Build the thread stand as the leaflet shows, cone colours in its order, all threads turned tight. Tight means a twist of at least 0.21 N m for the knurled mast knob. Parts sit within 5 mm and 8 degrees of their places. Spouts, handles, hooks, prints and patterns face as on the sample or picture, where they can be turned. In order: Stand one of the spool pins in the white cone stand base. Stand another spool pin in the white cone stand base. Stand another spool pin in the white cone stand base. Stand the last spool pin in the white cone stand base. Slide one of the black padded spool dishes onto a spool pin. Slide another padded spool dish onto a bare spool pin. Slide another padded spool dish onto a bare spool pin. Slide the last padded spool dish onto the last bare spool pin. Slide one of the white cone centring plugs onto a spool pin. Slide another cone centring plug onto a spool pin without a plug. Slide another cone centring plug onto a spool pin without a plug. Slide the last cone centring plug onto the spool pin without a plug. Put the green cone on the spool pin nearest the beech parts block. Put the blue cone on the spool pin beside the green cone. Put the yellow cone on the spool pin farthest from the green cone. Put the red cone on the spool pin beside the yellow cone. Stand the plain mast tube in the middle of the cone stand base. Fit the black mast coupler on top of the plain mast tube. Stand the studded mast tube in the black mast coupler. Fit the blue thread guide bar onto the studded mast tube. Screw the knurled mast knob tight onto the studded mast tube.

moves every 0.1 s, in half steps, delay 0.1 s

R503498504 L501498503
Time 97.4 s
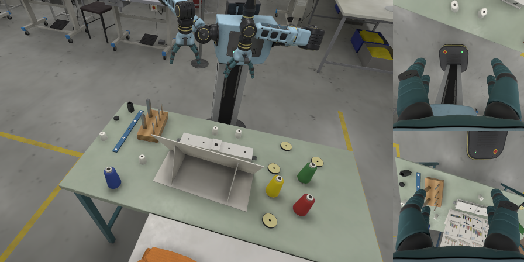C544 R491631505500600500600500504112t519434631i519566631m481566631r481434631e464579576 L558645500500600500400500496112t519566631i519434631m481434631r481566631e634600507

R503496504 L501496503
R501486503e501486498 L503486504e500488500
R502472501e499472497 L504472502e500474500
R502456501e499456497 L504456502e500458500
R504442502e501448498 L504444502e500448500
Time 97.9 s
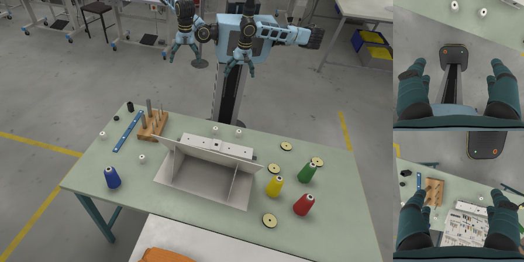C544 R491628505500600500600500504112t519434631i519566631m481566631r481434631e464576576 L558642500500600500400500496112t519566631i519434631m481434631r481566631e634597507

R503434504e503444499 L501436503e497442501
R503436504e501444498 L501438503e497444501
R503442504e501446498 L501442503e498446499
R502446501e499446497 L504446502e500448500
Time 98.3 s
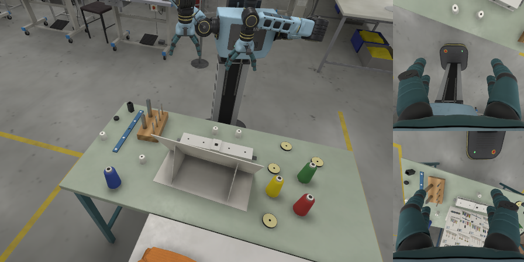C544 R491617505500600500600500504112t519434631i519566631m481566631r481434631e464566576 L558631500500600500400500496112t519566631i519434631m481434631r481566631e634587507

R502446501e499446497 L504446502e500448500
R502446501e499446497 L504446502e500446500
R503444504e500446500 L501444503e498446499
R503444504e500446500 L501446503e498446499
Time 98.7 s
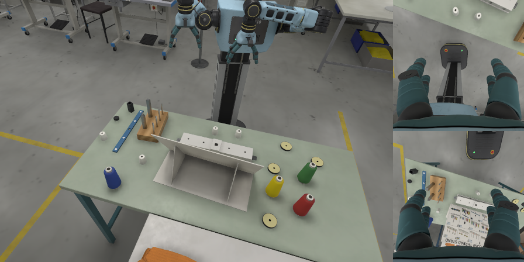C544 R491609505500600500600500504112t519434631i519566631m481566631r481434631e464559576 L558623500500600500400500496112t519566631i519434631m481434631r481566631e634580507

R503444504e500446500 L501446503e498446499
R503446504e499446497 L503448504e500448500
R503446504e499446497 L503446504e500446500
R503448504e499446497 L504446502e500448500
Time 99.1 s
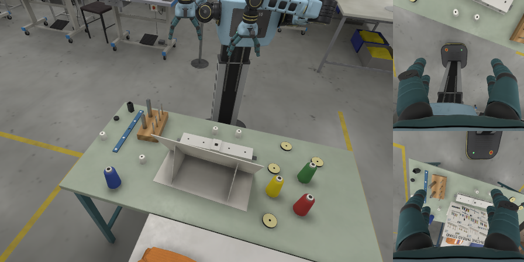C544 R491600505500600500600500504112t519434631i519566631m481566631r481434631e464550576 L558614500500600500400500496112t519566631i519434631m481434631r481566631e634571507

R502454501e499448497 L504452502e501450498
R502466501e497456496 L504466502e501460498
R501480503 L503482504
hold
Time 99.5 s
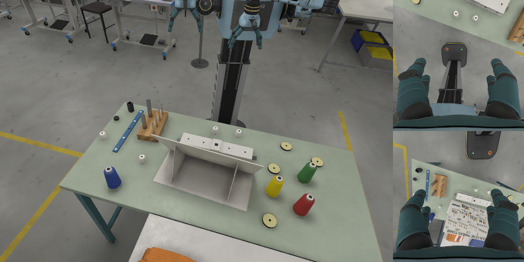C544 R491592505500600500600500504112t519434631i519566631m481566631r481434631e463540576 L558606500500600500400500496112t519566631i519434631m481434631r481566631e634561507

R503496504
hold
hold
B502500498
B507498493
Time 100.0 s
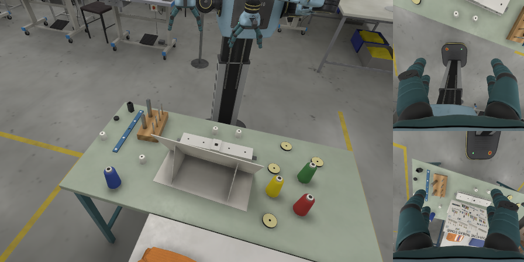C544 R491591505500600500600500504112t519434631i519566631m481566631r481434631e464540576 L558606500500600500400500496112t519566631i519434631m481434631r481566631e634561506

L502498501 B516497485
B525495477
B533493469
B539490462
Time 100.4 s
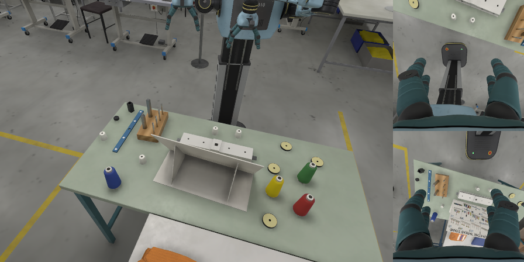C544 R486591502500600500600500499112t519434631i519566631m481566631r481434631e461540573 L553605495500600500400500501112t519566631i519434631m481434631r481566631e627561493

B545489456
B550488452
B555487448
B557486445
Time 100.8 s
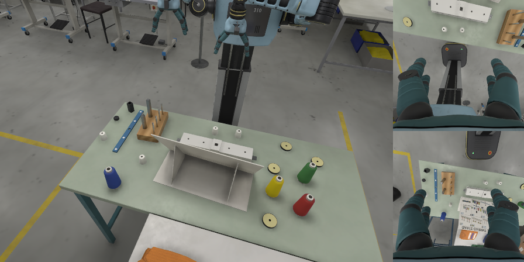C544 R471591494500600500599500486112t519434631i519566631m481566631r481434631e456540568 L537605477500600500401500514112t519566631i519434631m481434631r481566631e609561466

B558485444
B558485444
B558486445
B555487446
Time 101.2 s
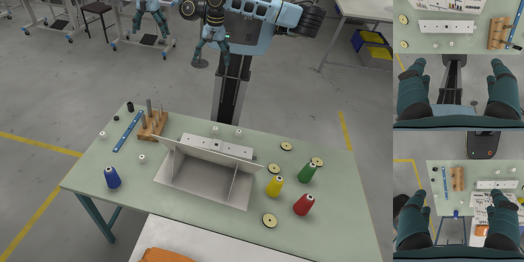C544 R452591487500600500595500470112t519434631i519566631m481566631r481434631e449540563 L513605460500600500405500530112t519566631i519434631m481434631r481566631e583561437

B552487450
B547488455
B541490461
B534492467
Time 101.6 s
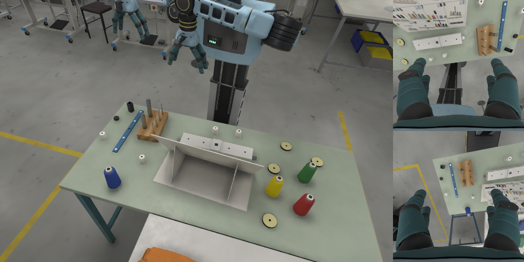C544 R434591484500600500590500456112t519434631i519566631m481566631r481434631e442540560 L491605448501600500410500544112t519566631i519434631m481434631r481566631e558561417

B527494474
B518496482
B510498491
hold
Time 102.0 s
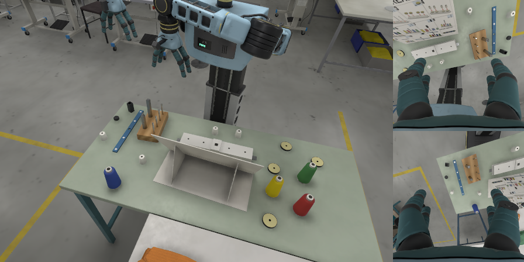C544 R425592483501600500587500450112t519434631i519566631m481566631r481434631e439540559 L479606444501600500413501550112t519566631i519434631m481434631r481566631e547561410

hold
hold
hold
hold
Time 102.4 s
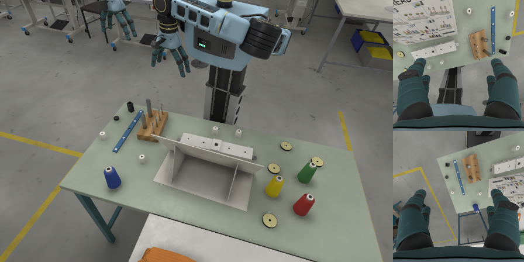C544 R425591484500600500587500450112t519434631i519566631m481566631r481434631e439540559 L480605445500600500413500550112t519566631i519434631m481434631r481566631e547561410

L492500494498504504500t500494500i500506500m500506500r500494500
L482500491497508510500t500488500i500512500m500512500r500488500
L467500486495514520500t500488500i500512500m500512500r500488500
L455502482493518528500t500489500i500511500m500511500r500489500
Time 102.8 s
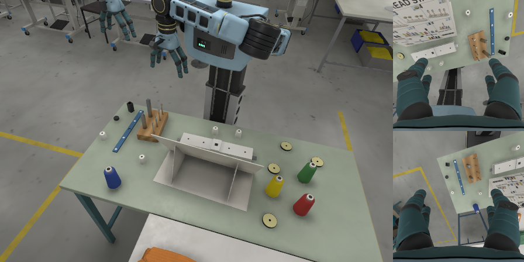C544 R425591483500600500587500450112t519434631i519566631m481566631r481434631e439540559 L477605443497600499415498552099t519557631i519442631m481442631r481558631e547562410

L448508478489524535500t500489500i500511500m500511500r500489500
L447516480490526538500t500489500i500511500m500511500r500489500
L453524483489528539500t500489500i500511500m500511500r500489500
L459530488488528541500t500489500i500511500m500511500r500489500
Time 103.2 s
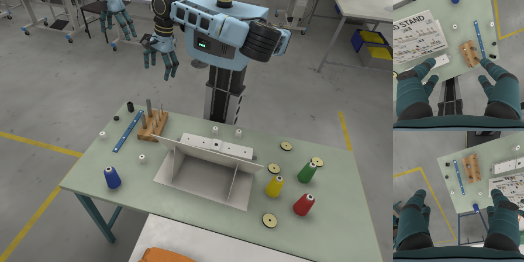C544 R425591483500600500587500450112t519434631i519566631m481566631r481434631e439540559 L468607440478598495424486563073t519543631i519455631m481455631r481545631e548564408

L467536495488528541500t500489500i500511500m500511500r500489500
L472542497488528541500t500488500i500511500m500511500r500489500
L479548503488528541500t500488500i500512500m500512500r500488500
L482552504489528539500t500487500i500512500m500512500r500488500
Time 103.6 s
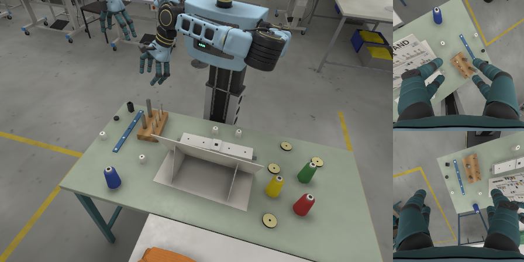C544 R425591483500600500587500450112t519434631i519566631m481566631r481434631e439540559 L461614438456590494440475576046t519529631i519467632m481467632r481533632e553570404

L488556510489528539500t500494500i500513500m500513500r500487500
L494558513489528539500t500494499i500506499m500506499r500494499
L498562517491528540500i500506499m500506499r500494499
L502566519491528540500t500493498i500508497m500508497r500492497
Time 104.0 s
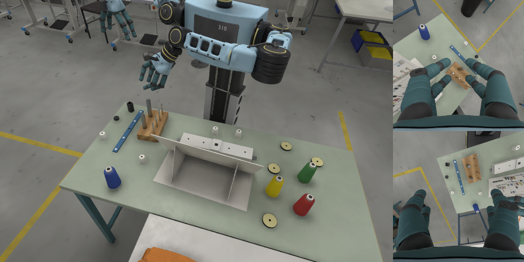C544 R425591483500600500587500450112t519434631i519566631m481566631r481434631e439540559 L457623440436577498460469586024t519519631i519479631m481479631r481521631e559579400

L505570521489528539500t500499500i500503500m500503500r500497500
L509572522489528539500t500495499i500508498m500508498r500492498
L512574526489528539500t500502501i500498501m500498501r500501501
L513576527489530539500m500498501r500502501
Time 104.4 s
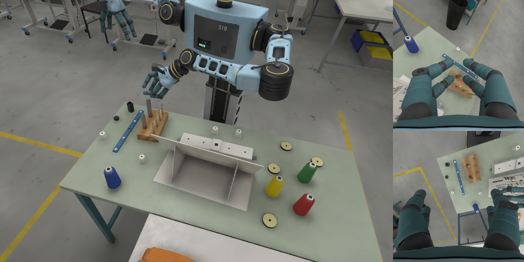C544 R425591483500600500587500450112t519434631i519566631m481566631r481434631e439540559 L457635443420560505482468593012t519514630i519486630m481486630r481514630e566594398

L516578530489530539500e566648529
L516580530489530539500i500498501e584684560
L518582527489526539500e589684585
L520584523486526540500e577644588
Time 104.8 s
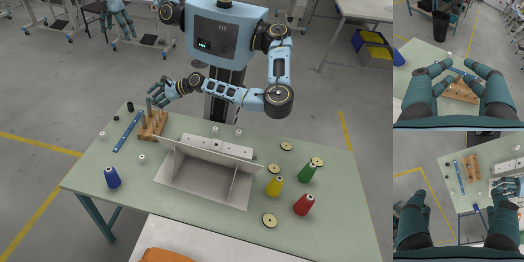C544 R425591483500600500587500450112t519434631i519566631m481566631r481434631e439540559 L459646448412544516503471596018t519517631i519483631m481483631r481517631e574613402

L520584523486526540500e554596574
L518586527488526541500
L515584528491526540500
L514584530491526540500e482526522
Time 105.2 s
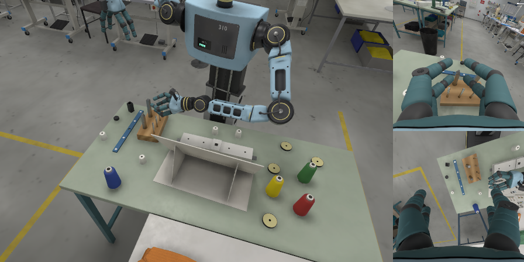C544 R425591484500600500587500450112t519434631i519566631m481566631r481434631e439540559 L461662453407522530526483595019t519517631i519482631m481483631r481517631e584634417

L514580530490526538500e464514513
L514574525490524533500e452508507
L512558520492518525500e454504506
L509540513495514518500e462504505
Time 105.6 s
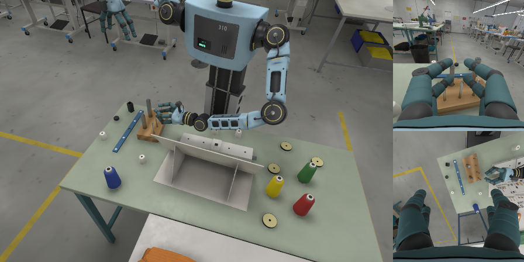C544 R425591483500600500587500450112t519434631i519566631m481566631r481434631e439540559 L463675458410505543542495590019t519517631i519482631m481483631r481517631e578636419

L506522510497508510500e476502504
L504508506
hold
hold
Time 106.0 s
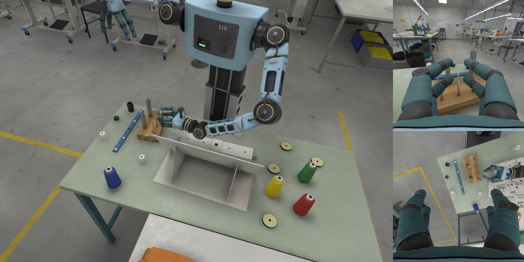C544 R425591483500600500587500450112t519434631i519566631m481566631r481434631e439540559 L464679460412500547547500588019t519517631i519482631m481483631r481517631e575637419

hold
hold
L504498500
hold
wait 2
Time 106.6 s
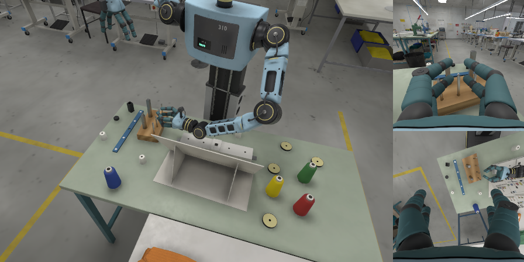C544 R425591483500600500587500450112t519434631i519566631m481566631r481434631e439540559 L464679460412500547547500588019t519517631i519482631m481483631r481517631e575637419

L500510504
L495524506e475504505
L491542509e461506512
L487550509499500502500e449506517
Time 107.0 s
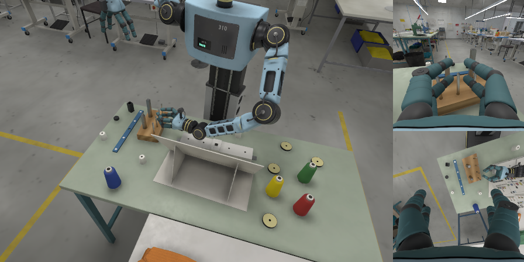C544 R425591483500600500587500450112t519434631i519566631m481566631r481434631e439540559 L464681460412500547547500588019t519517631i519482631m481483631r481517631e574637420

L486552511e448508523
L485546512e449508526
L486536511500500500500e457506523
L487526509e464504518
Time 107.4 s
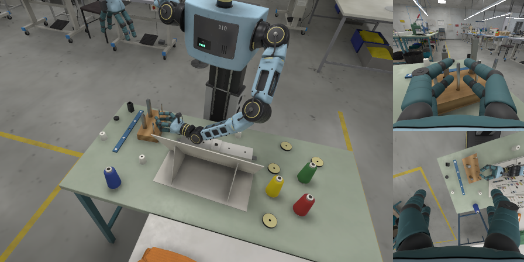C544 R425591483500600500587500450112t519434631i519566631m481566631r481434631e439540559 L460690462412499547547500588019t519517631i519482631m481483631r481517631e564638424

L487518509e470502514
L487512509e474500512
hold
hold
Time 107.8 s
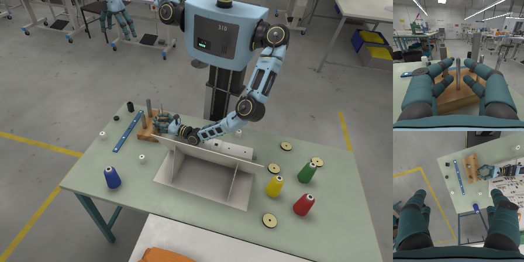C544 R425591483500600500587500450112t519434631i519566631m481566631r481434631e439540559 L458693463412499547547500588019t519517631i519482631m481483631r481517631e559639426

hold
hold
Lt500495500i500506500m500505500r500495500
L501500498
L501500498501500498500t500495500i500506500m500505500r500495500
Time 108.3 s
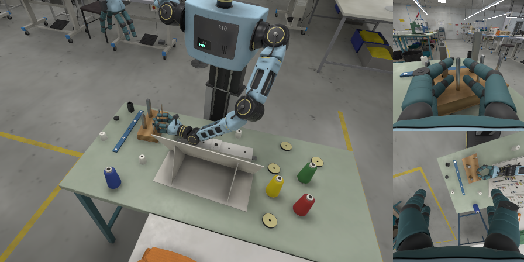C544 R425591483500600500587500450112t519434631i519566631m481566631r481434631e439540559 L458693463412500547547500588014t519515631i519485631m481485631r481515631e559639426

Lt500499500i500502500m500501500r500499500
Lt500496499i500506498m500506498r500494498
Lt500498500i500502500m500502500r500497500
Lt500497499i500505498m500504499r500496499
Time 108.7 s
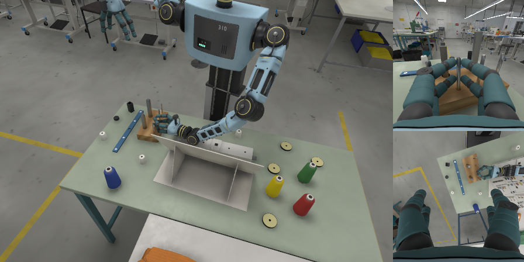C544 R425591483500600500587500450112t519434631i519566631m481566631r481434631e439540559 L458693463412500547547499588006t519511631i519489631m481489631r481511631e559639426

Lt500495498i500509496m500508497r500492497
Lt500493497i500512495m500511495r500489495
hold
hold
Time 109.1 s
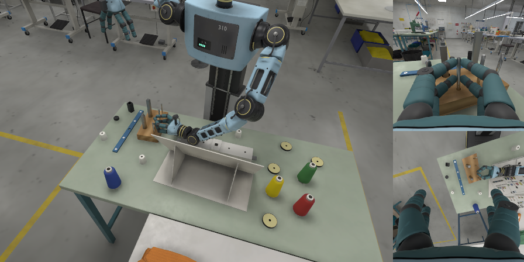C544 R425591483500600500587500450112t519434631i519566631m481566631r481434631e439540559 L458693463412500547547499588003t519510631i519491630m481490630r481510630e559639426

L504492502t500490495i500515493m500515493r500485493
L504486502499500502500t500489495i500517492m500516492r500483492
L502480501t500489495i500517491m500517492r500483491
L502478501t500488494i500519490m500518490r500482490
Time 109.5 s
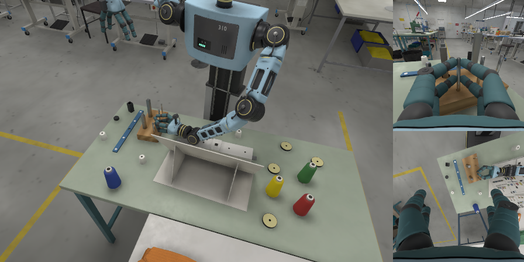C544 R425591483500600500587500450112t519434631i519566631m481566631r481434631e439540559 L458692463412500547547500588002t519509630i519491630m481491630r481509630e560638425

L502474501
L502470501m500519490r500481490
L502464501i500520490
L502462501
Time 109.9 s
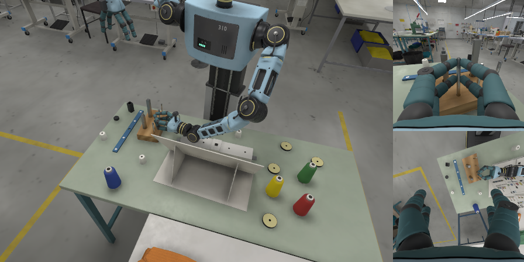C544 R425591483500600500587500450112t519434631i519566631m481566631r481434631e439540559 L457688463412500547547500588002t519509630i519491630m481491630r481509630e561637423

L504462500
L504468500
L504478500
L502488501
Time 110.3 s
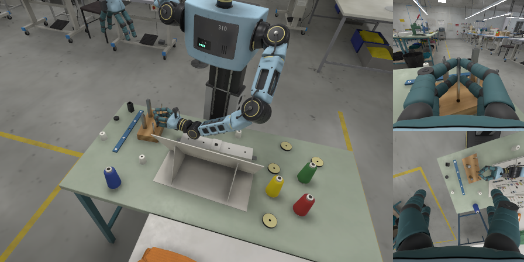C544 R425591483500600500587500450112t519434631i519566631m481566631r481434631e439540559 L458682463412500547547500588002t519509630i519491630m481491630r481509630e564635419

hold
hold
hold
L518498496
L539498488500498500500
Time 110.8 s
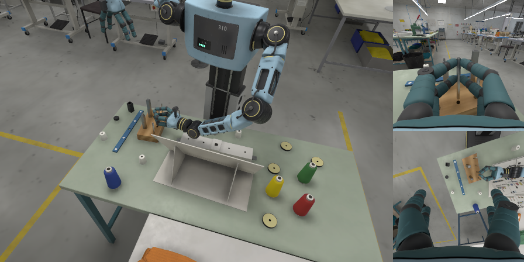C544 R425591483500600500587500450112t519434631i519566631m481566631r481434631e439540559 L458681463412500547547500588002t519509630i519491630m481491630r481509630e564634419

L570498477500496500500
L596500470500494500500
L615498464499494502500
L625498460499494502500
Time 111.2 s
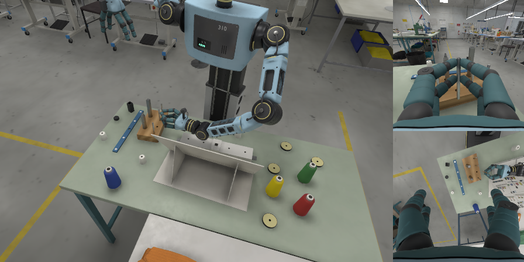C544 R425591483500600500587500450112t519434631i519566631m481566631r481434631e439540559 L469681459411501545545500589002t519509630i519491630m481491630r481509630e573634416

L631498458499494502500
L633498457500494500500
L633498457502494501500
L633498457502494501500
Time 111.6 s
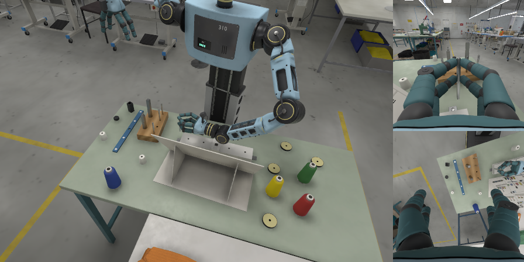C544 R425591483500600500587500450112t519434631i519566631m481566631r481434631e439540559 L494681451409501540540500591002t519509630i519491630m481491630r481509630e596626412

L633498457499494502500
L633498457499494502500
L633500457500494500500
L633500457502494501500
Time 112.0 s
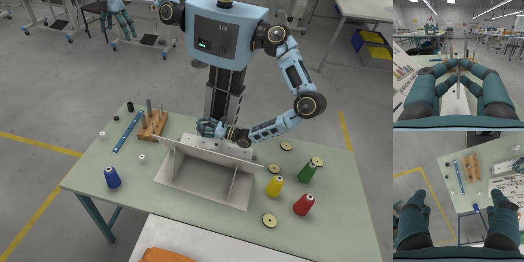C544 R425591483500600500587500450112t519434631i519566631m481566631r481434631e439540559 L513681444407501537537501593002t519509630i519491630m481491630r481509630e607620413

L635500458500494500500
L632498459
L624498462500496500500
L614500465500496500500
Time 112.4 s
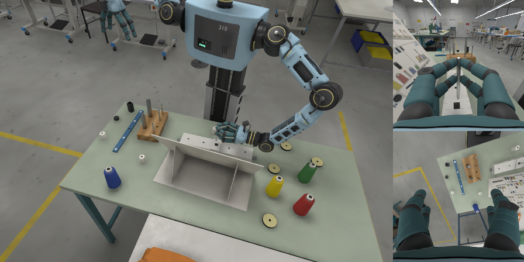C544 R425591483500600500587500450112t519434631i519566631m481566631r481434631e439540559 L536681437406502534534500594002t519509630i519491630m481491630r481509630e620612416

L590500473502496501500
L565500481
L537500489499498502500
hold
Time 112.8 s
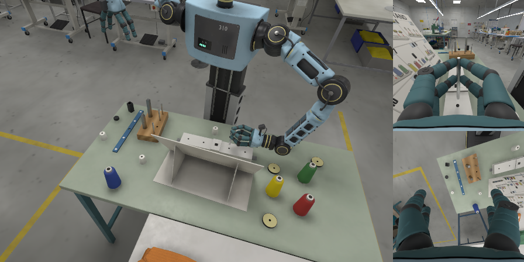C544 R425591483500600500587500450112t519434631i519566631m481566631r481434631e439540558 L550681432405501532532500595002t519509630i519491630m481491630r481509630e625608419

hold
L501498503500500500500
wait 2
L496510503
L494522504502500501500e479520489
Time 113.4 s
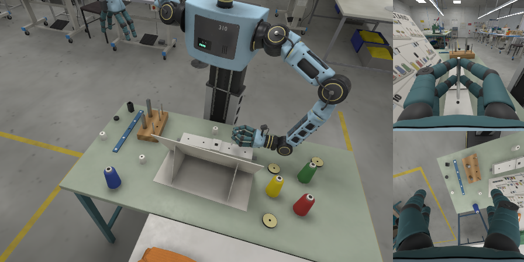C544 R425591483500600500587500450112t519434631i519566631m481566631r481434631e439540558 L551681432405501531531500595002t519509630i519491630m481491630r481509630e626607419

L491530504
L492530503
L494524504
L498518504
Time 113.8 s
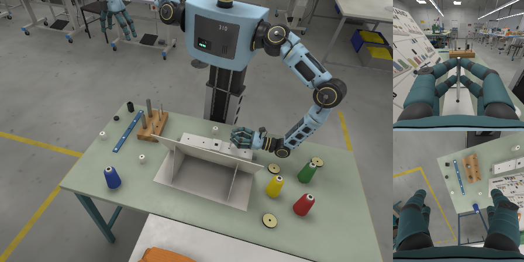C544 R425591483500600500587500450112t519434631i519566631m481566631r481434631e439540558 L550686432405500531531500595002t519509630i519491630m481491630r481509630e622612418

L501514503
L502514501
L502514501
L499512502
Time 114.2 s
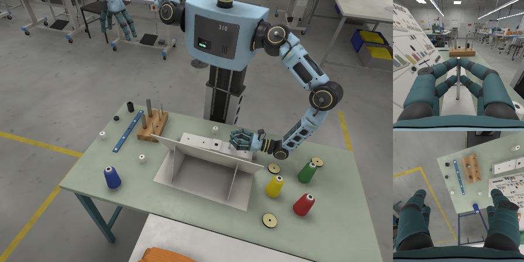C544 R425591483500600500587500450112t519434631i519566631m481566631r481434631e439540558 L550688432405501531531500595002t519509630i519491630m481491630r481509630e620614418

L501508503
hold
hold
L502510501
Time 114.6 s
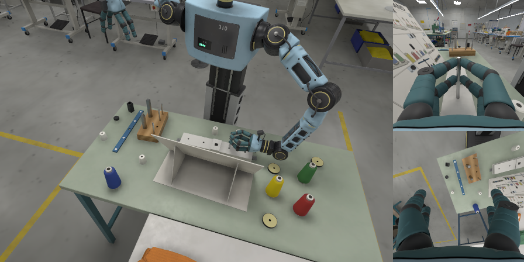C544 R425591483500600500587500450112t519434631i519566631m481566631r481434631e439540558 L550689432405500531531500595002t519510630i519491630m481491630r481509630e620615418

L502516501
L502520501
L502522501
L502522501
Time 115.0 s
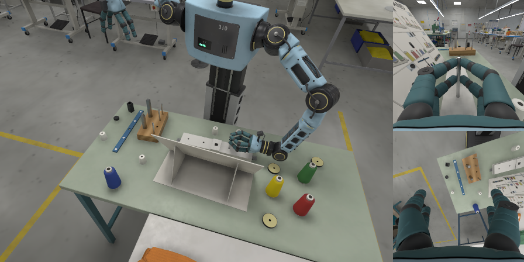C544 R425591484500600500587500450112t519434631i519566631m481566631r481434631e439540558 L550691432405500531531500595002t519509630i519491630m481491630r481509630e618617418

L501522503t500488495i500519490r500480489
L502522501
L502522501
hold
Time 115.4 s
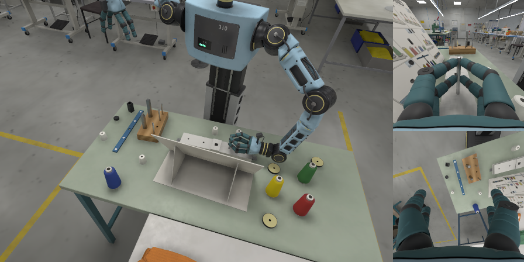C544 R425591484500600500587500450112t519434631i519566631m481566631r481434631e439540558 L550694432405500531531500595002t519510630i519491630m481491630r481509630e617619418

hold
hold
L504504502t500491496i500515493m500515493r500485492
L504500502t500497499i500505498m500505498r500495498
Lt500501500i500499500m500499500r500501500
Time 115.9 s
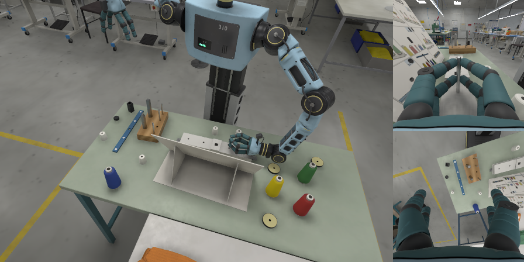C544 R425591484500600500587500450112t519434631i519566631m481566631r481434631e439540558 L550694432405500531531500595003t519510630i519491631m481490630r481509630e616619418

L502500501t500503500i500497500m500497500r500503500
Lt500505500i500495500m500495500r500505500
Lt500506500i500493500m500494500r500506500
L501498503i500495500
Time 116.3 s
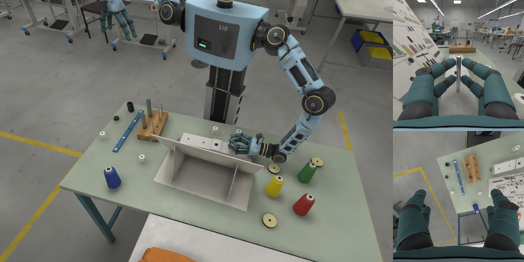C544 R425591483500600500587500450112t519434631i519566631m481566631r481434631e439540558 L550694432405501531531500595013t519515630i519486631m481486630r481514630e617619418

hold
L506494501
L518486496r500501501
L531472491m500500501
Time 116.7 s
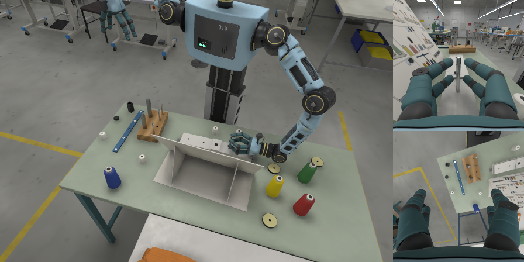C544 R425591483500600500587500450112t519434631i519566631m481566631r481434631e439540558 L550693432405501531531500595018t519518631i519483631m481483631r481517631e617618418

L541458489
L538442492
L525428495500498500500
L507424499
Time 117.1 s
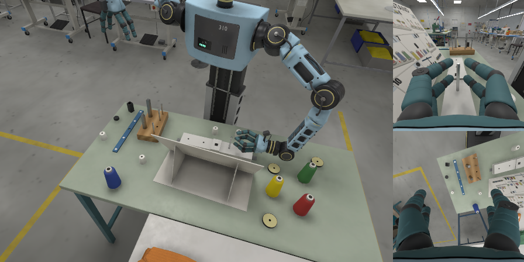C544 R425591483500600500587500450112t519434631i519566631m481566631r481434631e439540558 L557685430405501531531500595019t519518631i519483631m481483631r481518631e624610419

L490430506499496502500
L468440520
L441450533501496503500
L415460544501494503500
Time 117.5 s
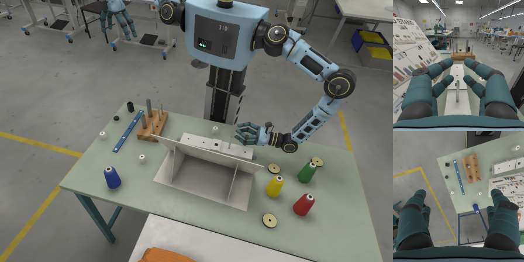C544 R425591483500600500587500450112t519434631i519566631m481566631r481434631e439540558 L552674432404501529529500596019t519518631i519483631m481483631r481518631e630602422

L399470554
L390480559500494500500e472526479
L386486561500494500500
L384492562500494500500
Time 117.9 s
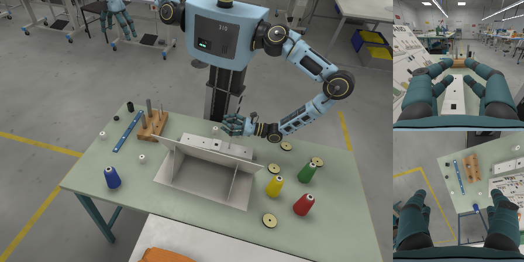C544 R425591483500600500587500450112t519434631i519566631m481566631r481434631e439540558 L534670441403500525525500597019t519518631i519483631m481483631r481518631e627605420

L383496564500494500500
L383500564
L385502563500494500500
L385504563
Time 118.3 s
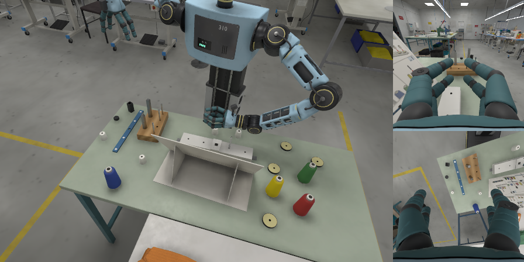C544 R425591483500600500587500450112t519434631i519566631m481566631r481434631e439540558 L514669451403500522522500597019t519518631i519483631m481483631r481518631e618616417

L384506562501494498500
L383508564501494498500e425586525
L383510564501494498500
L385516563498494499500
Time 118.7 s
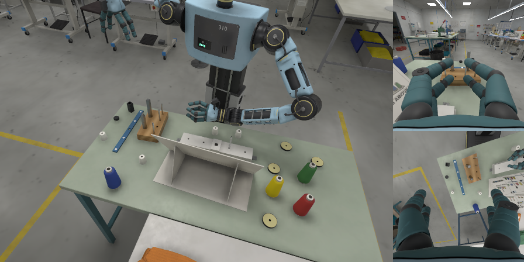C544 R425591483500600500587500450112t519434631i519566631m481566631r481434631e439540558 L496670460402500520520500598019t519518631i519483631m481483631r481518631e609627419

L386522561498494499500
L392528560500492500500
L399532554
L417530545501494498500
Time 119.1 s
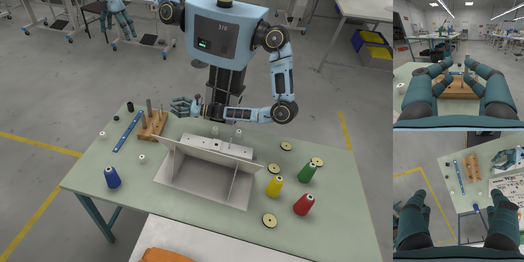C544 R425591483500600500587500450112t519434631i519566631m481566631r481434631e439540558 L475675471401499516516500599019t519518631i519483631m481483631r481518631e591643430

L440524535
L464516522
L483510512
hold
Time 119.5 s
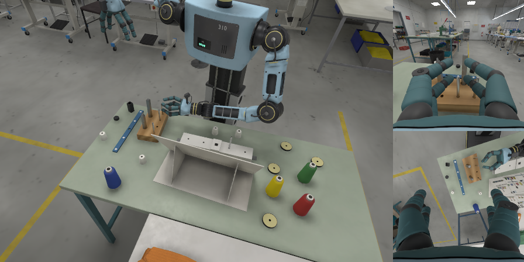C544 R425591484500600500587500450112t519434631i519566631m481566631r481434631e439540558 L467678475401500515515500599019t519518631i519483631m481483631r481518631e584647435

hold
hold
hold
L500512500
L497526501
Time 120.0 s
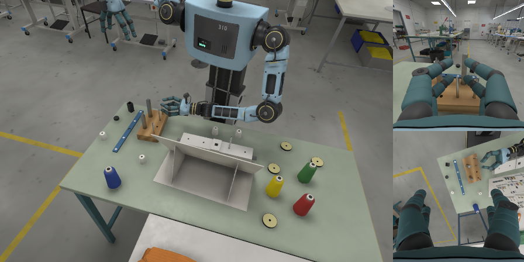C544 R425591483500600500587500450112t519434631i519566631m481566631r481434631e439540558 L466678476401500515515500599019t519518631i519483631m481483631r481518631e583648436

L493542501
L490552502
L487554500
L487550500
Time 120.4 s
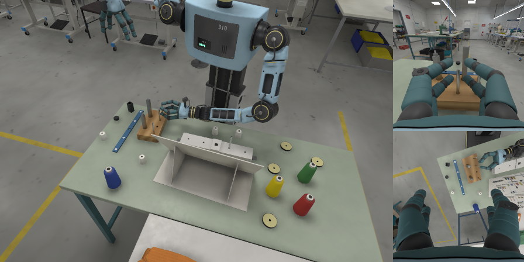C544 R425591483500600500587500450112t519434631i519566631m481566631r481434631e439540558 L464687476401500514514499599019t519518631i519483631m481483631r481518631e577648437

L487538503500498500500
L487528503
L487518504
L487512504
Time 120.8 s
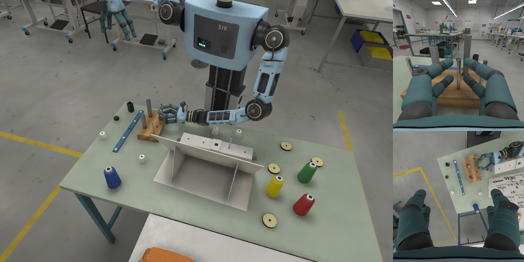C544 R425591484500600500587500450112t519434631i519566631m481566631r481434631e439540558 L461692476401499514514499599019t519518631i519483631m481483631r481518631e572649439

L490506502
hold
hold
L502500501
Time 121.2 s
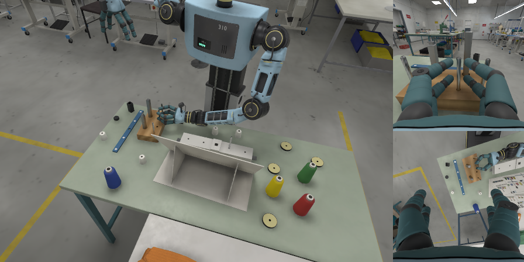C544 R425591483500600500587500450112t519434631i519566631m481566631r481434631e439540558 L460693476401500514514499599019t519518631i519483631m481483631r481518631e570649440

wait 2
L504500502t499496501i500504501m500506500r500494500
L504500502500502500500
Lt500496500i500505500m500506499r500494499
Lt500497500m500502500r500498500
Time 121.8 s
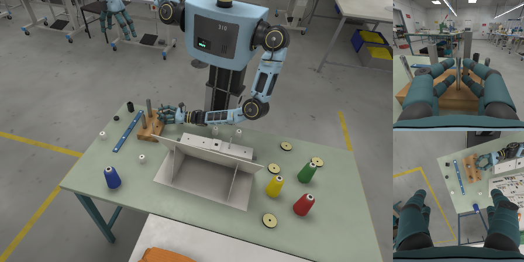C544 R425591484500600500587500450112t519434631i519566631m481566631r481434631e439540559 L460694476401500514514499599011t518514631i519487631m481488631r481512631e570649440

Lt500496499i500506498m500506498r500494498
Lt500493497i500510496m500511496r500490496
Lt500493497i500511495m500513495r500488495
hold
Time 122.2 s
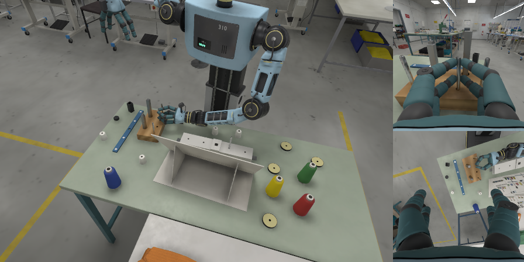C544 R425591483500600500587500450112t519434631i519566631m481566631r481434631e439540559 L460694476401500514514499599004t519510630i519490630m481491631r481510630e570649440

Lm500511495
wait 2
L502492501t500491496i500515493m500516492r500483492
L502486501t500488494i500518490m500520489r500480489
L502480501497500501500r500480489
L504478502t500489495i500518490
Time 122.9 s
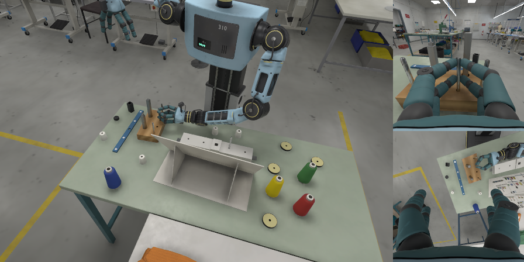C544 R425591483500600500587500450112t519434631i519566631m481566631r481434631e439540559 L460692476401500514514500599002t519509629i519491630m481491631r481509630e571649439

L504474502m500521488
L504470502
L502464501
L502462501
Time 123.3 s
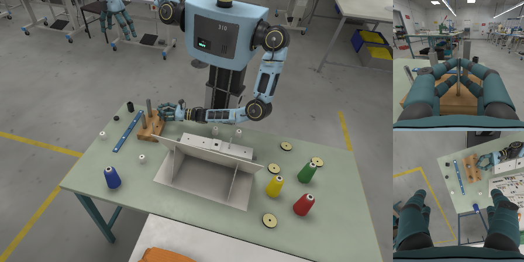C544 R425591483500600500587500450112t519434631i519566631m481566631r481434631e439540559 L460687476401500514514501599002t519509629i519491630m481491630r481509630e574649438

L502462501e514498489
L504468500
L503478499
hold
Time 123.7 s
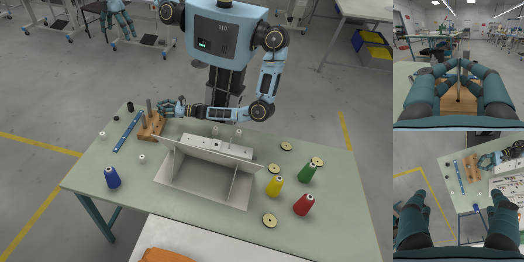C544 R425591483500600500587500450112t519434631i519566631m481566631r481434631e439540558 L460682476401500515515501599002t519509629i519491630m481491630r481509630e576649437

hold
hold
hold
L517494502
L536490500
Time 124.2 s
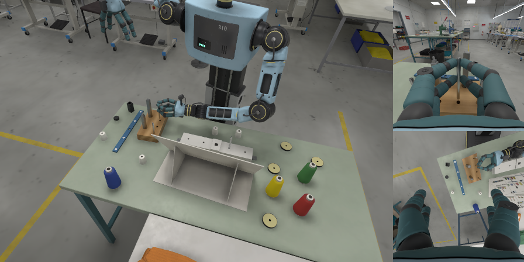C544 R425591483500600500587500450112t519434631i519566631m481566631r481434631e439540558 L460681476401500515515501599002t519509629i519491630m481491630r481509630e577648437

L565482499
L589476496
L609472492
L621470487501500503500
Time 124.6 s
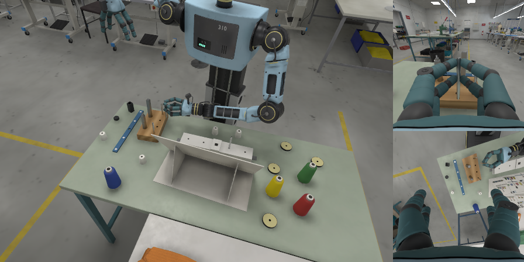C544 R425591483500600500587500450112t519434631i519566631m481566631r481434631e439540558 L473678476401501514514501599002t519509629i519491630m481491630r481509630e589646434

L625472482
L628474477
L628478473
L628482468
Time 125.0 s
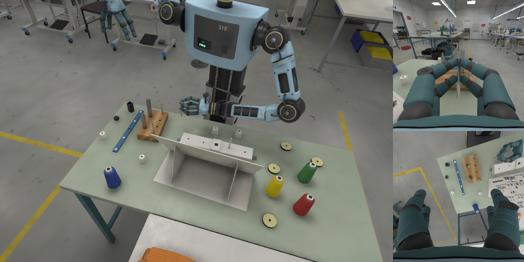C544 R425591483500600500587500450112t519434631i519566631m481566631r481434631e439540558 L492674473401500514514500599002t519509629i519491630m481491630r481509630e602640430

L626486463
L624490459e567420473
L622494454
L621498451501500503500
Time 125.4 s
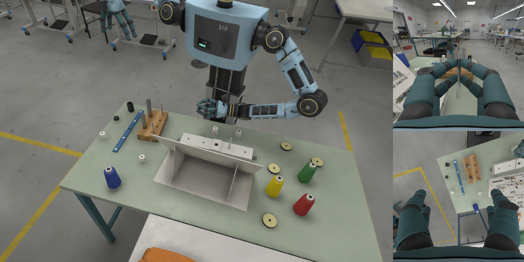C544 R425591483500600500587500450112t519434631i519566631m481566631r481434631e439540558 L516672465401500514514500599002t519509629i519491630m481491630r481509630e619624424

L621500447
L620504444
L619506441501500503500
L616510438
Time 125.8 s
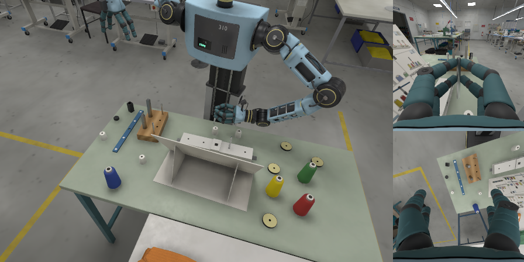C544 R425591483500600500587500450112t519434631i519566631m481566631r481434631e439540558 L536672456401499514514500599002t519509629i519491630m481491630r481509630e628611424

L612512433
L608518427t500490496i500518491r500480489
L602522422
L596528416501500503500
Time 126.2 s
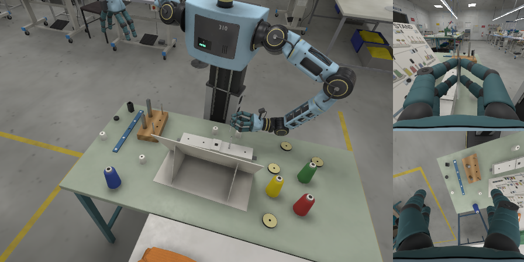C544 R425591483500600500587500450112t519434631i519566631m481566631r481434631e439540558 L554675443401499514514500599002t519510630i519491630m481491630r481509630e633604426

L586530418
L574528423
L557522441
L541516458
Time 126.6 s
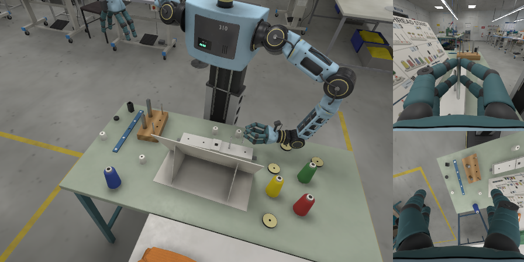C544 R425591483500600500587500450112t519434631i519566631m481566631r481434631e439540559 L567679432401498514514500599002t519510630i519491630m481491630r481509630e632605426

L522510478
hold
L503500499
hold
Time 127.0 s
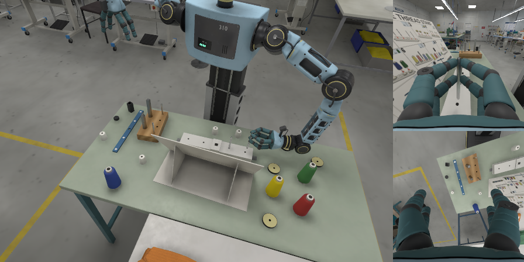C544 R425591483500600500587500450112t519434631i519566631m481566631r481434631e439540558 L570681427401498514514500599002t519510630i519491630m481491630r481509630e631606425

hold
hold
hold
L499500502
L498500504
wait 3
L498510499499500497500e491508491
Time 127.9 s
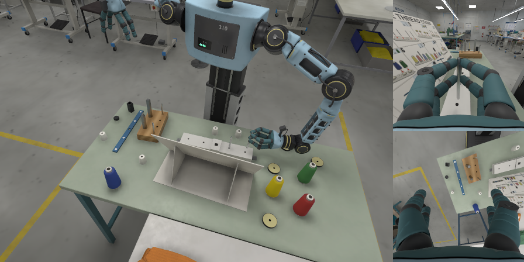C544 R425591483500600500587500450112t519434631i519566631m481566631r481434631e439540558 L570681428401498514514500599002t519510630i519491630m481491630r481509630e631606425

L495522497
L493528496500502496500
L494528499
L496522500
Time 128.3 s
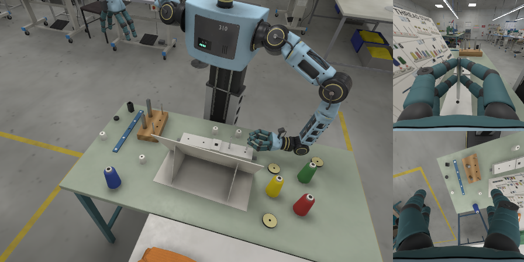C544 R425591483500600500587500450112t519434631i519566631m481566631r481434631e439540558 L569685427401499514514500599002t519510630i519491630m481491630r481509630e629609423

L499518502499500497500
L499514502
L501514503
L499512502
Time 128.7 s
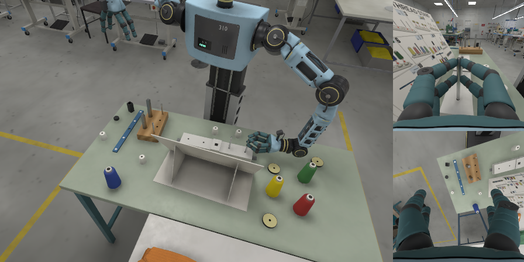C544 R425591483500600500587500450112t519434631i519566631m481566631r481434631e439540558 L569688427401501514514500599002t519510630i519491630m481491630r481509630e627612423

L499512502
Lt500490496m500522487
hold
hold
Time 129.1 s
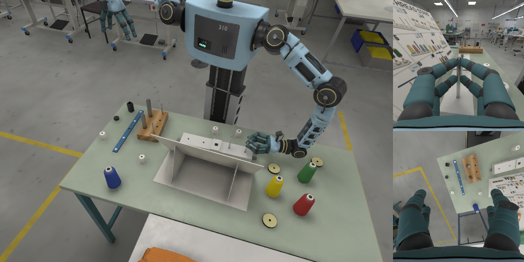C544 R425591484500600500587500450112t519434631i519566631m481566631r481434631e439540558 L569689427401500514514500599002t519510630i519492630m481491630r481509630e626613423

L502510501
L502514501
L502518501
L502520501
L502522501
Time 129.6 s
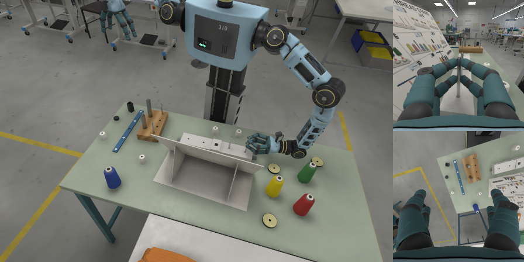C544 R425591484500600500587500450112t519434631i519566631m481566631r481434631e439540558 L569691427401500514514500599002t519510630i519492630m481492630r481509630e625615423

L502524501
L502522501
L504520502
L502516501
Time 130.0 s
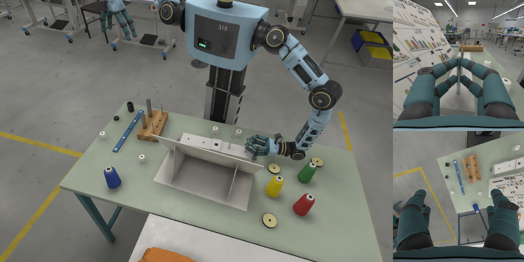C544 R425591484500600500587500450112t519434631i519566631m481566631r481434631e439540558 L569693427401500514514500599002t519510630i519492630m481492630r481510630e624617423

hold
L502508501
hold
hold
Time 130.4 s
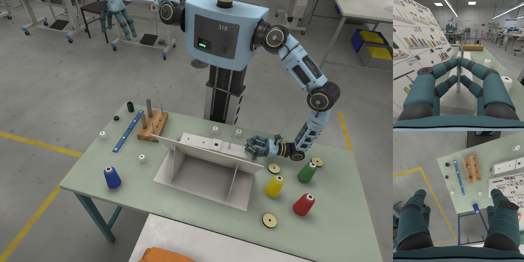C544 R425591484500600500587500450112t519434631i519566631m481566631r481434631e439540558 L569695427401500514514500599002t519510630i519492630m481492630r481510630e623619423

L502502501t500495498i500509496m500511494r500489495
L502500501t499500500i500500499m500501500r500501500
Lt500502500i500498500m500498500r500502500
L502500501t500504500i500496500m500496500r500504500
Lt500504500i500496500r500504500
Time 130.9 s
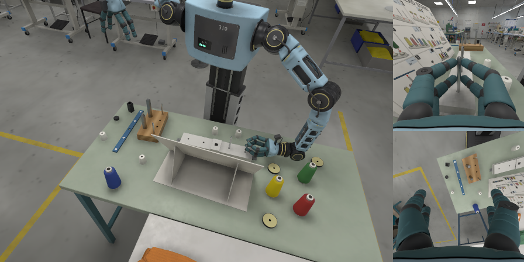C544 R425591483500600500587500450112t519434631i519566631m481566631r481434631e439540558 L569695427401501514514500599008t519513630i519489630m481489631r481512630e623618423

Lt500503500m500497500
Li500497500m500496500r500503500
Lt500502501i500497501
L508494502i500497501m500497501
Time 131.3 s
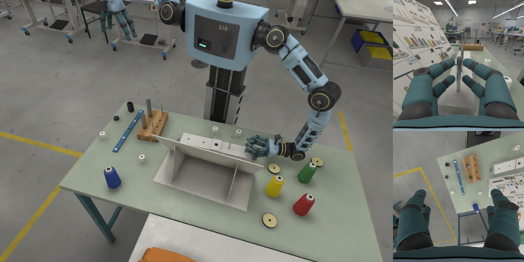C544 R425591483500600500587500450112t519434631i519566631m481566631r481434631e439540558 L569695427401501514514500599014t519516630i519486630m481485630r481516630e623618423

L521486499r500501501
L533470497
L542456497m500499500
L537440498501498503500r500501500
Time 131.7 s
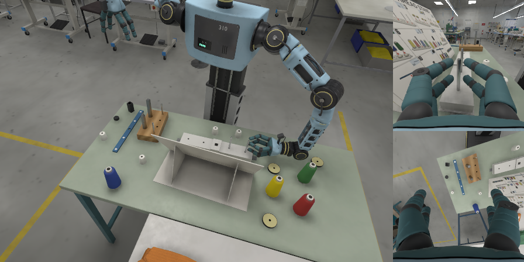C544 R425591483500600500587500450112t519434631i519566631m481566631r481434631e439540558 L573690426401501514514500599018t519517631i519483631m481483631r481517631e626614424

L525428499
L505424503499496502500
L486428506i500499500
L458440512499496502500
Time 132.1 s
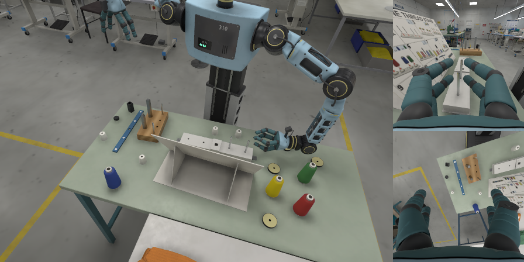C544 R425591483500600500587500450112t519434631i519566631m481566631r481434631e439540558 L576678426401501512512500599018t519517631i519483631m481483631r481518631e633602426

L428450518
L401462524501496503500
L383470528500494500500
L372480532500494500500
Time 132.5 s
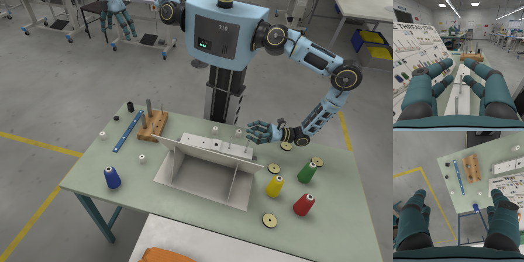C544 R425591483500600500587500450112t519434631i519566631m481566631r481434631e439540558 L561671430400500510510500600019t519517631i519483631m481482631r481518631e636598428

L369486533500494500500
L369492533
L369496533500496500500e458550468
L369500533500496500500
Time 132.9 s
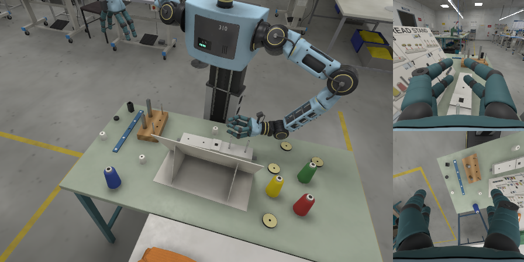C544 R425591483500600500587500450112t519434631i519566631m481566631r481434631e439540558 L539669434400499507507500600019t519517631i519482631m481482631r481518631e631604424

L367500534500494500500
L367502534
L368502535501494498500
L368504535
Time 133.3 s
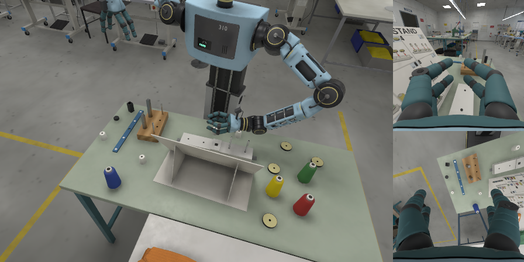C544 R425591483500600500587500450112t519434631i519566631m481566631r481434631e439540558 L516669439400499504504500600019t519517631i519482631m481482631r481518631e621615419

L368506535499494497500
L368510535498494499500
L368512535
L369516533500494500500e402578520
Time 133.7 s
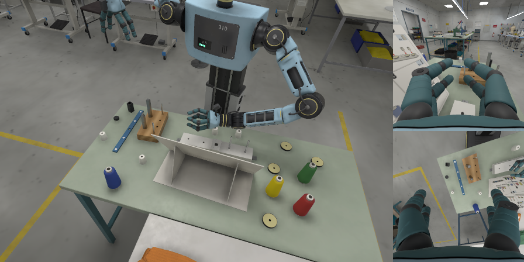C544 R425591483500600500587500450112t519434631i519566631m481566631r481434631e439540558 L494671445400499501501500600019t519517631i519482631m481482631r481518631e608629420

L371522534501494498500
L376528532501494498500
L384532531501494498500
L402528525
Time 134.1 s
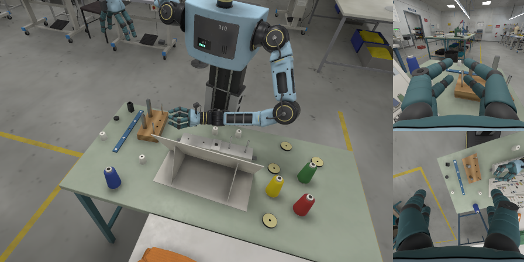C544 R425591483500600500587500450112t519434631i519566631m481566631r481434631e439540559 L472675450400499498498500600019t519517631i519482631m481482631r481518631e591641425

L427522519
L456514512
hold
hold
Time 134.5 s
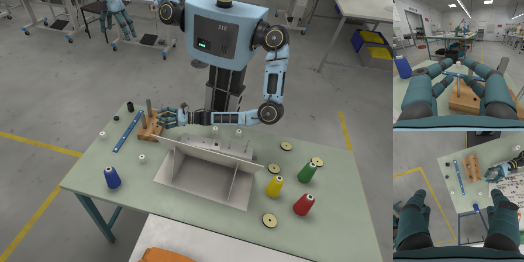C544 R425591484500600500587500450112t519434631i519566631m481566631r481434631e439540559 L462678452400499497497500600019t519517631i519482631m481482631r481518631e582644429

hold
L502500501
hold
L500502500
L497512501
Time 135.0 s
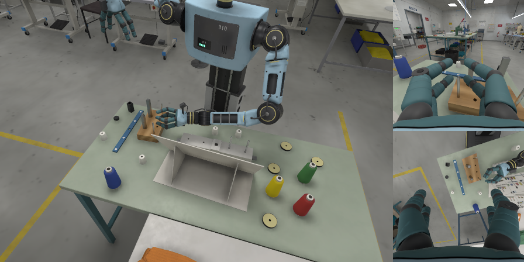C544 R425591483500600500587500450112t519434631i519566631m481566631r481434631e439540559 L462678452400499497497500600019t519517631i519482631m481482631r481518631e582644429

L495526502500498500500
L492540503
L489552504
L487554500
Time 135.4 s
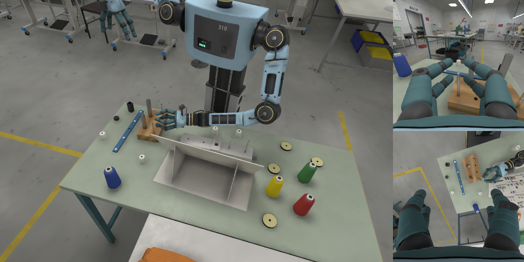C544 R425591483500600500587500450112t519434631i519566631m481566631r481434631e439540559 L461683452400499496496500600019t519517631i519482631m481482631r481518631e577646431

L487550500
L487538500
L486526502
L484518501
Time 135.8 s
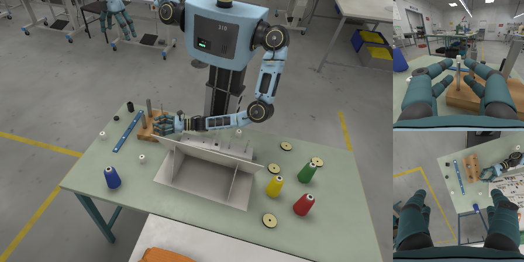C544 R425591483500600500587500450112t519434631i519566631m481566631r481434631e439540559 L458691452400499496496500600019t519517631i519482631m481482631r481518631e571646434

L485512499
L489506499
hold
hold
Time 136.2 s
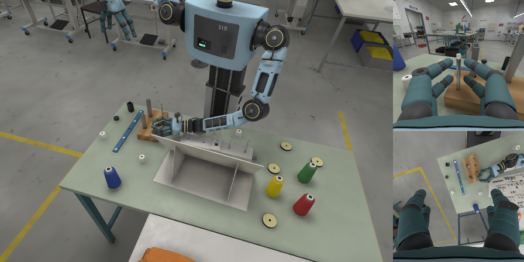C544 R425591483500600500587500450112t519434631i519566631m481566631r481434631e439540559 L455693452400499496496500600019t519517631i519482631m481482631r481518631e568647435

hold
hold
hold
L504500500
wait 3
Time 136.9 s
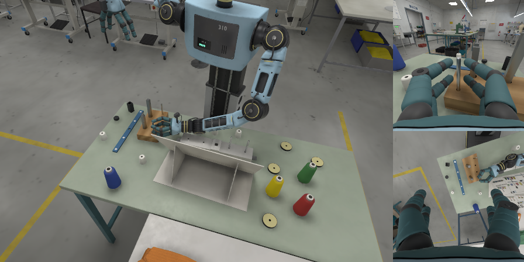C544 R425591483500600500587500450112t519434631i519566631m481566631r481434631e439540559 L456693452400500496496500600019t519517631i519482631m481482631r481518631e568647435

L504498500t500495500i500504500m500505500r500495500
L504498500503500499500
Lt500494500i500504500m500505500r500495500
Li500504500m500505500r500495500
L502498501i500504500
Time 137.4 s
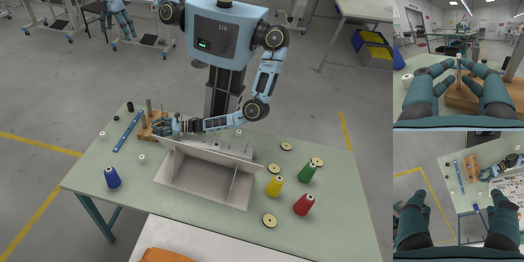C544 R425591483500600500587500450112t519434631i519566631m481566631r481434631e439540559 L456693452400500496496499600009t519511631i519486631m481487631r481513631e569647435

Lt500497499i500504499m500505499r500495499
Lt500493497i500508497m500509496r500491496
Lt500492497i500510496m500511495r500490495
Lt500494498i500508497m500509496r500492496
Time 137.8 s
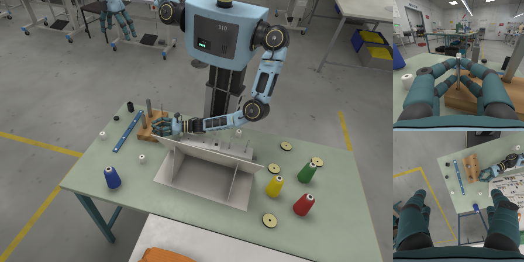C544 R425591483500600500587500450112t519434631i519566631m481566631r481434631e439540559 L456693452400500496496499600003t519509631i519489630m481490631r481509631e569647435

Lt500495498
Lt500496498i500507497m500508496r500494497
Lm500507497
L502494501i500506497r500495498
L502488501t500494498i500508497m500510496r500492497
L502484501497502501500t500493497i500510496m500512495r500490496
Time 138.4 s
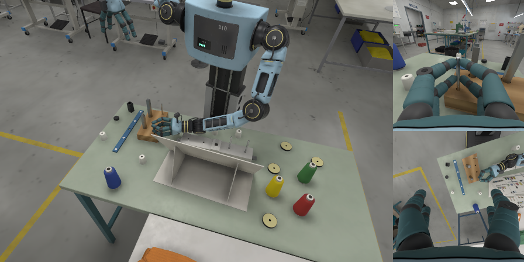C544 R425591483500600500587500450112t519434631i519566631m481566631r481434631e439540559 L456693452400500496496499600003t519509631i519490630m481490631r481509630e569647434

L504480502t500492497i500511495m500513494r500489495
L504478502t500493497m500512494
L504472502m500511495r500490496
L502468501
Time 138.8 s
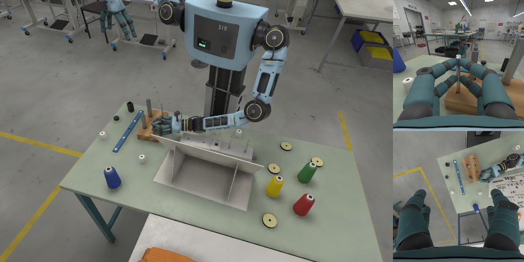C544 R425591483500600500587500450112t519434631i519566631m481566631r481434631e439540559 L456690452400500497497500600002t519508630i519490630m481491630r481509630e571646433

L503462499t500494497i500509496r500491496
L503462499
L502464501
L502472501t500493497i500511495m500512495r500489495
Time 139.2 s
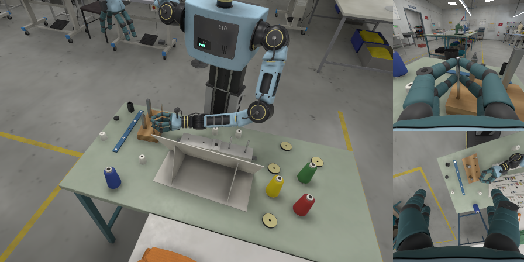C544 R425591483500600500587500450112t519434631i519566631m481566631r481434631e439540559 L456684452400500497497500600003t519508630i519490630m481491630r481509630e574646432

Lt500492497i500512494m500513494r500488494
Li500513494m500514493r500487494
hold
Lr500488494
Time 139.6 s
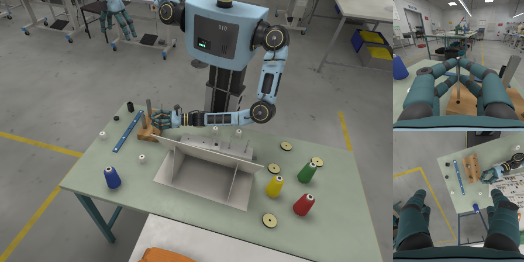C544 R425591483500600500587500450112t519434631i519566631m481566631r481434631e439540559 L456681452400500497497500600002t519508630i519490630m481491630r481509630e575646431

Li500512495m500513494r500488495
L504498500500498500500
L513498500500494500500
L530498499500488500500t500493497i500511495m500512495r500489495e524506510
L550500498499478502500
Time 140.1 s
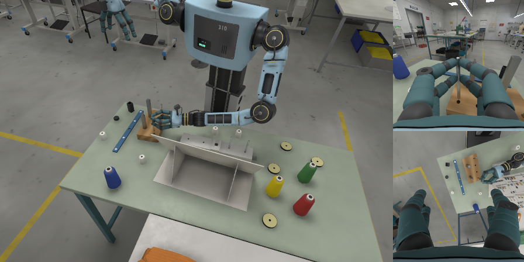C544 R425591483500600500587500450112t519434631i519566631m481566631r481434631e439540559 L457681452400500494494500600002t519508630i519490630m481491630r481509630e577646432

L569498497497470501500
L584500498497462501500t500494497i500510495m500511495r500490495
L593498498497458501500
L597498498499454502500
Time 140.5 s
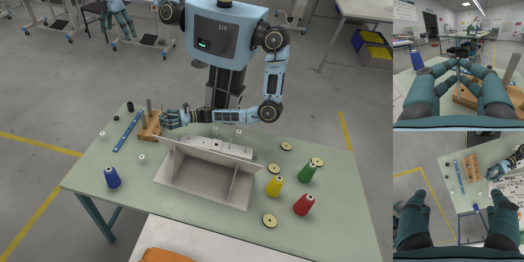C544 R425591483500600500587500450112t519434631i519566631m481566631r481434631e439540559 L470681451403500475475501597002t519508630i519490630m481491631r481509630e588649439

L598498496498454504500t500493497i500512495m500512494r500488495
L598498496496454503500t500491496i500514493m500515492r500486493
L597498495496454503500t500490496i500515493m500516492r500485493
L591498497497456501500
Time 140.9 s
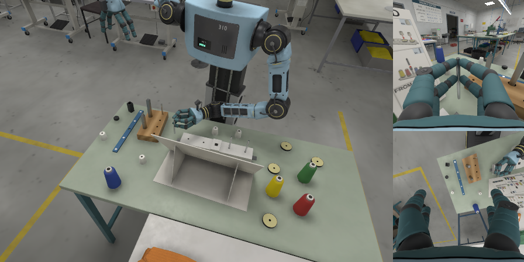C544 R425591483500600500587500450112t519434631i519566631m481566631r481434631e439540558 L486681449413499451451502587002t519508630i519490630m481491630r481509630e598650447

L582496497499460502500r500484492
L564498498499470502500
L546498498498478504500t500491496m500515493r500485493e510500516
L525498499
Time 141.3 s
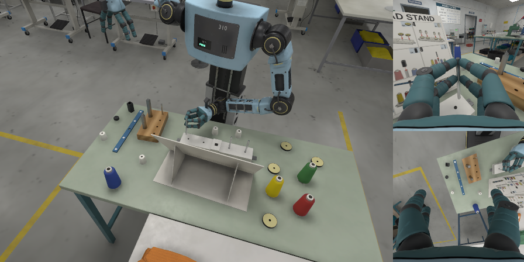C544 R425591484500600500587500450112t519434631i519566631m481566631r481434631e439540558 L498680448424498435435502576002t519508630i519490630m481491630r481509630e602649453

L512500499499494502500t500492496i500514494m500514493r500486494
hold
hold
hold
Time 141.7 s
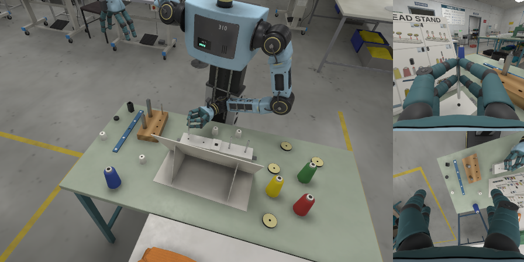C544 R425591484500600500587500450112t519434631i519566631m481566631r481434631e439540558 L500680448426498433433502574002t519508630i519490630m481491630r481509630e602650453

L500510500501500498500
L498520499502500496500
L497528496503500495500
L497530496503500495500
L499524497
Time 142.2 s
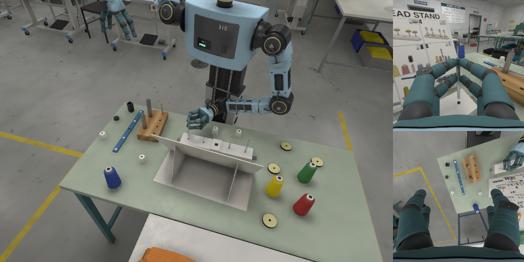C544 R425591484500600500587500450112t519434631i519566631m481566631r481434631e439540558 L499684448426500433433503574002t519508630i519490630m481491630r481509630e601650454

L500520500
L502514501
L502514501
L502512501
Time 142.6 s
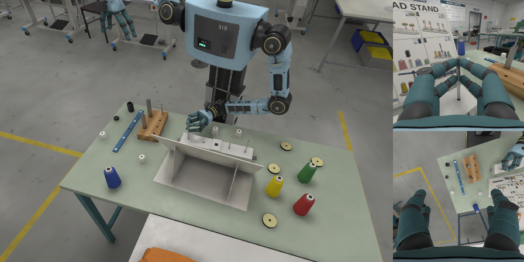C544 R425591484500600500587500450112t519434631i519566631m481566631r481434631e439540558 L499687448426501433433503574002t519508630i519490630m481491630r481509630e600651454

L502512501
hold
L503508499
L503506499501500498500
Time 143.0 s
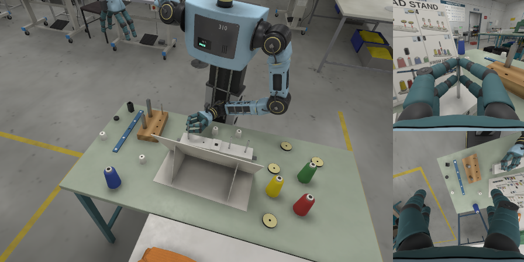C544 R425591484500600500587500450112t519434631i519566631m481566631r481434631e439540558 L499689448426501433433503574002t519508630i519490630m481491630r481509630e599651455

hold
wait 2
L503510499
L503514499
L503520499
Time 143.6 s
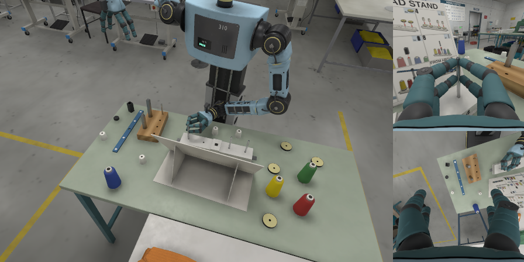C544 R425591484500600500587500450112t519434631i519566631m481566631r481434631e439540558 L499689448426501433433503574002t519508630i519490630m481491630r481509630e599651455

L503522499
L501518498t500504502i500496502m500495502r500505502
L500516500m500495502
L500516500i500497502m500496503r500504502
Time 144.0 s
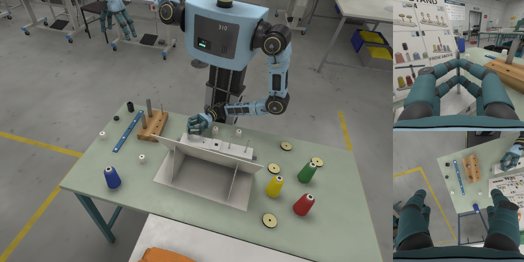C544 R425591484500600500587500450112t519434631i519566631m481566631r481434631e439540558 L499693448426501433433503574000t519508630i519493629m481494629r481506629e597651455

L500516500m500497502r500503502
Lm500498502r500501501
hold
hold
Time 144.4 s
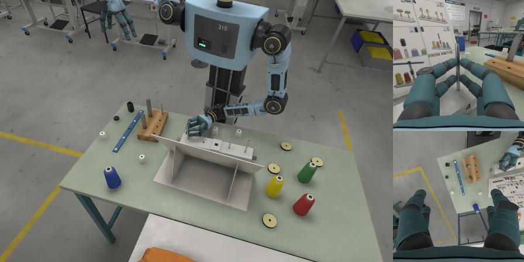C544 R425591484500600500587500450112t519434631i519566631m481566631r481434631e439540558 L499695448426501433433503574003t519509631i519490631m481489632r481510631e596652456

hold
Lt500511500i500490500m500489499r500510499
Lm500487498
Li500491500m500491499r500508500
Lm500498499r500504500
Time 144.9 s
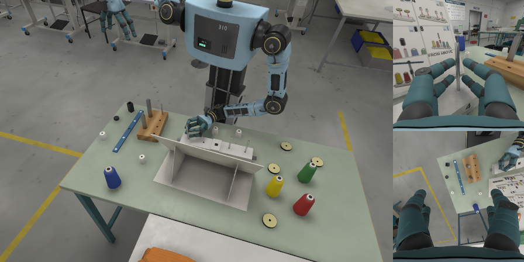C544 R425591484500600500587500450112t519434631i519566631m481566631r481434631e439540558 L499695448426502433433503574017t519517631i519484631m481482631r481516631e596652456

Li500498500m500501500
hold
L503496499
L503486499
L503480499
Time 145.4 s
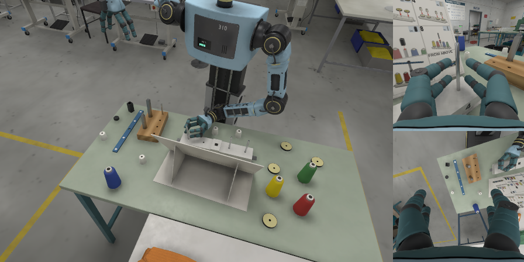C544 R425591484500600500587500450112t519434631i519566631m481566631r481434631e439540558 L499695448426502433433503574024t519520631i519480631m481480631r481520631e597652456

L504476502
L502480501
hold
hold
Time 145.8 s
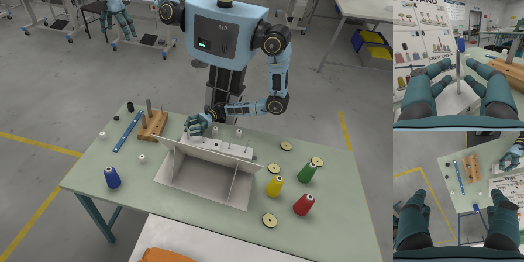C544 R425591484500600500587500450112t519434631i519566631m481566631r481434631e439540558 L499691448426502433433503574024t519520631i519480631m481480631r481520631e598651455

hold
hold
L499494497505500498500
L496490494511500496500
L496488491513500496500
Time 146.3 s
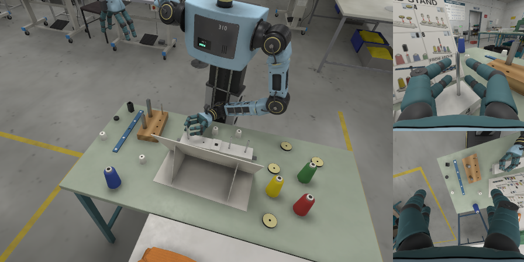C544 R425591484500600500587500450112t519434631i519566631m481566631r481434631e439540558 L498691447426503433433502574024t519520631i519480631m481480631r481520631e599651455

L495490493512500495500
L497492496508500497500
hold
hold
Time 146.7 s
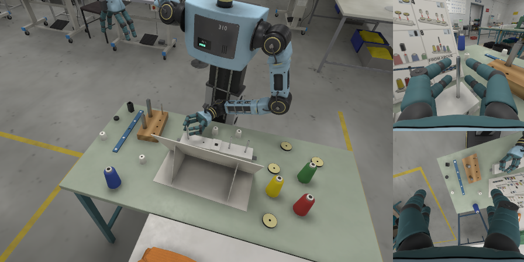C544 R425591484500600500587500450112t519434631i519566631m481566631r481434631e439540558 L497689446426509433433499574024t519520631i519480631m481480631r481520631e600650454

hold
L501500498t500496500i500505500m500505500r500495500
L501500498501500498500
Lt500496500i500505500r500495500
Lt500496500i500505500m500505500r500495500
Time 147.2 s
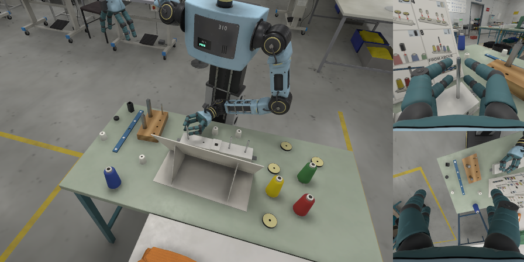C544 R425591484500600500587500450112t519434631i519566631m481566631r481434631e439540558 L497689446426510433433499574017t519517631i519484631m481483631r481516631e601650454

Lt500496500i500505500r500495500
Lt500496500i500505500m500505500r500495500
L502500501t500496500m500504500
Lt500497499i500505498m500505498r500495498
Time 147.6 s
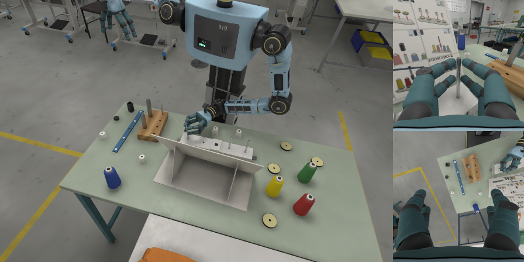C544 R425591484500600500587500450112t519434631i519566631m481566631r481434631e439540558 L497689446426510433433499574007t519512631i519489631m481488631r481511631e601650454

Lt500495498i500509496m500508496r500491496
Lt500494497i500511495m500511495r500489495
hold
Lm500509496
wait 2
L504500502496500503500
L506500505495500506500
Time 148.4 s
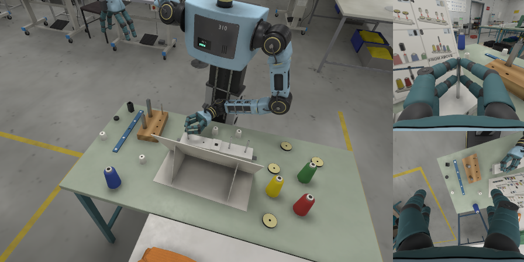C544 R425591484500600500587500450112t519434631i519566631m481566631r481434631e439540558 L497689446426510433433499574003t519510630i519491630m481490630r481510630e600650454

L508502506491500509500
L510502507491500509500
L508502506491500509500
L506502505492500507500
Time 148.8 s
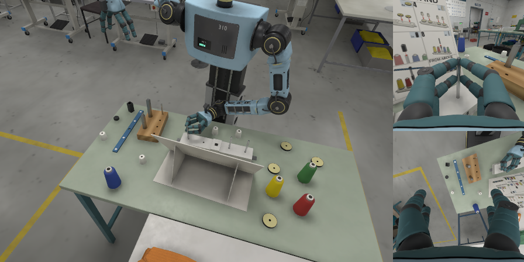C544 R425591484500600500587500450112t519434631i519566631m481566631r481434631e439540558 L498689447426504433433500574003t519510630i519491630m481490630r481510630e599651455

hold
hold
hold
L504508500t500494497i500512494m500511495r500487494
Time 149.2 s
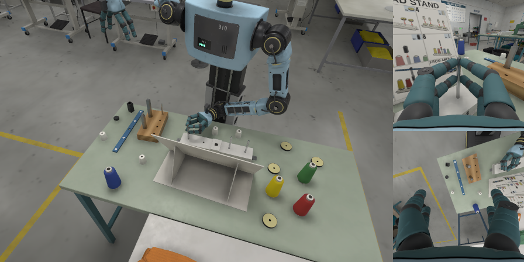C544 R425591484500600500587500450112t519434631i519566631m481566631r481434631e439540558 L498689448426500433433500574003t519510630i519491630m481490630r481510630e598651455

L504514500t500490495i500518490m500518491r500481490
L504520500t500489495i500519490r500480490
L503522499m500518491r500481490
L501520498t500491496
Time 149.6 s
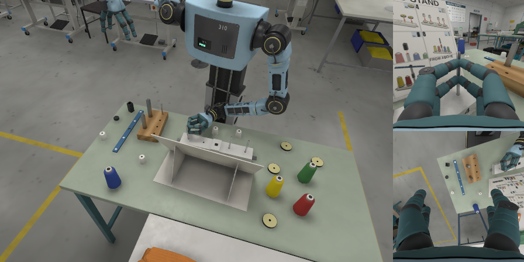C544 R425591484500600500587500450112t519434631i519566631m481566631r481434631e439540558 L499692448426500433433500574000t519507628i519496628m481495628r481505628e598651456

L500518500i500515492m500515492r500485492
L500514500t500503502i500498502m500499501r500501501
Lt500499500i500504499m500505498r500494498
Lt499500500i500502499m500503499r500496499
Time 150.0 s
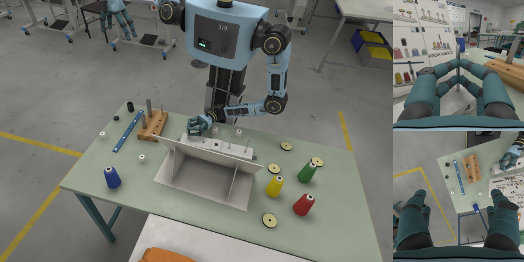C544 R425591484500600500587500450112t519434631i519566631m481566631r481434631e439540558 L499695448426500433433500574000t519508629i519495629m481494629r481505629e596652456

Lt500500501i500501500m500501500r500499500
Lm500500501r500500499
Lr500500499
Lt500497498i500504498m500503498r500497498
L501504498i500505498m500504498r500495498
L501506498t500497499
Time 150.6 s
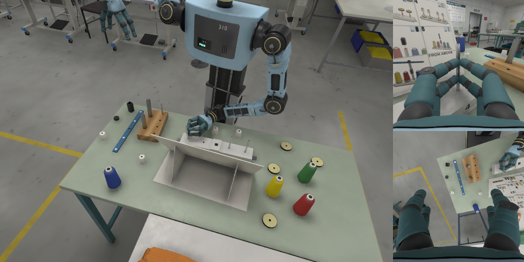C544 R425591484500600500587500450112t519434631i519566631m481566631r481434631e439540558 L499695448426500433433500574000t519508630i519495629m481494629r481506629e596652456

Lt500500501i500501500m500499500r500500501
Lr500501500
Lr500501500
Lt500497499i500505498m500502499r500498499
Lt500497498
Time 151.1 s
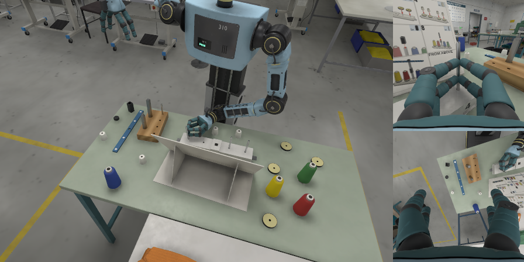C544 R425591484500600500587500450112t519434631i519566631m481566631r481434631e439540558 L499696448426500433433500574000t519509631i519495630m481494629r481506629e596652456

Lr500498499
Lt500500499i500500499m500497500r500503500
Lt500505501i500493501m500489502r500511502
Lt500509501i500488501m500484502r500516502
Li500489501m500488502r500513502
Lr500507501
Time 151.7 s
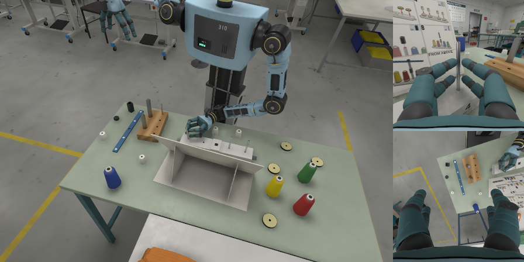C544 R425591484500600500587500450112t519434631i519566631m481566631r481434631e439540558 L499696447426500433433500574014t519516631i519486630m481481630r481518631e596652456

Lm500499501r500502501
L502500501r500499500
hold
Lm500501500
Lm500501500r500499500
Lm500501500r500499500
Lm500501500
L501496498503500499500r500499500
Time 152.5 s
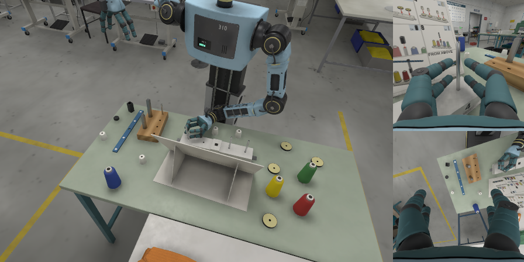C544 R425591484500600500587500450112t519434631i519566631m481566631r481434631e439540558 L499696448426500433433500574019t519518631i519483631m481481631r481519631e596652456

L497488496507500495500m500501500r500499500
L495478493511500492500
L493470492513500487500
L494468490513500487500
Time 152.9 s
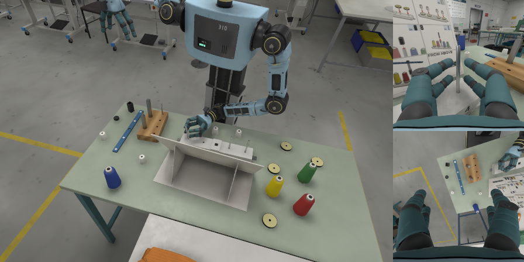C544 R425591484500600500587500450112t519434631i519566631m481566631r481434631e439540558 L498693447426507433433499574019t519518631i519483631m481482631r481518631e598651455

L493472492513500488500
L496478494510500494500
hold
hold
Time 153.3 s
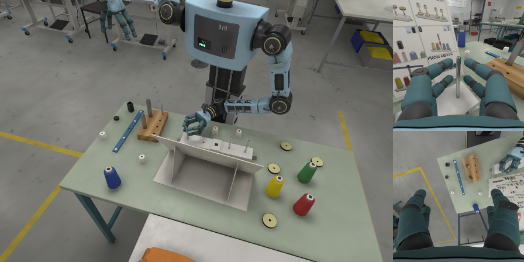C544 R425591484500600500587500450112t519434631i519566631m481566631r481434631e439540558 L497689445427515434433498574019t519518631i519483631m481482631r481518631e601650455

L502498501500500500500
L502500501
hold
Lt500496500i500504500m500505500r500496500
L500500500
Lt500496500m500505500r500496500
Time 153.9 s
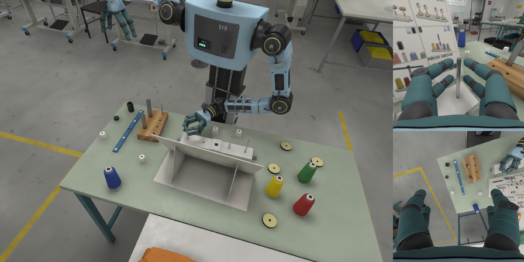C544 R425591484500600500587500450112t519434631i519566631m481566631r481434631e439540558 L496689445427515434433498574013t519515631i519485631m481485631r481515631e601650455

Lt500496500i500504500m500505500r500496500
Lt500496500r500496500
Lt500499500i500501500m500502499r500499500
Lt500497499i500505498m500507497r500495498
Lt500494497i500509496m500511495r500490496
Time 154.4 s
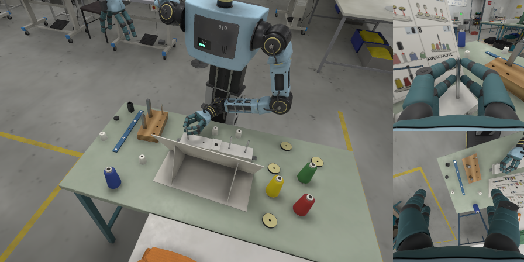C544 R425591484500600500587500450112t519434631i519566631m481566631r481434631e439540558 L496689445427515434433498574006t519511631i519489630m481489631r481511631e601650455

Lt500493497i500510496m500511495r500490496
L502500501
Li500508497
L502500501500502500500
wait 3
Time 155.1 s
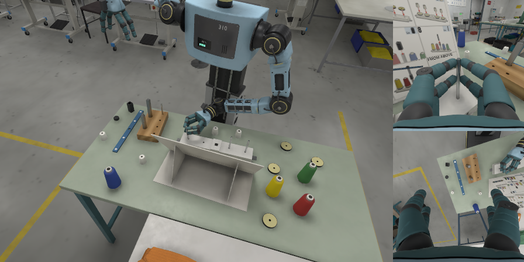C544 R425591484500600500587500450112t519434631i519566631m481566631r481434631e439540558 L496689445426515434433499575004t519510630i519490630m481490630r481510630e601650454

L505500503496500503500t500490495i500515493m500517492r500485492
L508500506492500507500t500486493i500521488m500524487r500478488
L511502510487500512500t500486493i500522488
L512502513486500515500r500478488
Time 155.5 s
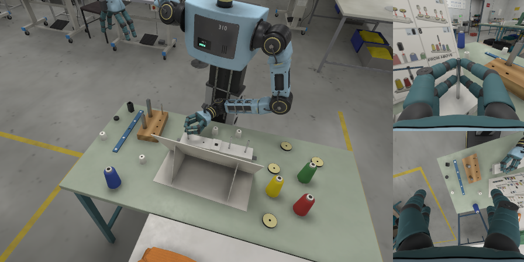C544 R425591484500600500587500450112t519434631i519566631m481566631r481434631e439540558 L497689446426510434433499575002t519509630i519491629m481491630r481509630e601650454

L511502510487500513500
L509502509488500510500
L506500505492500507500
hold
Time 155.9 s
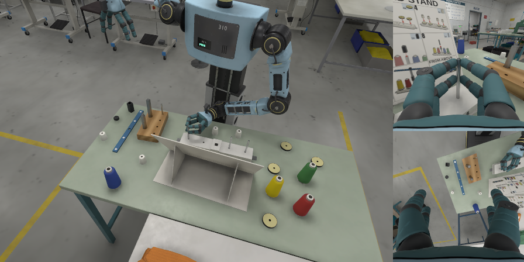C544 R425591484500600500587500450112t519434631i519566631m481566631r481434631e439540558 L498689447425501433433500575002t519509630i519491629m481491630r481509630e599651455

L504500502
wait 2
L502504501
L502508501
L502512501
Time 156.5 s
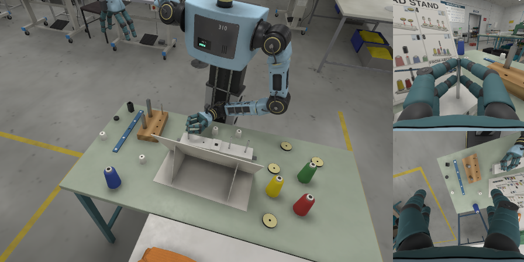C544 R425591484500600500587500450112t519434631i519566631m481566631r481434631e439540558 L498689447425499433433500575002t519509630i519491629m481491630r481509630e599651455

L503514499
L503514499
hold
hold
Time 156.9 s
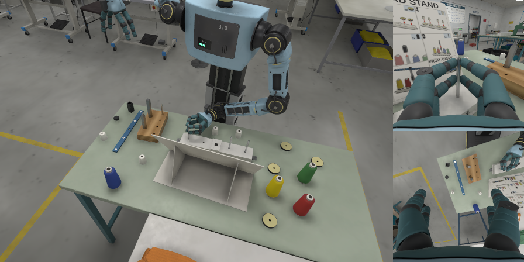C544 R425591484500600500587500450112t519434631i519566631m481566631r481434631e439540558 L498690448425499433433500575002t519509630i519491629m481491630r481509630e598651456

hold
L503512499
L503518499
L503522499
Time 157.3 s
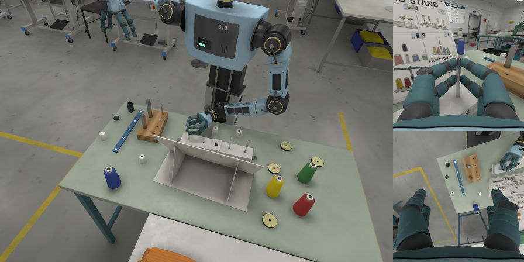C544 R425591484500600500587500450112t519434631i519566631m481566631r481434631e439540558 L498691447425499433433500575002t519509630i519491629m481491630r481509630e598651456

L503522499
L503522499
L503520499
L503518499
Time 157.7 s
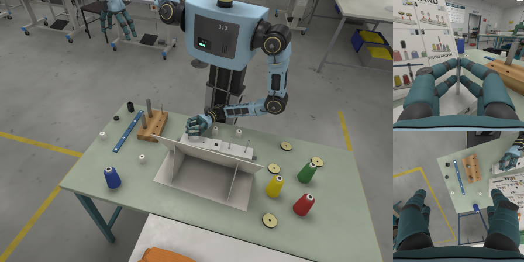C544 R425591484500600500587500450112t519434631i519566631m481566631r481434631e439540558 L498694447425499433433500575002t519509630i519491629m481491630r481509630e596652456

hold
hold
hold
L502504501t499489495i500516491m500518490r500483491
L502500501t500496498i500506497m500506497r500494497
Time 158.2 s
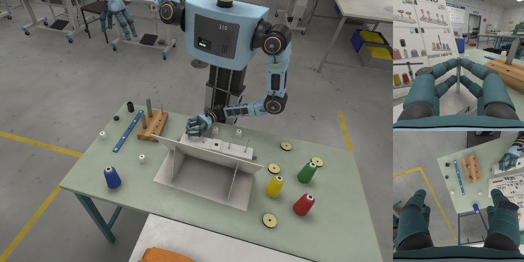C544 R425591484500600500587500450112t519434631i519566631m481566631r481434631e439540558 L498694447425499433433500575002t519509630i519491629m481491630r481509630e596652456

Lt500501500i500499500m500499500r500501500
Lt500503500i500497500m500497500r500503500
Lt500504500i500496500m500496500r500504500
L503500499
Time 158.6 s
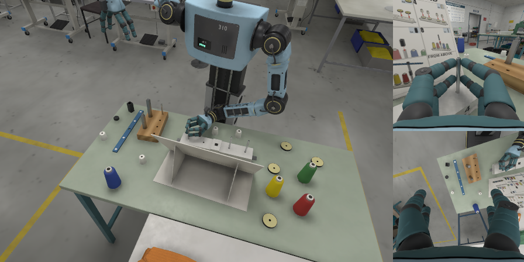C544 R425591484500600500587500450112t519434631i519566631m481566631r481434631e439540558 L498694447425500434434500575009t519512630i519488630m481487631r481512630e596652456

Lt500503500m500497500r500503500
Lt500503501i500497501m500497500r500503501
L507494504r500503501
L516486513t500502501i500497501r500503501e513496496
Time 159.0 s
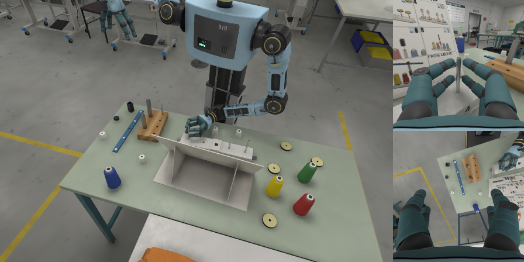C544 R425591484500600500587500450112t519434631i519566631m481566631r481434631e439540558 L498694447425500433433500575015t519516630i519485630m481484631r481515630e597652456

L524476523502500501500e522494496
L529470530502502501500m500499500
L519470534502508501500
L503474533500518500500
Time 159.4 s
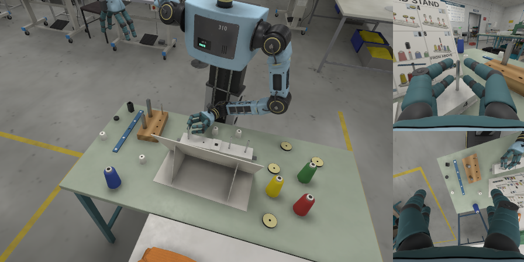C544 R425591484500600500587500450112t519434631i519566631m481566631r481434631e439540558 L502690452424500435435499576018t519517631i519483631m481483631r481517631e601650456

L483480534500528500500t499501500
L467484535499536502500
L459486537499542502500
L457486537499546502500
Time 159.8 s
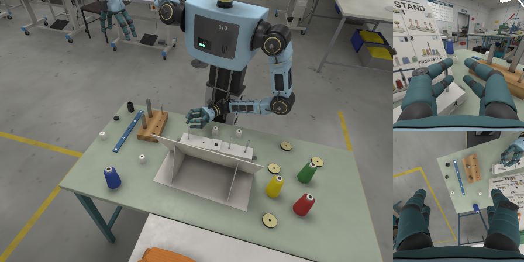C544 R425591484500600500587500450112t519434631i519566631m481566631r481434631e439540558 L497686458414500449449499586019t518518631i519483631m481483631r481517631e602649451

L458488539500548500500
L456486538500548500500
L456486538500548500500
L456486538500548500500
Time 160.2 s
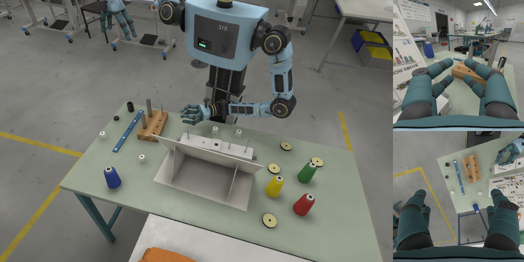C544 R425591484500600500587500450112t519434631i519566631m481566631r481434631e439540558 L489684465403500475475500597019t518518631i519483631m481483631r481517631e600648444

L456486538500548500500
L456486538500548500500
L454486537500548500500
L454486537500548500500
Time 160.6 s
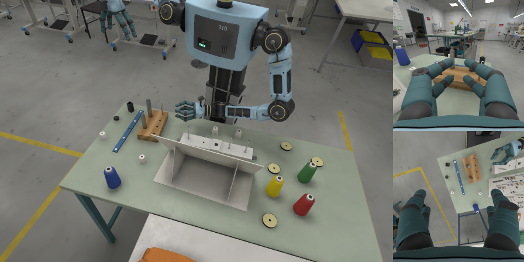C544 R425591483500600500587500450112t519434631i519566631m481566631r481434631e439540558 L482682473400500502502500600019t518518631i519483631m481483631r481517631e594646436

L454488537500548500500
L453486539500548500500
L454486537500548500500
L455488536500544500500
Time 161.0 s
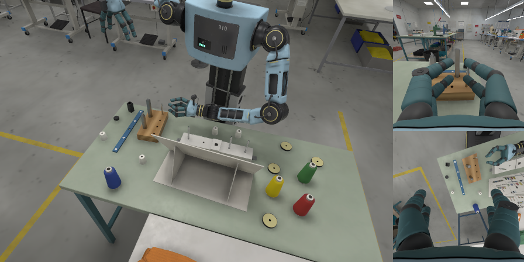C544 R425591483500600500587500450112t519434631i519566631m481566631r481434631e439540558 L474680480404499529529500596019t518518631i519483631m481483631r481517631e582643427

L462490530500536500500
L473492522498526499500
L486494515498518499500
hold
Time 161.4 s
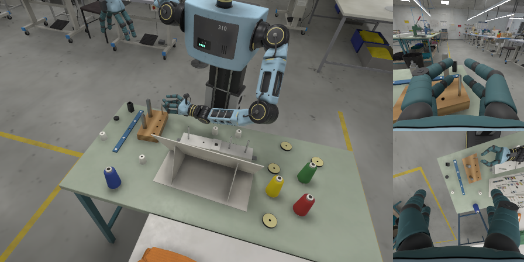C544 R425591483500600500587500450112t519434631i519566631m481566631r481434631e439540559 L468678484411500545545500589019t518518631i519483631m481483631r481517631e571639422

hold
hold
hold
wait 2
L502498501
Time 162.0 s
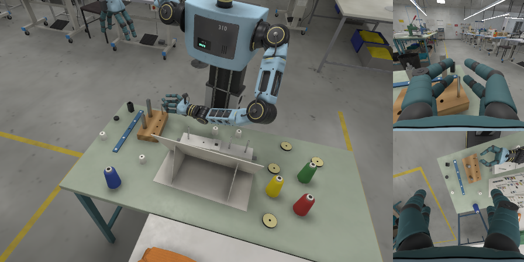C544 R425591483500600500587500450112t519434631i519566631m481566631r481434631e439540559 L468678485412500547547500588019t518518631i519483631m481483631r481517631e570638421

L501496503
hold
L502498501
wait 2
L499512502
L497526505
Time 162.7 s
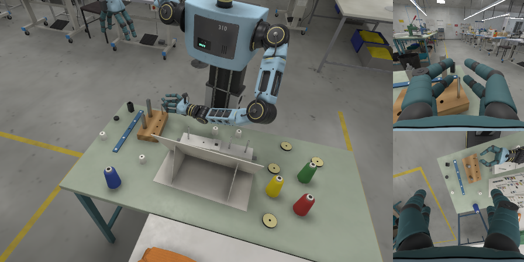C544 R425591483500600500587500450112t519434631i519566631m481566631r481434631e439540559 L468678485412500547547500588019t518518631i519483631m481483631r481517631e569638422

L494542508
L492554507
L489554508
L489550508500500500500
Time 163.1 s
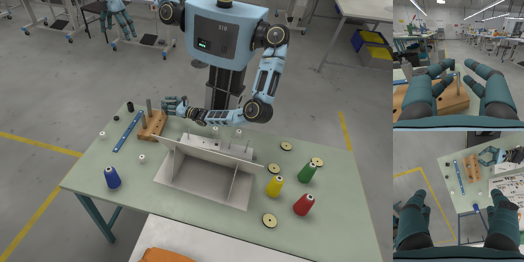C544 R425591483500600500587500450112t519434631i519566631m481566631r481434631e439540559 L466685486412499547547500588019t518518631i519483631m481483631r481517631e565640426

L488538510
L488528510
L488520510
L489514508
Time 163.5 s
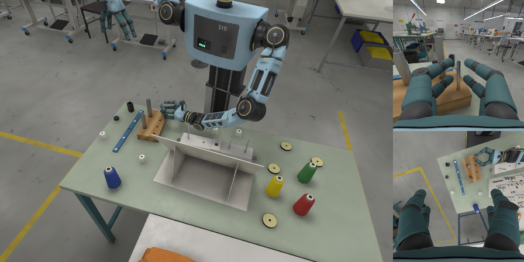C544 R425591483500600500587500450112t519434631i519566631m481566631r481434631e439540559 L464692487412499547547500588019t518518631i519483631m481483631r481517631e560642430

L493508505
L496502503
hold
hold
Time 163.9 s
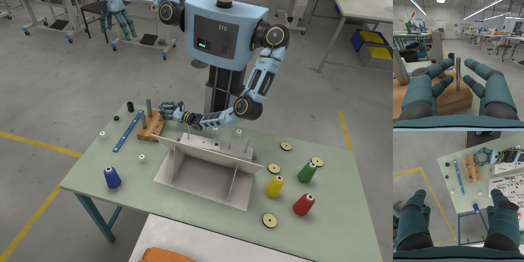C544 R425591483500600500587500450112t519434631i519566631m481566631r481434631e439540559 L462693488412500547547500588019t518518631i519483631m481483631r481517631e559643432

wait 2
Lt500495500i500504500m500504500r500495500
L503500499
Lt500495500i500504500r500495500
Lt500495500i500504500m500504500r500496500
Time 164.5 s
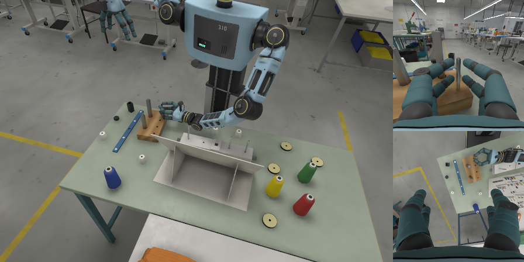C544 R425591483500600500587500450112t519434631i519566631m481566631r481434631e439540559 L462693488412500547547500588012t518514631i519486631m481486631r481513631e559642432

Li500504500m500504500r500497500
Lt500499500i500501500m500501500
Lt500497498i500505498m500505498r500494498
Lt500493497i500510496m500509496r500489495
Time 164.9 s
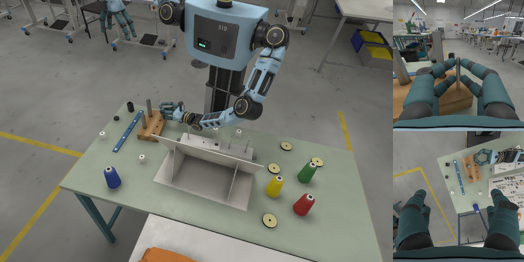C544 R425591483500600500587500450112t519434631i519566631m481566631r481434631e439540559 L462693488412500547547500588006t518511631i519488631m481488631r481511631e559642432

Lt500493497i500511495m500511495r500489495
hold
hold
L502492501t500491496i500516492m500515493r500484492
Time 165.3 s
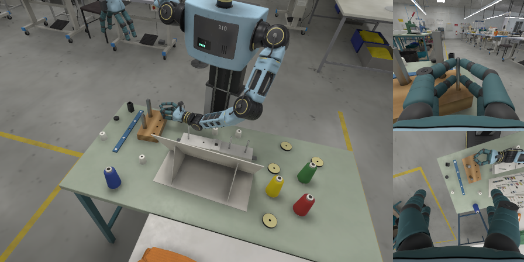C544 R425591484500600500587500450112t519434631i519566631m481566631r481434631e439540559 L462693488412500547547500588003t518509630i519489630m481489630r481509630e559642432

L502486501t500488494i500520489m500520490r500480489
L502480501t500487494i500521489r500480489
L504478500m500520489r500479489
L504474502t500487493i500522488m500521488r500478488
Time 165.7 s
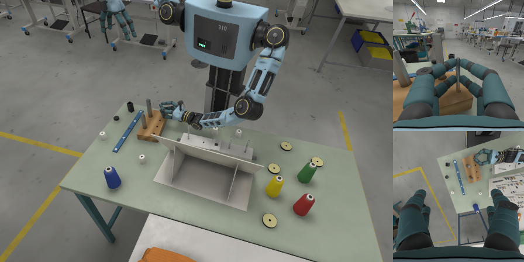C544 R425591483500600500587500450112t519434631i519566631m481566631r481434631e439540559 L462692488412500547547500588002t518508630i519490630m481490630r481508630e560642431

L502470501
L502466501r500479488
L502462501t500486493i500523487m500522487r500478487
L502462501m500523487r500477487
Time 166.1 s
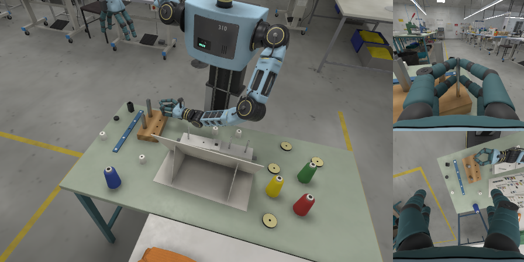C544 R425591483500600500587500450112t519434631i519566631m481566631r481434631e439540559 L462686488412500547547500588002t518508629i519490630m481490630r481508630e562641428

L503466499i500524487
L504478502
hold
hold
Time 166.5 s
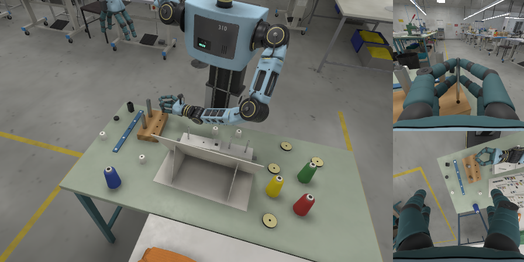C544 R425591483500600500587500450112t519434631i519566631m481566631r481434631e439540559 L462682488412500547547500588002t518508629i519490630m481490630r481508630e564640426

hold
L513500493499494502500e513500497
L527500482499488502500
L546498467500476500500
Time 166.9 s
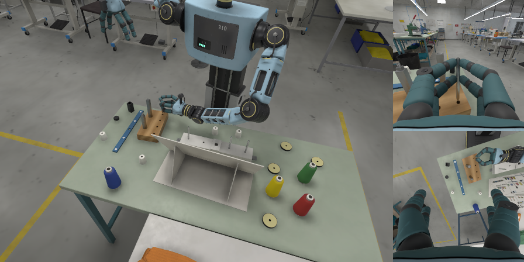C544 R425591484500600500587500450112t519434631i519566631m481566631r481434631e439540559 L463681487411500545545500589002t518508629i519490630m481490630r481508630e566641426

L562498457500466500500
L575498448500458500500
L580498444499452502500
L581498442499450502500
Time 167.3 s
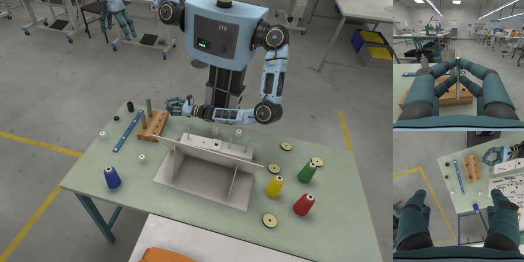C544 R425591483500600500587500450112t519434631i519566631m481566631r481434631e439540559 L474681478403500524524500597002t518508629i519490630m481490630r481508630e584644429

L580500444499450502500
L578500443500450500500
L578498443502450501500
L579498441502450501500
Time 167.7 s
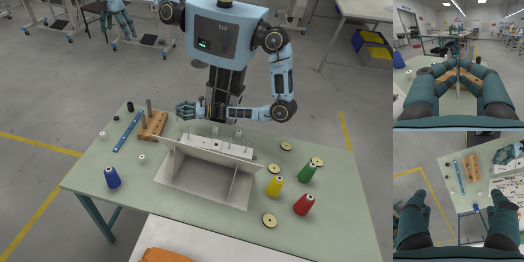C544 R425591483500600500587500450112t519434631i519566631m481566631r481434631e439540558 L487681468400500495495500600002t518508629i519490630m481490630r481508630e600644436

L578498443501450503500
L578498443499450502500e546492530
L578498443499448502500e539492529
L578498443499448502500
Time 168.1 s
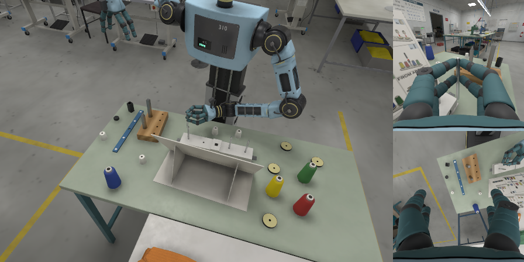C544 R425591484500600500587500450112t519434631i519566631m481566631r481434631e439540558 L501681457405500467467500595002t518508629i519490630m481490630r481508630e609643441

L578498443499448502500
L575498444499452502500
L569498447499456502500
L555498458501466503500
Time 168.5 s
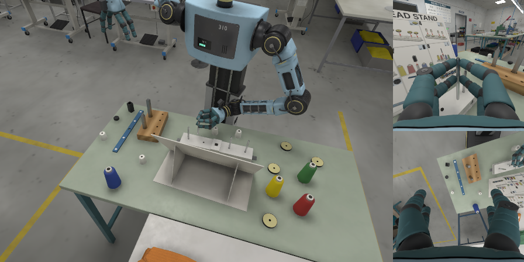C544 R425591484500600500587500450112t519434631i519566631m481566631r481434631e439540558 L512680448416500445445500584002t518508629i519490630m481490630r481508630e614641445

L538498470501474503500t500487494i500524486
L522498484
L510498494500492500500
hold
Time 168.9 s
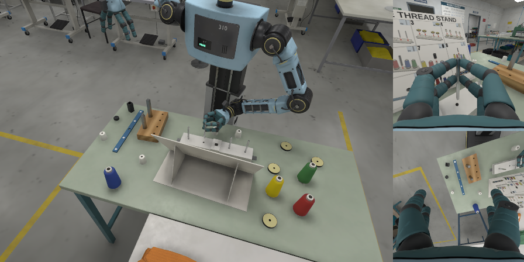C544 R425591483500600500587500450112t519434631i519566631m481566631r481434631e439540558 L519680443425500434434499575002t518508630i519490630m481490630r481508630e616641447

L502500501
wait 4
L500500500
hold
hold
L498512499499500502500
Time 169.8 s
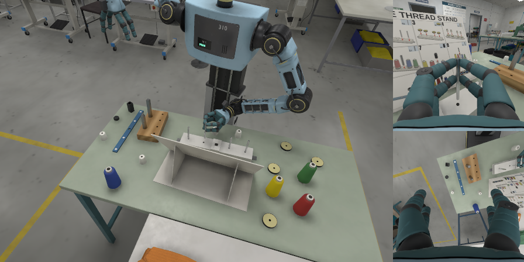C544 R425591484500600500587500450112t519434631i519566631m481566631r481434631e439540558 L518680443425500433433500575002t518508630i519490630m481490630r481508630e616641447

L498524499
L496530498
L496530498
L498524499
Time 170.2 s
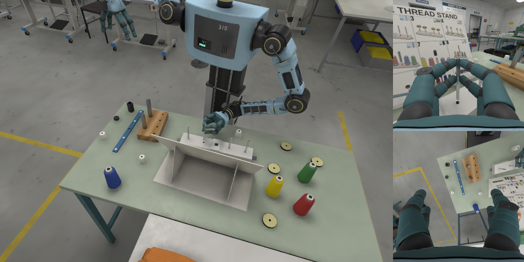C544 R425591484500600500587500450112t519434631i519566631m481566631r481434631e439540558 L518685442425499433433499575002t518508630i519490630m481490630r481508630e614643448

L500520500
L502516501
L502514501
L503514499
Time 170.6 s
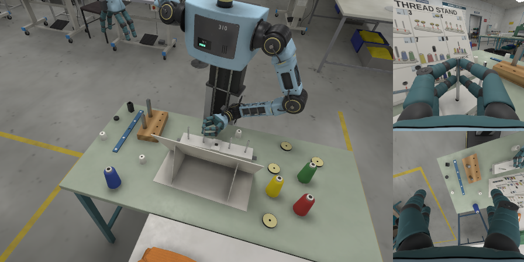C544 R425591484500600500587500450112t519434631i519566631m481566631r481434631e439540558 L518688442425499433433499575002t518508630i519490630m481490630r481508630e613644449

L500512500
hold
L502508501
hold
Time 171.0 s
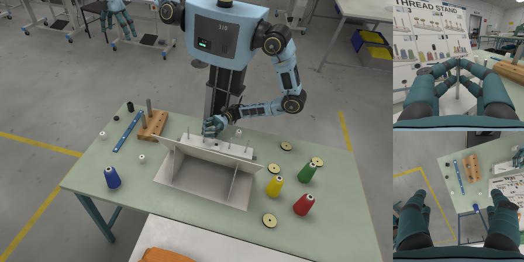C544 R425591484500600500587500450112t519434631i519566631m481566631r481434631e439540558 L518689442425499433433500575002t518508630i519491630m481490630r481508630e612644449

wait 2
L501508498
L501512498
L500514500
L502514501
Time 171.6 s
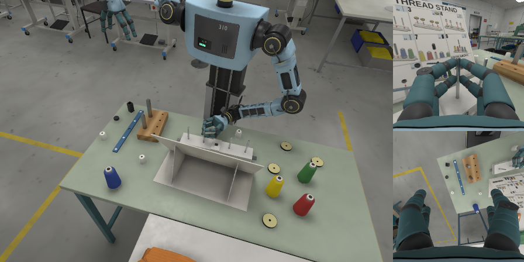C544 R425591484500600500587500450112t519434631i519566631m481566631r481434631e439540558 L518690442425498433433500575002t518509630i519491630m481490630r481508630e612644449

L502512501
L503510499
hold
hold
L503512499
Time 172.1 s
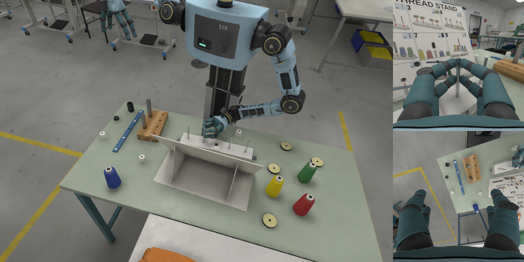C544 R425591484500600500587500450112t519434631i519566631m481566631r481434631e439540558 L518691442425499433433500575002t518509630i519491630m481490630r481508630e611645449

L503518499
L500522500
L500522500
L500522500
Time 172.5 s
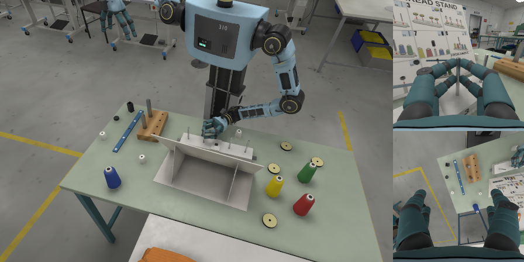C544 R425591484500600500587500450112t519434631i519566631m481566631r481434631e439540558 L517693442425498433433500575002t518509630i519491630m481490630r481508630e610645450

L503520499
L503518499
Lt500488495i500523487r500478488
Lt500486493m500522488r500478487
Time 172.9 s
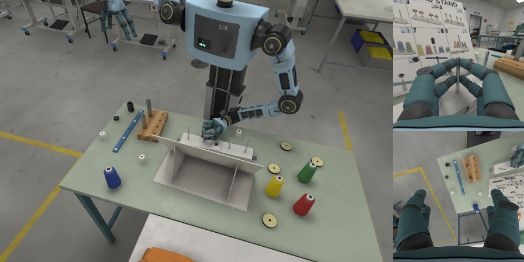C544 R425591484500600500587500450112t519434631i519566631m481566631r481434631e439540558 L518694442426498433433500574002t518509630i519491630m481490630r481508630e609646450

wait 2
L502506501t500493497i500512495m500512495r500488495
L502502501t500500501i500501500m500501500r500501500
L503500499t500502500i500498500m500498500r500502500
L501500498t500504500i500496500m500496500r500504500
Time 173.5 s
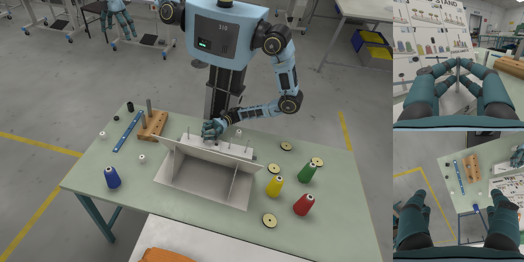C544 R425591484500600500587500450112t519434631i519566631m481566631r481434631e439540558 L518695442425499433433500575005t519510631i519489631m481489631r481509630e609646451

Lt500504499i500496499m500496499r500504499
Lr500503500
Lt500503500i500498500m500498500r500504500
Lt500503501i500498501r500504501
L506494505t500514501i500487501m500487501r500515501
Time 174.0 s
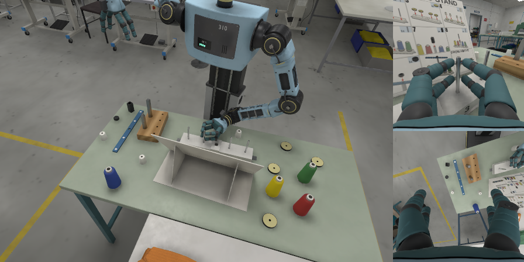C544 R425591484500600500587500450112t519434631i519566631m481566631r481434631e439540558 L517694442425499433433499575014t519515630i519485630m481484630r481514630e610646450

L516486513t500525501i500475501m500475501r500525501
L531474522t500531501i500468501m500468501r500532501e522486496
L549460531t500522500i500476500r500524500e537478494
L567446531
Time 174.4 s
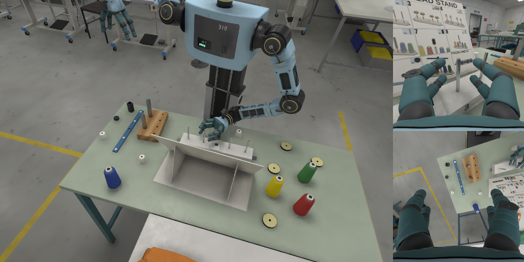C544 R425591483500600500587500450112t519434631i519566631m481566631r481434631e439540558 L520692444425499433433500575058t519539632i519464632m481464632r481536632e612645450

L582434523i500494499
L597430508500500500500
L606430498500500496500
L614436483503504490500
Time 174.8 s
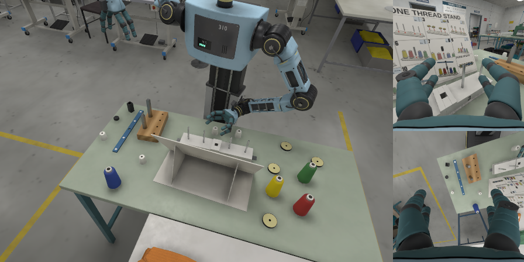C544 R425591484500600500587500450112t519434631i519566631m481566631r481434631e439540558 L534681448425501434434500575083t519550631i519450631m481450631r481550631e625633446

L616444469507506481500
L616458453510510471500
L612468442513512466500
L606478437513514462500
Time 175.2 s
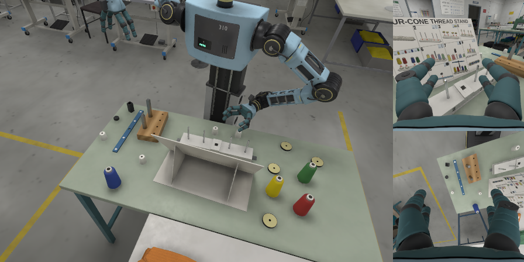C544 R425591484500600500587500450112t519434631i519566631m481566631r481434631e439540558 L554673443423514438437504578084t519550631i519450631m481450631r481550631e637610437

L598484435515514461500
L591488434516514459500
L586492436516514459500
L583496437514514458500
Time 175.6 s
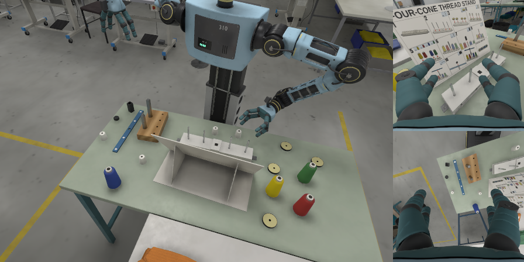C544 R425591483500600500587500450112t519434631i519566631m481566631r481434631e439540558 L571670432424537447447510584084t519550631i519450631m481450631r481550631e639582431

L578498438514514460500
L574502441514514458500e472396506
L569506443516514459500e470412505
L565510447516514459500
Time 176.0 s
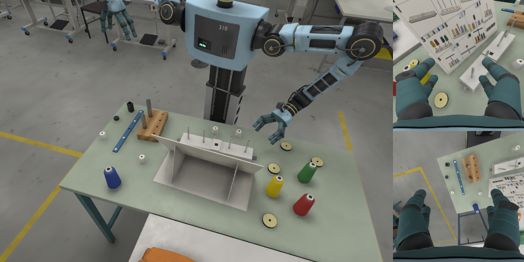C544 R425591483500600500587500450112t519434631i519566631m481566631r481434631e439540558 L582671423430557457456514589084t519550631i519450631m481450631r481550631e635567430

L561516450516514459500
L554522455514514458500
L547526461514514458500
L539532466514514458500
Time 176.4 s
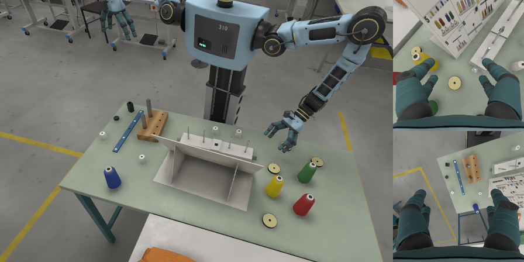C544 R425591483500600500587500450112t519434631i519566631m481566631r481434631e439540558 L594675414445578470469514594084t519550631i519450631m481450631r481550631e629555430

L532540471517514457500
L524548479515514456500
L514554489516514459500e542546523
L504560496516516459500
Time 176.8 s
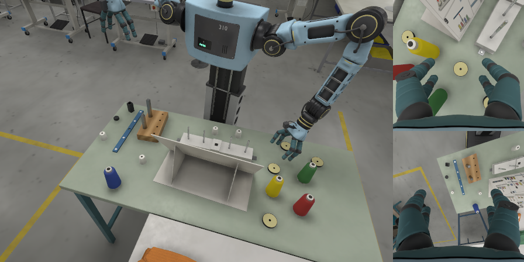C544 R425591483500600500587500450112t519434631i519566631m481566631r481434631e439540559 L600682409464592482480511597084t519550631i519450631m481450631r481550631e631558429

L501564498516516459500
L500566496514514458500
L498562495514512460500
L497552496513510466500
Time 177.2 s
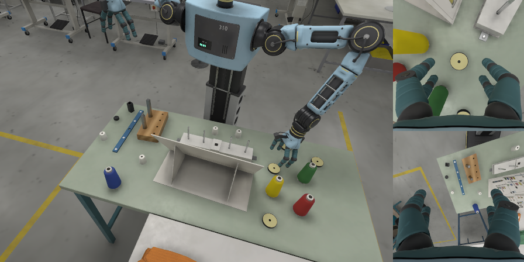C544 R426591484500600500587500450112t519434631i519566631m481566631r481434631e439540559 L601693409485599494491505599084t519550631i519450631m481450631r481550631e638573432

L498538499508508475500
L499524502505506485500
hold
hold
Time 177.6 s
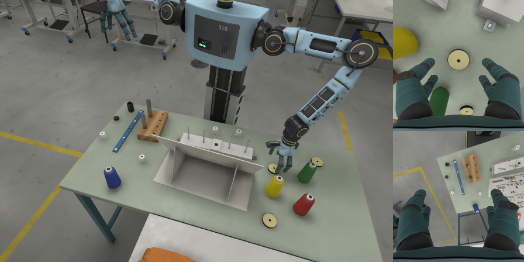C544 R425591483500600500587500450112t519434631i519566631m481566631r481434631e439540558 L600700408498600500496500600084t519550631i519450631m481450631r481550631e638581430

hold
hold
hold
hold
L499512502t500496500i500505500m500504500r500496500
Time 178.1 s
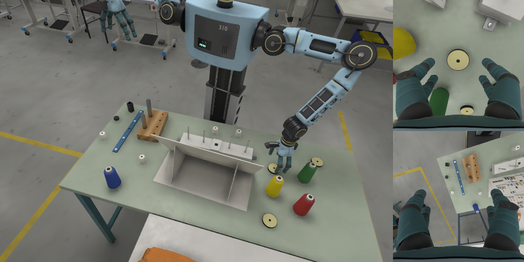C544 R425591483500600500587500450112t519434631i519566631m481566631r481434631e439540558 L600700409499600500497500600084t519550631i519450631m481450631r481550631e638581429

L499524502499500497500
L499538502t500496500i500505500m500504500r500496500
L500544500t500496500i500505500m500504500r500496500
L500544500t500496500i500505500m500504500r500496500
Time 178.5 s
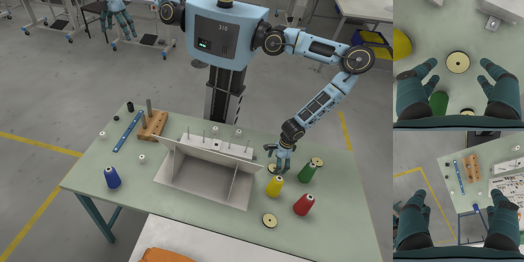C544 R425591483500600500587500450112t519434631i519566631m481566631r481434631e439540558 L600706409500600500496500600073t519545631i519455631m481454631r481546631e637587429

L500536500t500496500i500505500m500504500r500496500
L499528502t500495500i500505500m500504500r500496500
L499522502t500495500i500505500m500505500r500496500
Lt500495500i500505500r500496500
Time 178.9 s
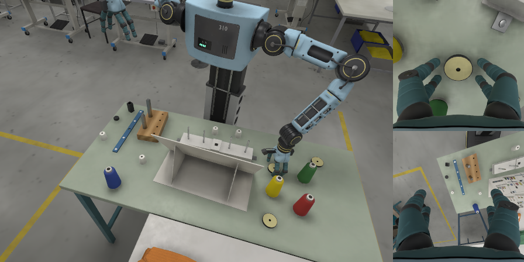C544 R425591483500600500587500450112t519434631i519566631m481566631r481434631e439540558 L600711408500600500496500600062t519539631i519461631m481459631r481541631e637592428

L499506502t500495500i500505500m500505500r500495500
Lt500495500i500505500m500505500r500495500
Lt500495500i500505500m500505500r500495500
Lt500495500i500505500m500505500r500495500
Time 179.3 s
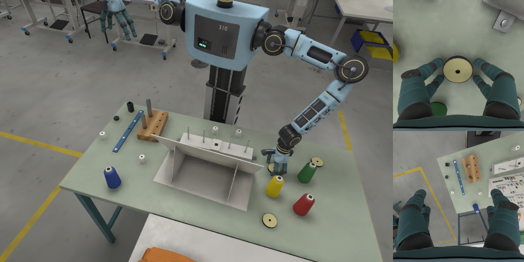C544 R425591483500600500587500450112t519434631i519566631m481566631r481434631e439540558 L600712409500600500497500600052t519535631i519467631m481464631r481536631e637593428

Lt500495500i500505500m500505500r500495500
Lt500495500i500505500m500505500r500495500
Lt500495500i500505500m500505500r500495500
Lt500495500i500505500m500505500r500495500
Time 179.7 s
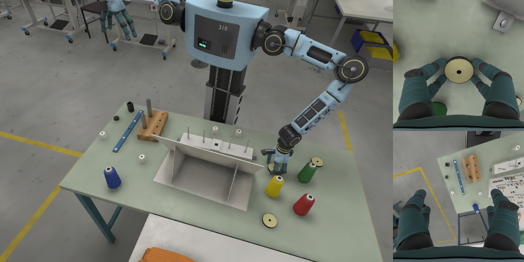C544 R425591483500600500587500450112t519434631i519566631m481566631r481434631e439540558 L600712409500600500497500600043t519531631i519472631m481469631r481532631e637593428

Lt500495500i500500499m500505500r500499500
Lt500498499i500503499m500503499r500497499
L503500499t500495498i500508498m500508498r500492498
L503488499t500492498i500514497m500513497r500486497
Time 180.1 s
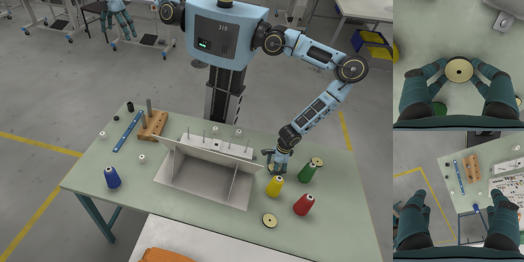C544 R425591483500600500587500450112t519434631i519566631m481566631r481434631e439540558 L600712409500600500497500600041t519529631i519472631m481471631r481532631e637593428

L502472501t500491498i500515497m500514497r500485497
L499452502
L499442502
L499444502
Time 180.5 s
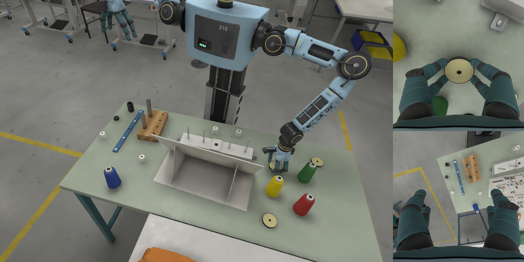C544 R425591483500600500587500450112t519434631i519566631m481566631r481434631e439540558 L600706408500600499497501600039t519528630i519473631m481472631r481530631e637587429

L499454502
L499472502
hold
hold
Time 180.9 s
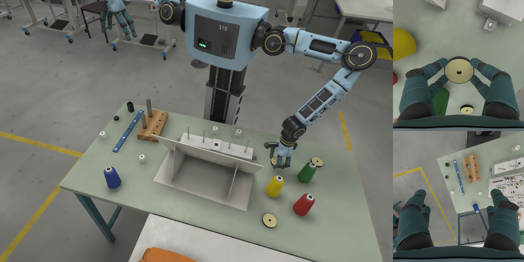C544 R425591483500600500587500450112t519434631i519566631m481566631r481434631e439540558 L600700408500600499496501600039t519528630i519473631m481472631r481530631e638582429

hold
L487488500
L469476500
L440458499
L420444500
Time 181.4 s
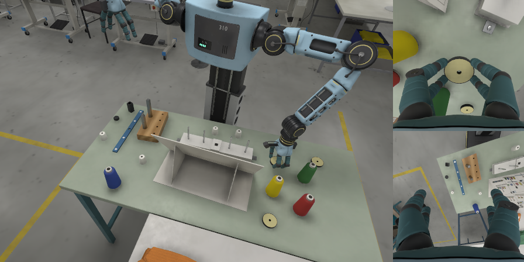C544 R425591483500600500587500450112t519434631i519566631m481566631r481434631e439540558 L597697408500600500497500600039t519528630i519473631m481472631r481530631e638581429

L398434502
L386432508
L377438512
L372444518
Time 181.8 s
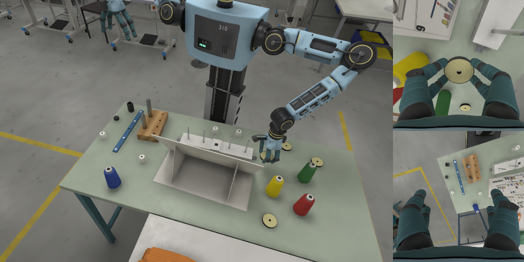C544 R425591483500600500587500450112t519434631i519566631m481566631r481434631e439540558 L580687408500600500497500600039t519528630i519473631m481472631r481530631e637586428

L371454525
L369464533502500501500e445620463
L368476541
L367486547
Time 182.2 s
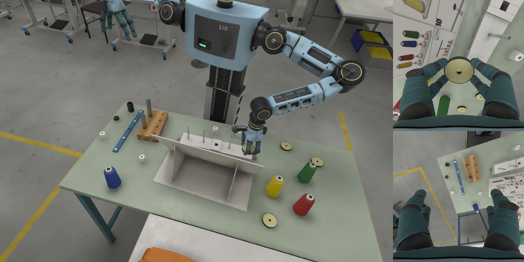C544 R425591483500600500587500450112t519434631i519566631m481566631r481434631e439540558 L558679412500600500496500600039t519528630i519473631m481472631r481530631e629606422

L370492553
L372496559
L375498567
L378498573
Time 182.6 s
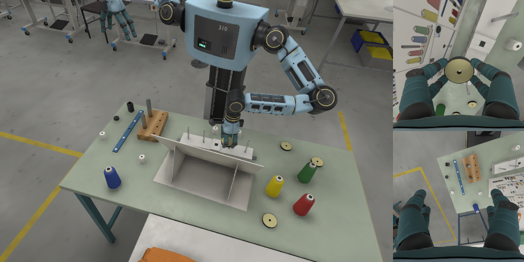C544 R425591483500600500587500450112t519434631i519566631m481566631r481434631e439540559 L536678421501600500497500600039t519528630i519473631m481472631r481530631e609626417

L384498580e369558497
L391498588e369530488
L402498592e376510484
L416498587e386498485
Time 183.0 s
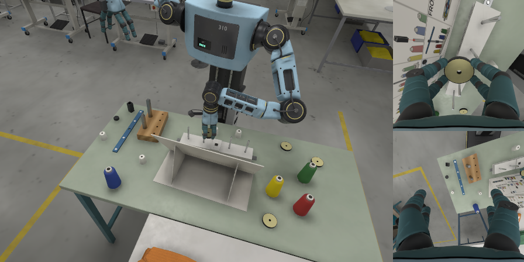C544 R425591483500600500587500450112t519434631i519566631m481566631r481434631e439540559 L516678434501600500497500600039t519528630i519473631m481472631r481530631e586633416

L437498571e411496493
L456498552501500503500
L478500529
hold
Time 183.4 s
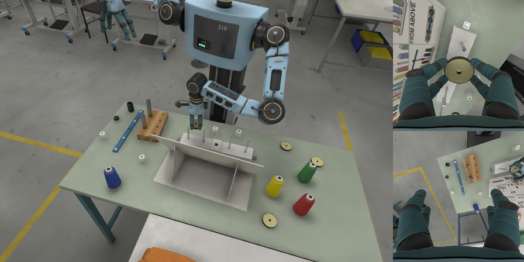C544 R425591484500600500587500450112t519434631i519566631m481566631r481434631e439540559 L504678446501600500497500600039t519528630i519473631m481472631r481530631e573633415

hold
hold
hold
L502498501
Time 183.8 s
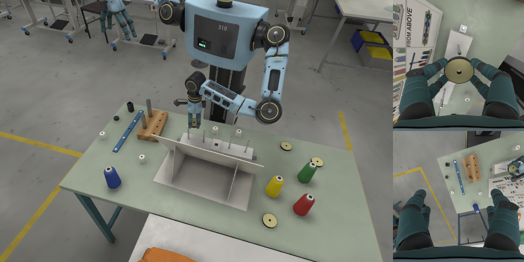C544 R425591483500600500587500450112t519434631i519566631m481566631r481434631e439540559 L504678447500600500497500600039t519528630i519473631m481472631r481530631e573633415

hold
hold
L504498500
hold
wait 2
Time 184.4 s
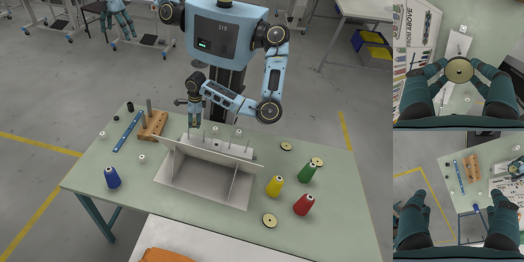C544 R425591483500600500587500450112t519434631i519566631m481566631r481434631e439540559 L504678447500600500497500600039t519528630i519473631m481472631r481530631e573633415

L490506502
L478512500
L466520501
L466522501
L475524501
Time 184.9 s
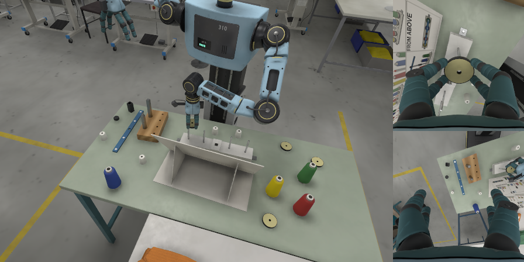C544 R425591483500600500587500450112t519434631i519566631m481566631r481434631e439540559 L500680447500600500497500600039t519528630i519473631m481472631r481530631e569633417

L487524500
L497524501
L502526501
L502536501
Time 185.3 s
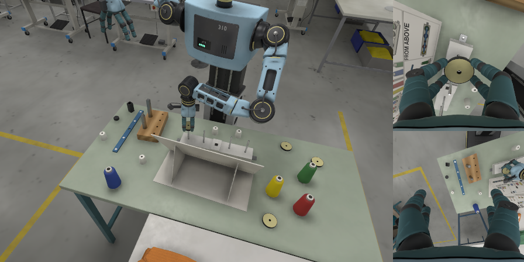C544 R425591483500600500587500450112t519434631i519566631m481566631r481434631e439540559 L497684447500600500497500600039t519528630i519473631m481472631r481530631e568634417

L503550499
L503564499
L503568499
L503564499e506518519
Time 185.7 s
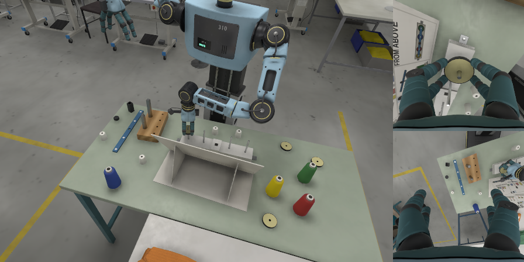C544 R425591483500600500587500450112t519434631i519566631m481566631r481434631e439540559 L497693446500600500497500600039t519528630i519473631m481472631r481530631e568636419

L502554501
L502542501
L502532501t499493499i501514496r501486497
L502520501
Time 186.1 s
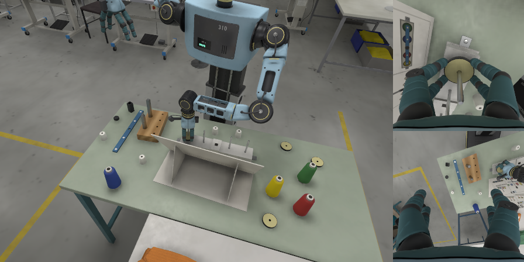C544 R425591483500600500587500450112t519434631i519566631m481566631r481434631e439540559 L497702446500600500497500600039t519528630i519473631m481472631r481530631e569638422

hold
L502502501
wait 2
Lt500496500i500507499m500507499r500493499
Lt500499500i500499500m500499500r500499500
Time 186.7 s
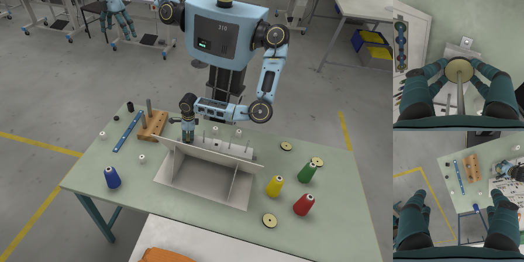C544 R425591483500600500587500450112t519434631i519566631m481566631r481434631e439540559 L497704446500600500497500600039t518528631i519474631m481472631r481530631e569638422

Lt500502500i500498500m500498500r500502500
Lt500504500i500496500m500496500r500504500
Lt500506500i500493500m500494500r500506500
hold
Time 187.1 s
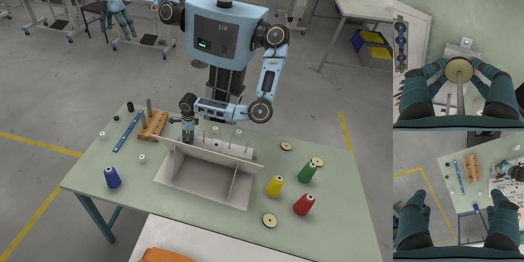C544 R425591484500600500587500450112t519434631i519566631m481566631r481434631e439540559 L497704446500600500497500600044t519531631i519471631m481469631r481533631e569638422

Lm500497500r500501500
hold
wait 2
L502482501t500512500i500488500m500488500r500511500
L502464501t500515500i500485500m500485500r500514500
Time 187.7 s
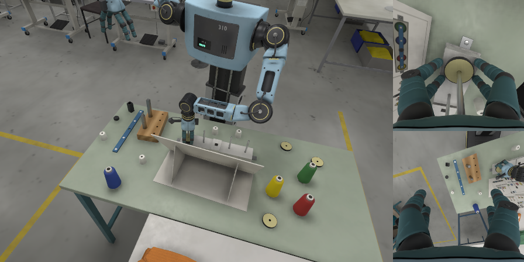C544 R425591483500600500587500450112t519434631i519566631m481566631r481434631e439540559 L497704446500600500497500600054t519535631i519465631m481465631r481536631e569638422

L503438499
L503422499
L503410499
L504408500
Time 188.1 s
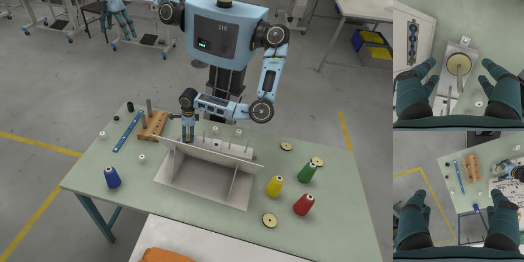C544 R425591483500600500587500450112t519434631i519566631m481566631r481434631e439540559 L497696446500600500497500600082t519550631i519451631m481451631r481549631e569636420

L511418496500498500500
L518434491500496500500e509490487
L539456480500486500500
L561474468500478500500
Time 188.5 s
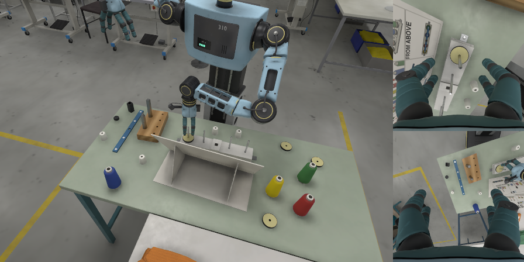C544 R425591483500600500587500450112t519434631i519566631m481566631r481434631e439540559 L499681445499600500495500600084t519550631i519450631m481450631r481549631e571633416

L588484455500468500500
L606486446500460500500
L616486439501456498500
L619486437499454497500
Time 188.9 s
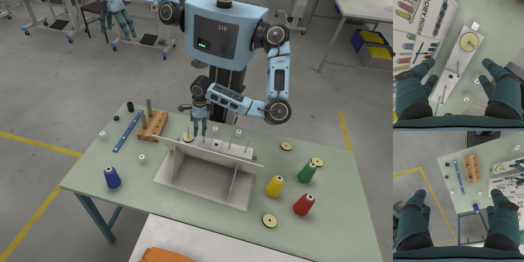C544 R425591483500600500587500450112t519434631i519566631m481566631r481434631e439540559 L511678439499600500480500598084t519550631i519450631m481450631r481549631e583631414

L622488436499454497500
L622488436499452497500
L623488439501452498500
L623488439500452500500
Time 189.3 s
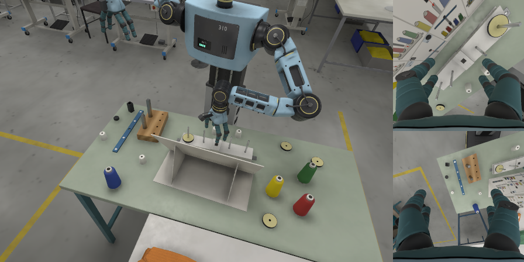C544 R425591483500600500587500450112t519434631i519566631m481566631r481434631e439540559 L533675427499600500451500587084t519550631i519450631m481450631r481549631e612619415

L624492441500452500500
L625496447499452497500
L628500455499452497500
L630502460499452497500
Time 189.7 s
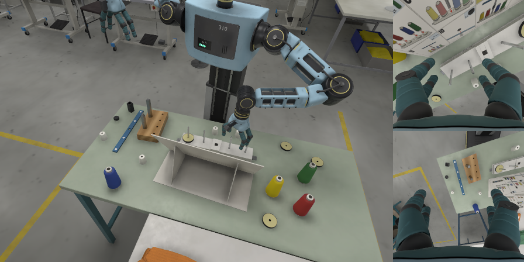C544 R425591483500600500587500450112t519434631i519566631m481566631r481434631e439540559 L552674418499600500431499572084t519550631i519450631m481450631r481549631e627605420

L633508466500452500500
L632512473500452500500
L635518481500450500500
L634522487498450499500
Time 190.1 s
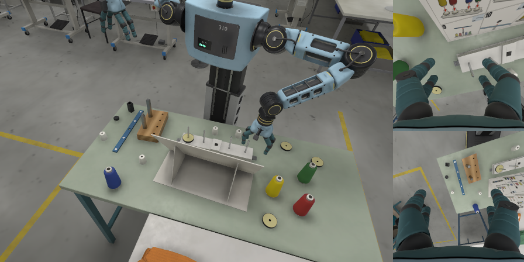C544 R425591483500600500587500450112t519434631i519566631m481566631r481434631e439540558 L576676411499600500411499546084t519550631i519450631m481450631r481549631e639577432

L634526496499452497500
L631530501501452498500
L631534508501452498500
L630538514500452500500
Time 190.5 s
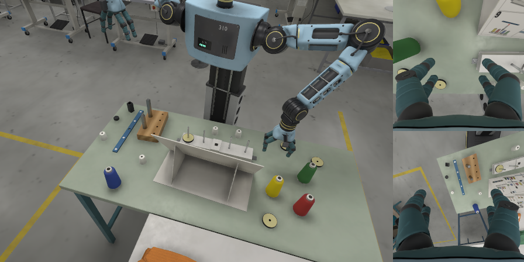C544 R425591483500600500587500450112t519434631i519566631m481566631r481434631e439540558 L599681410499600500402499519084t519550631i519450631m481450631r481549631e639566438

L630542518498452499500
L629542520498454499500
L628542522501454498500
L628542522501454498500
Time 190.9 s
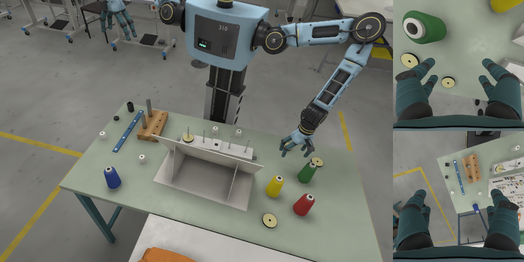C544 R425591483500600500587500450112t519434631i519566631m481566631r481434631e439540558 L621688413499600500400499491084t519550631i519450631m481450631r481549631e639564439

L628542522501454498500
L626542521499454497500
L621540518499456497500
L610536517499460497500
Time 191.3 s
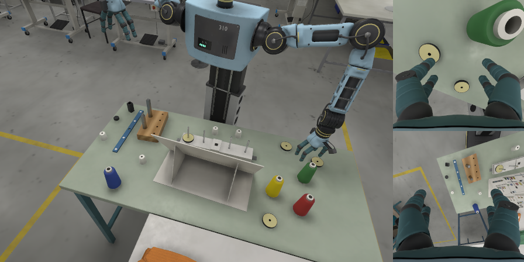C544 R425591483500600500587500450112t519434631i519566631m481566631r481434631e439540558 L642696417499600500407499464084t519550631i519450631m481450631r481549631e641569440

L585528514500470500500
L559518512500480500500
L532510507
hold
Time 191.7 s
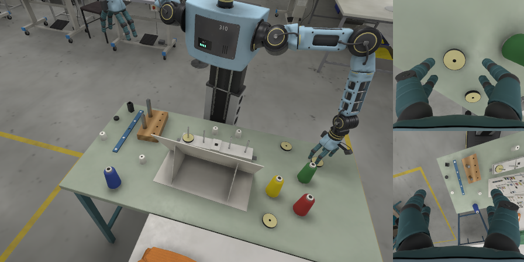C544 R426591483500600500587500450112t519434631i519566631m481566631r481434631e439540558 L656701419499600500414499449084t519550631i519450631m481450631r481549631e643575444

L504500502501498498500
hold
L497498501
hold
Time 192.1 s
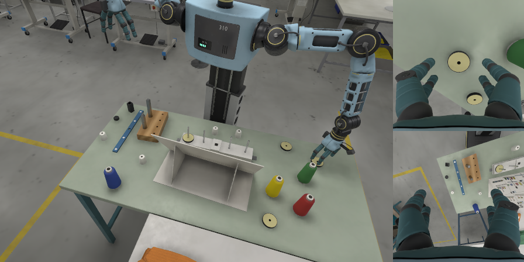C544 R425591483500600500587500450112t519434631i519566631m481566631r481434631e439540558 L657701419499600500415499448084t519550631i519450631m481450631r481549631e643575443

hold
L499510502t500495500i500505500m500505500r500495500
L498524504498500499500
L496536504t500495500i500505500r500495500
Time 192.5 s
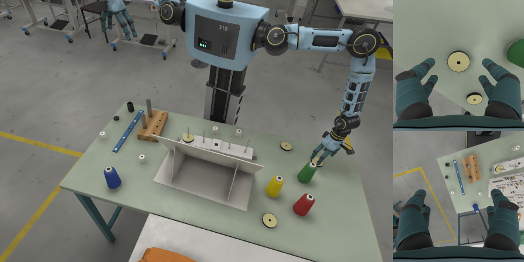C544 R425591483500600500587500450112t519434631i519566631m481566631r481434631e439540558 L657702419499600500415500448079t519548631i519452631m481452631r481548631e643576443

L496542504499500497500t500495500i500505500m500505500r500495500
L496538503t500495500i500505500m500505500r500495500
L498534504t500495500i500505500m500505500r500495500
L499526502t500495500i500505500m500505500r500495500
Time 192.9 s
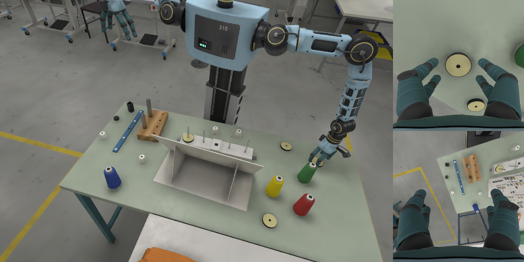C544 R425591483500600500587500450112t519434631i519566631m481566631r481434631e439540558 L656709419500600500415500448067t519541631i519458631m481458631r481542631e643581439

L500522500t500495500i500505500m500505500r500495500
Lt500495500i500505500m500505500r500495500
Lt500495500i500505500m500505500r500495500
Lt500495500i500505500m500505500r500495500
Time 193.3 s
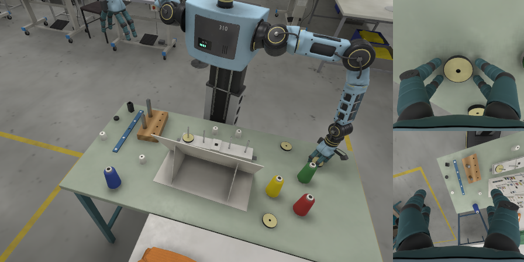C544 R425591483500600500587500450112t519434631i519566631m481566631r481434631e439540558 L656712419500600500415500447057t519536631i519463631m481463631r481537631e642584438

L499500502t500495500i500505500m500505500r500495500
Lt500495500i500505500m500505500r500495500
Lt500495500i500505500m500505500r500495500
Lt500498500i500505500m500505500r500495500
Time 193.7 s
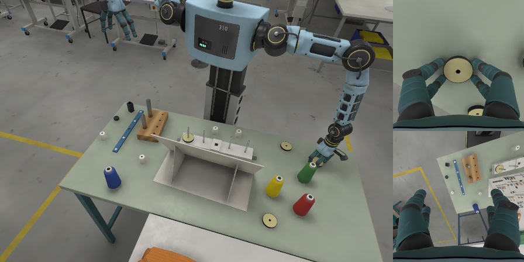C544 R425591483500600500587500450112t519434631i519566631m481566631r481434631e439540558 L656712419500600500415500447045t519530631i519469631m481468631r481532631e642584438

Lt500501500i500500499m500500499r500495500
Lt500498500i500502500m500502500r500498500
Lt500494499i500507499m500508499r500493499
Lt500491498i500513498m500514498r500488498
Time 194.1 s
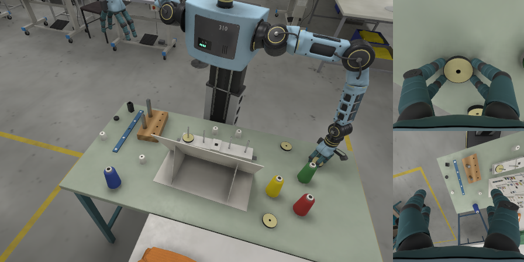C544 R425591483500600500587500450112t519434631i519566631m481566631r481434631e439540558 L656712419500600500415500447043t519529631i519470631m481469631r481531631e642584438

L501498503t500490498i500514497m500515497r500486497
L501486503r500486497
L501472503
L499454502
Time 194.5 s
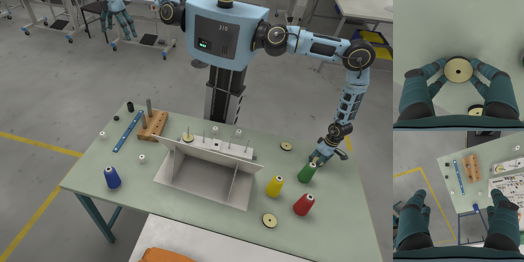C544 R425591483500600500587500450112t519434631i519566631m481566631r481434631e439540558 L657710420500600500415500448040t519527631i519472631m481471631r481529631e643582439

L499442502
L497442501
L498452499
L498472499
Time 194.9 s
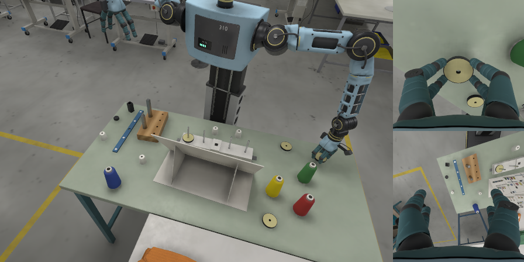C544 R425591483500600500587500450112t519434631i519566631m481566631r481434631e439540558 L656701420501600500415500448039t519527631i519472631m481471631r481529631e643574442

hold
hold
L499498502
L499498502
hold
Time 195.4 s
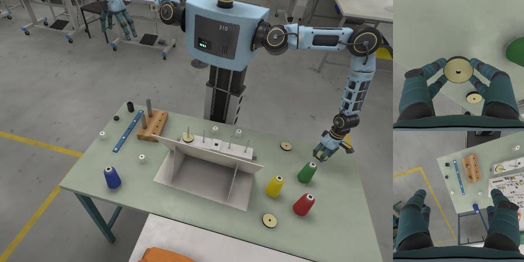C544 R425591483500600500587500450112t519434631i519566631m481566631r481434631e439540558 L656700420500600500415500447039t519527631i519472631m481471631r481529631e643573443

L499490502500502500500
L499474502500508500500
L493452501500518500500
L480432499500530500500
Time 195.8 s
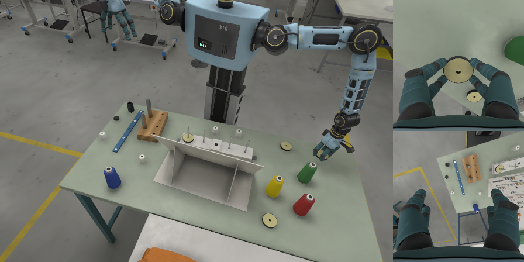C544 R426591483500600500587500450112t519434631i519566631m481566631r481434631e439540558 L656696420500600500413500451039t519527631i519472631m481471631r481529631e643570444

L463424497500538500500
L442426495500546500500
L422438494500548500500
L408450492499550502500
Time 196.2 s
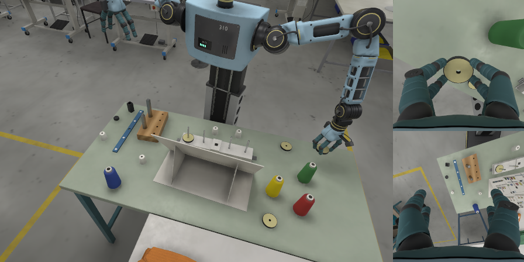C544 R425591484500600500587500450112t519434631i519566631m481566631r481434631e439540558 L648684419501600500404501474039t519527631i519472631m481471631r481529631e639558447

L395462490501550503500
L387472488501550503500
L378482488502548501500
L371490489501548503500
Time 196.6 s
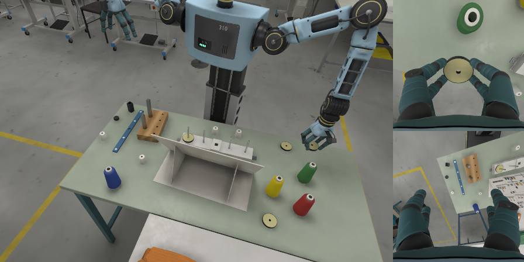C544 R425591483500600500587500450112t519434631i519566631m481566631r481434631e439540558 L633679417501600500400501499039t519527631i519472631m481471631r481529631e635552444

L369496490499548502500
L367498489499548502500
L367500489499548502500
L367498489499550502500
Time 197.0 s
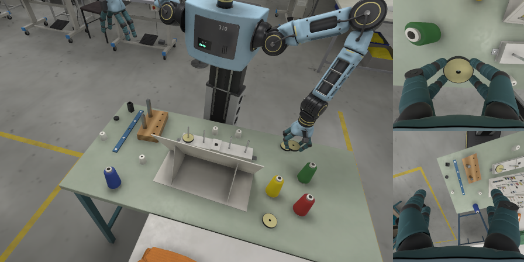C544 R425591483500600500587500450112t519434631i519566631m481566631r481434631e439540558 L610678415501600500404501527039t519527631i519472631m481471631r481529631e633553438

L367498489499550502500
L367500489499548502500
L368500492499548502500
L368500496499548502500
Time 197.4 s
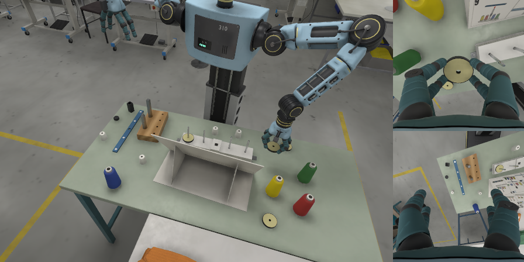C544 R425591483500600500587500450112t519434631i519566631m481566631r481434631e439540558 L588678412501600500416501554039t519527631i519472631m481471631r481529631e635564432

L369498503499548502500
L371498511499548502500
L374498519500548500500e460680478
L376500527500548500500
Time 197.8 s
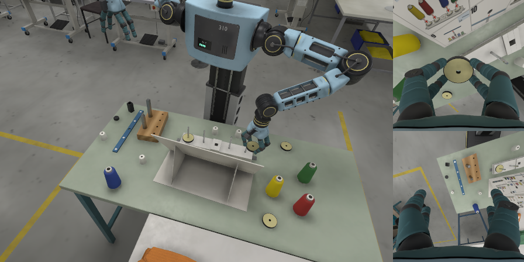C544 R425591483500600500587500450112t519434631i519566631m481566631r481434631e439540558 L563678413500600500437500578039t519527631i519472631m481471631r481529631e634598425

L379500540500550500500
L383500555499550502500
L390498572499550502500
L398498587499550502500
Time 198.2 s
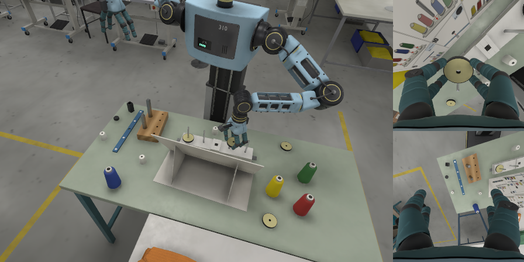C544 R425591483500600500587500450112t519434631i519566631m481566631r481434631e439540559 L543678421500600500463500593039t519527631i519472631m481471631r481529631e619622422

L408498595499548502500
L417498595500544500500e396560493
L429498583502538501500e408534483
L448498563502528501500e425512476
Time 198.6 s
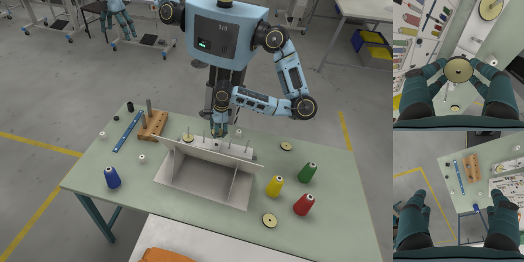C544 R425591483500600500587500450112t519434631i519566631m481566631r481434631e439540559 L527678436500600499489501599039t519527631i519472631m481471631r481529631e601633421

L469500538501518503500e454496477
L488500519
L498500508
hold
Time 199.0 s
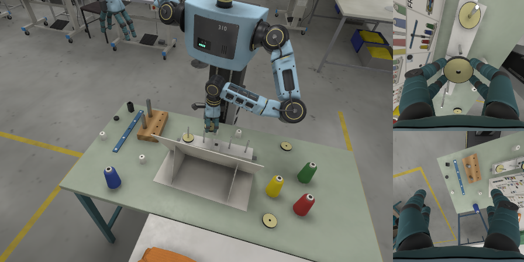C544 R425591483500600500587500450112t519434631i519566631m481566631r481434631e439540559 L523678441500600499497501600039t519527631i519472631m481471631r481529631e596633418

hold
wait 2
L502500501501500498500
L495502502
L483508503
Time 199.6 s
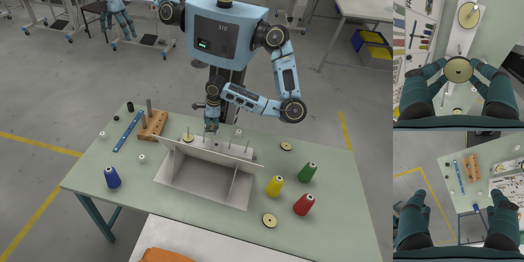C544 R425591483500600500587500450112t519434631i519566631m481566631r481434631e439540559 L523678441500600500496500600039t519527631i519472631m481471631r481529631e595633418

L472516502
L465522503
L470524503
L480524504500502500500
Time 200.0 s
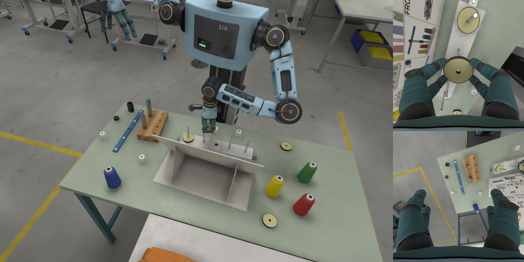C544 R425591483500600500587500450112t519434631i519566631m481566631r481434631e439540559 L518681441500600500496500600039t519527631i519472631m481471631r481529631e590635418

L492524503
L500524500
L503530499
L504542500
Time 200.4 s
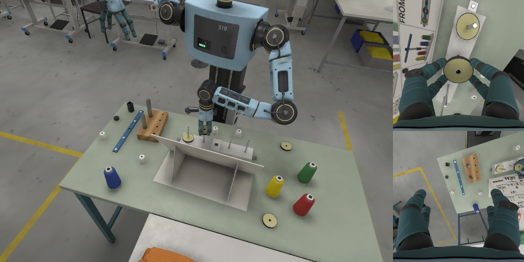C544 R425591483500600500587500450112t519434631i519566631m481566631r481434631e439540559 L516685441501600500497500600039t519527631i519472631m481471631r481529631e589636419

L504558500
L503568499
L504568500
L504560502t499493498i501513497m501513497r501487497
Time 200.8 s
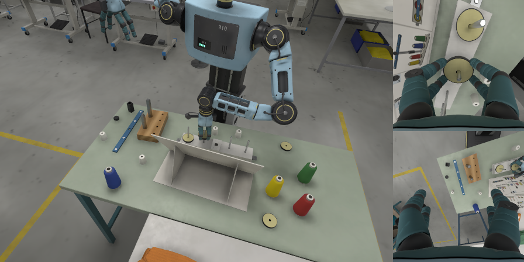C544 R425591483500600500587500450112t519434631i519566631m481566631r481434631e439540559 L517695441501600500497500600039t519527631i519472631m481471631r481529631e590637421

L504548502i501513497m501513497r501487497
L502538501i501513497m501513496r501487497
L502526501i501512497m501513496r501487497
Li501512497m501513497r501487497
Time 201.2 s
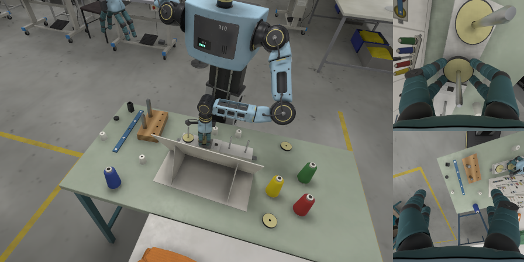C544 R425591483500600500587500450112t519434631i519566631m481566631r481434631e439540559 L517703441501600500497500600039t518527631i519472631m481471631r481529631e590638422

hold
hold
hold
Lt500496500i501506499m501507499r501494499
Lt501500500i500501500m500501500r500501500
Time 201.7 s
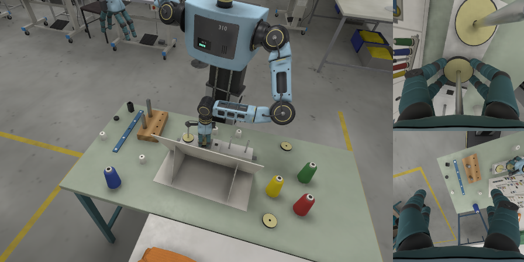C544 R425591483500600500587500450112t519434631i519566631m481566631r481434631e439540559 L517704441500600500497500600040t518527631i519472631m481471631r481529631e590639422

Lt500502500i500498500m500498500r500502500
Lt500504500i500496500m500496500r500504500
Lt499506500i500494500m500494500r500505500
Lt500506500m500495500
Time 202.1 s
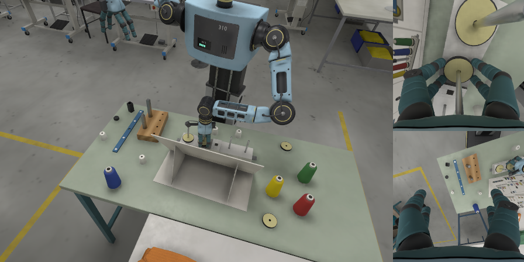C544 R425591483500600500587500450112t519434631i519566631m481566631r481434631e439540559 L517704441500600500497500600046t519531631i519469631m481468631r481532631e590639422

Lt500503500m500498500r500502500
hold
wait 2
L502482501t500512500i500488500m500488500r500512500e503502504
L502462501t500515500i500485500m500485500r500515500
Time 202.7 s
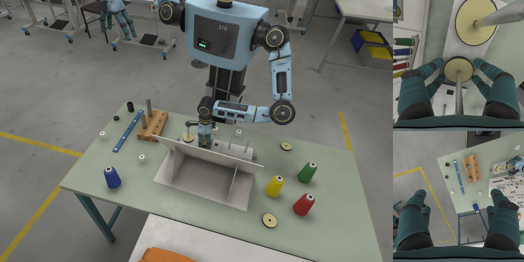C544 R425591483500600500587500450112t519434631i519566631m481566631r481434631e439540559 L517704441501600500497500600059t519538631i519463631m481463631r481537631e590639422

L502436501
L502418501
L501406498499498502500
L504402497
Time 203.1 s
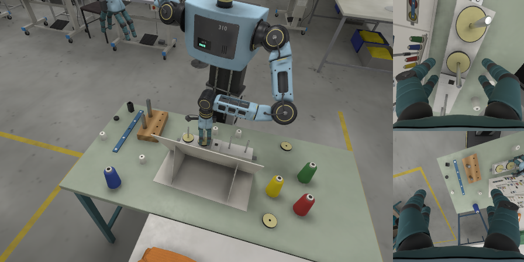C544 R425591483500600500587500450112t519434631i519566631m481566631r481434631e439540559 L517691441500600500497500600083t519550631i519451631m481451631r481549631e590637420

L509402491e495468466
L516402481501496498500e498460459
L525396463501494498500e510442449
L536388451501492498500e524426447
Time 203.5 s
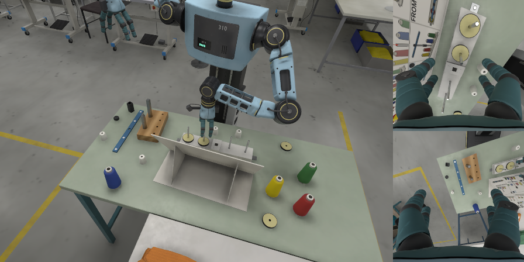C544 R425591483500600500587500450112t519434631i519566631m481566631r481434631e439540559 L519674438499600500495500600083t519550631i519450631m481450631r481550631e591630414

L543384441500490500500e535406444
L547382438500490500500e542392447
L550388431501488498500e551396461
L554394424501488498500
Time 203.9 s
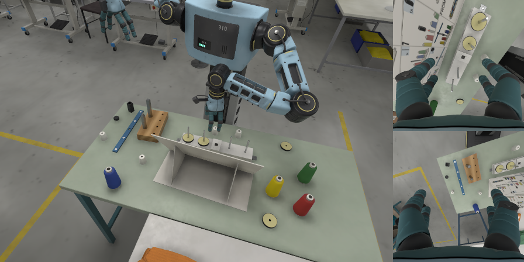C544 R425591483500600500587500450112t519434631i519566631m481566631r481434631e439540559 L526655428499600500489500599083t519550631i519450631m481450631r481550631e598614405

L559406413501488498500
L566420405501488498500
L572434397501488498500
L576448393498488499500
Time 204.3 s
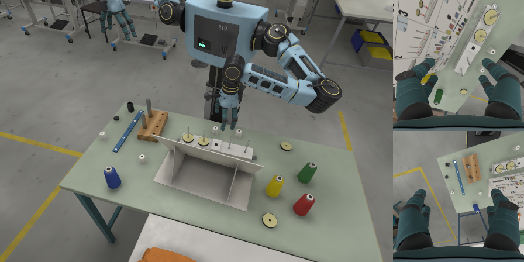C544 R425591483500600500587500450112t519434631i519566631m481566631r481434631e439540559 L536641412499600500482500598083t519550631i519450631m481450631r481550631e611602406

L578460389498488499500
L579470388498488499500
L579480388498490499500
L580488386498490499500
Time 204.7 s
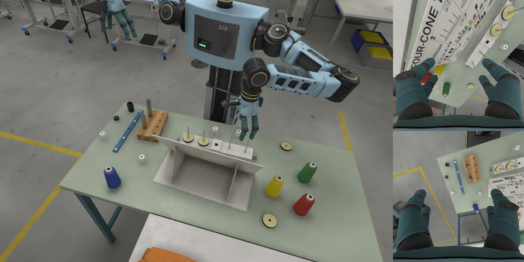C544 R425591483500600500587500450112t519434631i519566631m481566631r481434631e439540559 L549635393499600500476499597083t519550631i519450631m481450631r481550631e622595412

L580496386498490499500
L582502387498488499500
L582510387498488499500
L580520386498488499500
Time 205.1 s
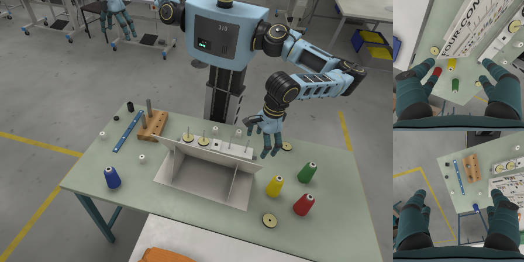C544 R425591483500600500587500450112t519434631i519566631m481566631r481434631e439540559 L563635374499600501470499595083t519550631i519450631m481450631r481550631e626593415

L575536390498488499500
L573552396498488499500
L565574407497486496500
L557594419496486498500
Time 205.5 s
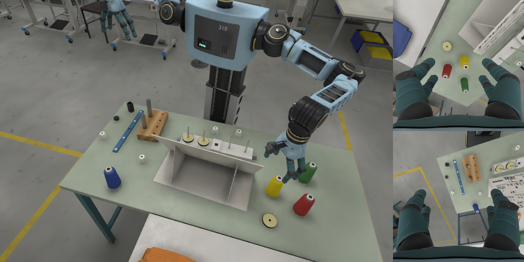C544 R425591483500600500587500450112t519434631i519566631m481566631r481434631e439540559 L574641358499600501464498593083t519550631i519450631m481450631r481550631e625594415

L544614439496486498500
L531626457496486498500
L518636478496488498500
L509640491498488499500
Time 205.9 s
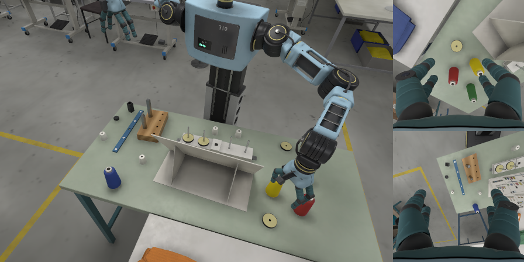C544 R425591483500600500587500450112t519434631i519566631m481566631r481434631e439540559 L581662346499600501455499589083t519550631i519450631m481450631r481550631e620600412

L502642501498490499500
L499640502498490499500
L498634504498492499500
L498624504498492499500
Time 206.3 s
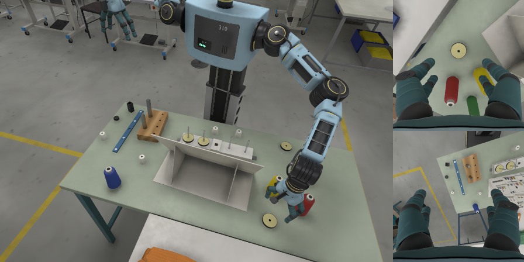C544 R425591483500600500587500450112t519434631i519566631m481566631r481434631e439540559 L582686346499600501450499587083t519550631i519450631m481450631r481550631e615609411

L497598505498494499500
L497572505
L498540504
L500518504498498499500
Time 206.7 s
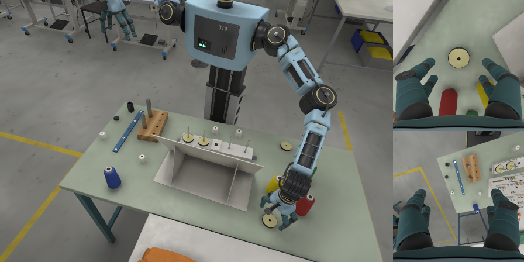C544 R425591483500600500587500450112t519434631i519566631m481566631r481434631e439540559 L581700346500600501448499585083t519550631i519450631m481450631r481550631e610615411

hold
hold
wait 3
L499498502
hold
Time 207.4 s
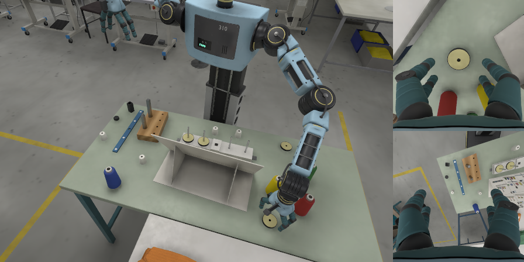C544 R425591483500600500587500450112t519434631i519566631m481566631r481434631e439540559 L581700346500600500447500585083t519550631i519450631m481450631r481550631e610615411

L496498503
hold
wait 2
L501510503t500495500i500505500m500505500r500495500
L499524502
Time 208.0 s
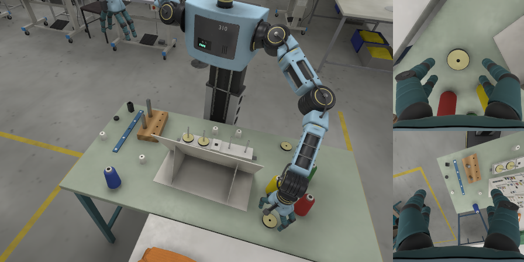C544 R425591483500600500587500450112t519434631i519566631m481566631r481434631e439540559 L581700346500600500447500585083t519550631i519450631m481450631r481550631e609615411

L500538500t500495500i500505500m500505500r500495500
L498544499499502502500t500495500i500505500m500505500r500495500
L497542501t500495500i500505500m500505500r500495500
L499534502t500495500i500505500m500505500r500495500
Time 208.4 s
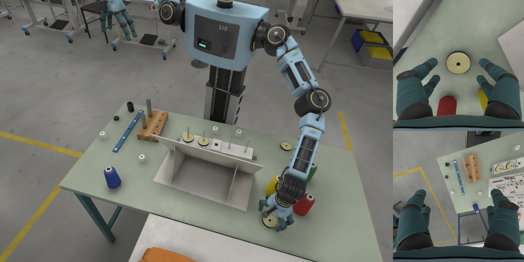C544 R425591483500600500587500450112t519434631i519566631m481566631r481434631e439540559 L581707346500600500447499585070t519543631i519456631m481456631r481544631e605618410

L501528503498500499500t500495500i500505500m500505500r500495500
L501522503t500495500i500505500m500505500r500495500
Lt500495500i500505500m500505500r500495500
Lt500495500i500505500m500505500r500495500
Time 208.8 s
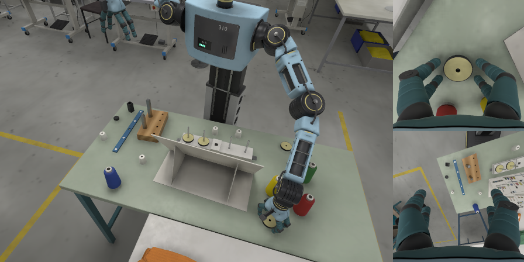C544 R425591483500600500587500450112t519434631i519566631m481566631r481434631e439540559 L581712346500600500448500585058t519536631i519462631m481462631r481538631e602620410

L500500500t500495500i500505500m500505500r500495500
Lt500495500i500505500m500505500r500495500
Lt500495500i500505500m500505500r500495500
Lt500495500i500505500m500505500r500495500
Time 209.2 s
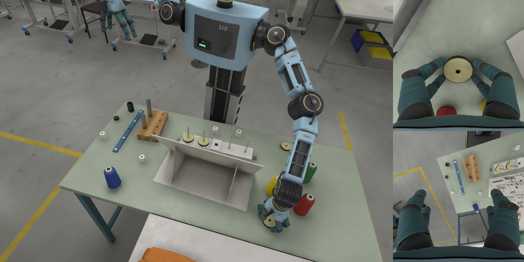C544 R425591483500600500587500450112t519434631i519566631m481566631r481434631e439540559 L581712346500600500448500585047t519531631i519468631m481467631r481534631e602621410

Lt500495500i500505500m500505500r500495500
Lt500501500i500505500m500500499r500495500
Lt500501500i500499500m500499500r500495500
Lt500499500i500501500m500501500r500499500
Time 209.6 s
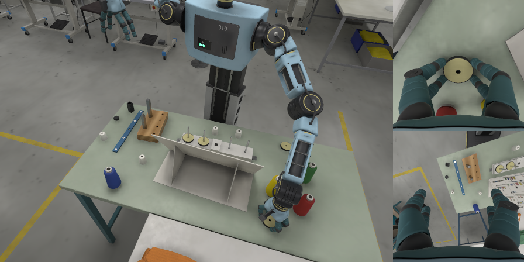C544 R425591483500600500587500450112t519434631i519566631m481566631r481434631e439540559 L581712346500600500448500585042t519529631i519471631m481469631r481530631e602621410

Lt500494499i500506499m500507499r500494499
L501498503t500491498i500512497m500513497r500489497
L501486503t500490498i500515497m500515497r500485497
L501468503
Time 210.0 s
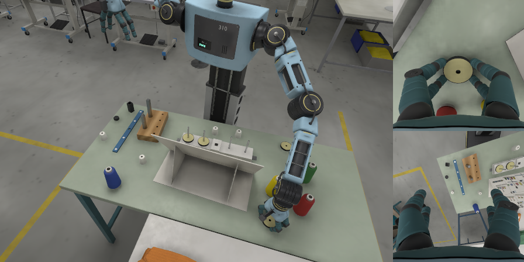C544 R425591483500600500587500450112t519434631i519566631m481566631r481434631e439540559 L581712346500600500448500585040t519527631i519472631m481470631r481528631e602620410

L501446503i500514497r500487497
L502430501
L501418503
L501408503
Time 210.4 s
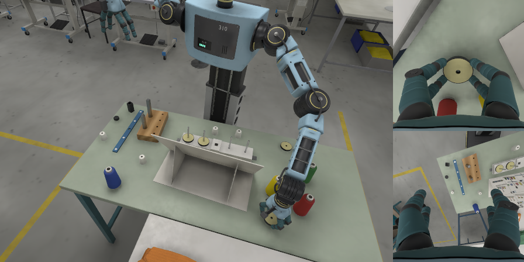C544 R425591483500600500587500450112t519434631i519566631m481566631r481434631e439540559 L581703346500600499448500585039t519527631i519472631m481471631r481528631e609615411

L501394503
L501382503
L502378501
L501386503
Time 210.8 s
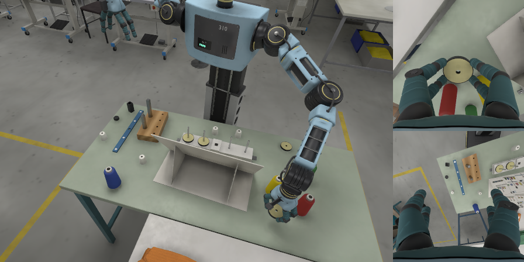C544 R425591483500600500587500450112t519434631i519566631m481566631r481434631e439540559 L581688346500600499448501585039t519527631i519472631m481471631r481528631e615609411

L501410503
L501436503
L502466501
L500484500
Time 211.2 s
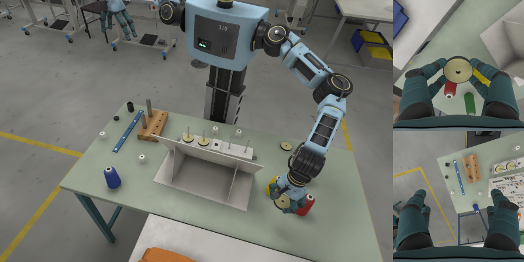C544 R425591483500600500587500450112t519434631i519566631m481566631r481434631e439540559 L581671346500600499448501585039t519527631i519472631m481471631r481528631e619603412

hold
L499498502
hold
hold
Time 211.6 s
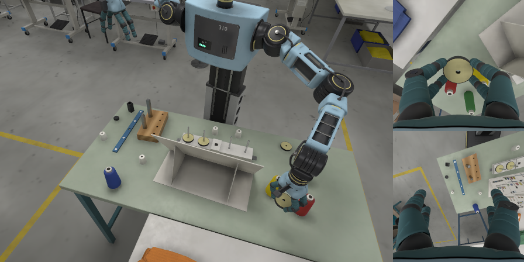C544 R425591483500600500587500450112t519434631i519566631m481566631r481434631e439540559 L581670346500600500448500585039t519527631i519472631m481471631r481528631e619603412

B500499504
B500494514
B500488529
B500482544
B500477556
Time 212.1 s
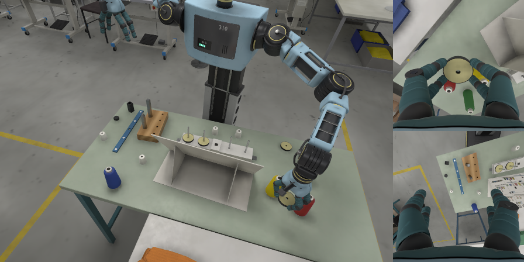C544 R425591478500600500589500455112t519434631i519566631m481566631r481434631e432540553 L588670350500600500443500582039t519527631i519472631m481471631r481528631e622603420

B501473566
B501470572
B501469575
B501470573
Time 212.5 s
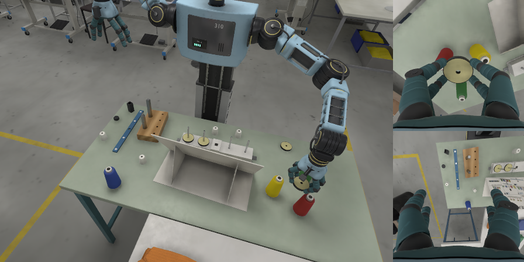C544 R422591463500600500596500473112t519434631i519566631m481566631r481434631e414540536 L607670368500600500428500569039t519527631i519472631m481471631r481528631e628603445

B502472569
B501475560
B501480550
B500486536
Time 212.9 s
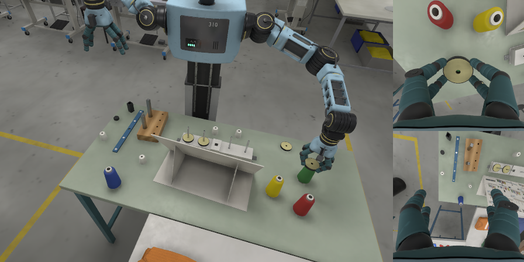C544 R422591446500600500600500492112t519434631i519566631m481566631r481434631e402540518 L622670389500600500416500554039t519527631i519472631m481471631r481528631e628603467

B500492521
hold
hold
hold
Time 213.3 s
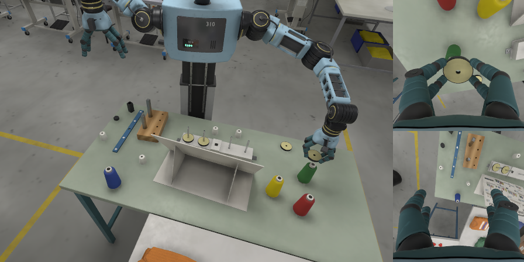C544 R424591442500600500600500498112t519434631i519566631m481566631r481434631e400540515 L626670395500600500413500550039t519527631i519472631m481471631r481528631e628603471

hold
hold
hold
L485500512500504500500
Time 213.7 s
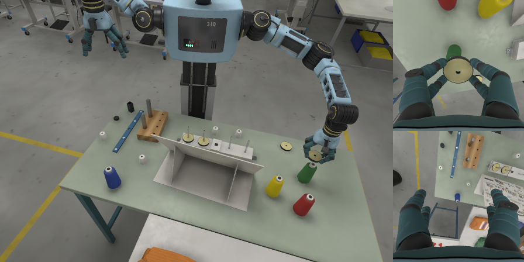C544 R424591442500600500600500498112t519434631i519566631m481566631r481434631e400540515 L626670395500600500413500550039t519527631i519472631m481471631r481528631e628603471

L468504524500508500500
L441508542500516500500
L418512557500522500500
L400514570500526500500
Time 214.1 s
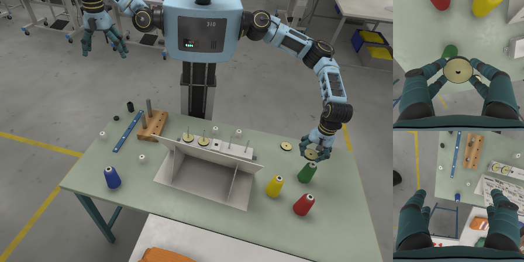C544 R424591442500600500600500498112t519434631i519566631m481566631r481434631e400540515 L620671399500600499416501555039t519527631i519472631m481471631r481528631e630602475

L390516577502530501500
L385516581502530501500
L385516581502532501500
L384518583502530501500
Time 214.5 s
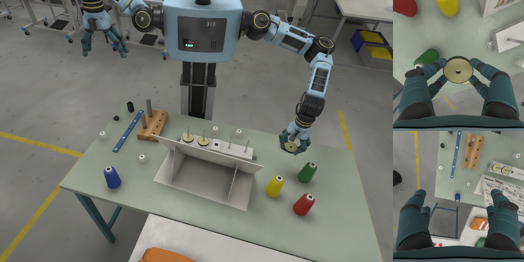C544 R424591442500600500600500498112t519434631i519566631m481566631r481434631e400540515 L602674412501600499427501568039t519527631i519472631m481471631r481528631e632600480

L385516581501530503500
L390516577501530503500
L400514570501528503500
L420512556502522501500
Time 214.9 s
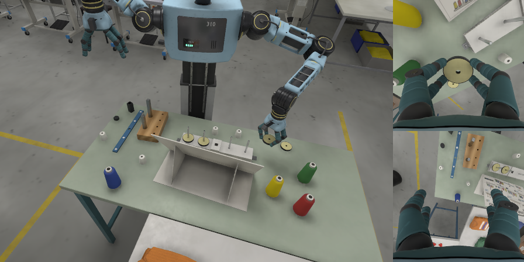C544 R424591442500600500600500498112t519434631i519566631m481566631r481434631e400540515 L583676425501600499440501580039t519527631i519472631m481471631r481528631e632603480

L444508541502514501500
L469504522502508501500
hold
L496500504
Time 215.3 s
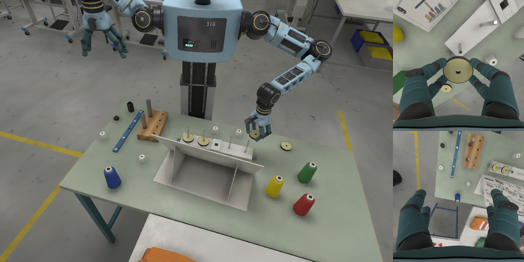C544 R424591442500600500600500498112t519434631i519566631m481566631r481434631e400540515 L573678431500600500447500585039t519527631i519472631m481471631r481528631e630605479

hold
hold
hold
L491506496
L481512488
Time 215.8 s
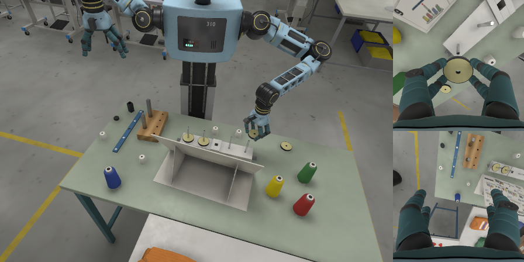C544 R424591442500600500600500498112t519434631i519566631m481566631r481434631e400540515 L573678431500600500447500585039t519527631i519472631m481471631r481528631e630606478

L471520483499498502500
L469522482
L475524487
L486522493
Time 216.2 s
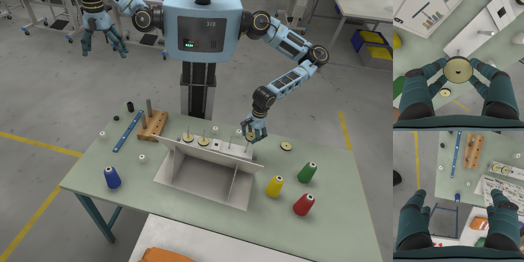C544 R424591442500600500600500498112t519434631i519566631m481566631r481434631e400540515 L568681428500600500447500585039t519527631i519472631m481471631r481528631e627611474

L494522499
L499524502
L501536503
L502550501
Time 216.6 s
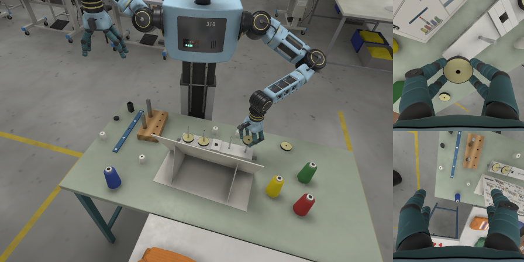C544 R424591442500600500600500498112t519434631i519566631m481566631r481434631e400540515 L567685427500600500447500585039t519527631i519472631m481471631r481528631e626613474

L500564500
L500570500
L500564500
L501554503
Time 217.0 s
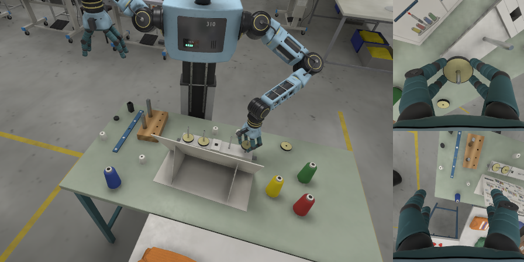C544 R424591442500600500600500498112t519434631i519566631m481566631r481434631e400540515 L567696427500600500447499585039t519527631i519472631m481471631r481528631e623618473

L501542503
L501532503
L501520503
hold
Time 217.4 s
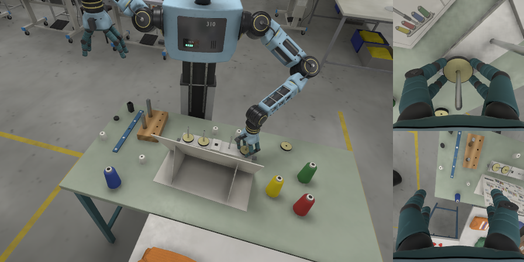C544 R424591442500600500600500498112t519434631i519566631m481566631r481434631e400540515 L567704427500600500447500585039t519527631i519472631m481471631r481528631e622620473

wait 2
Lt500496499i500507499m500507499r500494499
Lt500501500i500501500m500501500r500501500
Lt500502500i500498500m500498500r500502500
Lt500504500i500496500m500496500r500504500
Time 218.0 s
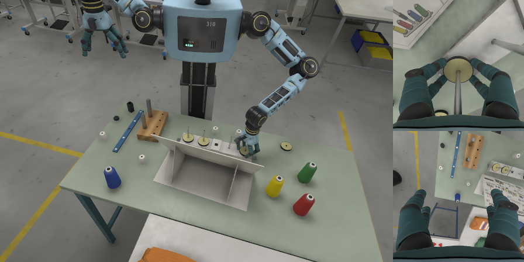C544 R424591442500600500600500498112t519434631i519566631m481566631r481434631e400540515 L567704427499600500447500585041t519529631i519471631m481470631r481530631e621620473

Lt500506500i500493500m500493500r500505500
Lt500506500i500493500r500505500
Lt500503500i500494500m500498500r500503500
Li500497500
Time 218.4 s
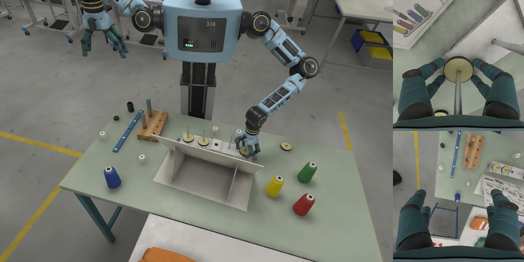C544 R424591442500600500600500498112t519434631i519566631m481566631r481434631e400540515 L567704427499600500447500585054t519535631i519465631m481464631r481535631e621620473

Li500501500
Li500501500
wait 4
L502500501
hold
hold
L500484500t500512500i500489500m500488500r500513500
L500466500t500515500i500486500m500486500r500519500
L500440500r500515500
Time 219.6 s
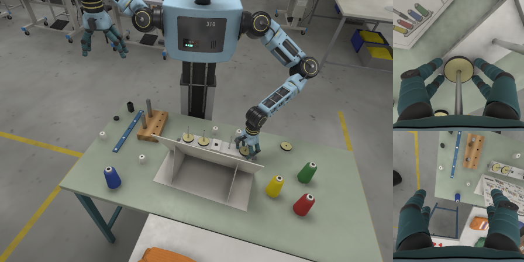C544 R424591442500600500600500498112t519434631i519566631m481566631r481434631e400540515 L567703427499600500447500585066t519541631i519459631m481459631r481541631e622619473

L501424503r500506500
L501412503m500497500
L501410503r500499500
L505422503501500498500
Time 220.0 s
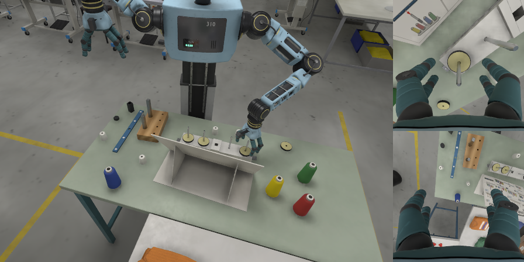C544 R424591442500600500600500498112t519434631i519566631m481566631r481434631e400540515 L567691427499600499447500585083t519550631i519451631m481451631r481551631e625614474

L512440504
L527466509
L546492514500500500500
L572514521
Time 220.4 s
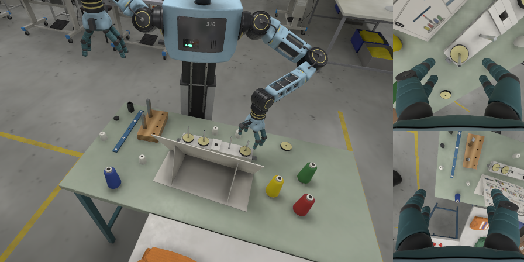C544 R424591442500600500600500498112t519434631i519566631m481566631r481434631e400540515 L570681428500600500447500585083t519550631i519451631m481450631r481550631e628609476

L596530528
L611538533
L619540535
L621540536
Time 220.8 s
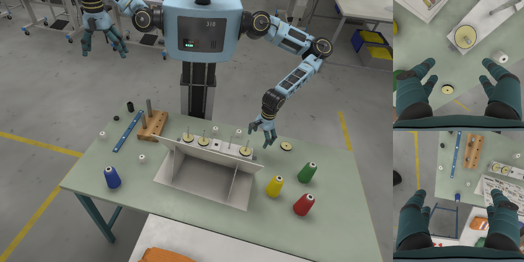C544 R424591442500600500600500498112t519434631i519566631m481566631r481434631e400540515 L583685431500600500447500585083t519550631i519451631m481450631r481550631e633602483

L621540536
L621542536
L620540533
L614538533
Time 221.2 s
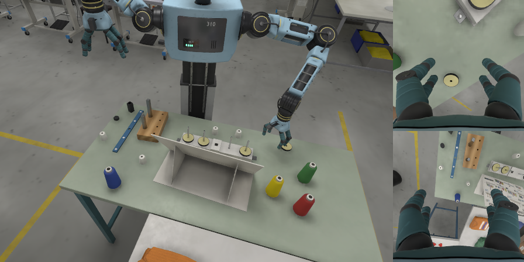C544 R424591442500600500600500498112t519434631i519566631m481566631r481434631e400540514 L606694438499600500447500585083t519550631i519451631m481450631r481550631e636591492

L601534531
L578526523
L555518516
L530510511
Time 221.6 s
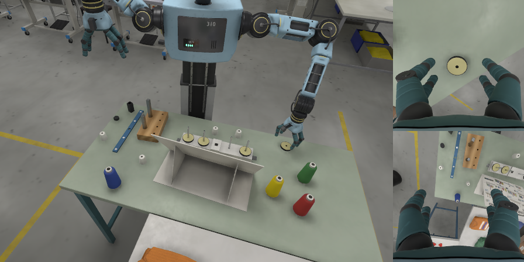C544 R424591442500600500600500498112t519434631i519566631m481566631r481434631e400540515 L623699442499600500446500584083t519550631i519451631m481450631r481550631e636589494

hold
hold
L499498502
hold
hold
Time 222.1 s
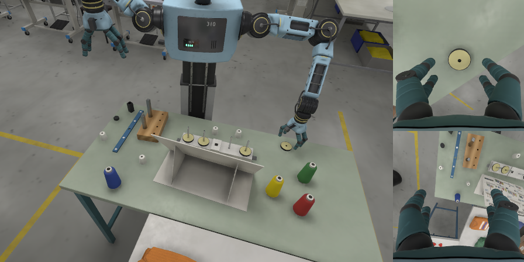C544 R424591442500600500600500498112t519434631i519566631m481566631r481434631e400540515 L625700443500600500446500584083t519550631i519451631m481450631r481550631e636589494

hold
L497510501t500495500i500505500m500505500r500496500
L496524503
L494538504t500495500m500505500r500496500
L496544504t500495500i500505500m500505500r500496500
L496542503t500495500i500505500m500505500r500496500
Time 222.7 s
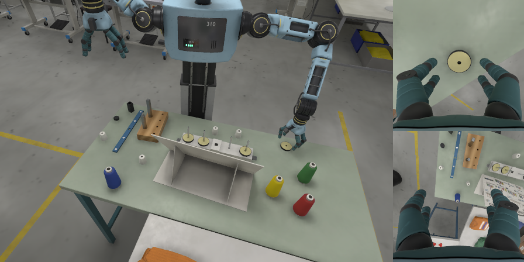C544 R424591442500600500600500498112t519434631i519566631m481566631r481434631e400540515 L625705443500600500446500584074t519545631i519455631m481455631r481547631e636593492

L498534504t500495500i500505500m500505500r500496500
L498528504t500495500i500505500m500505500r500495500
L496522503t500495500i500505500m500505500r500495500
L499514502t500495500i500505500m500505500r500495500
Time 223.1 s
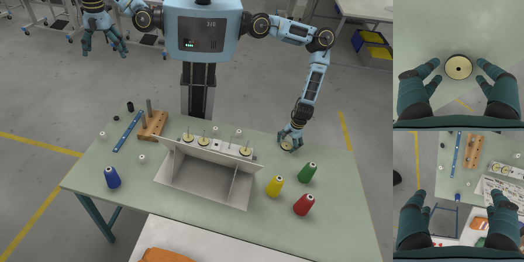C544 R424591442500600500600500498112t519434631i519566631m481566631r481434631e400540515 L624711444500600500447500584062t519538631i519461631m481460631r481542631e635597491

Lt500495500i500505500m500505500r500495500
Lt500495500i500505500m500505500r500495500
Lt500495500i500505500m500505500r500495500
Lt500495500i500505500m500505500r500495500
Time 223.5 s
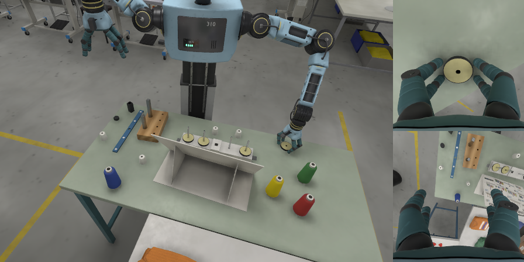C544 R424591442500600500600500498112t519434631i519566631m481566631r481434631e400540515 L624712444500600500446500584050t519532631i519466631m481466631r481537631e635598491

Lt500495500i500505500m500505500r500495500
Lt500495500i500505500m500505500r500495500
Lt499500500i500505500m500500499r500495500
Li500501500r500495500
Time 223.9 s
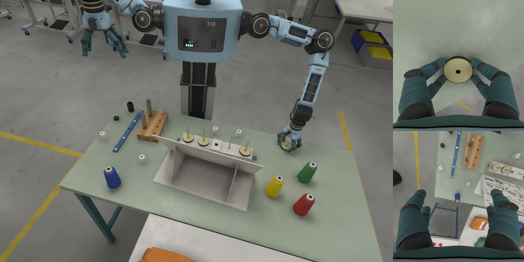C544 R424591442500600500600500498112t519434631i519566631m481566631r481434631e400540515 L624712444500600500446500584042t519528631i519470631m481469631r481532631e635598491

Lt500501500r500495500
Lt500499500i500501500r500499500
L500498500t500496499i500507499m500506500r500495499
L500486500t500492498i500512497m500511498r500489497
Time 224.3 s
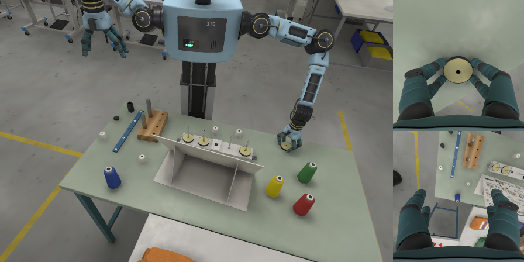C544 R424591442500600500600500498112t519434631i519566631m481566631r481434631e400540515 L624712444500600500446500584042t518529631i519471631m481469631r481530631e635598491

L500472500t500491498i500515496m500514498r500485497
L499452502r500486497
L499440502r500487497
L498444504
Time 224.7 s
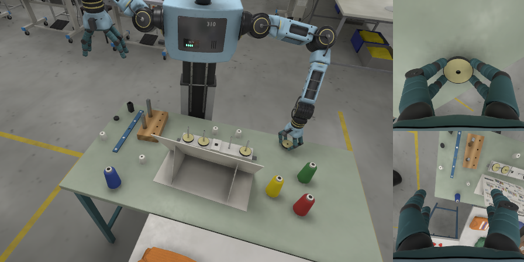C544 R424591442500600500600500498112t519434631i519566631m481566631r481434631e400540514 L624707443500600499447500585039t519528631i519472631m481470631r481529631e636595492

L498454504
L499472502
hold
hold
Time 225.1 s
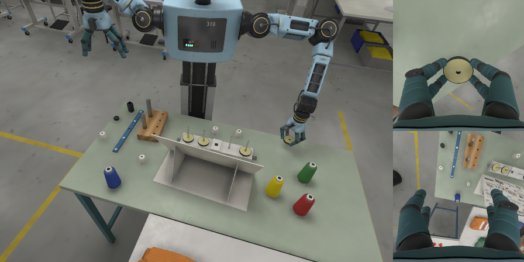C544 R424591442500600500600500498112t519434631i519566631m481566631r481434631e400540515 L624700443500600499447500585039t519528631i519472631m481470631r481529631e636588494

hold
L487492500500506500500
L470482496500514500500
L446468491500524500500
L428456488500534500500
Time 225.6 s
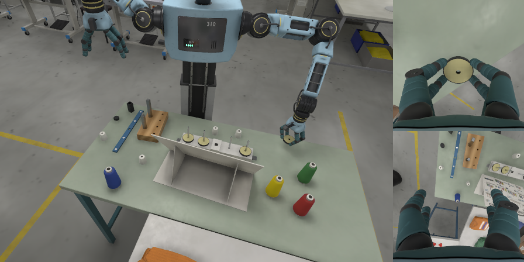C544 R424591442500600500600500498112t519434631i519566631m481566631r481434631e400540515 L622698443500600500450500587039t519528631i519472631m481470631r481529631e636588494

L410448484500540500500
L399444483500546500500
L394446480500548500500
L393448482502548501500
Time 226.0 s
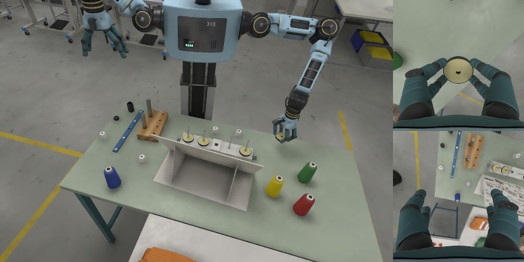C544 R424591442500600500600500498112t519434631i519566631m481566631r481434631e400540515 L609691440500600500469500595039t519528631i519472631m481470631r481529631e636588494

L391452481502548501500
L391456481500548500500
L389464480500548500500e484558452
L387470479500548500500
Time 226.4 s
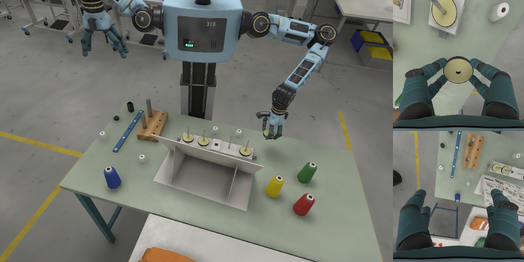C544 R424591442500600500600500498112t519434631i519566631m481566631r481434631e400540515 L588681436500600500501500600039t519528631i519472631m481470631r481529631e635597487

L383480479500548500500
L381488478500546500500
L385496480501544503500
L395498483501540503500
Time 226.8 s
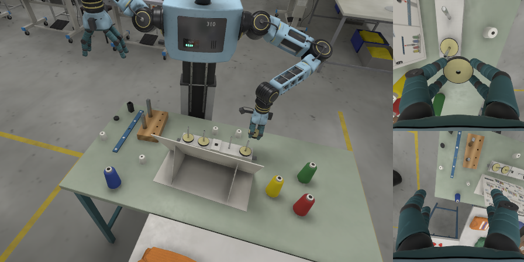C544 R424591442500600500600500498112t519434631i519566631m481566631r481434631e400540515 L569678432501600500528500596039t519528631i519472631m481470631r481529631e628610475

L419500488499532502500
L444498492500522500500
L470498496500512500500
L487498498499506502500
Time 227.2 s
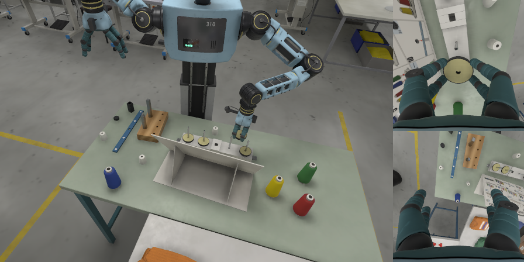C544 R423591442500600500600500498112t519434631i519566631m481566631r481434631e400540515 L555678430500600501545499589039t519528631i519472631m481470631r481529631e621616467

hold
hold
L501500503
hold
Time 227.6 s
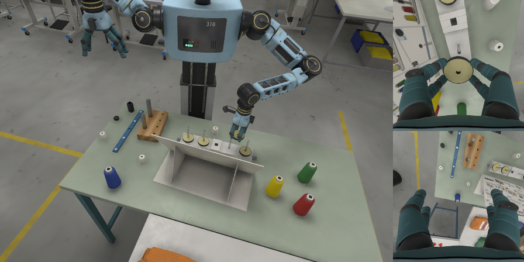C544 R424591442500600500600500498112t519434631i519566631m481566631r481434631e400540515 L554678429500600500547500588039t519528631i519472631m481470631r481529631e621616467

L495504506
L485510512
L475516519
L467520521
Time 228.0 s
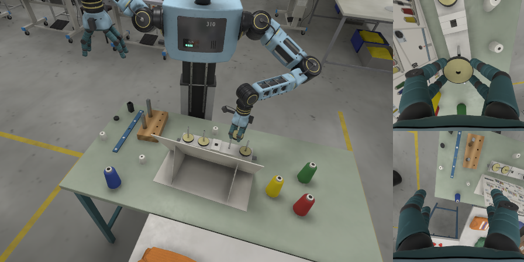C544 R424591442500600500600500498112t519434631i519566631m481566631r481434631e400540515 L552680431500600500547500588039t519528631i519472631m481470631r481529631e619618467

L470522519498500499500
L480524512
L492524507i500513497m500513497
L497524505
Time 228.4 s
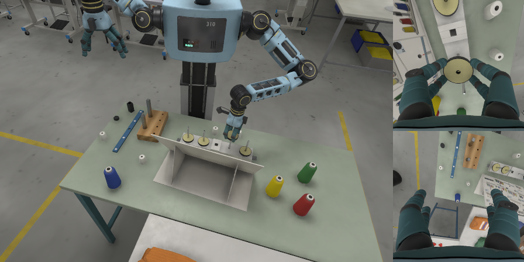C544 R423591442500600500600500498112t519434631i519566631m481566631r481434631e400540515 L548684433500600500547500588039t519528631i519472631m481470631r481529631e617621466

L501530503
L501542503
L502556501
L502568501
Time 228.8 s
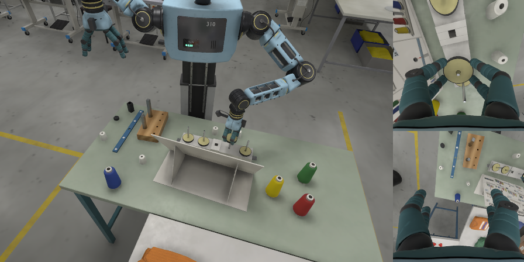C544 R424591442500600500600500498112t519434631i519566631m481566631r481434631e400540515 L548690433500600500546500589039t519528631i519472631m481471631r481529631e616623466

L502568501
L502560501
L502548501
L501538503
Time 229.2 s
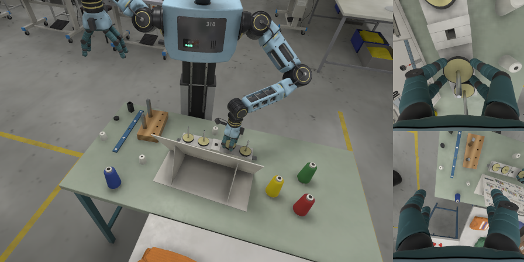C544 R424591442500600500600500498112t519434631i519566631m481566631r481434631e400540515 L548701433500600500547500589039t519528631i519472631m481471631r481529631e613626467

L501526503
hold
hold
hold
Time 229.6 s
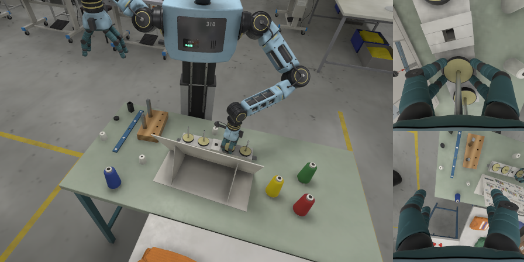C544 R424591442500600500600500498112t519434631i519566631m481566631r481434631e400540515 L548704433500600500547500589039t519528631i519472631m481470631r481529631e613627467

Lt500494499i500510498m500510498r500491498
Lt500498500i500503500m500503500r500497500
Lt500501500i500499500m500499500r500501500
Lt500503500i500497500m500497500r500503500
Lt500505500i500495500m500495500r500505500
Lt500506500i500493500m500494500r500506500
Lt500504500i500493500m500497500r500506500
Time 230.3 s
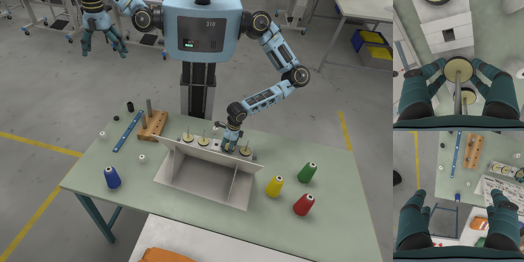C544 R424591442500600500600500498112t519434631i519566631m481566631r481434631e400540515 L548704433500600500547500588049t519533631i519469631m481466631r481533631e613627468

Li500493500
Lr500504500
hold
hold
L500486500t500502500i500496500m500498500
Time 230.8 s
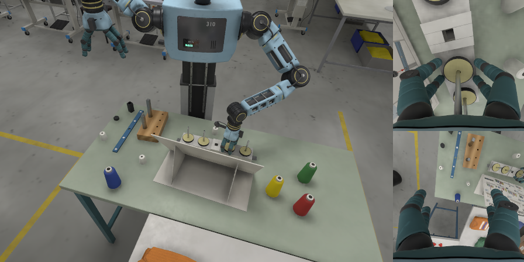C544 R424591442500600500600500498112t519434631i519566631m481566631r481434631e400540515 L548704433500600500547500588056t519535631i519463631m481464631r481538631e613627468

L500468500r500499500
L500442500i500499500m500499500
L500424500i500502500
L500412500i500503500
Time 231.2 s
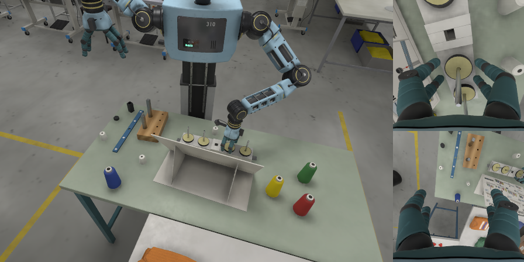C544 R424591442500600500600500498112t519434631i519566631m481566631r481434631e400540515 L548700433500600500547500589060t519536631i519460631m481463631r481538631e614626467

L501412503
L499420506
L495434513
L487456529
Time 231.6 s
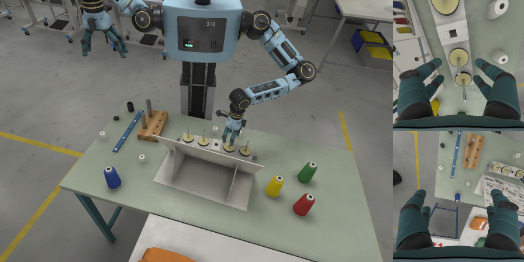C544 R424591442500600500600500498112t519434631i519566631m481566631r481434631e400540515 L548684433500600499547501588058t519537631i519463631m481463631r481537631e617620466

L478476549
L467496575
L458514593
L455536603
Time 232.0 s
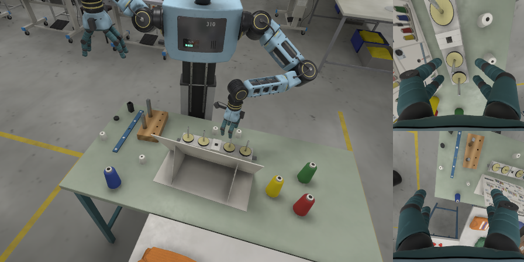C544 R424591442500600500600500498112t519434631i519566631m481566631r481434631e400540515 L544680442500600499547501588058t519537631i519463631m481463631r481537631e616622466

L456554601502500501500
L460566592
L467566580
L474554561
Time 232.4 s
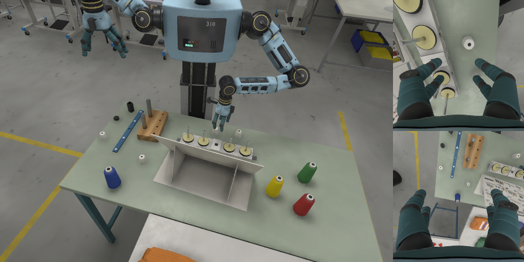C544 R423591442500600500600500498112t519434631i519566631m481566631r481434631e400540515 L536690458500600500547500589058t519537631i519463631m481463631r481537631e611630469

L483540543
L490522524
hold
hold
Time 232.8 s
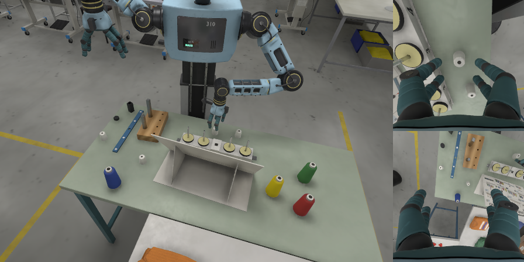C544 R423591442500600500600500498112t519434631i519566631m481566631r481434631e400540514 L533696465500600500547500589058t519537631i519463631m481463631r481537631e609633471

hold
L501512503t500495500i500505500m500505500r500495500
L501526503
L503542504t500495500i500505500m500505500r500495500e495512513
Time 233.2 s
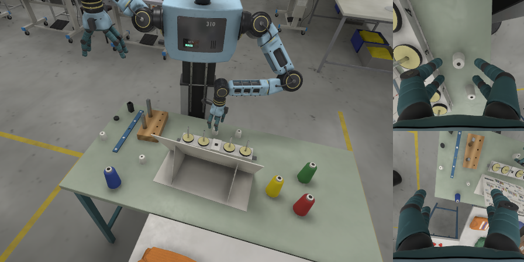C544 R423591442500600500600500498112t519434631i519566631m481566631r481434631e400540515 L533698465500600500546500589051t519533631i519466631m481466631r481534631e609634471

L503552504t500495500i500505500m500505500r500495500
L503550504t500495500i500505500m500505500r500495500
L501542503t500495500i500505500m500505500r500495500
L501532503t500495500i500505500m500505500r500495500
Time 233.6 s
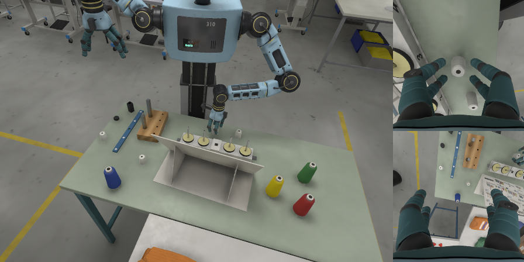C544 R423591442500600500600500498112t519434631i519566631m481566631r481434631e400540515 L533706465500600501546500589040t519527631i519471631m481471631r481529631e608636473

L502526501t500495500i500505500m500505500r500495500
Lt500495500i500505500m500505500r500495500
Lt500496500i500505500m500505500r500495500
Lt500496500i500505500m500505500r500495500
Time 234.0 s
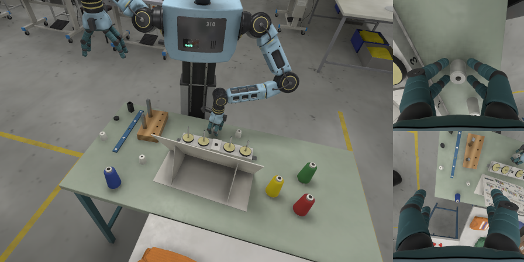C544 R423591442500600500600500498112t519434631i519566631m481566631r481434631e400540515 L533710465500600500547500589029t519521631i519477631m481477631r481523631e607636473

L501500503t500496500i500505500m500505500r500495500
Lt500496500i500505500m500505500r500495500
Lt500496500i500505500m500505500r500495500
Lt500496500i500505500m500505500r500495500
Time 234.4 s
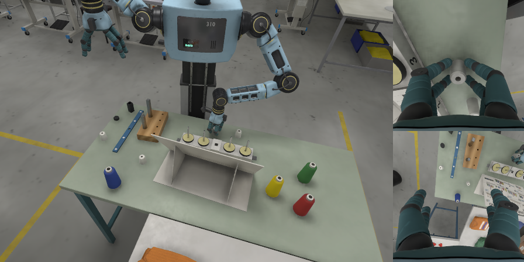C544 R423591442500600500600500498112t519434631i519566631m481566631r481434631e400540515 L533710465500600500547500589018t519516631i519482631m481483631r481517631e607636473

Lt500496500i500505500m500505500r500495500
Lt500496500i500505500m500505500r500495500
Lt500496500i500505500m500505500r500495500
Lt500501500i500505500m500499500r500495500
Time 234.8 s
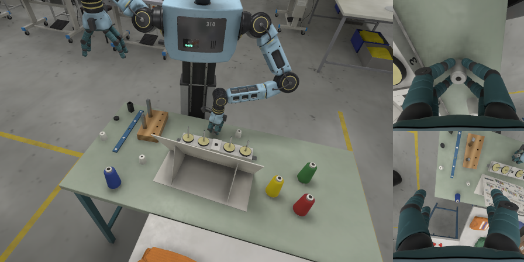C544 R423591442500600500600500498112t519434631i519566631m481566631r481434631e400540515 L533710465500600500547500589009t519513631i519487631m481487631r481512631e607636473

Li500505500m500499500r500495500
Lt500497499i500502499m500504498r500498499
Lt500493498i500506497m500510497r500494497
Lt500490496i500511494m500514494r500489494
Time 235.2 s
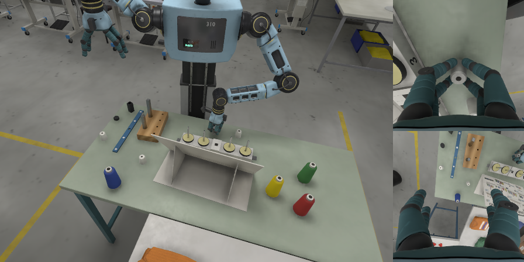C544 R423591442500600500600500498112t519434631i519566631m481566631r481434631e400540515 L533710465500600500547500589004t519511630i519491631m481489631r481509631e607636473

L502498501i500511495m500513495r500488495
L502486501i500510495
L502470501
L501452503r500490495
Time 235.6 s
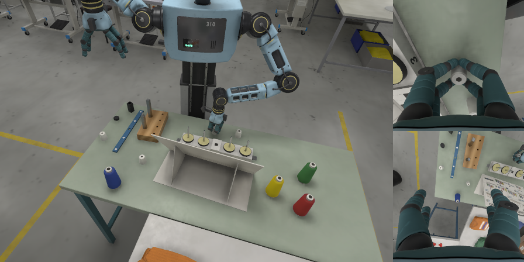C544 R423591442500600500600500498112t519434631i519566631m481566631r481434631e400540515 L533708465500600500547500589000t519508629i519493629m481493630r481508630e608636473

L501442503i500509496
L501444503
L501456503
L500474500
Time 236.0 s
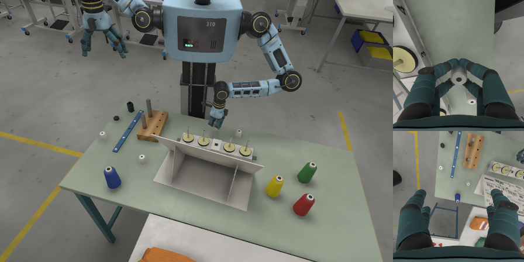C544 R423591442500600500600500498112t519434631i519566631m481566631r481434631e400540515 L533699465500600500547500589000t519508629i519493629m481493630r481508630e609634472

hold
hold
L501498503
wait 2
L506488492
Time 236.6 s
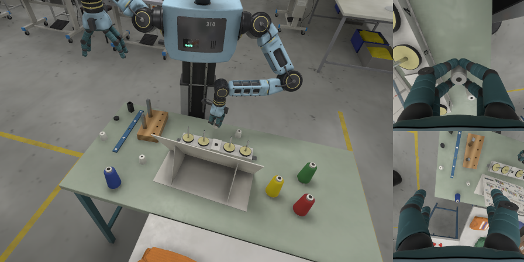C544 R423591442500600500600500498112t519434631i519566631m481566631r481434631e400540515 L533697465500600500547500589000t519508629i519493629m481493630r481508630e609634471

L514474480
L524452461
L534436446
L542424429
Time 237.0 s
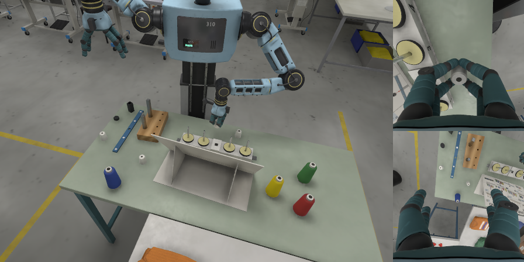C544 R423591442500600500600500498112t519434631i519566631m481566631r481434631e400540515 L536692461500600500547500589000t519508629i519493629m481493630r481508630e612629470

L548420419
L554428411
L554440406
L554462406
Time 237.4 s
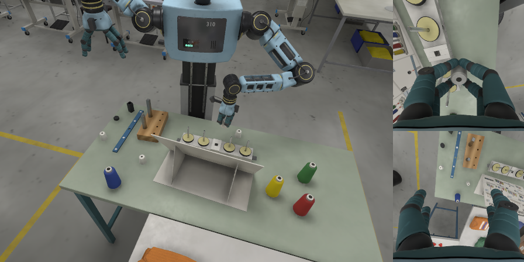C544 R424591442500600500600500498112t519434631i519566631m481566631r481434631e400540515 L544679447500600500547500588000t519508629i519493629m481493630r481508630e618620467

L550480413
L542492429
L531496451
L518498473
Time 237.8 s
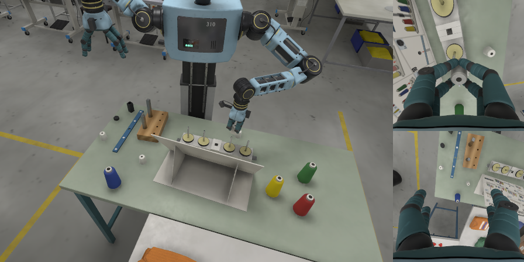C544 R424591442500600500600500498112t519434631i519566631m481566631r481434631e400540515 L552676433500600501547499588000t519508629i519493629m481493630r481508630e621615466

hold
hold
hold
L490508506497498501500
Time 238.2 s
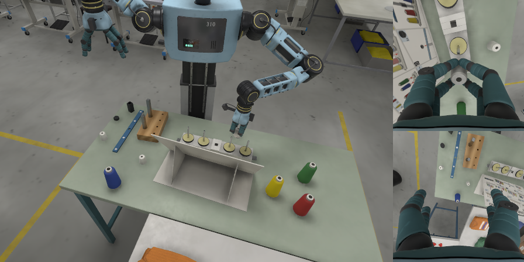C544 R424591442500600500600500498112t519434631i519566631m481566631r481434631e400540515 L553676430500600500547500588000t519508629i519493629m481493630r481508630e621615466

L479518512
L471524517
L471528517
L480526512
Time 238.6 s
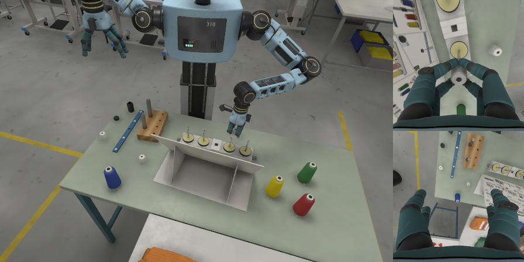C544 R424591442500600500600500498112t519434631i519566631m481566631r481434631e400540515 L550679432499600500546501589000t519508629i519493629m481493630r481508630e619617466

L490526506
L498528504e493516505
L500536500e492518507
L501550503
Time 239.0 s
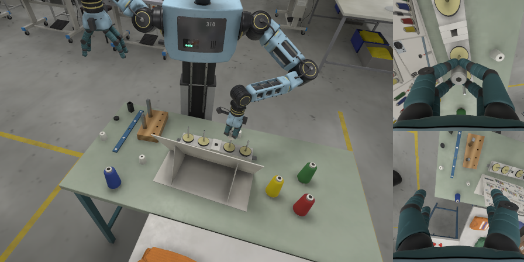C544 R424591442500600500600500498112t519434631i519566631m481566631r481434631e400540515 L548684433500600500546501589000t519507629i519493629m481493630r481508630e617620465

L500564500
L502566501
L502560501
L502548501
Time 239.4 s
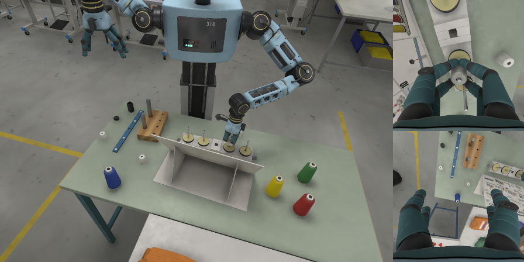C544 R424591442500600500600500498112t519434631i519566631m481566631r481434631e400540515 L548694432500600500546500589000t519507629i519493629m481493629r481508630e615623466

L502536501
L502522501
hold
hold
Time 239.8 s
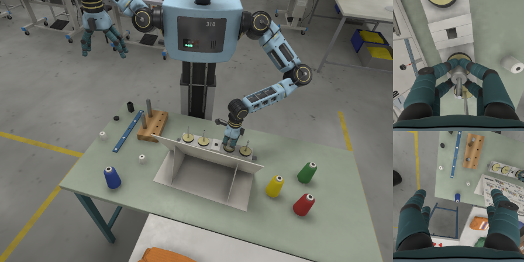C544 R424591442500600500600500498112t519434631i519566631m481566631r481434631e400540515 L548700432500600500546501589000t519508629i519493629m481493629r481508630e614625467

hold
Lt499496499
Lt499499500i500504498m500504498r500495497
Lt499507501i500494500m500494500r500505500
Lt500512502i500488502m500487502r500511501
Lt500512502i500487502m500487502r500512502
Lt500509501i500490501m500490501r500511501
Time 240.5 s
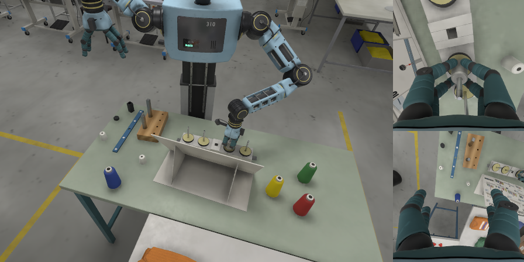C544 R424591442500600500600500498112t519434631i519566631m481566631r481434631e400540515 L548700432499600499546501589014t519516631i519486630m481486630r481514630e614625467

Lt500503500i500496500m500496500r500505500
Li500499500r500501500
Lt500499500
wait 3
R496516504500498500500t500512500i500488500m500488500r500512500 L499486502
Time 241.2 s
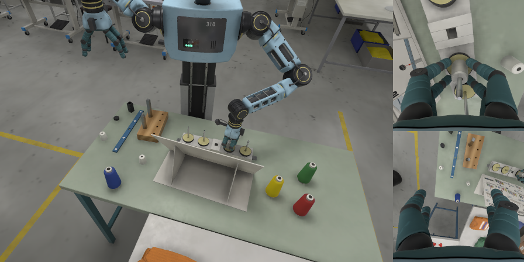C544 R424591442500600500600500498112t519434631i519566631m481566631r481434631e400540515 L548700432499600499546501589025t519520631i519480631m481480631r481520631e614625467

R488536505500494500500 L499470502
R479566507500490500500t500511499i500489499m500489499r500511499 L499446502500502500500
R470590510500486500500t500510499i500490499m500490499r500510499 L501430503501502498500
R463610511500482500500t500512500i500489500m500489500r500511500 L501420503
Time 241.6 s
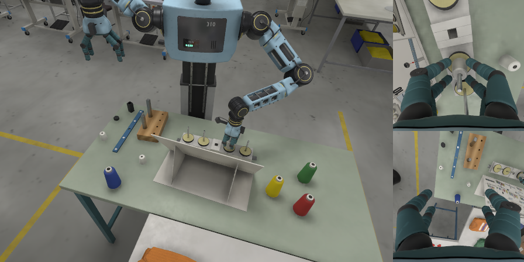C544 R421599442500600500600500501090t519447631i519553631m481553631r481447631e397544515 L548694432499600499546501589025t519520631i519480631m481480631r481520631e616623466

R460622513499480502500t500513500i500488500m500488500r500512500 L502420501
R458628512499478502500t500506500i500488500m500488500r500512500 L510426498
R460630513499478502500t500505500i500495500m500495500r500505500 L523436494
R460628513499478502500t500503500i500496500m500496500r500504500 L544444484
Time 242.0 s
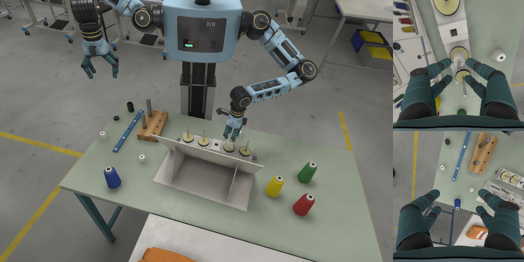C544 R414619444501600501599499513064t519460631i519540631m481540631r481460631e393550516 L549681432500600499547501588024t519520631i519480631m481480631r481520631e618618465

R460628513499478502500t500508499i500490499m500490499r500510499 L563448473
R457628514499478502500t500501500i500499500m500499500r500501500 L572450469
R457630514499478502500i500501500m500501500r500499500 L572452469
R455630513497480501500i500503500m500503500r500497500 L559462476
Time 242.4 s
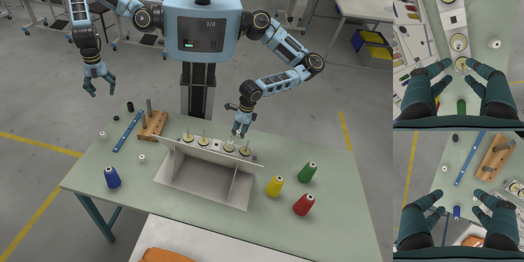C544 R407642445501600501597499526055t519465631i519535631m481535631r481465631e390554512 L559672428500600500547500588024t519520631i519480631m481480631r481520631e624611469

R455630513497480501500i500501500m500501500r500499500 L541472485
R455630513499480502500 L522484491
R455630513499478502500
R456630512499478502500 L504498500
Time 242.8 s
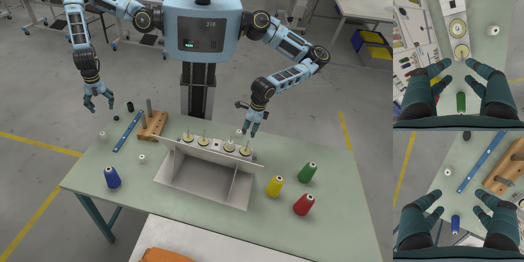C544 R400661447501600500593499536058t519463631i519537631m481537631r481463631e386561507 L565668425500600500547500588024t519520631i519480631m481480631r481520631e627607471

R456628512499478502500
R458622512499480502500
R461612512498482504500 L501500503
R468588511498486504500
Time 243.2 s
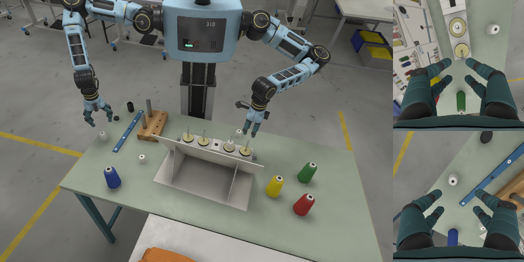C544 R392686449501600501587498549058t519463631i519537631m481537631r481463631e382578501 L566668425500600500547500588024t519520631i519480631m481480631r481520631e627607471

R478562509
R487532504499496502500
hold
R499502502
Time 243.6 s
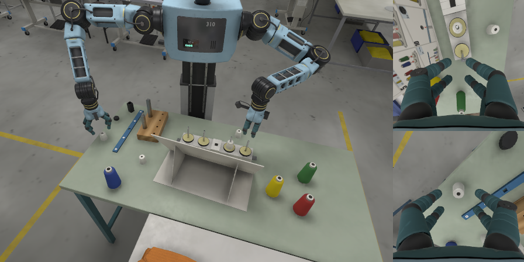C544 R389696450501600500585499553058t519463631i519537631m481537631r481463631e381584500 L565668425500600500547500588024t519520631i519480631m481480631r481520631e627607471

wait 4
R501498503
hold
hold
R501512503t500505500i500495500m500495500r500505500
R504526502
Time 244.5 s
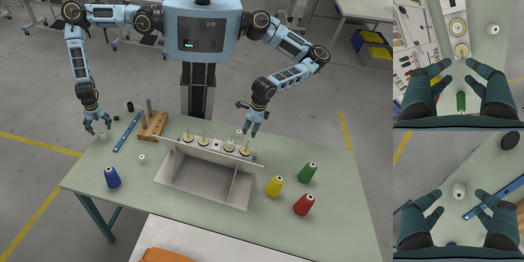C544 R389696450500600500585500553058t519463631i519537631m481537631r481463631e381584500 L566668425500600500547500588024t519520631i519480631m481480631r481520631e627607471

R504542502t500505500i500495500m500495500r500505500
R504552502t500505500i500495500m500495500r500505500
R504548502499498502500t500505500i500495500m500495500r500505500
R503542504t500505500i500495500m500495500r500505500
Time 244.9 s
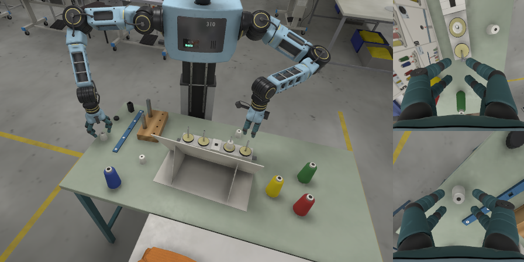C544 R389704450500600500585499553045t519470631i519531631m481531631r481469631e381591499 L566668425500600500547500588024t519520631i519480631m481480631r481520631e627607471

R501532503t500505500i500495500m500495500r500505500
R501524503t500505500i500495500m500495500r500505500
R502516501t500505500i500495500m500495500r500505500
Rt500505500i500495500m500495500r500505500
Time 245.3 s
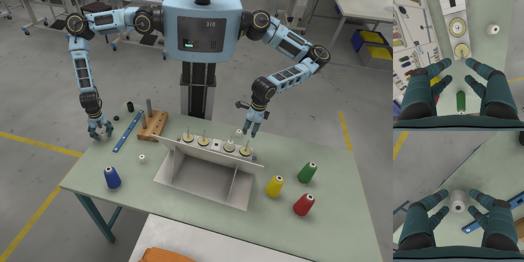C544 R389709450500600500584500554033t519476631i519525631m481525631r481475631e382596499 L566668425500600500547500588024t519520631i519480631m481480631r481520631e627607471

Rt500505500i500495500m500495500r500505500
Rt500505500i500495500m500495500r500505500
Rt500505500i500495500m500495500r500505500
Rt500505500i500495500m500495500r500505500
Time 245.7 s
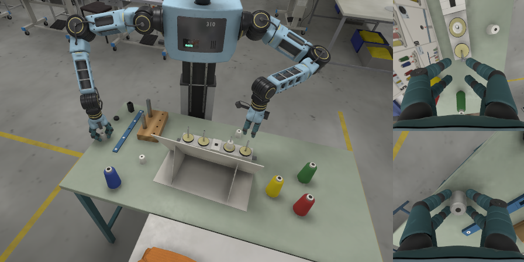C544 R389710450500600500584500554021t519482631i519520631m481520631r481480631e382596499 L566668425500600500547500588024t519520631i519480631m481480631r481520631e627607471

Rt500505500i500495500m500495500r500505500
Rt500505500i500495500m500495500r500505500
Rt500505500i500495500m500495500r500505500
Rt500505500i500495500m500495500r500505500
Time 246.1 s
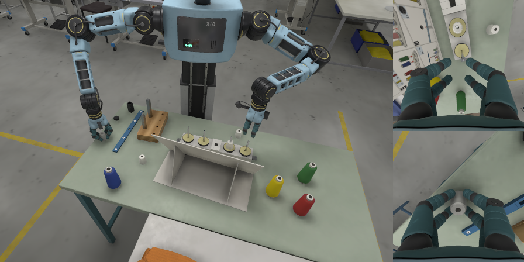C544 R389710450500600500584500554009t519488631i519514631m481514631r481486631e382596499 L566668425500600500547500588024t519520631i519480631m481480631r481520631e627607471

Rt500505500i500495500m500495500r500505500
Rt500502499i500497499m500497499r500503499
Rt500504497i500492496m500493496r500508496
Rt500507496i500488494m500488494r500512494
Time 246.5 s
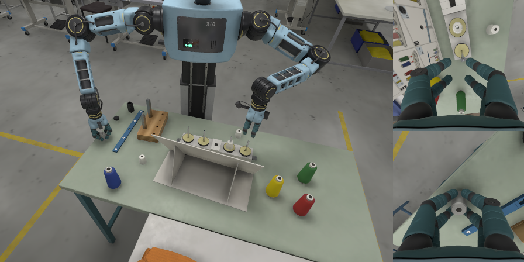C544 R389710450500600500584500554004t519491631i519512632m481512632r481488632e382596499 L566668425500600500547500588024t519520631i519480631m481480631r481520631e627607471

Ri500487494m500487494r500513494
R501496503t500503499i500494497m500493497r500507497
R501484503
R501470503t499503499
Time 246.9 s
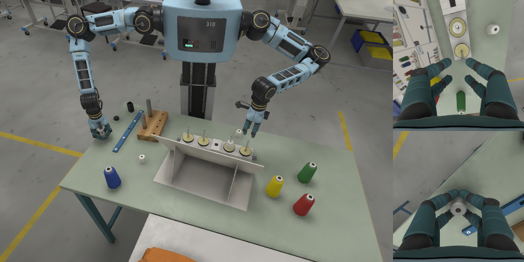C544 R389710450500600500584500554000t519493630i519508630m481508629r481492630e382596499 L566668425500600500547500588024t519520631i519480631m481480631r481520631e627607471

R502452501i500494498
R501440503
R501442503
R501454503t499504498i500493497m500493497r500507497
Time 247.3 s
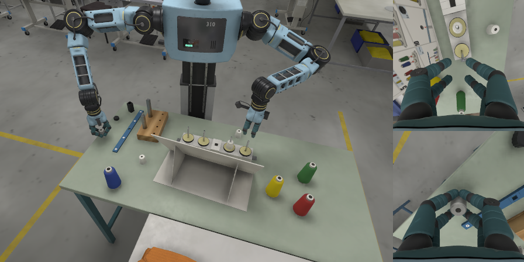C544 R389702450499600500584501554000t519493630i519508630m481508630r481492630e381587499 L566668425500600500547500588024t519520631i519480631m481480631r481520631e627607471

R502472501t499505498i500491497m500492497r500509497
Rt499504499i500494498m500494498r500506498
hold
hold
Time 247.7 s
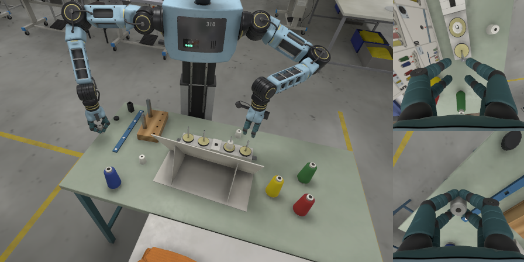C544 R389697450500600500584500554000t519494630i519508630m481508630r481492630e381585500 L566668425500600500547500588024t519520631i519480631m481480631r481520631e627607471

Ri500493497m500493497r500507497
hold
R507496499
R521490495
R545480487
R571470480
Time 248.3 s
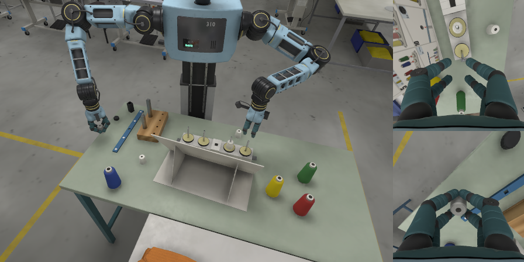C544 R391697449500600500584500554000t519494630i519508630m481508630r481492630e381585500 L566668425500600500547500588024t519520631i519480631m481480631r481520631e627607471

R594462473
R609458470
R617454467498502499500t500505498i500492497m500492497
R620454466
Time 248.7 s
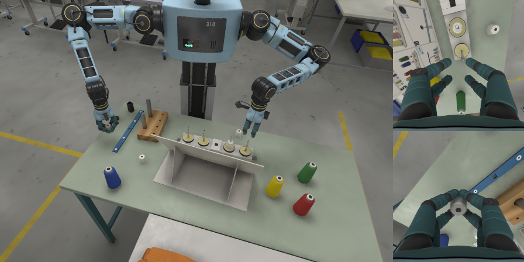C544 R406690445499600500584501554000t519494630i519508630m481508630r481492630e381589499 L566668425500600500547500588024t519520631i519480631m481480631r481520631e627607471

R621456469t499506497i500490496m500490496r500509496
R624460473t499507497i500489495m500489495r500511495
R624462475
R627464479
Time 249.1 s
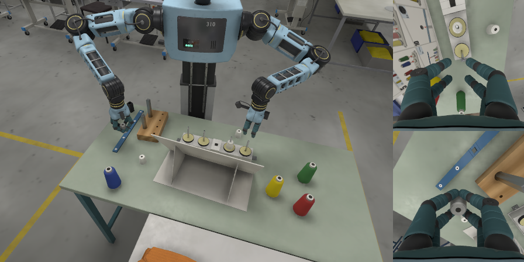C544 R424684440500600500585501553000t519494630i519508630m481507630r481492630e382598496 L566668425500600500547500588024t519520631i519480631m481480631r481520631e627607471

R627468483e545598442
R629472489
R631476494
R632480499
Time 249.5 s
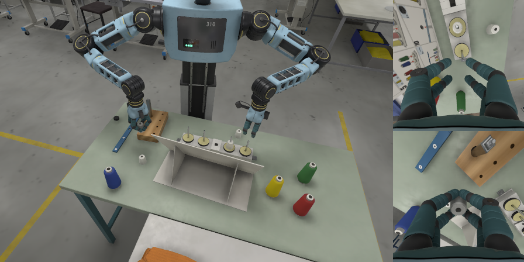C544 R449678436500600499585501553000t519494630i519508630m481507630r481493630e392619484 L566668425500600500547500588024t519520631i519480631m481480631r481520631e627607471

R634486505
R633490511
R631494515501500498500e592554432
R632496517e589528422
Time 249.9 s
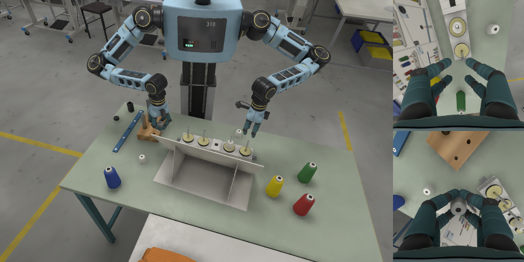C544 R472676437499600500585501553000t519494630i519508630m481507630r481493630e407631473 L566668425500600500547500588024t519520631i519480631m481480631r481520631e627607471

R627498519e587512421
R618498519e584500426
R597500515e573498443
R572500514499500497500e556498461
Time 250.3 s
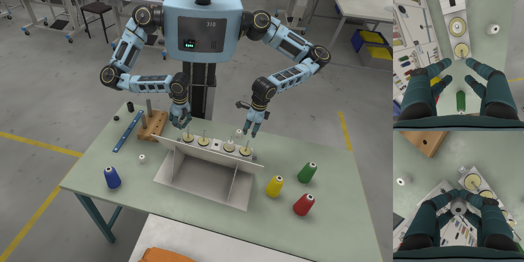C544 R493675440499600500585501553000t519494630i519508630m481507630r481493630e422633460 L566668425500600500547500588024t519520631i519480631m481480631r481520631e627607471

R545500509
hold
hold
hold
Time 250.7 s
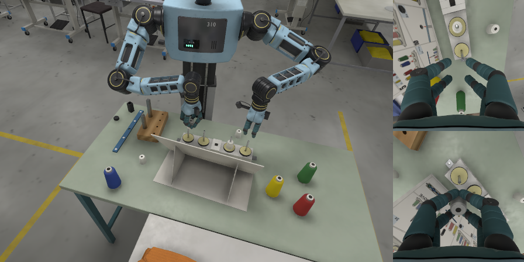C544 R501676441500600500585500553000t519494630i519508630m481507630r481493630e427633457 L566668425500600500547500588024t519520631i519480631m481480631r481520631e627607471

hold
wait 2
R496500503
hold
hold
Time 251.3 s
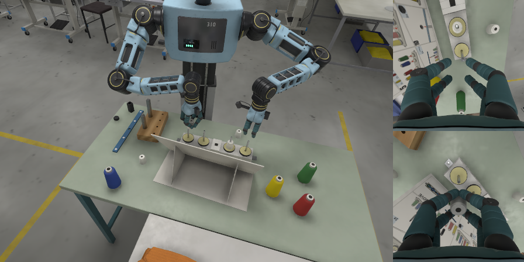C544 R501676441501600500585500553000t519494630i519508630m481507630r481493630e427633457 L566668425500600500547500588024t519520631i519480631m481480631r481520631e627607471

hold
hold
R493508514
R485516526499500502500
R480524535
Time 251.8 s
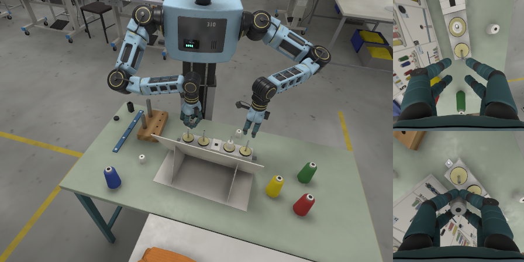C544 R500676442501600500585500553000t519494630i519508630m481507630r481493630e425633459 L566668425500600500547500588024t519520631i519480631m481480631r481520631e627607471

R481526533
R487526525502500501500
R493526514
R496528507
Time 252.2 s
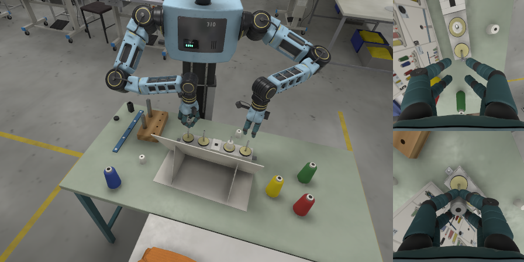C544 R497681447500600500585500553000t519494630i519508630m481507630r481493630e423635461 L566668425500600500547500588024t519520631i519480631m481480631r481520631e627607471

R496534503
R499550502
R499564502t499504498i500493497m500494497r500507497
R500568500t499505498i500492496m500492497r500508497
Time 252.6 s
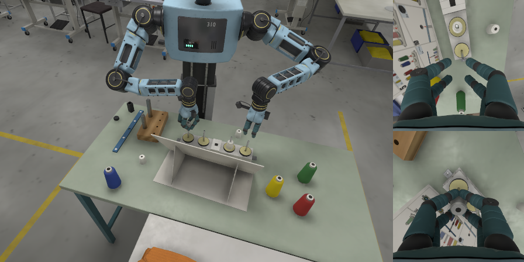C544 R497688447499600500585500553000t519494630i519508630m481507630r481493630e423636463 L566668425500600500547500588024t519520631i519480631m481480631r481520631e627607471

R498562499t499506497i500490495m500491496r500509496
R497550501t499507497i500489495m500489495r500511495
R499538502
R499522502
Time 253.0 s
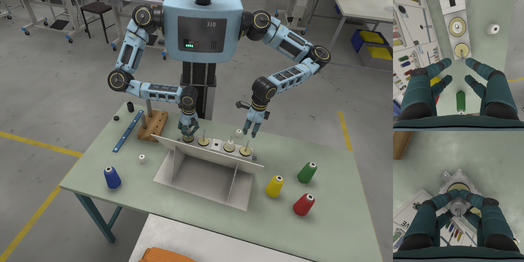C544 R497698447499600500585500553000t519494630i519508630m481507630r481493630e424638465 L566668425500600500547500588024t519520631i519480631m481480631r481520631e627607471

hold
Rt499505498i500491496m500492496r500508496
Rt499504498i500493497m500494497r500506497
hold
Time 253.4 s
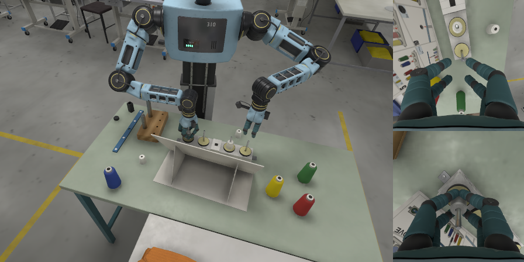C544 R497700447500600500585500553000t519494630i519508630m481508630r481492630e424638465 L566668425500600500547500588024t519520631i519480631m481480631r481520631e627607471

hold
Rt499503499i500495498m500495498r500505498
Rt499496500i500501499m500502500r500498500
Rt499489501i500509501m500510501r500490501
Rt499487501i500512501m500512501r500488501
Rt500488501i500512501m500512501r500488501
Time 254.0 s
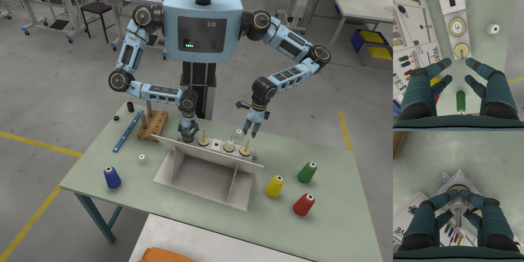C544 R497700447500600500585500553004t519490630i519510630m481510630r481490630e424638465 L566668425500600500547500588024t519520631i519480631m481480631r481520631e627607471

Rt500494500i500507500r500494500
Rt500499500i500502500m500502500r500498500
hold
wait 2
R499482502 L497508514500496500500t500506500i500494500m500494500r500506500
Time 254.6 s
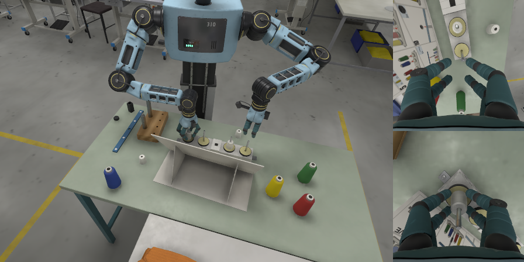C544 R497700447499600500585500553024t519480631i519521631m481521631r481479631e424638465 L566668425500600500547500588024t519520631i519480631m481480631r481520631e627607471

R499464502 L497520528500490500500t500517500i500483500m500483500r500517500
R499438502 L497536550500480500500
R499420502498500499500 L496550570500472500500
R497414501 L495564585500466500500
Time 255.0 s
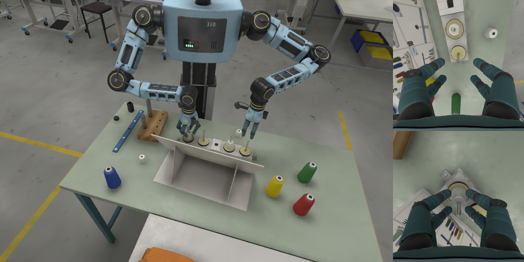C544 R498691447500600500585500553024t519480631i519520631m481521631r481479631e423637464 L566673431500600500538500593055t519536631i519465631m481465631r481535631e628608474

R491418500 L494572596500462500500
R474436494 L494576600500460500500
R454452484 L495574603500458500500
R426466474 L494570596500462500500
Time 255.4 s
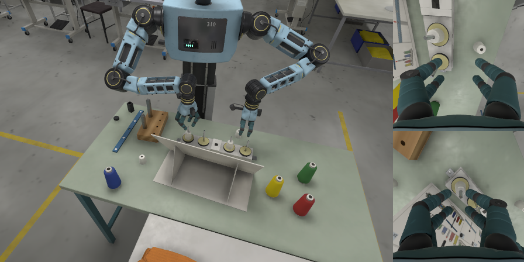C544 R494679446500600499585500553024t519480631i519521631m481521631r481479631e420634462 L565686447500600500516500599058t519537631i519463631m481463631r481537631e630609481

R402470464 L494562587500466500500
R383472457 L495548567500474500500
R376472453 L496532547500482500500
R373472454 L498516526500490500500
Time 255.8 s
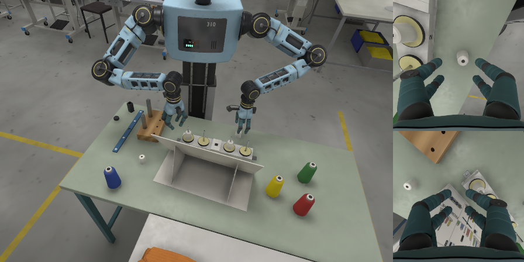C544 R479675440500600500585500553024t519480631i519520631m481521631r481480631e409628465 L564695459500600500499500600058t519537631i519463631m481463631r481537631e630611485

R376472453 L498506513
R381472456
R391474459
R413478468
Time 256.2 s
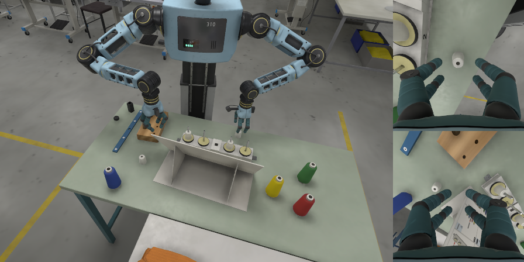C544 R456670430501600500585500553024t519480631i519520631m481521631r481480631e393614475 L564696461500600500496500600058t519537631i519463631m481463631r481537631e630612486

R439484478
R467490490
hold
hold
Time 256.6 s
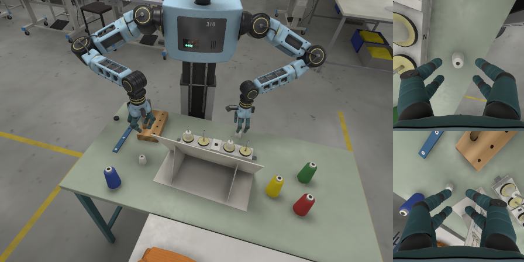C544 R448668427500600500585500553024t519480631i519520631m481521631r481480631e390610478 L564696461500600500496500600058t519537631i519463631m481463631r481537631e630612486

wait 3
R502500501
hold
hold
R501500503
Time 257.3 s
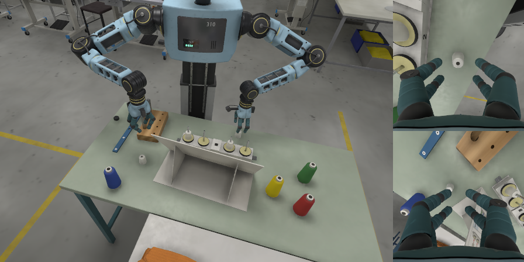C544 R448668427500600500585500553024t519480631i519520631m481521631r481480631e390610477 L564696461500600500497500600058t519537631i519463631m481463631r481537631e630612486

hold
hold
L500514500t500495500i500505500m500505500r500495500
L500528500
L500546500t500495500i500505500m500505500r500495500
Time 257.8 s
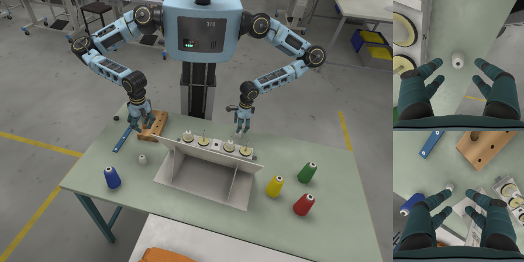C544 R448668427500600500585500553024t519480631i519520631m481521631r481480631e390610478 L564698461500600500496500600052t519534631i519466631m481466631r481534631e630613485

L500552500t500495500i500505500m500505500r500495500
L500550500502498501500t500495500i500505500m500505500r500495500
L500542500t500495500i500505500m500505500r500495500
L501534503t500495500i500505500m500505500r500495500
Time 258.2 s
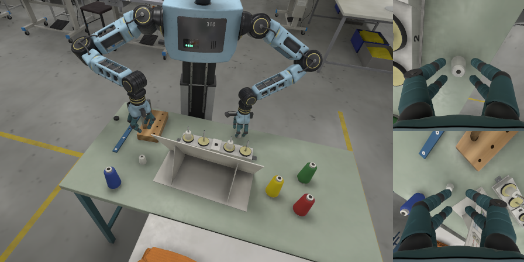C544 R448668427500600500585500553024t519480631i519520631m481521631r481480631e390610478 L564706460500600501496499600041t519528631i519471631m481472631r481529631e628617485

L501526503t500495500i500505500m500505500r500495500
L501516503t500495500i500505500m500505500r500495500
Lt500495500i500505500m500505500r500495500
Lt500495500i500505500m500505500r500495500
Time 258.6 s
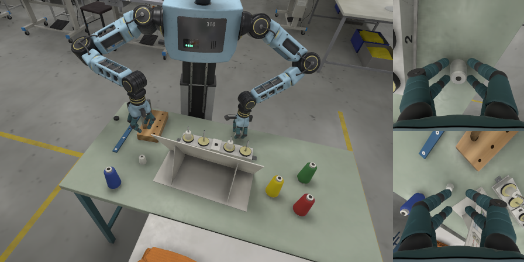C544 R448668427500600500585500553024t519480631i519520631m481521631r481480631e390610478 L564710461500600501496499600029t519522631i519477631m481477631r481523631e627619485

Lt500495500i500505500m500505500r500495500
Lt500495500i500505500m500505500r500495500
Lt500495500i500505500m500505500r500495500
Lt500495500i500505500m500505500r500495500
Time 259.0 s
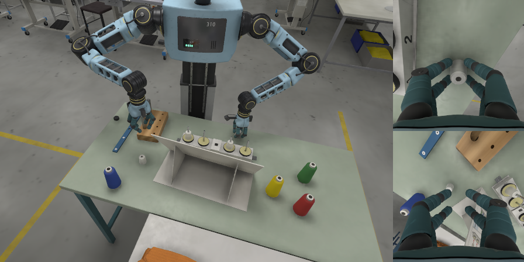C544 R448668427500600500585500553024t519480631i519520631m481521631r481480631e390610478 L564710461500600501496499600017t519515631i519483631m481483631r481517631e627619485

Lt500495500i500505500m500505500r500495500
Lt500495500i500505500m500505500r500495500
Lt500495500i500505500m500502500r500495500
Lt500494500i500505500m500499500r500495500
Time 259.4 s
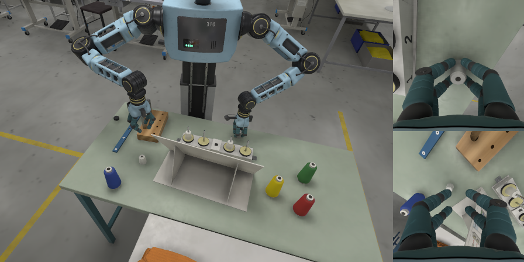C544 R448668427500600500585500553024t519480631i519520631m481521631r481480631e390610478 L564710461500600501496499600006t519510632i519488631m481487631r481512631e627618485

Lt500494500i500501500r500495500
Lt499498499i500502499m500503499r500498499
Lt499496497i500507497m500509497r500494497
Lt500494496i500513495m500514495r500489495
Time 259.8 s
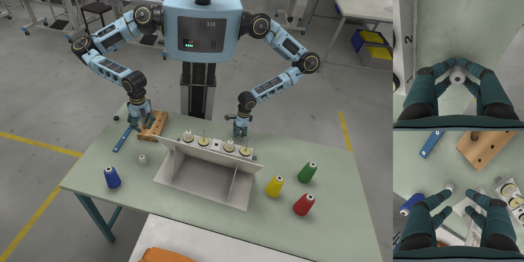C544 R448668427500600500585500553024t519480631i519520631m481521631r481480631e390610478 L564710461500600501496499600002t519507631i519489631m481486631r481509631e627618485

L499498502t500491496i500515494m500516494r500487494
L499486502
L499472502
L501452503i500511495
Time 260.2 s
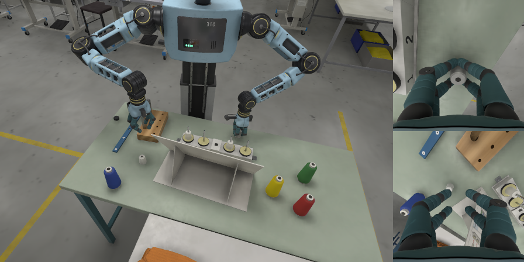C544 R448668427500600500585500553024t519480631i519520631m481521631r481480631e390610478 L564708461500600501496499600000t519504630i519493630m481491630r481507630e627618485

L501442503
L499444502
L500456500
L500474500
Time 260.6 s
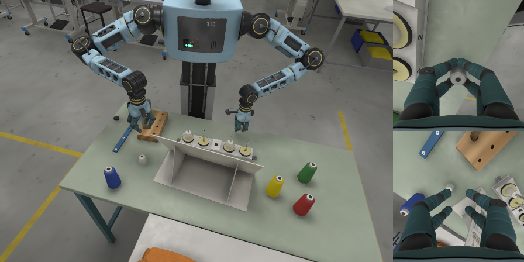C544 R448668427500600500585500553024t519480631i519520631m481521631r481480631e390610478 L564699461500600500496500600000t519504630i519493630m481492630r481507630e629613485

hold
hold
hold
L504488488
L508478471
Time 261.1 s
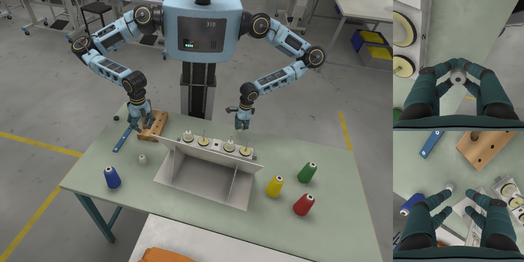C544 R448668427500600500585500553024t519480631i519520631m481521631r481480631e390610478 L564698461500600501496499600000t519504630i519493630m481492630r481507630e630613485

L515460443
L522446421
L526434403497500501500
L528428395
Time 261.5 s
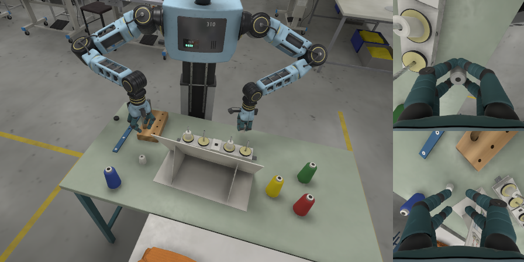C544 R448668427500600500585500553024t519480631i519520631m481521631r481480631e390610478 L567691451500600501496499600000t519504630i519493630m481492630r481507630e631609483

L527428397
L525434405
L520448425
L514462446
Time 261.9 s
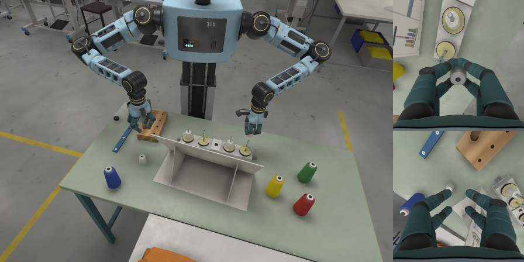C544 R448668427500600500585500553024t519480631i519520631m481521631r481480631e390610478 L571679433499600500496500600000t519504630i519493630m481492630r481507630e630606479

L507480472
hold
hold
L501498503
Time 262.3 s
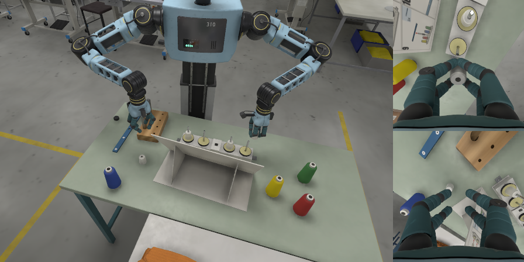C544 R448668427500600500585500553024t519480631i519520631m481521631r481480631e390610478 L573676428499600500496500600000t519504630i519493630m481492630r481507630e630606477

hold
hold
L488508501
L476518499501502498500
L470526498
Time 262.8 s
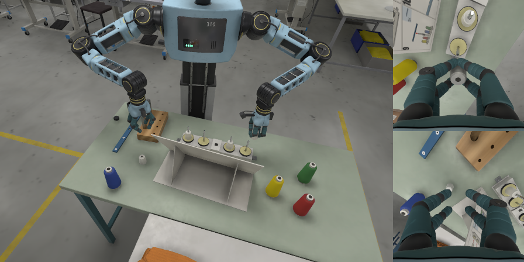C544 R448668427500600500585500553024t519480631i519520631m481521631r481480631e390610478 L571677428500600500496500600000t519504630i519493630m481492630r481507630e629607476

L470526498
L480526499
L490526502
L496530503
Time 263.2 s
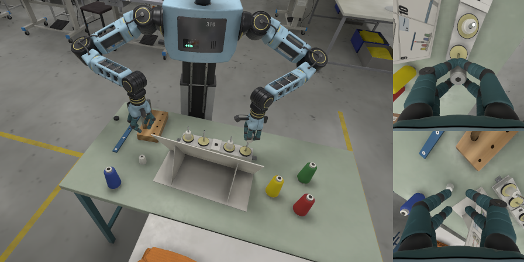C544 R448668427500600500585500553024t519480631i519520631m481521631r481480631e390610478 L567682427500600500497500600000t520503629i519494630m481493629r481507630e626612474

L499534502
L501550503
L501562503
L501566503
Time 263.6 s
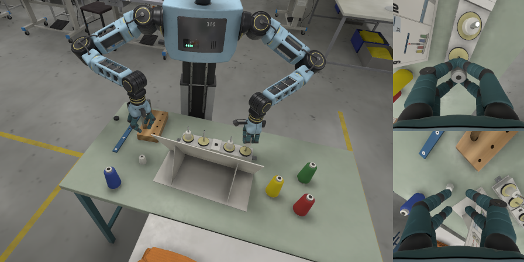C544 R448668427500600500585500553024t519480631i519520631m481521631r481480631e390610478 L567689427500600500497500600000t520502629i519495630m481495629r481506630e625615474

L501558503
L501546503
L501536503
L501522503
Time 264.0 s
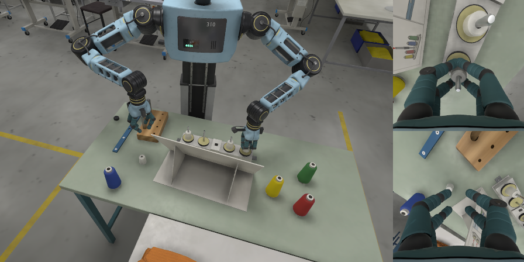C544 R448668427500600500585500553024t519480631i519520631m481521631r481480631e390610478 L567698427500600500497500600000t520502629i519495630m481495629r481506630e623618474

hold
hold
hold
Lt499496498i500510495r500489495
Lt499500499i500506497m500504498r500494497
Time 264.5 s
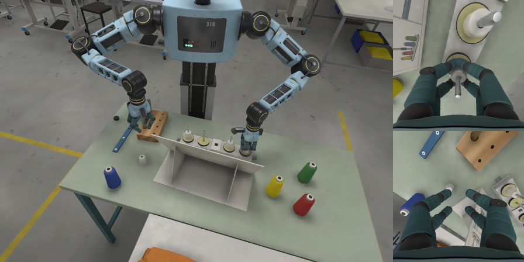C544 R448668427500600500585500553024t519480631i519520631m481521631r481480631e390610478 L567699427500600500497500600000t520502629i519495630m481495629r481506630e623618474

Lt499509501i500496500m500494501r500504500
Lt499516502i500487501m500487502r500512501
Lt499517503i500485502m500485503r500514502
Lt499514502i500485502m500485503r500514502
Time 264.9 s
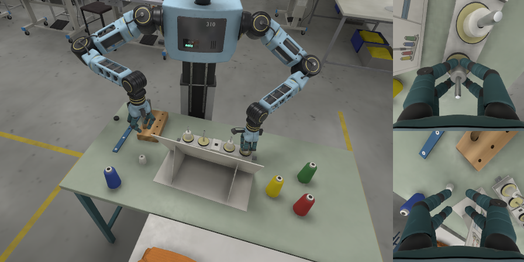C544 R448668427500600500585500553024t519480631i519520631m481521631r481480631e390610478 L568700427500600500497500600014t519516631i519486630m481486630r481514630e623619474

Lt499505501m500492501r500507501
Li500498500m500498500r500502500
Lt500498500
hold
Lm500501500
Li500501500
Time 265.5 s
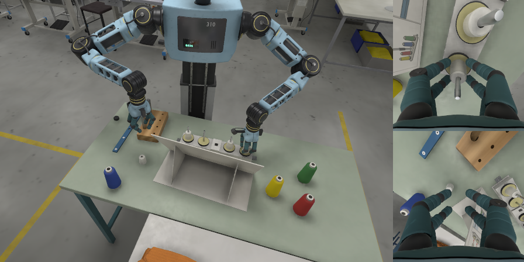C544 R448668427500600500585500553024t519480631i519520631m481521631r481480631e390610478 L568700427500600500497500600024t519520632i519480631m481480631r481521631e623619474

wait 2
R499510497t500490500i500509500m500509500r500491500 L502482501
R498524490t500483500i500517500m500517500r500483500 L502462501
R495548479i500515500m500515500r500485500e510512489 L500436500
R490566470 L500420500
R488584462 L502412501500498500500
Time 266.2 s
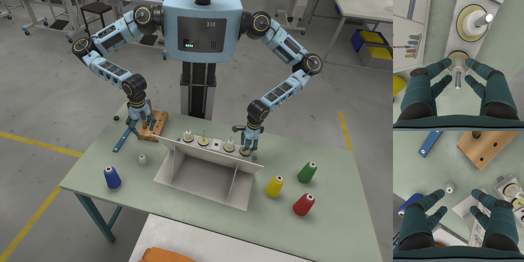C544 R448673425500600500585500553054t519465631i519534631m481535631r481465631e392612476 L568693427500600500497500600024t519520632i519480631m481480631r481521631e625615474

R488594458 L510412503
R489594459 L529422501
R491584464 L549432500
R493564474 L572440498
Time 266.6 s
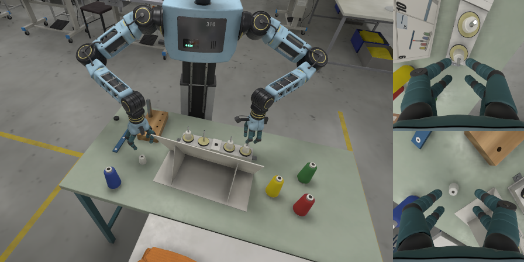C544 R446689418500600500585500553057t519463631i519537631m481537631r481463631e396618473 L570679427500600499496501600024t519520632i519480631m481480631r481521631e629608476

R496542482 L583442499
R497522492 L574452499500500500500
L554464500
L530478499
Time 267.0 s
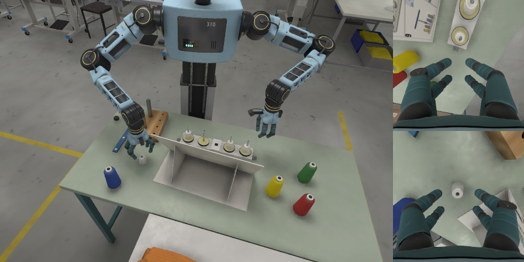C544 R445696415500600500585500553057t519463631i519537631m481537631r481463631e398621472 L582670427500600500496500600024t519520632i519480631m481480631r481521631e633599482

L513490500
hold
R499500502
hold
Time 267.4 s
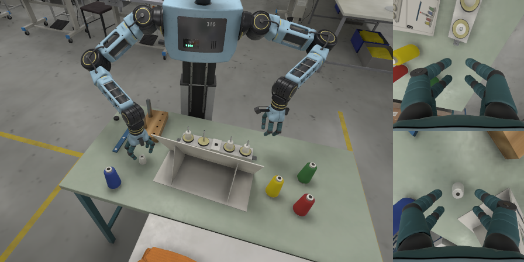C544 R445696414500600500585500553057t519463631i519537631m481537631r481463631e399621472 L586668426500600500496500600024t519520632i519480631m481480631r481521631e634596484

hold
hold
R499512502t500505500i500495500m500495500r500505500
R497528501
R497544501500498500500t500505500i500495500m500495500r500505500
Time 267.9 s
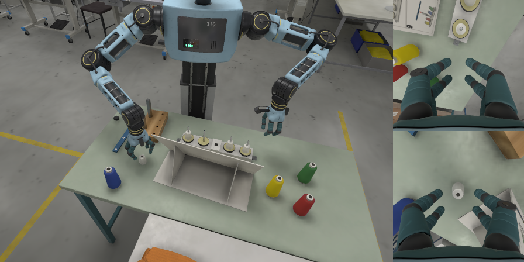C544 R445698415500600500585500553051t519467631i519534631m481534631r481466631e399621472 L586668427500600500496500600024t519520632i519480631m481480631r481521631e634596484

R497552501t500505500i500495500m500495500r500505500
R499548502t500505500i500495500m500495500r500505500
R498542504500500500500t500505500i500495500m500495500r500505500
R500534504t500505500i500495500m500495500r500505500
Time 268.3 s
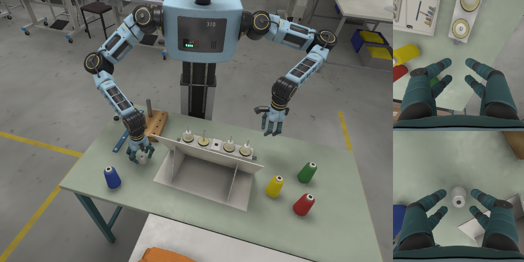C544 R445706414500600500584500554040t519472631i519529631m481529631r481471631e401624472 L586668427500600500496500600024t519520632i519480631m481480631r481521631e634596484

R498526504t500505500i500495500m500495500r500505500
R499516502t500505500i500495500m500495500r500505500
Rt500505500i500495500m500495500r500505500
Rt500505500i500495500m500495500r500505500
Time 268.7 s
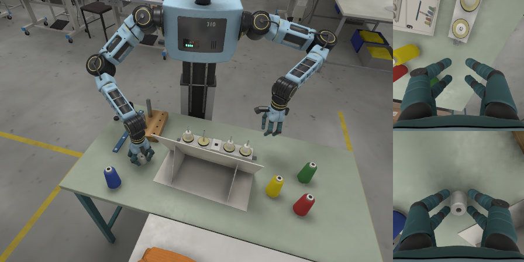C544 R445710415500600500584500554028t519479631i519523631m481523631r481477631e403626472 L586668427500600500496500600024t519520632i519480631m481480631r481521631e634596484

Rt500505500i500495500m500495500r500505500
Rt500505500i500495500m500495500r500505500
Rt500505500i500495500m500495500r500505500
Rt500505500i500495500m500495500r500505500
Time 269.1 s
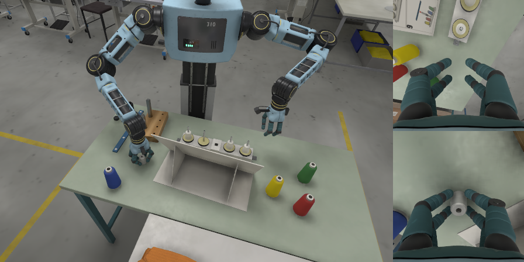C544 R445710415500600500584500554017t519484631i519518631m481518631r481482631e403626472 L586668427500600500496500600024t519520632i519480631m481480631r481521631e634596484

Rt500505500i500495500m500495500r500505500
Rt500505500i500495500m500495500r500505500
Rt500505500i500495500m500495500r500505500
Rt500506500i500495500m500494500r500505500
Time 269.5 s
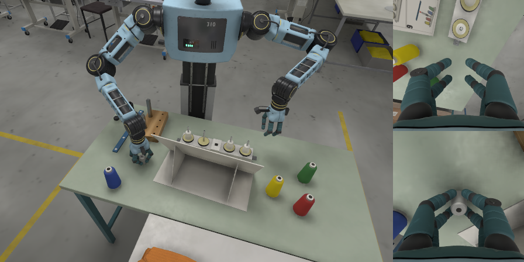C544 R445710415500600500584500554006t519490631i519512631m481513631r481488631e403626472 L586668427500600500496500600024t519520632i519480631m481480631r481521631e634596484

Ri500494500m500494500r500505500
Ri500494499m500493499r500505500
Ri500496499m500495499
Rt500507497i500492497m500491496r500507497
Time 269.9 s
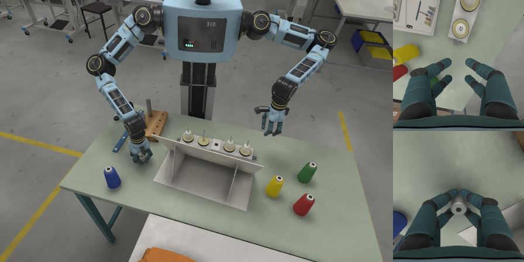C544 R445710415500600500584500554001t519492632i519509632m481511633r481490632e403626472 L586668427500600500496500600024t519520632i519480631m481480631r481521631e634596484

R499498502t500510495i500487494m500486493r500512494
R499486502t499512494i500484492m500483492r500515492
R501470503r500514493
R501452503t499509496i500486493
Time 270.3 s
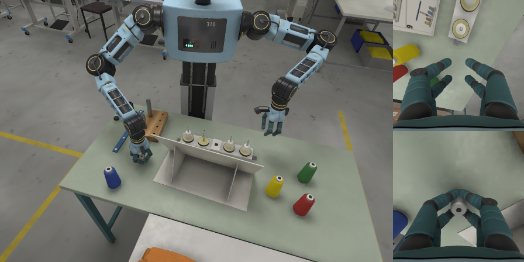C544 R445708415500600500584500554000t520497630i519507631m481507631r481493631e402625472 L586668426500600500496500600024t519520632i519480631m481480631r481521631e634596484

R499442502
R499444502
R499456502
R499472502
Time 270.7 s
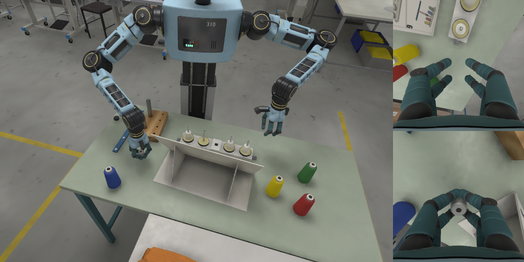C544 R445699415500600500584500554000t520497630i519507631m481507631r481493631e399622472 L586668427500600500496500600024t519520632i519480631m481480631r481521631e634596484

hold
hold
hold
hold
R508488511
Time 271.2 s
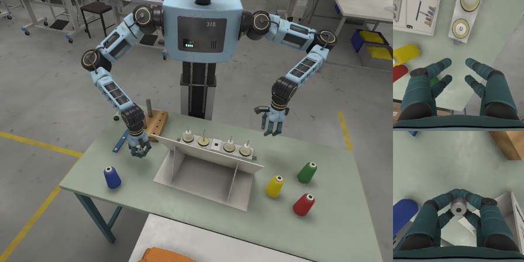C544 R445697415500600500584500554000t520497630i519507631m481507631r481493631e399621472 L586668427500600500496500600024t519520632i519480631m481480631r481521631e634596484

R518474522
R538454539
R554438552
R576430558
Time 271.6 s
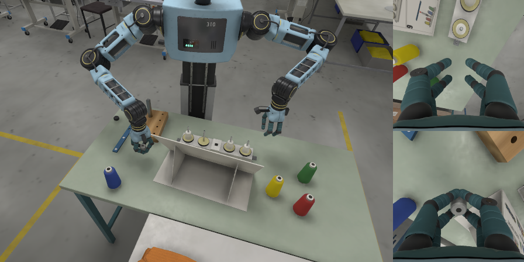C544 R450691420500600500584500554000t520497630i519507631m481507631r481493631e397620473 L586668427500600500496500600024t519520632i519480631m481480631r481521631e634596484

R590430561
R606436556
R618446550
R627458541e571536444
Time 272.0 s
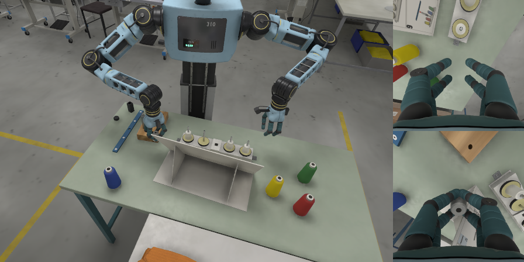C544 R466680429500600499584501554000t520497630i519507631m481507631r481493631e402623470 L586668427500600500496500600024t519520632i519480631m481480631r481521631e634596484

R630468534
R633480525
R636488519
R638494516501500498500
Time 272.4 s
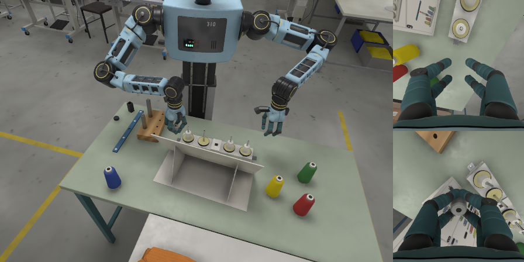C544 R489676434499600500584500554000t520497630i519507631m481507631r481493631e418630460 L586668426500600500496500600024t519520632i519480631m481480631r481521631e634596484

R636496515
R631498512
R617498512
R592498508
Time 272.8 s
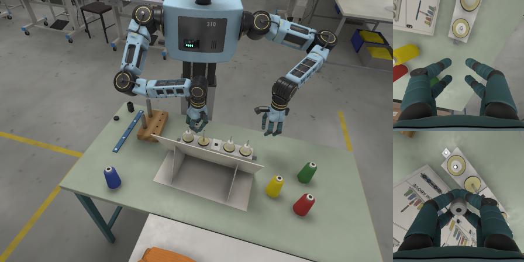C544 R512676436499600501584500554000t520497630i519507631m481507631r481493631e439633453 L586668427500600500496500600024t519520632i519480631m481480631r481521631e634596484

R563498507
R532500503 L496498503
R512500504
hold
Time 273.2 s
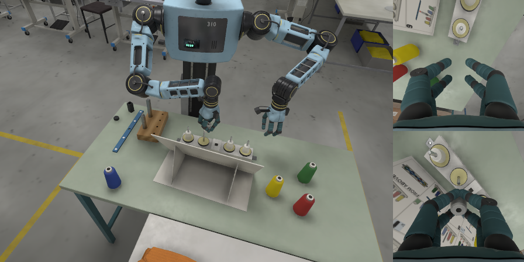C544 R520676436500600500584500554000t520497630i519507631m481507631r481493631e446633452 L586668427500600500496500600024t519520632i519480631m481480631r481521631e634596484

hold
hold
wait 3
R496498500
hold
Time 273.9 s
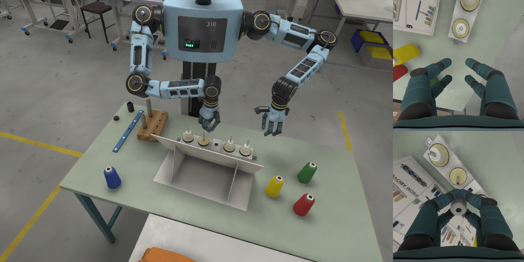C544 R520676436500600500584500554000t520497630i519507631m481507631r481493631e446633452 L586668427500600500496500600024t519520632i519480631m481480631r481521631e634596484

hold
hold
R491508513
R485516526
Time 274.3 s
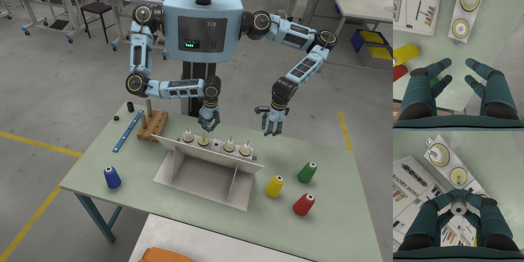C544 R520676436500600500584500554000t520497630i519507631m481507631r481493631e446633452 L586668427500600500496500600024t519520632i519480631m481480631r481521631e634596484

R480524535500502500500
R481526533
R486526524
R491526513
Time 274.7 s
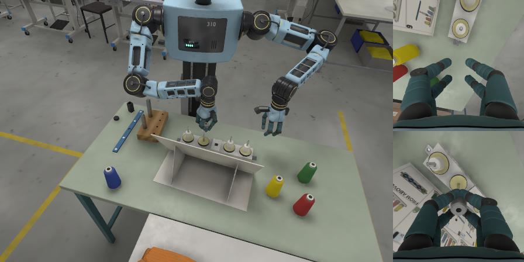C544 R517680441500600500585500553000t520497630i519507631m481507631r481493631e443635454 L586668427500600500496500600024t519520632i519480631m481480631r481521631e634596484

R497528505
R499534502
R499550502
R499564502
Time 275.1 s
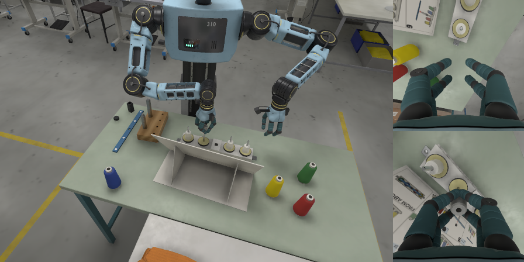C544 R517686442500600500585500553000t520497630i519507631m481507631r481493631e442637456 L586668427500600500496500600024t519520632i519480631m481480631r481521631e634596484

R499568502
R500560500
R499548502
R499536502
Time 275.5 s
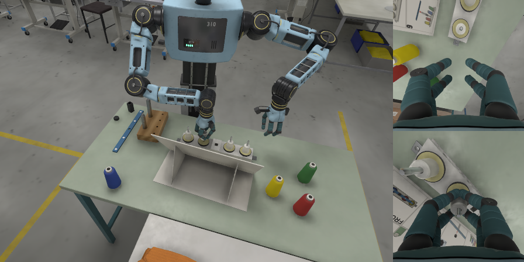C544 R517697442500600501585500553000t520497630i519507631m481507631r481493631e443639459 L586668427500600500496500600024t519520632i519480631m481480631r481521631e634596484

R499522502
R499510502498500499500
hold
hold
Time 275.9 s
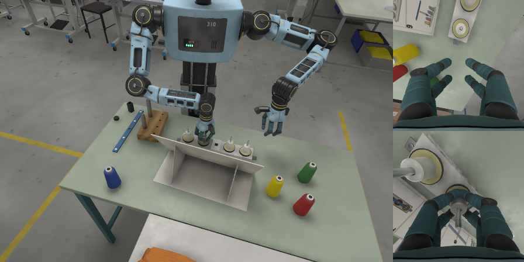C544 R517700442500600500585500553000t520497630i519507631m481507631r481493631e443639459 L586668427500600500496500600024t519520632i519480631m481480631r481521631e634596484

hold
Rt499505498i500489495m500489495r500511495
Rt499496500i500499498m500498498r500502498
Rt499487501i500509500m500509500r500491500
Rt499484500i500513500m500512500r500488500
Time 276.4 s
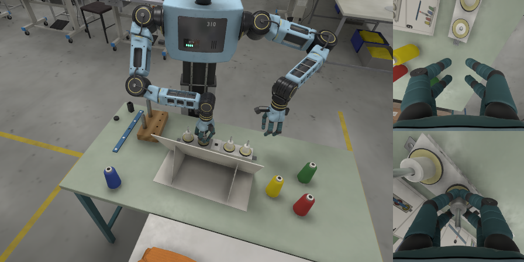C544 R517700442500600500585500553000t520493630i519508630m481509631r481490631e443639459 L586668427500600500496500600024t519520632i519480631m481480631r481521631e634596484

Rt499485500i500514500m500513500r500488500
Rt499491500i500508500m500508500r500491500
Rt500498500i500503500m500503500r500497500
hold
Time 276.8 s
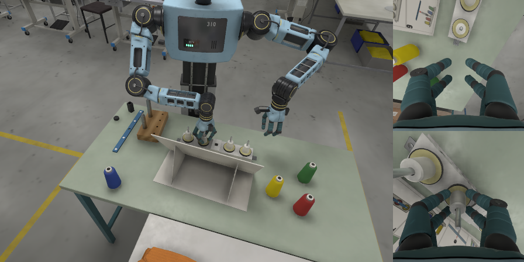C544 R517700442500600500585500553026t519479631i519521631m481521631r481479631e443639459 L586668427500600500496500600024t519520632i519480631m481480631r481521631e634596484

Rt500502500r500501500
Ri500499500
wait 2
R497482501 L510500494500496500500t500512500i500489500m500489500r500511500
R497464501 L524504483500492500500t500523500i500477500m500477500r500523500
R497438501 L547508468500484500500t500523499i500476500m500476500r500523500
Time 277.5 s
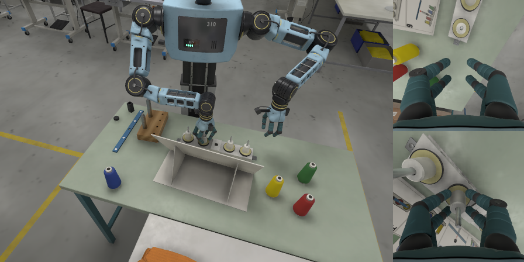C544 R517699442500600500585500553024t518480631i519520631m481521631r481479631e443639459 L587668426500600500495500600036t519526632i519475631m481475631r481526631e634596484

R499420502500498500500 L567512455500478500500t500515499
R497414501 L584514444500472500500
R491418500 L595514436498468499500
R472438497 L599516433498466499500r500502500
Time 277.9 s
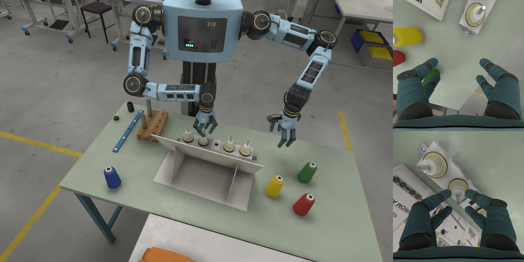C544 R517684441501600499584500553024t518480631i519520631m481521631r481480631e442636456 L600671416499600500479499598075t519546631i519455631m481455631r481545631e634597483

R451458495502500501500 L599516431498466499500
R419472493 L599516431498466499500
R394480489 L599516431499468497500
R375482486 L592514437499470497500
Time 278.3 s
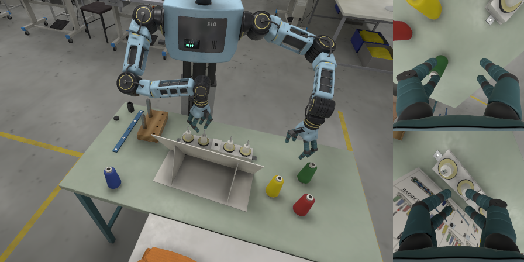C544 R506678440501600500584500553024t518480631i519520631m481521631r481480631e431634457 L618674404499600500460499592076t519546631i519454631m481454631r481546631e631601478

R366484486 L582514443497472496500
R361482486 L565510456497478496500
R361482486 L544506471497484496500
R361482486 L523502485
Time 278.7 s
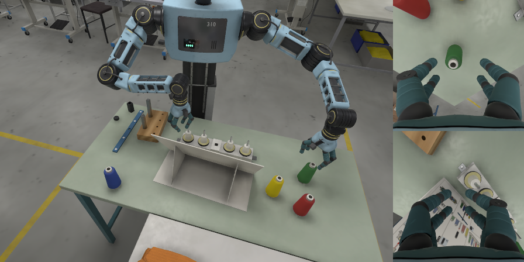C544 R483675437501600500584499554024t518480631i519520631m481521631r481480631e411628464 L630676396499600500448499585076t519546631i519454631m481454631r481546631e628605471

R360482485
R360482485
R362482484
R362482484 L499498502500500500500
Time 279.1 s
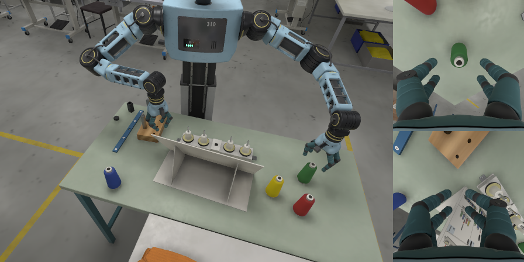C544 R460672434501600500584499553024t518480631i519520631m481520631r481480631e394616475 L631676395500600500447500585076t519546631i519454631m481454631r481546631e627606470

R364482485
R370482486
R381484487
R407486489
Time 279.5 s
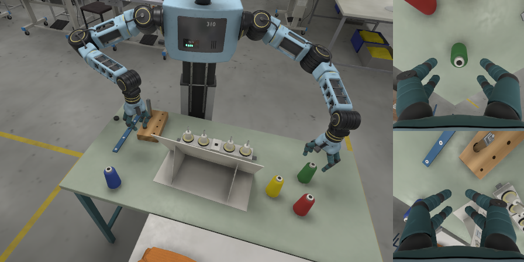C544 R438669431501600500584499554024t518480631i519520631m481520631r481480631e385602486 L631676395500600500447500585076t519546631i519454631m481454631r481546631e627606470

R434490494
R463494497
R484498501
hold
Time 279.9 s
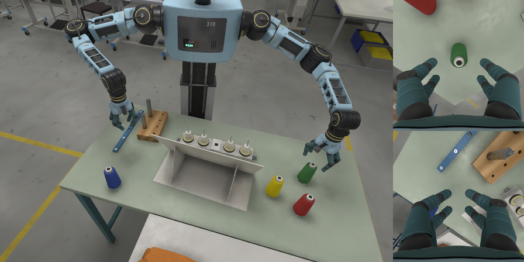C544 R429668430500600500584499554024t518480631i519520631m481520631r481480631e383598490 L631676395500600500447500585076t519546631i519454631m481454631r481546631e627606470

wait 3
L498498504
R501500503
hold
hold
L498512504t500495500i500505500m500504500r500496500
L498530504
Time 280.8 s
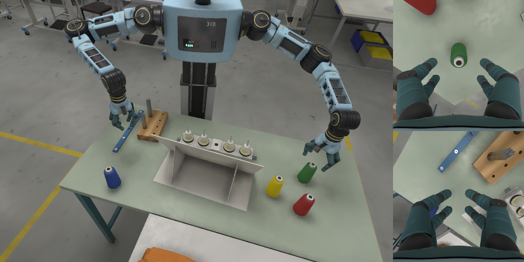C544 R429668430500600500585500553024t518480631i519520631m481520631r481480631e383598490 L631676395500600500447500585075t519546631i519454631m481454631r481546631e627606470

L496548503t500495500i500505500m500504500
L497558501t500495500i500505500m500504500r500496500
L497556501t500495500i500505500m500504500r500496500
L496548503t500495500i500505500m500504500r500496500
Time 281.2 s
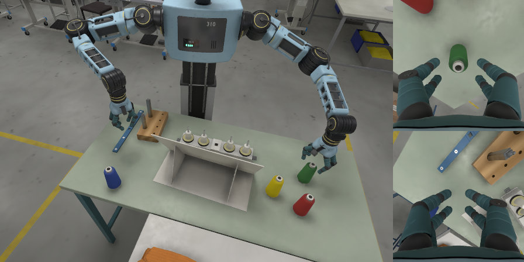C544 R429668430500600500585500553024t518480631i519520631m481520631r481480631e383598490 L631684395500600500447500585062t519539631i519460631m481459631r481541631e625609469

L498536504t500495500i500505500m500505500r500496500
L499528502t500495500i500505500m500505500r500495500
L499516502t500495500i500505500m500505500r500495500
L499508502t500495500i500505500m500505500r500495500
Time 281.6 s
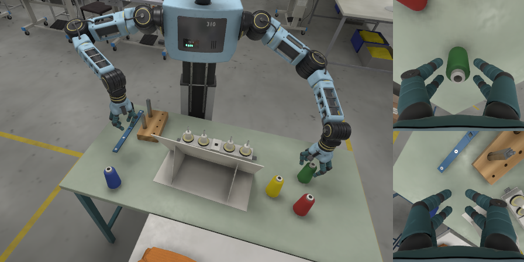C544 R429668430500600500585500553024t518480631i519520631m481520631r481480631e383598490 L631691395500600500447500585051t519533631i519466631m481464631r481536631e623612468

Lt500495500i500505500m500505500r500495500
Lt500495500i500505500m500505500r500495500
Lt500495500i500505500m500505500r500495500
Lt500495500i500505500m500506500r500494500
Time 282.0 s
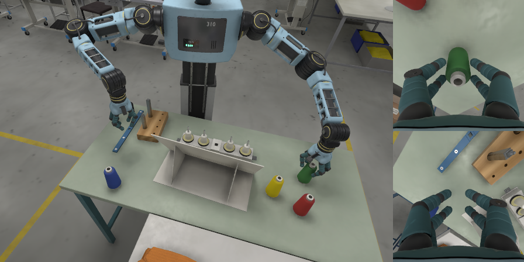C544 R429668430500600500585500553024t518480631i519520631m481520631r481480631e383598490 L631692395500600500447500585039t519527631i519471631m481469631r481531632e623612468

Lt500495500i500505500m500506500r500494500
Lt500495500i500505500m500506500r500494500
Lt500495500i500505500m500506500r500494500
Lt500501500i500501500m500503500r500494500
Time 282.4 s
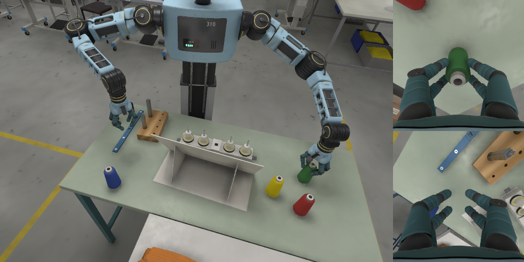C544 R429668430500600500585500553024t518480631i519520631m481520631r481480631e383598490 L631692395500600500447500585029t519521631i519476631m481476632r481524632e623612468

Lt500501500m500501500r500497500
L499496502t500495499i500507498m500508498r500493498
L499486502t500490497i500513496m500513496r500489496
L499470502i500513496m500514496r500488496
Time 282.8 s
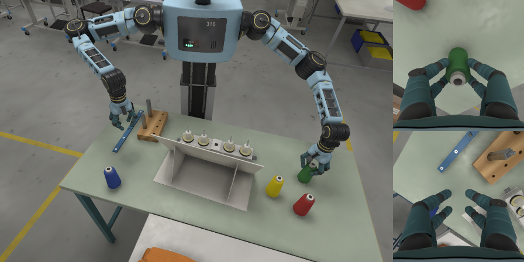C544 R429668430500600500585500553024t518480631i519520631m481520631r481480631e383598490 L631692395500600500447500585028t519521631i519477631m481476632r481522632e623612468

L501450503m500513496
L501438503
L501440503i500513496r500489496
L499452502t500491497i500514495m500515495r500487495
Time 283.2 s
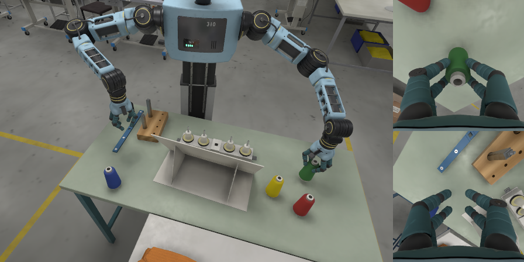C544 R429668430500600500585500553024t518480631i519520631m481520631r481480631e383598490 L631685395500600500447500585025t519519631i519478631m481478631r481521631e625609469

L499472502t500490497i500516495m500517494r500485495
L499486502i500517495
Lm500517494
Lr500485495
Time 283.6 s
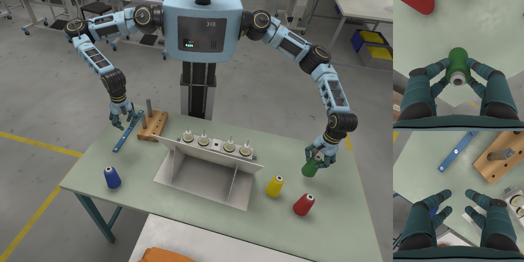C544 R429668430500600500585500553024t518480631i519520631m481520631r481480631e383598490 L631679395500600500447500585024t519519631i519479631m481478631r481521631e626607470

hold
hold
L484494505
L464488509
L435478514
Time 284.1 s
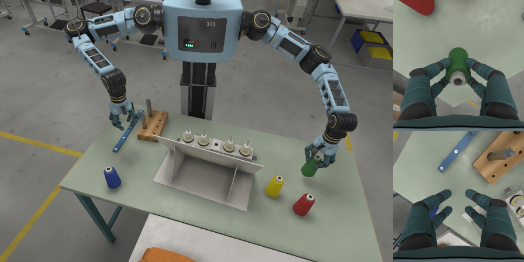C544 R429668430500600500585500553024t518480631i519520631m481520631r481480631e383598490 L629679395500600500447500585024t519519631i519479631m481478631r481521631e627606471

L411470520
L389464525
L378462528
L374462528
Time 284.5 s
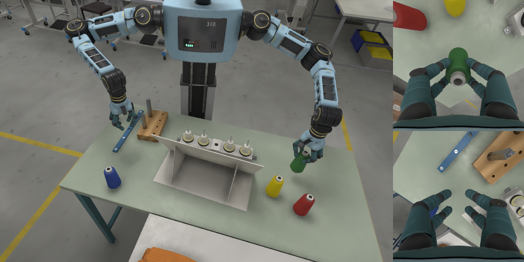C544 R429668430500600500585500553024t518480631i519520631m481520631r481480631e383598490 L612673399500600499447501585024t519519631i519479631m481478631r481521631e628605473

L372462527
L371462529
L370462531
L371464534
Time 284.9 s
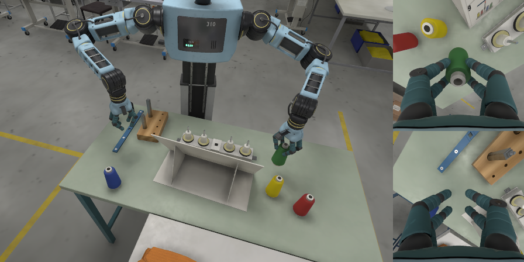C544 R429668430500600500585500553024t518480631i519520631m481520631r481480631e383598490 L590667403500600499447501585024t519519631i519479631m481478631r481521631e627606471

L372466536
L373470539
L371472543
L374474546
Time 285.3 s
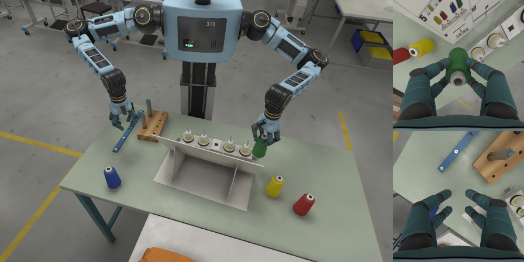C544 R429668430500600500585500553024t518480631i519520631m481520631r481480631e383598490 L568662409500600499447501585024t519519631i519479631m481478631r481521631e622610464

L374478551
L376480554
L377484557
L380488560e431524450
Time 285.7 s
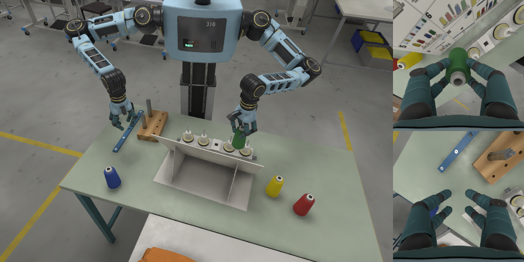C544 R429668430500600500585500553024t518480631i519520631m481520631r481480631e383598490 L547659418501600499447501585024t519519631i519479631m481478631r481521631e612615456

L380492565e429508444
L384494567t499489496i501516494m501516494r501485495e430490440
L384496569e421490443
L385496572e416486444
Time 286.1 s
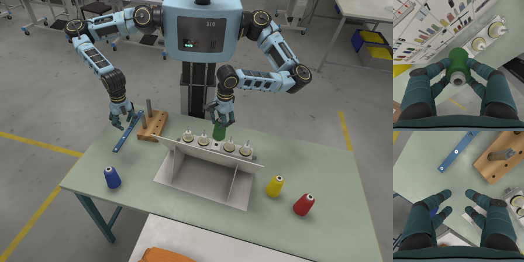C544 R429668430500600500585500553024t518480631i519520631m481520631r481480631e383598490 L527658428501600499447501585024t519519631i519479631m481478631r481521631e600616446

L387498573e404490451
L388498571t499490497i501516494m501517494r501485495e400482454
L393500569i501516494m501517494r501485495e397488464
L410504560i501516494m501516494r501485495
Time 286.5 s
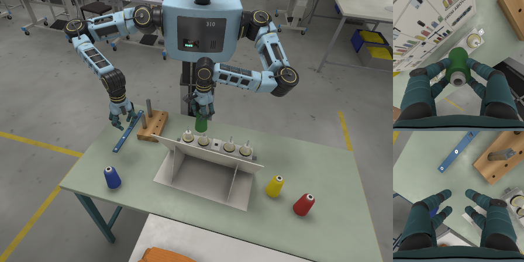C544 R429668430500600500585500553024t518480631i519520631m481520631r481480631e383598490 L507658440501600499447501585024t519519631i519479631m481478631r481521631e583613438

L429512547i501516494m501516494r501485495
L456526529i501516494m501516494r501485495
L478544516i501516494m501516494r501485495
L494560508i501516494m501516494r501485495
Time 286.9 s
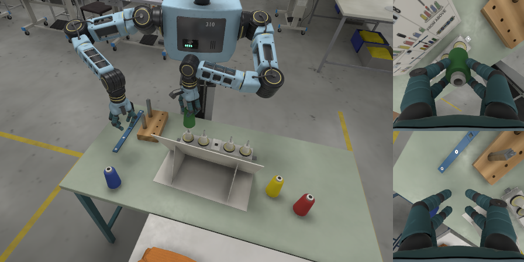C544 R429668430500600500585500553024t518480631i519520631m481520631r481480631e383598490 L497662446501600500447501585024t519519631i519479631m481478631r481521631e573615437

L501572503i501516494m501516494r501485495
L502568501i501516494m501516494r501485495
L502560501i501516494m501516494r501485495
L503548504i501516494m501516494r501485495
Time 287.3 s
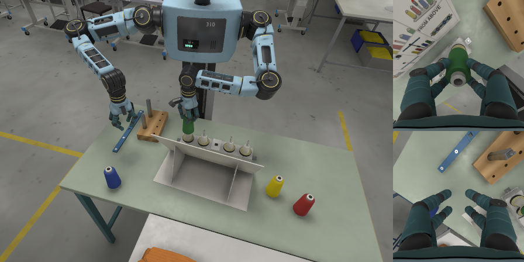C544 R429668430500600500585500553024t518480631i519520631m481520631r481480631e383598490 L497674446500600500447500585024t519519631i519479631m481478631r481521631e573619439

L503542504i501516494m501516494r501485495
L504536502i501516494m501516494r501485495
L504530502i501516494m501516494r501485495
L504520502i501516494m501516495r501485495
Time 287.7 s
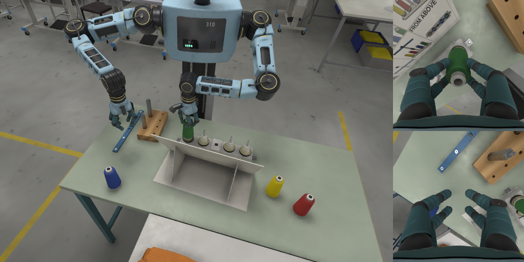C544 R429668430500600500585500553024t518480631i519520631m481520631r481480631e383598490 L497680446500600500447500585024t519519631i519479631m481478631r481521631e573621440

Li501516494m501516495r501485495
Li501516494m501516494r501485495
Li501516494m501516494r501485495
Li501516494m501516494r501485495
Li501516494m501516495r501485495
Li501516494m501516495r501485495
Li501516494m501516495r501485495
Li501516494m501516494r501485495
Li501516494m501516494r501485495
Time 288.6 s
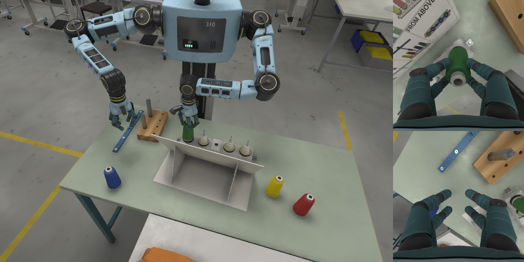C544 R429668430500600500585500553024t518480631i519520631m481520631r481480631e383598490 L497682446500600500447500585024t519519631i519479631m481478631r481521631e573622441

Li501516494m501516494r501485495
Li501516494m501516495r501485495
Li501516494m501516495r501485495
Li501516494m501516495r501485495
Li501516494m502516494r502485495
L504500502t500495499i501508498m501508498r501492498
Lt500501500i500501500m500501500r500501500
Lt500502500i500498500m500498500r500502500
Lt500504500i500496500m500496500r500504500
Lt500509500i500491500m500491500r500508500
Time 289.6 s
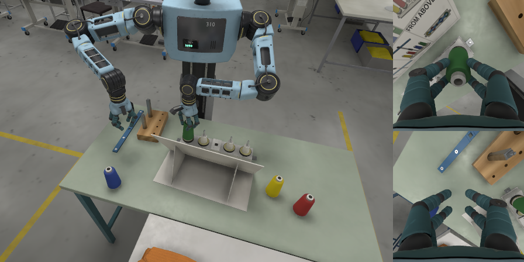C544 R429668430500600500585500553024t518480631i519520631m481520631r481480631e383598490 L497682446500600500447500585028t519522631i519477631m481476631r481523631e574621441

Lt500510500i500491500m500491500r500509500
Lt500506500i500495500m500496500r500505500
Lt500501500i500499500
Lm500501500
L502498501
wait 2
R500500487500494500500t500487500i500513500m500512500r500488500 L501484503
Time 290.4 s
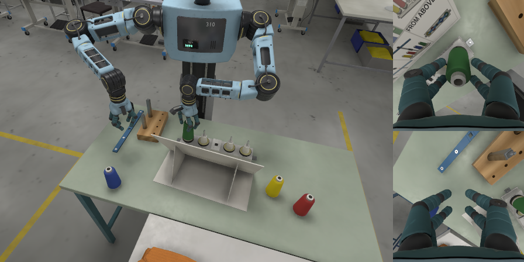C544 R429668430500600500585500553024t518480631i519520631m481520631r481480631e383598490 L497682446500600500447500585044t519530631i519470631m481470631r481530631e573621441

R496504469500490500500t500475500i500525500m500524500r500476500 L503468504
R489510438500480500500t500477500i500524500m500523500r500477500 L503446504
R483514413499472502500m500516500r500484500e523538445 L506436501502498501500
R480518394497466501500e533546434 L513440496
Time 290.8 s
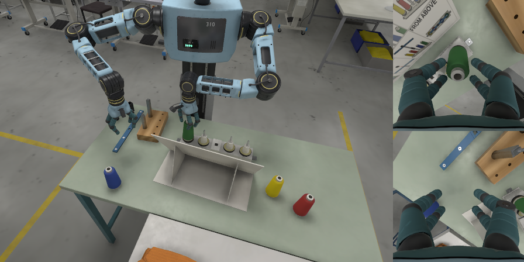C544 R427669424501600501580499560068t518457631i519541631m481541631r481459631e386603484 L497676446500600500447500585044t519530631i519470631m481470631r481530631e574619439

R477520381497462501500e541542422 L527454487
R477522377497460501500e550542418 L548474475500500500500
R477520377499458502500 L571488462
R478518384497460501500 L591496452
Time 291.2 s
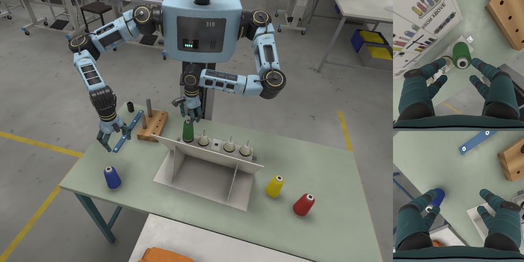C544 R423673403501600501565499576075t518454631i519546631m481546631r481454631e393610471 L502669444499600500446499584044t519530631i519470631m481470631r481530631e581616439

R481516396497464501500 L605498443e598482523
R485512419496472503500 L611498439
R489508443496482503500 L612500438
R493504470496490503500 L612498438
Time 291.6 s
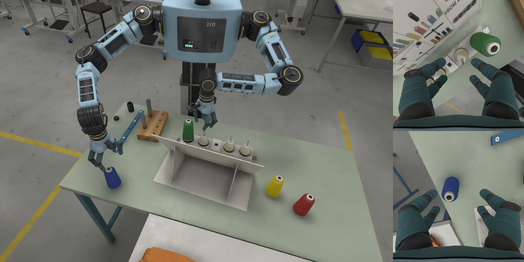C544 R420676386501600501549499587075t518454631i519546631m481546631r481454631e403612459 L520668434499600500446499584044t519530631i519470631m481470631r481530631e598612443

R497500487 L612498438
L614498439
L612498438
L612500438
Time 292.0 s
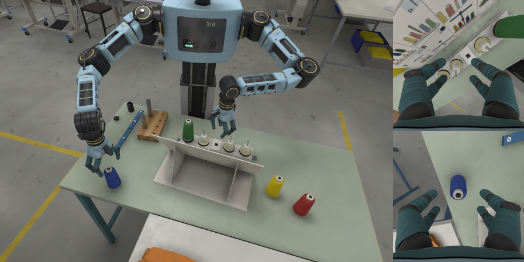C544 R419677383500600500546500589075t518454631i519546631m481546631r481454631e404612458 L539668423499600501446499584044t519530631i519470631m481470631r481530631e612607451

R501498503500500500500 L610500437
L604498440
L593498448
L573498461
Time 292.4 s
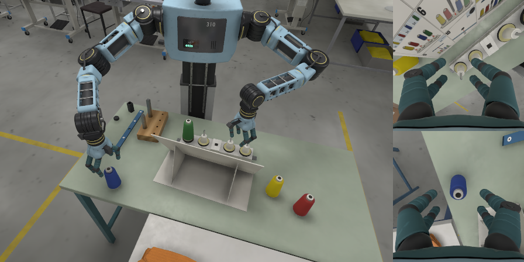C544 R419677383500600500546500589075t518454631i519546631m481546631r481454631e404612458 L555668413499600501446499584044t519530631i519470631m481470631r481530631e618604456

L552498472
L528498485
hold
hold
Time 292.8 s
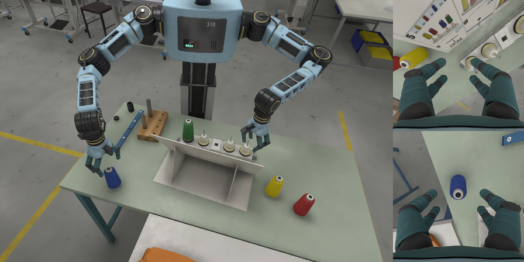C544 R419677383500600500546500589075t518454631i519546631m481546631r481454631e404612458 L565668407499600501446499584044t519530631i519470631m481470631r481530631e621602459

L501500503
hold
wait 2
R501514503t500505500i500494500m500496500r500504500
R500530500
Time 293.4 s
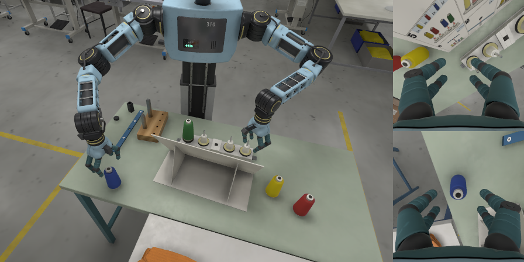C544 R419677383500600500546500589075t518454631i519546631m481546631r481454631e404612458 L565668407499600500446499584044t519530631i519470631m481470631r481530631e621602459

R502548501t500505500i500494500m500496500r500504500
R502556501t500505500i500495500m500496500r500504500
R502556501t500505500i500495500m500496500r500504500
R501548503t500505500i500495500m500496500r500504500
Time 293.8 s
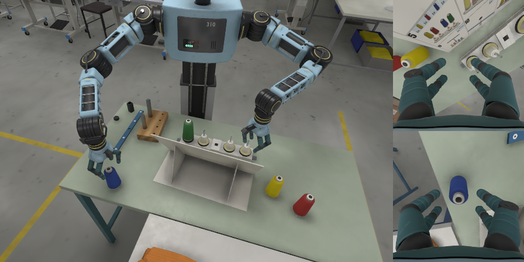C544 R420685383500600500546500589061t518461631i519539631m481541631r481459631e407615457 L565668407500600500446499584044t519530631i519470631m481470631r481530631e621602459

R501538503t500505500i500495500m500495500r500505500
R501528503t500505500i500495500m500495500r500505500
Rt500505500i500495500m500495500r500505500
R501506503t500505500i500495500m500495500r500505500
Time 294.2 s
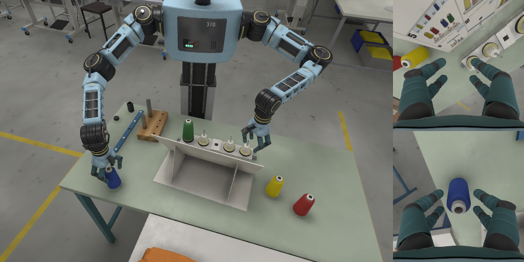C544 R420691383500600500546500589050t518467631i519533631m481536631r481464631e408617457 L565668407499600500446499584044t519530631i519470631m481470631r481530631e621602459

Rt500505500i500495500m500495500r500505500
Rt500505500i500495500m500495500r500505500
Rt500505500i500495500m500495500r500505500
Rt500505500i500495500m500495500r500505500
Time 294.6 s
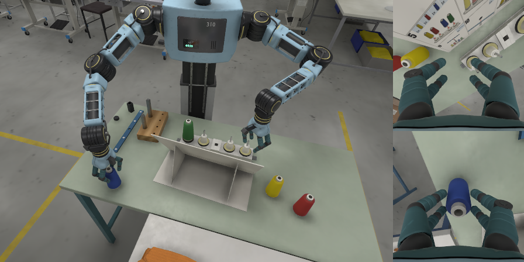C544 R420692383500600500546500589040t518473631i519528631m481531631r481469631e408617457 L565668407499600500446499584044t519530631i519470631m481470631r481530631e621602459

Rt500505500i500495500m500494500r500506500
Rt500505500i500495500m500494500r500506500
Rt501500500i500498500m500494500r500506500
Rt500499500i500501500m500494500r500506500
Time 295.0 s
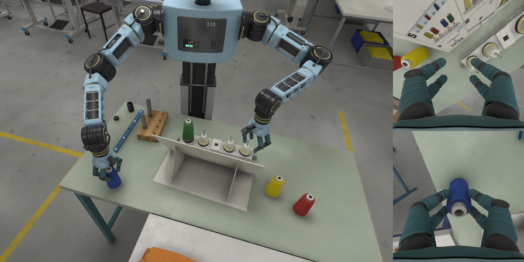C544 R420692383500600500546500589030t519478631i519524631m481525632r481476631e408617457 L565668407499600500446499584044t519530631i519470631m481470631r481530631e621602459

Rm500499500r500506500
R499498502t500505499i500494499m500495498r500505498
R499486502t500509498i500488497m500488496r500511496
R499470502t500509497i500486496m500486495r500512495
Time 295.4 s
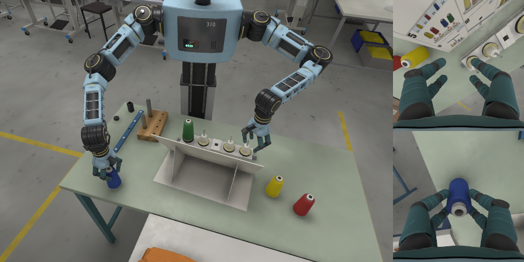C544 R420692383500600500546500589029t519478631i519523631m481524632r481478632e408617457 L565668407499600500446499584044t519530631i519470631m481470631r481530631e621602459

R501450503i500488496m500487496
R501440503
R501442503i500487496m500486496r500512496
R501452503t500509497i500486495m500485495r500514495
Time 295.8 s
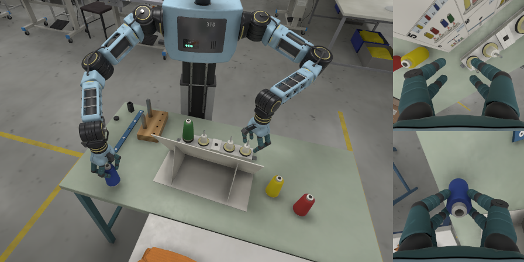C544 R420684383500600500546500589027t519479630i519522631m481523631r481479631e405614458 L565668407499600500446499584044t519530631i519470631m481470631r481530631e621602459

R501470503t500510497i500484495m500483495r500516495
Ri500483494m500482494
hold
Rm500483494
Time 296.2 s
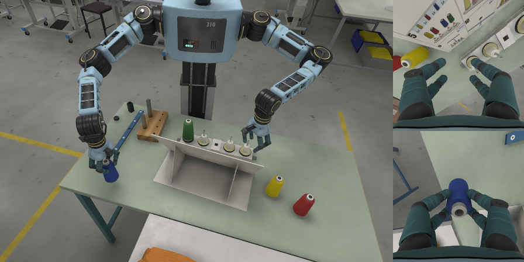C544 R420680383500600500546500589026t519480630i519522631m481522631r481479631e405613458 L565668407500600500446499584044t519530631i519470631m481470631r481530631e621602459

Ri500484495
hold
R504492506
R508478515
R520456528
R529434544
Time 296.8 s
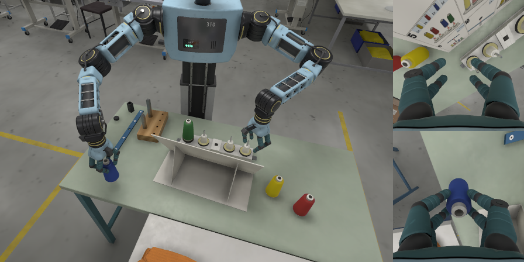C544 R420678384500600500546500589026t519480630i519522631m481522631r481479631e403612459 L565668407499600500446499584044t519530631i519470631m481470631r481530631e621602459

R541414556
R552404566
R561402571
R570404571
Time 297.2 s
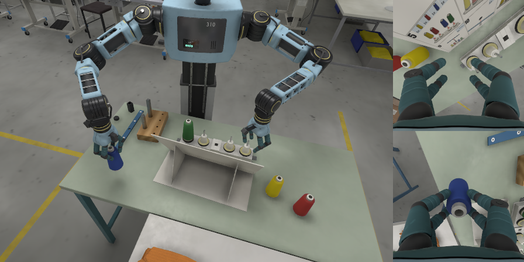C544 R427664393500600499546501589026t519480630i519522631m481522631r481479631e396608465 L565668407500600500446499584044t519530631i519470631m481470631r481530631e621602459

R578412573
R587420573
R596430573
R605438571
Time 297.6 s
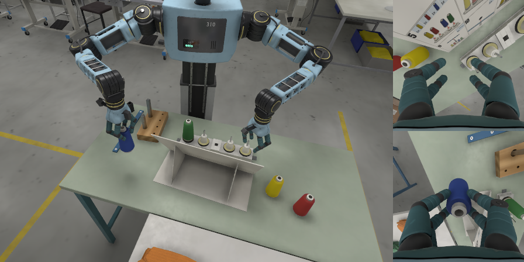C544 R440649405500600499547501589026t519480630i519522631m481522631r481479631e395606466 L565668407500600500446499584044t519530631i519470631m481470631r481530631e621602459

R611448569e523488462
R616460567e529476452
R621470563e535468444
R624480560e548472435
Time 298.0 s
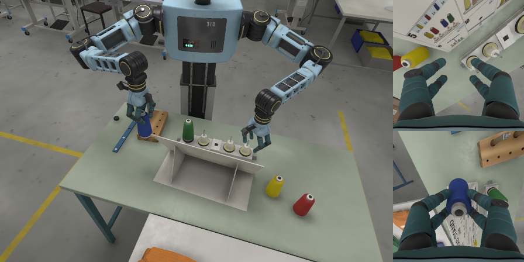C544 R459641416500600499546501589026t519480630i519522631m481522631r481479631e399603459 L565668407500600500446499584044t519530631i519470631m481470631r481530631e621602459

R625488558e559472431
R626494557e574478430
R629498556e582472430
R629500556e591482434
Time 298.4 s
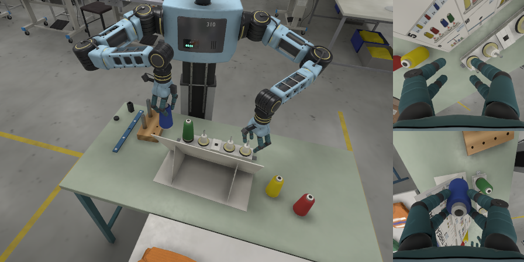C544 R477639425499600500546501589026t519480630i519522631m481522631r481479631e407599450 L566668407500600500446499584044t519530631i519470631m481470631r481530631e621602459

R629506556
R627510555
R622518552
R614528549
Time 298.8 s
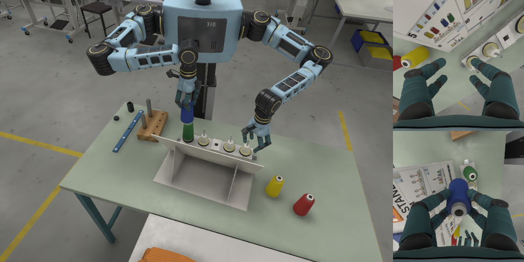C544 R501641435499600500546500589026t519480630i519522631m481522631r481479631e429598438 L566668407500600500446499584044t519530631i519470631m481470631r481530631e621602459

R591540541
R563548530
R534560517
R513574509t499510497i501483494m501483494r501516494
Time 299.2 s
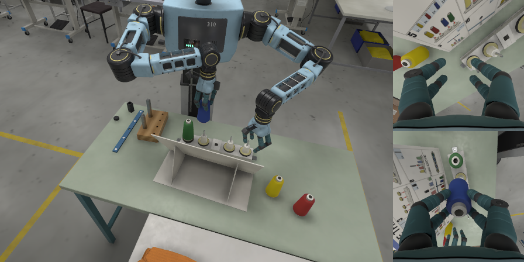C544 R516647441499600500546500589026t519480630i519522631m481522631r481479631e441602436 L566668407499600500446499584044t519530631i519470631m481470631r481530631e621602459

R503582504
R498580504
R498578504
R499578502
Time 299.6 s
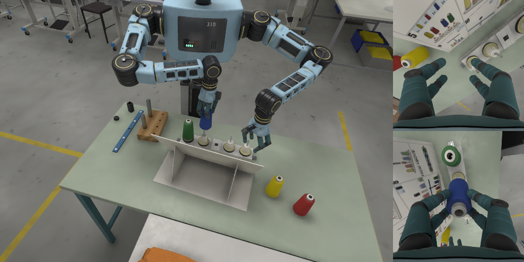C544 R517659441500600500546500589026t519480630i519522631m481522631r481479631e441606437 L566668407499600500446499584044t519530631i519470631m481470631r481530631e621602459

R498574504
R496566503
R496554503
R497546501
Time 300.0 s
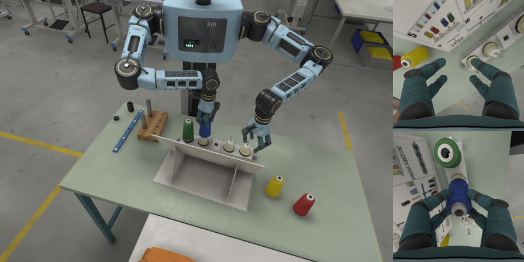C544 R517674441500600500546500589026t519480630i519522631m481522631r481479631e441613439 L566668407499600500446499584044t519530631i519470631m481470631r481530631e621602459

R499538502
R499534502
R498526504
hold
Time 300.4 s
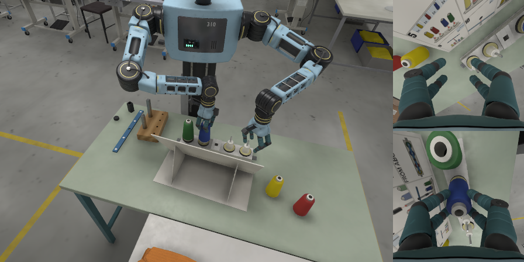C544 R517681441500600500546500589026t519480630i519522631m481522631r481479631e442615440 L566668407499600500446499584044t519530631i519470631m481470631r481530631e621602459

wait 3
Ri501483494m501483494r501515495
hold
R497498501
hold
hold
Rt500505499i500491498m500491498r500508498
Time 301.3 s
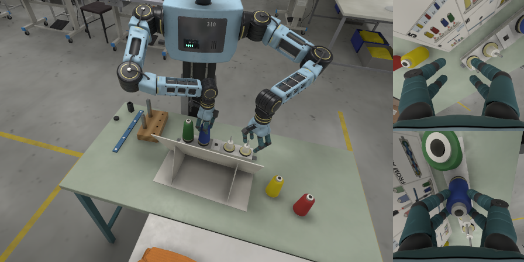C544 R517682441500600500546500589026t519480630i519522631m481522631r481479631e442615440 L566668407499600500446499584044t519530631i519470631m481470631r481530631e621602459

Rt500501500i500501500m500501500r500500499
Rt500498500i500502500m500502500r500498500
Rt500496500i500504500m500504500r500496500
Rt500492500i500507500m500506500r500492500
Rt500493500m500506500r500492500
Ri500503500m500504500r500495500
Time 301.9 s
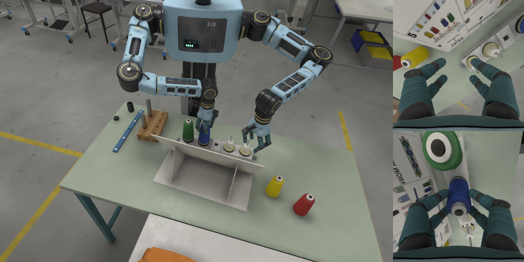C544 R517682441500600500546500589039t519473631i519528631m481528631r481473631e442615440 L566668407499600500446499584044t519530631i519470631m481470631r481530631e621602459

Ri500501500
hold
hold
R498482504 Lt500512500i500488500m500488500r500512500
R496464503 Lt500516500i500484500m500484500r500516500
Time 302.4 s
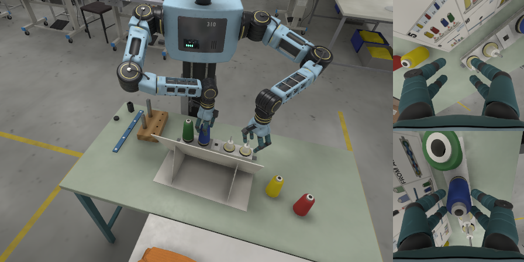C544 R517681441500600500546500589044t519470631i519530631m481530631r481470631e442615440 L566668407499600500446499584049t519533631i519468631m481468631r481533631e621602459

R496442503
R492432503
R479436501
R462448496 Lr500501500
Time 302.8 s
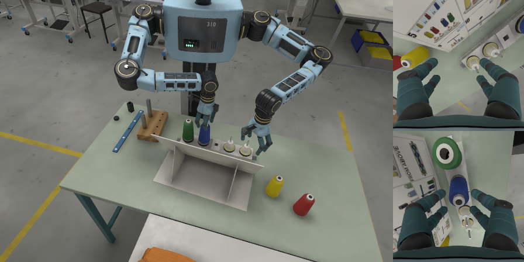C544 R516671441500600500546500589044t519470631i519530631m481530631r481470631e440611439 L566668407499600500446499584075t519546631i519455631m481454631r481546631e621602459

R434460489
R410468484
R389468480
R377468478
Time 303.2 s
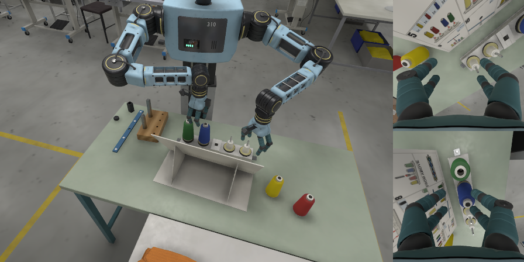C544 R503665438501600500546500589044t519470631i519530631m481530631r481470631e426607441 L566668407499600500446499584075t519546631i519454631m481454631r481546631e621602459

R372468478
R370468477e387458560
R372468478
R372466478
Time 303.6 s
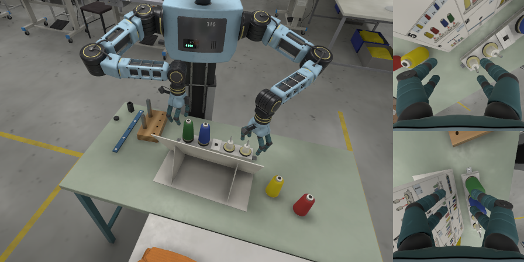C544 R482659434501600500546500589044t519470631i519530631m481530631r481470631e407601451 L566668407499600500446499584075t519546631i519454631m481454631r481546631e621602459

R372466478
R373466476
R379468477
R391472481499502502500
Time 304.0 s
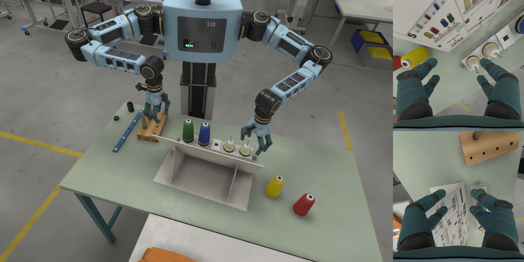C544 R461654430501600500546500589044t519470631i519530631m481530631r481470631e392595465 L565668407499600500446499584075t519546631i519454631m481454631r481546631e621602459

R413478485
R440484490
R467490495
hold
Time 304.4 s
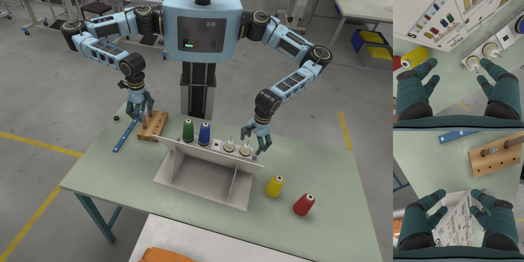C544 R448651428501600500547500588044t519470631i519530631m481530631r481470631e387592474 L565668407499600500446499584075t519546631i519454631m481454631r481546631e621602459

hold
hold
R501500503
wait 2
R503500504 L499498502
hold
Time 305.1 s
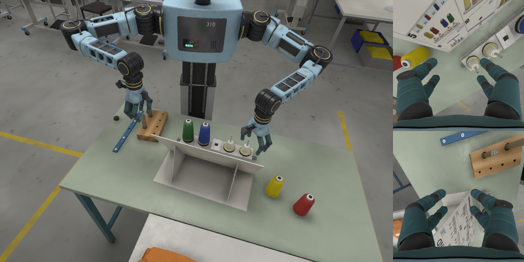C544 R448650427500600500547500588044t519470631i519530631m481530631r481470631e387592474 L565668407500600500446499584075t519546631i519454631m481454631r481546631e621602459

hold
hold
B500501500
B500507496
L501500503 B499518489
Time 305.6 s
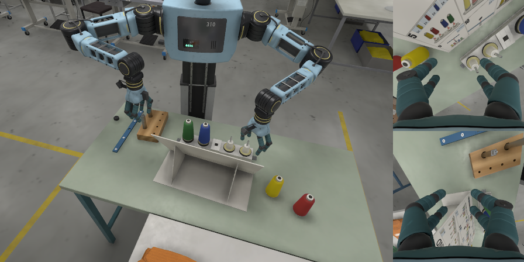C544 R448651428500600500547500588044t519470631i519530631m481530631r481470631e388592474 L565668407500600500446499584075t519546631i519454631m481454631r481546631e622602458

B498532481
B497543474
R513496502 B497553469
B497559465
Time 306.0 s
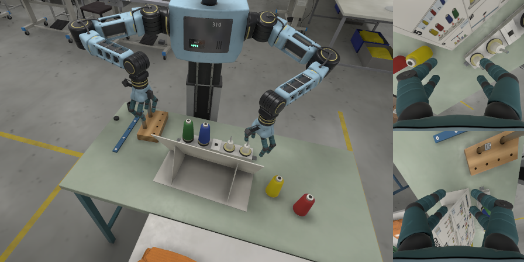C544 R457651432500600500552500585044t519470631i519530631m481530631r481470631e402592483 L572668404500600500451500587075t519546631i519454631m481454631r481546631e634602452

B497562463
B497561463
B497557465
B498551469
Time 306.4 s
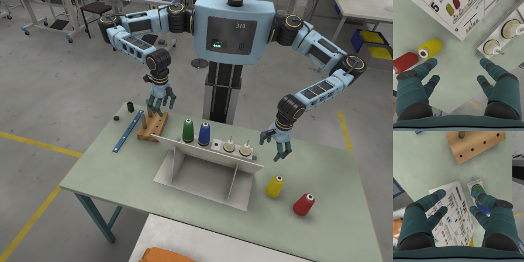C544 R474651438500600500561500579044t519470631i519530631m481530631r481470631e424592495 L587668398499600500461499592075t519546631i519454631m481454631r481546631e652602438

B498542475
B498531482
B499517490
hold
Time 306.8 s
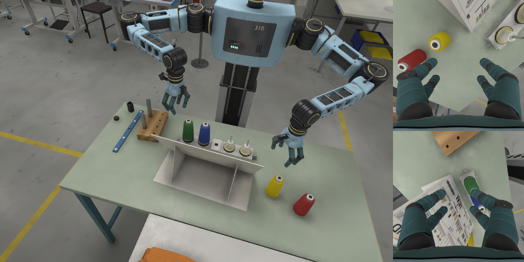C544 R485650440500600500566500575044t519470631i519530631m481530631r481470631e436592500 L595668394499600501467499594075t519546631i519454631m481454631r481546631e660602432

hold
hold
hold
hold
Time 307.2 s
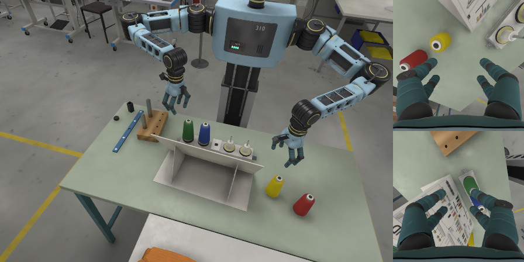C544 R484651441500600500567500575044t519470631i519530631m481530631r481470631e437592500 L593668394500600500467500595075t519546631i519454631m481454631r481546631e660602431

hold
hold
hold
hold
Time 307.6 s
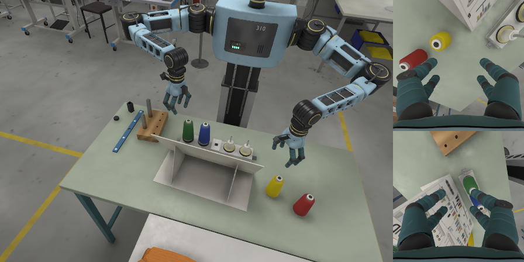C544 R485651441500600500566500575044t519470631i519530631m481530631r481470631e437592500 L595668394499600501467499594075t519546631i519454631m481454631r481546631e661602431

L497504492500496500500
L496510480500490500500
L490520462500484500500
L487526446498478499500
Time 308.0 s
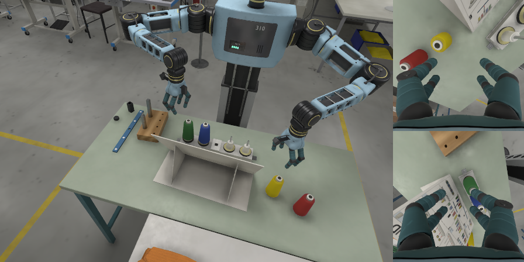C544 R485651441500600500566500575044t519470631i519530631m481530631r481470631e437592500 L594669392500600501465499594075t519546631i519454631m481454631r481546631e660602430

L482532437498474499500
L484530438498474499500
L487524451498478499500
L491516464497484501500
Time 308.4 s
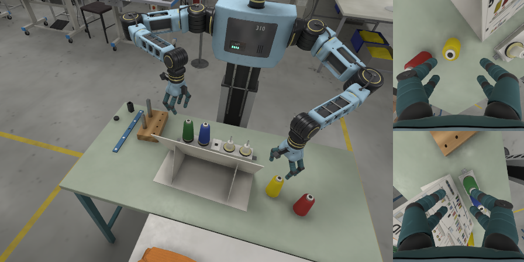C544 R485651441500600500566500575044t519470631i519530631m481530631r481470631e437592500 L591675381500600501451499587075t519546631i519454631m481454631r481546631e651606425

L496510482
L499504493
hold
hold
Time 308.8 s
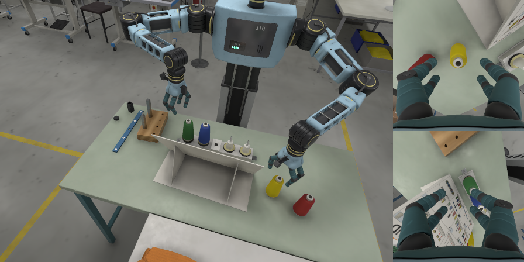C544 R485651441500600500566500575044t519470631i519530631m481530631r481470631e437592500 L590676377500600500447500585075t519546631i519454631m481454631r481546631e649607425

L501514503t500495500i500505500m500505500r500495500
L502530501
L504550502t500495500i500505500r500495500
L504558502t500495500i500505500m500505500r500495500
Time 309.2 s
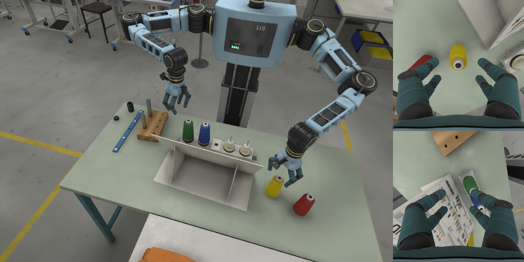C544 R485651441500600500566500575044t519470631i519530631m481530631r481470631e437592500 L590681377500600500447500585066t519541631i519458631m481458631r481542631e648608425

L503556504t500495500i500505500m500505500r500495500
L501548503t500495500i500505500m500505500r500495500
L501538503t500495500i500505500m500505500r500495500
L501530503t500495500i500505500m500505500r500495500
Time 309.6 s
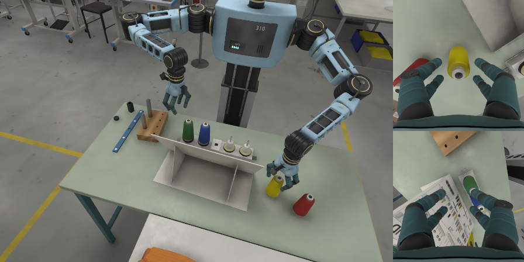C544 R485651441500600500566500575044t519470631i519530631m481530631r481470631e437592500 L590690377500600500447500585055t519535631i519464631m481463631r481536631e646612425

L501518503t500495500i500505500m500505500r500495500
Lt500495500i500505500m500505500r500495500
Lt500495500i500505500m500505500r500495500
Lt500495500i500505500m500505500r500495500
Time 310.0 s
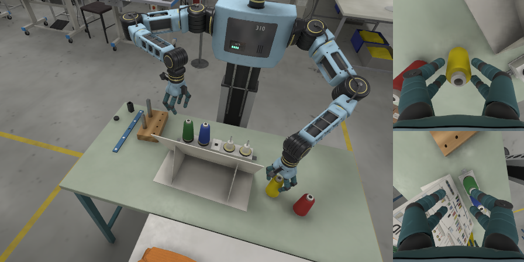C544 R485651441500600500566500575044t519470631i519530631m481530631r481470631e437592500 L590692377500600500447500585043t519529631i519469631m481469631r481531631e646612425

Lt500495500i500505500m500505500r500495500
Lt500495500i500505500m500505500r500495500
Lt500495500i500505500m500506500r500495500
Lt500495500i500506500m500506500r500494500
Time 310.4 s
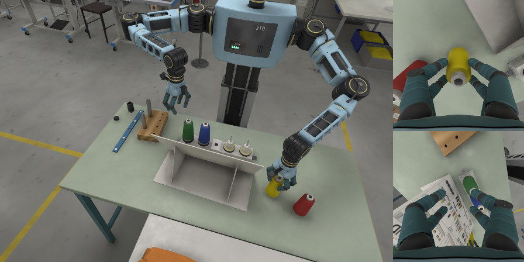C544 R485651441500600500566500575044t519470631i519530631m481530631r481470631e437592500 L590692377500600500447500585032t519523631i519475631m481475631r481525631e646612425

Lt500499500i500506500m500506500r500494500
Li500500499m500501500r500494500
Lt500495498i500506498m500506498r500494498
L501498503t500490497i500512496m500512496r500489496
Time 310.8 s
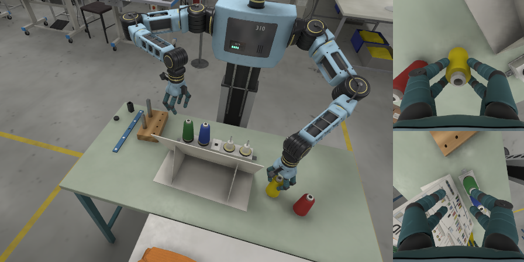C544 R485651441500600500566500575044t519470631i519530631m481530631r481470631e437592500 L590692377500600500447500585029t519521631i519476631m481477632r481522632e646612425

L501486503i500513496m500513496r500489496
L501470503
L502450501t499493498
L501440503
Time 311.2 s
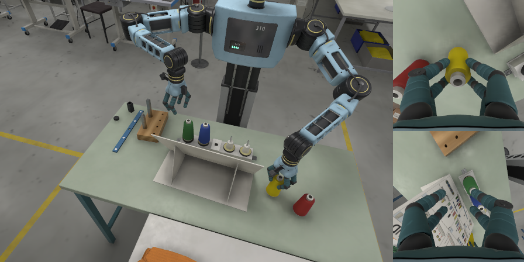C544 R485651441500600500566500575044t519470631i519530631m481530631r481470631e437592500 L590688377500600500447500585026t519520631i519478631m481478631r481521631e647611425

L501442503i500513497m500513496r500489497
L499454502t500491497i500514496m500515495r500488496
L500472500t500490497i500516495m500516494r500486495
Li500517495m500517494r500485495
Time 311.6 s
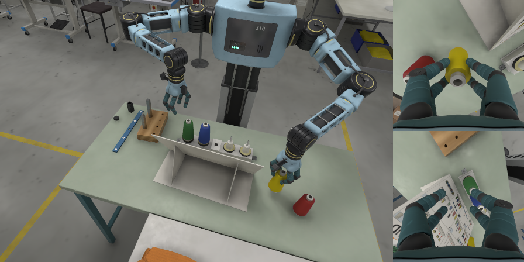C544 R485651441500600500566500575044t519470631i519530631m481530631r481470631e437592500 L590680377500600500447500585025t519520631i519478631m481478631r481521631e649608425

L502494501
hold
hold
L495492515
L486486531
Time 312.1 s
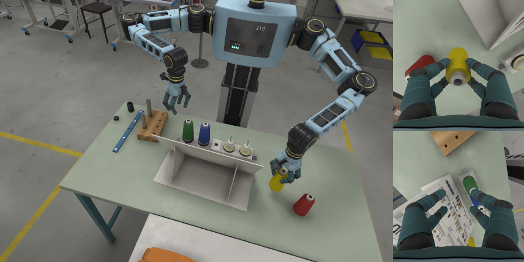C544 R485651441500600500566500575044t519470631i519530631m481530631r481470631e437592500 L590679377500600500447500585025t519520631i519478631m481479631r481520631e649608425

L476476557
L466466577
L459458596
L454454605
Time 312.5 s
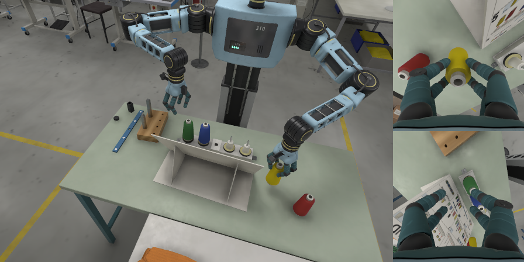C544 R485651441500600500566500575044t519470631i519530631m481530631r481470631e437592500 L586675387500600499447500585025t519520631i519478631m481479631r481520631e652607426

L451452612
L450452613
L450452613
L451452612
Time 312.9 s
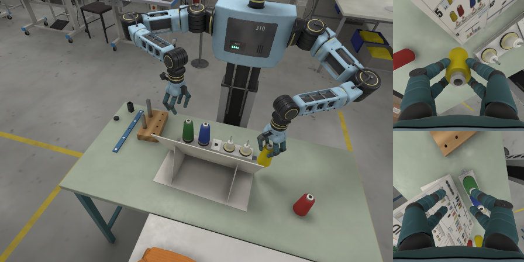C544 R485651441500600500566500575044t519470631i519530631m481530631r481470631e437592500 L579669403500600499447501585025t519520631i519478631m481479631r481521631e652606426

L451454605
L458460597
L466476577
L477494555
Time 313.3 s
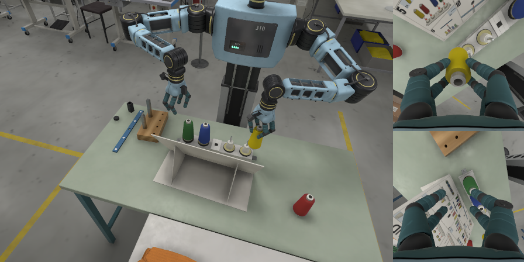C544 R485651441500600500566500575044t519470631i519530631m481530631r481470631e437592500 L570660422500600499447501585025t519520631i519478631m481479631r481521631e646607423

L487520534
L495544518
L499562506
L501570503
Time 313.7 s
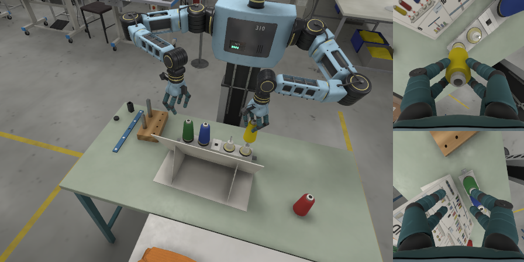C544 R485651441500600500566500575044t519470631i519530631m481530631r481470631e437592500 L567664428500600500447500585025t519520631i519478631m481479631r481521631e643611423

L502564501
L502554501500500500500
L504544502
L502538501
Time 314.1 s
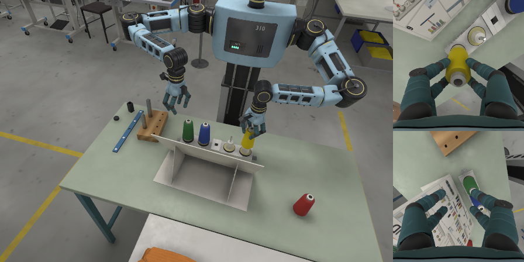C544 R485651441500600500566500575044t519470631i519530631m481530631r481470631e437592500 L567675427500600500447500585025t519520631i519478631m481479631r481521631e643614425

L503534504
L501530503
L503520504
hold
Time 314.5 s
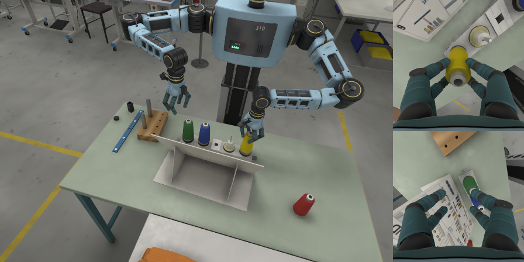C544 R485651441500600500566500575044t519470631i519530631m481530631r481470631e437592500 L567681428500600500447500585025t519520631i519478631m481479631r481521631e643616426

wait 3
Lt499495499i500508498m500508498r500492498
Lt500499500i500499500m500499500r500499500
Lt500502500i500498500m500498500r500502500
Lt500504500i500496500m500496500r500504500
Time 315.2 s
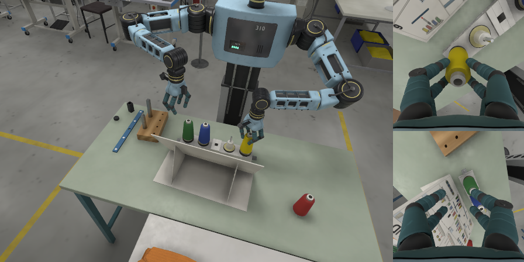C544 R485651441500600500566500575044t519470631i519530631m481530631r481470631e437592500 L567682428500600500447500585028t519521631i519476631m481477631r481522631e643616426

Lt500509500i500493500m500493500r500509500
Lt499510500i500492500m500492500r500509500
Lt499506500i500496500m500496500r500505500
Lt499502500
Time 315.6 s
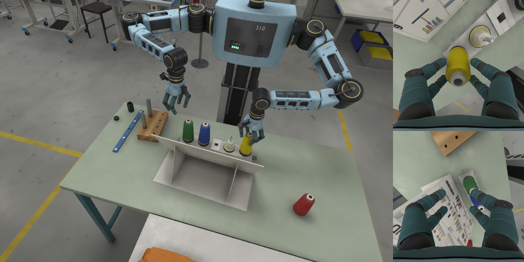C544 R485651441500600500566500575044t519470631i519530631m481530631r481470631e437592500 L567682428500600500447500585045t518531631i519470631m481470631r481530631e643616426

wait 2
L502482501t500512500i500488500m500488500r500512500
L502464501t500515500i500484500m500484500r500516500
L503442499
L504434497
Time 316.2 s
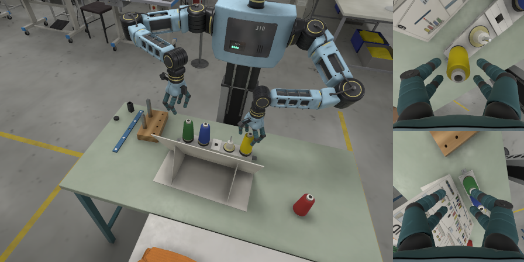C544 R485651441500600500566500575044t519470631i519530631m481530631r481470631e437592500 L567677428500600500447500585071t518544631i519457632m481457631r481543631e643615425

L512442486
L521460472
L537484449
L552498428
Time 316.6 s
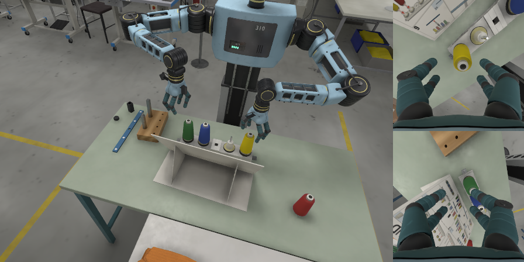C544 R485651441500600500566500575044t519470631i519530631m481530631r481470631e437592500 L570669423500600500447500585075t518545631i519454631m481454631r481546631e647611425

L565508407
L573510396
L577512391
L578512389
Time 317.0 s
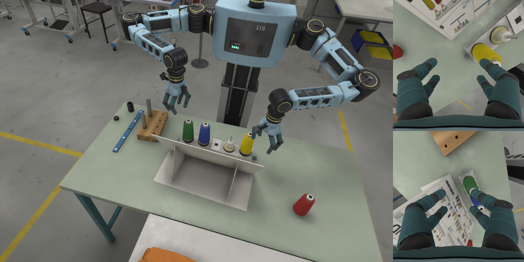C544 R485651441500600500566500575044t519470631i519530631m481530631r481470631e437592500 L581671406500600501447500585075t518545631i519454631m481454631r481546631e654607428

L578512389
L578510389
L578510389
L577512391
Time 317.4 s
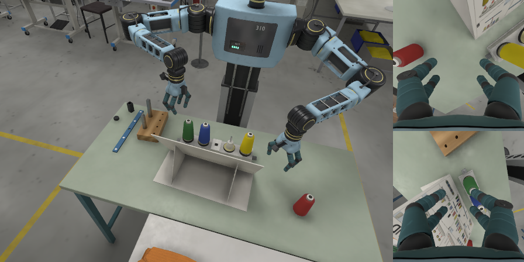C544 R485651441500600500566500575044t519470631i519530631m481530631r481470631e437592500 L595673387500600501447499585075t518545631i519454631m481454631r481546631e657605429

L577512391
L575510390
L572510397
L565510407
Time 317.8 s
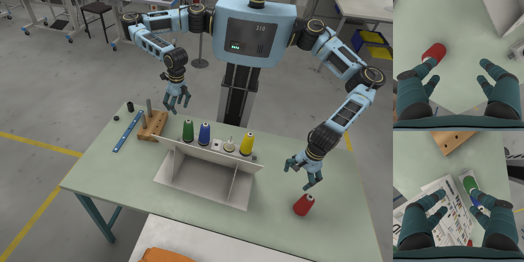C544 R485651441500600500566500575044t519470631i519530631m481530631r481470631e437592500 L608675368500600501447499585075t518545631i519454631m481454631r481546631e655604427

L550508427
L534504450
L518500473
L507500490
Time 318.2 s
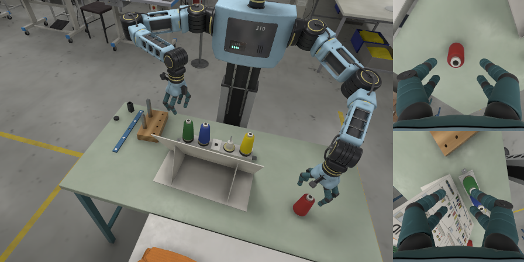C544 R485651441500600500566500575044t519470631i519530631m481530631r481470631e437592500 L615676358500600501447499585075t518545631i519454631m481454631r481546631e650605424

hold
hold
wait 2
L499514502t500495500i500504500m500505500r500496500
L499530502
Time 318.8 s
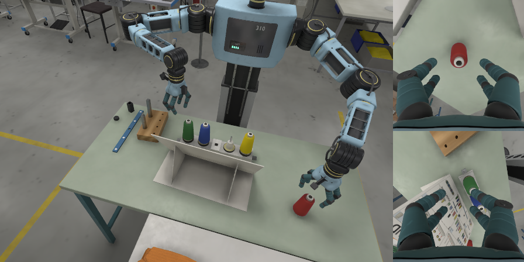C544 R485651441500600500566500575044t519470631i519530631m481530631r481470631e437592500 L615677357500600500447500585075t518545631i519454631m481454631r481546631e649605424

L498548504t500495500i500504500m500505500r500495500
L498556504t500495500i500504500m500505500r500495500
L498554504t500495500i500504500m500505500r500495500
L498548504499500502500t500495500i500504500m500505500r500495500
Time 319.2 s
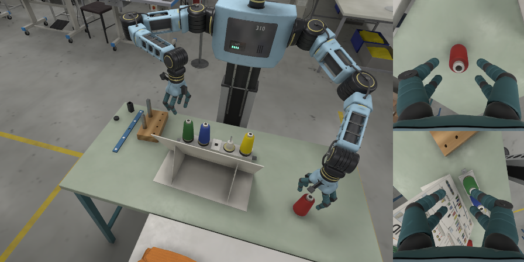C544 R485651441500600500566500575044t519470631i519530631m481530631r481470631e437592500 L615685357500600500447500585064t518538631i519459631m481460631r481540631e646609424

L499536502t500495500i500505500m500505500r500495500
L501530503t500495500i500505500m500505500r500495500
Lt500495500i500505500m500505500r500495500
L501508503t500495500i500505500m500505500r500495500
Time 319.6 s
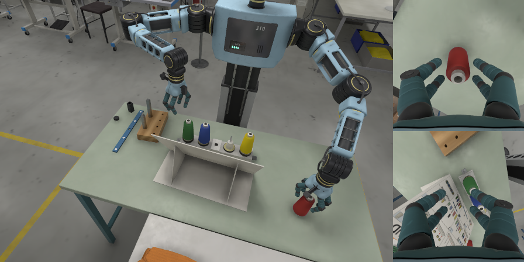C544 R485651441500600500566500575044t519470631i519530631m481530631r481470631e437592500 L614691357499600500447500585052t518532631i519464631m481466631r481535631e644611424

Lt500495500i500505500m500505500r500495500
Lt500495500i500505500m500505500r500495500
Lt500495500i500505500m500505500r500495500
Lt500495500i500505500m500505500r500494500
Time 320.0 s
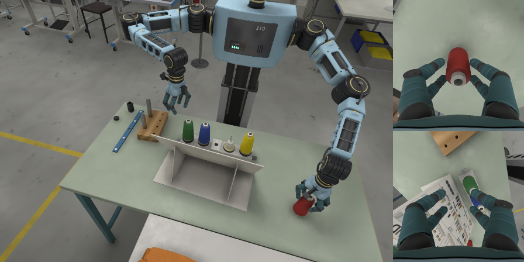C544 R485651441500600500566500575044t519470631i519530631m481530631r481470631e437592500 L614692357499600500447500585041t518526631i519469631m481471631r481529631e644611424

Lt500495500i500506500m500505500r500494500
Lt500495500i500506500m500505500r500494500
Lt501500500i500506500m500506500r500494500
Lt500501500i500506500m500500499r500494500
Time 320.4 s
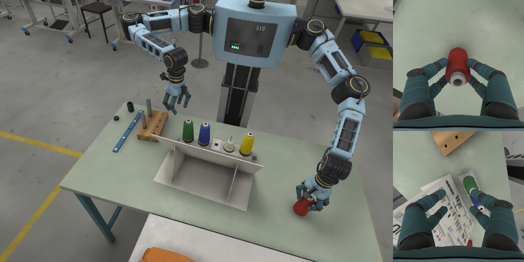C544 R485651441500600500566500575044t519470631i519530631m481530631r481470631e437592500 L614692357499600500447500585030t518521631i519476631m481475632r481523631e644611424

Lt500497499i500503499m500504499r500497499
L501496503t500492498i500507497m500509497r500492497
L501486503t500490497i500512496m500514496r500488495
L501470503r500488496
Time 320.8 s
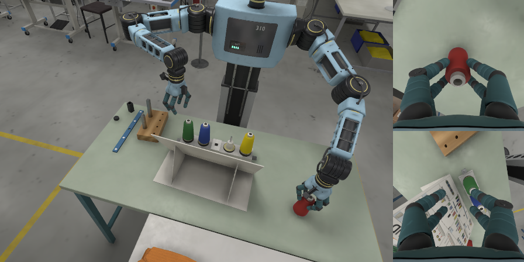C544 R485651441500600500566500575044t519470631i519530631m481530631r481470631e437592500 L614692357499600500447500585027t519520631i519477631m481477631r481521631e644611424

L501450503i500513496
L501438503m500513496
L499440502t500492498i500514496m500514496r500487496
L501452503t500491497i500515495m500516495r500486495
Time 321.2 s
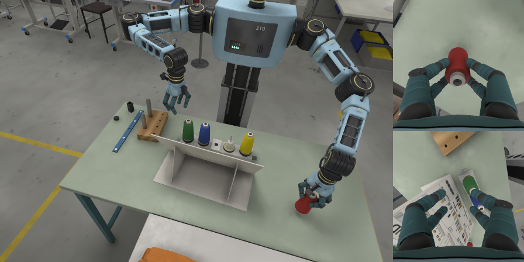C544 R485651441500600500566500575044t519470631i519530631m481530631r481470631e437592500 L614684357499600500447500585026t519519630i519478631m481477631r481520631e648607424

Lt500490497i500517495m500517495r500484495
L501486503
hold
Lt499490497
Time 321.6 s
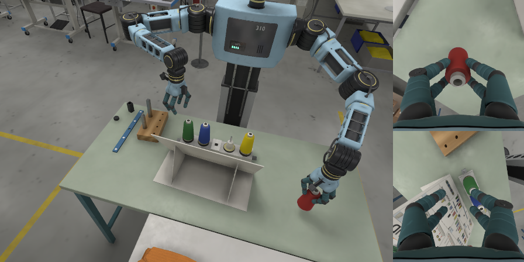C544 R485651441500600500566500575044t519470631i519530631m481530631r481470631e437592500 L614679357499600500447500585025t519519630i519478631m481478631r481520631e649606424

hold
hold
L489488508500502500500
L476476517500504500500
L457456532500508500500
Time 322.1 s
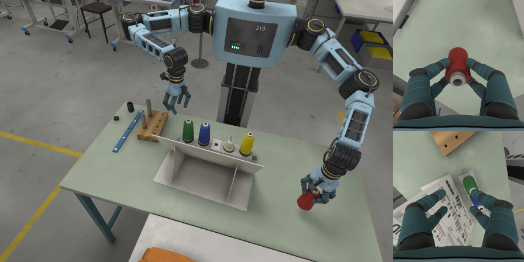C544 R485651441500600500566500575044t519470631i519530631m481530631r481470631e437592500 L613678358499600500447500585025t519519630i519478631m481478631r481520631e649606424

L439440545500512500500
L425426556500514500500e510474498
L416420561500516500500e503472495
L411418565500516500500
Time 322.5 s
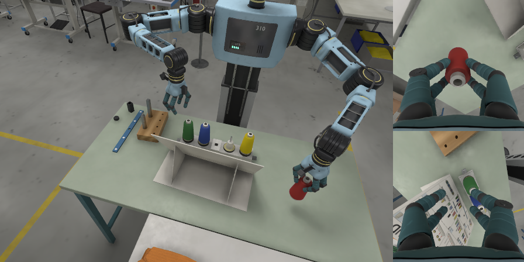C544 R485651441500600500566500575044t519470631i519530631m481530631r481470631e437592500 L601667366500600499454501589025t519519630i519478631m481478631r481520631e652602424

L409420569502518501500
L409424573503518499500
L409430578503518499500
L411438583500518500500
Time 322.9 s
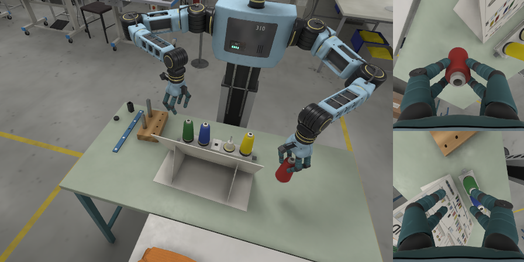C544 R485651441500600500566500575044t519470631i519530631m481530631r481470631e437592500 L586654378500600499463501593025t519519630i519478631m481478631r481520631e649598422

L410446589502520501500
L411458596502520501500
L412472604502520501500
L418492609500520500500
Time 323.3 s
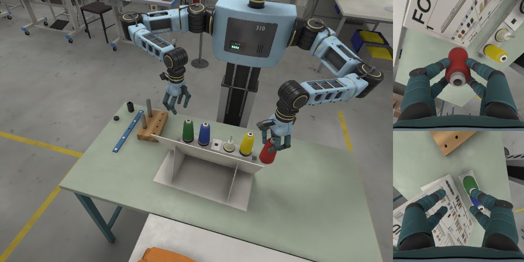C544 R485651441500600500566500575044t519470631i519530631m481530631r481470631e437592500 L573647391500600499473501596025t519519630i519478631m481478631r481520631e645597420

L425506612500520500500
L434522614502518501500
L437534616502518501500
L442542616502518501500
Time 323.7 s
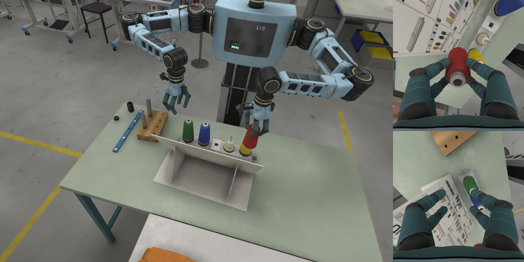C544 R485651441500600500566500575044t519470631i519530631m481530631r481470631e437592500 L559650412500600499485501599025t519519630i519478631m481478631r481520631e635600417

L443544613502516501500
L451544601502514501500
L460544583502512501500
L477548555
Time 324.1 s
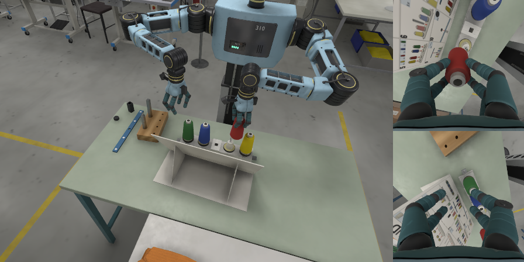C544 R485651441500600500566500575044t519470631i519530631m481530631r481470631e437592500 L549657429500600499494501600025t519519630i519478631m481478631r481520631e625606417

L489556530
L498566513500502500500i501516494m501516494r501484494
L503572504
L504568502
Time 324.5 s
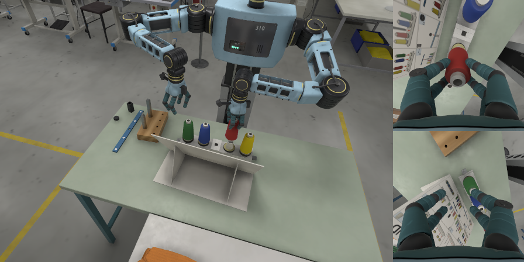C544 R485651441500600500566500575044t519470631i519530631m481530631r481470631e437592500 L548668433501600500496500600025t519519631i519479631m481478631r481520631e622610418

L504560502
L502548501i501516494m501516495r501484494
L502542501
L502536501i501516494m501516495r501484494
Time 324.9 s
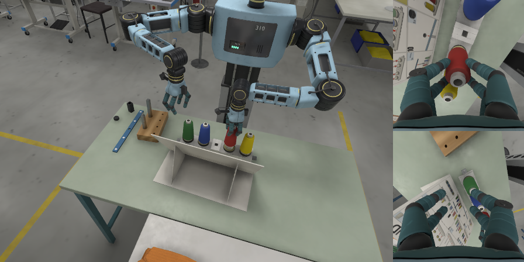C544 R485651441500600500566500575044t519470631i519530631m481530631r481470631e437592500 L548678433501600500496500600025t519519631i519479631m481478631r481520631e622614420

L504532502i501516495m501516495r501484494
Li501516495m501516495r501484494
L504508502i501516495m501516495r501484494
Li501516494m501516495r501484494
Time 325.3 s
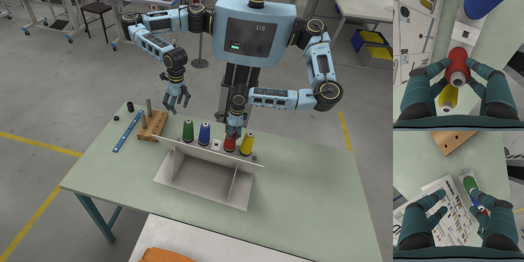C544 R485651441500600500566500575044t519470631i519530631m481530631r481470631e437592500 L548682433500600500496500600025t519519631i519478631m481478631r481520631e622616420

Li501516494m501516495r501484494
Li501516494m501516495r501484494
Li501516494m501516495r501484494
L502500501t500495499i501508498m501508498r501492498
Lt500499500i500500501m500499500r500499500
Lt500502500i500498500m500498500r500502500
Lt500504500i500496500m500496500r500504500
Lt500509500i500492499m500492500r500509500
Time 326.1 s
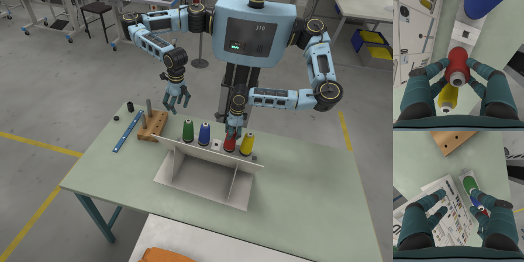C544 R485651441500600500566500575044t519470631i519530631m481530631r481470631e437592500 L548682433500600500496500600030t519522631i519476631m481475631r481522631e622616421

Lt500510500i500492500m500492500r500510500
Lt500506500i500496500m500496500r500506500
Lm500499500
Lm500501500
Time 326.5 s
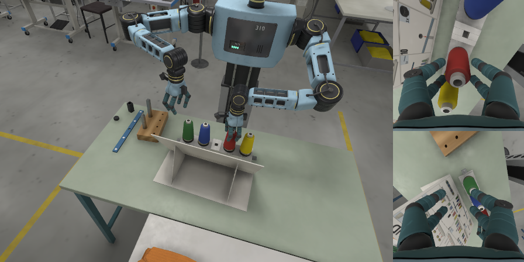C544 R485651441500600500566500575044t519470631i519530631m481530631r481470631e437592500 L548682433500600500496500600045t519530631i519469631m481469631r481530631e622616421

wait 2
R494502513500496500500t500505500i500495500m500495500r500505500 L502484501
R482508527499492497500 L504466502
R464516549497484496500t500505500i500495500m500495500r500505500 L505444503
R446522567496476494500t500501500i500498500r500502500 L505430503501500503500
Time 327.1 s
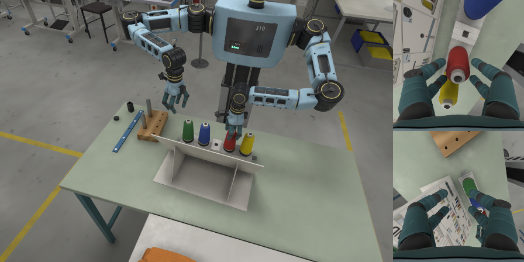C544 R482652444501600499563500577035t519475631i519525631m481526631r481474631e436591506 L548678433500600500496500600045t519530631i519469631m481469631r481530631e623614420

R434526583496470494500t500505499i500492498m500492498r500507498 L516432499
R426530593496468491500t500502500i500497500m500496499r500503500 L530444490
R425532596496466491500t500506499i500491498m500491498r500509498 L554456478
R422532597497466492500t500499501i500502501m500502501r500499501 L575462466
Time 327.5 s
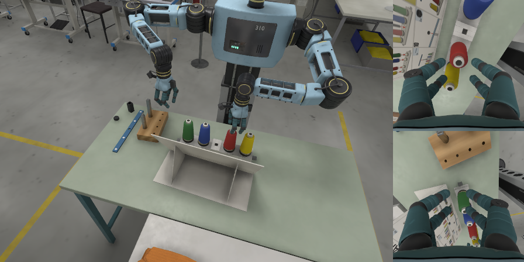C544 R470657459507600497548499588025t519478630i519520630m481520630r481479630e437586529 L552667431499600500496500600045t519530631i519469631m481469631r481530631e628609418

R423532595496464494500 L596466456
R423532595496466494500e547468598 L609470452
R427530591496468494500 L615478450
R434526581496470494500 L617490449
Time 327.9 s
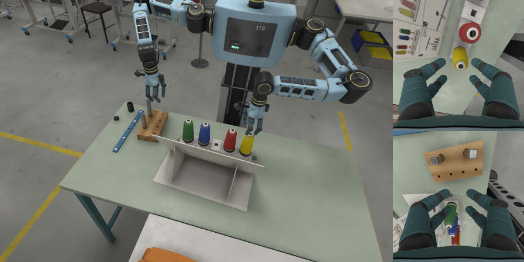C544 R456663474512599496530500595029t519477631i519522631m481523631r481478631e445579547 L569662424498600500496500600045t519530631i519469631m481469631r481530631e646604422

R450520564498476495500 L617508449
R466514546499484497500 L616520448
R481508524 L609528452
R495502511500496500500 L598530457
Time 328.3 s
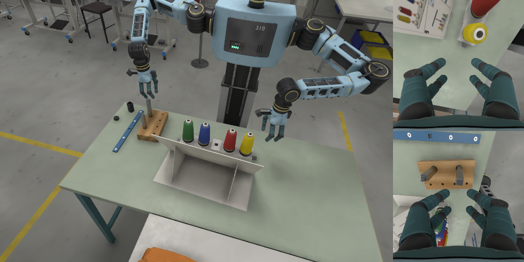C544 R450666483515599497519500598030t519477631i519523631m481523631r481478631e449577552 L586664416498600500496500600045t519530631i519469631m481469631r481530631e659601429

L574524468499500497500
L553518480
L528508489
R499500502
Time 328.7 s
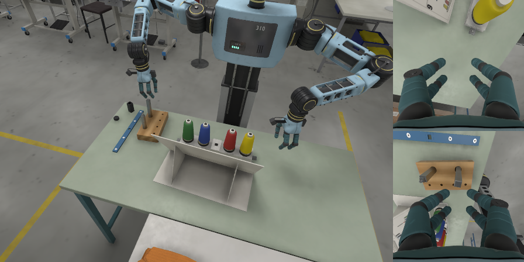C544 R449666483515599497518500598030t519477631i519523631m481523631r481478631e449577553 L598668410499600500496500600045t519530631i519469631m481469631r481530631e669598437

hold
hold
hold
R502502501500504500500
R503504499500510500500
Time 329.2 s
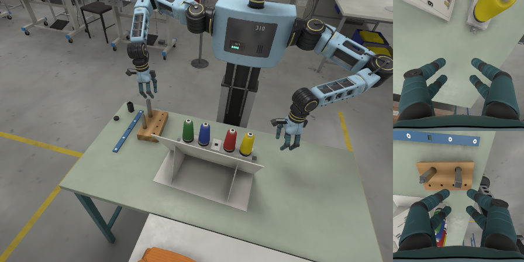C544 R449666483515599497518500598030t519477631i519523631m481523631r481478631e449577553 L599668410500600500496500600045t519530631i519469631m481469631r481530631e669598437

R501510498500518500500
R502516496500526500500
R499520497500528500500
R501522498500524500500
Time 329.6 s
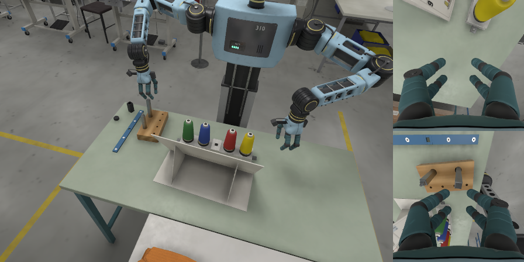C544 R449668483515599496529500596030t519477631i519523631m481523631r481478631e448577552 L599668410500600500496500600045t519530631i519469631m481469631r481530631e669598437

R501524498500518500500
R503528499
R502528501
R502528501
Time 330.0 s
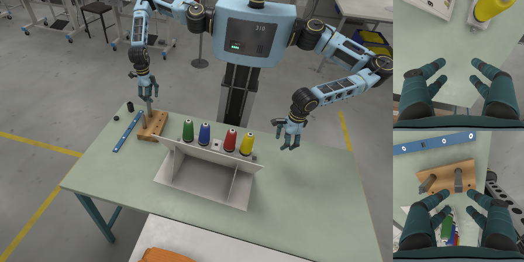C544 R449673482515599494539500592030t519477631i519523631m481523631r481478631e447578550 L599668410500600500496500600045t519530631i519469631m481469631r481530631e669598437

R501526503
R501524503
R501516503
hold
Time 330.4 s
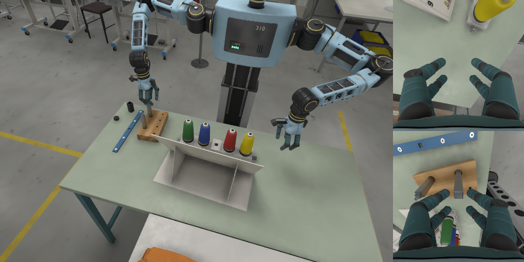C544 R449677482515599494539499592030t519477631i519523631m481523631r481478631e445579548 L599668410500600500496500600045t519530631i519469631m481469631r481530631e669598437

hold
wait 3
R500498500
hold
hold
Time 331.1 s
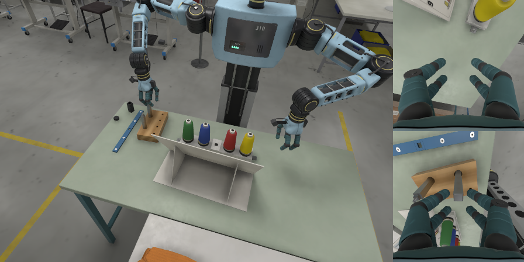C544 R449678482515599494539500592030t519477631i519523631m481523631r481478631e445579547 L599668410500600500496500600045t519530631i519469631m481469631r481530631e669598437

R502498501
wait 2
R502498501499502502500t500506500i500495500m500495500r500505500
R501498503499504502500
Rt500506500i500495500m500494500r500505500
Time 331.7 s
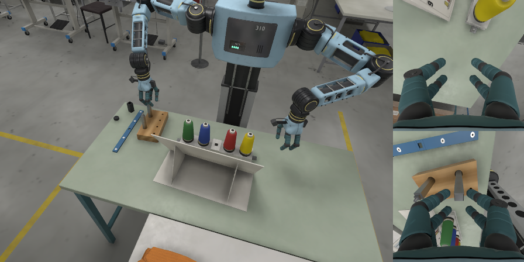C544 R449678482514599494540500592022t519481631i519520631m481520631r481481631e445579548 L599668410500600500496500600045t519530631i519469631m481469631r481530631e669598437

Rt500506500i500495500m500494500r500505500
Rt500506500i500495500m500495500r500505500
Rt500506500i500495500m500495500r500505500
Rt500501500i500499500m500495500r500505500
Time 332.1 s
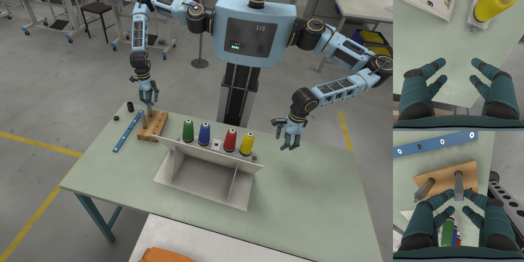C544 R449678482514599494540500592014t519486632i519516631m481514631r481485631e445579548 L599668410500600500496500600045t519530631i519469631m481469631r481530631e669598437

R502500501t500500499i500500499m500495500r500505500
Rm500494500r500505500
Rm500494500r500505500
Rm500495500r500505500
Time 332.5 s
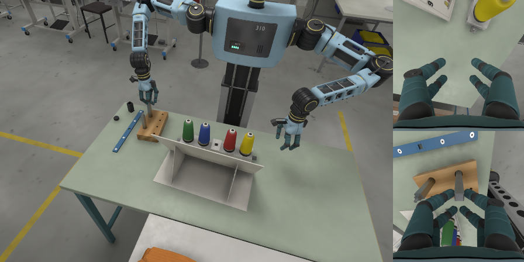C544 R449678482514599494540500592015t519486631i519517631m481508631r481491631e445579548 L599668410500600500496500600045t519530631i519469631m481469631r481530631e669598437

Rt500503499i500496499m500497498r500503499
Rt500507498i500490497m500492496r500508496
Rt500510496i500484494m500486492r500514492
Rt500510495i500484493m500485492r500514492
R502496501t500511495i500483493
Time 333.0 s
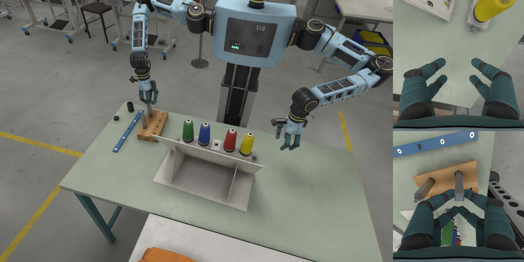C544 R449678482514599494540500592011t519488631i519515631m481506630r481494630e445579548 L599668410500600500496500600045t519530631i519469631m481469631r481530631e669598437

R502488501t500510496r500514493
R502478501500498500500
R501468503e512500517
R502462501
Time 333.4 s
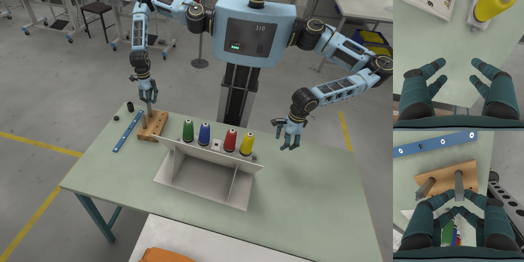C544 R449675482514599494540500592011t519488630i519515631m481505630r481494630e446578549 L599668410500600500496500600045t519530631i519469631m481469631r481530631e669598437

R502456501
R502456501
R501460503
R503466504
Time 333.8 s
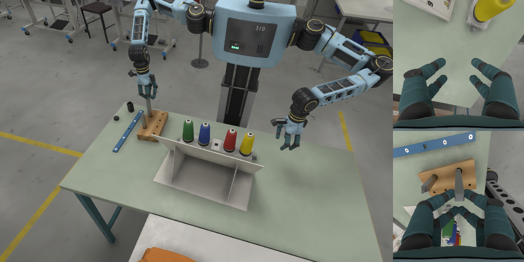C544 R449669482514599494540500592011t519488630i519515631m481505630r481494630e448577552 L599668410500600500496500600045t519530631i519469631m481469631r481530631e669598437

R501476503
hold
hold
hold
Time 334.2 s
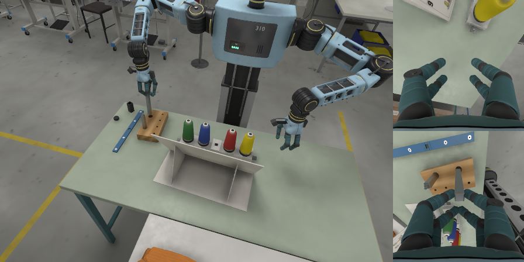C544 R449665482514599494539500592011t519488630i519515631m481505630r481494630e450576554 L599668410500600500496500600045t519530631i519469631m481469631r481530631e669598437

hold
R502482501
R503460499
R507430495500498500500
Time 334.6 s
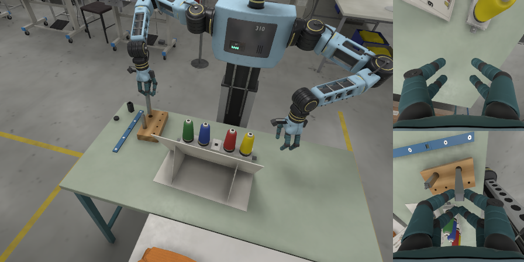C544 R449663482514599494539500592011t519488630i519515631m481505630r481494630e450576554 L599668410500600500496500600045t519530631i519469631m481469631r481530631e669598437

R513406484e511502514
R524394465500496500500
R535396444500496500500
R549412421
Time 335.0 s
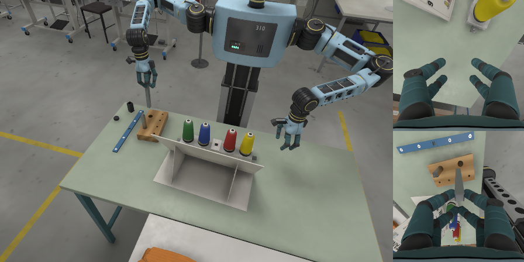C544 R452646477514599494538500593011t519488630i519515631m481505630r481494630e451577555 L599668410500600500496500600045t519530631i519469631m481469631r481530631e669598437

R559428404501496498500 L502500501
R567448393501496498500
R570464387499496497500
R574480385498496499500
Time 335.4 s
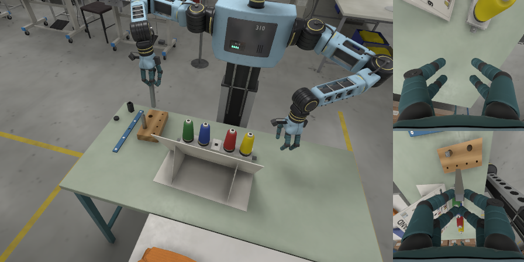C544 R462636460514599495536499593011t519488630i519515631m481505630r481494630e440581538 L599668410500600500496500600045t519530631i519469631m481469631r481530631e669598437

R574488385
R575494383498496499500
R575498383
R579502388498496499500e508528350
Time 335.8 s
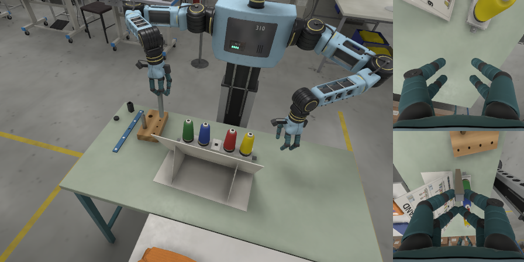C544 R474635440515599496534499594011t519488630i519515631m481505630r481494630e435589512 L599668410500600500496500600045t519530631i519469631m481469631r481530631e669598438

R583504392e522524359
R592510398497496501500e532518366
R600518409
R608530427497496501500
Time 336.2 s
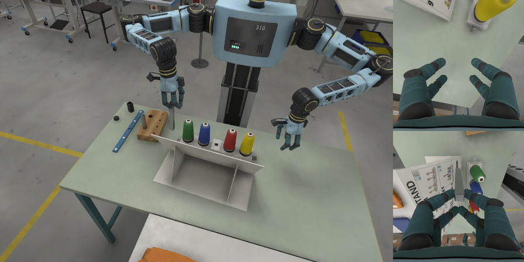C544 R487636424515599496532499595011t519488630i519515631m481505630r481494630e438592494 L599668410500600500496500600045t519530631i519469631m481469631r481530631e669598438

R616538448497496501500
R619550477
R620556507498496499500
R614564535498496499500
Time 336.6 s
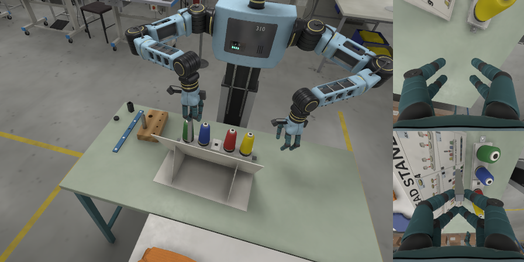C544 R509644415514599496530499595011t519488630i519515631m481505630r481494630e449597474 L599668410500600500496500600045t519530631i519469631m481469631r481530631e669598438

R608564552498496499500
R604566564498496499500
R600566568
R595562566
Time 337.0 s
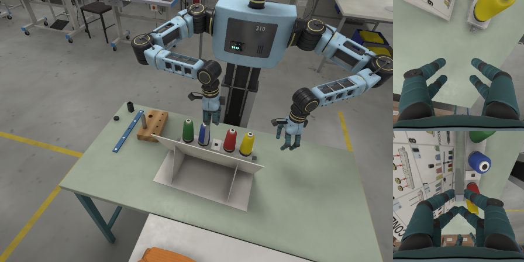C544 R527656425514599496528500596011t519488630i519515631m481505630r481494630e455603468 L599668410500600500496500600045t519530631i519469631m481469631r481530631e669598438

R586556561501498498500
R566542547
R547530535
R525516522498498499500
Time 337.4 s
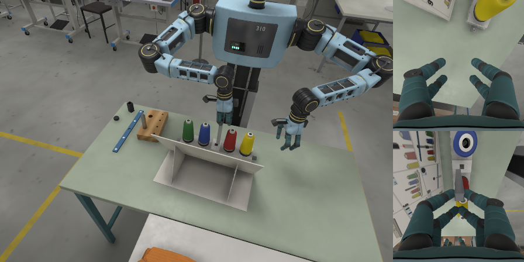C544 R539663432515599496527500596011t519488630i519515631m481505630r481494630e460608465 L599668410500600500496500600045t519530631i519469631m481469631r481530631e669598438

R510506512
hold
hold
hold
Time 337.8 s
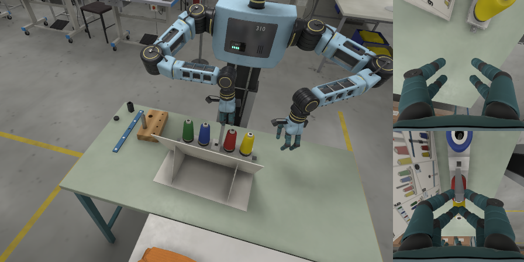C544 R541665434515599496526500597011t519488630i519515631m481505630r481494630e461610464 L599668410500600500496500600045t519530631i519469631m481469631r481530631e669598438

hold
hold
R496500503
hold
hold
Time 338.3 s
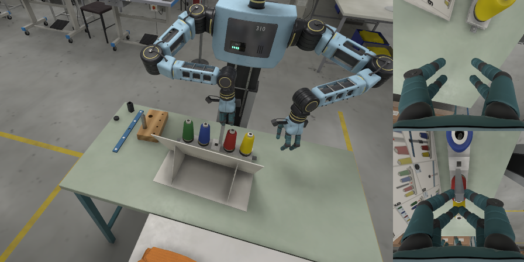C544 R541665434515599496526500597011t519488630i519515631m481505630r481494630e461610465 L599668410500600500496500600045t519530631i519469631m481469631r481530631e669598438

hold
hold
R492506507
R486514511502500501500
R480522512
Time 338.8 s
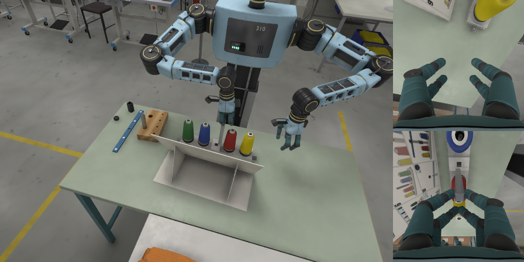C544 R540666435515599496526500597011t519488630i519515631m481505630r481494630e460610465 L599668410500600500496500600045t519530631i519469631m481469631r481530631e669598438

R480524512
R487520509
R493516505
R496514503
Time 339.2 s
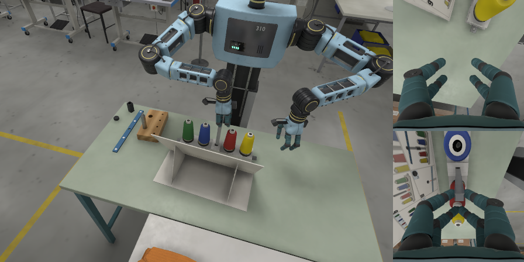C544 R537670436515599496526500597011t519488630i519515631m481505630r481494630e459611468 L599668410500600500496500600045t519530631i519469631m481469631r481530631e669598438

R498514504
R498512504
R498512504
R499510502
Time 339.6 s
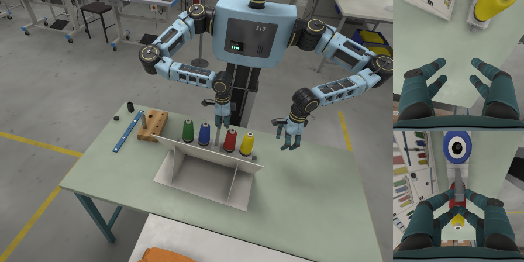C544 R537671436515599496526500597011t519488630i519515631m481505630r481494630e459612468 L599668410500600500496500600045t519530631i519469631m481469631r481530631e669598438

hold
hold
R500512500t500512495i500479490m500482489r500518490
R498518499t500520491i500468481m500471480r500529481
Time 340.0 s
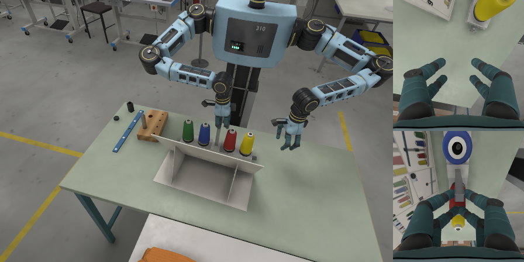C544 R537672436514599496526500597010t519488630i519515630m481505630r481494630e459612468 L599668410500600500496500600045t519530631i519469631m481469631r481530631e669598438

R498524499t500525486i500462474m500465472r500535473
R498526499i500462474
R497530501m500465472
R497530501
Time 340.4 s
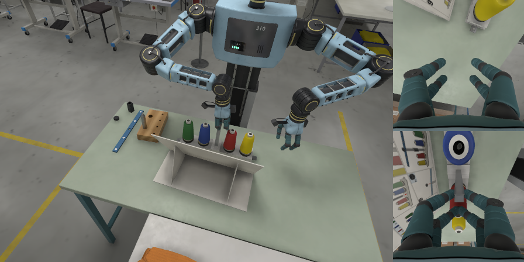C544 R537675435514599496526500597009t519489630i519514630m481505630r481495630e460613468 L599668410500600500496500600045t519530631i519469631m481469631r481530631e669598438

R497530501
R499530502
R498530504
R498528504
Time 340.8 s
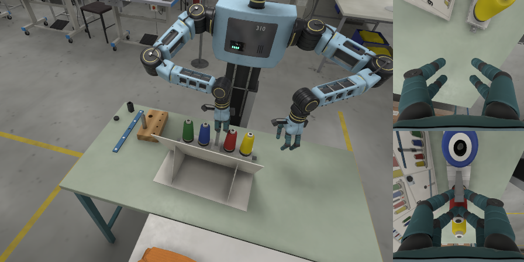C544 R537678435514599497526500597009t519489630i519514630m481505630r481495630e460614468 L599668410500600500496500600045t519530631i519469631m481469631r481530631e669598438

hold
R499516502
Rt500525485i500463475
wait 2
R499516502
R498518504
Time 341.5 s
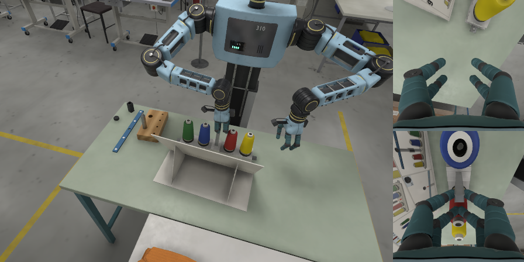C544 R537679435514599496526500597009t519489629i519514630m481505630r481495630e460615468 L599668410500600500496500600045t519530631i519469631m481469631r481530631e669598438

hold
R498518504
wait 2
R498508504t500513494i500479490m500480488r500519488
R498500504t500499500i500499500m500499500r500499500
R499498502t500498500i500502500m500502500r500498500
R499498502499500497500t500496500i500504500m500504500r500497500
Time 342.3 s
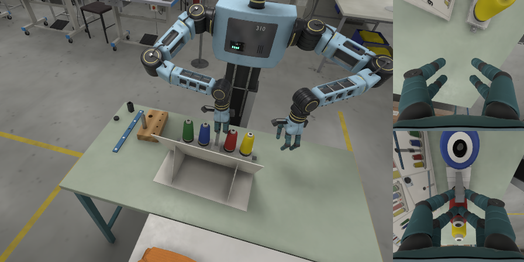C544 R537679435514599497526500597012t519488629i519516630m481506630r481493630e460615468 L599668410500600500496500600045t519530631i519469631m481469631r481530631e669598438

Rt500492501i500507500m500513500r500488500
Rt500490501i500509500m500513500r500488500
R500500504t500495502i500504501m500511501r500490501
Ri500499500r500494500
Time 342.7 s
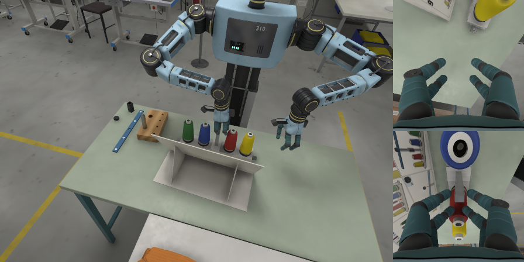C544 R537679435515599496526500597030t519479630i519524631m481518631r481482631e460615469 L599668410500600500496500600045t519530631i519469631m481469631r481530631e669598438

R499492502t500494500i500503500m500509500r500491500
R499476502t500494500i500504500r500492500
R497458501m500506500
R494446504e489472495
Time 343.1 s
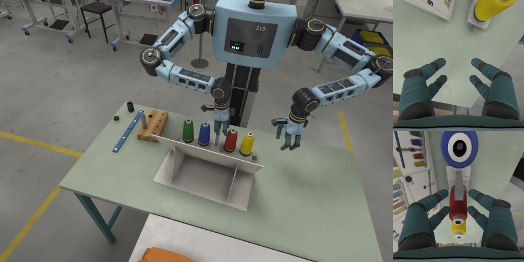C544 R537676435515599496526500597037t519473631i519527631m481526631r481474631e459614469 L599668410500600500496500600045t519530631i519469631m481469631r481530631e669598438

R482448509
R463460515500502500500
R436474524502504501500
R410480533501508503500
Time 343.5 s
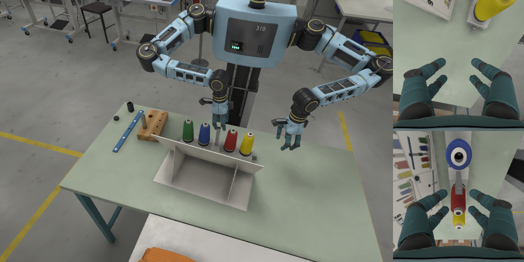C544 R532669437515599496527500596038t519473631i519527631m481527631r481473631e454609472 L599668410500600500496500600045t519530631i519469631m481469631r481530631e669598438

R388484540503510504500
R377484543503510504500
R375484544503510504500
R375484544502510505500
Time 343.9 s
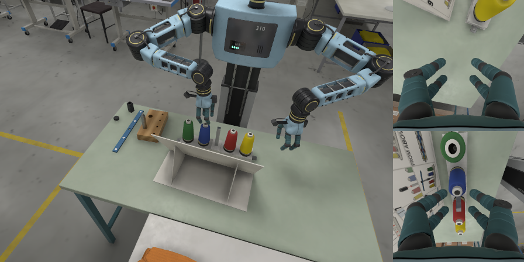C544 R512666444513599496532499595038t519473631i519527631m481527631r481473631e442603489 L599668410500600500496500600045t519530631i519469631m481469631r481530631e669598438

R376488547502510505500
R375492549504510506500
R376496554504510504500
R378502555504512504500
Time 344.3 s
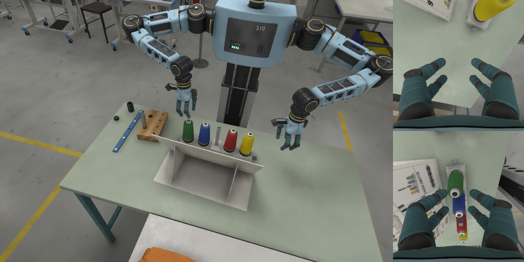C544 R491664451511599496538499592038t519473631i519527631m481527631r481473631e436595510 L599668410500600500496500600045t519530631i519469631m481469631r481530631e669598438

R380508560502512505500
R382514561502512505500
R384520565502510505500
R388524567504510506500
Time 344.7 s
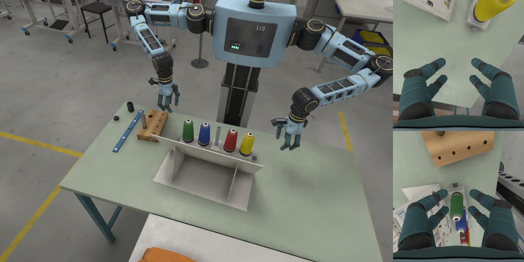C544 R470666461509600497544499590038t519473631i519527631m481527631r481473631e437586530 L599668410500600500496500600045t519530631i519469631m481469631r481530631e669598438

R392530571504510506500e525468575
R396534573502512505500e527472563
R400540575502512505500
R401546578502512505500
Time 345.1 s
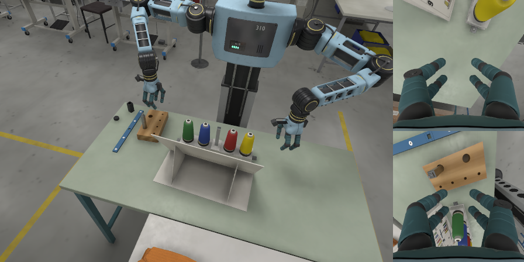C544 R452672473506600498550499587038t519473631i519527631m481527631r481473631e442580541 L599668410500600500496500600045t519530631i519469631m481469631r481530631e669598438

R404550579502510505500
R405552578502510505500
R407552578502510505500
R407552578504510506500e504500506
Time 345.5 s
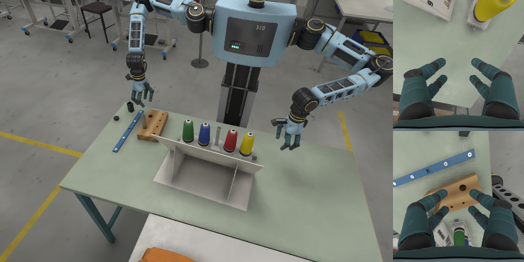C544 R435681486504600498555499583038t519473631i519527631m481527631r481473631e444577545 L599668410500600500496500600045t519530631i519469631m481469631r481530631e669598438

R410548576504510506500e501506503
R417546572502510505500e498510499
R431538562503508504500
R448528545501506503500
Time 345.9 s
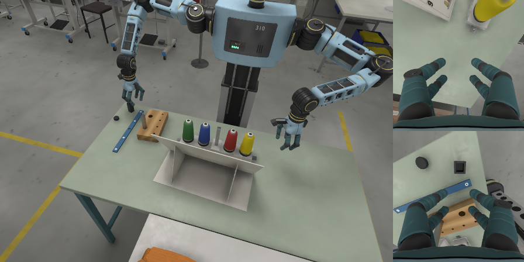C544 R421689498502600500560499580038t519473631i519527631m481527631r481473631e444578545 L599668410500600500496500600045t519530631i519469631m481469631r481530631e669598438

R468516529501504503500
hold
hold
hold
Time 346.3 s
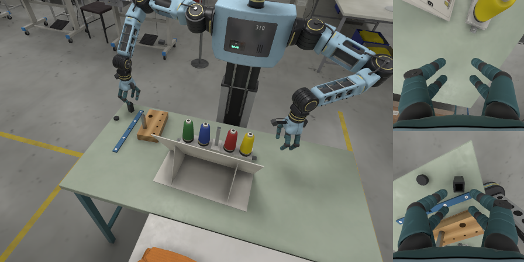C544 R416691502501600500561500579038t519473631i519527631m481527631r481473631e444579545 L599668410500600500496500600045t519530631i519469631m481469631r481530631e669598438

hold
R502500501
R502502501
R502516501
R504532502
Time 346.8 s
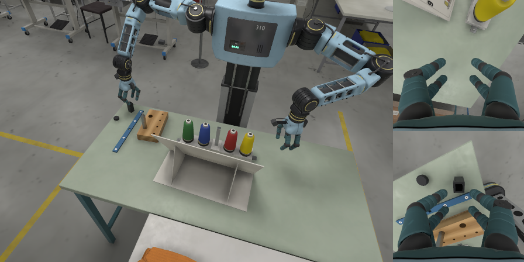C544 R416692502501600500561500579038t519473631i519527631m481527631r481473631e443579544 L599668410500600500496500600045t519530631i519469631m481469631r481530631e669598438

R504542502
R504546500
R502540501501500503500
R502532501
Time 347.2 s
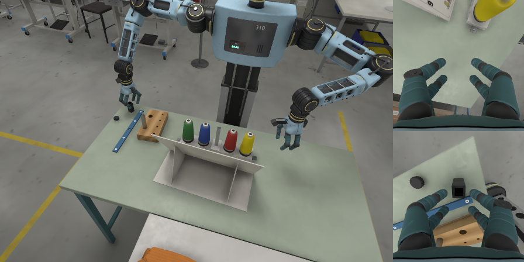C544 R417699502501600500561499579038t519473631i519527631m481527631r481473631e441582541 L599668410500600500496500600045t519530631i519469631m481469631r481530631e669598438

R504518502
R504508502
hold
hold
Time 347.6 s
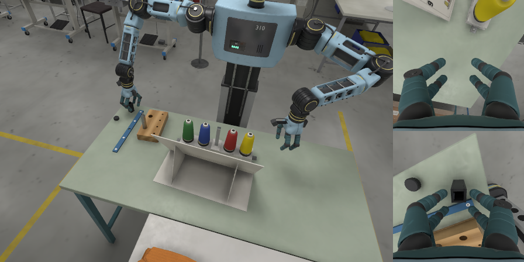C544 R417702502500600501561500579038t519473631i519527631m481527631r481473631e440584538 L599668410500600500496500600045t519530631i519469631m481469631r481530631e669598438

hold
hold
hold
R504498500
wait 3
R499498502498498499500t500505500i500496500m500495500r500505500
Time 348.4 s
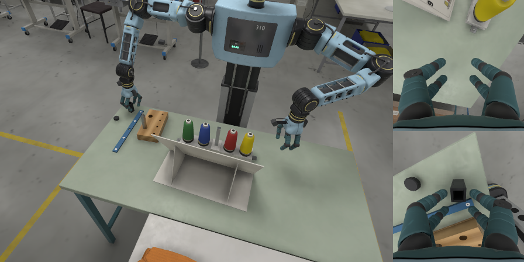C544 R417702501500600501561500579038t519473631i519527631m481527631r481473631e440584538 L599668410500600500496500600045t519530631i519469631m481469631r481530631e669598438

R498498504
Rt500505500i500496500m500495500
Rt500504500i500496500m500495500r500505500
Rt500504500i500496500m500495500
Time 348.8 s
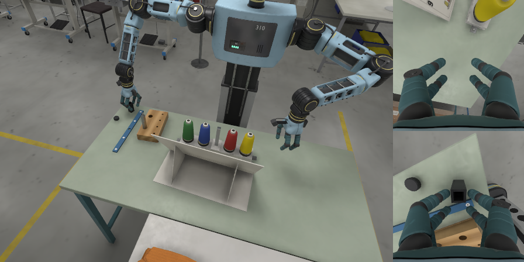C544 R417702502500600500561500579028t519479631i519523631m481522631r481478631e440584538 L599668410500600500496500600045t519530631i519469631m481469631r481530631e669598438

Rt500504500i500496500m500495500r500504500
Rt500504500i500496500m500495500r500504500
Rt500499500i500501500m500495500r500504500
Rt500499500m500495500r500504500
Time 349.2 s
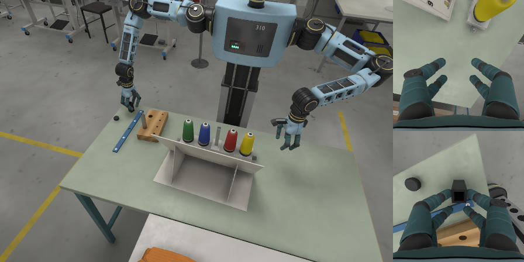C544 R417702502500600500561500579023t519482631i519521631m481516631r481483631e440584538 L599668410500600500496500600045t519530631i519469631m481469631r481530631e669598438

Rm500495500r500504500
Rm500495500r500504500
Rm500495500r500504500
Rm500495500r500504500
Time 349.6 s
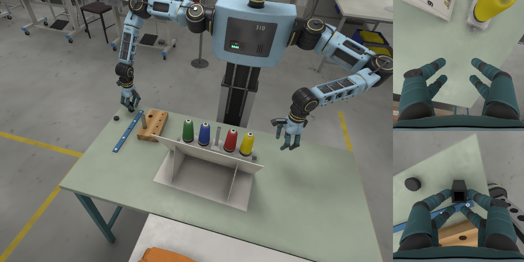C544 R417702502500600500561500579025t519481631i519522631m481510631r481487631e440584538 L599668410500600500496500600045t519530631i519469631m481469631r481530631e669598438

Rm500495500r500504500
Rm500495500r500504500
Rr500504500
R502492501r500504500
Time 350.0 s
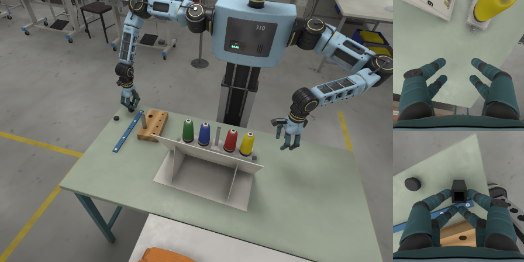C544 R417702502500600500561500579025t519481631i519522631m481505631r481491631e440584538 L599668410500600500496500600045t519530631i519469631m481469631r481530631e669598438

R502484501t500501500r500501500
R502474501t500505498i500493498m500492496r500507497
R502466501t500505500i500496500m500498499r500504499
R502454501t499500500i500500501m500498499r500502499
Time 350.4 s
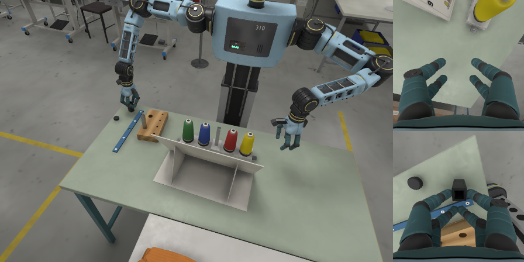C544 R417699502500600500561500579022t519483631i519521631m481505631r481492631e441582540 L599668410500600500496500600045t519530631i519469631m481469631r481530631e669598438

R502448501t500503499i500494499m500492497r500508497
R501452503t500507497i500486495m500485493r500514493e519484534
R501462503t500510497i500483494m500483491r500517492e514490525
Rt500509497i500485494
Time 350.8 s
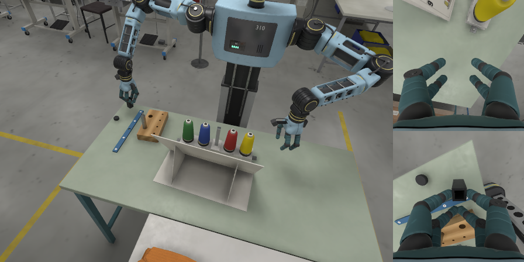C544 R416691502500600500561500579020t519483631i519520631m481504631r481493631e444579545 L599668410500600500496500600045t519530631i519469631m481469631r481530631e669598438

R502490501t500510497i500485495m500483491r500517492
hold
hold
hold
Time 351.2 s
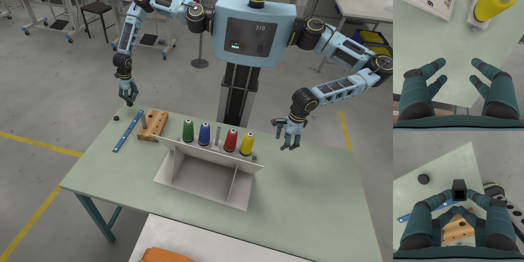C544 R416690502500600500561500579020t518484631i519520631m481504631r481493631e444579546 L599668410500600500496500600045t519530631i519469631m481469631r481530631e669598437

hold
R510486494
R517472484500498500500
R531450469500496500500
R544432457500494500500
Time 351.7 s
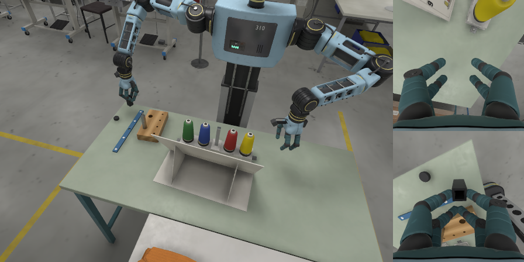C544 R418687500500600500560500580020t518484631i519520631m481504631r481493631e445578546 L599668410500600500496500600045t519530631i519469631m481469631r481530631e669598438

R554416446500492500500
R560408438500492500500
R566408435500492500500
R572410433500492500500e505498507
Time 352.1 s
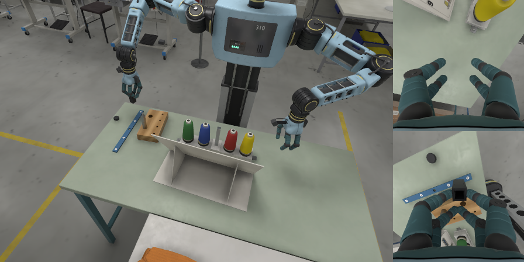C544 R427673491500600500557500582020t518484631i519520631m481504631r481493631e447574549 L599668410500600500496500600045t519530631i519469631m481469631r481530631e669598437

R577416431499490497500
R582422430499490497500
R589430430499490497500
R596436430500490500500
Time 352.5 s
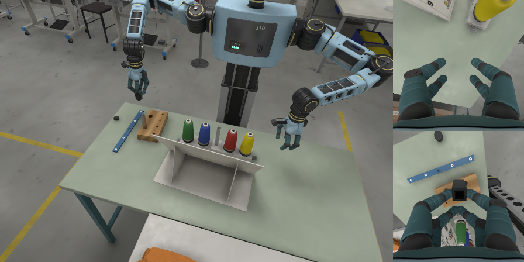C544 R441658477500600500552500586020t518484631i519520631m481504631r481493631e447575549 L599668410500600500496500600045t519530631i519469631m481469631r481530631e669598437

R600446430500490500500
R603454429500490500500i499484494
R608466431499490497500
R612474433499490497500
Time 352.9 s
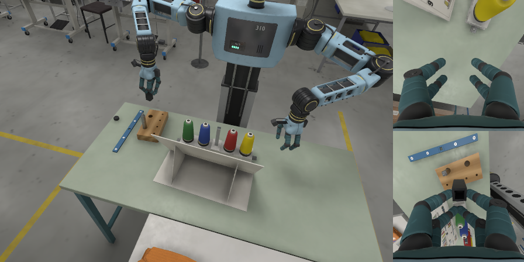C544 R456650467499600500547500588020t518484631i519520631m481504631r481493631e442578542 L599668410500600500496500600045t519530631i519469631m481469631r481530631e669598438

R613484436499490497500
R616490438500492500500
R618496439500492500500e483560364
R619500441498492499500e500558357
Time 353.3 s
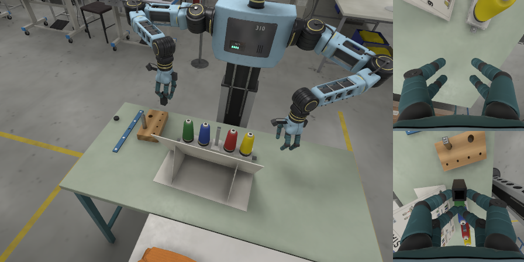C544 R478648454499600500542500591020t518484631i519520631m481504631r481493631e436590518 L599668410500600500496500600045t519530631i519469631m481469631r481530631e669598438

R620502444499490497500e514550357
R621506447499490497500e531548354
R622506449498490499500
R623510452498492499500
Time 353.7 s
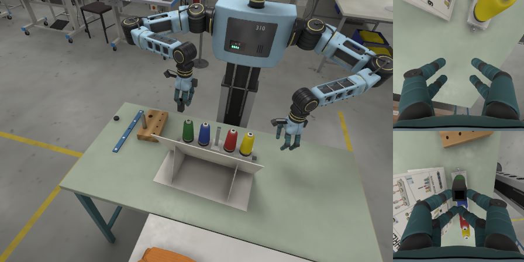C544 R498649445500600500537500593020t518484631i519520631m481504631r481493631e439598493 L599668410500600500496500600045t519530631i519469631m481469631r481530631e669598438

R624512457498492499500
R626516463498492499500
R627520470498490499500
R626524476499490497500
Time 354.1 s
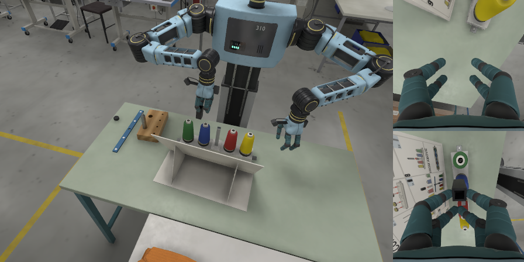C544 R519651437499600500532500595020t518484631i519520631m481504631r481493631e452605472 L599668410500600500496500600045t519530631i519469631m481469631r481530631e669598438

R619526482499492497500
R606524484499492497500
R584520489498494499500
R557514493
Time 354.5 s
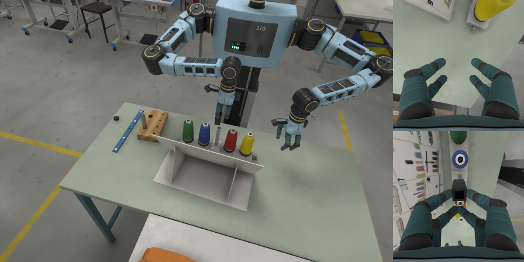C544 R538655434499600500528500596020t518484631i519520631m481504631r481493631e467609460 L599668410500600500496500600045t519530631i519469631m481469631r481530631e669598438

R530508497t500509497i499484494
Ri499484494
Ri499484494
Ri499484494
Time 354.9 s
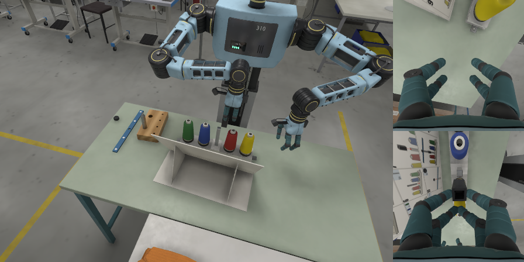C544 R542656433500600500527500596020t518484631i519520631m481504631r481493631e470610458 L599668410500600500496500600045t519530631i519469631m481469631r481530631e669598438

Ri499484494
Ri499484494
Ri499484494
Ri498484494
R496498504i498484494
Ri498484494
Ri498484494
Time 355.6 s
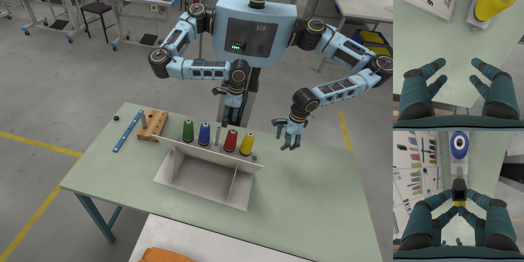C544 R542656434500600500527500596020t518484631i519520631m481504631r481493631e470610458 L599668410500600500496500600045t519530631i519469631m481469631r481530631e669598438

R498500504i498484494
Ri498484494
Ri498484494
Ri498484494
R494504504500498500500i498484494
R487510507i498484494
R479518510i498484494
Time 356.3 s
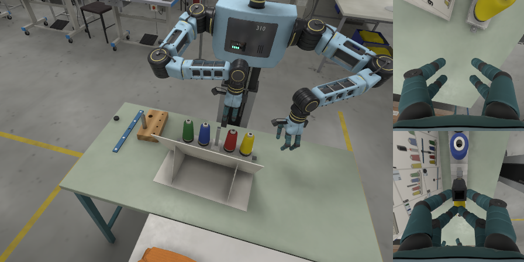C544 R542657434500600500527500596020t518484631i519520631m481504631r481493631e469610458 L599668410500600500496500600045t519530631i519469631m481469631r481530631e669598438

R476522512i498484494
R479522512i498484494
R485520508i498484494
R493516505i498484494
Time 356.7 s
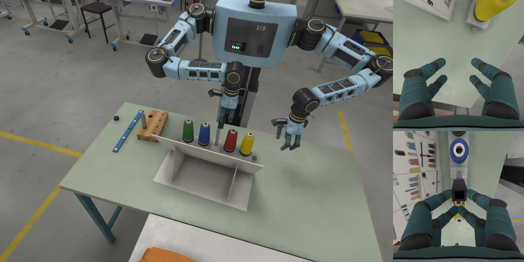C544 R538660435500600500526500596020t518484631i519520631m481504631r481493631e467611461 L599668410500600500496500600045t519530631i519469631m481469631r481530631e669598438

R496514503i498484494
R499512502i498484494
R499512502i498484494
R499510502i498484494
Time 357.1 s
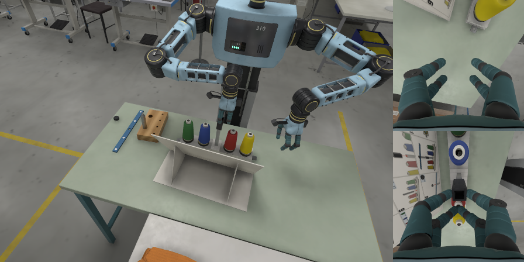C544 R538663435500600500526500596020t518484631i519519631m481504631r481493631e466612462 L599668410500600500496500600045t519530631i519469631m481469631r481530631e669598438

Ri498484494
Ri498484494
R496506503501498498500i498484494
Ri498484494
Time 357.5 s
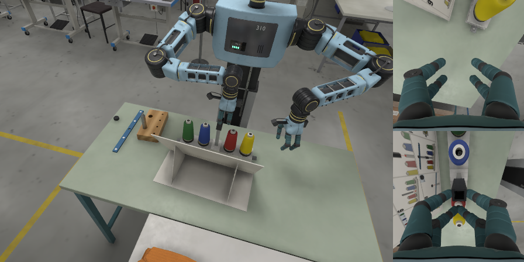C544 R538664435500600500526500596020t518484631i519519630m481504631r481493631e466612462 L599668410500600500496500600045t519530631i519469631m481469631r481530631e669598438

R498504504i498484494
R499504502500500500500t500512496i498480492m500479488r500520489
R496510503t500520490i498469483m500468477r500531478
R495514502t500525487i498462477m500463470r500537471
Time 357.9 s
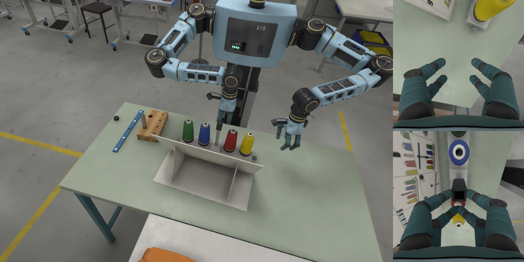C544 R538664435500600500526500597019t518484630i519519630m481503631r481493631e466612462 L599668410500600500496500600045t519530631i519469631m481469631r481530631e669598438

R495520502i498462476m500463469r500537470
R496522503i498462476
R496524503i498462476
R497526501i498462477
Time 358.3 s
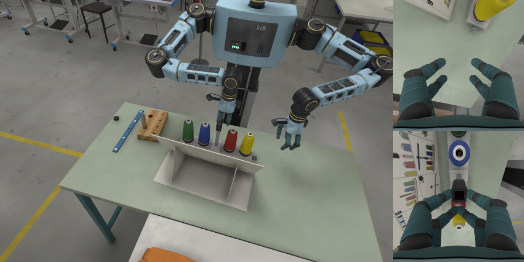C544 R537666435499600500526500597018t518484630i519519630m481503631r481494631e466613462 L599668410500600500496500600045t519530631i519469631m481469631r481530631e669598438

R497526501i498462477
R499526502i498462477
R498526504i498462477
R498524504i498462477
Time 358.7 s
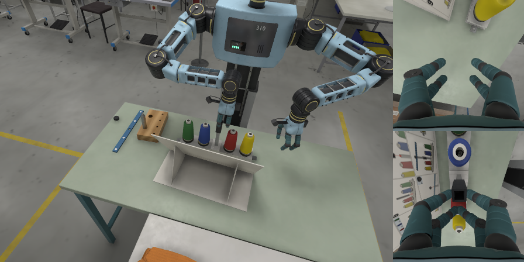C544 R537669435499600500526500597018t518484630i519519630m481503631r481494631e466614463 L599668410500600500496500600045t519530631i519469631m481469631r481530631e669598438

Ri498462476
Ri498462476
R499512502i498462477
Ri498462477
Ri498462477
Ri498462477
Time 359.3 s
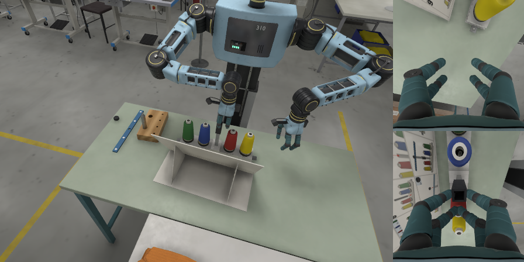C544 R537670435499600500526500597018t518484630i519518630m481503631r481494631e466614463 L599668410500600500496500600045t519530631i519469631m481469631r481530631e669598438

Ri498462477
R496514503i498462477
R496516503i498462477
Rt500525487i500463478
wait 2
R499508502t500513495i500479492m500479487r500521488
R499500502t500499500i500499500m500499500r500499500
Rt500498500i500502500m500502500r500498500
R498500504t500496500i500504500m500504500r500496500
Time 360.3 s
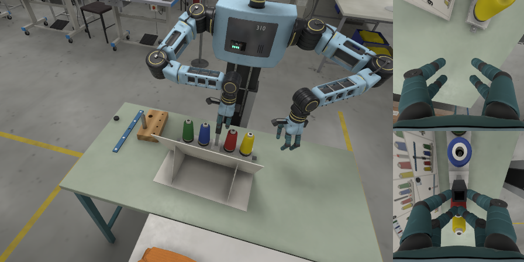C544 R537670435499600501526500597021t518483630i519520630m481504631r481492631e466614463 L599668410500600500496500600045t519530631i519469631m481469631r481530631e669598438

R498500504t500489500i500510500m500515499r500486499
Rt500487501i500513501m500521500r500483500
Rt500493501i500507501m500518500
Rt500500501i500500501r500492500
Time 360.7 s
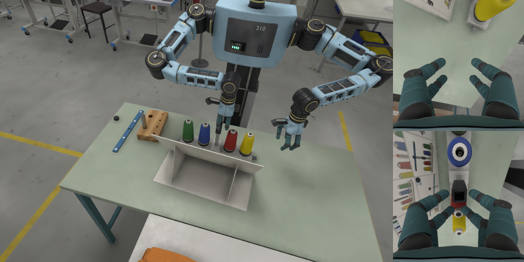C544 R537670435500600500526500597043t518472630i519530631m481520631r481478631e466614463 L599668410500600500496500600045t519530631i519469631m481469631r481530631e669598438

R499490502t500504501i500495500m500501500r500501500
R499476502t500504500i500495500r500502500
R498460504t500504500i500495500
R494450504500502500500t500501500i500498500m500498500r500502500
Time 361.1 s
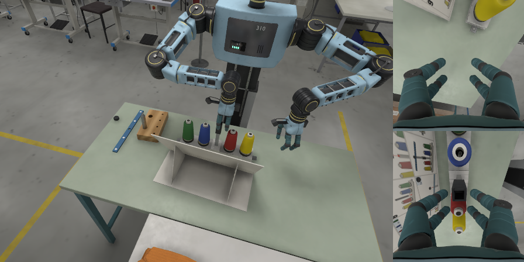C544 R537669435500600500526500597037t518474631i519528631m481525631r481476631e466614463 L599668410500600500496500600045t519530631i519469631m481469631r481530631e669598438

R483454507t500504499i500494499m500492498r500507498
R465470512t500501500i500498500m500499500r500501500
R441488520500498500500i500498500m500501500r500499500
R413502526
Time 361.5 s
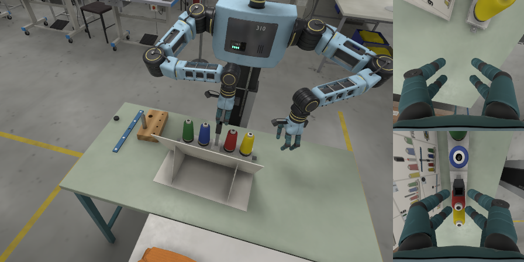C544 R534661436500600500527500596030t518477631i519523631m481520631r481479631e461610465 L599668410500600500496500600045t519530631i519469631m481469631r481530631e669598438

R393512534500496500500
R381516536e416472596
R376516538500496500500
R376516538
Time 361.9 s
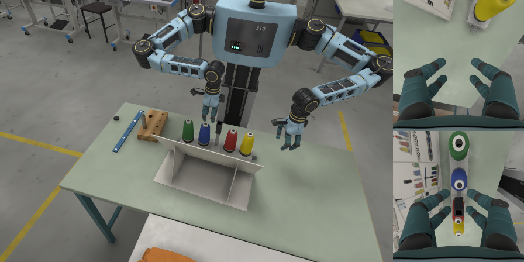C544 R516663441501600500525500597030t518477631i519523631m481522631r481478631e447606481 L599668410500600500496500600045t519530631i519469631m481469631r481530631e669598438

R376516538
R376516538502496501500
R374516537
R376516538501496503500
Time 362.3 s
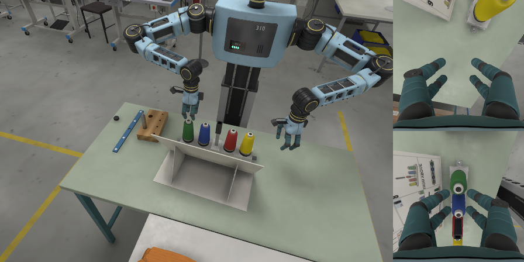C544 R497665446501600500523500597030t518477631i519523631m481522631r481478631e439601496 L599668410500600500496500600045t519530631i519469631m481469631r481530631e669598438

R376516538499496502500
R376516538
R376516538
R374516537499498502500
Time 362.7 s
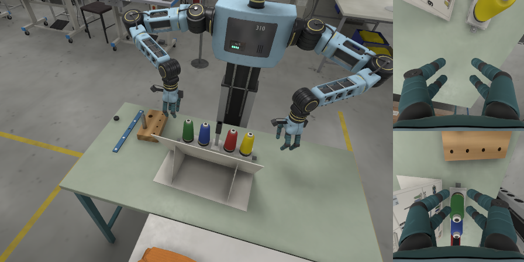C544 R473669453501600500521500598030t518477631i519523631m481522631r481478631e436592519 L599668410500600500496500600045t519530631i519469631m481469631r481530631e669598438

R379516535501496503500
R389514534
R410510528
R431508521500498500500
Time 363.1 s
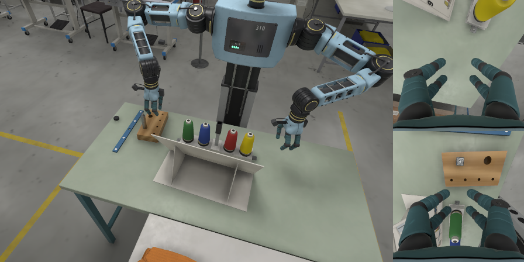C544 R453671459501600500519500598030t518477631i519523631m481522631r481478631e437586528 L599668410500600500496500600045t519530631i519469631m481469631r481530631e669598438

R457504514
hold
hold
hold
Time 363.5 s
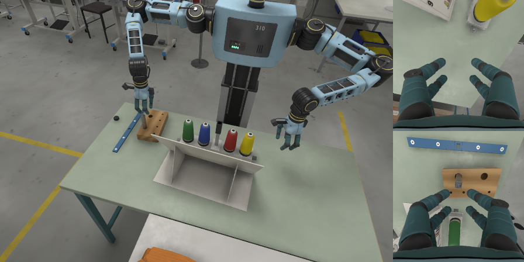C544 R445672461501600500518500598030t518477631i519523631m481522631r481478631e438585530 L599668410500600500496500600045t519530631i519469631m481469631r481530631e669598438

R501498503
hold
R501500503
R502512501499504502500
R500526500499510502500
R501542498499516502500
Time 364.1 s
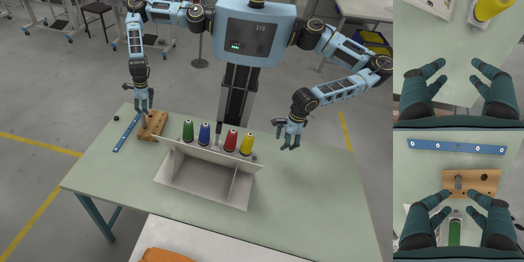C544 R445674461500600500520500598030t518477631i519523631m481522631r481478631e437586530 L599668410500600500496500600045t519530631i519469631m481469631r481530631e669598438

R501550498499518502500
R501548498499514502500
R500540500500510500500
R502532501
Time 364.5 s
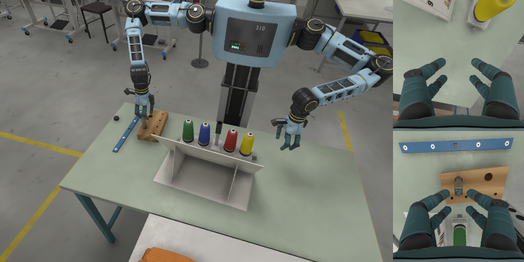C544 R445682460500600500529500596030t518477631i519523631m481523631r481478631e437589526 L599668410500600500496500600045t519530631i519469631m481469631r481530631e669598438

R501524503
R501516503
hold
hold
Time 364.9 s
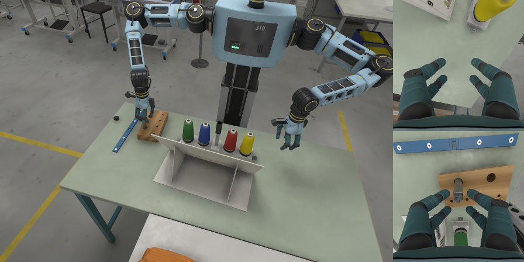C544 R445686461500600500530500595030t518477631i519523631m481523631r481478631e437590525 L599668410500600500496500600045t519530631i519469631m481469631r481530631e669598438

R502498501
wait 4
R504498500
hold
hold
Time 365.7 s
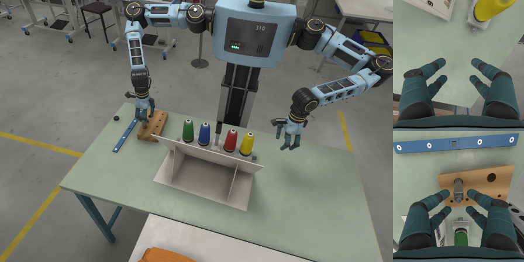C544 R445686460500600500530500595030t518477631i519523631m481523631r481478631e437590525 L599668410500600500496500600045t519530631i519469631m481469631r481530631e669598438

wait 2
R501500503500498500500t500505500i500495500m500495500r500504500
R500500504500496500500
Rt500505500i500495500m500495500r500504500
Rt500505500i500495500m500495500r500504500
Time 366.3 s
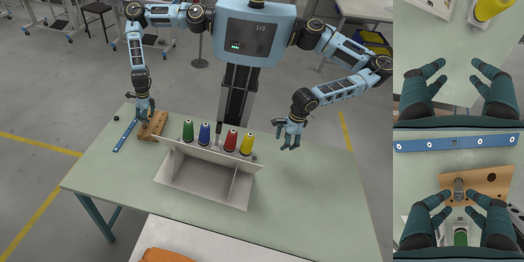C544 R445686460500600500529500596022t518481631i519519631m481519631r481481631e437590525 L599668410500600500496500600045t519530631i519469631m481469631r481530631e669598438

Rt500505500i500495500m500495500r500504500
Rt500505500i500495500m500495500r500504500
Rt500503500i500495500m500495500r500504500
Rt500499500i500501500m500495500r500504500
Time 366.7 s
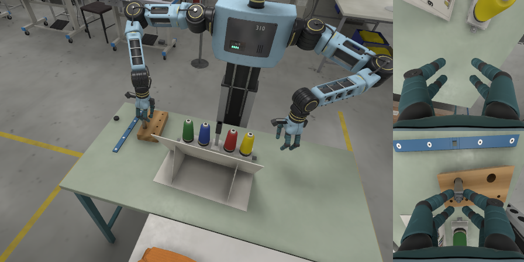C544 R445686461500600500528500596013t518486631i519515631m481513631r481485631e437590525 L599668410500600500496500600045t519530631i519469631m481469631r481530631e669598438

Rm500495500r500504500
Rm500495500r500504500
Rm500495500r500504500
Rm500496500r500504500
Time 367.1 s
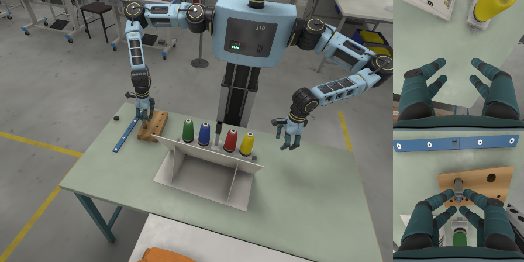C544 R445686461500600500528500596016t518485631i519516631m481508631r481489631e437590525 L599668410500600500496500600045t519530631i519469631m481469631r481530631e669598438

Ri500499500r500504500
Rr500504500
Rt500503499i500496499m500496498r500503499
R500496500t500508497i500490496m500489495r500509496
R502488501499502502500t500511495i500484493m500484491r500514492
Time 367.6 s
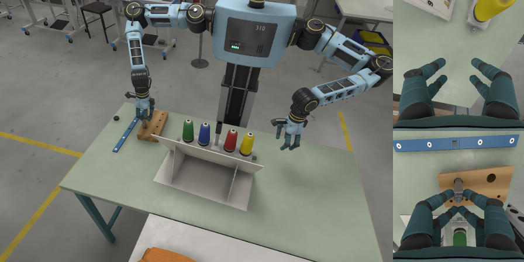C544 R445686461500600500528500596013t518486631i519515631m481505631r481493631e437590525 L599668410500600500496500600045t519530631i519469631m481469631r481530631e669598438

R502478501499504502500t500511496i500483493m500483491r500515492
R502468501
R502462501t500509497
R501458503500502500500
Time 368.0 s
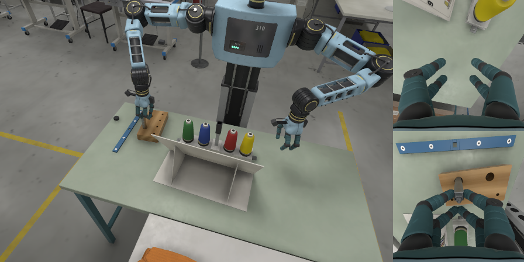C544 R445682460499600500530500595011t518487630i519514631m481504631r481493631e437589526 L599668410500600500496500600045t519530631i519469631m481469631r481530631e669598438

R501456503
R501458503
R502464501
R502476501
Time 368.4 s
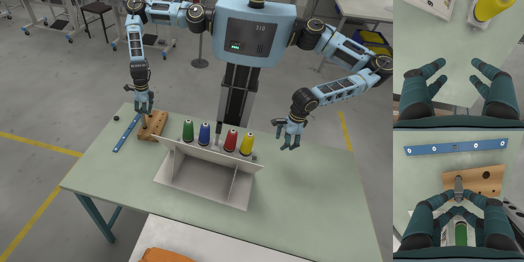C544 R445674460499600500530501595011t518487631i519514631m481504631r481493631e437586529 L599668410500600500496500600045t519530631i519469631m481469631r481530631e669598438

hold
hold
hold
R514488498
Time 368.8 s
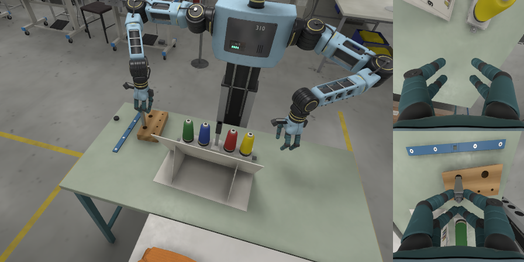C544 R445673460499600500530500595011t518487631i519514631m481504631r481493631e437585529 L599668410500600500496500600045t519530631i519469631m481469631r481530631e669598438

R530476493
R556456486
R577438481500498500500
R595426476
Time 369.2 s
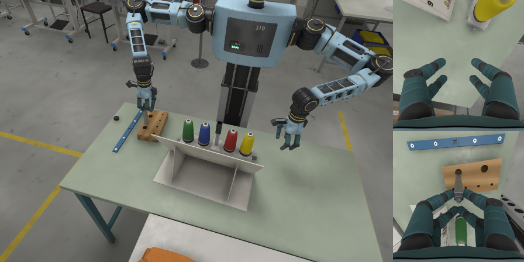C544 R453667458499600500530500595011t518487631i519514631m481504631r481493631e437586529 L599668410500600500496500600045t519530631i519469631m481469631r481530631e669598438

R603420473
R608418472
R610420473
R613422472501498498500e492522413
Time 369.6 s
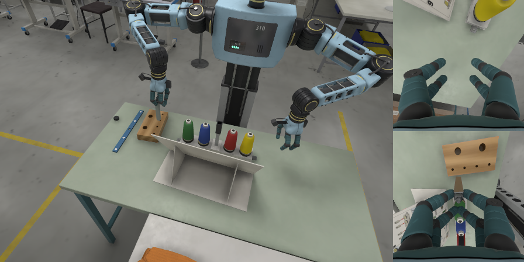C544 R470654454499600500530501596011t518487631i519514631m481504631r481493631e436589521 L599668410500600500496500600045t519530631i519469631m481469631r481530631e669598438

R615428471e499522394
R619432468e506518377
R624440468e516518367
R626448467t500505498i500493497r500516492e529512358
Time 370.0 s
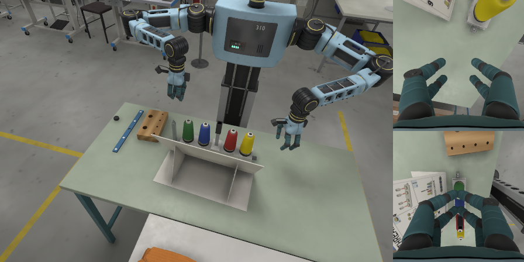C544 R490642448499600500529500596000t518493629i519505627m481504631r481493631e437592502 L599668410500600500496500600045t519530631i519469631m481469631r481530631e669598438

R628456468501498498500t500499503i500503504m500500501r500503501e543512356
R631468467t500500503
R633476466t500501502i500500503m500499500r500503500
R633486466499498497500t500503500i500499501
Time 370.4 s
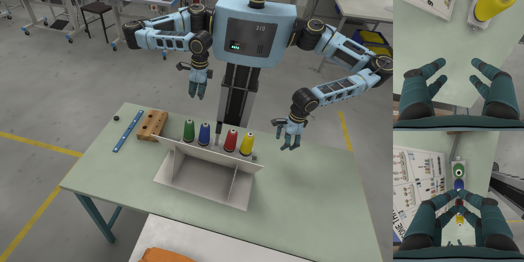C544 R512636442499600501528499596000t518492632i519507631m481506632r481493632e446594477 L599668410500600500496500600045t519530631i519469631m481469631r481530631e669598438

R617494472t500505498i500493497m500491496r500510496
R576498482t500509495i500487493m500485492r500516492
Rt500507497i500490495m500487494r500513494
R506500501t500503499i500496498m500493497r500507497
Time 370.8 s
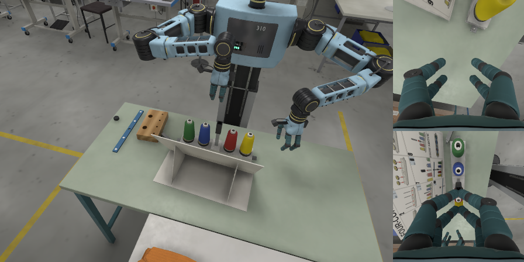C544 R528635438500600501527500596000t518494631i519506631m481506632r481494632e457595463 L599668410500600500496500600045t519530631i519469631m481469631r481530631e669598438

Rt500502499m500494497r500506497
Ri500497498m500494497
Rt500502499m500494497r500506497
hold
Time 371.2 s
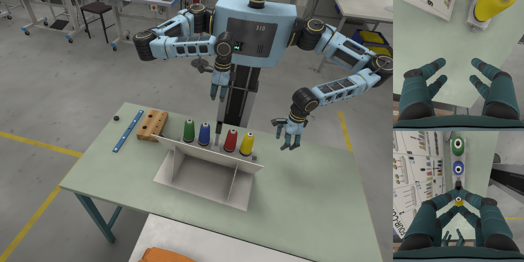C544 R527635438500600500527500596000t518494631i519507630m481506632r481494632e457595464 L599668410500600500496500600045t519530631i519469631m481469631r481530631e669598438

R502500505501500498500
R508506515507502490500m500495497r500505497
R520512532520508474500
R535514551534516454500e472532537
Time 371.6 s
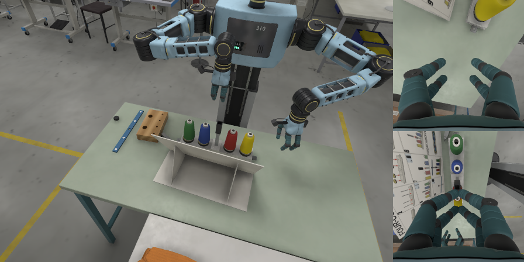C544 R529636440506600504528494596000t518494631i519507630m481506631r481494631e456596465 L599668410500600500496500600045t519530631i519469631m481469631r481530631e669598438

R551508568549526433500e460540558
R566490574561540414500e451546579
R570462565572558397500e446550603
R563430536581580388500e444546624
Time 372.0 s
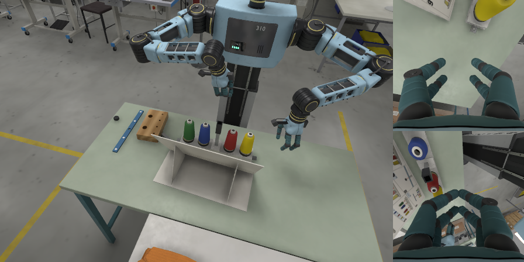C544 R539636451543587526534458584000t518494631i519507630m481506631r481494631e451602472 L599668410500600500496500600045t519530631i519469631m481469631r481530631e669598438

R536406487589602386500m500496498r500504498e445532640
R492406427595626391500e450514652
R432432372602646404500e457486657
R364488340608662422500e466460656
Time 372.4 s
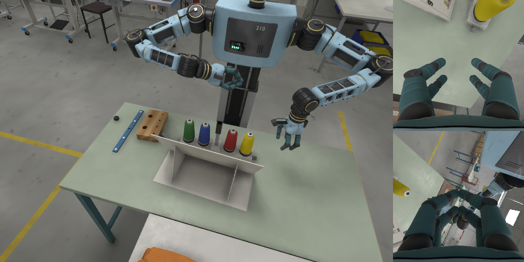C544 R545620447595527512523407528000t518494631i519507630m481506631r481494631e442607494 L599668410500600500496500600045t519530631i519469631m481469631r481530631e669598438

R300560341615670446500e477436643
R251630377618670470500t500501499
R225684442623660492500
R224708518623646508500
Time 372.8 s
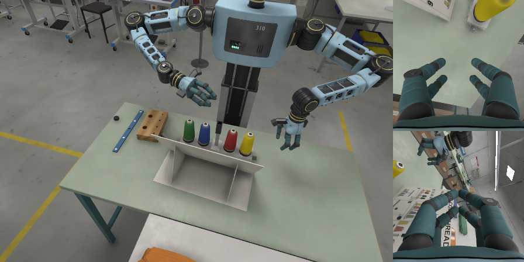C544 R506634419566524429479415451000t518493631i519507630m481506631r481494631e436594522 L599668410500600500496500600045t519530631i519469631m481469631r481530631e669598438

R245702589620630520500t500502499
R279674642614610528500i500497499
R322634668604590530500m500496498
R363594666589570527500e511420488
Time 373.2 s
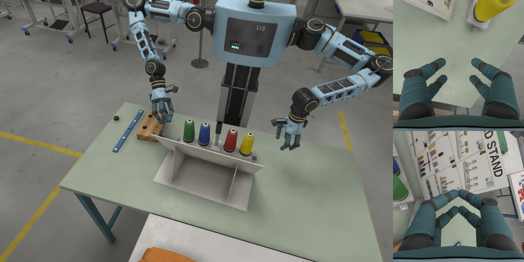C544 R468663433515572432448447433000t518493630i519507630m481506631r481494631e437580527 L599668410500600500496500600045t519530631i519469631m481469631r481530631e669598438

R403560644571552523500e510438480
R439532604551534519500
R469514561530520511500r500503498
R487504529
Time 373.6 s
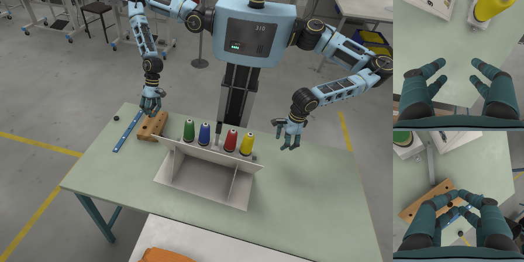C544 R451674456488593466433467433000t518493630i519507630m481506631r481494631e439567525 L599668410500600500496500600045t519530631i519469631m481469631r481530631e669598438

Rm500497498
hold
hold
R503500499
R511508496503500499500t500500499i500499499m500499499r500501499
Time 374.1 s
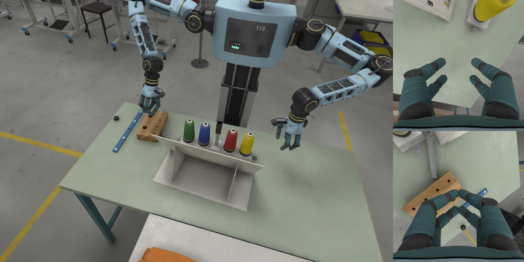C544 R450674458487594468432468434000t518493630i519507630m481507630r481493630e439567525 L599668410500600500496500600045t519530631i519469631m481469631r481530631e669598438

R523520489508500497500t500493501i500506501m500508501r500492501
R541540480516500495500t500486501i500514501m500517501r500483501
R556556472522500491500t500486501i500515501m500517501r500483501
R571570466528500489500m500511500
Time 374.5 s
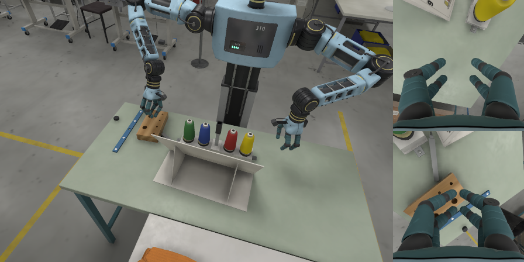C544 R455679455489596474432473432015t518484631i519515631m481517631r481483631e437582524 L599668410500600500496500600045t519530631i519469631m481469631r481530631e669598438

R579576464531500487500r500495500
R581574464531500487500m500501500r500499500
R577568467528500489500
R563552473520500492500m500499500r500501500
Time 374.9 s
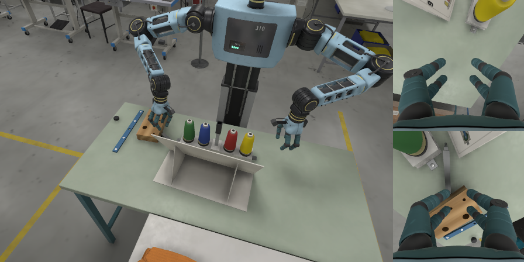C544 R467692450496600492430491429029t518478631i519522631m481524631r481476631e444618521 L599668410500600500496500600045t519530631i519469631m481469631r481530631e669598438

R546536480514500494500
R525518490r500501500
Rm500499500
Ri500499500r500501500
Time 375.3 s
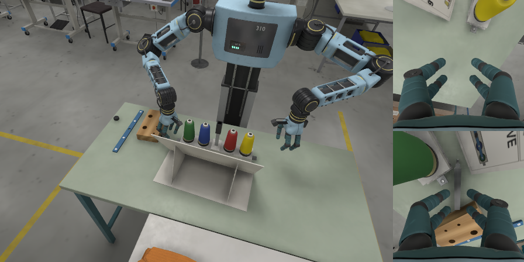C544 R474698447500600500430500428029t518478631i519523631m481523631r481477631e448626517 L599668410500600500496500600045t519530631i519469631m481469631r481530631e669598438

Rm500499500
hold
hold
R502514501t500503499i500496499m500497499r500504499
R502526501500502500500t500507498i500490497m500491497r500510497
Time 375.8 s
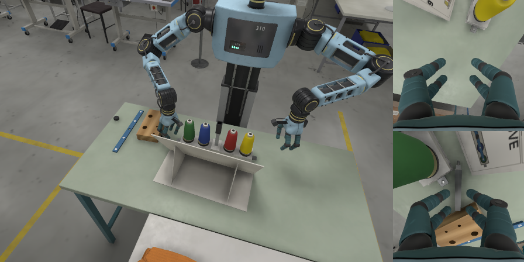C544 R475698447500600500430500428028t518478631i519522631m481522631r481477631e448626517 L599668410500600500496500600045t519530631i519469631m481469631r481530631e669598438

R502538501500504500500t500503499i500496499m500497499r500504499
R502542501500506500500t500499501i500502501m500501501r500498501
R504538502
R502532501i500504501r500497501
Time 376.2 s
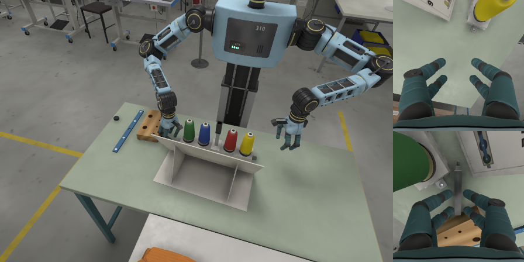C544 R475704446500600500428500430021t518481631i519518631m481519630r481481631e451629516 L599668410500600500496500600045t519530631i519469631m481469631r481530631e669598438

R502526501
R501526503
R501524503
R499522502
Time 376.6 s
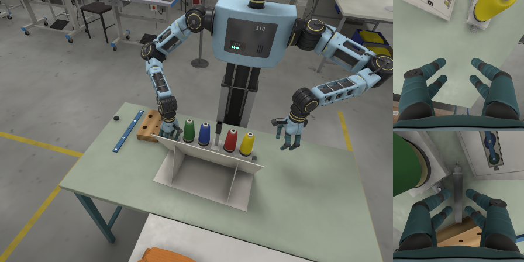C544 R475709446500600500428500431025t518480631i519521631m481520631r481480631e452631516 L599668410500600500496500600045t519530631i519469631m481469631r481530631e669598438

hold
hold
hold
R501500503
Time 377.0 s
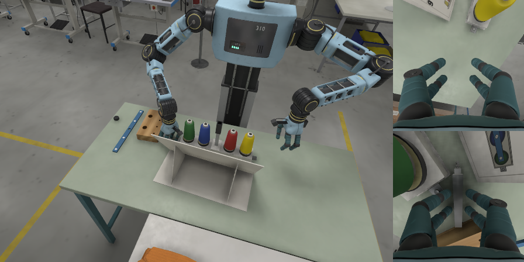C544 R475712446500600500428500430025t518480631i519521631m481520631r481480631e453632515 L599668410500600500496500600045t519530631i519469631m481469631r481530631e669598438

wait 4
R499500502t500499500
hold
hold
Rt500505500i500495500m500495500r500505500
hold
Rt500505500i500495500m500495500r500505500
Rt500505500i500495500m500495500r500505500
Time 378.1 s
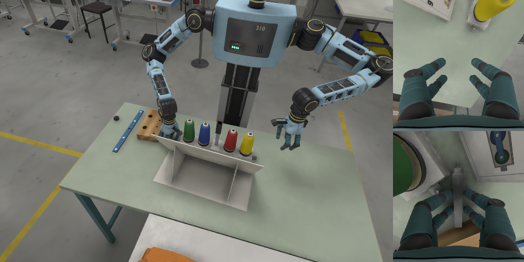C544 R475712447500600500428500430016t518484631i519516631m481516631r481484631e453632515 L599668410500600500496500600045t519530631i519469631m481469631r481530631e669598438

Rt500505500i500495500m500495500r500505500
Rt500501499i500498499m500498499r500502499
Rt500506497i500490496m500490496r500510496
Rt500511494i500481491m500482491r500518491
Rt500515493i500477489m500478489r500522489
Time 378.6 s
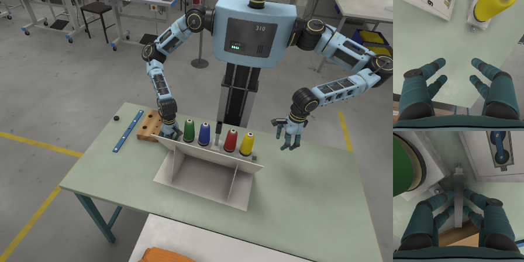C544 R475712447500600500428500430013t518486631i519515631m481514631r481486631e453632515 L599668410500600500496500600045t519530631i519469631m481469631r481530631e669598438

Rt500514494
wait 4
R501496503
R501488503
R501482503
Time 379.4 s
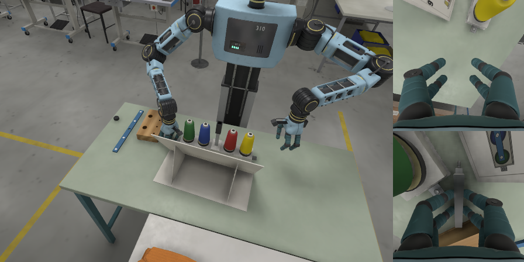C544 R475712446500600500428500430010t518487630i519514631m481513631r481487630e453632515 L599668410500600500496500600045t519530631i519469631m481469631r481530631e669598438

R501478503
R502470501
R502458501
R500446500
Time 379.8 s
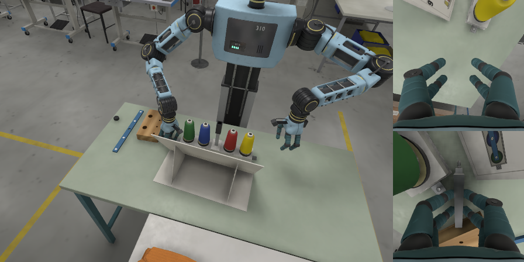C544 R475708447500600500428500431010t518487630i519514631m481513631r481487630e451630516 L599668410500600500496500600045t519530631i519469631m481469631r481530631e669598438

R499440502e480474499
R501440503e481474497
R501448503
R501462503
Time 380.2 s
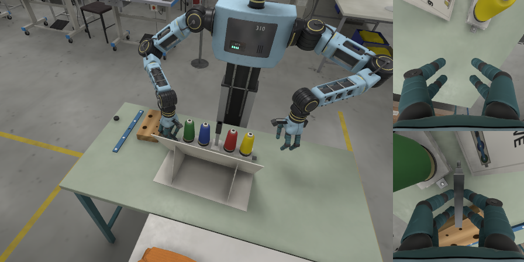C544 R475699447500600500428500430010t518487630i519514631m481513631r481487630e448626516 L599668410500600500496500600045t519530631i519469631m481469631r481530631e669598438

R502478501
hold
hold
hold
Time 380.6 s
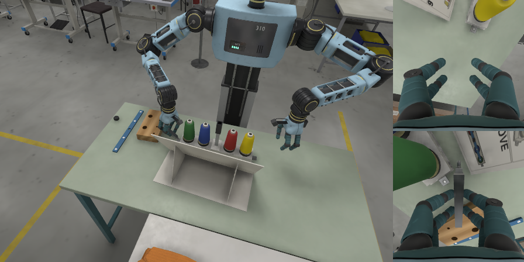C544 R475694447500600500428500431010t518487630i519514631m481513631r481487630e447625516 L599668410500600500496500600045t519530631i519469631m481469631r481530631e669598438

R504488502497498496500t500515493i500474486m500475486r500524487
R506474501494496490500t500518491i500471483m500471483r500528484
R513452502488494480500i500470482
R517434502483492471500m500471483r500529483
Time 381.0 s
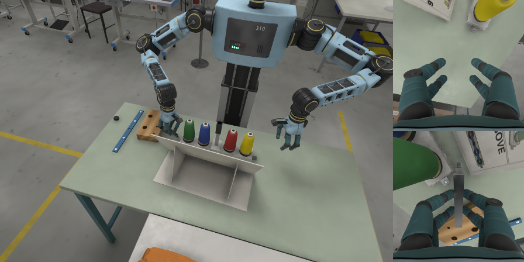C544 R476691446505600497429501429010t518488630i519513630m481513630r481487630e446622518 L599668410500600500496500600045t519530631i519469631m481469631r481530631e669598438

R520420501480490465500
R522414500477488461500
R525412499475486461500
R526412497476486459500
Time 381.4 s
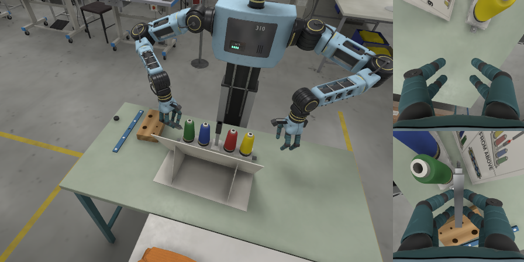C544 R480677446526596486435506424010t518488630i519513630m481513630r481487630e440607524 L599668410500600500496500600045t519530631i519469631m481469631r481530631e669598438

R530414497474486458500
R534416495475486456500e483340485
R537422494476488459500
R533424492476490459500
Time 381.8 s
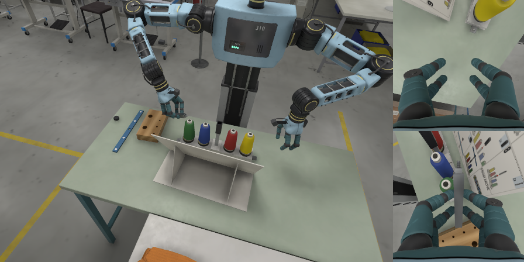C544 R486663445550584476444510418010t518488630i519513630m481513630r481487630e436582523 L599668410500600500496500600045t519530631i519469631m481469631r481530631e669598438

R535428493473490460500
R538432495473488460500
R546442494474488458500
R555450492474488458500
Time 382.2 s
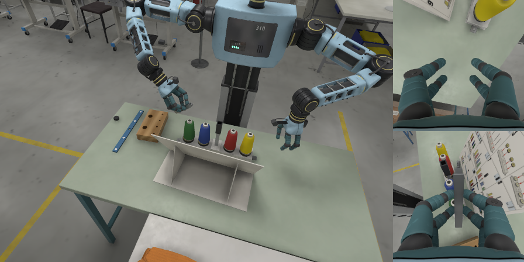C544 R493651444569566469452510413010t518488630i519513630m481513630r481487630e437577525 L599668410500600500496500600045t519530631i519469631m481469631r481530631e669598438

R565464490474488458500
R575478489476486459500
R583490486476486459500
R589498487476486459500
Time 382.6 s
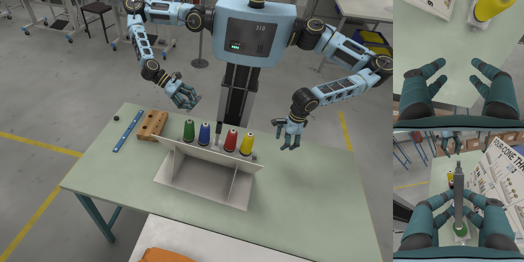C544 R505646442585542468461508408010t518488630i519513630m481513630r481487630e436589524 L599668410500600500496500600045t519530631i519469631m481469631r481530631e669598438

R594502487475488461500
R594502487475488461500
R591502488476488463500e544634484
R582502488480490465500e552626486
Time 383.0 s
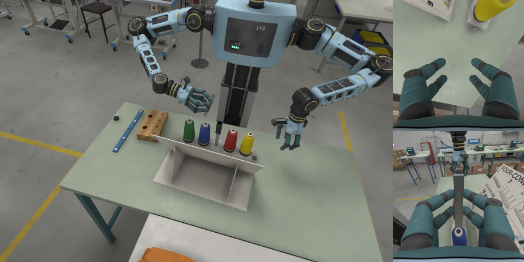C544 R521646439594516470470503405010t518488630i519513630m481513630r481487630e441611521 L599668410500600500496500600045t519530631i519469631m481469631r481530631e669598438

R564502492484492474500e550600489
R546502494488496480500
hold
R511500501
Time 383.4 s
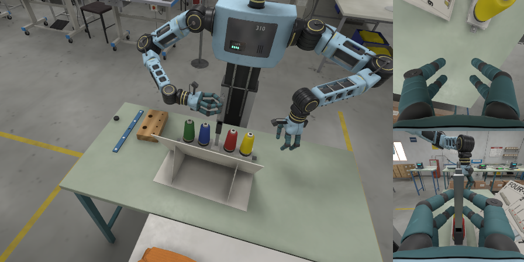C544 R531646437596501473473499404010t518488630i519513630m481513630r481487630e448625520 L599668410500600500496500600045t519530631i519469631m481469631r481530631e669598438

hold
hold
R499498502
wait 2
R502510501500498500500
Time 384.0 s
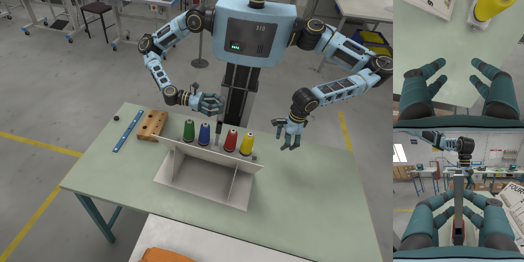C544 R531646437596501473473499404010t518488630i519513630m481513630r481487630e448625520 L599668410500600500496500600045t519530631i519469631m481469631r481530631e669598438

R502522501
R502530501501498498500
R504528502
R501522503
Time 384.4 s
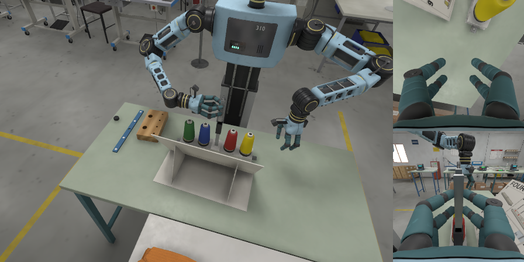C544 R531650437597500474474499403010t518488630i519513630m481513630r481487630e450628520 L599668410500600500496500600045t519530631i519469631m481469631r481530631e669598438

R501516503
R501514503
R501512503
R501512503
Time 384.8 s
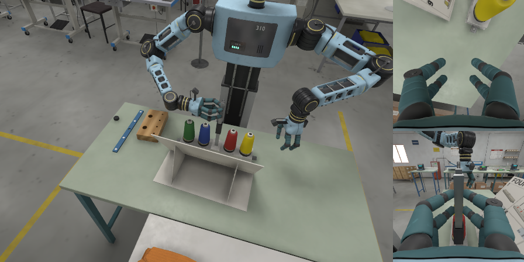C544 R531653437597500474474499403010t518488630i519513630m481513630r481487630e451629519 L599668410500600500496500600045t519530631i519469631m481469631r481530631e669598438

R499512502
hold
hold
hold
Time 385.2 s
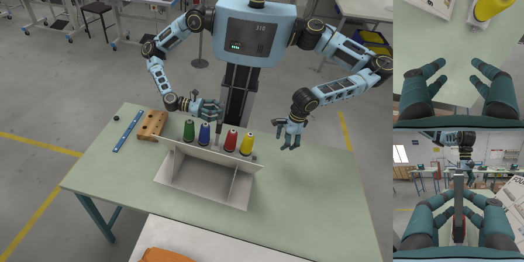C544 R531654437597500474474499403010t519488630i519513630m481513630r481487630e452630519 L599668410500600500496500600045t519530631i519469631m481469631r481530631e669598438

R501510503t500521490i500466478m500466478r500533479
R501514503t500523488i500463474m500463474r500536476
R501518503r500537475
R499520502t500524487i500462473m500463473
R499522502
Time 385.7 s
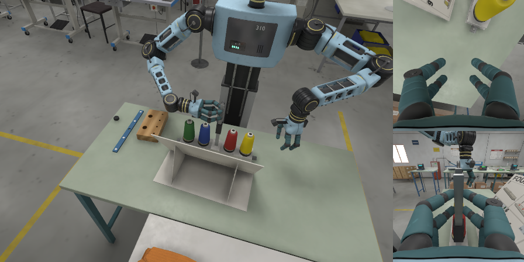C544 R531656437597500474474499403009t519488630i519513630m481513630r481487630e452631519 L599668410500600500496500600045t519530631i519469631m481469631r481530631e669598438

R499522502
R499522502
R499522502
R499520502
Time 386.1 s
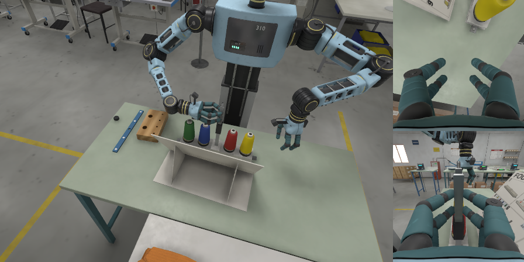C544 R531658437597499474474499403009t519488630i519513630m481513630r481487630e453632519 L599668410500600500496500600045t519530631i519469631m481469631r481530631e669598438

R499520502
hold
hold
Rt500525486i500463475m500463475
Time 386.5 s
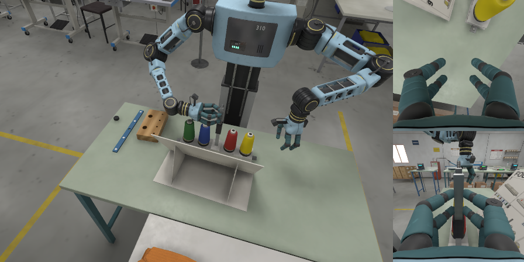C544 R531660437597499474474499403009t519488630i519513630m481513630r481487630e454633519 L599668410500600500496500600045t519530631i519469631m481469631r481530631e669598438

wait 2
R499506502t500513494i500479490m500479490r500521490
R499500502t499500500i500499500m500500499r500501500
Rt500498500i500502500m500502500r500498500
Rt500496500i500504500m500504500r500496500
R501500503t500492500i500507500m500507500r500492500
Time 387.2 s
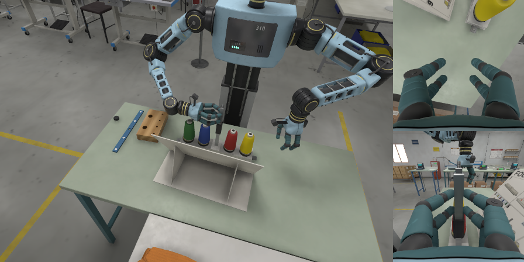C544 R531660437597500474474499403014t519485630i519516631m481515631r481485631e454632519 L599668410500600500496500600045t519530631i519469631m481469631r481530631e669598438

Rt500491500i500507500m500507500r500492500
Rt500495501
Rr500498500
R496496503 L506500501
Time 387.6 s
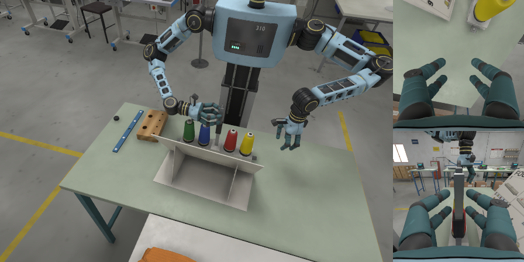C544 R531660437597500474474499403029t519477631i519522631m481522631r481477631e454632519 L599668410500600500496500600045t519530631i519469631m481469631r481530631e669598438

R488488505 L518500500
R475480510 L538500497
R464470513 L559498494
R462468514 L575498493
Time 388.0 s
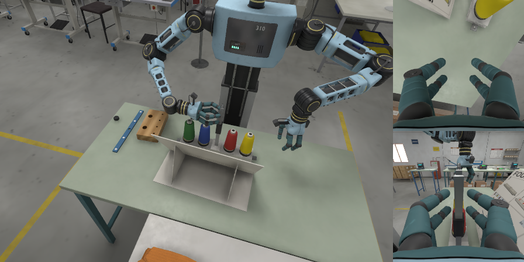C544 R528658438597500474474499403030t519477631i519523631m481523631r481477631e451630521 L603668410500600500496500600045t519530631i519469631m481469631r481530631e672597441

R468474511e490484515 L582498492
R479482507e498494513 L572500494
L556500495
L535500497
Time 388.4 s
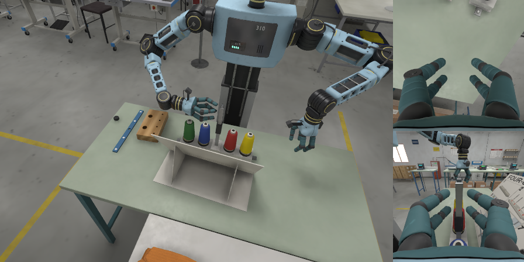C544 R523653440597500474474499403030t519477631i519523631m481523631r481477631e450627523 L615668408499600500496500600045t519530631i519469631m481469631r481530631e678593449

hold
hold
hold
hold
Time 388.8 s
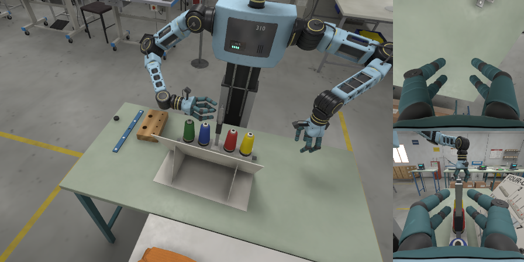C544 R523653439597500474474499403030t519477631i519523631m481523631r481477631e450627523 L618668408500600500496500600045t519530631i519469631m481469631r481530631e679592450

Rt500497501i500502501m500503501r500497501
Rt500487503i500513503m500513503r500487503
Rt500472503i500528503m500528504r500472503
Rt500468500i500536500m500535501r500464500
Rt500471497i500531497m500531497r500469497
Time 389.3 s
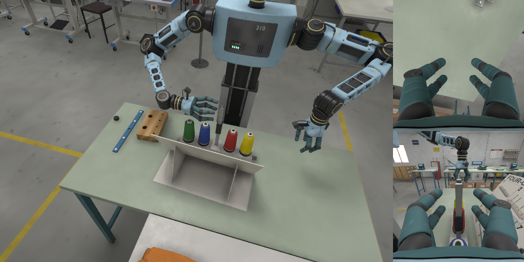C544 R523653440597500474474499403079t519451635i519547635m481546635r481453635e450627523 L618668408500600500496500600045t519530631i519469631m481469631r481530631e679592450

hold
hold
Ri500504499m500504499r500496499
hold
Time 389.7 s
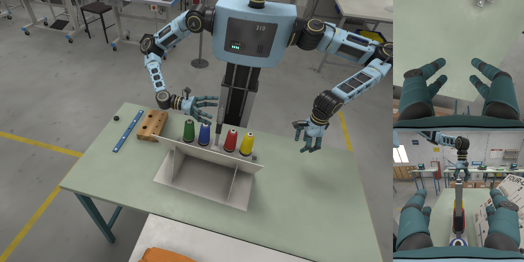C544 R523653440597500474474499403112t519435632i519565631m481565631r481435631e450627523 L618668408500600500496500600045t519530631i519469631m481469631r481530631e679592450

R492498503498498504500t500511500i500488500m500488500r500512500
R479498503496494507500i500488500m500488500r500512500
R458498503491488513500t500510499i500489499m500489499r500511499
R435498505487482521500t500509499i500490499m500490499r500510499
R417498505484478528500t500510499i500489499m500489498r500511498
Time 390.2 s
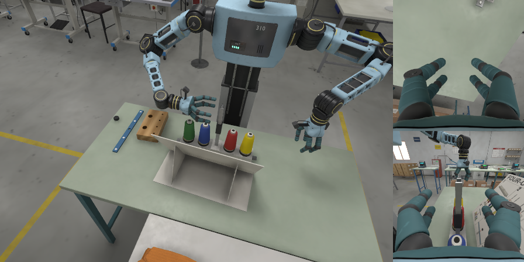C544 R519653440597504478478495403090t519447631i519553631m481553631r481447631e448625522 L618668408500600500496500600045t519530631i519469631m481469631r481530631e679592450

R403498505482474531500t500511493i500488493m500488492r500512492
R399498505481472533500t500513487i500487487m500485486r500515486
R397500504480470535500t500516483i500484483m500484483r500516483
R399504505480472535500t500513486i500487485m500487486r500513486
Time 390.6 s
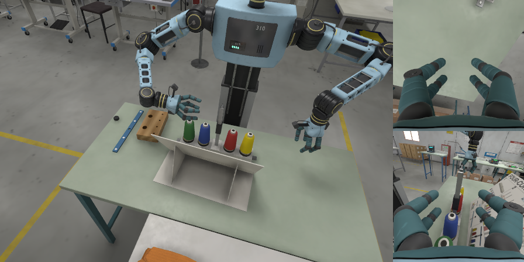C544 R505653440598518489492484402064t519460625i519540625m481539625r481460625e445620519 L618668408500600500496500600045t519530631i519469631m481469631r481530631e679592450

R399508505479472537500t500509491i500490490m500491491r500509491
R401510506480472535500t500501499i500498499m500498499r500503499
R403514505481470538500t500501498i500498498m500499498r500502498
R405520506481470538500t500502499i500497499m500498499r500502499
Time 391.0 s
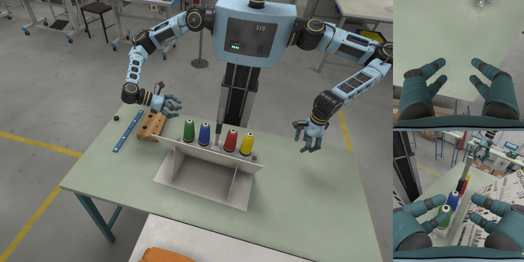C544 R485655441592539503515471405038t519473612i519527612m481527612r481473612e442616513 L618668408500600500496500600045t519530631i519469631m481469631r481530631e679592450

R408524505481470538500t500505498i500493497m500493497r500506497
R410528506480470535500t500501499i500499499m500499499r500501499
R411532504480470535500t500502498i500497498m500497498r500503498e496488471
R412536505479470537500t500498500i500502500m500503500r500498500
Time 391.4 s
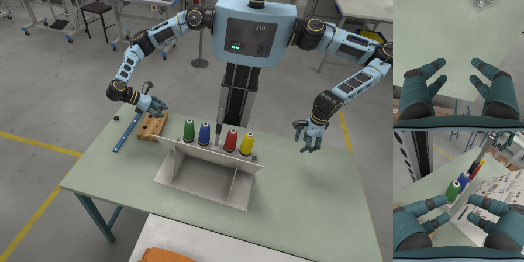C544 R471659442582556511534467412030t519477610i519523610m481523610r481477610e442615510 L618668408500600500496500600045t519530631i519469631m481469631r481530631e679592450

R414540506481472538500i500502500
R416544507481472538500
R419550506481472538500m500501500
R421554505478470538500r500499500
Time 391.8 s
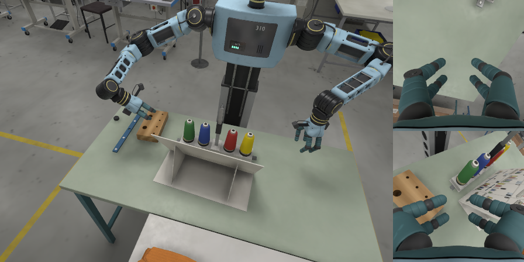C544 R454667443565574516557467425034t519475609i519525610m481525610r481475610e441613505 L618668408500600500496500600045t519530631i519469631m481469631r481530631e679592451

R423558506478470538500
R426562505478470538500
R426564505479470537500
R428566506479470537500
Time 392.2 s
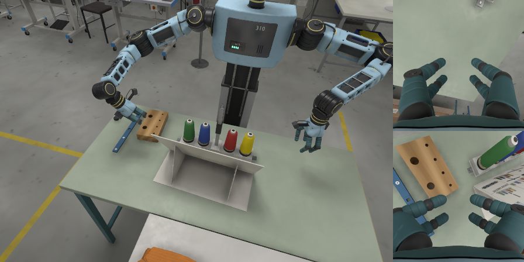C544 R440677443545588516575472440034t519475610i519525610m481525610r481475610e441613505 L618668408500600500496500600045t519530631i519469631m481469631r481530631e679592451

R428568506479470537500
R428568506478472538500
R425570507478472538500
R428568506479472537500
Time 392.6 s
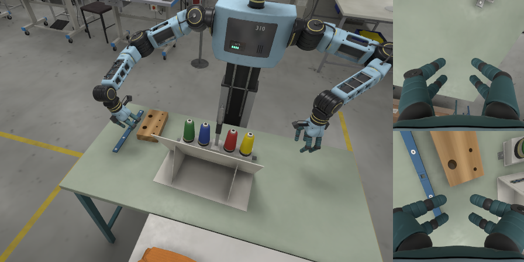C544 R427689444524596511588483457034t519475610i519525610m481525610r481475610e442614506 L618668408500600500496500600045t519530631i519469631m481469631r481530631e679592451

R430564505480472535500
R442556504483476529500
R455542504488482523500
R473528504492490516500
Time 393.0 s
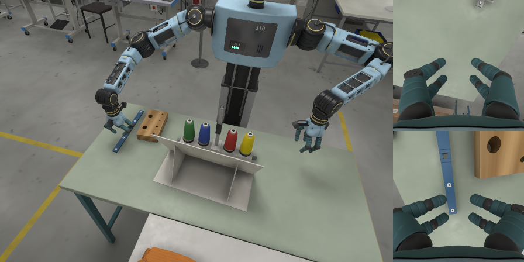C544 R415700444505600503596496472034t519475610i519525610m481525610r481475610e442616507 L618668408500600500496500600045t519530631i519469631m481469631r481530631e679592451

R487514503
hold
hold
hold
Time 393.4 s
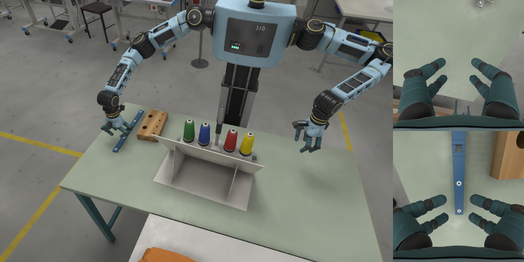C544 R412702444500600500597500474034t519475610i519525610m481525610r481475610e443617508 L618668408500600500496500600045t519530631i519469631m481469631r481530631e679592451

hold
R503514504
R503532504
R504548504
R504552504499498502500
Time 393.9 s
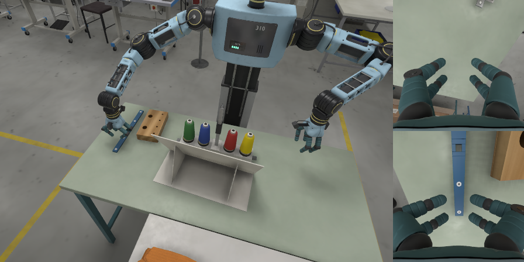C544 R412706445500600500597500474034t519475610i519525610m481525610r481475610e444619506 L618668408500600500496500600045t519530631i519469631m481469631r481530631e679592451

R503548504
R503540504
R501532503
R496526503500502500500
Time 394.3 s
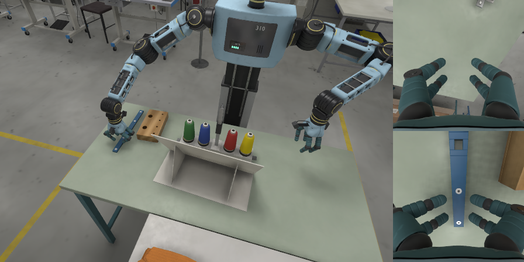C544 R413714445500600500597500475034t519475610i519525610m481525610r481475610e447623504 L618668408500600500496500600045t519530631i519469631m481469631r481530631e679592451

R489516504500504500500
R483508507500504500500
R478502509499506502500
R478498509499506502500
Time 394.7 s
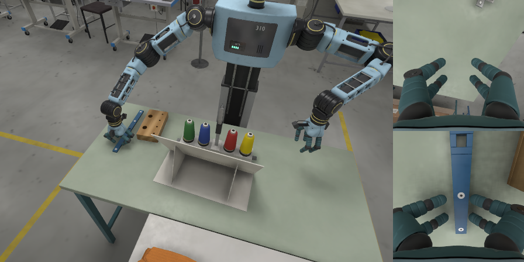C544 R411717446500600500596500474034t519475610i519525610m481525610r481475610e448624501 L618668408500600500496500600045t519530631i519469631m481469631r481530631e679592451

R479498510500506500500
R485498512500506500500
R496498521500508500500
R508496529500510500500
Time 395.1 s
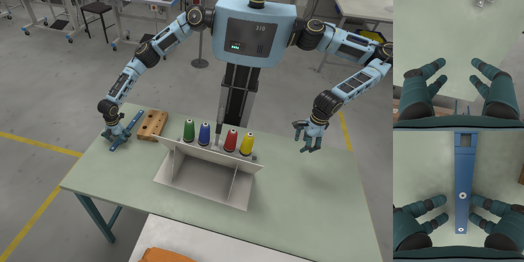C544 R407717447500600500595500470034t519475610i519525610m481525610r481475610e448624501 L618668408500600500496500600045t519530631i519469631m481469631r481530631e679592451

R517494538
R520494544500506500500
R521496551
R521498556
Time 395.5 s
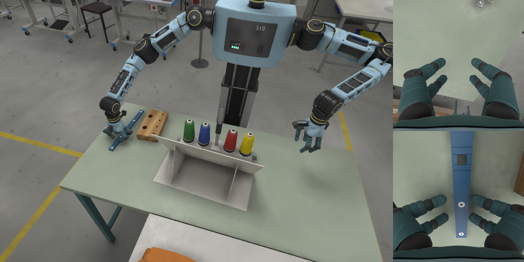C544 R410716453499600500594501466034t519475610i519525610m481525610r481475610e445621510 L618668408500600500496500600045t519530631i519469631m481469631r481530631e679592451

R522500558e482464549
R522500558
R522500554
R520498546
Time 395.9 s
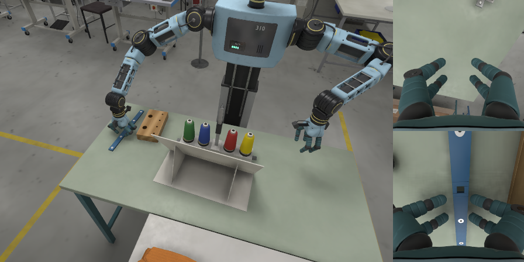C544 R413716463499600500594501465034t519475610i519525610m481525610r481475610e442615518 L618668408500600500496500600045t519530631i519469631m481469631r481530631e679592450

R512498529
R506498514
hold
hold
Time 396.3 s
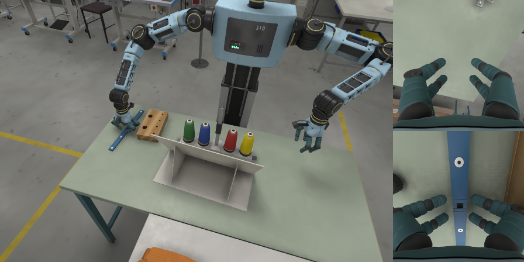C544 R415716467500600500594500465034t519475610i519525610m481525610r481475610e441613521 L618668408500600500496500600045t519530631i519469631m481469631r481530631e679592450

R504502504t500505499i500496499m500496499r500504499
R506506505498498499500
R506506505t500505500i500496500m500495500r500504500
Rt500505500i500495500m500495500r500505500
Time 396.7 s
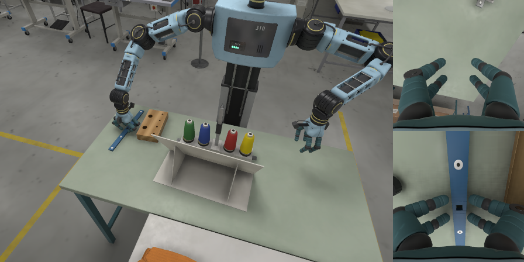C544 R416717468500600500594500466026t519480609i519522609m481522609r481478609e441613521 L618668408500600500496500600045t519530631i519469631m481469631r481530631e679592450

Rt500505500i500495500m500495500r500505500
Rt500505500i500495500m500495500r500505500
Rt500499500i500500499m500501500r500505500
Rt500502498i500496497m500496497r500503498
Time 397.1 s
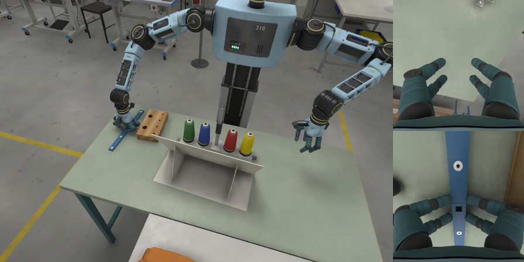C544 R416717468500600499594500466020t519483610i519519610m481519610r481483610e441613521 L618668408500600500496500600045t519530631i519469631m481469631r481530631e679592450

Rt500507495i500488492m500489492r500510493
Rt500512492i500482487m500482487r500515488
R502494501i500485489m500485490
R501490503t500508495i500488492m500488492r500512491
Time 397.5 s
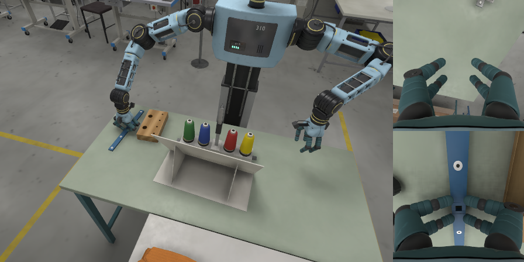C544 R416717468500600499594500466014t519485607i519515607m481515607r481486607e441612521 L618668408500600500496500600045t519530631i519469631m481469631r481530631e679592450

R501484503i500487492m500487492
R501478503i500487491m500487491r500513491 L502498501
R502476501t500509494i500486490m500486490r500513490
R502472501
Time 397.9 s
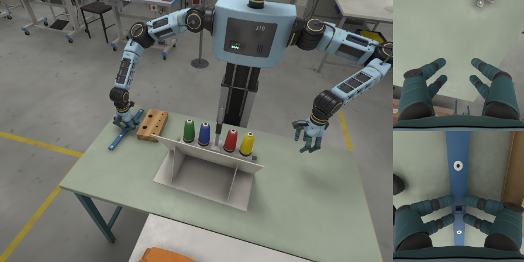C544 R416714468500600499594500466013t519486607i519515608m481515608r481486607e440610522 L618668408500600500496500600045t519530631i519469631m481469631r481530631e679592450

R502464501i500485489m500485489r500514489
R502456501
R501454503
R502460501
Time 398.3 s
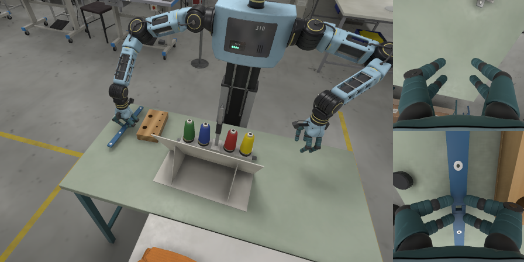C544 R416708468500600499594500466013t519486607i519515608m481515608r481486607e439604523 L618668408500600500496500600045t519530631i519469631m481469631r481530631e679592450

R502474501
R502486501
hold
hold
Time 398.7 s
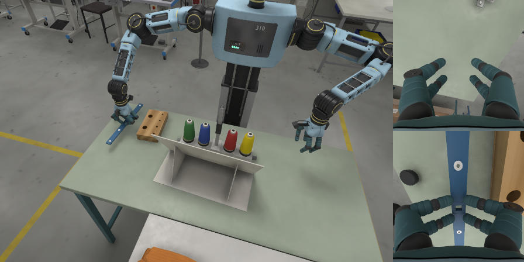C544 R416704468500600499594500466013t519486607i519515608m481515608r481486607e438601524 L618668408500600500496500600045t519530631i519469631m481469631r481530631e679592450

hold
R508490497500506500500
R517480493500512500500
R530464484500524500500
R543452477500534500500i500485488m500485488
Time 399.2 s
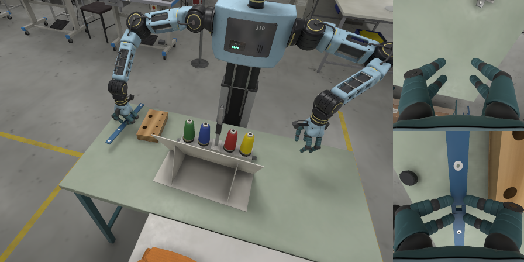C544 R417703467500600499593500462013t519486607i519515608m481515608r481486607e438600524 L618668408500600500496500600045t519530631i519469631m481469631r481530631e679592450

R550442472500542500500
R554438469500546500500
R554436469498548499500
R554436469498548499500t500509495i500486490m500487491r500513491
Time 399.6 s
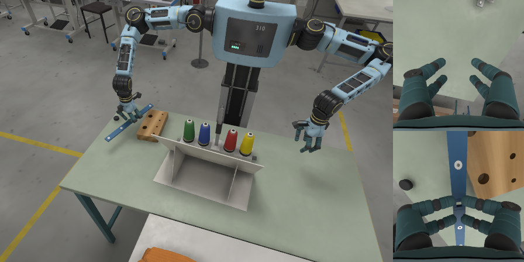C544 R427692461499600499579500438000t519492605i519504600m481506601r481494601e437594524 L618668408500600500496500600045t519530631i519469631m481469631r481530631e679592450

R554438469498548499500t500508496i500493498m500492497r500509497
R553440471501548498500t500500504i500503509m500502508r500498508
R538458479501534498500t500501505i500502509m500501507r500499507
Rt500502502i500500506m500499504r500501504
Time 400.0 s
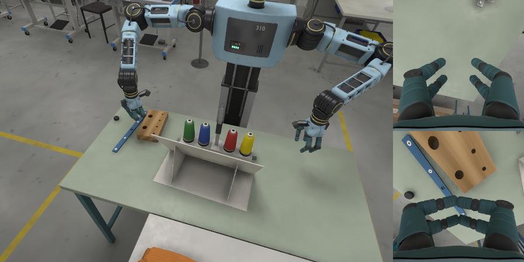C544 R435682456499600499559500419000t519492609i519505606m481507608r481493608e436591524 L618668408500600500496500600045t519530631i519469631m481469631r481530631e679592450

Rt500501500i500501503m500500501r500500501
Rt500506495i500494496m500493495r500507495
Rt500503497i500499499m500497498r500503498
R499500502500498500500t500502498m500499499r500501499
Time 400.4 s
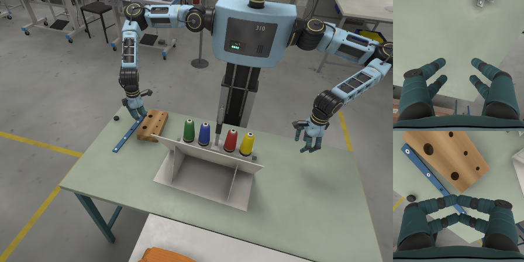C544 R436681456500600499557500418000t519493609i519504607m481506608r481494608e436591524 L618668408500600500496500600045t519530631i519469631m481469631r481530631e679592450

R493506496500492500500t500495500i500507502m500505501r500495501
R482516491500484500500t500487500i500516502m500514501r500486501
R468530484500474500500t500484500i500520502m500518501r500482501
R454540479500464500500t500487500i500515501
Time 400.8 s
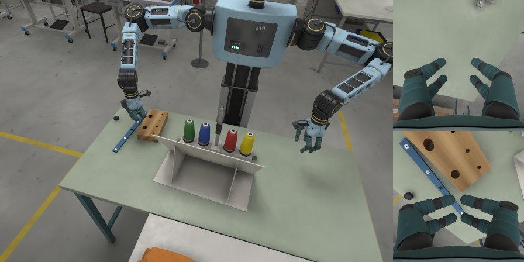C544 R433684454500600500564500423020t519481609i519517609m481517610r481483610e437595523 L618668408500600500496500600045t519530631i519469631m481469631r481530631e679592450

R446548475499458502500
R443552471499454502500i500503500
R441554470499452502500
R444556469501452503500
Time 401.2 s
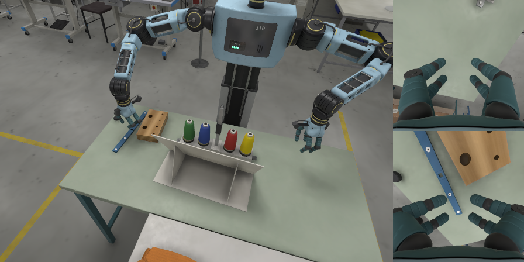C544 R425691450501600500579499439034t519475609i519525610m481525610r481475610e438604520 L618668408500600500496500600045t519530631i519469631m481469631r481530631e679592450

R446558473501454503500
R455562478501462503500
R468566484499472502500
R480566490499484502500
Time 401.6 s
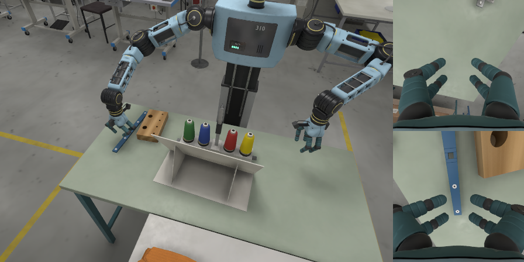C544 R415703445501600500593499462034t519475609i519525610m481526610r481475610e443618509 L618668408500600500496500600045t519530631i519469631m481469631r481530631e679592451

R491560496498492504500
R497552501
R499542502
R498534504
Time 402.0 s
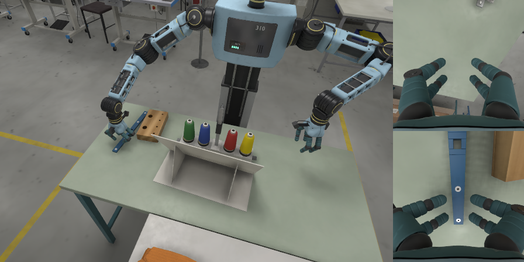C544 R414712444500600500594500465034t519475609i519525610m481526610r481475610e446622505 L618668408500600500496500600045t519530631i519469631m481469631r481530631e679592451

R495526506500502500500
R490518511500504500500
R485510517500508500500
R478502521499510502500
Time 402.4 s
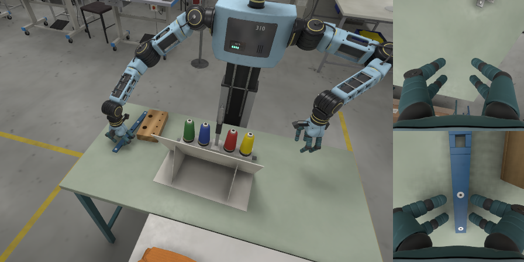C544 R412716445500600500593500463034t519475609i519525610m481526610r481475610e448625502 L618668408500600500496500600045t519530631i519469631m481469631r481530631e679592451

R477500524499512502500
R476498526500512500500
R477498524500510500500
R477498524500510500500
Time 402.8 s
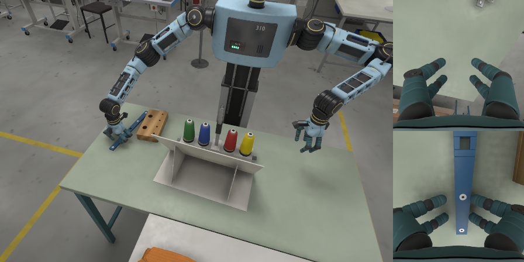C544 R409717449500600500591500458035t519475609i519526610m481526610r481475610e448624503 L618668408500600500496500600045t519530631i519469631m481469631r481530631e679592451

R475498523500510500500
R478498525500512500500
R490498524500512500500
R504498527500512500500
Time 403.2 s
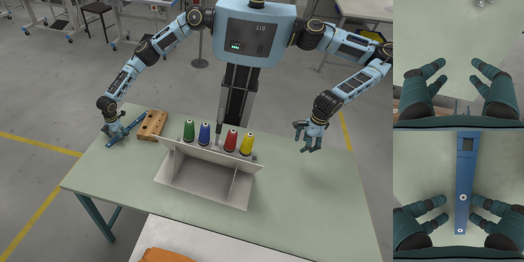C544 R405716453500600500587500451035t519475609i519525610m481526610r481475610e447624505 L618668408500600500496500600045t519530631i519469631m481469631r481530631e679592451

R517496529500510500500
R524494532499510502500
R529496537
R531498540500506500500
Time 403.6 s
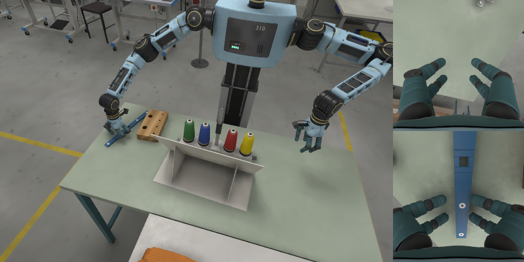C544 R408716458499600500584501446035t519475609i519525610m481526610r481475610e445621513 L618668408500600500496500600045t519530631i519469631m481469631r481530631e679592451

R533500546
R534500548
R532500547
R528500539
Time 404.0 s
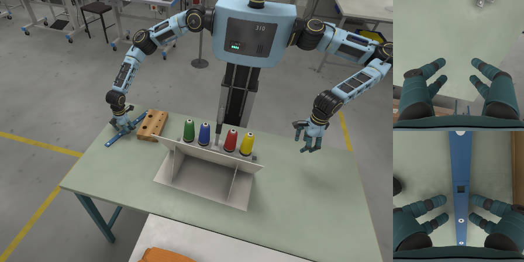C544 R413716466499600500584501445035t519475609i519525610m481526610r481475610e443616521 L618668408500600500496500600045t519530631i519469631m481469631r481530631e679592450

R517500524
hold
hold
hold
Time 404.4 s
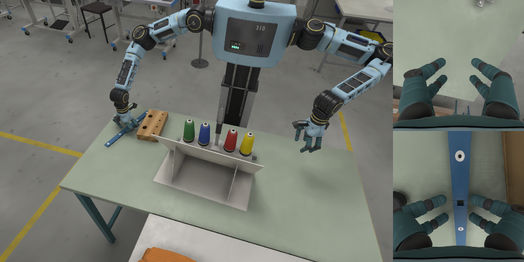C544 R415716469500600500584500445035t519475609i519525610m481526610r481475610e442614523 L618668408500600500496500600045t519530631i519469631m481469631r481530631e679592450

R505502507501498498500t500501500i500499500m500499500r500501500
R510504512t500503499i500495498m500495498r500505498
R510504512t500501499i500498499m500498499r500501499
R507502508500498500500t500504498i500495497m500495497r500505497
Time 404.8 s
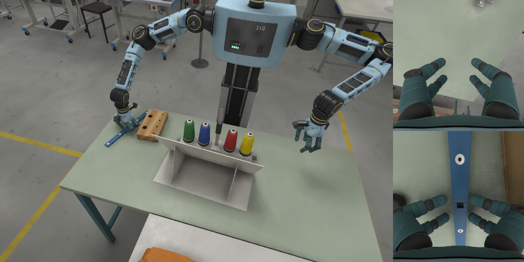C544 R416717470500600500584500446030t519477609i519523609m481523609r481477609e442614523 L618668408500600500496500600045t519530631i519469631m481469631r481530631e679592450

Rt500500501i500501500m500501500r500499500
Rt500499501
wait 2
Rt500505500i500496501m500496501r500504501
hold
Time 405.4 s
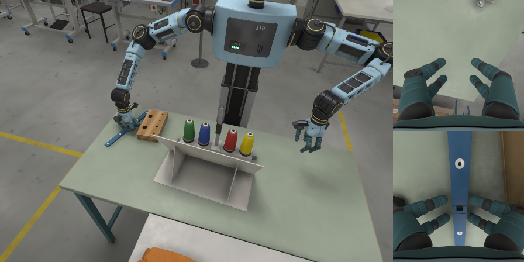C544 R416717470500600500584500446031t519477609i519523609m481523609r481477609e442614523 L618668408500600500496500600045t519530631i519469631m481469631r481530631e679592450

Rt500505500i500495500m500495500r500505500
Rt500505500i500495500m500495500r500505500
Rt500503500i500495500m500495500r500505500
Rt500502498i500497498m500497498r500503498
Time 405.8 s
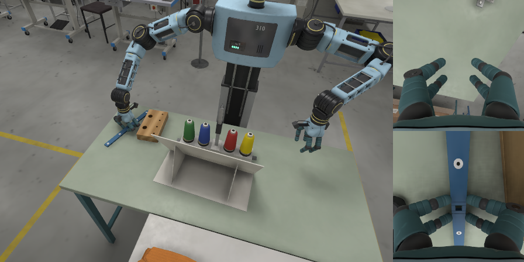C544 R416717470500600500584500446020t519483610i519518610m481518610r481482610e442614523 L618668408500600500496500600045t519530631i519469631m481469631r481530631e679592450

Rt500507495i500490493m500489493r500510493
Rt500511492i500483487m500483487r500516487
Rt500511492i500482486m500482486r500517486
Rt500508495i500487491m500487491r500513491
Rm500487490r500513490
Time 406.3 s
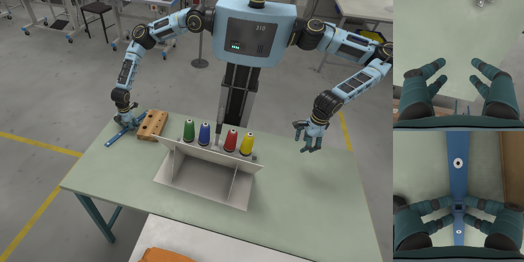C544 R416717470500600500584500446014t519485607i519515607m481515607r481485607e442613523 L619668408500600500496500600045t519530631i519469631m481469631r481530631e679592450

Rt500509494i500486490m500486490r500514490
Ri500486489m500486489r500514489
R499502502
hold
R501500503
R501500503
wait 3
R502496501
R502494501
R502486501
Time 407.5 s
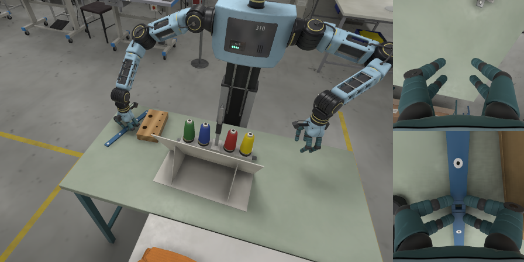C544 R416717470500600500584500446014t519485607i519515607m481515607r481485607e442613524 L618668408500600500496500600045t519530631i519469631m481469631r481530631e679592450

R501480503
R501476503
R501474503
R502466501
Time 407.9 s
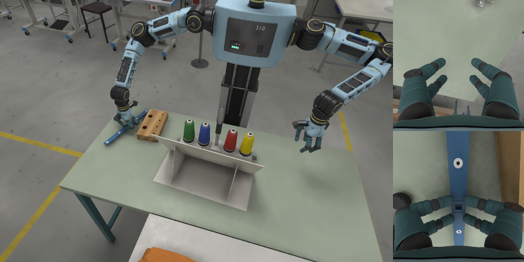C544 R416714470500600500584500446014t519485607i519515607m481515607r481485607e441611524 L618668408500600500496500600045t519530631i519469631m481469631r481530631e679592450

R500456500
R500452500
R502456501
R502470501
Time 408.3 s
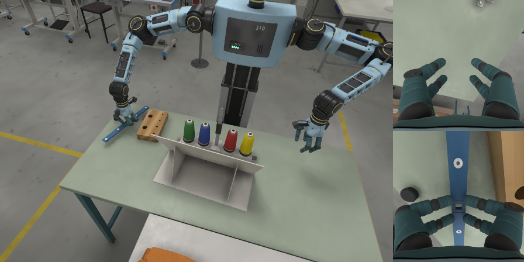C544 R416706470500600500584500446014t519485607i519515607m481515607r481485607e439603525 L618668408500600500496500600045t519530631i519469631m481469631r481530631e679592450

hold
hold
hold
R508490497500506500500
R518478491500512500500
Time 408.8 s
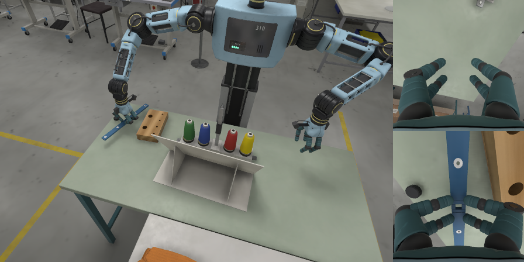C544 R416704470500600500584500446014t519485607i519515607m481515607r481485607e438601525 L618668408500600500496500600045t519530631i519469631m481469631r481530631e679592450

R534460481500524500500
R547446474500532500500
R555434467500540500500
R559430463500544500500
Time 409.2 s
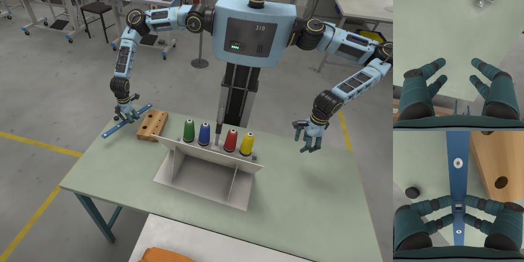C544 R422698467500600500576500435014t519485607i519515607m481515607r481485607e437595525 L618668408500600500496500600045t519530631i519469631m481469631r481530631e679592450

R562428462500548500500
R562428462500548500500
R561428463500548500500
R559428463501548498500
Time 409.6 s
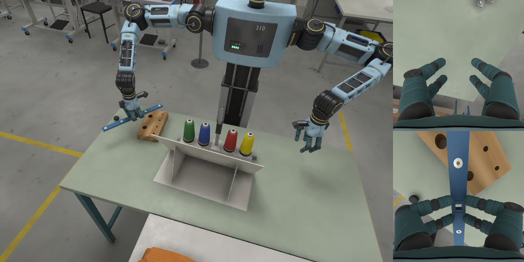C544 R432686460499600500555501416014t519485607i519515607m481515607r481485607e436590524 L618668408500600500496500600045t519530631i519469631m481469631r481530631e679592450

R561428463501548498500
R564428463501548498500
R566428462500546500500
R571426462500546500500
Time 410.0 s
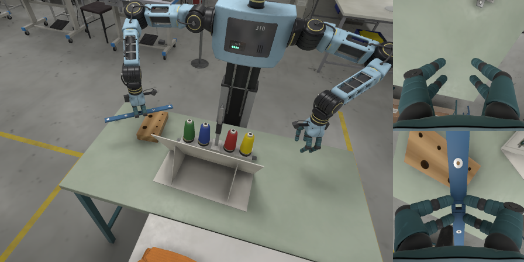C544 R442674453500600501529501404014t519485607i519515607m481515607r481485607e436591524 L618668408500600500496500600045t519530631i519469631m481469631r481530631e679592450

R578426461500546500500
R585424460500548500500
R595424458500546500500e514584446
R603426460500542500500
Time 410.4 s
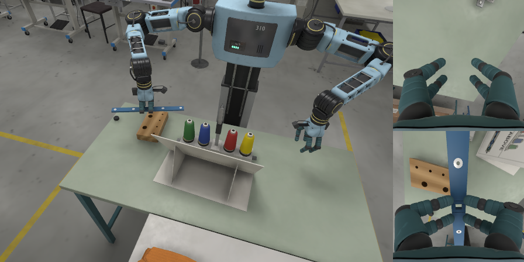C544 R454663447500600501506501400014t519485607i519515607m481515607r481485607e437600521 L618668408500600500496500600045t519530631i519469631m481469631r481530631e679592450

R609430461500536500500e521568414
R615436464500530500500e520544403
R620444466500524500500e518520397
R624450471499518497500e520502394
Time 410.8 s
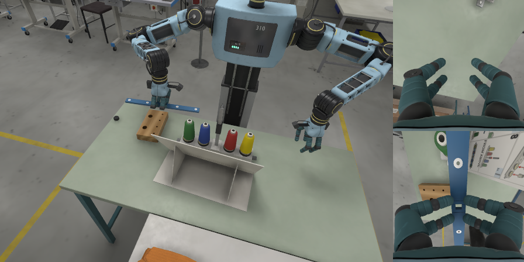C544 R474649440499600501481501402014t519485607i519515607m481515607r481485607e441612503 L618668408500600500496500600045t519530631i519469631m481469631r481530631e679592450

R628458477499512497500e522488395
R631466481e531480390
R632470483e535472390
R632474483e541462391
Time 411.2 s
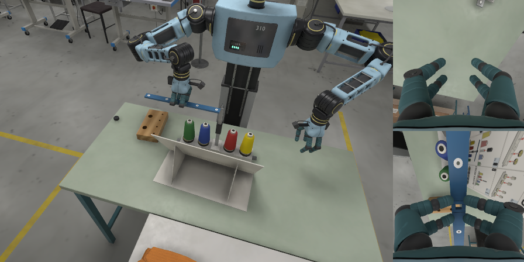C544 R496642435499600501474501403014t519485607i519515607m481515607r481485607e446610485 L619668408500600500496500600045t519530631i519469631m481469631r481530631e679592451

R624476484e545450397
R612478487e546442409
R588482490e540444430
R563488496e528454454
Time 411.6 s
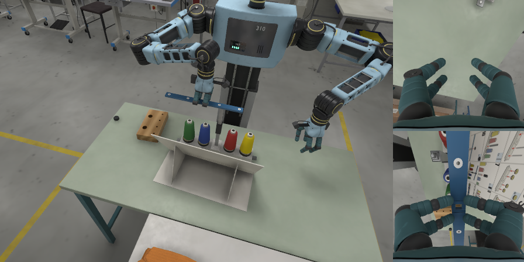C544 R514639432499600501474501403014t519485607i519515607m481515607r481485607e452603471 L619668407500600500496500600045t519530631i519469631m481469631r481530631e679592451

R534494499e513472478
hold
hold
hold
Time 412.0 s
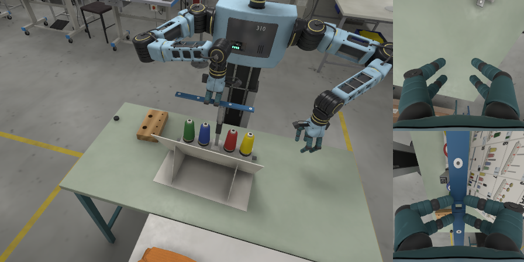C544 R523637432500600501474501403014t519485607i519515607m481515607r481485607e456597465 L619668408500600500496500600045t519530631i519469631m481469631r481530631e679592451

hold
hold
R512502508
R523508516
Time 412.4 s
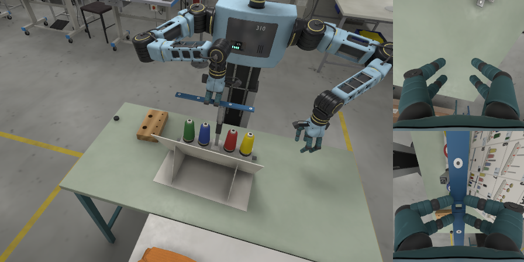C544 R523637432500600501474501403014t519485607i519515607m481515607r481485607e456597465 L619668408500600500496500600045t519530631i519469631m481469631r481530631e679592451

R536512522
R539514524502502501500
R539516524
R534518522
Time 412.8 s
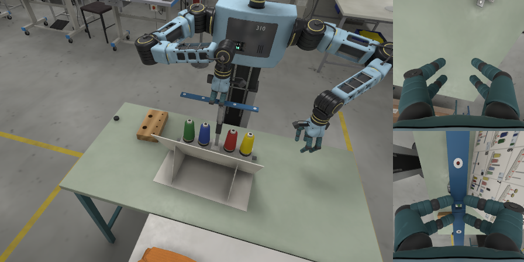C544 R529640435500600502473502404014t519485607i519515607m481515607r481485607e460599462 L619668408500600500496500600045t519530631i519469631m481469631r481530631e679592451

R523518516
R512516511
R504518506m500485488
R500518504
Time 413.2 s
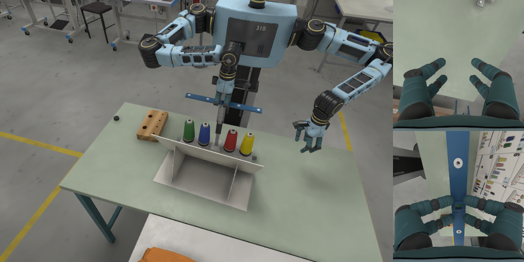C544 R533643437500600502473502404014t519485607i519515607m481515607r481485607e461601461 L619668408500600500496500600045t519530631i519469631m481469631r481530631e679592451

R498518504
R498516504
hold
hold
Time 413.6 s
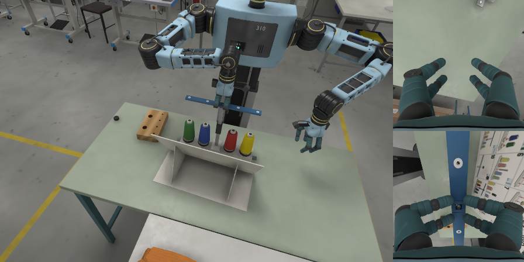C544 R532646437500600502473502404014t519485607i519515607m481515607r481485607e461602462 L619668407500600500496500600045t519530631i519469631m481469631r481530631e679592451

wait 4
R496498503
hold
hold
hold
R498504504
R498506504
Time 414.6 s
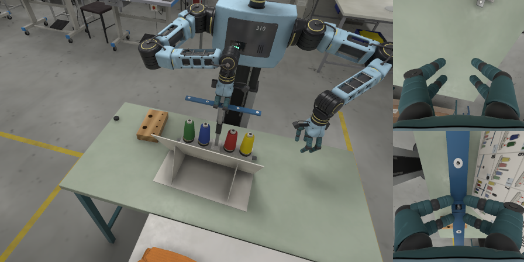C544 R532646437500600502473502404014t519485607i519515607m481515607r481485607e461602462 L619668408500600500496500600045t519530631i519469631m481469631r481530631e679592451

hold
R499502502
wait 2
Rt500506496i500489492m500488491r500511492
Rt500502499i500496498m500496498r500504498
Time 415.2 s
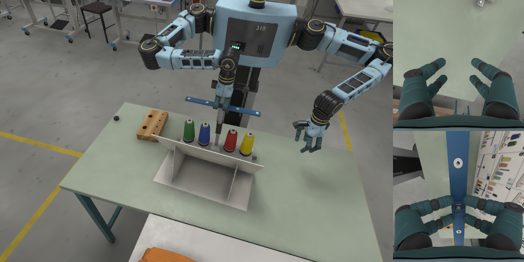C544 R532647437500600502473502404014t519485607i519515607m481515607r481485607e461603462 L619668408500600500496500600045t519530631i519469631m481469631r481530631e679592451

Rt500499500i500501500m500501500r500499500
Rt500497500i500503500m500503500r500497500
Rt500494500i500506500m500506500r500494500
Rt500491502i500510502m500509502r500491502
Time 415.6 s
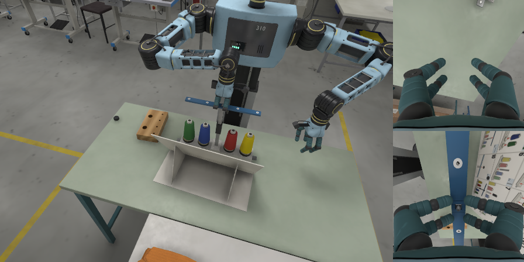C544 R532647437500600502473502404017t519483607i519516607m481516607r481484607e461603462 L619668408500600500496500600045t519530631i519469631m481469631r481530631e679592451

hold
Ri500505502r500495502
Rt500498501m500503501r500497501
hold
hold
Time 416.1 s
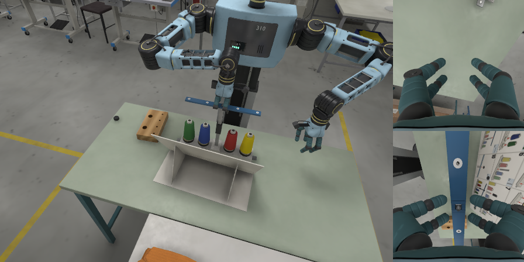C544 R532647437500600502473502404034t519475609i519525609m481525609r481475609e461603462 L619668408500600500496500600045t519530631i519469631m481469631r481530631e679592451

hold
R498484504
R498468504498498499500
R498456504
R498456504e499470493
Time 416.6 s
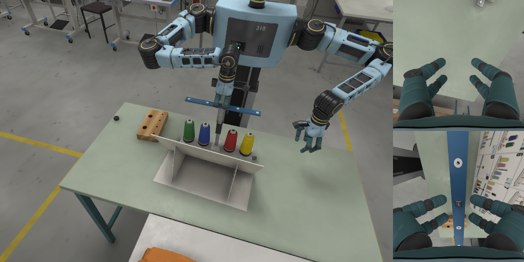C544 R532643437500600501474501404034t519475610i519525609m481525610r481475609e461601461 L619668408500600500496500600045t519530631i519469631m481469631r481530631e679592451

R499470502e502470492
hold
hold
hold
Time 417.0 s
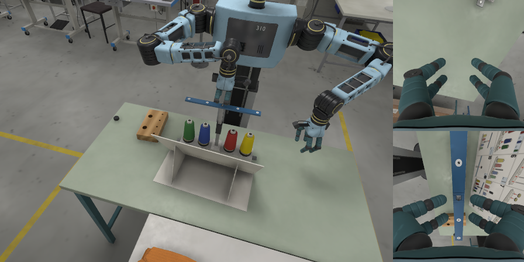C544 R532639437500600501474501403034t519475610i519525609m481525610r481475609e461597461 L619668408500600500496500600045t519530631i519469631m481469631r481530631e679592451

hold
Rt500495507i500505507m500505507r500495507
Rt500483517i500518517m500518517r500482517
Rt500470519i500532520m500531520r500468520
Rt500468513i500531515m500531515r500469515
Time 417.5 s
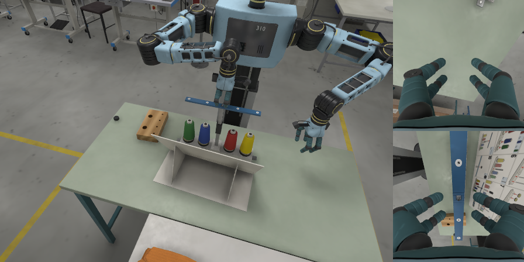C544 R532639437500600501474501403068t519457626i519542625m481542625r481458625e461597461 L619668408500600500496500600045t519530631i519469631m481469631r481530631e679592451

Ri500525506m500524506r500476506
Rt500490501i500513501m500513501r500487501
Rt500496500
hold
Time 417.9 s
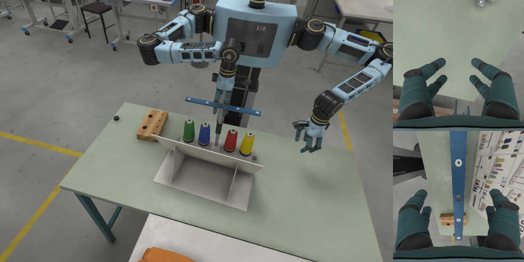C544 R532639437500600501474501403112t519434631i519566631m481566631r481434631e461597461 L619668408500600500496500600045t519530631i519469631m481469631r481530631e679592451

R496498504500498500500t500505500i500494500m500494500r500506500
R483496507500494500500t500512500i500488500m500488500r500512500
R463494511500488500500t500512500i500489500m500489500r500512500
R432492515500480500500t500511500i500489500m500489500r500511500
R403488519500472500500t500511500i500489500m500489500r500511500
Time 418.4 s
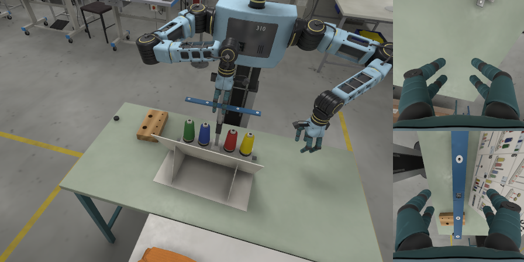C544 R529639438500600501478501402092t519446631i519555631m481555632r481446631e457597464 L619668407499600500496500600045t519530631i519469631m481469631r481530631e679592451

R381486523500464500500t500511500i500489500m500489500r500511500
R370484526500460500500t500511500i500489500m500489500r500511500
R365484528499458502500t500504500i500489500m500490500r500511500
R365484528501456503500t500504500i500496500m500496500r500504500
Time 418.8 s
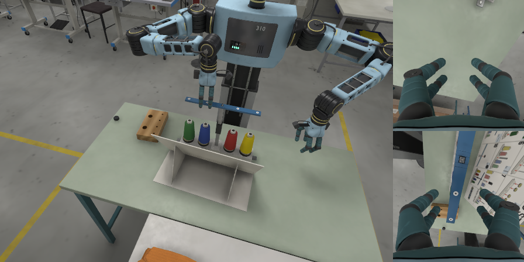C544 R509637441501600501499501400066t519460631i519542632m481542632r481458632e443594482 L619668408500600500496500600045t519530631i519469631m481469631r481530631e679592451

R365488528501456503500t500504500i500496500m500496500r500504500
R364492530502456501500t500503499i500497499m500497499r500503499
R365502533500456500500t500506499i500490499m500490499r500510499
R366510535499454502500t500502500i500497500m500497500r500503500
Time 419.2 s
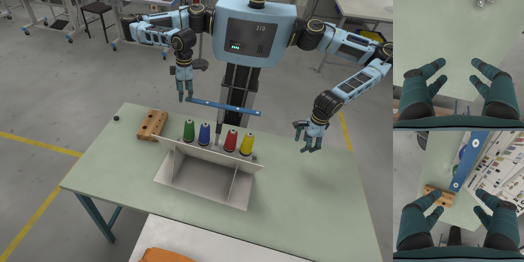C544 R489635445500600501521501402058t519463631i519538631m481538631r481463631e437592499 L619668408500600500496500600045t519530631i519469631m481469631r481530631e679592451

R367522538499452502500t500499500i500501500m500501500r500499500
R369530542501452503500m500503500
R373542543501454503500
R379550544501454503500
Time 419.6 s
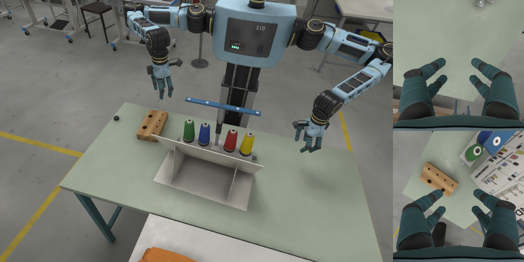C544 R467638450500600500547500412055t519464631i519535631m481535631r481465631e436587520 L618668408500600500496500600045t519530631i519469631m481469631r481530631e679592451

R384560547499454502500
R391568548499454502500
R396578551499454502500e514488543
R402584552499454502500e512494530
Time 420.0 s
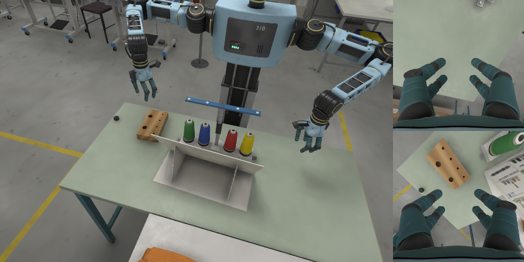C544 R445649459500600500571500430056t519464631i519536631m481536631r481464631e439582535 L618668408500600500496500600045t519530631i519469631m481469631r481530631e679592450

R407590552499456502500e507500517
R410592553499456502500
R411594552501456503500
R413594553501456503500
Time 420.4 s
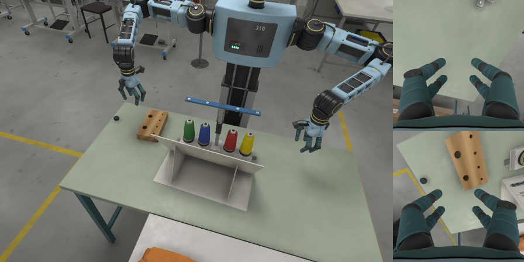C544 R429664467500600500587500451056t519464631i519536631m481536631r481464631e440582537 L618668408500600500496500600045t519530631i519469631m481469631r481530631e679592450

R413594553499456502500
R414594551499458502500
R413596553499458502500
R414594551499458502500
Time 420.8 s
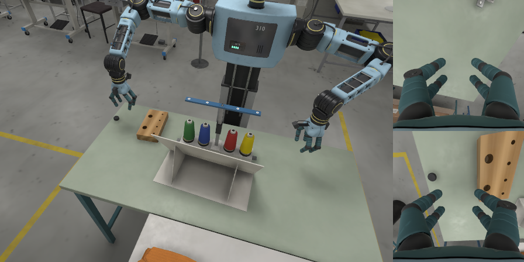C544 R414680475501600500597499475056t519464631i519536631m481536631r481464631e439584534 L618668408500600500496500600045t519530631i519469631m481469631r481530631e679592450

R418590548499460502500
R424580545499464502500
R440564535500472504500
R459546524500480504500
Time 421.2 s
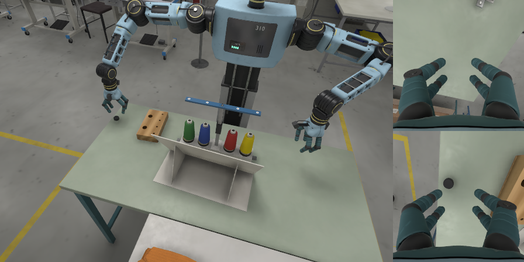C544 R401694482501600500600499495056t519464631i519536631m481536631r481464631e437589528 L618668408500600500496500600045t519530631i519469631m481469631r481530631e679592450

R479526514
hold
hold
R502498501500500500500
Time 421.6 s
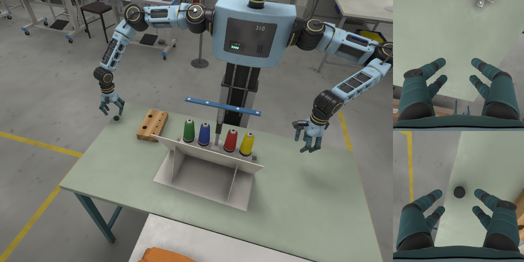C544 R396700486500600500600500504056t519464631i519536631m481536631r481464631e437592525 L618668408500600500496500600045t519530631i519469631m481469631r481530631e679592450

hold
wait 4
R504498500
hold
hold
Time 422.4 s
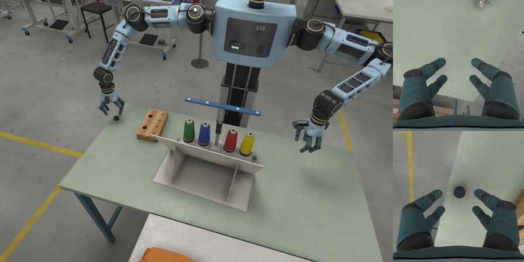C544 R396700485500600500600500504056t519464631i519536631m481536631r481464631e437592524 L618668408500600500496500600045t519530631i519469631m481469631r481530631e679592450

hold
R502510501t500506500i500494500m500494500r500506500
R504522502t500512500i500488500m500488500r500512500
R504538502t500512500i500488500m500488500r500512500
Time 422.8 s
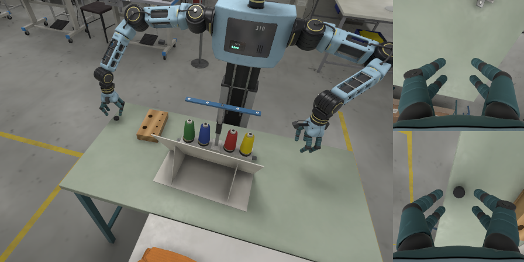C544 R396701485500600500600500504051t519467631i519533631m481533631r481467631e437593524 L618668408500600500496500600045t519530631i519469631m481469631r481530631e679592450

R504546502t500512500i500488500m500488500r500512500
R504542502t500512500i500488500m500488500r500512500
R504536502t500511500i500488500m500488500r500512500
R502526501t500501500i500498500m500498500r500502500
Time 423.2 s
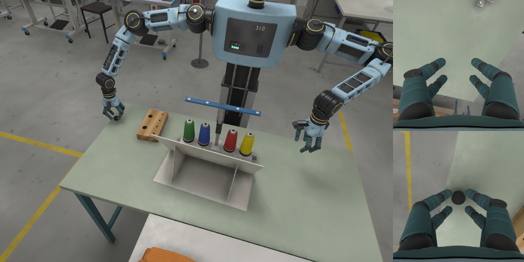C544 R397709485500600500600500504016t519485631i519517631m481517631r481483631e437598520 L618668408500600500496500600045t519530631i519469631m481469631r481530631e679592450

R502522501t500504499i500492498m500492498r500507498
Rt500501500i500498500m500498500r500502500
R502506501t500505499i500493498m500493498r500507498
Rt500503501i500498501m500498501r500503501
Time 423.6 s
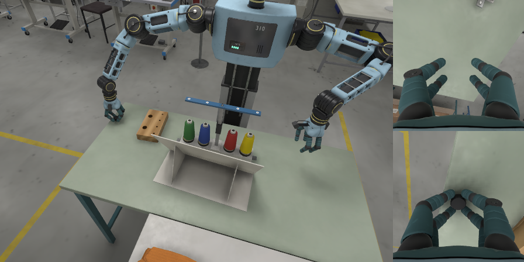C544 R397712485500600500600500504009t519487631i519512630m481512630r481488630e437600518 L618668408500600500496500600045t519530631i519469631m481469631r481530631e679592450

Rt500502499i500497499m500497499r500503499
Rt500504498i500493497m500493497r500507497
Rt500506497i500488495m500488495r500511495
Rm500490495
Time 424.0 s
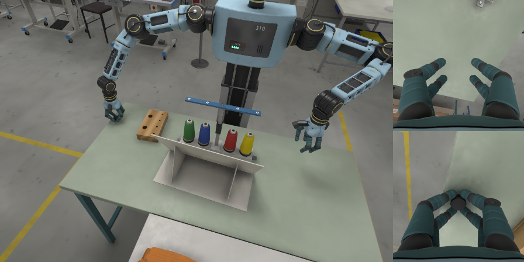C544 R397712485500600500600500504003t519490630i519509630m481508630r481491630e437600518 L618668408500600500496500600045t519530631i519469631m481469631r481530631e679592450

Rt500506498m500491496
Rr500509496
Rm500492497
Rr500510496
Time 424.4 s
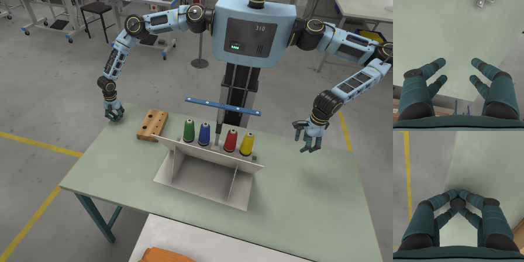C544 R397712485500600500600500504001t519491630i519508629m481507629r481491630e437600518 L618668408500600500496500600045t519530631i519469631m481469631r481530631e679592450

hold
hold
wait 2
R502496501
R502484501
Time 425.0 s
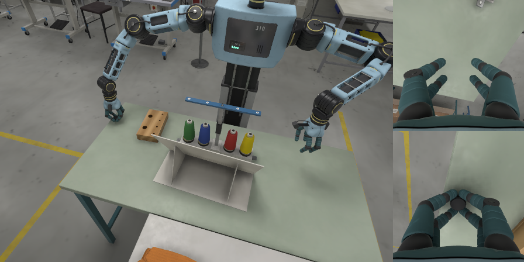C544 R397712485500600500600500504001t519491630i519508630m481508629r481492630e437600518 L618668408500600500496500600045t519530631i519469631m481469631r481530631e679592450

R502470501
R502452501
R502440501
R504442502
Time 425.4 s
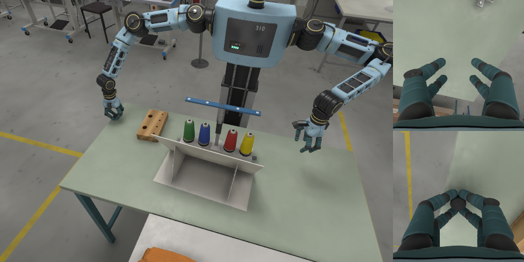C544 R397706485500600500600500504001t519491630i519508630m481508629r481492630e437595522 L618668408500600500496500600045t519530631i519469631m481469631r481530631e679592450

R502454501
R502472501
hold
hold
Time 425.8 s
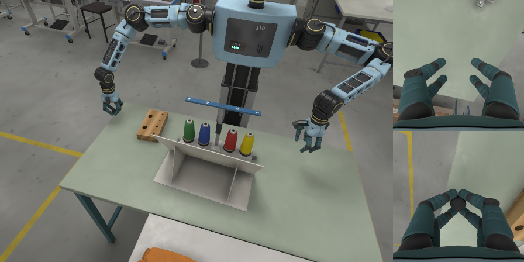C544 R397700485500600500600500504001t519491630i519508630m481508629r481492630e437592525 L618668408500600500496500600045t519530631i519469631m481469631r481530631e679592450

hold
R513486497500494500500
R529472492500486500500
R551450483498476499500
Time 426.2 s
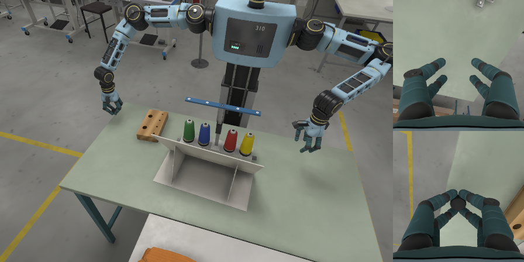C544 R398697485500600500600500507001t519491630i519508630m481508629r481492630e437591526 L618668408500600500496500600045t519530631i519469631m481469631r481530631e679592450

R572432478498466499500
R585416473500458500500e514458556
R594408469500454500500e519464556
R597404468500452500500
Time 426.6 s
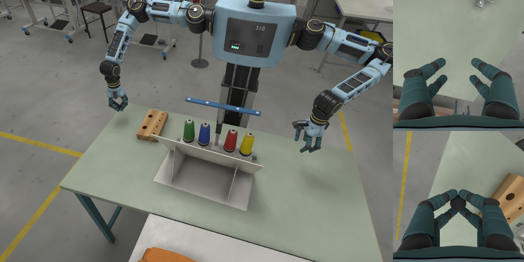C544 R411685480499600500596501528001t519491630i519508630m481508630r481492630e439584535 L618668408500600500496500600045t519530631i519469631m481469631r481530631e679592450

R597406468501450498500
R597406468501450498500
R597406468501450498500
R597406468501450498500
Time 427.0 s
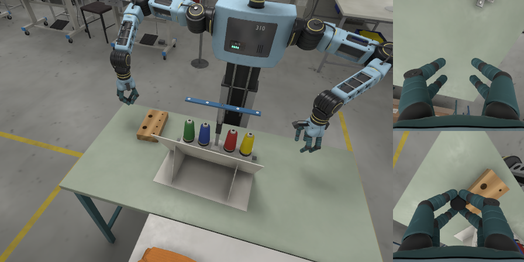C544 R427669474499600500584501555001t519491630i519508630m481508629r481492630e442579542 L618668408500600500496500600045t519530631i519469631m481469631r481530631e679592450

R596408470501450498500
R597410468501450498500
R599414467499450497500
R602420466501450498500
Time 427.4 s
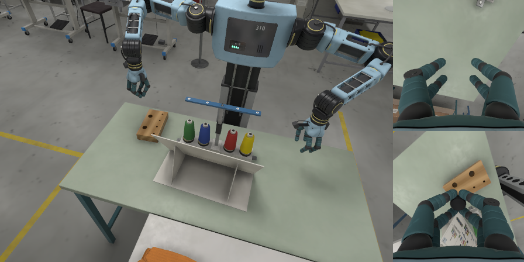C544 R441655470499600500567501574001t519491630i519508630m481508629r481492630e443578543 L618668408500600500496500600045t519530631i519469631m481469631r481530631e679592450

R606424464501450498500
R610430464501450498500
R613436463501450498500
R615444462501450498500
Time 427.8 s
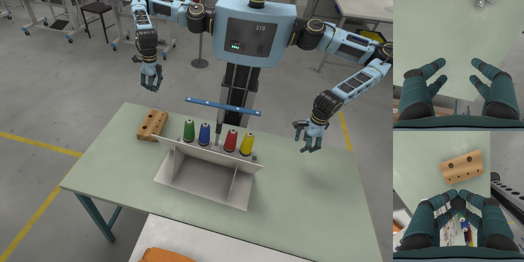C544 R461641463499600499540501592001t519491630i519508630m481508629r481492630e440581536 L618668408500600500496500600045t519530631i519469631m481469631r481530631e679592450

R618452461501450498500
R622460458499448497500t499505498i501491496m501491496r501509496
R624468457499448497500e487540357
R625476456501450498500e500536343
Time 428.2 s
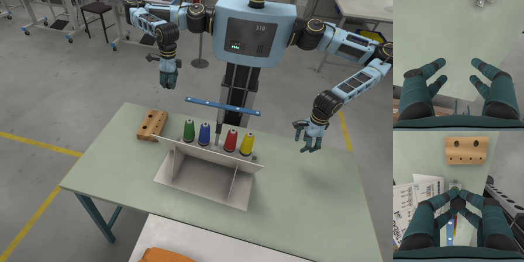C544 R479635456499600499515501599001t519491630i519508630m481508629r481492630e436586522 L618668408500600500496500600045t519530631i519469631m481469631r481530631e679592450

R627484457501450498500
R629490457501450498500
R631496458499450497500
R632498457499452497500e567516350
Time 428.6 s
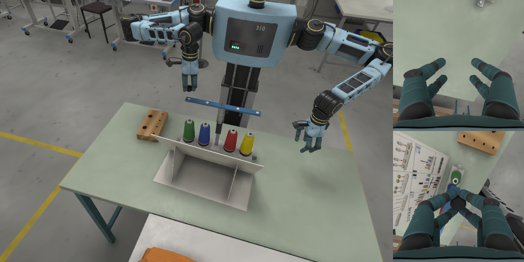C544 R503632448500600500482500598001t519491630i519508630m481508629r481492630e440593488 L618668407500600500496500600045t519530631i519469631m481469631r481530631e679592450

R630500456498452499500e576494362
R624500457498454499500e584484377
R615500464498458499500e583484398
R590498472499466497500
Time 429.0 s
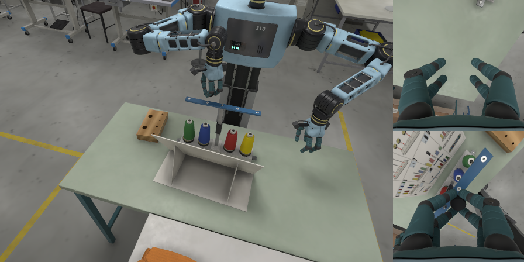C544 R524632440499600500456500590001t519491630i519508630m481508629r481492630e454592466 L619668407500600500496500600045t519530631i519469631m481469631r481530631e679592451

R564498480499476497500
R532500489
R513500497
hold
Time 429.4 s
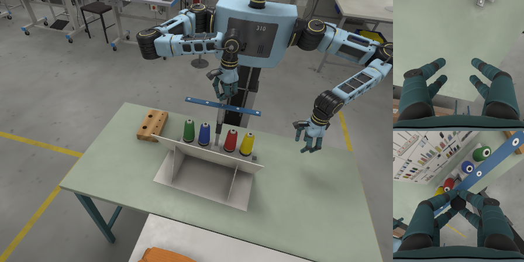C544 R533632437500600500447500585001t519491630i519508630m481508629r481492630e461591459 L619668408500600500496500600045t519530631i519469631m481469631r481530631e679592451

hold
hold
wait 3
R494500504
Ri501491496m501491496r501509496
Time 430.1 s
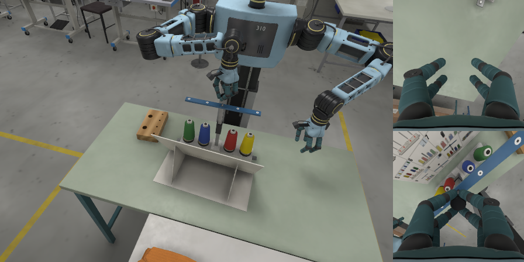C544 R533632437500600500447500585001t519491630i519508630m481508629r481492630e461591459 L619668408500600500496500600045t519530631i519469631m481469631r481530631e679592451

Ri501491496m501491496r501509496
Ri501491496m501491496r501509496
Ri501491496m501491496r501509496
Ri501491496m501491496r501509496
Ri501491496m501491496r501509496
R498500504500492500500i501491496m501491496r501509496
R499504502500482500500i501491496m501491496r501509496
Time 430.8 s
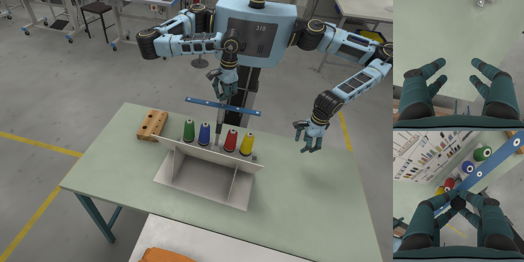C544 R532632437500600500447500585001t519491630i519508630m481508629r481492630e461591460 L619668408500600500496500600045t519530631i519469631m481469631r481530631e679592451

R499510502500464500500i501491496m501491496r501509496
R500518500500446500500i501491496m501491496r501509496
R499520502500436500500i501491496m501491496r501509496
R499520502500440500500i501491496m501491496r501509496
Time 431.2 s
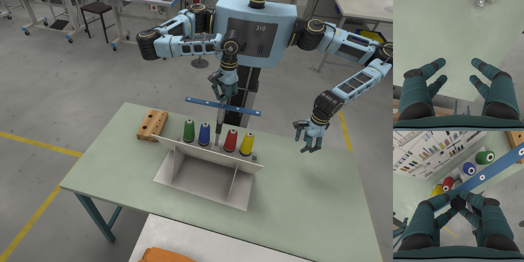C544 R533634437500600500429500571001t519491630i519508630m481508629r481492630e461593460 L619668408500600500496500600045t519530631i519469631m481469631r481530631e679592451

R499516502500454500500i501491496m501491496r501509496
R499516502500474500500i501491496m501491496r501509496
R499516502500488500500i501491496m501491496r501509496
R499516502i501491496m501491496r501509496
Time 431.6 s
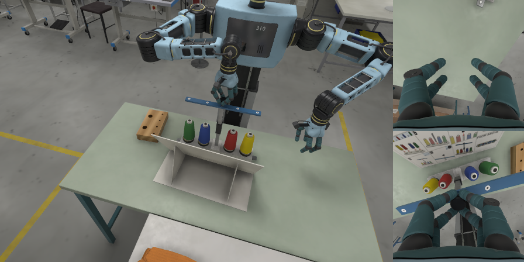C544 R533637437500600500414500551001t519491630i519508630m481508629r481492630e461594460 L619668408500600500496500600045t519530631i519469631m481469631r481530631e679592451

R498514504i501491496m501491496r501509496
R498508504i501491496m501491496r501509496
Ri501491496m501491496r501509496
Ri501491496m501491496r501509496
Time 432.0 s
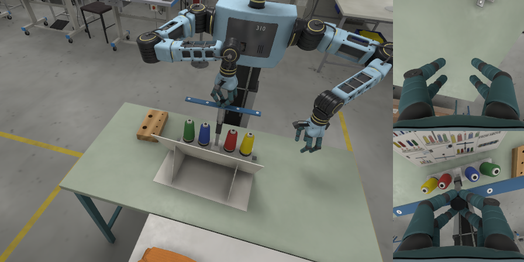C544 R533639437500600500413500550001t519491630i519508630m481508629r481492630e461595460 L619668408500600500496500600045t519530631i519469631m481469631r481530631e679592451

Ri501491496m501491496r501509496
Ri501491496m501491496r501509496
R499498502500504500500t499506498i501489495m501489495r501511495
R499498502500540500500t499509496i501485493m501486493r501515493
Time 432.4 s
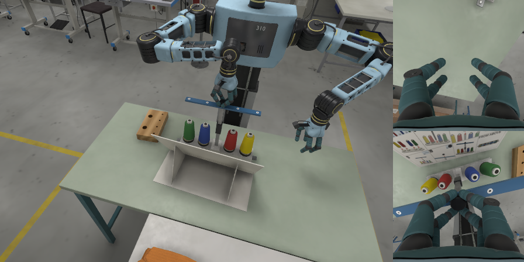C544 R533639437500600500413500550001t519491630i519508630m481508629r481492630e461595460 L619668408500600500496500600045t519530631i519469631m481469631r481530631e679592451

R499500502500584500500i501485493m501485493r501515493
R498500504500620500500t500510496
R498498504500634500500t500509496
R498498504499638502500e501498498
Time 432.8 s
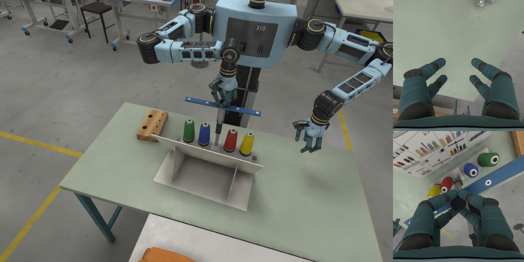C544 R533639437500600500446500584000t519492629i519507629m481507629r481493629e461596460 L619668408500600500496500600045t519530631i519469631m481469631r481530631e679592451

R499498502499640502500t499508497i500488494m500487494r500512494
R499498502499640502500t499507498i500489495m500488495r500511495
R499500502500640500500i500490495m500489495
R498500504500638500500t499506498i500491496m500490496r500509496
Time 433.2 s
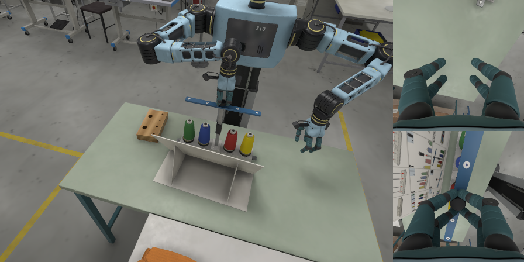C544 R533639437500600500525500597000t519492630i519506629m481507630r481493629e461597460 L619668408500600500496500600045t519530631i519469631m481469631r481530631e679592451

R498500504500638500500t499504498i500493497m500493497r500507497
R498500504500638500500t499502499i500496498m500495498r500505498
R498500504500640500500t499501500i500498499m500497499r500503499
R498500504500640500500t499500500i500499500m500498499r500502499e497492501
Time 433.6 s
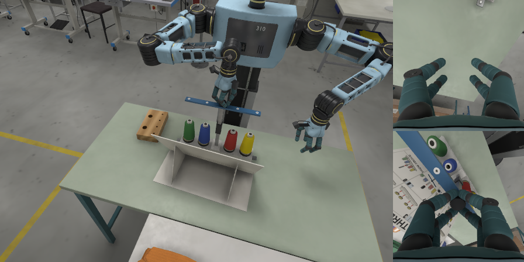C544 R533639437500600500587500549000t519492630i519507630m481508630r481492630e461598460 L619668408500600500496500600045t519530631i519469631m481469631r481530631e679592451

R498500504500640500500e496480500
R496500503500638500500t499500500i500499500m500498500r500501500
R496500503500638500500
R499500502500638500500i500499500e500502500
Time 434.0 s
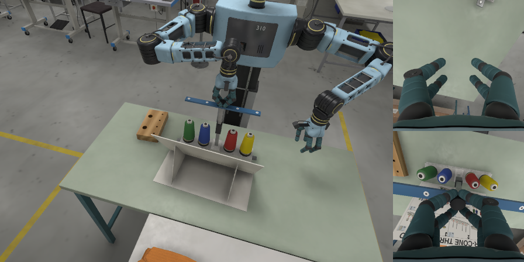C544 R533639437500600500595500470000t519491630i519508630m481509631r481491630e461596460 L619668408500600500496500600045t519530631i519469631m481469631r481530631e679592451

R499500502500640500500m500498499
R499500502500640500500t499500500i500501500m500499499r500501500
R498500504500640500500
R498500504500638500500m500499500
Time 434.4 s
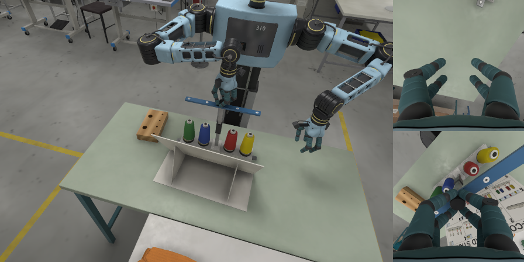C544 R533639437500600501543501410001t519491630i519508630m481509631r481491631e461597460 L619668408500600500496500600045t519530631i519469631m481469631r481530631e679592451

R498500504497638501500t499499500m500499500e500504500
R499500502497638501500
R499500502500640500500m500499500
R499500502500640500500t500501500i500499500m500497499r500502499e500500500
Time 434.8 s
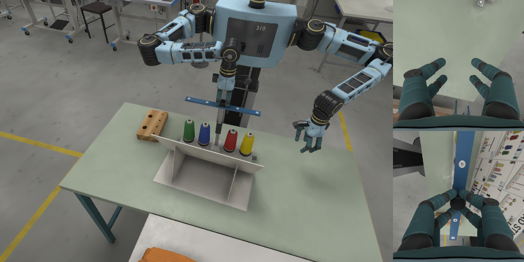C544 R533639437499600500464500407002t519490630i519508630m481509631r481491631e461598460 L619668408500600500496500600045t519530631i519469631m481469631r481530631e679592451

R498500504500640500500t500503499i500497499m500495498r500504498e496482500
R498500504500640500500
R498500504498634499500t499502500m500496499r500503499
R499500502498598499500t499500500i500499500m500497499r500502500
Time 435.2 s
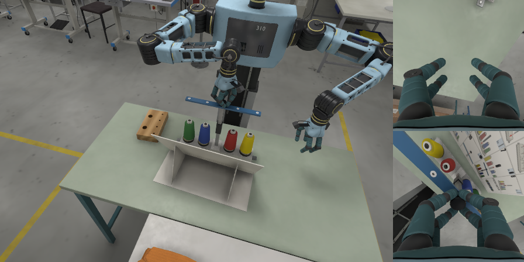C544 R533639437500600501407500462000t519491630i519508630m481509631r481492630e461596460 L619668408500600500496500600045t519530631i519469631m481469631r481530631e679592451

Rm500498499r500501500
R499500502500520500500i500500501
Rt499500500m500499500r500501500
hold
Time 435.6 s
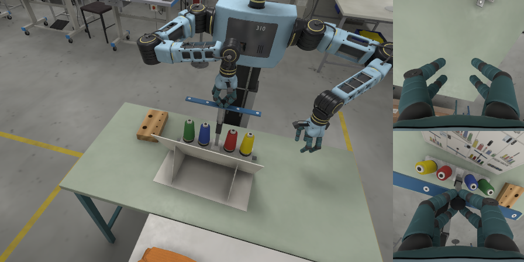C544 R533639437500600500400500495001t519491630i519508631m481509631r481491631e461597460 L619668408500600500496500600045t519530631i519469631m481469631r481530631e679592451

Rm500499500
R498500504500498500500t499499501i500502500m500500499r500499500
R498500504500494500500t499493500i500508500m500506500r500493500e501490498
R498498504500488500500t500487500i500515500m500514500r500486500e498488499
R499496502500478500500t500486500i500516500m500515500r500484500
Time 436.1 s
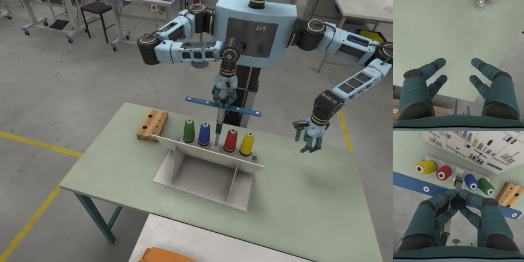C544 R533639437500600501400500493010t519486631i519512631m481512631r481488631e461596460 L619668408500600500496500600045t519530631i519469631m481469631r481530631e679592451

R499492502500468500500t500490500r500488500
R499486502500460500500i500506500m500506500r500494500
R498484504498444499500
R498488504498416499500
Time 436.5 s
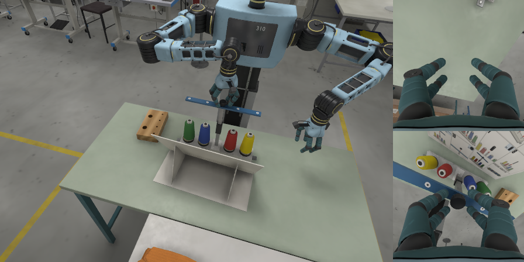C544 R533638437500600501403500475035t519474631i519525631m481525631r481474631e461595460 L619668408500600500496500600045t519530631i519469631m481469631r481530631e679592451

R498494504500388500500
R498496504500374500500
R499498502500368500500
R499498502500368500500
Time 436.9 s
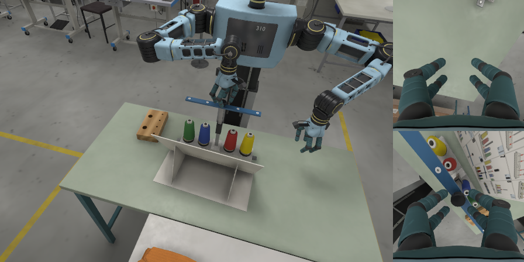C544 R533637437500600500437500422036t519474631i519526631m481526631r481474631e461594460 L619668408500600500496500600045t519530631i519469631m481469631r481530631e679592451

R499500502500366500500
R498500504500366500500e500492500
R498498504500366500500
R498498504500368500500
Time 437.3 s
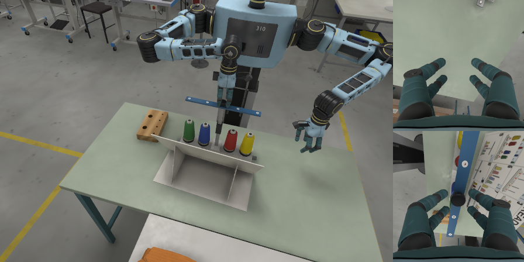C544 R533637437500600500510500401036t519474631i519526631m481526631r481474631e461593460 L619668408500600500496500600045t519530631i519469631m481469631r481530631e679592451

R499498502500368500500
R499500502500368500500
R499500502500366500500
R498500504500366500500
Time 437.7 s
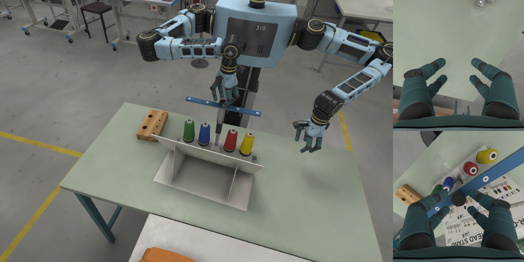C544 R533637437500600500571500429036t519474631i519526631m481526631r481474631e461593460 L619668408500600500496500600045t519530631i519469631m481469631r481530631e679592451

R498498504500366500500
R498498504500368500500e497492501
R498498504500368500500
R499498502500368500500
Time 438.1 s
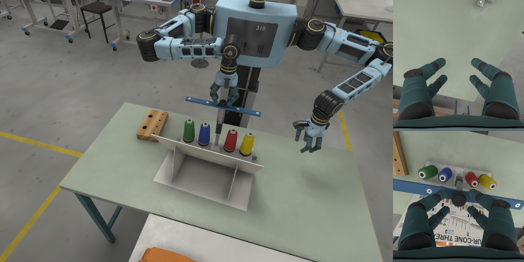C544 R533637437500600500600500500036t519474631i519526631m481526631r481474631e461593460 L619668408500600500496500600045t519530631i519469631m481469631r481530631e679592451

R499500502500366500500
R499500502500366500500
R498500504500366500500
R498498504500368500500
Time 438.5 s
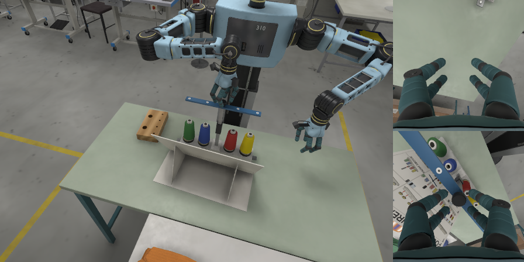C544 R533637437500600500564500577036t519474631i519526631m481526631r481474631e461593460 L619668408500600500496500600045t519530631i519469631m481469631r481530631e679592451

R498498504500368500500
R498498504500368500500
R498498504500366500500e501490498
R499498502500366500500
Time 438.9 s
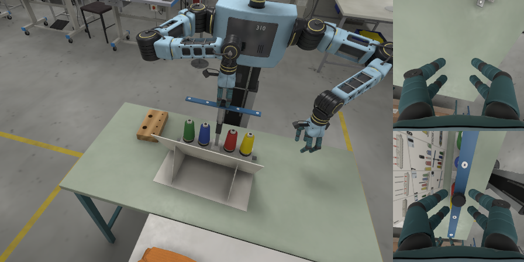C544 R533636437500600501491499600036t519474631i519526631m481526631r481474631e461592460 L619668408500600500496500600045t519530631i519469631m481469631r481530631e679592451

R499498502498366499500
R499498502498368499500
R498500504498388499500
R498500504500428500500
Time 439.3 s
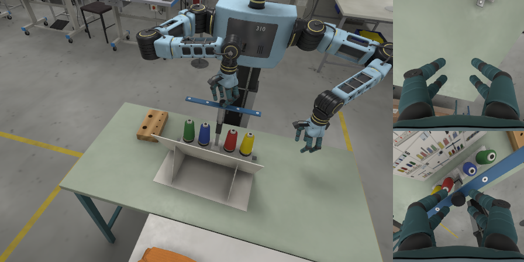C544 R533636437500600500424500565036t519474631i519526631m481526631r481474631e461592460 L619668407500600500496500600045t519530631i519469631m481469631r481530631e679592451

R498500504500466500500
hold
hold
hold
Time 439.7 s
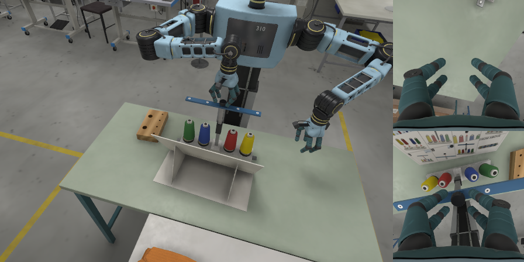C544 R533636437500600500411500546036t519474631i519526631m481526631r481474631e461592460 L619668408500600500496500600045t519530631i519469631m481469631r481530631e679592451

R499506502t500505500i500495500m500496500r500505500
R501514503t500512500i500488500m500488500r500512500
R501516503t500512500i500488500r500512500
R501512503t500511500i500489500m500489500r500511500
Rt500507497i500489496m500489496r500511496
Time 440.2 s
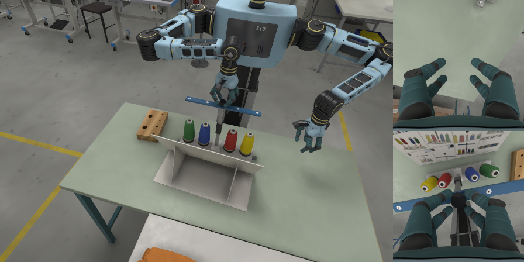C544 R533638437500600500411500546014t519485631i519515631m481516631r481484631e461593460 L619668408500600500496500600045t519530631i519469631m481469631r481530631e679592451

Rt500503500i500496500m500496500r500504500
Rt500505498i500491497m500492497r500508497
R498500504t500511495i500483492m500483492r500517492
Rt500517491i500474485m500475485r500526485
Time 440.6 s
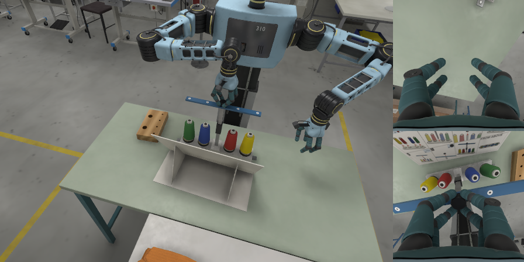C544 R533639437500600500411500546003t519490630i519509630m481510630r481491630e461593460 L619668408500600500496500600045t519530631i519469631m481469631r481530631e679592451

R499500502500508500500t500514493i500479488m500479488r500521488
R499500502500542500500m500481489r500519489
R499500502500584500500t499510496i500482490m500482491r500518490
R498500504498614499500t499509496i500484491m500484492r500516491e499498502
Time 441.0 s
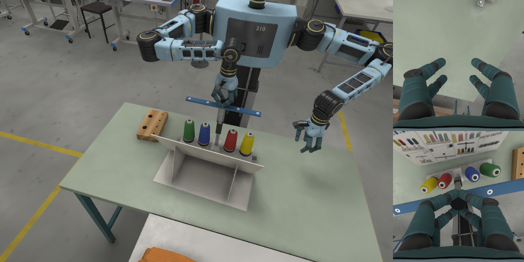C544 R533639437500600501418499557000t520495628i519505629m481506628r481494629e461594460 L619668408500600500496500600045t519530631i519469631m481469631r481530631e679592451

R498498504500628500500t499507497i500485492m500485492r500516492
R496498503499630502500t499506498i500487494m500487494r500514494
R498500504500630500500t499505499i500489495m500489495r500512495
R499500502499630502500t499504499i500491496m500490496r500511495
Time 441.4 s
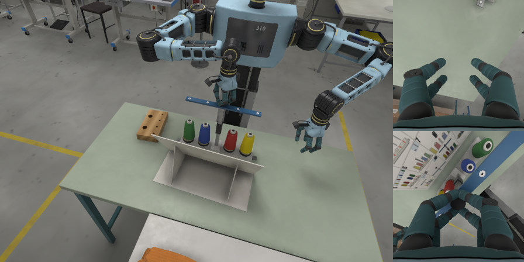C544 R533639437500600500467500595000t520495628i519505629m481507629r481493629e461594460 L619668408500600500496500600045t519530631i519469631m481469631r481530631e679592451

R498500504500630500500t499502499i500493497m500493497r500508497
R498500504500632500500t499501500i500496498m500495498r500505498
R498500504500632500500t499499500i500498499m500497499r500503499e500502500
R498502504500632500500t499499501i500499500m500498500r500502500
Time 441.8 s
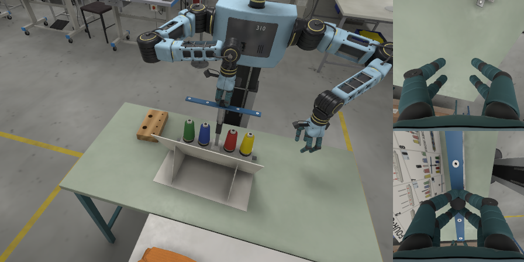C544 R533639437500600500551500586000t520494629i519506630m481508629r481492630e461595460 L619668408500600500496500600045t519530631i519469631m481469631r481530631e679592451

R499502502500630500500t499499501i500500501m500499500r500501500
R496502503500630500500t499498501i500501500m500499500r500501500
R496502503500630500500i500501500r500501500
R496502503500632500500t499499500m500500501
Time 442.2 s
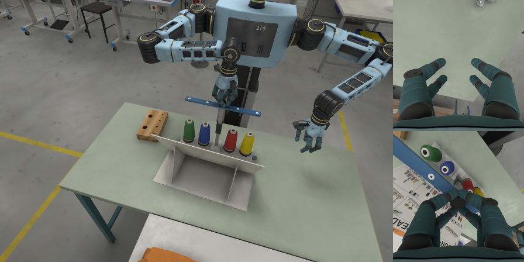C544 R533639437500600500596500527000t520493630i519507630m481508630r481492630e461596460 L619668408500600500496500600045t519530631i519469631m481469631r481530631e679592451

R499502502500632500500e500504500
R499502502500630500500t499499501r500501500
R498502504500630500500r500499500
R498504504500630500500
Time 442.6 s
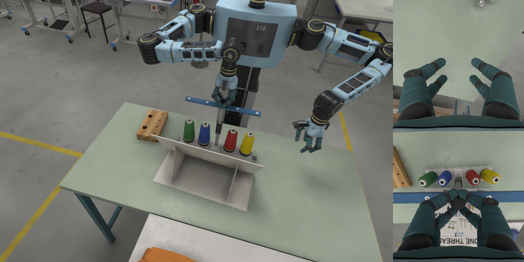C544 R533639437500600500588500453000t520493630i519507630m481509631r481491631e461596460 L619668408500600500496500600045t519530631i519469631m481469631r481530631e679592451

R498504504500632500500m500501500
R498504504500632500500
R498502504498632499500i500501501e499504502
R498502504498630499500
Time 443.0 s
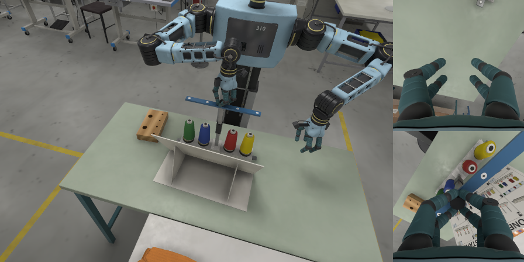C544 R533639437500600500530501405000t519493630i519507630m481510631r481491630e462598460 L619668408500600500496500600045t519530631i519469631m481469631r481530631e679592451

R499502502500630500500
R499504502500630500500e498488499
R499504502500632500500
R498504504500632500500e496482500
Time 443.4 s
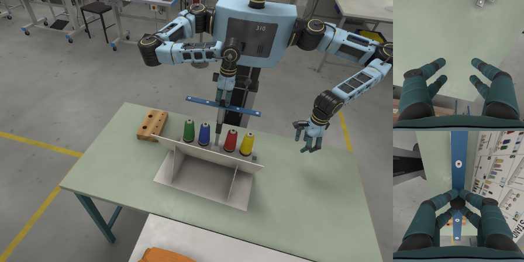C544 R533639437500600500456500410000t519493630i519508631m481510631r481491630e461597460 L619668408500600500496500600045t519530631i519469631m481469631r481530631e679592451

R496502503500632500500
R496502503500630500500
R496504503500624500500
R498504504500588500500
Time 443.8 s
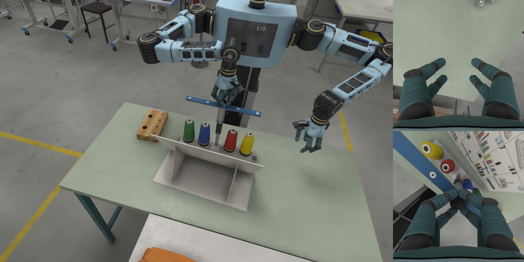C544 R533639437500600501406500466000t519493630i519508631m481510631r481491630e461596460 L619668408500600500496500600045t519530631i519469631m481469631r481530631e679592451

R498504504499548502500
hold
hold
hold
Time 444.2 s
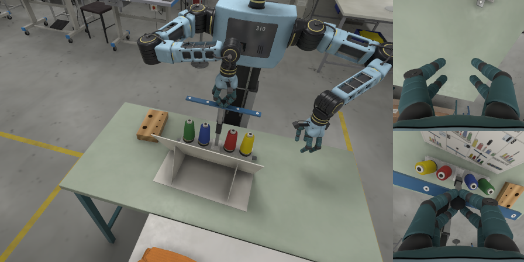C544 R533639437500600500400500495000t519493630i519508631m481510631r481491630e461597460 L619668408500600500496500600045t519530631i519469631m481469631r481530631e679592451

hold
R499502502500494500500t499497501i500503501m500501500r500499501
R499500502500490500500t499491501i500509501m500507500r500492501
R499498502500480500500t499484501i500516501m500514500r500486501
R499496502500472500500t499483500i500516500m500514500r500485500
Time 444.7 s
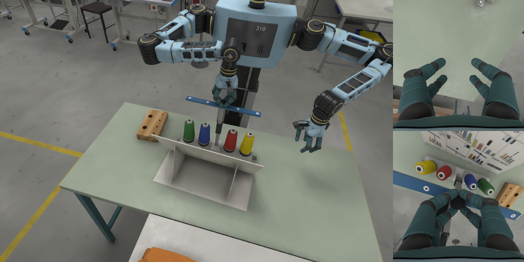C544 R533639437499600500400499493007t519489631i519512631m481513631r481487631e461596460 L619668408500600500496500600045t519530631i519469631m481469631r481530631e679592451

R498490504500462500500t499485500m500510500r500487500
R498484504501452498500t499489500r500490500
R500484504501426498500t499492500
R499492502500398500500t500499500r500499500
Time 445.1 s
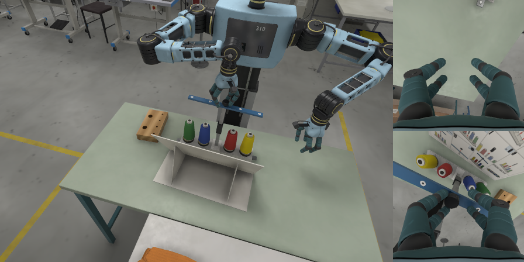C544 R533637437500600500405500470038t519471631i519525631m481525631r481472631e461596460 L619668407500600500496500600045t519530631i519469631m481469631r481530631e679592451

R499498502498376499500t500503500r500502500
R497500501500368500500t500504500r500503500e497494501
R498498504500366500500
R498498504500368500500t500502500
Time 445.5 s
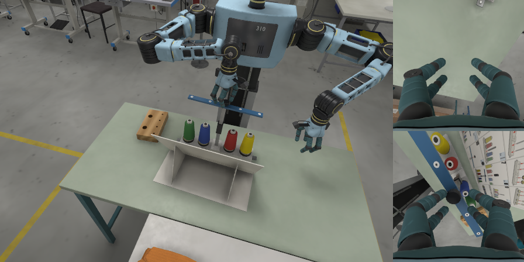C544 R533637437500600500447500415037t518473631i519526631m481526631r481473631e461595460 L619668407500600500496500600045t519530631i519469631m481469631r481530631e679592451

R498498504500368500500
R499500502500368500500
R499500502500366500500
R499500502500366500500e497494501
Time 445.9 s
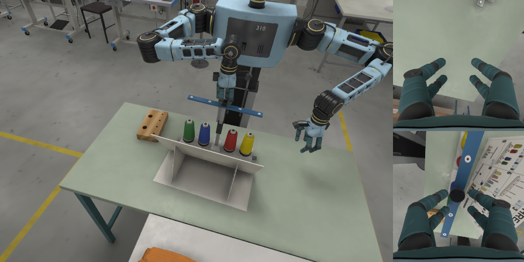C544 R533637437500600500512500401036t518474631i519526631m481526631r481474631e461595460 L619668408500600500496500600045t519530631i519469631m481469631r481530631e679592451

R498498504500366500500
R498498504500366500500
R498498504502366501500
R498500504502366501500
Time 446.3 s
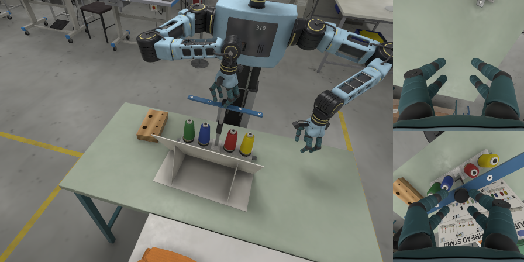C544 R533637437500600500584500446036t518474631i519526631m481526631r481474631e461594460 L619668408500600500496500600045t519530631i519469631m481469631r481530631e679592450

R499500502500366500500
R499500502500368500500
R499498502500368500500
R498498504500366500500e498490499
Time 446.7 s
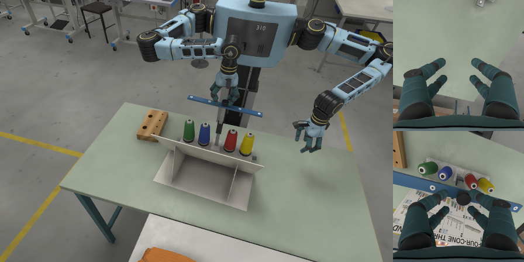C544 R533637437500600500598500522036t518474631i519526631m481526631r481474631e461594460 L619668408500600500496500600045t519530631i519469631m481469631r481530631e679592450

R498498504500366500500
R498500504500366500500
R498498504500366500500
R498498504500366500500
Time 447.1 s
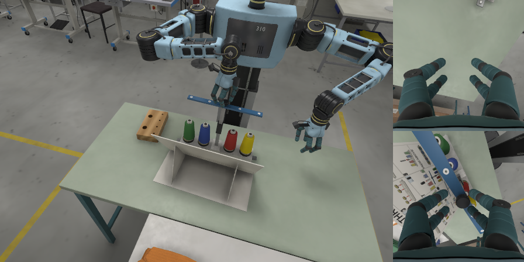C544 R533637437500600500554500584036t518474631i519526631m481526631r481474631e461593460 L619668407500600500496500600045t519530631i519469631m481469631r481530631e679593451

R498498504500366500500
R499500502500368500500
R499500502500368500500e500494500
R499500502500368500500
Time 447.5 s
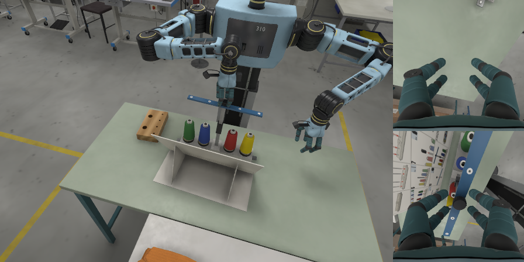C544 R533637437500600500478500598036t518474631i519526631m481526631r481474631e461593460 L619668408500600500496500600045t519530631i519469631m481469631r481530631e679593451

R498498504500366500500
R498498504500374500500
R498498504500410500500
R498500504500452500500
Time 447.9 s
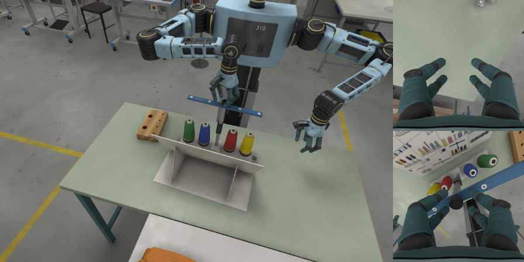C544 R533636437499600500417499556036t518474631i519526631m481526631r481474631e461592460 L619668408500600500496500600045t519530631i519469631m481469631r481530631e679592451

hold
hold
hold
R507500504t500505500i500494500m500494500r500506500
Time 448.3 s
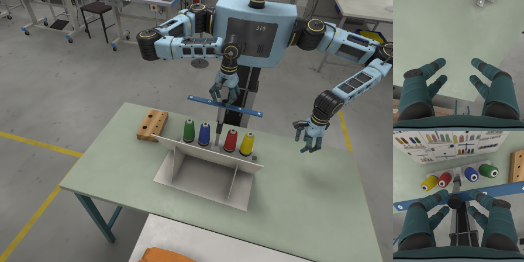C544 R533637437499600500411499545036t518474631i519526631m481526631r481474631e461592460 L619668408500600500496500600045t519530631i519469631m481469631r481530631e679592451

R515504505t500512500i500488500m500488500r500512500
R515510505t500511500i500488500m500488500r500512500
R508516506t500506500i500494500m500494500r500506500
R502514505t500507498i500488496m500488496r500512496
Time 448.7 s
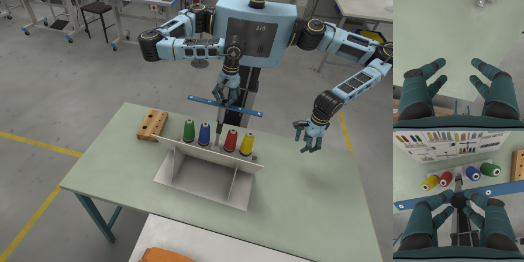C544 R535638437499600500411499545014t518485631i519515631m481515631r481485631e463593458 L619668407500600500496500600045t519530631i519469631m481469631r481530631e679592451

Rt500504500i500495500m500495500r500505500
Rt500508497i500487495m500487495r500513495
Rt500516491i500476486m500475485r500526485
R497502501t500524486i500466477m500466476r500535476
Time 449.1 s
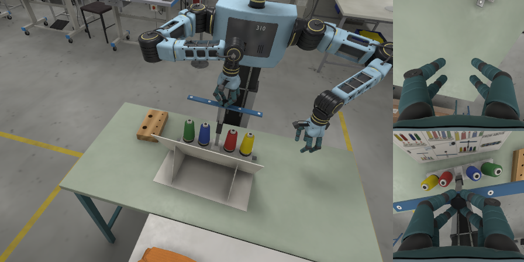C544 R535639438499600500411499545000t519491629i519508629m481507629r481492629e462593459 L619668408500600500496500600045t519530631i519469631m481469631r481530631e679592451

R499500502498506499500t500516492i500475485m500476485r500525485
R499498502498542499500t499508497i500484491m500485492r500516491
R498498504498584499500t498505499i500486493m500488494r500515493
R496498503500614500500t498504499i500488494m500490495r500513494e497498501
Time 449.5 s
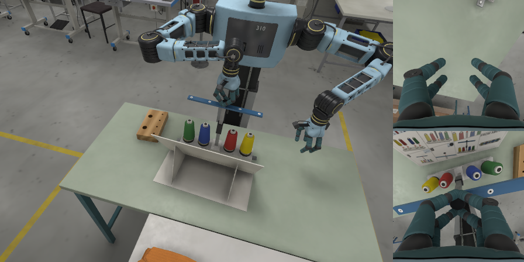C544 R535639438500600500421500562000t520496627i519505628m481503627r481494628e462594459 L619668408500600500496500600045t519530631i519469631m481469631r481530631e679592451

R496500503500626500500i500489494m500490495r500512494
R496500503500630500500i500489495m500491495r500512494
R497500501500632500500t499504499i500491496m500492496r500510495
R496500503500632500500t499502500i500492497m500494498r500509497
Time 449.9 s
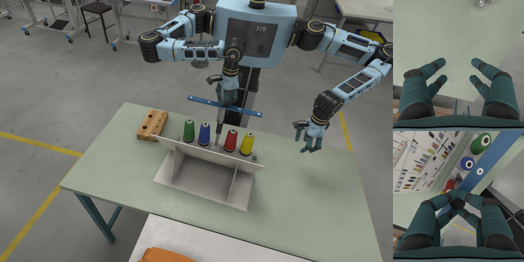C544 R535639437499600500485500599000t520496628i519505629m481503628r481494629e462594459 L619668408500600500496500600045t519530631i519469631m481469631r481530631e679592451

R496500503500630500500t499501500i500494498m500496499r500506498
R496500503500630500500t498500501i500496499m500498500r500504499
R496502503500630500500t498499501i500498499m500499500r500502499
R496502503500632500500t498498501i500499500m500501500r500501500e496504503
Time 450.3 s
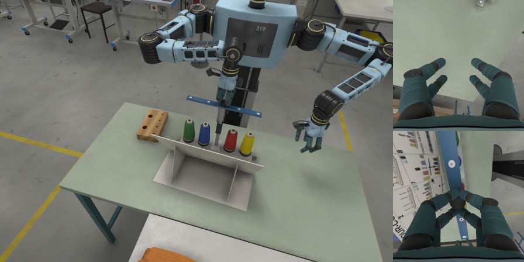C544 R534639437499600500557500582000t520494629i519507630m481505629r481494630e462595459 L619668408500600500496500600045t519530631i519469631m481469631r481530631e679592451

R496502503498632499500t499498501m500502501r500500501
R496502503498632499500t499497501i500501500m500502501r500499500
R497504501500630500500m500503501r500499500
R497504501501630498500
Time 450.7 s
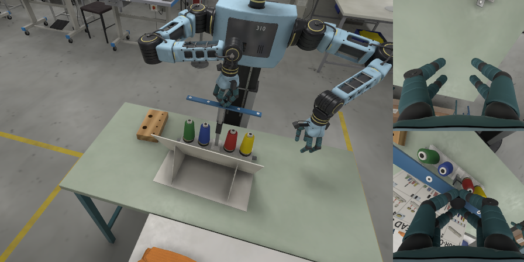C544 R534639437500600500598501519000t520494630i519508630m481506630r481493630e462596459 L619668408500600500496500600045t519530631i519469631m481469631r481530631e679592451

R496504503501630498500r500499501
R496502503500632500500m500503501r500498501e499506502
R496502503500632500500t499497501i500501501
R496502503500630500500
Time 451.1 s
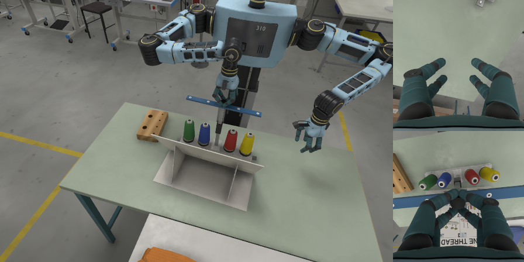C544 R534639437500600500588500453000t520493630i519508630m481506629r481493630e462597460 L619668408500600500496500600045t519530631i519469631m481469631r481530631e679592451

R496504503500630500500
R496504503500630500500
R496504503500632500500i500502500e496504503
R496504503498632499500e492484503
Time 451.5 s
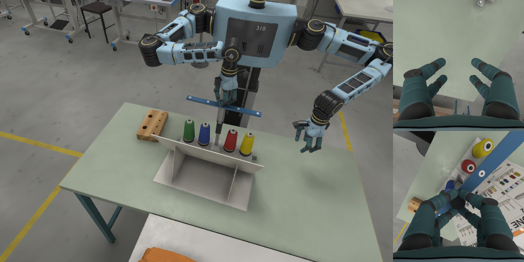C544 R534639437499600500522500403000t520493630i519508630m481506629r481493630e462598460 L619668408500600500496500600045t519530631i519469631m481469631r481530631e679592451

R496504503498632499500e493476501
R496504503498630499500
R495504502501630498500
R495502502501630498500
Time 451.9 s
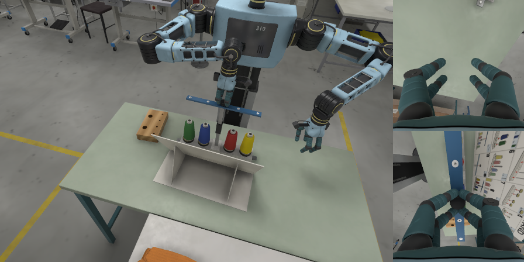C544 R533639437500600500448500414000t520493630i519508630m481506629r481493630e461596460 L619668408500600500496500600045t519530631i519469631m481469631r481530631e679592451

R496504500500632500500m500503501
R497504501500632500500
R496504503500624500500
R496502503500588500500
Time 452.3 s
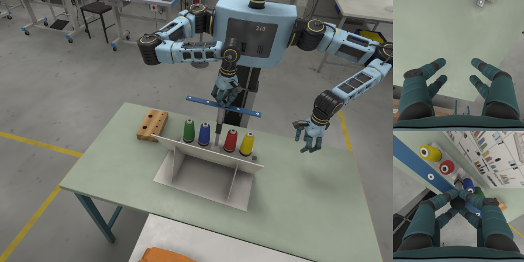C544 R533639437500600501406500465000t520493630i519508630m481507629r481493630e461597460 L619668408500600500496500600045t519530631i519469631m481469631r481530631e679592451

hold
R499504502499516502500
hold
hold
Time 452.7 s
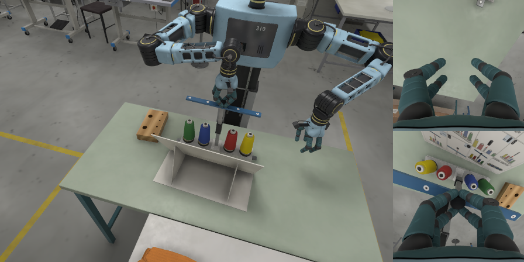C544 R533639437500600500400500494000t520493630i519508630m481507629r481493630e461598460 L619668408500600500496500600045t519530631i519469631m481469631r481530631e679592451

hold
R496502503500496500500t499496501i500503501m500504501r500496501
R496500503500490500500t499490502i500509502m500510502r500490502
R496498503500480500500t499484502i500516502m500517502r500484502e497492501
R498496504500470500500t499484501i500517501m500517501r500483501
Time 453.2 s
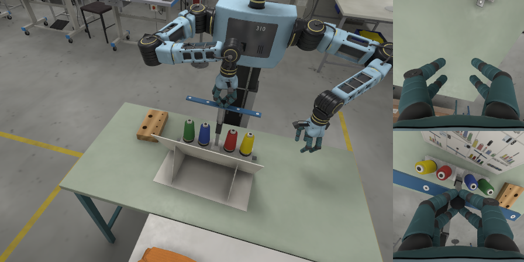C544 R533639437499600500400499492009t520487631i519512631m481512631r481488630e461598460 L619668408500600500496500600045t519530631i519469631m481469631r481530631e679592451

R498490504500462500500t499487500m500511500r500486500
R501486503498452499500t498491499r500489500
R501486503499426497500t498493500r500492500
R501490503501398498500r500497500
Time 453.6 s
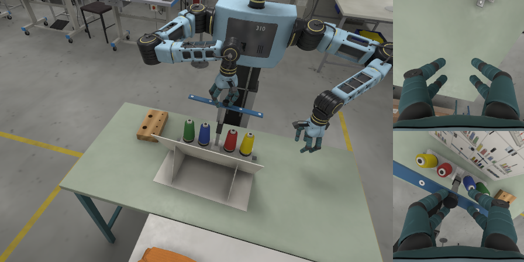C544 R533638437499600500405499469038t518472631i519526631m481525631r481472631e461596460 L619668407500600500496500600045t519530631i519469631m481469631r481530631e679592451

R498496504500378500500t500502500r500502500
R498498504500370500500t501504500
R498500504500368500500r500503500e498490499
R498500504500366500500r500502500
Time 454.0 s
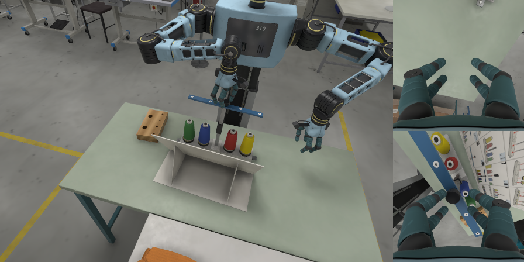C544 R533637437500600500439500421038t518472631i519526631m481526631r481472631e461596460 L619668408500600500496500600045t519530631i519469631m481469631r481530631e679592451

R497500501500366500500t500502500
R497498501500366500500t500501500
R499498502500368500500
R498498504500368500500t500499500
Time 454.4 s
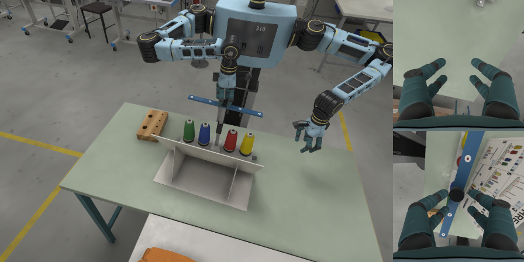C544 R533637437500600500523500403036t519475631i519526631m481526631r481473631e461594460 L619668408500600500496500600045t519530631i519469631m481469631r481530631e679593451

R498498504500368500500
R498500504500366500500e500492500
R499500502500366500500
R499500502500366500500
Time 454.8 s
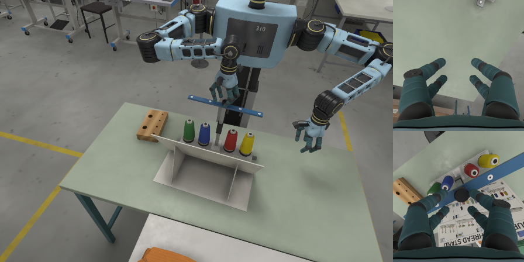C544 R533637437500600500585500447037t519474631i519527631m481526631r481474631e461594460 L619668408500600500496500600045t519530631i519469631m481469631r481530631e679592451

R498498504500368500500
R498498504500368500500
R498498504500368500500
R499500502500366500500
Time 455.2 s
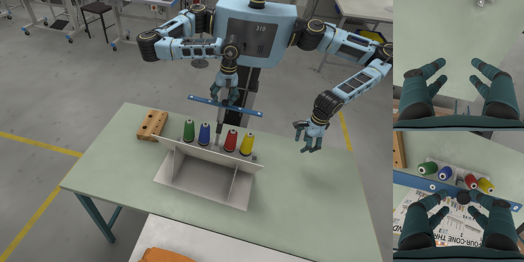C544 R533637437500600500598500522037t519474631i519527631m481526631r481474631e461594460 L619668408500600500496500600045t519530631i519469631m481469631r481530631e679592451

R499500502500366500500
R499500502500366500500e501490498
R498498504500368500500
R498498504500368500500
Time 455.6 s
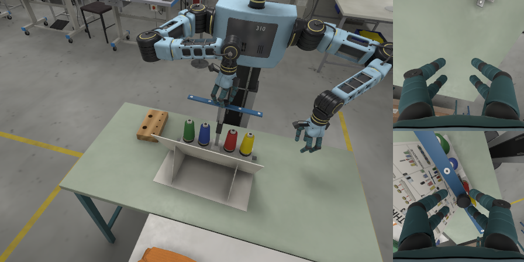C544 R533637437500600500554500584037t519474631i519527631m481526631r481474631e461593460 L619668408500600500496500600045t519530631i519469631m481469631r481530631e679593451

R498498504500368500500
R498498504500366500500
R498500504498366499500
R499500502498366499500
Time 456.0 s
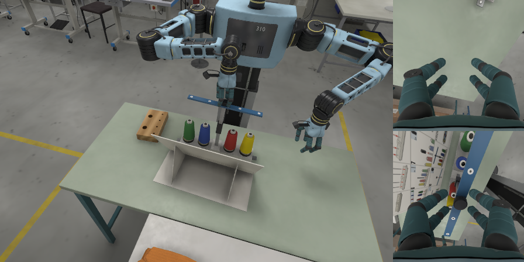C544 R533637437500600501488499599037t519474631i519527631m481526631r481474631e461593460 L619668408500600500496500600045t519530631i519469631m481469631r481530631e679593451

R499500502500368500500e497496501
R498498504500374500500
R498498504500410500500
hold
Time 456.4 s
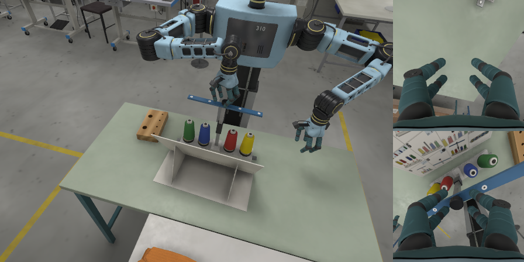C544 R533637437500600500417500556037t519474631i519527631m481526631r481474631e461592460 L619668408500600500496500600045t519530631i519469631m481469631r481530631e679592451

hold
hold
hold
R505502507t500506500i500494500m500494500r500506500
R512504511t500512500i500487500m500488500r500512500
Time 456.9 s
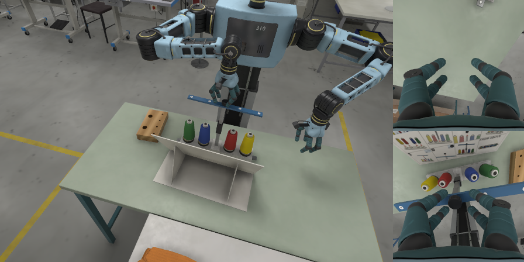C544 R533637437500600500411500545037t519474631i519526631m481526631r481474631e461592460 L619668408500600500496500600045t519530631i519469631m481469631r481530631e679592451

R512512511t500512500i500487500m500488500r500512500
R507516508t500508500r500509500
R502514505t500506497i500490496m500490496r500510496
R498508504t500513493i500479488m500479489r500522489
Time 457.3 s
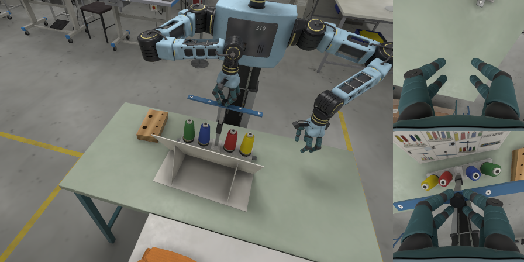C544 R535639438500600500411500546011t519487631i519513631m481514631r481486631e462593459 L619668408500600500496500600045t519530631i519469631m481469631r481530631e679592451

Rt500515492i500476486m500476486r500524486
hold
Rt499512495i500479489m500480489r500522488
R498498504500506500500
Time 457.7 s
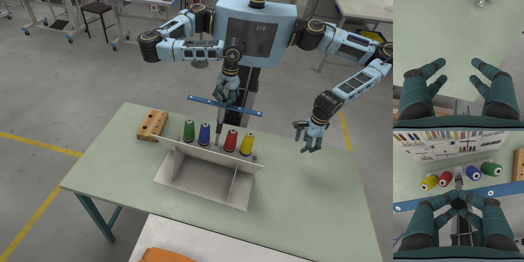C544 R535639438500600500411500546000t519493627i519506627m481505627r481492628e462594459 L619668407500600500496500600045t519530631i519469631m481469631r481530631e679592451

R498498504500542500500t499512495
R498500504500584500500i500479488m500481489r500522488
R497500501500614500500
R497500501500626500500t499513493m500480488e500500500
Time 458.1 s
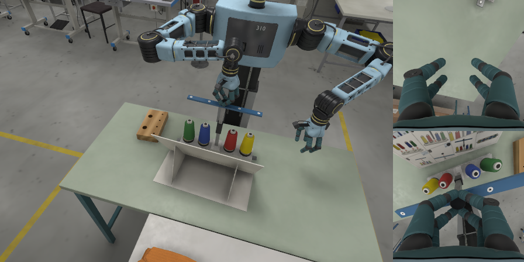C544 R535639438500600500428500569000t519494628i519506628m481505627r481493628e462594459 L619668408500600500496500600045t519530631i519469631m481469631r481530631e679592451

R497500501500630500500t499514493i500477486m500478487r500524486
R496500503500632500500t499515492i500475484m500477485r500526484
R496500503500632500500m500476485
R496500503500630500500i500476485m500478486r500524485
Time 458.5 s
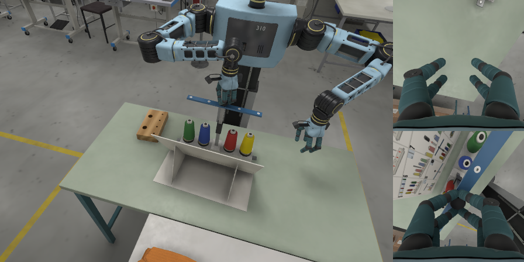C544 R534639438500600500495500600000t519494628i519506628m481505628r481493628e462595459 L619668408500600500496500600045t519530631i519469631m481469631r481530631e679592451

R496500503500630500500t499514493i500477486m500479487r500523486
R497500501500630500500t499513494i500478487m500482489r500520488
R497500501500632500500t499512494i500479488m500483490r500519489
R497500501500632500500t499511495i500480489m500484491r500518490e500498500
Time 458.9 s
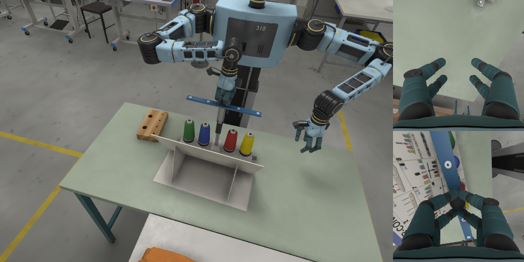C544 R534639438500600500565500576000t520494628i519506628m481503627r481495628e462596460 L619668408500600500496500600045t519530631i519469631m481469631r481530631e679592451

R497500501500630500500t499510495i500482490m500486492r500516491
R496500503500630500500t499509496i500483491m500487493r500514492
R496500503500630500500t499508496i500484492m500489494r500513493
R496500503500632500500t499508497i500485493m500490495r500512494
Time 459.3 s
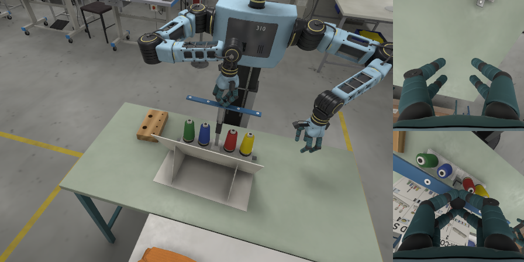C544 R534639438500600500600500509000t520494628i519507629m481503627r481495628e462596460 L619668408500600500496500600045t519530631i519469631m481469631r481530631e679592451

R496502503500632500500t499507497i500486493
R496502503500632500500m500491495r500511495
R496502503500630500500t499506497i500487494m500492496r500510495
R497502501500630500500t499505498i500489495m500493497r500508496
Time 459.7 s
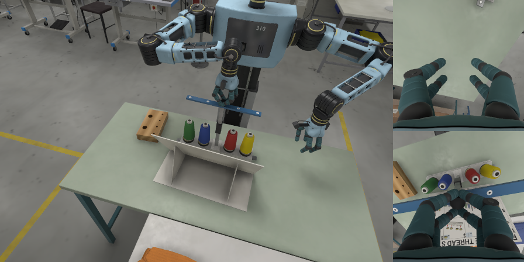C544 R534639438500600500583500445000t520494629i519507629m481503627r481495628e462597460 L619668408500600500496500600045t519530631i519469631m481469631r481530631e679592451

R497502501500630500500i500490496m500494498r500507497
R497502501500630500500t499504498i500491496m500495498e497492501
R497502501500632500500r500507497e493478501
R497502501498632499500t499504499i500492497m500496499r500506498
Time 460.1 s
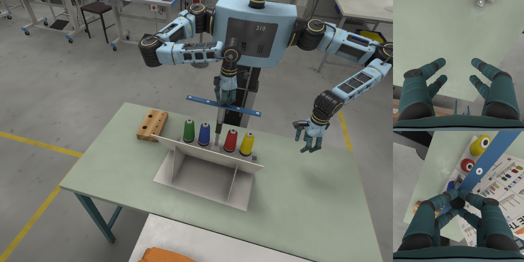C544 R533639437500600500513500401000t520493629i519507630m481504628r481494628e462597460 L619668408500600500496500600045t519530631i519469631m481469631r481530631e679592450

R496502503498632499500t499504499m500497499r500505498
R496502503500630500500
R496504503500630500500t499503499i500493497m500497499r500505498e499506502
R496504500500630500500t499502499i500495498m500499500r500503499
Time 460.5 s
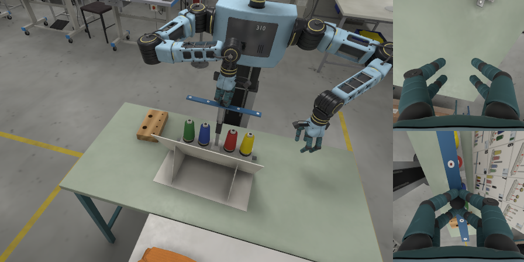C544 R533639437500600500440500420000t520493630i519507630m481504628r481494629e461597460 L619668408500600500496500600045t519530631i519469631m481469631r481530631e679592450

R496504500500632500500t499501500i500497499m500501501r500501500
R496504500500624500500t499500500i500498499m500502501r500500501
R496504503500588500500i500499500m500502501
R498504504500548500500t499500500i500499500m500503501r500499500
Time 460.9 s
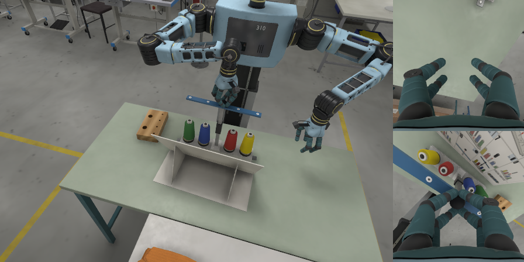C544 R533639437500600500402500482000t520492630i519508630m481505629r481493630e461598460 L619668408500600500496500600045t519530631i519469631m481469631r481530631e679592450

Rr500499500
Rt499499501i500499500m500503501r500498501
Rt499500501m500502501r500499501
Rt499501500m500500501r500500501
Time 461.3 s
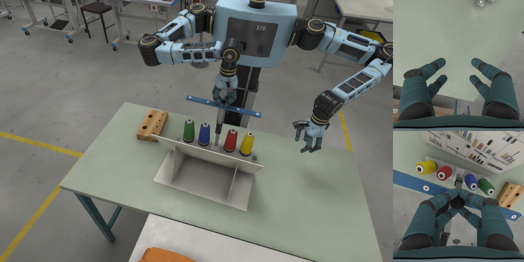C544 R533639437500600500400500495000t520492630i519508630m481507629r481492630e461598460 L619668408500600500496500600045t519530631i519469631m481469631r481530631e679592450

R499502502500496500500t499499500i500501500m500502501r500499501
R499502502500492500500t499492500i500507500m500509501r500492501
R496500503500486500500t499484501i500515501m500516501r500484501
R498500504500476500500t499483501i500516501m500517501r500483501
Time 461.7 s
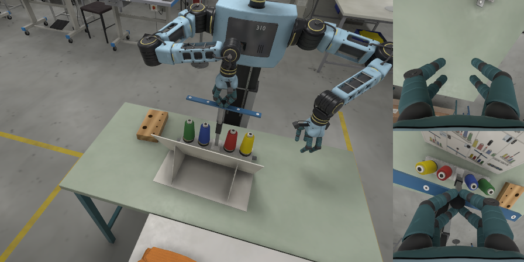C544 R533639437500600500400500494003t520491630i519510630m481509630r481491630e461598460 L619668408500600500496500600045t519530631i519469631m481469631r481530631e679592450

R498494504500466500500t499486501r500485501
R501488503500458500500t499490500r500488500e500484496
R501484503500438500500t498492500r500491500
R501486503500410500500
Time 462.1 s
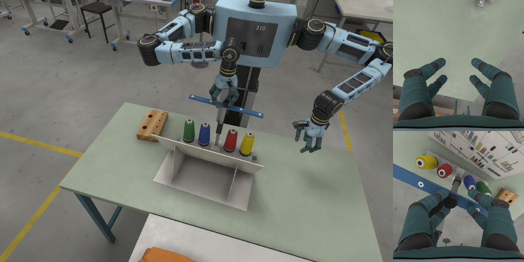C544 R533638437500600500403500474037t519472631i519525631m481525631r481473631e461596460 L618668407500600500496500600045t519530631i519469631m481469631r481530631e679592451

R498492504500386500500t499500500r500500501
R498498504500372500500t500504500r500504500
R496500503500368500500
R497500501500368500500t501503500
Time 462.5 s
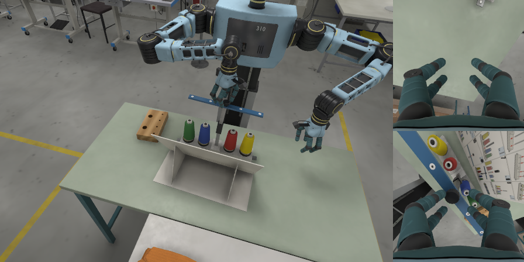C544 R533637437500600500439500421038t518472631i519526631m481526631r481471631e461596460 L619668408500600500496500600045t519530631i519469631m481469631r481530631e679592451

R499500502500368500500t501502500r500502500
R499498502501368498500e497492501
R498498504501366498500
R498498504500366500500
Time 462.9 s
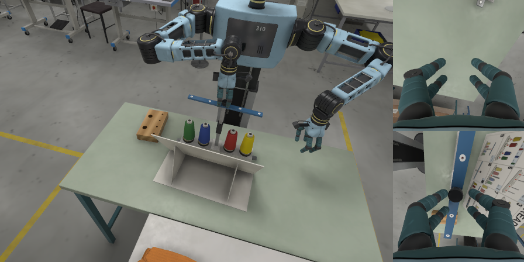C544 R533637437500600500512500401036t519474631i519526631m481526631r481474631e461595460 L619668408500600500496500600045t519530631i519469631m481469631r481530631e679592451

R498500504500366500500
R499500502500366500500
R499500502500368500500
R499498502500368500500
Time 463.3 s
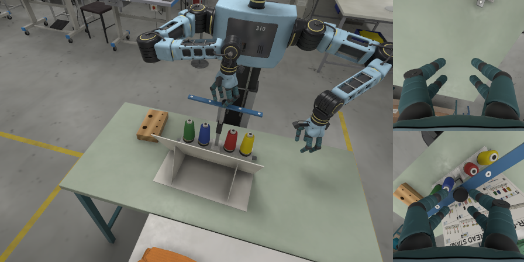C544 R533637437500600500579500439036t519474631i519526631m481526631r481474631e461595460 L619668408500600500496500600045t519530631i519469631m481469631r481530631e679592451

R498498504500368500500e497494501
R498498504500366500500
R498500504500366500500
R498500504500366500500
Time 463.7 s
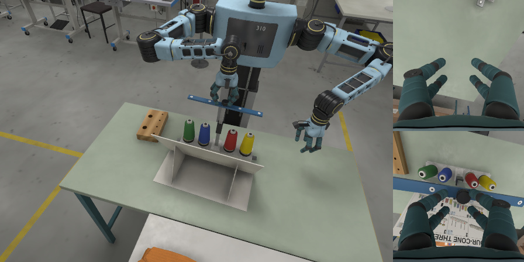C544 R533637437500600500599500512036t519474631i519526631m481526631r481474631e461594460 L619668408500600500496500600045t519530631i519469631m481469631r481530631e679592451

R499500502500368500500
R499498502500368500500
R499498502500366500500e501492498
R498498504500366500500
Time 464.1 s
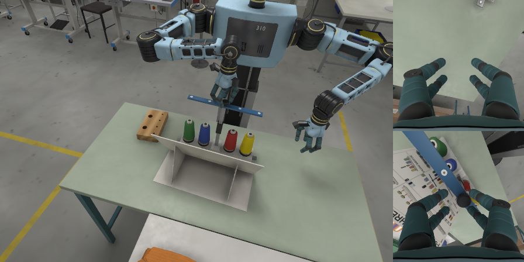C544 R533637437500600500569500572036t519474631i519526631m481526631r481474631e461594460 L619668408500600500496500600045t519530631i519469631m481469631r481530631e679592451

R498500504500366500500
R498498504500368500500
R498498504500368500500
R498498504500368500500
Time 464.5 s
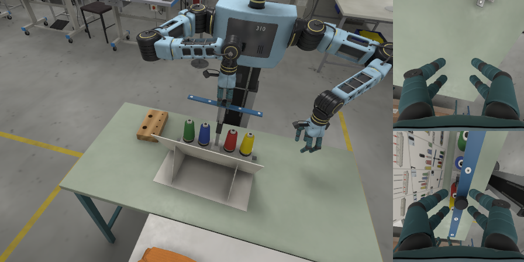C544 R533637437500600500489500599036t519474631i519526631m481526631r481474631e461593460 L619668408500600500496500600045t519530631i519469631m481469631r481530631e679592451

R498500504500366500500e497494501
R499500502500366500500
R499500502501390498500
R499498502501432498500
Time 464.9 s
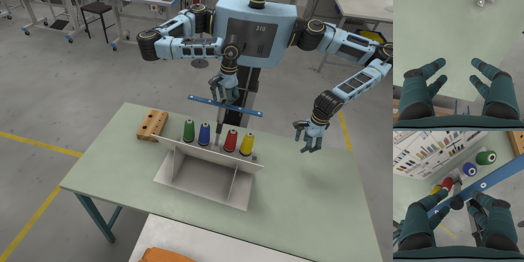C544 R533637437499600500422499563036t519474631i519526631m481526631r481474631e461592460 L619668408500600500496500600045t519530631i519469631m481469631r481530631e679592451

hold
R498498504498492499500
R498500504
hold
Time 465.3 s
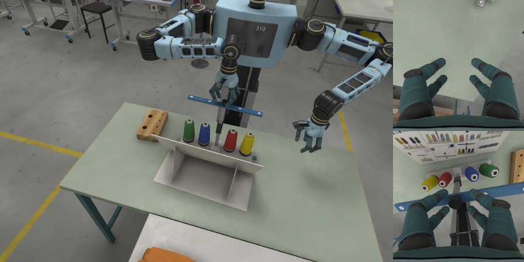C544 R533637437500600500411500545036t519474631i519526631m481526631r481474631e461592460 L619668407500600500496500600045t519530631i519469631m481469631r481530631e679592451

Rt500505500i500493500m500494500r500506500
R505500507t500511500i500487500m500488500r500512500
R512504513t500511500i500487500m500488500r500512500
R512510513t500508500i500494499r500501500
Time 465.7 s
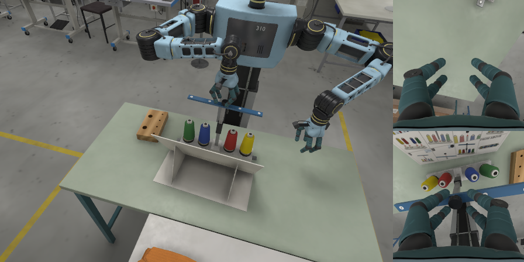C544 R533637437500600500411500545021t519482631i519518632m481519631r481481631e461592459 L619668408500600500496500600045t519530631i519469631m481469631r481530631e679592451

R506518510t500506498i500490496m500490497r500510497
Rt500506498i500489496m500490496r500511496
Rt500505498i500489496m500491496r500512496
Rt499505499i500492497m500492497r500510497
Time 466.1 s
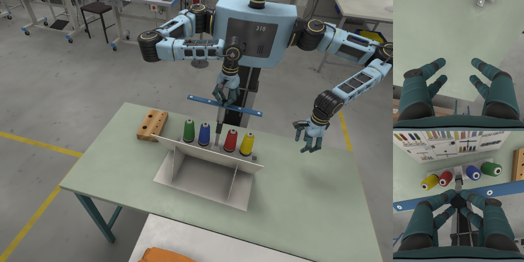C544 R535639438500600500411500545003t519489629i519509629m481509629r481488629e462594459 L619668408500600500496500600045t519530631i519469631m481469631r481530631e679592451

Rt499505498i500492497m500492497r500510496
R499502502i500491496m500491496r500511496
R497502501500508500500t500506497i500489495m500490495r500512495
R497502501500544500500i500488495m500489495r500513494
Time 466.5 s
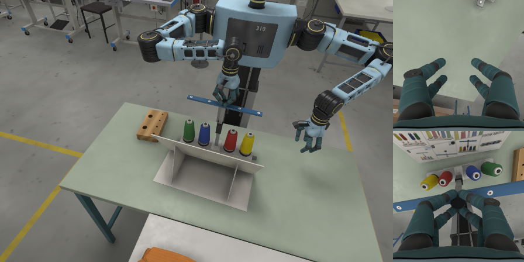C544 R535639438500600500411500545001t519491629i519508629m481507629r481490629e462594459 L619668408500600500496500600045t519530631i519469631m481469631r481530631e679592451

R496502503500586500500t500507497i500487494m500488494r500513494
R496502503500616500500i500487494m500487494r500514494
R496502503500630500500t499508496i500486493m500487493r500515493e499502502
R497502501500634500500t499509496i500485492m500486492r500516492
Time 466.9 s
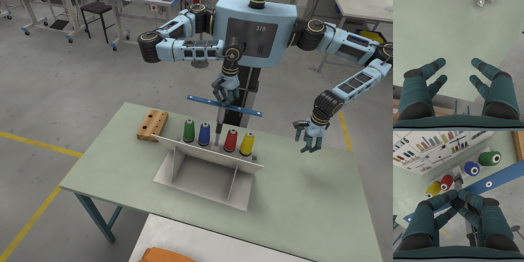C544 R535639438500600500442500581000t519491629i519506628m481507628r481491629e462594459 L619668408500600500496500600045t519530631i519469631m481469631r481530631e679592451

R497502501500634500500i500484492m500485492r500517492
R496502500500634500500t500510496i500483491m500484491r500518491
R496502500500634500500t500511495i500482490m500483490r500519490
R495502502500634500500i500481489m500481489r500520489
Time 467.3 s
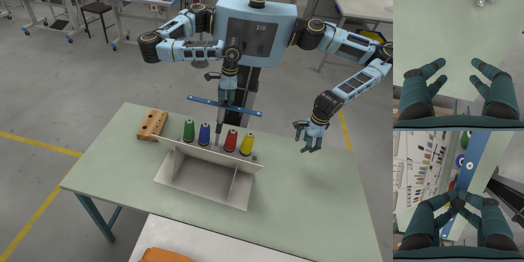C544 R534639438500600500516500599000t519492629i519506628m481506628r481492629e462595460 L619668408500600500496500600045t519530631i519469631m481469631r481530631e679592450

R496502503500634500500t499512494i500480488r500520488e500502500
R496502503500634500500m500480488r500521488
R497502501500634500500t499514493i500477486m500478487r500523487
R496502500500634500500t499515492i500476485m500477486r500524486
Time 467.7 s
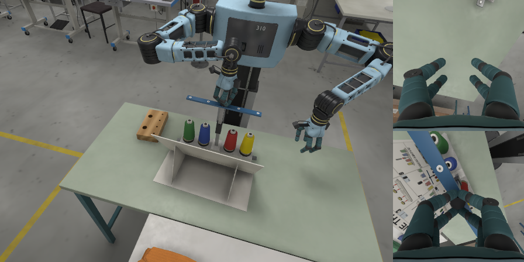C544 R534639438500600500575500566000t519492628i519506628m481506628r481493628e461596460 L619668408500600500496500600045t519530631i519469631m481469631r481530631e679592451

R496502500500634500500m500476485r500524485
R495502502503634499500m500477486r500524486
R496502503503634499500t499514493i500477486
R496502503501634498500m500478487r500523487e499502502
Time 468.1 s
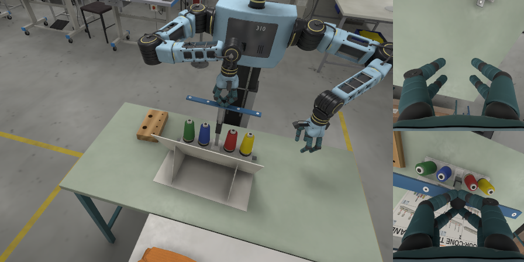C544 R534639437500600499600500494000t519493628i519505628m481506628r481493628e462597460 L619668408500600500496500600045t519530631i519469631m481469631r481530631e679592451

R496502503500634500500
R496502503500634500500i500478487m500479488r500522488
R496502503500634500500t499513493i500479487r500521488
R497502501500634500500t499513494i500481488r500519489e499506502
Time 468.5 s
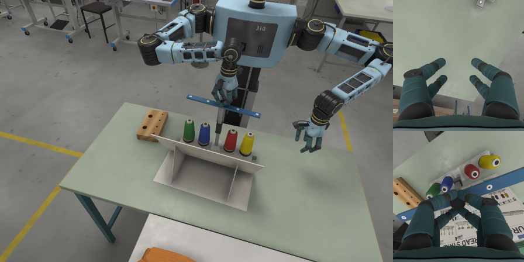C544 R533640437499600500559500419000t519493628i519504628m481506628r481495628e462598460 L619668408500600500496500600045t519530631i519469631m481469631r481530631e679592451

R497502501501634498500t499512494i500482489m500480489r500518490e495486502
R497502501501636498500t499511495i500483490m500481490r500517491
R496502503500636500500i500484491m500482490r500516491
R496502503500636500500m500482490r500515492e499502502
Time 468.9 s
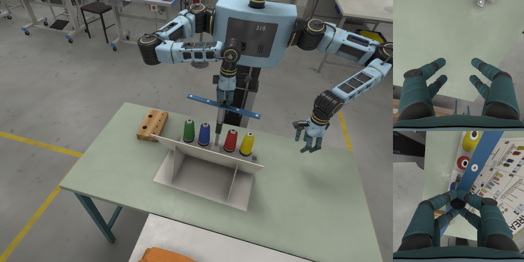C544 R533640437500600500485500401000t519492629i519503628m481507629r481495628e461596460 L619668408500600500496500600045t519530631i519469631m481469631r481530631e679592451

R496502503500628500500t500511495i500485492m500483491
R498502504500592500500t500510495i500486492r500513493
R498502504500552500500t500510496i500487493m500484492r500512494
Rt499509496i500488493r500511494
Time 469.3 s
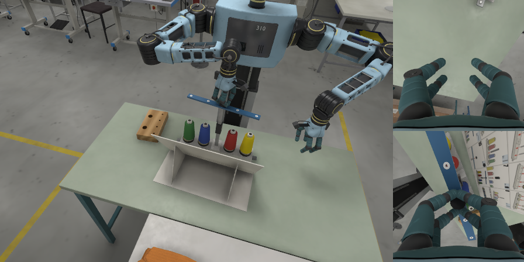C544 R533640437500600500429500430000t519492629i519503628m481507629r481496628e461597460 L619668407500600500496500600045t519530631i519469631m481469631r481530631e679592451

Ri500488494m500485493
Ri500489494r500510495
hold
R498502504500518500500t500508497i500490495m500486494r500509496
R498502504500540500500
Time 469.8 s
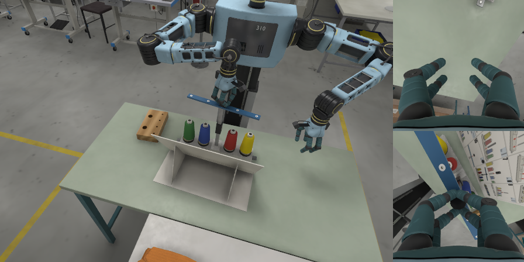C544 R533640437500600500426500433000t519492629i519503628m481508629r481496628e461597460 L619668408500600500496500600045t519530631i519469631m481469631r481530631e679592451

R498502504500562500500
R498502504500574500500i500491496m500487494r500508496
R498502504500566500500t499507498i500493497m500488495r500507497
R498502504500544500500t499506498i500494497m500489495r500506497
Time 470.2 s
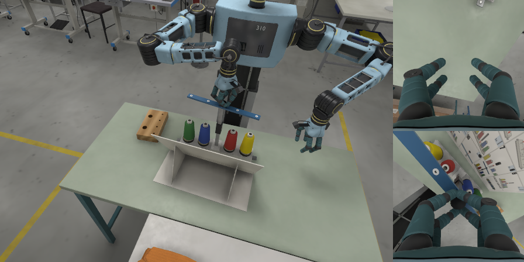C544 R533640437500600500411500454000t519492629i519503628m481508630r481496628e461598460 L619668408500600500496500600045t519530631i519469631m481469631r481530631e679592451

Ri500495497m500490496r500505498
Rt500505498i500496498m500491496r500503498
Rt500504499i500498499m500492497r500502499
Rm500493498r500501500
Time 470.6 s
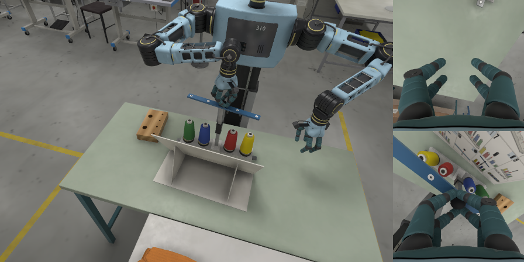C544 R533640437500600500405500469000t519491630i519503628m481508630r481497628e461598461 L619668408500600500496500600045t519530631i519469631m481469631r481530631e679592451

R498502504500500500500i500499500
R498502504500466500500t499503499i500500499m500494498r500500501e501490498
R498502504500432500500i500501500m500495498r500499500
R498502504500436500500t499501500i500502501m500497499r500498501
R498502504500460500500i500501501r500498501
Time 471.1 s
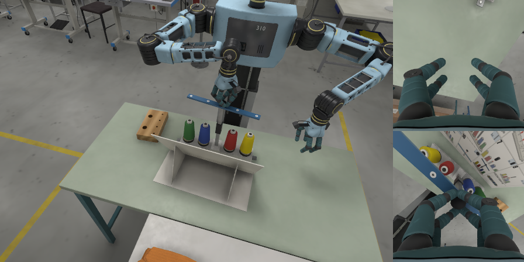C544 R533639437500600500415500448000t519492630i519506629m481508630r481494629e461597460 L619668408500600500496500600045t519530631i519469631m481469631r481530631e679592451

Rm500499500
Rt499499500
Rm500501500r500499500
Rt499498501r500499501
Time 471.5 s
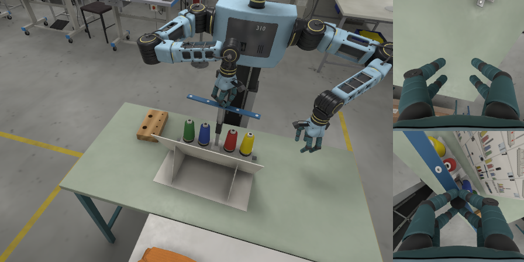C544 R533639437500600500421500439000t520492630i519507630m481507630r481492630e461596460 L619668408500600500496500600045t519530631i519469631m481469631r481530631e679592451

R499504502500492500500i500501501m500501501
R499504502500480500500i500500501
R499504502500476500500
R499504502500482500500m500501500
hold
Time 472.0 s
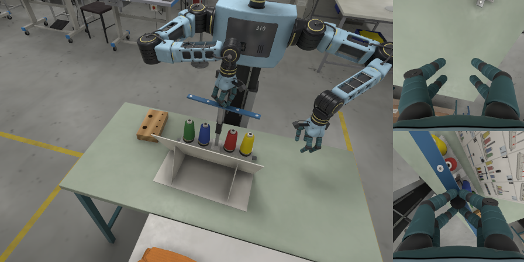C544 R533639437500600500426500432001t519491631i519508631m481507630r481491630e461596460 L619668408500600500496500600045t519530631i519469631m481469631r481530631e679592451

hold
Ri500499500
hold
R498504504500496500500i500500499m500502501
R498504504500486500500r500499500
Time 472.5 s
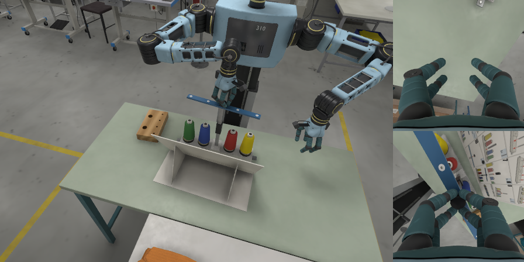C544 R533639437500600500428500431001t519491631i519508631m481507630r481490631e461596460 L619668408500600500496500600045t519530631i519469631m481469631r481530631e679592451

R498502504500476500500
R498502504500476500500i500499500
Rr500501500
hold
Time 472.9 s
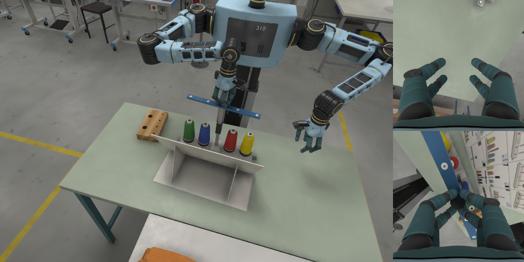C544 R533639437500600500436500423002t519491631i519509630m481507630r481489631e461596460 L619668408500600500496500600045t519530631i519469631m481469631r481530631e679592451

hold
Ri500499500
hold
R499502502500492500500
R499502502500480500500
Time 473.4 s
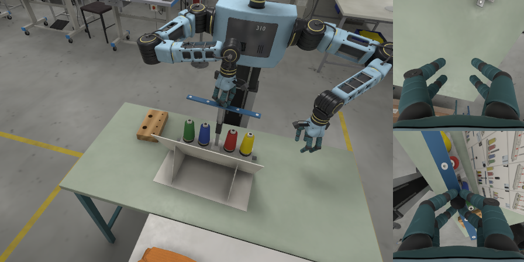C544 R533639437500600500436500423002t519491631i519510631m481507630r481489631e461596460 L619668408500600500496500600045t519530631i519469631m481469631r481530631e679592451

R499502502500474500500
hold
R498502504
hold
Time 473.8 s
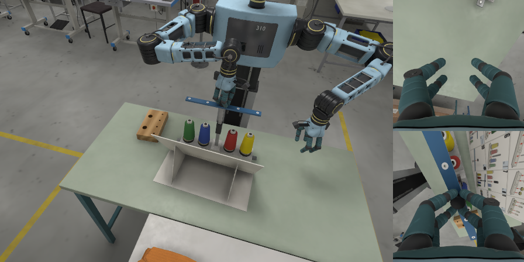C544 R533640437500600500445500417002t519491631i519510631m481507630r481489631e461596460 L619668408500600500496500600045t519530631i519469631m481469631r481530631e679592451

hold
R498502504500494500500t499498501i500499500m500503501r500501500
R498502504500488500500t499497501i500501500m500504501r500499500
R498500504500480500500t499495500i500503500m500506501r500498500
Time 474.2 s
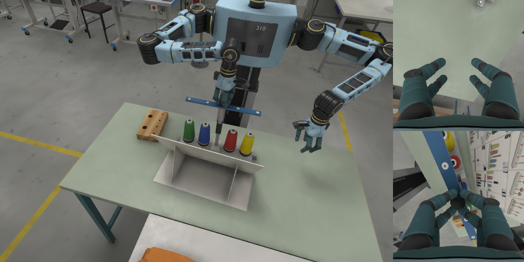C544 R533640437500600500447500415003t519491631i519510631m481507630r481489631e461596460 L619668408500600500496500600045t519530631i519469631m481469631r481530631e679592451

R499500502500470500500i500504500m500507501r500498500
R499500502500462500500t500496500m500507501r500498500
R499498502500458500500m500505501
R498498504500468500500m500502500
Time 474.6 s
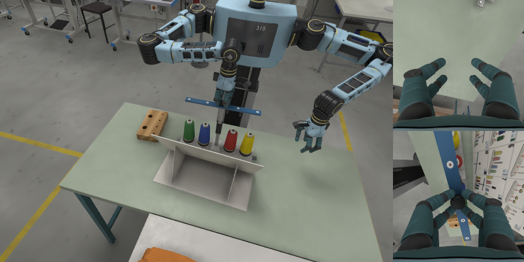C544 R533640437500600500461500408011t519486631i519513631m481514631r481486631e461596460 L619668408500600500496500600045t519530631i519469631m481469631r481530631e679592451

Rm500499500
Rm500499500
hold
hold
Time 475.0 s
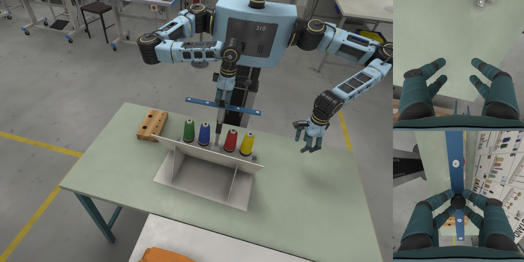C544 R533639437500600500471500404012t519486631i519514631m481514631r481486631e461596460 L619668408500600500496500600045t519530631i519469631m481469631r481530631e679592451

R499496502t500501500
R499494502
R499488502
R498484504
R498478504
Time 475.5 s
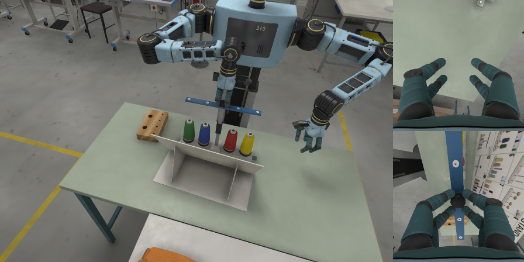C544 R533638437500600500471500404011t519487631i519514631m481514631r481486631e461595460 L619668408500600500496500600045t519530631i519469631m481469631r481530631e679592451

R498478504
R498484504
hold
hold
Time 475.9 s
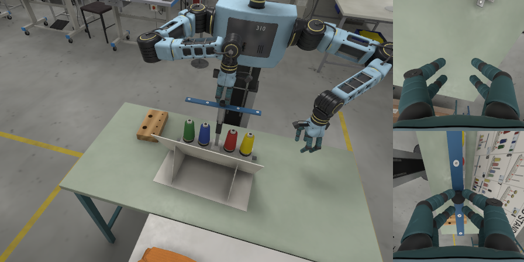C544 R533635437500600500471500404011t519487631i519514631m481514631r481486631e461594460 L619668408500600500496500600045t519530631i519469631m481469631r481530631e679592451

R499498502
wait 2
R492486503t500488500i500512500m500512500r500488500
R484476505498502499500t500485500i500514500m500514500r500486500e484470510
R461468512e467458526
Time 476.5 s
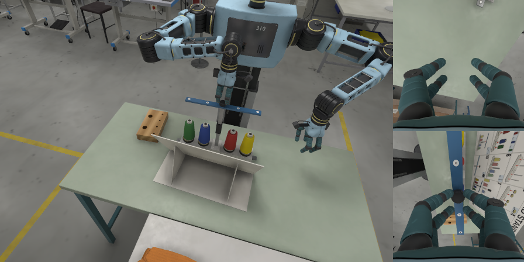C544 R532633437500600500471500404029t519477631i519522631m481522631r481478632e461593460 L619668407500600500496500600045t519530631i519469631m481469631r481530631e679592451

R436470520e447462547
R408470527
R389470534
R384472535
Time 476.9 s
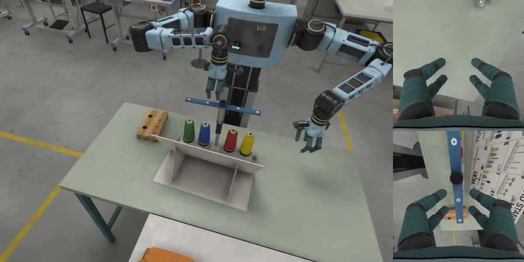C544 R519628440501600499470499404040t519472631i519528631m481528631r481472631e450588471 L619668407499600500496500600045t519530631i519469631m481469631r481530631e679592451

R389474534
R413480526
R439484519
R466492510
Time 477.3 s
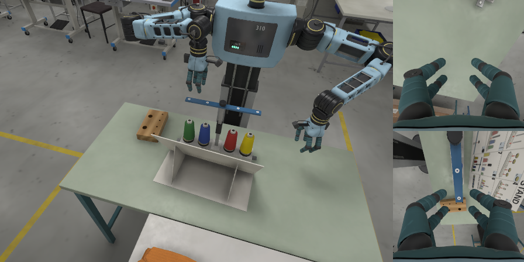C544 R503624445501600499470499404040t519472631i519528631m481528631r481472631e441587486 L618668408500600500496500600045t519530631i519469631m481469631r481530631e679592451

R484496505
hold
hold
hold
R486498506t500490500i500510500m500510500r500490500
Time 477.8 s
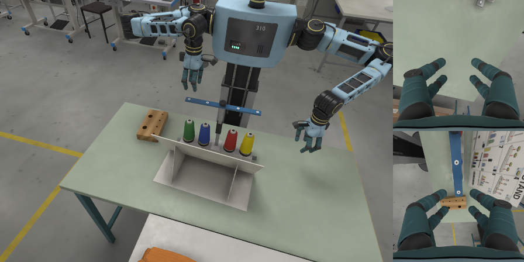C544 R501624445500600500470500404040t519472631i519528631m481528631r481472631e440587488 L619668407500600500496500600045t519530631i519469631m481469631r481530631e679592451

R470496512
R441494520
R418492526
R397492531
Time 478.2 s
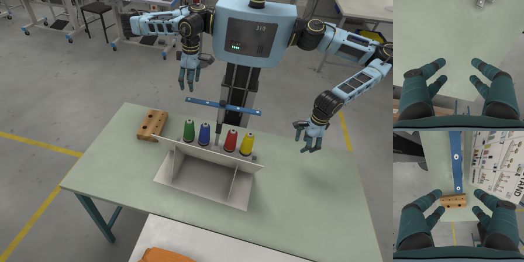C544 R495623447500600500470500404058t519462631i519537631m481537631r481463631e437586497 L619668407500600500496500600045t519530631i519469631m481469631r481530631e679592451

R386492535
R389490534
R400490530
R423492524
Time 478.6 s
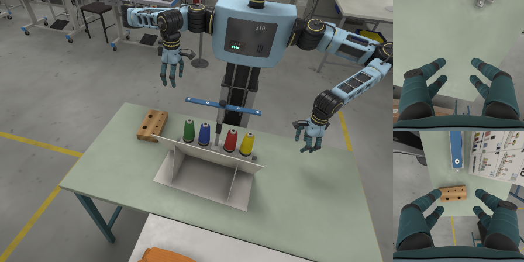C544 R476622452501600499470500404059t519462631i519537631m481537631r481462631e435585516 L618668408500600500496500600045t519530631i519469631m481469631r481530631e679592451

R446496518
R470498510
hold
R496498503
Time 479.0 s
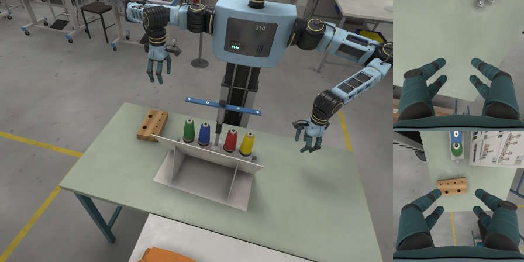C544 R468621454501600500471500404059t519462631i519537631m481537631r481462631e436584522 L618668408500600500496500600045t519530631i519469631m481469631r481530631e679592450

hold
hold
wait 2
R504500502
hold
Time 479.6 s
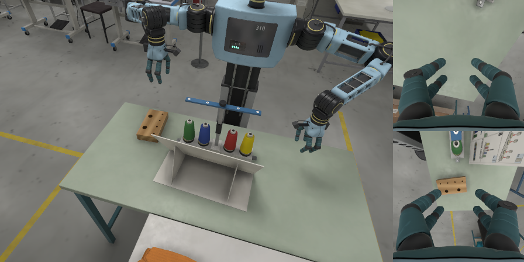C544 R467621454500600500470500404059t519462631i519537631m481537631r481462631e436584522 L618668408500600500496500600045t519530631i519469631m481469631r481530631e679592450

hold
R502498501
hold
hold
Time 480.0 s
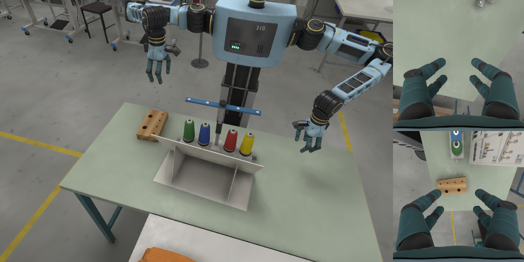C544 R468621454500600500470500404059t519462631i519537631m481537631r481462631e436584522 L618668408500600500496500600045t519530631i519469631m481469631r481530631e679592450

hold
hold
hold
hold
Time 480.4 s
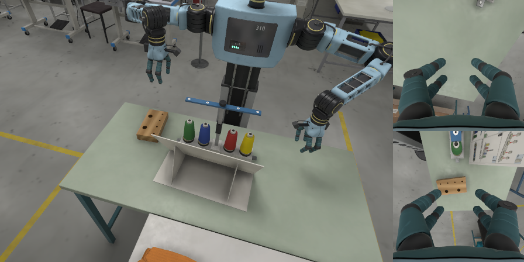C544 R468621454500600500470500404059t519462631i519537631m481537631r481462631e436584522 L618668408500600500496500600045t519530631i519469631m481469631r481530631e679592450

done
